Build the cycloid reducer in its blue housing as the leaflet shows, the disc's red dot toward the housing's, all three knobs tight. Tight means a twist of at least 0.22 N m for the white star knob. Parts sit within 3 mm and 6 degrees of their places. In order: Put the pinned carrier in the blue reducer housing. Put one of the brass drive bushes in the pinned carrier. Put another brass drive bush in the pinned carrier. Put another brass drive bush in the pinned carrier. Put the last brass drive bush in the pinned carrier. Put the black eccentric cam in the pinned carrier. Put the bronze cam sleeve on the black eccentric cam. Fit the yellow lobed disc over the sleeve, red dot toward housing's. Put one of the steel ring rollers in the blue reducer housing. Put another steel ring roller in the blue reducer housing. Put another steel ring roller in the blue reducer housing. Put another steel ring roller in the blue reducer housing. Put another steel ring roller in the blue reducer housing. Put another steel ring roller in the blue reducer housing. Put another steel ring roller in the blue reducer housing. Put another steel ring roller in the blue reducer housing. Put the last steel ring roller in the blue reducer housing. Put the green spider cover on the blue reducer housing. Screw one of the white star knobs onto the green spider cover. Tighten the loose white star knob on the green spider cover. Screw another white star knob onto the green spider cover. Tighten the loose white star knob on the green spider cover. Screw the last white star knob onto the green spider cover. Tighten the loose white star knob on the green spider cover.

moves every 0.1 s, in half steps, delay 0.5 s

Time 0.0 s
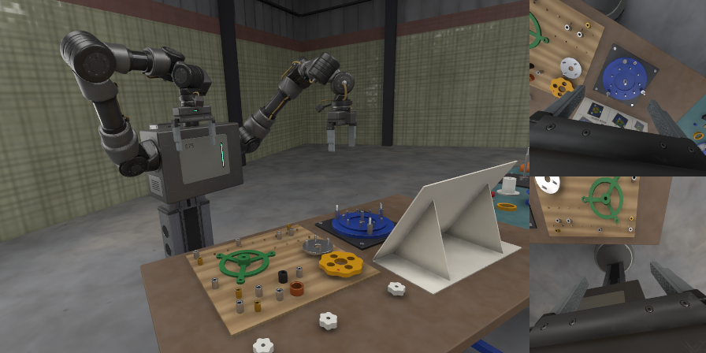C514 R446533495500600500425500434110e394466456 L568545516500600500575500566110e544475575

hold
R500496500 L500496500
R500488500e500488500 L500488500e500488500
R500476500e500474500 L500474500e500474500
R498462501e502462499 L498462501e501460502
R498452501e498456501 L498452501e500456500
R498442501e497450505 L500442500e495450497
R500446500e498450504 L500446500e495450497
R500450500e498452501 L500450500e496452498
R500458500e502456499 L500458500e501456502
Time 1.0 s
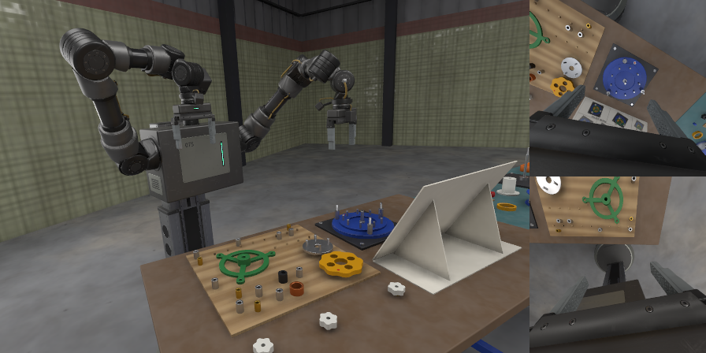C514 R446530495500600500425500434110e394462456 L569542516500600500575500566110e544470575

R500456500e500454500 L500456500e503456500
R500456500e500456500 L500456500e501456502
R500454500e498456501 L500454500e499456498
R500456500e500456500 L500456500e500456500
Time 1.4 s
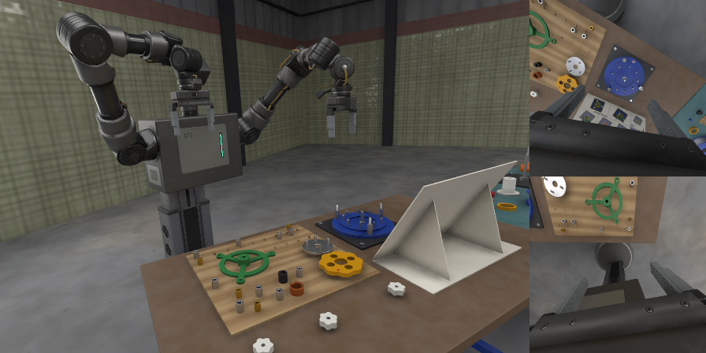C514 R446520495500600500425500434110e393454457 L568532516500600500575500566110e543463575

R500456500e502456499 L498456501e500456500
R500458500e502456499 L500458500e500456500
R500454500e500454500 L500454500e500454500
R500454500e500454500 L500454500e500454500
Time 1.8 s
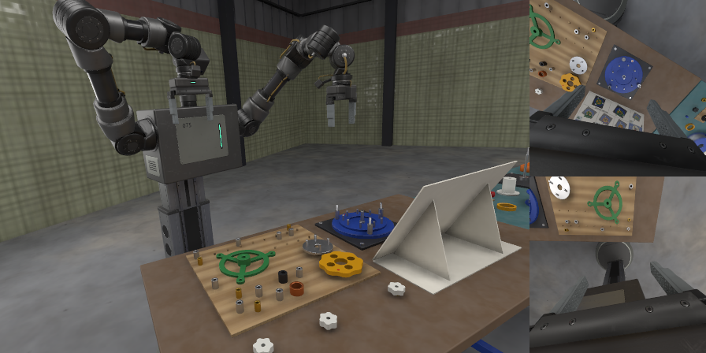C514 R446512495500600500425500434110e393445457 L568524516500600500575500566110e543454575

R500454500e500454500 L500454500e500454500
R500456500e500454500 L500454500e500454500
R500458500e502456499 L500456500e503456500
R500466500e503460495 L500466500e507460502
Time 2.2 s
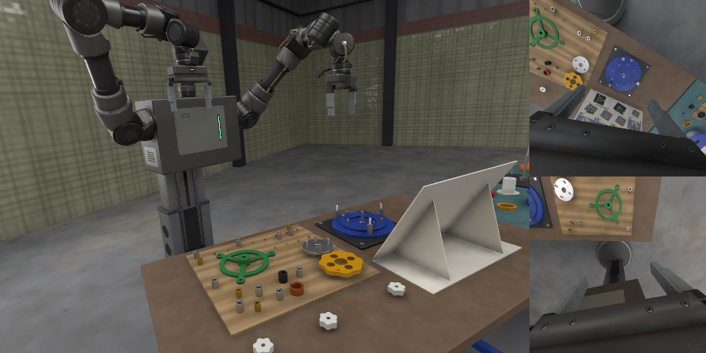C514 R446503495500600500425500434110e393437457 L568515516500600500575500566110e543445575

R500476500e505472493 L500478500e508472503
Le504486502
hold
hold
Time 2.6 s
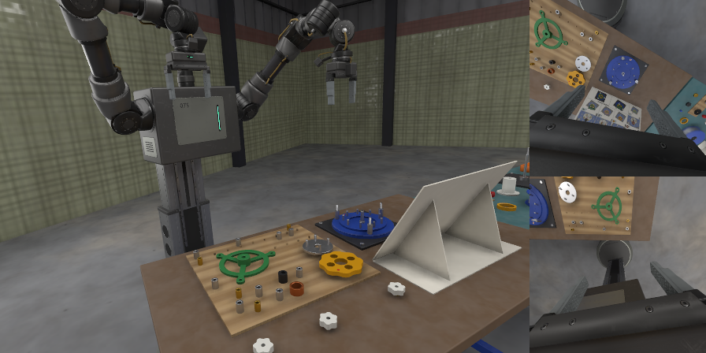C514 R446494495500600500425500434110e393427457 L569505516500600500575500566110e543436575

hold
hold
L498498501 B500500499
B500500493
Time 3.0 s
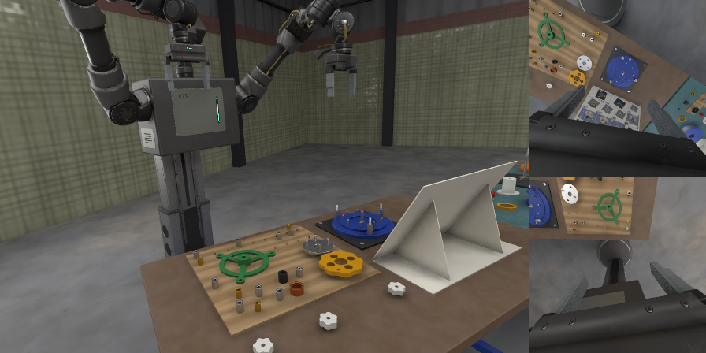C514 R446489495500600500425500434110e394421456 L569501516500600500575500566110e544430575

B500500481
R497500500 B500500467
L496498495 B500500455
L495498494 B500500444
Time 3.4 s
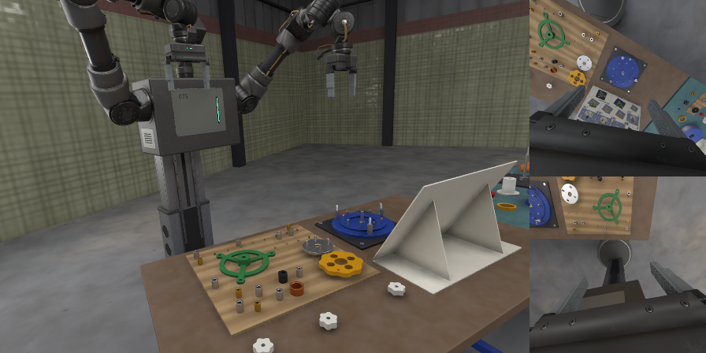C514 R446489495500600500425500434110e394422456 L569501516500600500575500566110e544430575

R495500497 L495498494 B500500435
B500500428
B500500423
L498500501 B500500420
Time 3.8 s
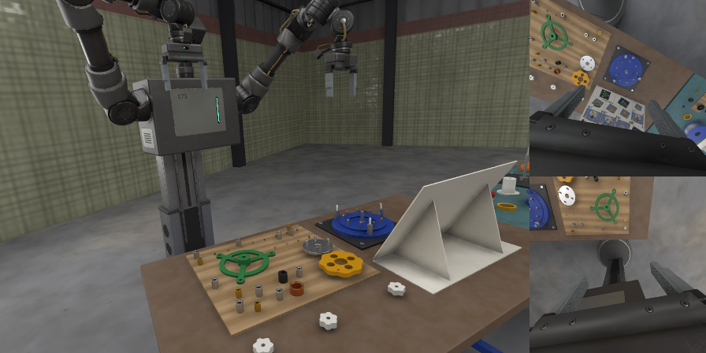C514 R443489494500600500421500438110e388422457 L566501509500600500578500562110e544430569

B500500420
B500500423
B500500427
B500500434
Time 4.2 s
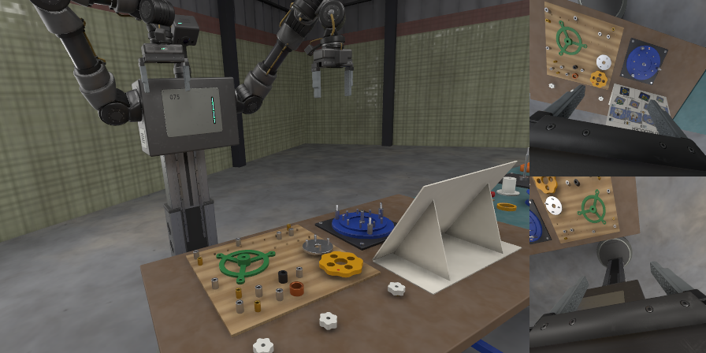C514 R428489491500600500412500453110e368422465 L552501483500600500588500547110e542430546

B500500441
B500500453
L504500502 B500500463
L504500502 B500500477
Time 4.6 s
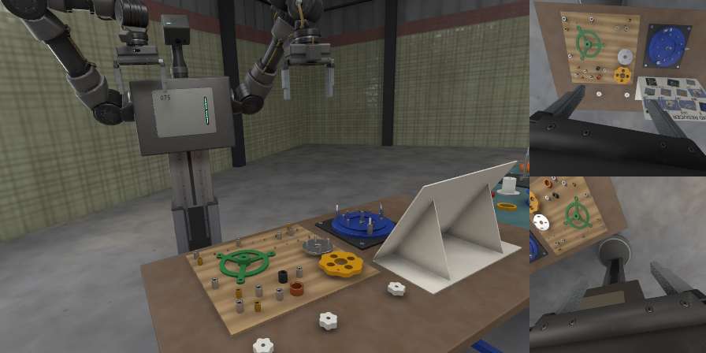C514 R410489491500600500403500475110e346422480 L529501455500600500597500525110e533430519

L505500503
R506498500 L505500503
hold
R503500500
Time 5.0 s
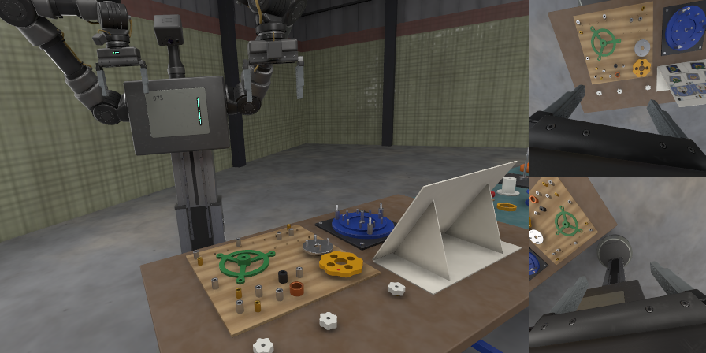C514 R396489494500600500400500492110e331422494 L507501438500600500600500508110e523430500

L500498500
hold
hold
hold
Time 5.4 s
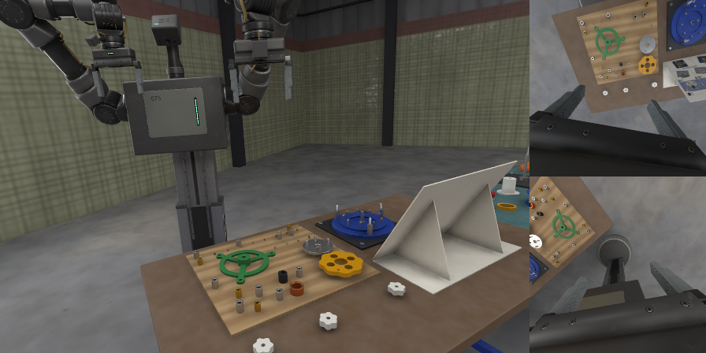C514 R393489495500600500400500496110e328422498 L502501435500600500600500504110e520430496

hold
L504518505
L508540509
L515572514
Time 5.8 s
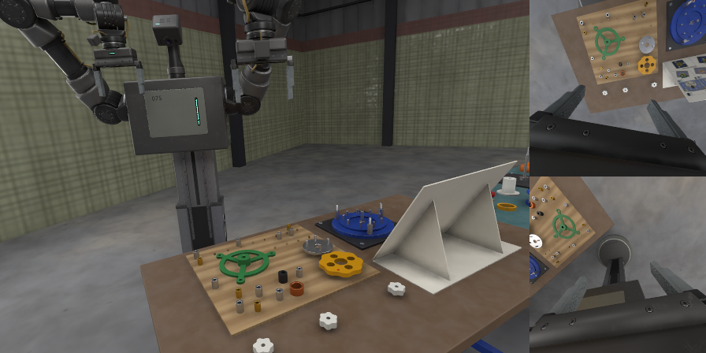C514 R394489495500600500400500496110e328422498 L502500435500600500600500504110e520430496

L520594520500500500497
L522608523e564552495
L524614524500500500496e559554494
L522616526e559568489
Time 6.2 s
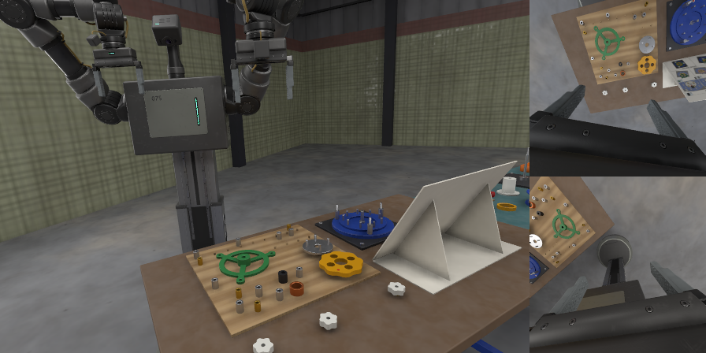C514 R394489495500600500400500496110e328422498 L502501435500600500600500504110e521430496

L522618526e560580487
L521616524e553582488
L524618524498500501497e550586491
L525616526e544582493
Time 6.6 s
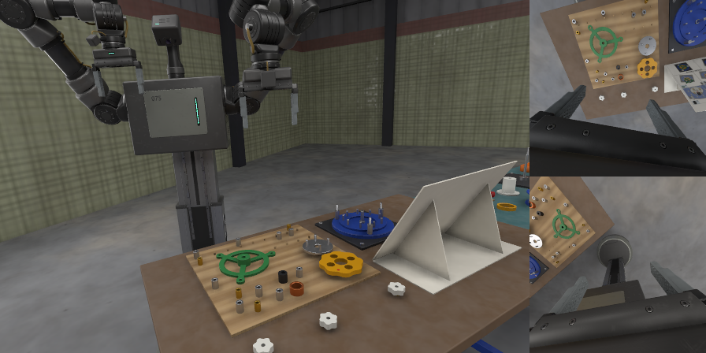C514 R394489495500600500400500496110e328422498 L506518439500600500600500504107e532439495

L526616527e540586494
L525614529500500500500e537590497
L529614533500500500496e538594504
L536610538e540586516
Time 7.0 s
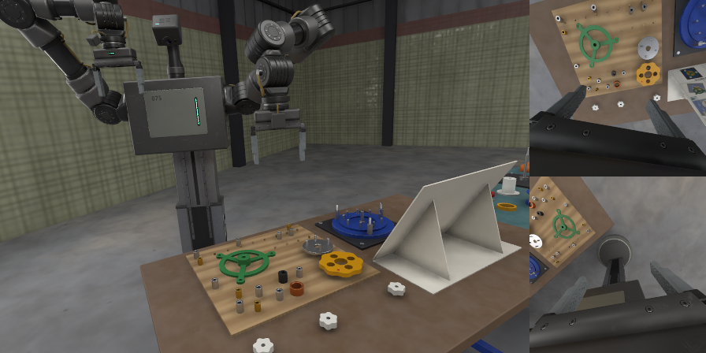C514 R394489495500600500400500496110e328422498 L510542444500600500600500504106e543453492

L541604544500498500497e541586526
L547600552e547580539
L553590558500500500496e549572550
L557572562
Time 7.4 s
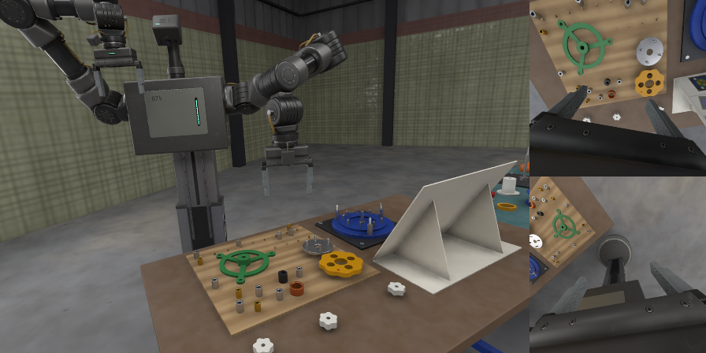C514 R394489495500600500400500496110e328422498 L515565449500600500600500504103e551471491

L557558562
L550542555
L540532542e529530552
L525522529
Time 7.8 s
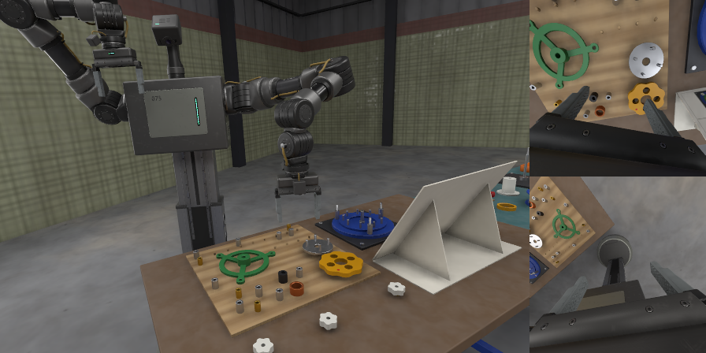C514 R394489495500600500400500496110e328422498 L523587457500600501600500505096e560488495

L512516514
L503508503
L501506502500498500500
hold
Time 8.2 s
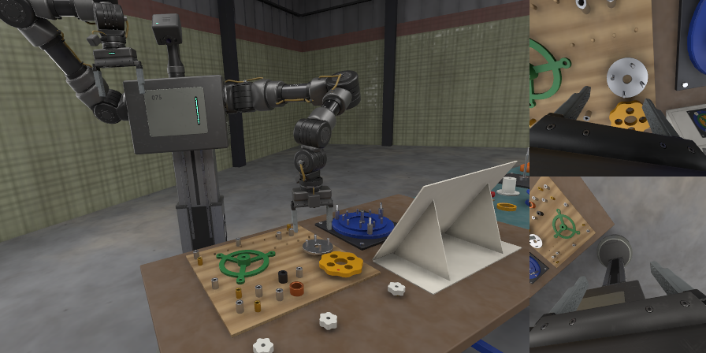C514 R394489495500600500400500496110e328421497 L534599469500600500600500504092e568496506

L500502500
L500502500
hold
hold
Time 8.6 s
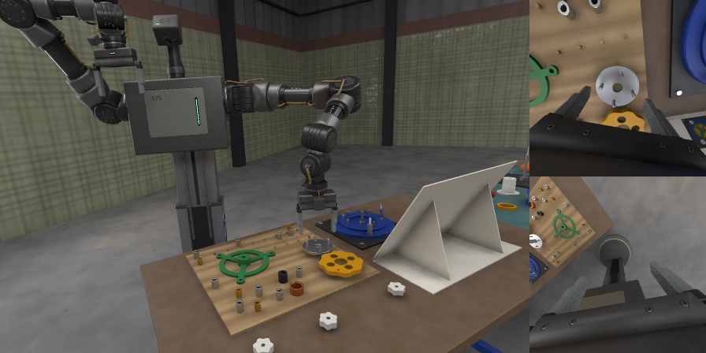C514 R394489495500600500400500496110e328422498 L538603473500600500600500504092e570500511

hold
L499514498500502500500
L499528498
L498538501
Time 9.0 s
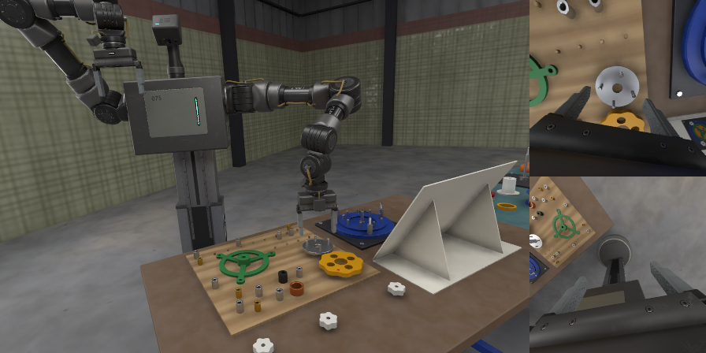C514 R394489495500600500400500496110e328422498 L538604473500600500600500505092e570500511

L500538500
L500532500
L499520498
L498510501
hold
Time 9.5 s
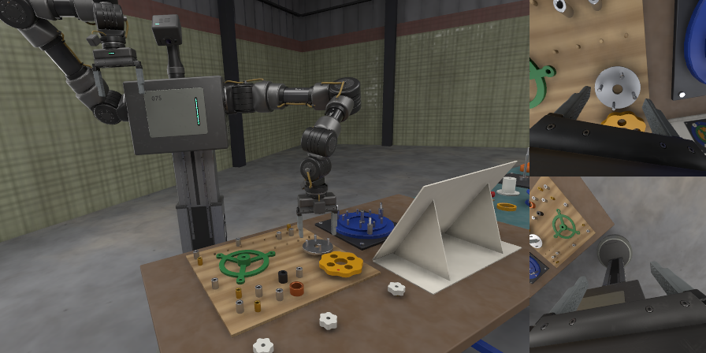C514 R394489495500600500400500496110e328422498 L538606472500600500600500504092e570501510

hold
L500498500500500500474
hold
hold
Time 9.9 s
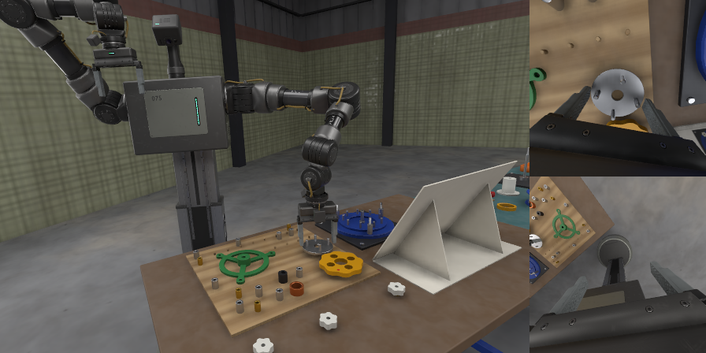C514 R394489495500600500400500496110e328422498 L538613472500600500600500504092e569505509

hold
hold
hold
L500496500
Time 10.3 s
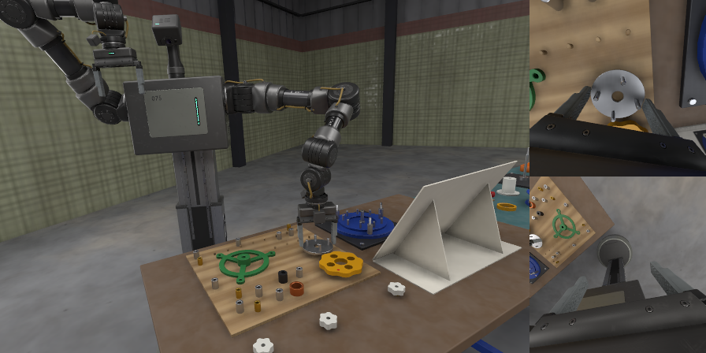C514 R394489495500600500400500496110e328422498 L537613472500600500600500504092e569505509

L500482500
L501462502
L511436509499504498500
L525420523500506500500
L549432545500510500500
L571458563500514500500
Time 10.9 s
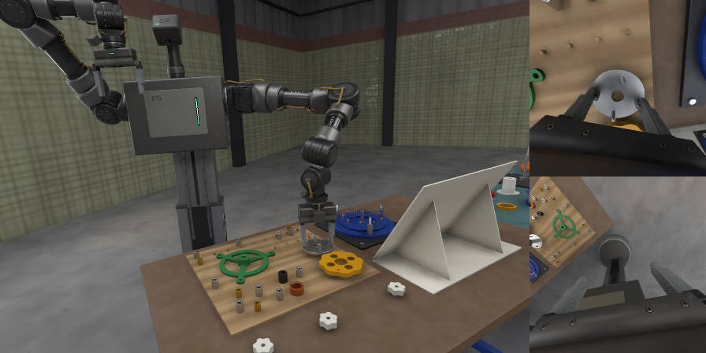C514 R394489495500600500400500496110e328422498 L538613472500600500600500504075e569505509

L585482577500518500500
L588488577500518500500
L588490577500518500500
L584488575500518500500
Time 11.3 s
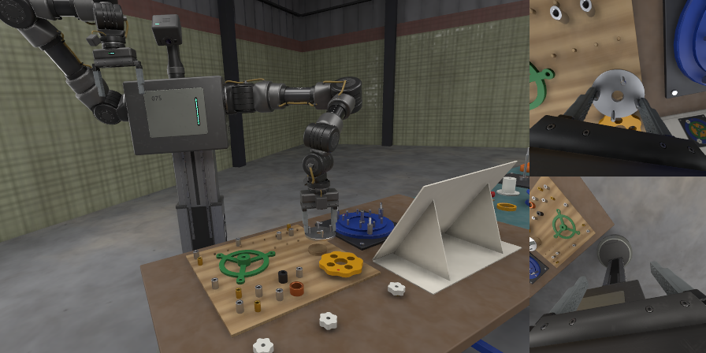C514 R394489495500600500400500496110e328422498 L542599476500600500600500500075e574499518

L584488575500518500500
L584488575500518497500
L579492569500516497500e496510583
L569496562502514499500e494512572
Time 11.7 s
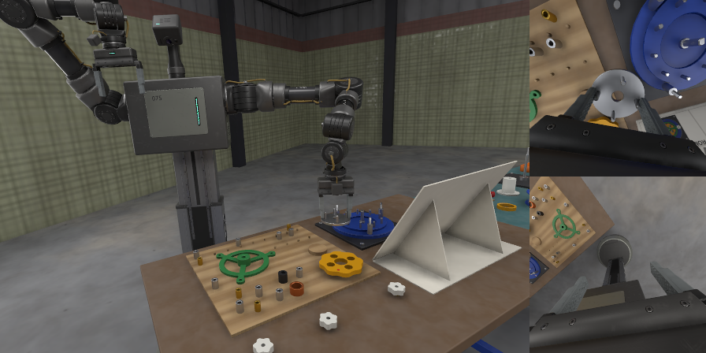C514 R394489495500600500400500496110e328422498 L560597491500600500599500488075e580499541

L555504548500512500500e495510549
L543508537500508500500e495510534
L525510523500504500500e497506518
L511506509500502500500
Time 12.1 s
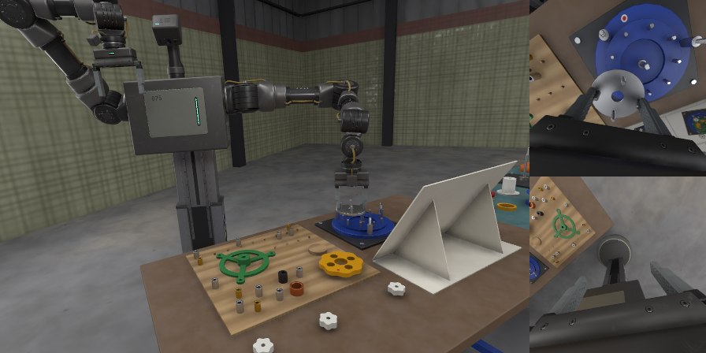C514 R394489495500600500400500496110e328422498 L575595504500600500597500477075e581499556

L501504504
L500500500
L500500500
L500500500
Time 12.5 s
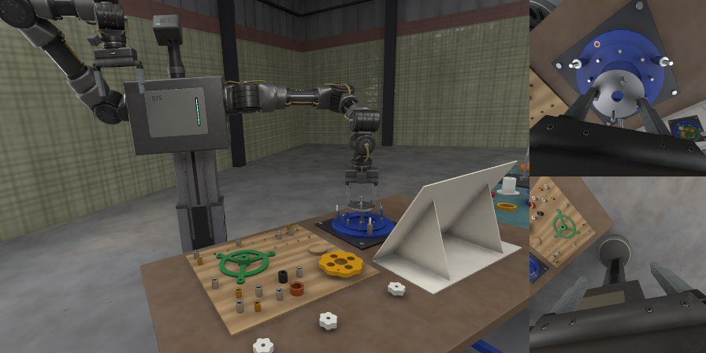C514 R394489495500600500400500496110e328422498 L585597514500600500595500470075e580501567

L498500501
hold
hold
hold
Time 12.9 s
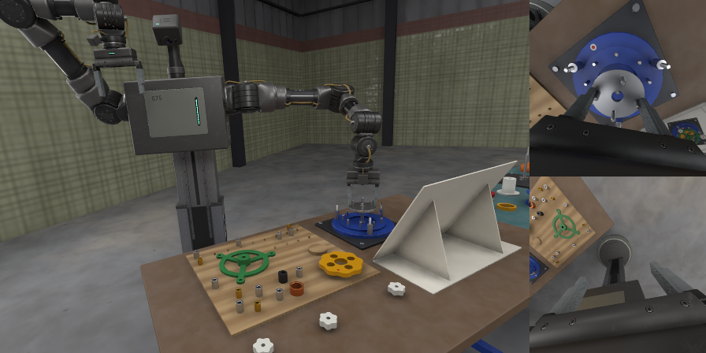C514 R394489495500600500400500496110e328422498 L586598514500600500595500469075e580502568

hold
hold
L497496500
hold
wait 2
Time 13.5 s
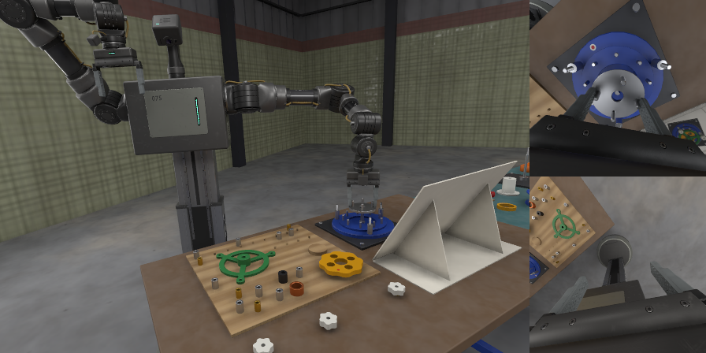C514 R394489495500600500400500496110e328422498 L586599514500600500595500469075e580502568

hold
L497498500499498498500
L497502500
L498506501
L498506501
L498508501
L499508498
L500508500
L499508498
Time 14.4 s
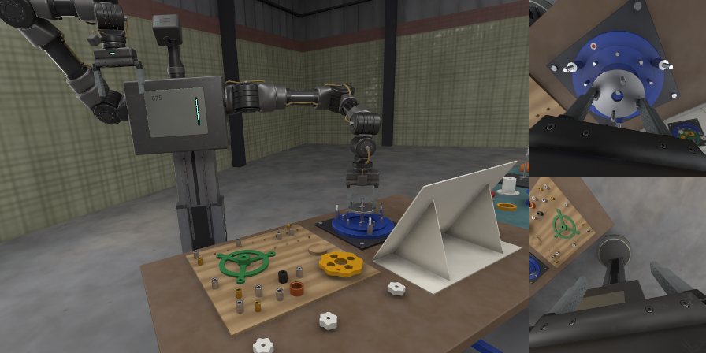C514 R394489495500600500400500496110e328422498 L586599514500600499595500470075e580502568

L498508501
L498508501
L498508501
L497508500
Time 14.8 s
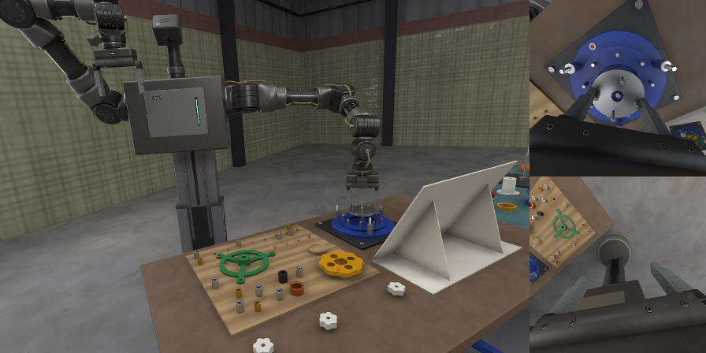C514 R394489495500600500400500496110e328422498 L586602514500600500595500470075e580502567

L498508501
L500506500
L498506501
L499508498
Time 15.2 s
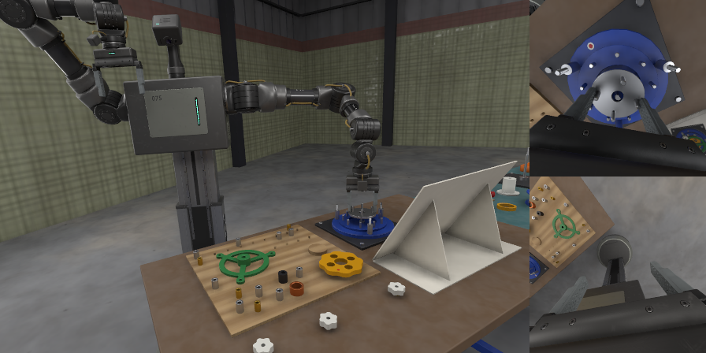C514 R394489495500600500400500496110e328422498 L586604514500600499595500470075e580502566

L498508501e505492485
L498508501
L498508501
L499508498
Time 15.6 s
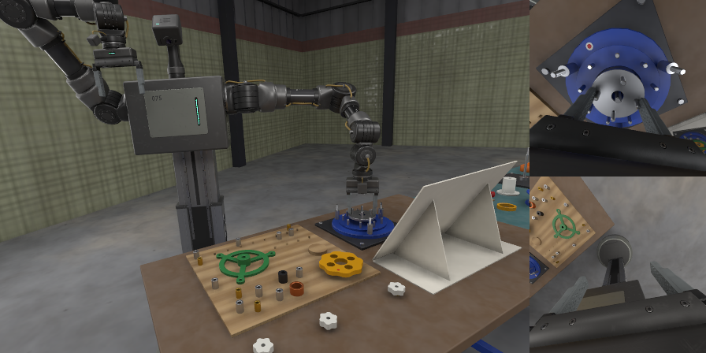C514 R394489495500600500400500496110e328422498 L586606514500600500595500470075e580502564

L500508500
L498508501
L498508501
L497506500
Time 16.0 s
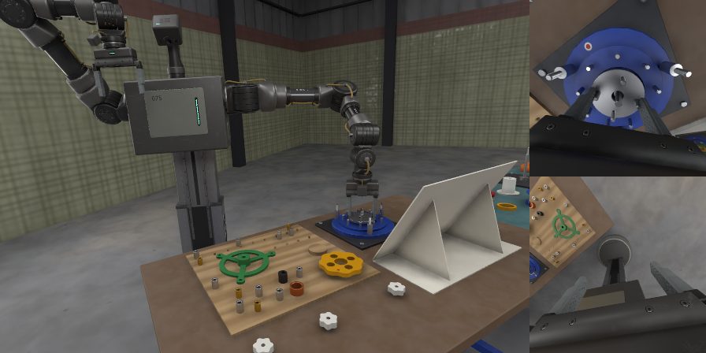C514 R394489495500600500400500496110e328422498 L586609514500600500595500470075e581500562

hold
hold
hold
L497498500500500500511
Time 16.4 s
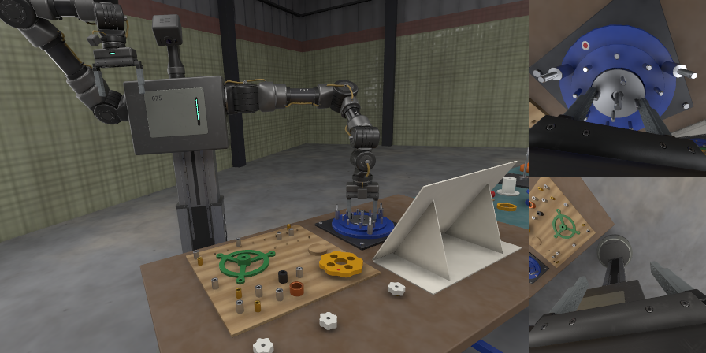C514 R394489495500600500400500496110e328422498 L586611514500600500595499470075e581500561

hold
hold
hold
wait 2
L501492502
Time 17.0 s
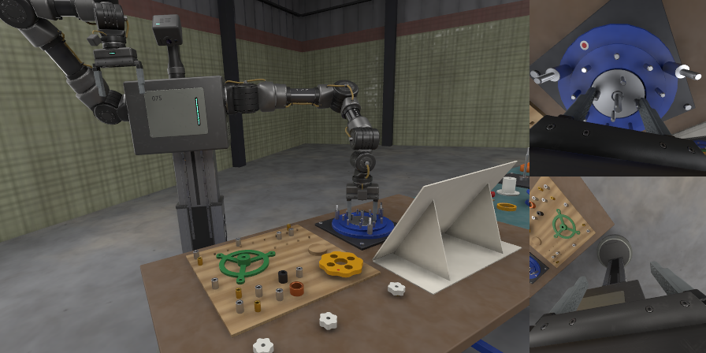C514 R394489495500600500400500496110e328422498 L586612514500600500595499470075e581501560

L501476502
L497450500
L494426500
L471428494500506500490
L434458485501516502500
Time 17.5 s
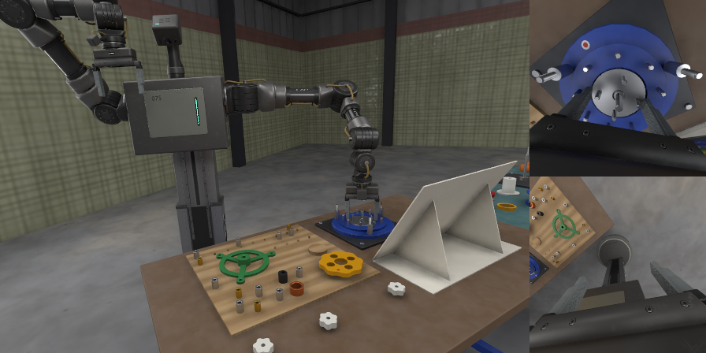C514 R394489495500600500400500496110e328422498 L586612514500600500595500470086e581501560

L402488482501522502480
L390504487502524499500
L387508495500526500491
L388506502501526502500
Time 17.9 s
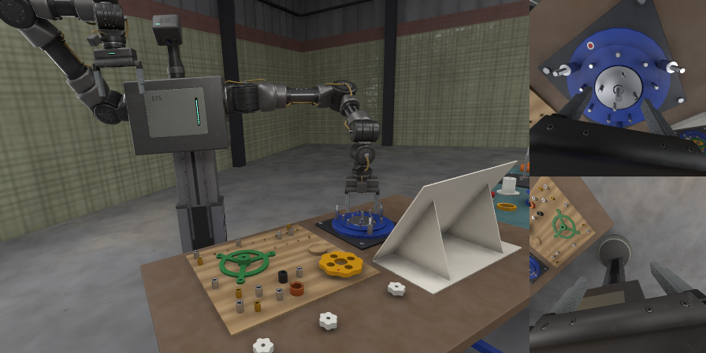C514 R394489495500600500400500496110e328422498 L586603514500600499595499470086e580500565

L386506509501526502490
L386506512500524500500
L387508513498524501491
L390508514500524503500
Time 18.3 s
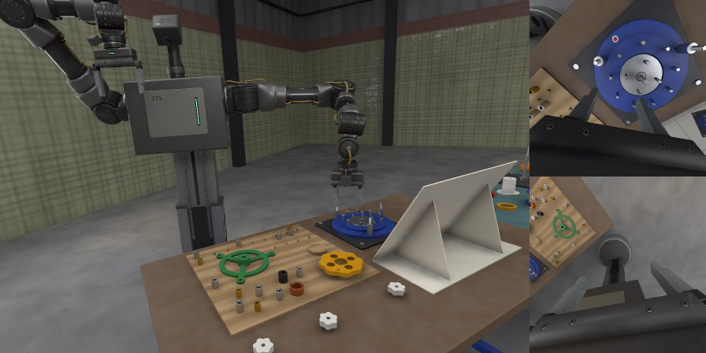C514 R394489495500600500400500496110e328422498 L569598512501600500591499458066e581499563

L398510514501522502493e486516393
L407512515501520502500
L425518512500516500497
L443526510501514502500
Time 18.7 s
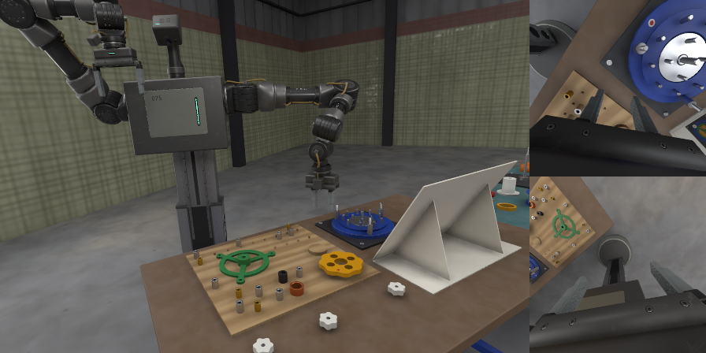C514 R394489495500600500400500496110e328422498 L547599513501600500582499443047e581500553

L466526506
L484522503
L494514502500502500500
L498508501
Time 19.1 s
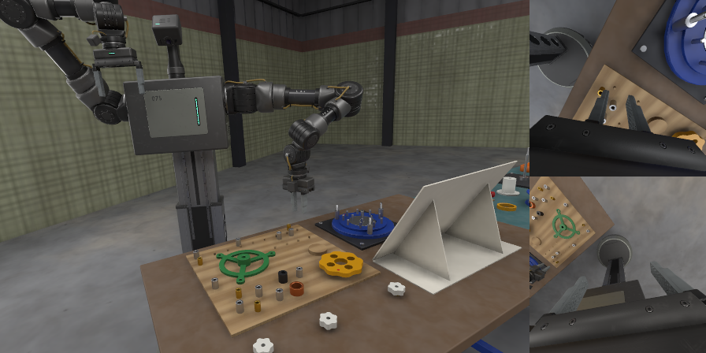C514 R394489495500600500400500496110e328422498 L527601515501600499572499431031e578504533

hold
hold
L500500500
hold
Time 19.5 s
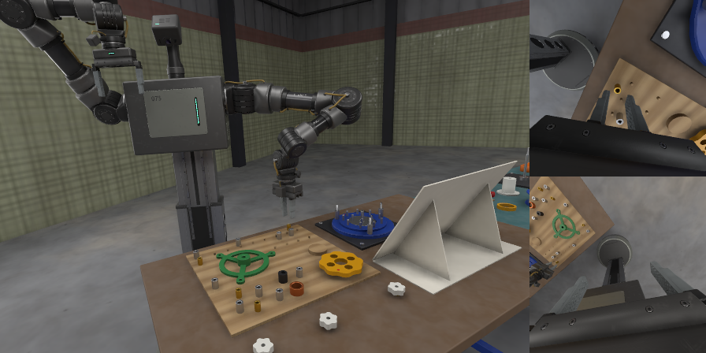C514 R394489495500600500400500496110e328422498 L518606517500600500568500427028e574509521

hold
L500500500
hold
L500500500
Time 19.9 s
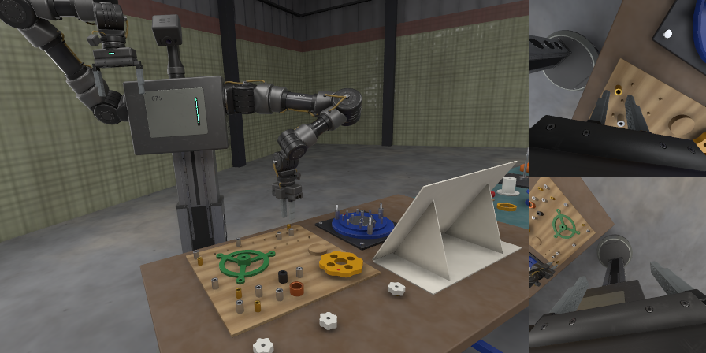C514 R394489495500600500400500496110e328422498 L518607517500600500568500426028e574510521

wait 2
L502514499
L500526497
L500536497
L499536498
L499528498
L499518498
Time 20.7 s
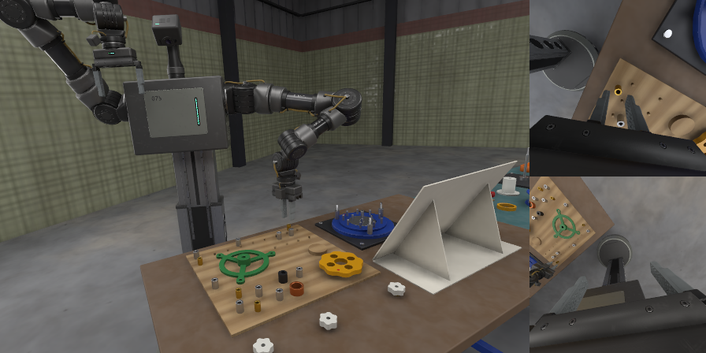C514 R394489495500600500400500496110e328422498 L518608517500600500568500426028e574510521

L500508500
hold
L500500500
L500500500500500500479
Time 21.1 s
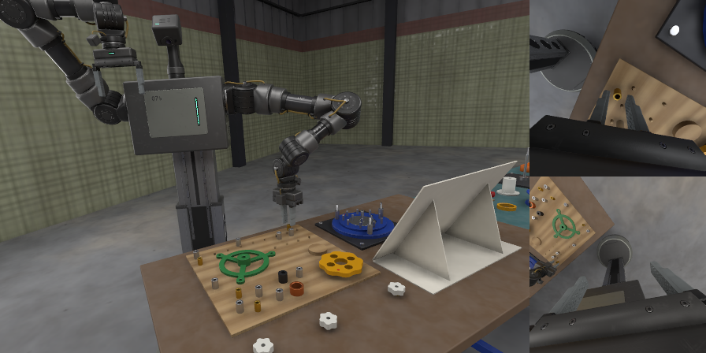C514 R394489495500600500400500496110e328422498 L518614517500600500567500426028e573513521

hold
hold
hold
L500496500
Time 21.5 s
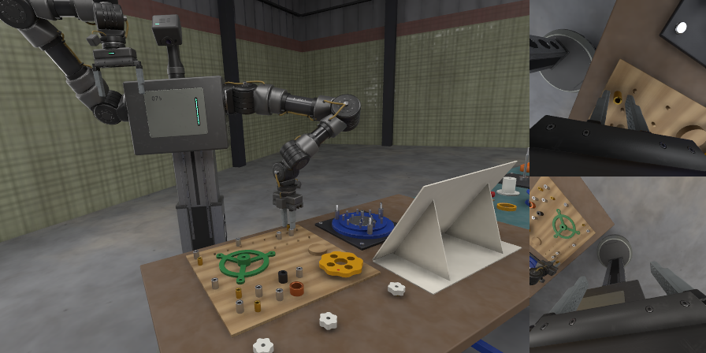C514 R394489495500600500400500496110e328422498 L518616517500600500568500426028e573515521

L500482500
L504462499
L523442496
L549432492
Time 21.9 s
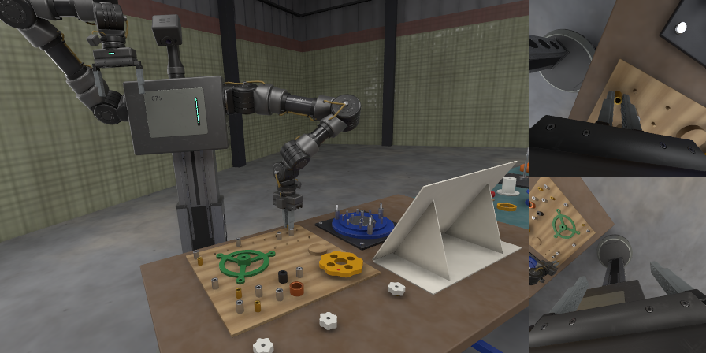C514 R394489495500600500400500496110e328422498 L518616517500600500568500426014e573515521

L582444487
L604464486
L617478486
L619482481
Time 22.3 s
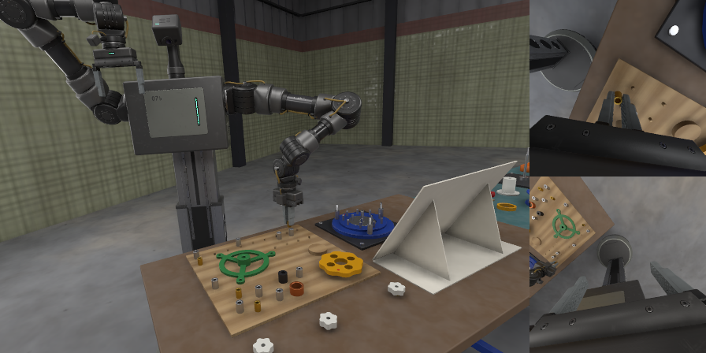C514 R394489495500600500400500496110e328422498 L519611516500600500567500426014e573513521

L618484480
L615482480
L615482483
L615484483
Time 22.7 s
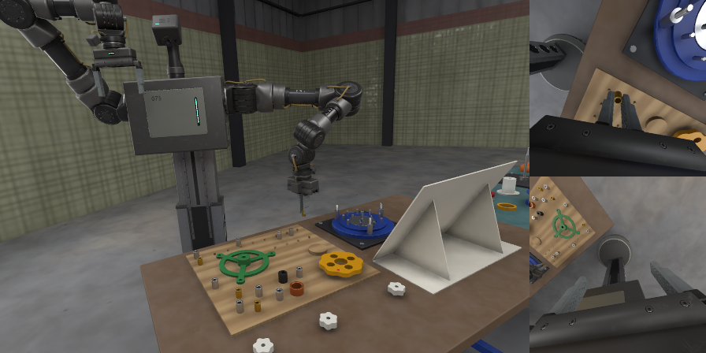C514 R394489495500600500400500496110e328422498 L535602514500600500567500426014e580503540

L606492485e498502513
L593500485e498504501
L570518487
L547530491
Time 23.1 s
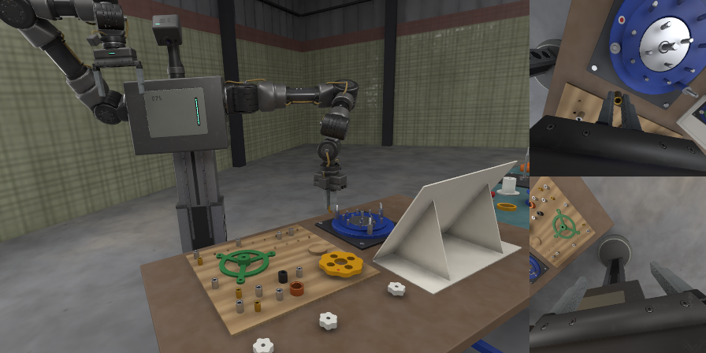C514 R394489495500600500400500496110e328422498 L559598510500600500567500426014e581499557

L523532496
L509522498
L500512500
hold
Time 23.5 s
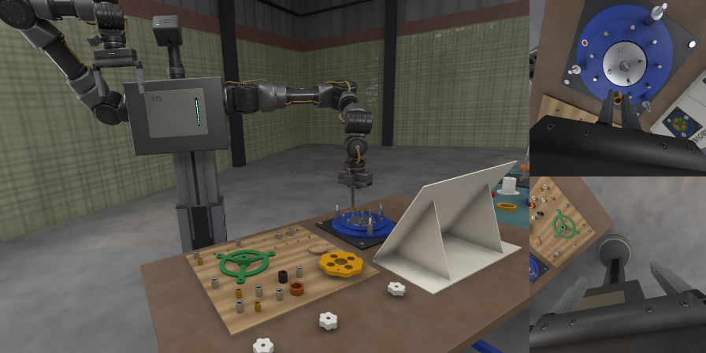C514 R394489495500600500400500496110e328422498 L579597507500600500568500426014e581499561

L498502501
hold
hold
hold
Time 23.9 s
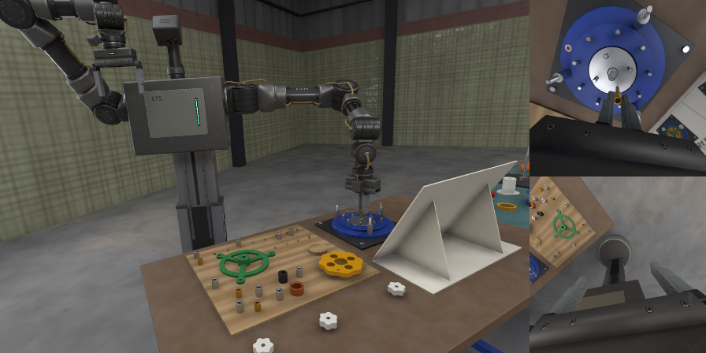C514 R394489495500600500400500496110e328422498 L584603506500600500567500426014e581500557

hold
L500502500
L500504500
L500508500
L500510500
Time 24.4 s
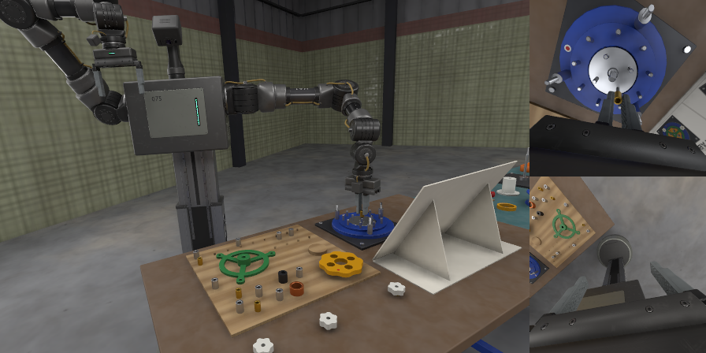C514 R394489495500600500400500496110e328422498 L583603506500600500567500426014e581500557

L498512501
L498512501
L500510500
L500510500
L500510500
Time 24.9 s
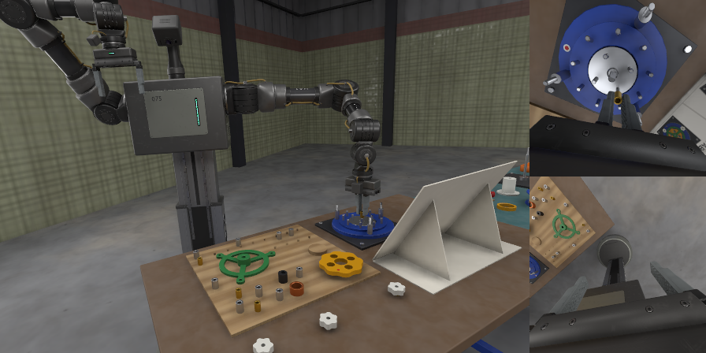C514 R394489495500600500400500496110e328422498 L584604506500600500567500426014e581500556

L498512501
L498512501
L500512500
L500510500
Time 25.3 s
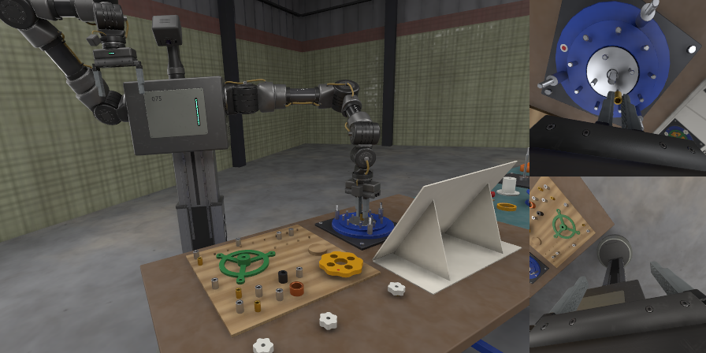C514 R394489495500600500400500496110e328422498 L584606506500600500568500426014e581500555

L500508500
hold
hold
L500500500498500501511
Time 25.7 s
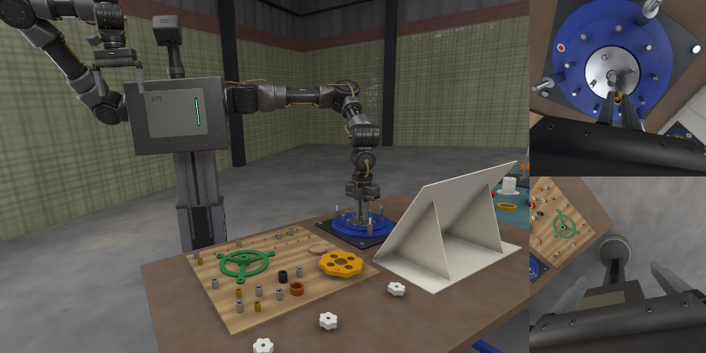C514 R394489495500600500400500496110e328422498 L583609506500600500567500426014e581501554

hold
hold
hold
L498496501
L497482500
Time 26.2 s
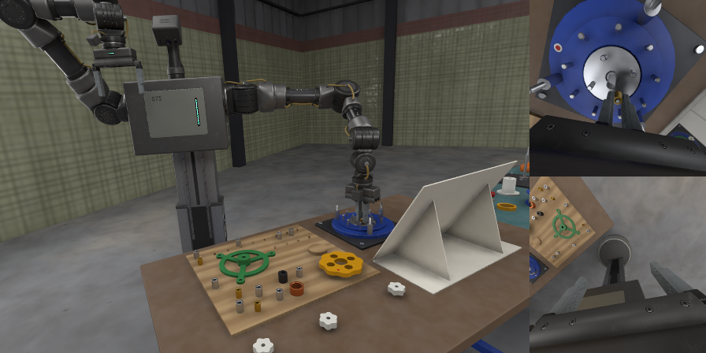C514 R394489495500600500400500496110e328422498 L584610506500600500568500426014e581501553

L496464498
L484442485
L465432469
L440450449502502499500
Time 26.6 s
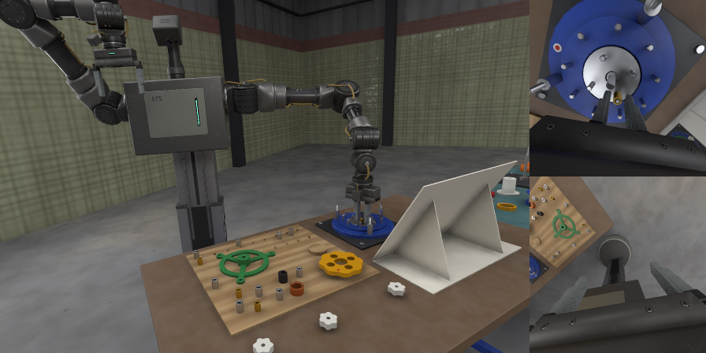C514 R394489495500600500400500496110e328422498 L584610506500600499568500426025e581501553

L421478434502504499500
L409498423501506502500e496502410
L409504423501506502500e491498402
L409504423e483498395
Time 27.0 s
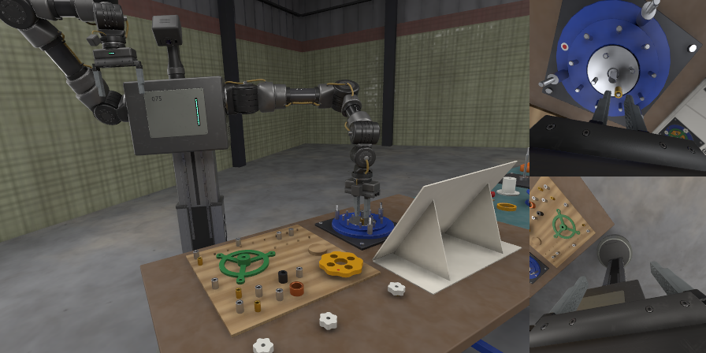C514 R394489495500600500400500496110e328422498 L582604505500600499568500426025e581500556

L409504426500504500500e478500395
L409502426500504500500
L409502426500506500503
L409504423
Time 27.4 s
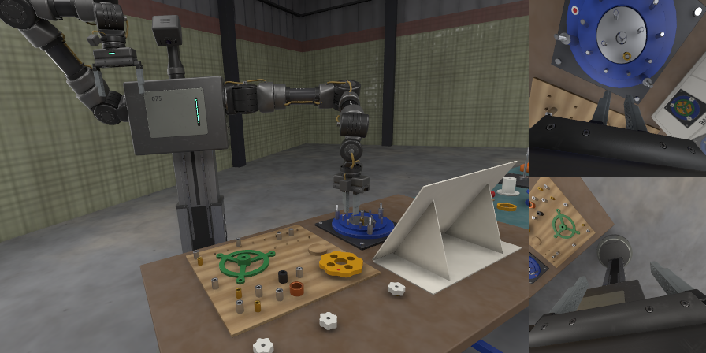C514 R394489495500600500400500496110e328422498 L568598494500600500566500425025e580500546

L409504423500504500500
L410504424500504500500
L410502427498506501500
L410502427e433500407
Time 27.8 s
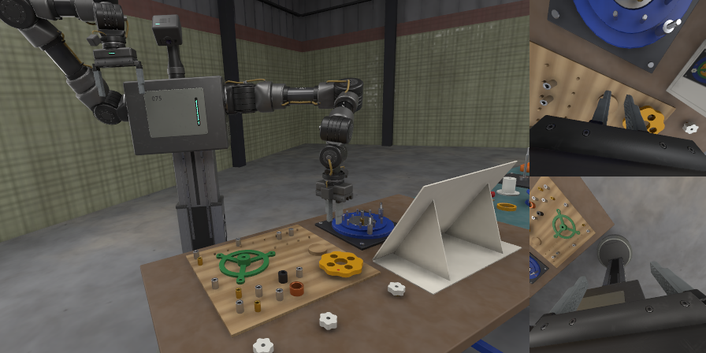C514 R394489495500600500400500496110e328422498 L551599479500600500564500423025e576500525

L409504426500504500500e425504411
Re500500500 L410502424500504500500e421506415
L410504424500504500500e419508425
L410504424497504500500e413508424
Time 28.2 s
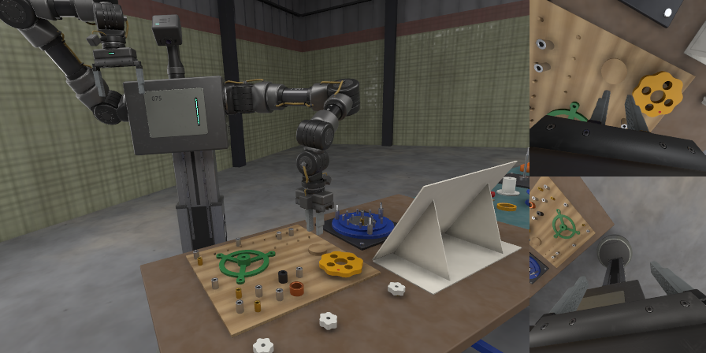C514 R394489495500600500400500496110e328422498 L532599463500600500561500421028e566502504

L408502424497506500500
L410504427
L412500426500504500500
L417506432500504500500
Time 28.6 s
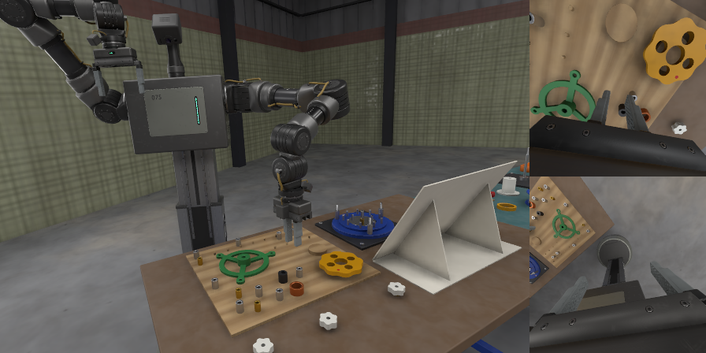C514 R394489495500600500400500496110e328421497 L514600449500600500559500419028e552503487

L426512440
L444522454500502500500
L463528466
L480526483498502501500
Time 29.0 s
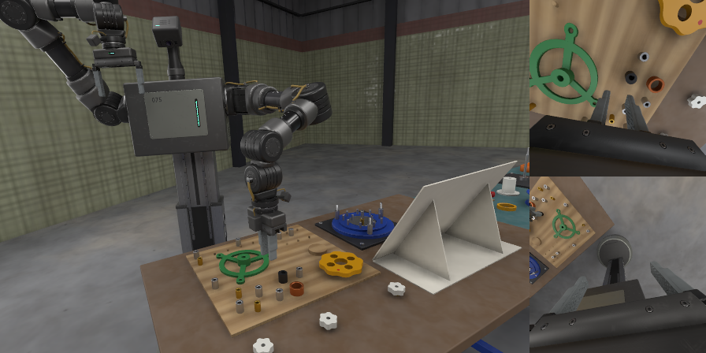C514 R394489495500600500400500496110e328422499 L496601434500600500556500417028e534504473

L493518492
L500510497
L500506500
hold
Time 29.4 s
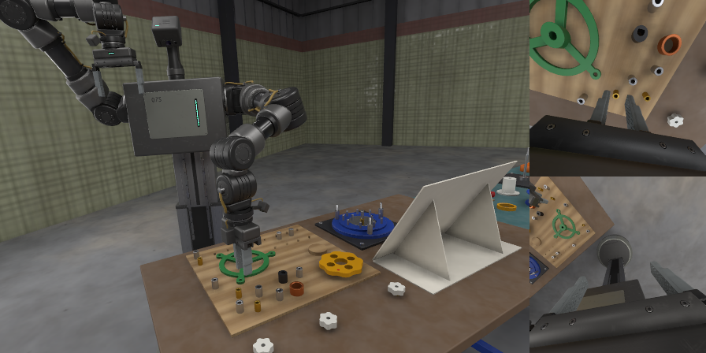C514 R393489495500600500400500496110e328422498 L482603422500600501555500416028e515507465

hold
hold
L500500500
hold
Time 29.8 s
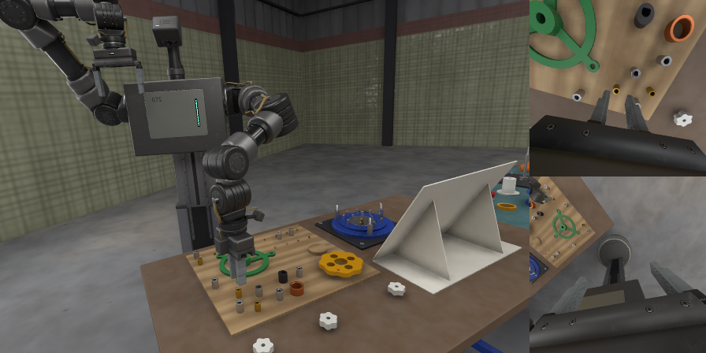C514 R394489495500600500400500496110e328422498 L479607419499600500554500416028e510511464

L498508501
L496520501
L496530501
L496536501
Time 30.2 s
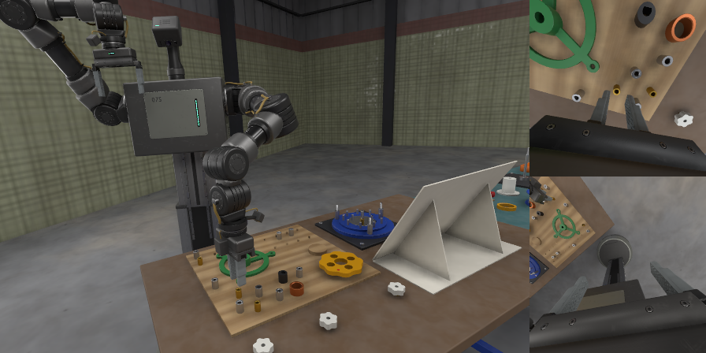C514 R394489495500600500400500496110e328422498 L479608419499600500554500416028e510511464

L498532501499500498500
L500524503
L502512499
hold
hold
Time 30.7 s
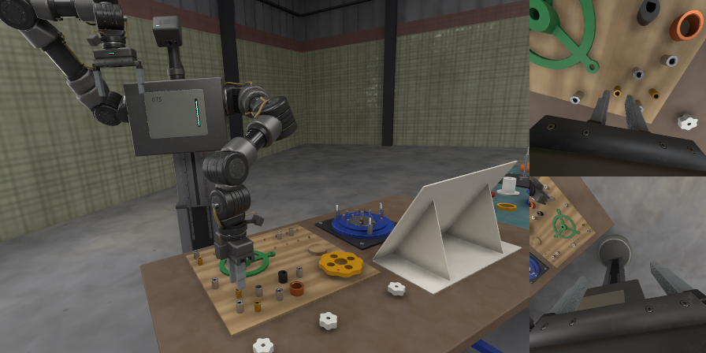C514 R394489495500600500400500496110e328422498 L478611419499600500554500416028e509513464

hold
L498500501500500500479
hold
hold
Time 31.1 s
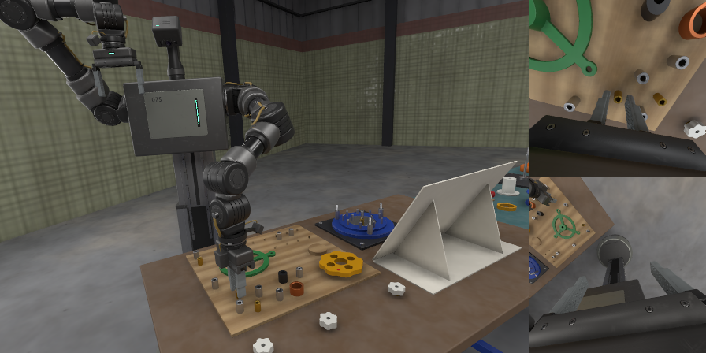C514 R394489495500600500400500496110e328422498 L478616419500600499554499416028e507517464

hold
hold
hold
L500490500
L500472500
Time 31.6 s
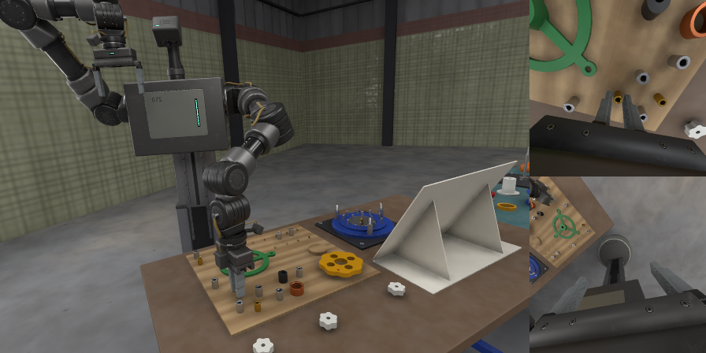C514 R394489495500600500400500496110e328422498 L478616419500600499554499416015e507517464

L505444503
L514418509
L534416526
L562440550e590452528
L586468568503500500500
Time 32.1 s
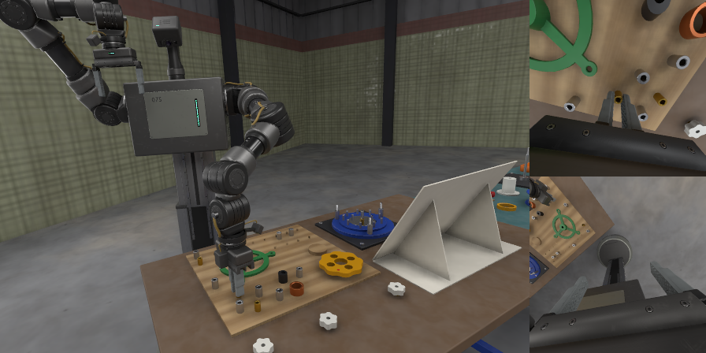C514 R394489495500600500400500496110e328422498 L478615419500600499554499416014e507517464

L595488576
L597496578
L595496576
L592496576
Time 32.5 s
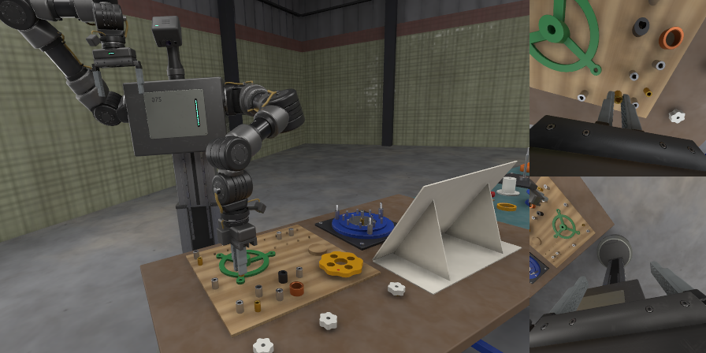C514 R393489495500600500400500496110e328422498 L482601423500600499554499416014e515508465

L594496577e588486574
L594496577
L595496576
L595496576
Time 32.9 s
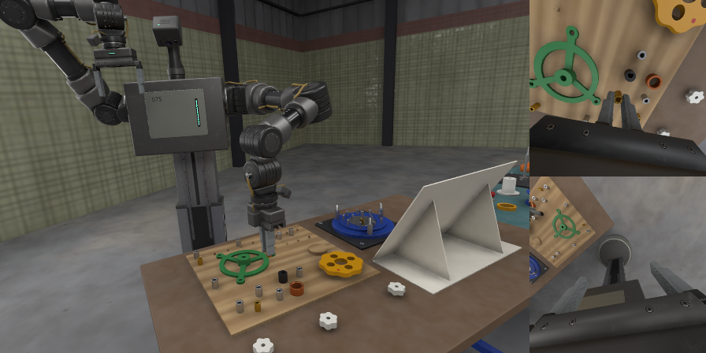C514 R394489495500600500400500496110e328422498 L501598437500600500554500416014e537504475

L595496576
L594496577
L594496577
L594496577
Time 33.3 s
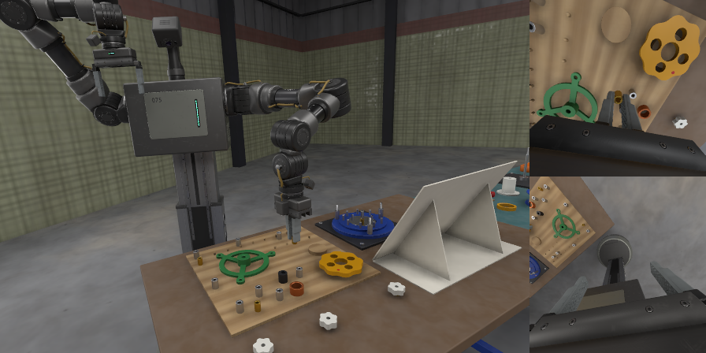C514 R394489495500600500400500496110e328422499 L519597452500600500554500416014e555501490

L594496575
L595496576
L595496576
L592496576
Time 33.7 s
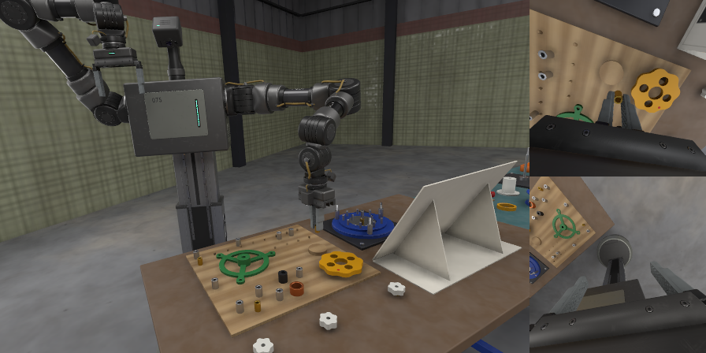C514 R394489495500600500400500496110e328422499 L539597468500600500554500416014e569501509

L595496576
L595496576
L595496576
L590500573
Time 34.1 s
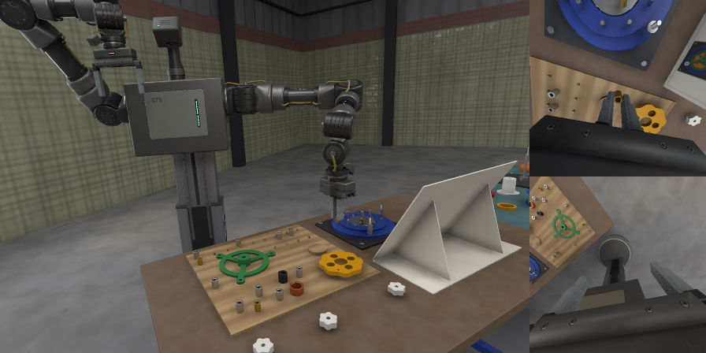C514 R394489495500600500400500496110e328422499 L558596483500600500554500416014e578500530

L582506567
L566518554
L546532537
L527536522
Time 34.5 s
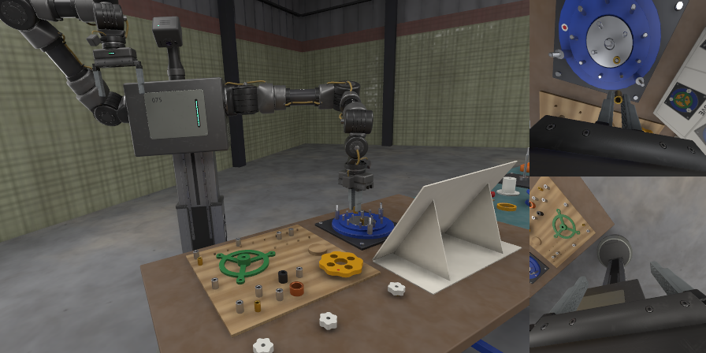C514 R394489495500600500400500496110e328422499 L576595498500600500554500416014e581500550

L512528508
L504516502
L500508500
L498504501
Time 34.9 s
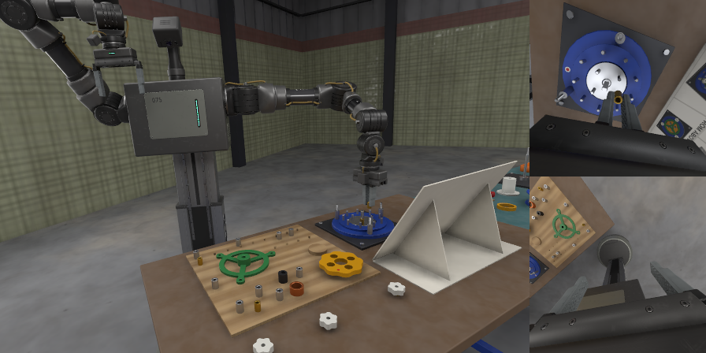C514 R394489495500600500400500496110e328422499 L592597510500600500554500416014e581500562

hold
L499500498
hold
hold
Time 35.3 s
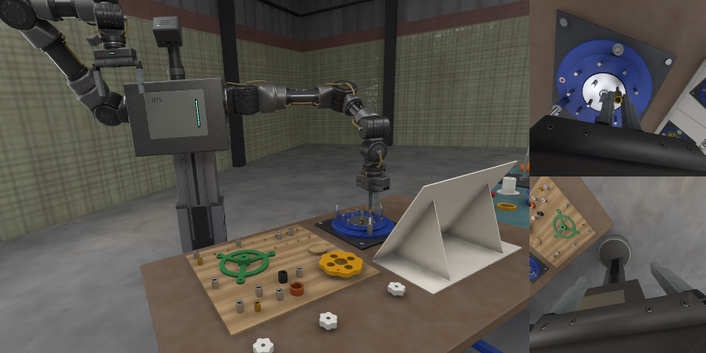C514 R394489495500600500400500496110e328422499 L594603512500600500554500416014e581500561

hold
L499502498
L496504498
L496506498
L499510498
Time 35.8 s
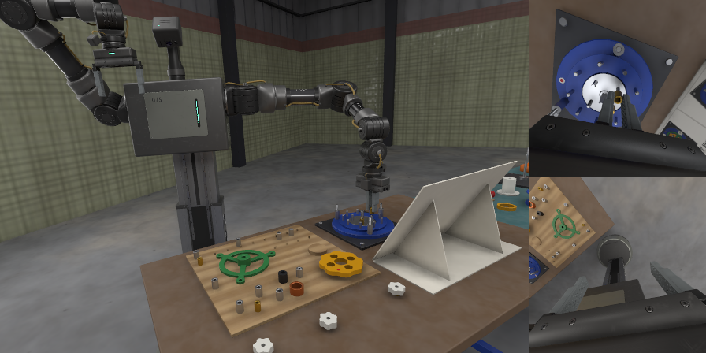C514 R394489495500600500400500496110e328422499 L594603512500600500554500416014e581500561

L500512500
L500512503
L498510501
L500510500
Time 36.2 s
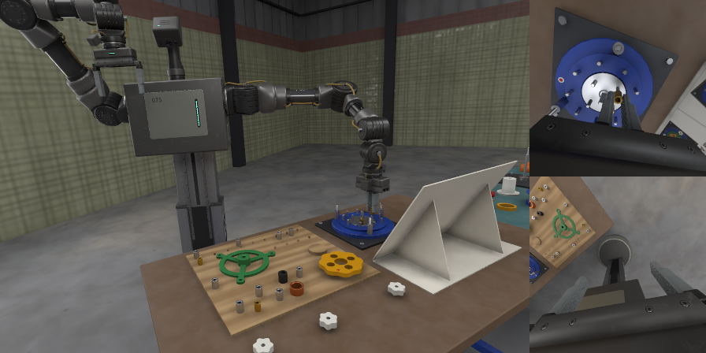C514 R394489495500600500400500496110e328422499 L594604511500600500554500416014e581501561

L500510500
L500510500
L498512501
L498512501
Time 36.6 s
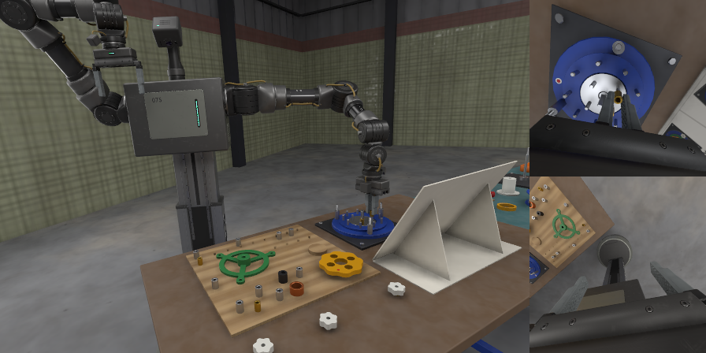C514 R394489495500600500400500496110e328422499 L594606511500600500554500416014e581501560

L500512500
L500510500
hold
hold
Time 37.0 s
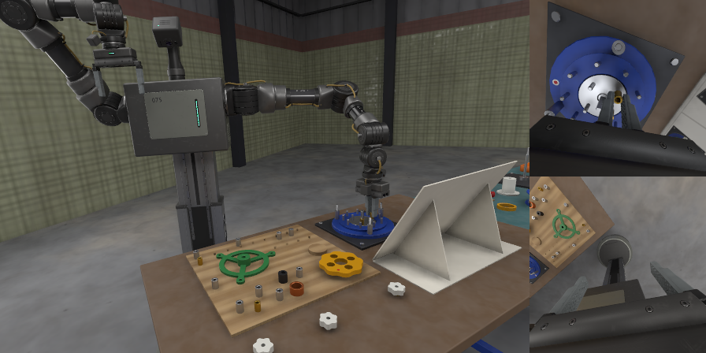C514 R394489495500600500400500496110e328422499 L594608511500600500554500416014e581501558

hold
L500500500500500500511
hold
hold
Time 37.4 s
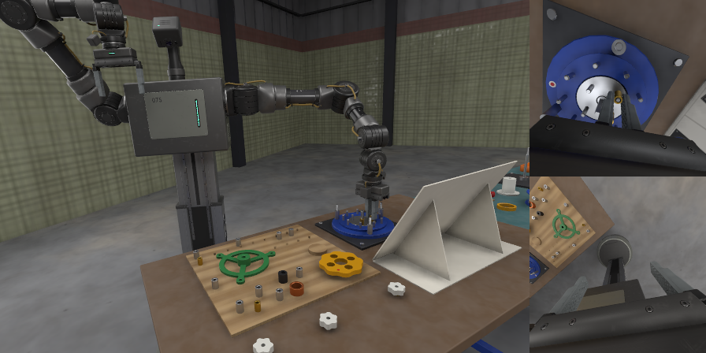C514 R394489495500600500400500496110e328422499 L594610511500600500554500416014e581501557

hold
L500490500
L500472500
L493448495
L484426485
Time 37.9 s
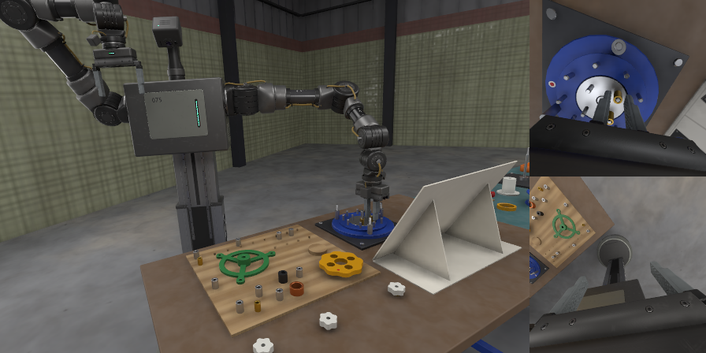C514 R394489495500600500400500496110e328422499 L594610511500600500554500416025e581502557

L464428465
L442454439
L423482421
L417500413
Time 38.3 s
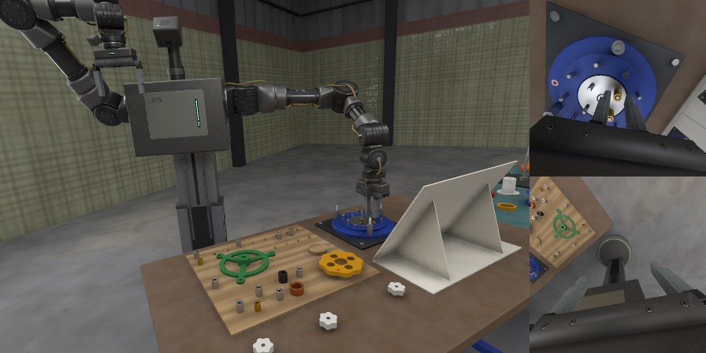C514 R394489495500600500400500496110e328422499 L594607511500600500554500416025e581501558

L417506413
L415506412
L415504415
L414504416e480506401
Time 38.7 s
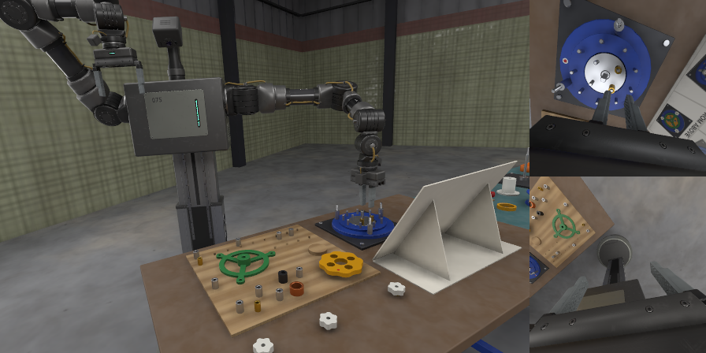C514 R394489496500600500400500496110e328422499 L586595503500600500554499416025e581500559

L415506415e473502396
L417506413
L417506413
L417504416
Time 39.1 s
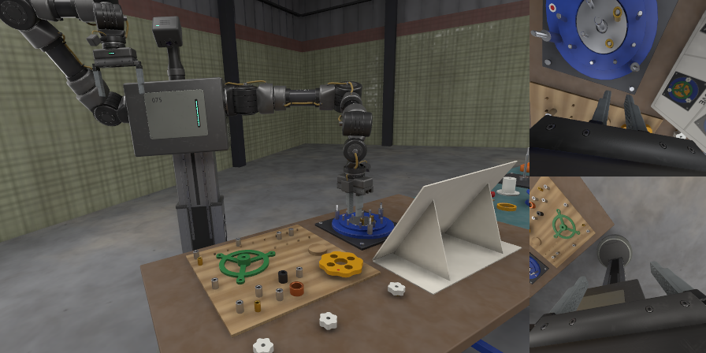C514 R394489495500600500400500496110e328422499 L569596486500600500554500416025e580501542

L419504416
L418504418
L417504416500500500503
L415506415
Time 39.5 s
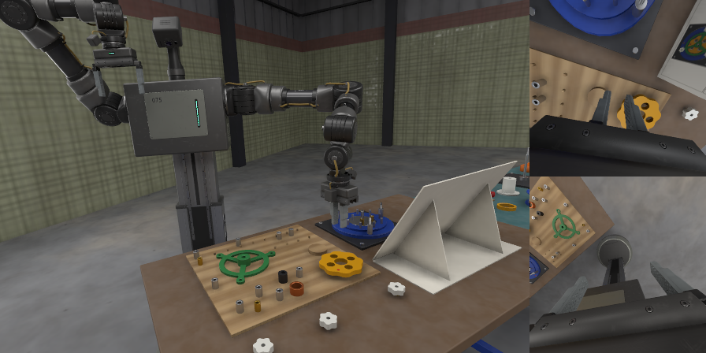C514 R394489495500600500400500496110e328422499 L552598469500600500554500416025e575502521

L417506413e422506414
L417506413e418504421
L418504415497500500500e414502426
L417504416
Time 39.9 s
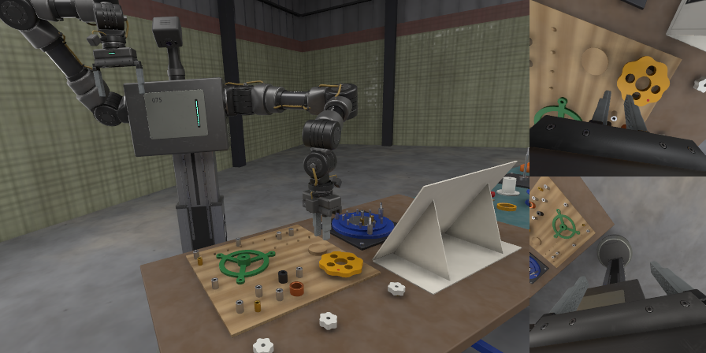C514 R394489495500600500400500496110e329422499 L536599452500600500554500416025e565505502

L417504416
L417504416
L422508419
L426510424
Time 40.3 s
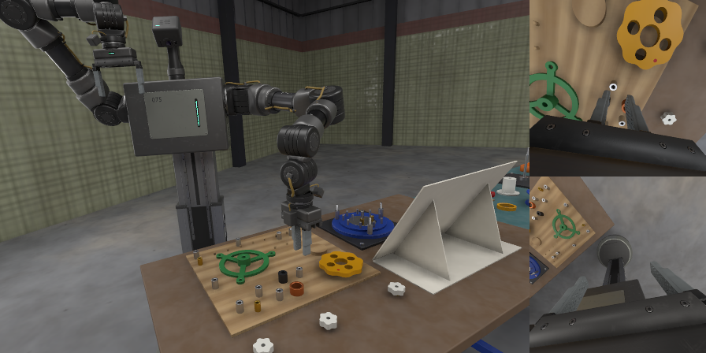C514 R394489495500600500400500496110e328422498 L519600435500600501554501416028e549506484

L441516438
L455524454
L472528471
L487524485
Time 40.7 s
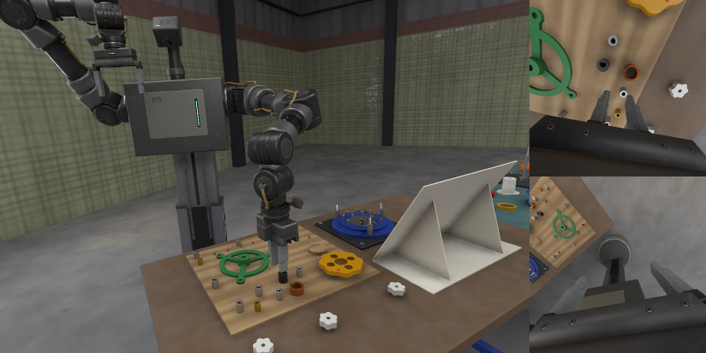C514 R394489495500600500400500496110e328422498 L501601416500600500554500416028e523509468

L498516494
L502510499
hold
hold
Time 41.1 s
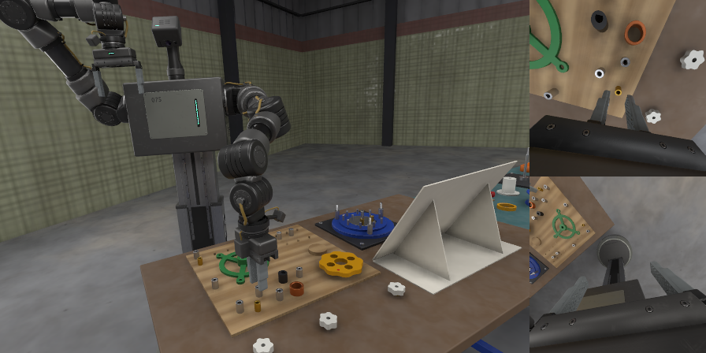C514 R393489495500600500400500496110e328422498 L491605407500600500554500416028e505512463

hold
L500514500
L503526500
L503536500
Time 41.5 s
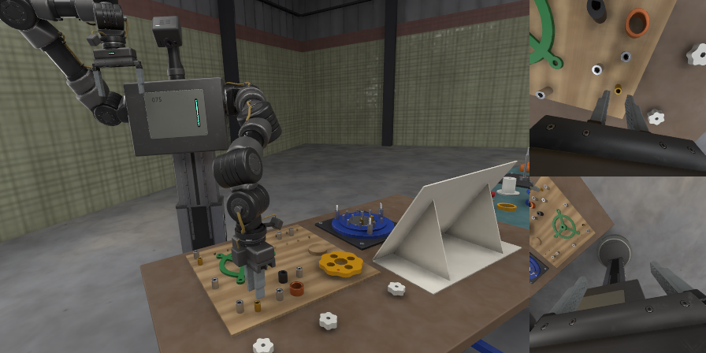C514 R394489495500600500400500496110e328422498 L490608406500600500554500416028e498516462

L503536500
L500530500
L500518500
hold
hold
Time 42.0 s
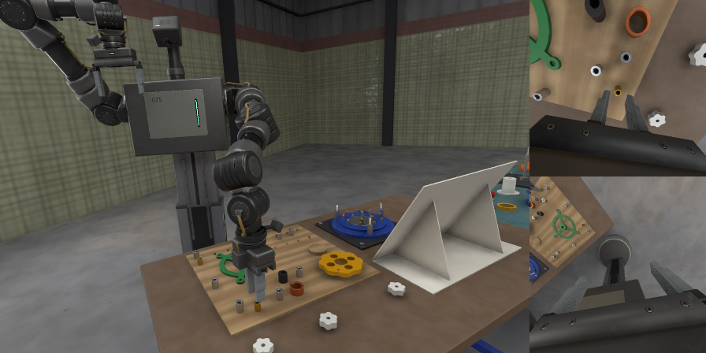C514 R394489495500600500400500496110e328422498 L490610406500600500554500416028e496518463

hold
L500502500500500500479
hold
L500500500
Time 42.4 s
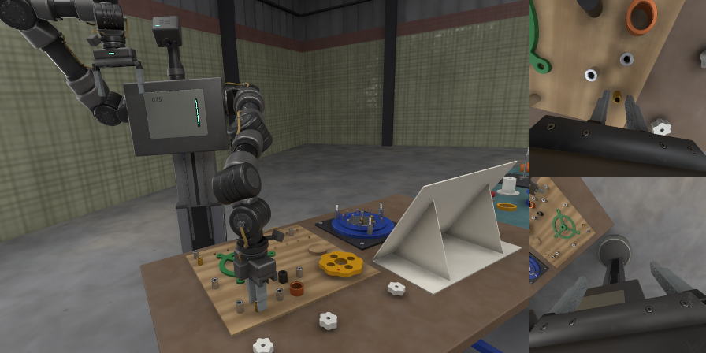C514 R394489495500600500400500496110e328422498 L491616406500600500554500416028e491523463

hold
hold
hold
L500490500
L500472500
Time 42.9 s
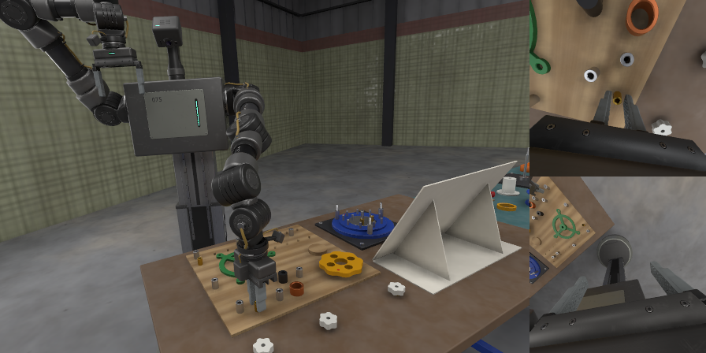C514 R394489495500600500400500496110e328422498 L491616406500600500554500416015e490523463

L505444506
L510418515
L530416535e625430513
L552440563e640438530
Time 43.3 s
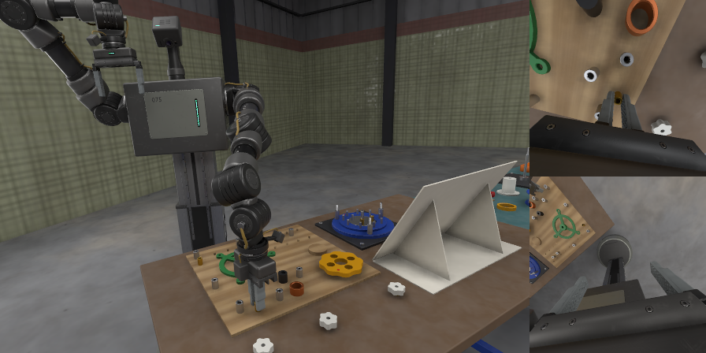C514 R394489495500600500400500496110e328422498 L491616406500600500554500416014e490523463

L572470589e647458547
L580486598
L581494599
L581496599
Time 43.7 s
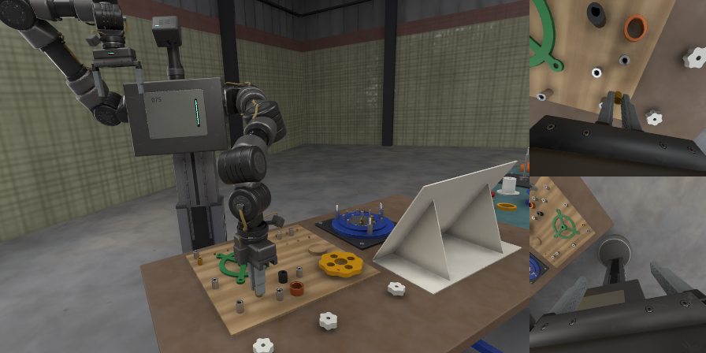C514 R393489495500600500400500496110e328422498 L492604407500600499554499416014e502515463

L580498598
L580498598
L580498598
L580498598
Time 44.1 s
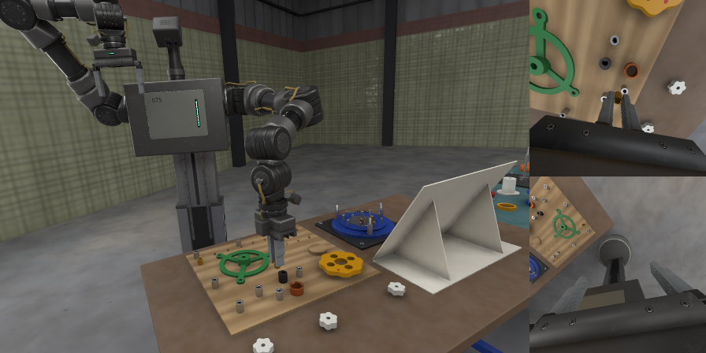C514 R394489495500600500400500496110e328423499 L506598423500600499554499416014e530506471

L580496598e574488595
L580496598e566486594
L578496596
L578496596
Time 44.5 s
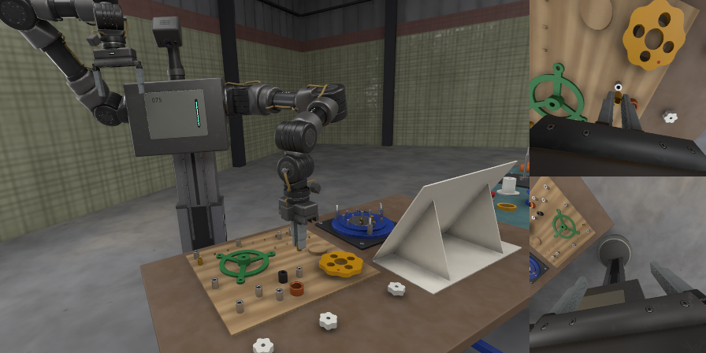C514 R394489495500600500400500496110e328422499 L522597442500600499554499416014e551505486

L577496595
L578496596
L578496596
L580496595
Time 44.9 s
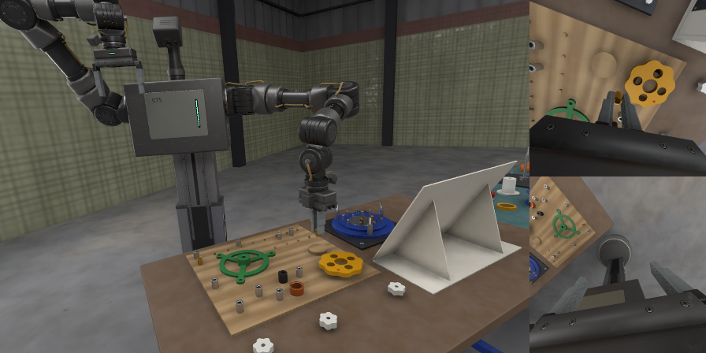C514 R394489495500600500400500496110e328423499 L538597462500600499554499416014e567503505

L580496595
L577496595
L577496595
L578496596
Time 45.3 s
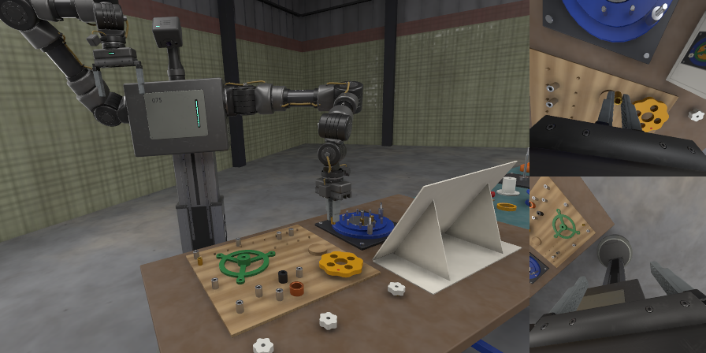C514 R394489495500600500400500496110e328423499 L553596481500600499554500416014e577502527

L576500590
L572506586
L556518568
L540532550
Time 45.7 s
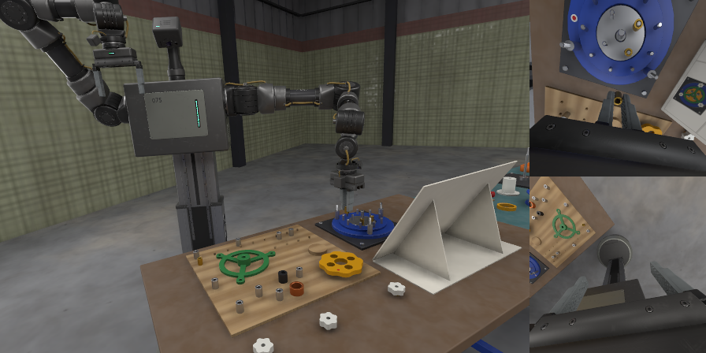C514 R394489495500600500400500496110e328423499 L569595499500600500554500416014e581501550

L524536527
L510528512
L503518503
L500510500
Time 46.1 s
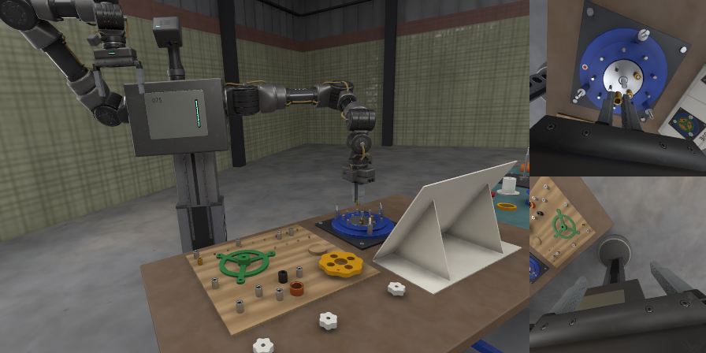C514 R394489495500600500400500496110e328423499 L584596517500600500554500416014e580499569

hold
hold
hold
hold
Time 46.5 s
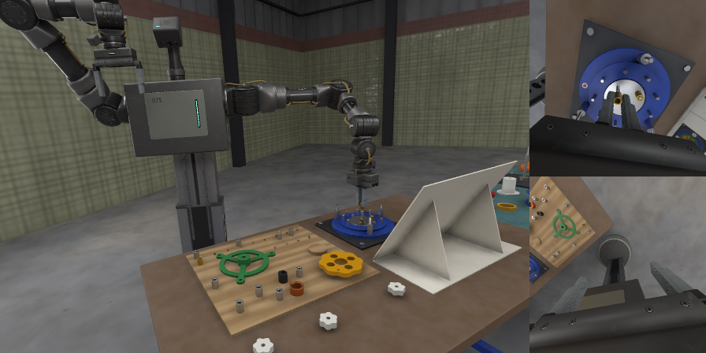C514 R394489495500600500400500496110e328423499 L589602522500600500554500416014e579498572

L500500500
L500502500
L501506502
L500508503
L500510503
L500510500
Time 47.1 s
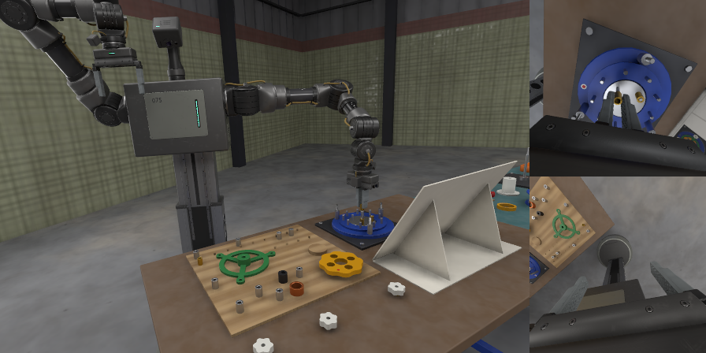C514 R394489495500600500400500496110e328423499 L589603522500600500554500416014e579498572

L499512498
L499512498
L500512500
L500510500
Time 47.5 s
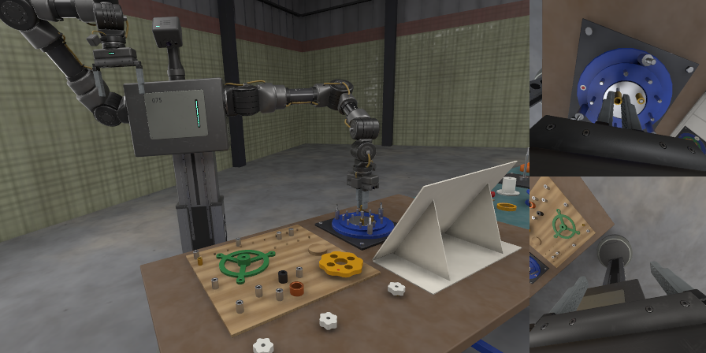C514 R394489495500600500400500496110e329423499 L589604522500600500554500416014e580499571

L498510501
L500510500
L500510500
L500510500
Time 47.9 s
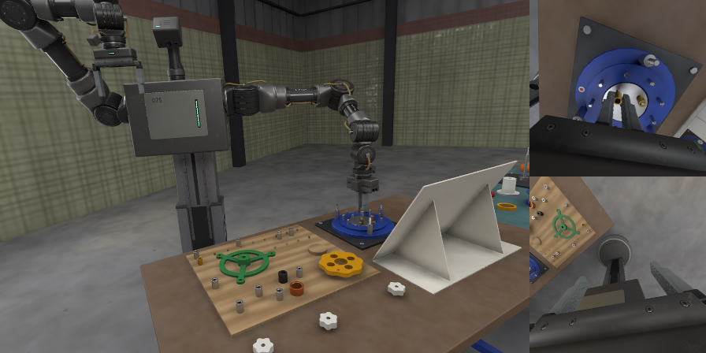C514 R394489495500600500400500496110e328423499 L589607522500600500554500416014e580499570

L498510501
hold
hold
hold
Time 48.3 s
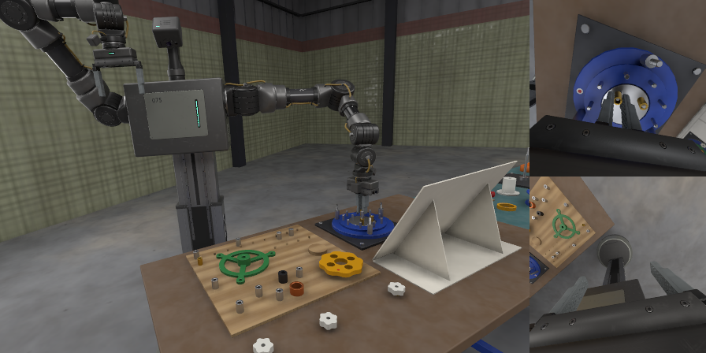C514 R394489495500600500400500496110e328423499 L589609522500600500554500416014e580499568

L500500500500500500511
hold
hold
hold
L500488500
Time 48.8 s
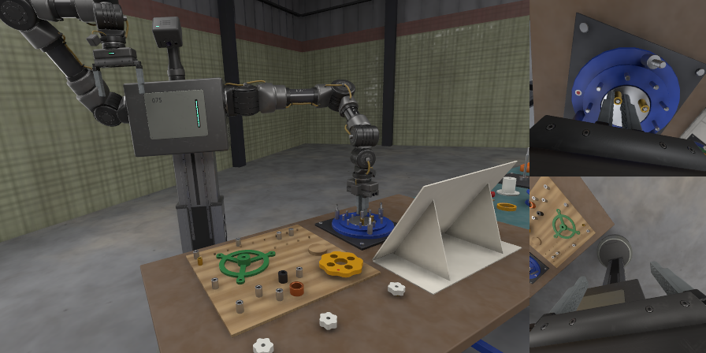C514 R394489495500600500400500496110e328423499 L589611522500600500554500416014e580499567

L500470500
L486450496500502500500e494498529
L464432492e495498534
L433440484500504500500e497498521
L407466478502506499500e502500490
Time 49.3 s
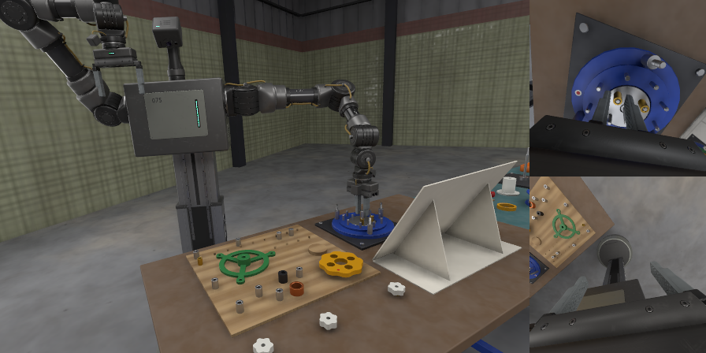C514 R394489495500600500400500496110e328423499 L589611522500600500554500416025e580500567

L386492469503508500500e507506462
L383502463501508502500
L382504462500508503500
L385504462500508500500
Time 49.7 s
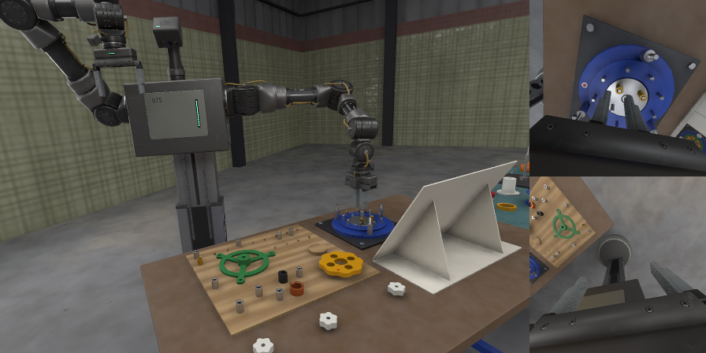C514 R394489495500600500400500496110e329423499 L586602522500600500553500415025e579499572

L384504461500508500500
L383504456500508500500
L386504454501508502500
L386504451501508502500e474516351
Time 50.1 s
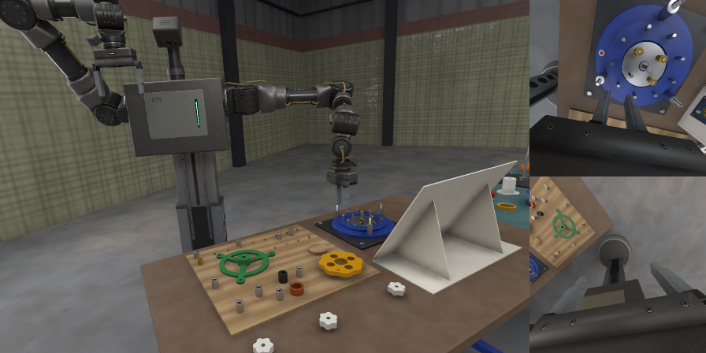C514 R394489495500600500400500496110e328422499 L565598516501600500549500413025e580500567

L387502450498508501500
L389502448498508501500
L387504450500508500500
L386504448501508502500e409502346
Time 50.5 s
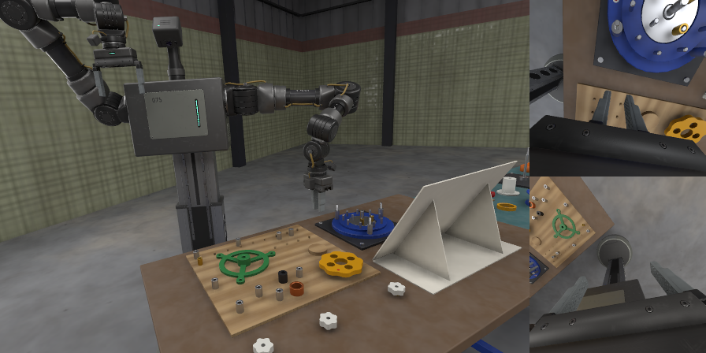C514 R394489495500600500400500496110e329422499 L542599509501600500544499410025e580502546

L389502448501508502503e396494359
L391500444500508500500
L390502447500508500500
L389504448500508500500e383496403
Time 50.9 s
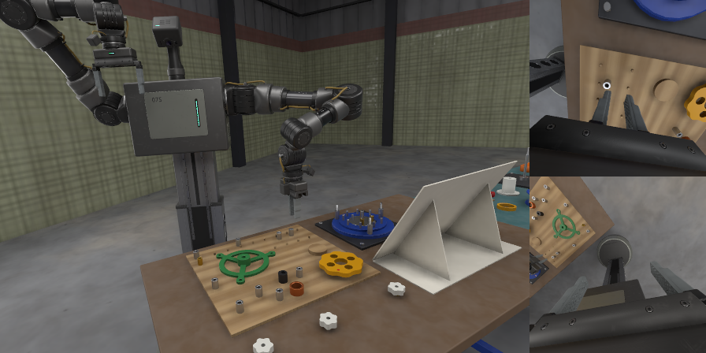C514 R394489495500600500400500496110e329422498 L520599499500600500539499408025e573506517

L389504448500508500500e379482412
L387502447498508501500e380482426
L390502447498508501500
L390504447500508500500
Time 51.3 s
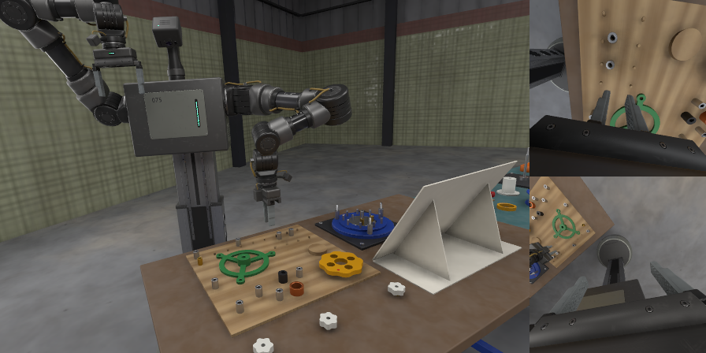C514 R394489495500600500400500496110e329422499 L498600488500600500534500406028e553507488

L396504450500508500500
L401506453498508501500
L419514462498506501500
L437524470
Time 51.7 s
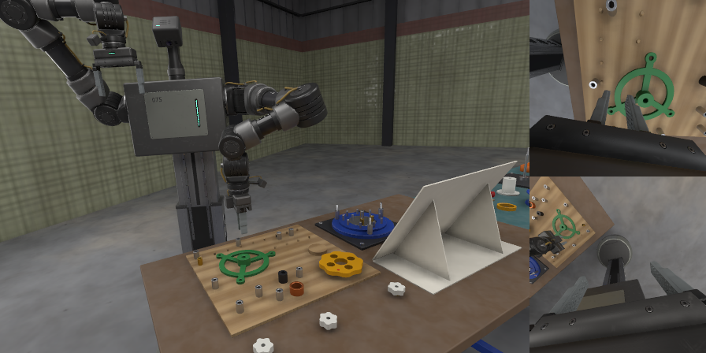C514 R394489495500600500400500496110e329422498 L476601478501600500529500404028e529505470

L460528482500502500500
L481522490
L495516497
hold
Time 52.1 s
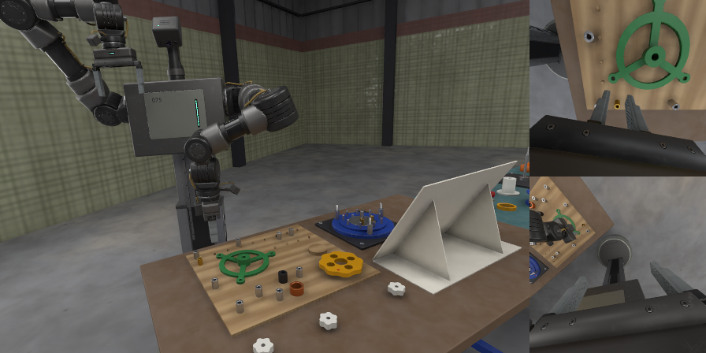C514 R394489495500600500400500496110e329422499 L455602468501600500524500403028e508506463

L500504500
L500502500
hold
hold
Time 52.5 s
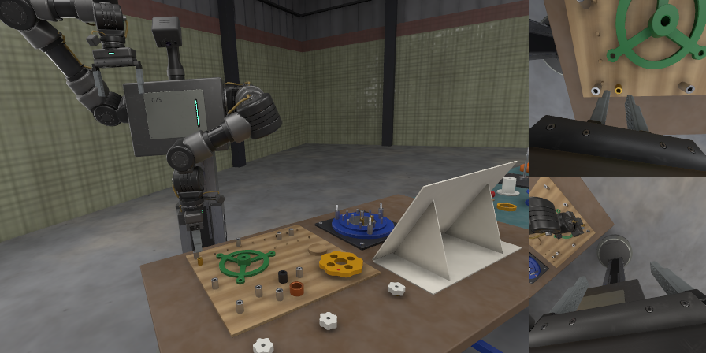C514 R393489495500600500400500496110e328422499 L445607463501600500522500402028e499510461

hold
L500512500
L500524500
L500534500e497520503
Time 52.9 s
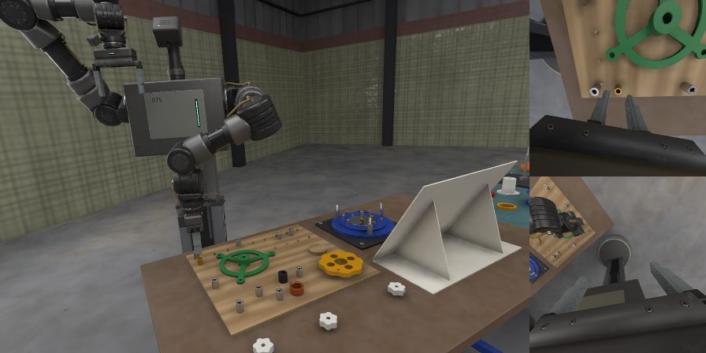C514 R394489495500600500400500496110e328422499 L445608463501600500522500402028e499511462

L500536500e497518503
L503530500
L501518502
L500508500498500501500
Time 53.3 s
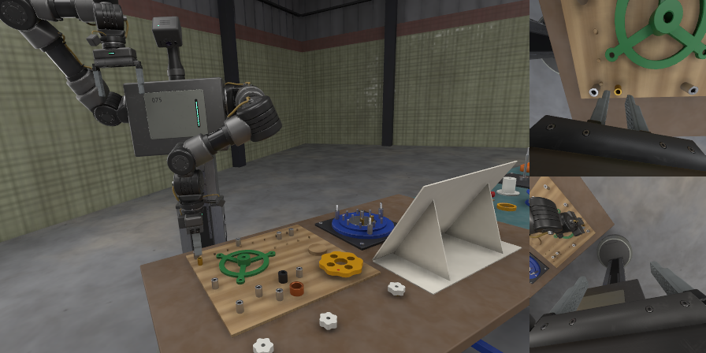C514 R394489495500600500400500496110e328422499 L445609463501600500522500402028e499512462

hold
hold
L500500500500500500479
hold
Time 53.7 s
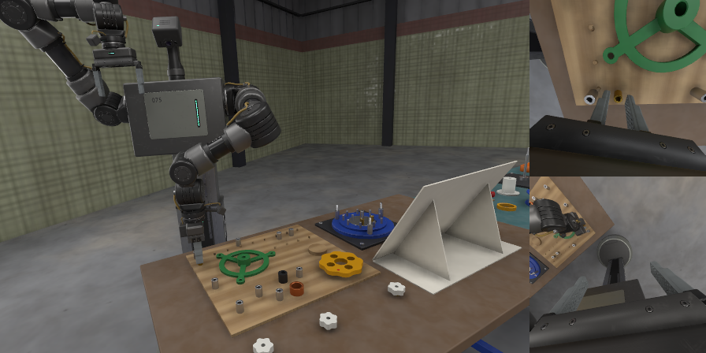C514 R394489495500600500400500496110e328422499 L445616463501600500522500402028e498516462

hold
hold
hold
hold
L500496500
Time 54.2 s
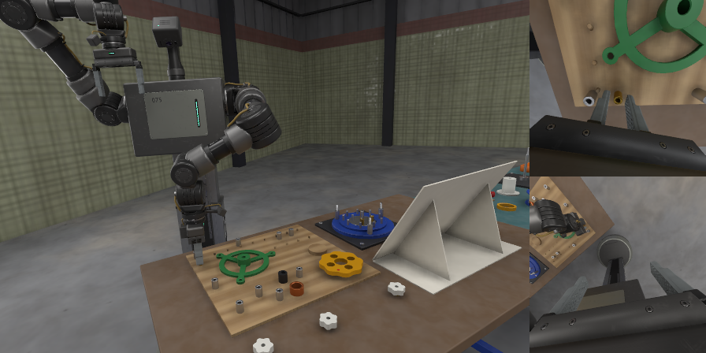C514 R394489495500600500400500496110e328422499 L445616463500600500522500402028e498517462

L500480500
L501460502
L508434503
L521418509
L552428521
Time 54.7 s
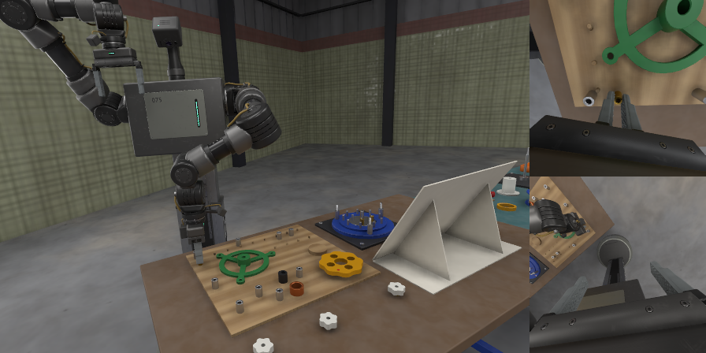C514 R394489495500600500400500496110e328422499 L445616463500600500522500402013e498517462

L583452534e581456514
L603476543
L610490545
L612498546
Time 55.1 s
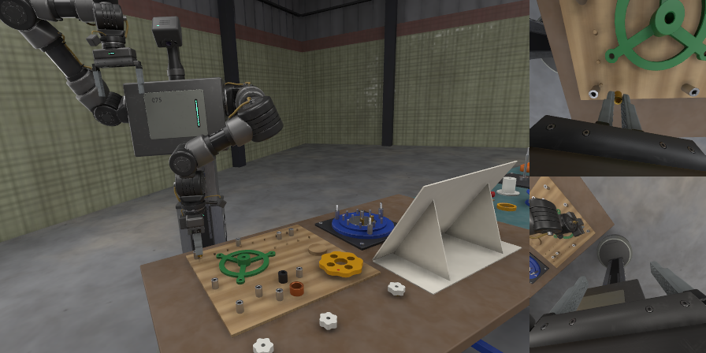C514 R394489495500600500400500496110e328422499 L446607463500600499522499402013e499512462

L612498546
L609496546
L609496546e611490570
L609496546e608492581
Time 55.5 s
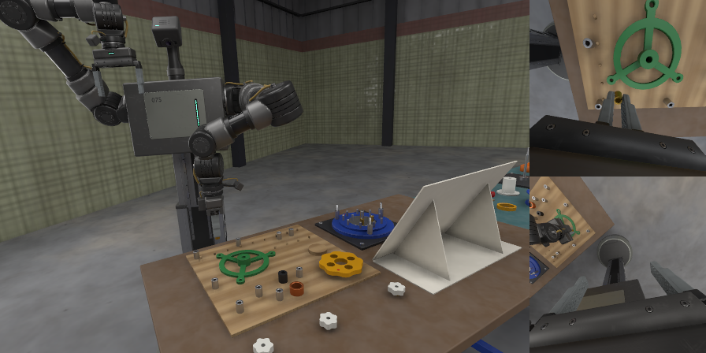C514 R394489495500600500400500496110e328422498 L462598470500600499522499402013e514503464

L609496546e604492592
L610496545e602492605
L610496545e594492617
L609496546e590494628
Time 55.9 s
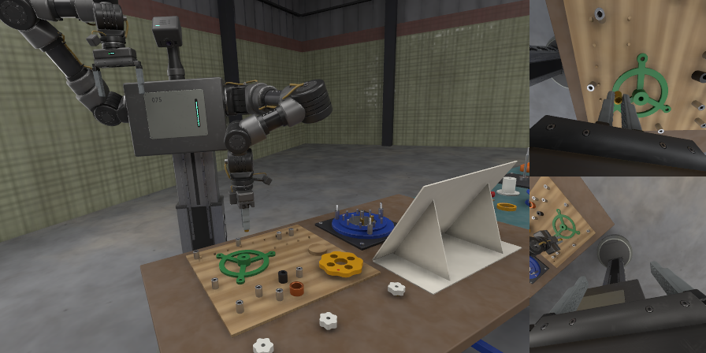C514 R394489495500600500400500496110e328422498 L484597479500600500522500402013e536503474

L609496546e578492636
L609496546e568494642
L610496545
L609496543
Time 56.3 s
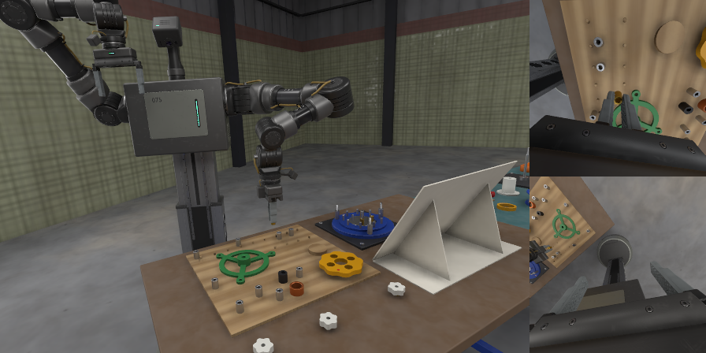C514 R394489495500600500400500496110e328422499 L506597488500600500522500402013e558501492

L607496544
L609496546
L609496546
L610496545
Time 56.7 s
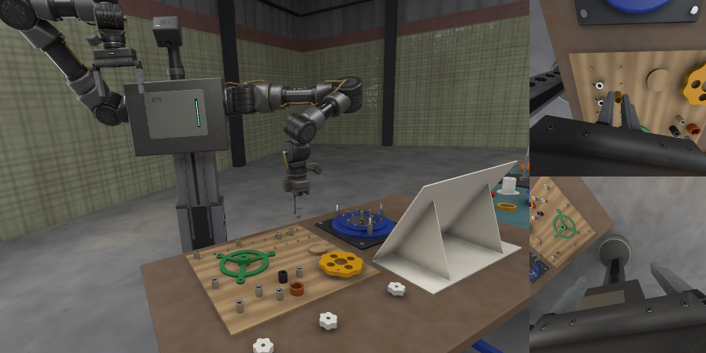C514 R394489495500600500400500496110e328422498 L528596497500600500522500402013e574500520

L606498543
L599504541e491512572
L584514536
L564526524
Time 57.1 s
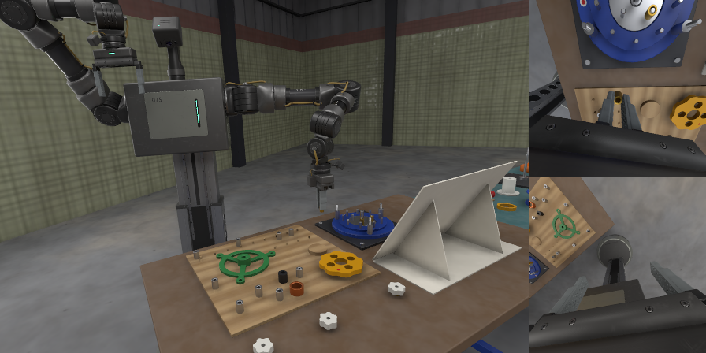C514 R394489495500600500400500496110e328422499 L553595507499600500522500402013e581501554

L540536516
L521532509
L507522502
L500510500
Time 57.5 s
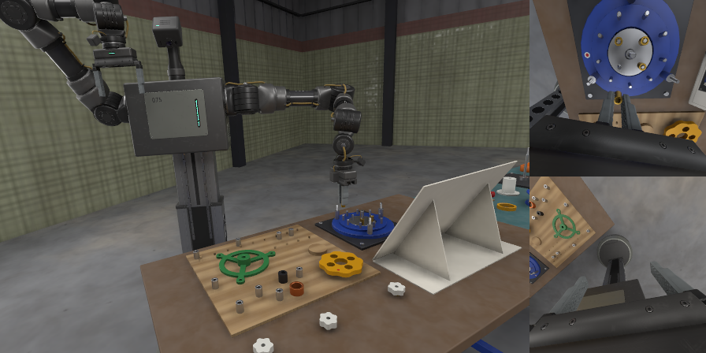C514 R394489495500600500400500496110e328422499 L570596514499600500522500402013e580502567

L500504500
L500502500
hold
hold
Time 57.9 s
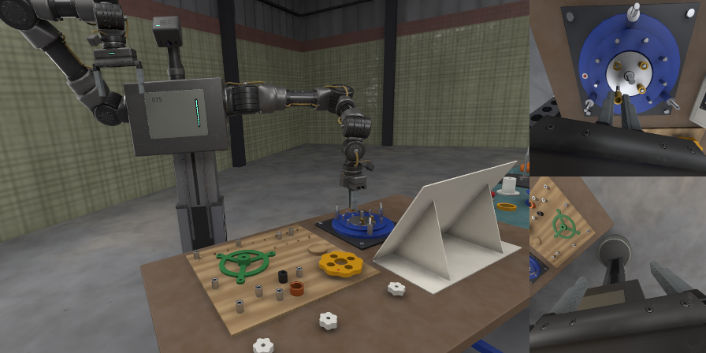C514 R394489495500600500400500496110e328422498 L578602517500600500522500402013e580503570

hold
L497500500
L497502500
L497506500
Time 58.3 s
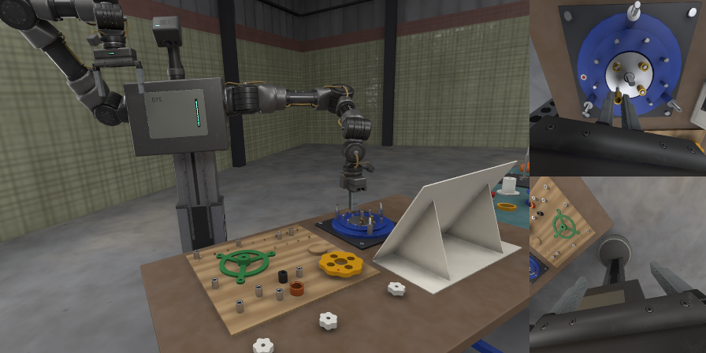C514 R394489495500600500400500496110e328422498 L578603517500600500522500402013e580503569

L500508500
L500510500
L500510500
L500510500
L500510500
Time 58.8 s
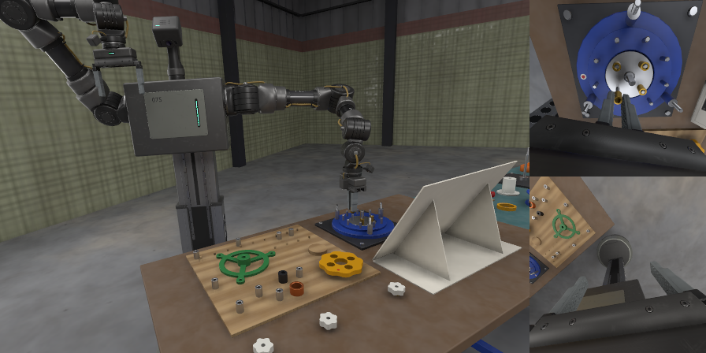C514 R394489495500600500400500496110e328422498 L578603517500600500522500402013e580503569

L500512500
L498512501
L498512501
L500510500
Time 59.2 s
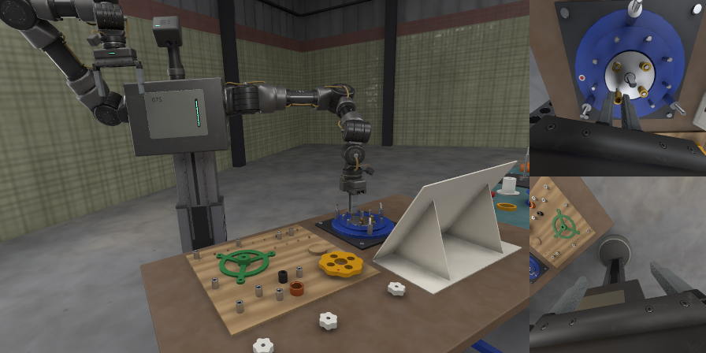C514 R394489495500600500400500496110e328422498 L578605517500600500522500402013e580503568

L500510500
L500510500
L500508500
hold
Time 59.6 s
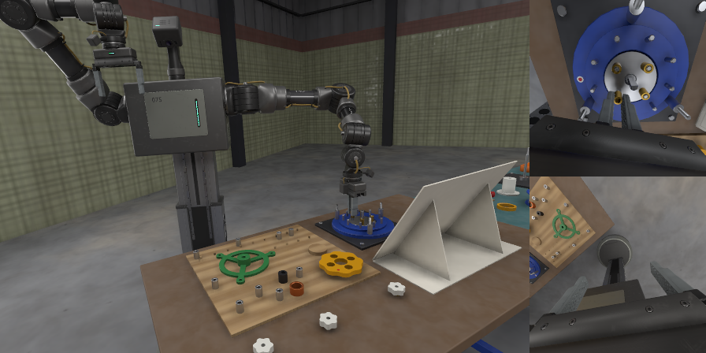C514 R394489495500600500400500496110e328422498 L578608517500600500522500402013e580503567

hold
L498500501
hold
L500500500500500500512
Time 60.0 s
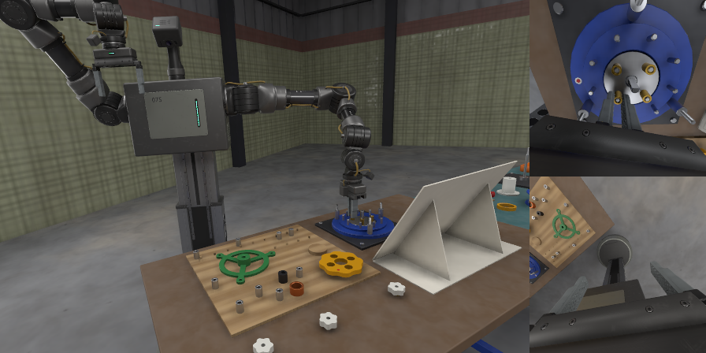C514 R394489495500600500400500496110e328422498 L578610517500600500522500402013e580503565

hold
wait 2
L498496501
L498480501
L496460495500502500500
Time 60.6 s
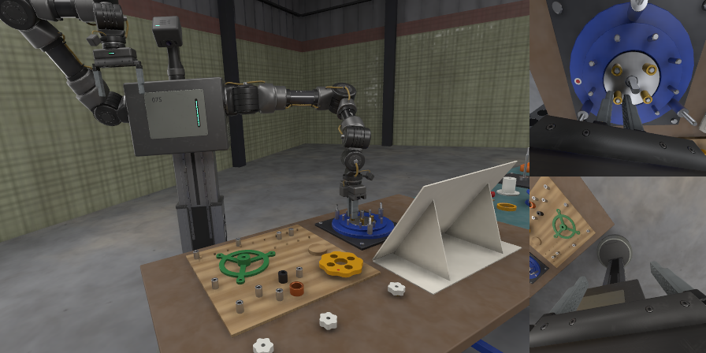C514 R394489495500600500400500496110e328422498 L578610517500600500522500402024e580503565

L482442479500510500500
L463434458500518500503
L442454434503528500500
L428482414503536500504
L422502404503540500500
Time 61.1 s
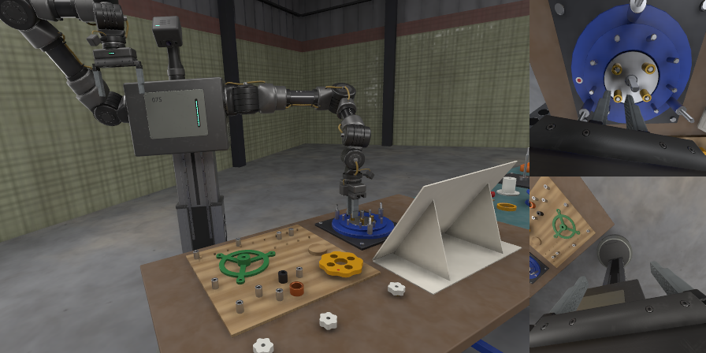C514 R394489495500600500400500496110e328422498 L578608517500600500522500402025e580503566

L418506402500540500500
L417506405500540500500
L420504408498540501503
L420504408498540501500
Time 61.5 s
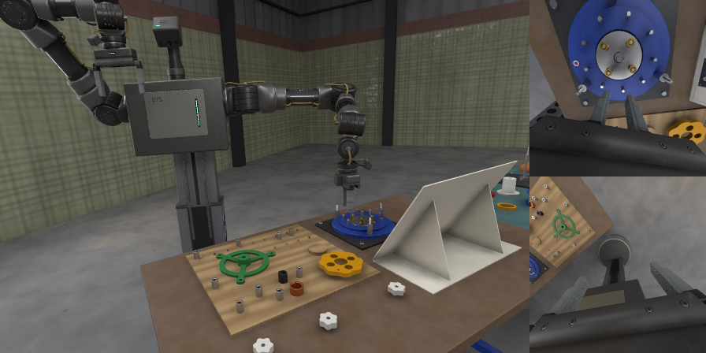C514 R394489496500600500400500496110e329422498 L570598508500600500508500400029e581501563

L419504406500540500500
L417504405500540500500
L420504405500538500504e445498388
L421504407498538501500e438496392
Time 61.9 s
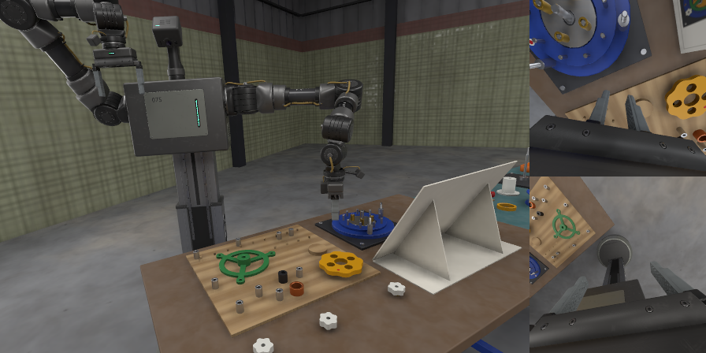C514 R394489495500600500400500496110e329422498 L552599486500600500476501403032e578500532

L421504407498540501500
L420504408500540500500
L419504406500540500503
L424506412500538500500
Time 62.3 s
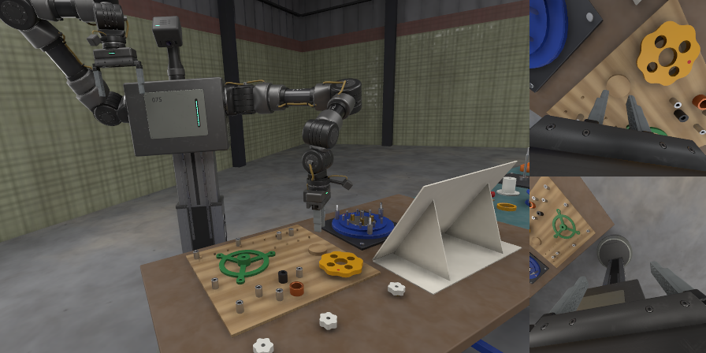C514 R394489495500600500400500496110e328422498 L537600470500600501454501411036e572501514

L430510420497534500500
L446520438497526500500
L462528456497518500500
L480528477500510500500
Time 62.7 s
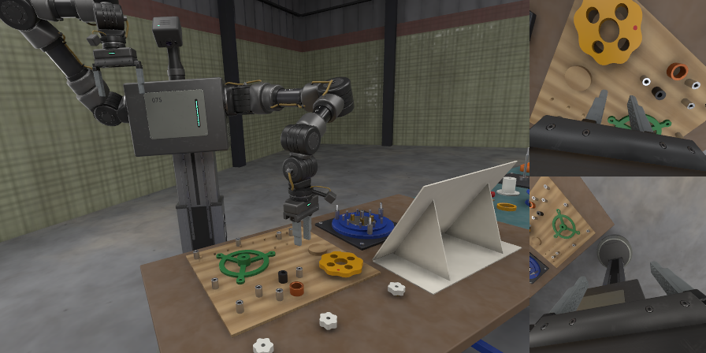C514 R394489495500600500400500496110e329422499 L522601451500600501432500427039e558501493

L494520490500504500500
L499512496
L500506500
L500502500
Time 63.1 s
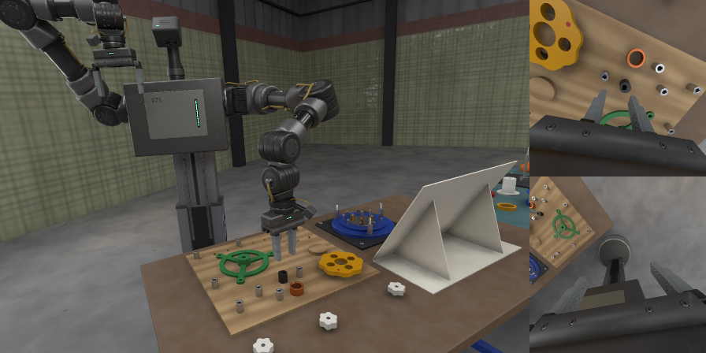C514 R393489495500600500400500496110e329422499 L509604436500600500418500443039e543503479

hold
hold
hold
L501512502
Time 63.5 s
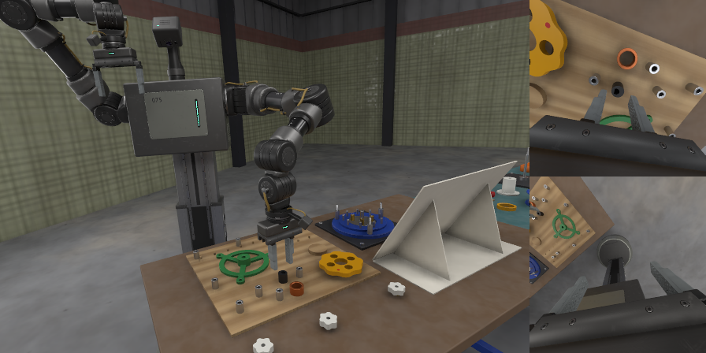C514 R394489495500600500400500496110e328422499 L507608434500600500416500446039e538506476

L501526502
L501536502
L500536500
L499530498
L499520498
hold
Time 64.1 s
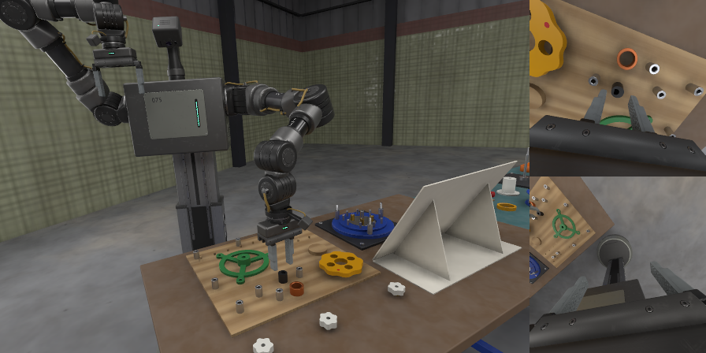C514 R394489495500600500400500496110e328422499 L507608434500600500416500446039e538507476

hold
hold
L500500500500500500476
hold
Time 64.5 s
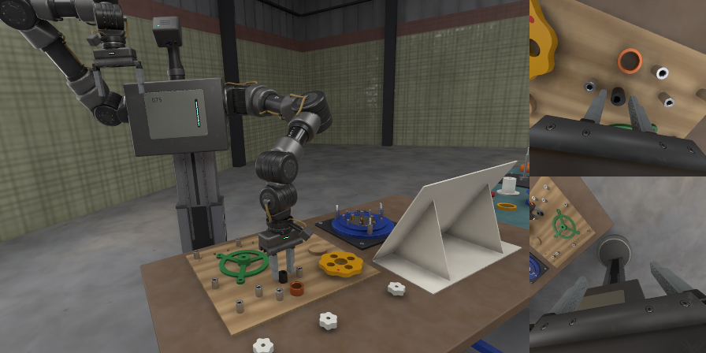C514 R394489495500600500400500496110e328422499 L507615434500600500416500446039e536511475

hold
hold
hold
hold
L500488503e504484502
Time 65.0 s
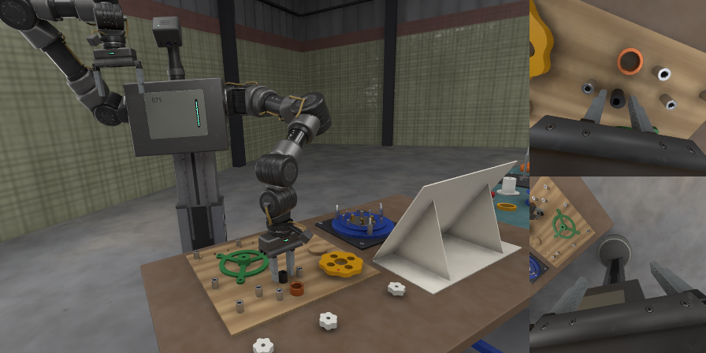C514 R394489495500600500400500496110e328422499 L507617434500600500416500446039e536512475

L500472503
L503446503
L509422511500502500500
L526416527
L552438553500504500500
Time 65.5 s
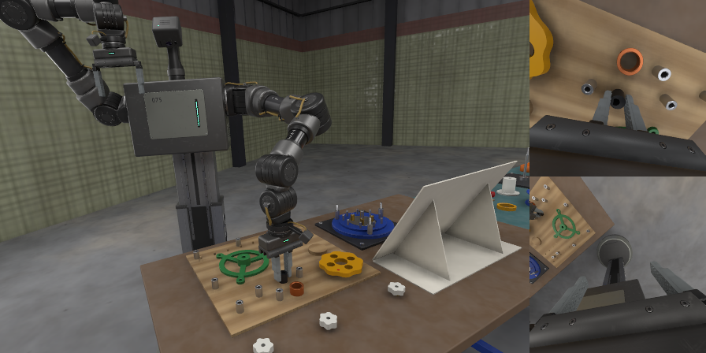C514 R394489495500600500400500496110e328422499 L507617434500600500416500446024e536512475

L573466575
L583484584501506502500
L585492585501506502500
Re501500502 L585494585500506500500e572488586
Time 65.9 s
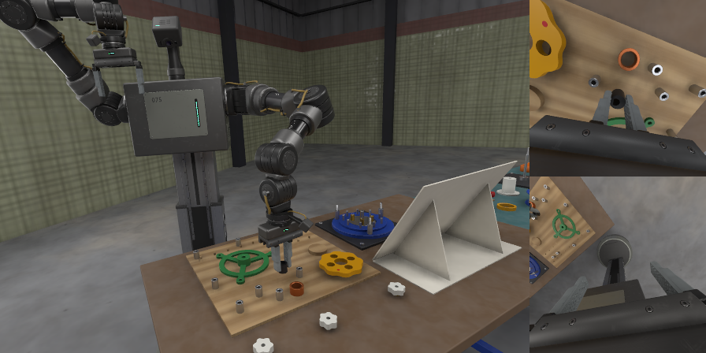C514 R394489495500600500400500496110e328422498 L508607435500600500416500446024e539505476

L583494587502504499500
L580494586502506499500
L583494587
L583496584500506500500
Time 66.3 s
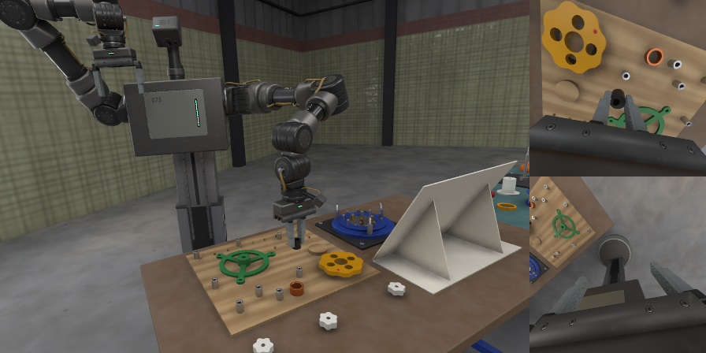C514 R394489495500600500400500496110e328422498 L523598450500600500414500449024e558499493

L585496585
L582496585500506500500
L582494585500506500500
L582494585500506500500
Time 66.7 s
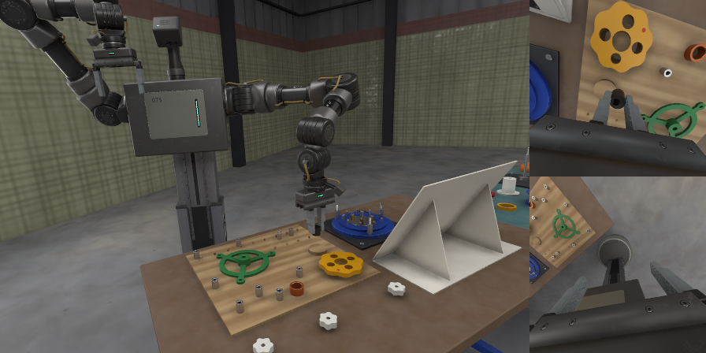C514 R394489495500600500400500496110e328422499 L537597465500600500412500452024e568497507

L582494585502504499500
L582494585502504499500
L578496581500506500500
L571498576500506500500
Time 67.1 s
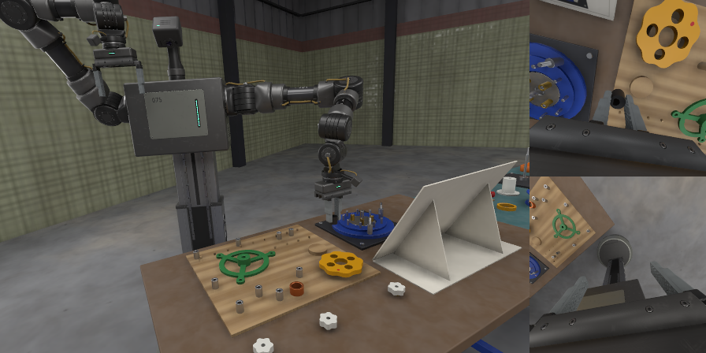C514 R394489495500600500400500496110e328422499 L554597481500600500411500455024e578498529

L561504564
L549512550502502499500
L532516533
L517514517
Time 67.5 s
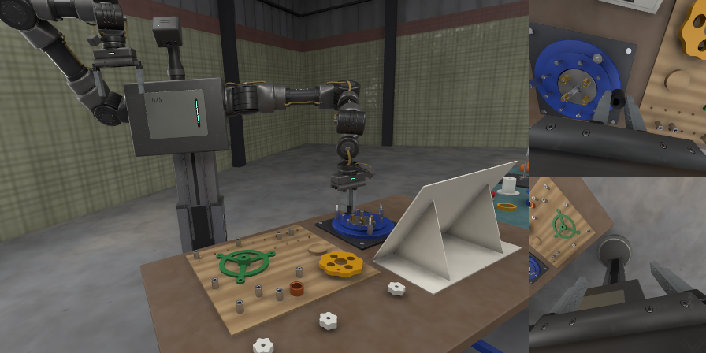C514 R394489495500600500400500496110e328422499 L570595498500600500409500459024e581500552

L507510505
L501506502
hold
L500502500
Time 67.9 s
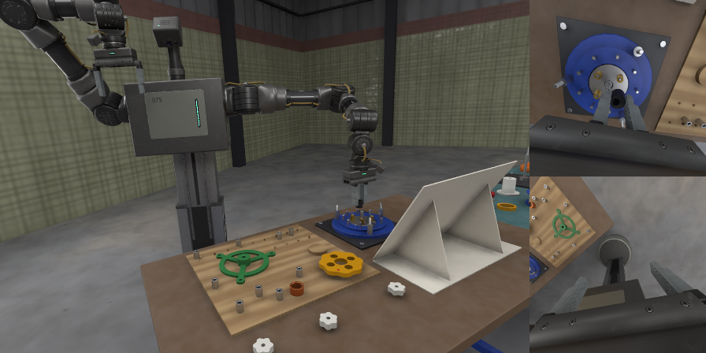C514 R394489495500600500400500496110e328422499 L583596511500600500408500461024e580502566

hold
hold
hold
hold
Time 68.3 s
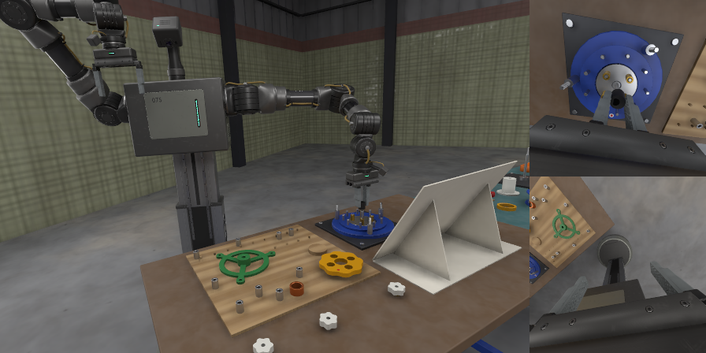C514 R394489495500600500400500496110e328422499 L586599514500600500408500462024e580502567

L499502498
L499504498
L500508500
L500510500
L500510500
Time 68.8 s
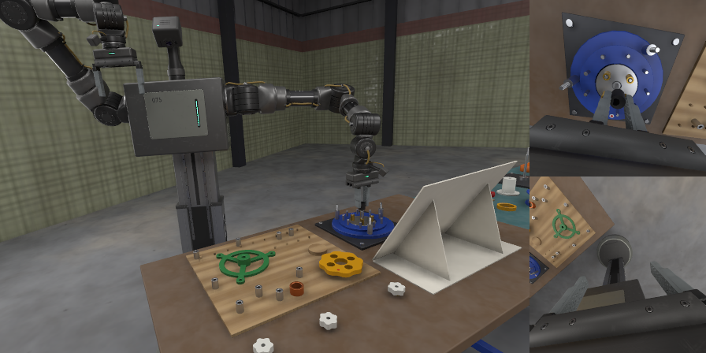C514 R394489495500600500400500496110e328422499 L586599514500600500408500462024e580502567

L500510500
L498510501
L500512500
L500512500
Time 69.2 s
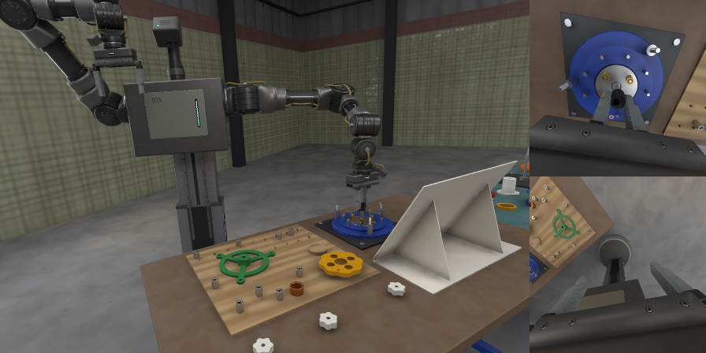C514 R394489495500600500400500496110e328422499 L586600514500600500408500462024e580502566

L500512500
L499512498
L499512498
L500510500
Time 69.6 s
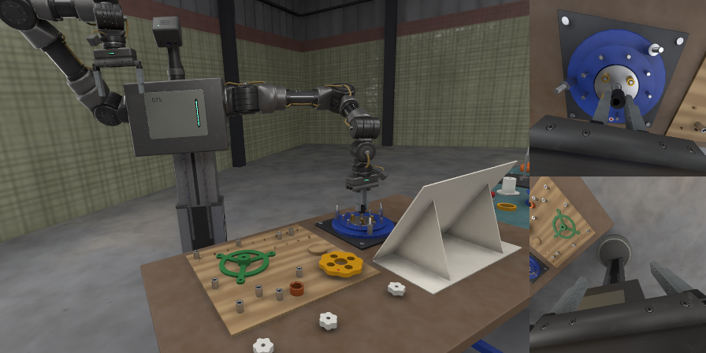C514 R394489495500600500400500496110e328422499 L586603514500600500408500462024e580502565

L500510500
L500512500
L500512500
L500512500
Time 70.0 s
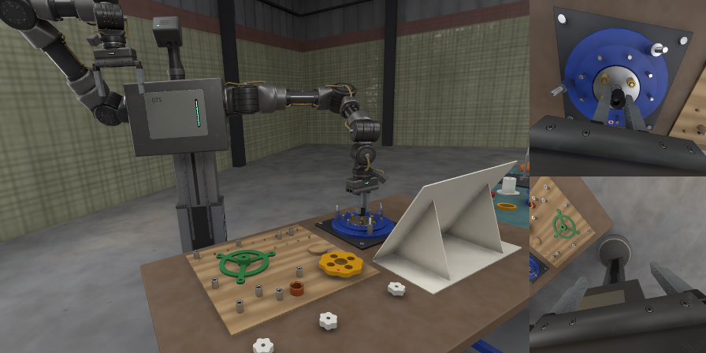C514 R394489495500600500400500496110e328422499 L586605514500600500408500462024e580502564

L500512500
L500512500
L499510498
hold
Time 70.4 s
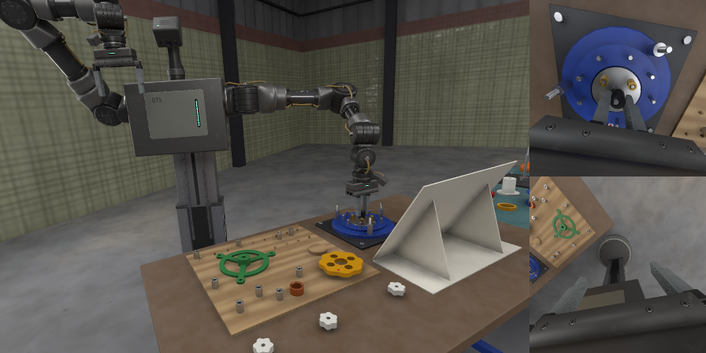C514 R394489495500600500400500496110e328422499 L586608514500600500408500462024e581502563

hold
L500500500
hold
hold
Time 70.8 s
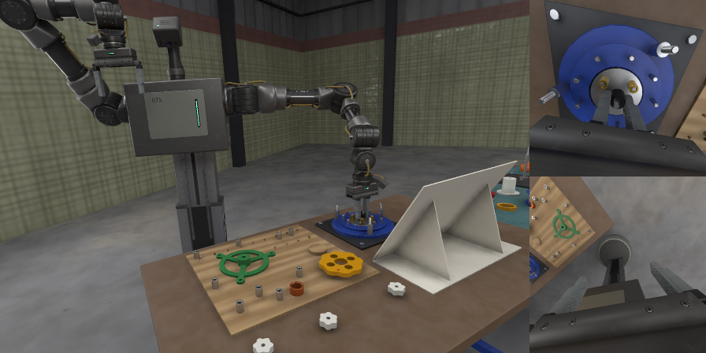C514 R394489495500600500400500496110e328422499 L586610514500600500408500462024e581502561

L500500500500500500511
hold
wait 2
L500492500
L500474500
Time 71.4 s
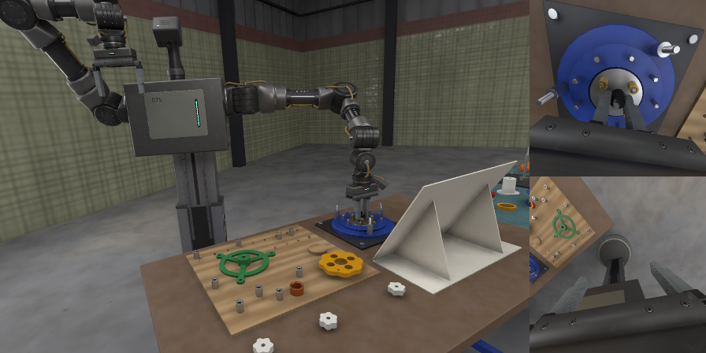C514 R394489495500600500400500496110e328422499 L586611514500600500408500462024e581502561

L499448498
L496424495
L482426476500504500503
L457452445500510500500
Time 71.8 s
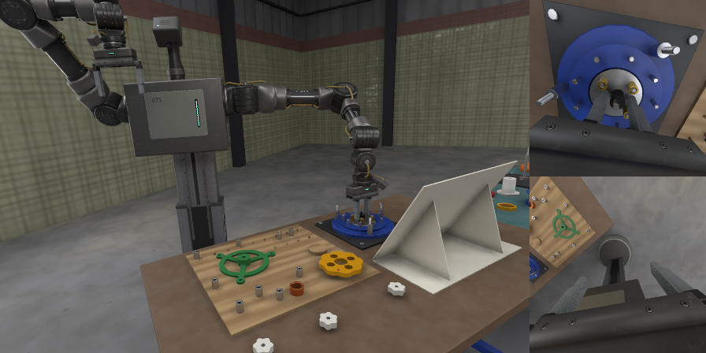C514 R394489495500600500400500496110e328422499 L586611514500600500408500462035e581502561

L438482416500514500500
L430500407500514500500
L429506406500514500500
L430506407500516500500
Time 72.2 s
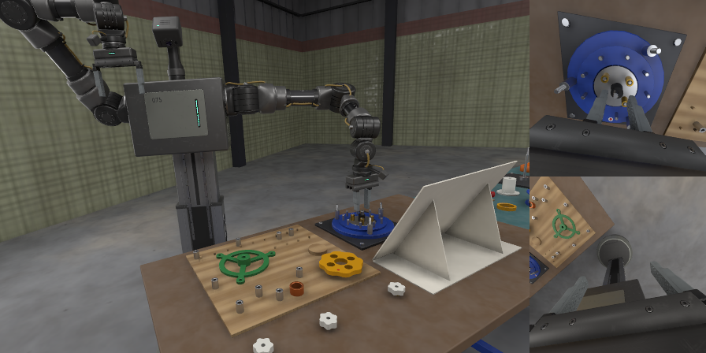C514 R394489495500600500400500496110e328422499 L585600513500600500408500462035e580502565

L430506410500516500503
L430506410500514500500
L430506407500514500500e473496386
L430506407500516500500
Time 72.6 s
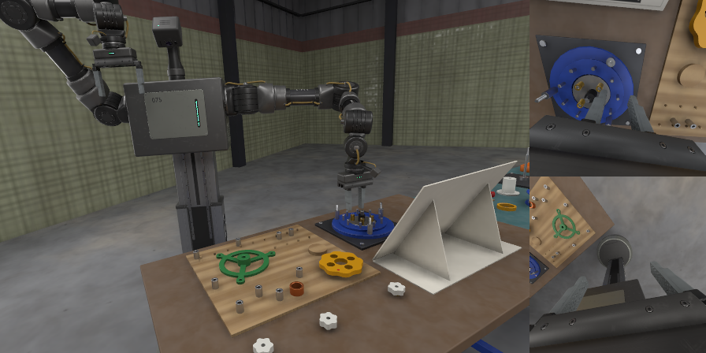C514 R394489495500600500400500496110e328422499 L573596497500600499405500470038e581501554

L431506406500516500503
L428506409498516501500
L430506410498514501500
L430506410500514500500
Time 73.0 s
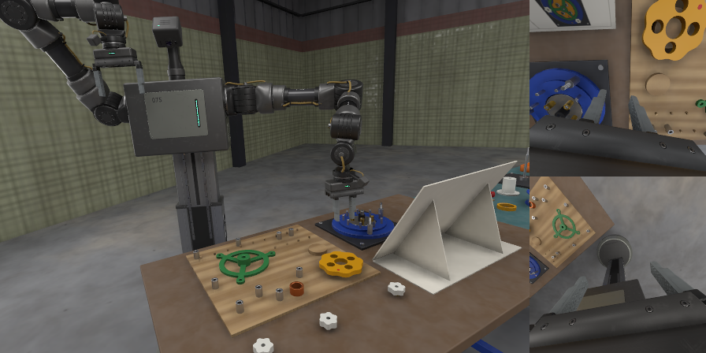C514 R394489495500600500400500496110e328422499 L559597480501600500402501480041e578501533

L431506409500514500503
L430506407500514500500
L430506407498516501500
L431506409500516500500e416500419
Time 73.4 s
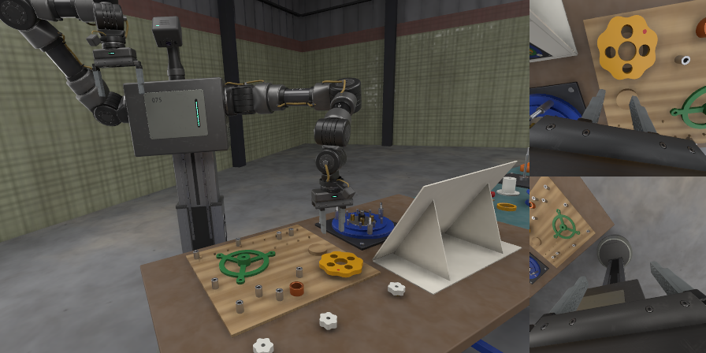C514 R394489495500600500400500496110e329422499 L544599459500600500400500492044e568501507

L435508413499514498503
L439510421499512498500
L452518438500510500500
L465526454498508501500
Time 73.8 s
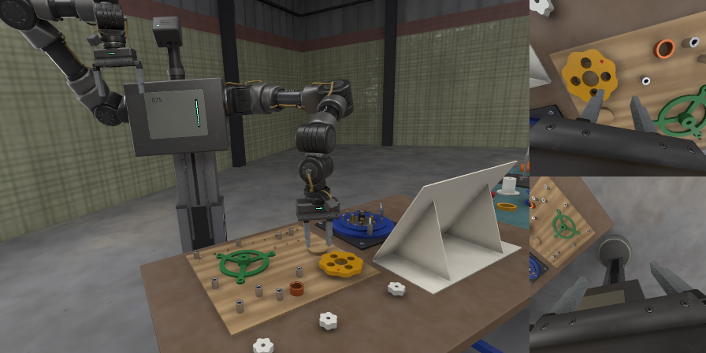C514 R394489495500600500400500496110e328422499 L532600443500600500400500500047e558502493

L479528473
L491524487499502498500
L498514494
L499508498
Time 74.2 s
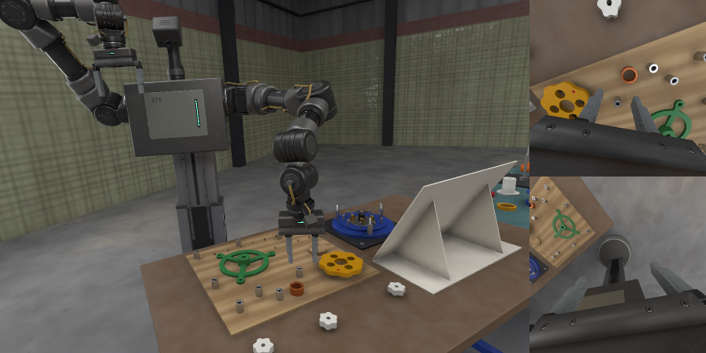C514 R394489495500600500400500496110e329422499 L519602426500600500400500510050e541504477

hold
hold
hold
hold
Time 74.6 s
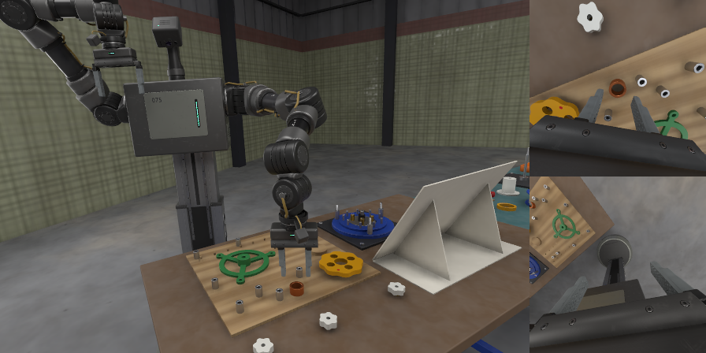C514 R394489495500600500400500496110e328422499 L515607421500600500401500513050e532508472

L501514502
L501528502
L500540500
L502538499
L500532500
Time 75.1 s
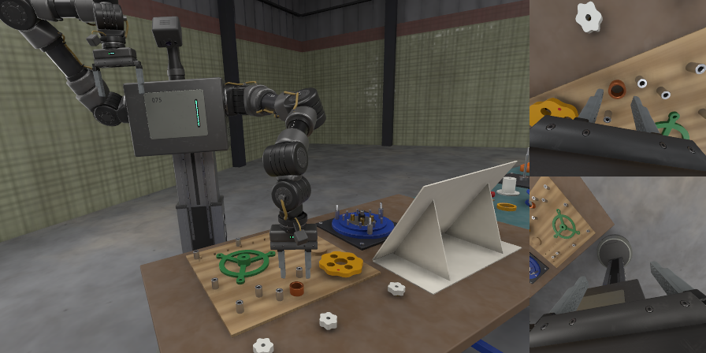C514 R394489495500600500400500496110e328422499 L515608421500600500401500513050e531509472

L500520500498500501500
L498510501
hold
hold
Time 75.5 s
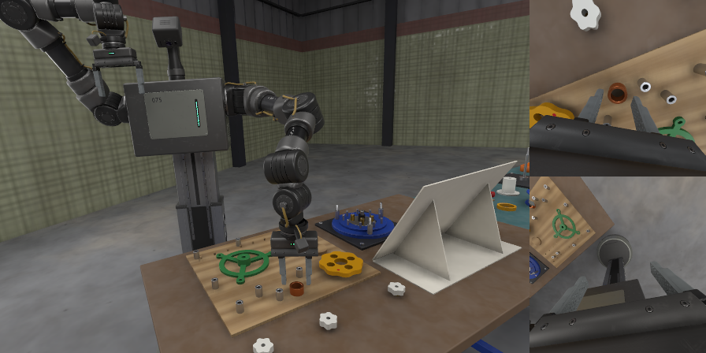C514 R394489495500600500400500496110e328422499 L515613421500600500401500513050e530512472

L500498500500500500476
hold
hold
hold
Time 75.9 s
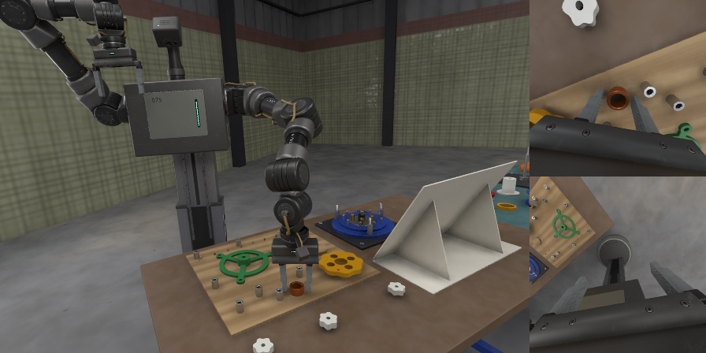C514 R394489495500600500400500496110e328422499 L515617421500600500401500513050e529515472

hold
hold
L499496498
L499482498
L500462500
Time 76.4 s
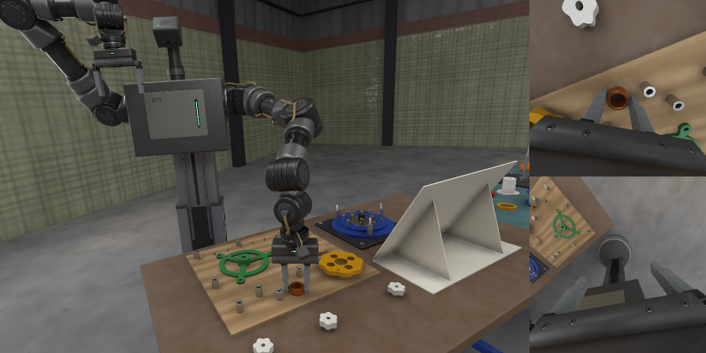C514 R394489495500600500400500496110e328422499 L515617421500600500401500513035e529515472

L505434509
L511416519500498500500
L529426546500492500500
L547450573501486502500
L560476594503484500500
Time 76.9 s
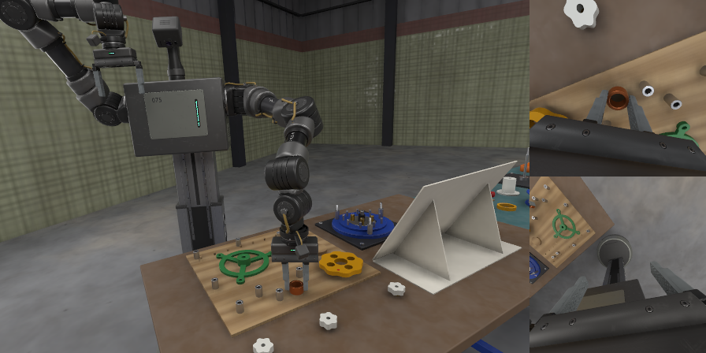C514 R394489495500600500400500496110e328422499 L515615421500600500401500513035e529514472

L564486598501482502500
L564496598500482500500
L565496600500482500500e578490586
L564496601502482499500
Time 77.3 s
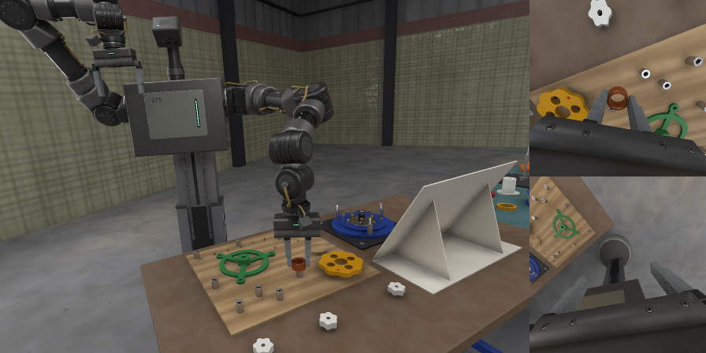C514 R393489495500600500400500496110e328422499 L520600429500600499400500508035e543504479

L562494599501482502500
L563494597501484502500
L564494598501484502500
L566494597502482499500
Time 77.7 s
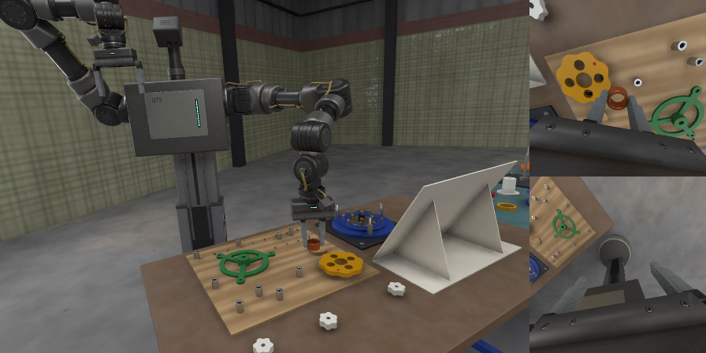C514 R394489495500600500400500496110e328422499 L531599445500600499400500497035e556502491

L566494597502482499500
L567494595500482500500
L569496594500482500500
L573496593500482500500
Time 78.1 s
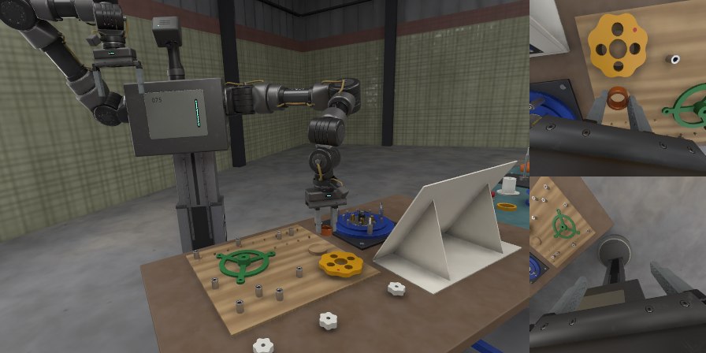C514 R394489495500600500400500496110e328422499 L544598465500600499401500486035e570501510

L575496589500484500500
L577494589500482500500
L578496583502482499500
L574500573502484499500
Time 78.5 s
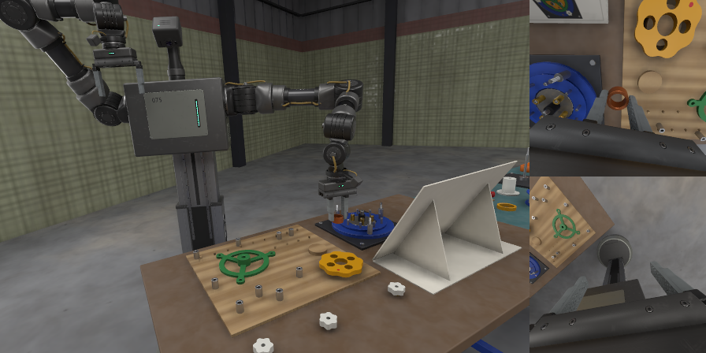C514 R394489495500600500400500496110e328422499 L558597484500600499404500474035e578501531

L567506561500486500500e493506562
L549522545500490500500
L531534526
L515532514502498499500
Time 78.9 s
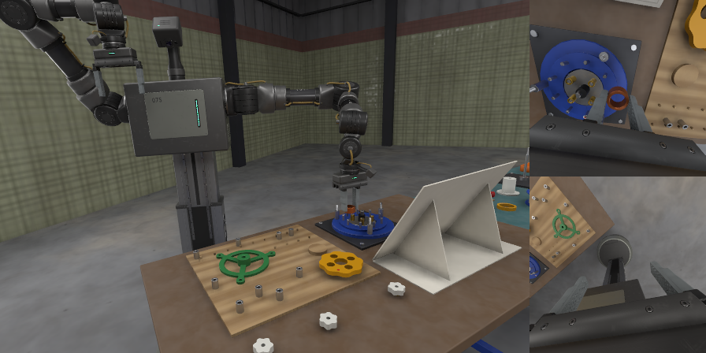C514 R394489495500600500400500496110e328422499 L573596502500600499408499462035e581501554

L504520502
L499510498
L498506501
hold
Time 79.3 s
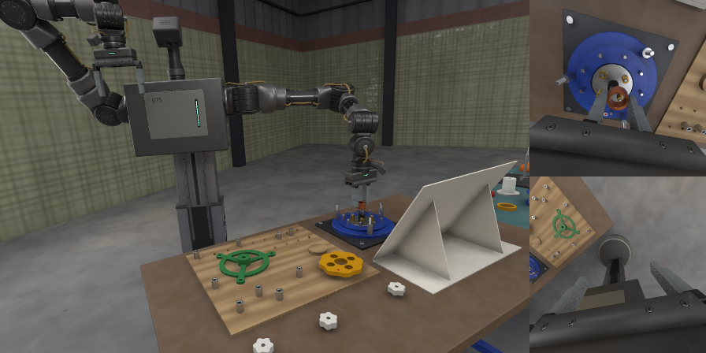C514 R394489495500600500400500496110e328422499 L585599513500600499411499454035e580501566

hold
hold
hold
hold
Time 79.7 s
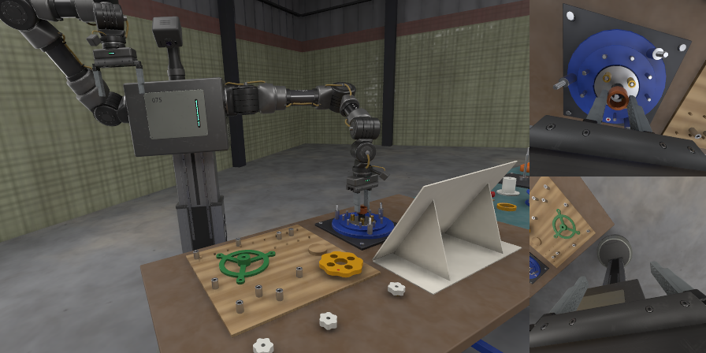C514 R394489495500600500400500496110e328422499 L586603514500600500411500454035e580501565

hold
L499502498
L499504498
L500508500
L500510500
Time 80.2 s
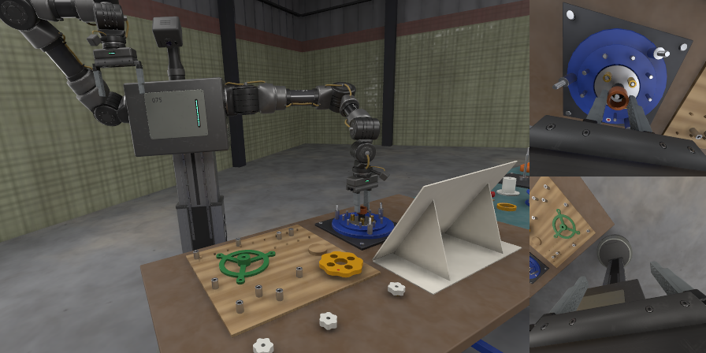C514 R394489495500600500400500496110e328422499 L586603514500600500411500454035e580501565

L498510501
L497510500
L500510500
L500510500
L500510500
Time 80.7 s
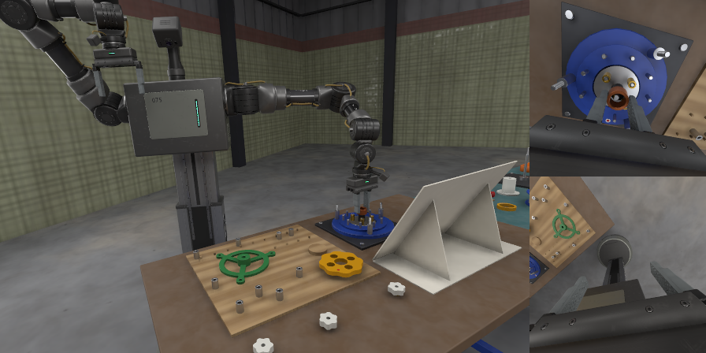C514 R394489495500600500400500496110e328422499 L586604514500600500411500454035e580501564

L500510500
L500510500
L500508500
L497510500
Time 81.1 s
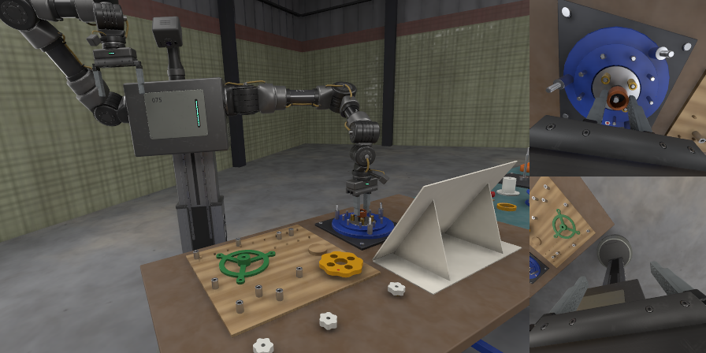C514 R394489495500600500400500496110e328422499 L586606514500600500411500454035e581501563

L497510500
L499510498
L500506500
hold
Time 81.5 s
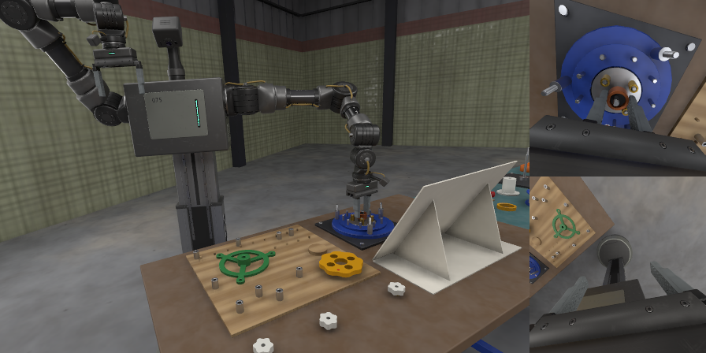C514 R394489495500600500400500496110e328422499 L586609514500600500411500454035e581502562

hold
L500500500500500500511
hold
hold
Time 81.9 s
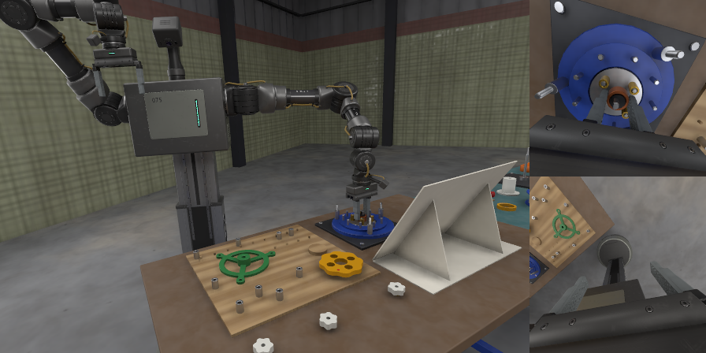C514 R394489495500600500400500496110e328422499 L586611514500600500411500454035e581502560

hold
L500498500
L498484501
L498464501
L497434497500498500500
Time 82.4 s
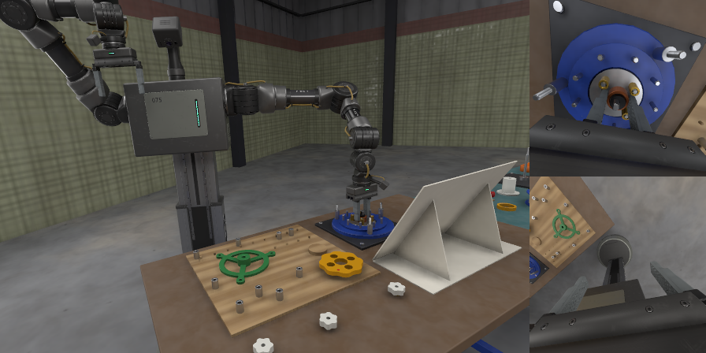C514 R394489495500600500400500496110e328422499 L586611514500600500411500454037e581502560

L494418490500492500503
L475436466500470500500
L456466437500448500500
L443492417500432500500
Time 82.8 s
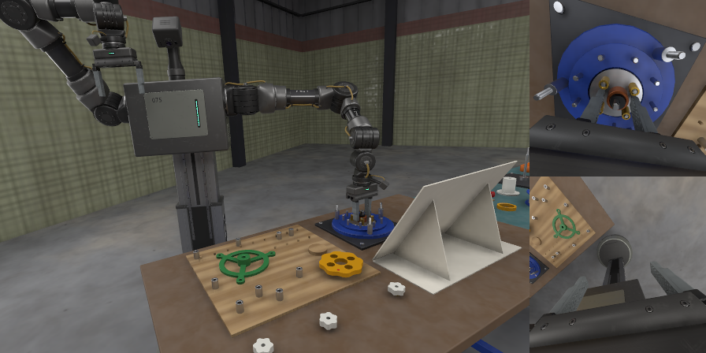C514 R394489495500600500400500496110e328422499 L586609514500600500411500454046e581501562

L441504411501426502500
L440510412501426502500
L439510415500426500504e496498398
L439508415500426500500e487496397
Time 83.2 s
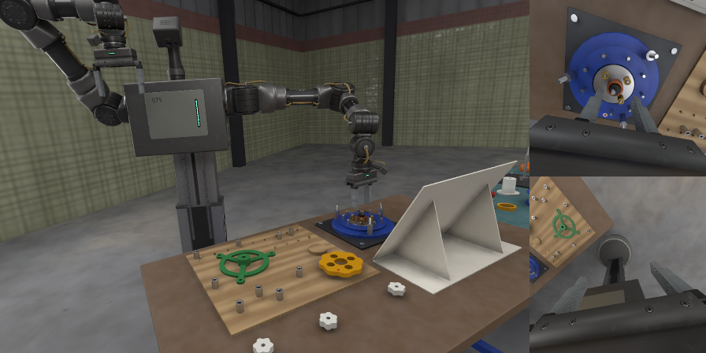C514 R394489496500600500400500496110e329422499 L584597511500600499415500447049e580500565

L441506414500424500505
L441508414500426500500
L441510414500426500500
L442510415500426500500
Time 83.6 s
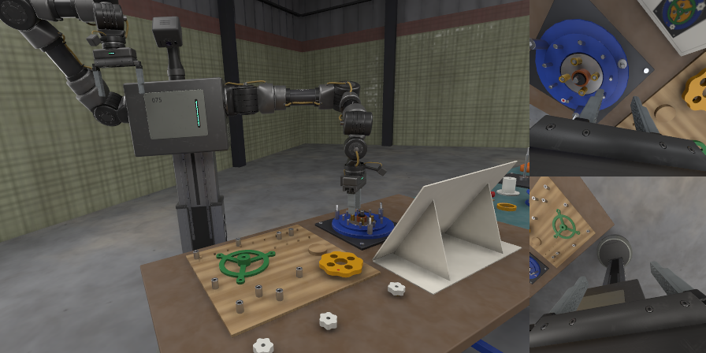C514 R394489495500600500400500496110e329422499 L572597494500600500450500414049e581501548

L441510416500426500503
L446510425499434498500
L452510433499442498500e461510428
L461512443500452500500e464510441
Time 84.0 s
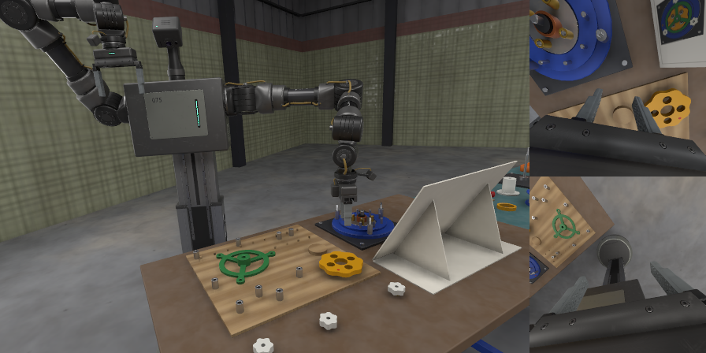C514 R394489495500600500400500496110e328422499 L560599478500600500499500400054e577501528

L470514457498462501500e472510456
L482512473498476501500
L491508487
L497506497500496500500
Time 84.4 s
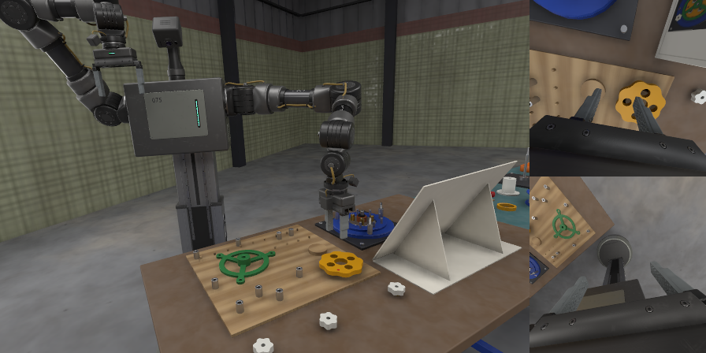C514 R394489495500600500400500496110e329422499 L549601461500600500546500411057e570503510

L498504501
L500504500
hold
L500502500
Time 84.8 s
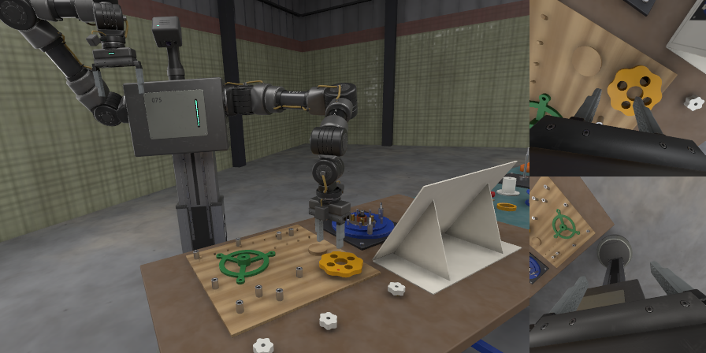C514 R394489495500600500400500496110e328422499 L543603452500600500568500427057e564505501

hold
hold
L500516500
L500532500
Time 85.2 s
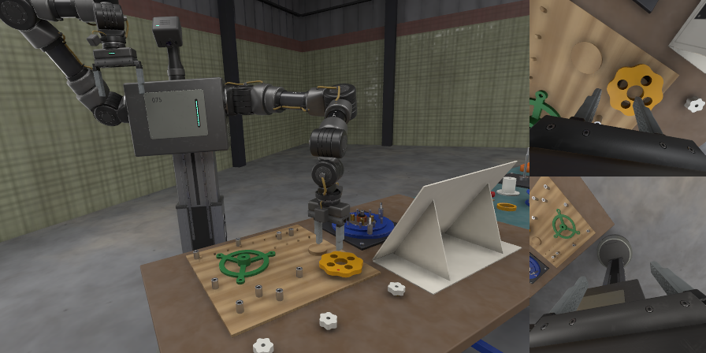C514 R394489495500600500400500496110e328422499 L542604451500600500570500428057e563506500

L500546500
L499546498499498498500
L499536498
L498524501500500500477
L498512501
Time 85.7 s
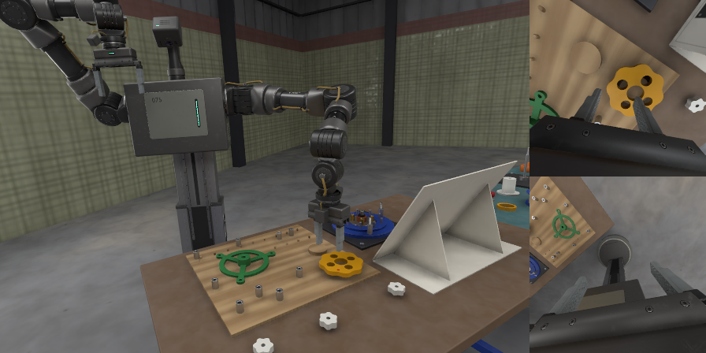C514 R394489495500600500400500496110e328422499 L542607451500600500570500428057e562508499

hold
hold
hold
hold
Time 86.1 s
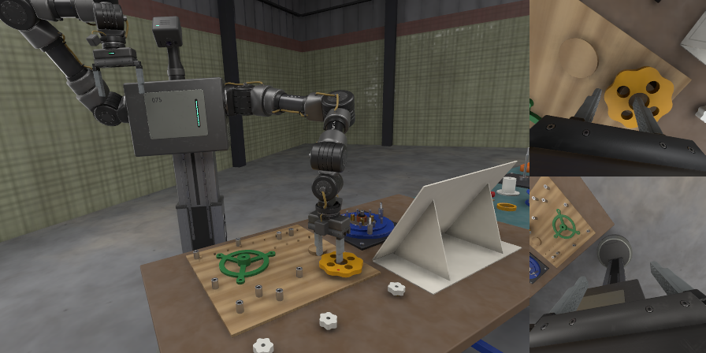C514 R394489495500600500400500496110e328422499 L542614451501600500570500429057e561511498

L500496500
L500482500
L501462502
L509432511497510500500
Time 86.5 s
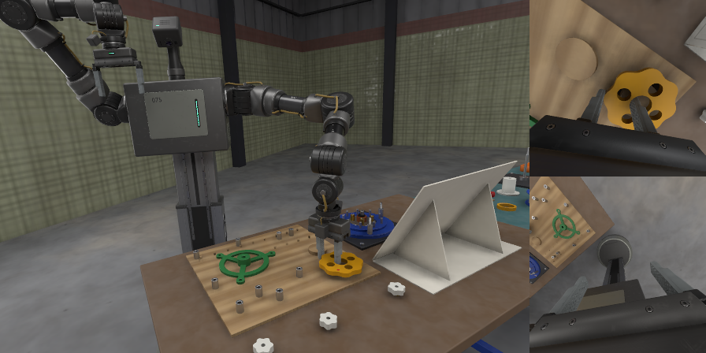C514 R394489495500600500400500496110e328422499 L542616451500600500570500429045e561512498

L522414528499522498500
L542426554499542498500
L557452575499558498500e550466581
L570476593499570498500e551474596
L572484591497572500500e546482598
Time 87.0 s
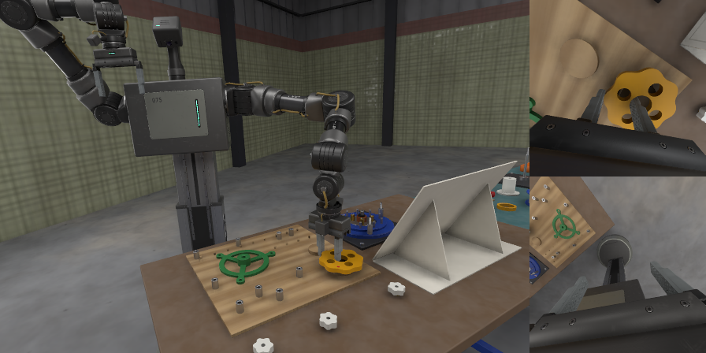C514 R394489495500600501400500496110e328422499 L542612451500600501570501428045e561511498

L572486591499572498500
L570484593499572498500
L567484593499572498500
L569484591497572500500
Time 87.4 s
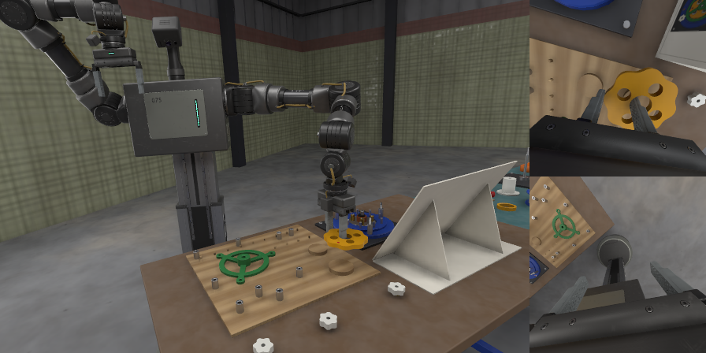C514 R394489495500600500400500496110e328422499 L551600463500600501543501410045e570503510

L569486591497572500500
L570486593500572500500
L570486593500572500500
L569486588497570500500
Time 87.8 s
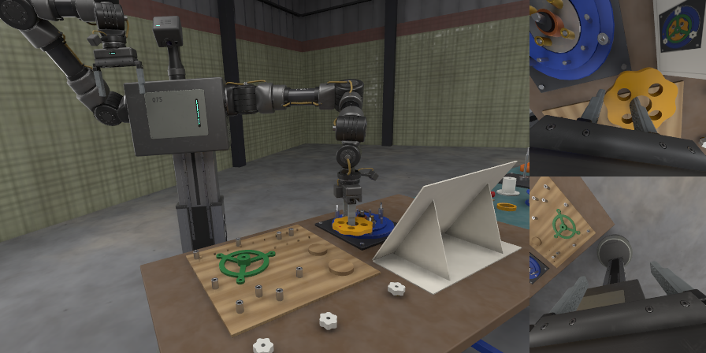C514 R394489495500600500400500496110e328422498 L566598481500600500494500400045e578500530

L563492585497566500500e492508589
L555500572497558500500e494508566
L539514554500544500500e494506539
L527524537500530500500
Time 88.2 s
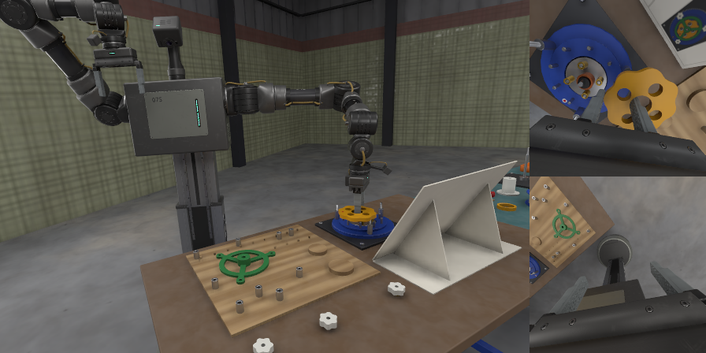C514 R394489495500600500400500496110e328422498 L580596499500600501447500415045e581500551

L513522518498516501500
L505514506
L498506501
hold
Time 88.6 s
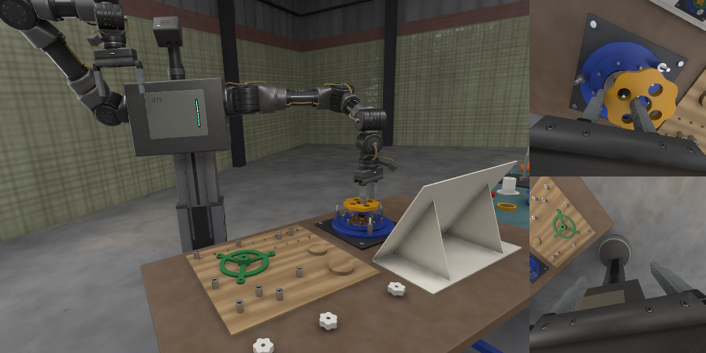C514 R394489495500600500400500496110e328422498 L592597515500600500416500446045e580501567

L496496501
hold
hold
hold
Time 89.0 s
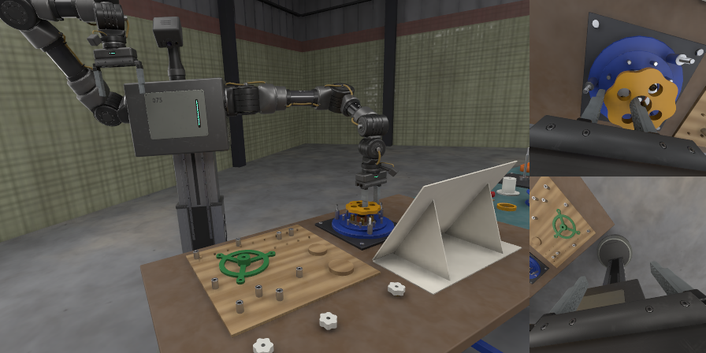C514 R394489495500600500400500496110e328423499 L595602519500600500411500454045e580502569

hold
hold
L496492501
hold
hold
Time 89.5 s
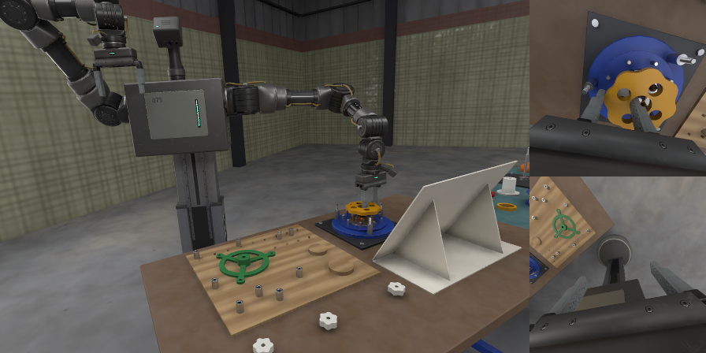C514 R394489495500600500400500496110e328423499 L595602519500600500411500454045e580502569

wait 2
L497496500
L497500500
L497504500
L498504501498500504500
L497504500
L498504501498500501500
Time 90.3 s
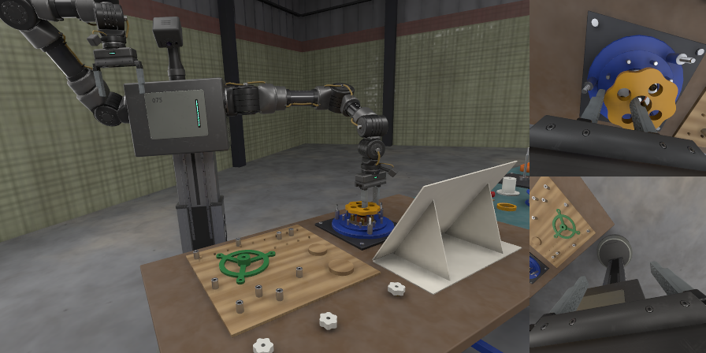C514 R394489495500600500400500496110e328423499 L595602519500600500411500454045e580502569

L497504500
L497504500
L497504500
L498502501
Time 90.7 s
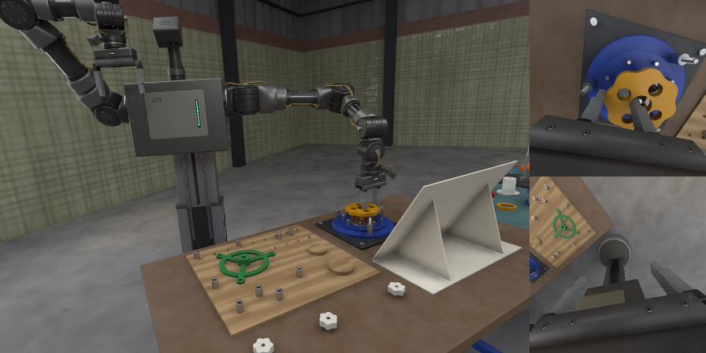C514 R394489495500600500400500496110e328423499 L595604519500600500411500454045e580502568

hold
hold
L497494500
hold
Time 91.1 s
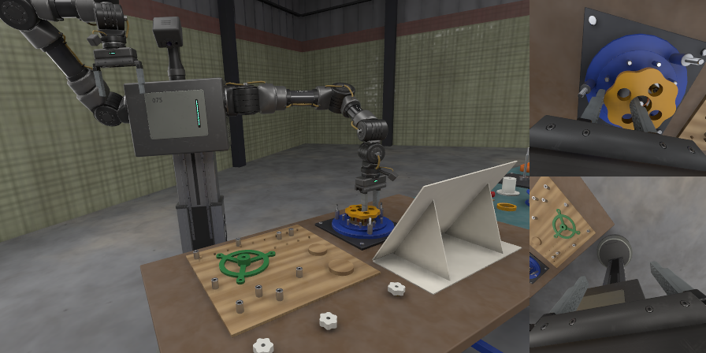C514 R394489495500600500400500496110e328423499 L595606519500600500411500454045e580502567

L497498500500500500510
L497498500500500500505
hold
hold
hold
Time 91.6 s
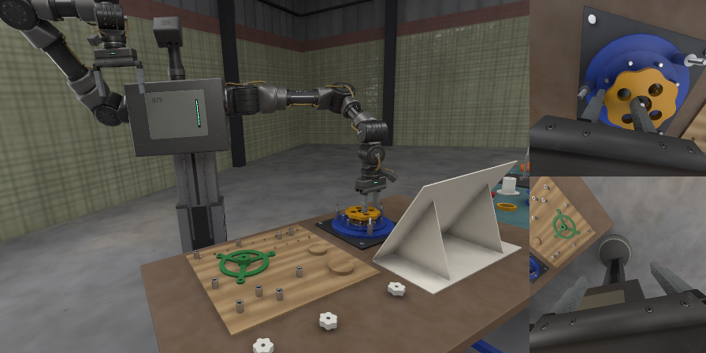C514 R394489495500600500400500496110e328423499 L595607519500600500411500454045e580502567

hold
L498498501
L498482501
L498466501500504500516
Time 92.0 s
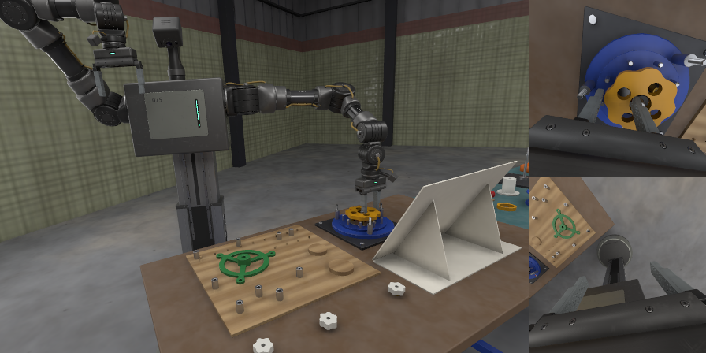C514 R394489495500600500400500496110e328423499 L595607519500600500411500454050e580502567

L493462504500524500500
L487472509500546500540
L482484510500562500540e496502520
L484494512500566500536
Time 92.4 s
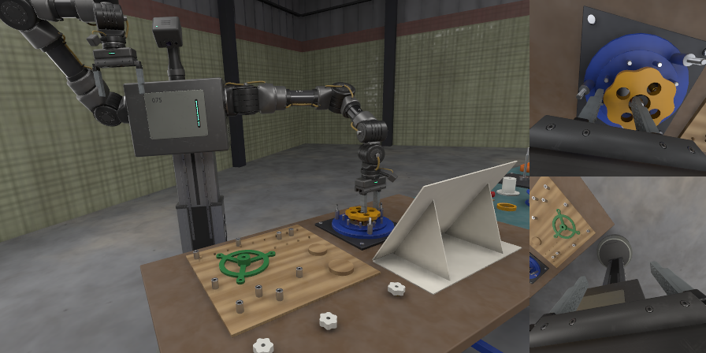C514 R394489495500600500400500496110e328423499 L595606519500600500411500454050e580502567

L484502512500568500500
L482508513501566502500
L485520510501554502500
L490532506500536500500
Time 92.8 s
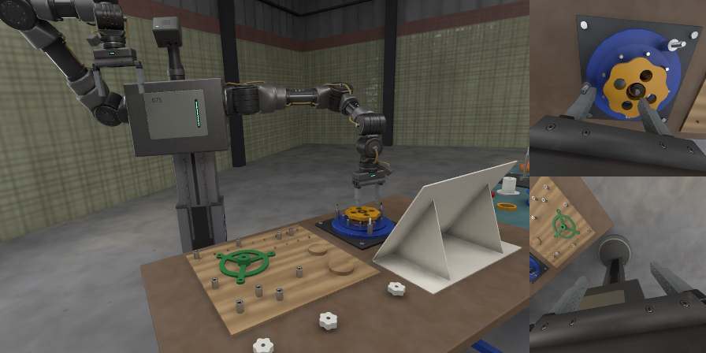C514 R394489495500600500400500496110e328423499 L593600520500600500404500474081e580501571

L494532502500518500500
L498524501500506500478
L500514500
hold
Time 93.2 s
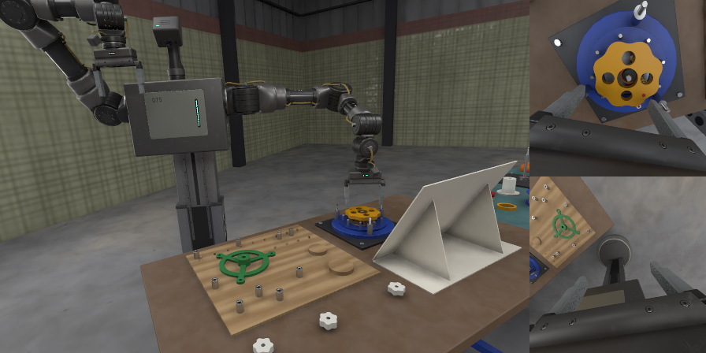C514 R394489495500600500400500496110e328422499 L590601522500600500402500519110e579500573

hold
hold
hold
L500500500500502500500
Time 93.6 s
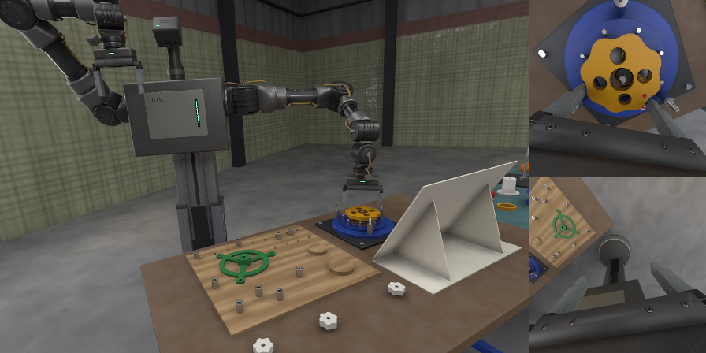C514 R394489495500600500400500496110e328422499 L589606523500600500405500531108e580500571

L502500499500514500500
L506500498500528500500
L507500496500536500500e499504498
L509500495500536500500
L508502493500532500500
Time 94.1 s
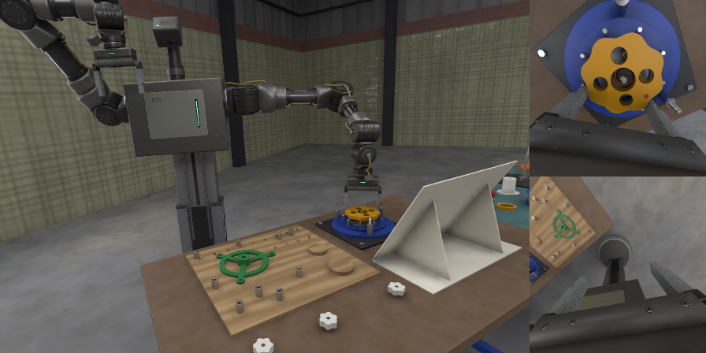C514 R394489495500600500400500496110e328422499 L589607523500600500405500531100e580500571

L506502495501528502500
L505502496500522500500
L502502496498516501500
L502502499500510500500
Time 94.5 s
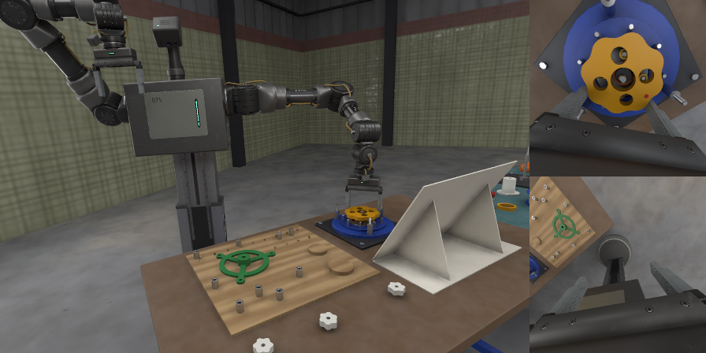C514 R394489495500600500400500496110e328422499 L590607522500600500414500550100e580501570

hold
L500498500
hold
hold
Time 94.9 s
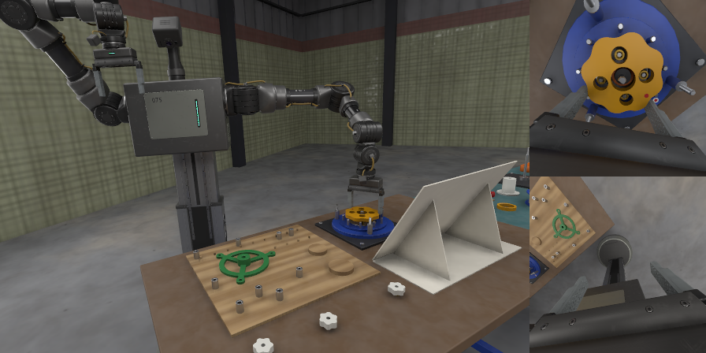C514 R394489495500600500400500496110e328422499 L591607521500600500422500563100e580501569

hold
hold
L500498500
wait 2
L502498499
L499498496
L499500496
L497502497
L499504498500502500500
L499506498
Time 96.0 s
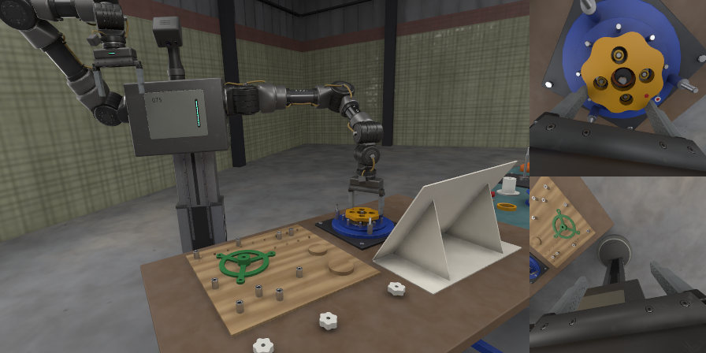C514 R394489495500600500400500496110e328422499 L592608521500600500424500565099e580501568

L499508498
L497508500
L497508500
L497506500
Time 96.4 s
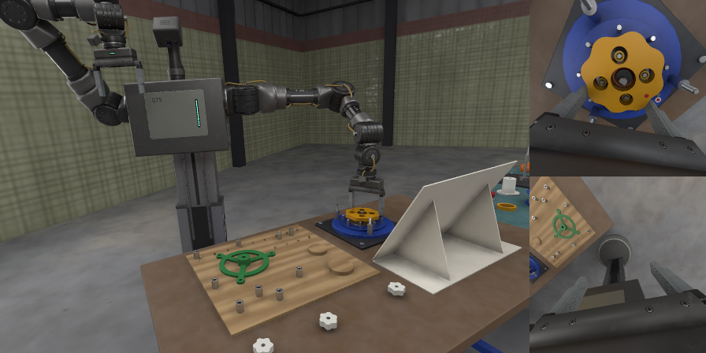C514 R394489495500600500400500496110e328422499 L592608521500600500424500565099e580501568

L499508498
L499506498
L500504500
L500500503
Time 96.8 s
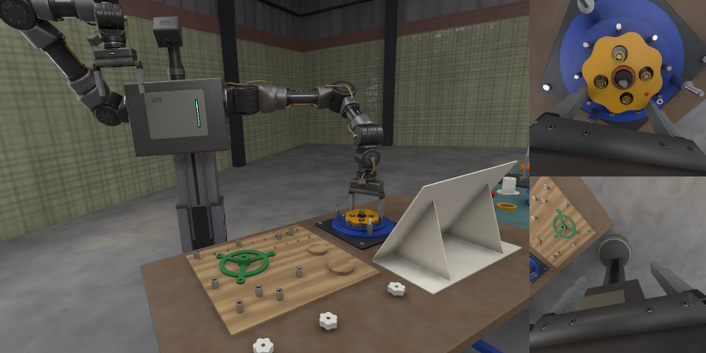C514 R394489495500600500400500496110e328422499 L592610521500600500425500566099e580501566

hold
L500498503
hold
hold
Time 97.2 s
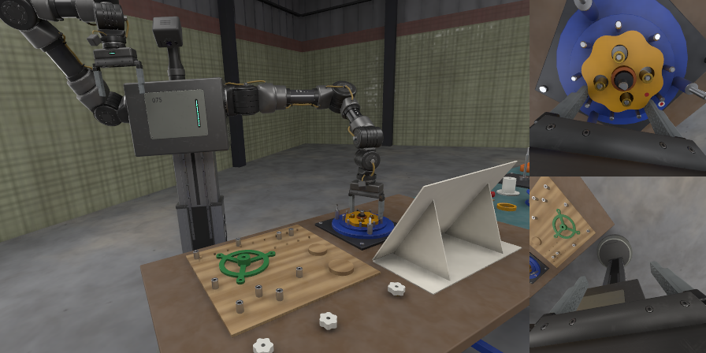C514 R394489495500600500400500496110e328422499 L592612521500600500425500566099e580501565

L500500500
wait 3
L500500500500498500510
L500500500500498500509
hold
hold
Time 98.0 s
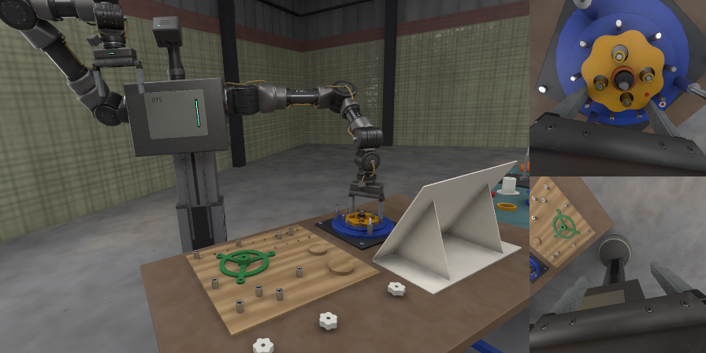C514 R394489495500600500400500496110e328422499 L592612521500600500425500566098e580501565

L498496501
L498482501
L497462500
L492434497
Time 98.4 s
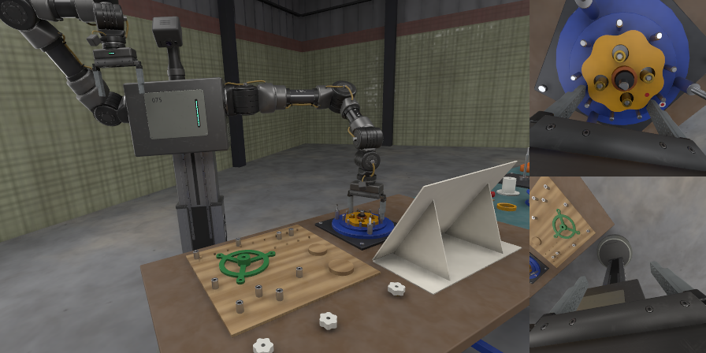C514 R394489495500600500400500496110e328422499 L592612521500600500424500565108e580501565

L478420496500498500486e494498539
L444440488500492500500e495502528
L409474481500488500473e500504500
L388498475501484502500e505504475
L383506472501484502479
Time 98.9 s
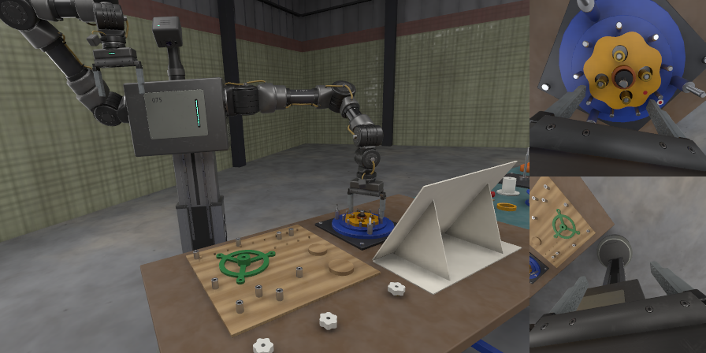C514 R394489495500600500400500496110e328422499 L592609521500600500424500565107e580501567

L386508472501484502500
L383508475500484500488
L383508475500484500500
L386506475498484501488
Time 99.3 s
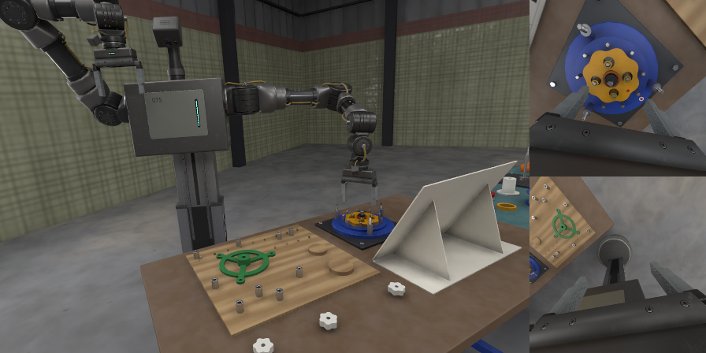C514 R394489496500600500400500496110e328422499 L582598519500600499421501562090e579500572

L384506473500484503500
L387508474501484502490e488514373
L394510476501486502500e477514367
L407514478500488500496e471518375
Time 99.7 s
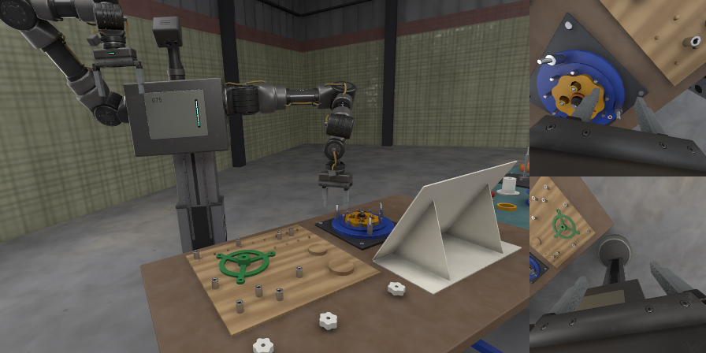C514 R394489495500600500400500496110e328422499 L559599513500600500415500553057e581501562

L427522486500490500500e470520399
L450528491500492500500e475524429
L472526495e484520461
L487518498e495514485
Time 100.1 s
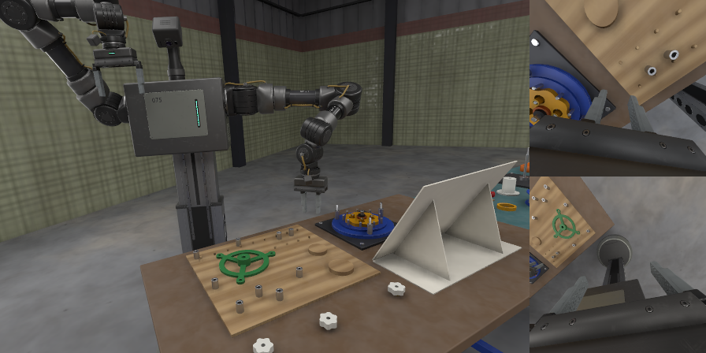C514 R394489495500600500400500496110e329422499 L536601509500600500410500543035e580503540

L497510500e500506497
L500506500e502500499
hold
hold
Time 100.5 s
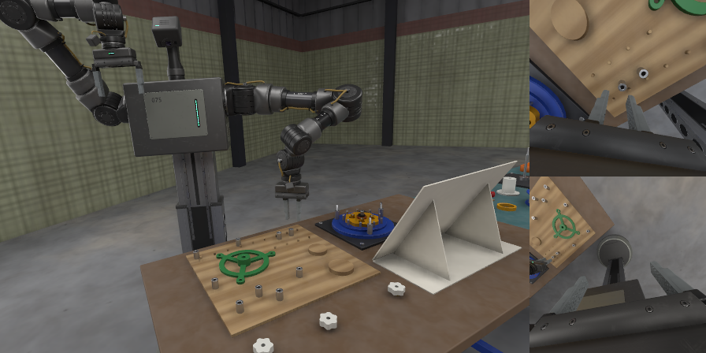C514 R393489495500600500400500496110e328422499 L521605505500600500407500537031e573507519

hold
L500500500
hold
hold
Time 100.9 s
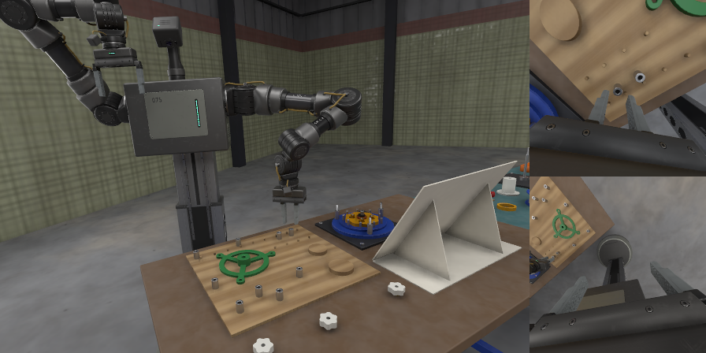C514 R394489495500600500400500496110e328422499 L519608505500600500407500536031e572509517

hold
L500502500
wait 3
L500510500
L500522500
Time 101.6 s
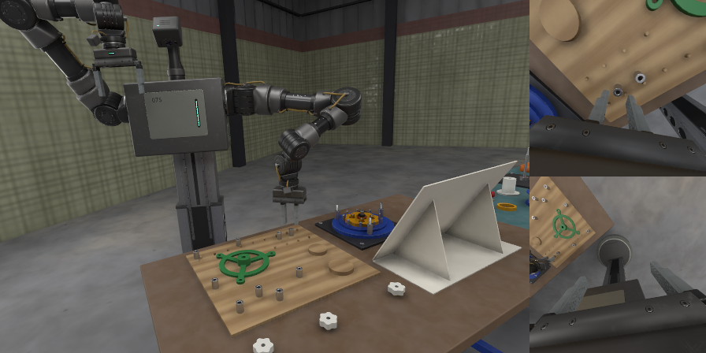C514 R394489495500600500400500496110e328422499 L519608505500600500407500536031e572509516

L500530500
L500532500
L500526500
L500516500
hold
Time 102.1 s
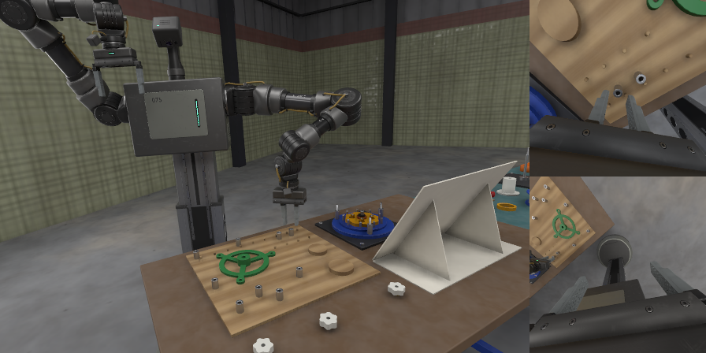C514 R394489495500600500400500496110e328422499 L519609505500600500407500536031e572509516

hold
hold
L500500500500498500477
hold
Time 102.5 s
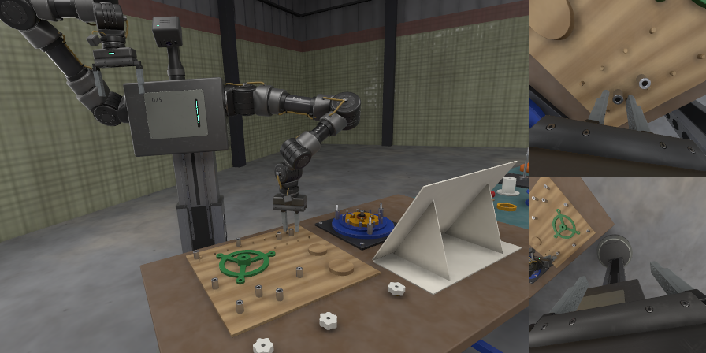C514 R394489495500600500400500496110e328422499 L520615505500600500407500536031e571513516

hold
hold
hold
hold
L498490501
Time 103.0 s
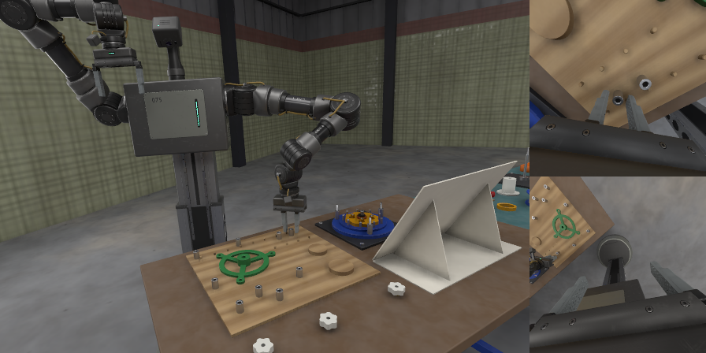C514 R394489495500600500400500496110e328422499 L520615505500600500407500536027e571513516

L498472501
L504444499
L516418500500498500500
L541416501500494500500
L578436504500490500500
L605464504500486500500
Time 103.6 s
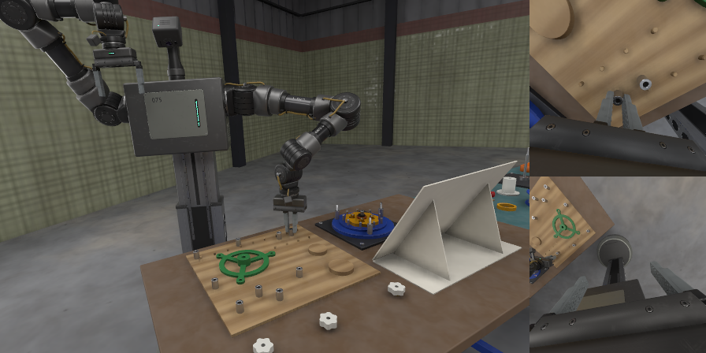C514 R394489495500600500400500496110e328422499 L519615505500600500406500535017e571513516

L620480507500482500500
L624488506500482500500
L622490503500482500500
L613494502500484497500
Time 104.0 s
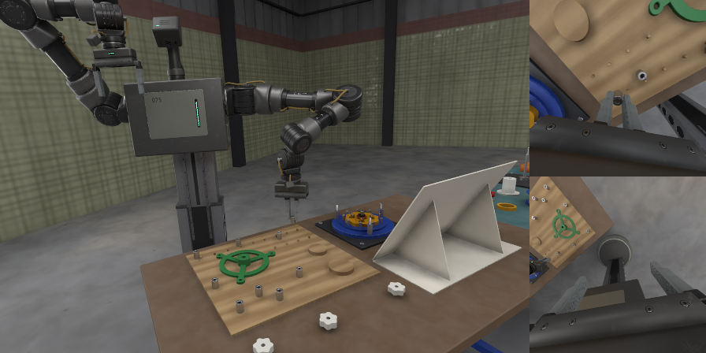C514 R394489495500600500400500496110e328422499 L523601505500600500406500534017e575505523

L606500503500484497500
L585514503500488497500
L562530502500490500500
L537536503
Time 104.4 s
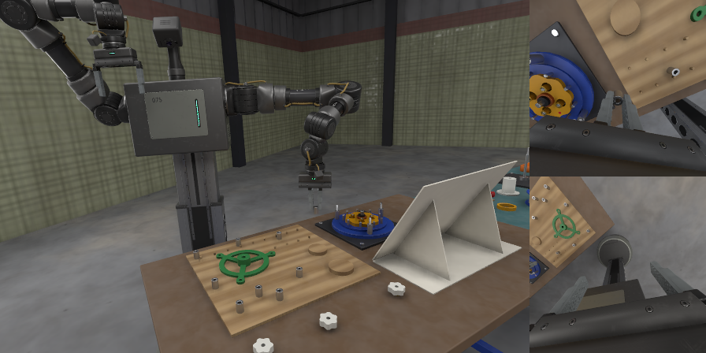C514 R394489495500600500400500496110e328422499 L545596506499600500403499523017e581501548

L517528501499498498500
L504516499
L499508498
L497504500
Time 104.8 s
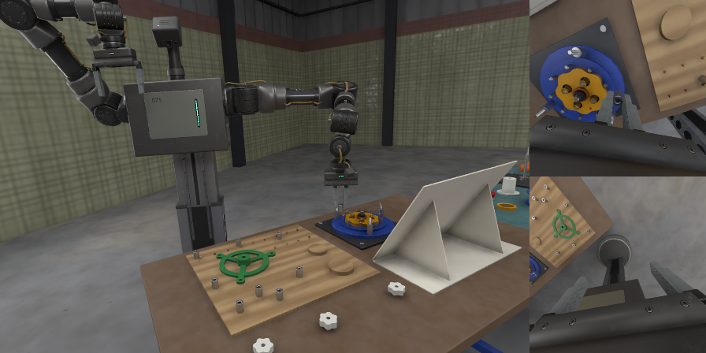C514 R394489495500600500400500496110e328422499 L566596506499600500401499513017e581500559

hold
L500500500
hold
hold
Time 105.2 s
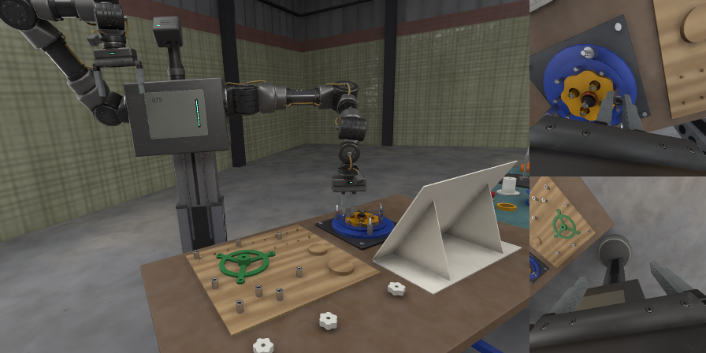C514 R394489495500600500400500496110e328422499 L571602506500600500401500511017e581501558

hold
L500500500
L500504500
L500508500
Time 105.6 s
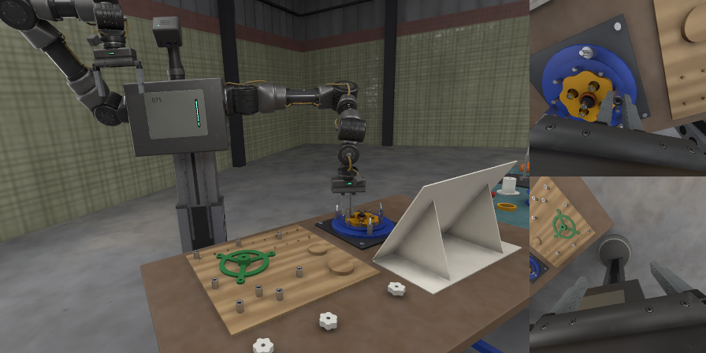C514 R394489495500600500400500496110e328422499 L571602506500600499401500511017e581501557

L500510500
L500510500
L498510501
L498510501
L498510501
L500510500
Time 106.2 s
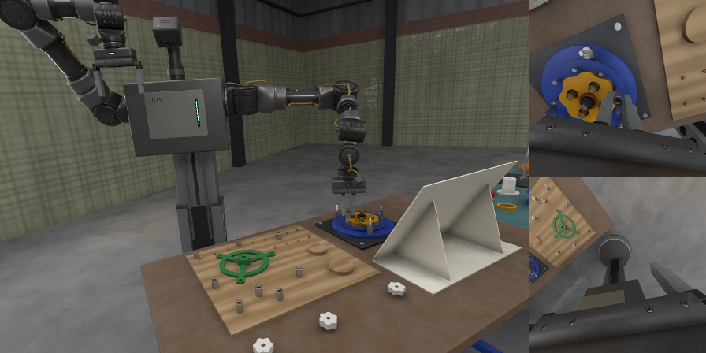C514 R394489495500600500400500496110e328422499 L571603506500600499401500511017e581501557

L500512500
L500510500
L500510500
L500510500
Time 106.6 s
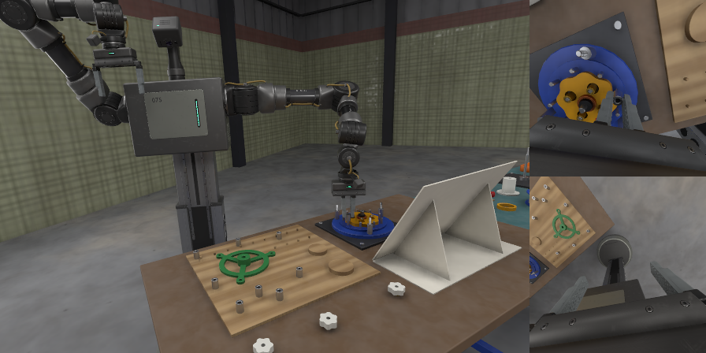C514 R394489495500600500400500496110e328422499 L571605506500600500401500511017e581501556

L498510501
L498506501
L500502500
hold
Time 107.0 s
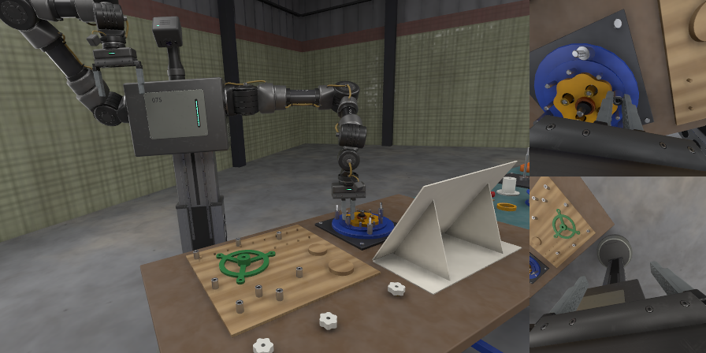C514 R394489495500600500400500496110e328422499 L571608506500600500401500511017e581502555

hold
L500502500500500500510
hold
hold
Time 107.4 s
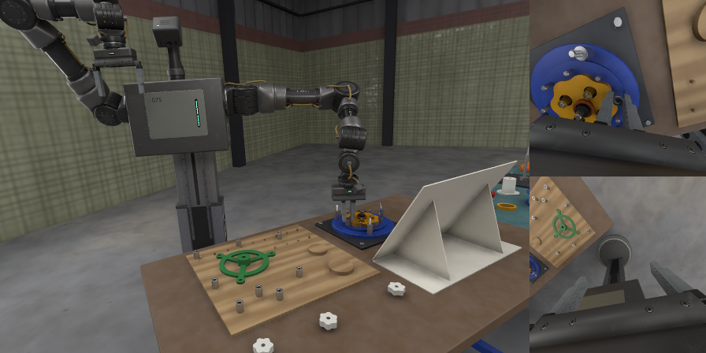C514 R394489495500600500400500496110e328422499 L571609506500600499401500511017e581502554

hold
L500490500
L498474501
L486454499500498500500
L465440496
L437446491500496500500
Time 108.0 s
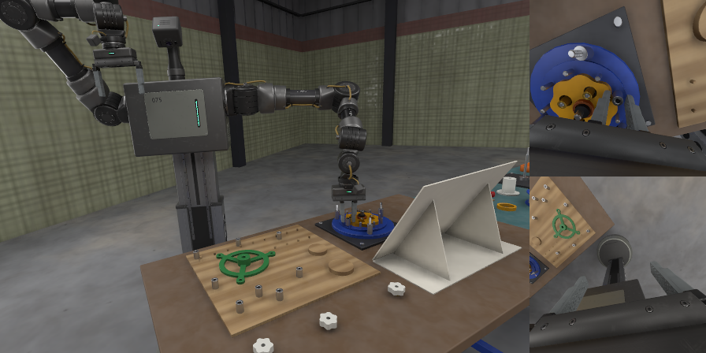C514 R394489495500600500400500496110e328422499 L571610506500600500401500511027e581502554

L411472490502492499500
L393494487503490500503
L388506486501492502500e497506420
L388508486501492502500e494504407
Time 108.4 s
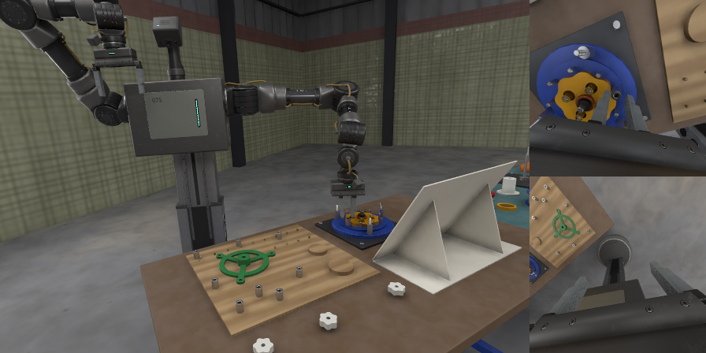C514 R394489495500600500400500496110e328422499 L569604506500600499400500510027e581501556

L388508486500492500500e485506391
L388508486500490500500e474512379
L386506488500490500500e464514370
L394510488501492502500e454516373
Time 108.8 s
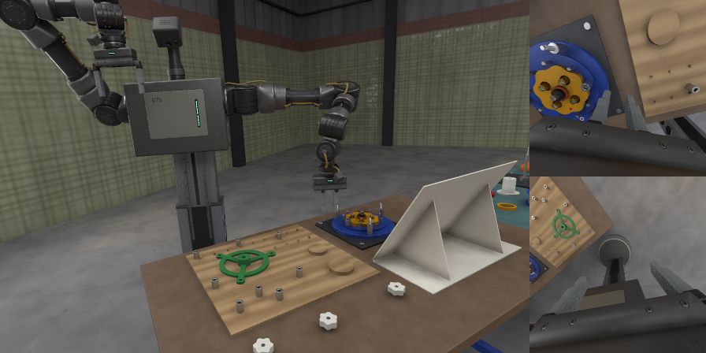C514 R394489495500600500400500496110e328422499 L552598504500600500400500505028e581501551

L406514489501492502500e446520383
L423520490e447524403
L442526495498496501500e454530432
L463528497e472524458
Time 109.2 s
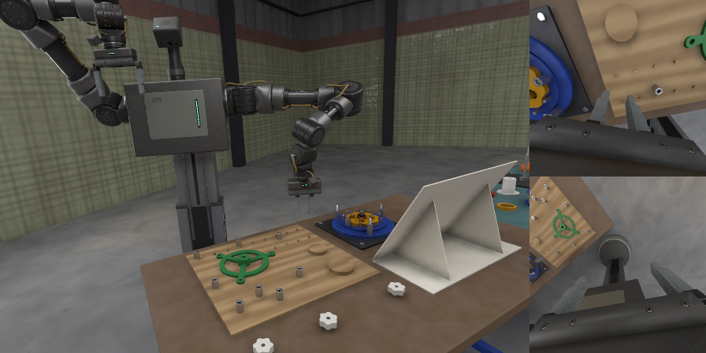C514 R394489495500600500400500496110e328423499 L529600502500600500400500499030e578503530

L484522500e483518483
L494514500500498500500
hold
L500504500
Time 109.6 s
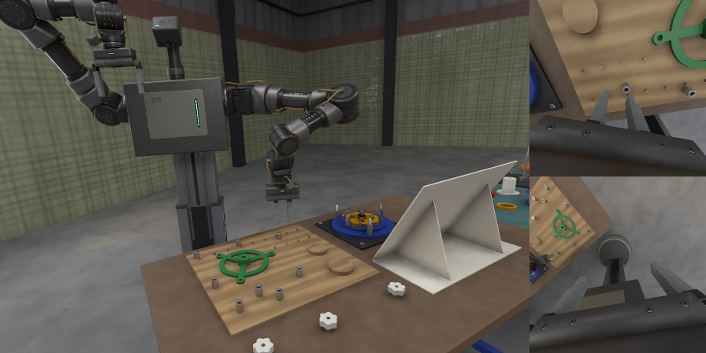C514 R394489495500600500400500496110e328422498 L511603499500600500400500494030e567507506

hold
hold
hold
L500512500
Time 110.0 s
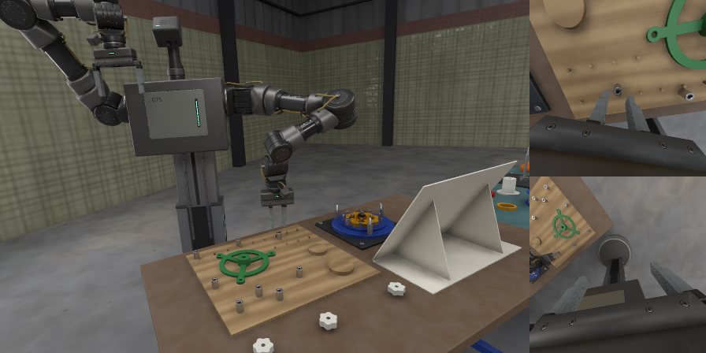C514 R394489495500600500400500496110e328422498 L508608499500600500400500493030e563510501

L500524500
L500532500500502500500
L500530500
L500524500
L500516500
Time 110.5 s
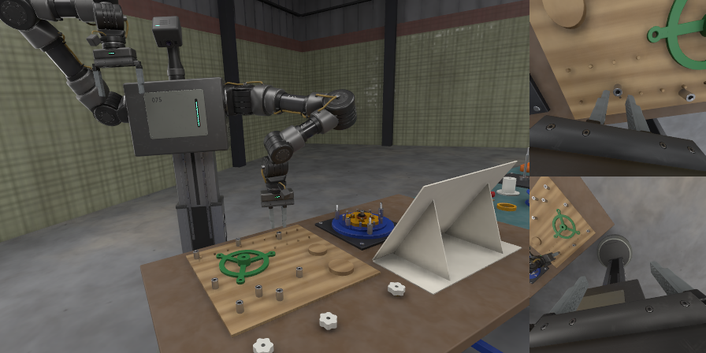C514 R394489495500600500400500496110e328422498 L508608499500600500400500493030e563511501

L500508500
hold
hold
L500500500500500500479
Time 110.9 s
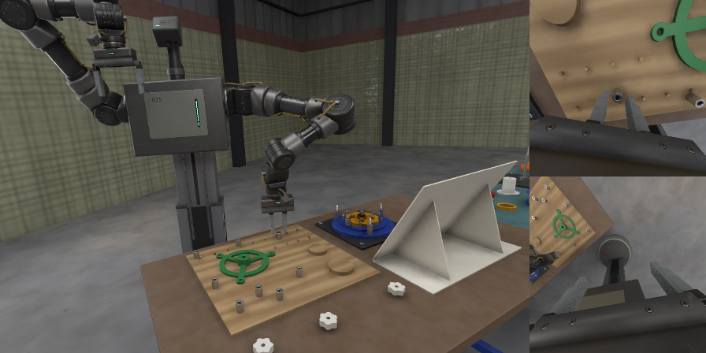C514 R394489495500600500400500496110e328422498 L508614499500600500400500494030e562515501

hold
hold
hold
L500496500
L500482500
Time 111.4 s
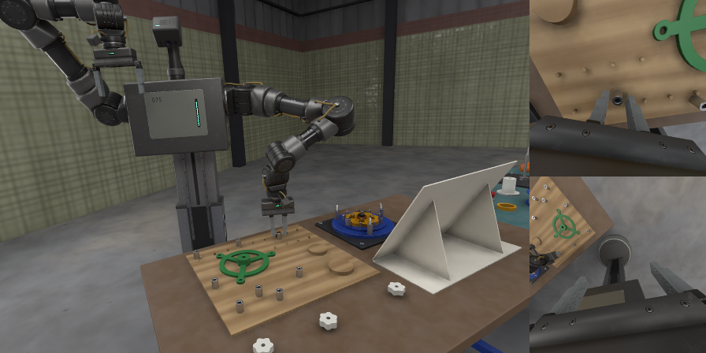C514 R394489495500600500400500496110e328422498 L508615499500600500400500494030e562516501

L500462500
L508434501
L521416500500498500500
L552426499
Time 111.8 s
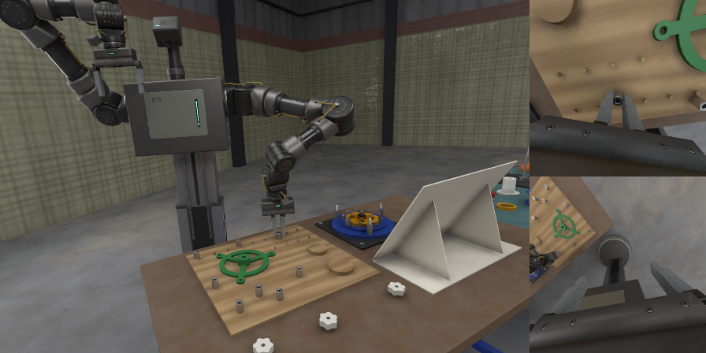C514 R394489495500600500400500496110e328422498 L508615499500600500400500494017e562516501

L585448500500496500500
L609472501
L619486500500496500500
L619494500500496500500
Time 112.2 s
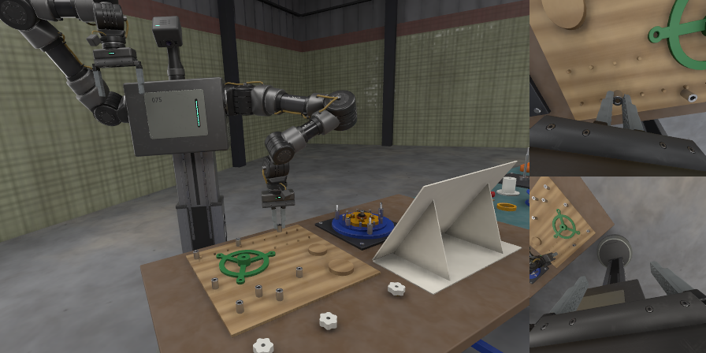C514 R394489495500600500400500496110e328422498 L509606499500600500400500494017e564512502

L618494498502496499500
L616492500500496497500
L616490500499496498500
L616492500499494498500
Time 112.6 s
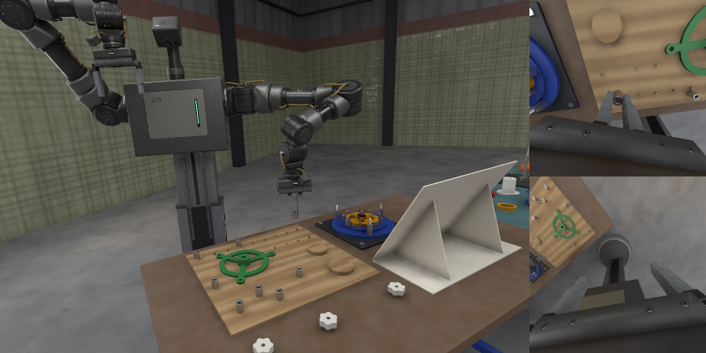C514 R394489495500600500400500496110e328422498 L526597499499600500400499491017e574502520

L616494500
L608502499502496499500
L594512498
L567526498499498498500
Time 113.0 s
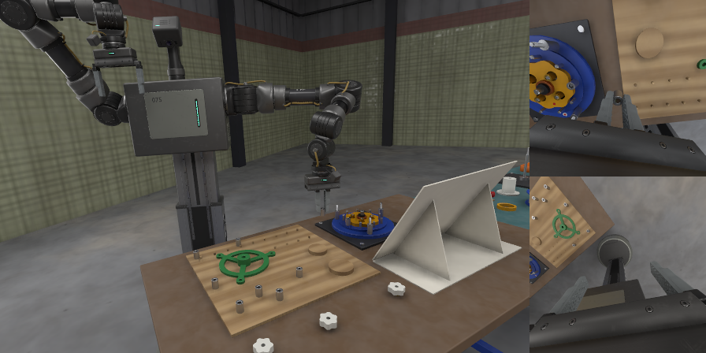C514 R394489495500600500400500496110e328422498 L550595499500600500401500489017e580501542

L541536499499498498500
L520532501
L506522500
L500510500
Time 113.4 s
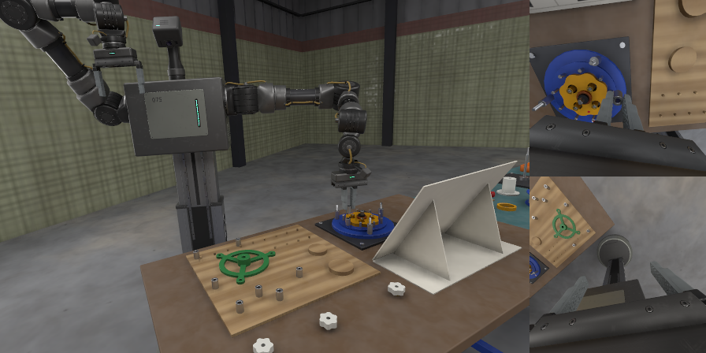C514 R394489495500600500400500496110e328422498 L572595499499600500401499486017e581500552

L500506500
hold
hold
hold
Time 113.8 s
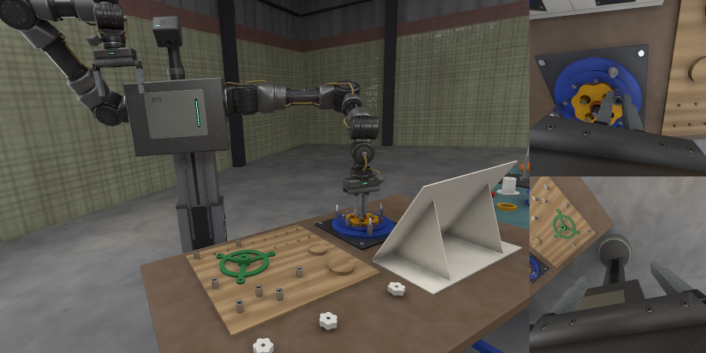C514 R394489495500600500400500496110e328422498 L580602498500600500401500485017e581501551

hold
L499502498
L499506498
L499508498
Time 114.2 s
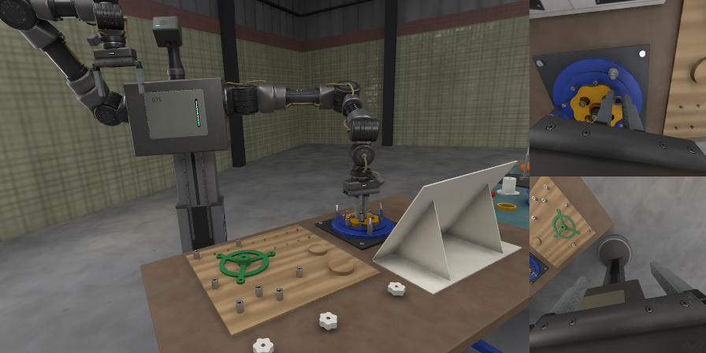C514 R394489495500600500400500496110e328422498 L580602498500600500401500485017e581501550

L500510500
L498510501
L498510501
L500510500
L500510500
L500510500
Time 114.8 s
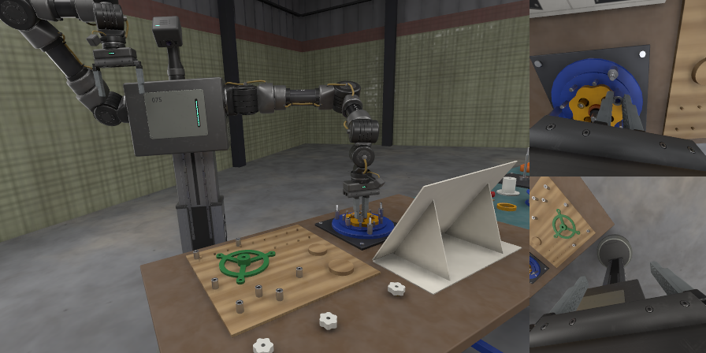C514 R394489495500600500400500496110e328422498 L580604498500600500401500484017e581501550

L499510498
L500510500
L500510500
L500512500
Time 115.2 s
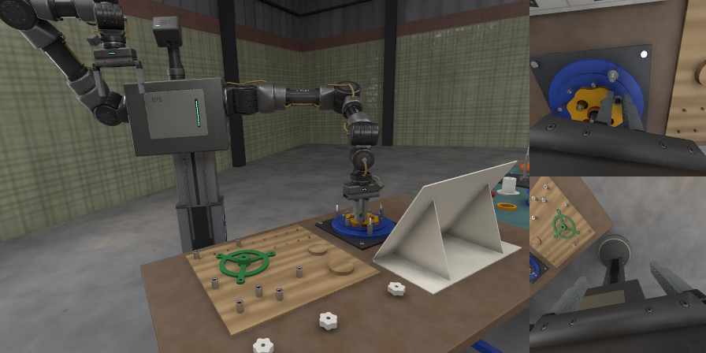C514 R394489495500600500400500496110e328422498 L580606498500600500401500485017e581502549

hold
L499504498
hold
hold
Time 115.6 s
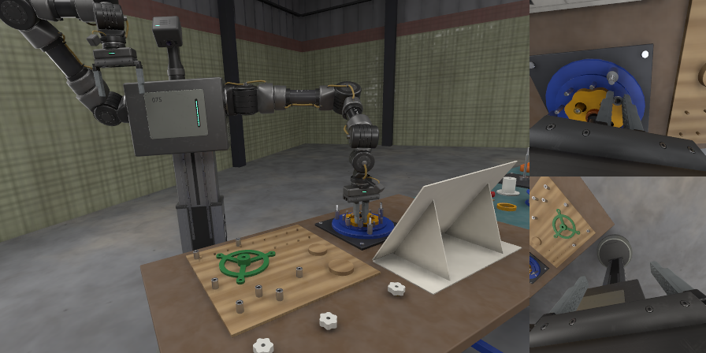C514 R394489495500600500400500496110e328422498 L580608498500600500401500485017e581502548

L500500500500500500510
hold
hold
hold
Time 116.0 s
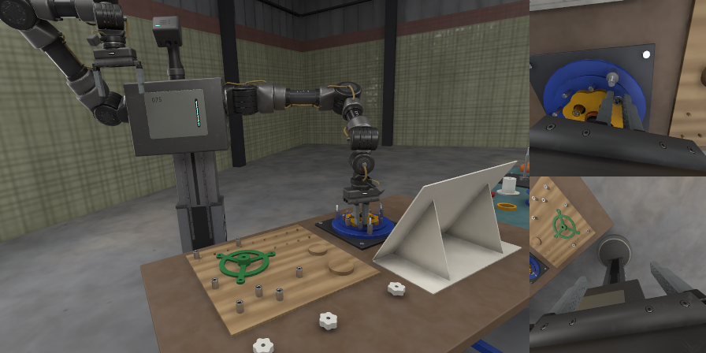C514 R394489495500600500400500496110e328422498 L580609498500600500401500484017e581503547

L498492501
L498476501
L491454492
L478438477500498500500
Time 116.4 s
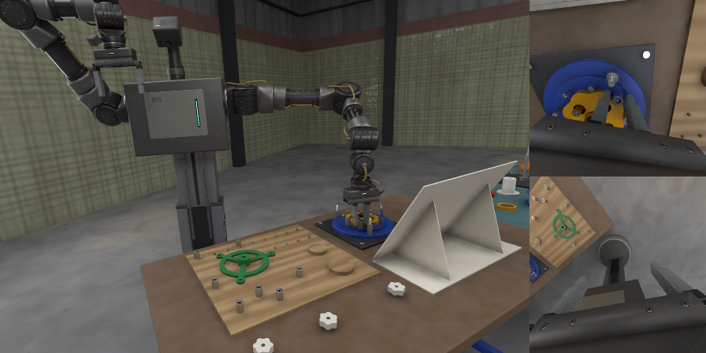C514 R394489495500600500400500496110e328422498 L580610498500600500401500484027e581503547

L456446456500496500500
L436470436500494500500
L423494424502494499500
L419504419503494500500
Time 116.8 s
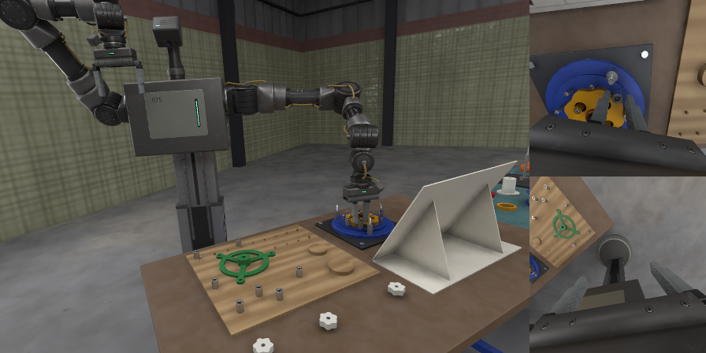C514 R394489495500600500400500496110e328422498 L579607498500600500401500484027e581502548

L418506418501494502503
L418506421498494501500e473500402
L419506422500494500500e467502404
L419504422500494500500e460506402
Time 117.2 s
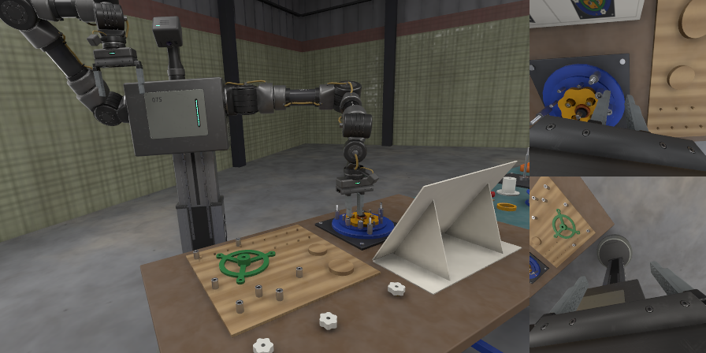C514 R394489496500600500400500496110e328422498 L570598489500600499402500482027e580501544

L419504422500492500500e454512405
L418506418500492500500e448508407
L420506421500494500500
L422506422500494500500
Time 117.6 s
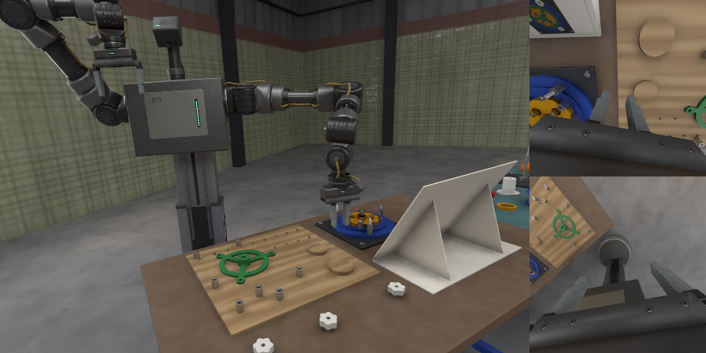C514 R394489495500600500400500496110e328422498 L554599473500600500403500478030e576503525

L424506425497494500500
L432510434497494500500
L443518446500496500500
L460526460
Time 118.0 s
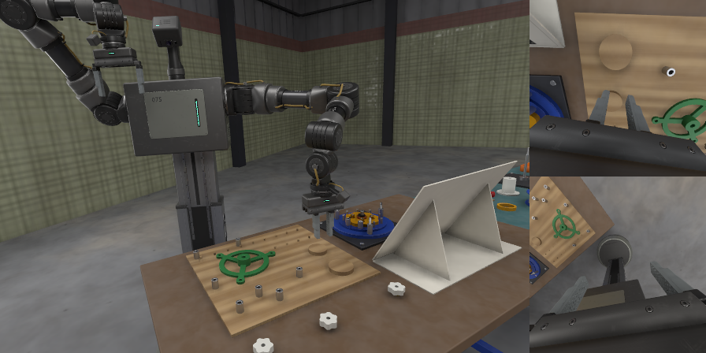C514 R394489495500600500400500496110e328422498 L538600457500600500404500472030e567504506

L476528476500498500500
L490522488
L496512495
L498508501
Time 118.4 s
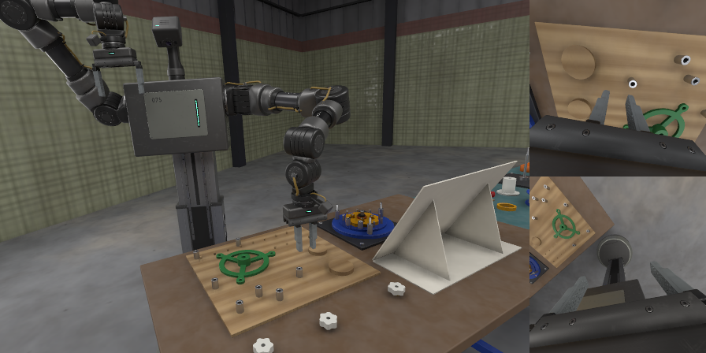C514 R394489495500600500400500496110e328422499 L522603442500600500405500469030e552507487

hold
hold
hold
hold
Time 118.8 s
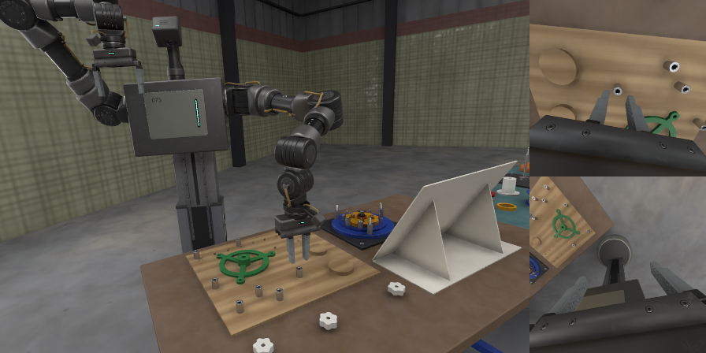C514 R394489495500600500400500496110e328422499 L519607438500600500405500468030e548510484

L500500500
L500502500
L500512500
L500522500
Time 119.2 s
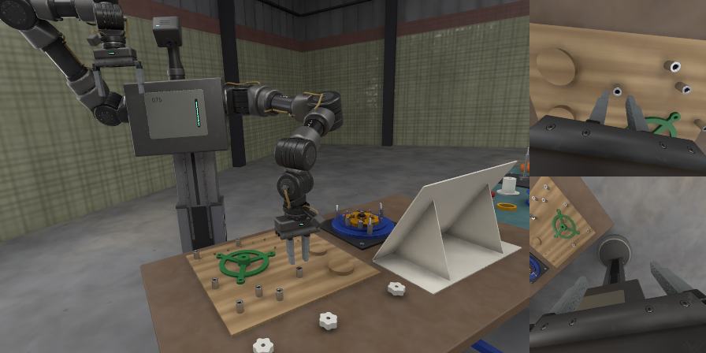C514 R394489495500600500400500496110e328422499 L519608438500600500405500468030e548511484

L500530500
L502530499
L500526500
L500518500
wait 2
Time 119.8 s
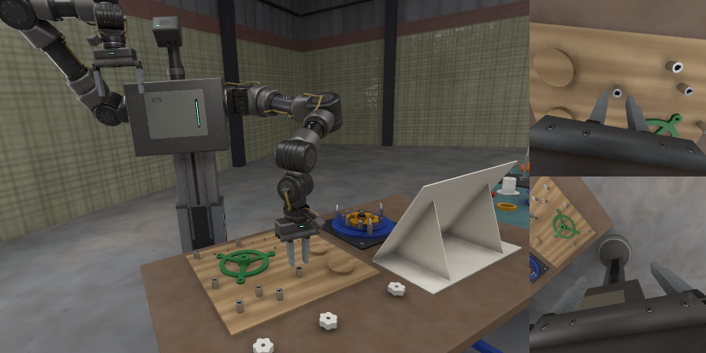C514 R394489495500600500400500496110e328422499 L519610438500600500405500468030e547512484

hold
L500500500500500500479
hold
hold
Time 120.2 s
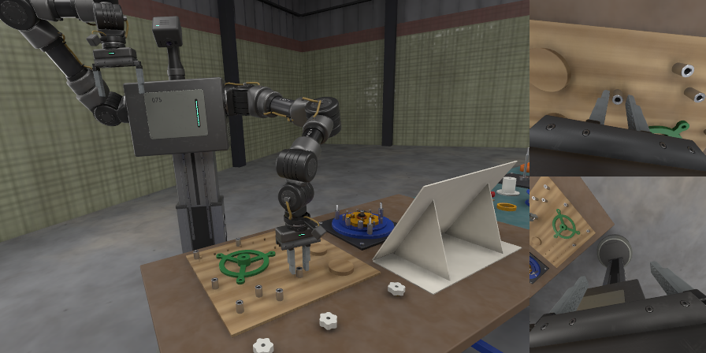C514 R394489495500600500400500496110e328422499 L519615438500600500405500468030e546515483

hold
hold
hold
L500490500
L500474500
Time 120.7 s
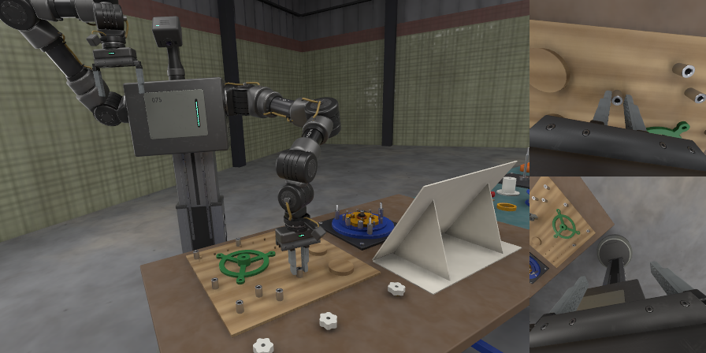C514 R394489495500600500400500496110e328422499 L519615438500600500405500468018e546515483

L503448503
L508422509
L528418523e539444527
L554434543
L578462565
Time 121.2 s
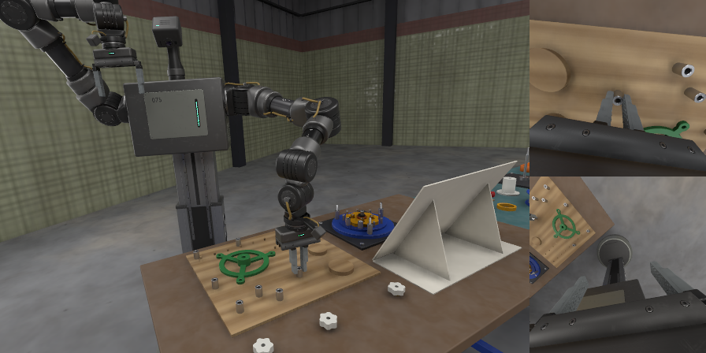C514 R394489495500600500400500496110e328422499 L519614438500600500405500468017e546515483

L588482574
L591492574
L590496576
L587494573
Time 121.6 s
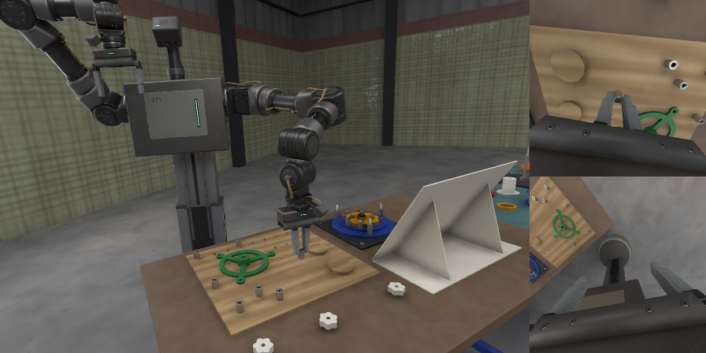C514 R393489495500600500400500496110e328422498 L522600441500600500405500468017e551507486

L588494574
L588494574
L591494577
L590494576
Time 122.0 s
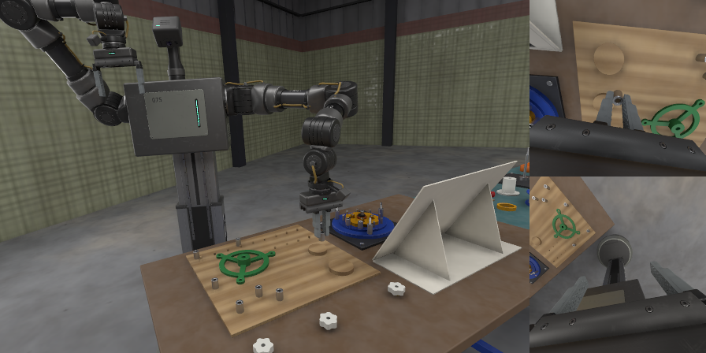C514 R394489495500600500400500496110e328422498 L540597455500600500405500468017e564503502

L590494573
L587494573
L587494573
L583498571
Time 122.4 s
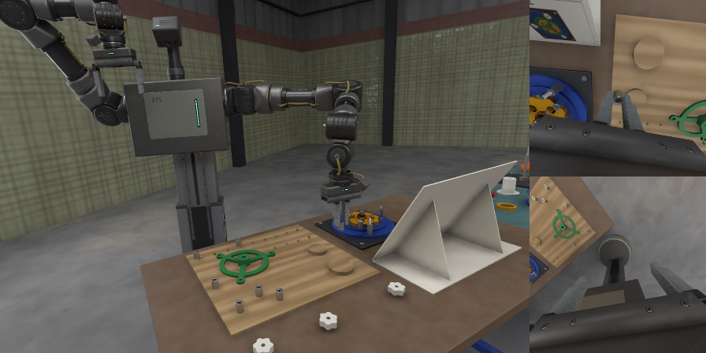C514 R394489495500600500400500496110e328422498 L557596470500600500405500468017e574502520

L576508563
L560520548
L542534533
L523536520
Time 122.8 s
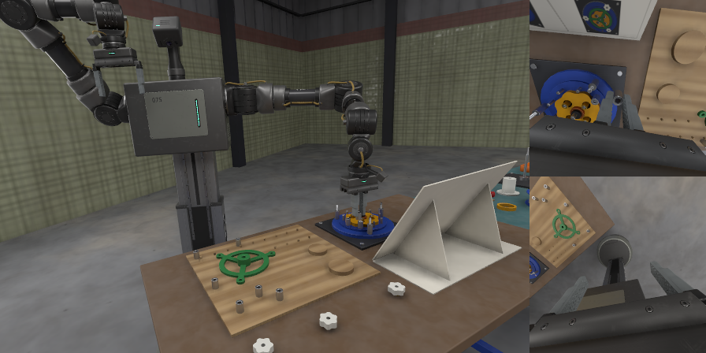C514 R394489495500600500400500496110e328422498 L575595485500600500405500468017e579501538

L509526508
L501514502
L500508500
hold
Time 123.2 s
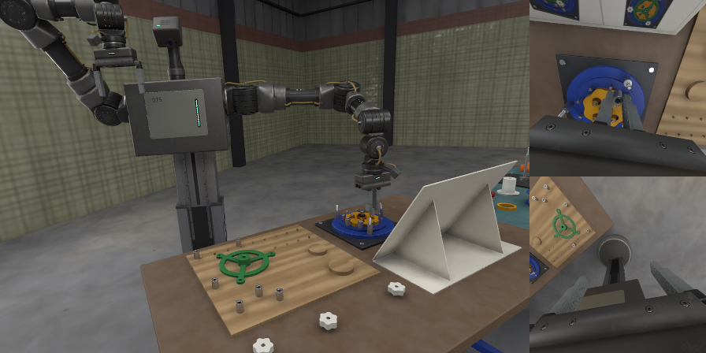C514 R394489495500600500400500496110e328422498 L589597496500600500405500468017e581501549

hold
hold
L499500498
L499502498
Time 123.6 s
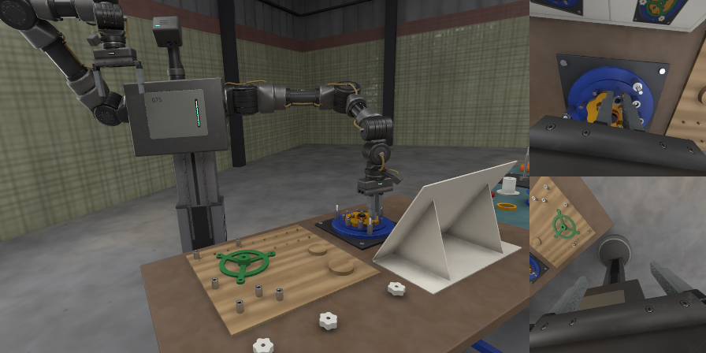C514 R394489495500600500400500496110e328422499 L591602498500600500405500468017e581502549

L500506500
L500508500
L500510500
L498510501
L498510501
L500510500
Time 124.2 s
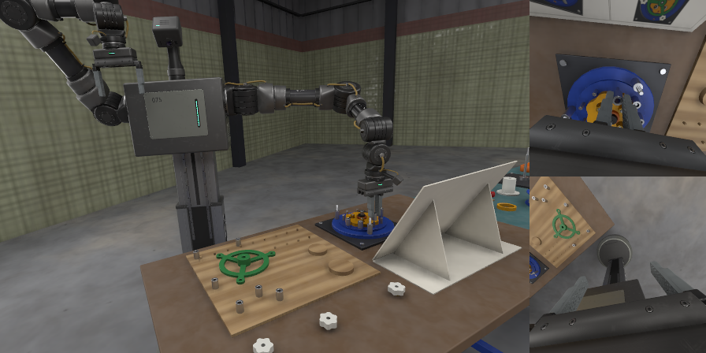C514 R394489495500600500400500496110e328422499 L591603498500600500405500468017e581502549

L500510500
L500510500
L500510500
L500510500
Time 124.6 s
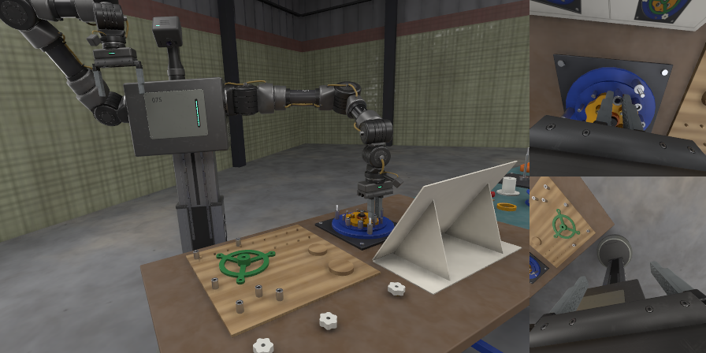C514 R394489495500600500400500496110e328422499 L591605498500600500405500468017e581502548

L500512500
L500512500499500498500
L500508500
hold
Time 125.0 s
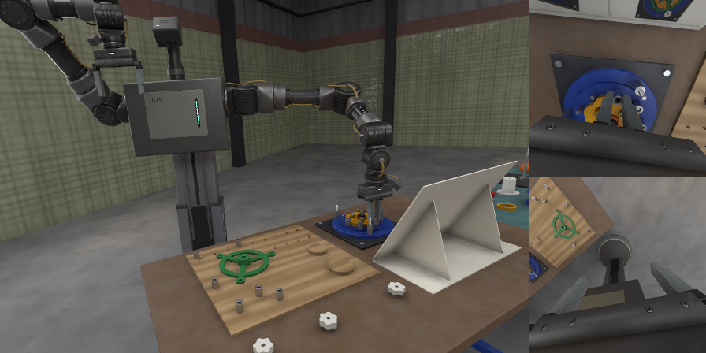C514 R394489495500600500400500496110e328422499 L591607498500600500405500468017e581503547

hold
L500502500500500500510
hold
hold
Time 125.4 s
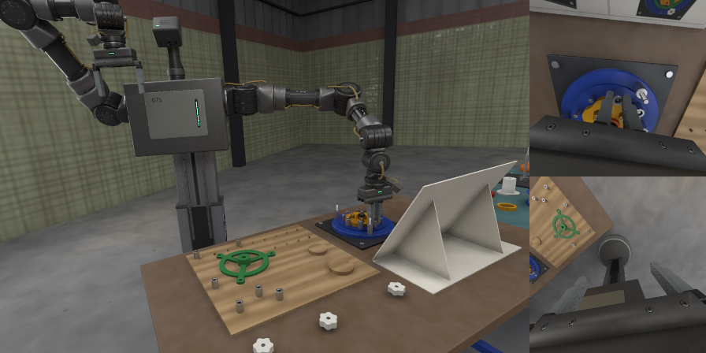C514 R394489495500600500400500496110e328422499 L591609498500600500405500468017e580503546

hold
L500488500
L497470500
L483450499
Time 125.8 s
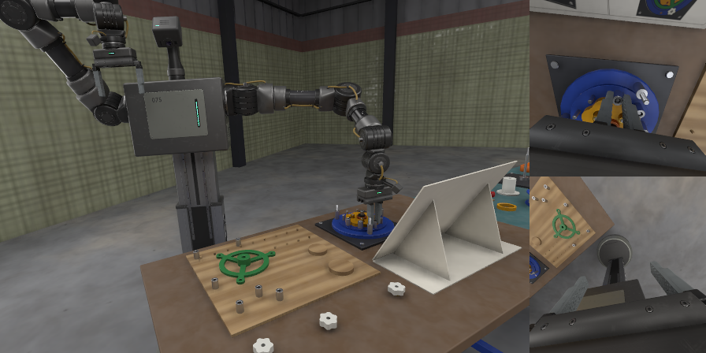C514 R394489495500600500400500496110e328422499 L591609498500600500405500468018e580503546

L456438498500498500500
L425446496500496500500
L400472494501496502500
L383494493501496502500
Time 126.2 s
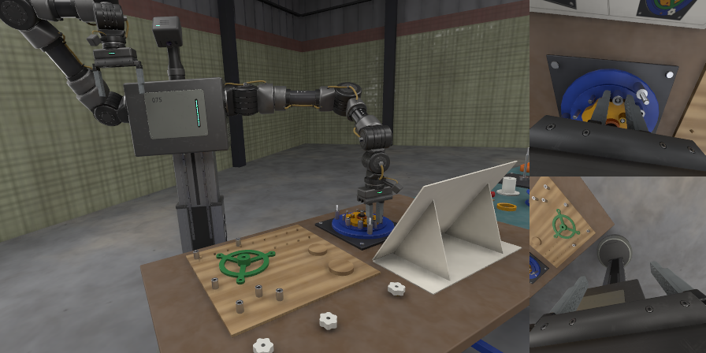C514 R394489495500600500400500496110e328422499 L592608498500600500405500468027e580503546

L377504493501494502500
L379506491500494500500e499504453
L377506493500494500500e496502437
L377504493
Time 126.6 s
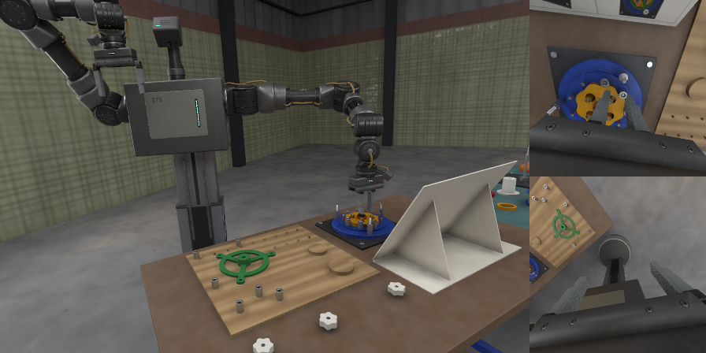C514 R394489495500600500400500496110e329422498 L581598497501600499406500466027e581501551

L378502494501496502500
L378504494501494502503
L377506493
L376506491500494503500
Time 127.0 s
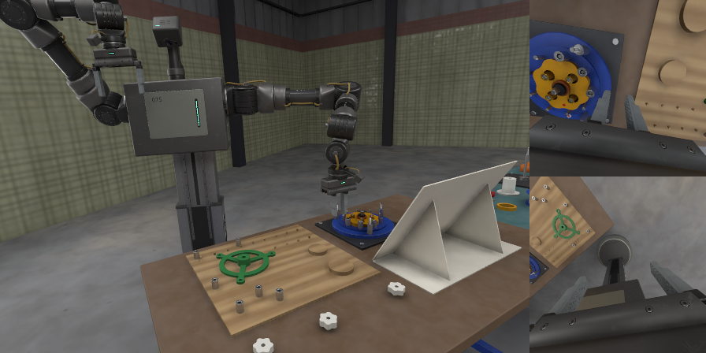C514 R394489495500600500400500496110e328422498 L557599496501600499407501463027e580501546

L377504493
L377504493500494500500e423520363
L376504494500494500500e406516359
L376502491500494500500e388500356
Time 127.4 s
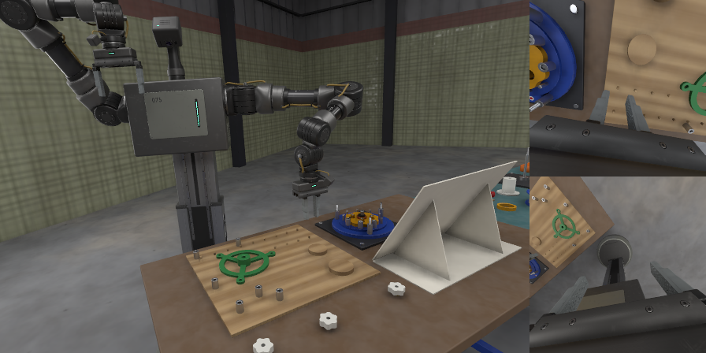C514 R394489495500600500400500496110e329422499 L533599495501600500409501460030e577503530

L377504493501494502500e372502370
L383506493
L393508495500496500500e369504407
L410514496500496500500e382500428
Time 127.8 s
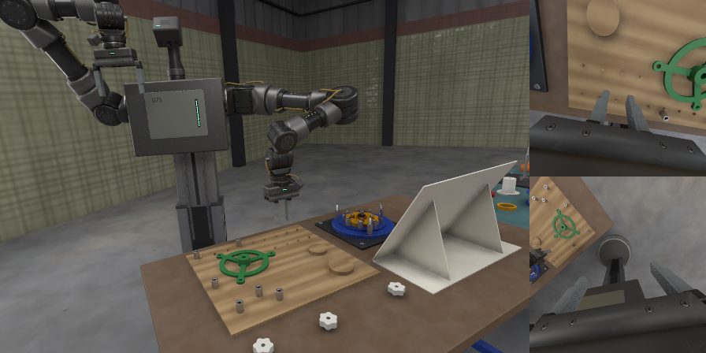C514 R394489495500600500400500496110e329422499 L509600493501600499410500457030e566507505

L434524497e412508454
L459528499
L479524500
L494516500498498501500
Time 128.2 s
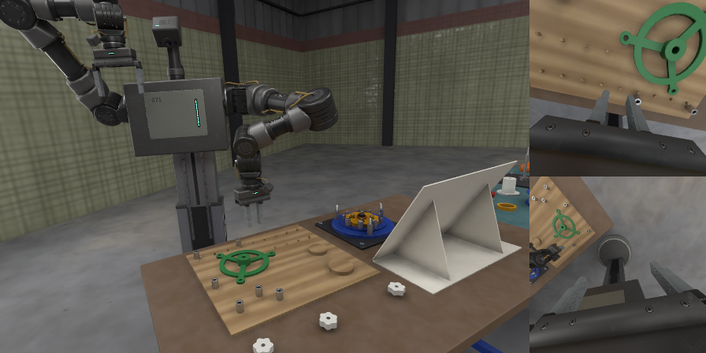C514 R393489495500600500400500496110e329422498 L485602492500600500411500454030e542509479

L500508500
L500504500
hold
hold
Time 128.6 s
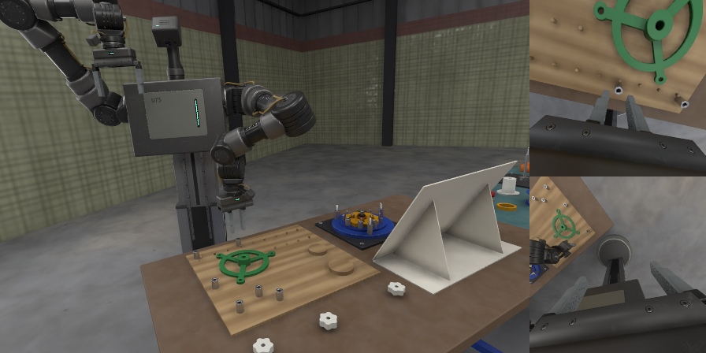C514 R393489495500600500400500496110e329422498 L473606491501600500412501452030e523511468

hold
hold
L503512500
L503522500
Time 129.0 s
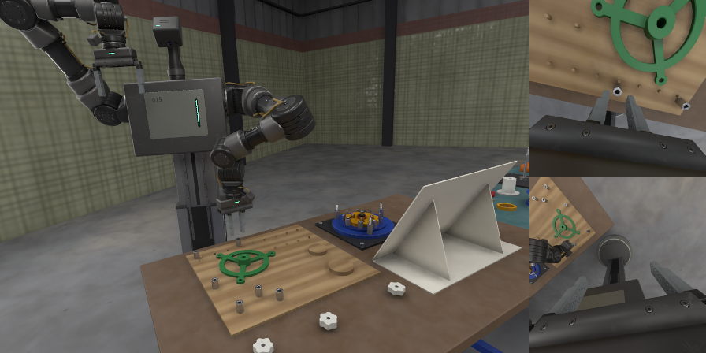C514 R394489495500600500400500496110e328422498 L472608491500600499413500451030e522513468

L501532502
L501532502
L500526500
L500516500
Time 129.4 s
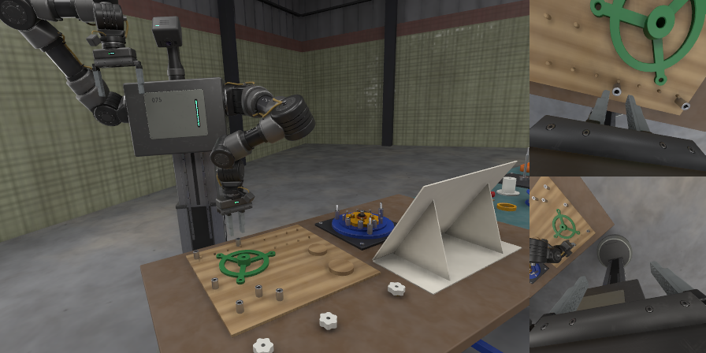C514 R394489495500600500400500496110e328422498 L472608491500600499413500451030e522513468

hold
hold
L500500500
L500500500500500500479
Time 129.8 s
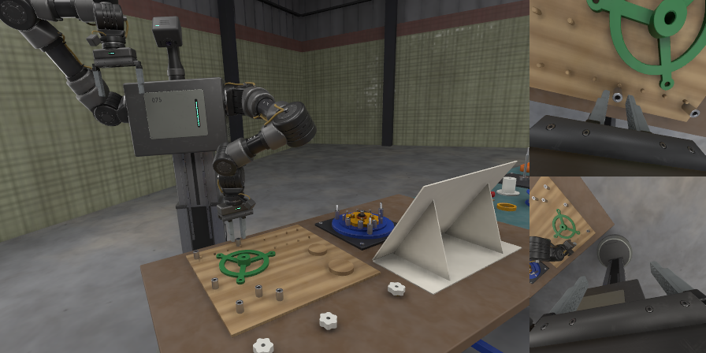C514 R394489495500600500400500496110e328422498 L473614491500600500413500451030e523518470

hold
hold
hold
hold
hold
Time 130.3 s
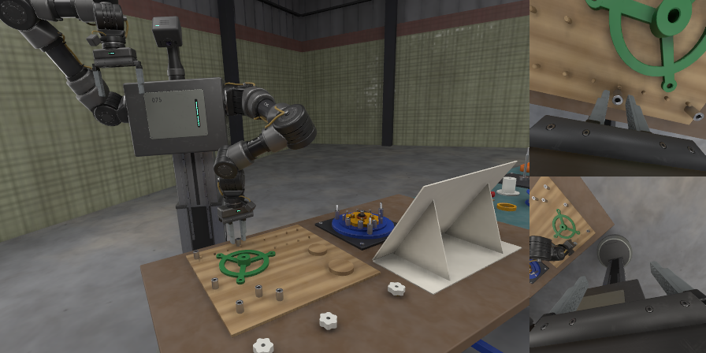C514 R394489495500600500400500496110e328422498 L473615491500600499413500451030e523520470

L500490500
L500474500
L503448500
L511422501
L535420504502500499500
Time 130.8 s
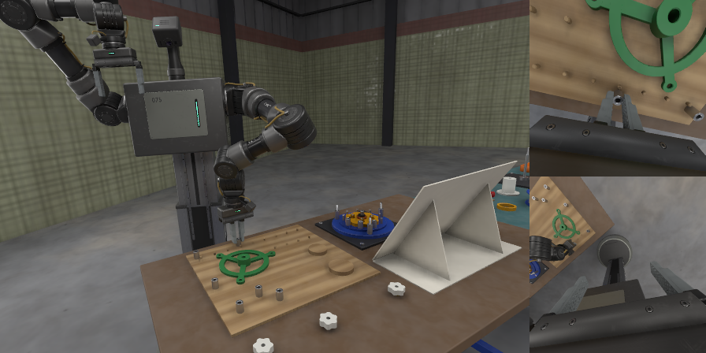C514 R394489495500600500400500496110e328422498 L473615491500600499413500451017e523520470

L570438508
L600466511503498500500e617458565
L617484512e633474592
L618494514500498500500e632484606
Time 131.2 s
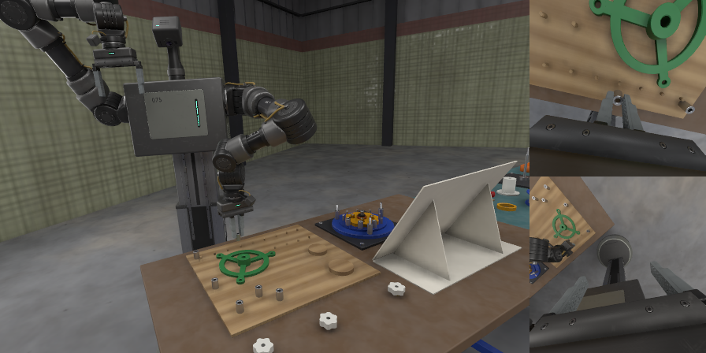C514 R394489495500600500400500496110e328422498 L473609491500600499413499451017e523516469

L619496515499498498500e626488621
L615494514e614486631
L612494514500496500500e598486640
L612496514
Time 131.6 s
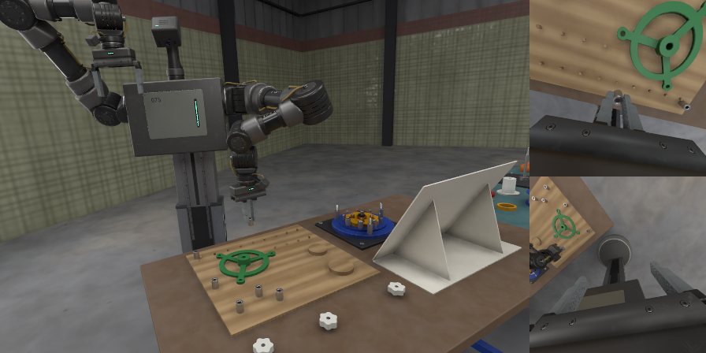C514 R393489495500600500400500496110e328422498 L487597493500600500413500451017e537504475

L617496512
L618496514499498498500
L617496512
L615496514
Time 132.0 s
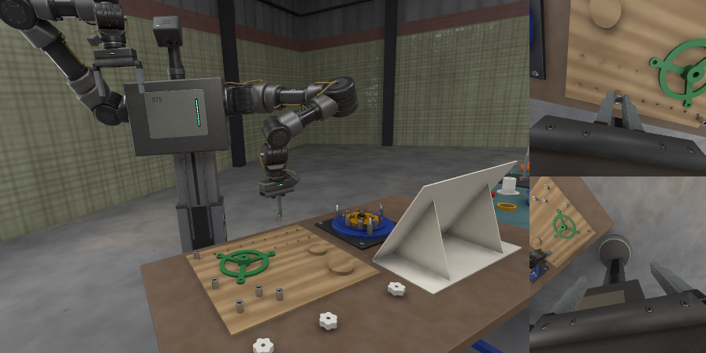C514 R394489495500600500400500496110e328422498 L511597495500600500413500450017e562501499

L614496512502498499500
L614494512502496499500
L614494512
L617496512499498498500
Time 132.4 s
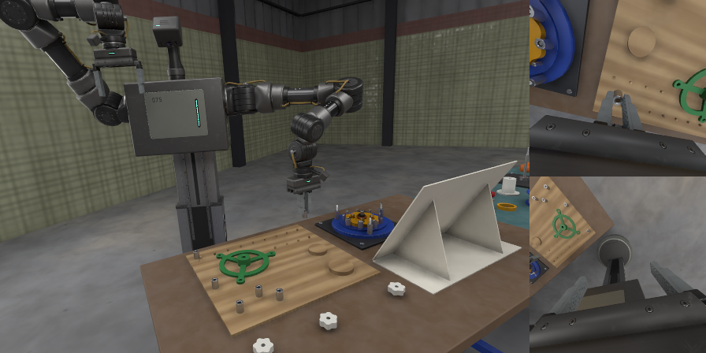C514 R394489495500600500400500496110e328422498 L534596498500600500414500448017e577499527

L617496512499498498500
L615496514
L615496514502498499500
L608500512
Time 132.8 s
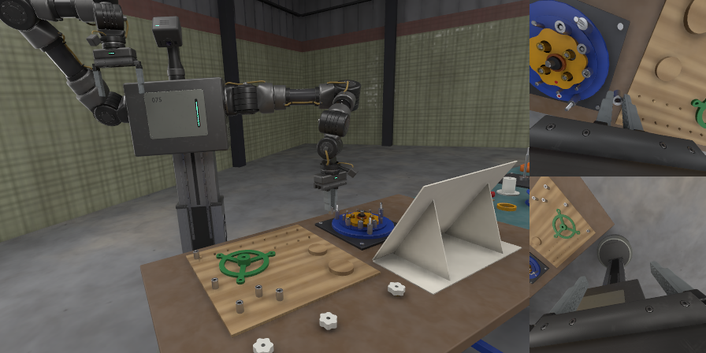C514 R394489495500600500400500496110e328422498 L557595500500600500415500447017e581500547

L599510510500498497500
L577522507499498498500
L552534505
L528534502
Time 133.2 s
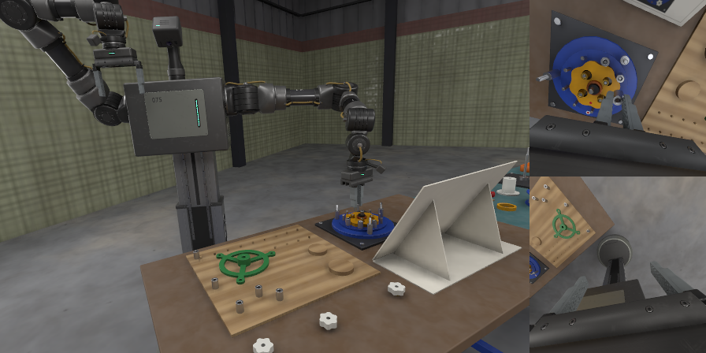C514 R394489495500600500400500496110e328422498 L583594503499600500416499446017e581501558

L511528501
L503516497
L500508500
hold
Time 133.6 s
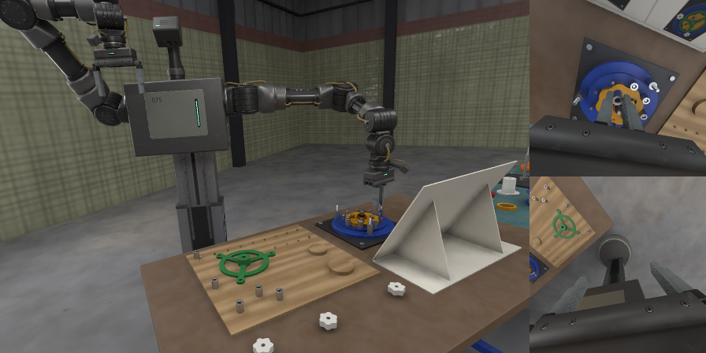C514 R394489495500600500400500496110e328422498 L598597505499600500417499445017e581501557

L497500500
hold
hold
L500500500
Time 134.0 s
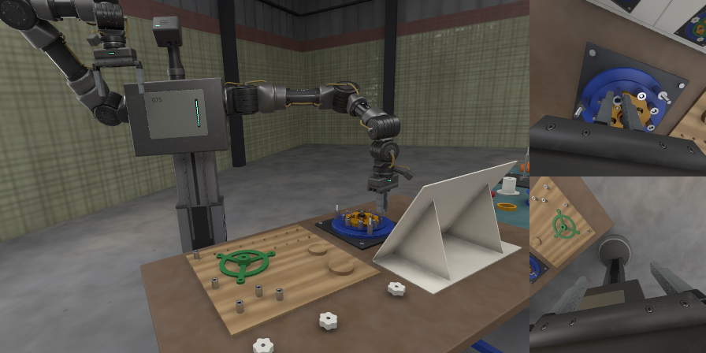C514 R394489495500600500400500496110e328422498 L601602505500600500417500445017e581501554

hold
L500502500
L500504500
L500506500
L498508501
L497510500
L498510501
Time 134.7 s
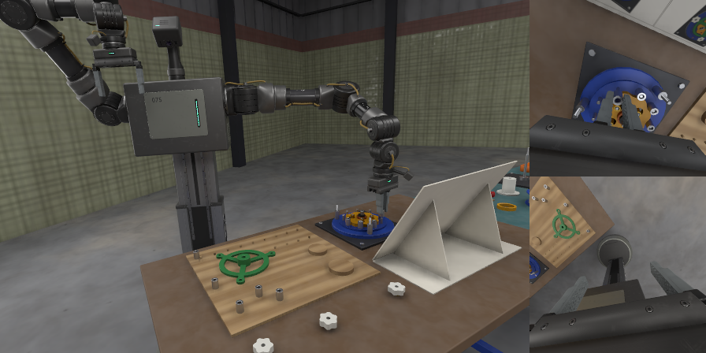C514 R394489495500600500400500496110e328422498 L601603505500600500417500445017e581501553

L500510500
L500510500
L500512500
L500512500
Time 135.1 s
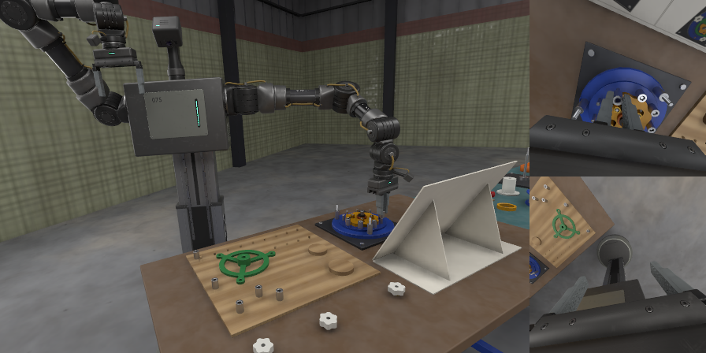C514 R394489495500600500400500496110e328422498 L601604505500600500417500444017e581501553

L500510500
L500510500
L500510500
L500510500
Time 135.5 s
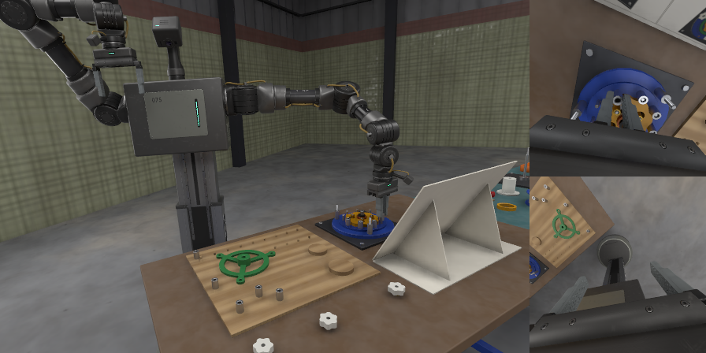C514 R394489495500600500400500496110e328422498 L601606505500600500417500445017e581502552

hold
hold
hold
L500502500500500500510
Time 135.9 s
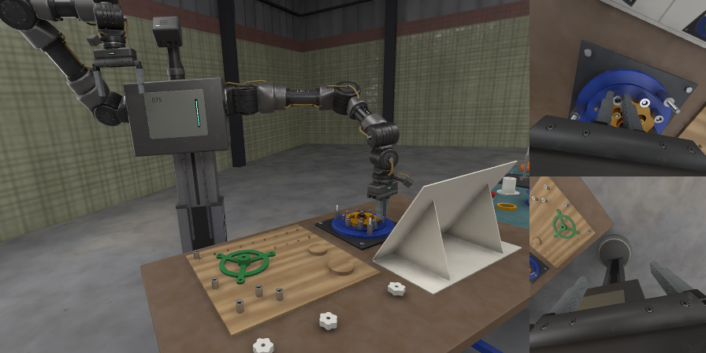C514 R394489495500600500400500496110e328422498 L601609505500600500417500445017e581502550

hold
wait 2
L500488500
L500470500
L486450491
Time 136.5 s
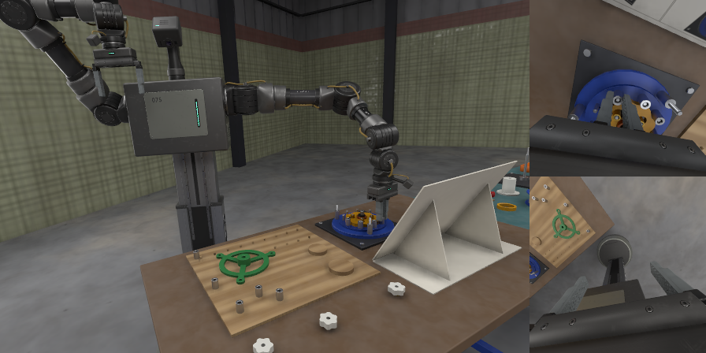C514 R394489495500600500400500496110e328422498 L601609505500600500417500445017e581502550

L467438471500498500500
L444446448502496499500
L426472430502496499500
L415494417500496500500
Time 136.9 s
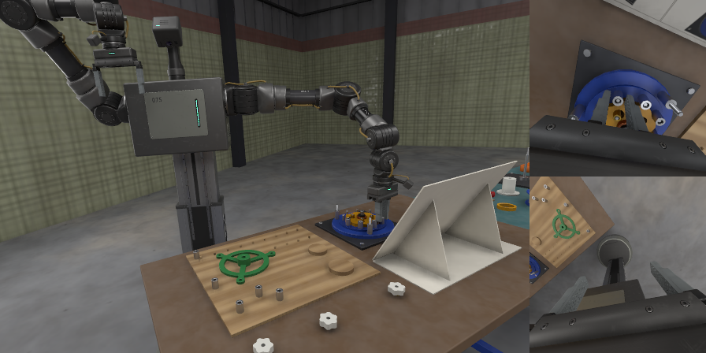C514 R394489495500600500400500496110e328422498 L601609505500600500417500445027e581502550

L411504416501496502500
L410504414501496502503
L409504417500496500500e484498408
L408504418500494500500
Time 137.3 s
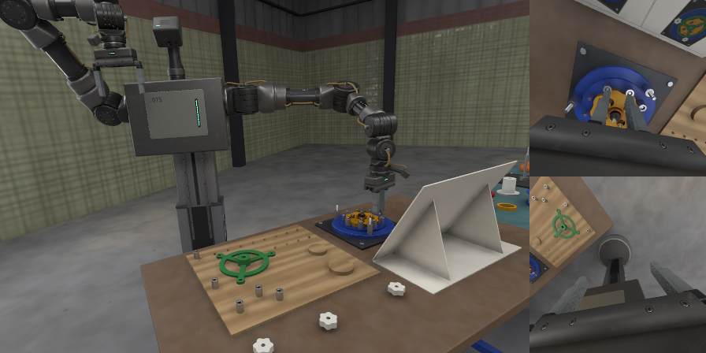C514 R394489496500600500400500496110e329422498 L595599500500600499418500443027e581501552

L411502419
L411504419500496500500
L411504416498496501500
L411504416498494501500
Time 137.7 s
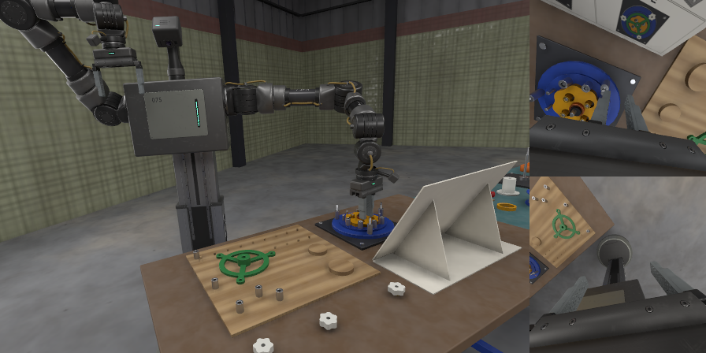C514 R394489495500600500400500496110e328422498 L578598483500600500419500441027e579501537

L411504416
L411502416500496500500
L409504417500496500500
L409504417500494500500e426506408
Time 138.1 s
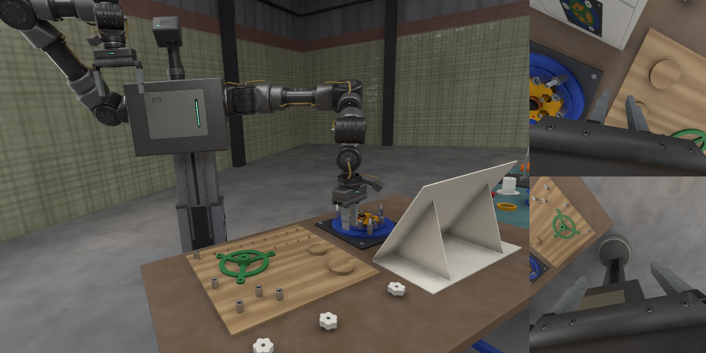C514 R394489495500600500400500496110e329422499 L560599467501600500421501439030e574502519

L409504417
L411502416500496500500
L409502417500496500500
L415504420499496498500
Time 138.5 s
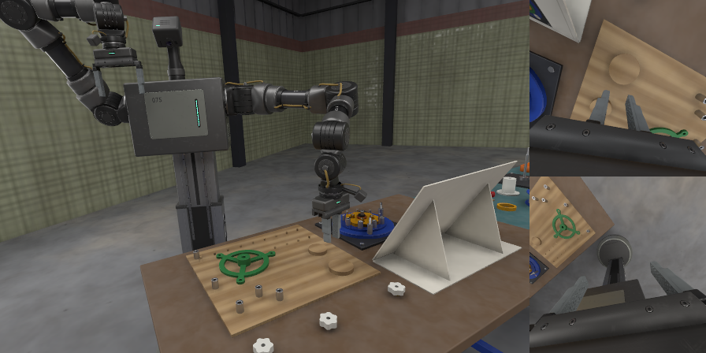C514 R394489495500600500400500496110e329422499 L542600450500600500423500436030e564504500

L420508426497496500500
L433516439498496501500
L449524454
L468528469499498498500
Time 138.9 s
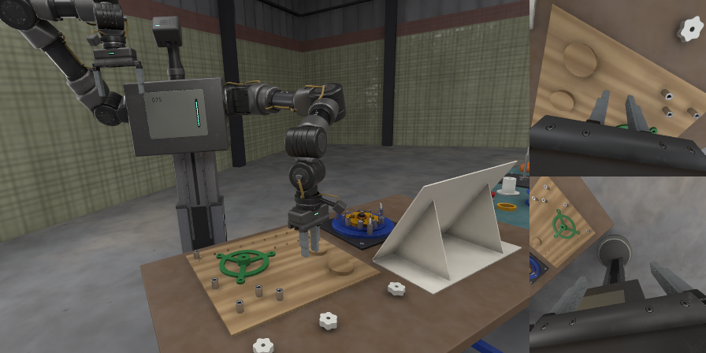C514 R394489495500600500400500496110e328422498 L524601434500600501425500434030e548505483

L487524485
L496516495
L499508498
hold
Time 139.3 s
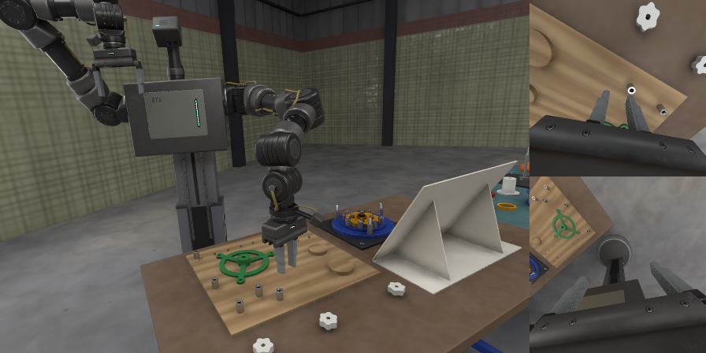C514 R393489495500600500400500496110e329422498 L508602419500600500427500431030e529508471

L500502500
hold
hold
hold
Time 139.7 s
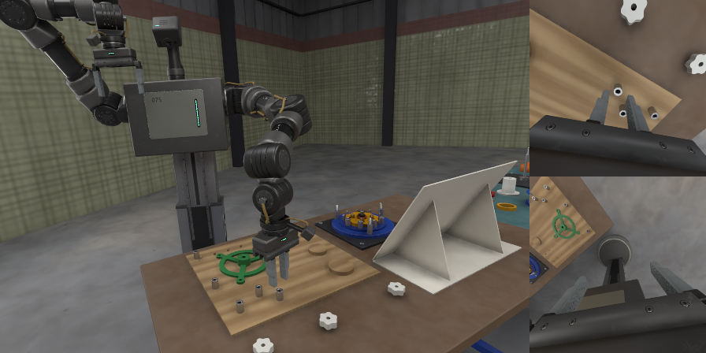C514 R394489495500600500400500496110e328422498 L504607415500600500428500431030e521512468

L501510502
L501522502
L501532502
L500532500
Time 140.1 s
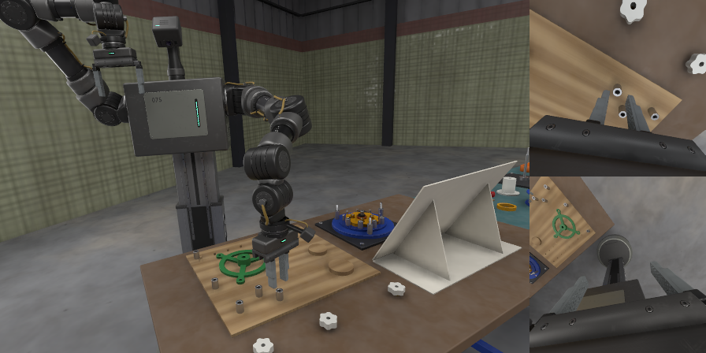C514 R394489495500600500400500496110e328422498 L504608415500600500428500431030e521513468

L500526500
L500516500
L500508500
hold
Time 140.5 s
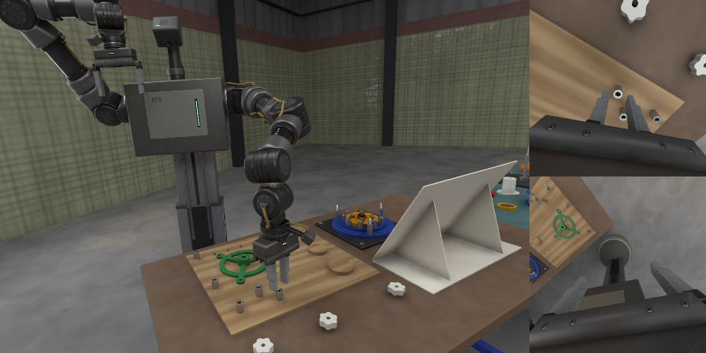C514 R394489495500600500400500496110e328422498 L504612415500600500428500431030e519515468

hold
L500498500501500502479
hold
L500500500500500500500
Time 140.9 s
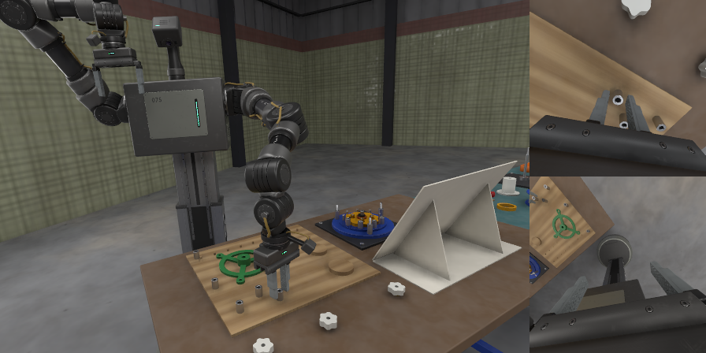C514 R394489495500600500400500496110e328422498 L504615415500600500428500431030e518517468

hold
hold
hold
L500498500
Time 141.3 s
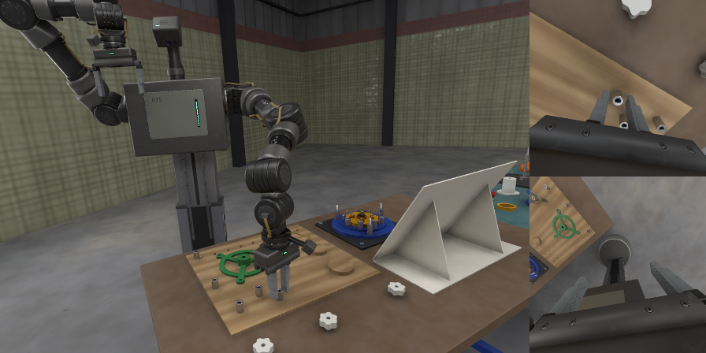C514 R394489495500600500400500496110e328422498 L504615415500600500428500431030e518518467

L500482500
L500462500
L505434506
L516416518
L540424540
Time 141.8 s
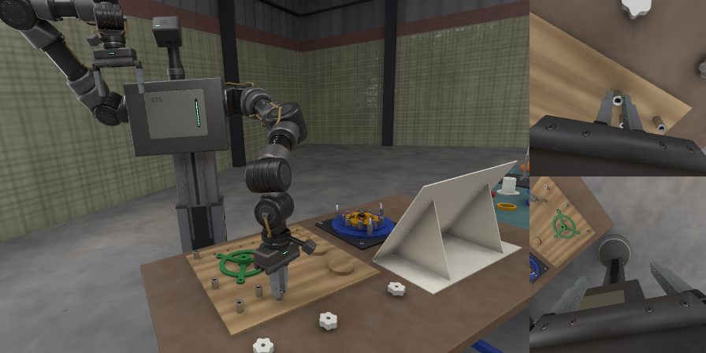C514 R394489495500600500400500496110e328422498 L504615415500600500428500431017e518518467

L561452564501498502500e596458546
L578476581
L583490587501498502500
L583496587
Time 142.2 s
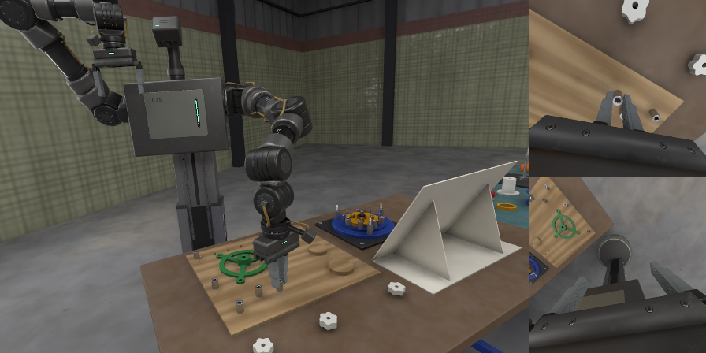C514 R394489495500600500400500496110e328422498 L505606416500600500428500431017e521513468

L582496585502498499500
L581496584502496499500
L581496584
L582496585
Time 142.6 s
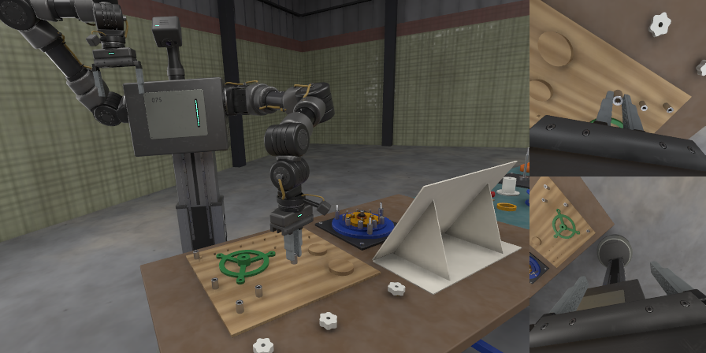C514 R394489495500600500400500496110e328422498 L517597428500600500428500430017e539504476

L582496585501498502500
L581496584
L581496584500498500500
L582496585
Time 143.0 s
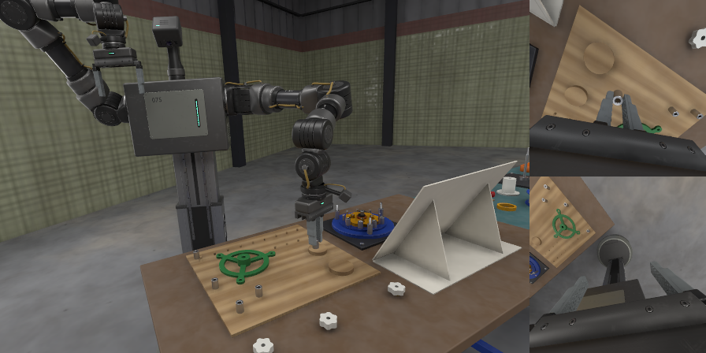C514 R394489495500600500400500496110e328422498 L533597445500600500430500429017e557503492

L582496585500498500500
L582496585
L581496584500498500500
L581496584502496499500
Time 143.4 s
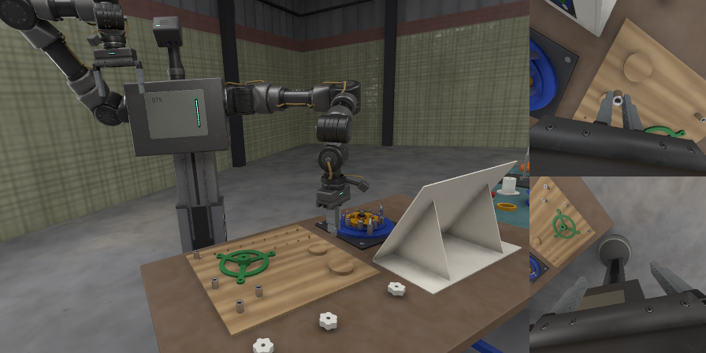C514 R394489495500600500400500496110e328422498 L550596461500600500431500428017e570502510

L581496584
L582494585
L582496585500498500500
L582496585
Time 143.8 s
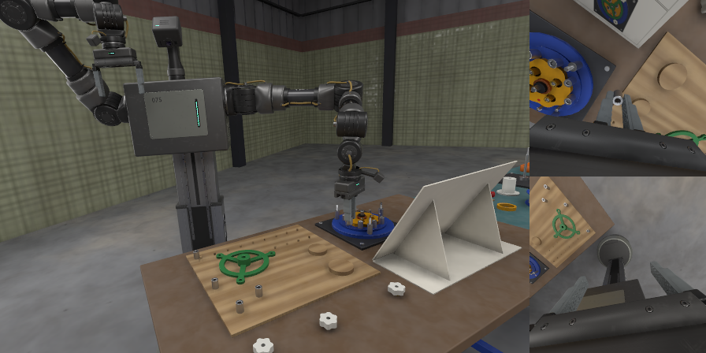C514 R394489495500600500400500496110e328422498 L566595478500600500431500427017e578501530

L581498584500498500500
L573504575e496500556
L562514565500498500500e496504541
L543528547e497506521
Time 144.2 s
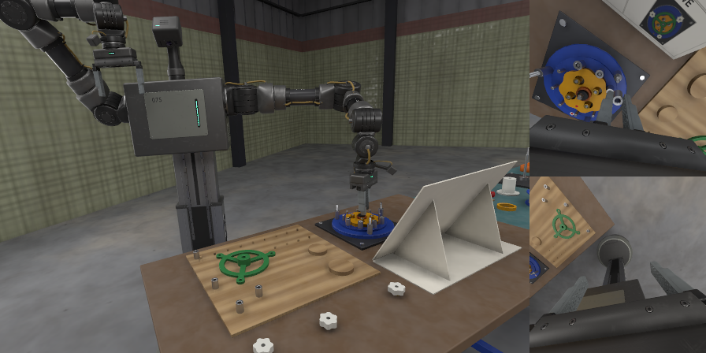C514 R394489495500600500400500496110e328422498 L582594495500600500433500426017e581500548

L529536530
L515532514
L505520506
L500512500
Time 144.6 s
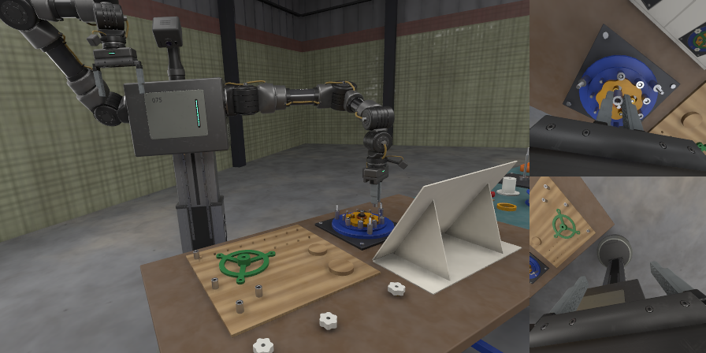C514 R394489495500600500400500496110e328423499 L598595511500600500433500425017e581500561

hold
hold
L498500501
hold
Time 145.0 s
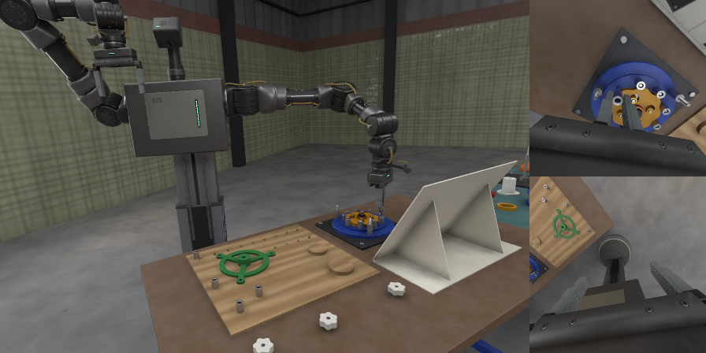C514 R394489495500600500400500496110e328423499 L603601516499600500434500425017e581501563

hold
hold
L500500500
L500502500
L500504500499500498500
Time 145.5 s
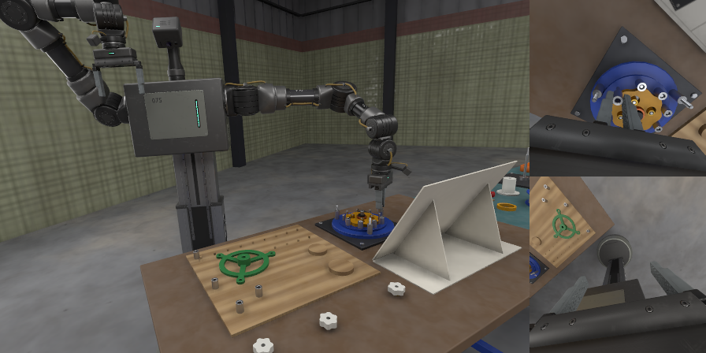C514 R394489495500600500400500496110e329423499 L603602516500600500434500425017e581501563

L500508500
L500510500
L498510501
L500510500
L500510500
L500512500
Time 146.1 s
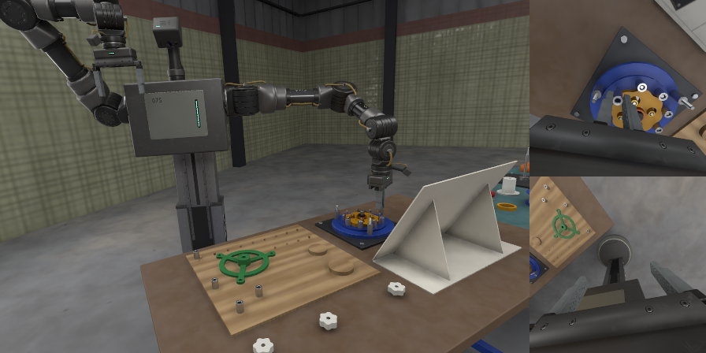C514 R394489495500600500400500496110e329423499 L603603516500600500434500425017e581501563

L500512500
L500510500
L500510500
L500510500
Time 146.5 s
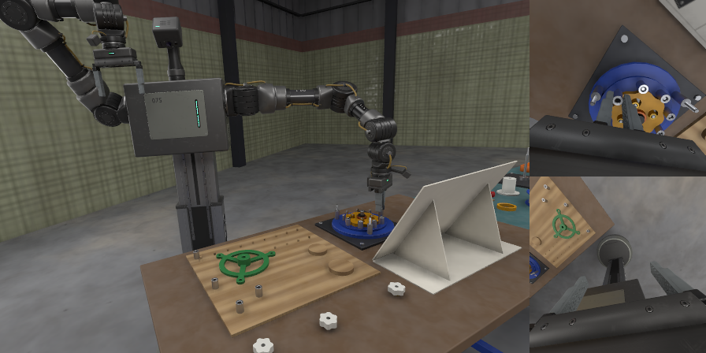C514 R394489495500600500400500496110e329423499 L603605516500600500434500425017e581501562

L500510500
L500508500
hold
hold
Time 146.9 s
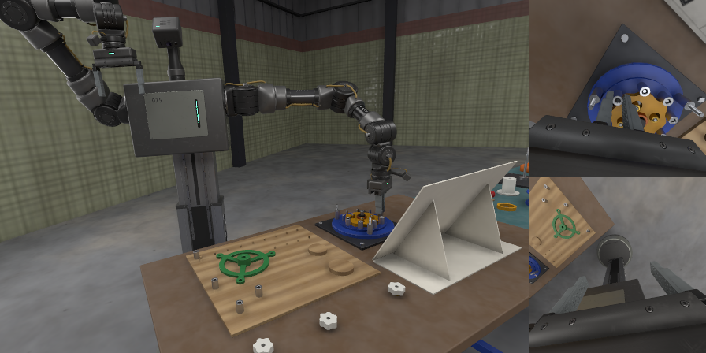C514 R394489495500600500400500496110e329423499 L603608516500600500434500425017e581501560

L500502500500500500510
hold
hold
L500500500
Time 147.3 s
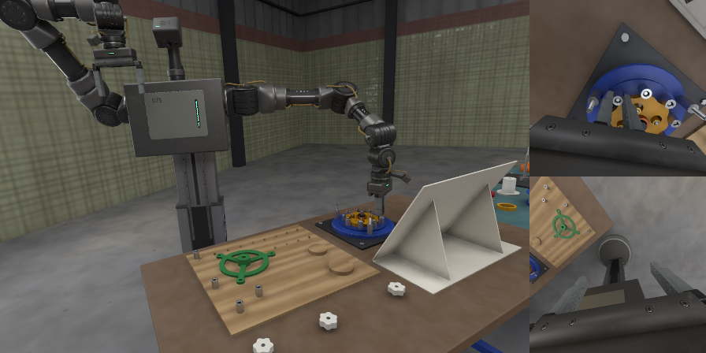C514 R394489495500600500400500496110e329423499 L603609516500600500434500425017e581502559

L500496500
L498480501
L496464498
L481444485
L461438468
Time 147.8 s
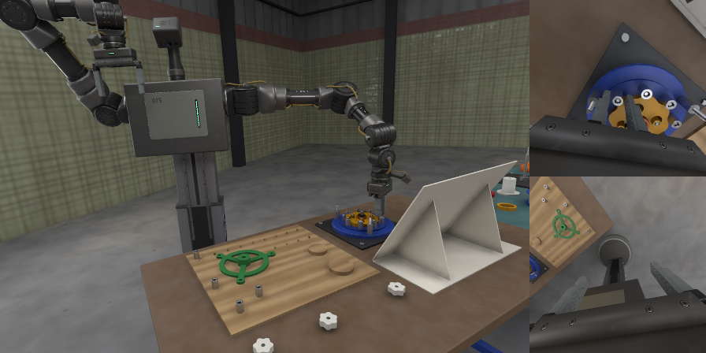C514 R394489495500600500400500496110e329423499 L603610516500600500434500425027e581502559

L437454446
L420482432
L411500421
L409504420
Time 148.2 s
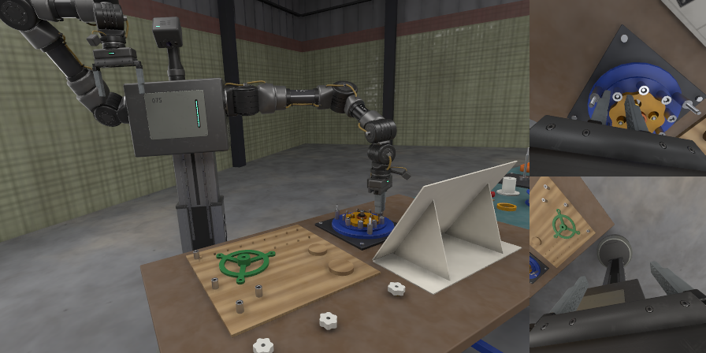C514 R394489495500600500400500496110e329423499 L602603515500600500434500425027e581501562

L411504421
L410502424e496500416
L410502424e492496409
L412502423500500500503
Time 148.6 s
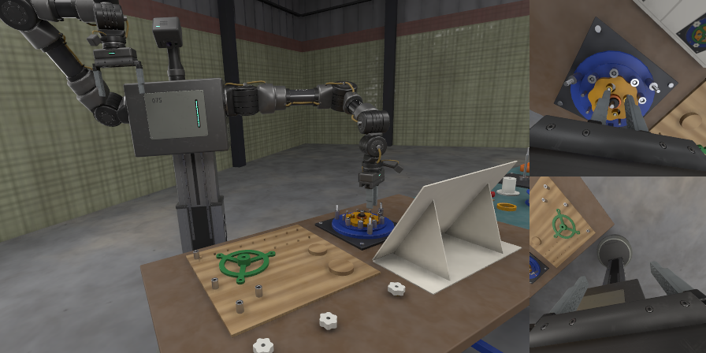C514 R394489495500600500400500496110e329423499 L590598505501600500434500425027e581500560

L410504424
L410504424
L410504424
L412502423
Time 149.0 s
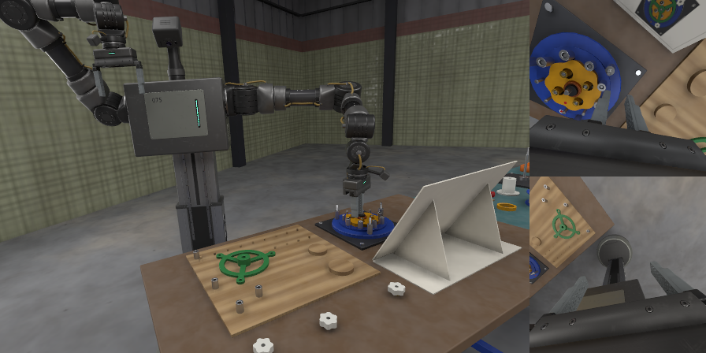C514 R394489495500600500400500496110e329422499 L572598490500600500434500425027e580501545

L412502423e456504403
L410502424e450504406
L410504424e444502408
L410504424
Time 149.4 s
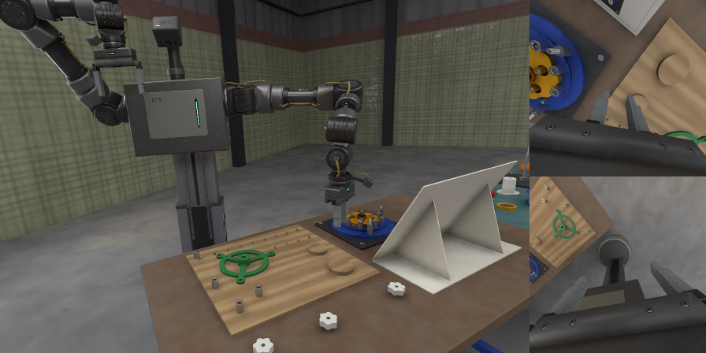C514 R394489495500600500400500496110e328422498 L555599475501600500434501425030e576502526

L412504423
L413502424
L412502423
L410502424
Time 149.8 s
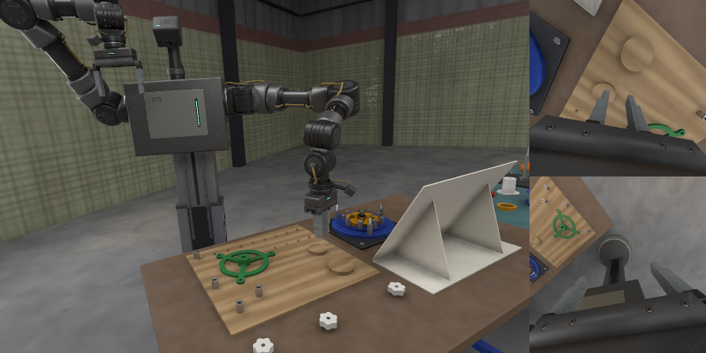C514 R394489495500600500400500496110e328422498 L537600459500600500434500425030e568503506

L410502424
L414504426
L420506432
L428512438
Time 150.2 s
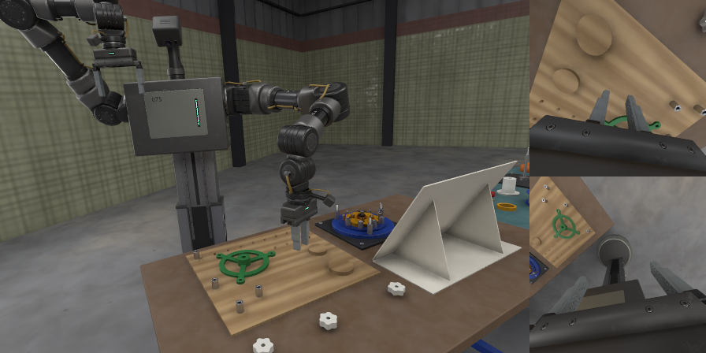C514 R394489495500600500400500496110e328422498 L519601444500600500434501425030e554504489

L444520454
L463526466
L479524481
L491518492
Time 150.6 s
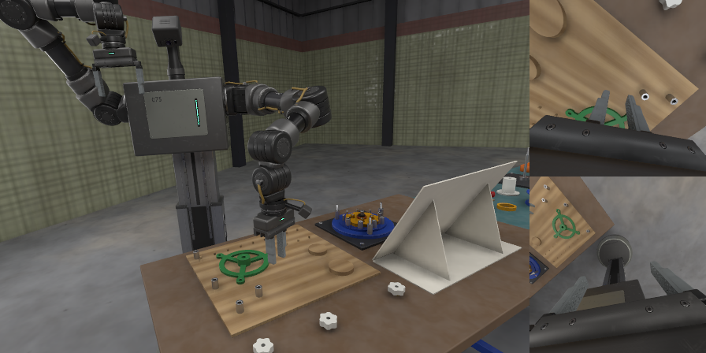C514 R394489495500600500400500496110e328422498 L502601429500600500434501425030e537507475

L500512500
L503506500
hold
hold
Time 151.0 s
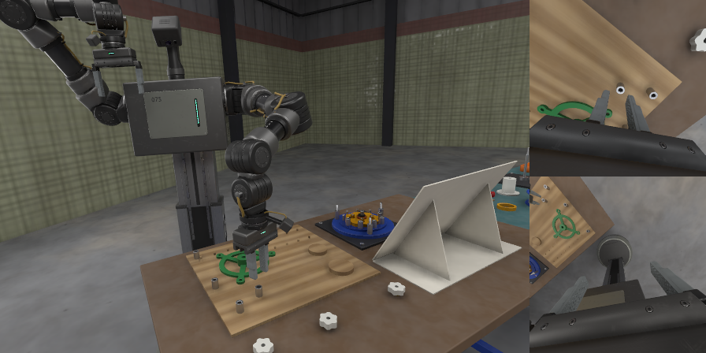C514 R393489495500600500400500496110e328422498 L491605420500600500434501425030e521510467

hold
L502512499
L502524499
L503532500
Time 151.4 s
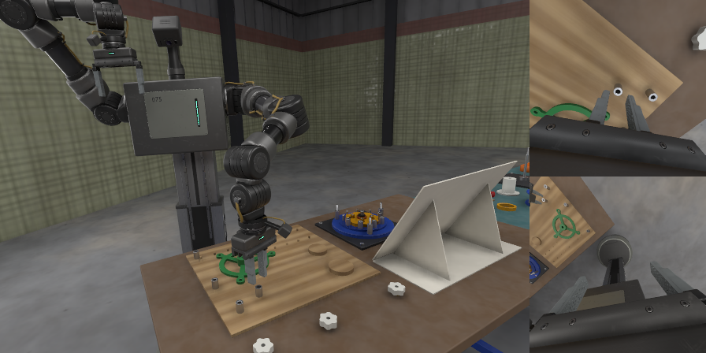C514 R394489495500600500400500496110e328422498 L491608420500600500434500425030e519512467

L500532500
L500526500
L500518500
hold
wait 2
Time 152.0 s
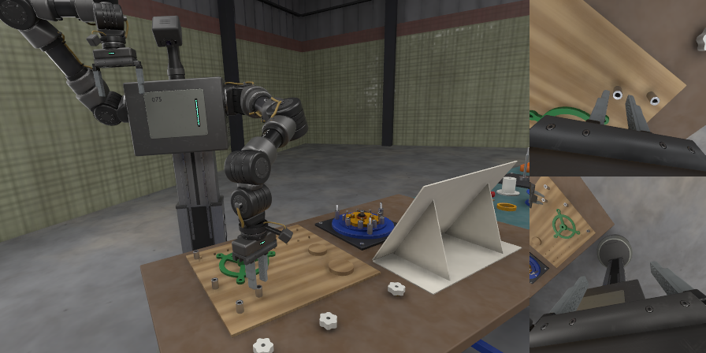C514 R394489495500600500400500496110e328422498 L491612420500600500434500425030e518514467

L500500500500500500479
hold
hold
hold
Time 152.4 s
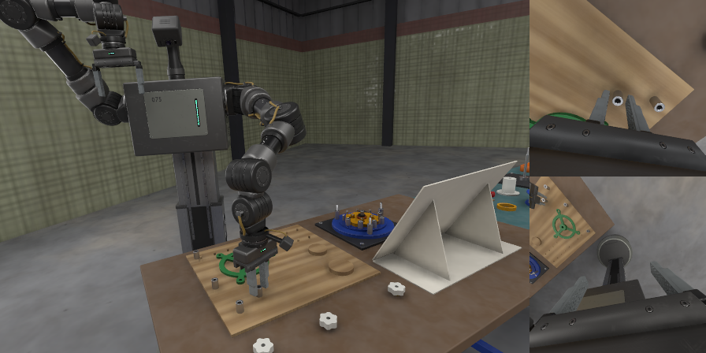C514 R394489495500600500400500496110e328422498 L491616420500600500434500425030e516517467

hold
hold
L500488500e504486499
L500470500e510474499
L504444505e524458500
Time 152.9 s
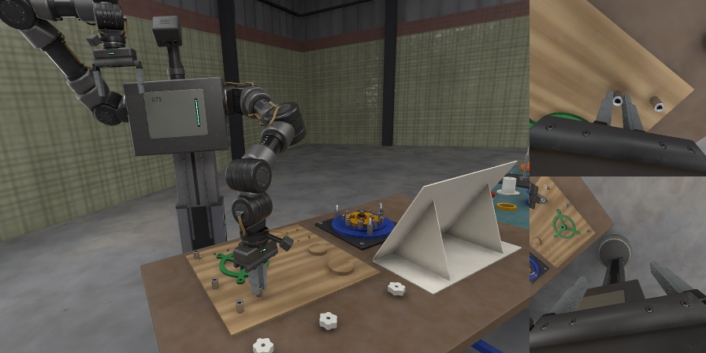C514 R394489495500600500400500496110e328422498 L491615420500600500434500425017e516517467

L510418512
L530418532500498500500
L558440558
L578470581501498502500
L586488587501498502500
L587494588
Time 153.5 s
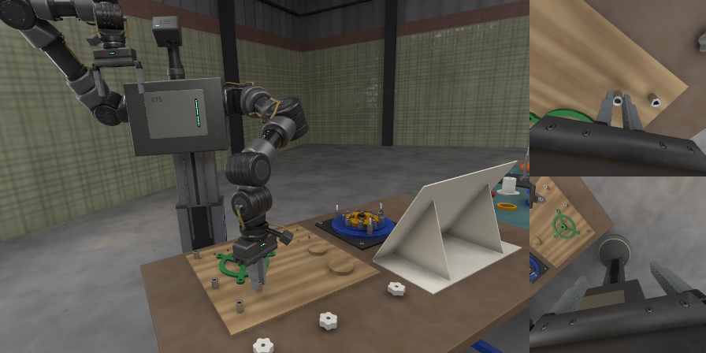C514 R394489495500600500400500496110e328422498 L492610420500600500434500425017e519513467

L587496588
L586496590503498500500
L586496590e579490585
L587496588500498500500e577488595
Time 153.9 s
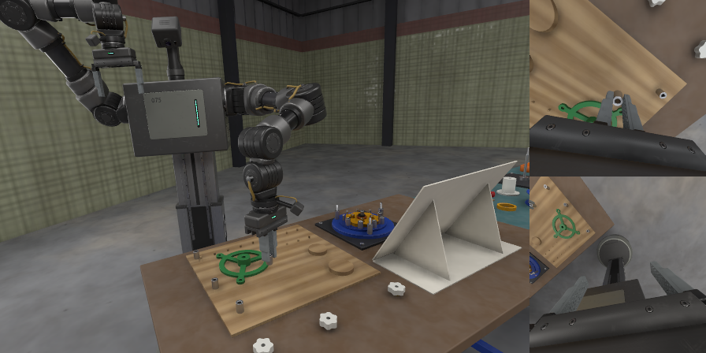C514 R393489495500600500400500496110e328423499 L501598430501600499435500424017e535504474

L586496587500498500500e570490598
L587496588500496500500e562494599
L586496587
L585496588
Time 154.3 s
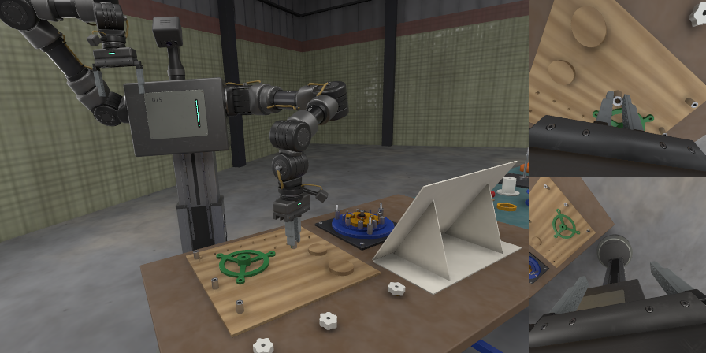C514 R394489495500600500400500496110e328423499 L519597447500600500436500424017e555503489

L585496588500498500500
L587496588
L586496587
L586496587502498499500
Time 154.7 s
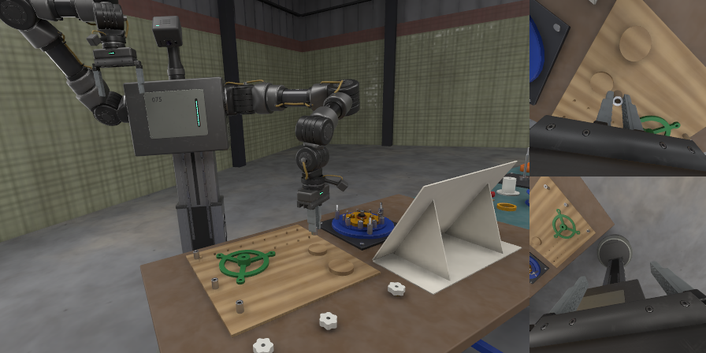C514 R394489495500600500400500496110e328422498 L536596465500600500437500422017e569501509

L586496587
L585496588500496500500
L586496590
L587496588
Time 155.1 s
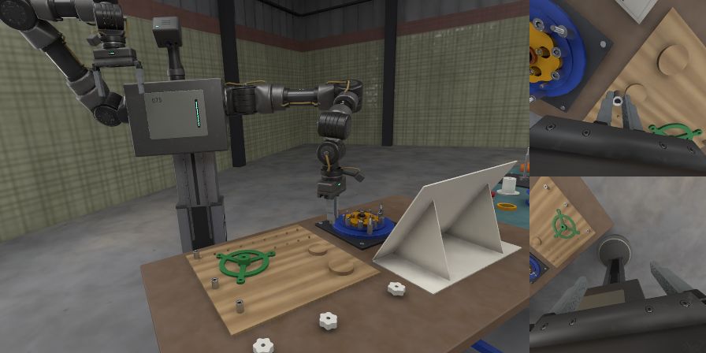C514 R394489495500600500400500496110e328423499 L554595482500600499438499422017e578501531

L586496587502498499500
L582500585e488504574
L575506578
L561518561500498500500
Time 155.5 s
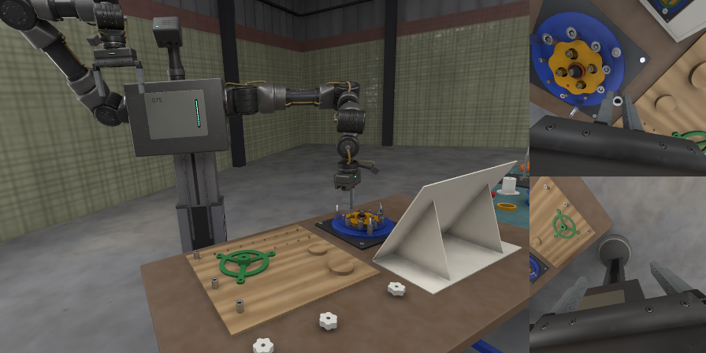C514 R394489495500600500400500496110e328423499 L571595499500600500439500421017e581501553

L544532544
L525538526
L512530511
L503516500
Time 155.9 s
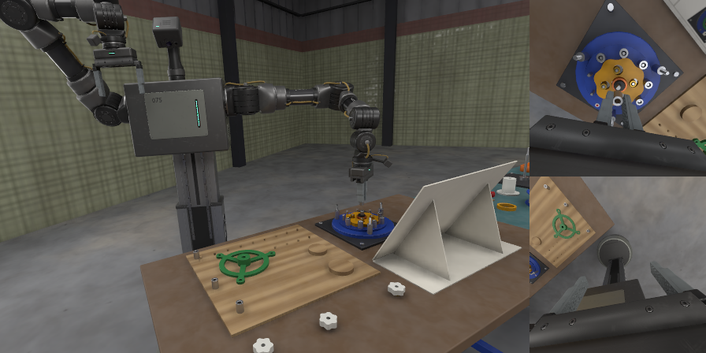C514 R394489495500600500400500496110e328423499 L588594517500600500440500420017e580500571

L500508500
L498504501
hold
hold
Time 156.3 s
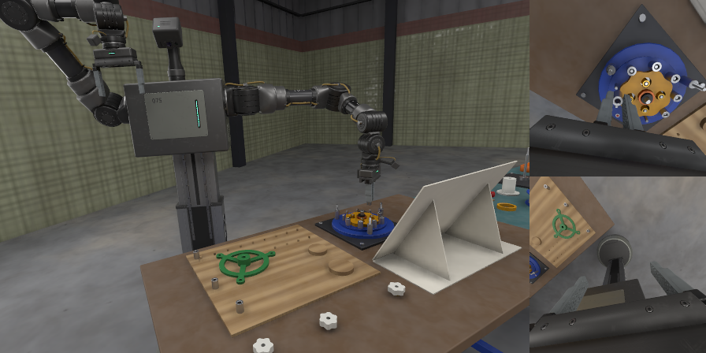C514 R394489495500600500400500496110e328423499 L598600526500600500441500419017e579500576

hold
hold
L499500498
L500504497
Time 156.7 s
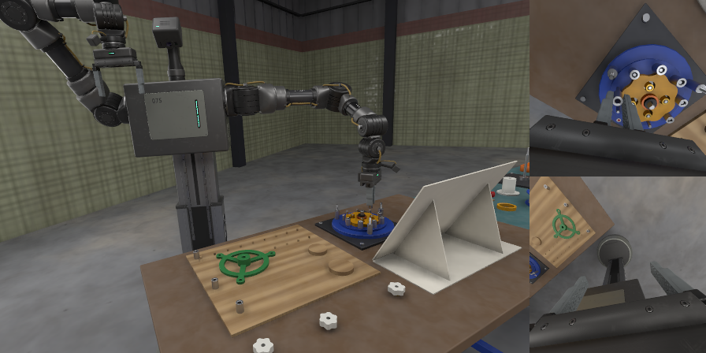C514 R394489495500600500400500496110e329423499 L598602527500600500441500419017e579500575

L502506499
L500510500
L498510501
L500510500
L500510500
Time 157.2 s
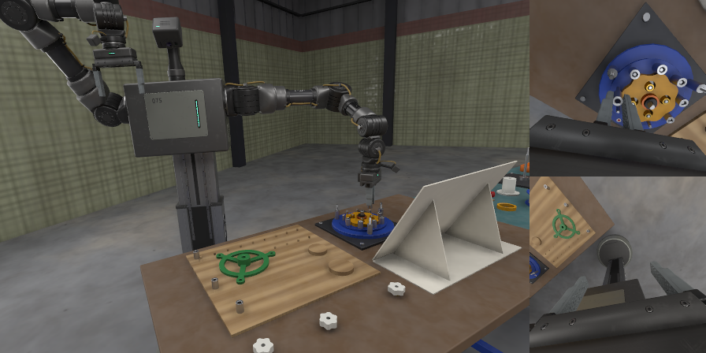C514 R394489495500600500400500496110e329423499 L598603527500600500441500419017e579500575

L500510500
L500510500
L500510500
L500512500
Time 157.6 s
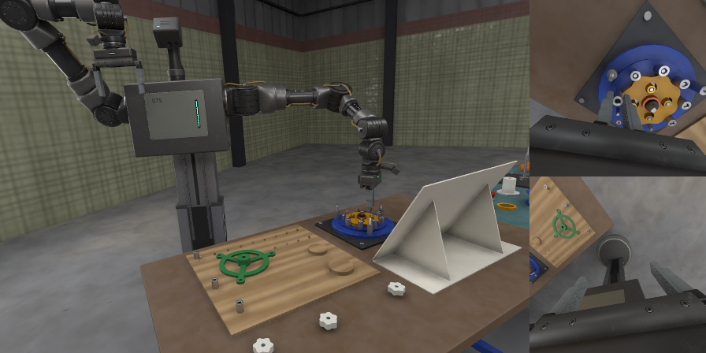C514 R394489495500600500400500496110e329423499 L598605527500600500441500419017e579501574

L498510501
L498510501
L500510500
hold
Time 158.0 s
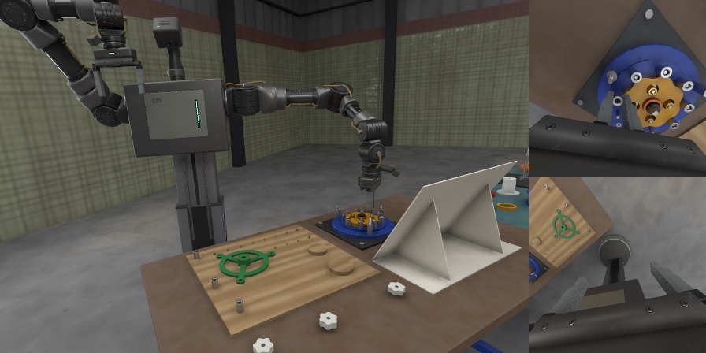C514 R394489495500600500400500496110e329423499 L598607526500600500441500419017e579501572

hold
hold
L500500500500500500510
hold
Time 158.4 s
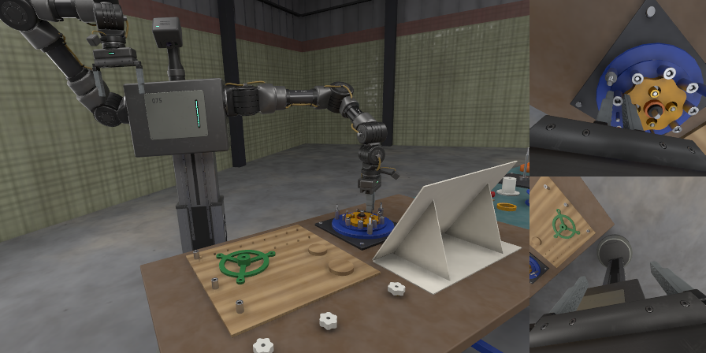C514 R394489495500600500400500496110e329423499 L598609526500600500441500419017e580501571

hold
hold
L498490501
L497472500
L485452492
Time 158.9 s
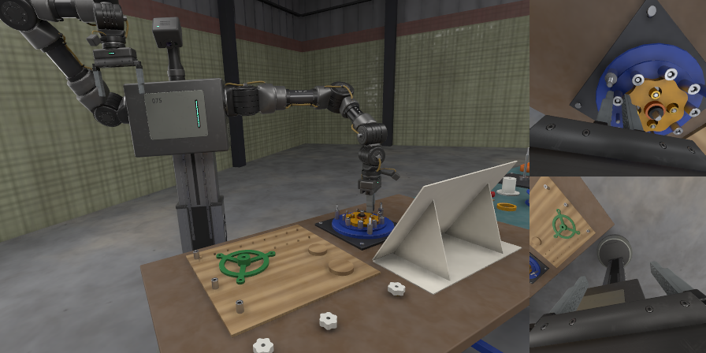C514 R394489495500600500400500496110e329423499 L598610526500600500441500419019e580501571

L466436476e496500520
L440444459e500504503
L419470440
L404494432
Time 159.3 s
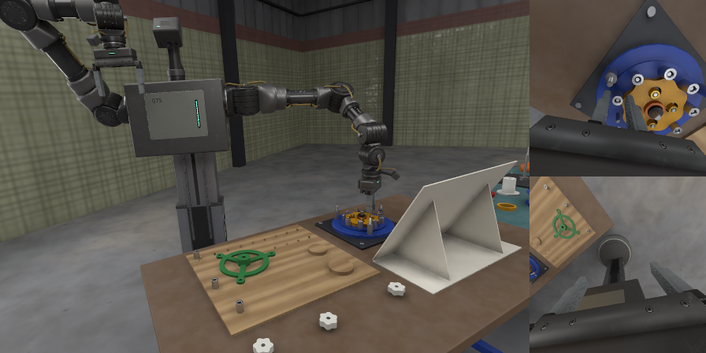C514 R394489495500600500400500496110e329423499 L598609527500600500441500419027e580501571

L400502428
L400504428
L400504431
L398502432
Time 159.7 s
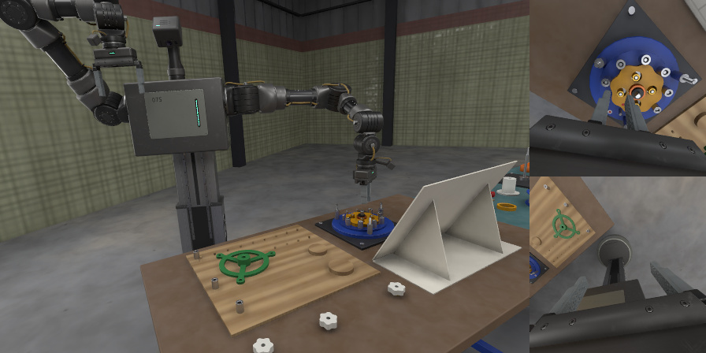C514 R394489495500600500400500496110e329422498 L590598521500600499441500419027e579501575

L398502432
L400502428500500500503
L400504428e483500380
L400504431e472500376
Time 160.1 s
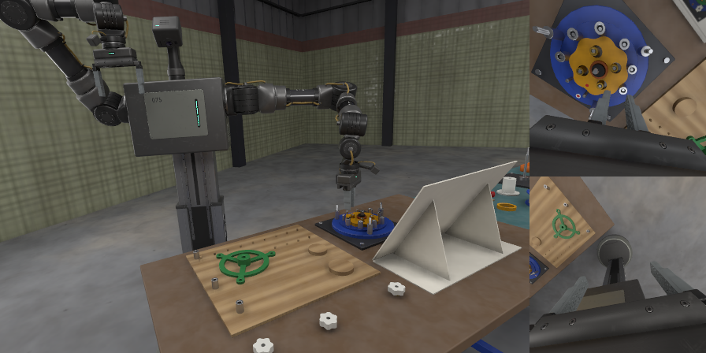C514 R394489495500600500400500496110e328422498 L571598507500600500441500419027e581501562

L403502431e464502380
L398502432e455502378
L400502431
L400502431
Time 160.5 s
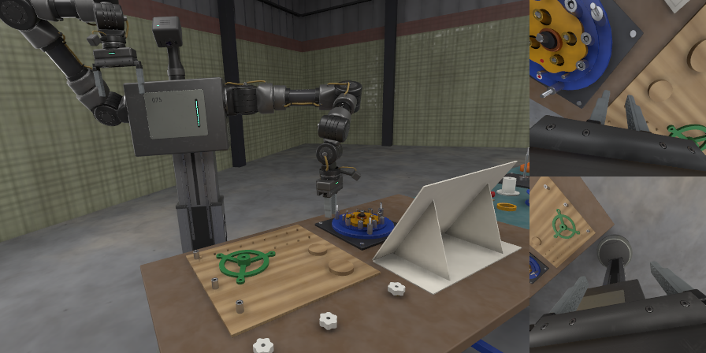C514 R394489495500600500400500496110e329422499 L551599493501600500441500419030e580501541

L400502431
L399502429
L400502431
L403502431
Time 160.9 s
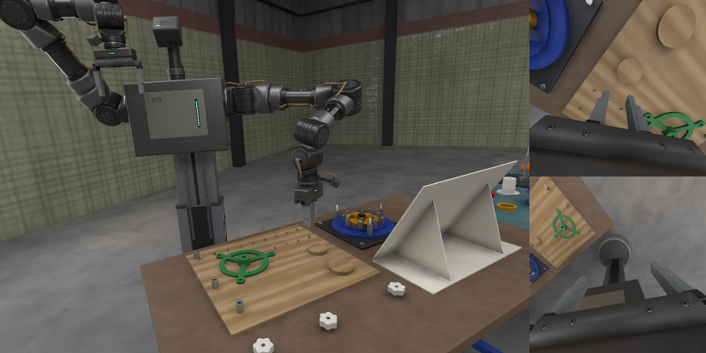C514 R394489495500600500400500496110e329422498 L531599480500600500441500419030e573502517

L401502432e411504419
L401504432e409500426
L401504429
L403504431
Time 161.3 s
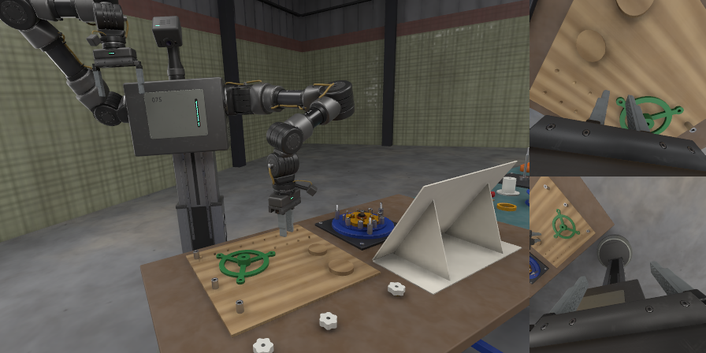C514 R394489495500600500400500496110e329422498 L511600466500600500441501419030e559503495

L401500432
L407504435
L412506439
L426514448
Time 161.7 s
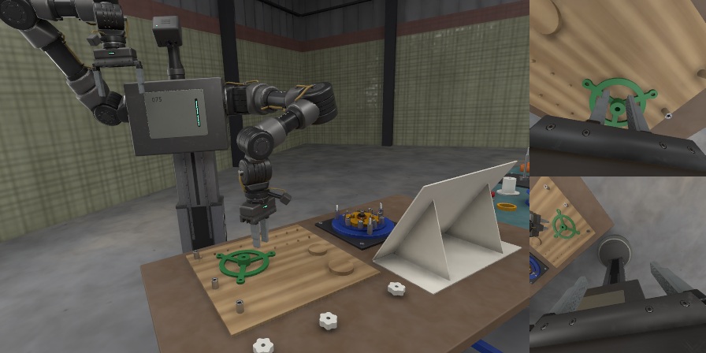C514 R394489495500600500400500496110e329422498 L491601452500600500441501419030e541504478

L443524462
L465528475
L484522488
L496514495
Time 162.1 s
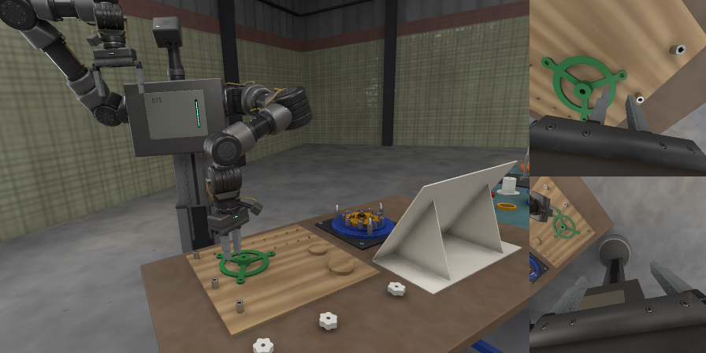C514 R394489495500600500400500496110e329423499 L472602439500600501441501419030e521506467

L500510500
hold
hold
hold
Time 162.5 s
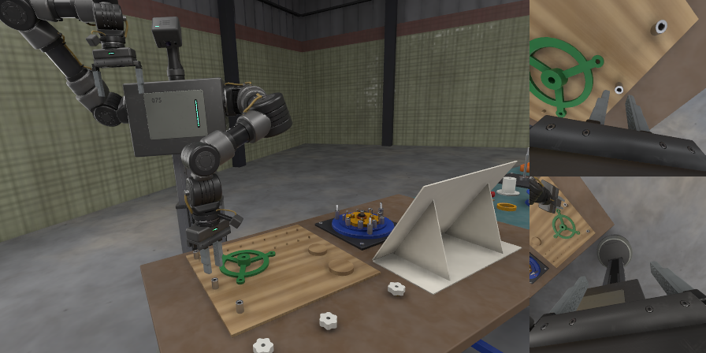C514 R393489495500600500400500496110e329423499 L462606432500600501441501419030e507510463

L503512500
L504522499
L506532500
L503530500
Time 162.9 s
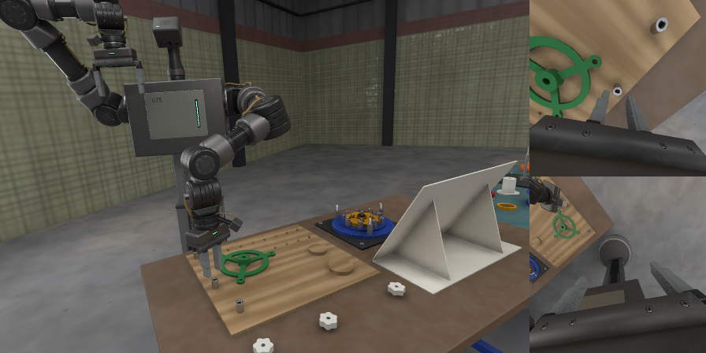C514 R394489495500600500400500496110e329423499 L461608431500600500441500419030e505511463

L503526500
L500518500
hold
hold
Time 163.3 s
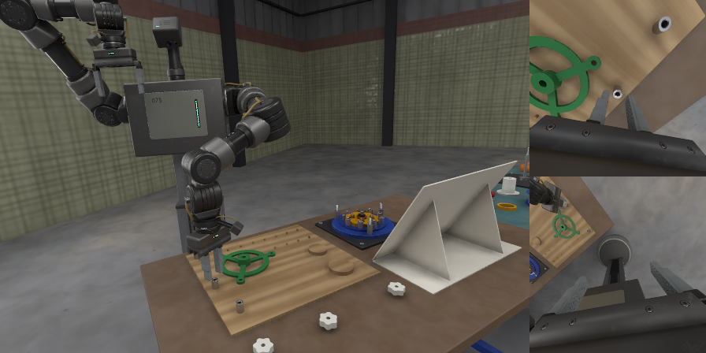C514 R394489495500600500400500496110e328423499 L462611431500600500441500419030e505513463

hold
L500500500500500500479
hold
hold
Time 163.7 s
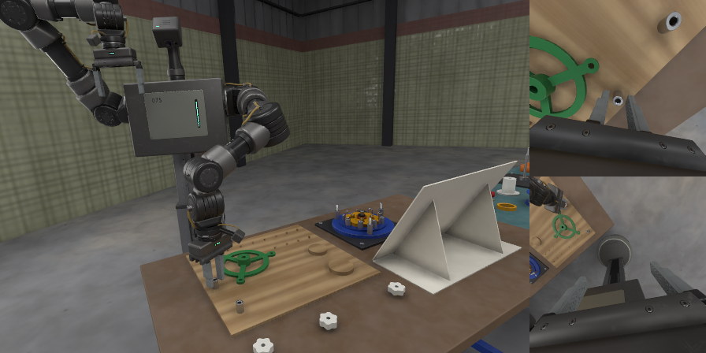C514 R394489495500600500400500496110e328423499 L462615431500600500441500419030e504516463

hold
hold
hold
L500490500
L500472500
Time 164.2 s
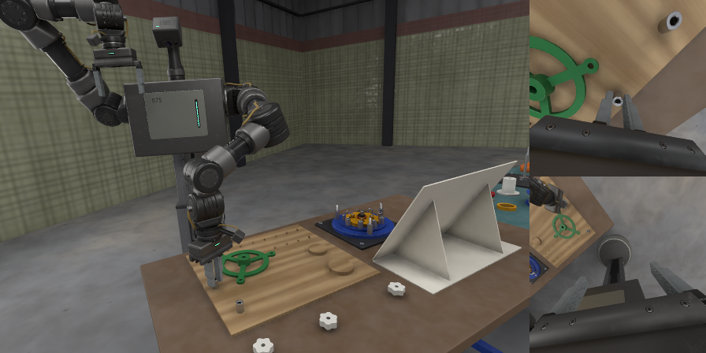C514 R394489495500600500400500496110e328423499 L462615431500600500441500419017e504517463

L504444502e516456497
L511418509
L532416528
L560442551
L586470568
L595488576
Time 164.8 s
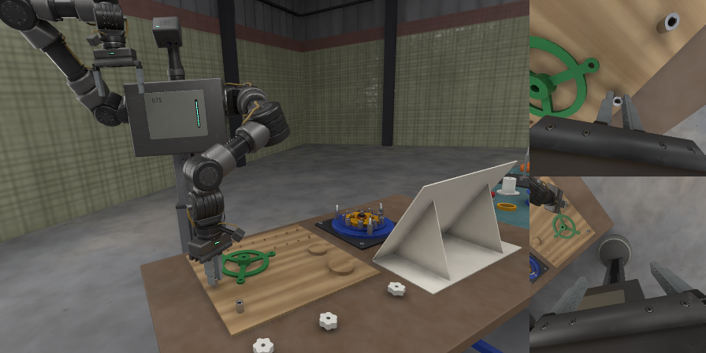C514 R394489495500600500400500496110e328423499 L462613431500600500441500419017e505515463

L597496578
L595496576e600492557
L594496577e598490564
L592496579e596488571
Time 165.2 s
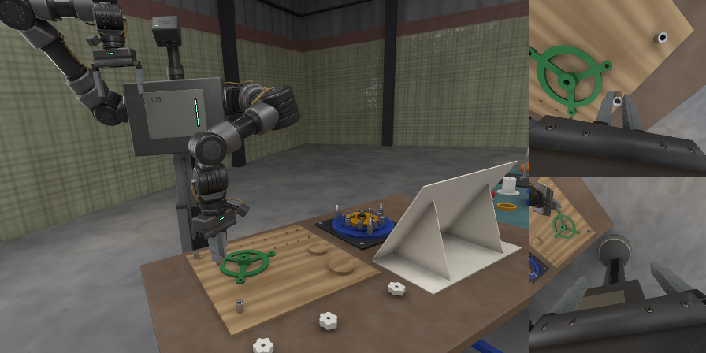C514 R393489495500600500400500496110e328422498 L470598438500600499441500419017e521504467

L594498577
L597496578
L595496576
L594498577
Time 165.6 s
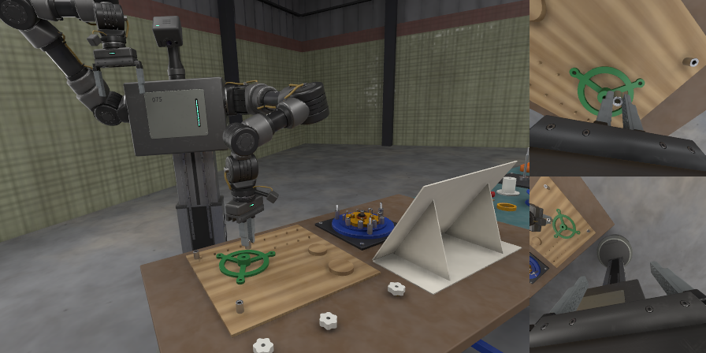C514 R394489495500600500400500496110e328422498 L487597451500600500441500419017e537503475

L594498577
L592496576500500500500
L592496576
L595496576
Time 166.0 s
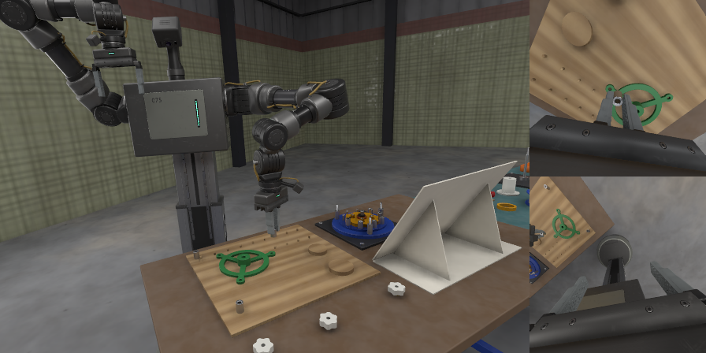C514 R394489495500600500400500496110e328423499 L506596466500600500441500419017e555502490

L595496576
L595496576
L594496577
L594496577
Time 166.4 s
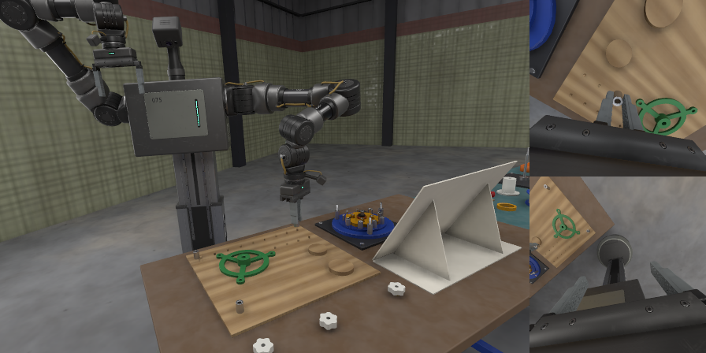C514 R394489495500600500400500496110e328423498 L525596481500600500441500419017e570502511

L594496577
L594496577e491502621
L595496576e488504611
L592496576e483504599
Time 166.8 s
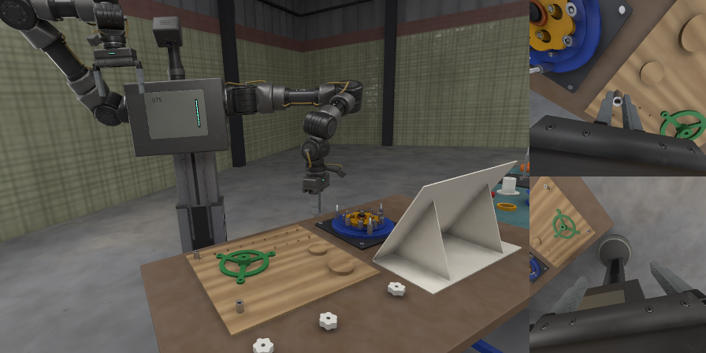C514 R394489495500600500400500496110e328423498 L544595496500600500441499419017e579501538

L590500573e485490577
L582508567
L567520553
L546534537
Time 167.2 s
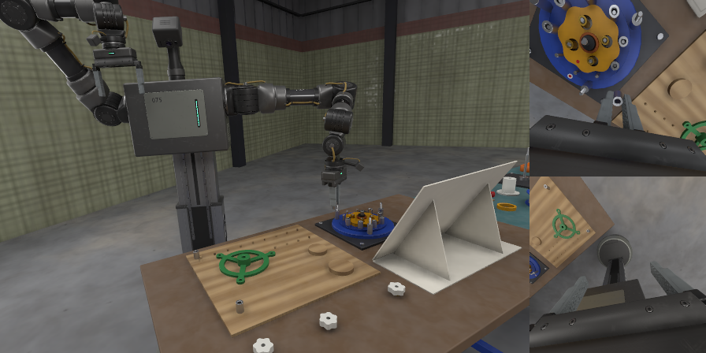C514 R394489495500600500400500496110e328422498 L563594512500600500441500419017e580500564

L527536522
L512528508
L504516502
L499508498
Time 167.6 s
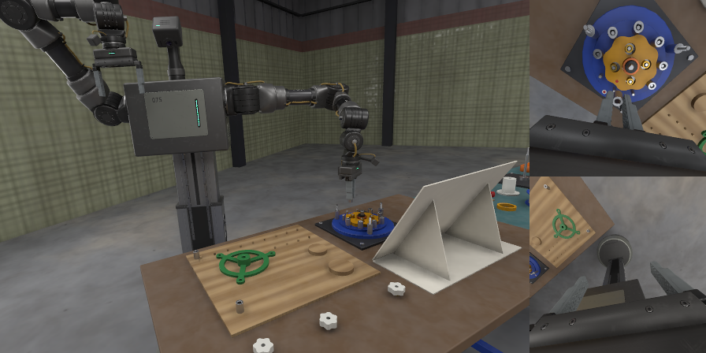C514 R394489495500600500400500496110e328422498 L580595526500600500441500419017e577499580

L497504500
hold
L500500500
hold
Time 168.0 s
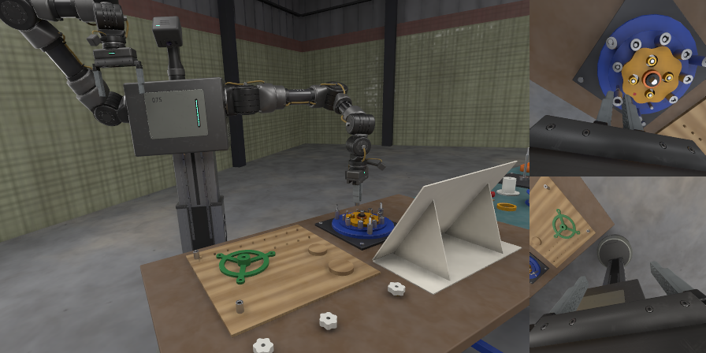C514 R394489495500600500400500496110e328422498 L587601531500600500441500419017e577499582

hold
L500500500
L502502499
L502504499
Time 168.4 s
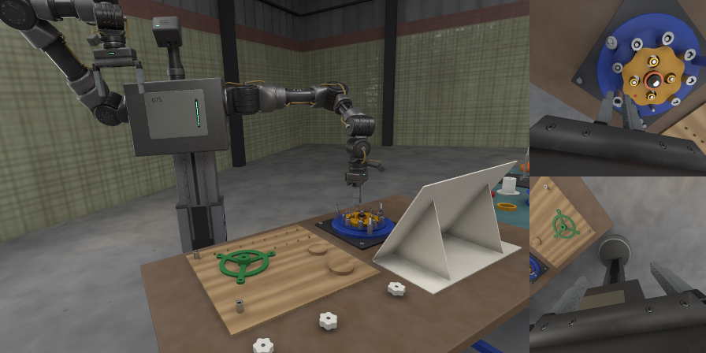C514 R394489495500600500400500496110e328422498 L587602531500600500441500419017e577500581

L502508499
L500510500
L498512501
L498510501
L500510500
L500510500
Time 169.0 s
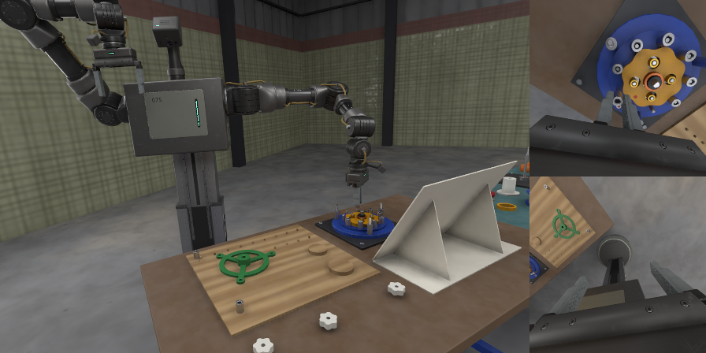C514 R394489495500600500400500496110e328422498 L587603531500600500441500419017e577500581

L500510500
L500510500
L500510500
L498510501
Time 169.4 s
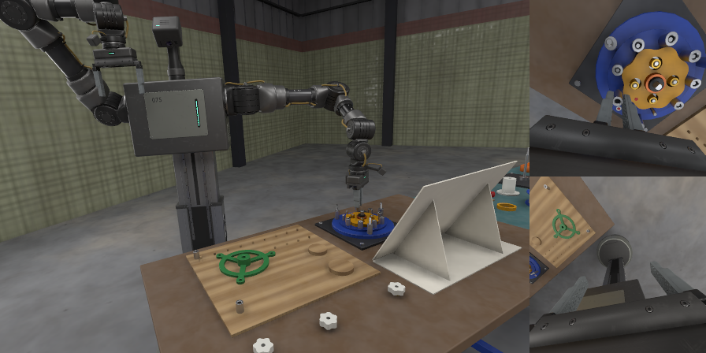C514 R394489495500600500400500496110e328422498 L587605531500600500441500419017e578500580

L498510501
L500508500
hold
hold
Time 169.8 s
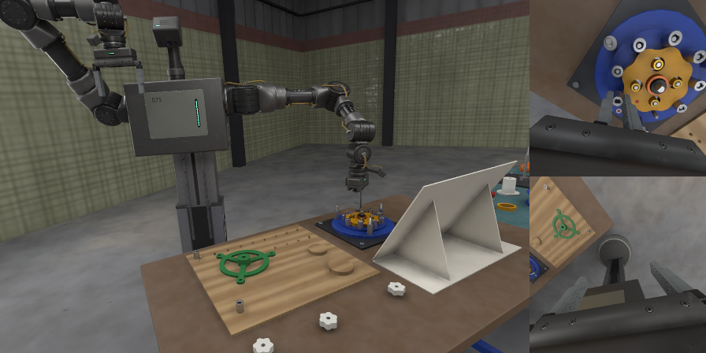C514 R394489495500600500400500496110e328422498 L588608531500600500441500419017e578500578

L498500501
hold
hold
hold
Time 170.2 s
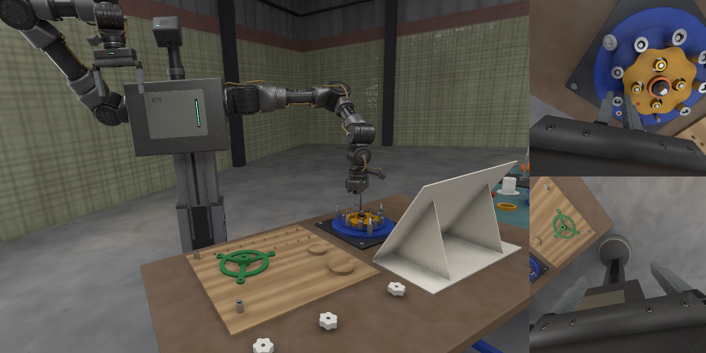C514 R394489495500600500400500496110e328422498 L588610531500600500441500419017e578500577

L500500500500500500510
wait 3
L500490500
L499472498
L490452488e496498517
L472438471e500498506
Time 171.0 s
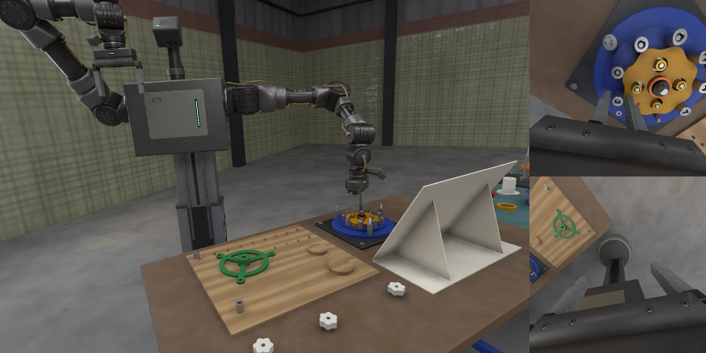C514 R394489495500600500400500496110e328422498 L587610531500600500441500419027e578500577

L453446446e506502479
L436470426e514504443
L424492410e517506413
L423502405
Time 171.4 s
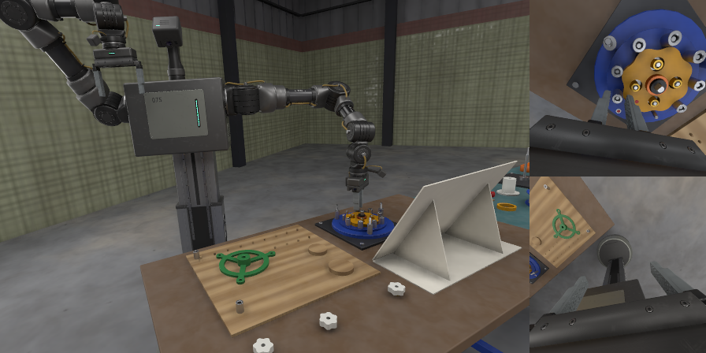C514 R394489495500600500400500496110e328422498 L587606531500600500441500419027e578500578

L421504407
L423504411
L421502409
L421502409
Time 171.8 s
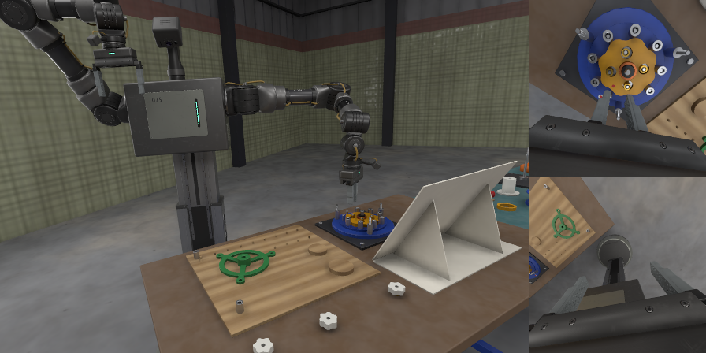C514 R394489496500600500400500496110e329422499 L577598520500600499441500419027e579500575

L420502408500500500503
L421502409e476500381
L421502407e466500379
L421502407e459500382
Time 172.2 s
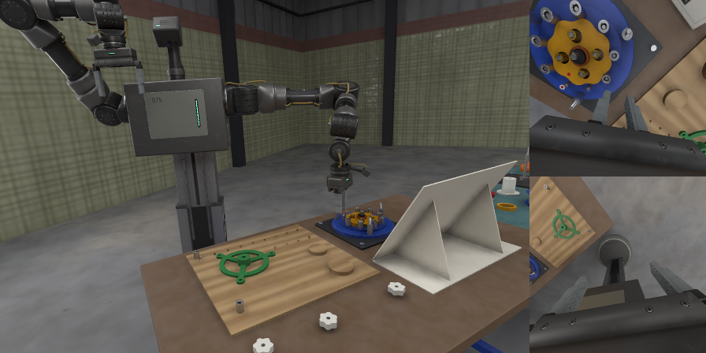C514 R394489495500600500400500496110e329422498 L562598501500600500441500419027e581501554

L421502409
L421502409
L420504408
L420504408
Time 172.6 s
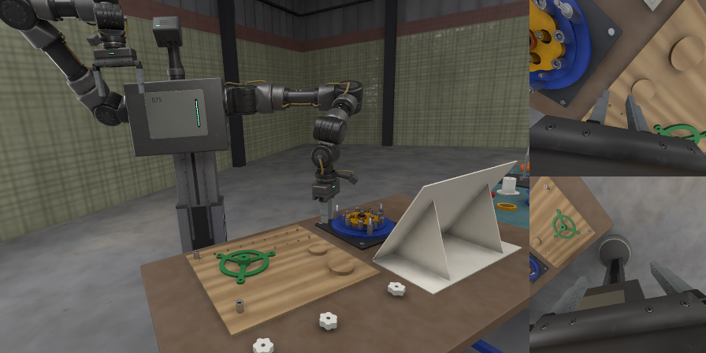C514 R394489495500600500400500496110e329422498 L546599483500600500441500419030e578502530

L423502408
L423502411e425504417
L421502409e417502416
L421502409e412502423
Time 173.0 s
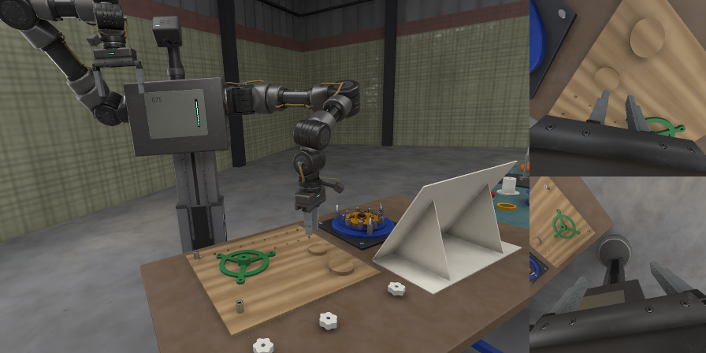C514 R394489495500600500400500496110e328422498 L531600465501600500441500419030e568503507

L423502408e407504430
L423502408
L423504411
L420504408
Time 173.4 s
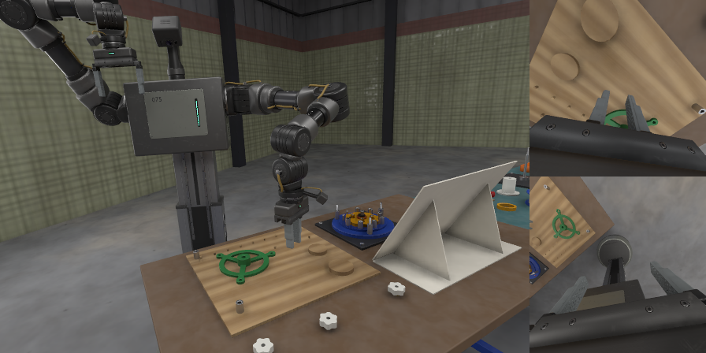C514 R394489495500600500400500496110e328422498 L515600447500600500441500419030e554504488

L424504412
L432506421
L445514434
L458524449
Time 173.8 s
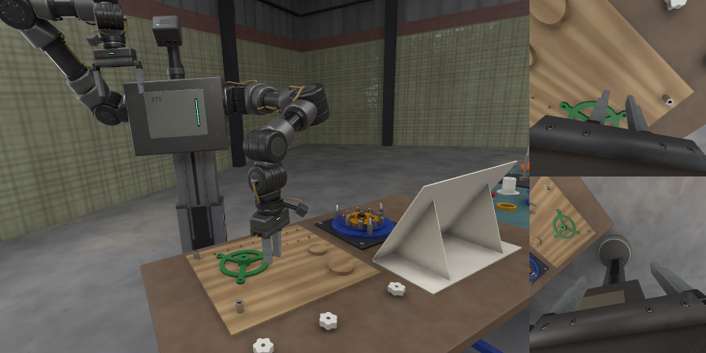C514 R394489495500600500400500496110e328422498 L499601429500600500441500419030e535505474

L475528468
L488524484
L498516494
L502508499
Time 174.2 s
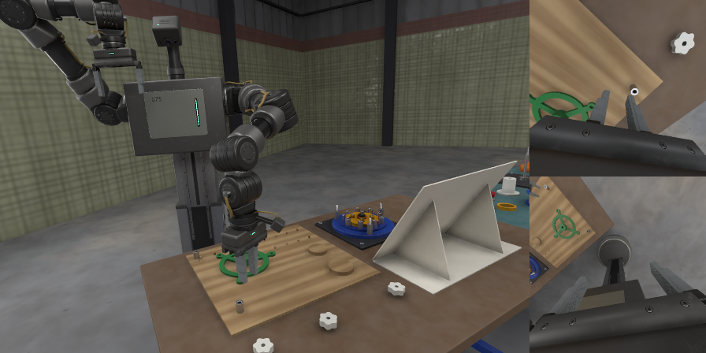C514 R394489495500600500400500496110e329422498 L485602412500600500441500419030e510508464

L500504500
hold
hold
hold
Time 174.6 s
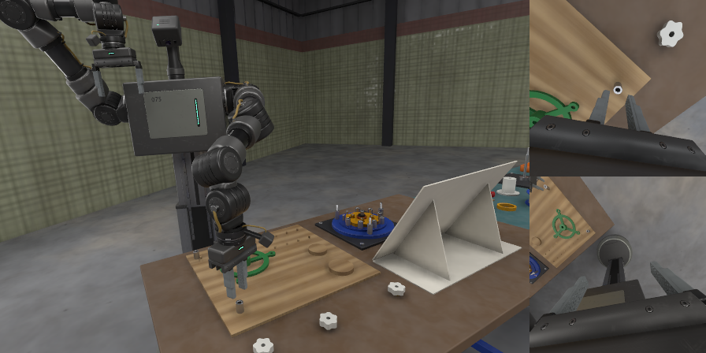C514 R393489495500600500400500496110e328422498 L480607406500600500441500419030e493513461

hold
L503512500
L503524500
L500532500
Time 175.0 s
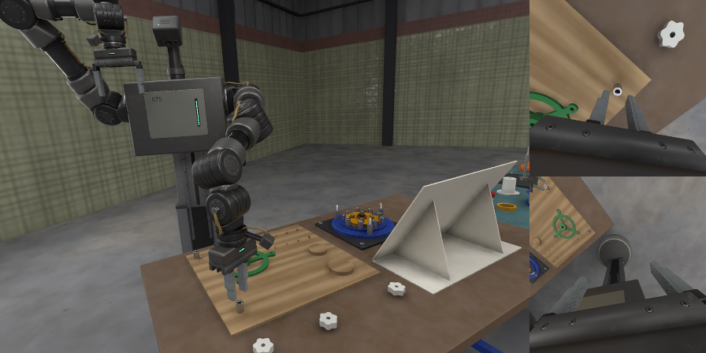C514 R394489495500600500400500496110e328422498 L480608406500600500441500419030e492514462

L502530499
L500526500
L500518500
hold
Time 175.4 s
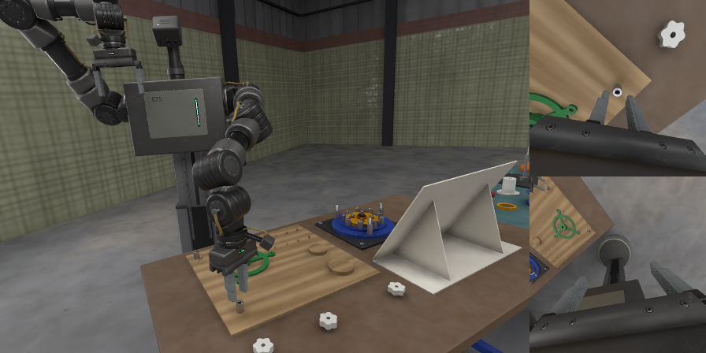C514 R394489495500600500400500496110e328422498 L480610406500600500441500419030e491516462

hold
hold
L500500500500500500479
hold
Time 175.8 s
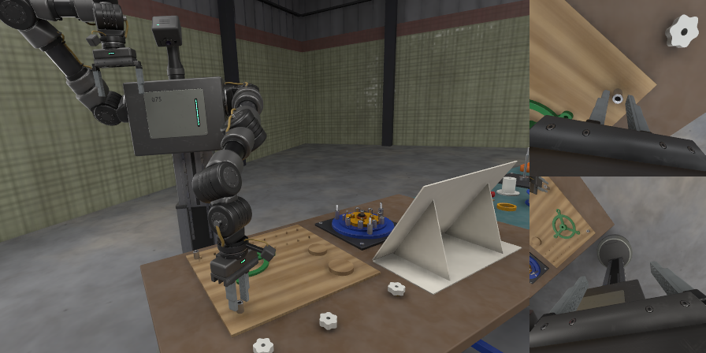C514 R394489495500600500400500496110e328422498 L480615406500600500441500419030e487520463

hold
hold
hold
hold
L501490502
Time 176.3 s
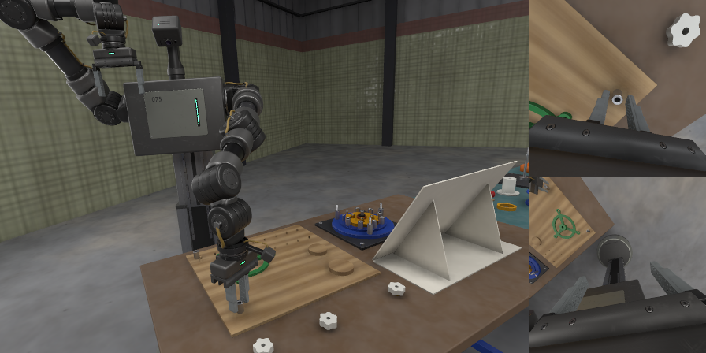C514 R394489495500600500400500496110e328422498 L480615406500600500441500419030e486521463

L501474502
L505448503
L509422511
L525418532501500502500
L546438558
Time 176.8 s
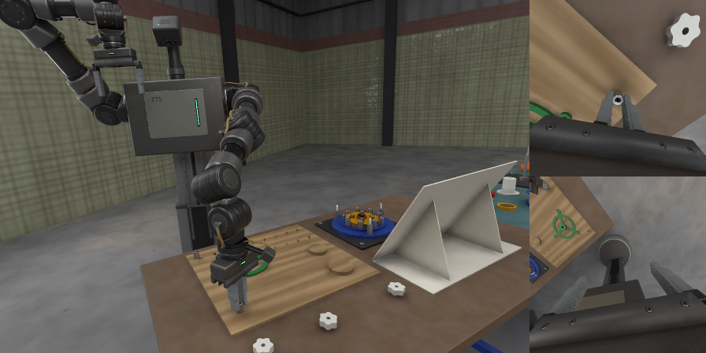C514 R394489495500600500400500496110e328422498 L480615406500600500441500419017e486521463

L564464582e645462536
L572482591
L574494597
L574498597
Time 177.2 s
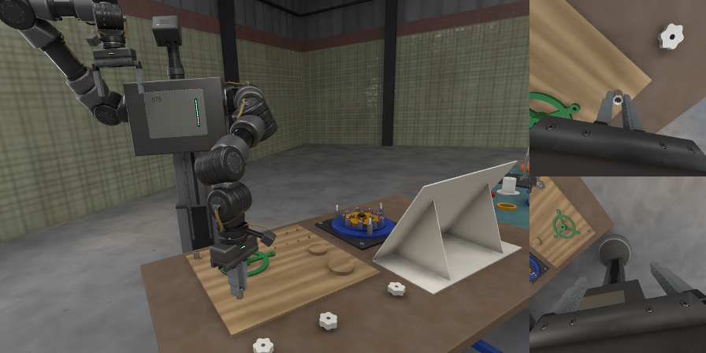C514 R393489495500600500400500496110e328422498 L481604407501600499441500419017e496513462

L573498596
L574498597
L574498597
L575498596
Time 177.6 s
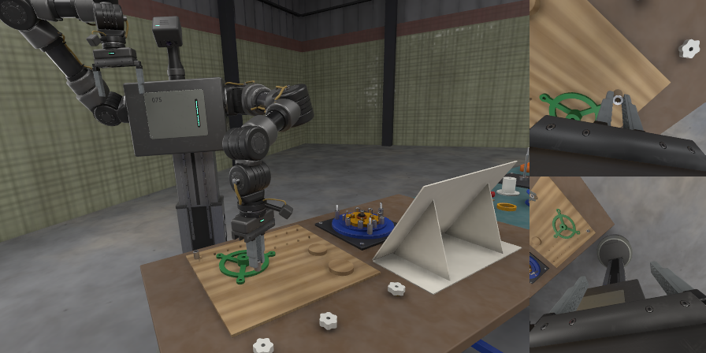C514 R394489495500600500400500496110e328422498 L493597423500600499441500419017e522505467

L574498595e581492584
L571498594e573486585
L571496594e571492594
L570496593e564496595
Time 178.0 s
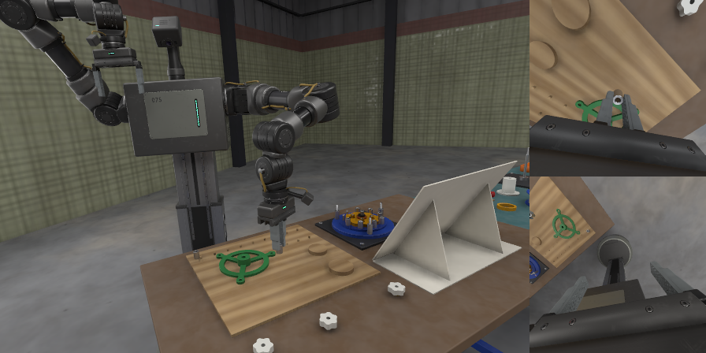C514 R394489495500600500400500496110e328422498 L508597441500600500441500419017e544504480

L573494593e559492602
L574498595
L574496595
L571498594
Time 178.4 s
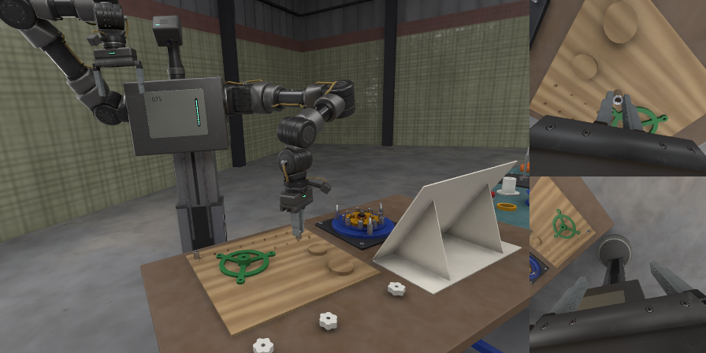C514 R394489495500600500400500496110e328422498 L523596460500600500441500419017e561502496

L571496594
L571496594
L574496595
L573496593
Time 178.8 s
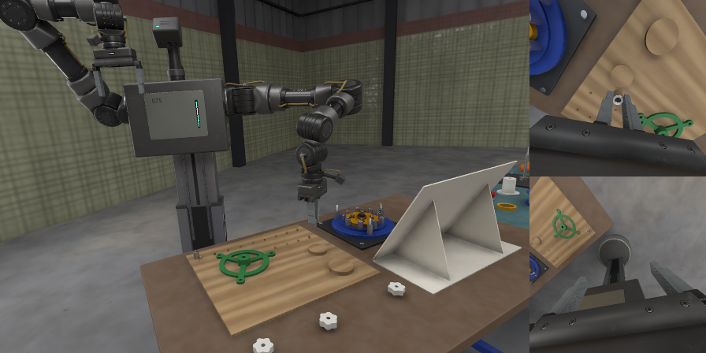C514 R394489495500600500400500496110e328423499 L539595481500600500441500419017e575501522

L574496595
L572496591
L568500587
L561508579
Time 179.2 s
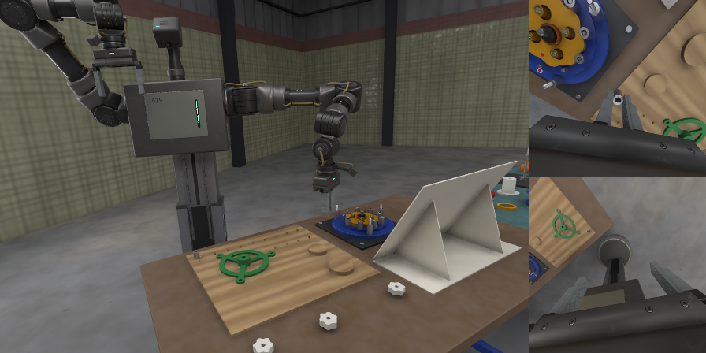C514 R394489495500600500400500496110e328423499 L552595497500600500441500419017e580501541

L548522564
Re500498500 L534534545e492504536
L521536524
L509528508
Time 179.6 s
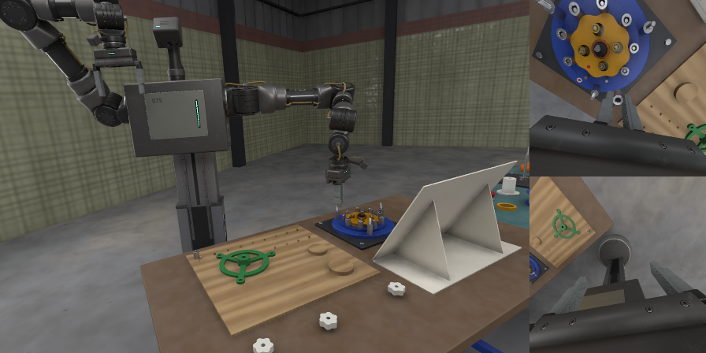C514 R394489495500600500400500496110e328423499 L566594515500600500441500419017e580500566

L503516503
L498508501
hold
hold
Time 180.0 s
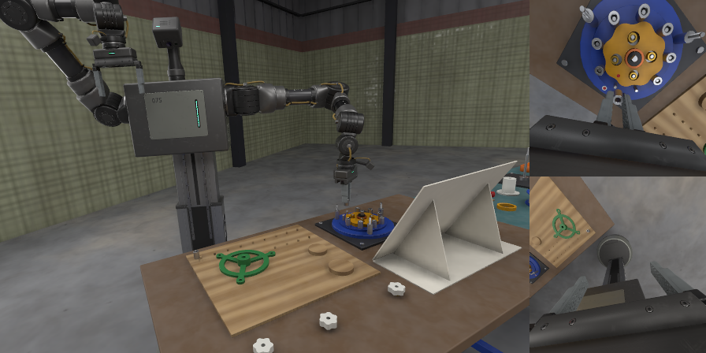C514 R394489495500600500400500496110e328423499 L575599527500600500441500419017e578499579

hold
hold
hold
L499502498
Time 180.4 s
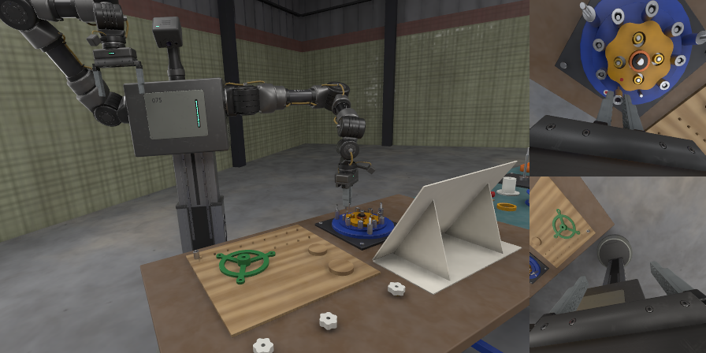C514 R394489495500600500400500496110e328423499 L576602528500600500441500419017e578500579

L497504500
L498506501
L498508501
L500510500
L500512500
L500512500
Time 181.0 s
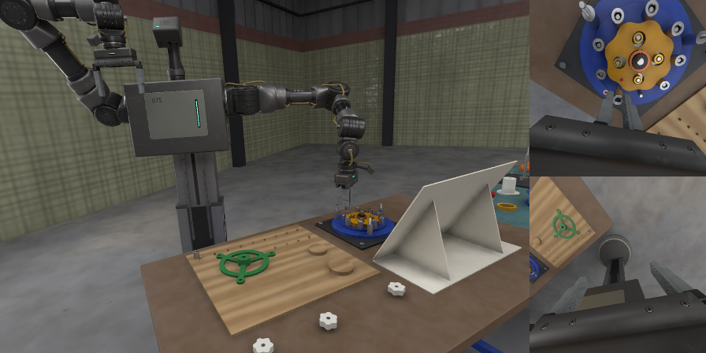C514 R394489495500600500400500496110e328423499 L576603528500600500441500419017e578500579

L498510501
L498510501
L498510501
L500510500
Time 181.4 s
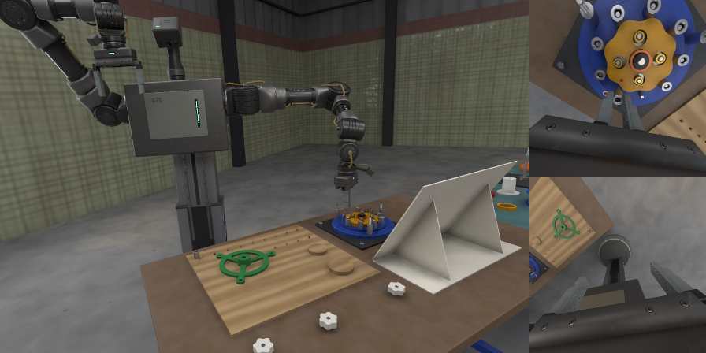C514 R394489495500600500400500496110e328423499 L576605528500600500441500419017e578500578

L500510500
L500512500
L500510500
L500506500
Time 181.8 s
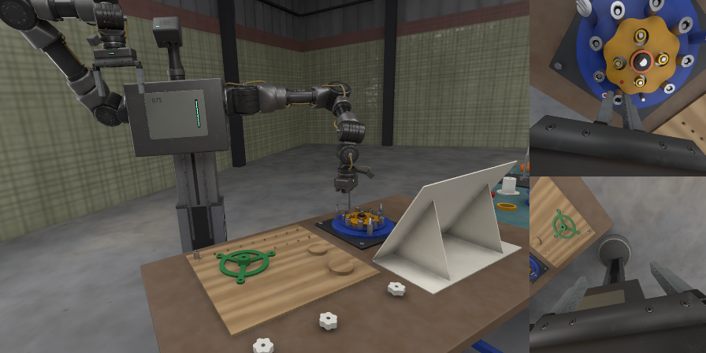C514 R394489495500600500400500496110e328423499 L576607528500600500441500419017e578500577

hold
hold
L498502501500500500510
hold
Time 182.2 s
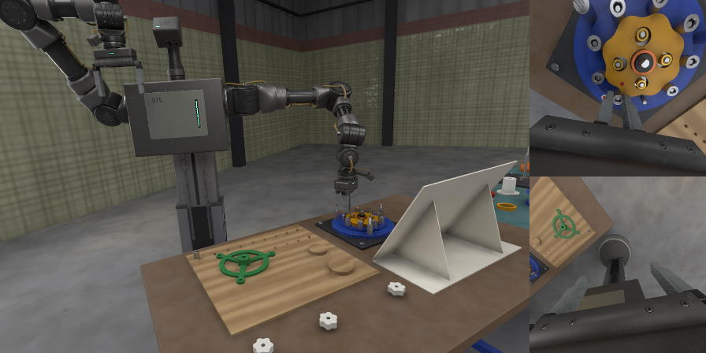C514 R394489495500600500400500496110e328423499 L576609528500600500441500419017e579501575

hold
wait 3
L500490500
L499472498
L489452494
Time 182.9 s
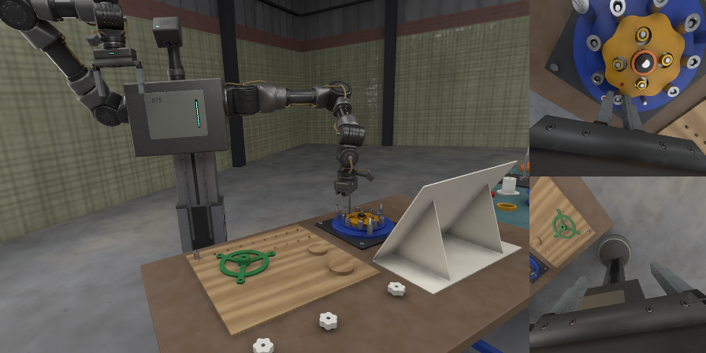C514 R394489495500600500400500496110e328423499 L576610528500600500441500419025e579501575

L471438482e496500517
L446444468
L420468450
L405492442
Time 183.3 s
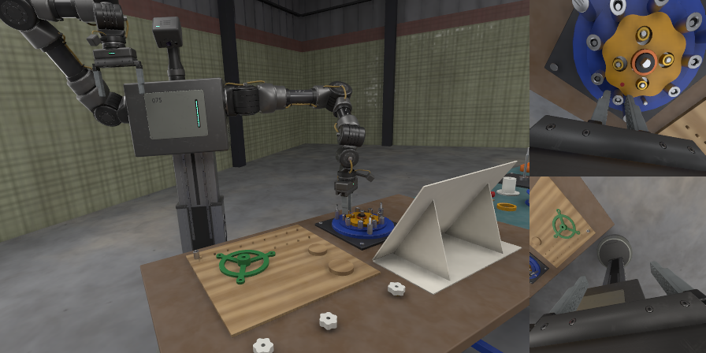C514 R394489495500600500400500496110e328423499 L576609528500600500441500419027e579501575

L398502440
L396504445
L394504449
L391504451
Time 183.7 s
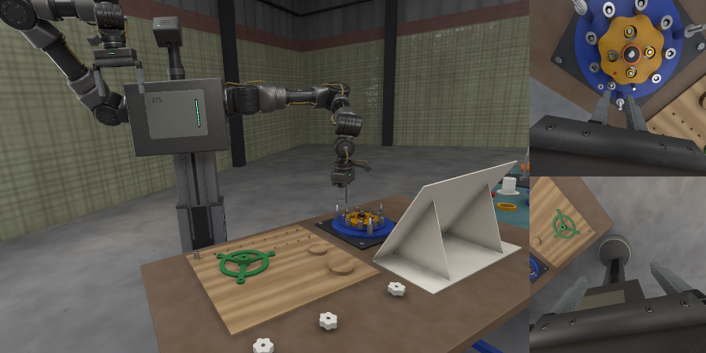C514 R394489495500600500400500496110e329422499 L571599525500600500441500419027e578500577

L391502454
L390502453498500501503e469512352
L391502454e454510347
L392504458e441510347
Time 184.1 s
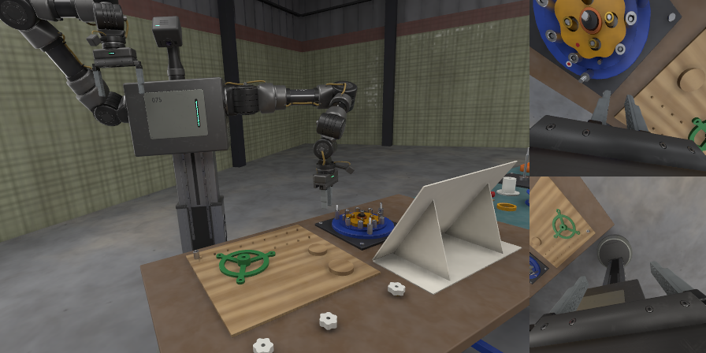C514 R394489495500600500400500496110e328422499 L551598514500600500441500419027e581501558

L389504461
L391504463
L388502462
L389502464
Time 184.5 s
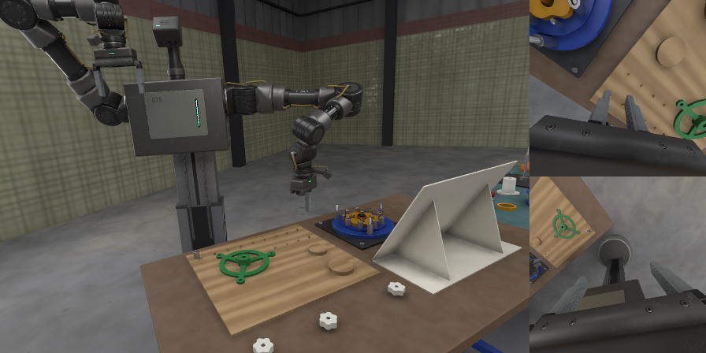C514 R394489495500600500400500496110e328422499 L527599503500600500441500419030e575504523

L388502462e379492382
L391504463e374480395
L392502461
L388502462
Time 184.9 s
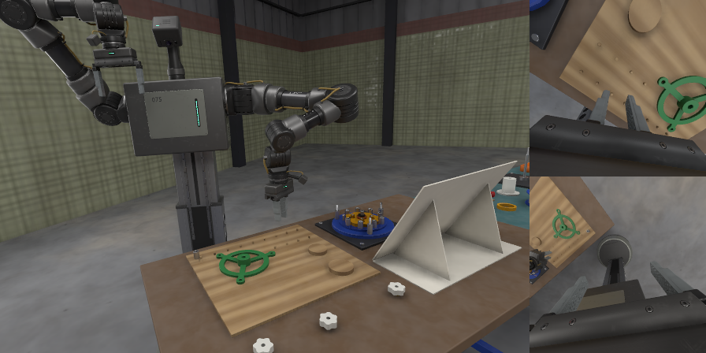C514 R394489495500600500400500496110e328422498 L508600496500600500441500419030e563506500

L389502464
L389504464
L391504463
L398504464e400500473
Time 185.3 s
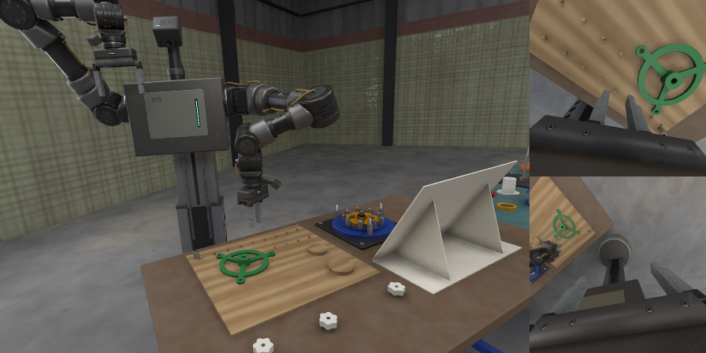C514 R394489495500600500400500496110e329422499 L486600489500600500441500419030e540506477

L405506466
L421514473
L442524482
L465528488
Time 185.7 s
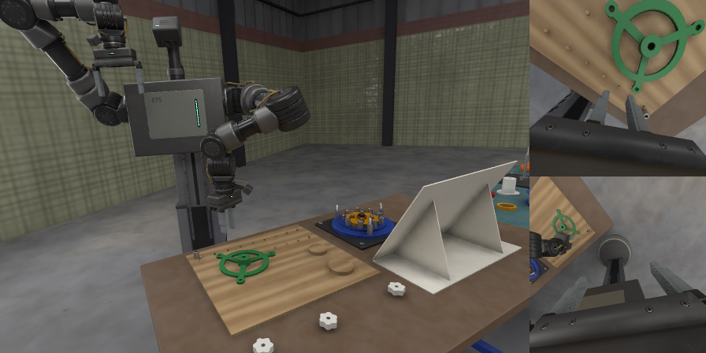C514 R394489495500600500400500496110e329422499 L464601482500600500441500419030e516507465

L485524495
L495514497
L500508500
L498504501
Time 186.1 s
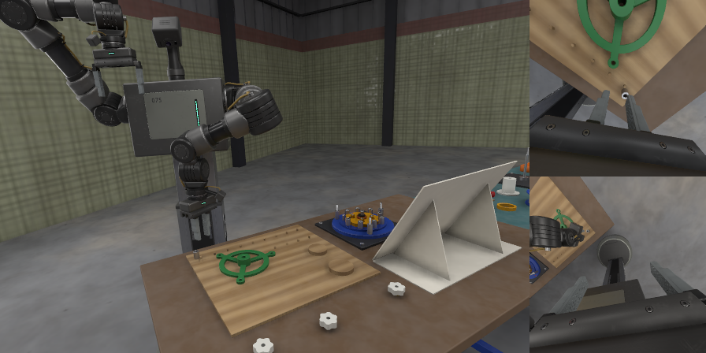C514 R393489495500600500400500496110e329422499 L445603475500600500441500419030e498508461

hold
L500500500
hold
hold
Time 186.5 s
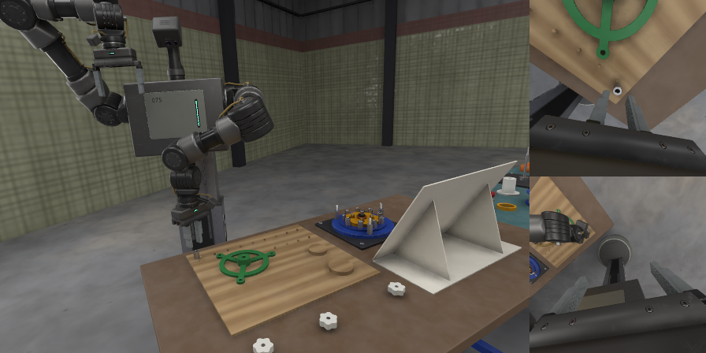C514 R394489495500600500400500496110e328422499 L440607473500600500441500419030e493512461

hold
L503512500
L503524500
L503532500
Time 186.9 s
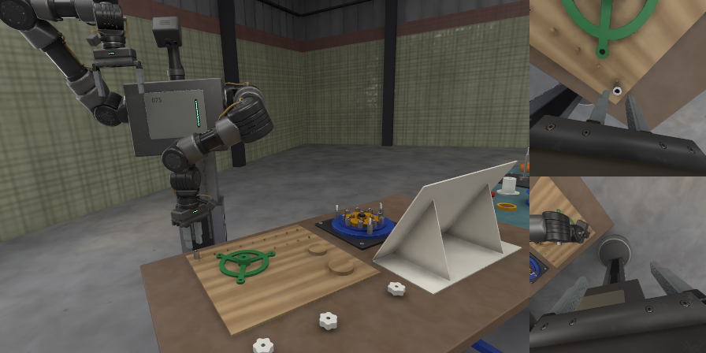C514 R394489495500600500400500496110e328422499 L440608473500600500441500419030e493512461

L502530499
L501526502
L500516500
L500508500
hold
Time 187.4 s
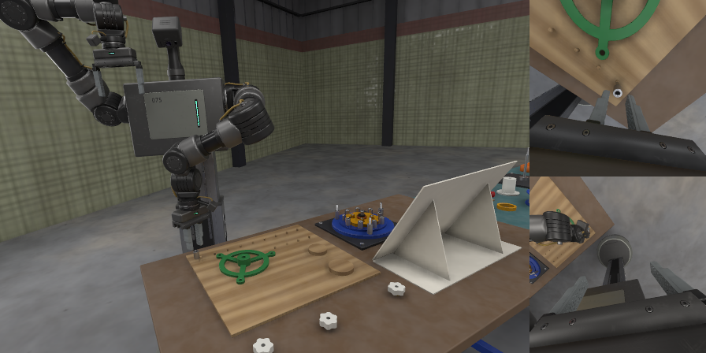C514 R394489495500600500400500496110e328422499 L440610474500600500441500419030e493514461

hold
L500500500500500500479
hold
hold
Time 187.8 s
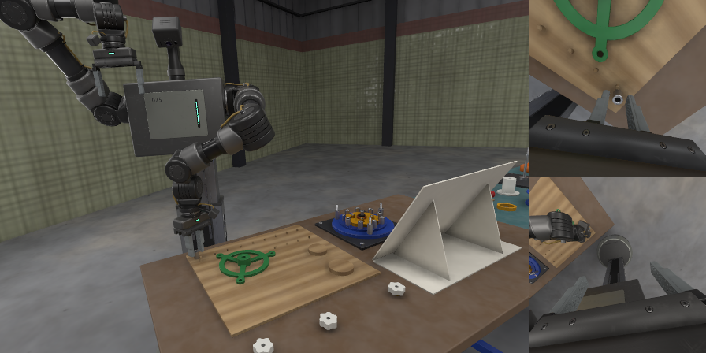C514 R394489495500600500400500496110e328422499 L441615473500600500441500419030e493518462

hold
L500496500
L500480500
L503460500
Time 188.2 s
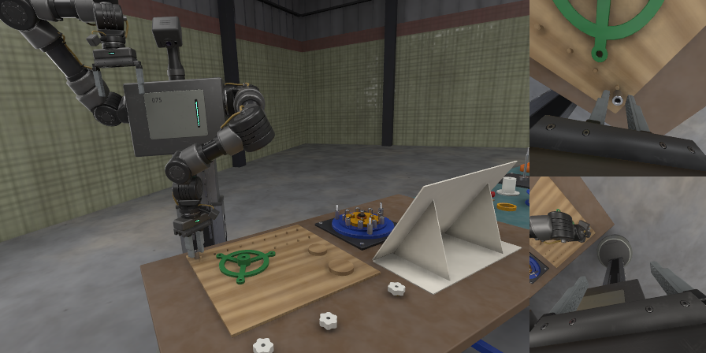C514 R394489495500600500400500496110e328422499 L441615473500600500441500419020e493518462

L511432504e513442491
L523414509
L557426520
L589454532
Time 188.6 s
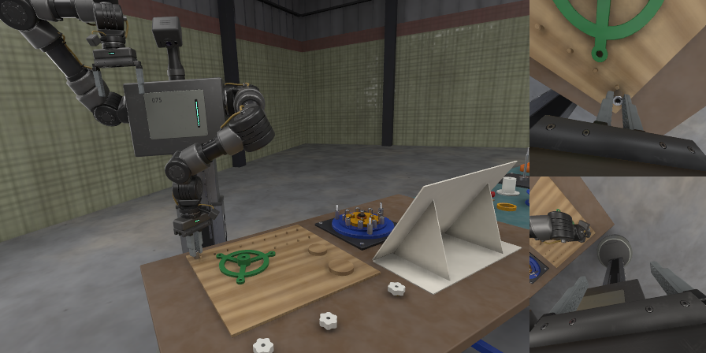C514 R394489495500600500400500496110e328422499 L440615473500600500441500419017e493518462

L611480539
L618492541
L618496541e615490538
L616496542
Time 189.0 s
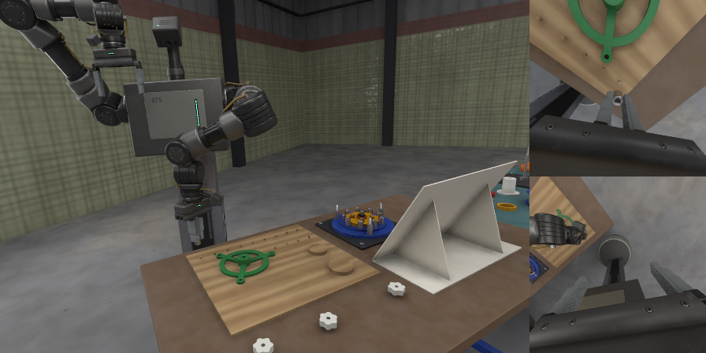C514 R393489495500600500400500496110e328422499 L446600475500600499441499419017e499506461

L613496542
L613496542
L615496541
L616496539
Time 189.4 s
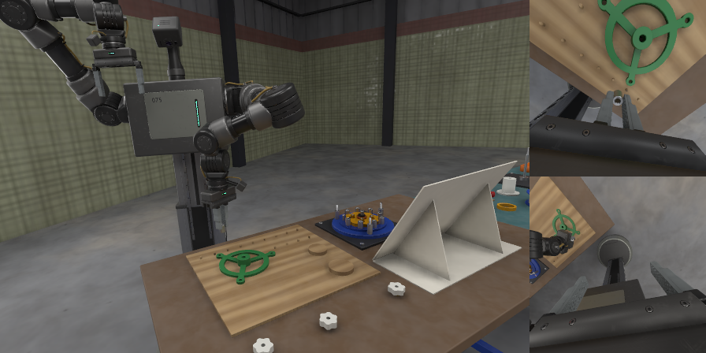C514 R394489495500600500400500496110e328422499 L465597482500600499441499419017e515504464

L615496541
L616496542e611488637
L616496542e601484650
L612496540
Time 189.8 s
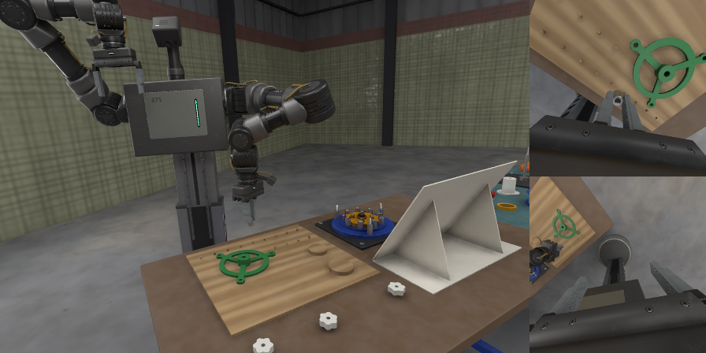C514 R393489495500600500400500496110e328422498 L488596490500600500441499419017e539503476

L615496541
L615494541
L615496541
L615496541
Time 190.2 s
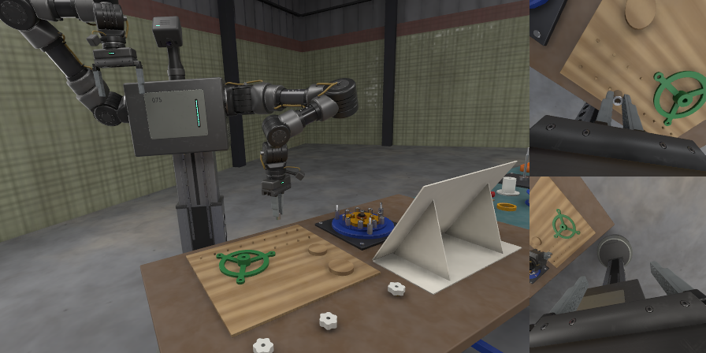C514 R394489495500600500400500496110e328422499 L511596498500600500441499419017e564502500

L614496539
L614496539
L605502536
L591512532e490510567
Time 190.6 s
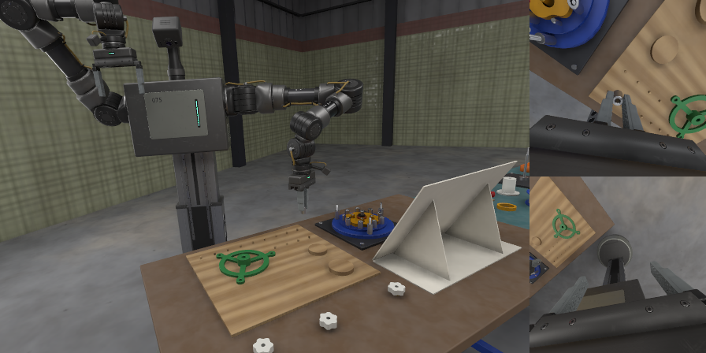C514 R394489495500600500400500496110e328422499 L534595506499600500441499419017e578500533

L569528525
L544538514
L522534507
L508522501
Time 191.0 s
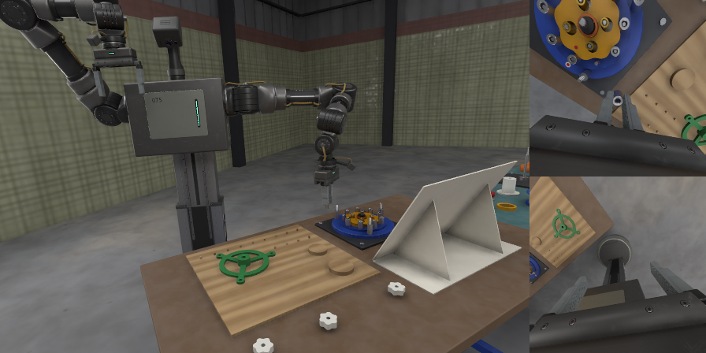C514 R394489495500600500400500496110e328422499 L557594513499600499441499419017e581501561

L500512500
hold
L498502501
L500500500
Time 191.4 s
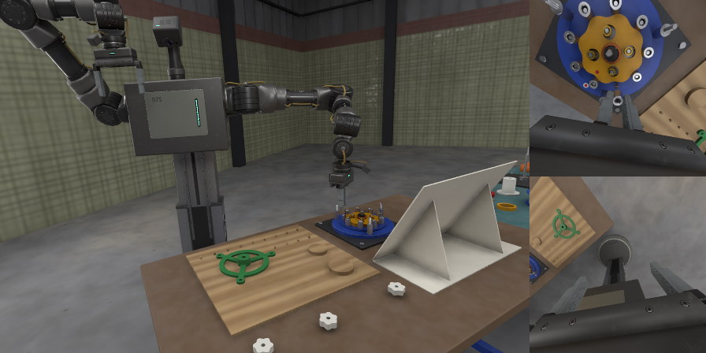C514 R394489495500600500400500496110e328422498 L569600518500600500441499419017e579503571

hold
hold
hold
hold
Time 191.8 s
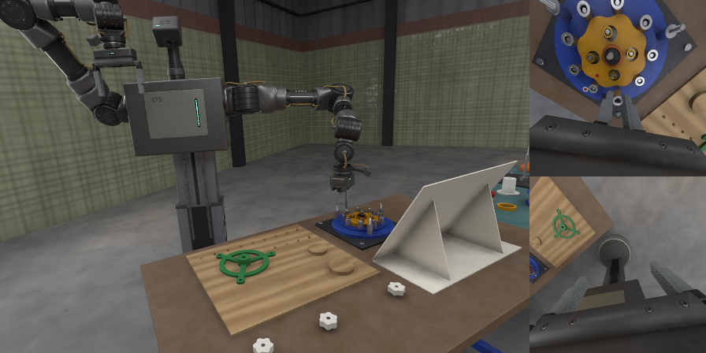C514 R394489495500600500400500496110e328422498 L570602518500600500441500419017e580503570

L500502500
L500506500
L500510500
L500510500
L500510500
L498510501
L498510501
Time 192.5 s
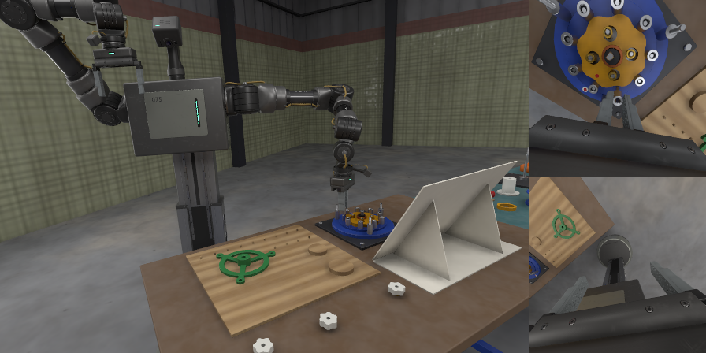C514 R394489495500600500400500496110e328422498 L570603518500600499441500419017e580503570

L498510501
L500510500
L500510500
L500510500
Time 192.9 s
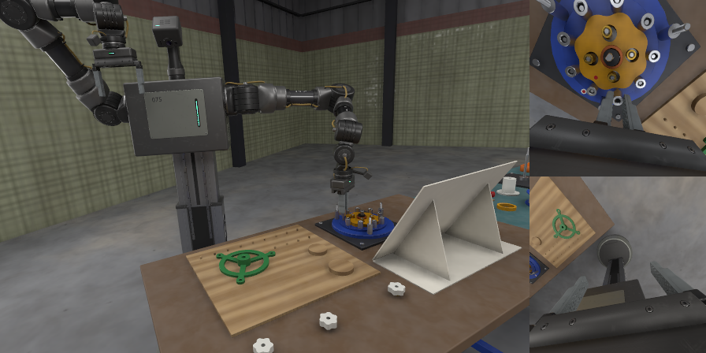C514 R394489495500600500400500496110e328422498 L570605518500600500441500419017e580502568

L498510501
L500510500
L499508498
hold
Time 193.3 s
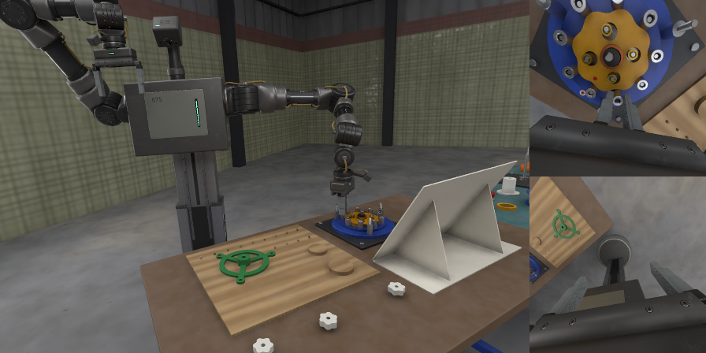C514 R394489495500600500400500496110e328422498 L570607518500600500441500419017e580502567

hold
L498500501500500500510
hold
hold
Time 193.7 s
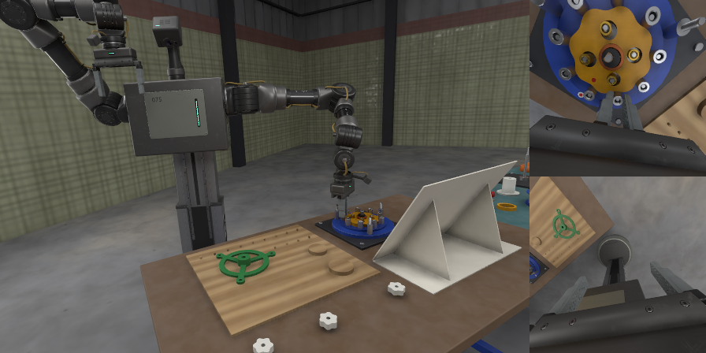C514 R394489495500600500400500496110e328422498 L570609518500600499441500419017e580502566

hold
L500498500
L500482500
L495462497
L476442484
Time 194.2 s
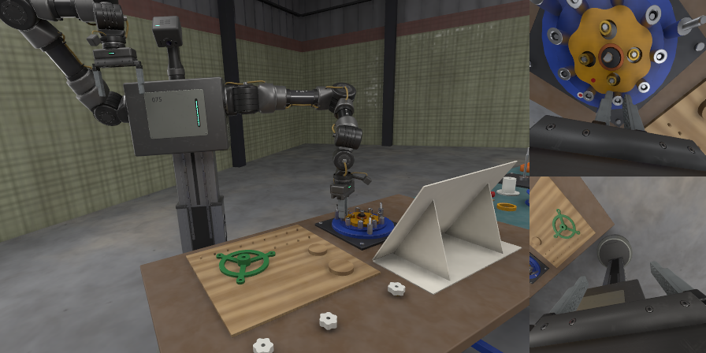C514 R394489495500600500400500496110e328422498 L570610518500600500441500419026e580502565

L451438468502500499506
L425458451
L405484437501502502509
L398502432
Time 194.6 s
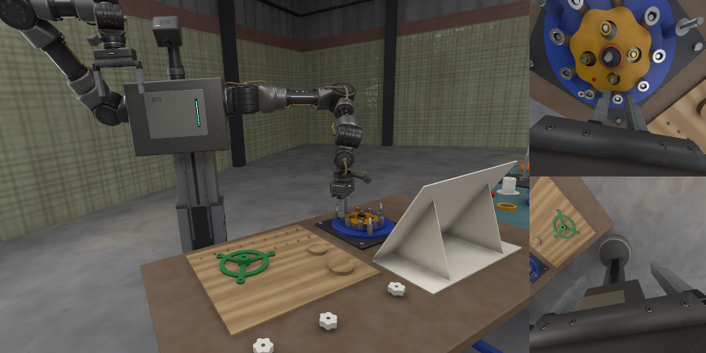C514 R394489495500600500400500496110e328422498 L570607518500600500441500419027e580502566

L398506432500500500503
L395506435
L397504436500500500504
L395504435
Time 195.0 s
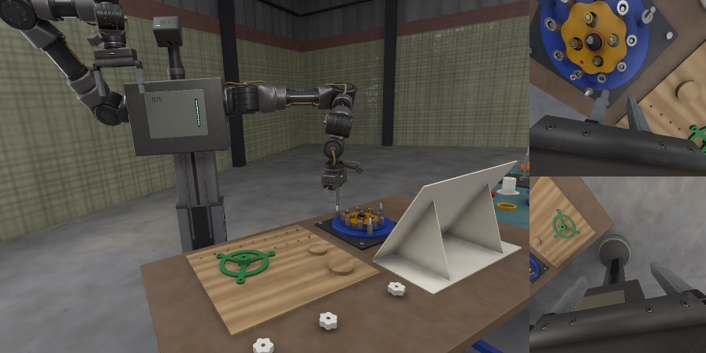C514 R394489496500600500400500496110e328422498 L559598511501600500441500419036e581501563

L396504432501500502503
L394504433e433506362
L397504433498500501503e428500374
L397504433
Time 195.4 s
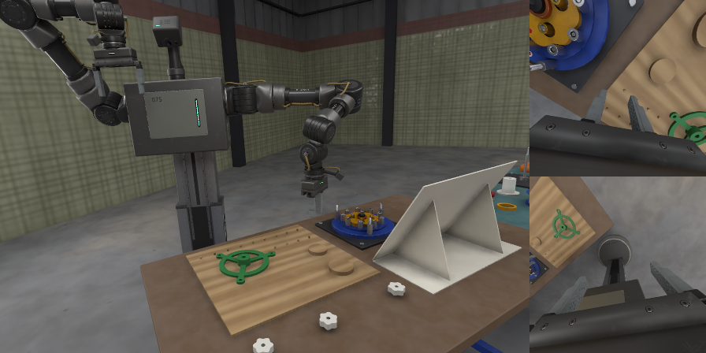C514 R394489495500600500400500496110e328422498 L538599498501600500441500419043e579501537

L398504435500500500503
L397506436
L398504435500500500503
L405508439
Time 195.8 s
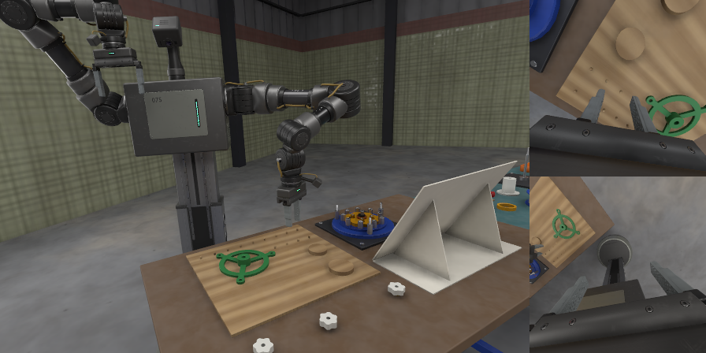C514 R394489495500600500400500496110e329422499 L518600485500600501441501419049e569503509

L415510444e419510440
L434520457e432512456
L453526470
L476526484
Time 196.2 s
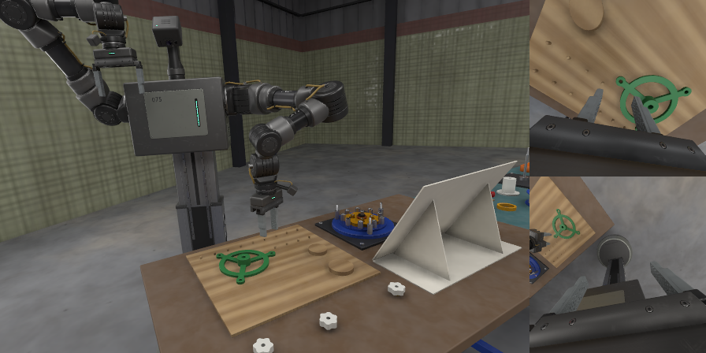C514 R394489495500600500400500496110e328422498 L497601472501600501441501419055e552504486

L489520494
L499512498
L500508500
hold
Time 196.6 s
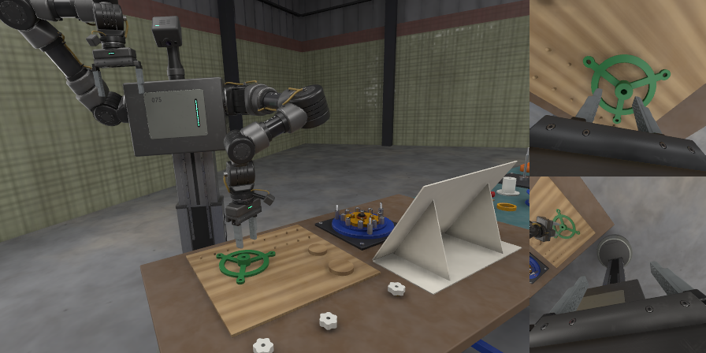C514 R393489495500600500400500496110e328422498 L482604462501600501441501419055e535506474

hold
hold
L502512499
L503526497
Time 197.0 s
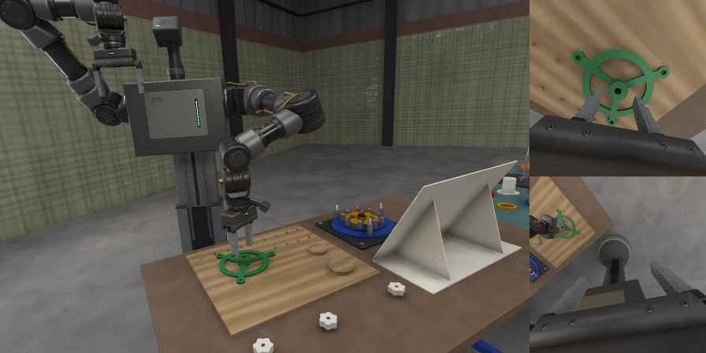C514 R394489495500600500400500496110e328422499 L479608460500600500441501419055e531509472

L503536500
L503536500498500501500
L500528500
L500520500
hold
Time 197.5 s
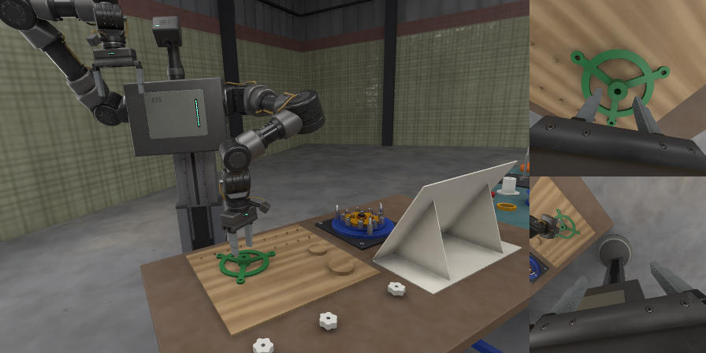C514 R394489495500600500400500496110e328422498 L479608460500600500441500419055e531510472

hold
L500500500
L500500500500500500474
hold
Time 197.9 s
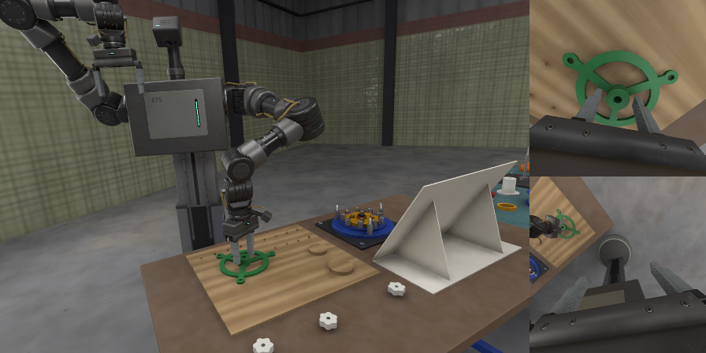C514 R394489495500600500400500496110e328422498 L480615460500600500441500419055e531515473

hold
hold
L500490500
L500474500
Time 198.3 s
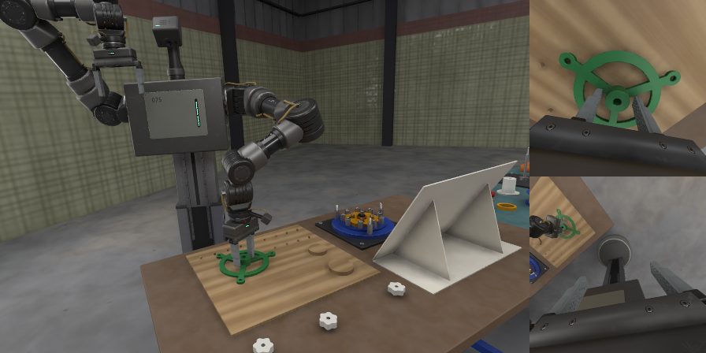C514 R394489495500600500400500496110e328422498 L480616460500600500441500419055e530516473

L504448502
L510422505
L530416516e535436512
L559432531
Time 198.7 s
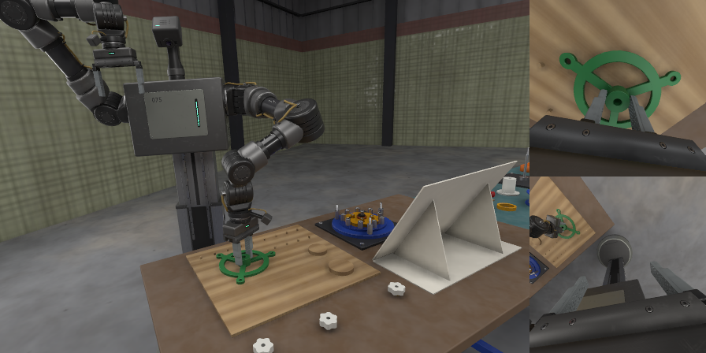C514 R394489495500600500400500496110e328422498 L480616460500600500441500419039e530516473

L586460547
L600480554
L604492555
L604494553
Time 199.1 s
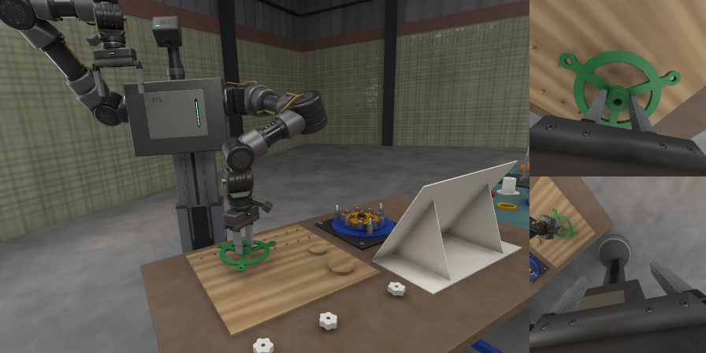C514 R394489495500600500400500496110e328422499 L481605460500600499441499419039e533510473

L601492552e580490595
L600492554e574484600
L603492554e569490610
L603492554e564492616
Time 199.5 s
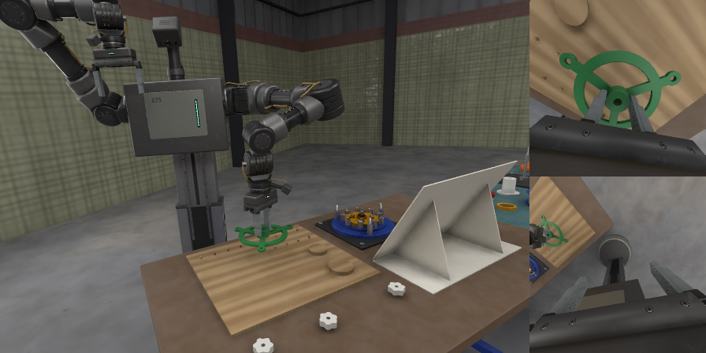C514 R394489495500600500400500496110e328422499 L498598469500600499441499419039e548502483

L604492555
L603492554
L601494552
L600492551
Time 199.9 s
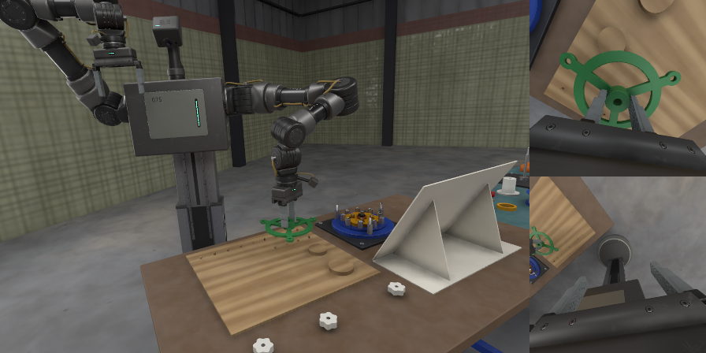C514 R394489495500600500400500496110e328422498 L518597479500600500441500420039e565500502

L601492552
L603492554
L603492554
L603492554
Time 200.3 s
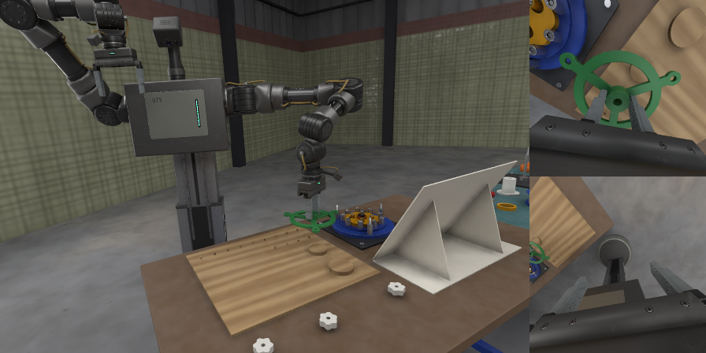C514 R394489495500600500400500496110e328422499 L539596490499600500441499420039e576500526

L596494552
L588496546
L575498538e494508542
L560502530
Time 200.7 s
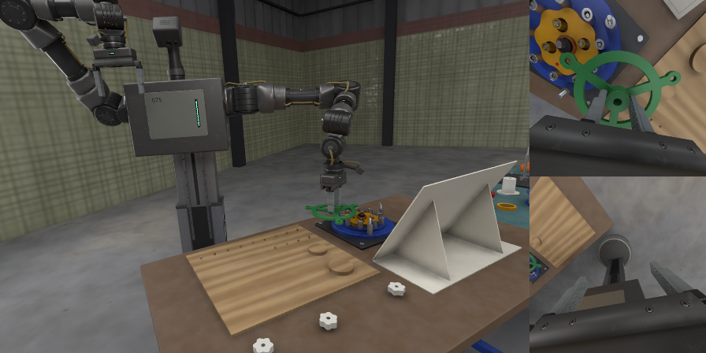C514 R394489495500600500400500496110e328422499 L559595500499600500441499420039e581500549

L541506520
L523506514
L510504505
hold
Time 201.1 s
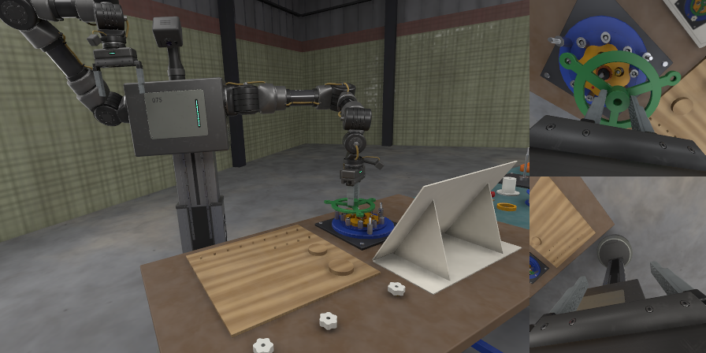C514 R394489495500600500400500496110e328422499 L578594510499600500441499420039e580501565

L500500500
L500500500
L500502500
L497500500500502500500
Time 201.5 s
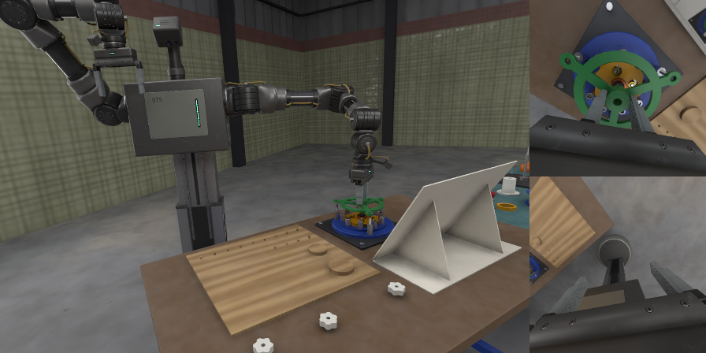C514 R394489495500600500400500496110e328422499 L586596514500600500441499419039e580502569

hold
hold
hold
L500498500
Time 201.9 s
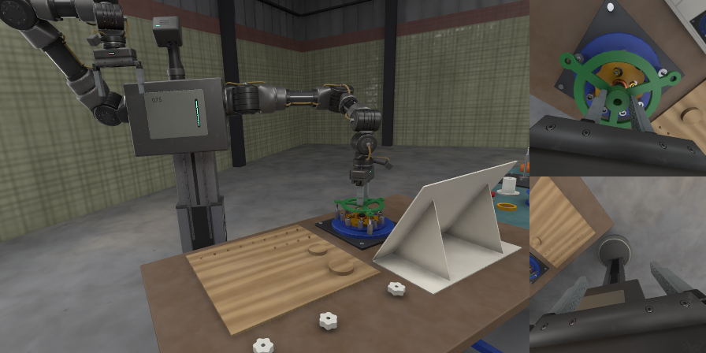C514 R394489495500600500400500496110e328422499 L587596514500600500441500419039e580502569

hold
L500500500
L502502499
L500504500
L500506500
L498508501
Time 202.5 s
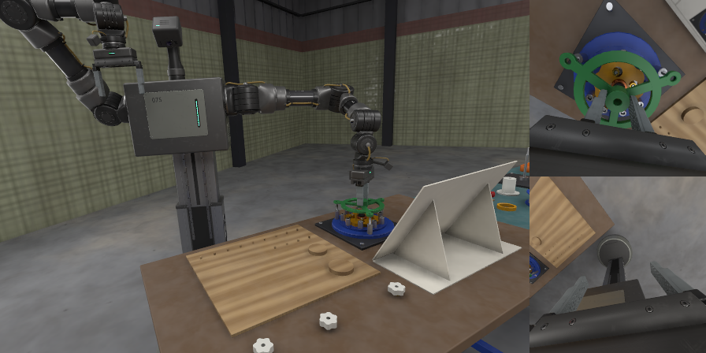C514 R394489495500600500400500496110e328422499 L586596514500600500440500420039e580502569

L500510500
L500510500
L498510501
L498510501
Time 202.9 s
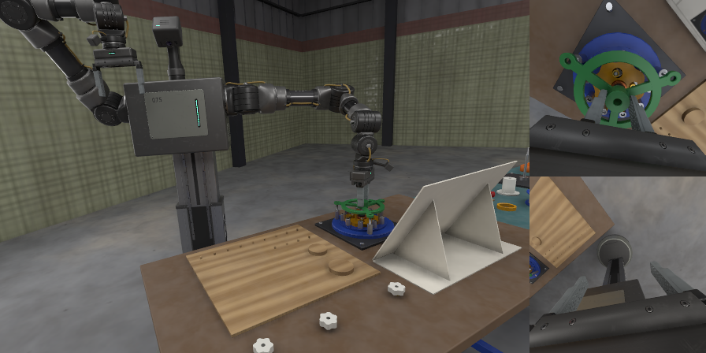C514 R394489495500600500400500496110e328422499 L587597514500600500440500420039e580502568

L500510500
L500508500
L497508500
L498510501
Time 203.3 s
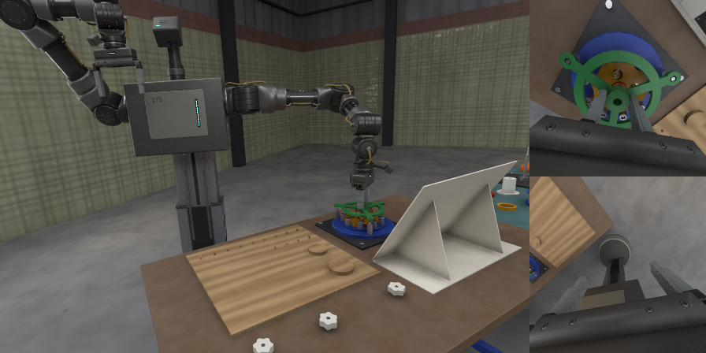C514 R394489495500600500400500496110e328422499 L587600514500600500440500420039e580502567

L500508500
L500504500
hold
hold
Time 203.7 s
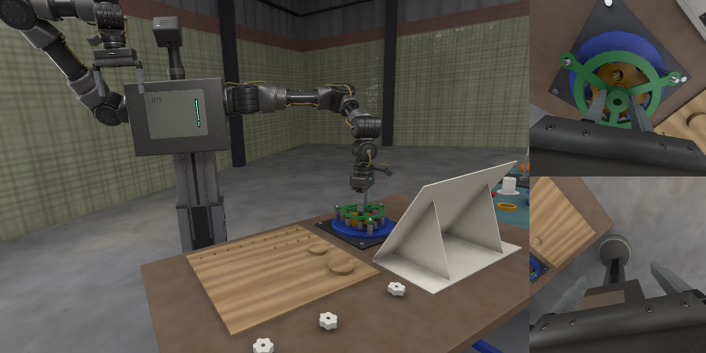C514 R394489495500600500400500496110e328422499 L587602514500600500440500420039e580502566

L500498500
hold
hold
hold
hold
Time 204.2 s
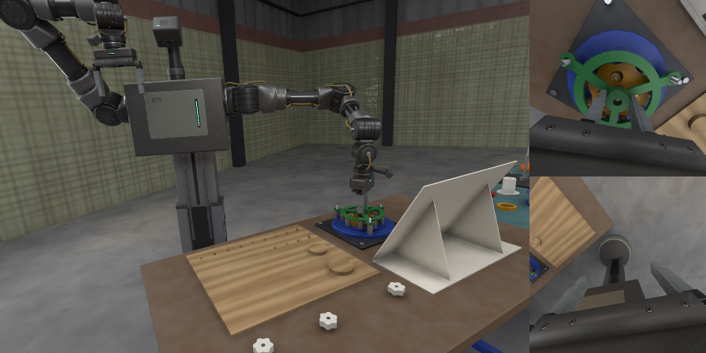C514 R394489495500600500400500496110e328422499 L587604514500600500440500420039e580502565

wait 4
L500500500500500500513
hold
hold
hold
L498490501
L498476501
L498460501
L498450501
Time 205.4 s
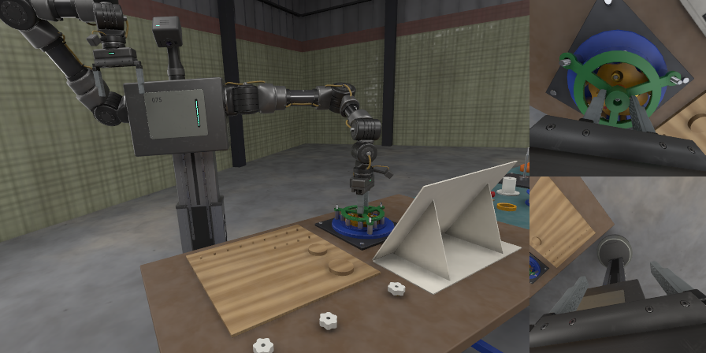C514 R394489495500600500400500496110e328422499 L587604514500600500440500420049e580502565

L500460500
hold
L499502498
L499506498
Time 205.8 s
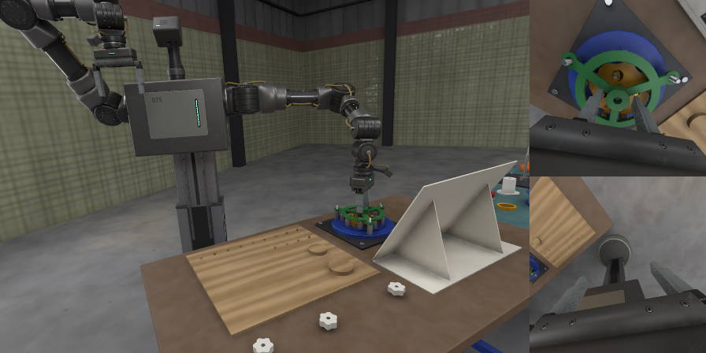C514 R394489495500600500400500496110e328422499 L587602514500600500440500420052e580502566

L500506500
L500502500
hold
hold
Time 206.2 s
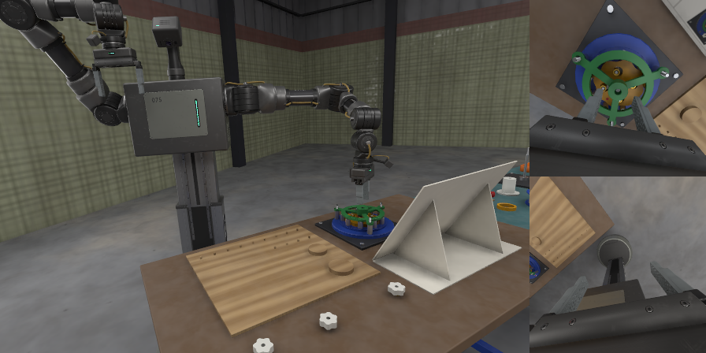C514 R394489495500600500400500496110e328422499 L587595514500600500440500420052e580501569

hold
B501500499
B510500494
B524500484
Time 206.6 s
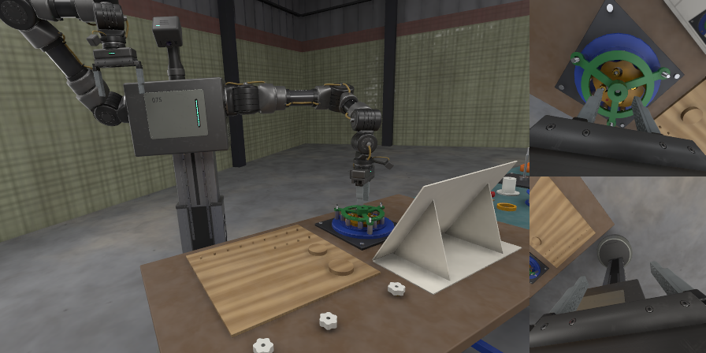C514 R394489495500600500400500496110e328422499 L587596514500600500440500420052e580501569

B535499476
B536499475
B527500483
hold
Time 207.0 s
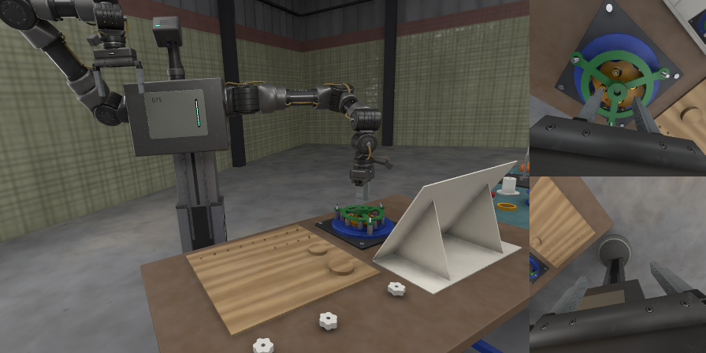C514 R394489495500600500400500496110e328422498 L587596513500600500440500420052e580501568

hold
hold
hold
hold
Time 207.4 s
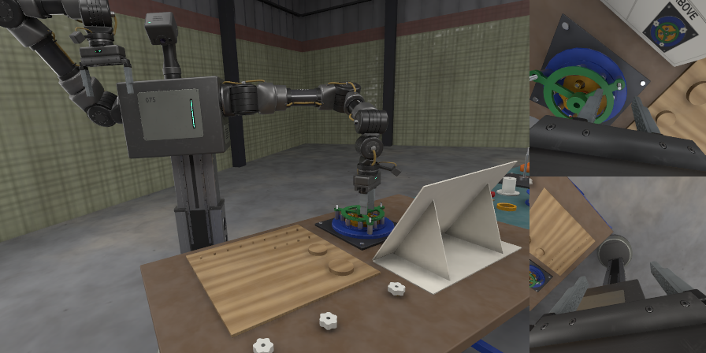C514 R389489482500600501400500502110e325422492 L583596489500600500435500424052e580501547

hold
L498502489502500499500
hold
hold
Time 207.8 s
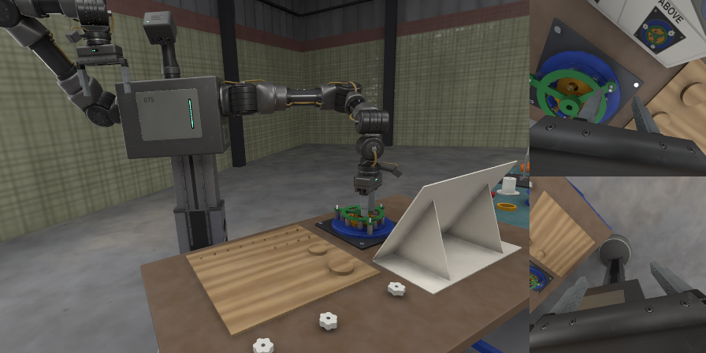C514 R389488484500600500400500503110e324422490 L583595489500600499435499424052e580501542

hold
hold
L493492482500492500500
L482484468501484502500
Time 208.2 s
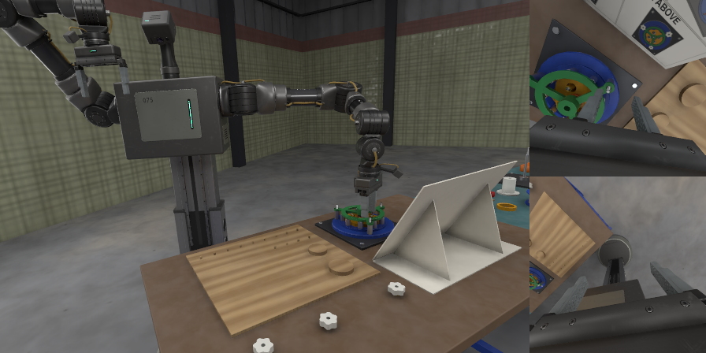C514 R389489480500600501400500503110e324422490 L582596486500600500435500424052e580501542

L469488443501468502500
L454496423500454500500
L444504405500442500500
L443508398500440500500
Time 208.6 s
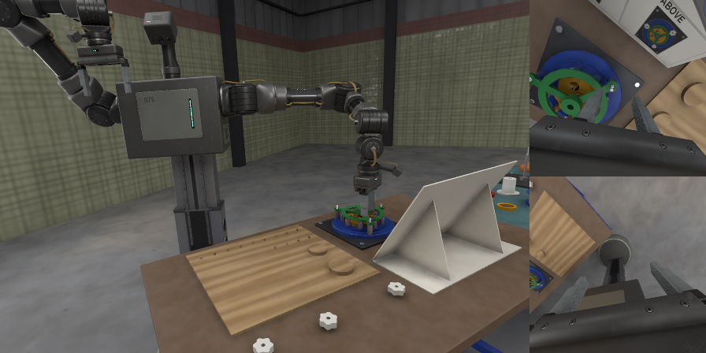C514 R389489483500600500400500503110e324422490 L583596488500600500435500424052e580501543

L442510394500438500500
L441510395500438500503
L442508397500438500500e470498389
L442508400500438500500e462500390
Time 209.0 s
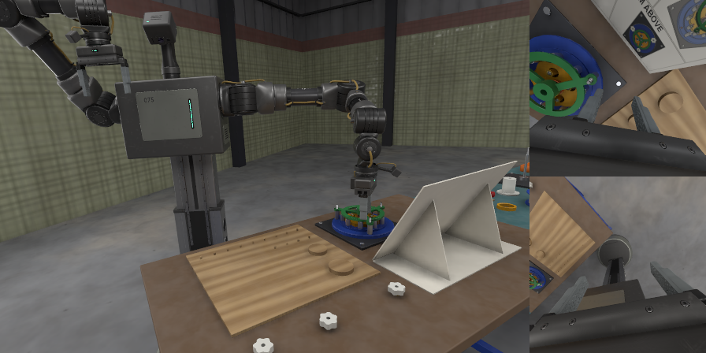C514 R389489482500600500400500503110e324422490 L576594476500600500456500410052e580501533

L442508397500436500500e455504391
L441510395500436500500e448510394
L442510397500438500500
L442508397499438498500
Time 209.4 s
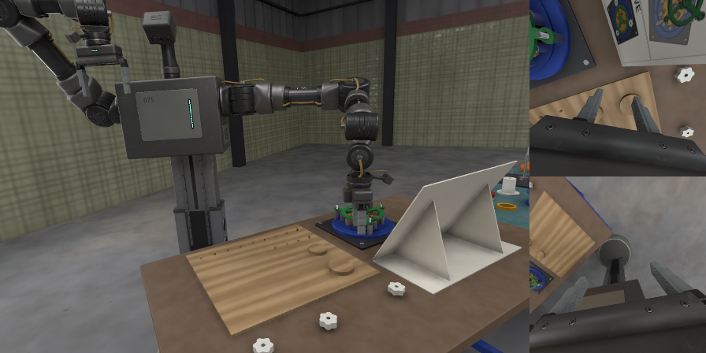C514 R389489482500600500400500503110e324422490 L564596455500600500497500400054e577500511

L442510397499438498500
L442508397499438498500
L441508398500438500500
L441510398500438500500
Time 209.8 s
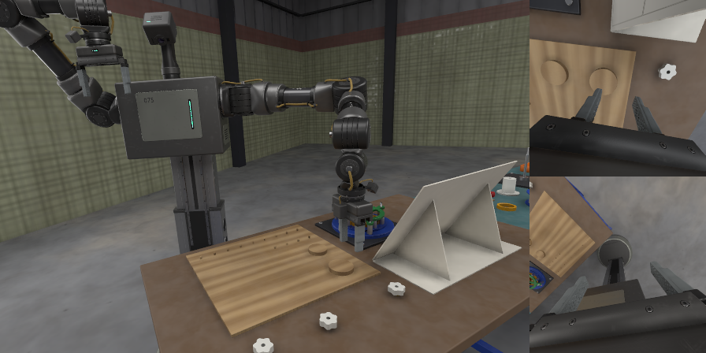C514 R389489482500600500400500503110e324423490 L552598434499600500539501408055e568501489

L447516406499444498500
L455522417499452498500
L467532441499464498500
L480538462499476498500
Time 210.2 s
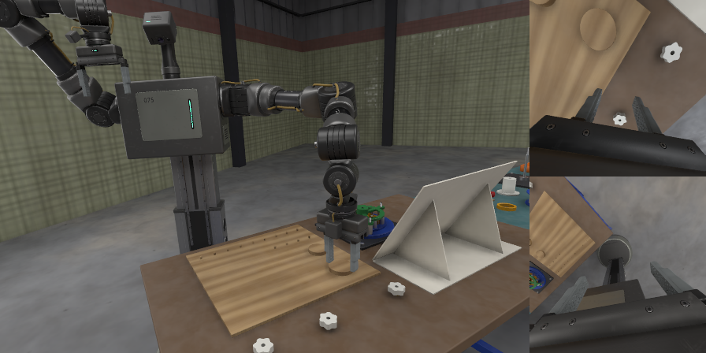C514 R389489482500600500400500503110e324422490 L541600414500600500574500433055e554505470

L491534481
L498522491
L502512496
L502506499500500500500
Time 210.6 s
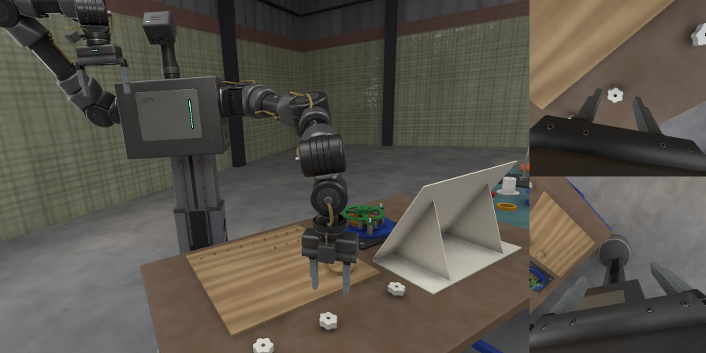C514 R389489482500600500400500503110e324422490 L530603396500600501593501464055e532511454

hold
hold
L500500500
hold
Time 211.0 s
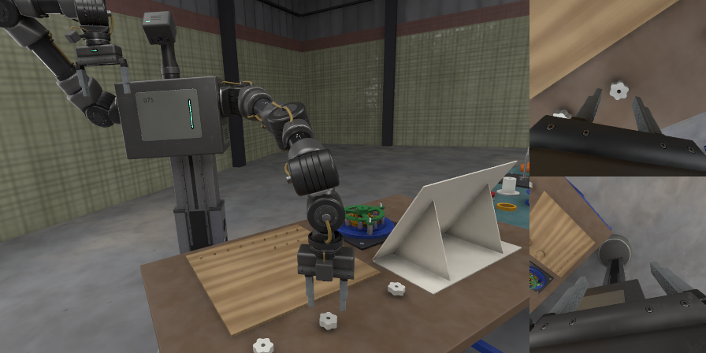C514 R389489482500600500400500503110e324422490 L528609392500600500596500471055e518517448

hold
L500514500
L502528499497498500500e486522499
L500540500e473534500
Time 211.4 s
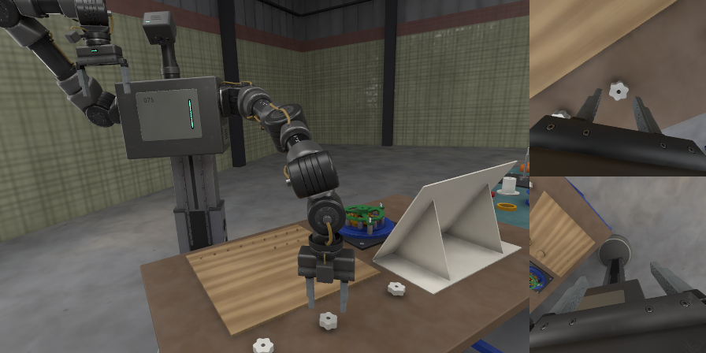C514 R389489482500600500400500503110e324422490 L529610392500600500596500472055e517518448

L502538499e465536499
L500532500e465532499
L502518499e482518500
L500510500e494508500
L500504500e497504500
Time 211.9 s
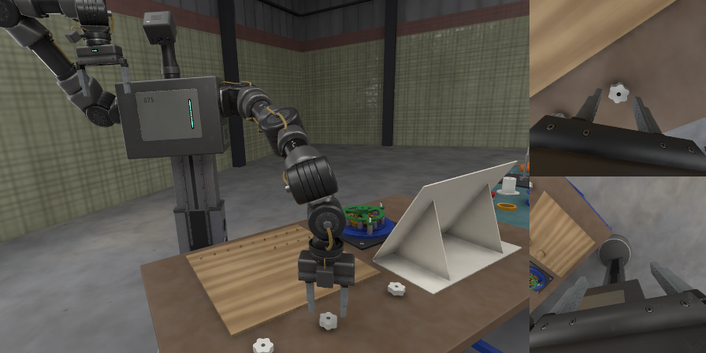C514 R389489482500600500400500503110e324422490 L529613392500600500596500472055e514521448

hold
L500498500500500500469
L500500500
hold
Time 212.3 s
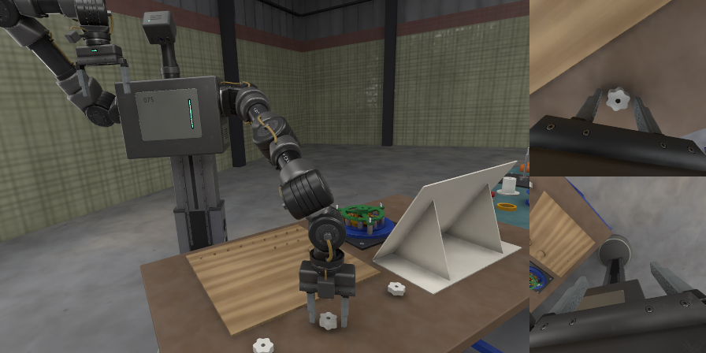C514 R389489482500600500400500503110e324422490 L529619392500600499596500472055e509526448

hold
hold
hold
L500496500
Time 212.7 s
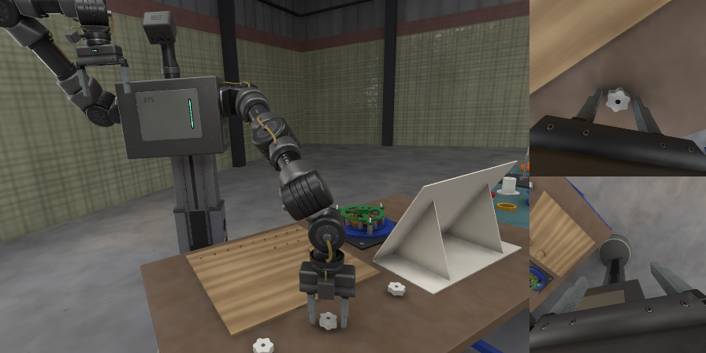C514 R389489482500600500400500503110e324422490 L529619392500600499596500472046e509527448

L500482500e524478500
L500462500e552454499
L503432503e579430506
L506412513501496502500e592418518
L523416541501484502500
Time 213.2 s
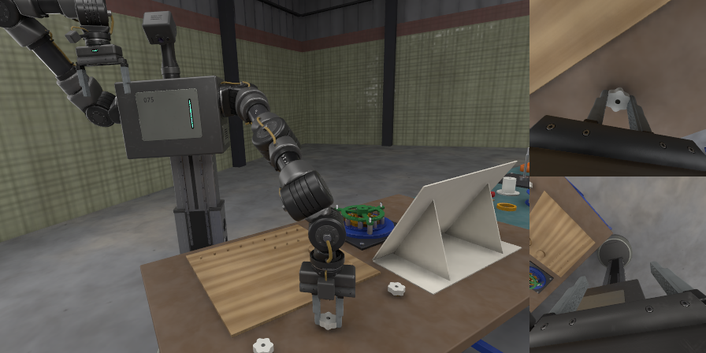C514 R389489482500600500400500503110e324422490 L529619392500600499596500472033e509527448

L539438572501474502500
L553462592500466500500
L560482599501462502500
L561496604501460502500
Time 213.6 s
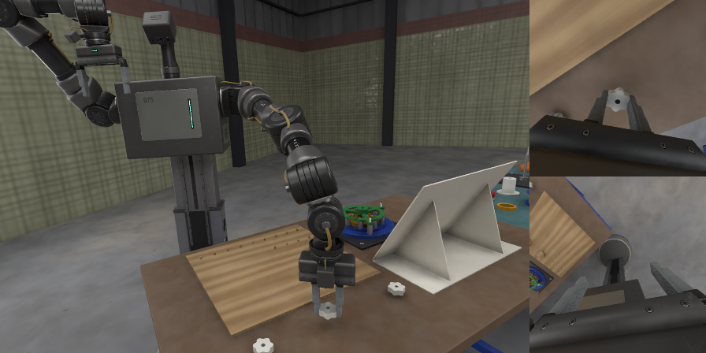C514 R389489482500600500400500503110e324422490 L529610392500600499596499473033e517519448

L561498604501460502500e588494593
L558496603501460502500e579490591
L558496603501460502500
L559496605501462502500
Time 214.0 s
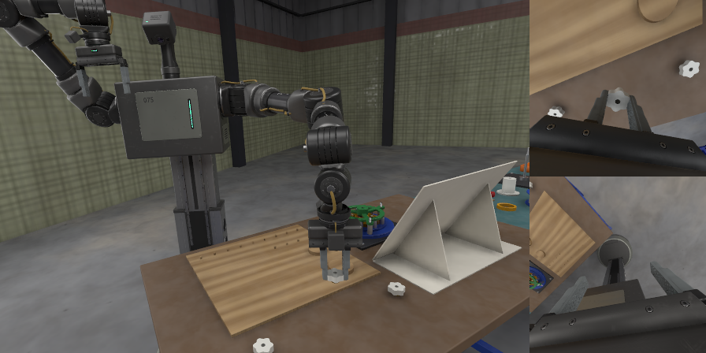C514 R389489482500600500400500503110e324422490 L537599406501600499600499490033e542508460

L561496604500462500500
L561496604500460500500
L558496600502460499500
L558494600501462502500
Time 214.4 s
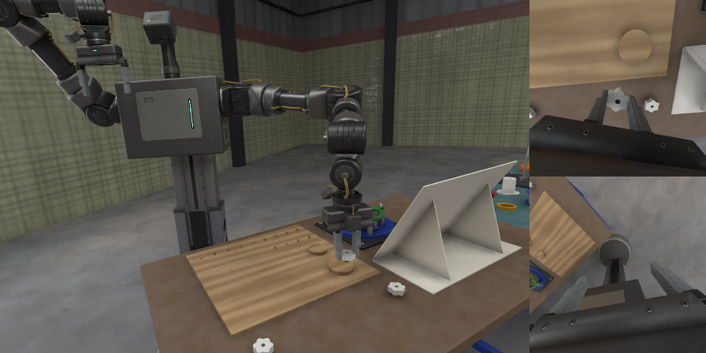C514 R389489482500600500400500503110e324422490 L549598426500600499598500518033e561507478

L557494602501462502500
L557496602500462500500
L558496603500460500500
L559496602500460500500
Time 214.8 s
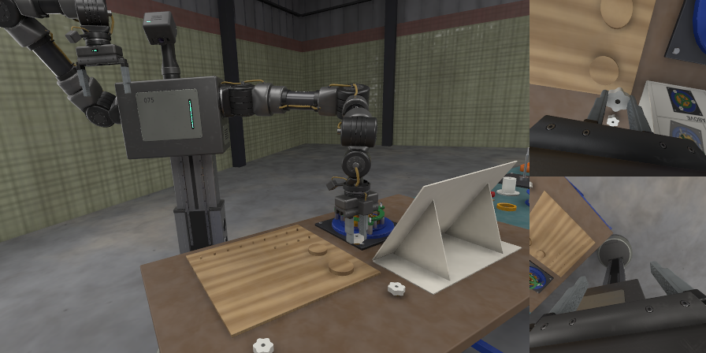C514 R389489482500600500400500503110e324423490 L561597446500600499590500544033e572505498

L559494602501462502500
L557494599500462500500
L559494602500462500500e498482589
L558496600500462500500
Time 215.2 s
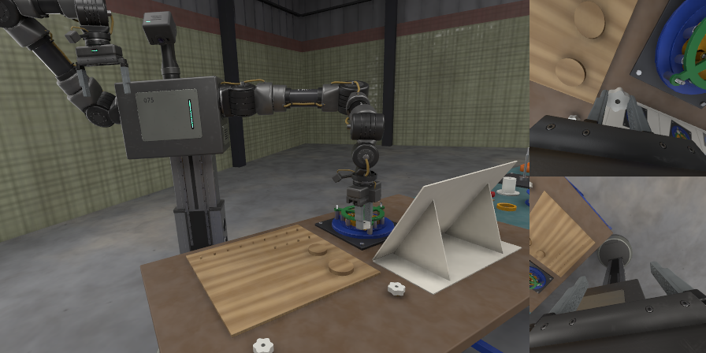C514 R389489482500600500400500503110e324423490 L573597466500600500575500566033e578502518

L558496600500460500500
L558496600502460499500
L557494599500462500500
L553496592500466500500
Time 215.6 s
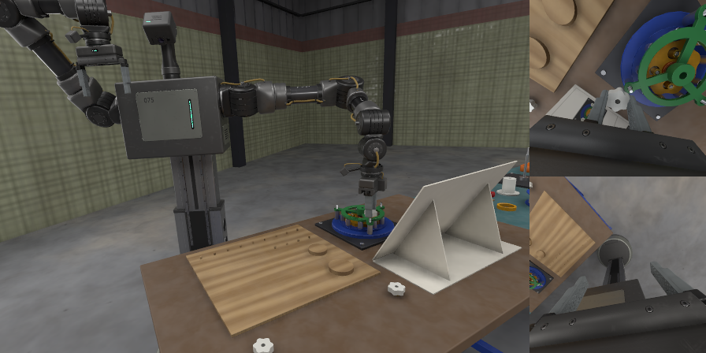C514 R389489482500600500400500503110e324423490 L585596486500600500555500584033e580497537

L548498583500468500500e487494549
L539502569502474499500e489500539
L530506553502480499500
L519508531502488499500
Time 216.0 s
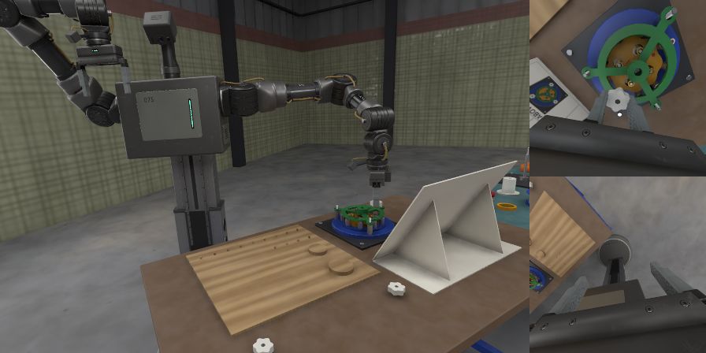C514 R389489482500600500400500503110e324422490 L596595506500600500530500595033e578494553

L510506515500494500500
L502506506
L500504503500498500500
L500502500
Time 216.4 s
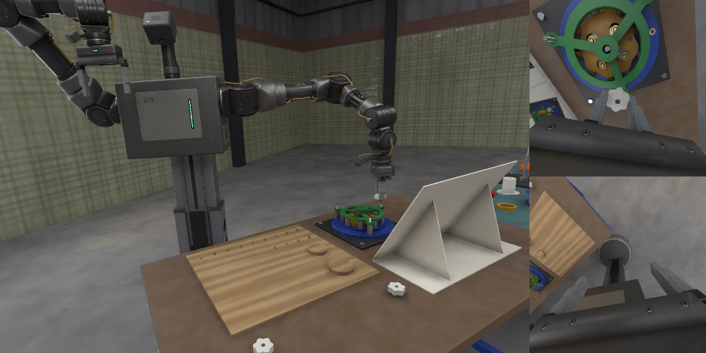C514 R389489482500600500400500503110e324422490 L606595522500600500510500599033e575492563

L501502502
hold
hold
L499500498
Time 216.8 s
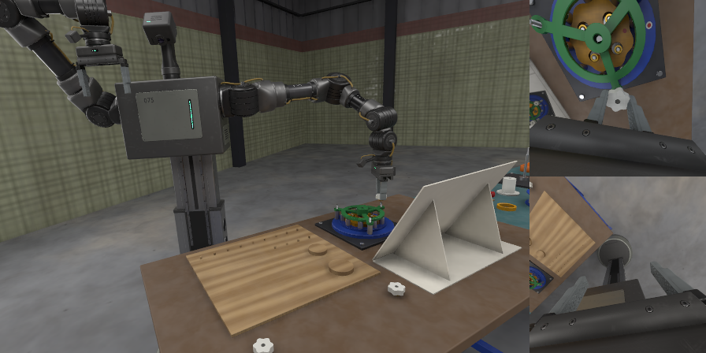C514 R389489482500600500400500503110e324423490 L607596525500600500506500600033e575492565

hold
hold
hold
hold
L500500500
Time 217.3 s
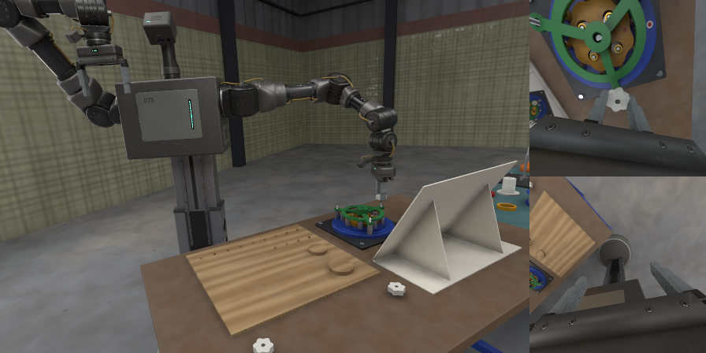C514 R389489482500600500400500503110e324423490 L608597525500600500505500600033e575493564

L499504498
L499508498
L499510498
L500512500
L498512501
L498512501
L499510498
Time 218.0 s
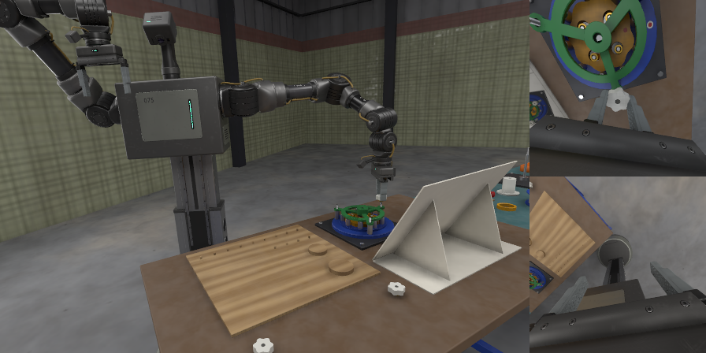C514 R389489482500600500400500503110e324423490 L608597525500600500505500600033e575493564

L500506500
hold
hold
L498500501498546501500
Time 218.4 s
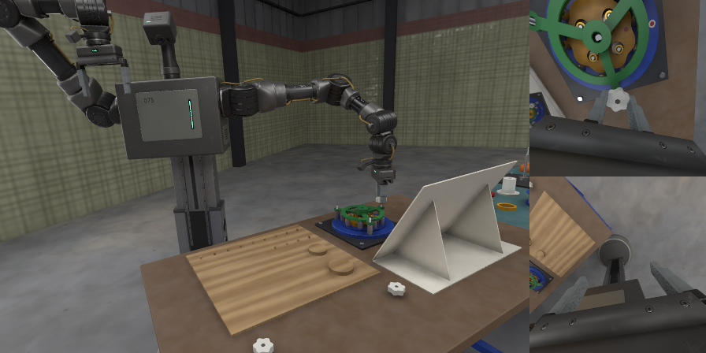C514 R389489482500600500400500503110e324423490 L608600525500600500505500600033e576494563

L498500501498592501500
L498500501498618501500
L498500501500620503500
L498500501501620502500e502484487
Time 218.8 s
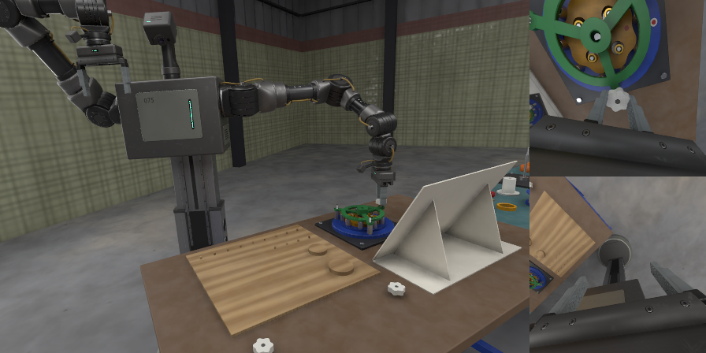C514 R389489482500600500400500503110e324423490 L608601525500600500505500600033e576494563

L498500501501622502500
L498500501501622502500
L498500501501622502500
L498500501501622502500
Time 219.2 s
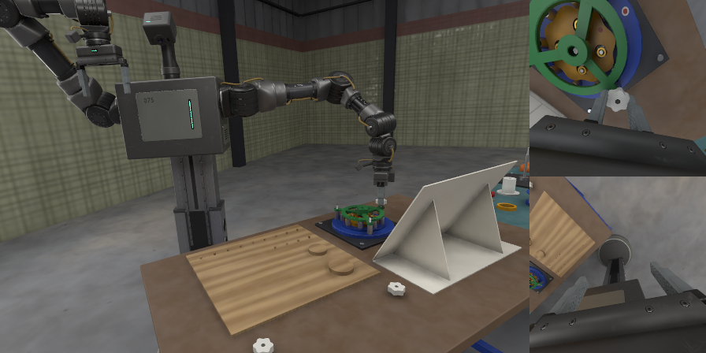C514 R389489482500600500400500503110e324423490 L608601525500600500552500585033e576491561

L498500501501622502500
L498500501501622502500
L500500500501622502500e503490482
L500500500503620500500
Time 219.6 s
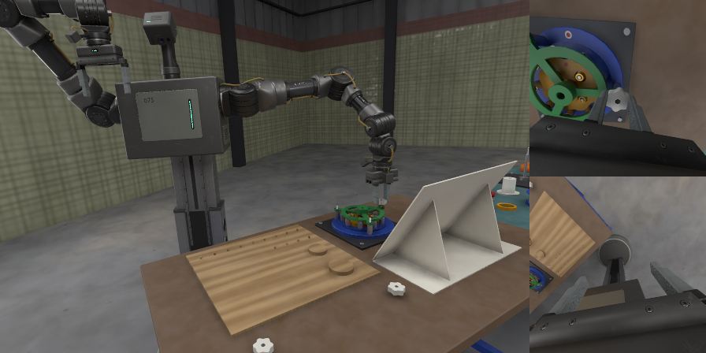C514 R389489482500600500400500503110e324423490 L608601525500600500598500519033e577488558

L500500500502622499500
L500500500503622500500
L500500500503620500500
L500500500502620499500
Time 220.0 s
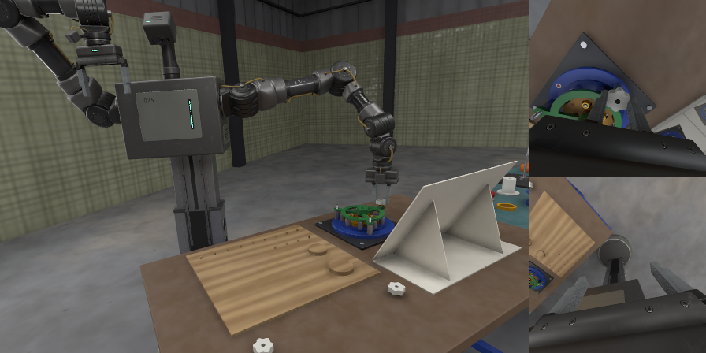C514 R389489482500600500400500503110e324423490 L608601525500600499580500440033e577484553

L500500500502620499500e499490487
L500500500502620499500
L500500500502622499500
L500500500502622499500
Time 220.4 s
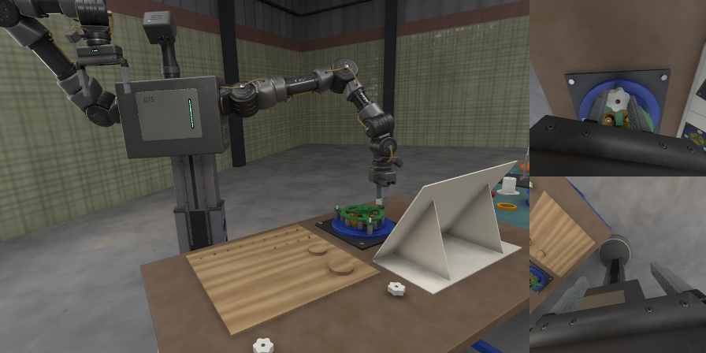C514 R389489482500600500400500503110e324422490 L608601525500600500509500400033e577482550

L500500500502620499500
L500500500502622499500
L500500500502618499500e499494487
L500500500502602499500
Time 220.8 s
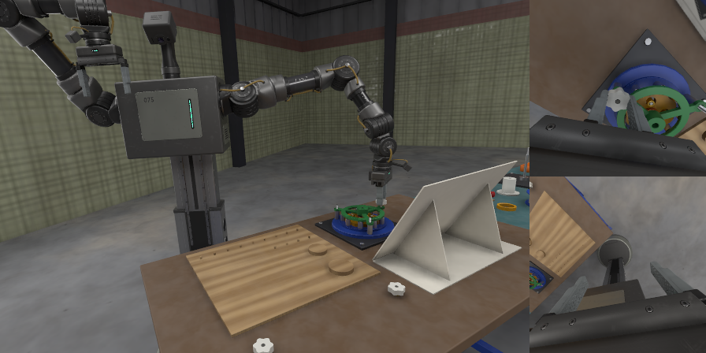C514 R389489482500600500400500503110e324422490 L608601525500600500433500426033e578480547

L500500500500580500513
L500500500500546500500
L498500501500520500500
hold
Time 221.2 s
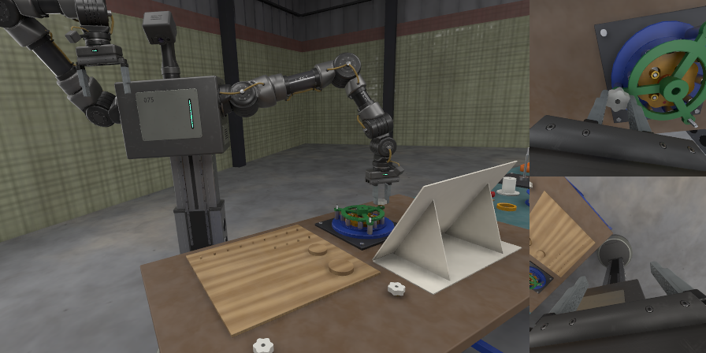C514 R389489482500600500400500503110e324422490 L608601525500600500400500500033e578478542

L500498500499492498500
L500498500499454498500
L500500500500412500500
L498500501500386500500
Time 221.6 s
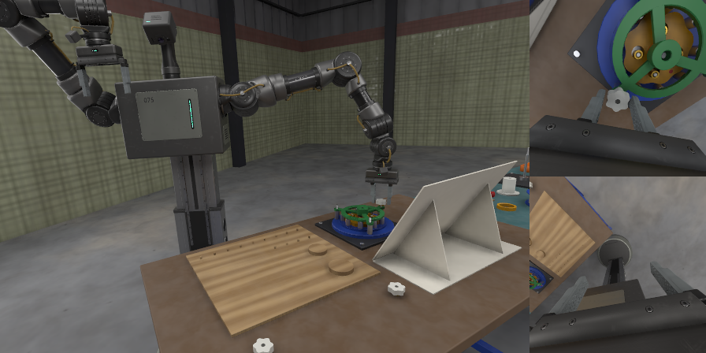C514 R389489482500600500400500503110e324422490 L608602525500600500415500553046e578477540

L500500500500380500500
L500500500500378500500
L500500503500380500500e501514520
L498500501500380500500
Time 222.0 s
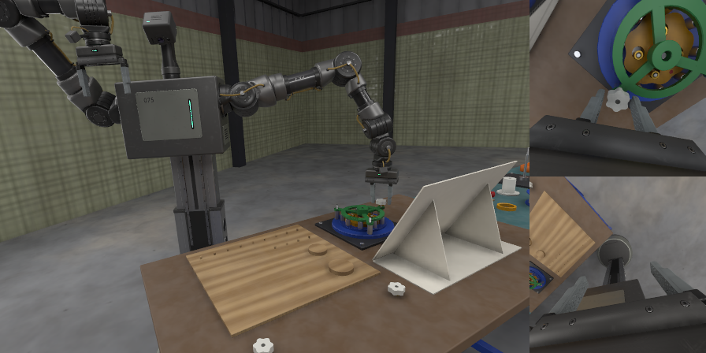C514 R389489482500600500400500503110e324422490 L608601525500600500411501546046e577477541

L500498500500380500500
L500498500500380500500
L500500500500378500500
L500500500500378500500e498512523
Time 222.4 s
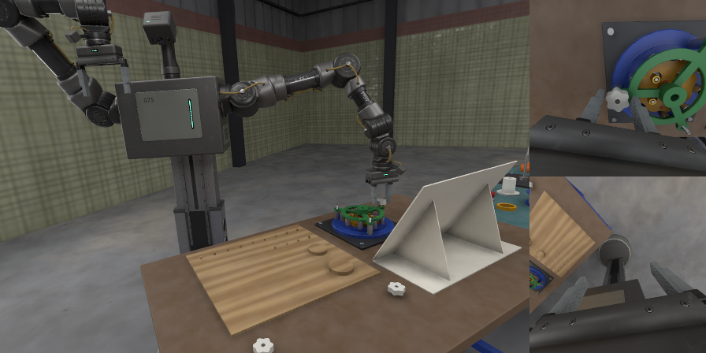C514 R389489482500600500400500503110e324422490 L608602525500600500406500467046e578478544

L500500500500380500500
L500498500500380500500
L501498502501380502500
L500500500501378502500
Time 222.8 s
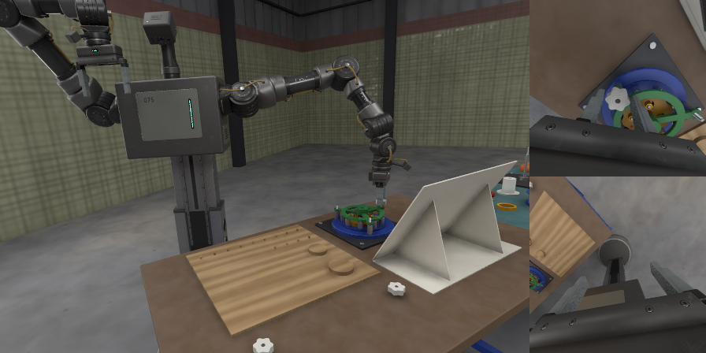C514 R389489482500600500400500503110e324422490 L608601525500600500460500408046e577480548

L499500498500378500500e499518520
L499500498502380499500
L498500501500378500500
L498500501500380500500
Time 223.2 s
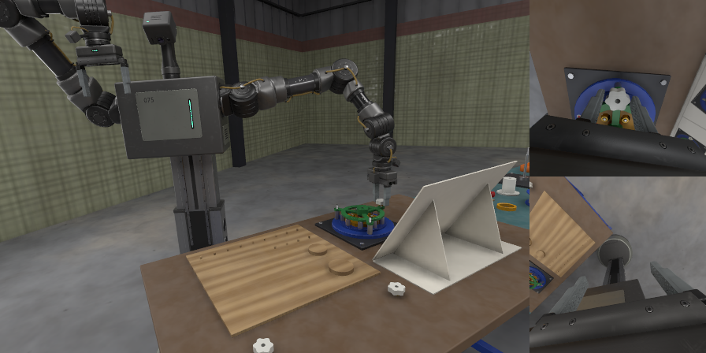C514 R389489482500600500400500503110e324422490 L608602525500600500541500409046e577483551

L500500500500378500500e497520521
L500498500500380500500
L500500500500380500500
L500500503500380500500
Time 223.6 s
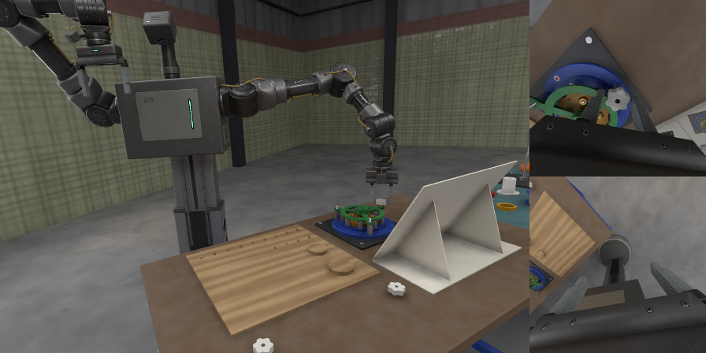C514 R389489482500600500400500503110e324422490 L608601525500600500595500470046e577486555

L500500500500384500500
L499498498500398500500e497520518
L499500498500420500500
L500500500500452500500
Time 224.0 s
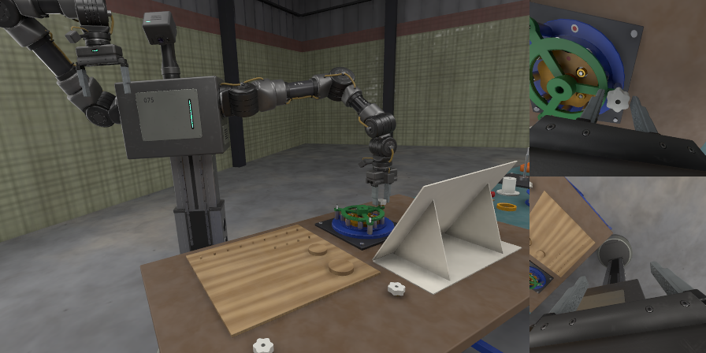C514 R389489482500600500400500503110e324422490 L608602525500600500587500550046e577489559

hold
hold
L500498500500502500478
hold
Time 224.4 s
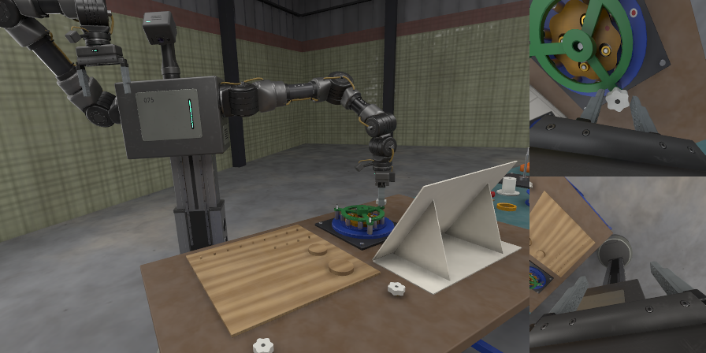C514 R389489482500600500400500503110e324422490 L608601525500600500526500597046e576493562

hold
hold
hold
hold
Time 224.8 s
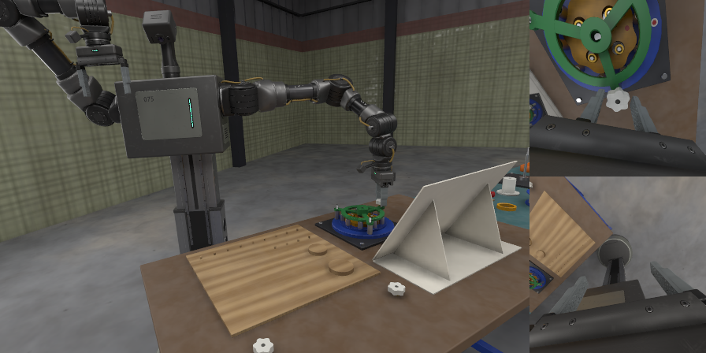C514 R389489482500600500400500503110e324422489 L608602525500600500505500600046e576494563

L500500500500544500500
L500502500500590500500
L498502501500618500500
L498502501500622500500e502480485
L498502501500622500500
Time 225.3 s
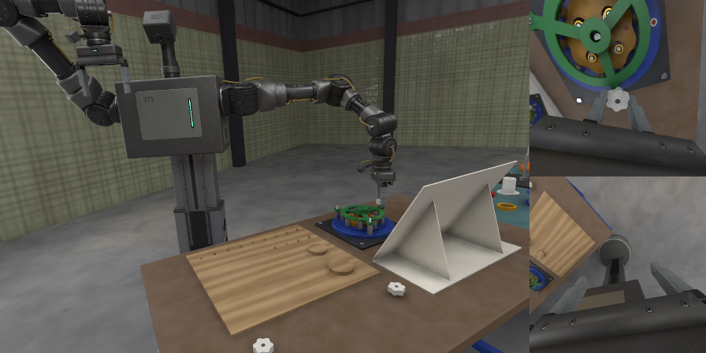C514 R389489482500600500400500503110e324422489 L608601525500600500506500600035e576494562

L498502501500620500500
L498502501500620500500
L498502501500622500500e502486485
L498502501500622500500
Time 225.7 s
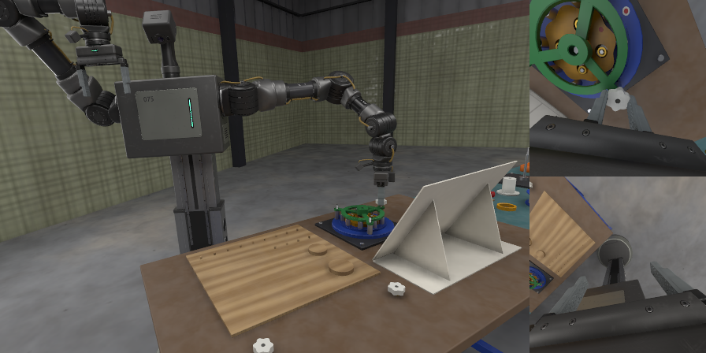C514 R389489482500600500400500503110e324422489 L608601525500600500552500586034e576491560

L498502501500622500500
L498502501500620500500
L498502501502622499500
L500502500502620499500e501488483
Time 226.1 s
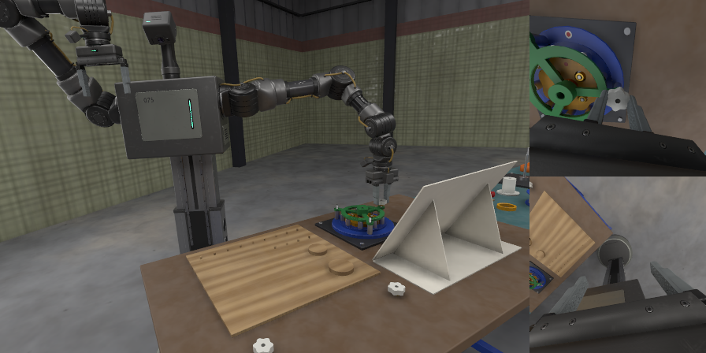C514 R389489482500600500400500503110e324422490 L608601525500600500598500519034e577487557

L500502500500622500500
L500502500500620500500
L501502502500622500500
L500502500500622500500e501492486
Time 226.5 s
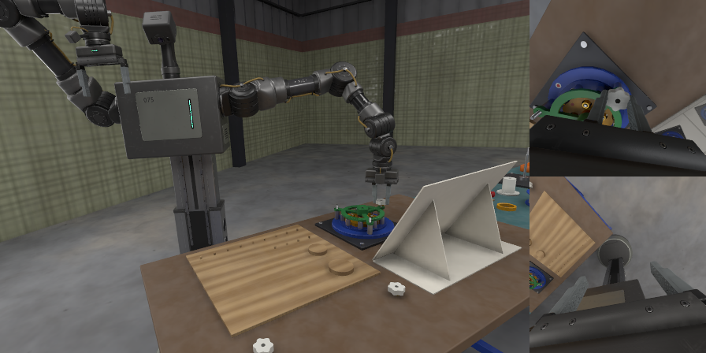C514 R389489482500600500400500503110e324422490 L608602525500600500574500432034e577483552

L500502500502622499500
L500502500500620500500
L500502500500622500500
L500502500500622500500
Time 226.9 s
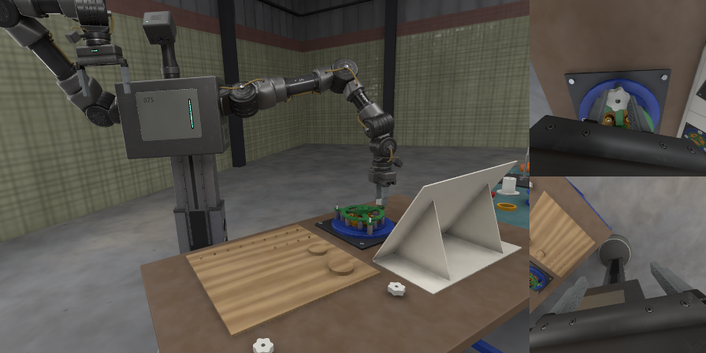C514 R389489482500600500400500503110e324422490 L608602525500600500510500400034e577482550

L500502500500622500500
L500502500500620500500
L500502500500618500500e499496487
L500502500500602500500
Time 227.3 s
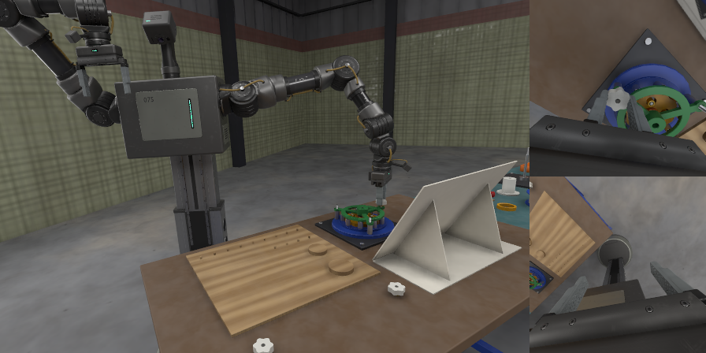C514 R389489482500600500400500503110e324422490 L608602525500600500433500426034e578480546

L500502500500580500513
L500502500500546500500
hold
L499500498
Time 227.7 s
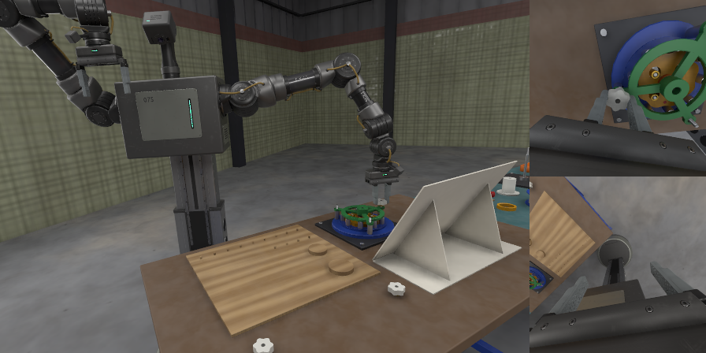C514 R389489482500600500400500503110e324422490 L608602525500600500400500500034e578478542

L500498500500492500500
L500498500500454500500
L500498500500414500500
L500500500500390500500
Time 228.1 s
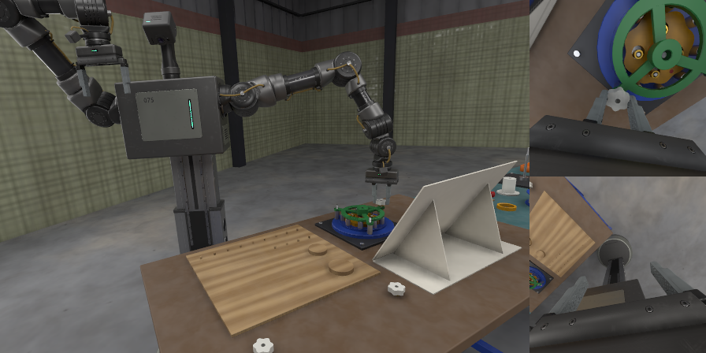C514 R389489482500600500400500503110e324422490 L608602525500600500415500553042e578477540

L500500500500386500500
L500500500500384500500e500508521
L498500501502386499500
L500500500502388499500
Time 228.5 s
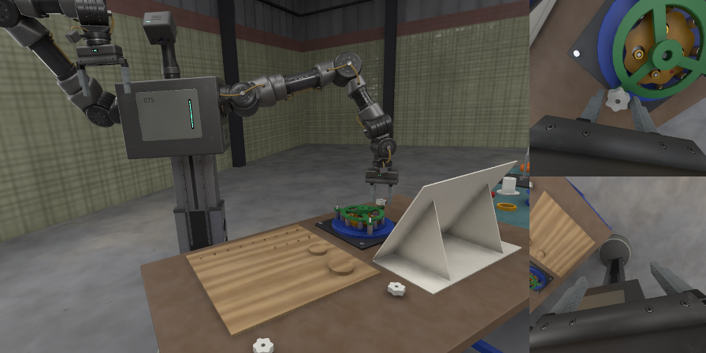C514 R389489482500600500400500503110e324422490 L608602525500600500411500545047e578477540

L500500500500388500500
L500498500499386498500
L498498501500386500500e498510525
L500500500500386500500
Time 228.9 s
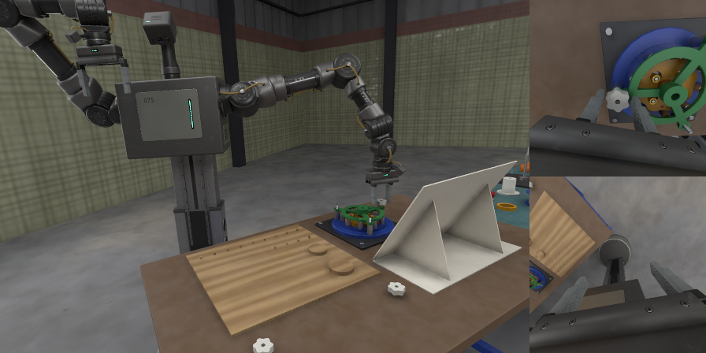C514 R389489482500600500400500503110e324422490 L608602525500600500405500470047e578479544

L500500500500386500500
L500500500500386500500
L499500498500386500500
L500500500500386500500
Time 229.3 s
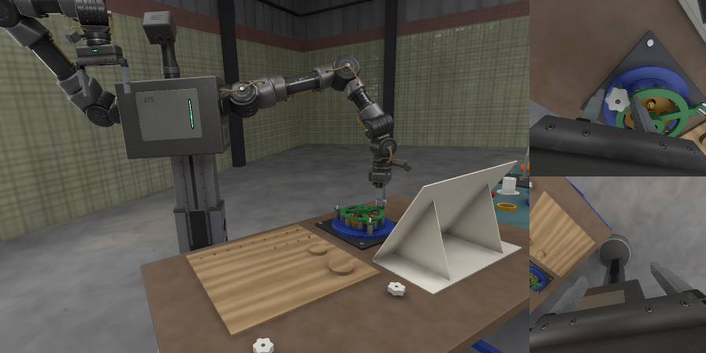C514 R389489482500600500400500503110e324422490 L608602525500600500453500412047e578480547

L500498500500386500500
L500498503500388500500e499518520
L498500501500388500500
L499500498500388500500
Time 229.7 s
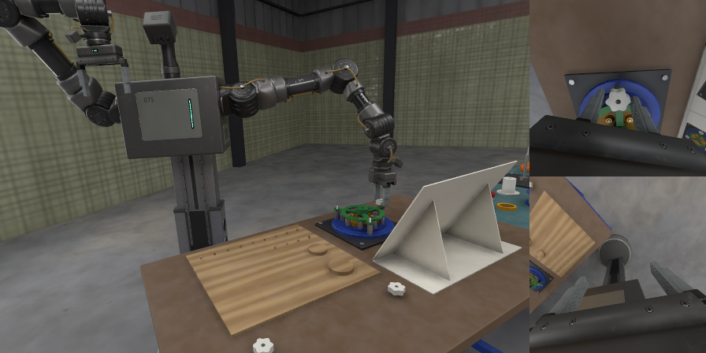C514 R389489482500600500400500503110e324422490 L608602525500600500529500404047e577483551

L500500500501386502500
L500500500500386500500
L500500500500388500500
L499500498500388500500e497524518
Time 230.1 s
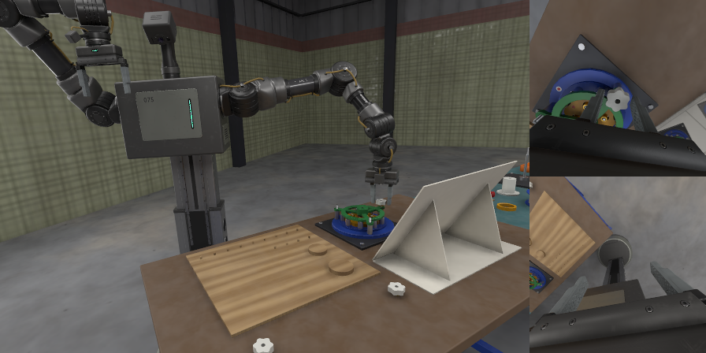C514 R389489482500600500400500503110e324422490 L608602525500600500588500452047e577485554

L500498500500386500500
L500498500500388500500
L498500501500390500500
L500500500500404500500
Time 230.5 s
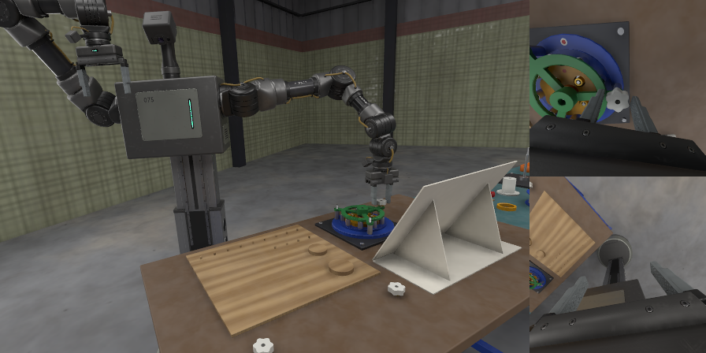C514 R389489482500600500400500503110e324422490 L608602525500600500596500528047e577488557

L500500500500422500500
L500500500500454500500
L498500501500482500500
hold
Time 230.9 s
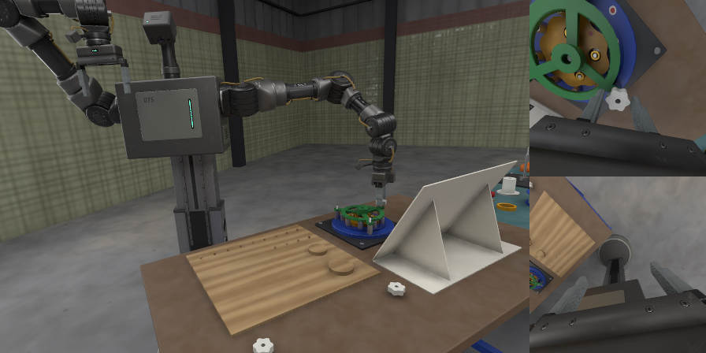C514 R389489482500600500400500503110e324422490 L608602525500600500549500587047e576492561

L500498500500500500478
hold
L500500500
hold
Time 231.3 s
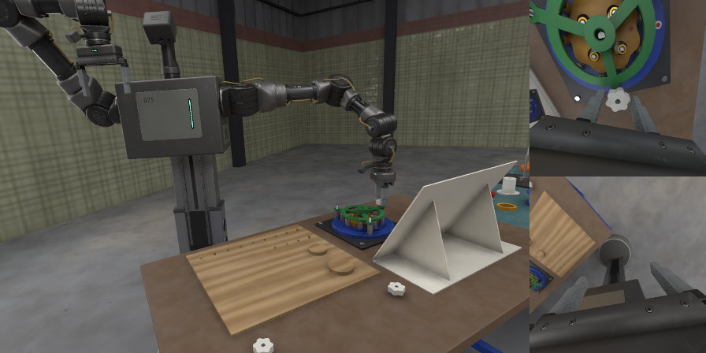C514 R389489482500600500400500503110e324422490 L608602525500600500497500600047e576494562

hold
hold
L500500500500546500500
L500500500500592500500e502490490
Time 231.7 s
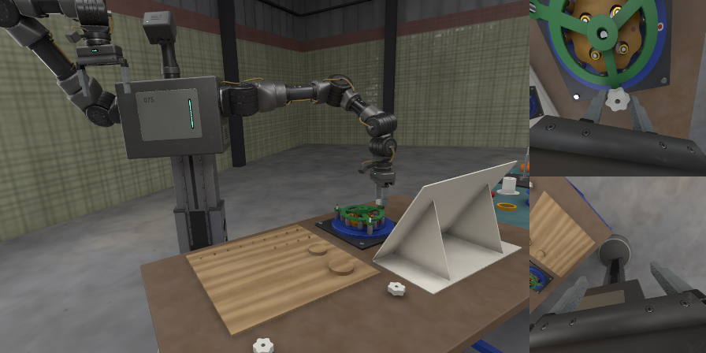C514 R389489482500600500400500503110e324422490 L608602525500600500495500600034e576494562

L500500500500618500500
L500502500500620500500
L500502500500622500500
L500502500500622500500
L500502500500620500500
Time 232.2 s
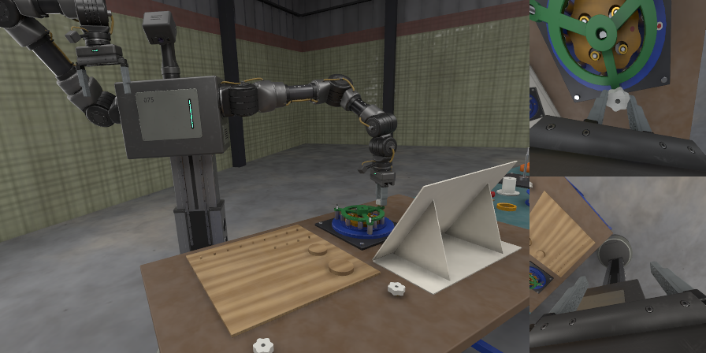C514 R389489482500600500400500503110e324422490 L608602525500600500504500600033e576494562

L500502500501622502500
L498502501501620502500e502490485
L498500501500620500500
L498500501500622500500
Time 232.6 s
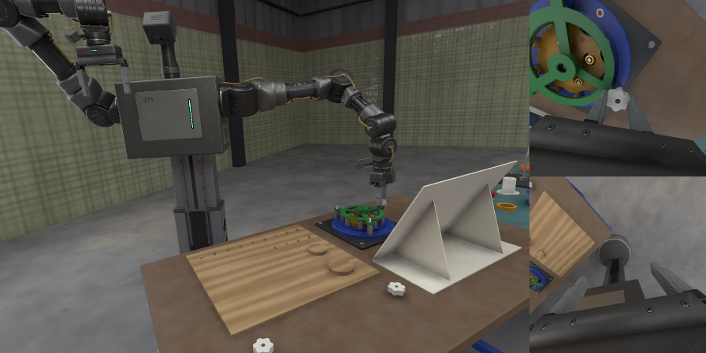C514 R389489482500600500400500503110e324422490 L608602525500600500576500565033e577490559

L500500500501622502500
L500502500501622502500
L500502500500622500500
L500502500500620500500
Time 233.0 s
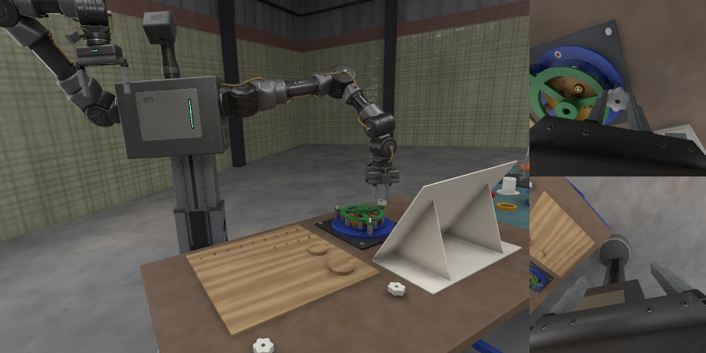C514 R389489482500600500400500503110e324422490 L608602525500600500597500477033e577486555

L500502500502620499500e501492486
L500502500502622499500
L500502500500620500500
L500502500502622499500
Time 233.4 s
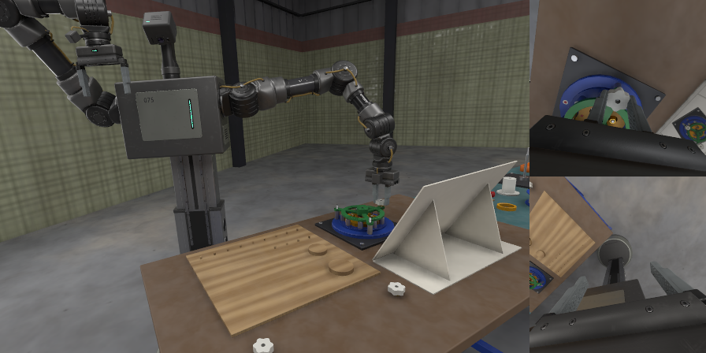C514 R389489482500600500400500503110e324422490 L608602525500600500557500418033e577483552

L500502500502622499500
L500502500500622500500
L500502500500620500500e501496486
L500502500500622500500
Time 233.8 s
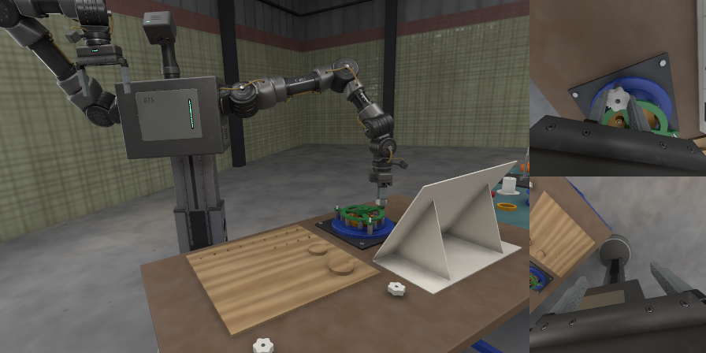C514 R389489482500600500400500503110e324422490 L608602525500600500478500402033e577481549

L500502500500618500500
L500502500500602500500
L500502500500580500513
L500502500500548500500
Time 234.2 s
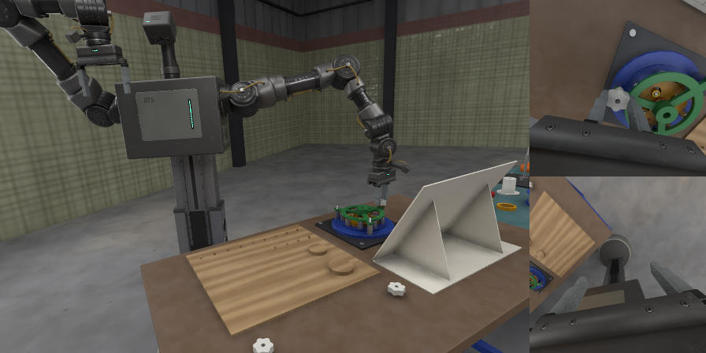C514 R389489482500600500400500503110e324422490 L608602525500600500413500451033e578479544

hold
hold
L500498500499492498500
L500498500500454500500
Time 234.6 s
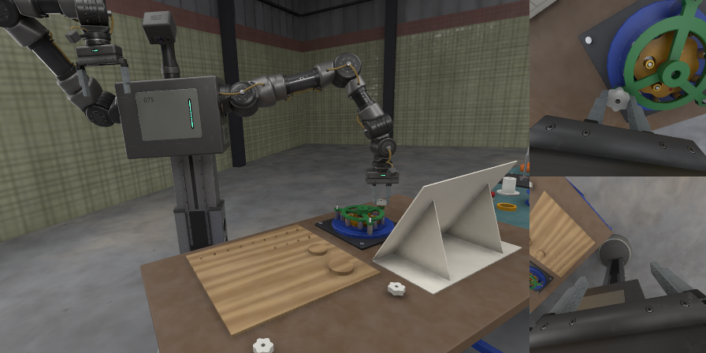C514 R389489482500600500400500503110e324422490 L608602525500600500404500527033e578478541

L500498500500412500500
L500500500500384500500e500508521
L500500500502380499500
L500500500500378500500
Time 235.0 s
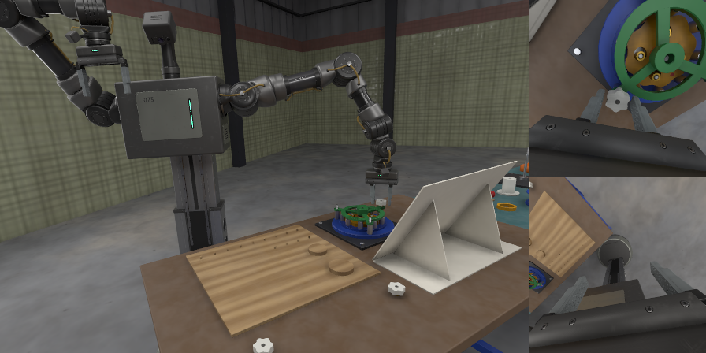C514 R389489482500600500400500503110e324422490 L608602525500600500412500547046e578478540

L500500500500378500500
L500498500500378500500
L498498501502378499500e500514521
L498500501502378499500
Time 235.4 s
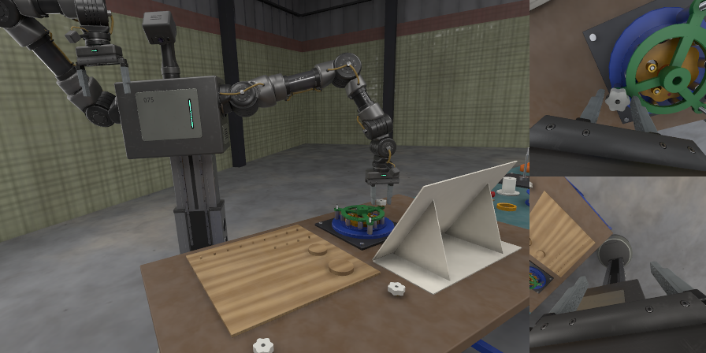C514 R389489482500600500400500503110e324422490 L608602525500600500400500499046e578478542

L500500500500380500500
L501500502500380500500
L500500500500378500500
L499500498500378500500
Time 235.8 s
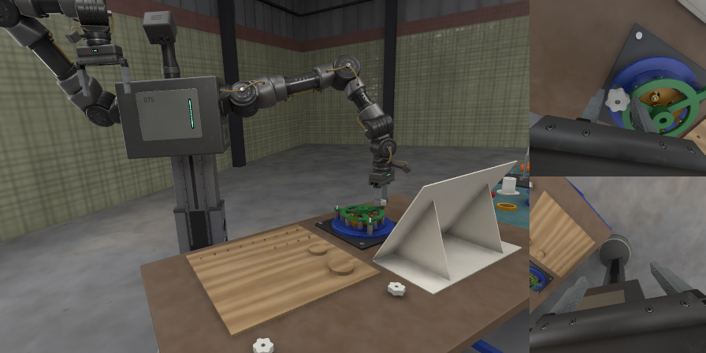C514 R389489482500600500400500503110e324422490 L608602525500600500433500425046e578480546

L499498498500380500500e498516523
L500498500500378500500
L498500501500378500500
L498500501500378500500
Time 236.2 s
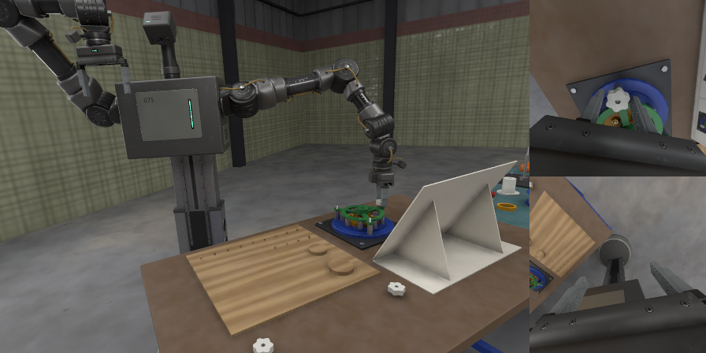C514 R389489482500600500400500503110e324422490 L608602525500600500510500401046e578482549

L500500500500378500500
L502500499500380500500
L500500500500378500500e497520521
L498500501500380500500
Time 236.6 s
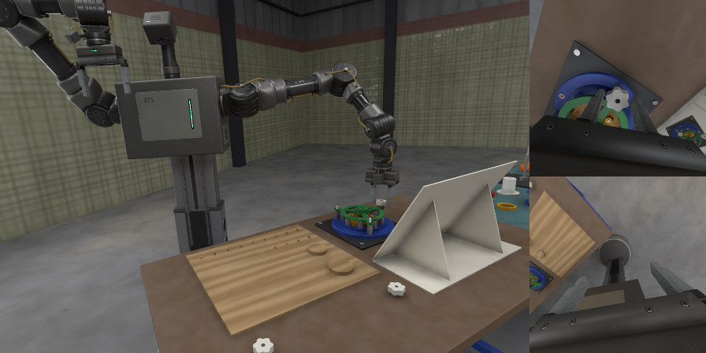C514 R389489482500600500400500503110e324422490 L608602525500600500581500441046e577485553

L498498501500378500500
L500498500500380500500
L500500500500382500500
L499500498500398500500e496526514
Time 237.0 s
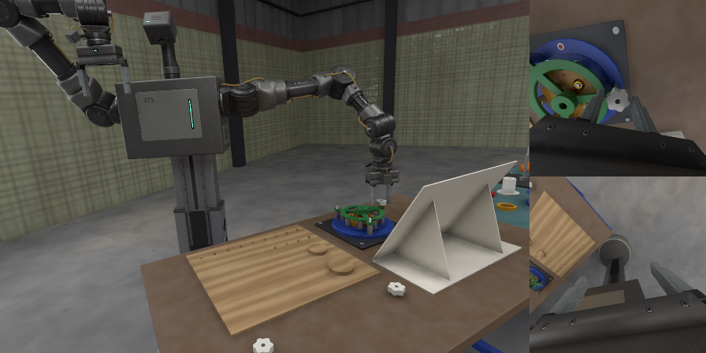C514 R389489482500600500400500503110e324422490 L608602525500600500595500530046e577489558

L500500500500420500500
L500500500500454500500
hold
L500498500500498500500
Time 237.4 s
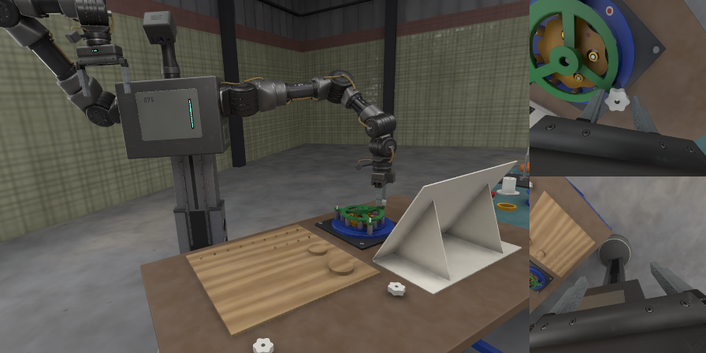C514 R389489482500600500400500503110e324422490 L608602525500600500551500586046e576491560

L500498500500500500478
hold
hold
hold
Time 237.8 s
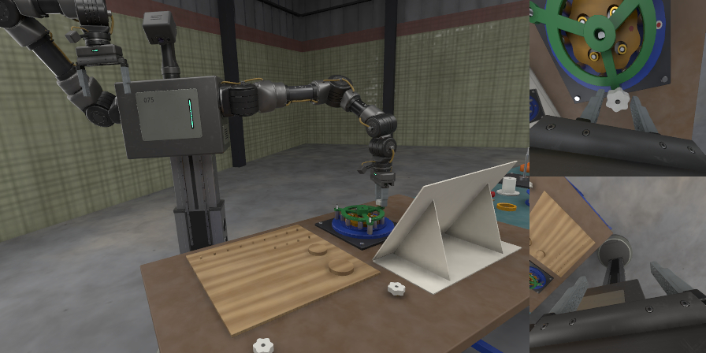C514 R389489482500600500400500503110e324422490 L608602525500600500497500600046e576495563

hold
hold
hold
hold
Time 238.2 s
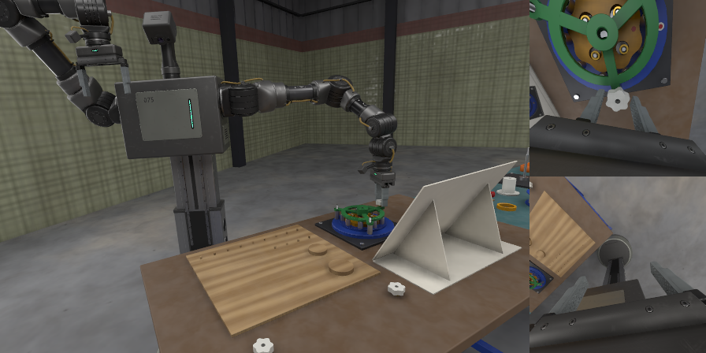C514 R389489482500600500400500503110e324422490 L608602525500600500495500600042e576495563

L500500500500546500500
L500500500500592500500
L500500500500618500500
L500500500500620500500
L500500500500620500500
L500500500500620500500e502482485
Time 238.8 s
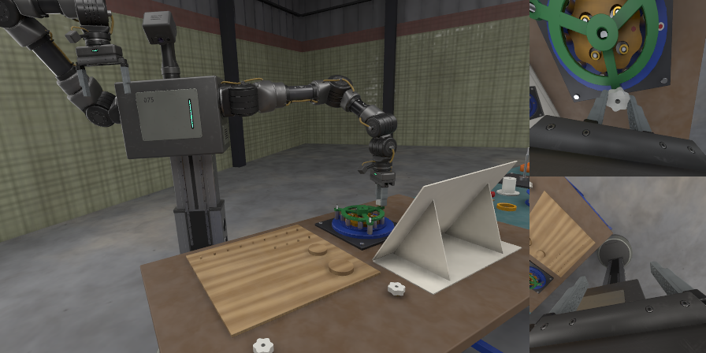C514 R389489482500600500400500503110e324422490 L608602525500600500497500600033e576495563

L500500500500622500500
L500500500500622500500
L500500500500622500500
L500500500500620500500e503488482
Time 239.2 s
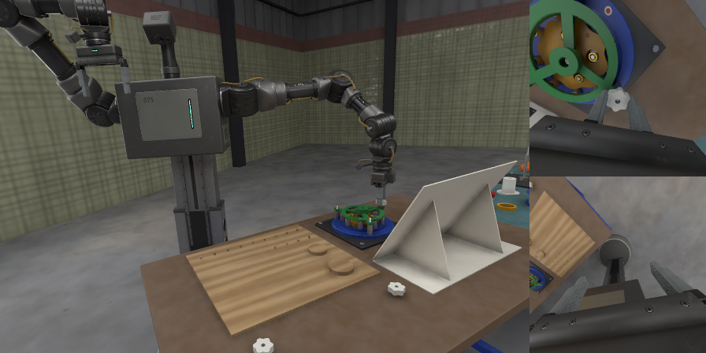C514 R389489482500600500400500503110e324422490 L608602525500600500569500572033e576491560

L500500500500620500500
L500500500500622500500
L500500500500622500500
L500500500500620500500e501490486
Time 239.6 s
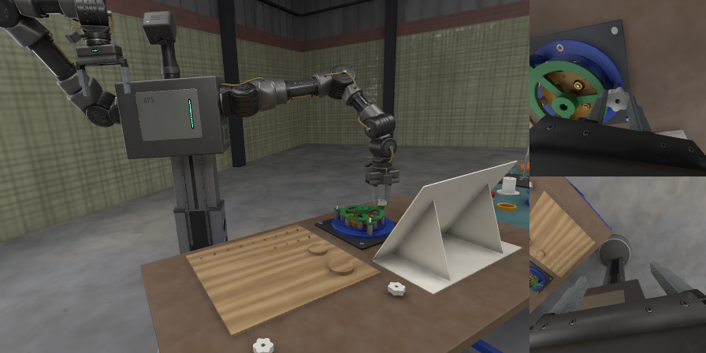C514 R389489482500600500400500503110e324422490 L608602525500600500599500487033e577486555

L500500500502620499500
L500500500500620500500
L500500500500622500500
L500500500500622500500
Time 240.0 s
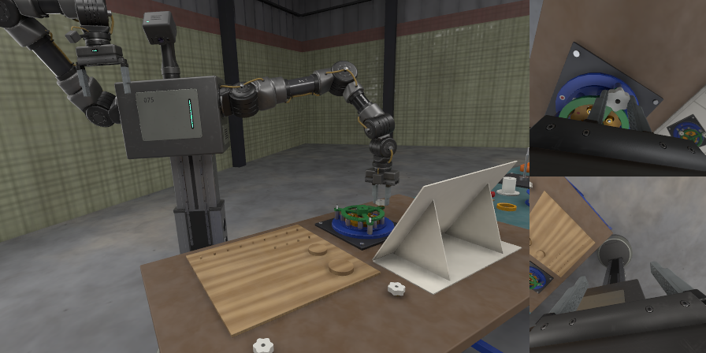C514 R389489482500600500400500503110e324422490 L608602525500600500565500424033e577484552

L500500500500620500500
L500500500500620500500e501494486
L500500500500620500500
L500500500500622500500
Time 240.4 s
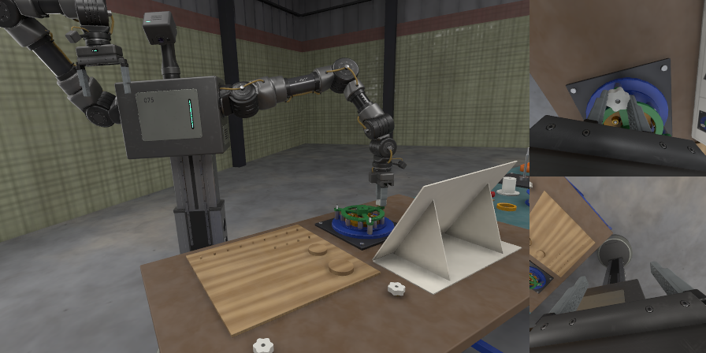C514 R389489482500600500400500503110e324422490 L608602525500600500488500401033e578482549

L500500500500622500500
L500500500500618500500
L500500500500600500500
L500500500500580500513e500498494
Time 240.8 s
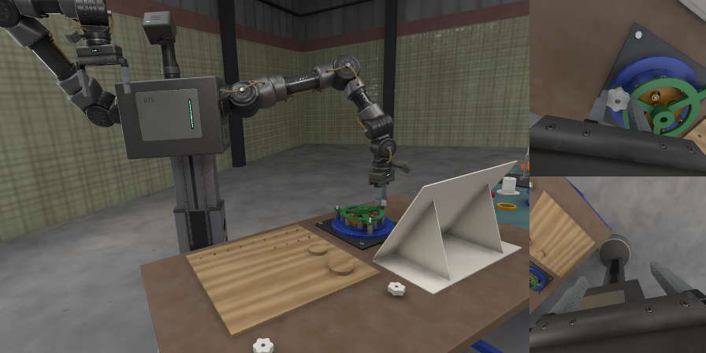C514 R389489482500600500400500503110e324422490 L608602525500600500419500442033e578480545

L500500500500546500500
L500500500500520500500
hold
L500500500500492500500
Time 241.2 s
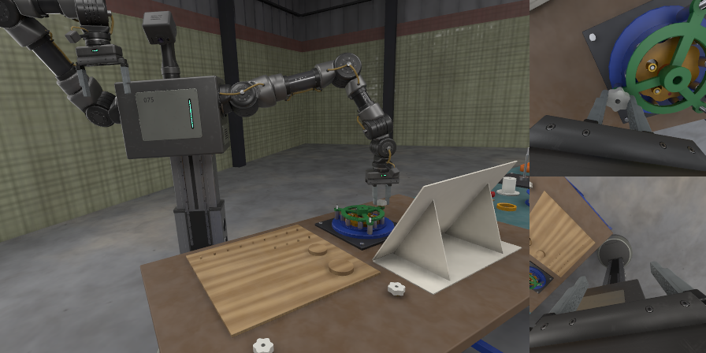C514 R389489482500600500400500503110e324422490 L608602525500600500404500527033e578478541

L500500500500452500500
L498500501500410500500
L500500500500386500500
L500498500500380500500
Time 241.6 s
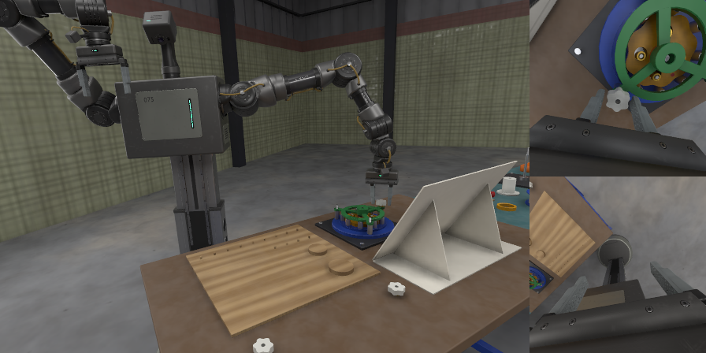C514 R389489482500600500400500503110e324422490 L608602525500600500412500547046e578478541

L500498500500380500500
L500498500500378500500e500512524
L498500501502378499500
L500500500502378499500
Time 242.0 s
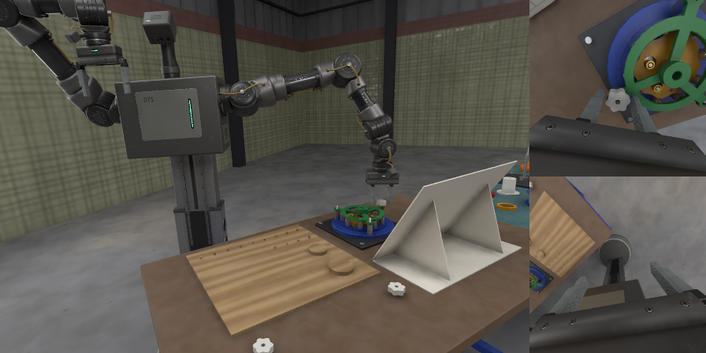C514 R389489482500600500400500503110e324422490 L608602525500600500400500509046e578478542

L498500501500380500500
L500500500500380500500
L499500498500380500500
L498500501500380500500
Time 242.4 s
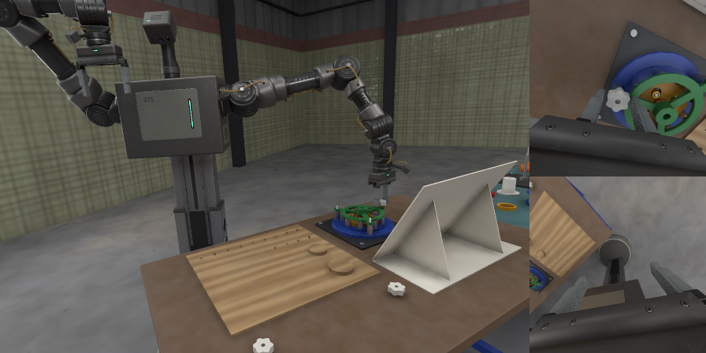C514 R389489482500600500400500503110e324422490 L608602525500600500426500432046e578480545

L498500501500380500500e498516523
L500500500500380500500
L500500500500380500500
L501498502500378500500
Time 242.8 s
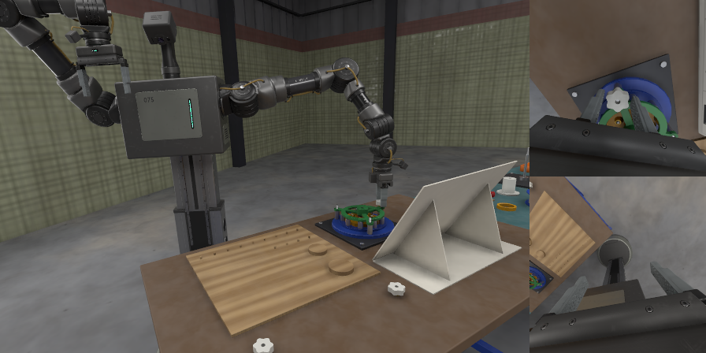C514 R389489482500600500400500503110e324422490 L608602525500600500501500400046e578482549

L500498500500380500500
L499500498500380500500
L499500498500380500500e497520521
L498500501501378502500
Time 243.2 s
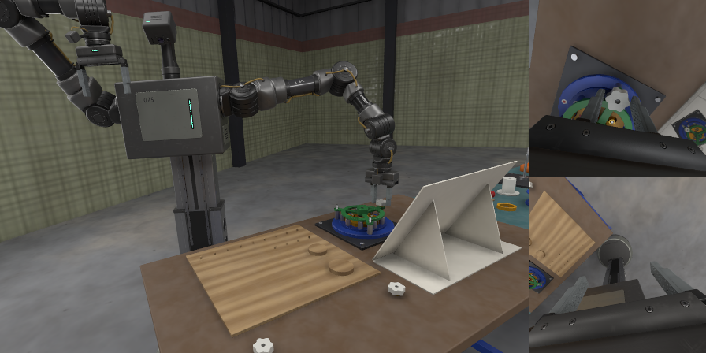C514 R389489482500600500400500503110e324422490 L608603525500600500574500433046e577485552

L500500500500378500500
L501500502500378500500
L500500500500380500500
L500498500500382500500e496526520
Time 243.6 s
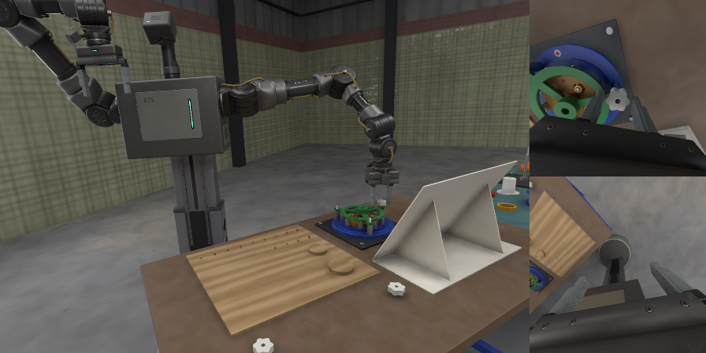C514 R389489482500600500400500503110e324422490 L608602525500600500600500510046e577487556

L497498500500398500500
L500500500500420500500
L500500500500454500500
hold
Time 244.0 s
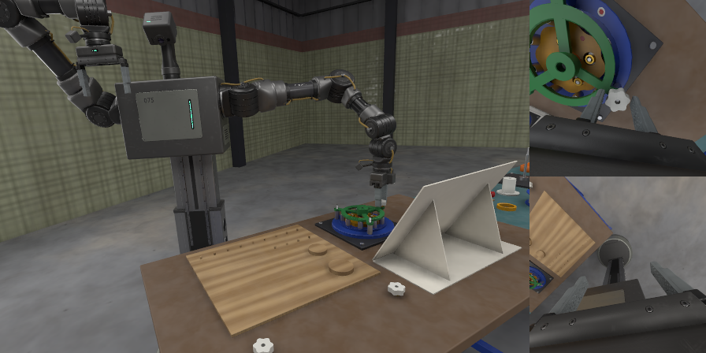C514 R389489482500600500400500503110e324423490 L608602525500600500559500581046e577491559

hold
L498500501500502500478
hold
hold
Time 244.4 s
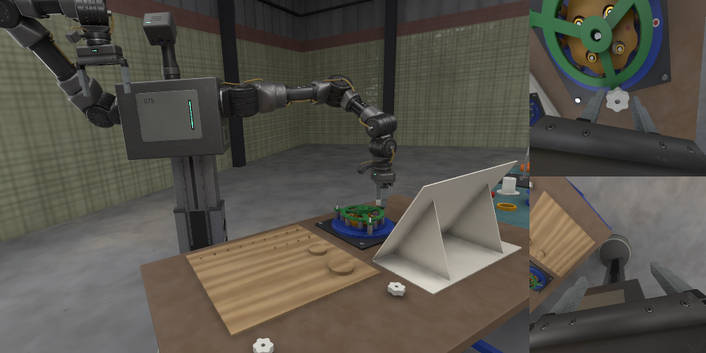C514 R389489482500600500400500503110e324423490 L608602525500600500499500600046e576495562

hold
hold
hold
hold
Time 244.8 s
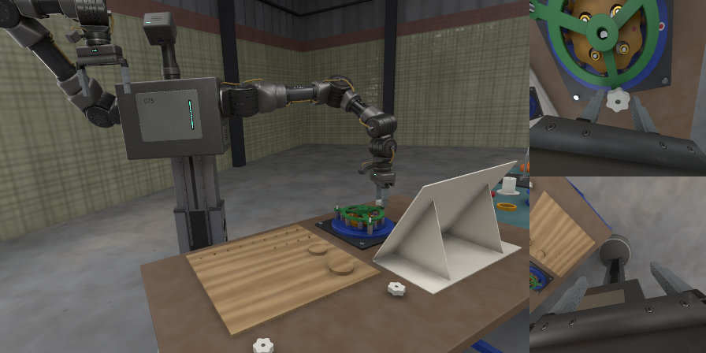C514 R389489482500600500400500503110e324423490 L608603525500600500496500600046e576495563

hold
L500498500500538500500
L500498500500578500500
L500498500500606500500
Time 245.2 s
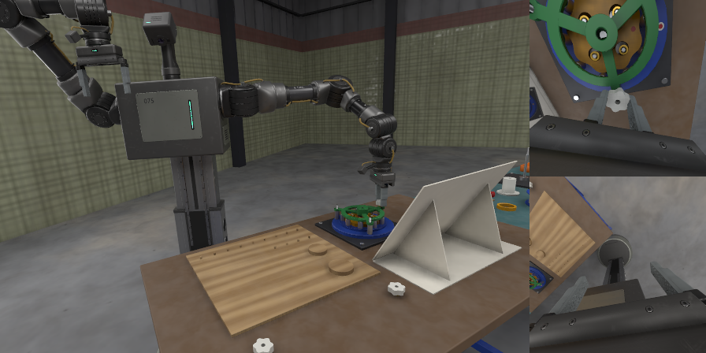C514 R389489482500600500400500503110e324423490 L608603525500600500496500600034e576495563

L500498500500612500500
L500498500500616500500
L500498500500618500500
L500498500500620500500e502486487
L500498500500618500500
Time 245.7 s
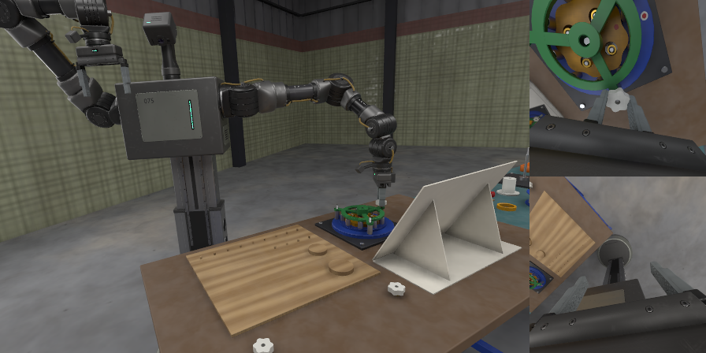C514 R389489482500600500400500503110e324423490 L608603525500600500529500596034e576494562

L500498500500618500500
L500498500500618500500
L500498500500618500500
L500498500500616500500
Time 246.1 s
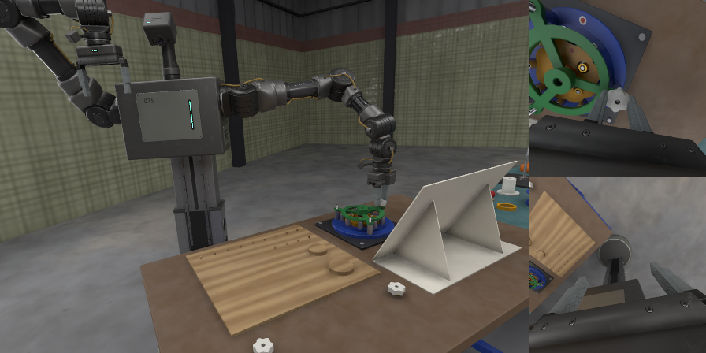C514 R389489482500600500400500503110e324423490 L608603525500600500589500545034e577489558

L500498500500618500500
L500498500500620500500e502492485
L500498500500620500500
L500498500500618500500
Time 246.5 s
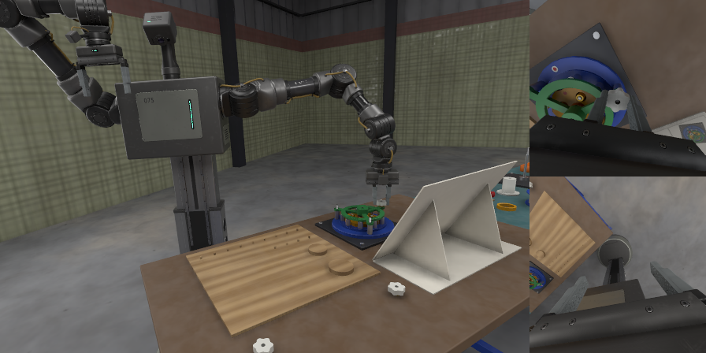C514 R389489482500600500400500503110e324423490 L608603525500600500590500457034e577485554

L500498500500618500500
L500498500500618500500
L500498500500618500500
L500498500500616500500e499490487
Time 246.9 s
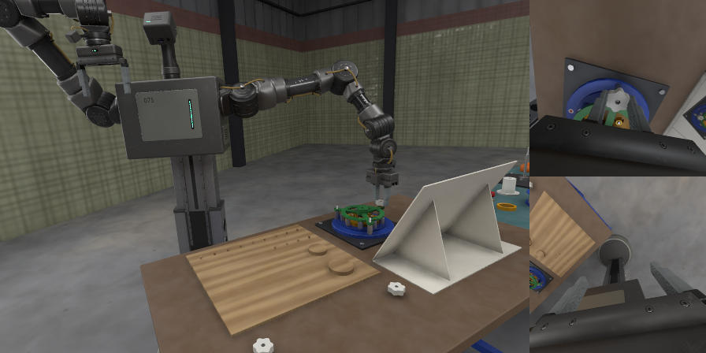C514 R389489482500600500400500503110e324422490 L608603525500600500541500409034e577483551

L500498500500604500500
L500498500500590500500
L500498500500574500500
L500498500500562500500
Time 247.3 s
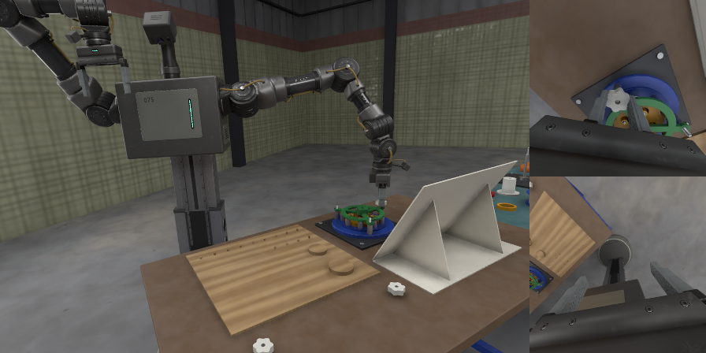C514 R389489482500600500400500503110e324422490 L608603525500600500461500408034e578481547

L500498500500550500500
L500498500500544500500
L500498500500536500500
L500498500500530500500
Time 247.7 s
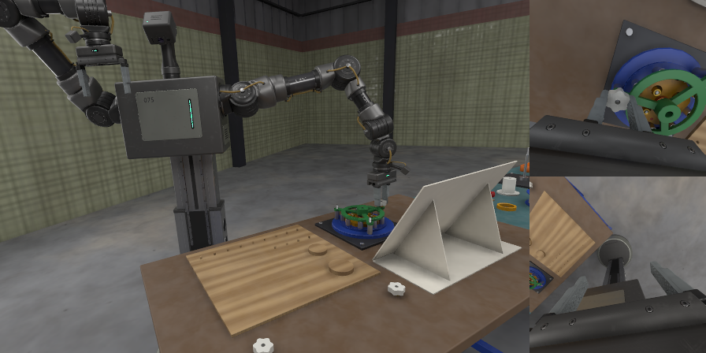C514 R389489482500600500400500503110e324422490 L608603525500600500412500453034e578480544

hold
hold
L501498502500504500500
hold
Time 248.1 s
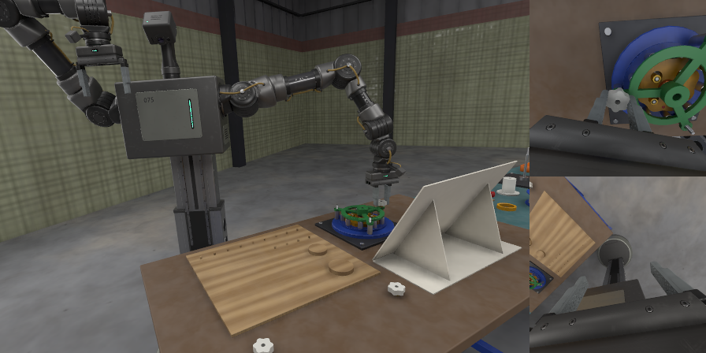C514 R389489482500600500400500503110e324422490 L608603525500600500401500484034e578479543

hold
L500498500500502500517
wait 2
L498500501500502500500
L498490501
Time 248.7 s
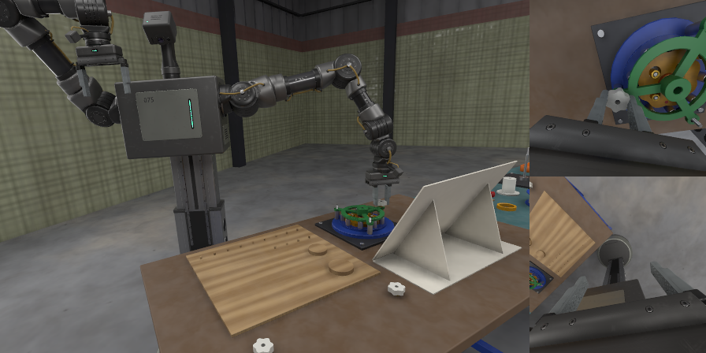C514 R389489482500600500400500503110e324422490 L608603525500600500400500494033e578479542

L498472501e495480515
L485458489500502500500
L458456467500506500500
L433468447500510500500
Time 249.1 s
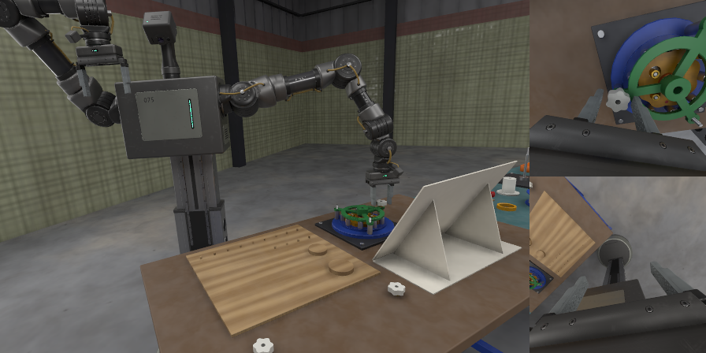C514 R389489482500600500400500503110e324422490 L608602525500600500400500494050e578479542

L417486432500514500500
L409500426500514500500
L406506423500514500500
L406506425500514500500
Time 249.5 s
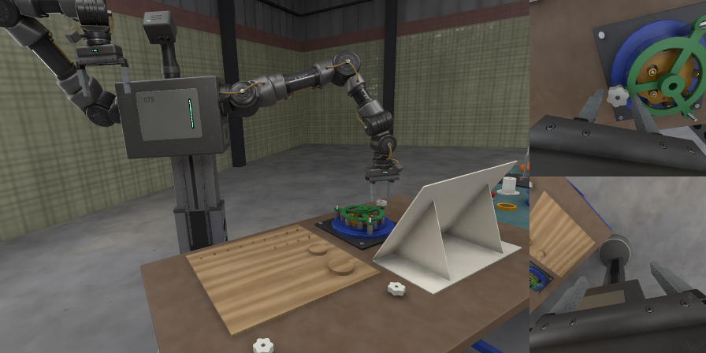C514 R389489482500600500400500503110e324422490 L607598524500600500400500495050e577475544

L406506425501516502500
L403506422501516502500
L406504423500514500500
L405504424500514500503
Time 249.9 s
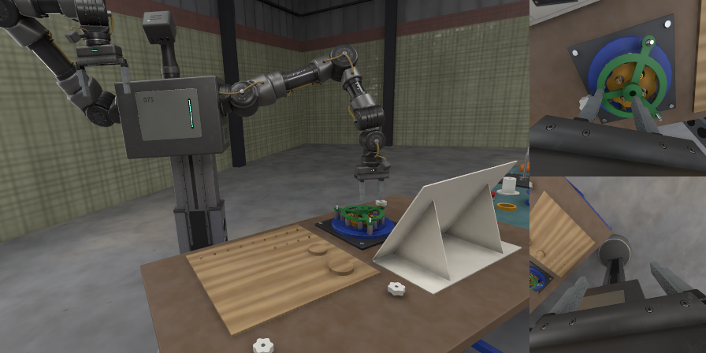C514 R389489482500600500400500503110e324422490 L592594512501600500400501504050e576472543

L405506424500514500500
L408506421500516500500
L414506416500516500500
L423506408500518500500
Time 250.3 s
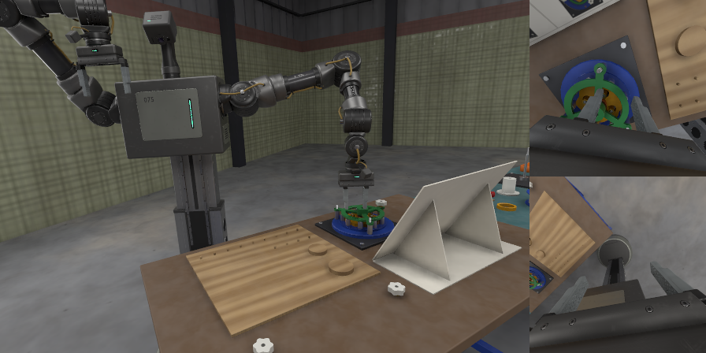C514 R389489482500600500400500503110e324422490 L573595497500600500401500514050e578479537

L438508398500518500500e471598403
L462508390500520500500e466556394
L490506384502522499500e466522397
L518508386506522498500e465498398
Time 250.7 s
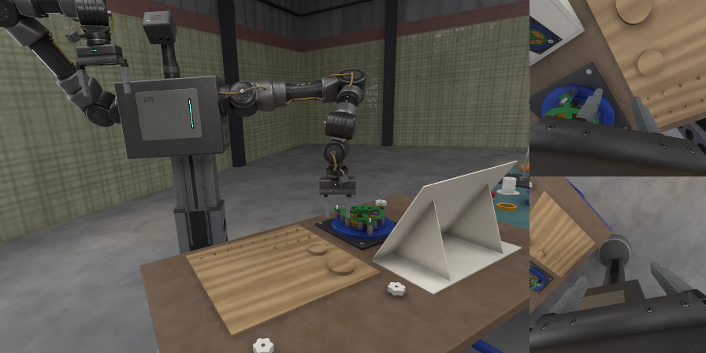C514 R389489482500600500400500503110e324422490 L554596482501600500403501524053e580496528

L546508394512520495500e459484395
L568506401516518491500e453476397
L581504411516518488500e446476398
L588504418515516490503e440476406
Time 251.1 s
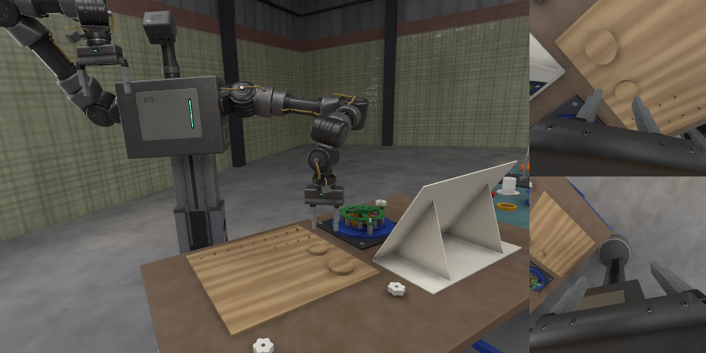C514 R389489482500600500400500503110e324422490 L542598462500600500407500536053e575515510

L589506423509514492500e434476406
L584510429506512495500e424484412
L575516440502512496500e419500416
L565526449500510497500e404526420
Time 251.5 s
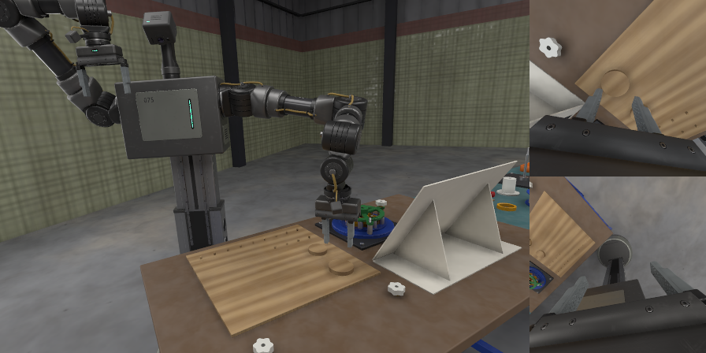C514 R389489482500600500400500503110e324422490 L551599439504600509414499550053e564512484

L548538464
L532544472497506497500
L515536484
L507526496
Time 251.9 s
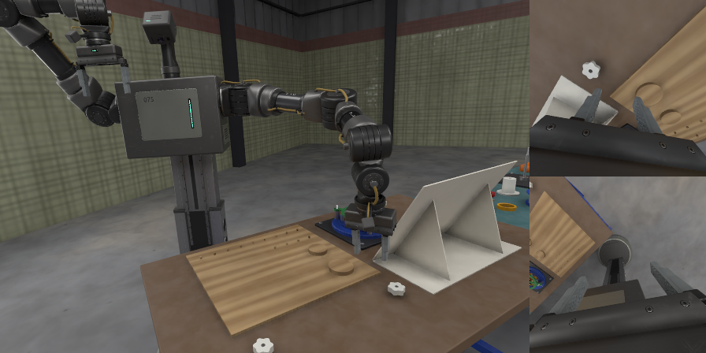C514 R389489482500600500400500503110e324422490 L565600425508599515418499557056e553509470

L505518503
L503512503
hold
hold
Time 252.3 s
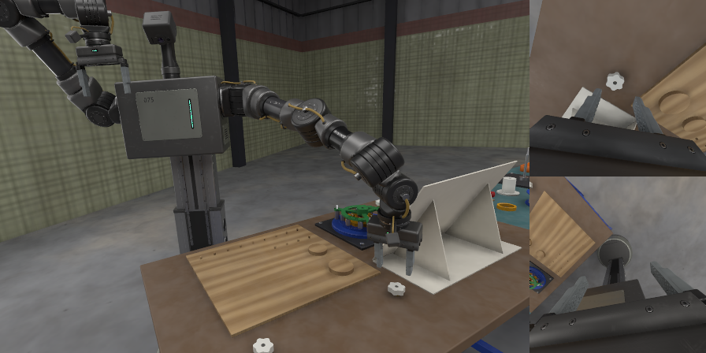C514 R389489482500600500400500503110e324422490 L575606417510598514421499561056e533518456

hold
hold
L501502502
L501514502
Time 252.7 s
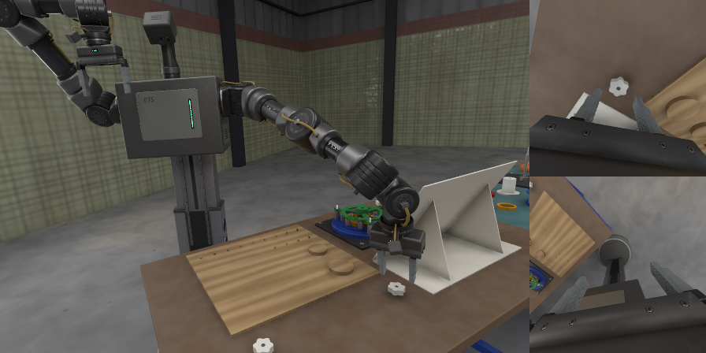C514 R389489482500600500400500503110e324422490 L576609416511598514422500562056e531522456

L500528503
L498538501
L500540500
L500532500498502501500
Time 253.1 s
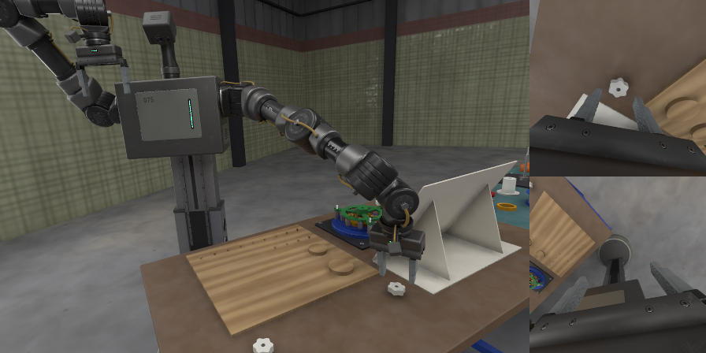C514 R389489482500600500400500503110e324422490 L576610416511598514422500562056e531522456

L500520500498502501468
L500508500
hold
hold
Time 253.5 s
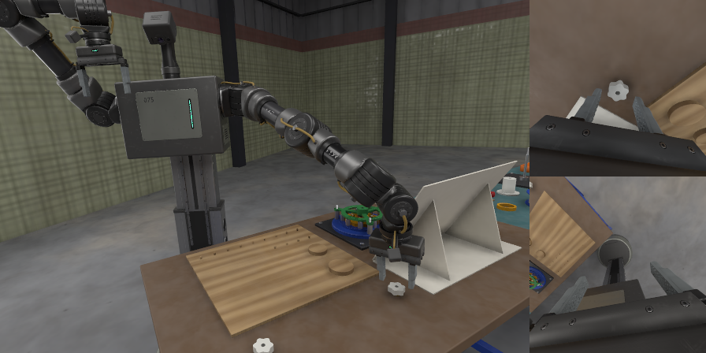C514 R389489482500600500400500503110e324422490 L576614416511598514421500562056e530526457

L500500500
hold
L500498500
L500482500
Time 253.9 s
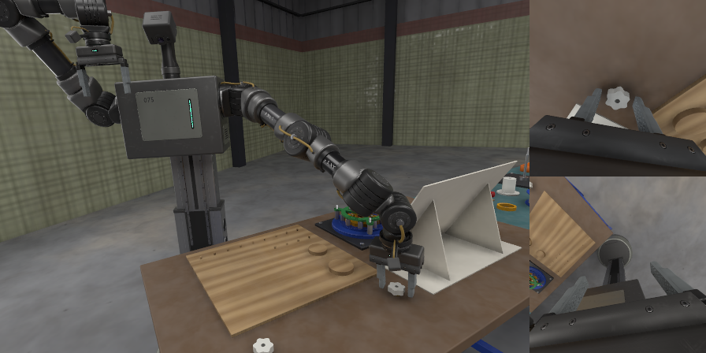C514 R389489482500600500400500503110e324422490 L576619416510599513422500563048e530529458

L497464500499494498500e501478492
L481444506499478498500e487478485
L465434517500462500500e466488476
L462450523503464500500e466492479
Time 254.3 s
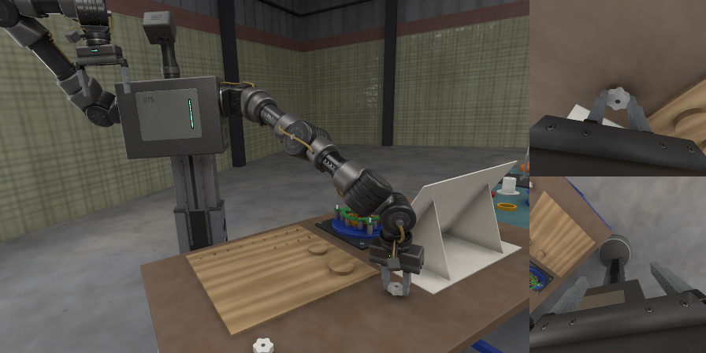C514 R389489482500600500400500503110e324422490 L576619416511599513422500563033e530529458

L470478521504474502500e482494489
L482494513503484500500e496492495
L489502509500486500500e506484498
L491504508500486500500e521476503
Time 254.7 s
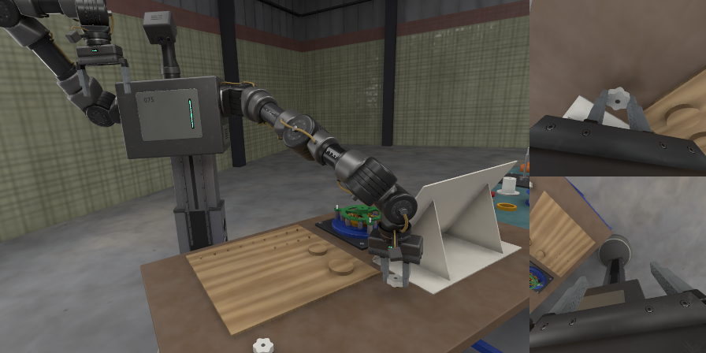C514 R389489482500600500400500503110e324422490 L575611416510599512417502555033e529526456

L488496508501486502500e532470507
L490492504e522476504
L491492502501494502500
hold
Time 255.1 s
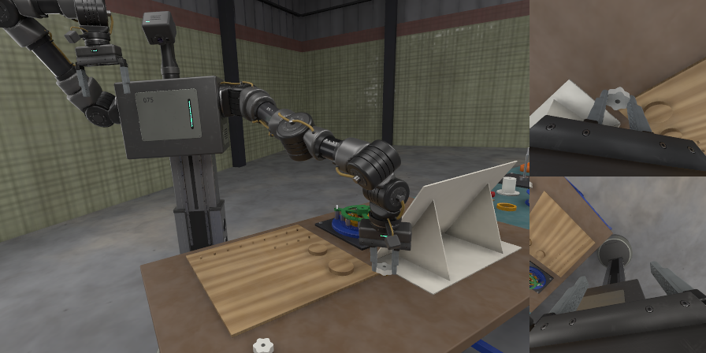C514 R389489482500600500400500503110e324422490 L569607420507599515408501540033e525525453

hold
hold
hold
hold
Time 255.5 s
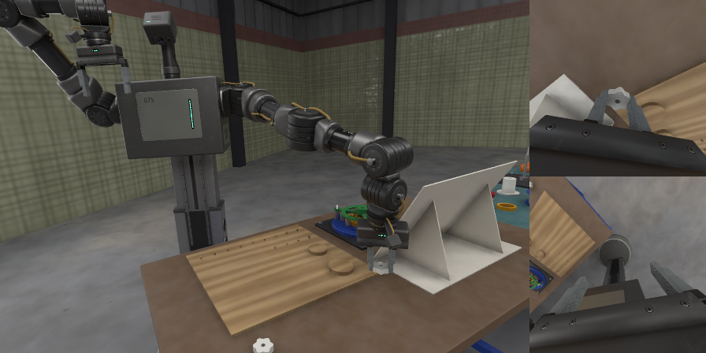C514 R389489482500600500400500503110e324423490 L567607421506599516406500533033e529520454

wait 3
Le505496503
L499500498
L497492487497498497500e529494512
L494482468493494495500e533490516
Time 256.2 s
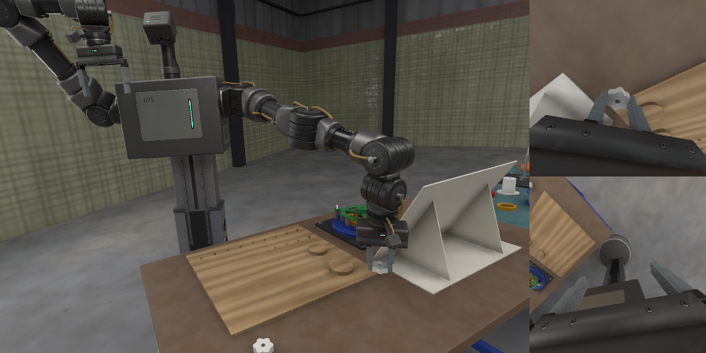C514 R389489482500600500400500503110e324422490 L567606421505598517405500532033e530520454

L495472457489492494500
L492472457489494494500
L492468454486496493500e522482507
L485478471489496496500e536474517
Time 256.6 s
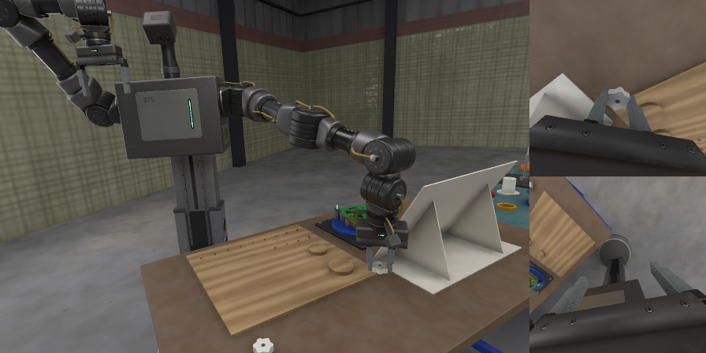C514 R389489482500600500400500503110e324422490 L567606421505598517405500532033e531519455

L476494503498496501500e540472521
L475502517503494503500e531482518
L479498510501494502500e519488513
L482490500498494501500e514486509
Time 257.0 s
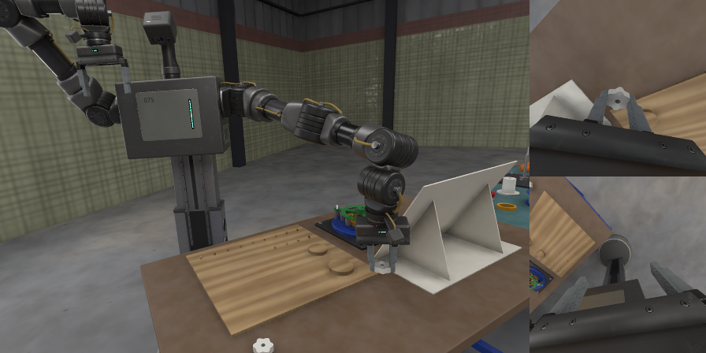C514 R389489482500600500400500503110e324422490 L566601413509599510404506528033e536517457

L476490503498494501500
L457492521500492503500e534488526
L440496544503488503500e544484539
L433498566505486506500e548478540
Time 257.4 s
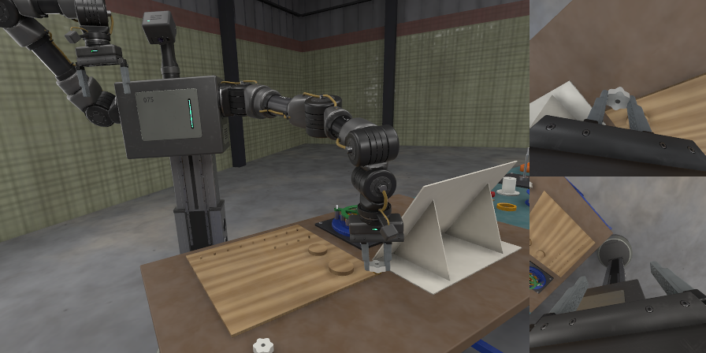C514 R389489482500600500400500503110e324422489 L562600411509599508403507524033e542513461

L436500582508486506500e543474537
L438504593512488508500e536470532
L441502597512480508500e533468532
L444496591508448506500e536466538
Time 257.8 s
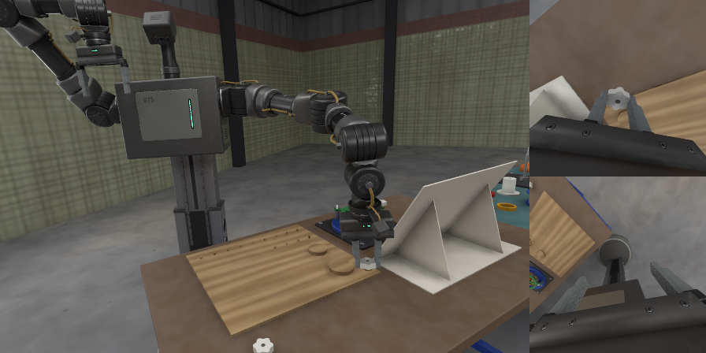C514 R389489482500600500400500503110e324422490 L555598414508599508402506519033e546510464

L447490583503420503500e542476548
L459490572501412502500
L476492566501416502500
L489494560501418502500
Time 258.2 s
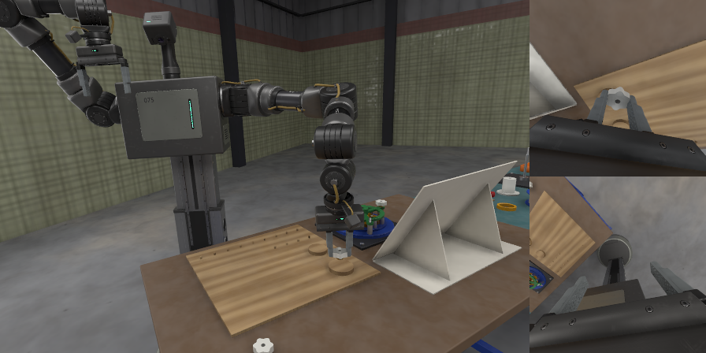C514 R389489482500600500400500503110e324423490 L543599430503599514401502511033e555505471

L495494558501420502500
L499494557501420502500
L503494558500420500500
L509496559500422500500
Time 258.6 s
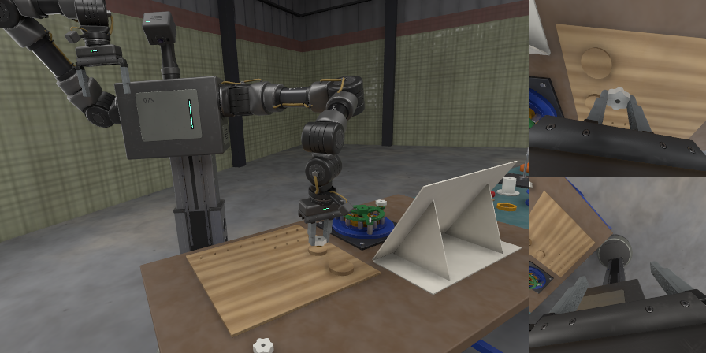C514 R389489482500600500400500503110e324423490 L533597446494599516408500461033e563501481

L513496560500420500500
L516496558500422500500
L520496560500420500500
L521496558500422500500
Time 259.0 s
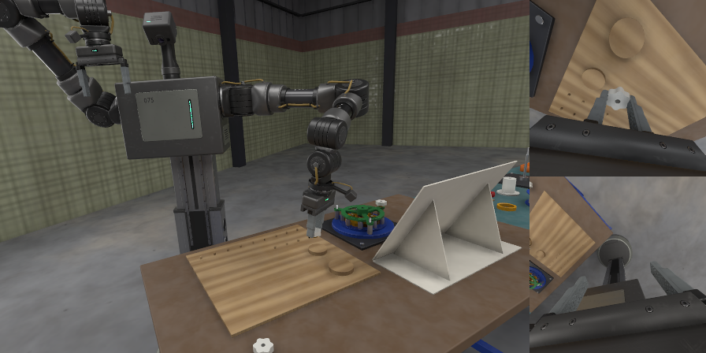C514 R389489482500600500400500503110e324423490 L532596458486598510442500419033e571502495

L524498558501422502500
L526498557500422500500
L530498559500422500500
L531498557500422500500
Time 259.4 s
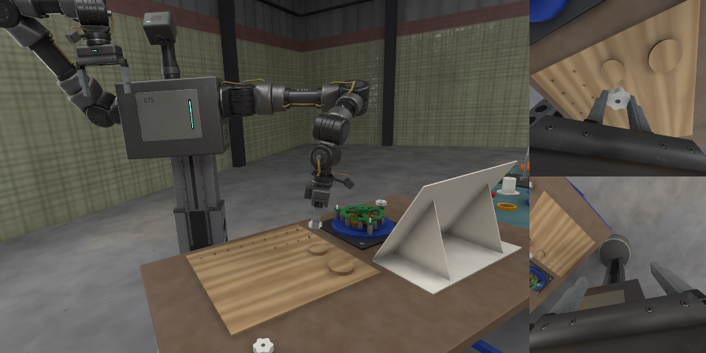C514 R389489482500600500400500503110e324423490 L535596470483599501493500400033e577502512

L531498557500422500500e495488592
L531498557500422500500e491490587
L531498557500422500500e486492584
L533498559500422500500
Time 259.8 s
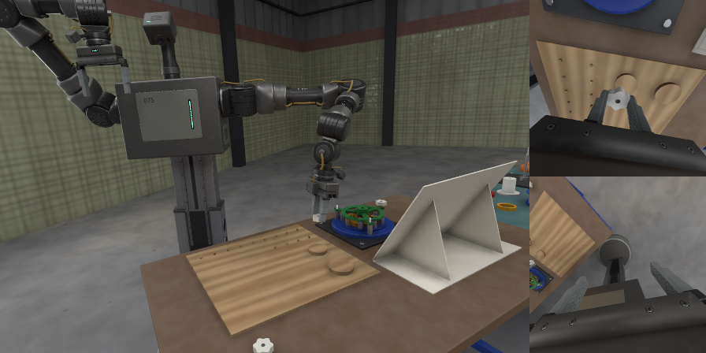C514 R389489482500600500400500503110e324423490 L540595481485599492546500411033e580500531

L531498557500422500500
L531498560500422500500
L531498557500422500500e479486564
L533498559500422500500e476486564
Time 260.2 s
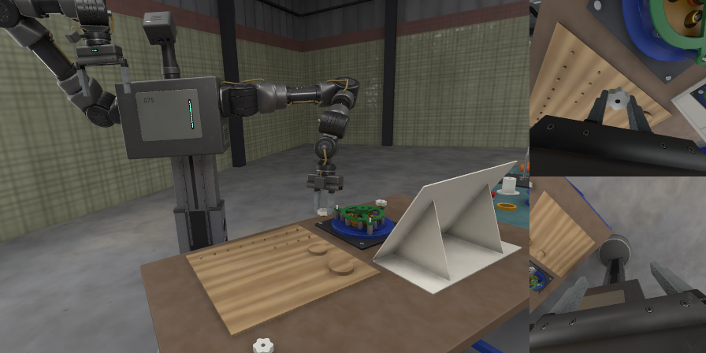C514 R389489482500600500400500503110e324423490 L547595493491598485585500447033e579498548

L531498557500422500500e478488554
L531498560502422499500e478488548
L533498559502422499500
L530500553500428500500
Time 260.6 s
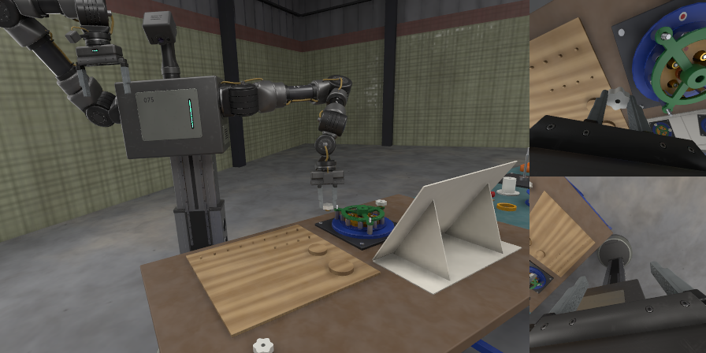C514 R389489482500600500400500503110e324422490 L554595506501598483600500506033e574494566

L526504549500436500500
L521506540500448500500
L516508531500458500500
L511508519500472500500e495504510
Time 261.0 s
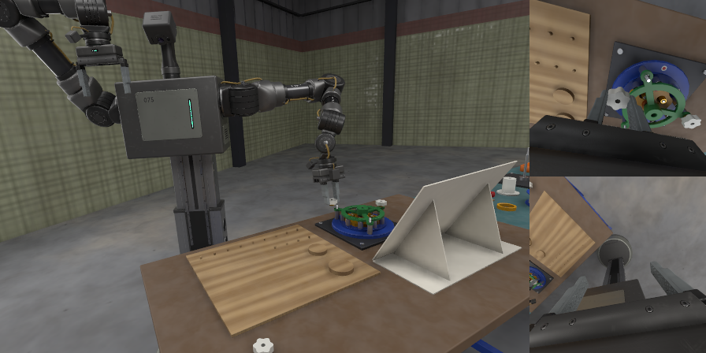C514 R389489482500600500400500503110e324422490 L560594516509598485586500551033e571492574

L508506512500484500500
L502504506
L500502503500498500500
L498504501
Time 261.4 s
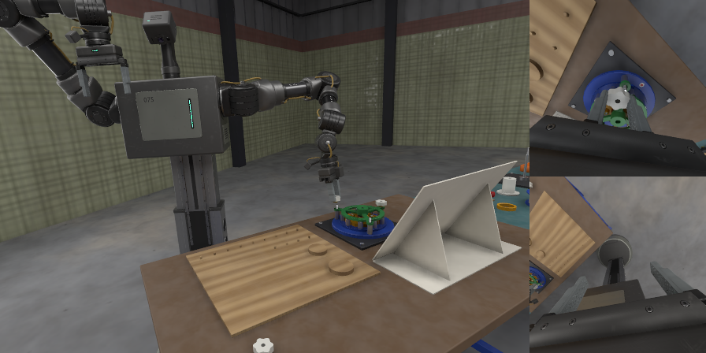C514 R389489482500600500400500503110e324422489 L565595525514598490558500581033e568490580

hold
L499502498
hold
hold
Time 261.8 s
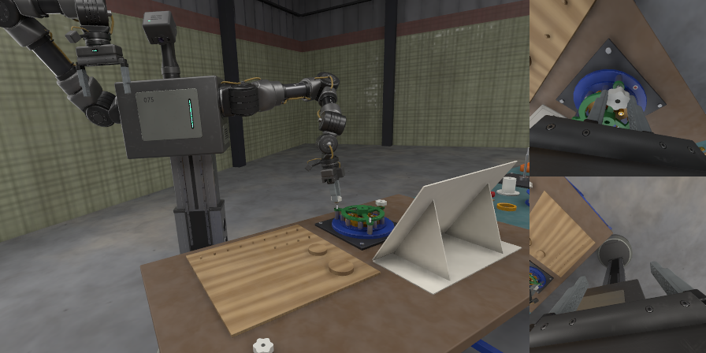C514 R389489482500600500400500503110e324422490 L566596527515599491549500587033e567490582

hold
L500500500501500502500
L502500499503500503500
L503502497504500505500
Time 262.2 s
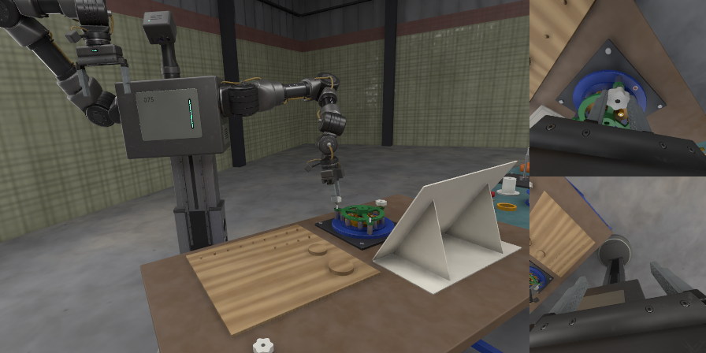C514 R389489482500600500400500503110e324422490 L566597527515598491549500587033e567491582

hold
L502506499
L500508500
L498512501
L498512501
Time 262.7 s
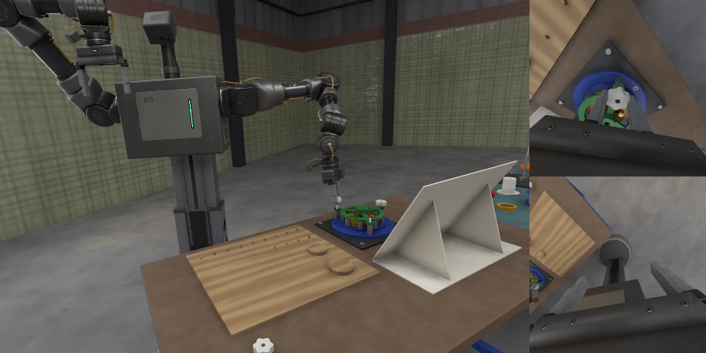C514 R389489482500600500400500503110e324422490 L566597527514599492549500587033e568490581

L500512500
L499512498
L499508498
hold
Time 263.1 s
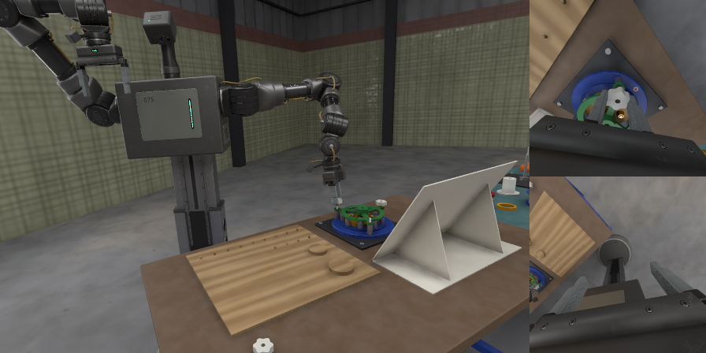C514 R389489482500600500400500503110e324422490 L566598527513599493549500587033e569491579

hold
L497500500500500500513
hold
hold
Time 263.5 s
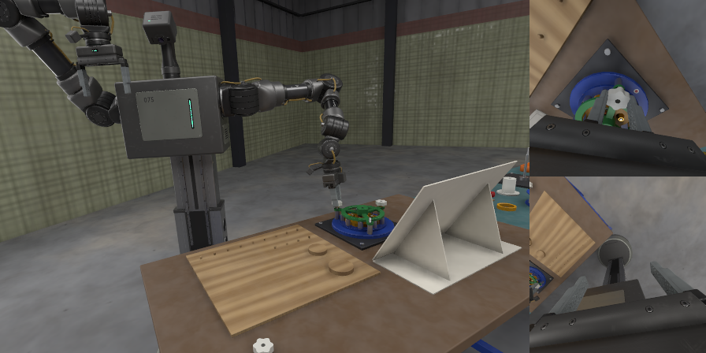C514 R389489482500600500400500503110e324422490 L567601527513599493549500587034e569492578

hold
L500500500500500503500
L500500500504500510500
L498500501510500518500
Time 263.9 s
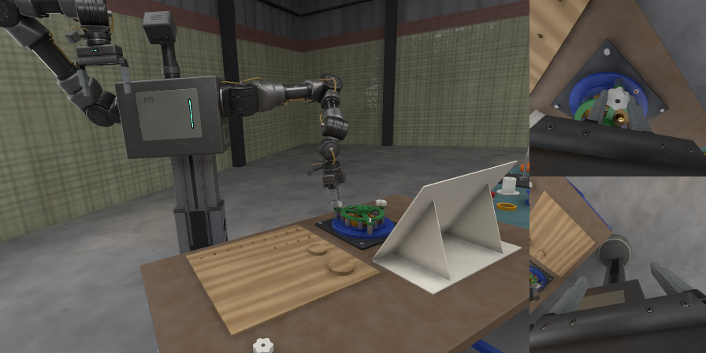C514 R389489482500600500400500503110e324422490 L566601527513599493549499587037e569492578

L497500500511500519500
L498500501509498513500
L498500501504500507500
hold
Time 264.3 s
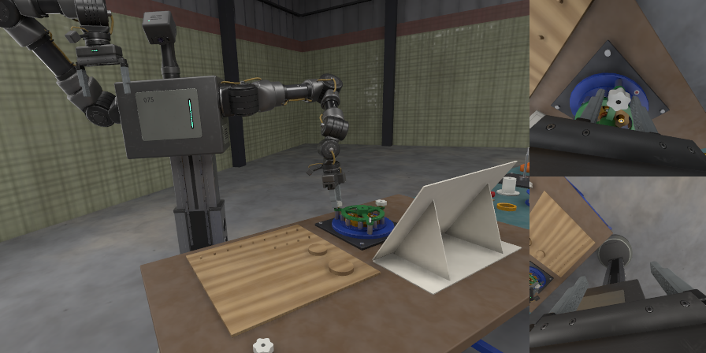C514 R389489482500600500400500503110e324422490 L566601527512599493549500587046e569492578

hold
L500498500500500500478
L500500500
hold
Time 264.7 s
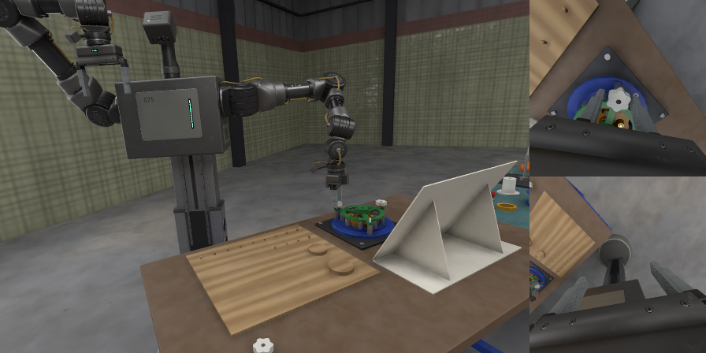C514 R389489482500600500400500503110e324422490 L566601527501600500549500587046e572491573

hold
hold
hold
hold
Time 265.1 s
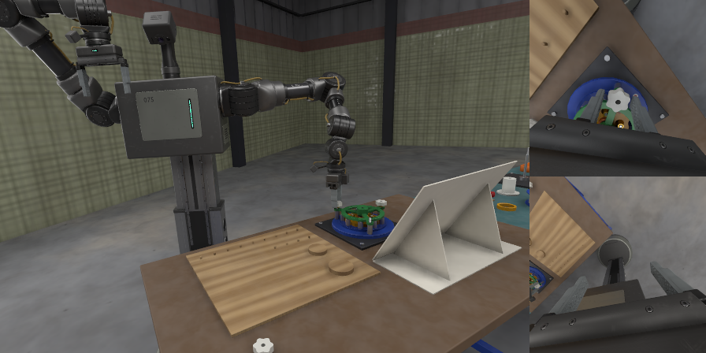C514 R389489482500600500400500503110e324422490 L566601527500600500549500587046e572491573

hold
L499500498500544500500e500504500
L500500500500590500500
L499500498500618500500
L499500498500622500500e502494496
L499500498500622500500
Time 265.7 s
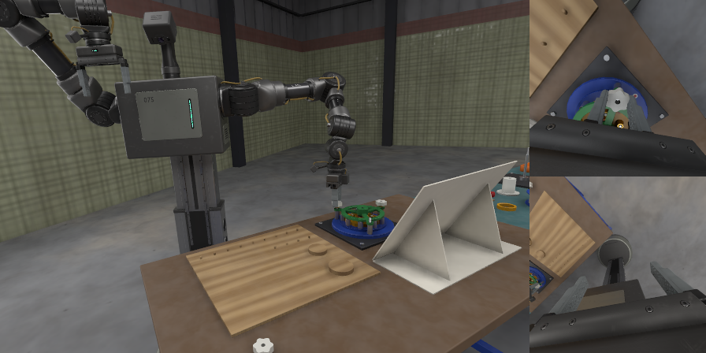C514 R389489482500600500400500503110e324422490 L566601527500600500549500587033e572491573

L499500498500620500500
L499500498500622500500e502496493
L499500498500622500500
L497500497500622500500
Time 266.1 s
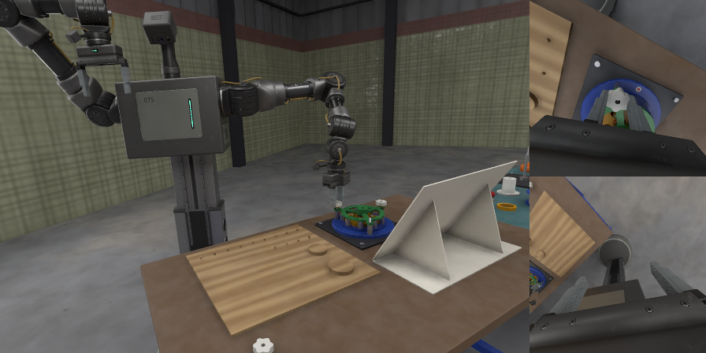C514 R389489482500600500400500503110e324422490 L566601527500600500584500554033e572490573

L496500498500622500500e504494489
L496500498500622500500
L496500498500622500500e502498493
L496500498500624500500
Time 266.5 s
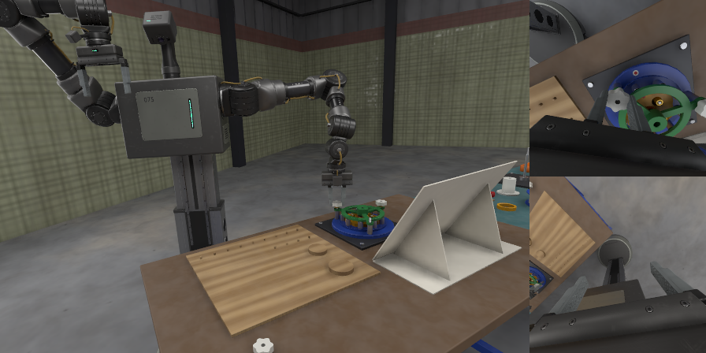C514 R389489482500600500400500503110e324422490 L566601527500600500597500474033e572489572

L496500498500622500500e502498493
L496500501500620500500
L496500501500620500500e502496493
L496500501500622500500
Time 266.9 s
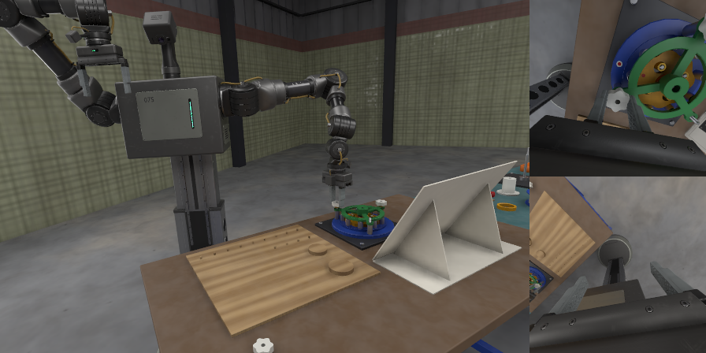C514 R389489482500600500400500503110e324422490 L566601527500600500546500411033e573488570

L496500501500622500500e502496493
L496500501500622500500
L496500501500622500500e500500497
L496500501500620500500
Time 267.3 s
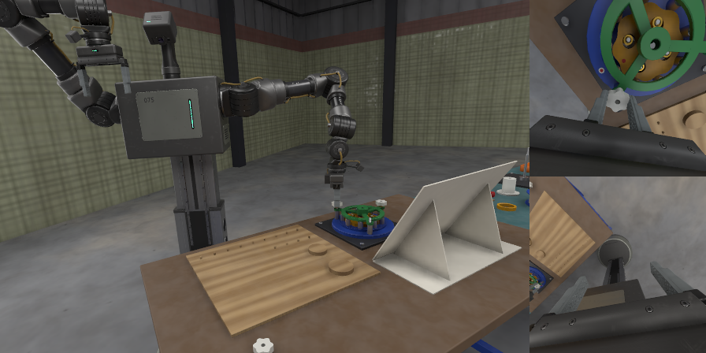C514 R389489482500600500400500503110e324423490 L566601527500600500465500406033e573487569

L498500501500620500500
L498500501500622500500e502496493
L498500501500618500500
L498500501500602500500
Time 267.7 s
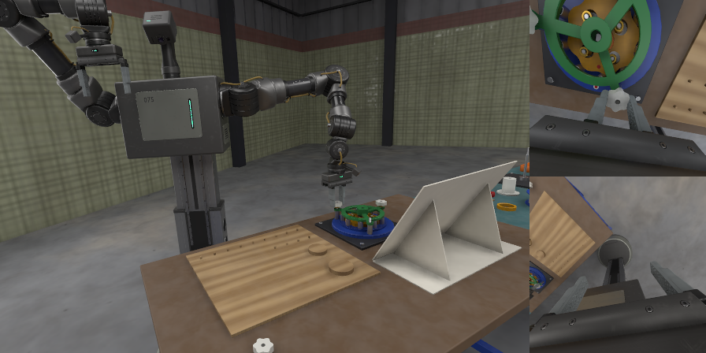C514 R389489482500600500400500503110e324422490 L566601527500600500407500464033e573485567

L498500501500580500513
L498500501500548500500
hold
hold
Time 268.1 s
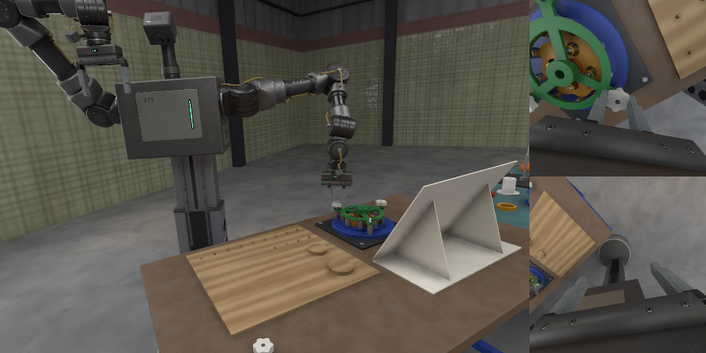C514 R389489482500600500400500503110e324423490 L566601527500600500410500544033e574484566

L500500500500492500500
L500500500500454500500e498506507
L500500500500412500500
L500500500500384500500e498508510
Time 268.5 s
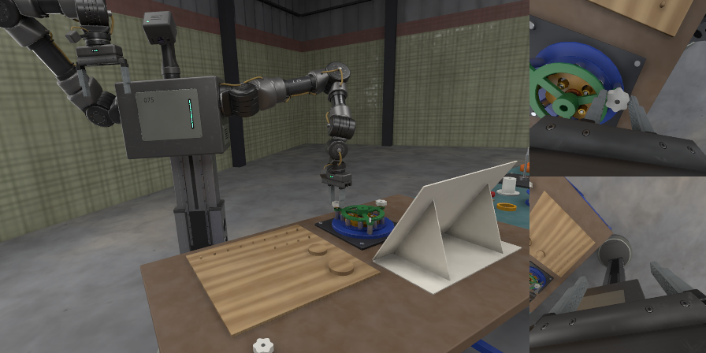C514 R389489482500600500400500503110e324422490 L566602527500600500448500585046e574483565

L500498500500380500500
L500500500500378500500e498508513
L500500500500380500500
L500500500500380500500
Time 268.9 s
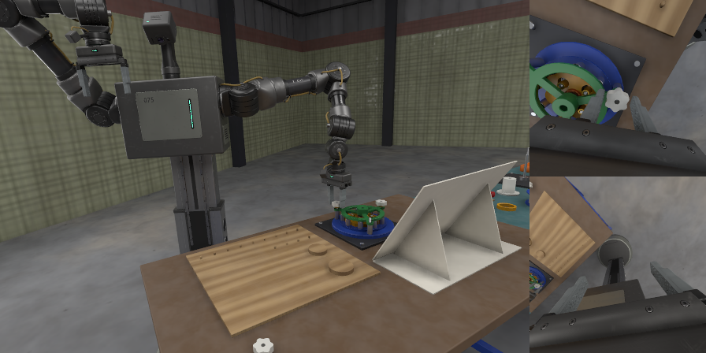C514 R389489482500600500400500503110e324423490 L566602527500600500440500580046e574483565

L500500500502380499500e500506506
L500500500502380499500
L500500500500378500500
L498500501500380500500e498506507
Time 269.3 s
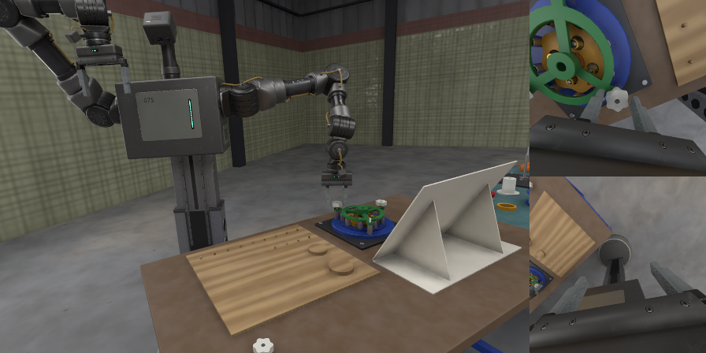C514 R389489482500600500400500503110e324422490 L566602527500600500400500502046e573485568

L500500500500378500500
L500500500500378500500e498510507
L500500500500380500500
L500498500500380500500e496508511
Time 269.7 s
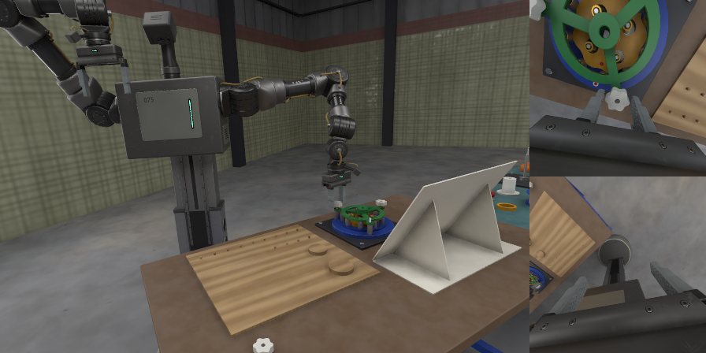C514 R389489482500600500400500503110e324422490 L566602527500600500424500435046e573486568

L500498500500380500500
L500500500500380500500
L499500498500378500500e498508507
L499500498500380500500
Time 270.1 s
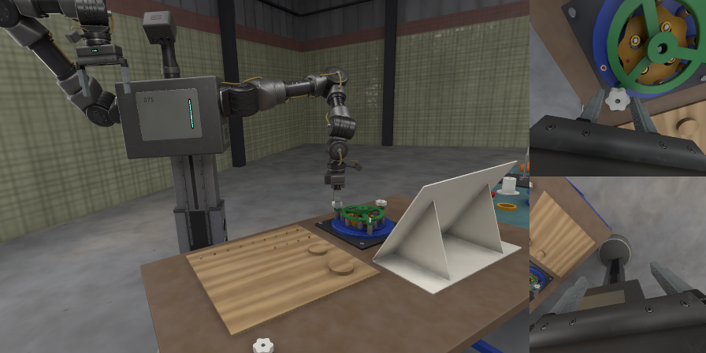C514 R389489482500600500400500503110e324422490 L566602527500600500497500400046e573487569

L500500500500378500500
L500500503500378500500e498510504
L498500501500378500500
L499500498500380500500e498510507
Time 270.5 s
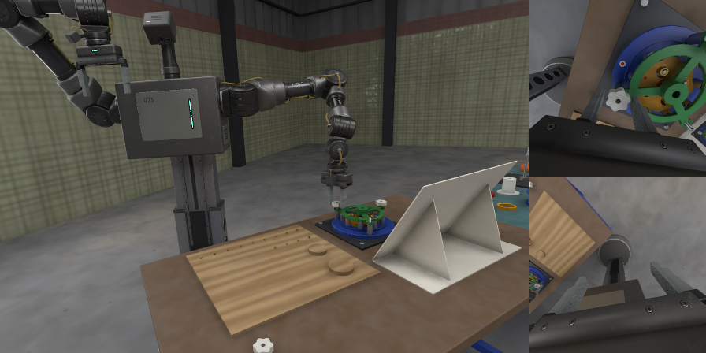C514 R389489482500600500400500503110e324423490 L566601527500600500572500431046e572488571

L500500500500382500500
L500498500500396500500e498508504
L500498500500420500500
L500500500500454500500
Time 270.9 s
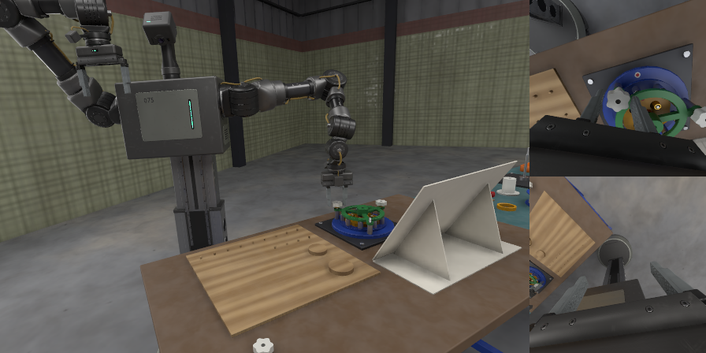C514 R389489482500600500400500503110e324423490 L566602527500600500600500507046e572490572

L500500500500482500500
L500500500
L500500500500500500478
hold
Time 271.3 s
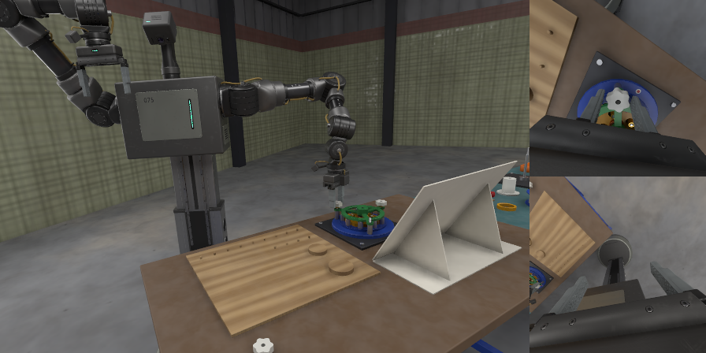C514 R389489482500600500400500503110e324422490 L566602527500600500566500575046e572491573

hold
hold
hold
hold
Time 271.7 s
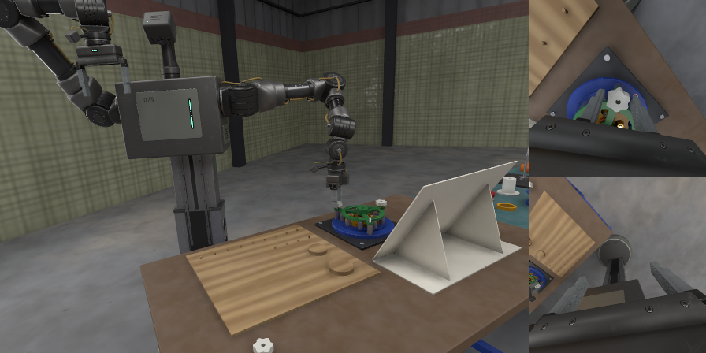C514 R389489482500600500400500503110e324422490 L566601527500600500549500587046e572492573

hold
hold
L499498498
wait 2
L499498498500546500500e500502500
L499498498500592500500
L497498497498618501500
L497498497501622502500e503492492
L497498497501624502500
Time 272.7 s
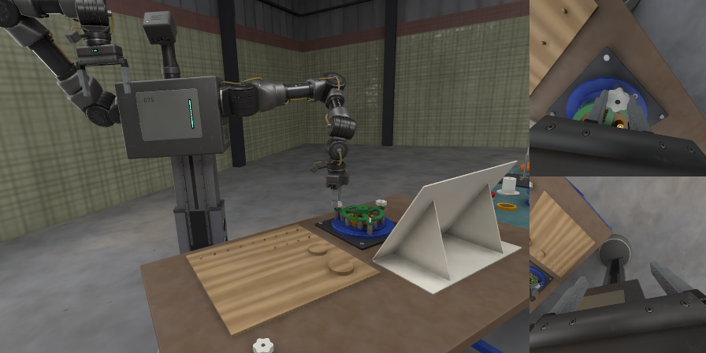C514 R389489482500600500400500503110e324422490 L566602527500600500549500587033e572492573

L497498497501622502500
L497498497500620500500e502494496
L497498497501622502500
L497498497501622502500
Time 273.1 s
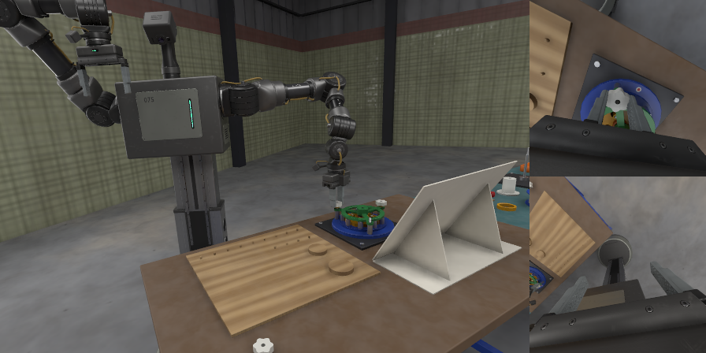C514 R389489482500600500400500503110e324422490 L566602527500600500584500554033e572491573

L497498497500622500500e502494493
L496498498500622500500
L496498498500620500500e502496490
L496498498500622500500e502494493
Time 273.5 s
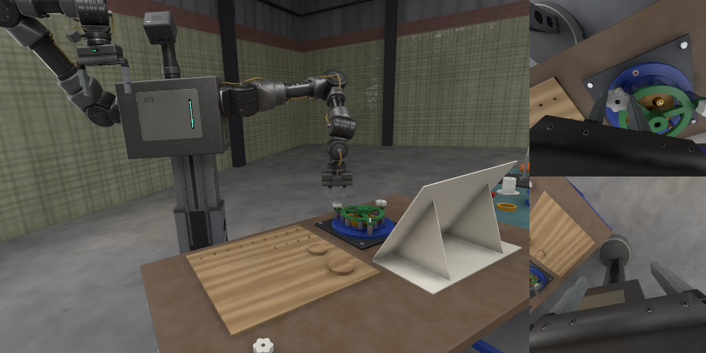C514 R389489482500600500400500503110e324422490 L566602527500600500596500474033e572489571

L496498498500622500500
L496498498500622500500e502498490
L496498498500624500500
L496498498500622500500e502496493
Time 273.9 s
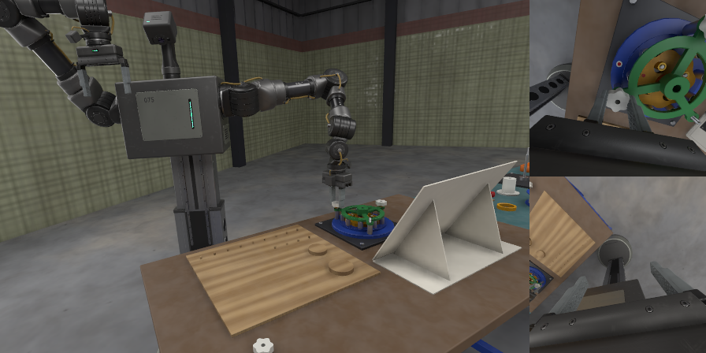C514 R389489482500600500400500503110e324423490 L566602527500600500546500411033e573488570

L496498498500622500500
L496498498500620500500e502494493
L497498500500620500500
L497498500500624500500e500498497
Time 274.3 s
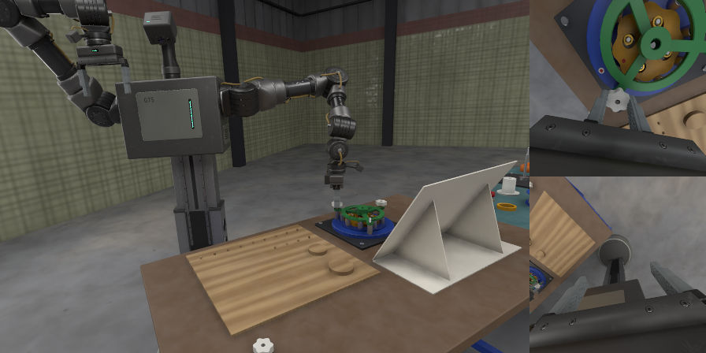C514 R389489482500600500400500503110e324422490 L566602527500600500464500407033e573487569

L497498500500622500500
L497498500500622500500
L497498500500618500500e502494493
L499498498500604500500
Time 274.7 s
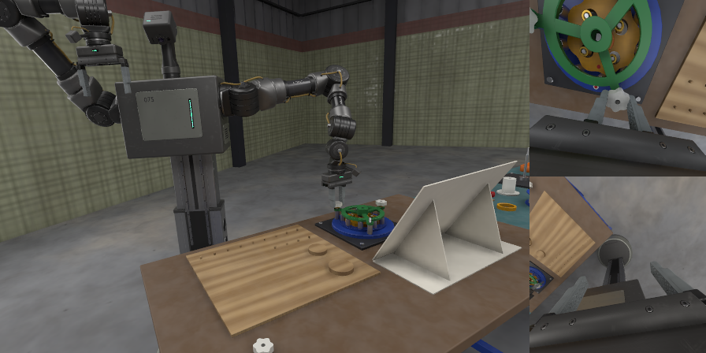C514 R389489482500600500400500503110e324422489 L566602527500600500407500463033e573485567

L499498498500580500513
L499498498500546500500
hold
hold
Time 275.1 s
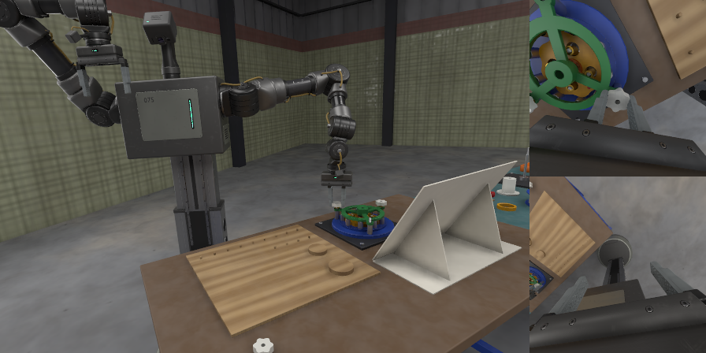C514 R389489482500600500400500503110e324422490 L566602527500600500410500544033e574484566

L498500501500492500500
L500500503500454500500e498504507
L501500502500412500500
L501500502500386500500e498508507
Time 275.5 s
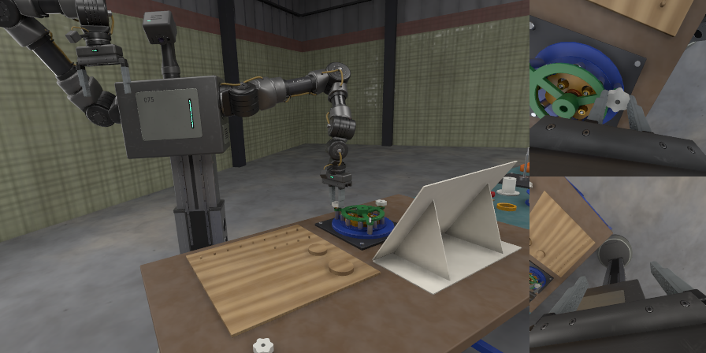C514 R389489482500600500400500503110e324422489 L566602527500600500448500586036e574483565

L500500500500380500500
L500500500500378500500e498510507
L500500500502378499500
L500498500500380500500e496512511
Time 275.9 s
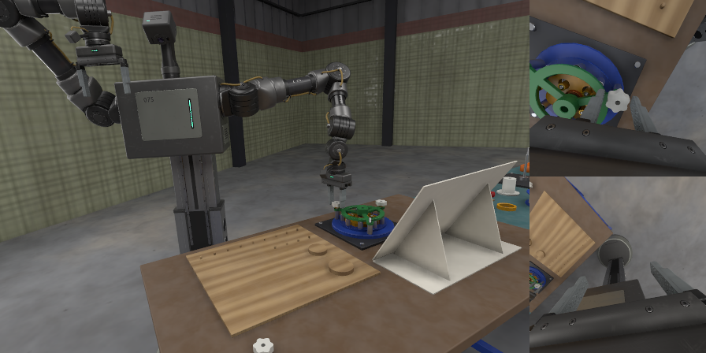C514 R389489482500600500400500503110e324422489 L566602527500600500441500580046e574484565

L498500501500380500500
L498500501500380500500
L499500498502378499500e501504502
L499500498500378500500
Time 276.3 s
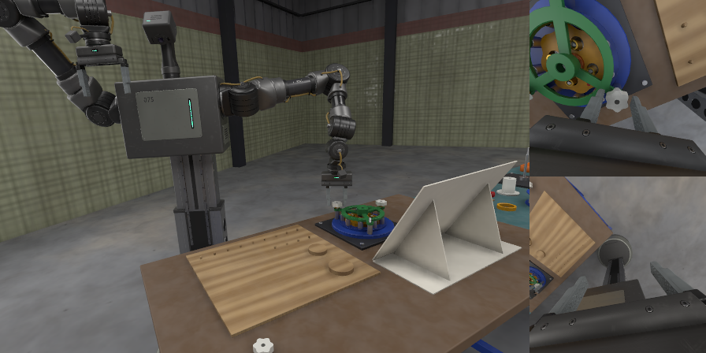C514 R389489482500600500400500503110e324422489 L566602527500600500400500502046e574485567

L500500500500378500500e498508507
L500500500500380500500
L500498500500378500500e496510511
L500498500500378500500
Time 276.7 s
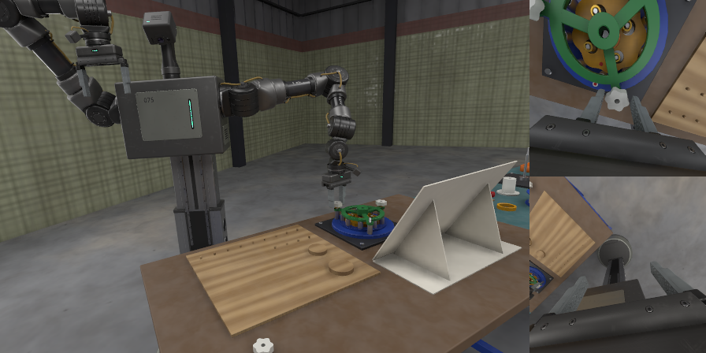C514 R389489482500600500400500503110e324423490 L566602527500600500424500435046e573486568

L500500500500378500500
L500500500502380499500e500506503
L500500500500378500500
L500500500500378500500e496510511
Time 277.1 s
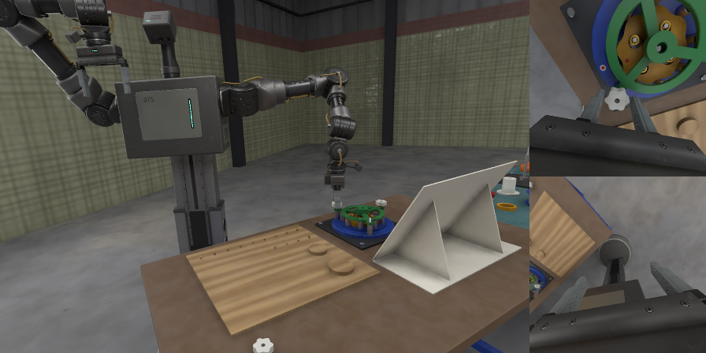C514 R389489482500600500400500503110e324422489 L566602527500600500496500400046e573487569

L500500503500380500500
L498500501500380500500
L499498498500380500500e498508507
L499500498500380500500
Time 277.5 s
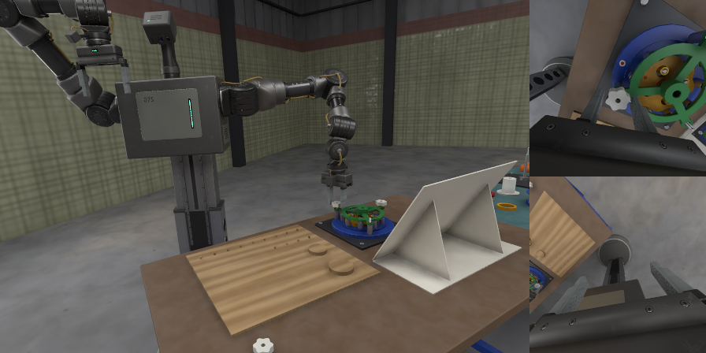C514 R389489482500600500400500503110e324422490 L566602527500600500571500430046e573489570

L500500500500382500500
L500500500500398500500e498508504
L500500500500420500500
L500500500500452500500
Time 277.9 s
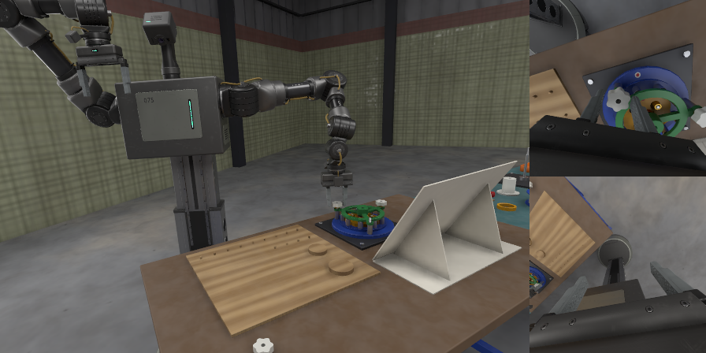C514 R389489482500600500400500503110e324423490 L566602527500600500600500506046e572490572

hold
hold
L499498498500502500478
hold
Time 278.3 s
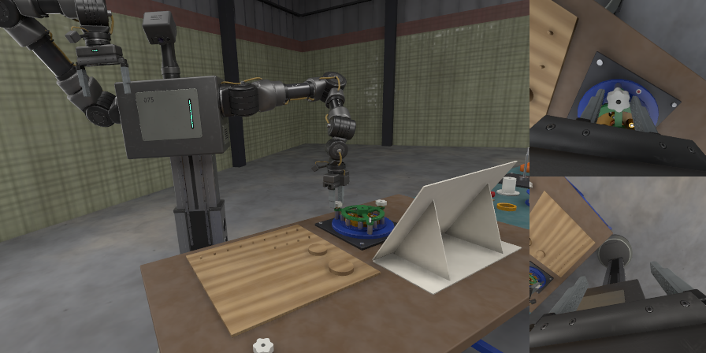C514 R389489482500600500400500503110e324423490 L566602527500600500566500575046e572491573

L500500500
L499500498498500501500
hold
hold
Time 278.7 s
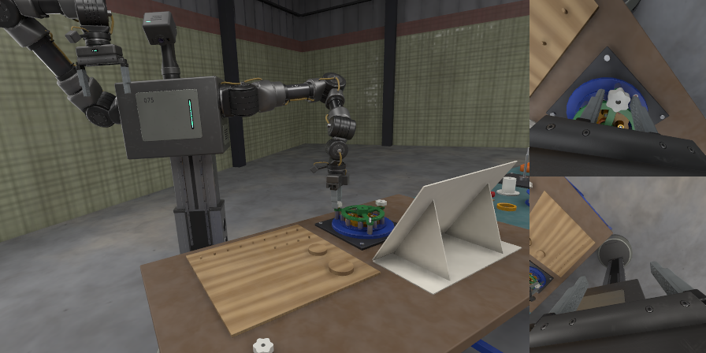C514 R389489482500600500400500503110e324423490 L566602527500600500549500587046e572492573

hold
hold
L497500497498546501500
L497500497498592501500e500498500
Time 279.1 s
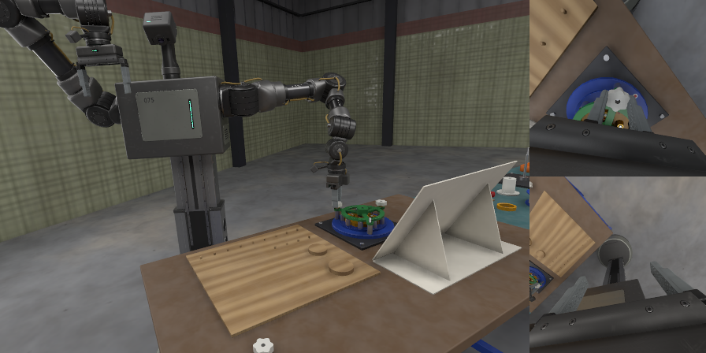C514 R389489482500600500400500503110e324423490 L566602527500600500549500587033e572492573

L497502497498618501500
L497502497498622501500
L497502497500622503500e503494492
L497502497500622503500
L497502497500622503500e502496496
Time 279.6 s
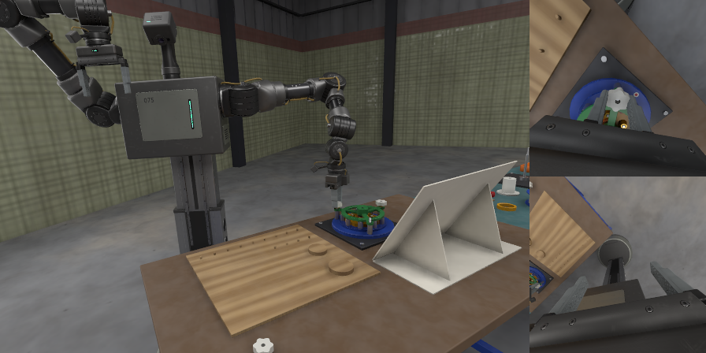C514 R389489482500600500400500503110e324423490 L566602527500600500564500577033e572492573

L496502498501622502500
L496502498501622502500e503494492
L496500498501624502500
L496500498501622502500e504496489
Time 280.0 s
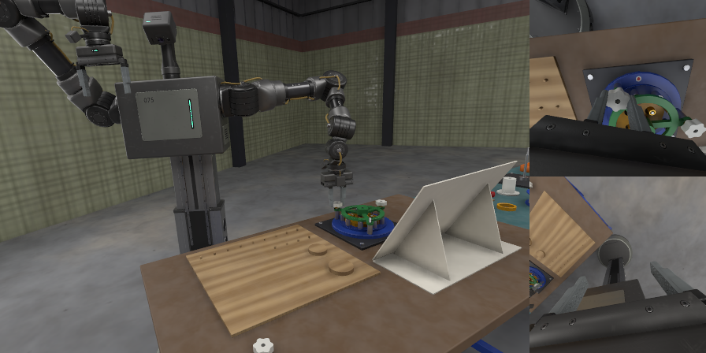C514 R389489482500600500400500503110e324423490 L566602527500600500600500504033e572490572

L496500498501622502500
L496500498501622502500e504498486
L496502498503622500500
L496502498503622500500e505496488
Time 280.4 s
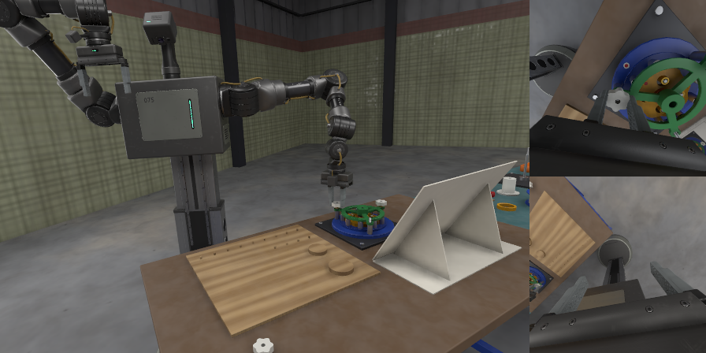C514 R389489482500600500400500503110e324423490 L566602527501600500571499429033e572489571

L496502498503622500500
L496502498503622500500e503498492
L496502498502622499500
L496500498502622499500
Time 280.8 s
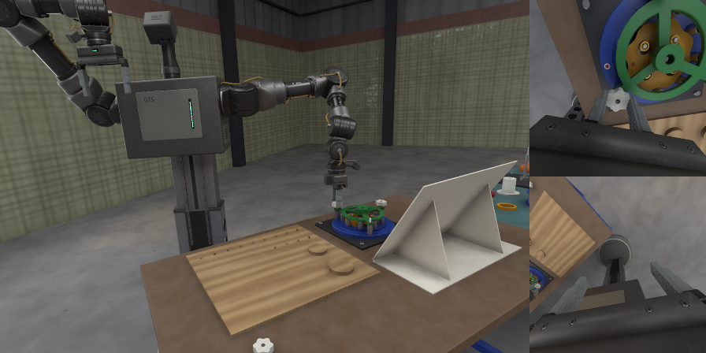C514 R389489482500600500400500503110e324422490 L566602527500600500495500400033e573487570

L497502500502622499500e504496489
L497500500502624499500
L497500500502624499500e502498496
L497500500502622499500
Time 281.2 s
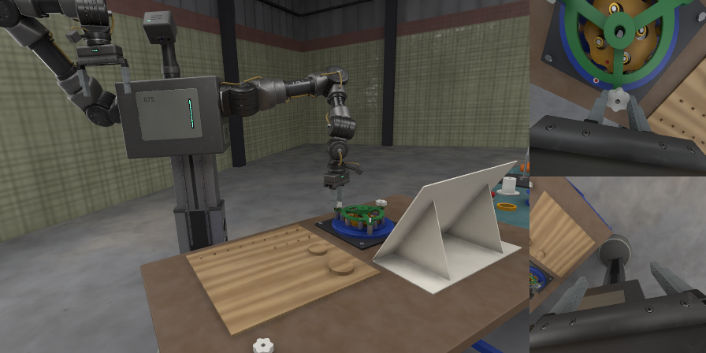C514 R389489482500600500400500503110e324422489 L566602527500600500423500436033e573486568

L497500500500618500500
L497500500500604500500
L499500498500582500513e502500493
L499500498500548500500
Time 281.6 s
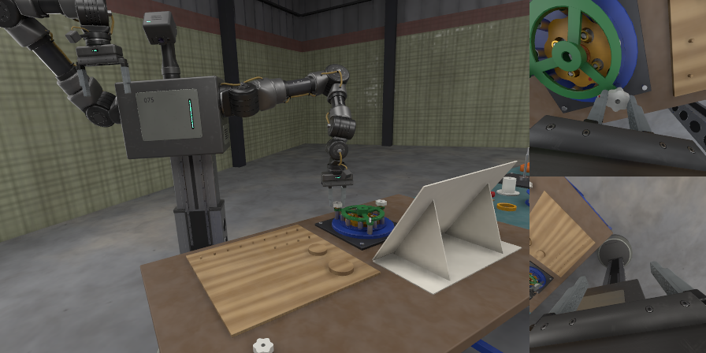C514 R389489482500600500400500503110e324423490 L566602527500600500401500514033e573485567

hold
hold
L500500500500494500500
L498500501500456500500
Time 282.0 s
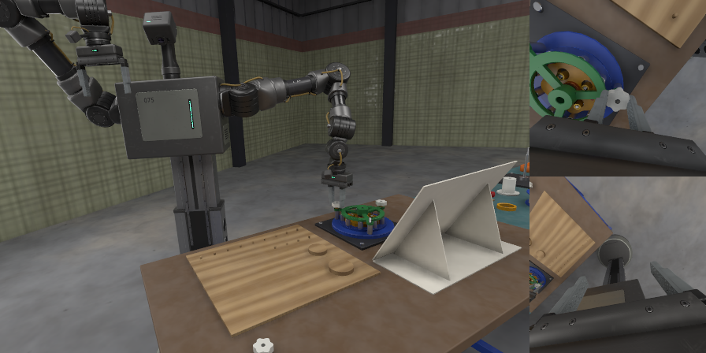C514 R389489482500600500400500503110e324423490 L566602527500600500437500578033e574484565

L498500501500412500500e498506507
L500500500502386499500
L500500500499380498500e498508507
L500500500500380500500
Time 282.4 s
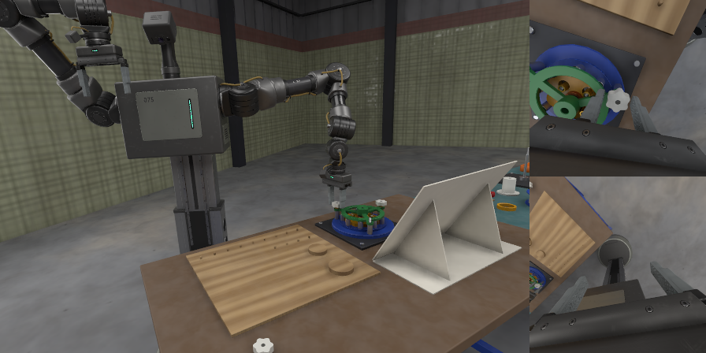C514 R389489482500600500400500503110e324422490 L566602527500600500449500586046e574484565

L500500500500378500500e498508510
L500500500500380500500
L500500500500378500500
L498500501500378500500e498508507
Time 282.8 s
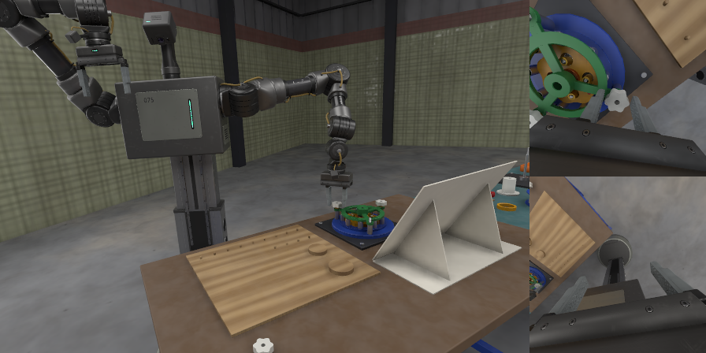C514 R389489482500600500400500503110e324423490 L566602527500600500410500543046e574485566

L500500500500378500500
L500500500500378500500
L500498500500380500500e498508507
L497500500500378500500
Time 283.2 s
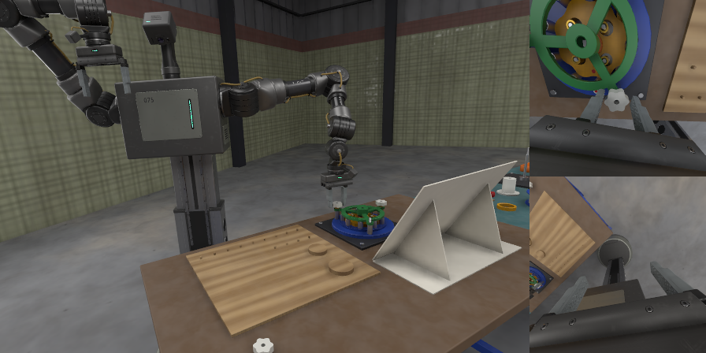C514 R389489482500600500400500503110e324423490 L566602527500600500407500462046e574486567

L498500501500380500500
L500500500500380500500e498508507
L502498499500378500500
L500500500500378500500
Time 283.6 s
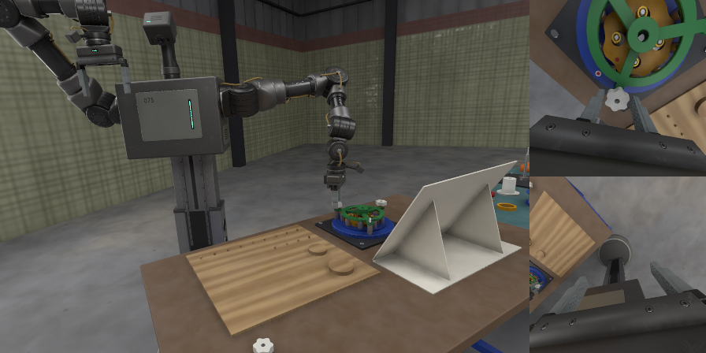C514 R389489482500600500400500503110e324423490 L566602527500600500466500406046e573487568

L498500501501378502500e498508507
L500500500501380502500
L500500500500378500500
L500500500500380500500e498508504
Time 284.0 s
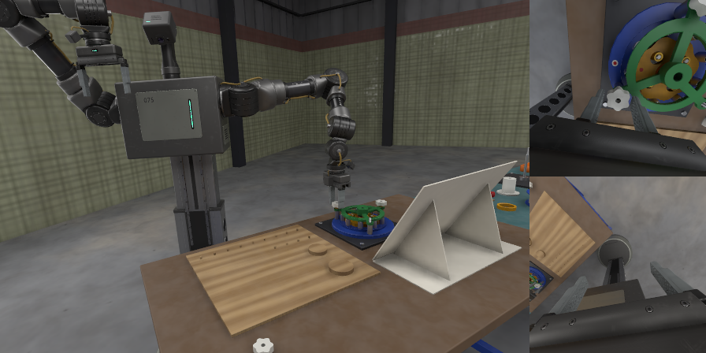C514 R389489482500600500400500503110e324423490 L566602527500600500546500411046e573488570

L499500498500378500500
L499498498500378500500e496512511
L498500501500382500500
L500500500500400500500
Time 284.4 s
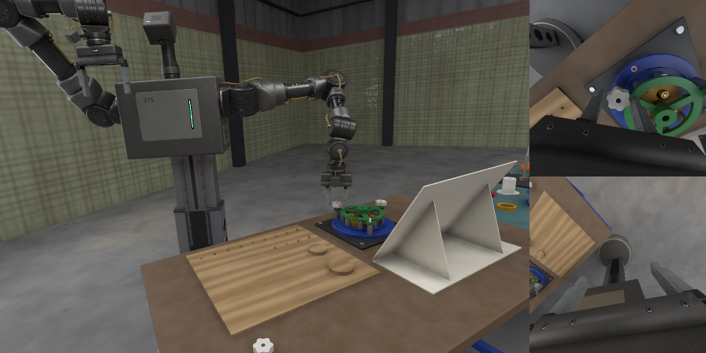C514 R389489482500600500400500503110e324423490 L566602527499600500597501475046e572490571

L500500500500420500500
L500500500500454500500e498506504
L500500500500482500500
hold
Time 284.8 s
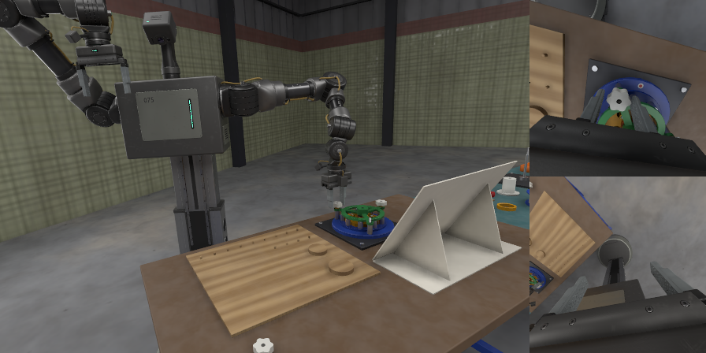C514 R389489482500600500400500503110e324422490 L566602527500600500578500563046e572492573

L500498500500500500478
hold
hold
hold
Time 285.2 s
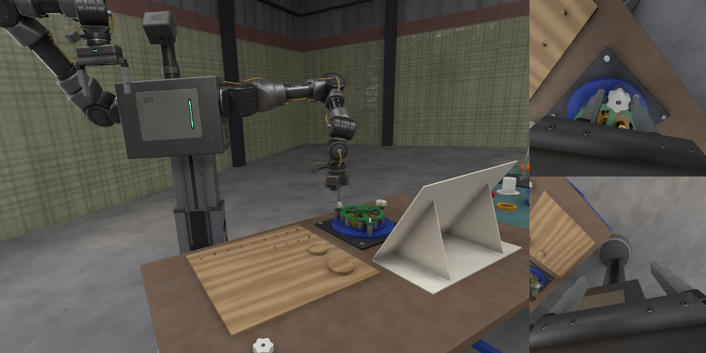C514 R389489482500600500400500503110e324422490 L566602527500600500549500587046e572492573

hold
hold
hold
hold
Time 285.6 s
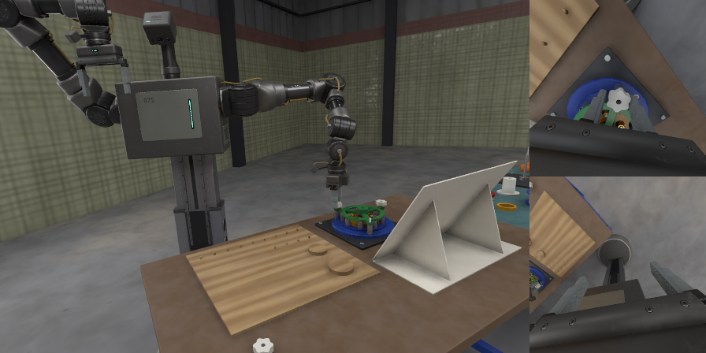C514 R389489482500600500400500503110e324423490 L566602527500600500549500587035e572492573

L497500497500546500500
L496500498500592500500e502496496
L496500498500618500500
L496500498500622500500
L496500498500622500500e503492492
L496500498500624500500
L496500498501622502500e503496492
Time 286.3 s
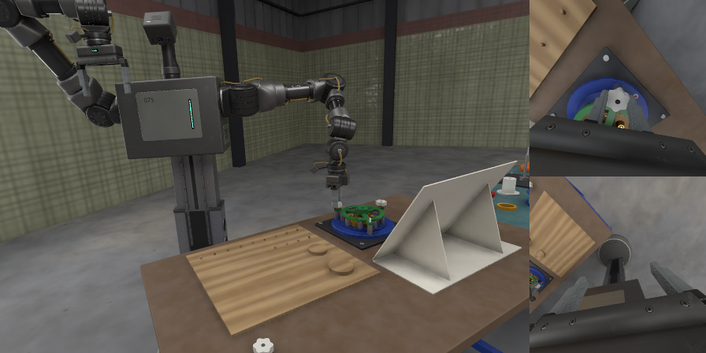C514 R389489482500600500400500503110e324423490 L566602527500600500557500582033e572492573

L496500498501622502500
L496500498501624502500
L496500498501624502500e503494492
L496500498501624502500
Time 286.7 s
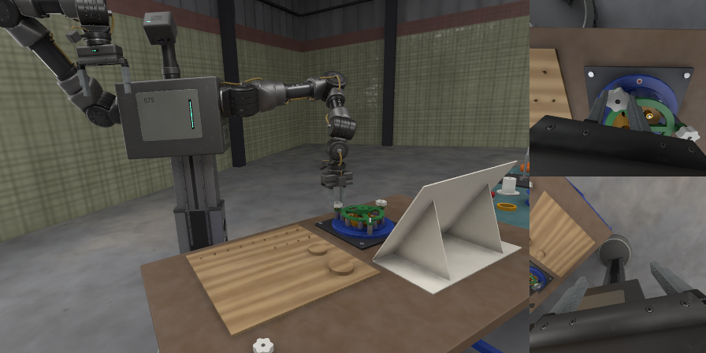C514 R389489482500600500400500503110e324423490 L566602527500600500599500515033e572490572

L496500498501624502500
L496500498500624500500e504494489
L496500498500624500500
L496500498502622499500e504498489
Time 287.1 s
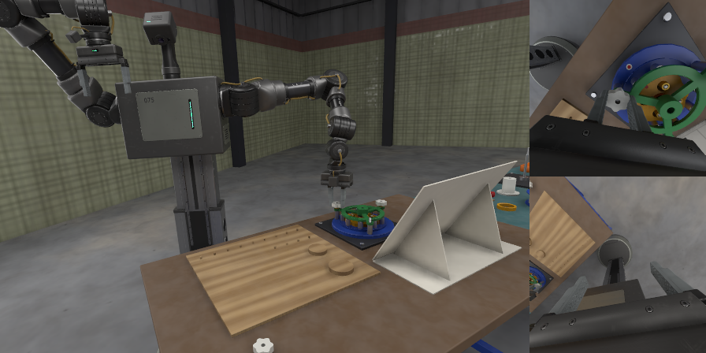C514 R389489482500600500400500503110e324423490 L566602527500600500571500430033e573489570

L496500498502624499500
L496500498502624499500e502498496
L496500498502624499500
L496500498502622499500
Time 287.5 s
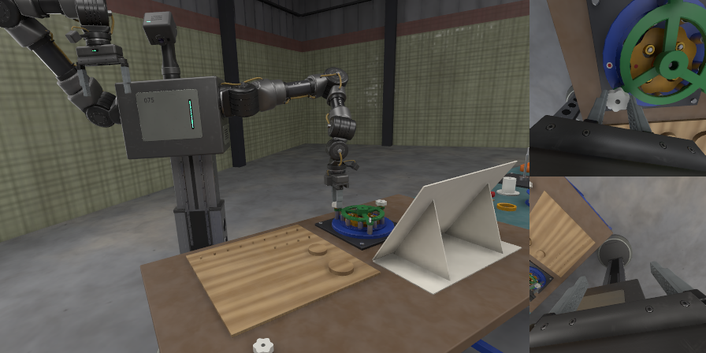C514 R389489482500600500400500503110e324423490 L566602527500600500506500400033e573487569

L496500498500622500500e504492489
L496500498500624500500
L496500498500624500500e502498496
L496500498500622500500
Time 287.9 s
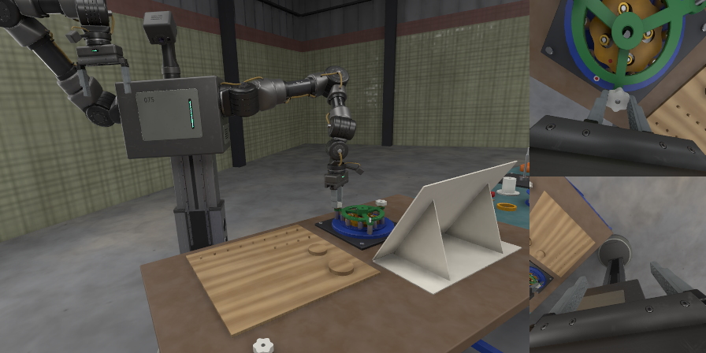C514 R389489482500600500400500503110e324422490 L566602527500600500430500429033e573486568

L497500500500618500500
L497500500500604500500e502494493
L497500500500582500513
L496500498500548500500
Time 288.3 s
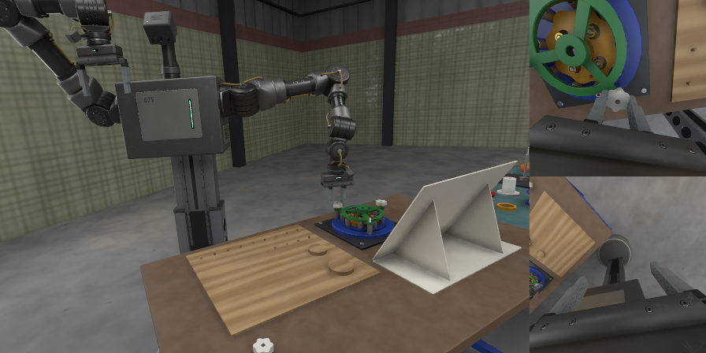C514 R389489482500600500400500503110e324422490 L566602527500600500400500504033e574485566

hold
L500500500
L501500502500494500500
L500500500500456500500e498504507
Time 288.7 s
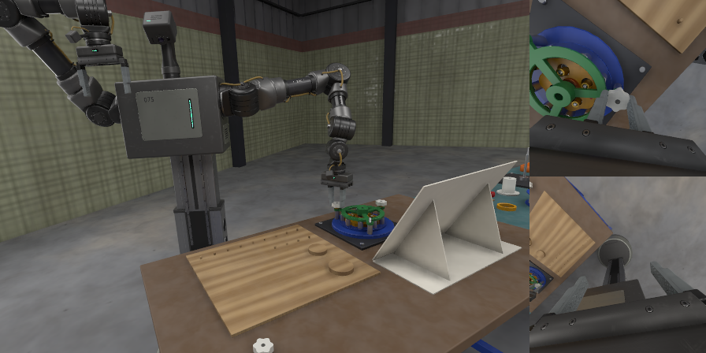C514 R389489482500600500400500503110e324422489 L566602527500600500432500574033e574484565

L500500500500412500500
L500500500500386500500
L500498500500378500500e498506510
L500500500500380500500
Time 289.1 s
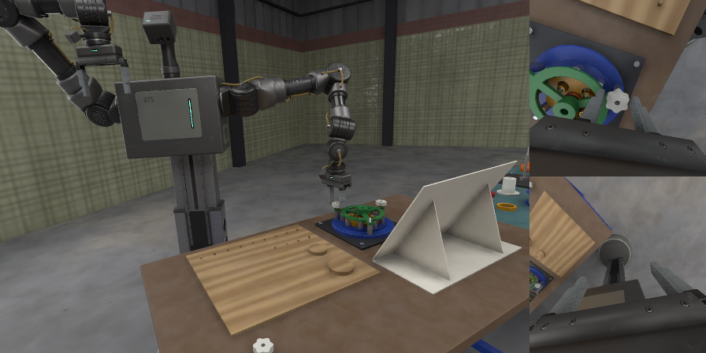C514 R389489482500600500400500503110e324422489 L566602527500600500449500586046e574484565

L500500500499378498500
L500500500502378499500e500508506
L498498501500378500500
L500500500500380500500
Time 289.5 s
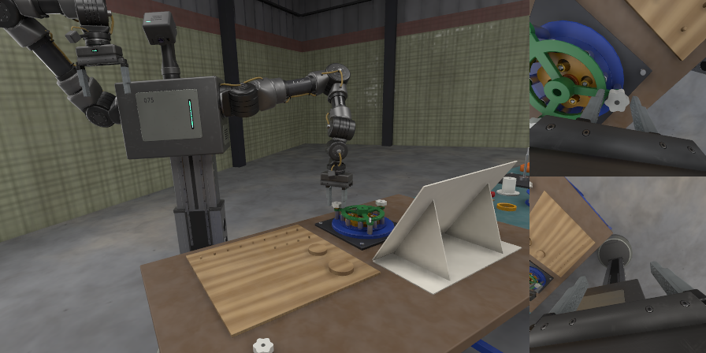C514 R389489482500600500400500503110e324423490 L566602527500600500415500552046e574484565

L498500501500380500500e498506507
L500500500500378500500
L500500500500380500500
L500500500500380500500e498508507
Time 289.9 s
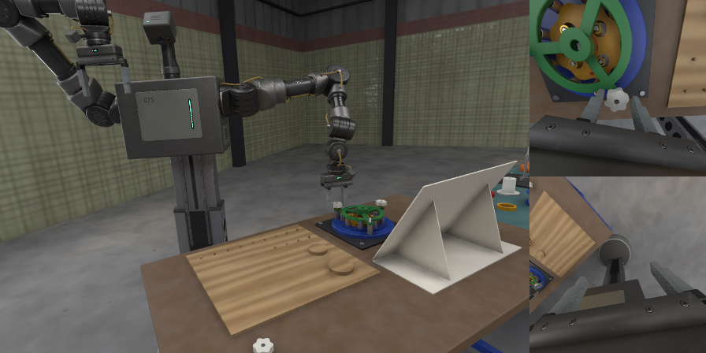C514 R389489482500600500400500503110e324422490 L566602527500600500404500472046e574486567

L499500498500380500500
L500500500500378500500e498510507
L500500500500378500500
L500500500500378500500e498508507
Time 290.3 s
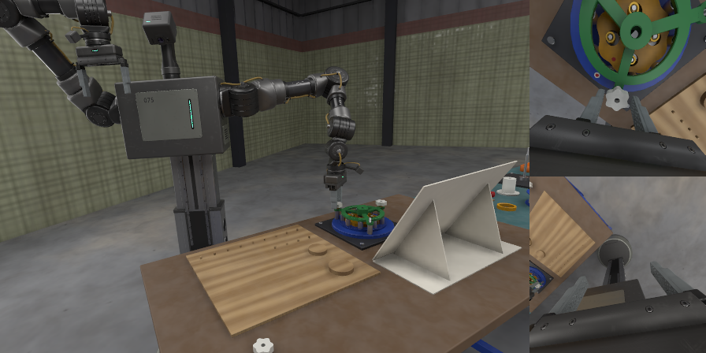C514 R389489482500600500400500503110e324423490 L566602527500600500457500410046e573487568

L498500501501380502500
L500498500500380500500e496510511
L500498500500380500500
L500500500500380500500
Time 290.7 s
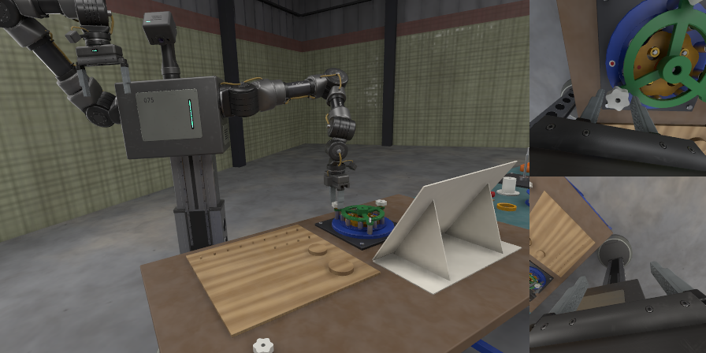C514 R389489482500600500400500503110e324423490 L566602527500600500537500407046e573488569

L500500500500380500500e498510504
L499500498500378500500
L499500498500382500500e496510511
L500500500500398500500
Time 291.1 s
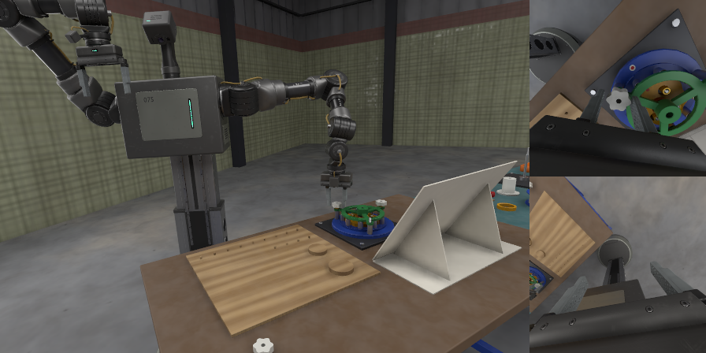C514 R389489482500600500400500503110e324422490 L566602527500600500597500475046e572490572

L500500500500420500500
L500500500500454500500
hold
hold
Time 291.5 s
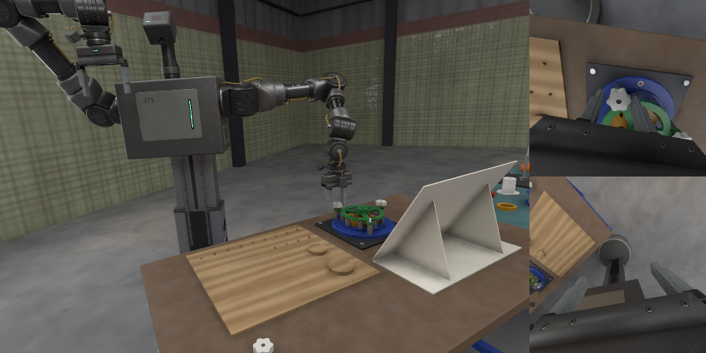C514 R389489482500600500400500503110e324423490 L566602527500600500589500546046e572491572

L498498501500500500478
hold
L500500500
hold
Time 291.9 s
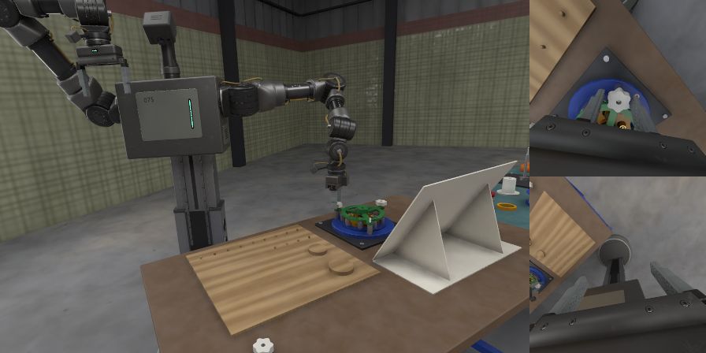C514 R389489482500600500400500503110e324422490 L566602527500600500550500586046e572492573

hold
hold
L497500497498500501510
L497500497498500501508
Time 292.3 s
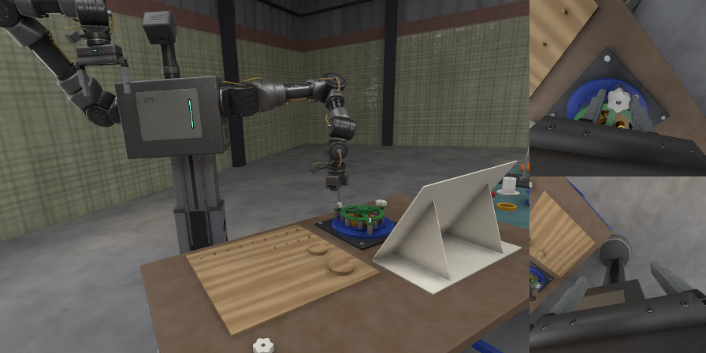C514 R389489482500600500400500503110e324422490 L566602527500600500549500587036e572492573

L497500497
hold
hold
L500500500500494500500
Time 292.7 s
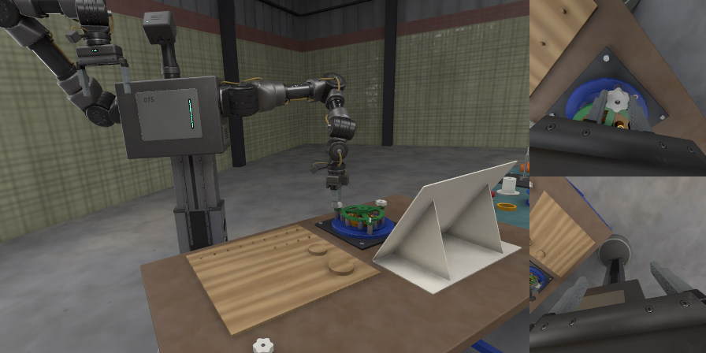C514 R389489482500600500400500503110e324422490 L566602527500600500549500587035e572492573

L501500502500488500500
L500500500500484500500
L500500500500486500500
L500500500500490500500
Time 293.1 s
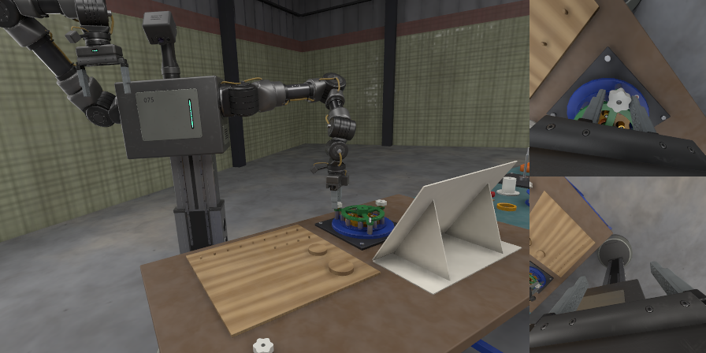C514 R389489482500600500400500503110e324422490 L566602527500600500549501587043e572492573

hold
hold
L500500500500500500481
hold
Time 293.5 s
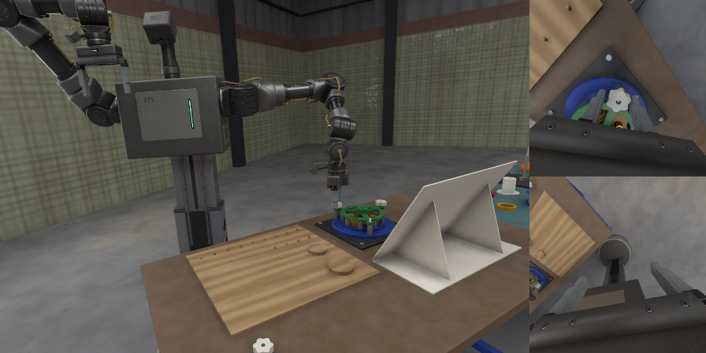C514 R389489482500600500400500503110e324422490 L566602527500600500543501590043e572492573

hold
L497498497
hold
hold
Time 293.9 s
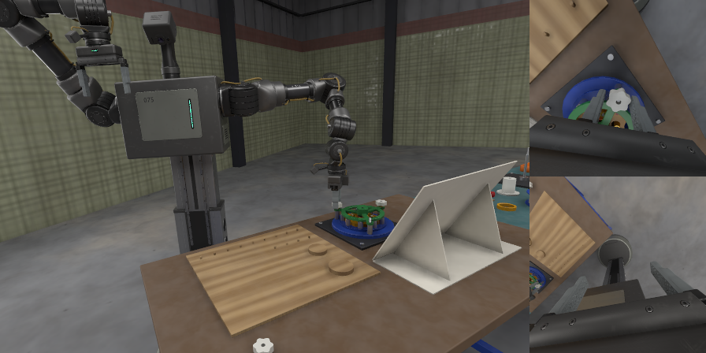C514 R389489482500600500400500503110e324422490 L566602527500600500539501592043e572492573

hold
L499498498500540500500e500504500
L499498498500580500500
L499500498500606500500
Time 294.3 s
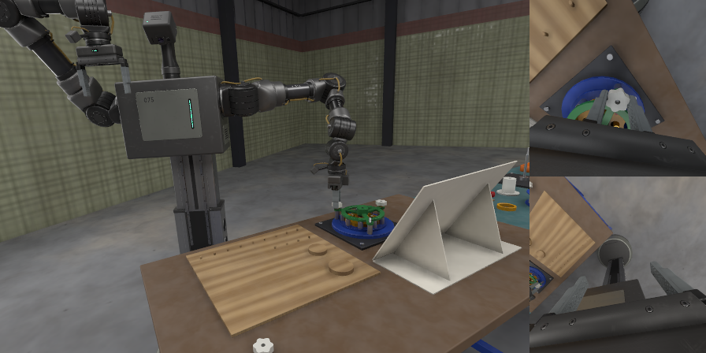C514 R389489482500600500400500503110e324422490 L566602527500600500539500592034e572492573

L497500497500614500500e503494492
L499498496500618500500
L497498497500622500500e502496496
L497498497500622500500
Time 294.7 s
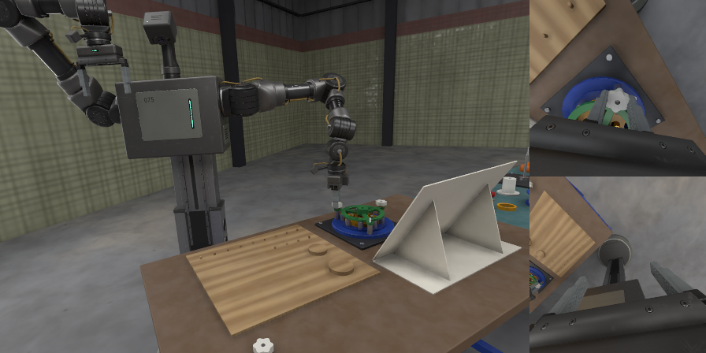C514 R389489482500600500400500503110e324422490 L566602527500600500553500585033e572492573

L496498495500620500500
L496498495500620500500e504492489
L496498495501620502500
L496498495501620502500e503498492
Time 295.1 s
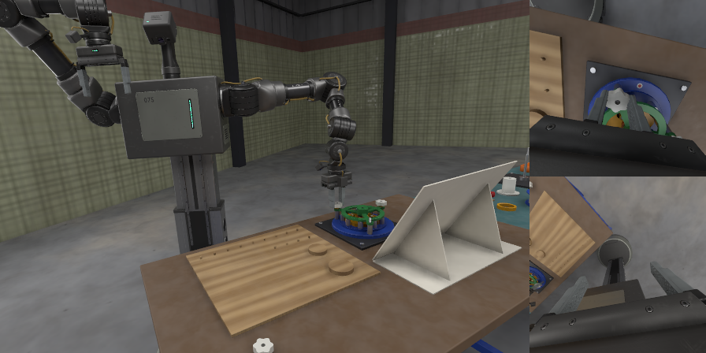C514 R389489482500600500400500503110e324423490 L566602527500600500594500534033e572491572

L495500497501622502500
L495500497501620502500
L495500497501622502500e504494489
L495498497501620502500
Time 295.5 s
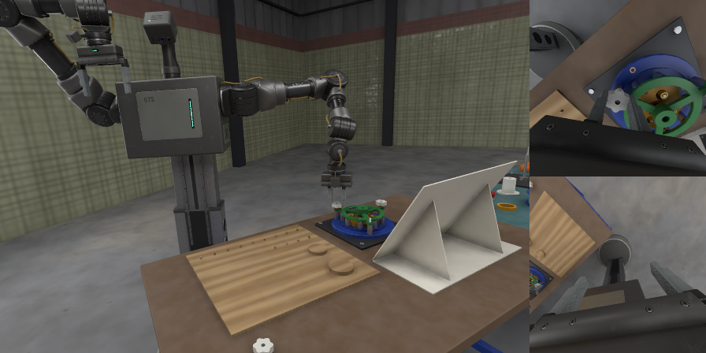C514 R389489482500600500400500503110e324423490 L566602527500600500584500445033e573489570

L493498498501620502500e502498493
L493498498501620502500
L494498500500622500500
L494498500502620499500e502496493
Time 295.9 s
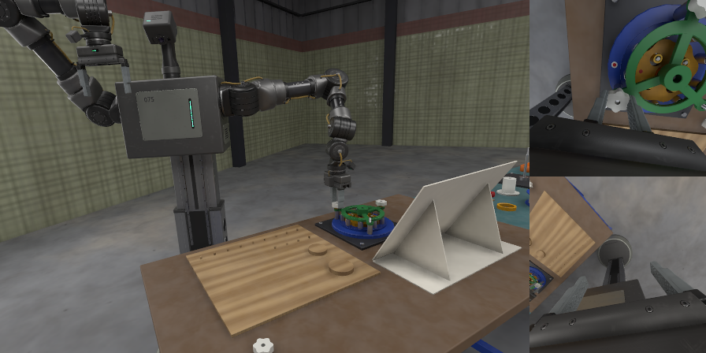C514 R389489482500600500400500503110e324422489 L566602527500600500527500404033e573488569

L494498500502618499500
L494498500502606499500
L494500500502592499500
L496498501502576499500e502498496
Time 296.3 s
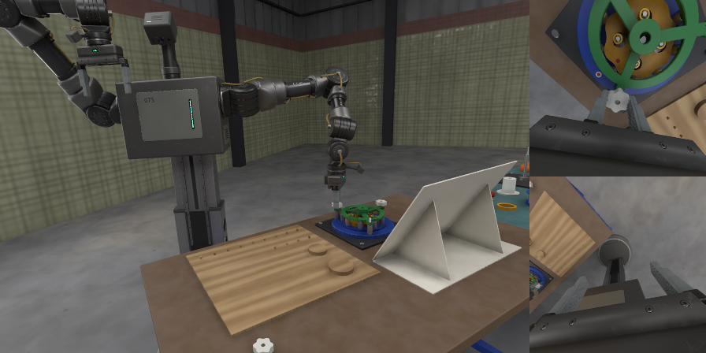C514 R389489482500600500400500503110e324423490 L566603527500600500449500414033e573487568

L497498500500562500500
L497498500500552500500
L497498500500546500500
L497498500500538500500
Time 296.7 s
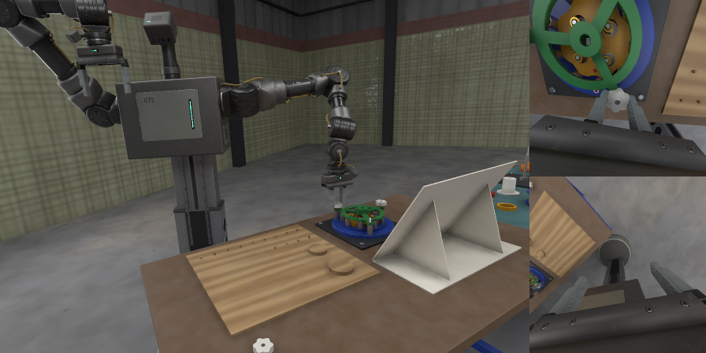C514 R389489482500600500400500503110e324423490 L566603527500600500403500475033e574486567

L497498500500530500500
L497498500500518500500
hold
hold
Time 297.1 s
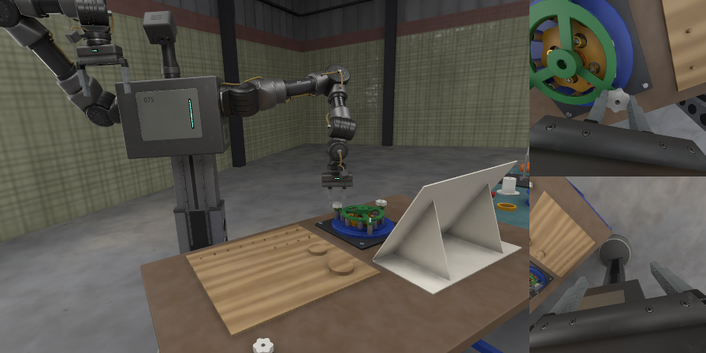C514 R389489482500600500400500503110e324422489 L566603527500600500402500520033e574485566

L497498500500502500517
hold
hold
hold
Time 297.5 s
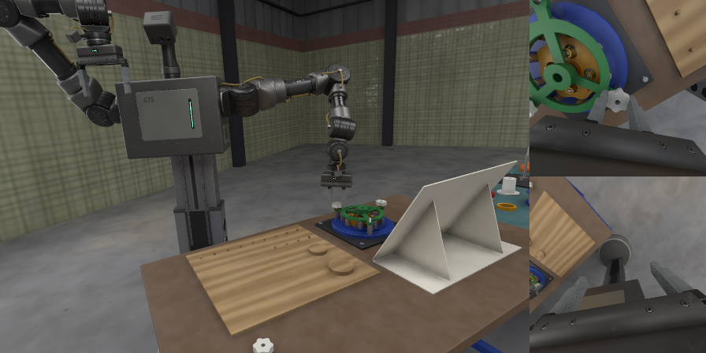C514 R389489482500600500400500503110e324422490 L566603527500600500408500539033e574485565

L501498502
L501486502
L501470502e490488519
L500458500e489482520
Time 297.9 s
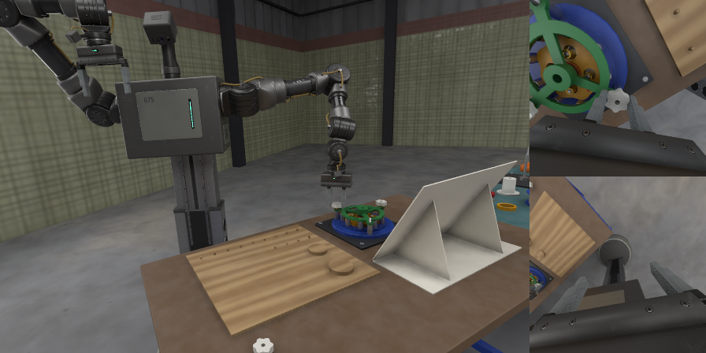C514 R389489482500600500400500503110e324422490 L566603527500600500408500540043e574485565

L499458498e489482520
hold
L499498498
L500508500
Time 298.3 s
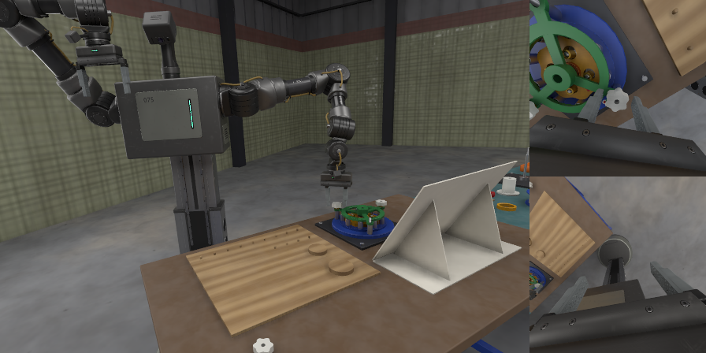C514 R389489482500600500400500503110e324422490 L566602527500600500408500540050e574484566

L501508502
L500504500
hold
hold
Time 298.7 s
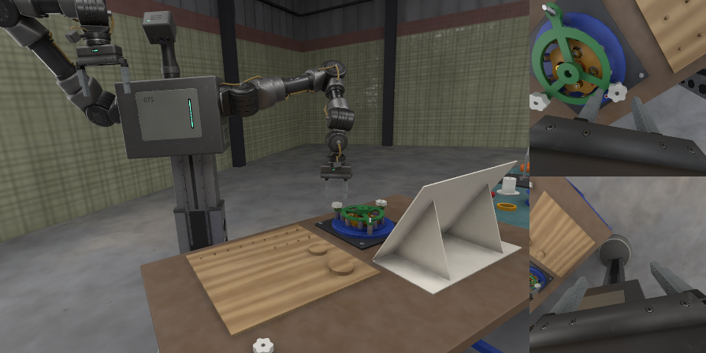C514 R389489482500600500400500503110e324422489 L566594527500600499408500540050e572481570

hold
L500500500
B500500495
B500500481
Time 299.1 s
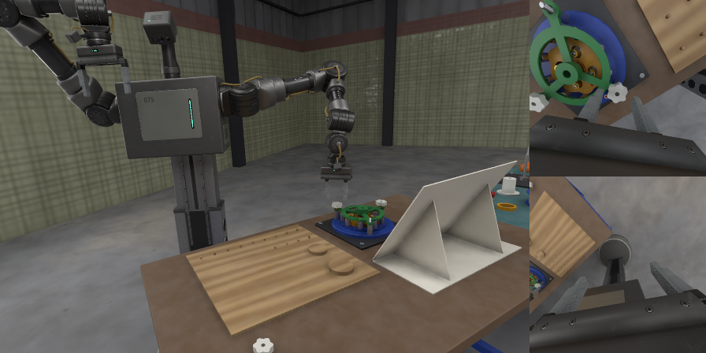C514 R389489482500600500400500503110e324422490 L566596527500600500408500540050e572481569

B500500463
L497498497 B500500448
R494500500 B500500442
B501500447
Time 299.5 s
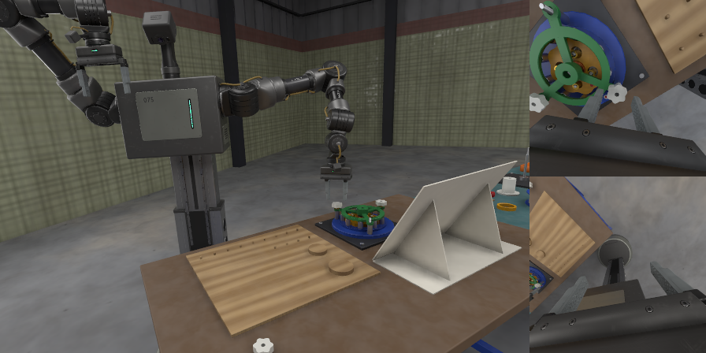C514 R389489482500600500400500503110e324422490 L566596527500600500408500540050e572481569

R498500501 B501500460
B500500478
hold
L504502505
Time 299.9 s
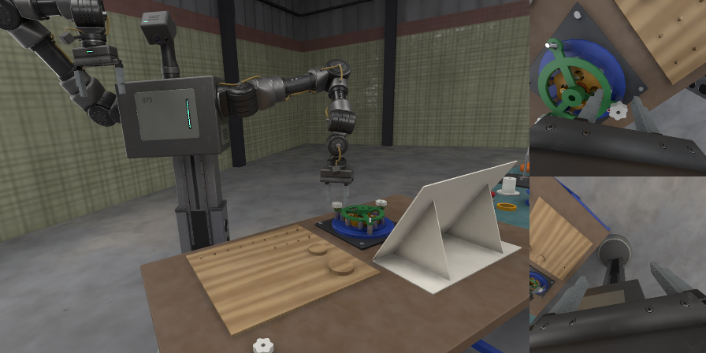C514 R383489485500600500401500512110e318422499 L563596513500600499412500548050e573481555

R503500500
hold
hold
hold
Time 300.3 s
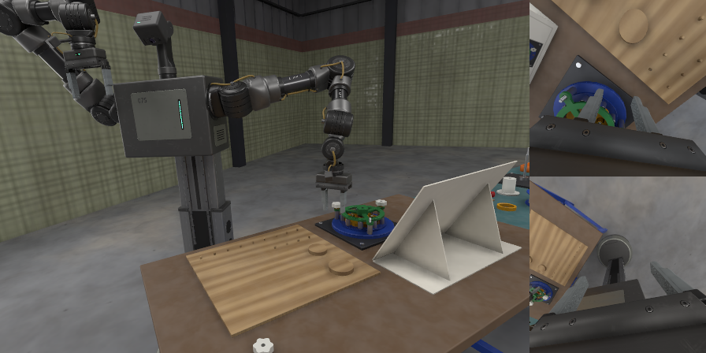C514 R373489490500600500403500524110e312422512 L556595496500600500419500559050e572481536

hold
hold
L494492487500492500500
L484486469500484500500
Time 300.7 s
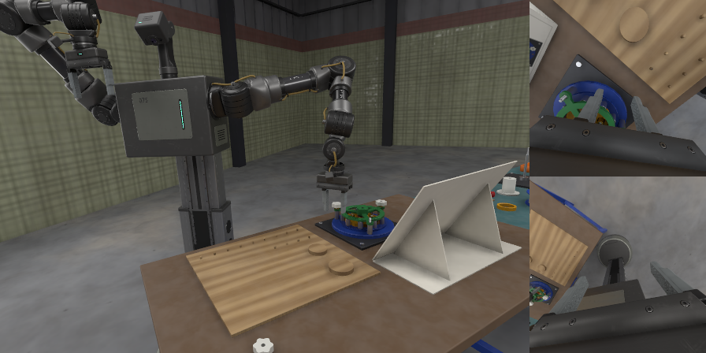C514 R374489491500600500403500524110e312422511 L557596497500600500419500559050e572481537

L467490441500470500500
L456498416502458499500
L446504398503448500500
L445506394500446500500
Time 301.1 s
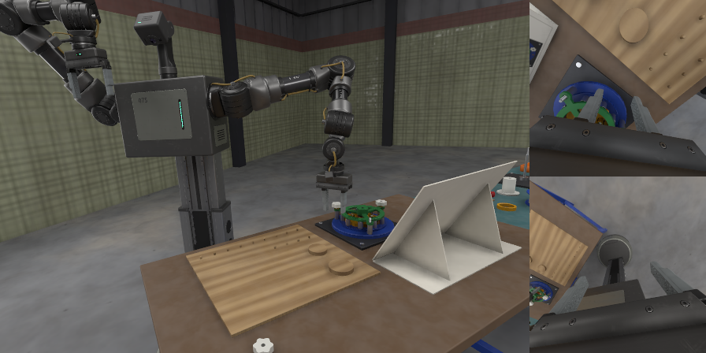C514 R374489490500600500403500524110e312422511 L557596497500600500419500559050e572481537

L444506393500444500500
L444506393500444500503
L442506391500444500500
L442506391499444498500
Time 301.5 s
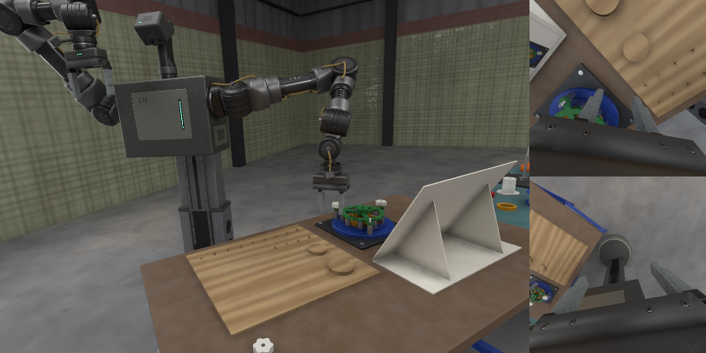C514 R374489491500600500403500524110e312422511 L551594486500600500409500542050e573484527

L442506391499444498500
L444506393500444500500
L444506390500444500500e451536394
L444506393500444500500
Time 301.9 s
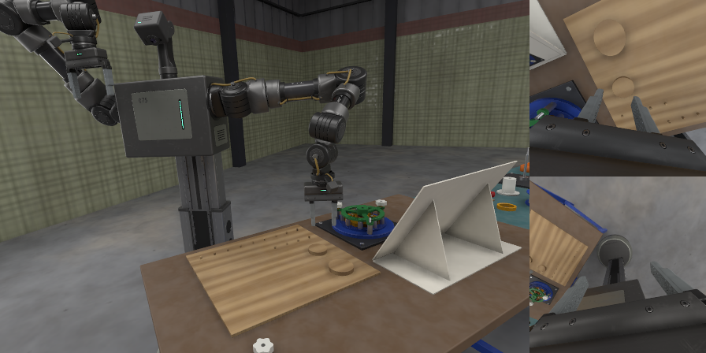C514 R374489490500600500403500524110e312422511 L539595463500600500400500501050e572497500

L444504393499444498500
L444506395499444498500e433514405
L442506394499444498500e427502407
L444506393499444498500e420492408
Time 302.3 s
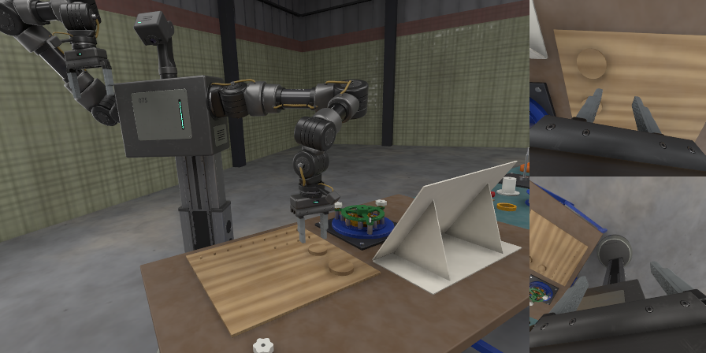C514 R374489490500600500403500524110e312422511 L527597441499600500407500463053e564506479

L445506394500444500500e414498413
L445506391500444500503e405496415
L444506393500446500500e396498420
L445508397499448498500e389496427
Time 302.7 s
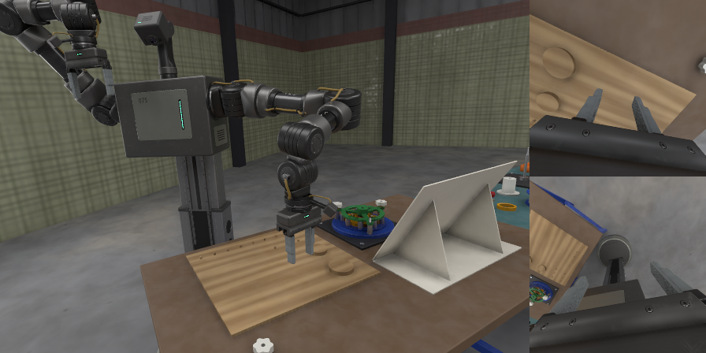C514 R374489490500600500403500524110e312422511 L517598422500600500425500434053e555509465

L449514401499450498500e381506436
L456524413499456498500
L469538440499468498500
L480544462499480498500
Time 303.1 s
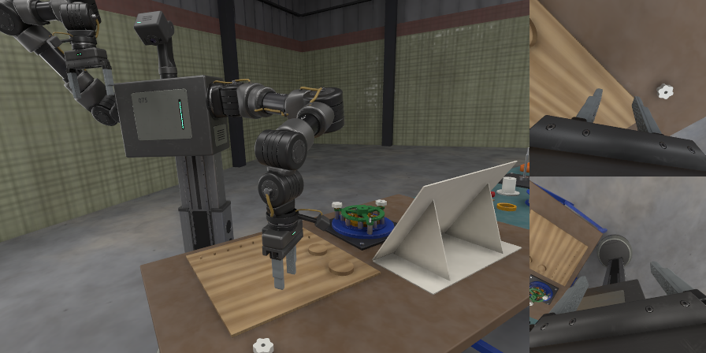C514 R374489490500600500403500524110e312423512 L506599401499600501456500410053e537508447

L494538484499490498500
L498526494
L500514500
L501508502
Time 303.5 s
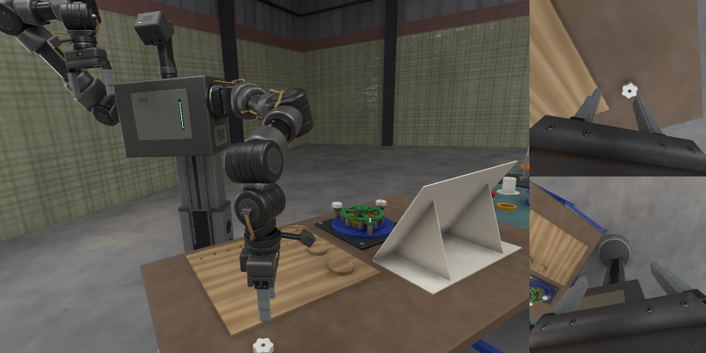C514 R374489490500600500403500524110e312422511 L495602380500600501491501400056e509511433

hold
L500502500
hold
hold
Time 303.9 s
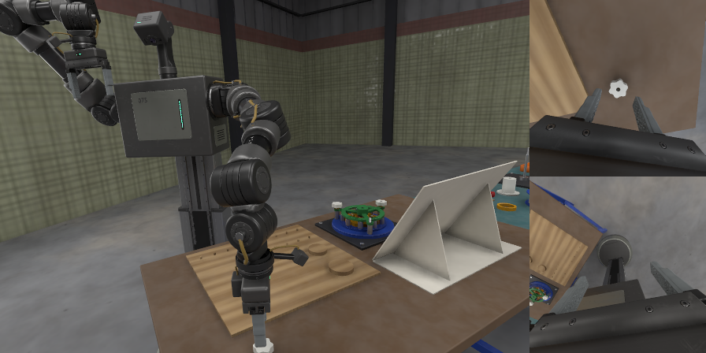C514 R374489490500600500403500524110e312422511 L493609376500600500498500400056e502516431

hold
hold
hold
L501498502
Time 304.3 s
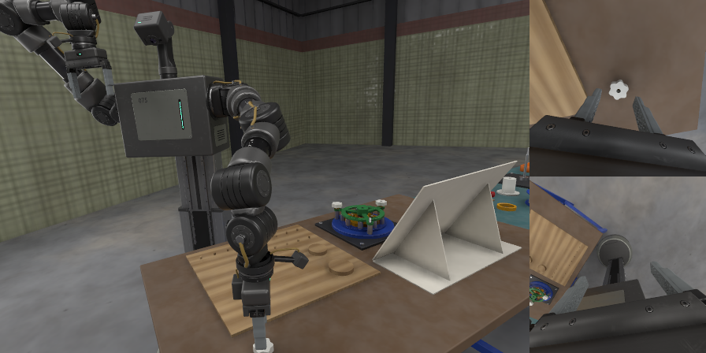C514 R374489490500600500403500524110e312422511 L493610376500600500498500400056e502516432

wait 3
L501514502
L503528500
L501540502
L500540500
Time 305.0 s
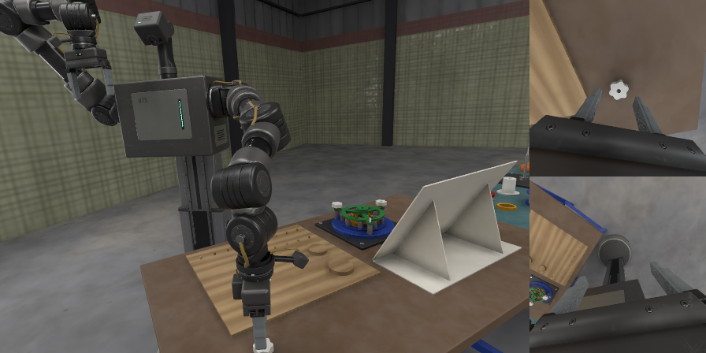C514 R374489490500600500403500524110e312422511 L493610376500600500498500400056e502516432

L500532500
L500520500498500501468
L499510498
hold
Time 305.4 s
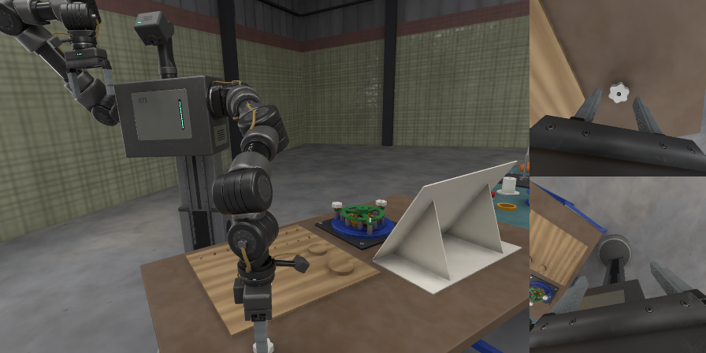C514 R374489490500600500403500524110e312422511 L494613376500600500498500400056e501518432

L500500500
hold
hold
L500496500
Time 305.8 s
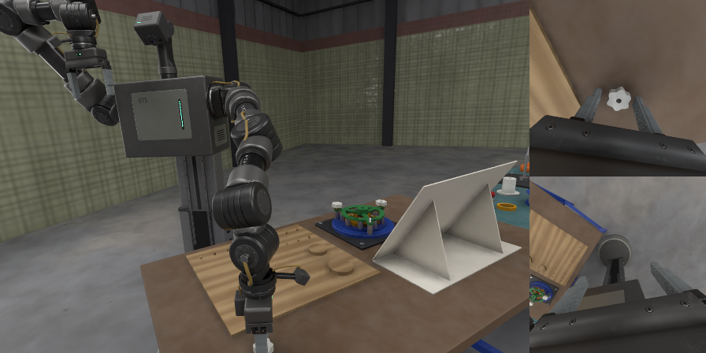C514 R374489490500600500403500524110e312422511 L494619376500600500498500400056e497523432

L500482500
L500460500
L501430502500498500500
L508410509500492500500
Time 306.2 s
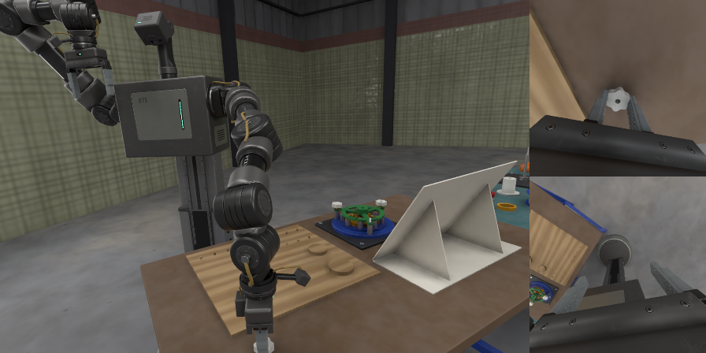C514 R374489490500600500403500524110e312422511 L494619376500600500498500400033e497523432

L526412533500478500500
L548432562501460502500e618444535
L567460583501444502500e626452550
L574484595503436500500e619470566
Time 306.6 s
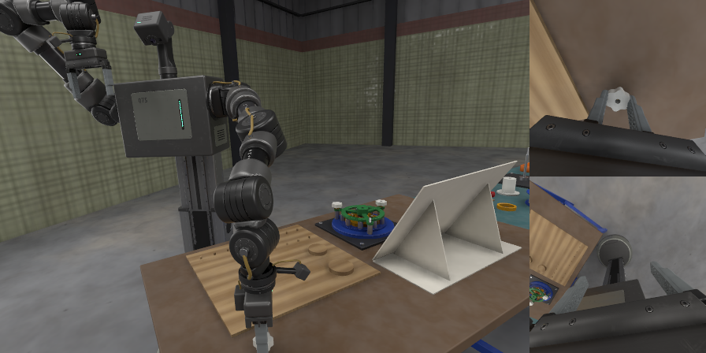C514 R374489490500600500403500524110e312422511 L494614376500600499498499400033e500520432

L575496599503434500500e610492571
L574498597501434502500e602498575
L573496596501436502500
L575496596501436502500
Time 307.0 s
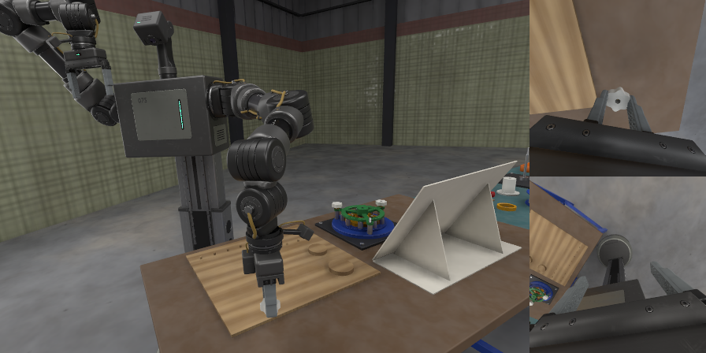C514 R374489490500600500403500524110e312423511 L500599384500600499517499401033e518509436

L575496596501436502500
L575498596501434502500
L574496595500434500500
L574496595502434499500
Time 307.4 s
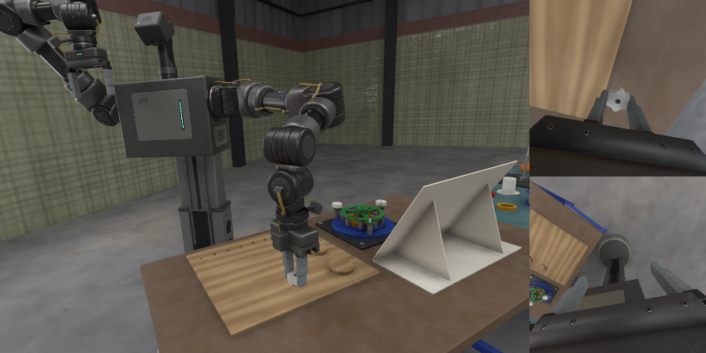C514 R374489490500600500403500524110e312423512 L515597402500600499558499418033e540505449

L574496595503436500500
L574496595501436502500
L574496595500436500500
L575496596500436500500
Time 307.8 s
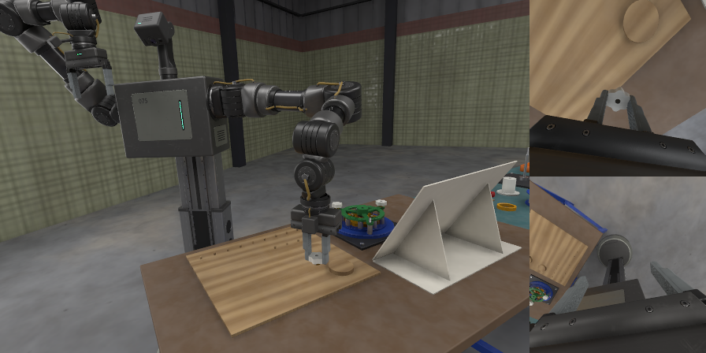C514 R374489490500600500403500524110e312423512 L530597421500600499587500452033e557505467

L574496595500436500500
L574496595500436500500
L574496595500434500500
L574496595500434500500
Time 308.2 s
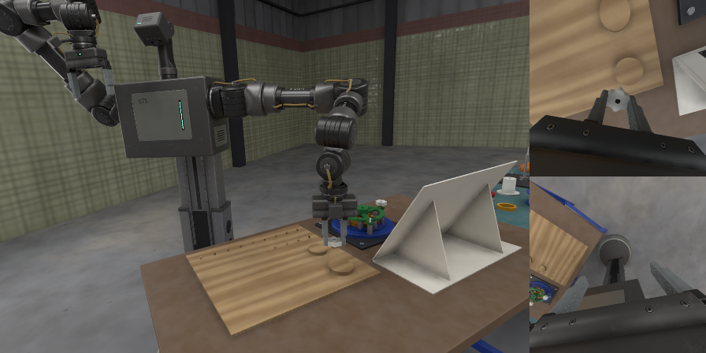C514 R374489490500600500403500524110e312423512 L545596440500600500600500494033e567502487

L573494593500436500500e503478595
L573494593500438500500e499486596
L568496587500442500500e495496589
L561500579500448500500e492498570
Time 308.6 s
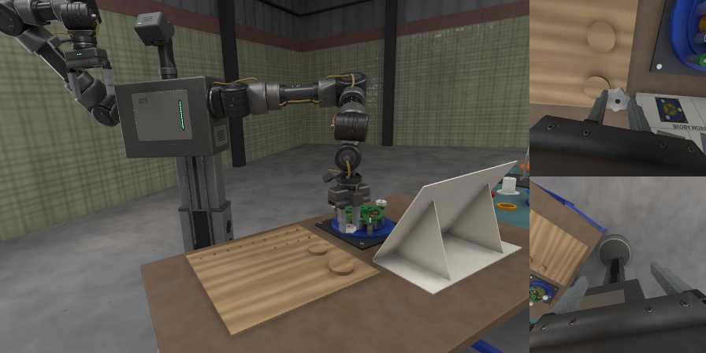C514 R374489490500600500403500524110e312423512 L560595458500600500593500538033e573497507

L551504565500456500500e492502552
L539508548502466499500
L523508530502478499500
L513506518500488500500
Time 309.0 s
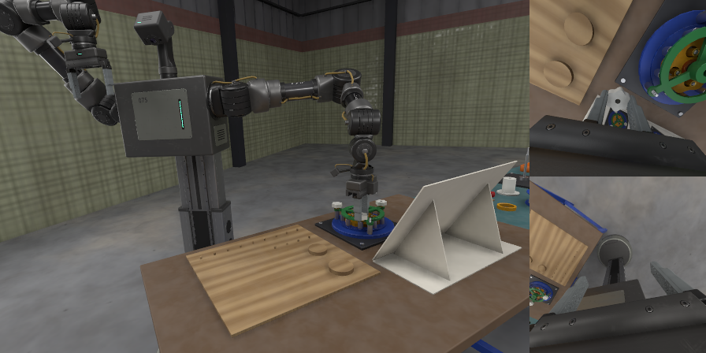C514 R374489490500600500403500524110e312422511 L575594477500600500567500574033e574492526

L505504506
L501504502500498500500
L500504500
hold
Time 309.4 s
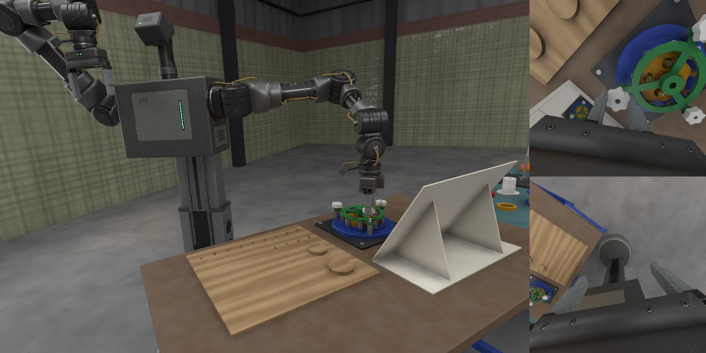C514 R374489491500600500403500524110e312423512 L584596489500600500543500591033e573492538

L500502500
hold
hold
hold
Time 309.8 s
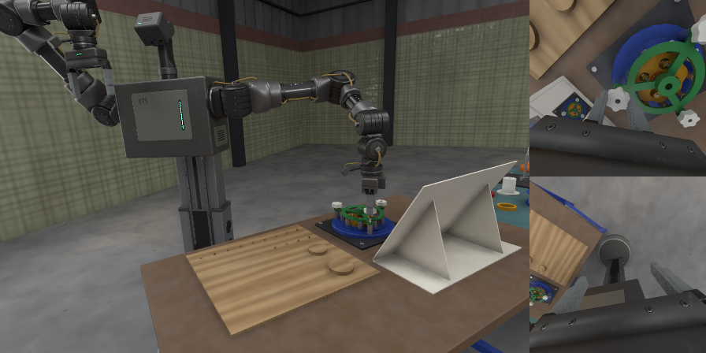C514 R374489490500600500403500524110e313423512 L585597490500600500540500592033e573492539

L499500498
L499502498
L497506497
L499508498
L500510500
L500512503
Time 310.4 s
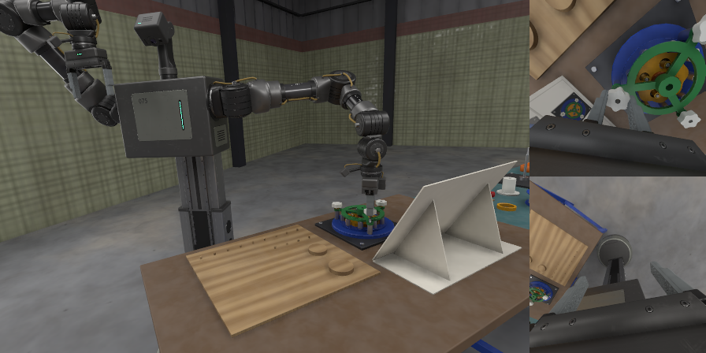C514 R374489490500600500403500524110e313423512 L585597490500600500540500592033e573492539

L498512501
L499512498
L499508498
hold
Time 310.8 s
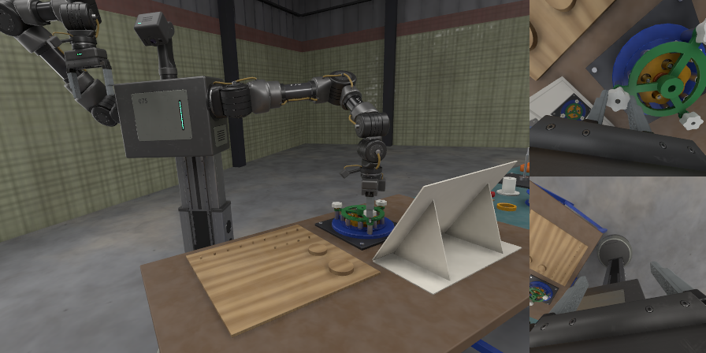C514 R374489490500600500403500524110e313423512 L585598490500600500540500592033e573493538

hold
L498498501
L497498500
hold
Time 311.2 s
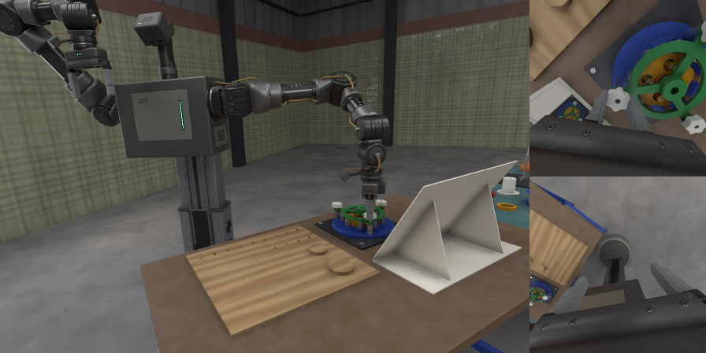C514 R374489490500600500403500524110e313423512 L585601490500600500540500592033e573494537

hold
hold
hold
L497498500500546500500
L497500500500592500500
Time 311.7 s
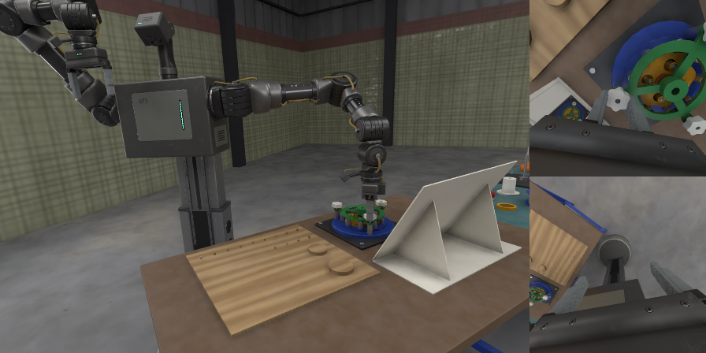C514 R374489490500600500403500524110e313423512 L585601490500600500540500592033e573494537

L497500500500618500500
L497500500500620500500e501482489
L497500500500622500500
L497500500501624502500
L497500500501624502500
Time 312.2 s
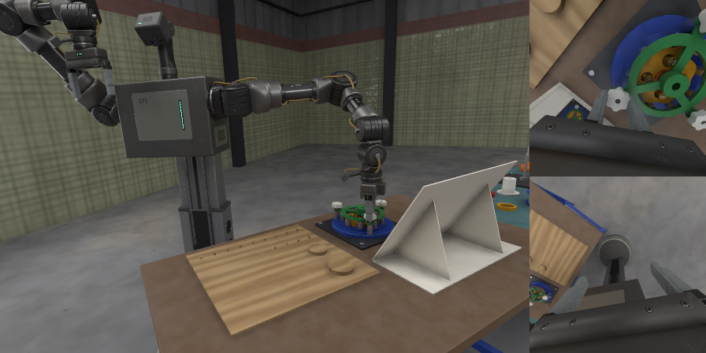C514 R374489490500600500403500524110e313423512 L585601490500600500556500583033e573493537

L498500501500622500500e499484487
L498500501500622500500
L498500501501622502500
L498500501501620502500
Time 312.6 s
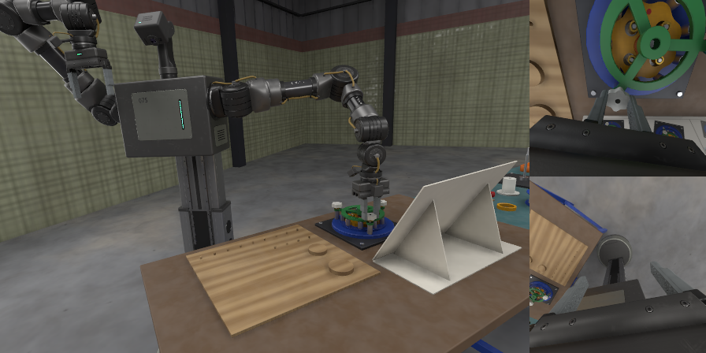C514 R374489490500600500403500524110e312423511 L585601490500600500599500515033e573489534

L500500500500622500500e499484480
L500500500500620500500
L500500500500620500500e498488483
L500500500502622499500
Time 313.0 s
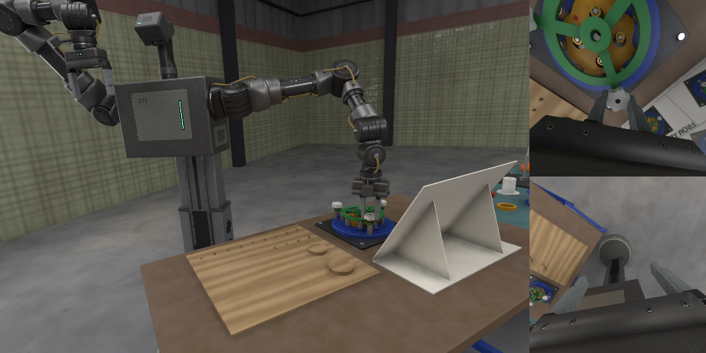C514 R374489490500600500403500524110e312423512 L585601490500600500577500436033e573486530

L500500500502622499500
L500500500502622499500e498488483
L500500500502620499500
L500500500502620499500
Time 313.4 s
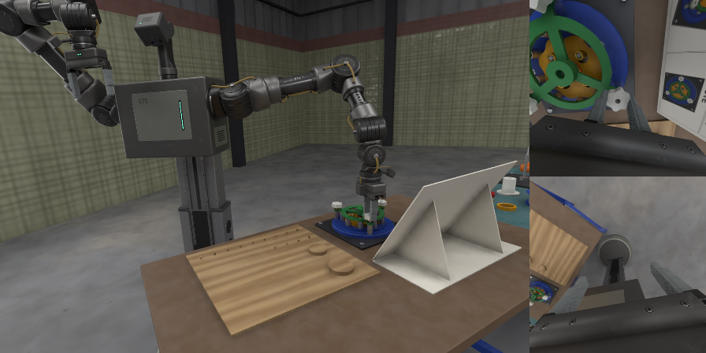C514 R374489490500600500403500524110e313423512 L585601490500600500505500400033e573482526

L500500500502620499500e498490483
L499500498502622499500
L499500498500622500500
L499500498500622500500
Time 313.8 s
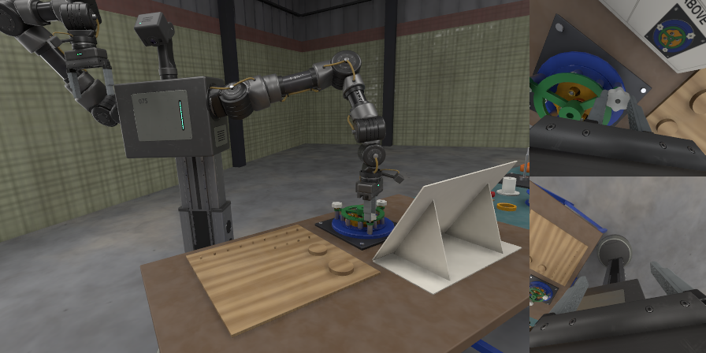C514 R374489490500600500403500524110e313423512 L585601490500600500429500429033e573479523

L499500498500620500500e497492484
L499500498500602500500
L499500498500580500513
L499500498500548500500
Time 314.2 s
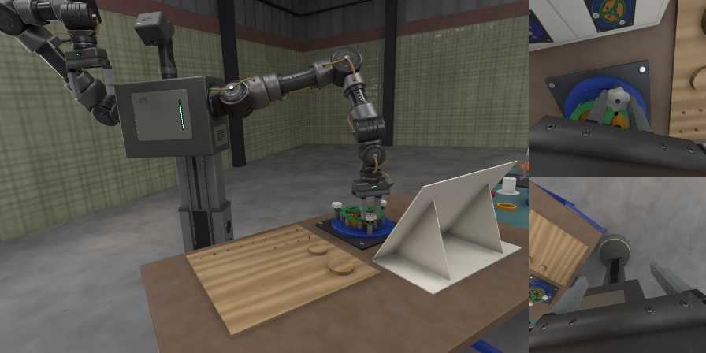C514 R374489490500600500403500524110e313423512 L585602490500600500400500504033e572477519

hold
hold
L500498500500492500500
L501498502500454500500
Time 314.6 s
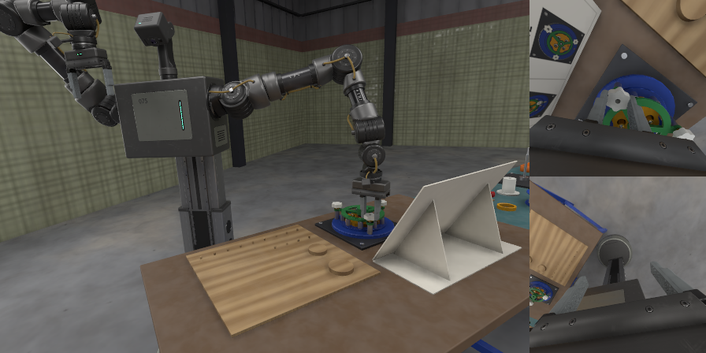C514 R374489490500600500403500524110e313423512 L585602490500600500430500571033e572476516

L501498502500412500500e503508519
L498500501500386500500
L498500501500380500500
L498500501500380500500
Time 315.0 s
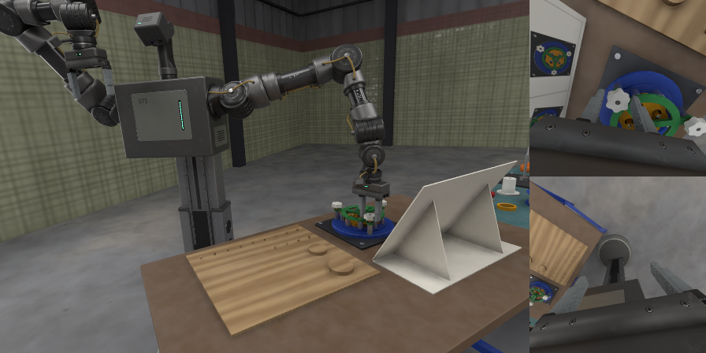C514 R374489490500600500403500524110e313423512 L585602490500600500441500581046e571475515

L500500500500380500500
L500500500502380499500e503510521
L500500500502380499500
L500500500500378500500
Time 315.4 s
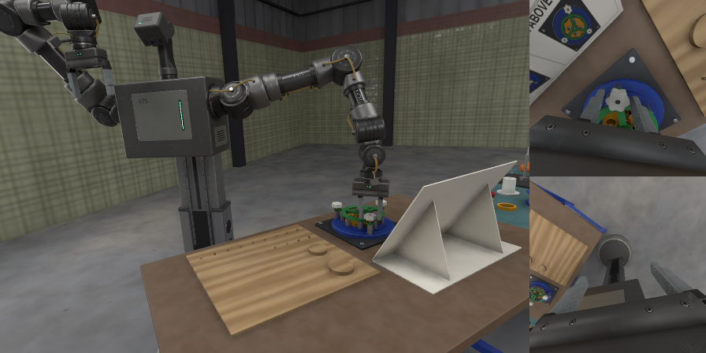C514 R374489490500600500403500524110e313423512 L585602490500600500406500533046e572477517

L500500500500378500500
L500498500500380500500e503514521
L500498500502378499500
L498500501500380500500
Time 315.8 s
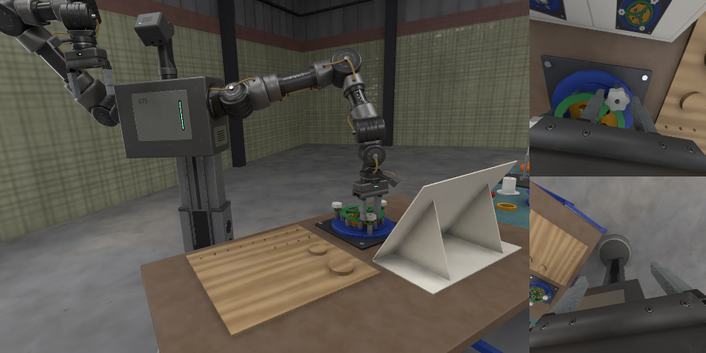C514 R374489490500600500403500524110e313423512 L585602490500600500412500453046e572478520

L498500501500378500500
L500500500500378500500e501518520
L500500500500378500500
L500500500500380500500
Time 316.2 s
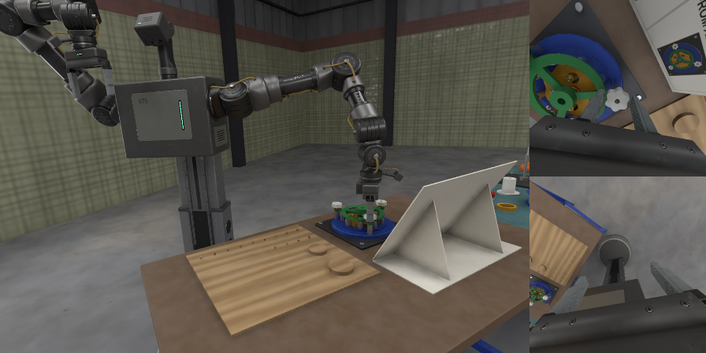C514 R374489490500600500403500524110e312423512 L585601490500600500486500401046e573481525

L500500500500380500500
L500498500500380500500e500520518
L500498500500378500500
L500500500500378500500
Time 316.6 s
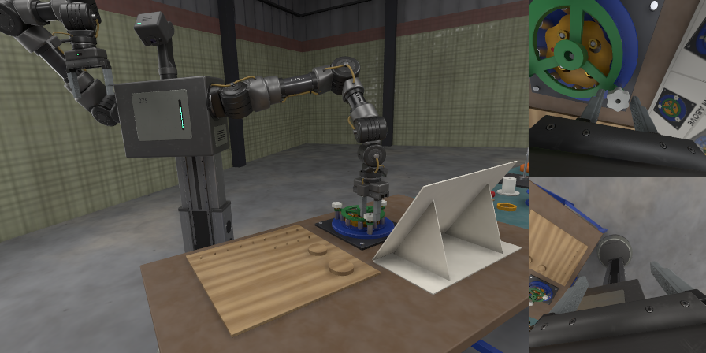C514 R374489490500600500403500524110e312423512 L585602490500600500556500417046e573483528

L500500500500378500500e500520516
L500500500501378502500
L500500500500384500500
L498500501500398500500e499522517
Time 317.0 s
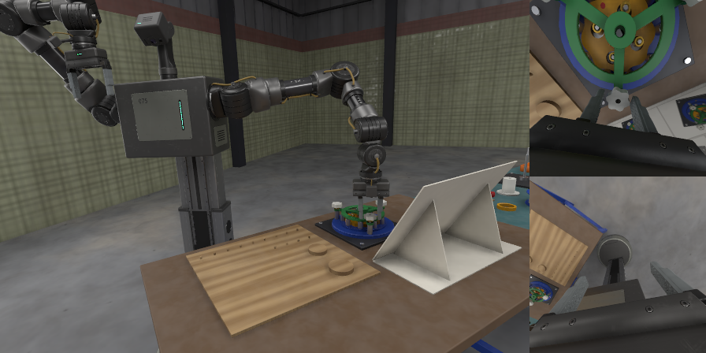C514 R374489490500600500403500524110e312423512 L585601490500600500599500485046e573487531

L498500501500422500500
L500498500500452500500
L500500500
L499500498
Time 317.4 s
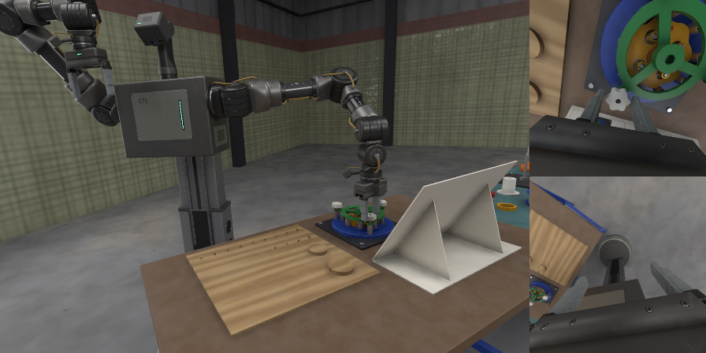C514 R374489490500600500403500524110e313423512 L585601490500600500577500563046e573491535

L499500498500502500478
hold
hold
hold
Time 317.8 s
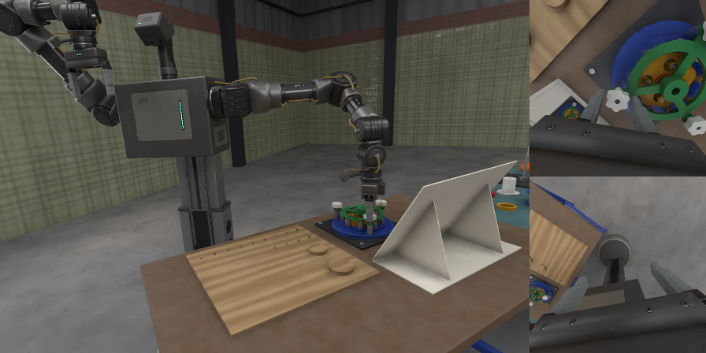C514 R374489491500600500403500524110e313423512 L585601490500600500540500592046e573494537

hold
hold
hold
hold
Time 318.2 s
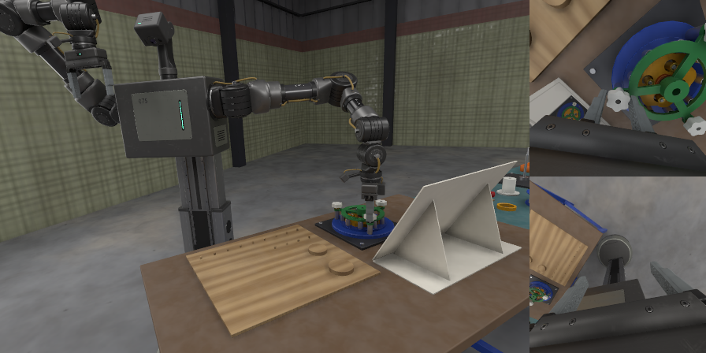C514 R374489490500600500403500524110e313423512 L585602490500600500540500591034e573494537

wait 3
L497500497
hold
hold
L497500497498544501500
L497500497498590501500
L497500497500618503500
L497500497500622503500e501482486
L497500497500622503500
L497500497500622503500
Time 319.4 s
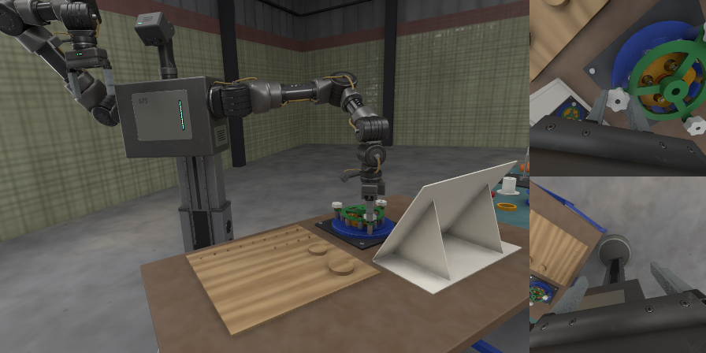C514 R374489491500600500403500524110e313423512 L585602490500600500540500591033e573494537

L499500498501622502500
L497500497501622502500e500484482
L497500497501622502500
L497500497501622502500
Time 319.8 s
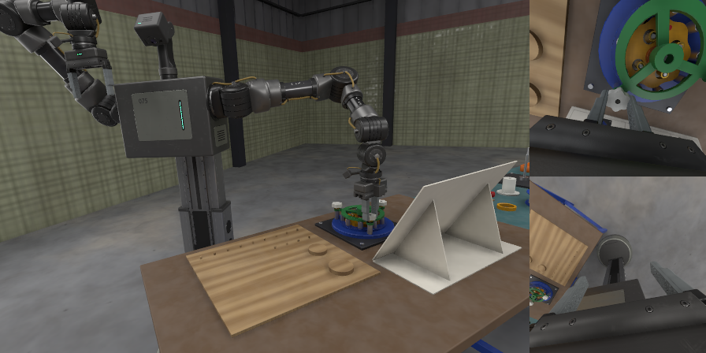C514 R374489491500600500403500524110e313423512 L585602490500600500590500544033e573490534

L499500498501624502500
L499500498503624500500e500488482
L499500498503622500500
L497500497503620500500
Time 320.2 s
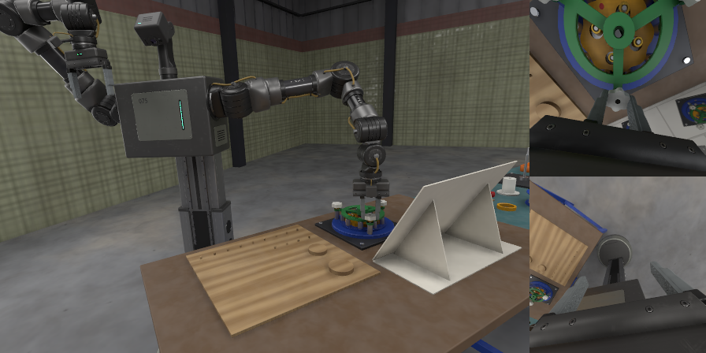C514 R374489491500600500403500524110e313423512 L585602490500600500593500464033e573486531

L497500497503622500500
L499500498502624499500
L499500498502622499500e498490483
L499500498502622499500
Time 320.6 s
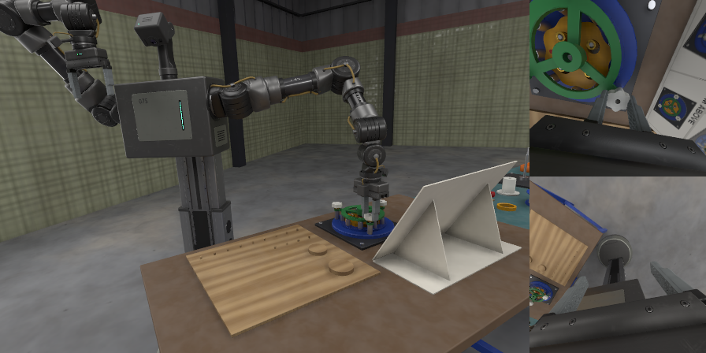C514 R374489491500600500403500524110e313423512 L585602490500600500535500406033e573483527

L499500498502620499500
L499500498502622499500
L497500497500622497500e498492486
L497500497500622497500
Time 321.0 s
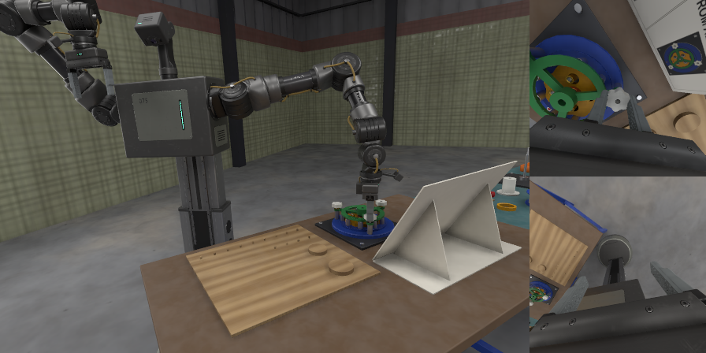C514 R374489491500600500403500524110e313423512 L585602490500600500455500411033e573480523

L497500497499620498500
L499500498499616498500
L497500497499602498500
L497500497499580498513e499496493
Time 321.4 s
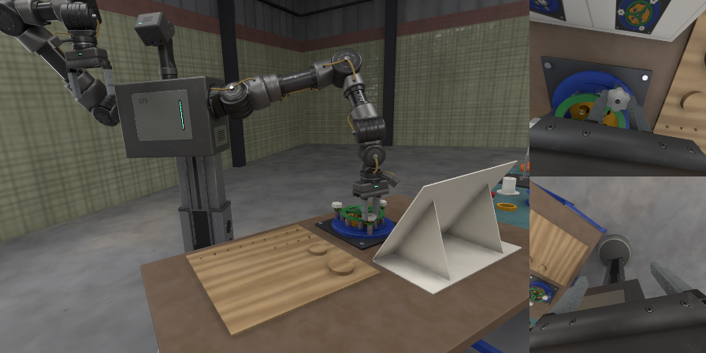C514 R374489491500600500403500524110e313423512 L585602490500600500404500474033e572478520

L497500497499548498500
hold
hold
L501498502500492500500
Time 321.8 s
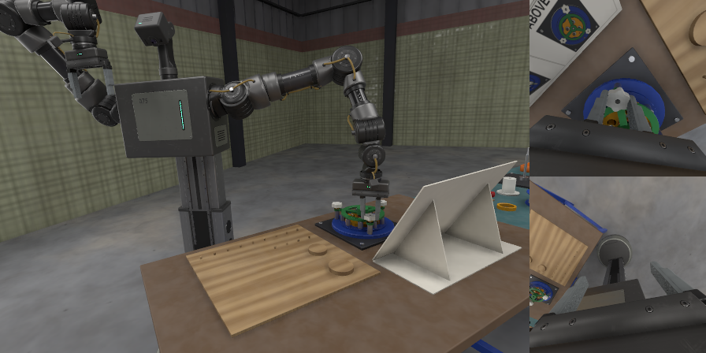C514 R374489491500600500403500524110e313423512 L585602490500600500415500553033e572476516

L501498502500454500500
L501500502500412500500
L501500502500386500500
L500500500500380500500e503510521
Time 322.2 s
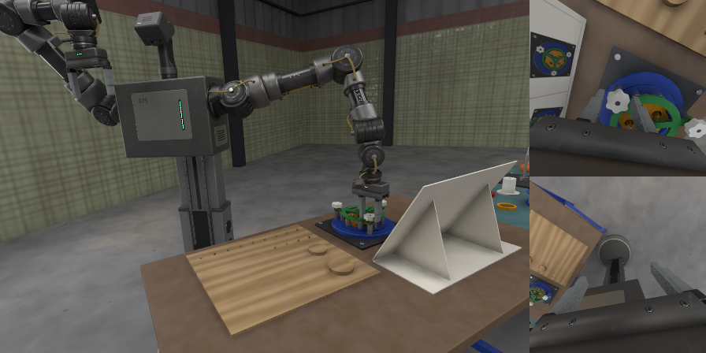C514 R374489490500600500403500524110e313423512 L585602490500600500441500581046e572476515

L500498500500378500500
L500498500500378500500
L500500500500378500500
L500500500500380500500e503514519
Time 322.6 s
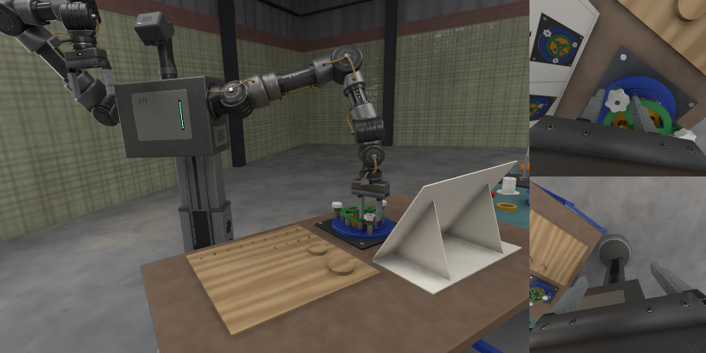C514 R374489490500600500403500524110e312423512 L585602490500600500421500561046e572476516

L500500500502378499500
L500500500502380499500
L498500501500380500500
L498500501500380500500e503516521
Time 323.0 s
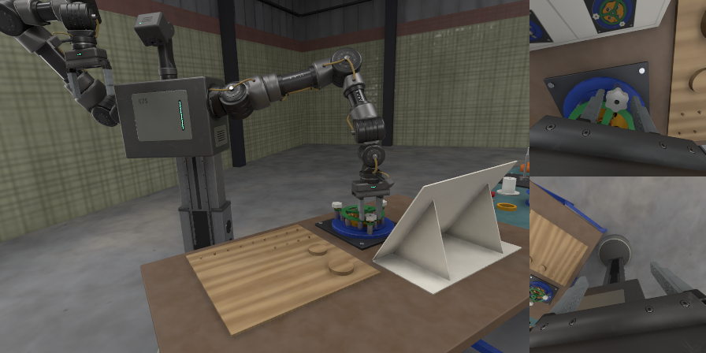C514 R374489490500600500403500524110e313423512 L585602490500600500402500481046e572478520

L498498501500378500500
L500500500500380500500
L501500502500380500500
L500500500500380500500e500514516
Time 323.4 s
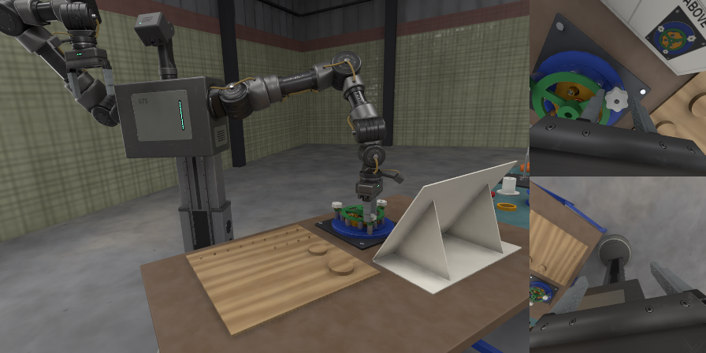C514 R374489490500600500403500524110e313423512 L585602490500600501447501415046e573480523

L499498498500378500500
L499500498500380500500e501522520
L498500501500378500500
L500500500500380500500
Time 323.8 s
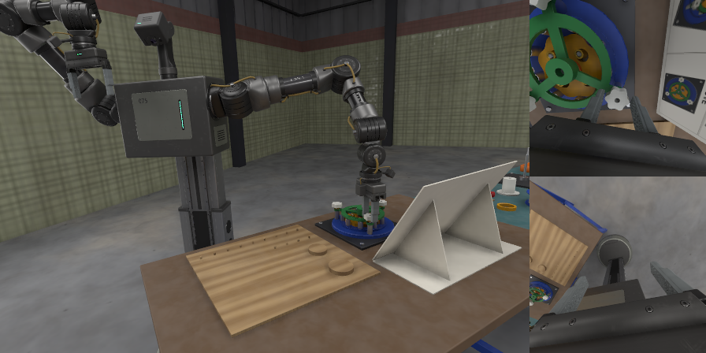C514 R374489490500600500403500524110e312423512 L585602490500600500537500407046e573484527

L501500502500380500500
L500498500500380500500e499522517
L498500501500380500500
L499500498500382500500
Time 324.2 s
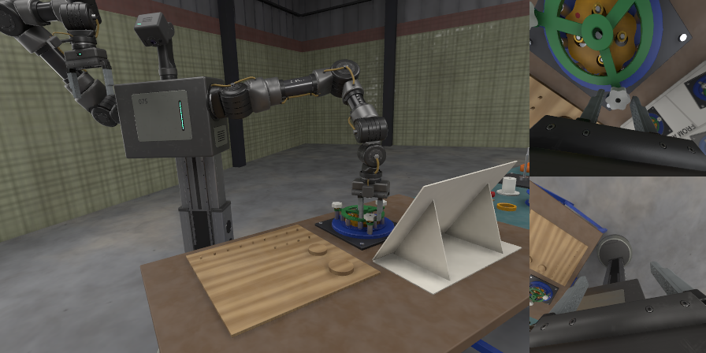C514 R374489490500600500403500524110e312423512 L585602490500600500594500465046e573487531

L500498500500398500500
L500500500500420500500e499520511
L500500500500454500500
L500500500500482500500
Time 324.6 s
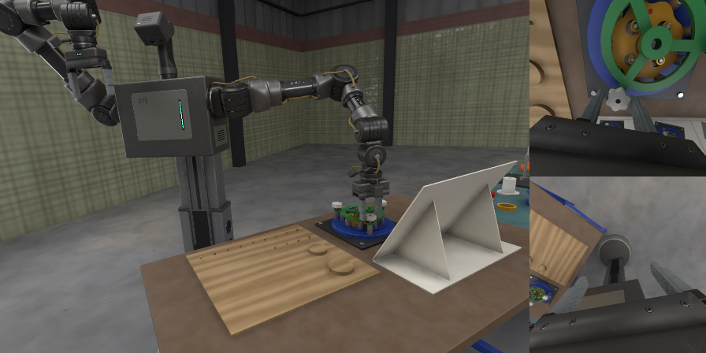C514 R374489490500600500403500524110e313423512 L585602490500600500593500536046e573490534

hold
L499500498500500500478
L499500498
hold
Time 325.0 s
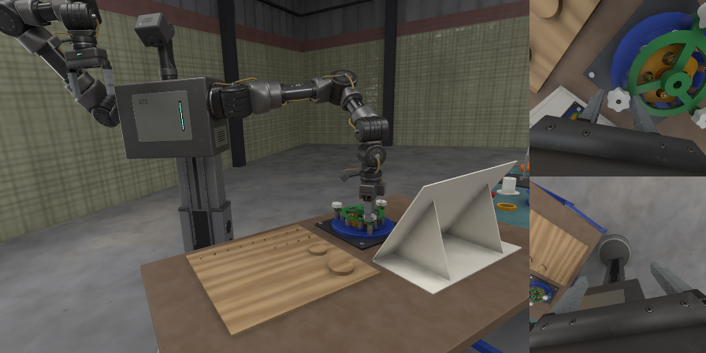C514 R374489490500600500403500524110e313423512 L585602490500600500547500588046e573493536

hold
hold
hold
L497498497498546501500
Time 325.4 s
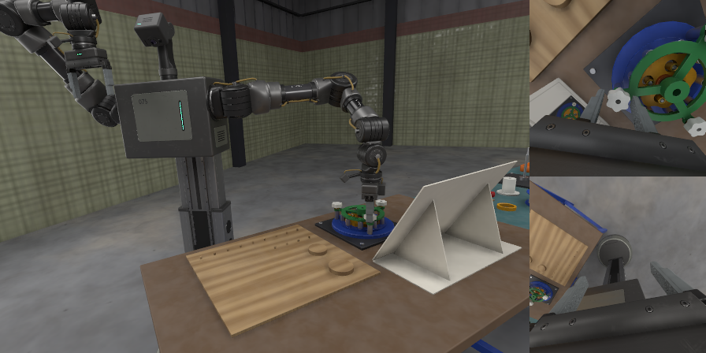C514 R374489490500600500403500524110e313423512 L585602490500600500540500592046e573494537

L497498497498592501500
L497498497498618501500
L497498497498622501500e501480486
L497498497501622502500
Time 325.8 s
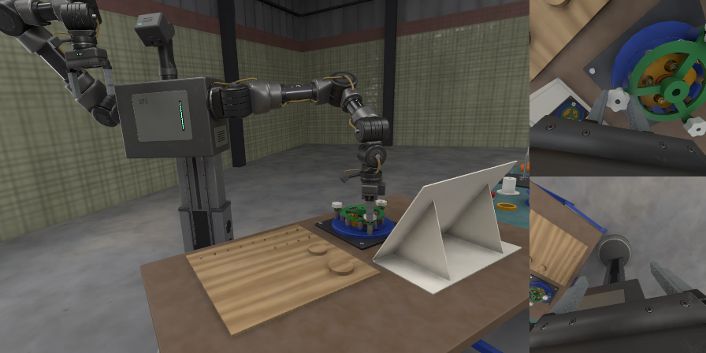C514 R374489491500600500403500524110e313423512 L585602490500600500540500592033e573494537

L497500497501624502500
L499500498501622502500
L497500497501622502500e500482484
L499500498501622502500
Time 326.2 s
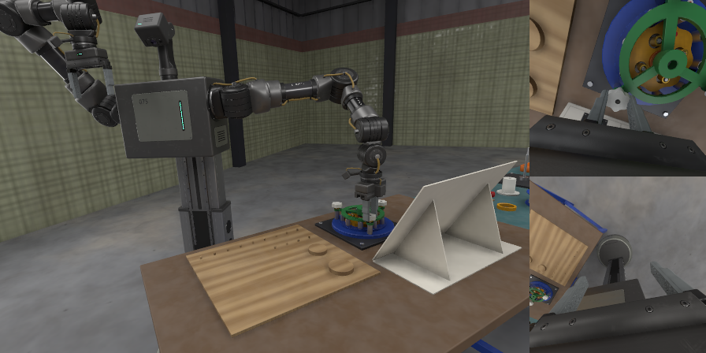C514 R374489491500600500403500524110e313423512 L585602490500600500584500554033e573491535

L499500498501624502500
L499500498501622502500e500486482
L497500497501622502500
L497500497501622502500
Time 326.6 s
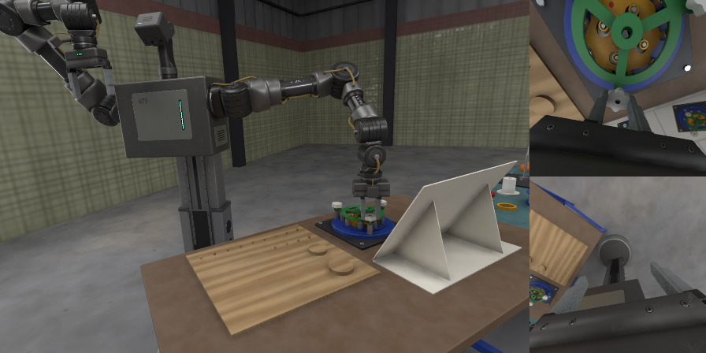C514 R374489491500600500403500524110e313423512 L585602490500600500597500474033e573487531

L497500497503624500500
L499498498502622499500e498488483
L499500498502622499500
L499500498502624499500
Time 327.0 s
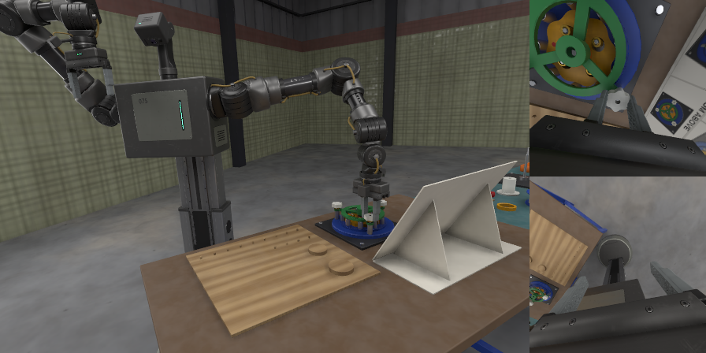C514 R374489491500600500403500524110e313423512 L585602490500600500546500411033e573484528

L499500498502624499500
L497500497502622499500e498490483
L497500497502620499500
L497500497502622499500
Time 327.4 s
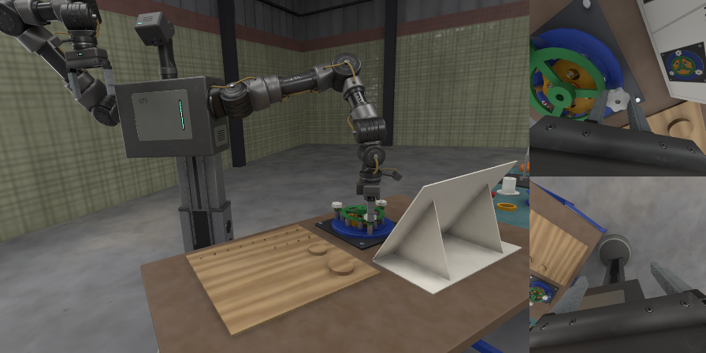C514 R374489491500600500403500524110e313423512 L585602490500600500465500406033e573481524

L497500497502622499500
L497500497500622500500e497490484
L497500497500618500500
L497500497500604500500
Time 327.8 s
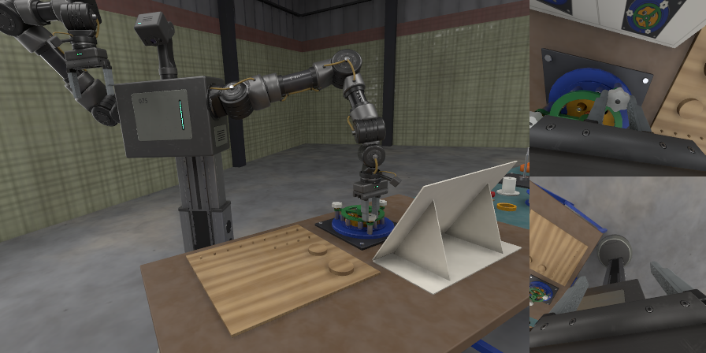C514 R374489491500600500403500524110e313423512 L585602490500600500407500464033e572479521

L497500497499582498513
L497498497500548500500
L497498497500520500500
L501498502
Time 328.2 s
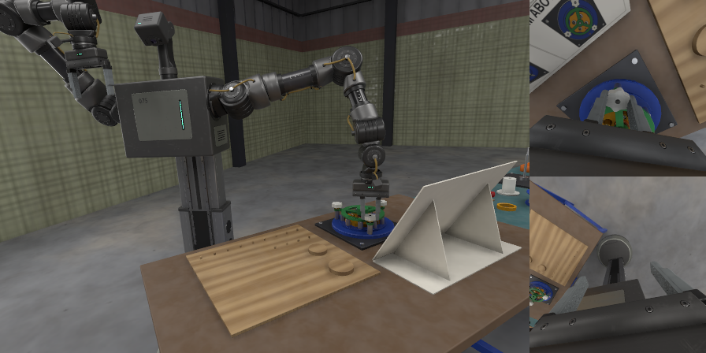C514 R374489490500600500403500524110e313423512 L585602490500600500410500544033e572477517

L501500502499492498500
L501500502500454500500e502504511
L501500502500412500500
L501500502500386500500
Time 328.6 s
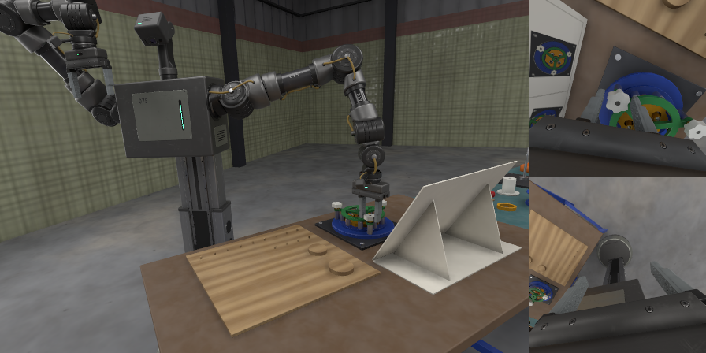C514 R374489490500600500403500524110e313423512 L585602489500600499441500580046e571476514

L500500500502380499500e503510519
L500498500502380499500
L500498500500380500500
L500500500500380500500
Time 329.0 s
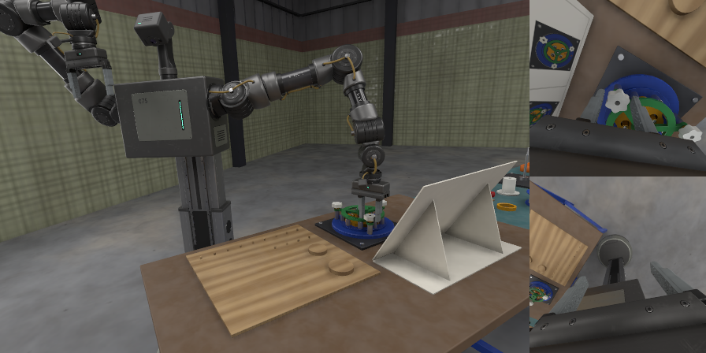C514 R374489490500600500403500524110e313423512 L585602490500600499427500568046e571476515

L500500500500378500500e503514519
L500500500500378500500
L498500501500380500500
L498500501500380500500
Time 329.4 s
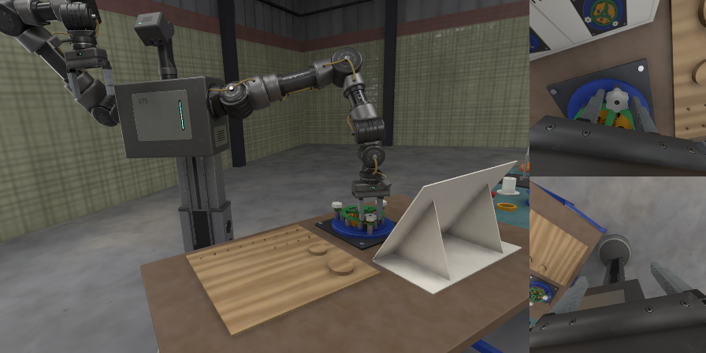C514 R374489490500600500403500524110e313423512 L585602490500600500400501492046e572478519

L499500498500378500500e503516519
L500500500502378499500
L500500500502380499500
L500500503500380500500
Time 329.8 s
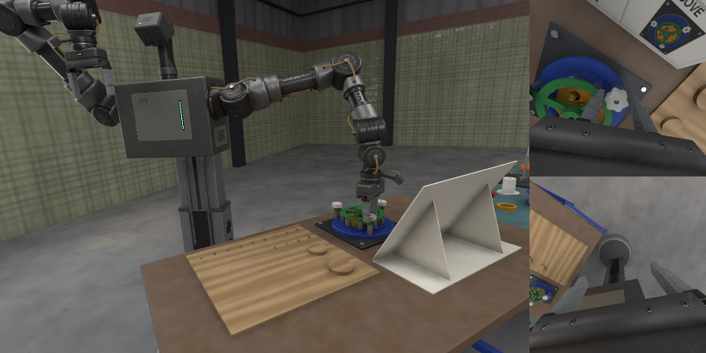C514 R374489490500600500403500524110e313423512 L585602490500600500438500421046e573480522

L500498500500380500500e501518523
L500498500500378500500
L499500498500378500500
L500500500500378500500
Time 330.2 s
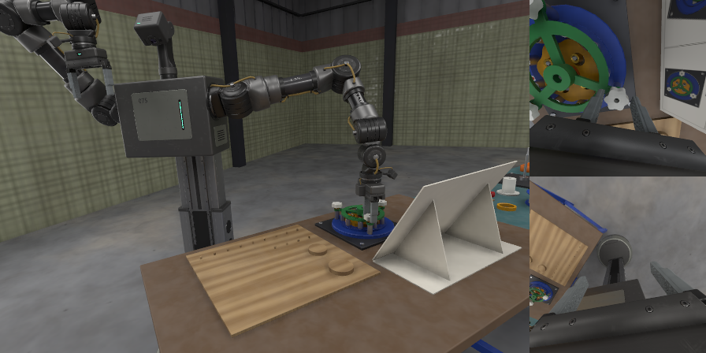C514 R374489490500600500403500524110e312423512 L585602490500600501527501404046e573483526

L500500500500378500500e500520518
L500500500500380500500
L500500500500380500500
L498498501500378500500
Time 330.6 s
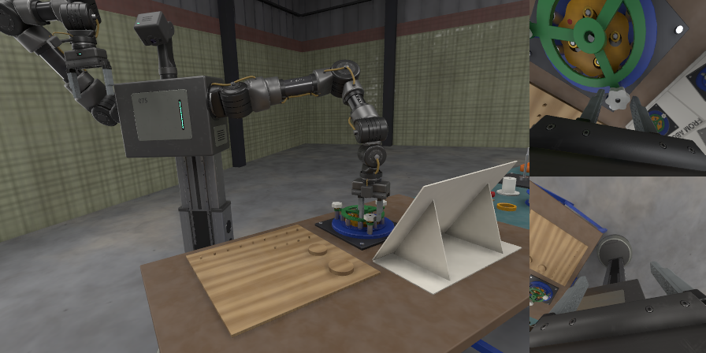C514 R374489490500600500403500524110e312423512 L585602490500600500589500455046e573486530

L498498501500382500500e499522520
L499500498500398500500
L500500500500422500500
L500500500500454500500
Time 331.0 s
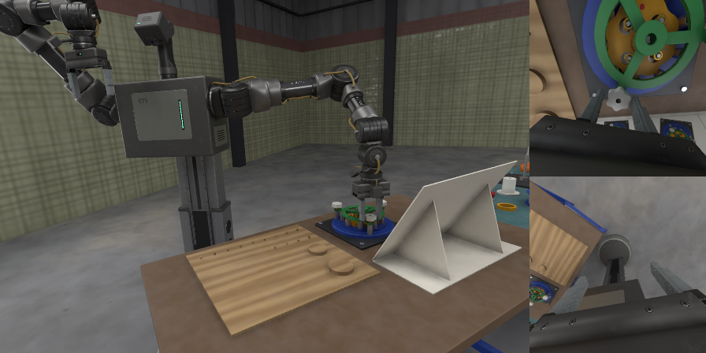C514 R374489490500600500403500524110e312423512 L585602490500600500593500536046e573490533

hold
hold
L500500500500502500478
hold
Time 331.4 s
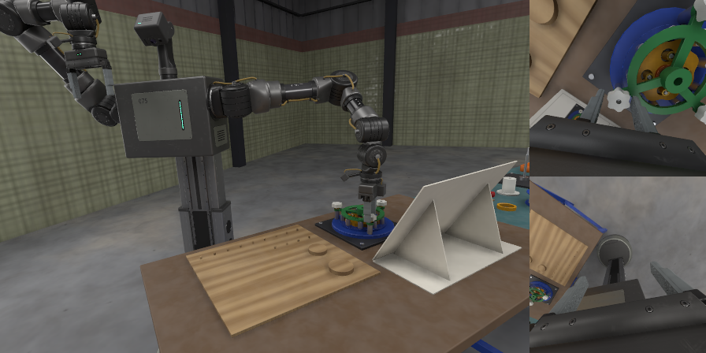C514 R374489490500600500403500524110e312423512 L585602490500600500552500585046e573493536

hold
hold
hold
hold
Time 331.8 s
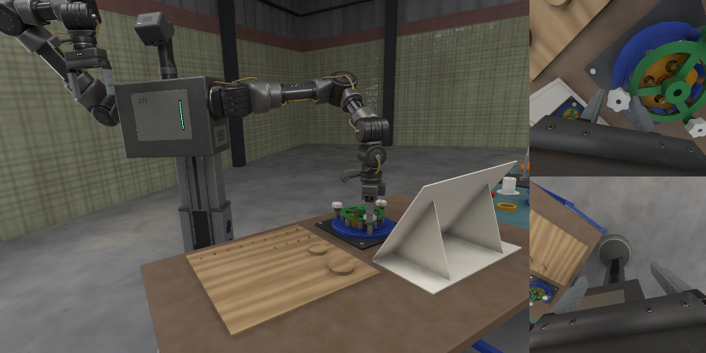C514 R374489490500600500403500524110e313423512 L585602490500600500540500592046e573494536

L497498497500544500500
L497498497500590500500e501486486
L497498497500618500500
L499498498500622500500
L499498498500624500500e501480483
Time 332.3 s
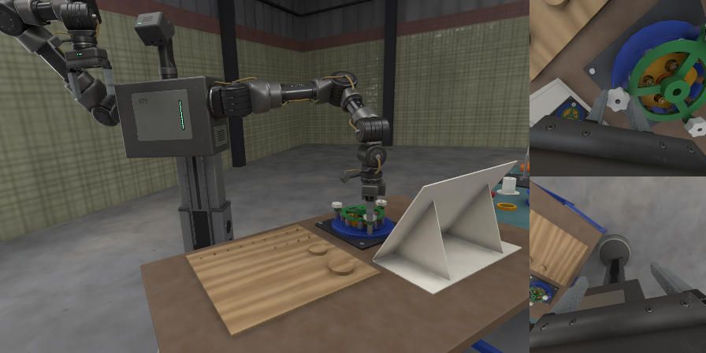C514 R374489491500600500403500524110e313423512 L585602490500600500540500591034e573494536

L499500498500622500500
L499498498500620500500
L499498498501622502500e500486482
L499498498501622502500
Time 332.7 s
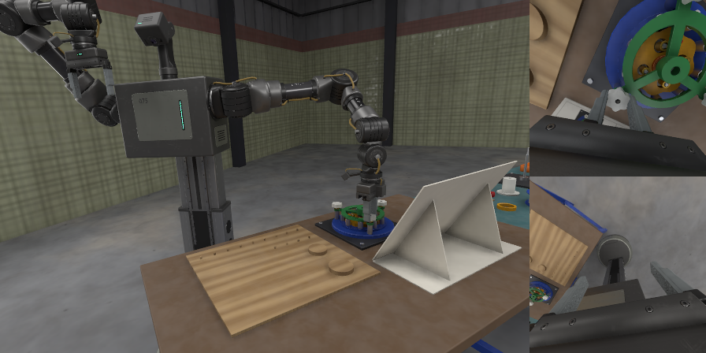C514 R374489491500600500403500524110e313423512 L585602490500600500578500562034e573491535

L499498498500622500500
L499498498500622500500
L499498498500622500500
L499498498500622500500e498486483
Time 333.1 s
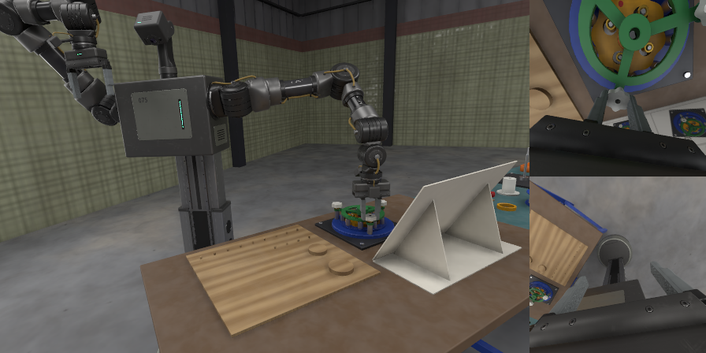C514 R374489491500600500403500524110e312422511 L585602490500600500599500483034e573487531

L499498498500620500500
L499498498500620500500
L499500498500620500500e498488483
L499500498500622500500
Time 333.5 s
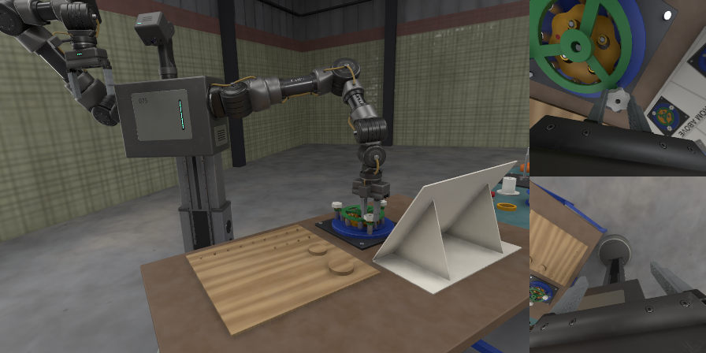C514 R374489491500600500403500524110e313423512 L585602490500600500554500416034e573484527

L500500497500622500500e498492486
L500498497500622500500
L499498496500622500500
L499498496500620500500
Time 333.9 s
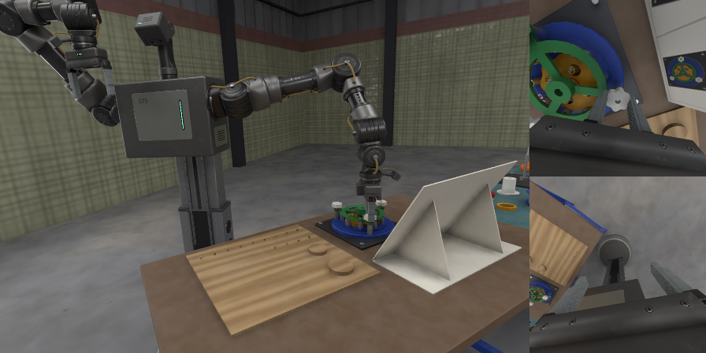C514 R374489491500600500403500524110e313423512 L585602490500600500474500403034e573481524

L497498497500620500500e498492486
L497498497500620500500
L497498497500618500500
L497500497500602500500
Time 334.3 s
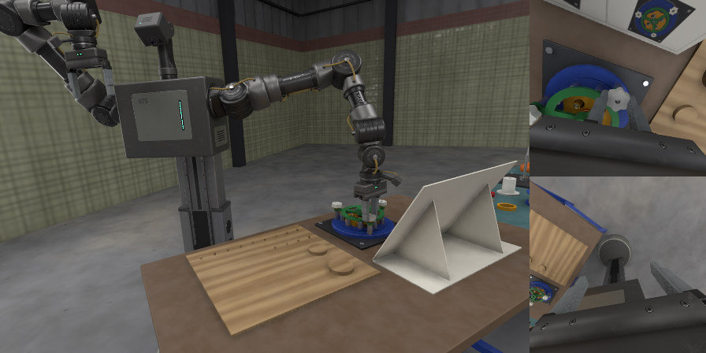C514 R374489491500600500403500524110e313423512 L585602490500600500411500455034e572479521

L497500497500580500513
L497498497500546500500
L497498497500518500500
hold
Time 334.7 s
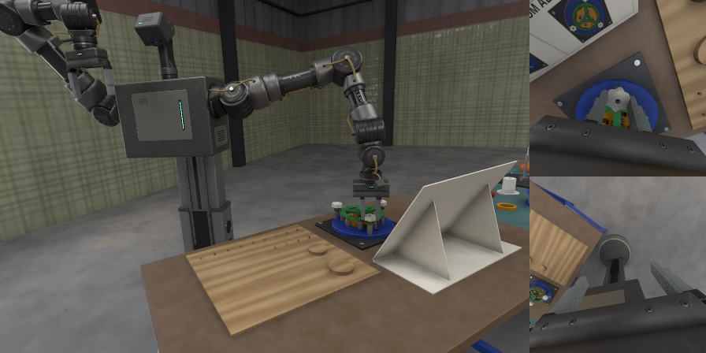C514 R374489491500600500403500524110e313423512 L585602490500600500406500535034e572477517

L501500502502492499500e502506509
L501500502500454500500
L501500502500412500500
L501498502500386500500
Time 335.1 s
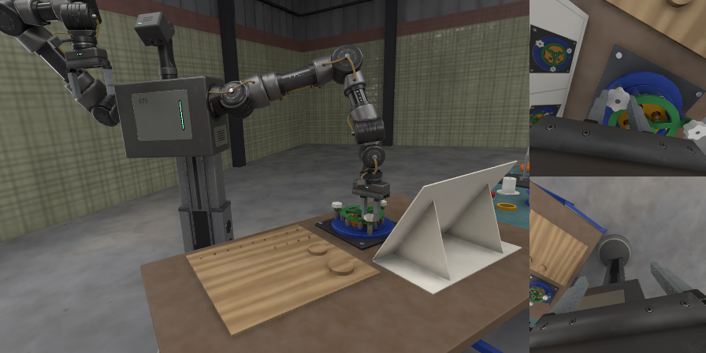C514 R374489491500600500403500524110e313423512 L585602490500600499440500580036e571476514

L500500500502380499500
L500500500502380499500e503510519
L500500500500380500500
L500498500499378498500
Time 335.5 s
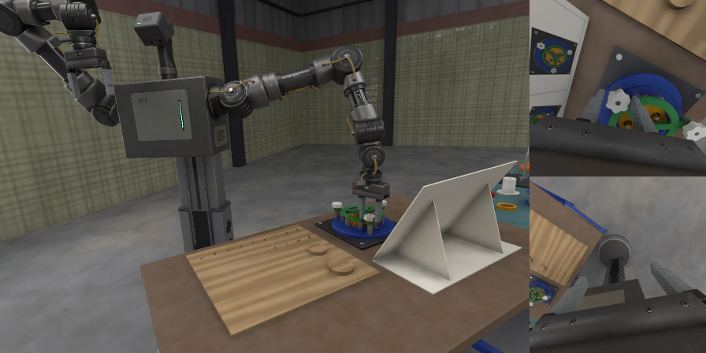C514 R374489490500600500403500524110e312423512 L585602489500600500432500574047e572477515

L498500501500378500500
L498500501500378500500e503514519
L498500501500380500500
L499500498500380500500
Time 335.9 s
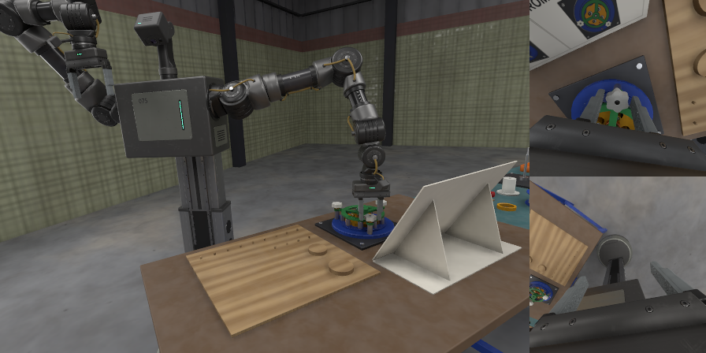C514 R374489490500600500403500524110e313423512 L585602490500600500400500503047e572478518

L500500500500378500500
L500498500500378500500e501516520
L500498500500378500500
L498500501500378500500
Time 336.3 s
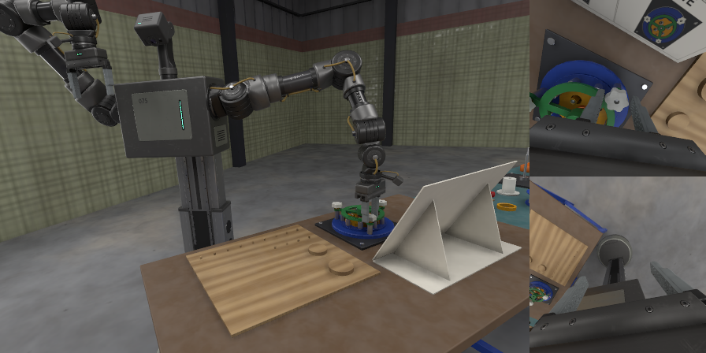C514 R374489490500600500403500524110e313423512 L585602490500600500431500428047e573480522

L501500502502378499500
L500500500500380500500e502520517
L500500500500380500500
L500500500500380500500
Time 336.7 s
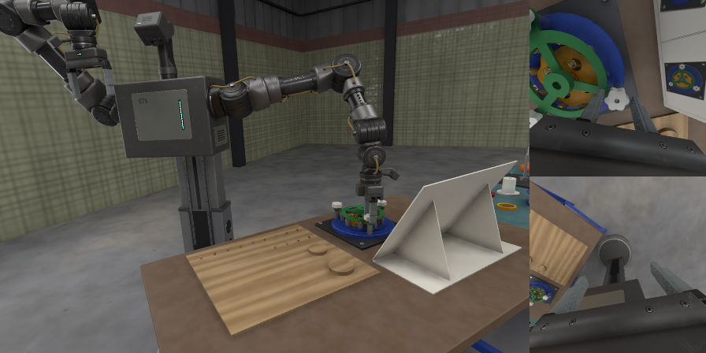C514 R374489490500600500403500524110e312423512 L585602490500600500506500400047e573482525

L500500500500378500500
L500498500500378500500e500522521
L498498501500378500500
L498500501500378500500
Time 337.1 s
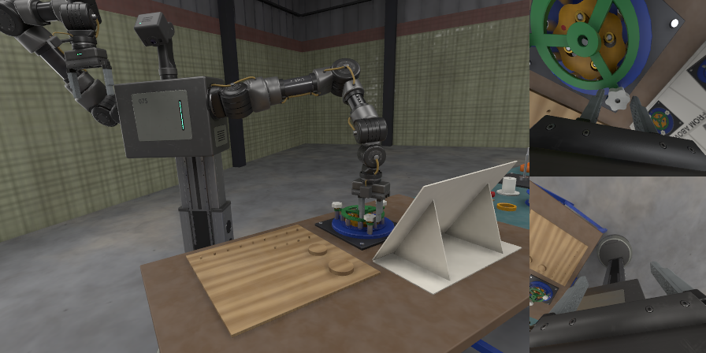C514 R374489490500600500403500524110e313423512 L585602490500600500579500438047e573486529

L498500501500382500500
L499500498500398500500
L499500498500420500500e499518511
L500500500500454500500
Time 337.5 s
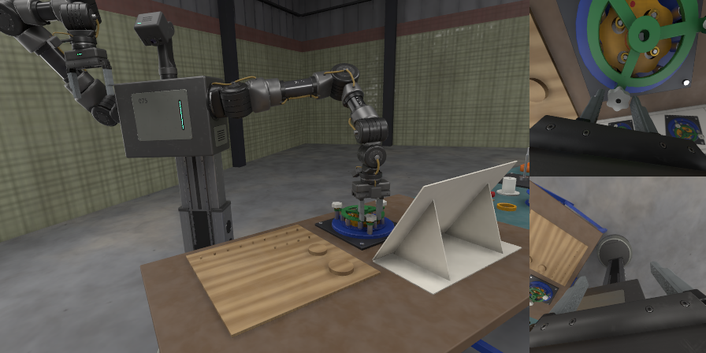C514 R374489490500600500403500524110e312423512 L585602490500600500599500516047e573489532

L500500500498482501500
hold
L500500500500500500478
hold
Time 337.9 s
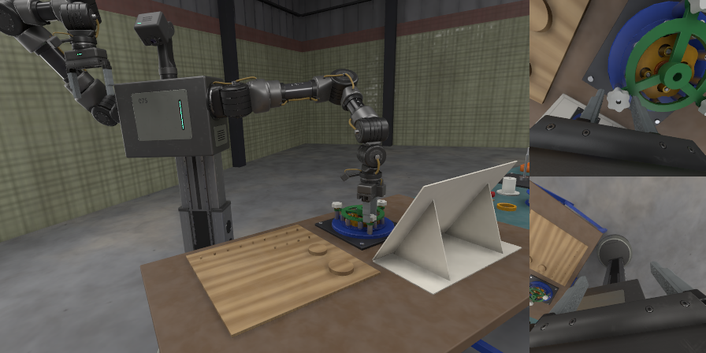C514 R374489490500600500403500524110e312423512 L585602490500600500558500581047e573493535

hold
hold
hold
hold
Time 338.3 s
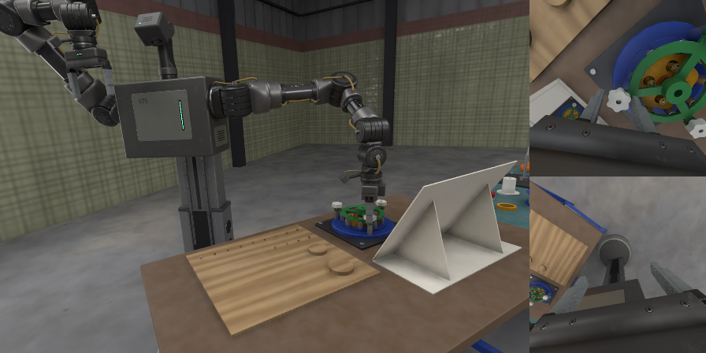C514 R374489490500600500403500524110e313423512 L585602490499600499540501592047e573494537

L497498497500540500500
L497498497498580501500
L497498497498606501500
L497498497500612500500e501484486
L497498497500614500500
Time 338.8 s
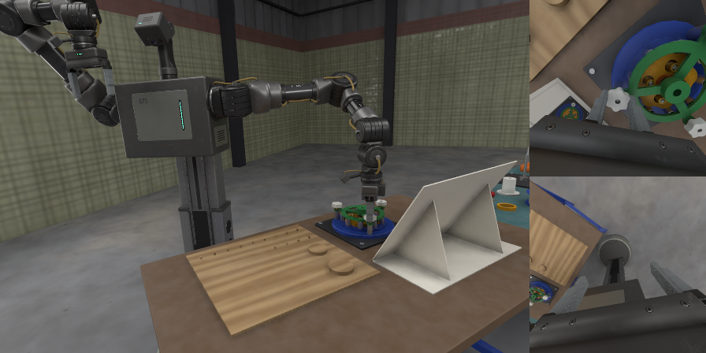C514 R374489491500600500403500524110e313423512 L585602490500600500540500592033e573494536

L497498497501616502500
L499498498501616502500
L499498498501616502500e500484484
L499498498501614502500
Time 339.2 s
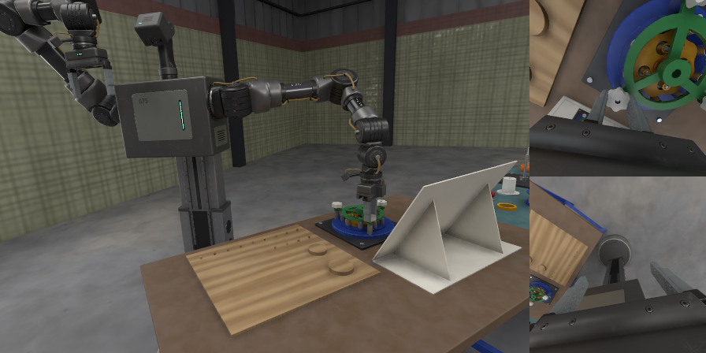C514 R374489491500600500403500524110e313423512 L585602490500600500575500566033e573491534

L499498498501614502500
L499498498501616502500
L499498498501616502500e500486482
L499498498503616500500
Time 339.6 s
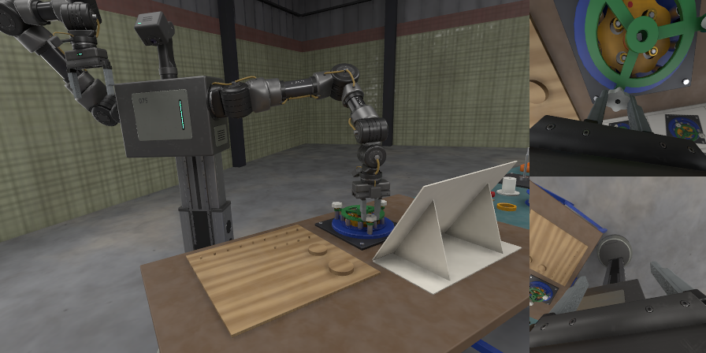C514 R374489491500600500403500524110e312423512 L585602490500600500600500494033e573488531

L499498498503616500500
L499498498502616499500
L499498498502616499500e498490483
L499498498502616499500
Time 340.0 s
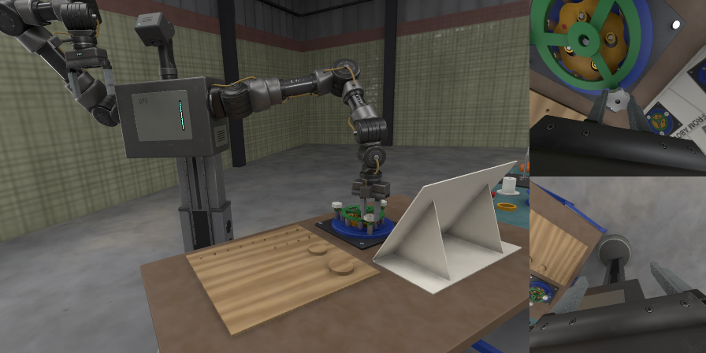C514 R374489491500600500403500524110e313423512 L585603490500600500566500425033e573485528

L499498498502616499500
L499498498502614499500
L500498497502614499500e498492486
L499498496502602499500
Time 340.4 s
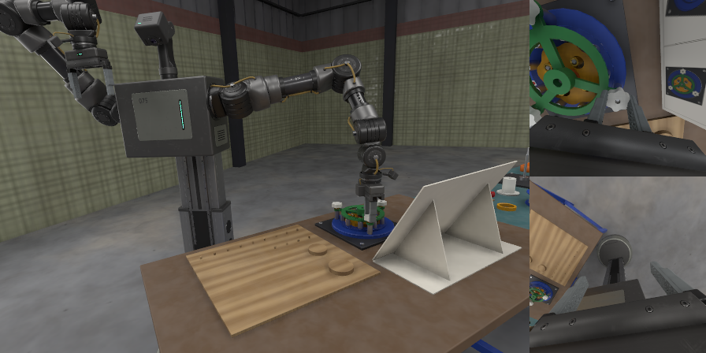C514 R374489491500600500403500524110e313423512 L585603490500600500483500401033e573481524

L499498496500590497500
L499498496500572497500
L499498496499560498500
L497498497499552498500
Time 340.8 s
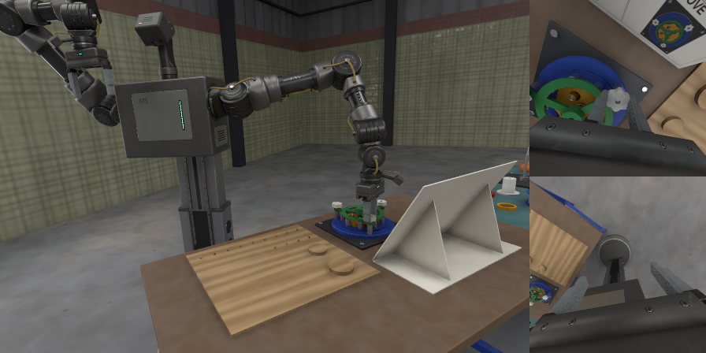C514 R374489491500600500403500524110e313423512 L585603490500600500424500435033e573479521

L497498497499544498500
L497498497499536498500
L499498496499530498500
hold
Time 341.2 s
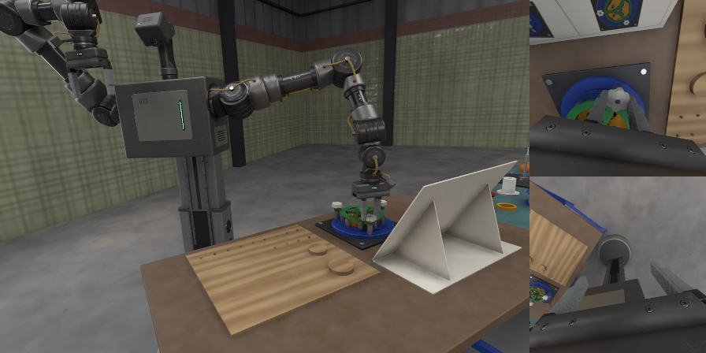C514 R374489491500600500403500524110e313423512 L585603490500600500400500492033e572478519

L497498497499508498500
hold
hold
hold
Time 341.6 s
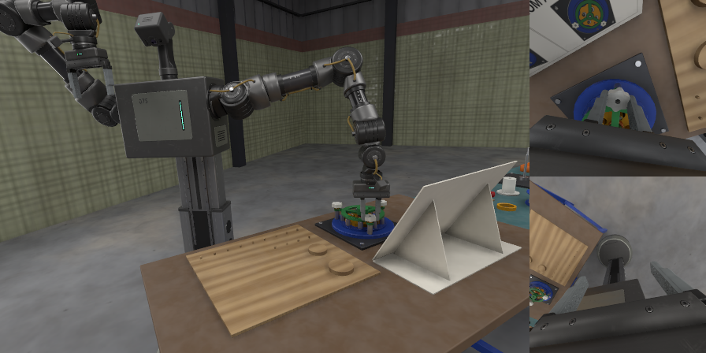C514 R374489490500600500403500524110e313423512 L585603490500600500403500523033e572477517

L499498498500500500500
hold
hold
hold
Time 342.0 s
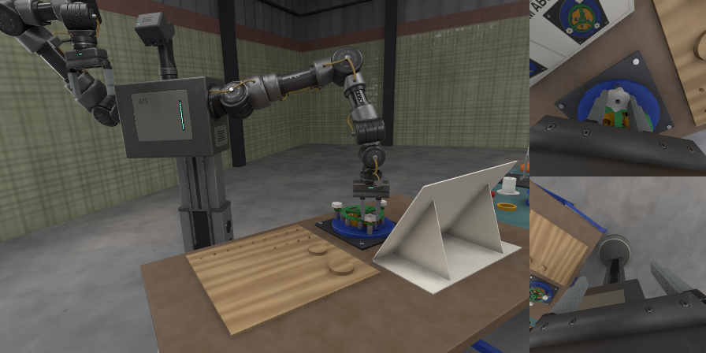C514 R374489491500600500403500524110e313423512 L585603490500600500405500530033e572477517

L500500500
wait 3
L499500498500500500517
hold
hold
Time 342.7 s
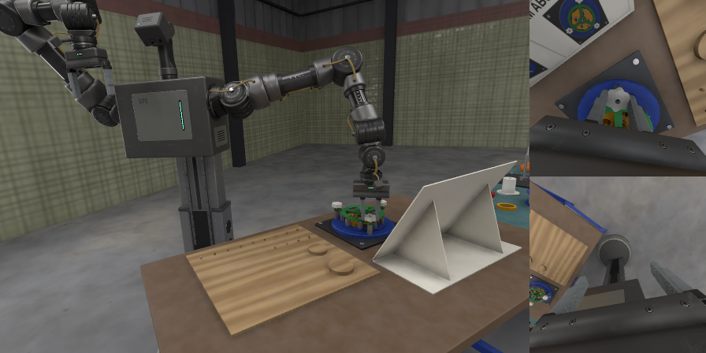C514 R374489491500600500403500524110e313423512 L585603490500600500405500530033e572477517

hold
L501494502
L500478500499502498500
L495456497499502498504
L477436488
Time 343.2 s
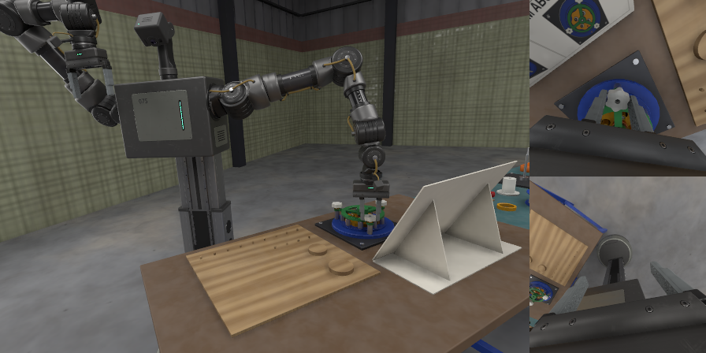C514 R374489491500600500403500524110e313423512 L585603490500600500405500530045e572477517

L455432476500500500511
L426450461
L406474449500500500508
L399490445
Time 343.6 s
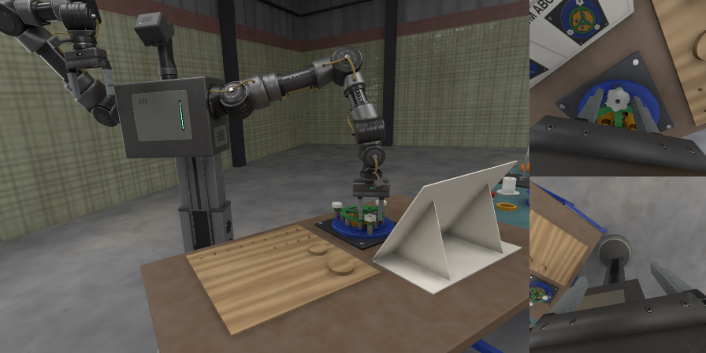C514 R374489490500600500403500524110e313423512 L585601490500600500405500530050e572476517

L410496448501500502505
L428496459
L441496469
L459496480
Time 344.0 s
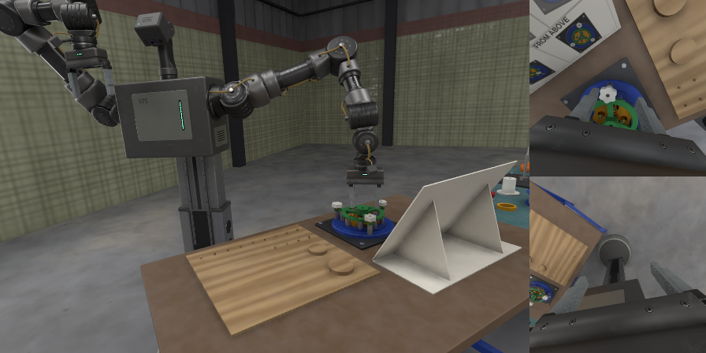C514 R374489491500600500403500524110e313423512 L577589486501600499405501531065e569468520

L474496488
L488498495
hold
hold
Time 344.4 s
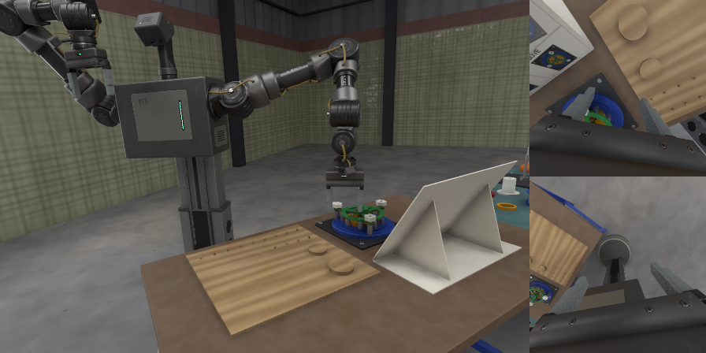C514 R374489490500600500403500524110e313423512 L559588476500600500405500531078e570471515

hold
L500500500
hold
hold
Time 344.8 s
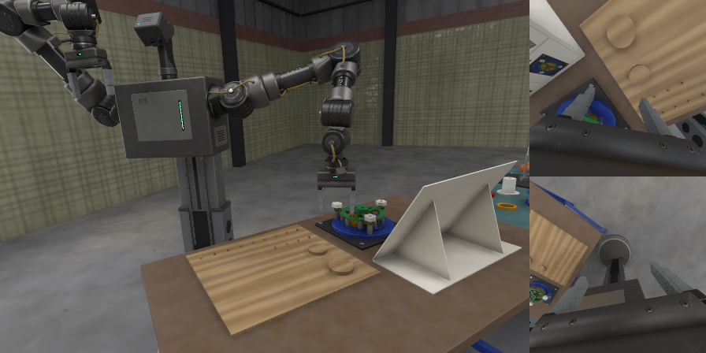C514 R374489490500600500403500524110e313423512 L553587473500600500405500531078e571473512

hold
hold
hold
hold
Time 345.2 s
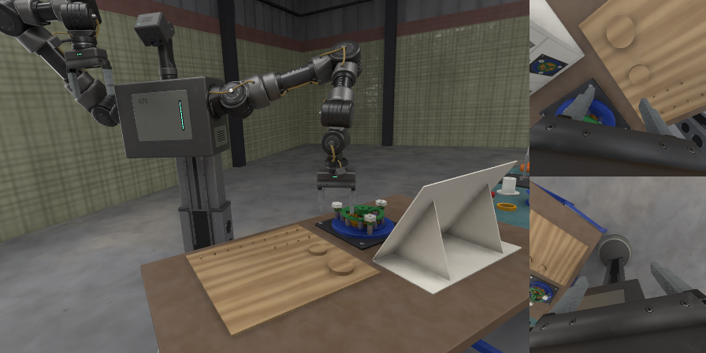C514 R374489490500600500403500524110e313423512 L553587473500600500405500531078e571473512

hold
hold
hold
hold
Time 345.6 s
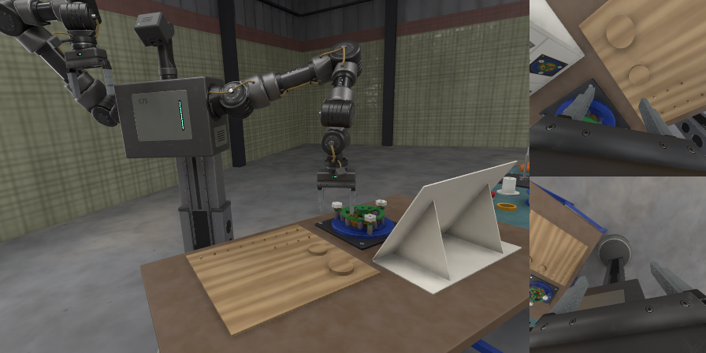C514 R374489490500600500403500524110e313423512 L553587473500600500405500531078e571473512

done
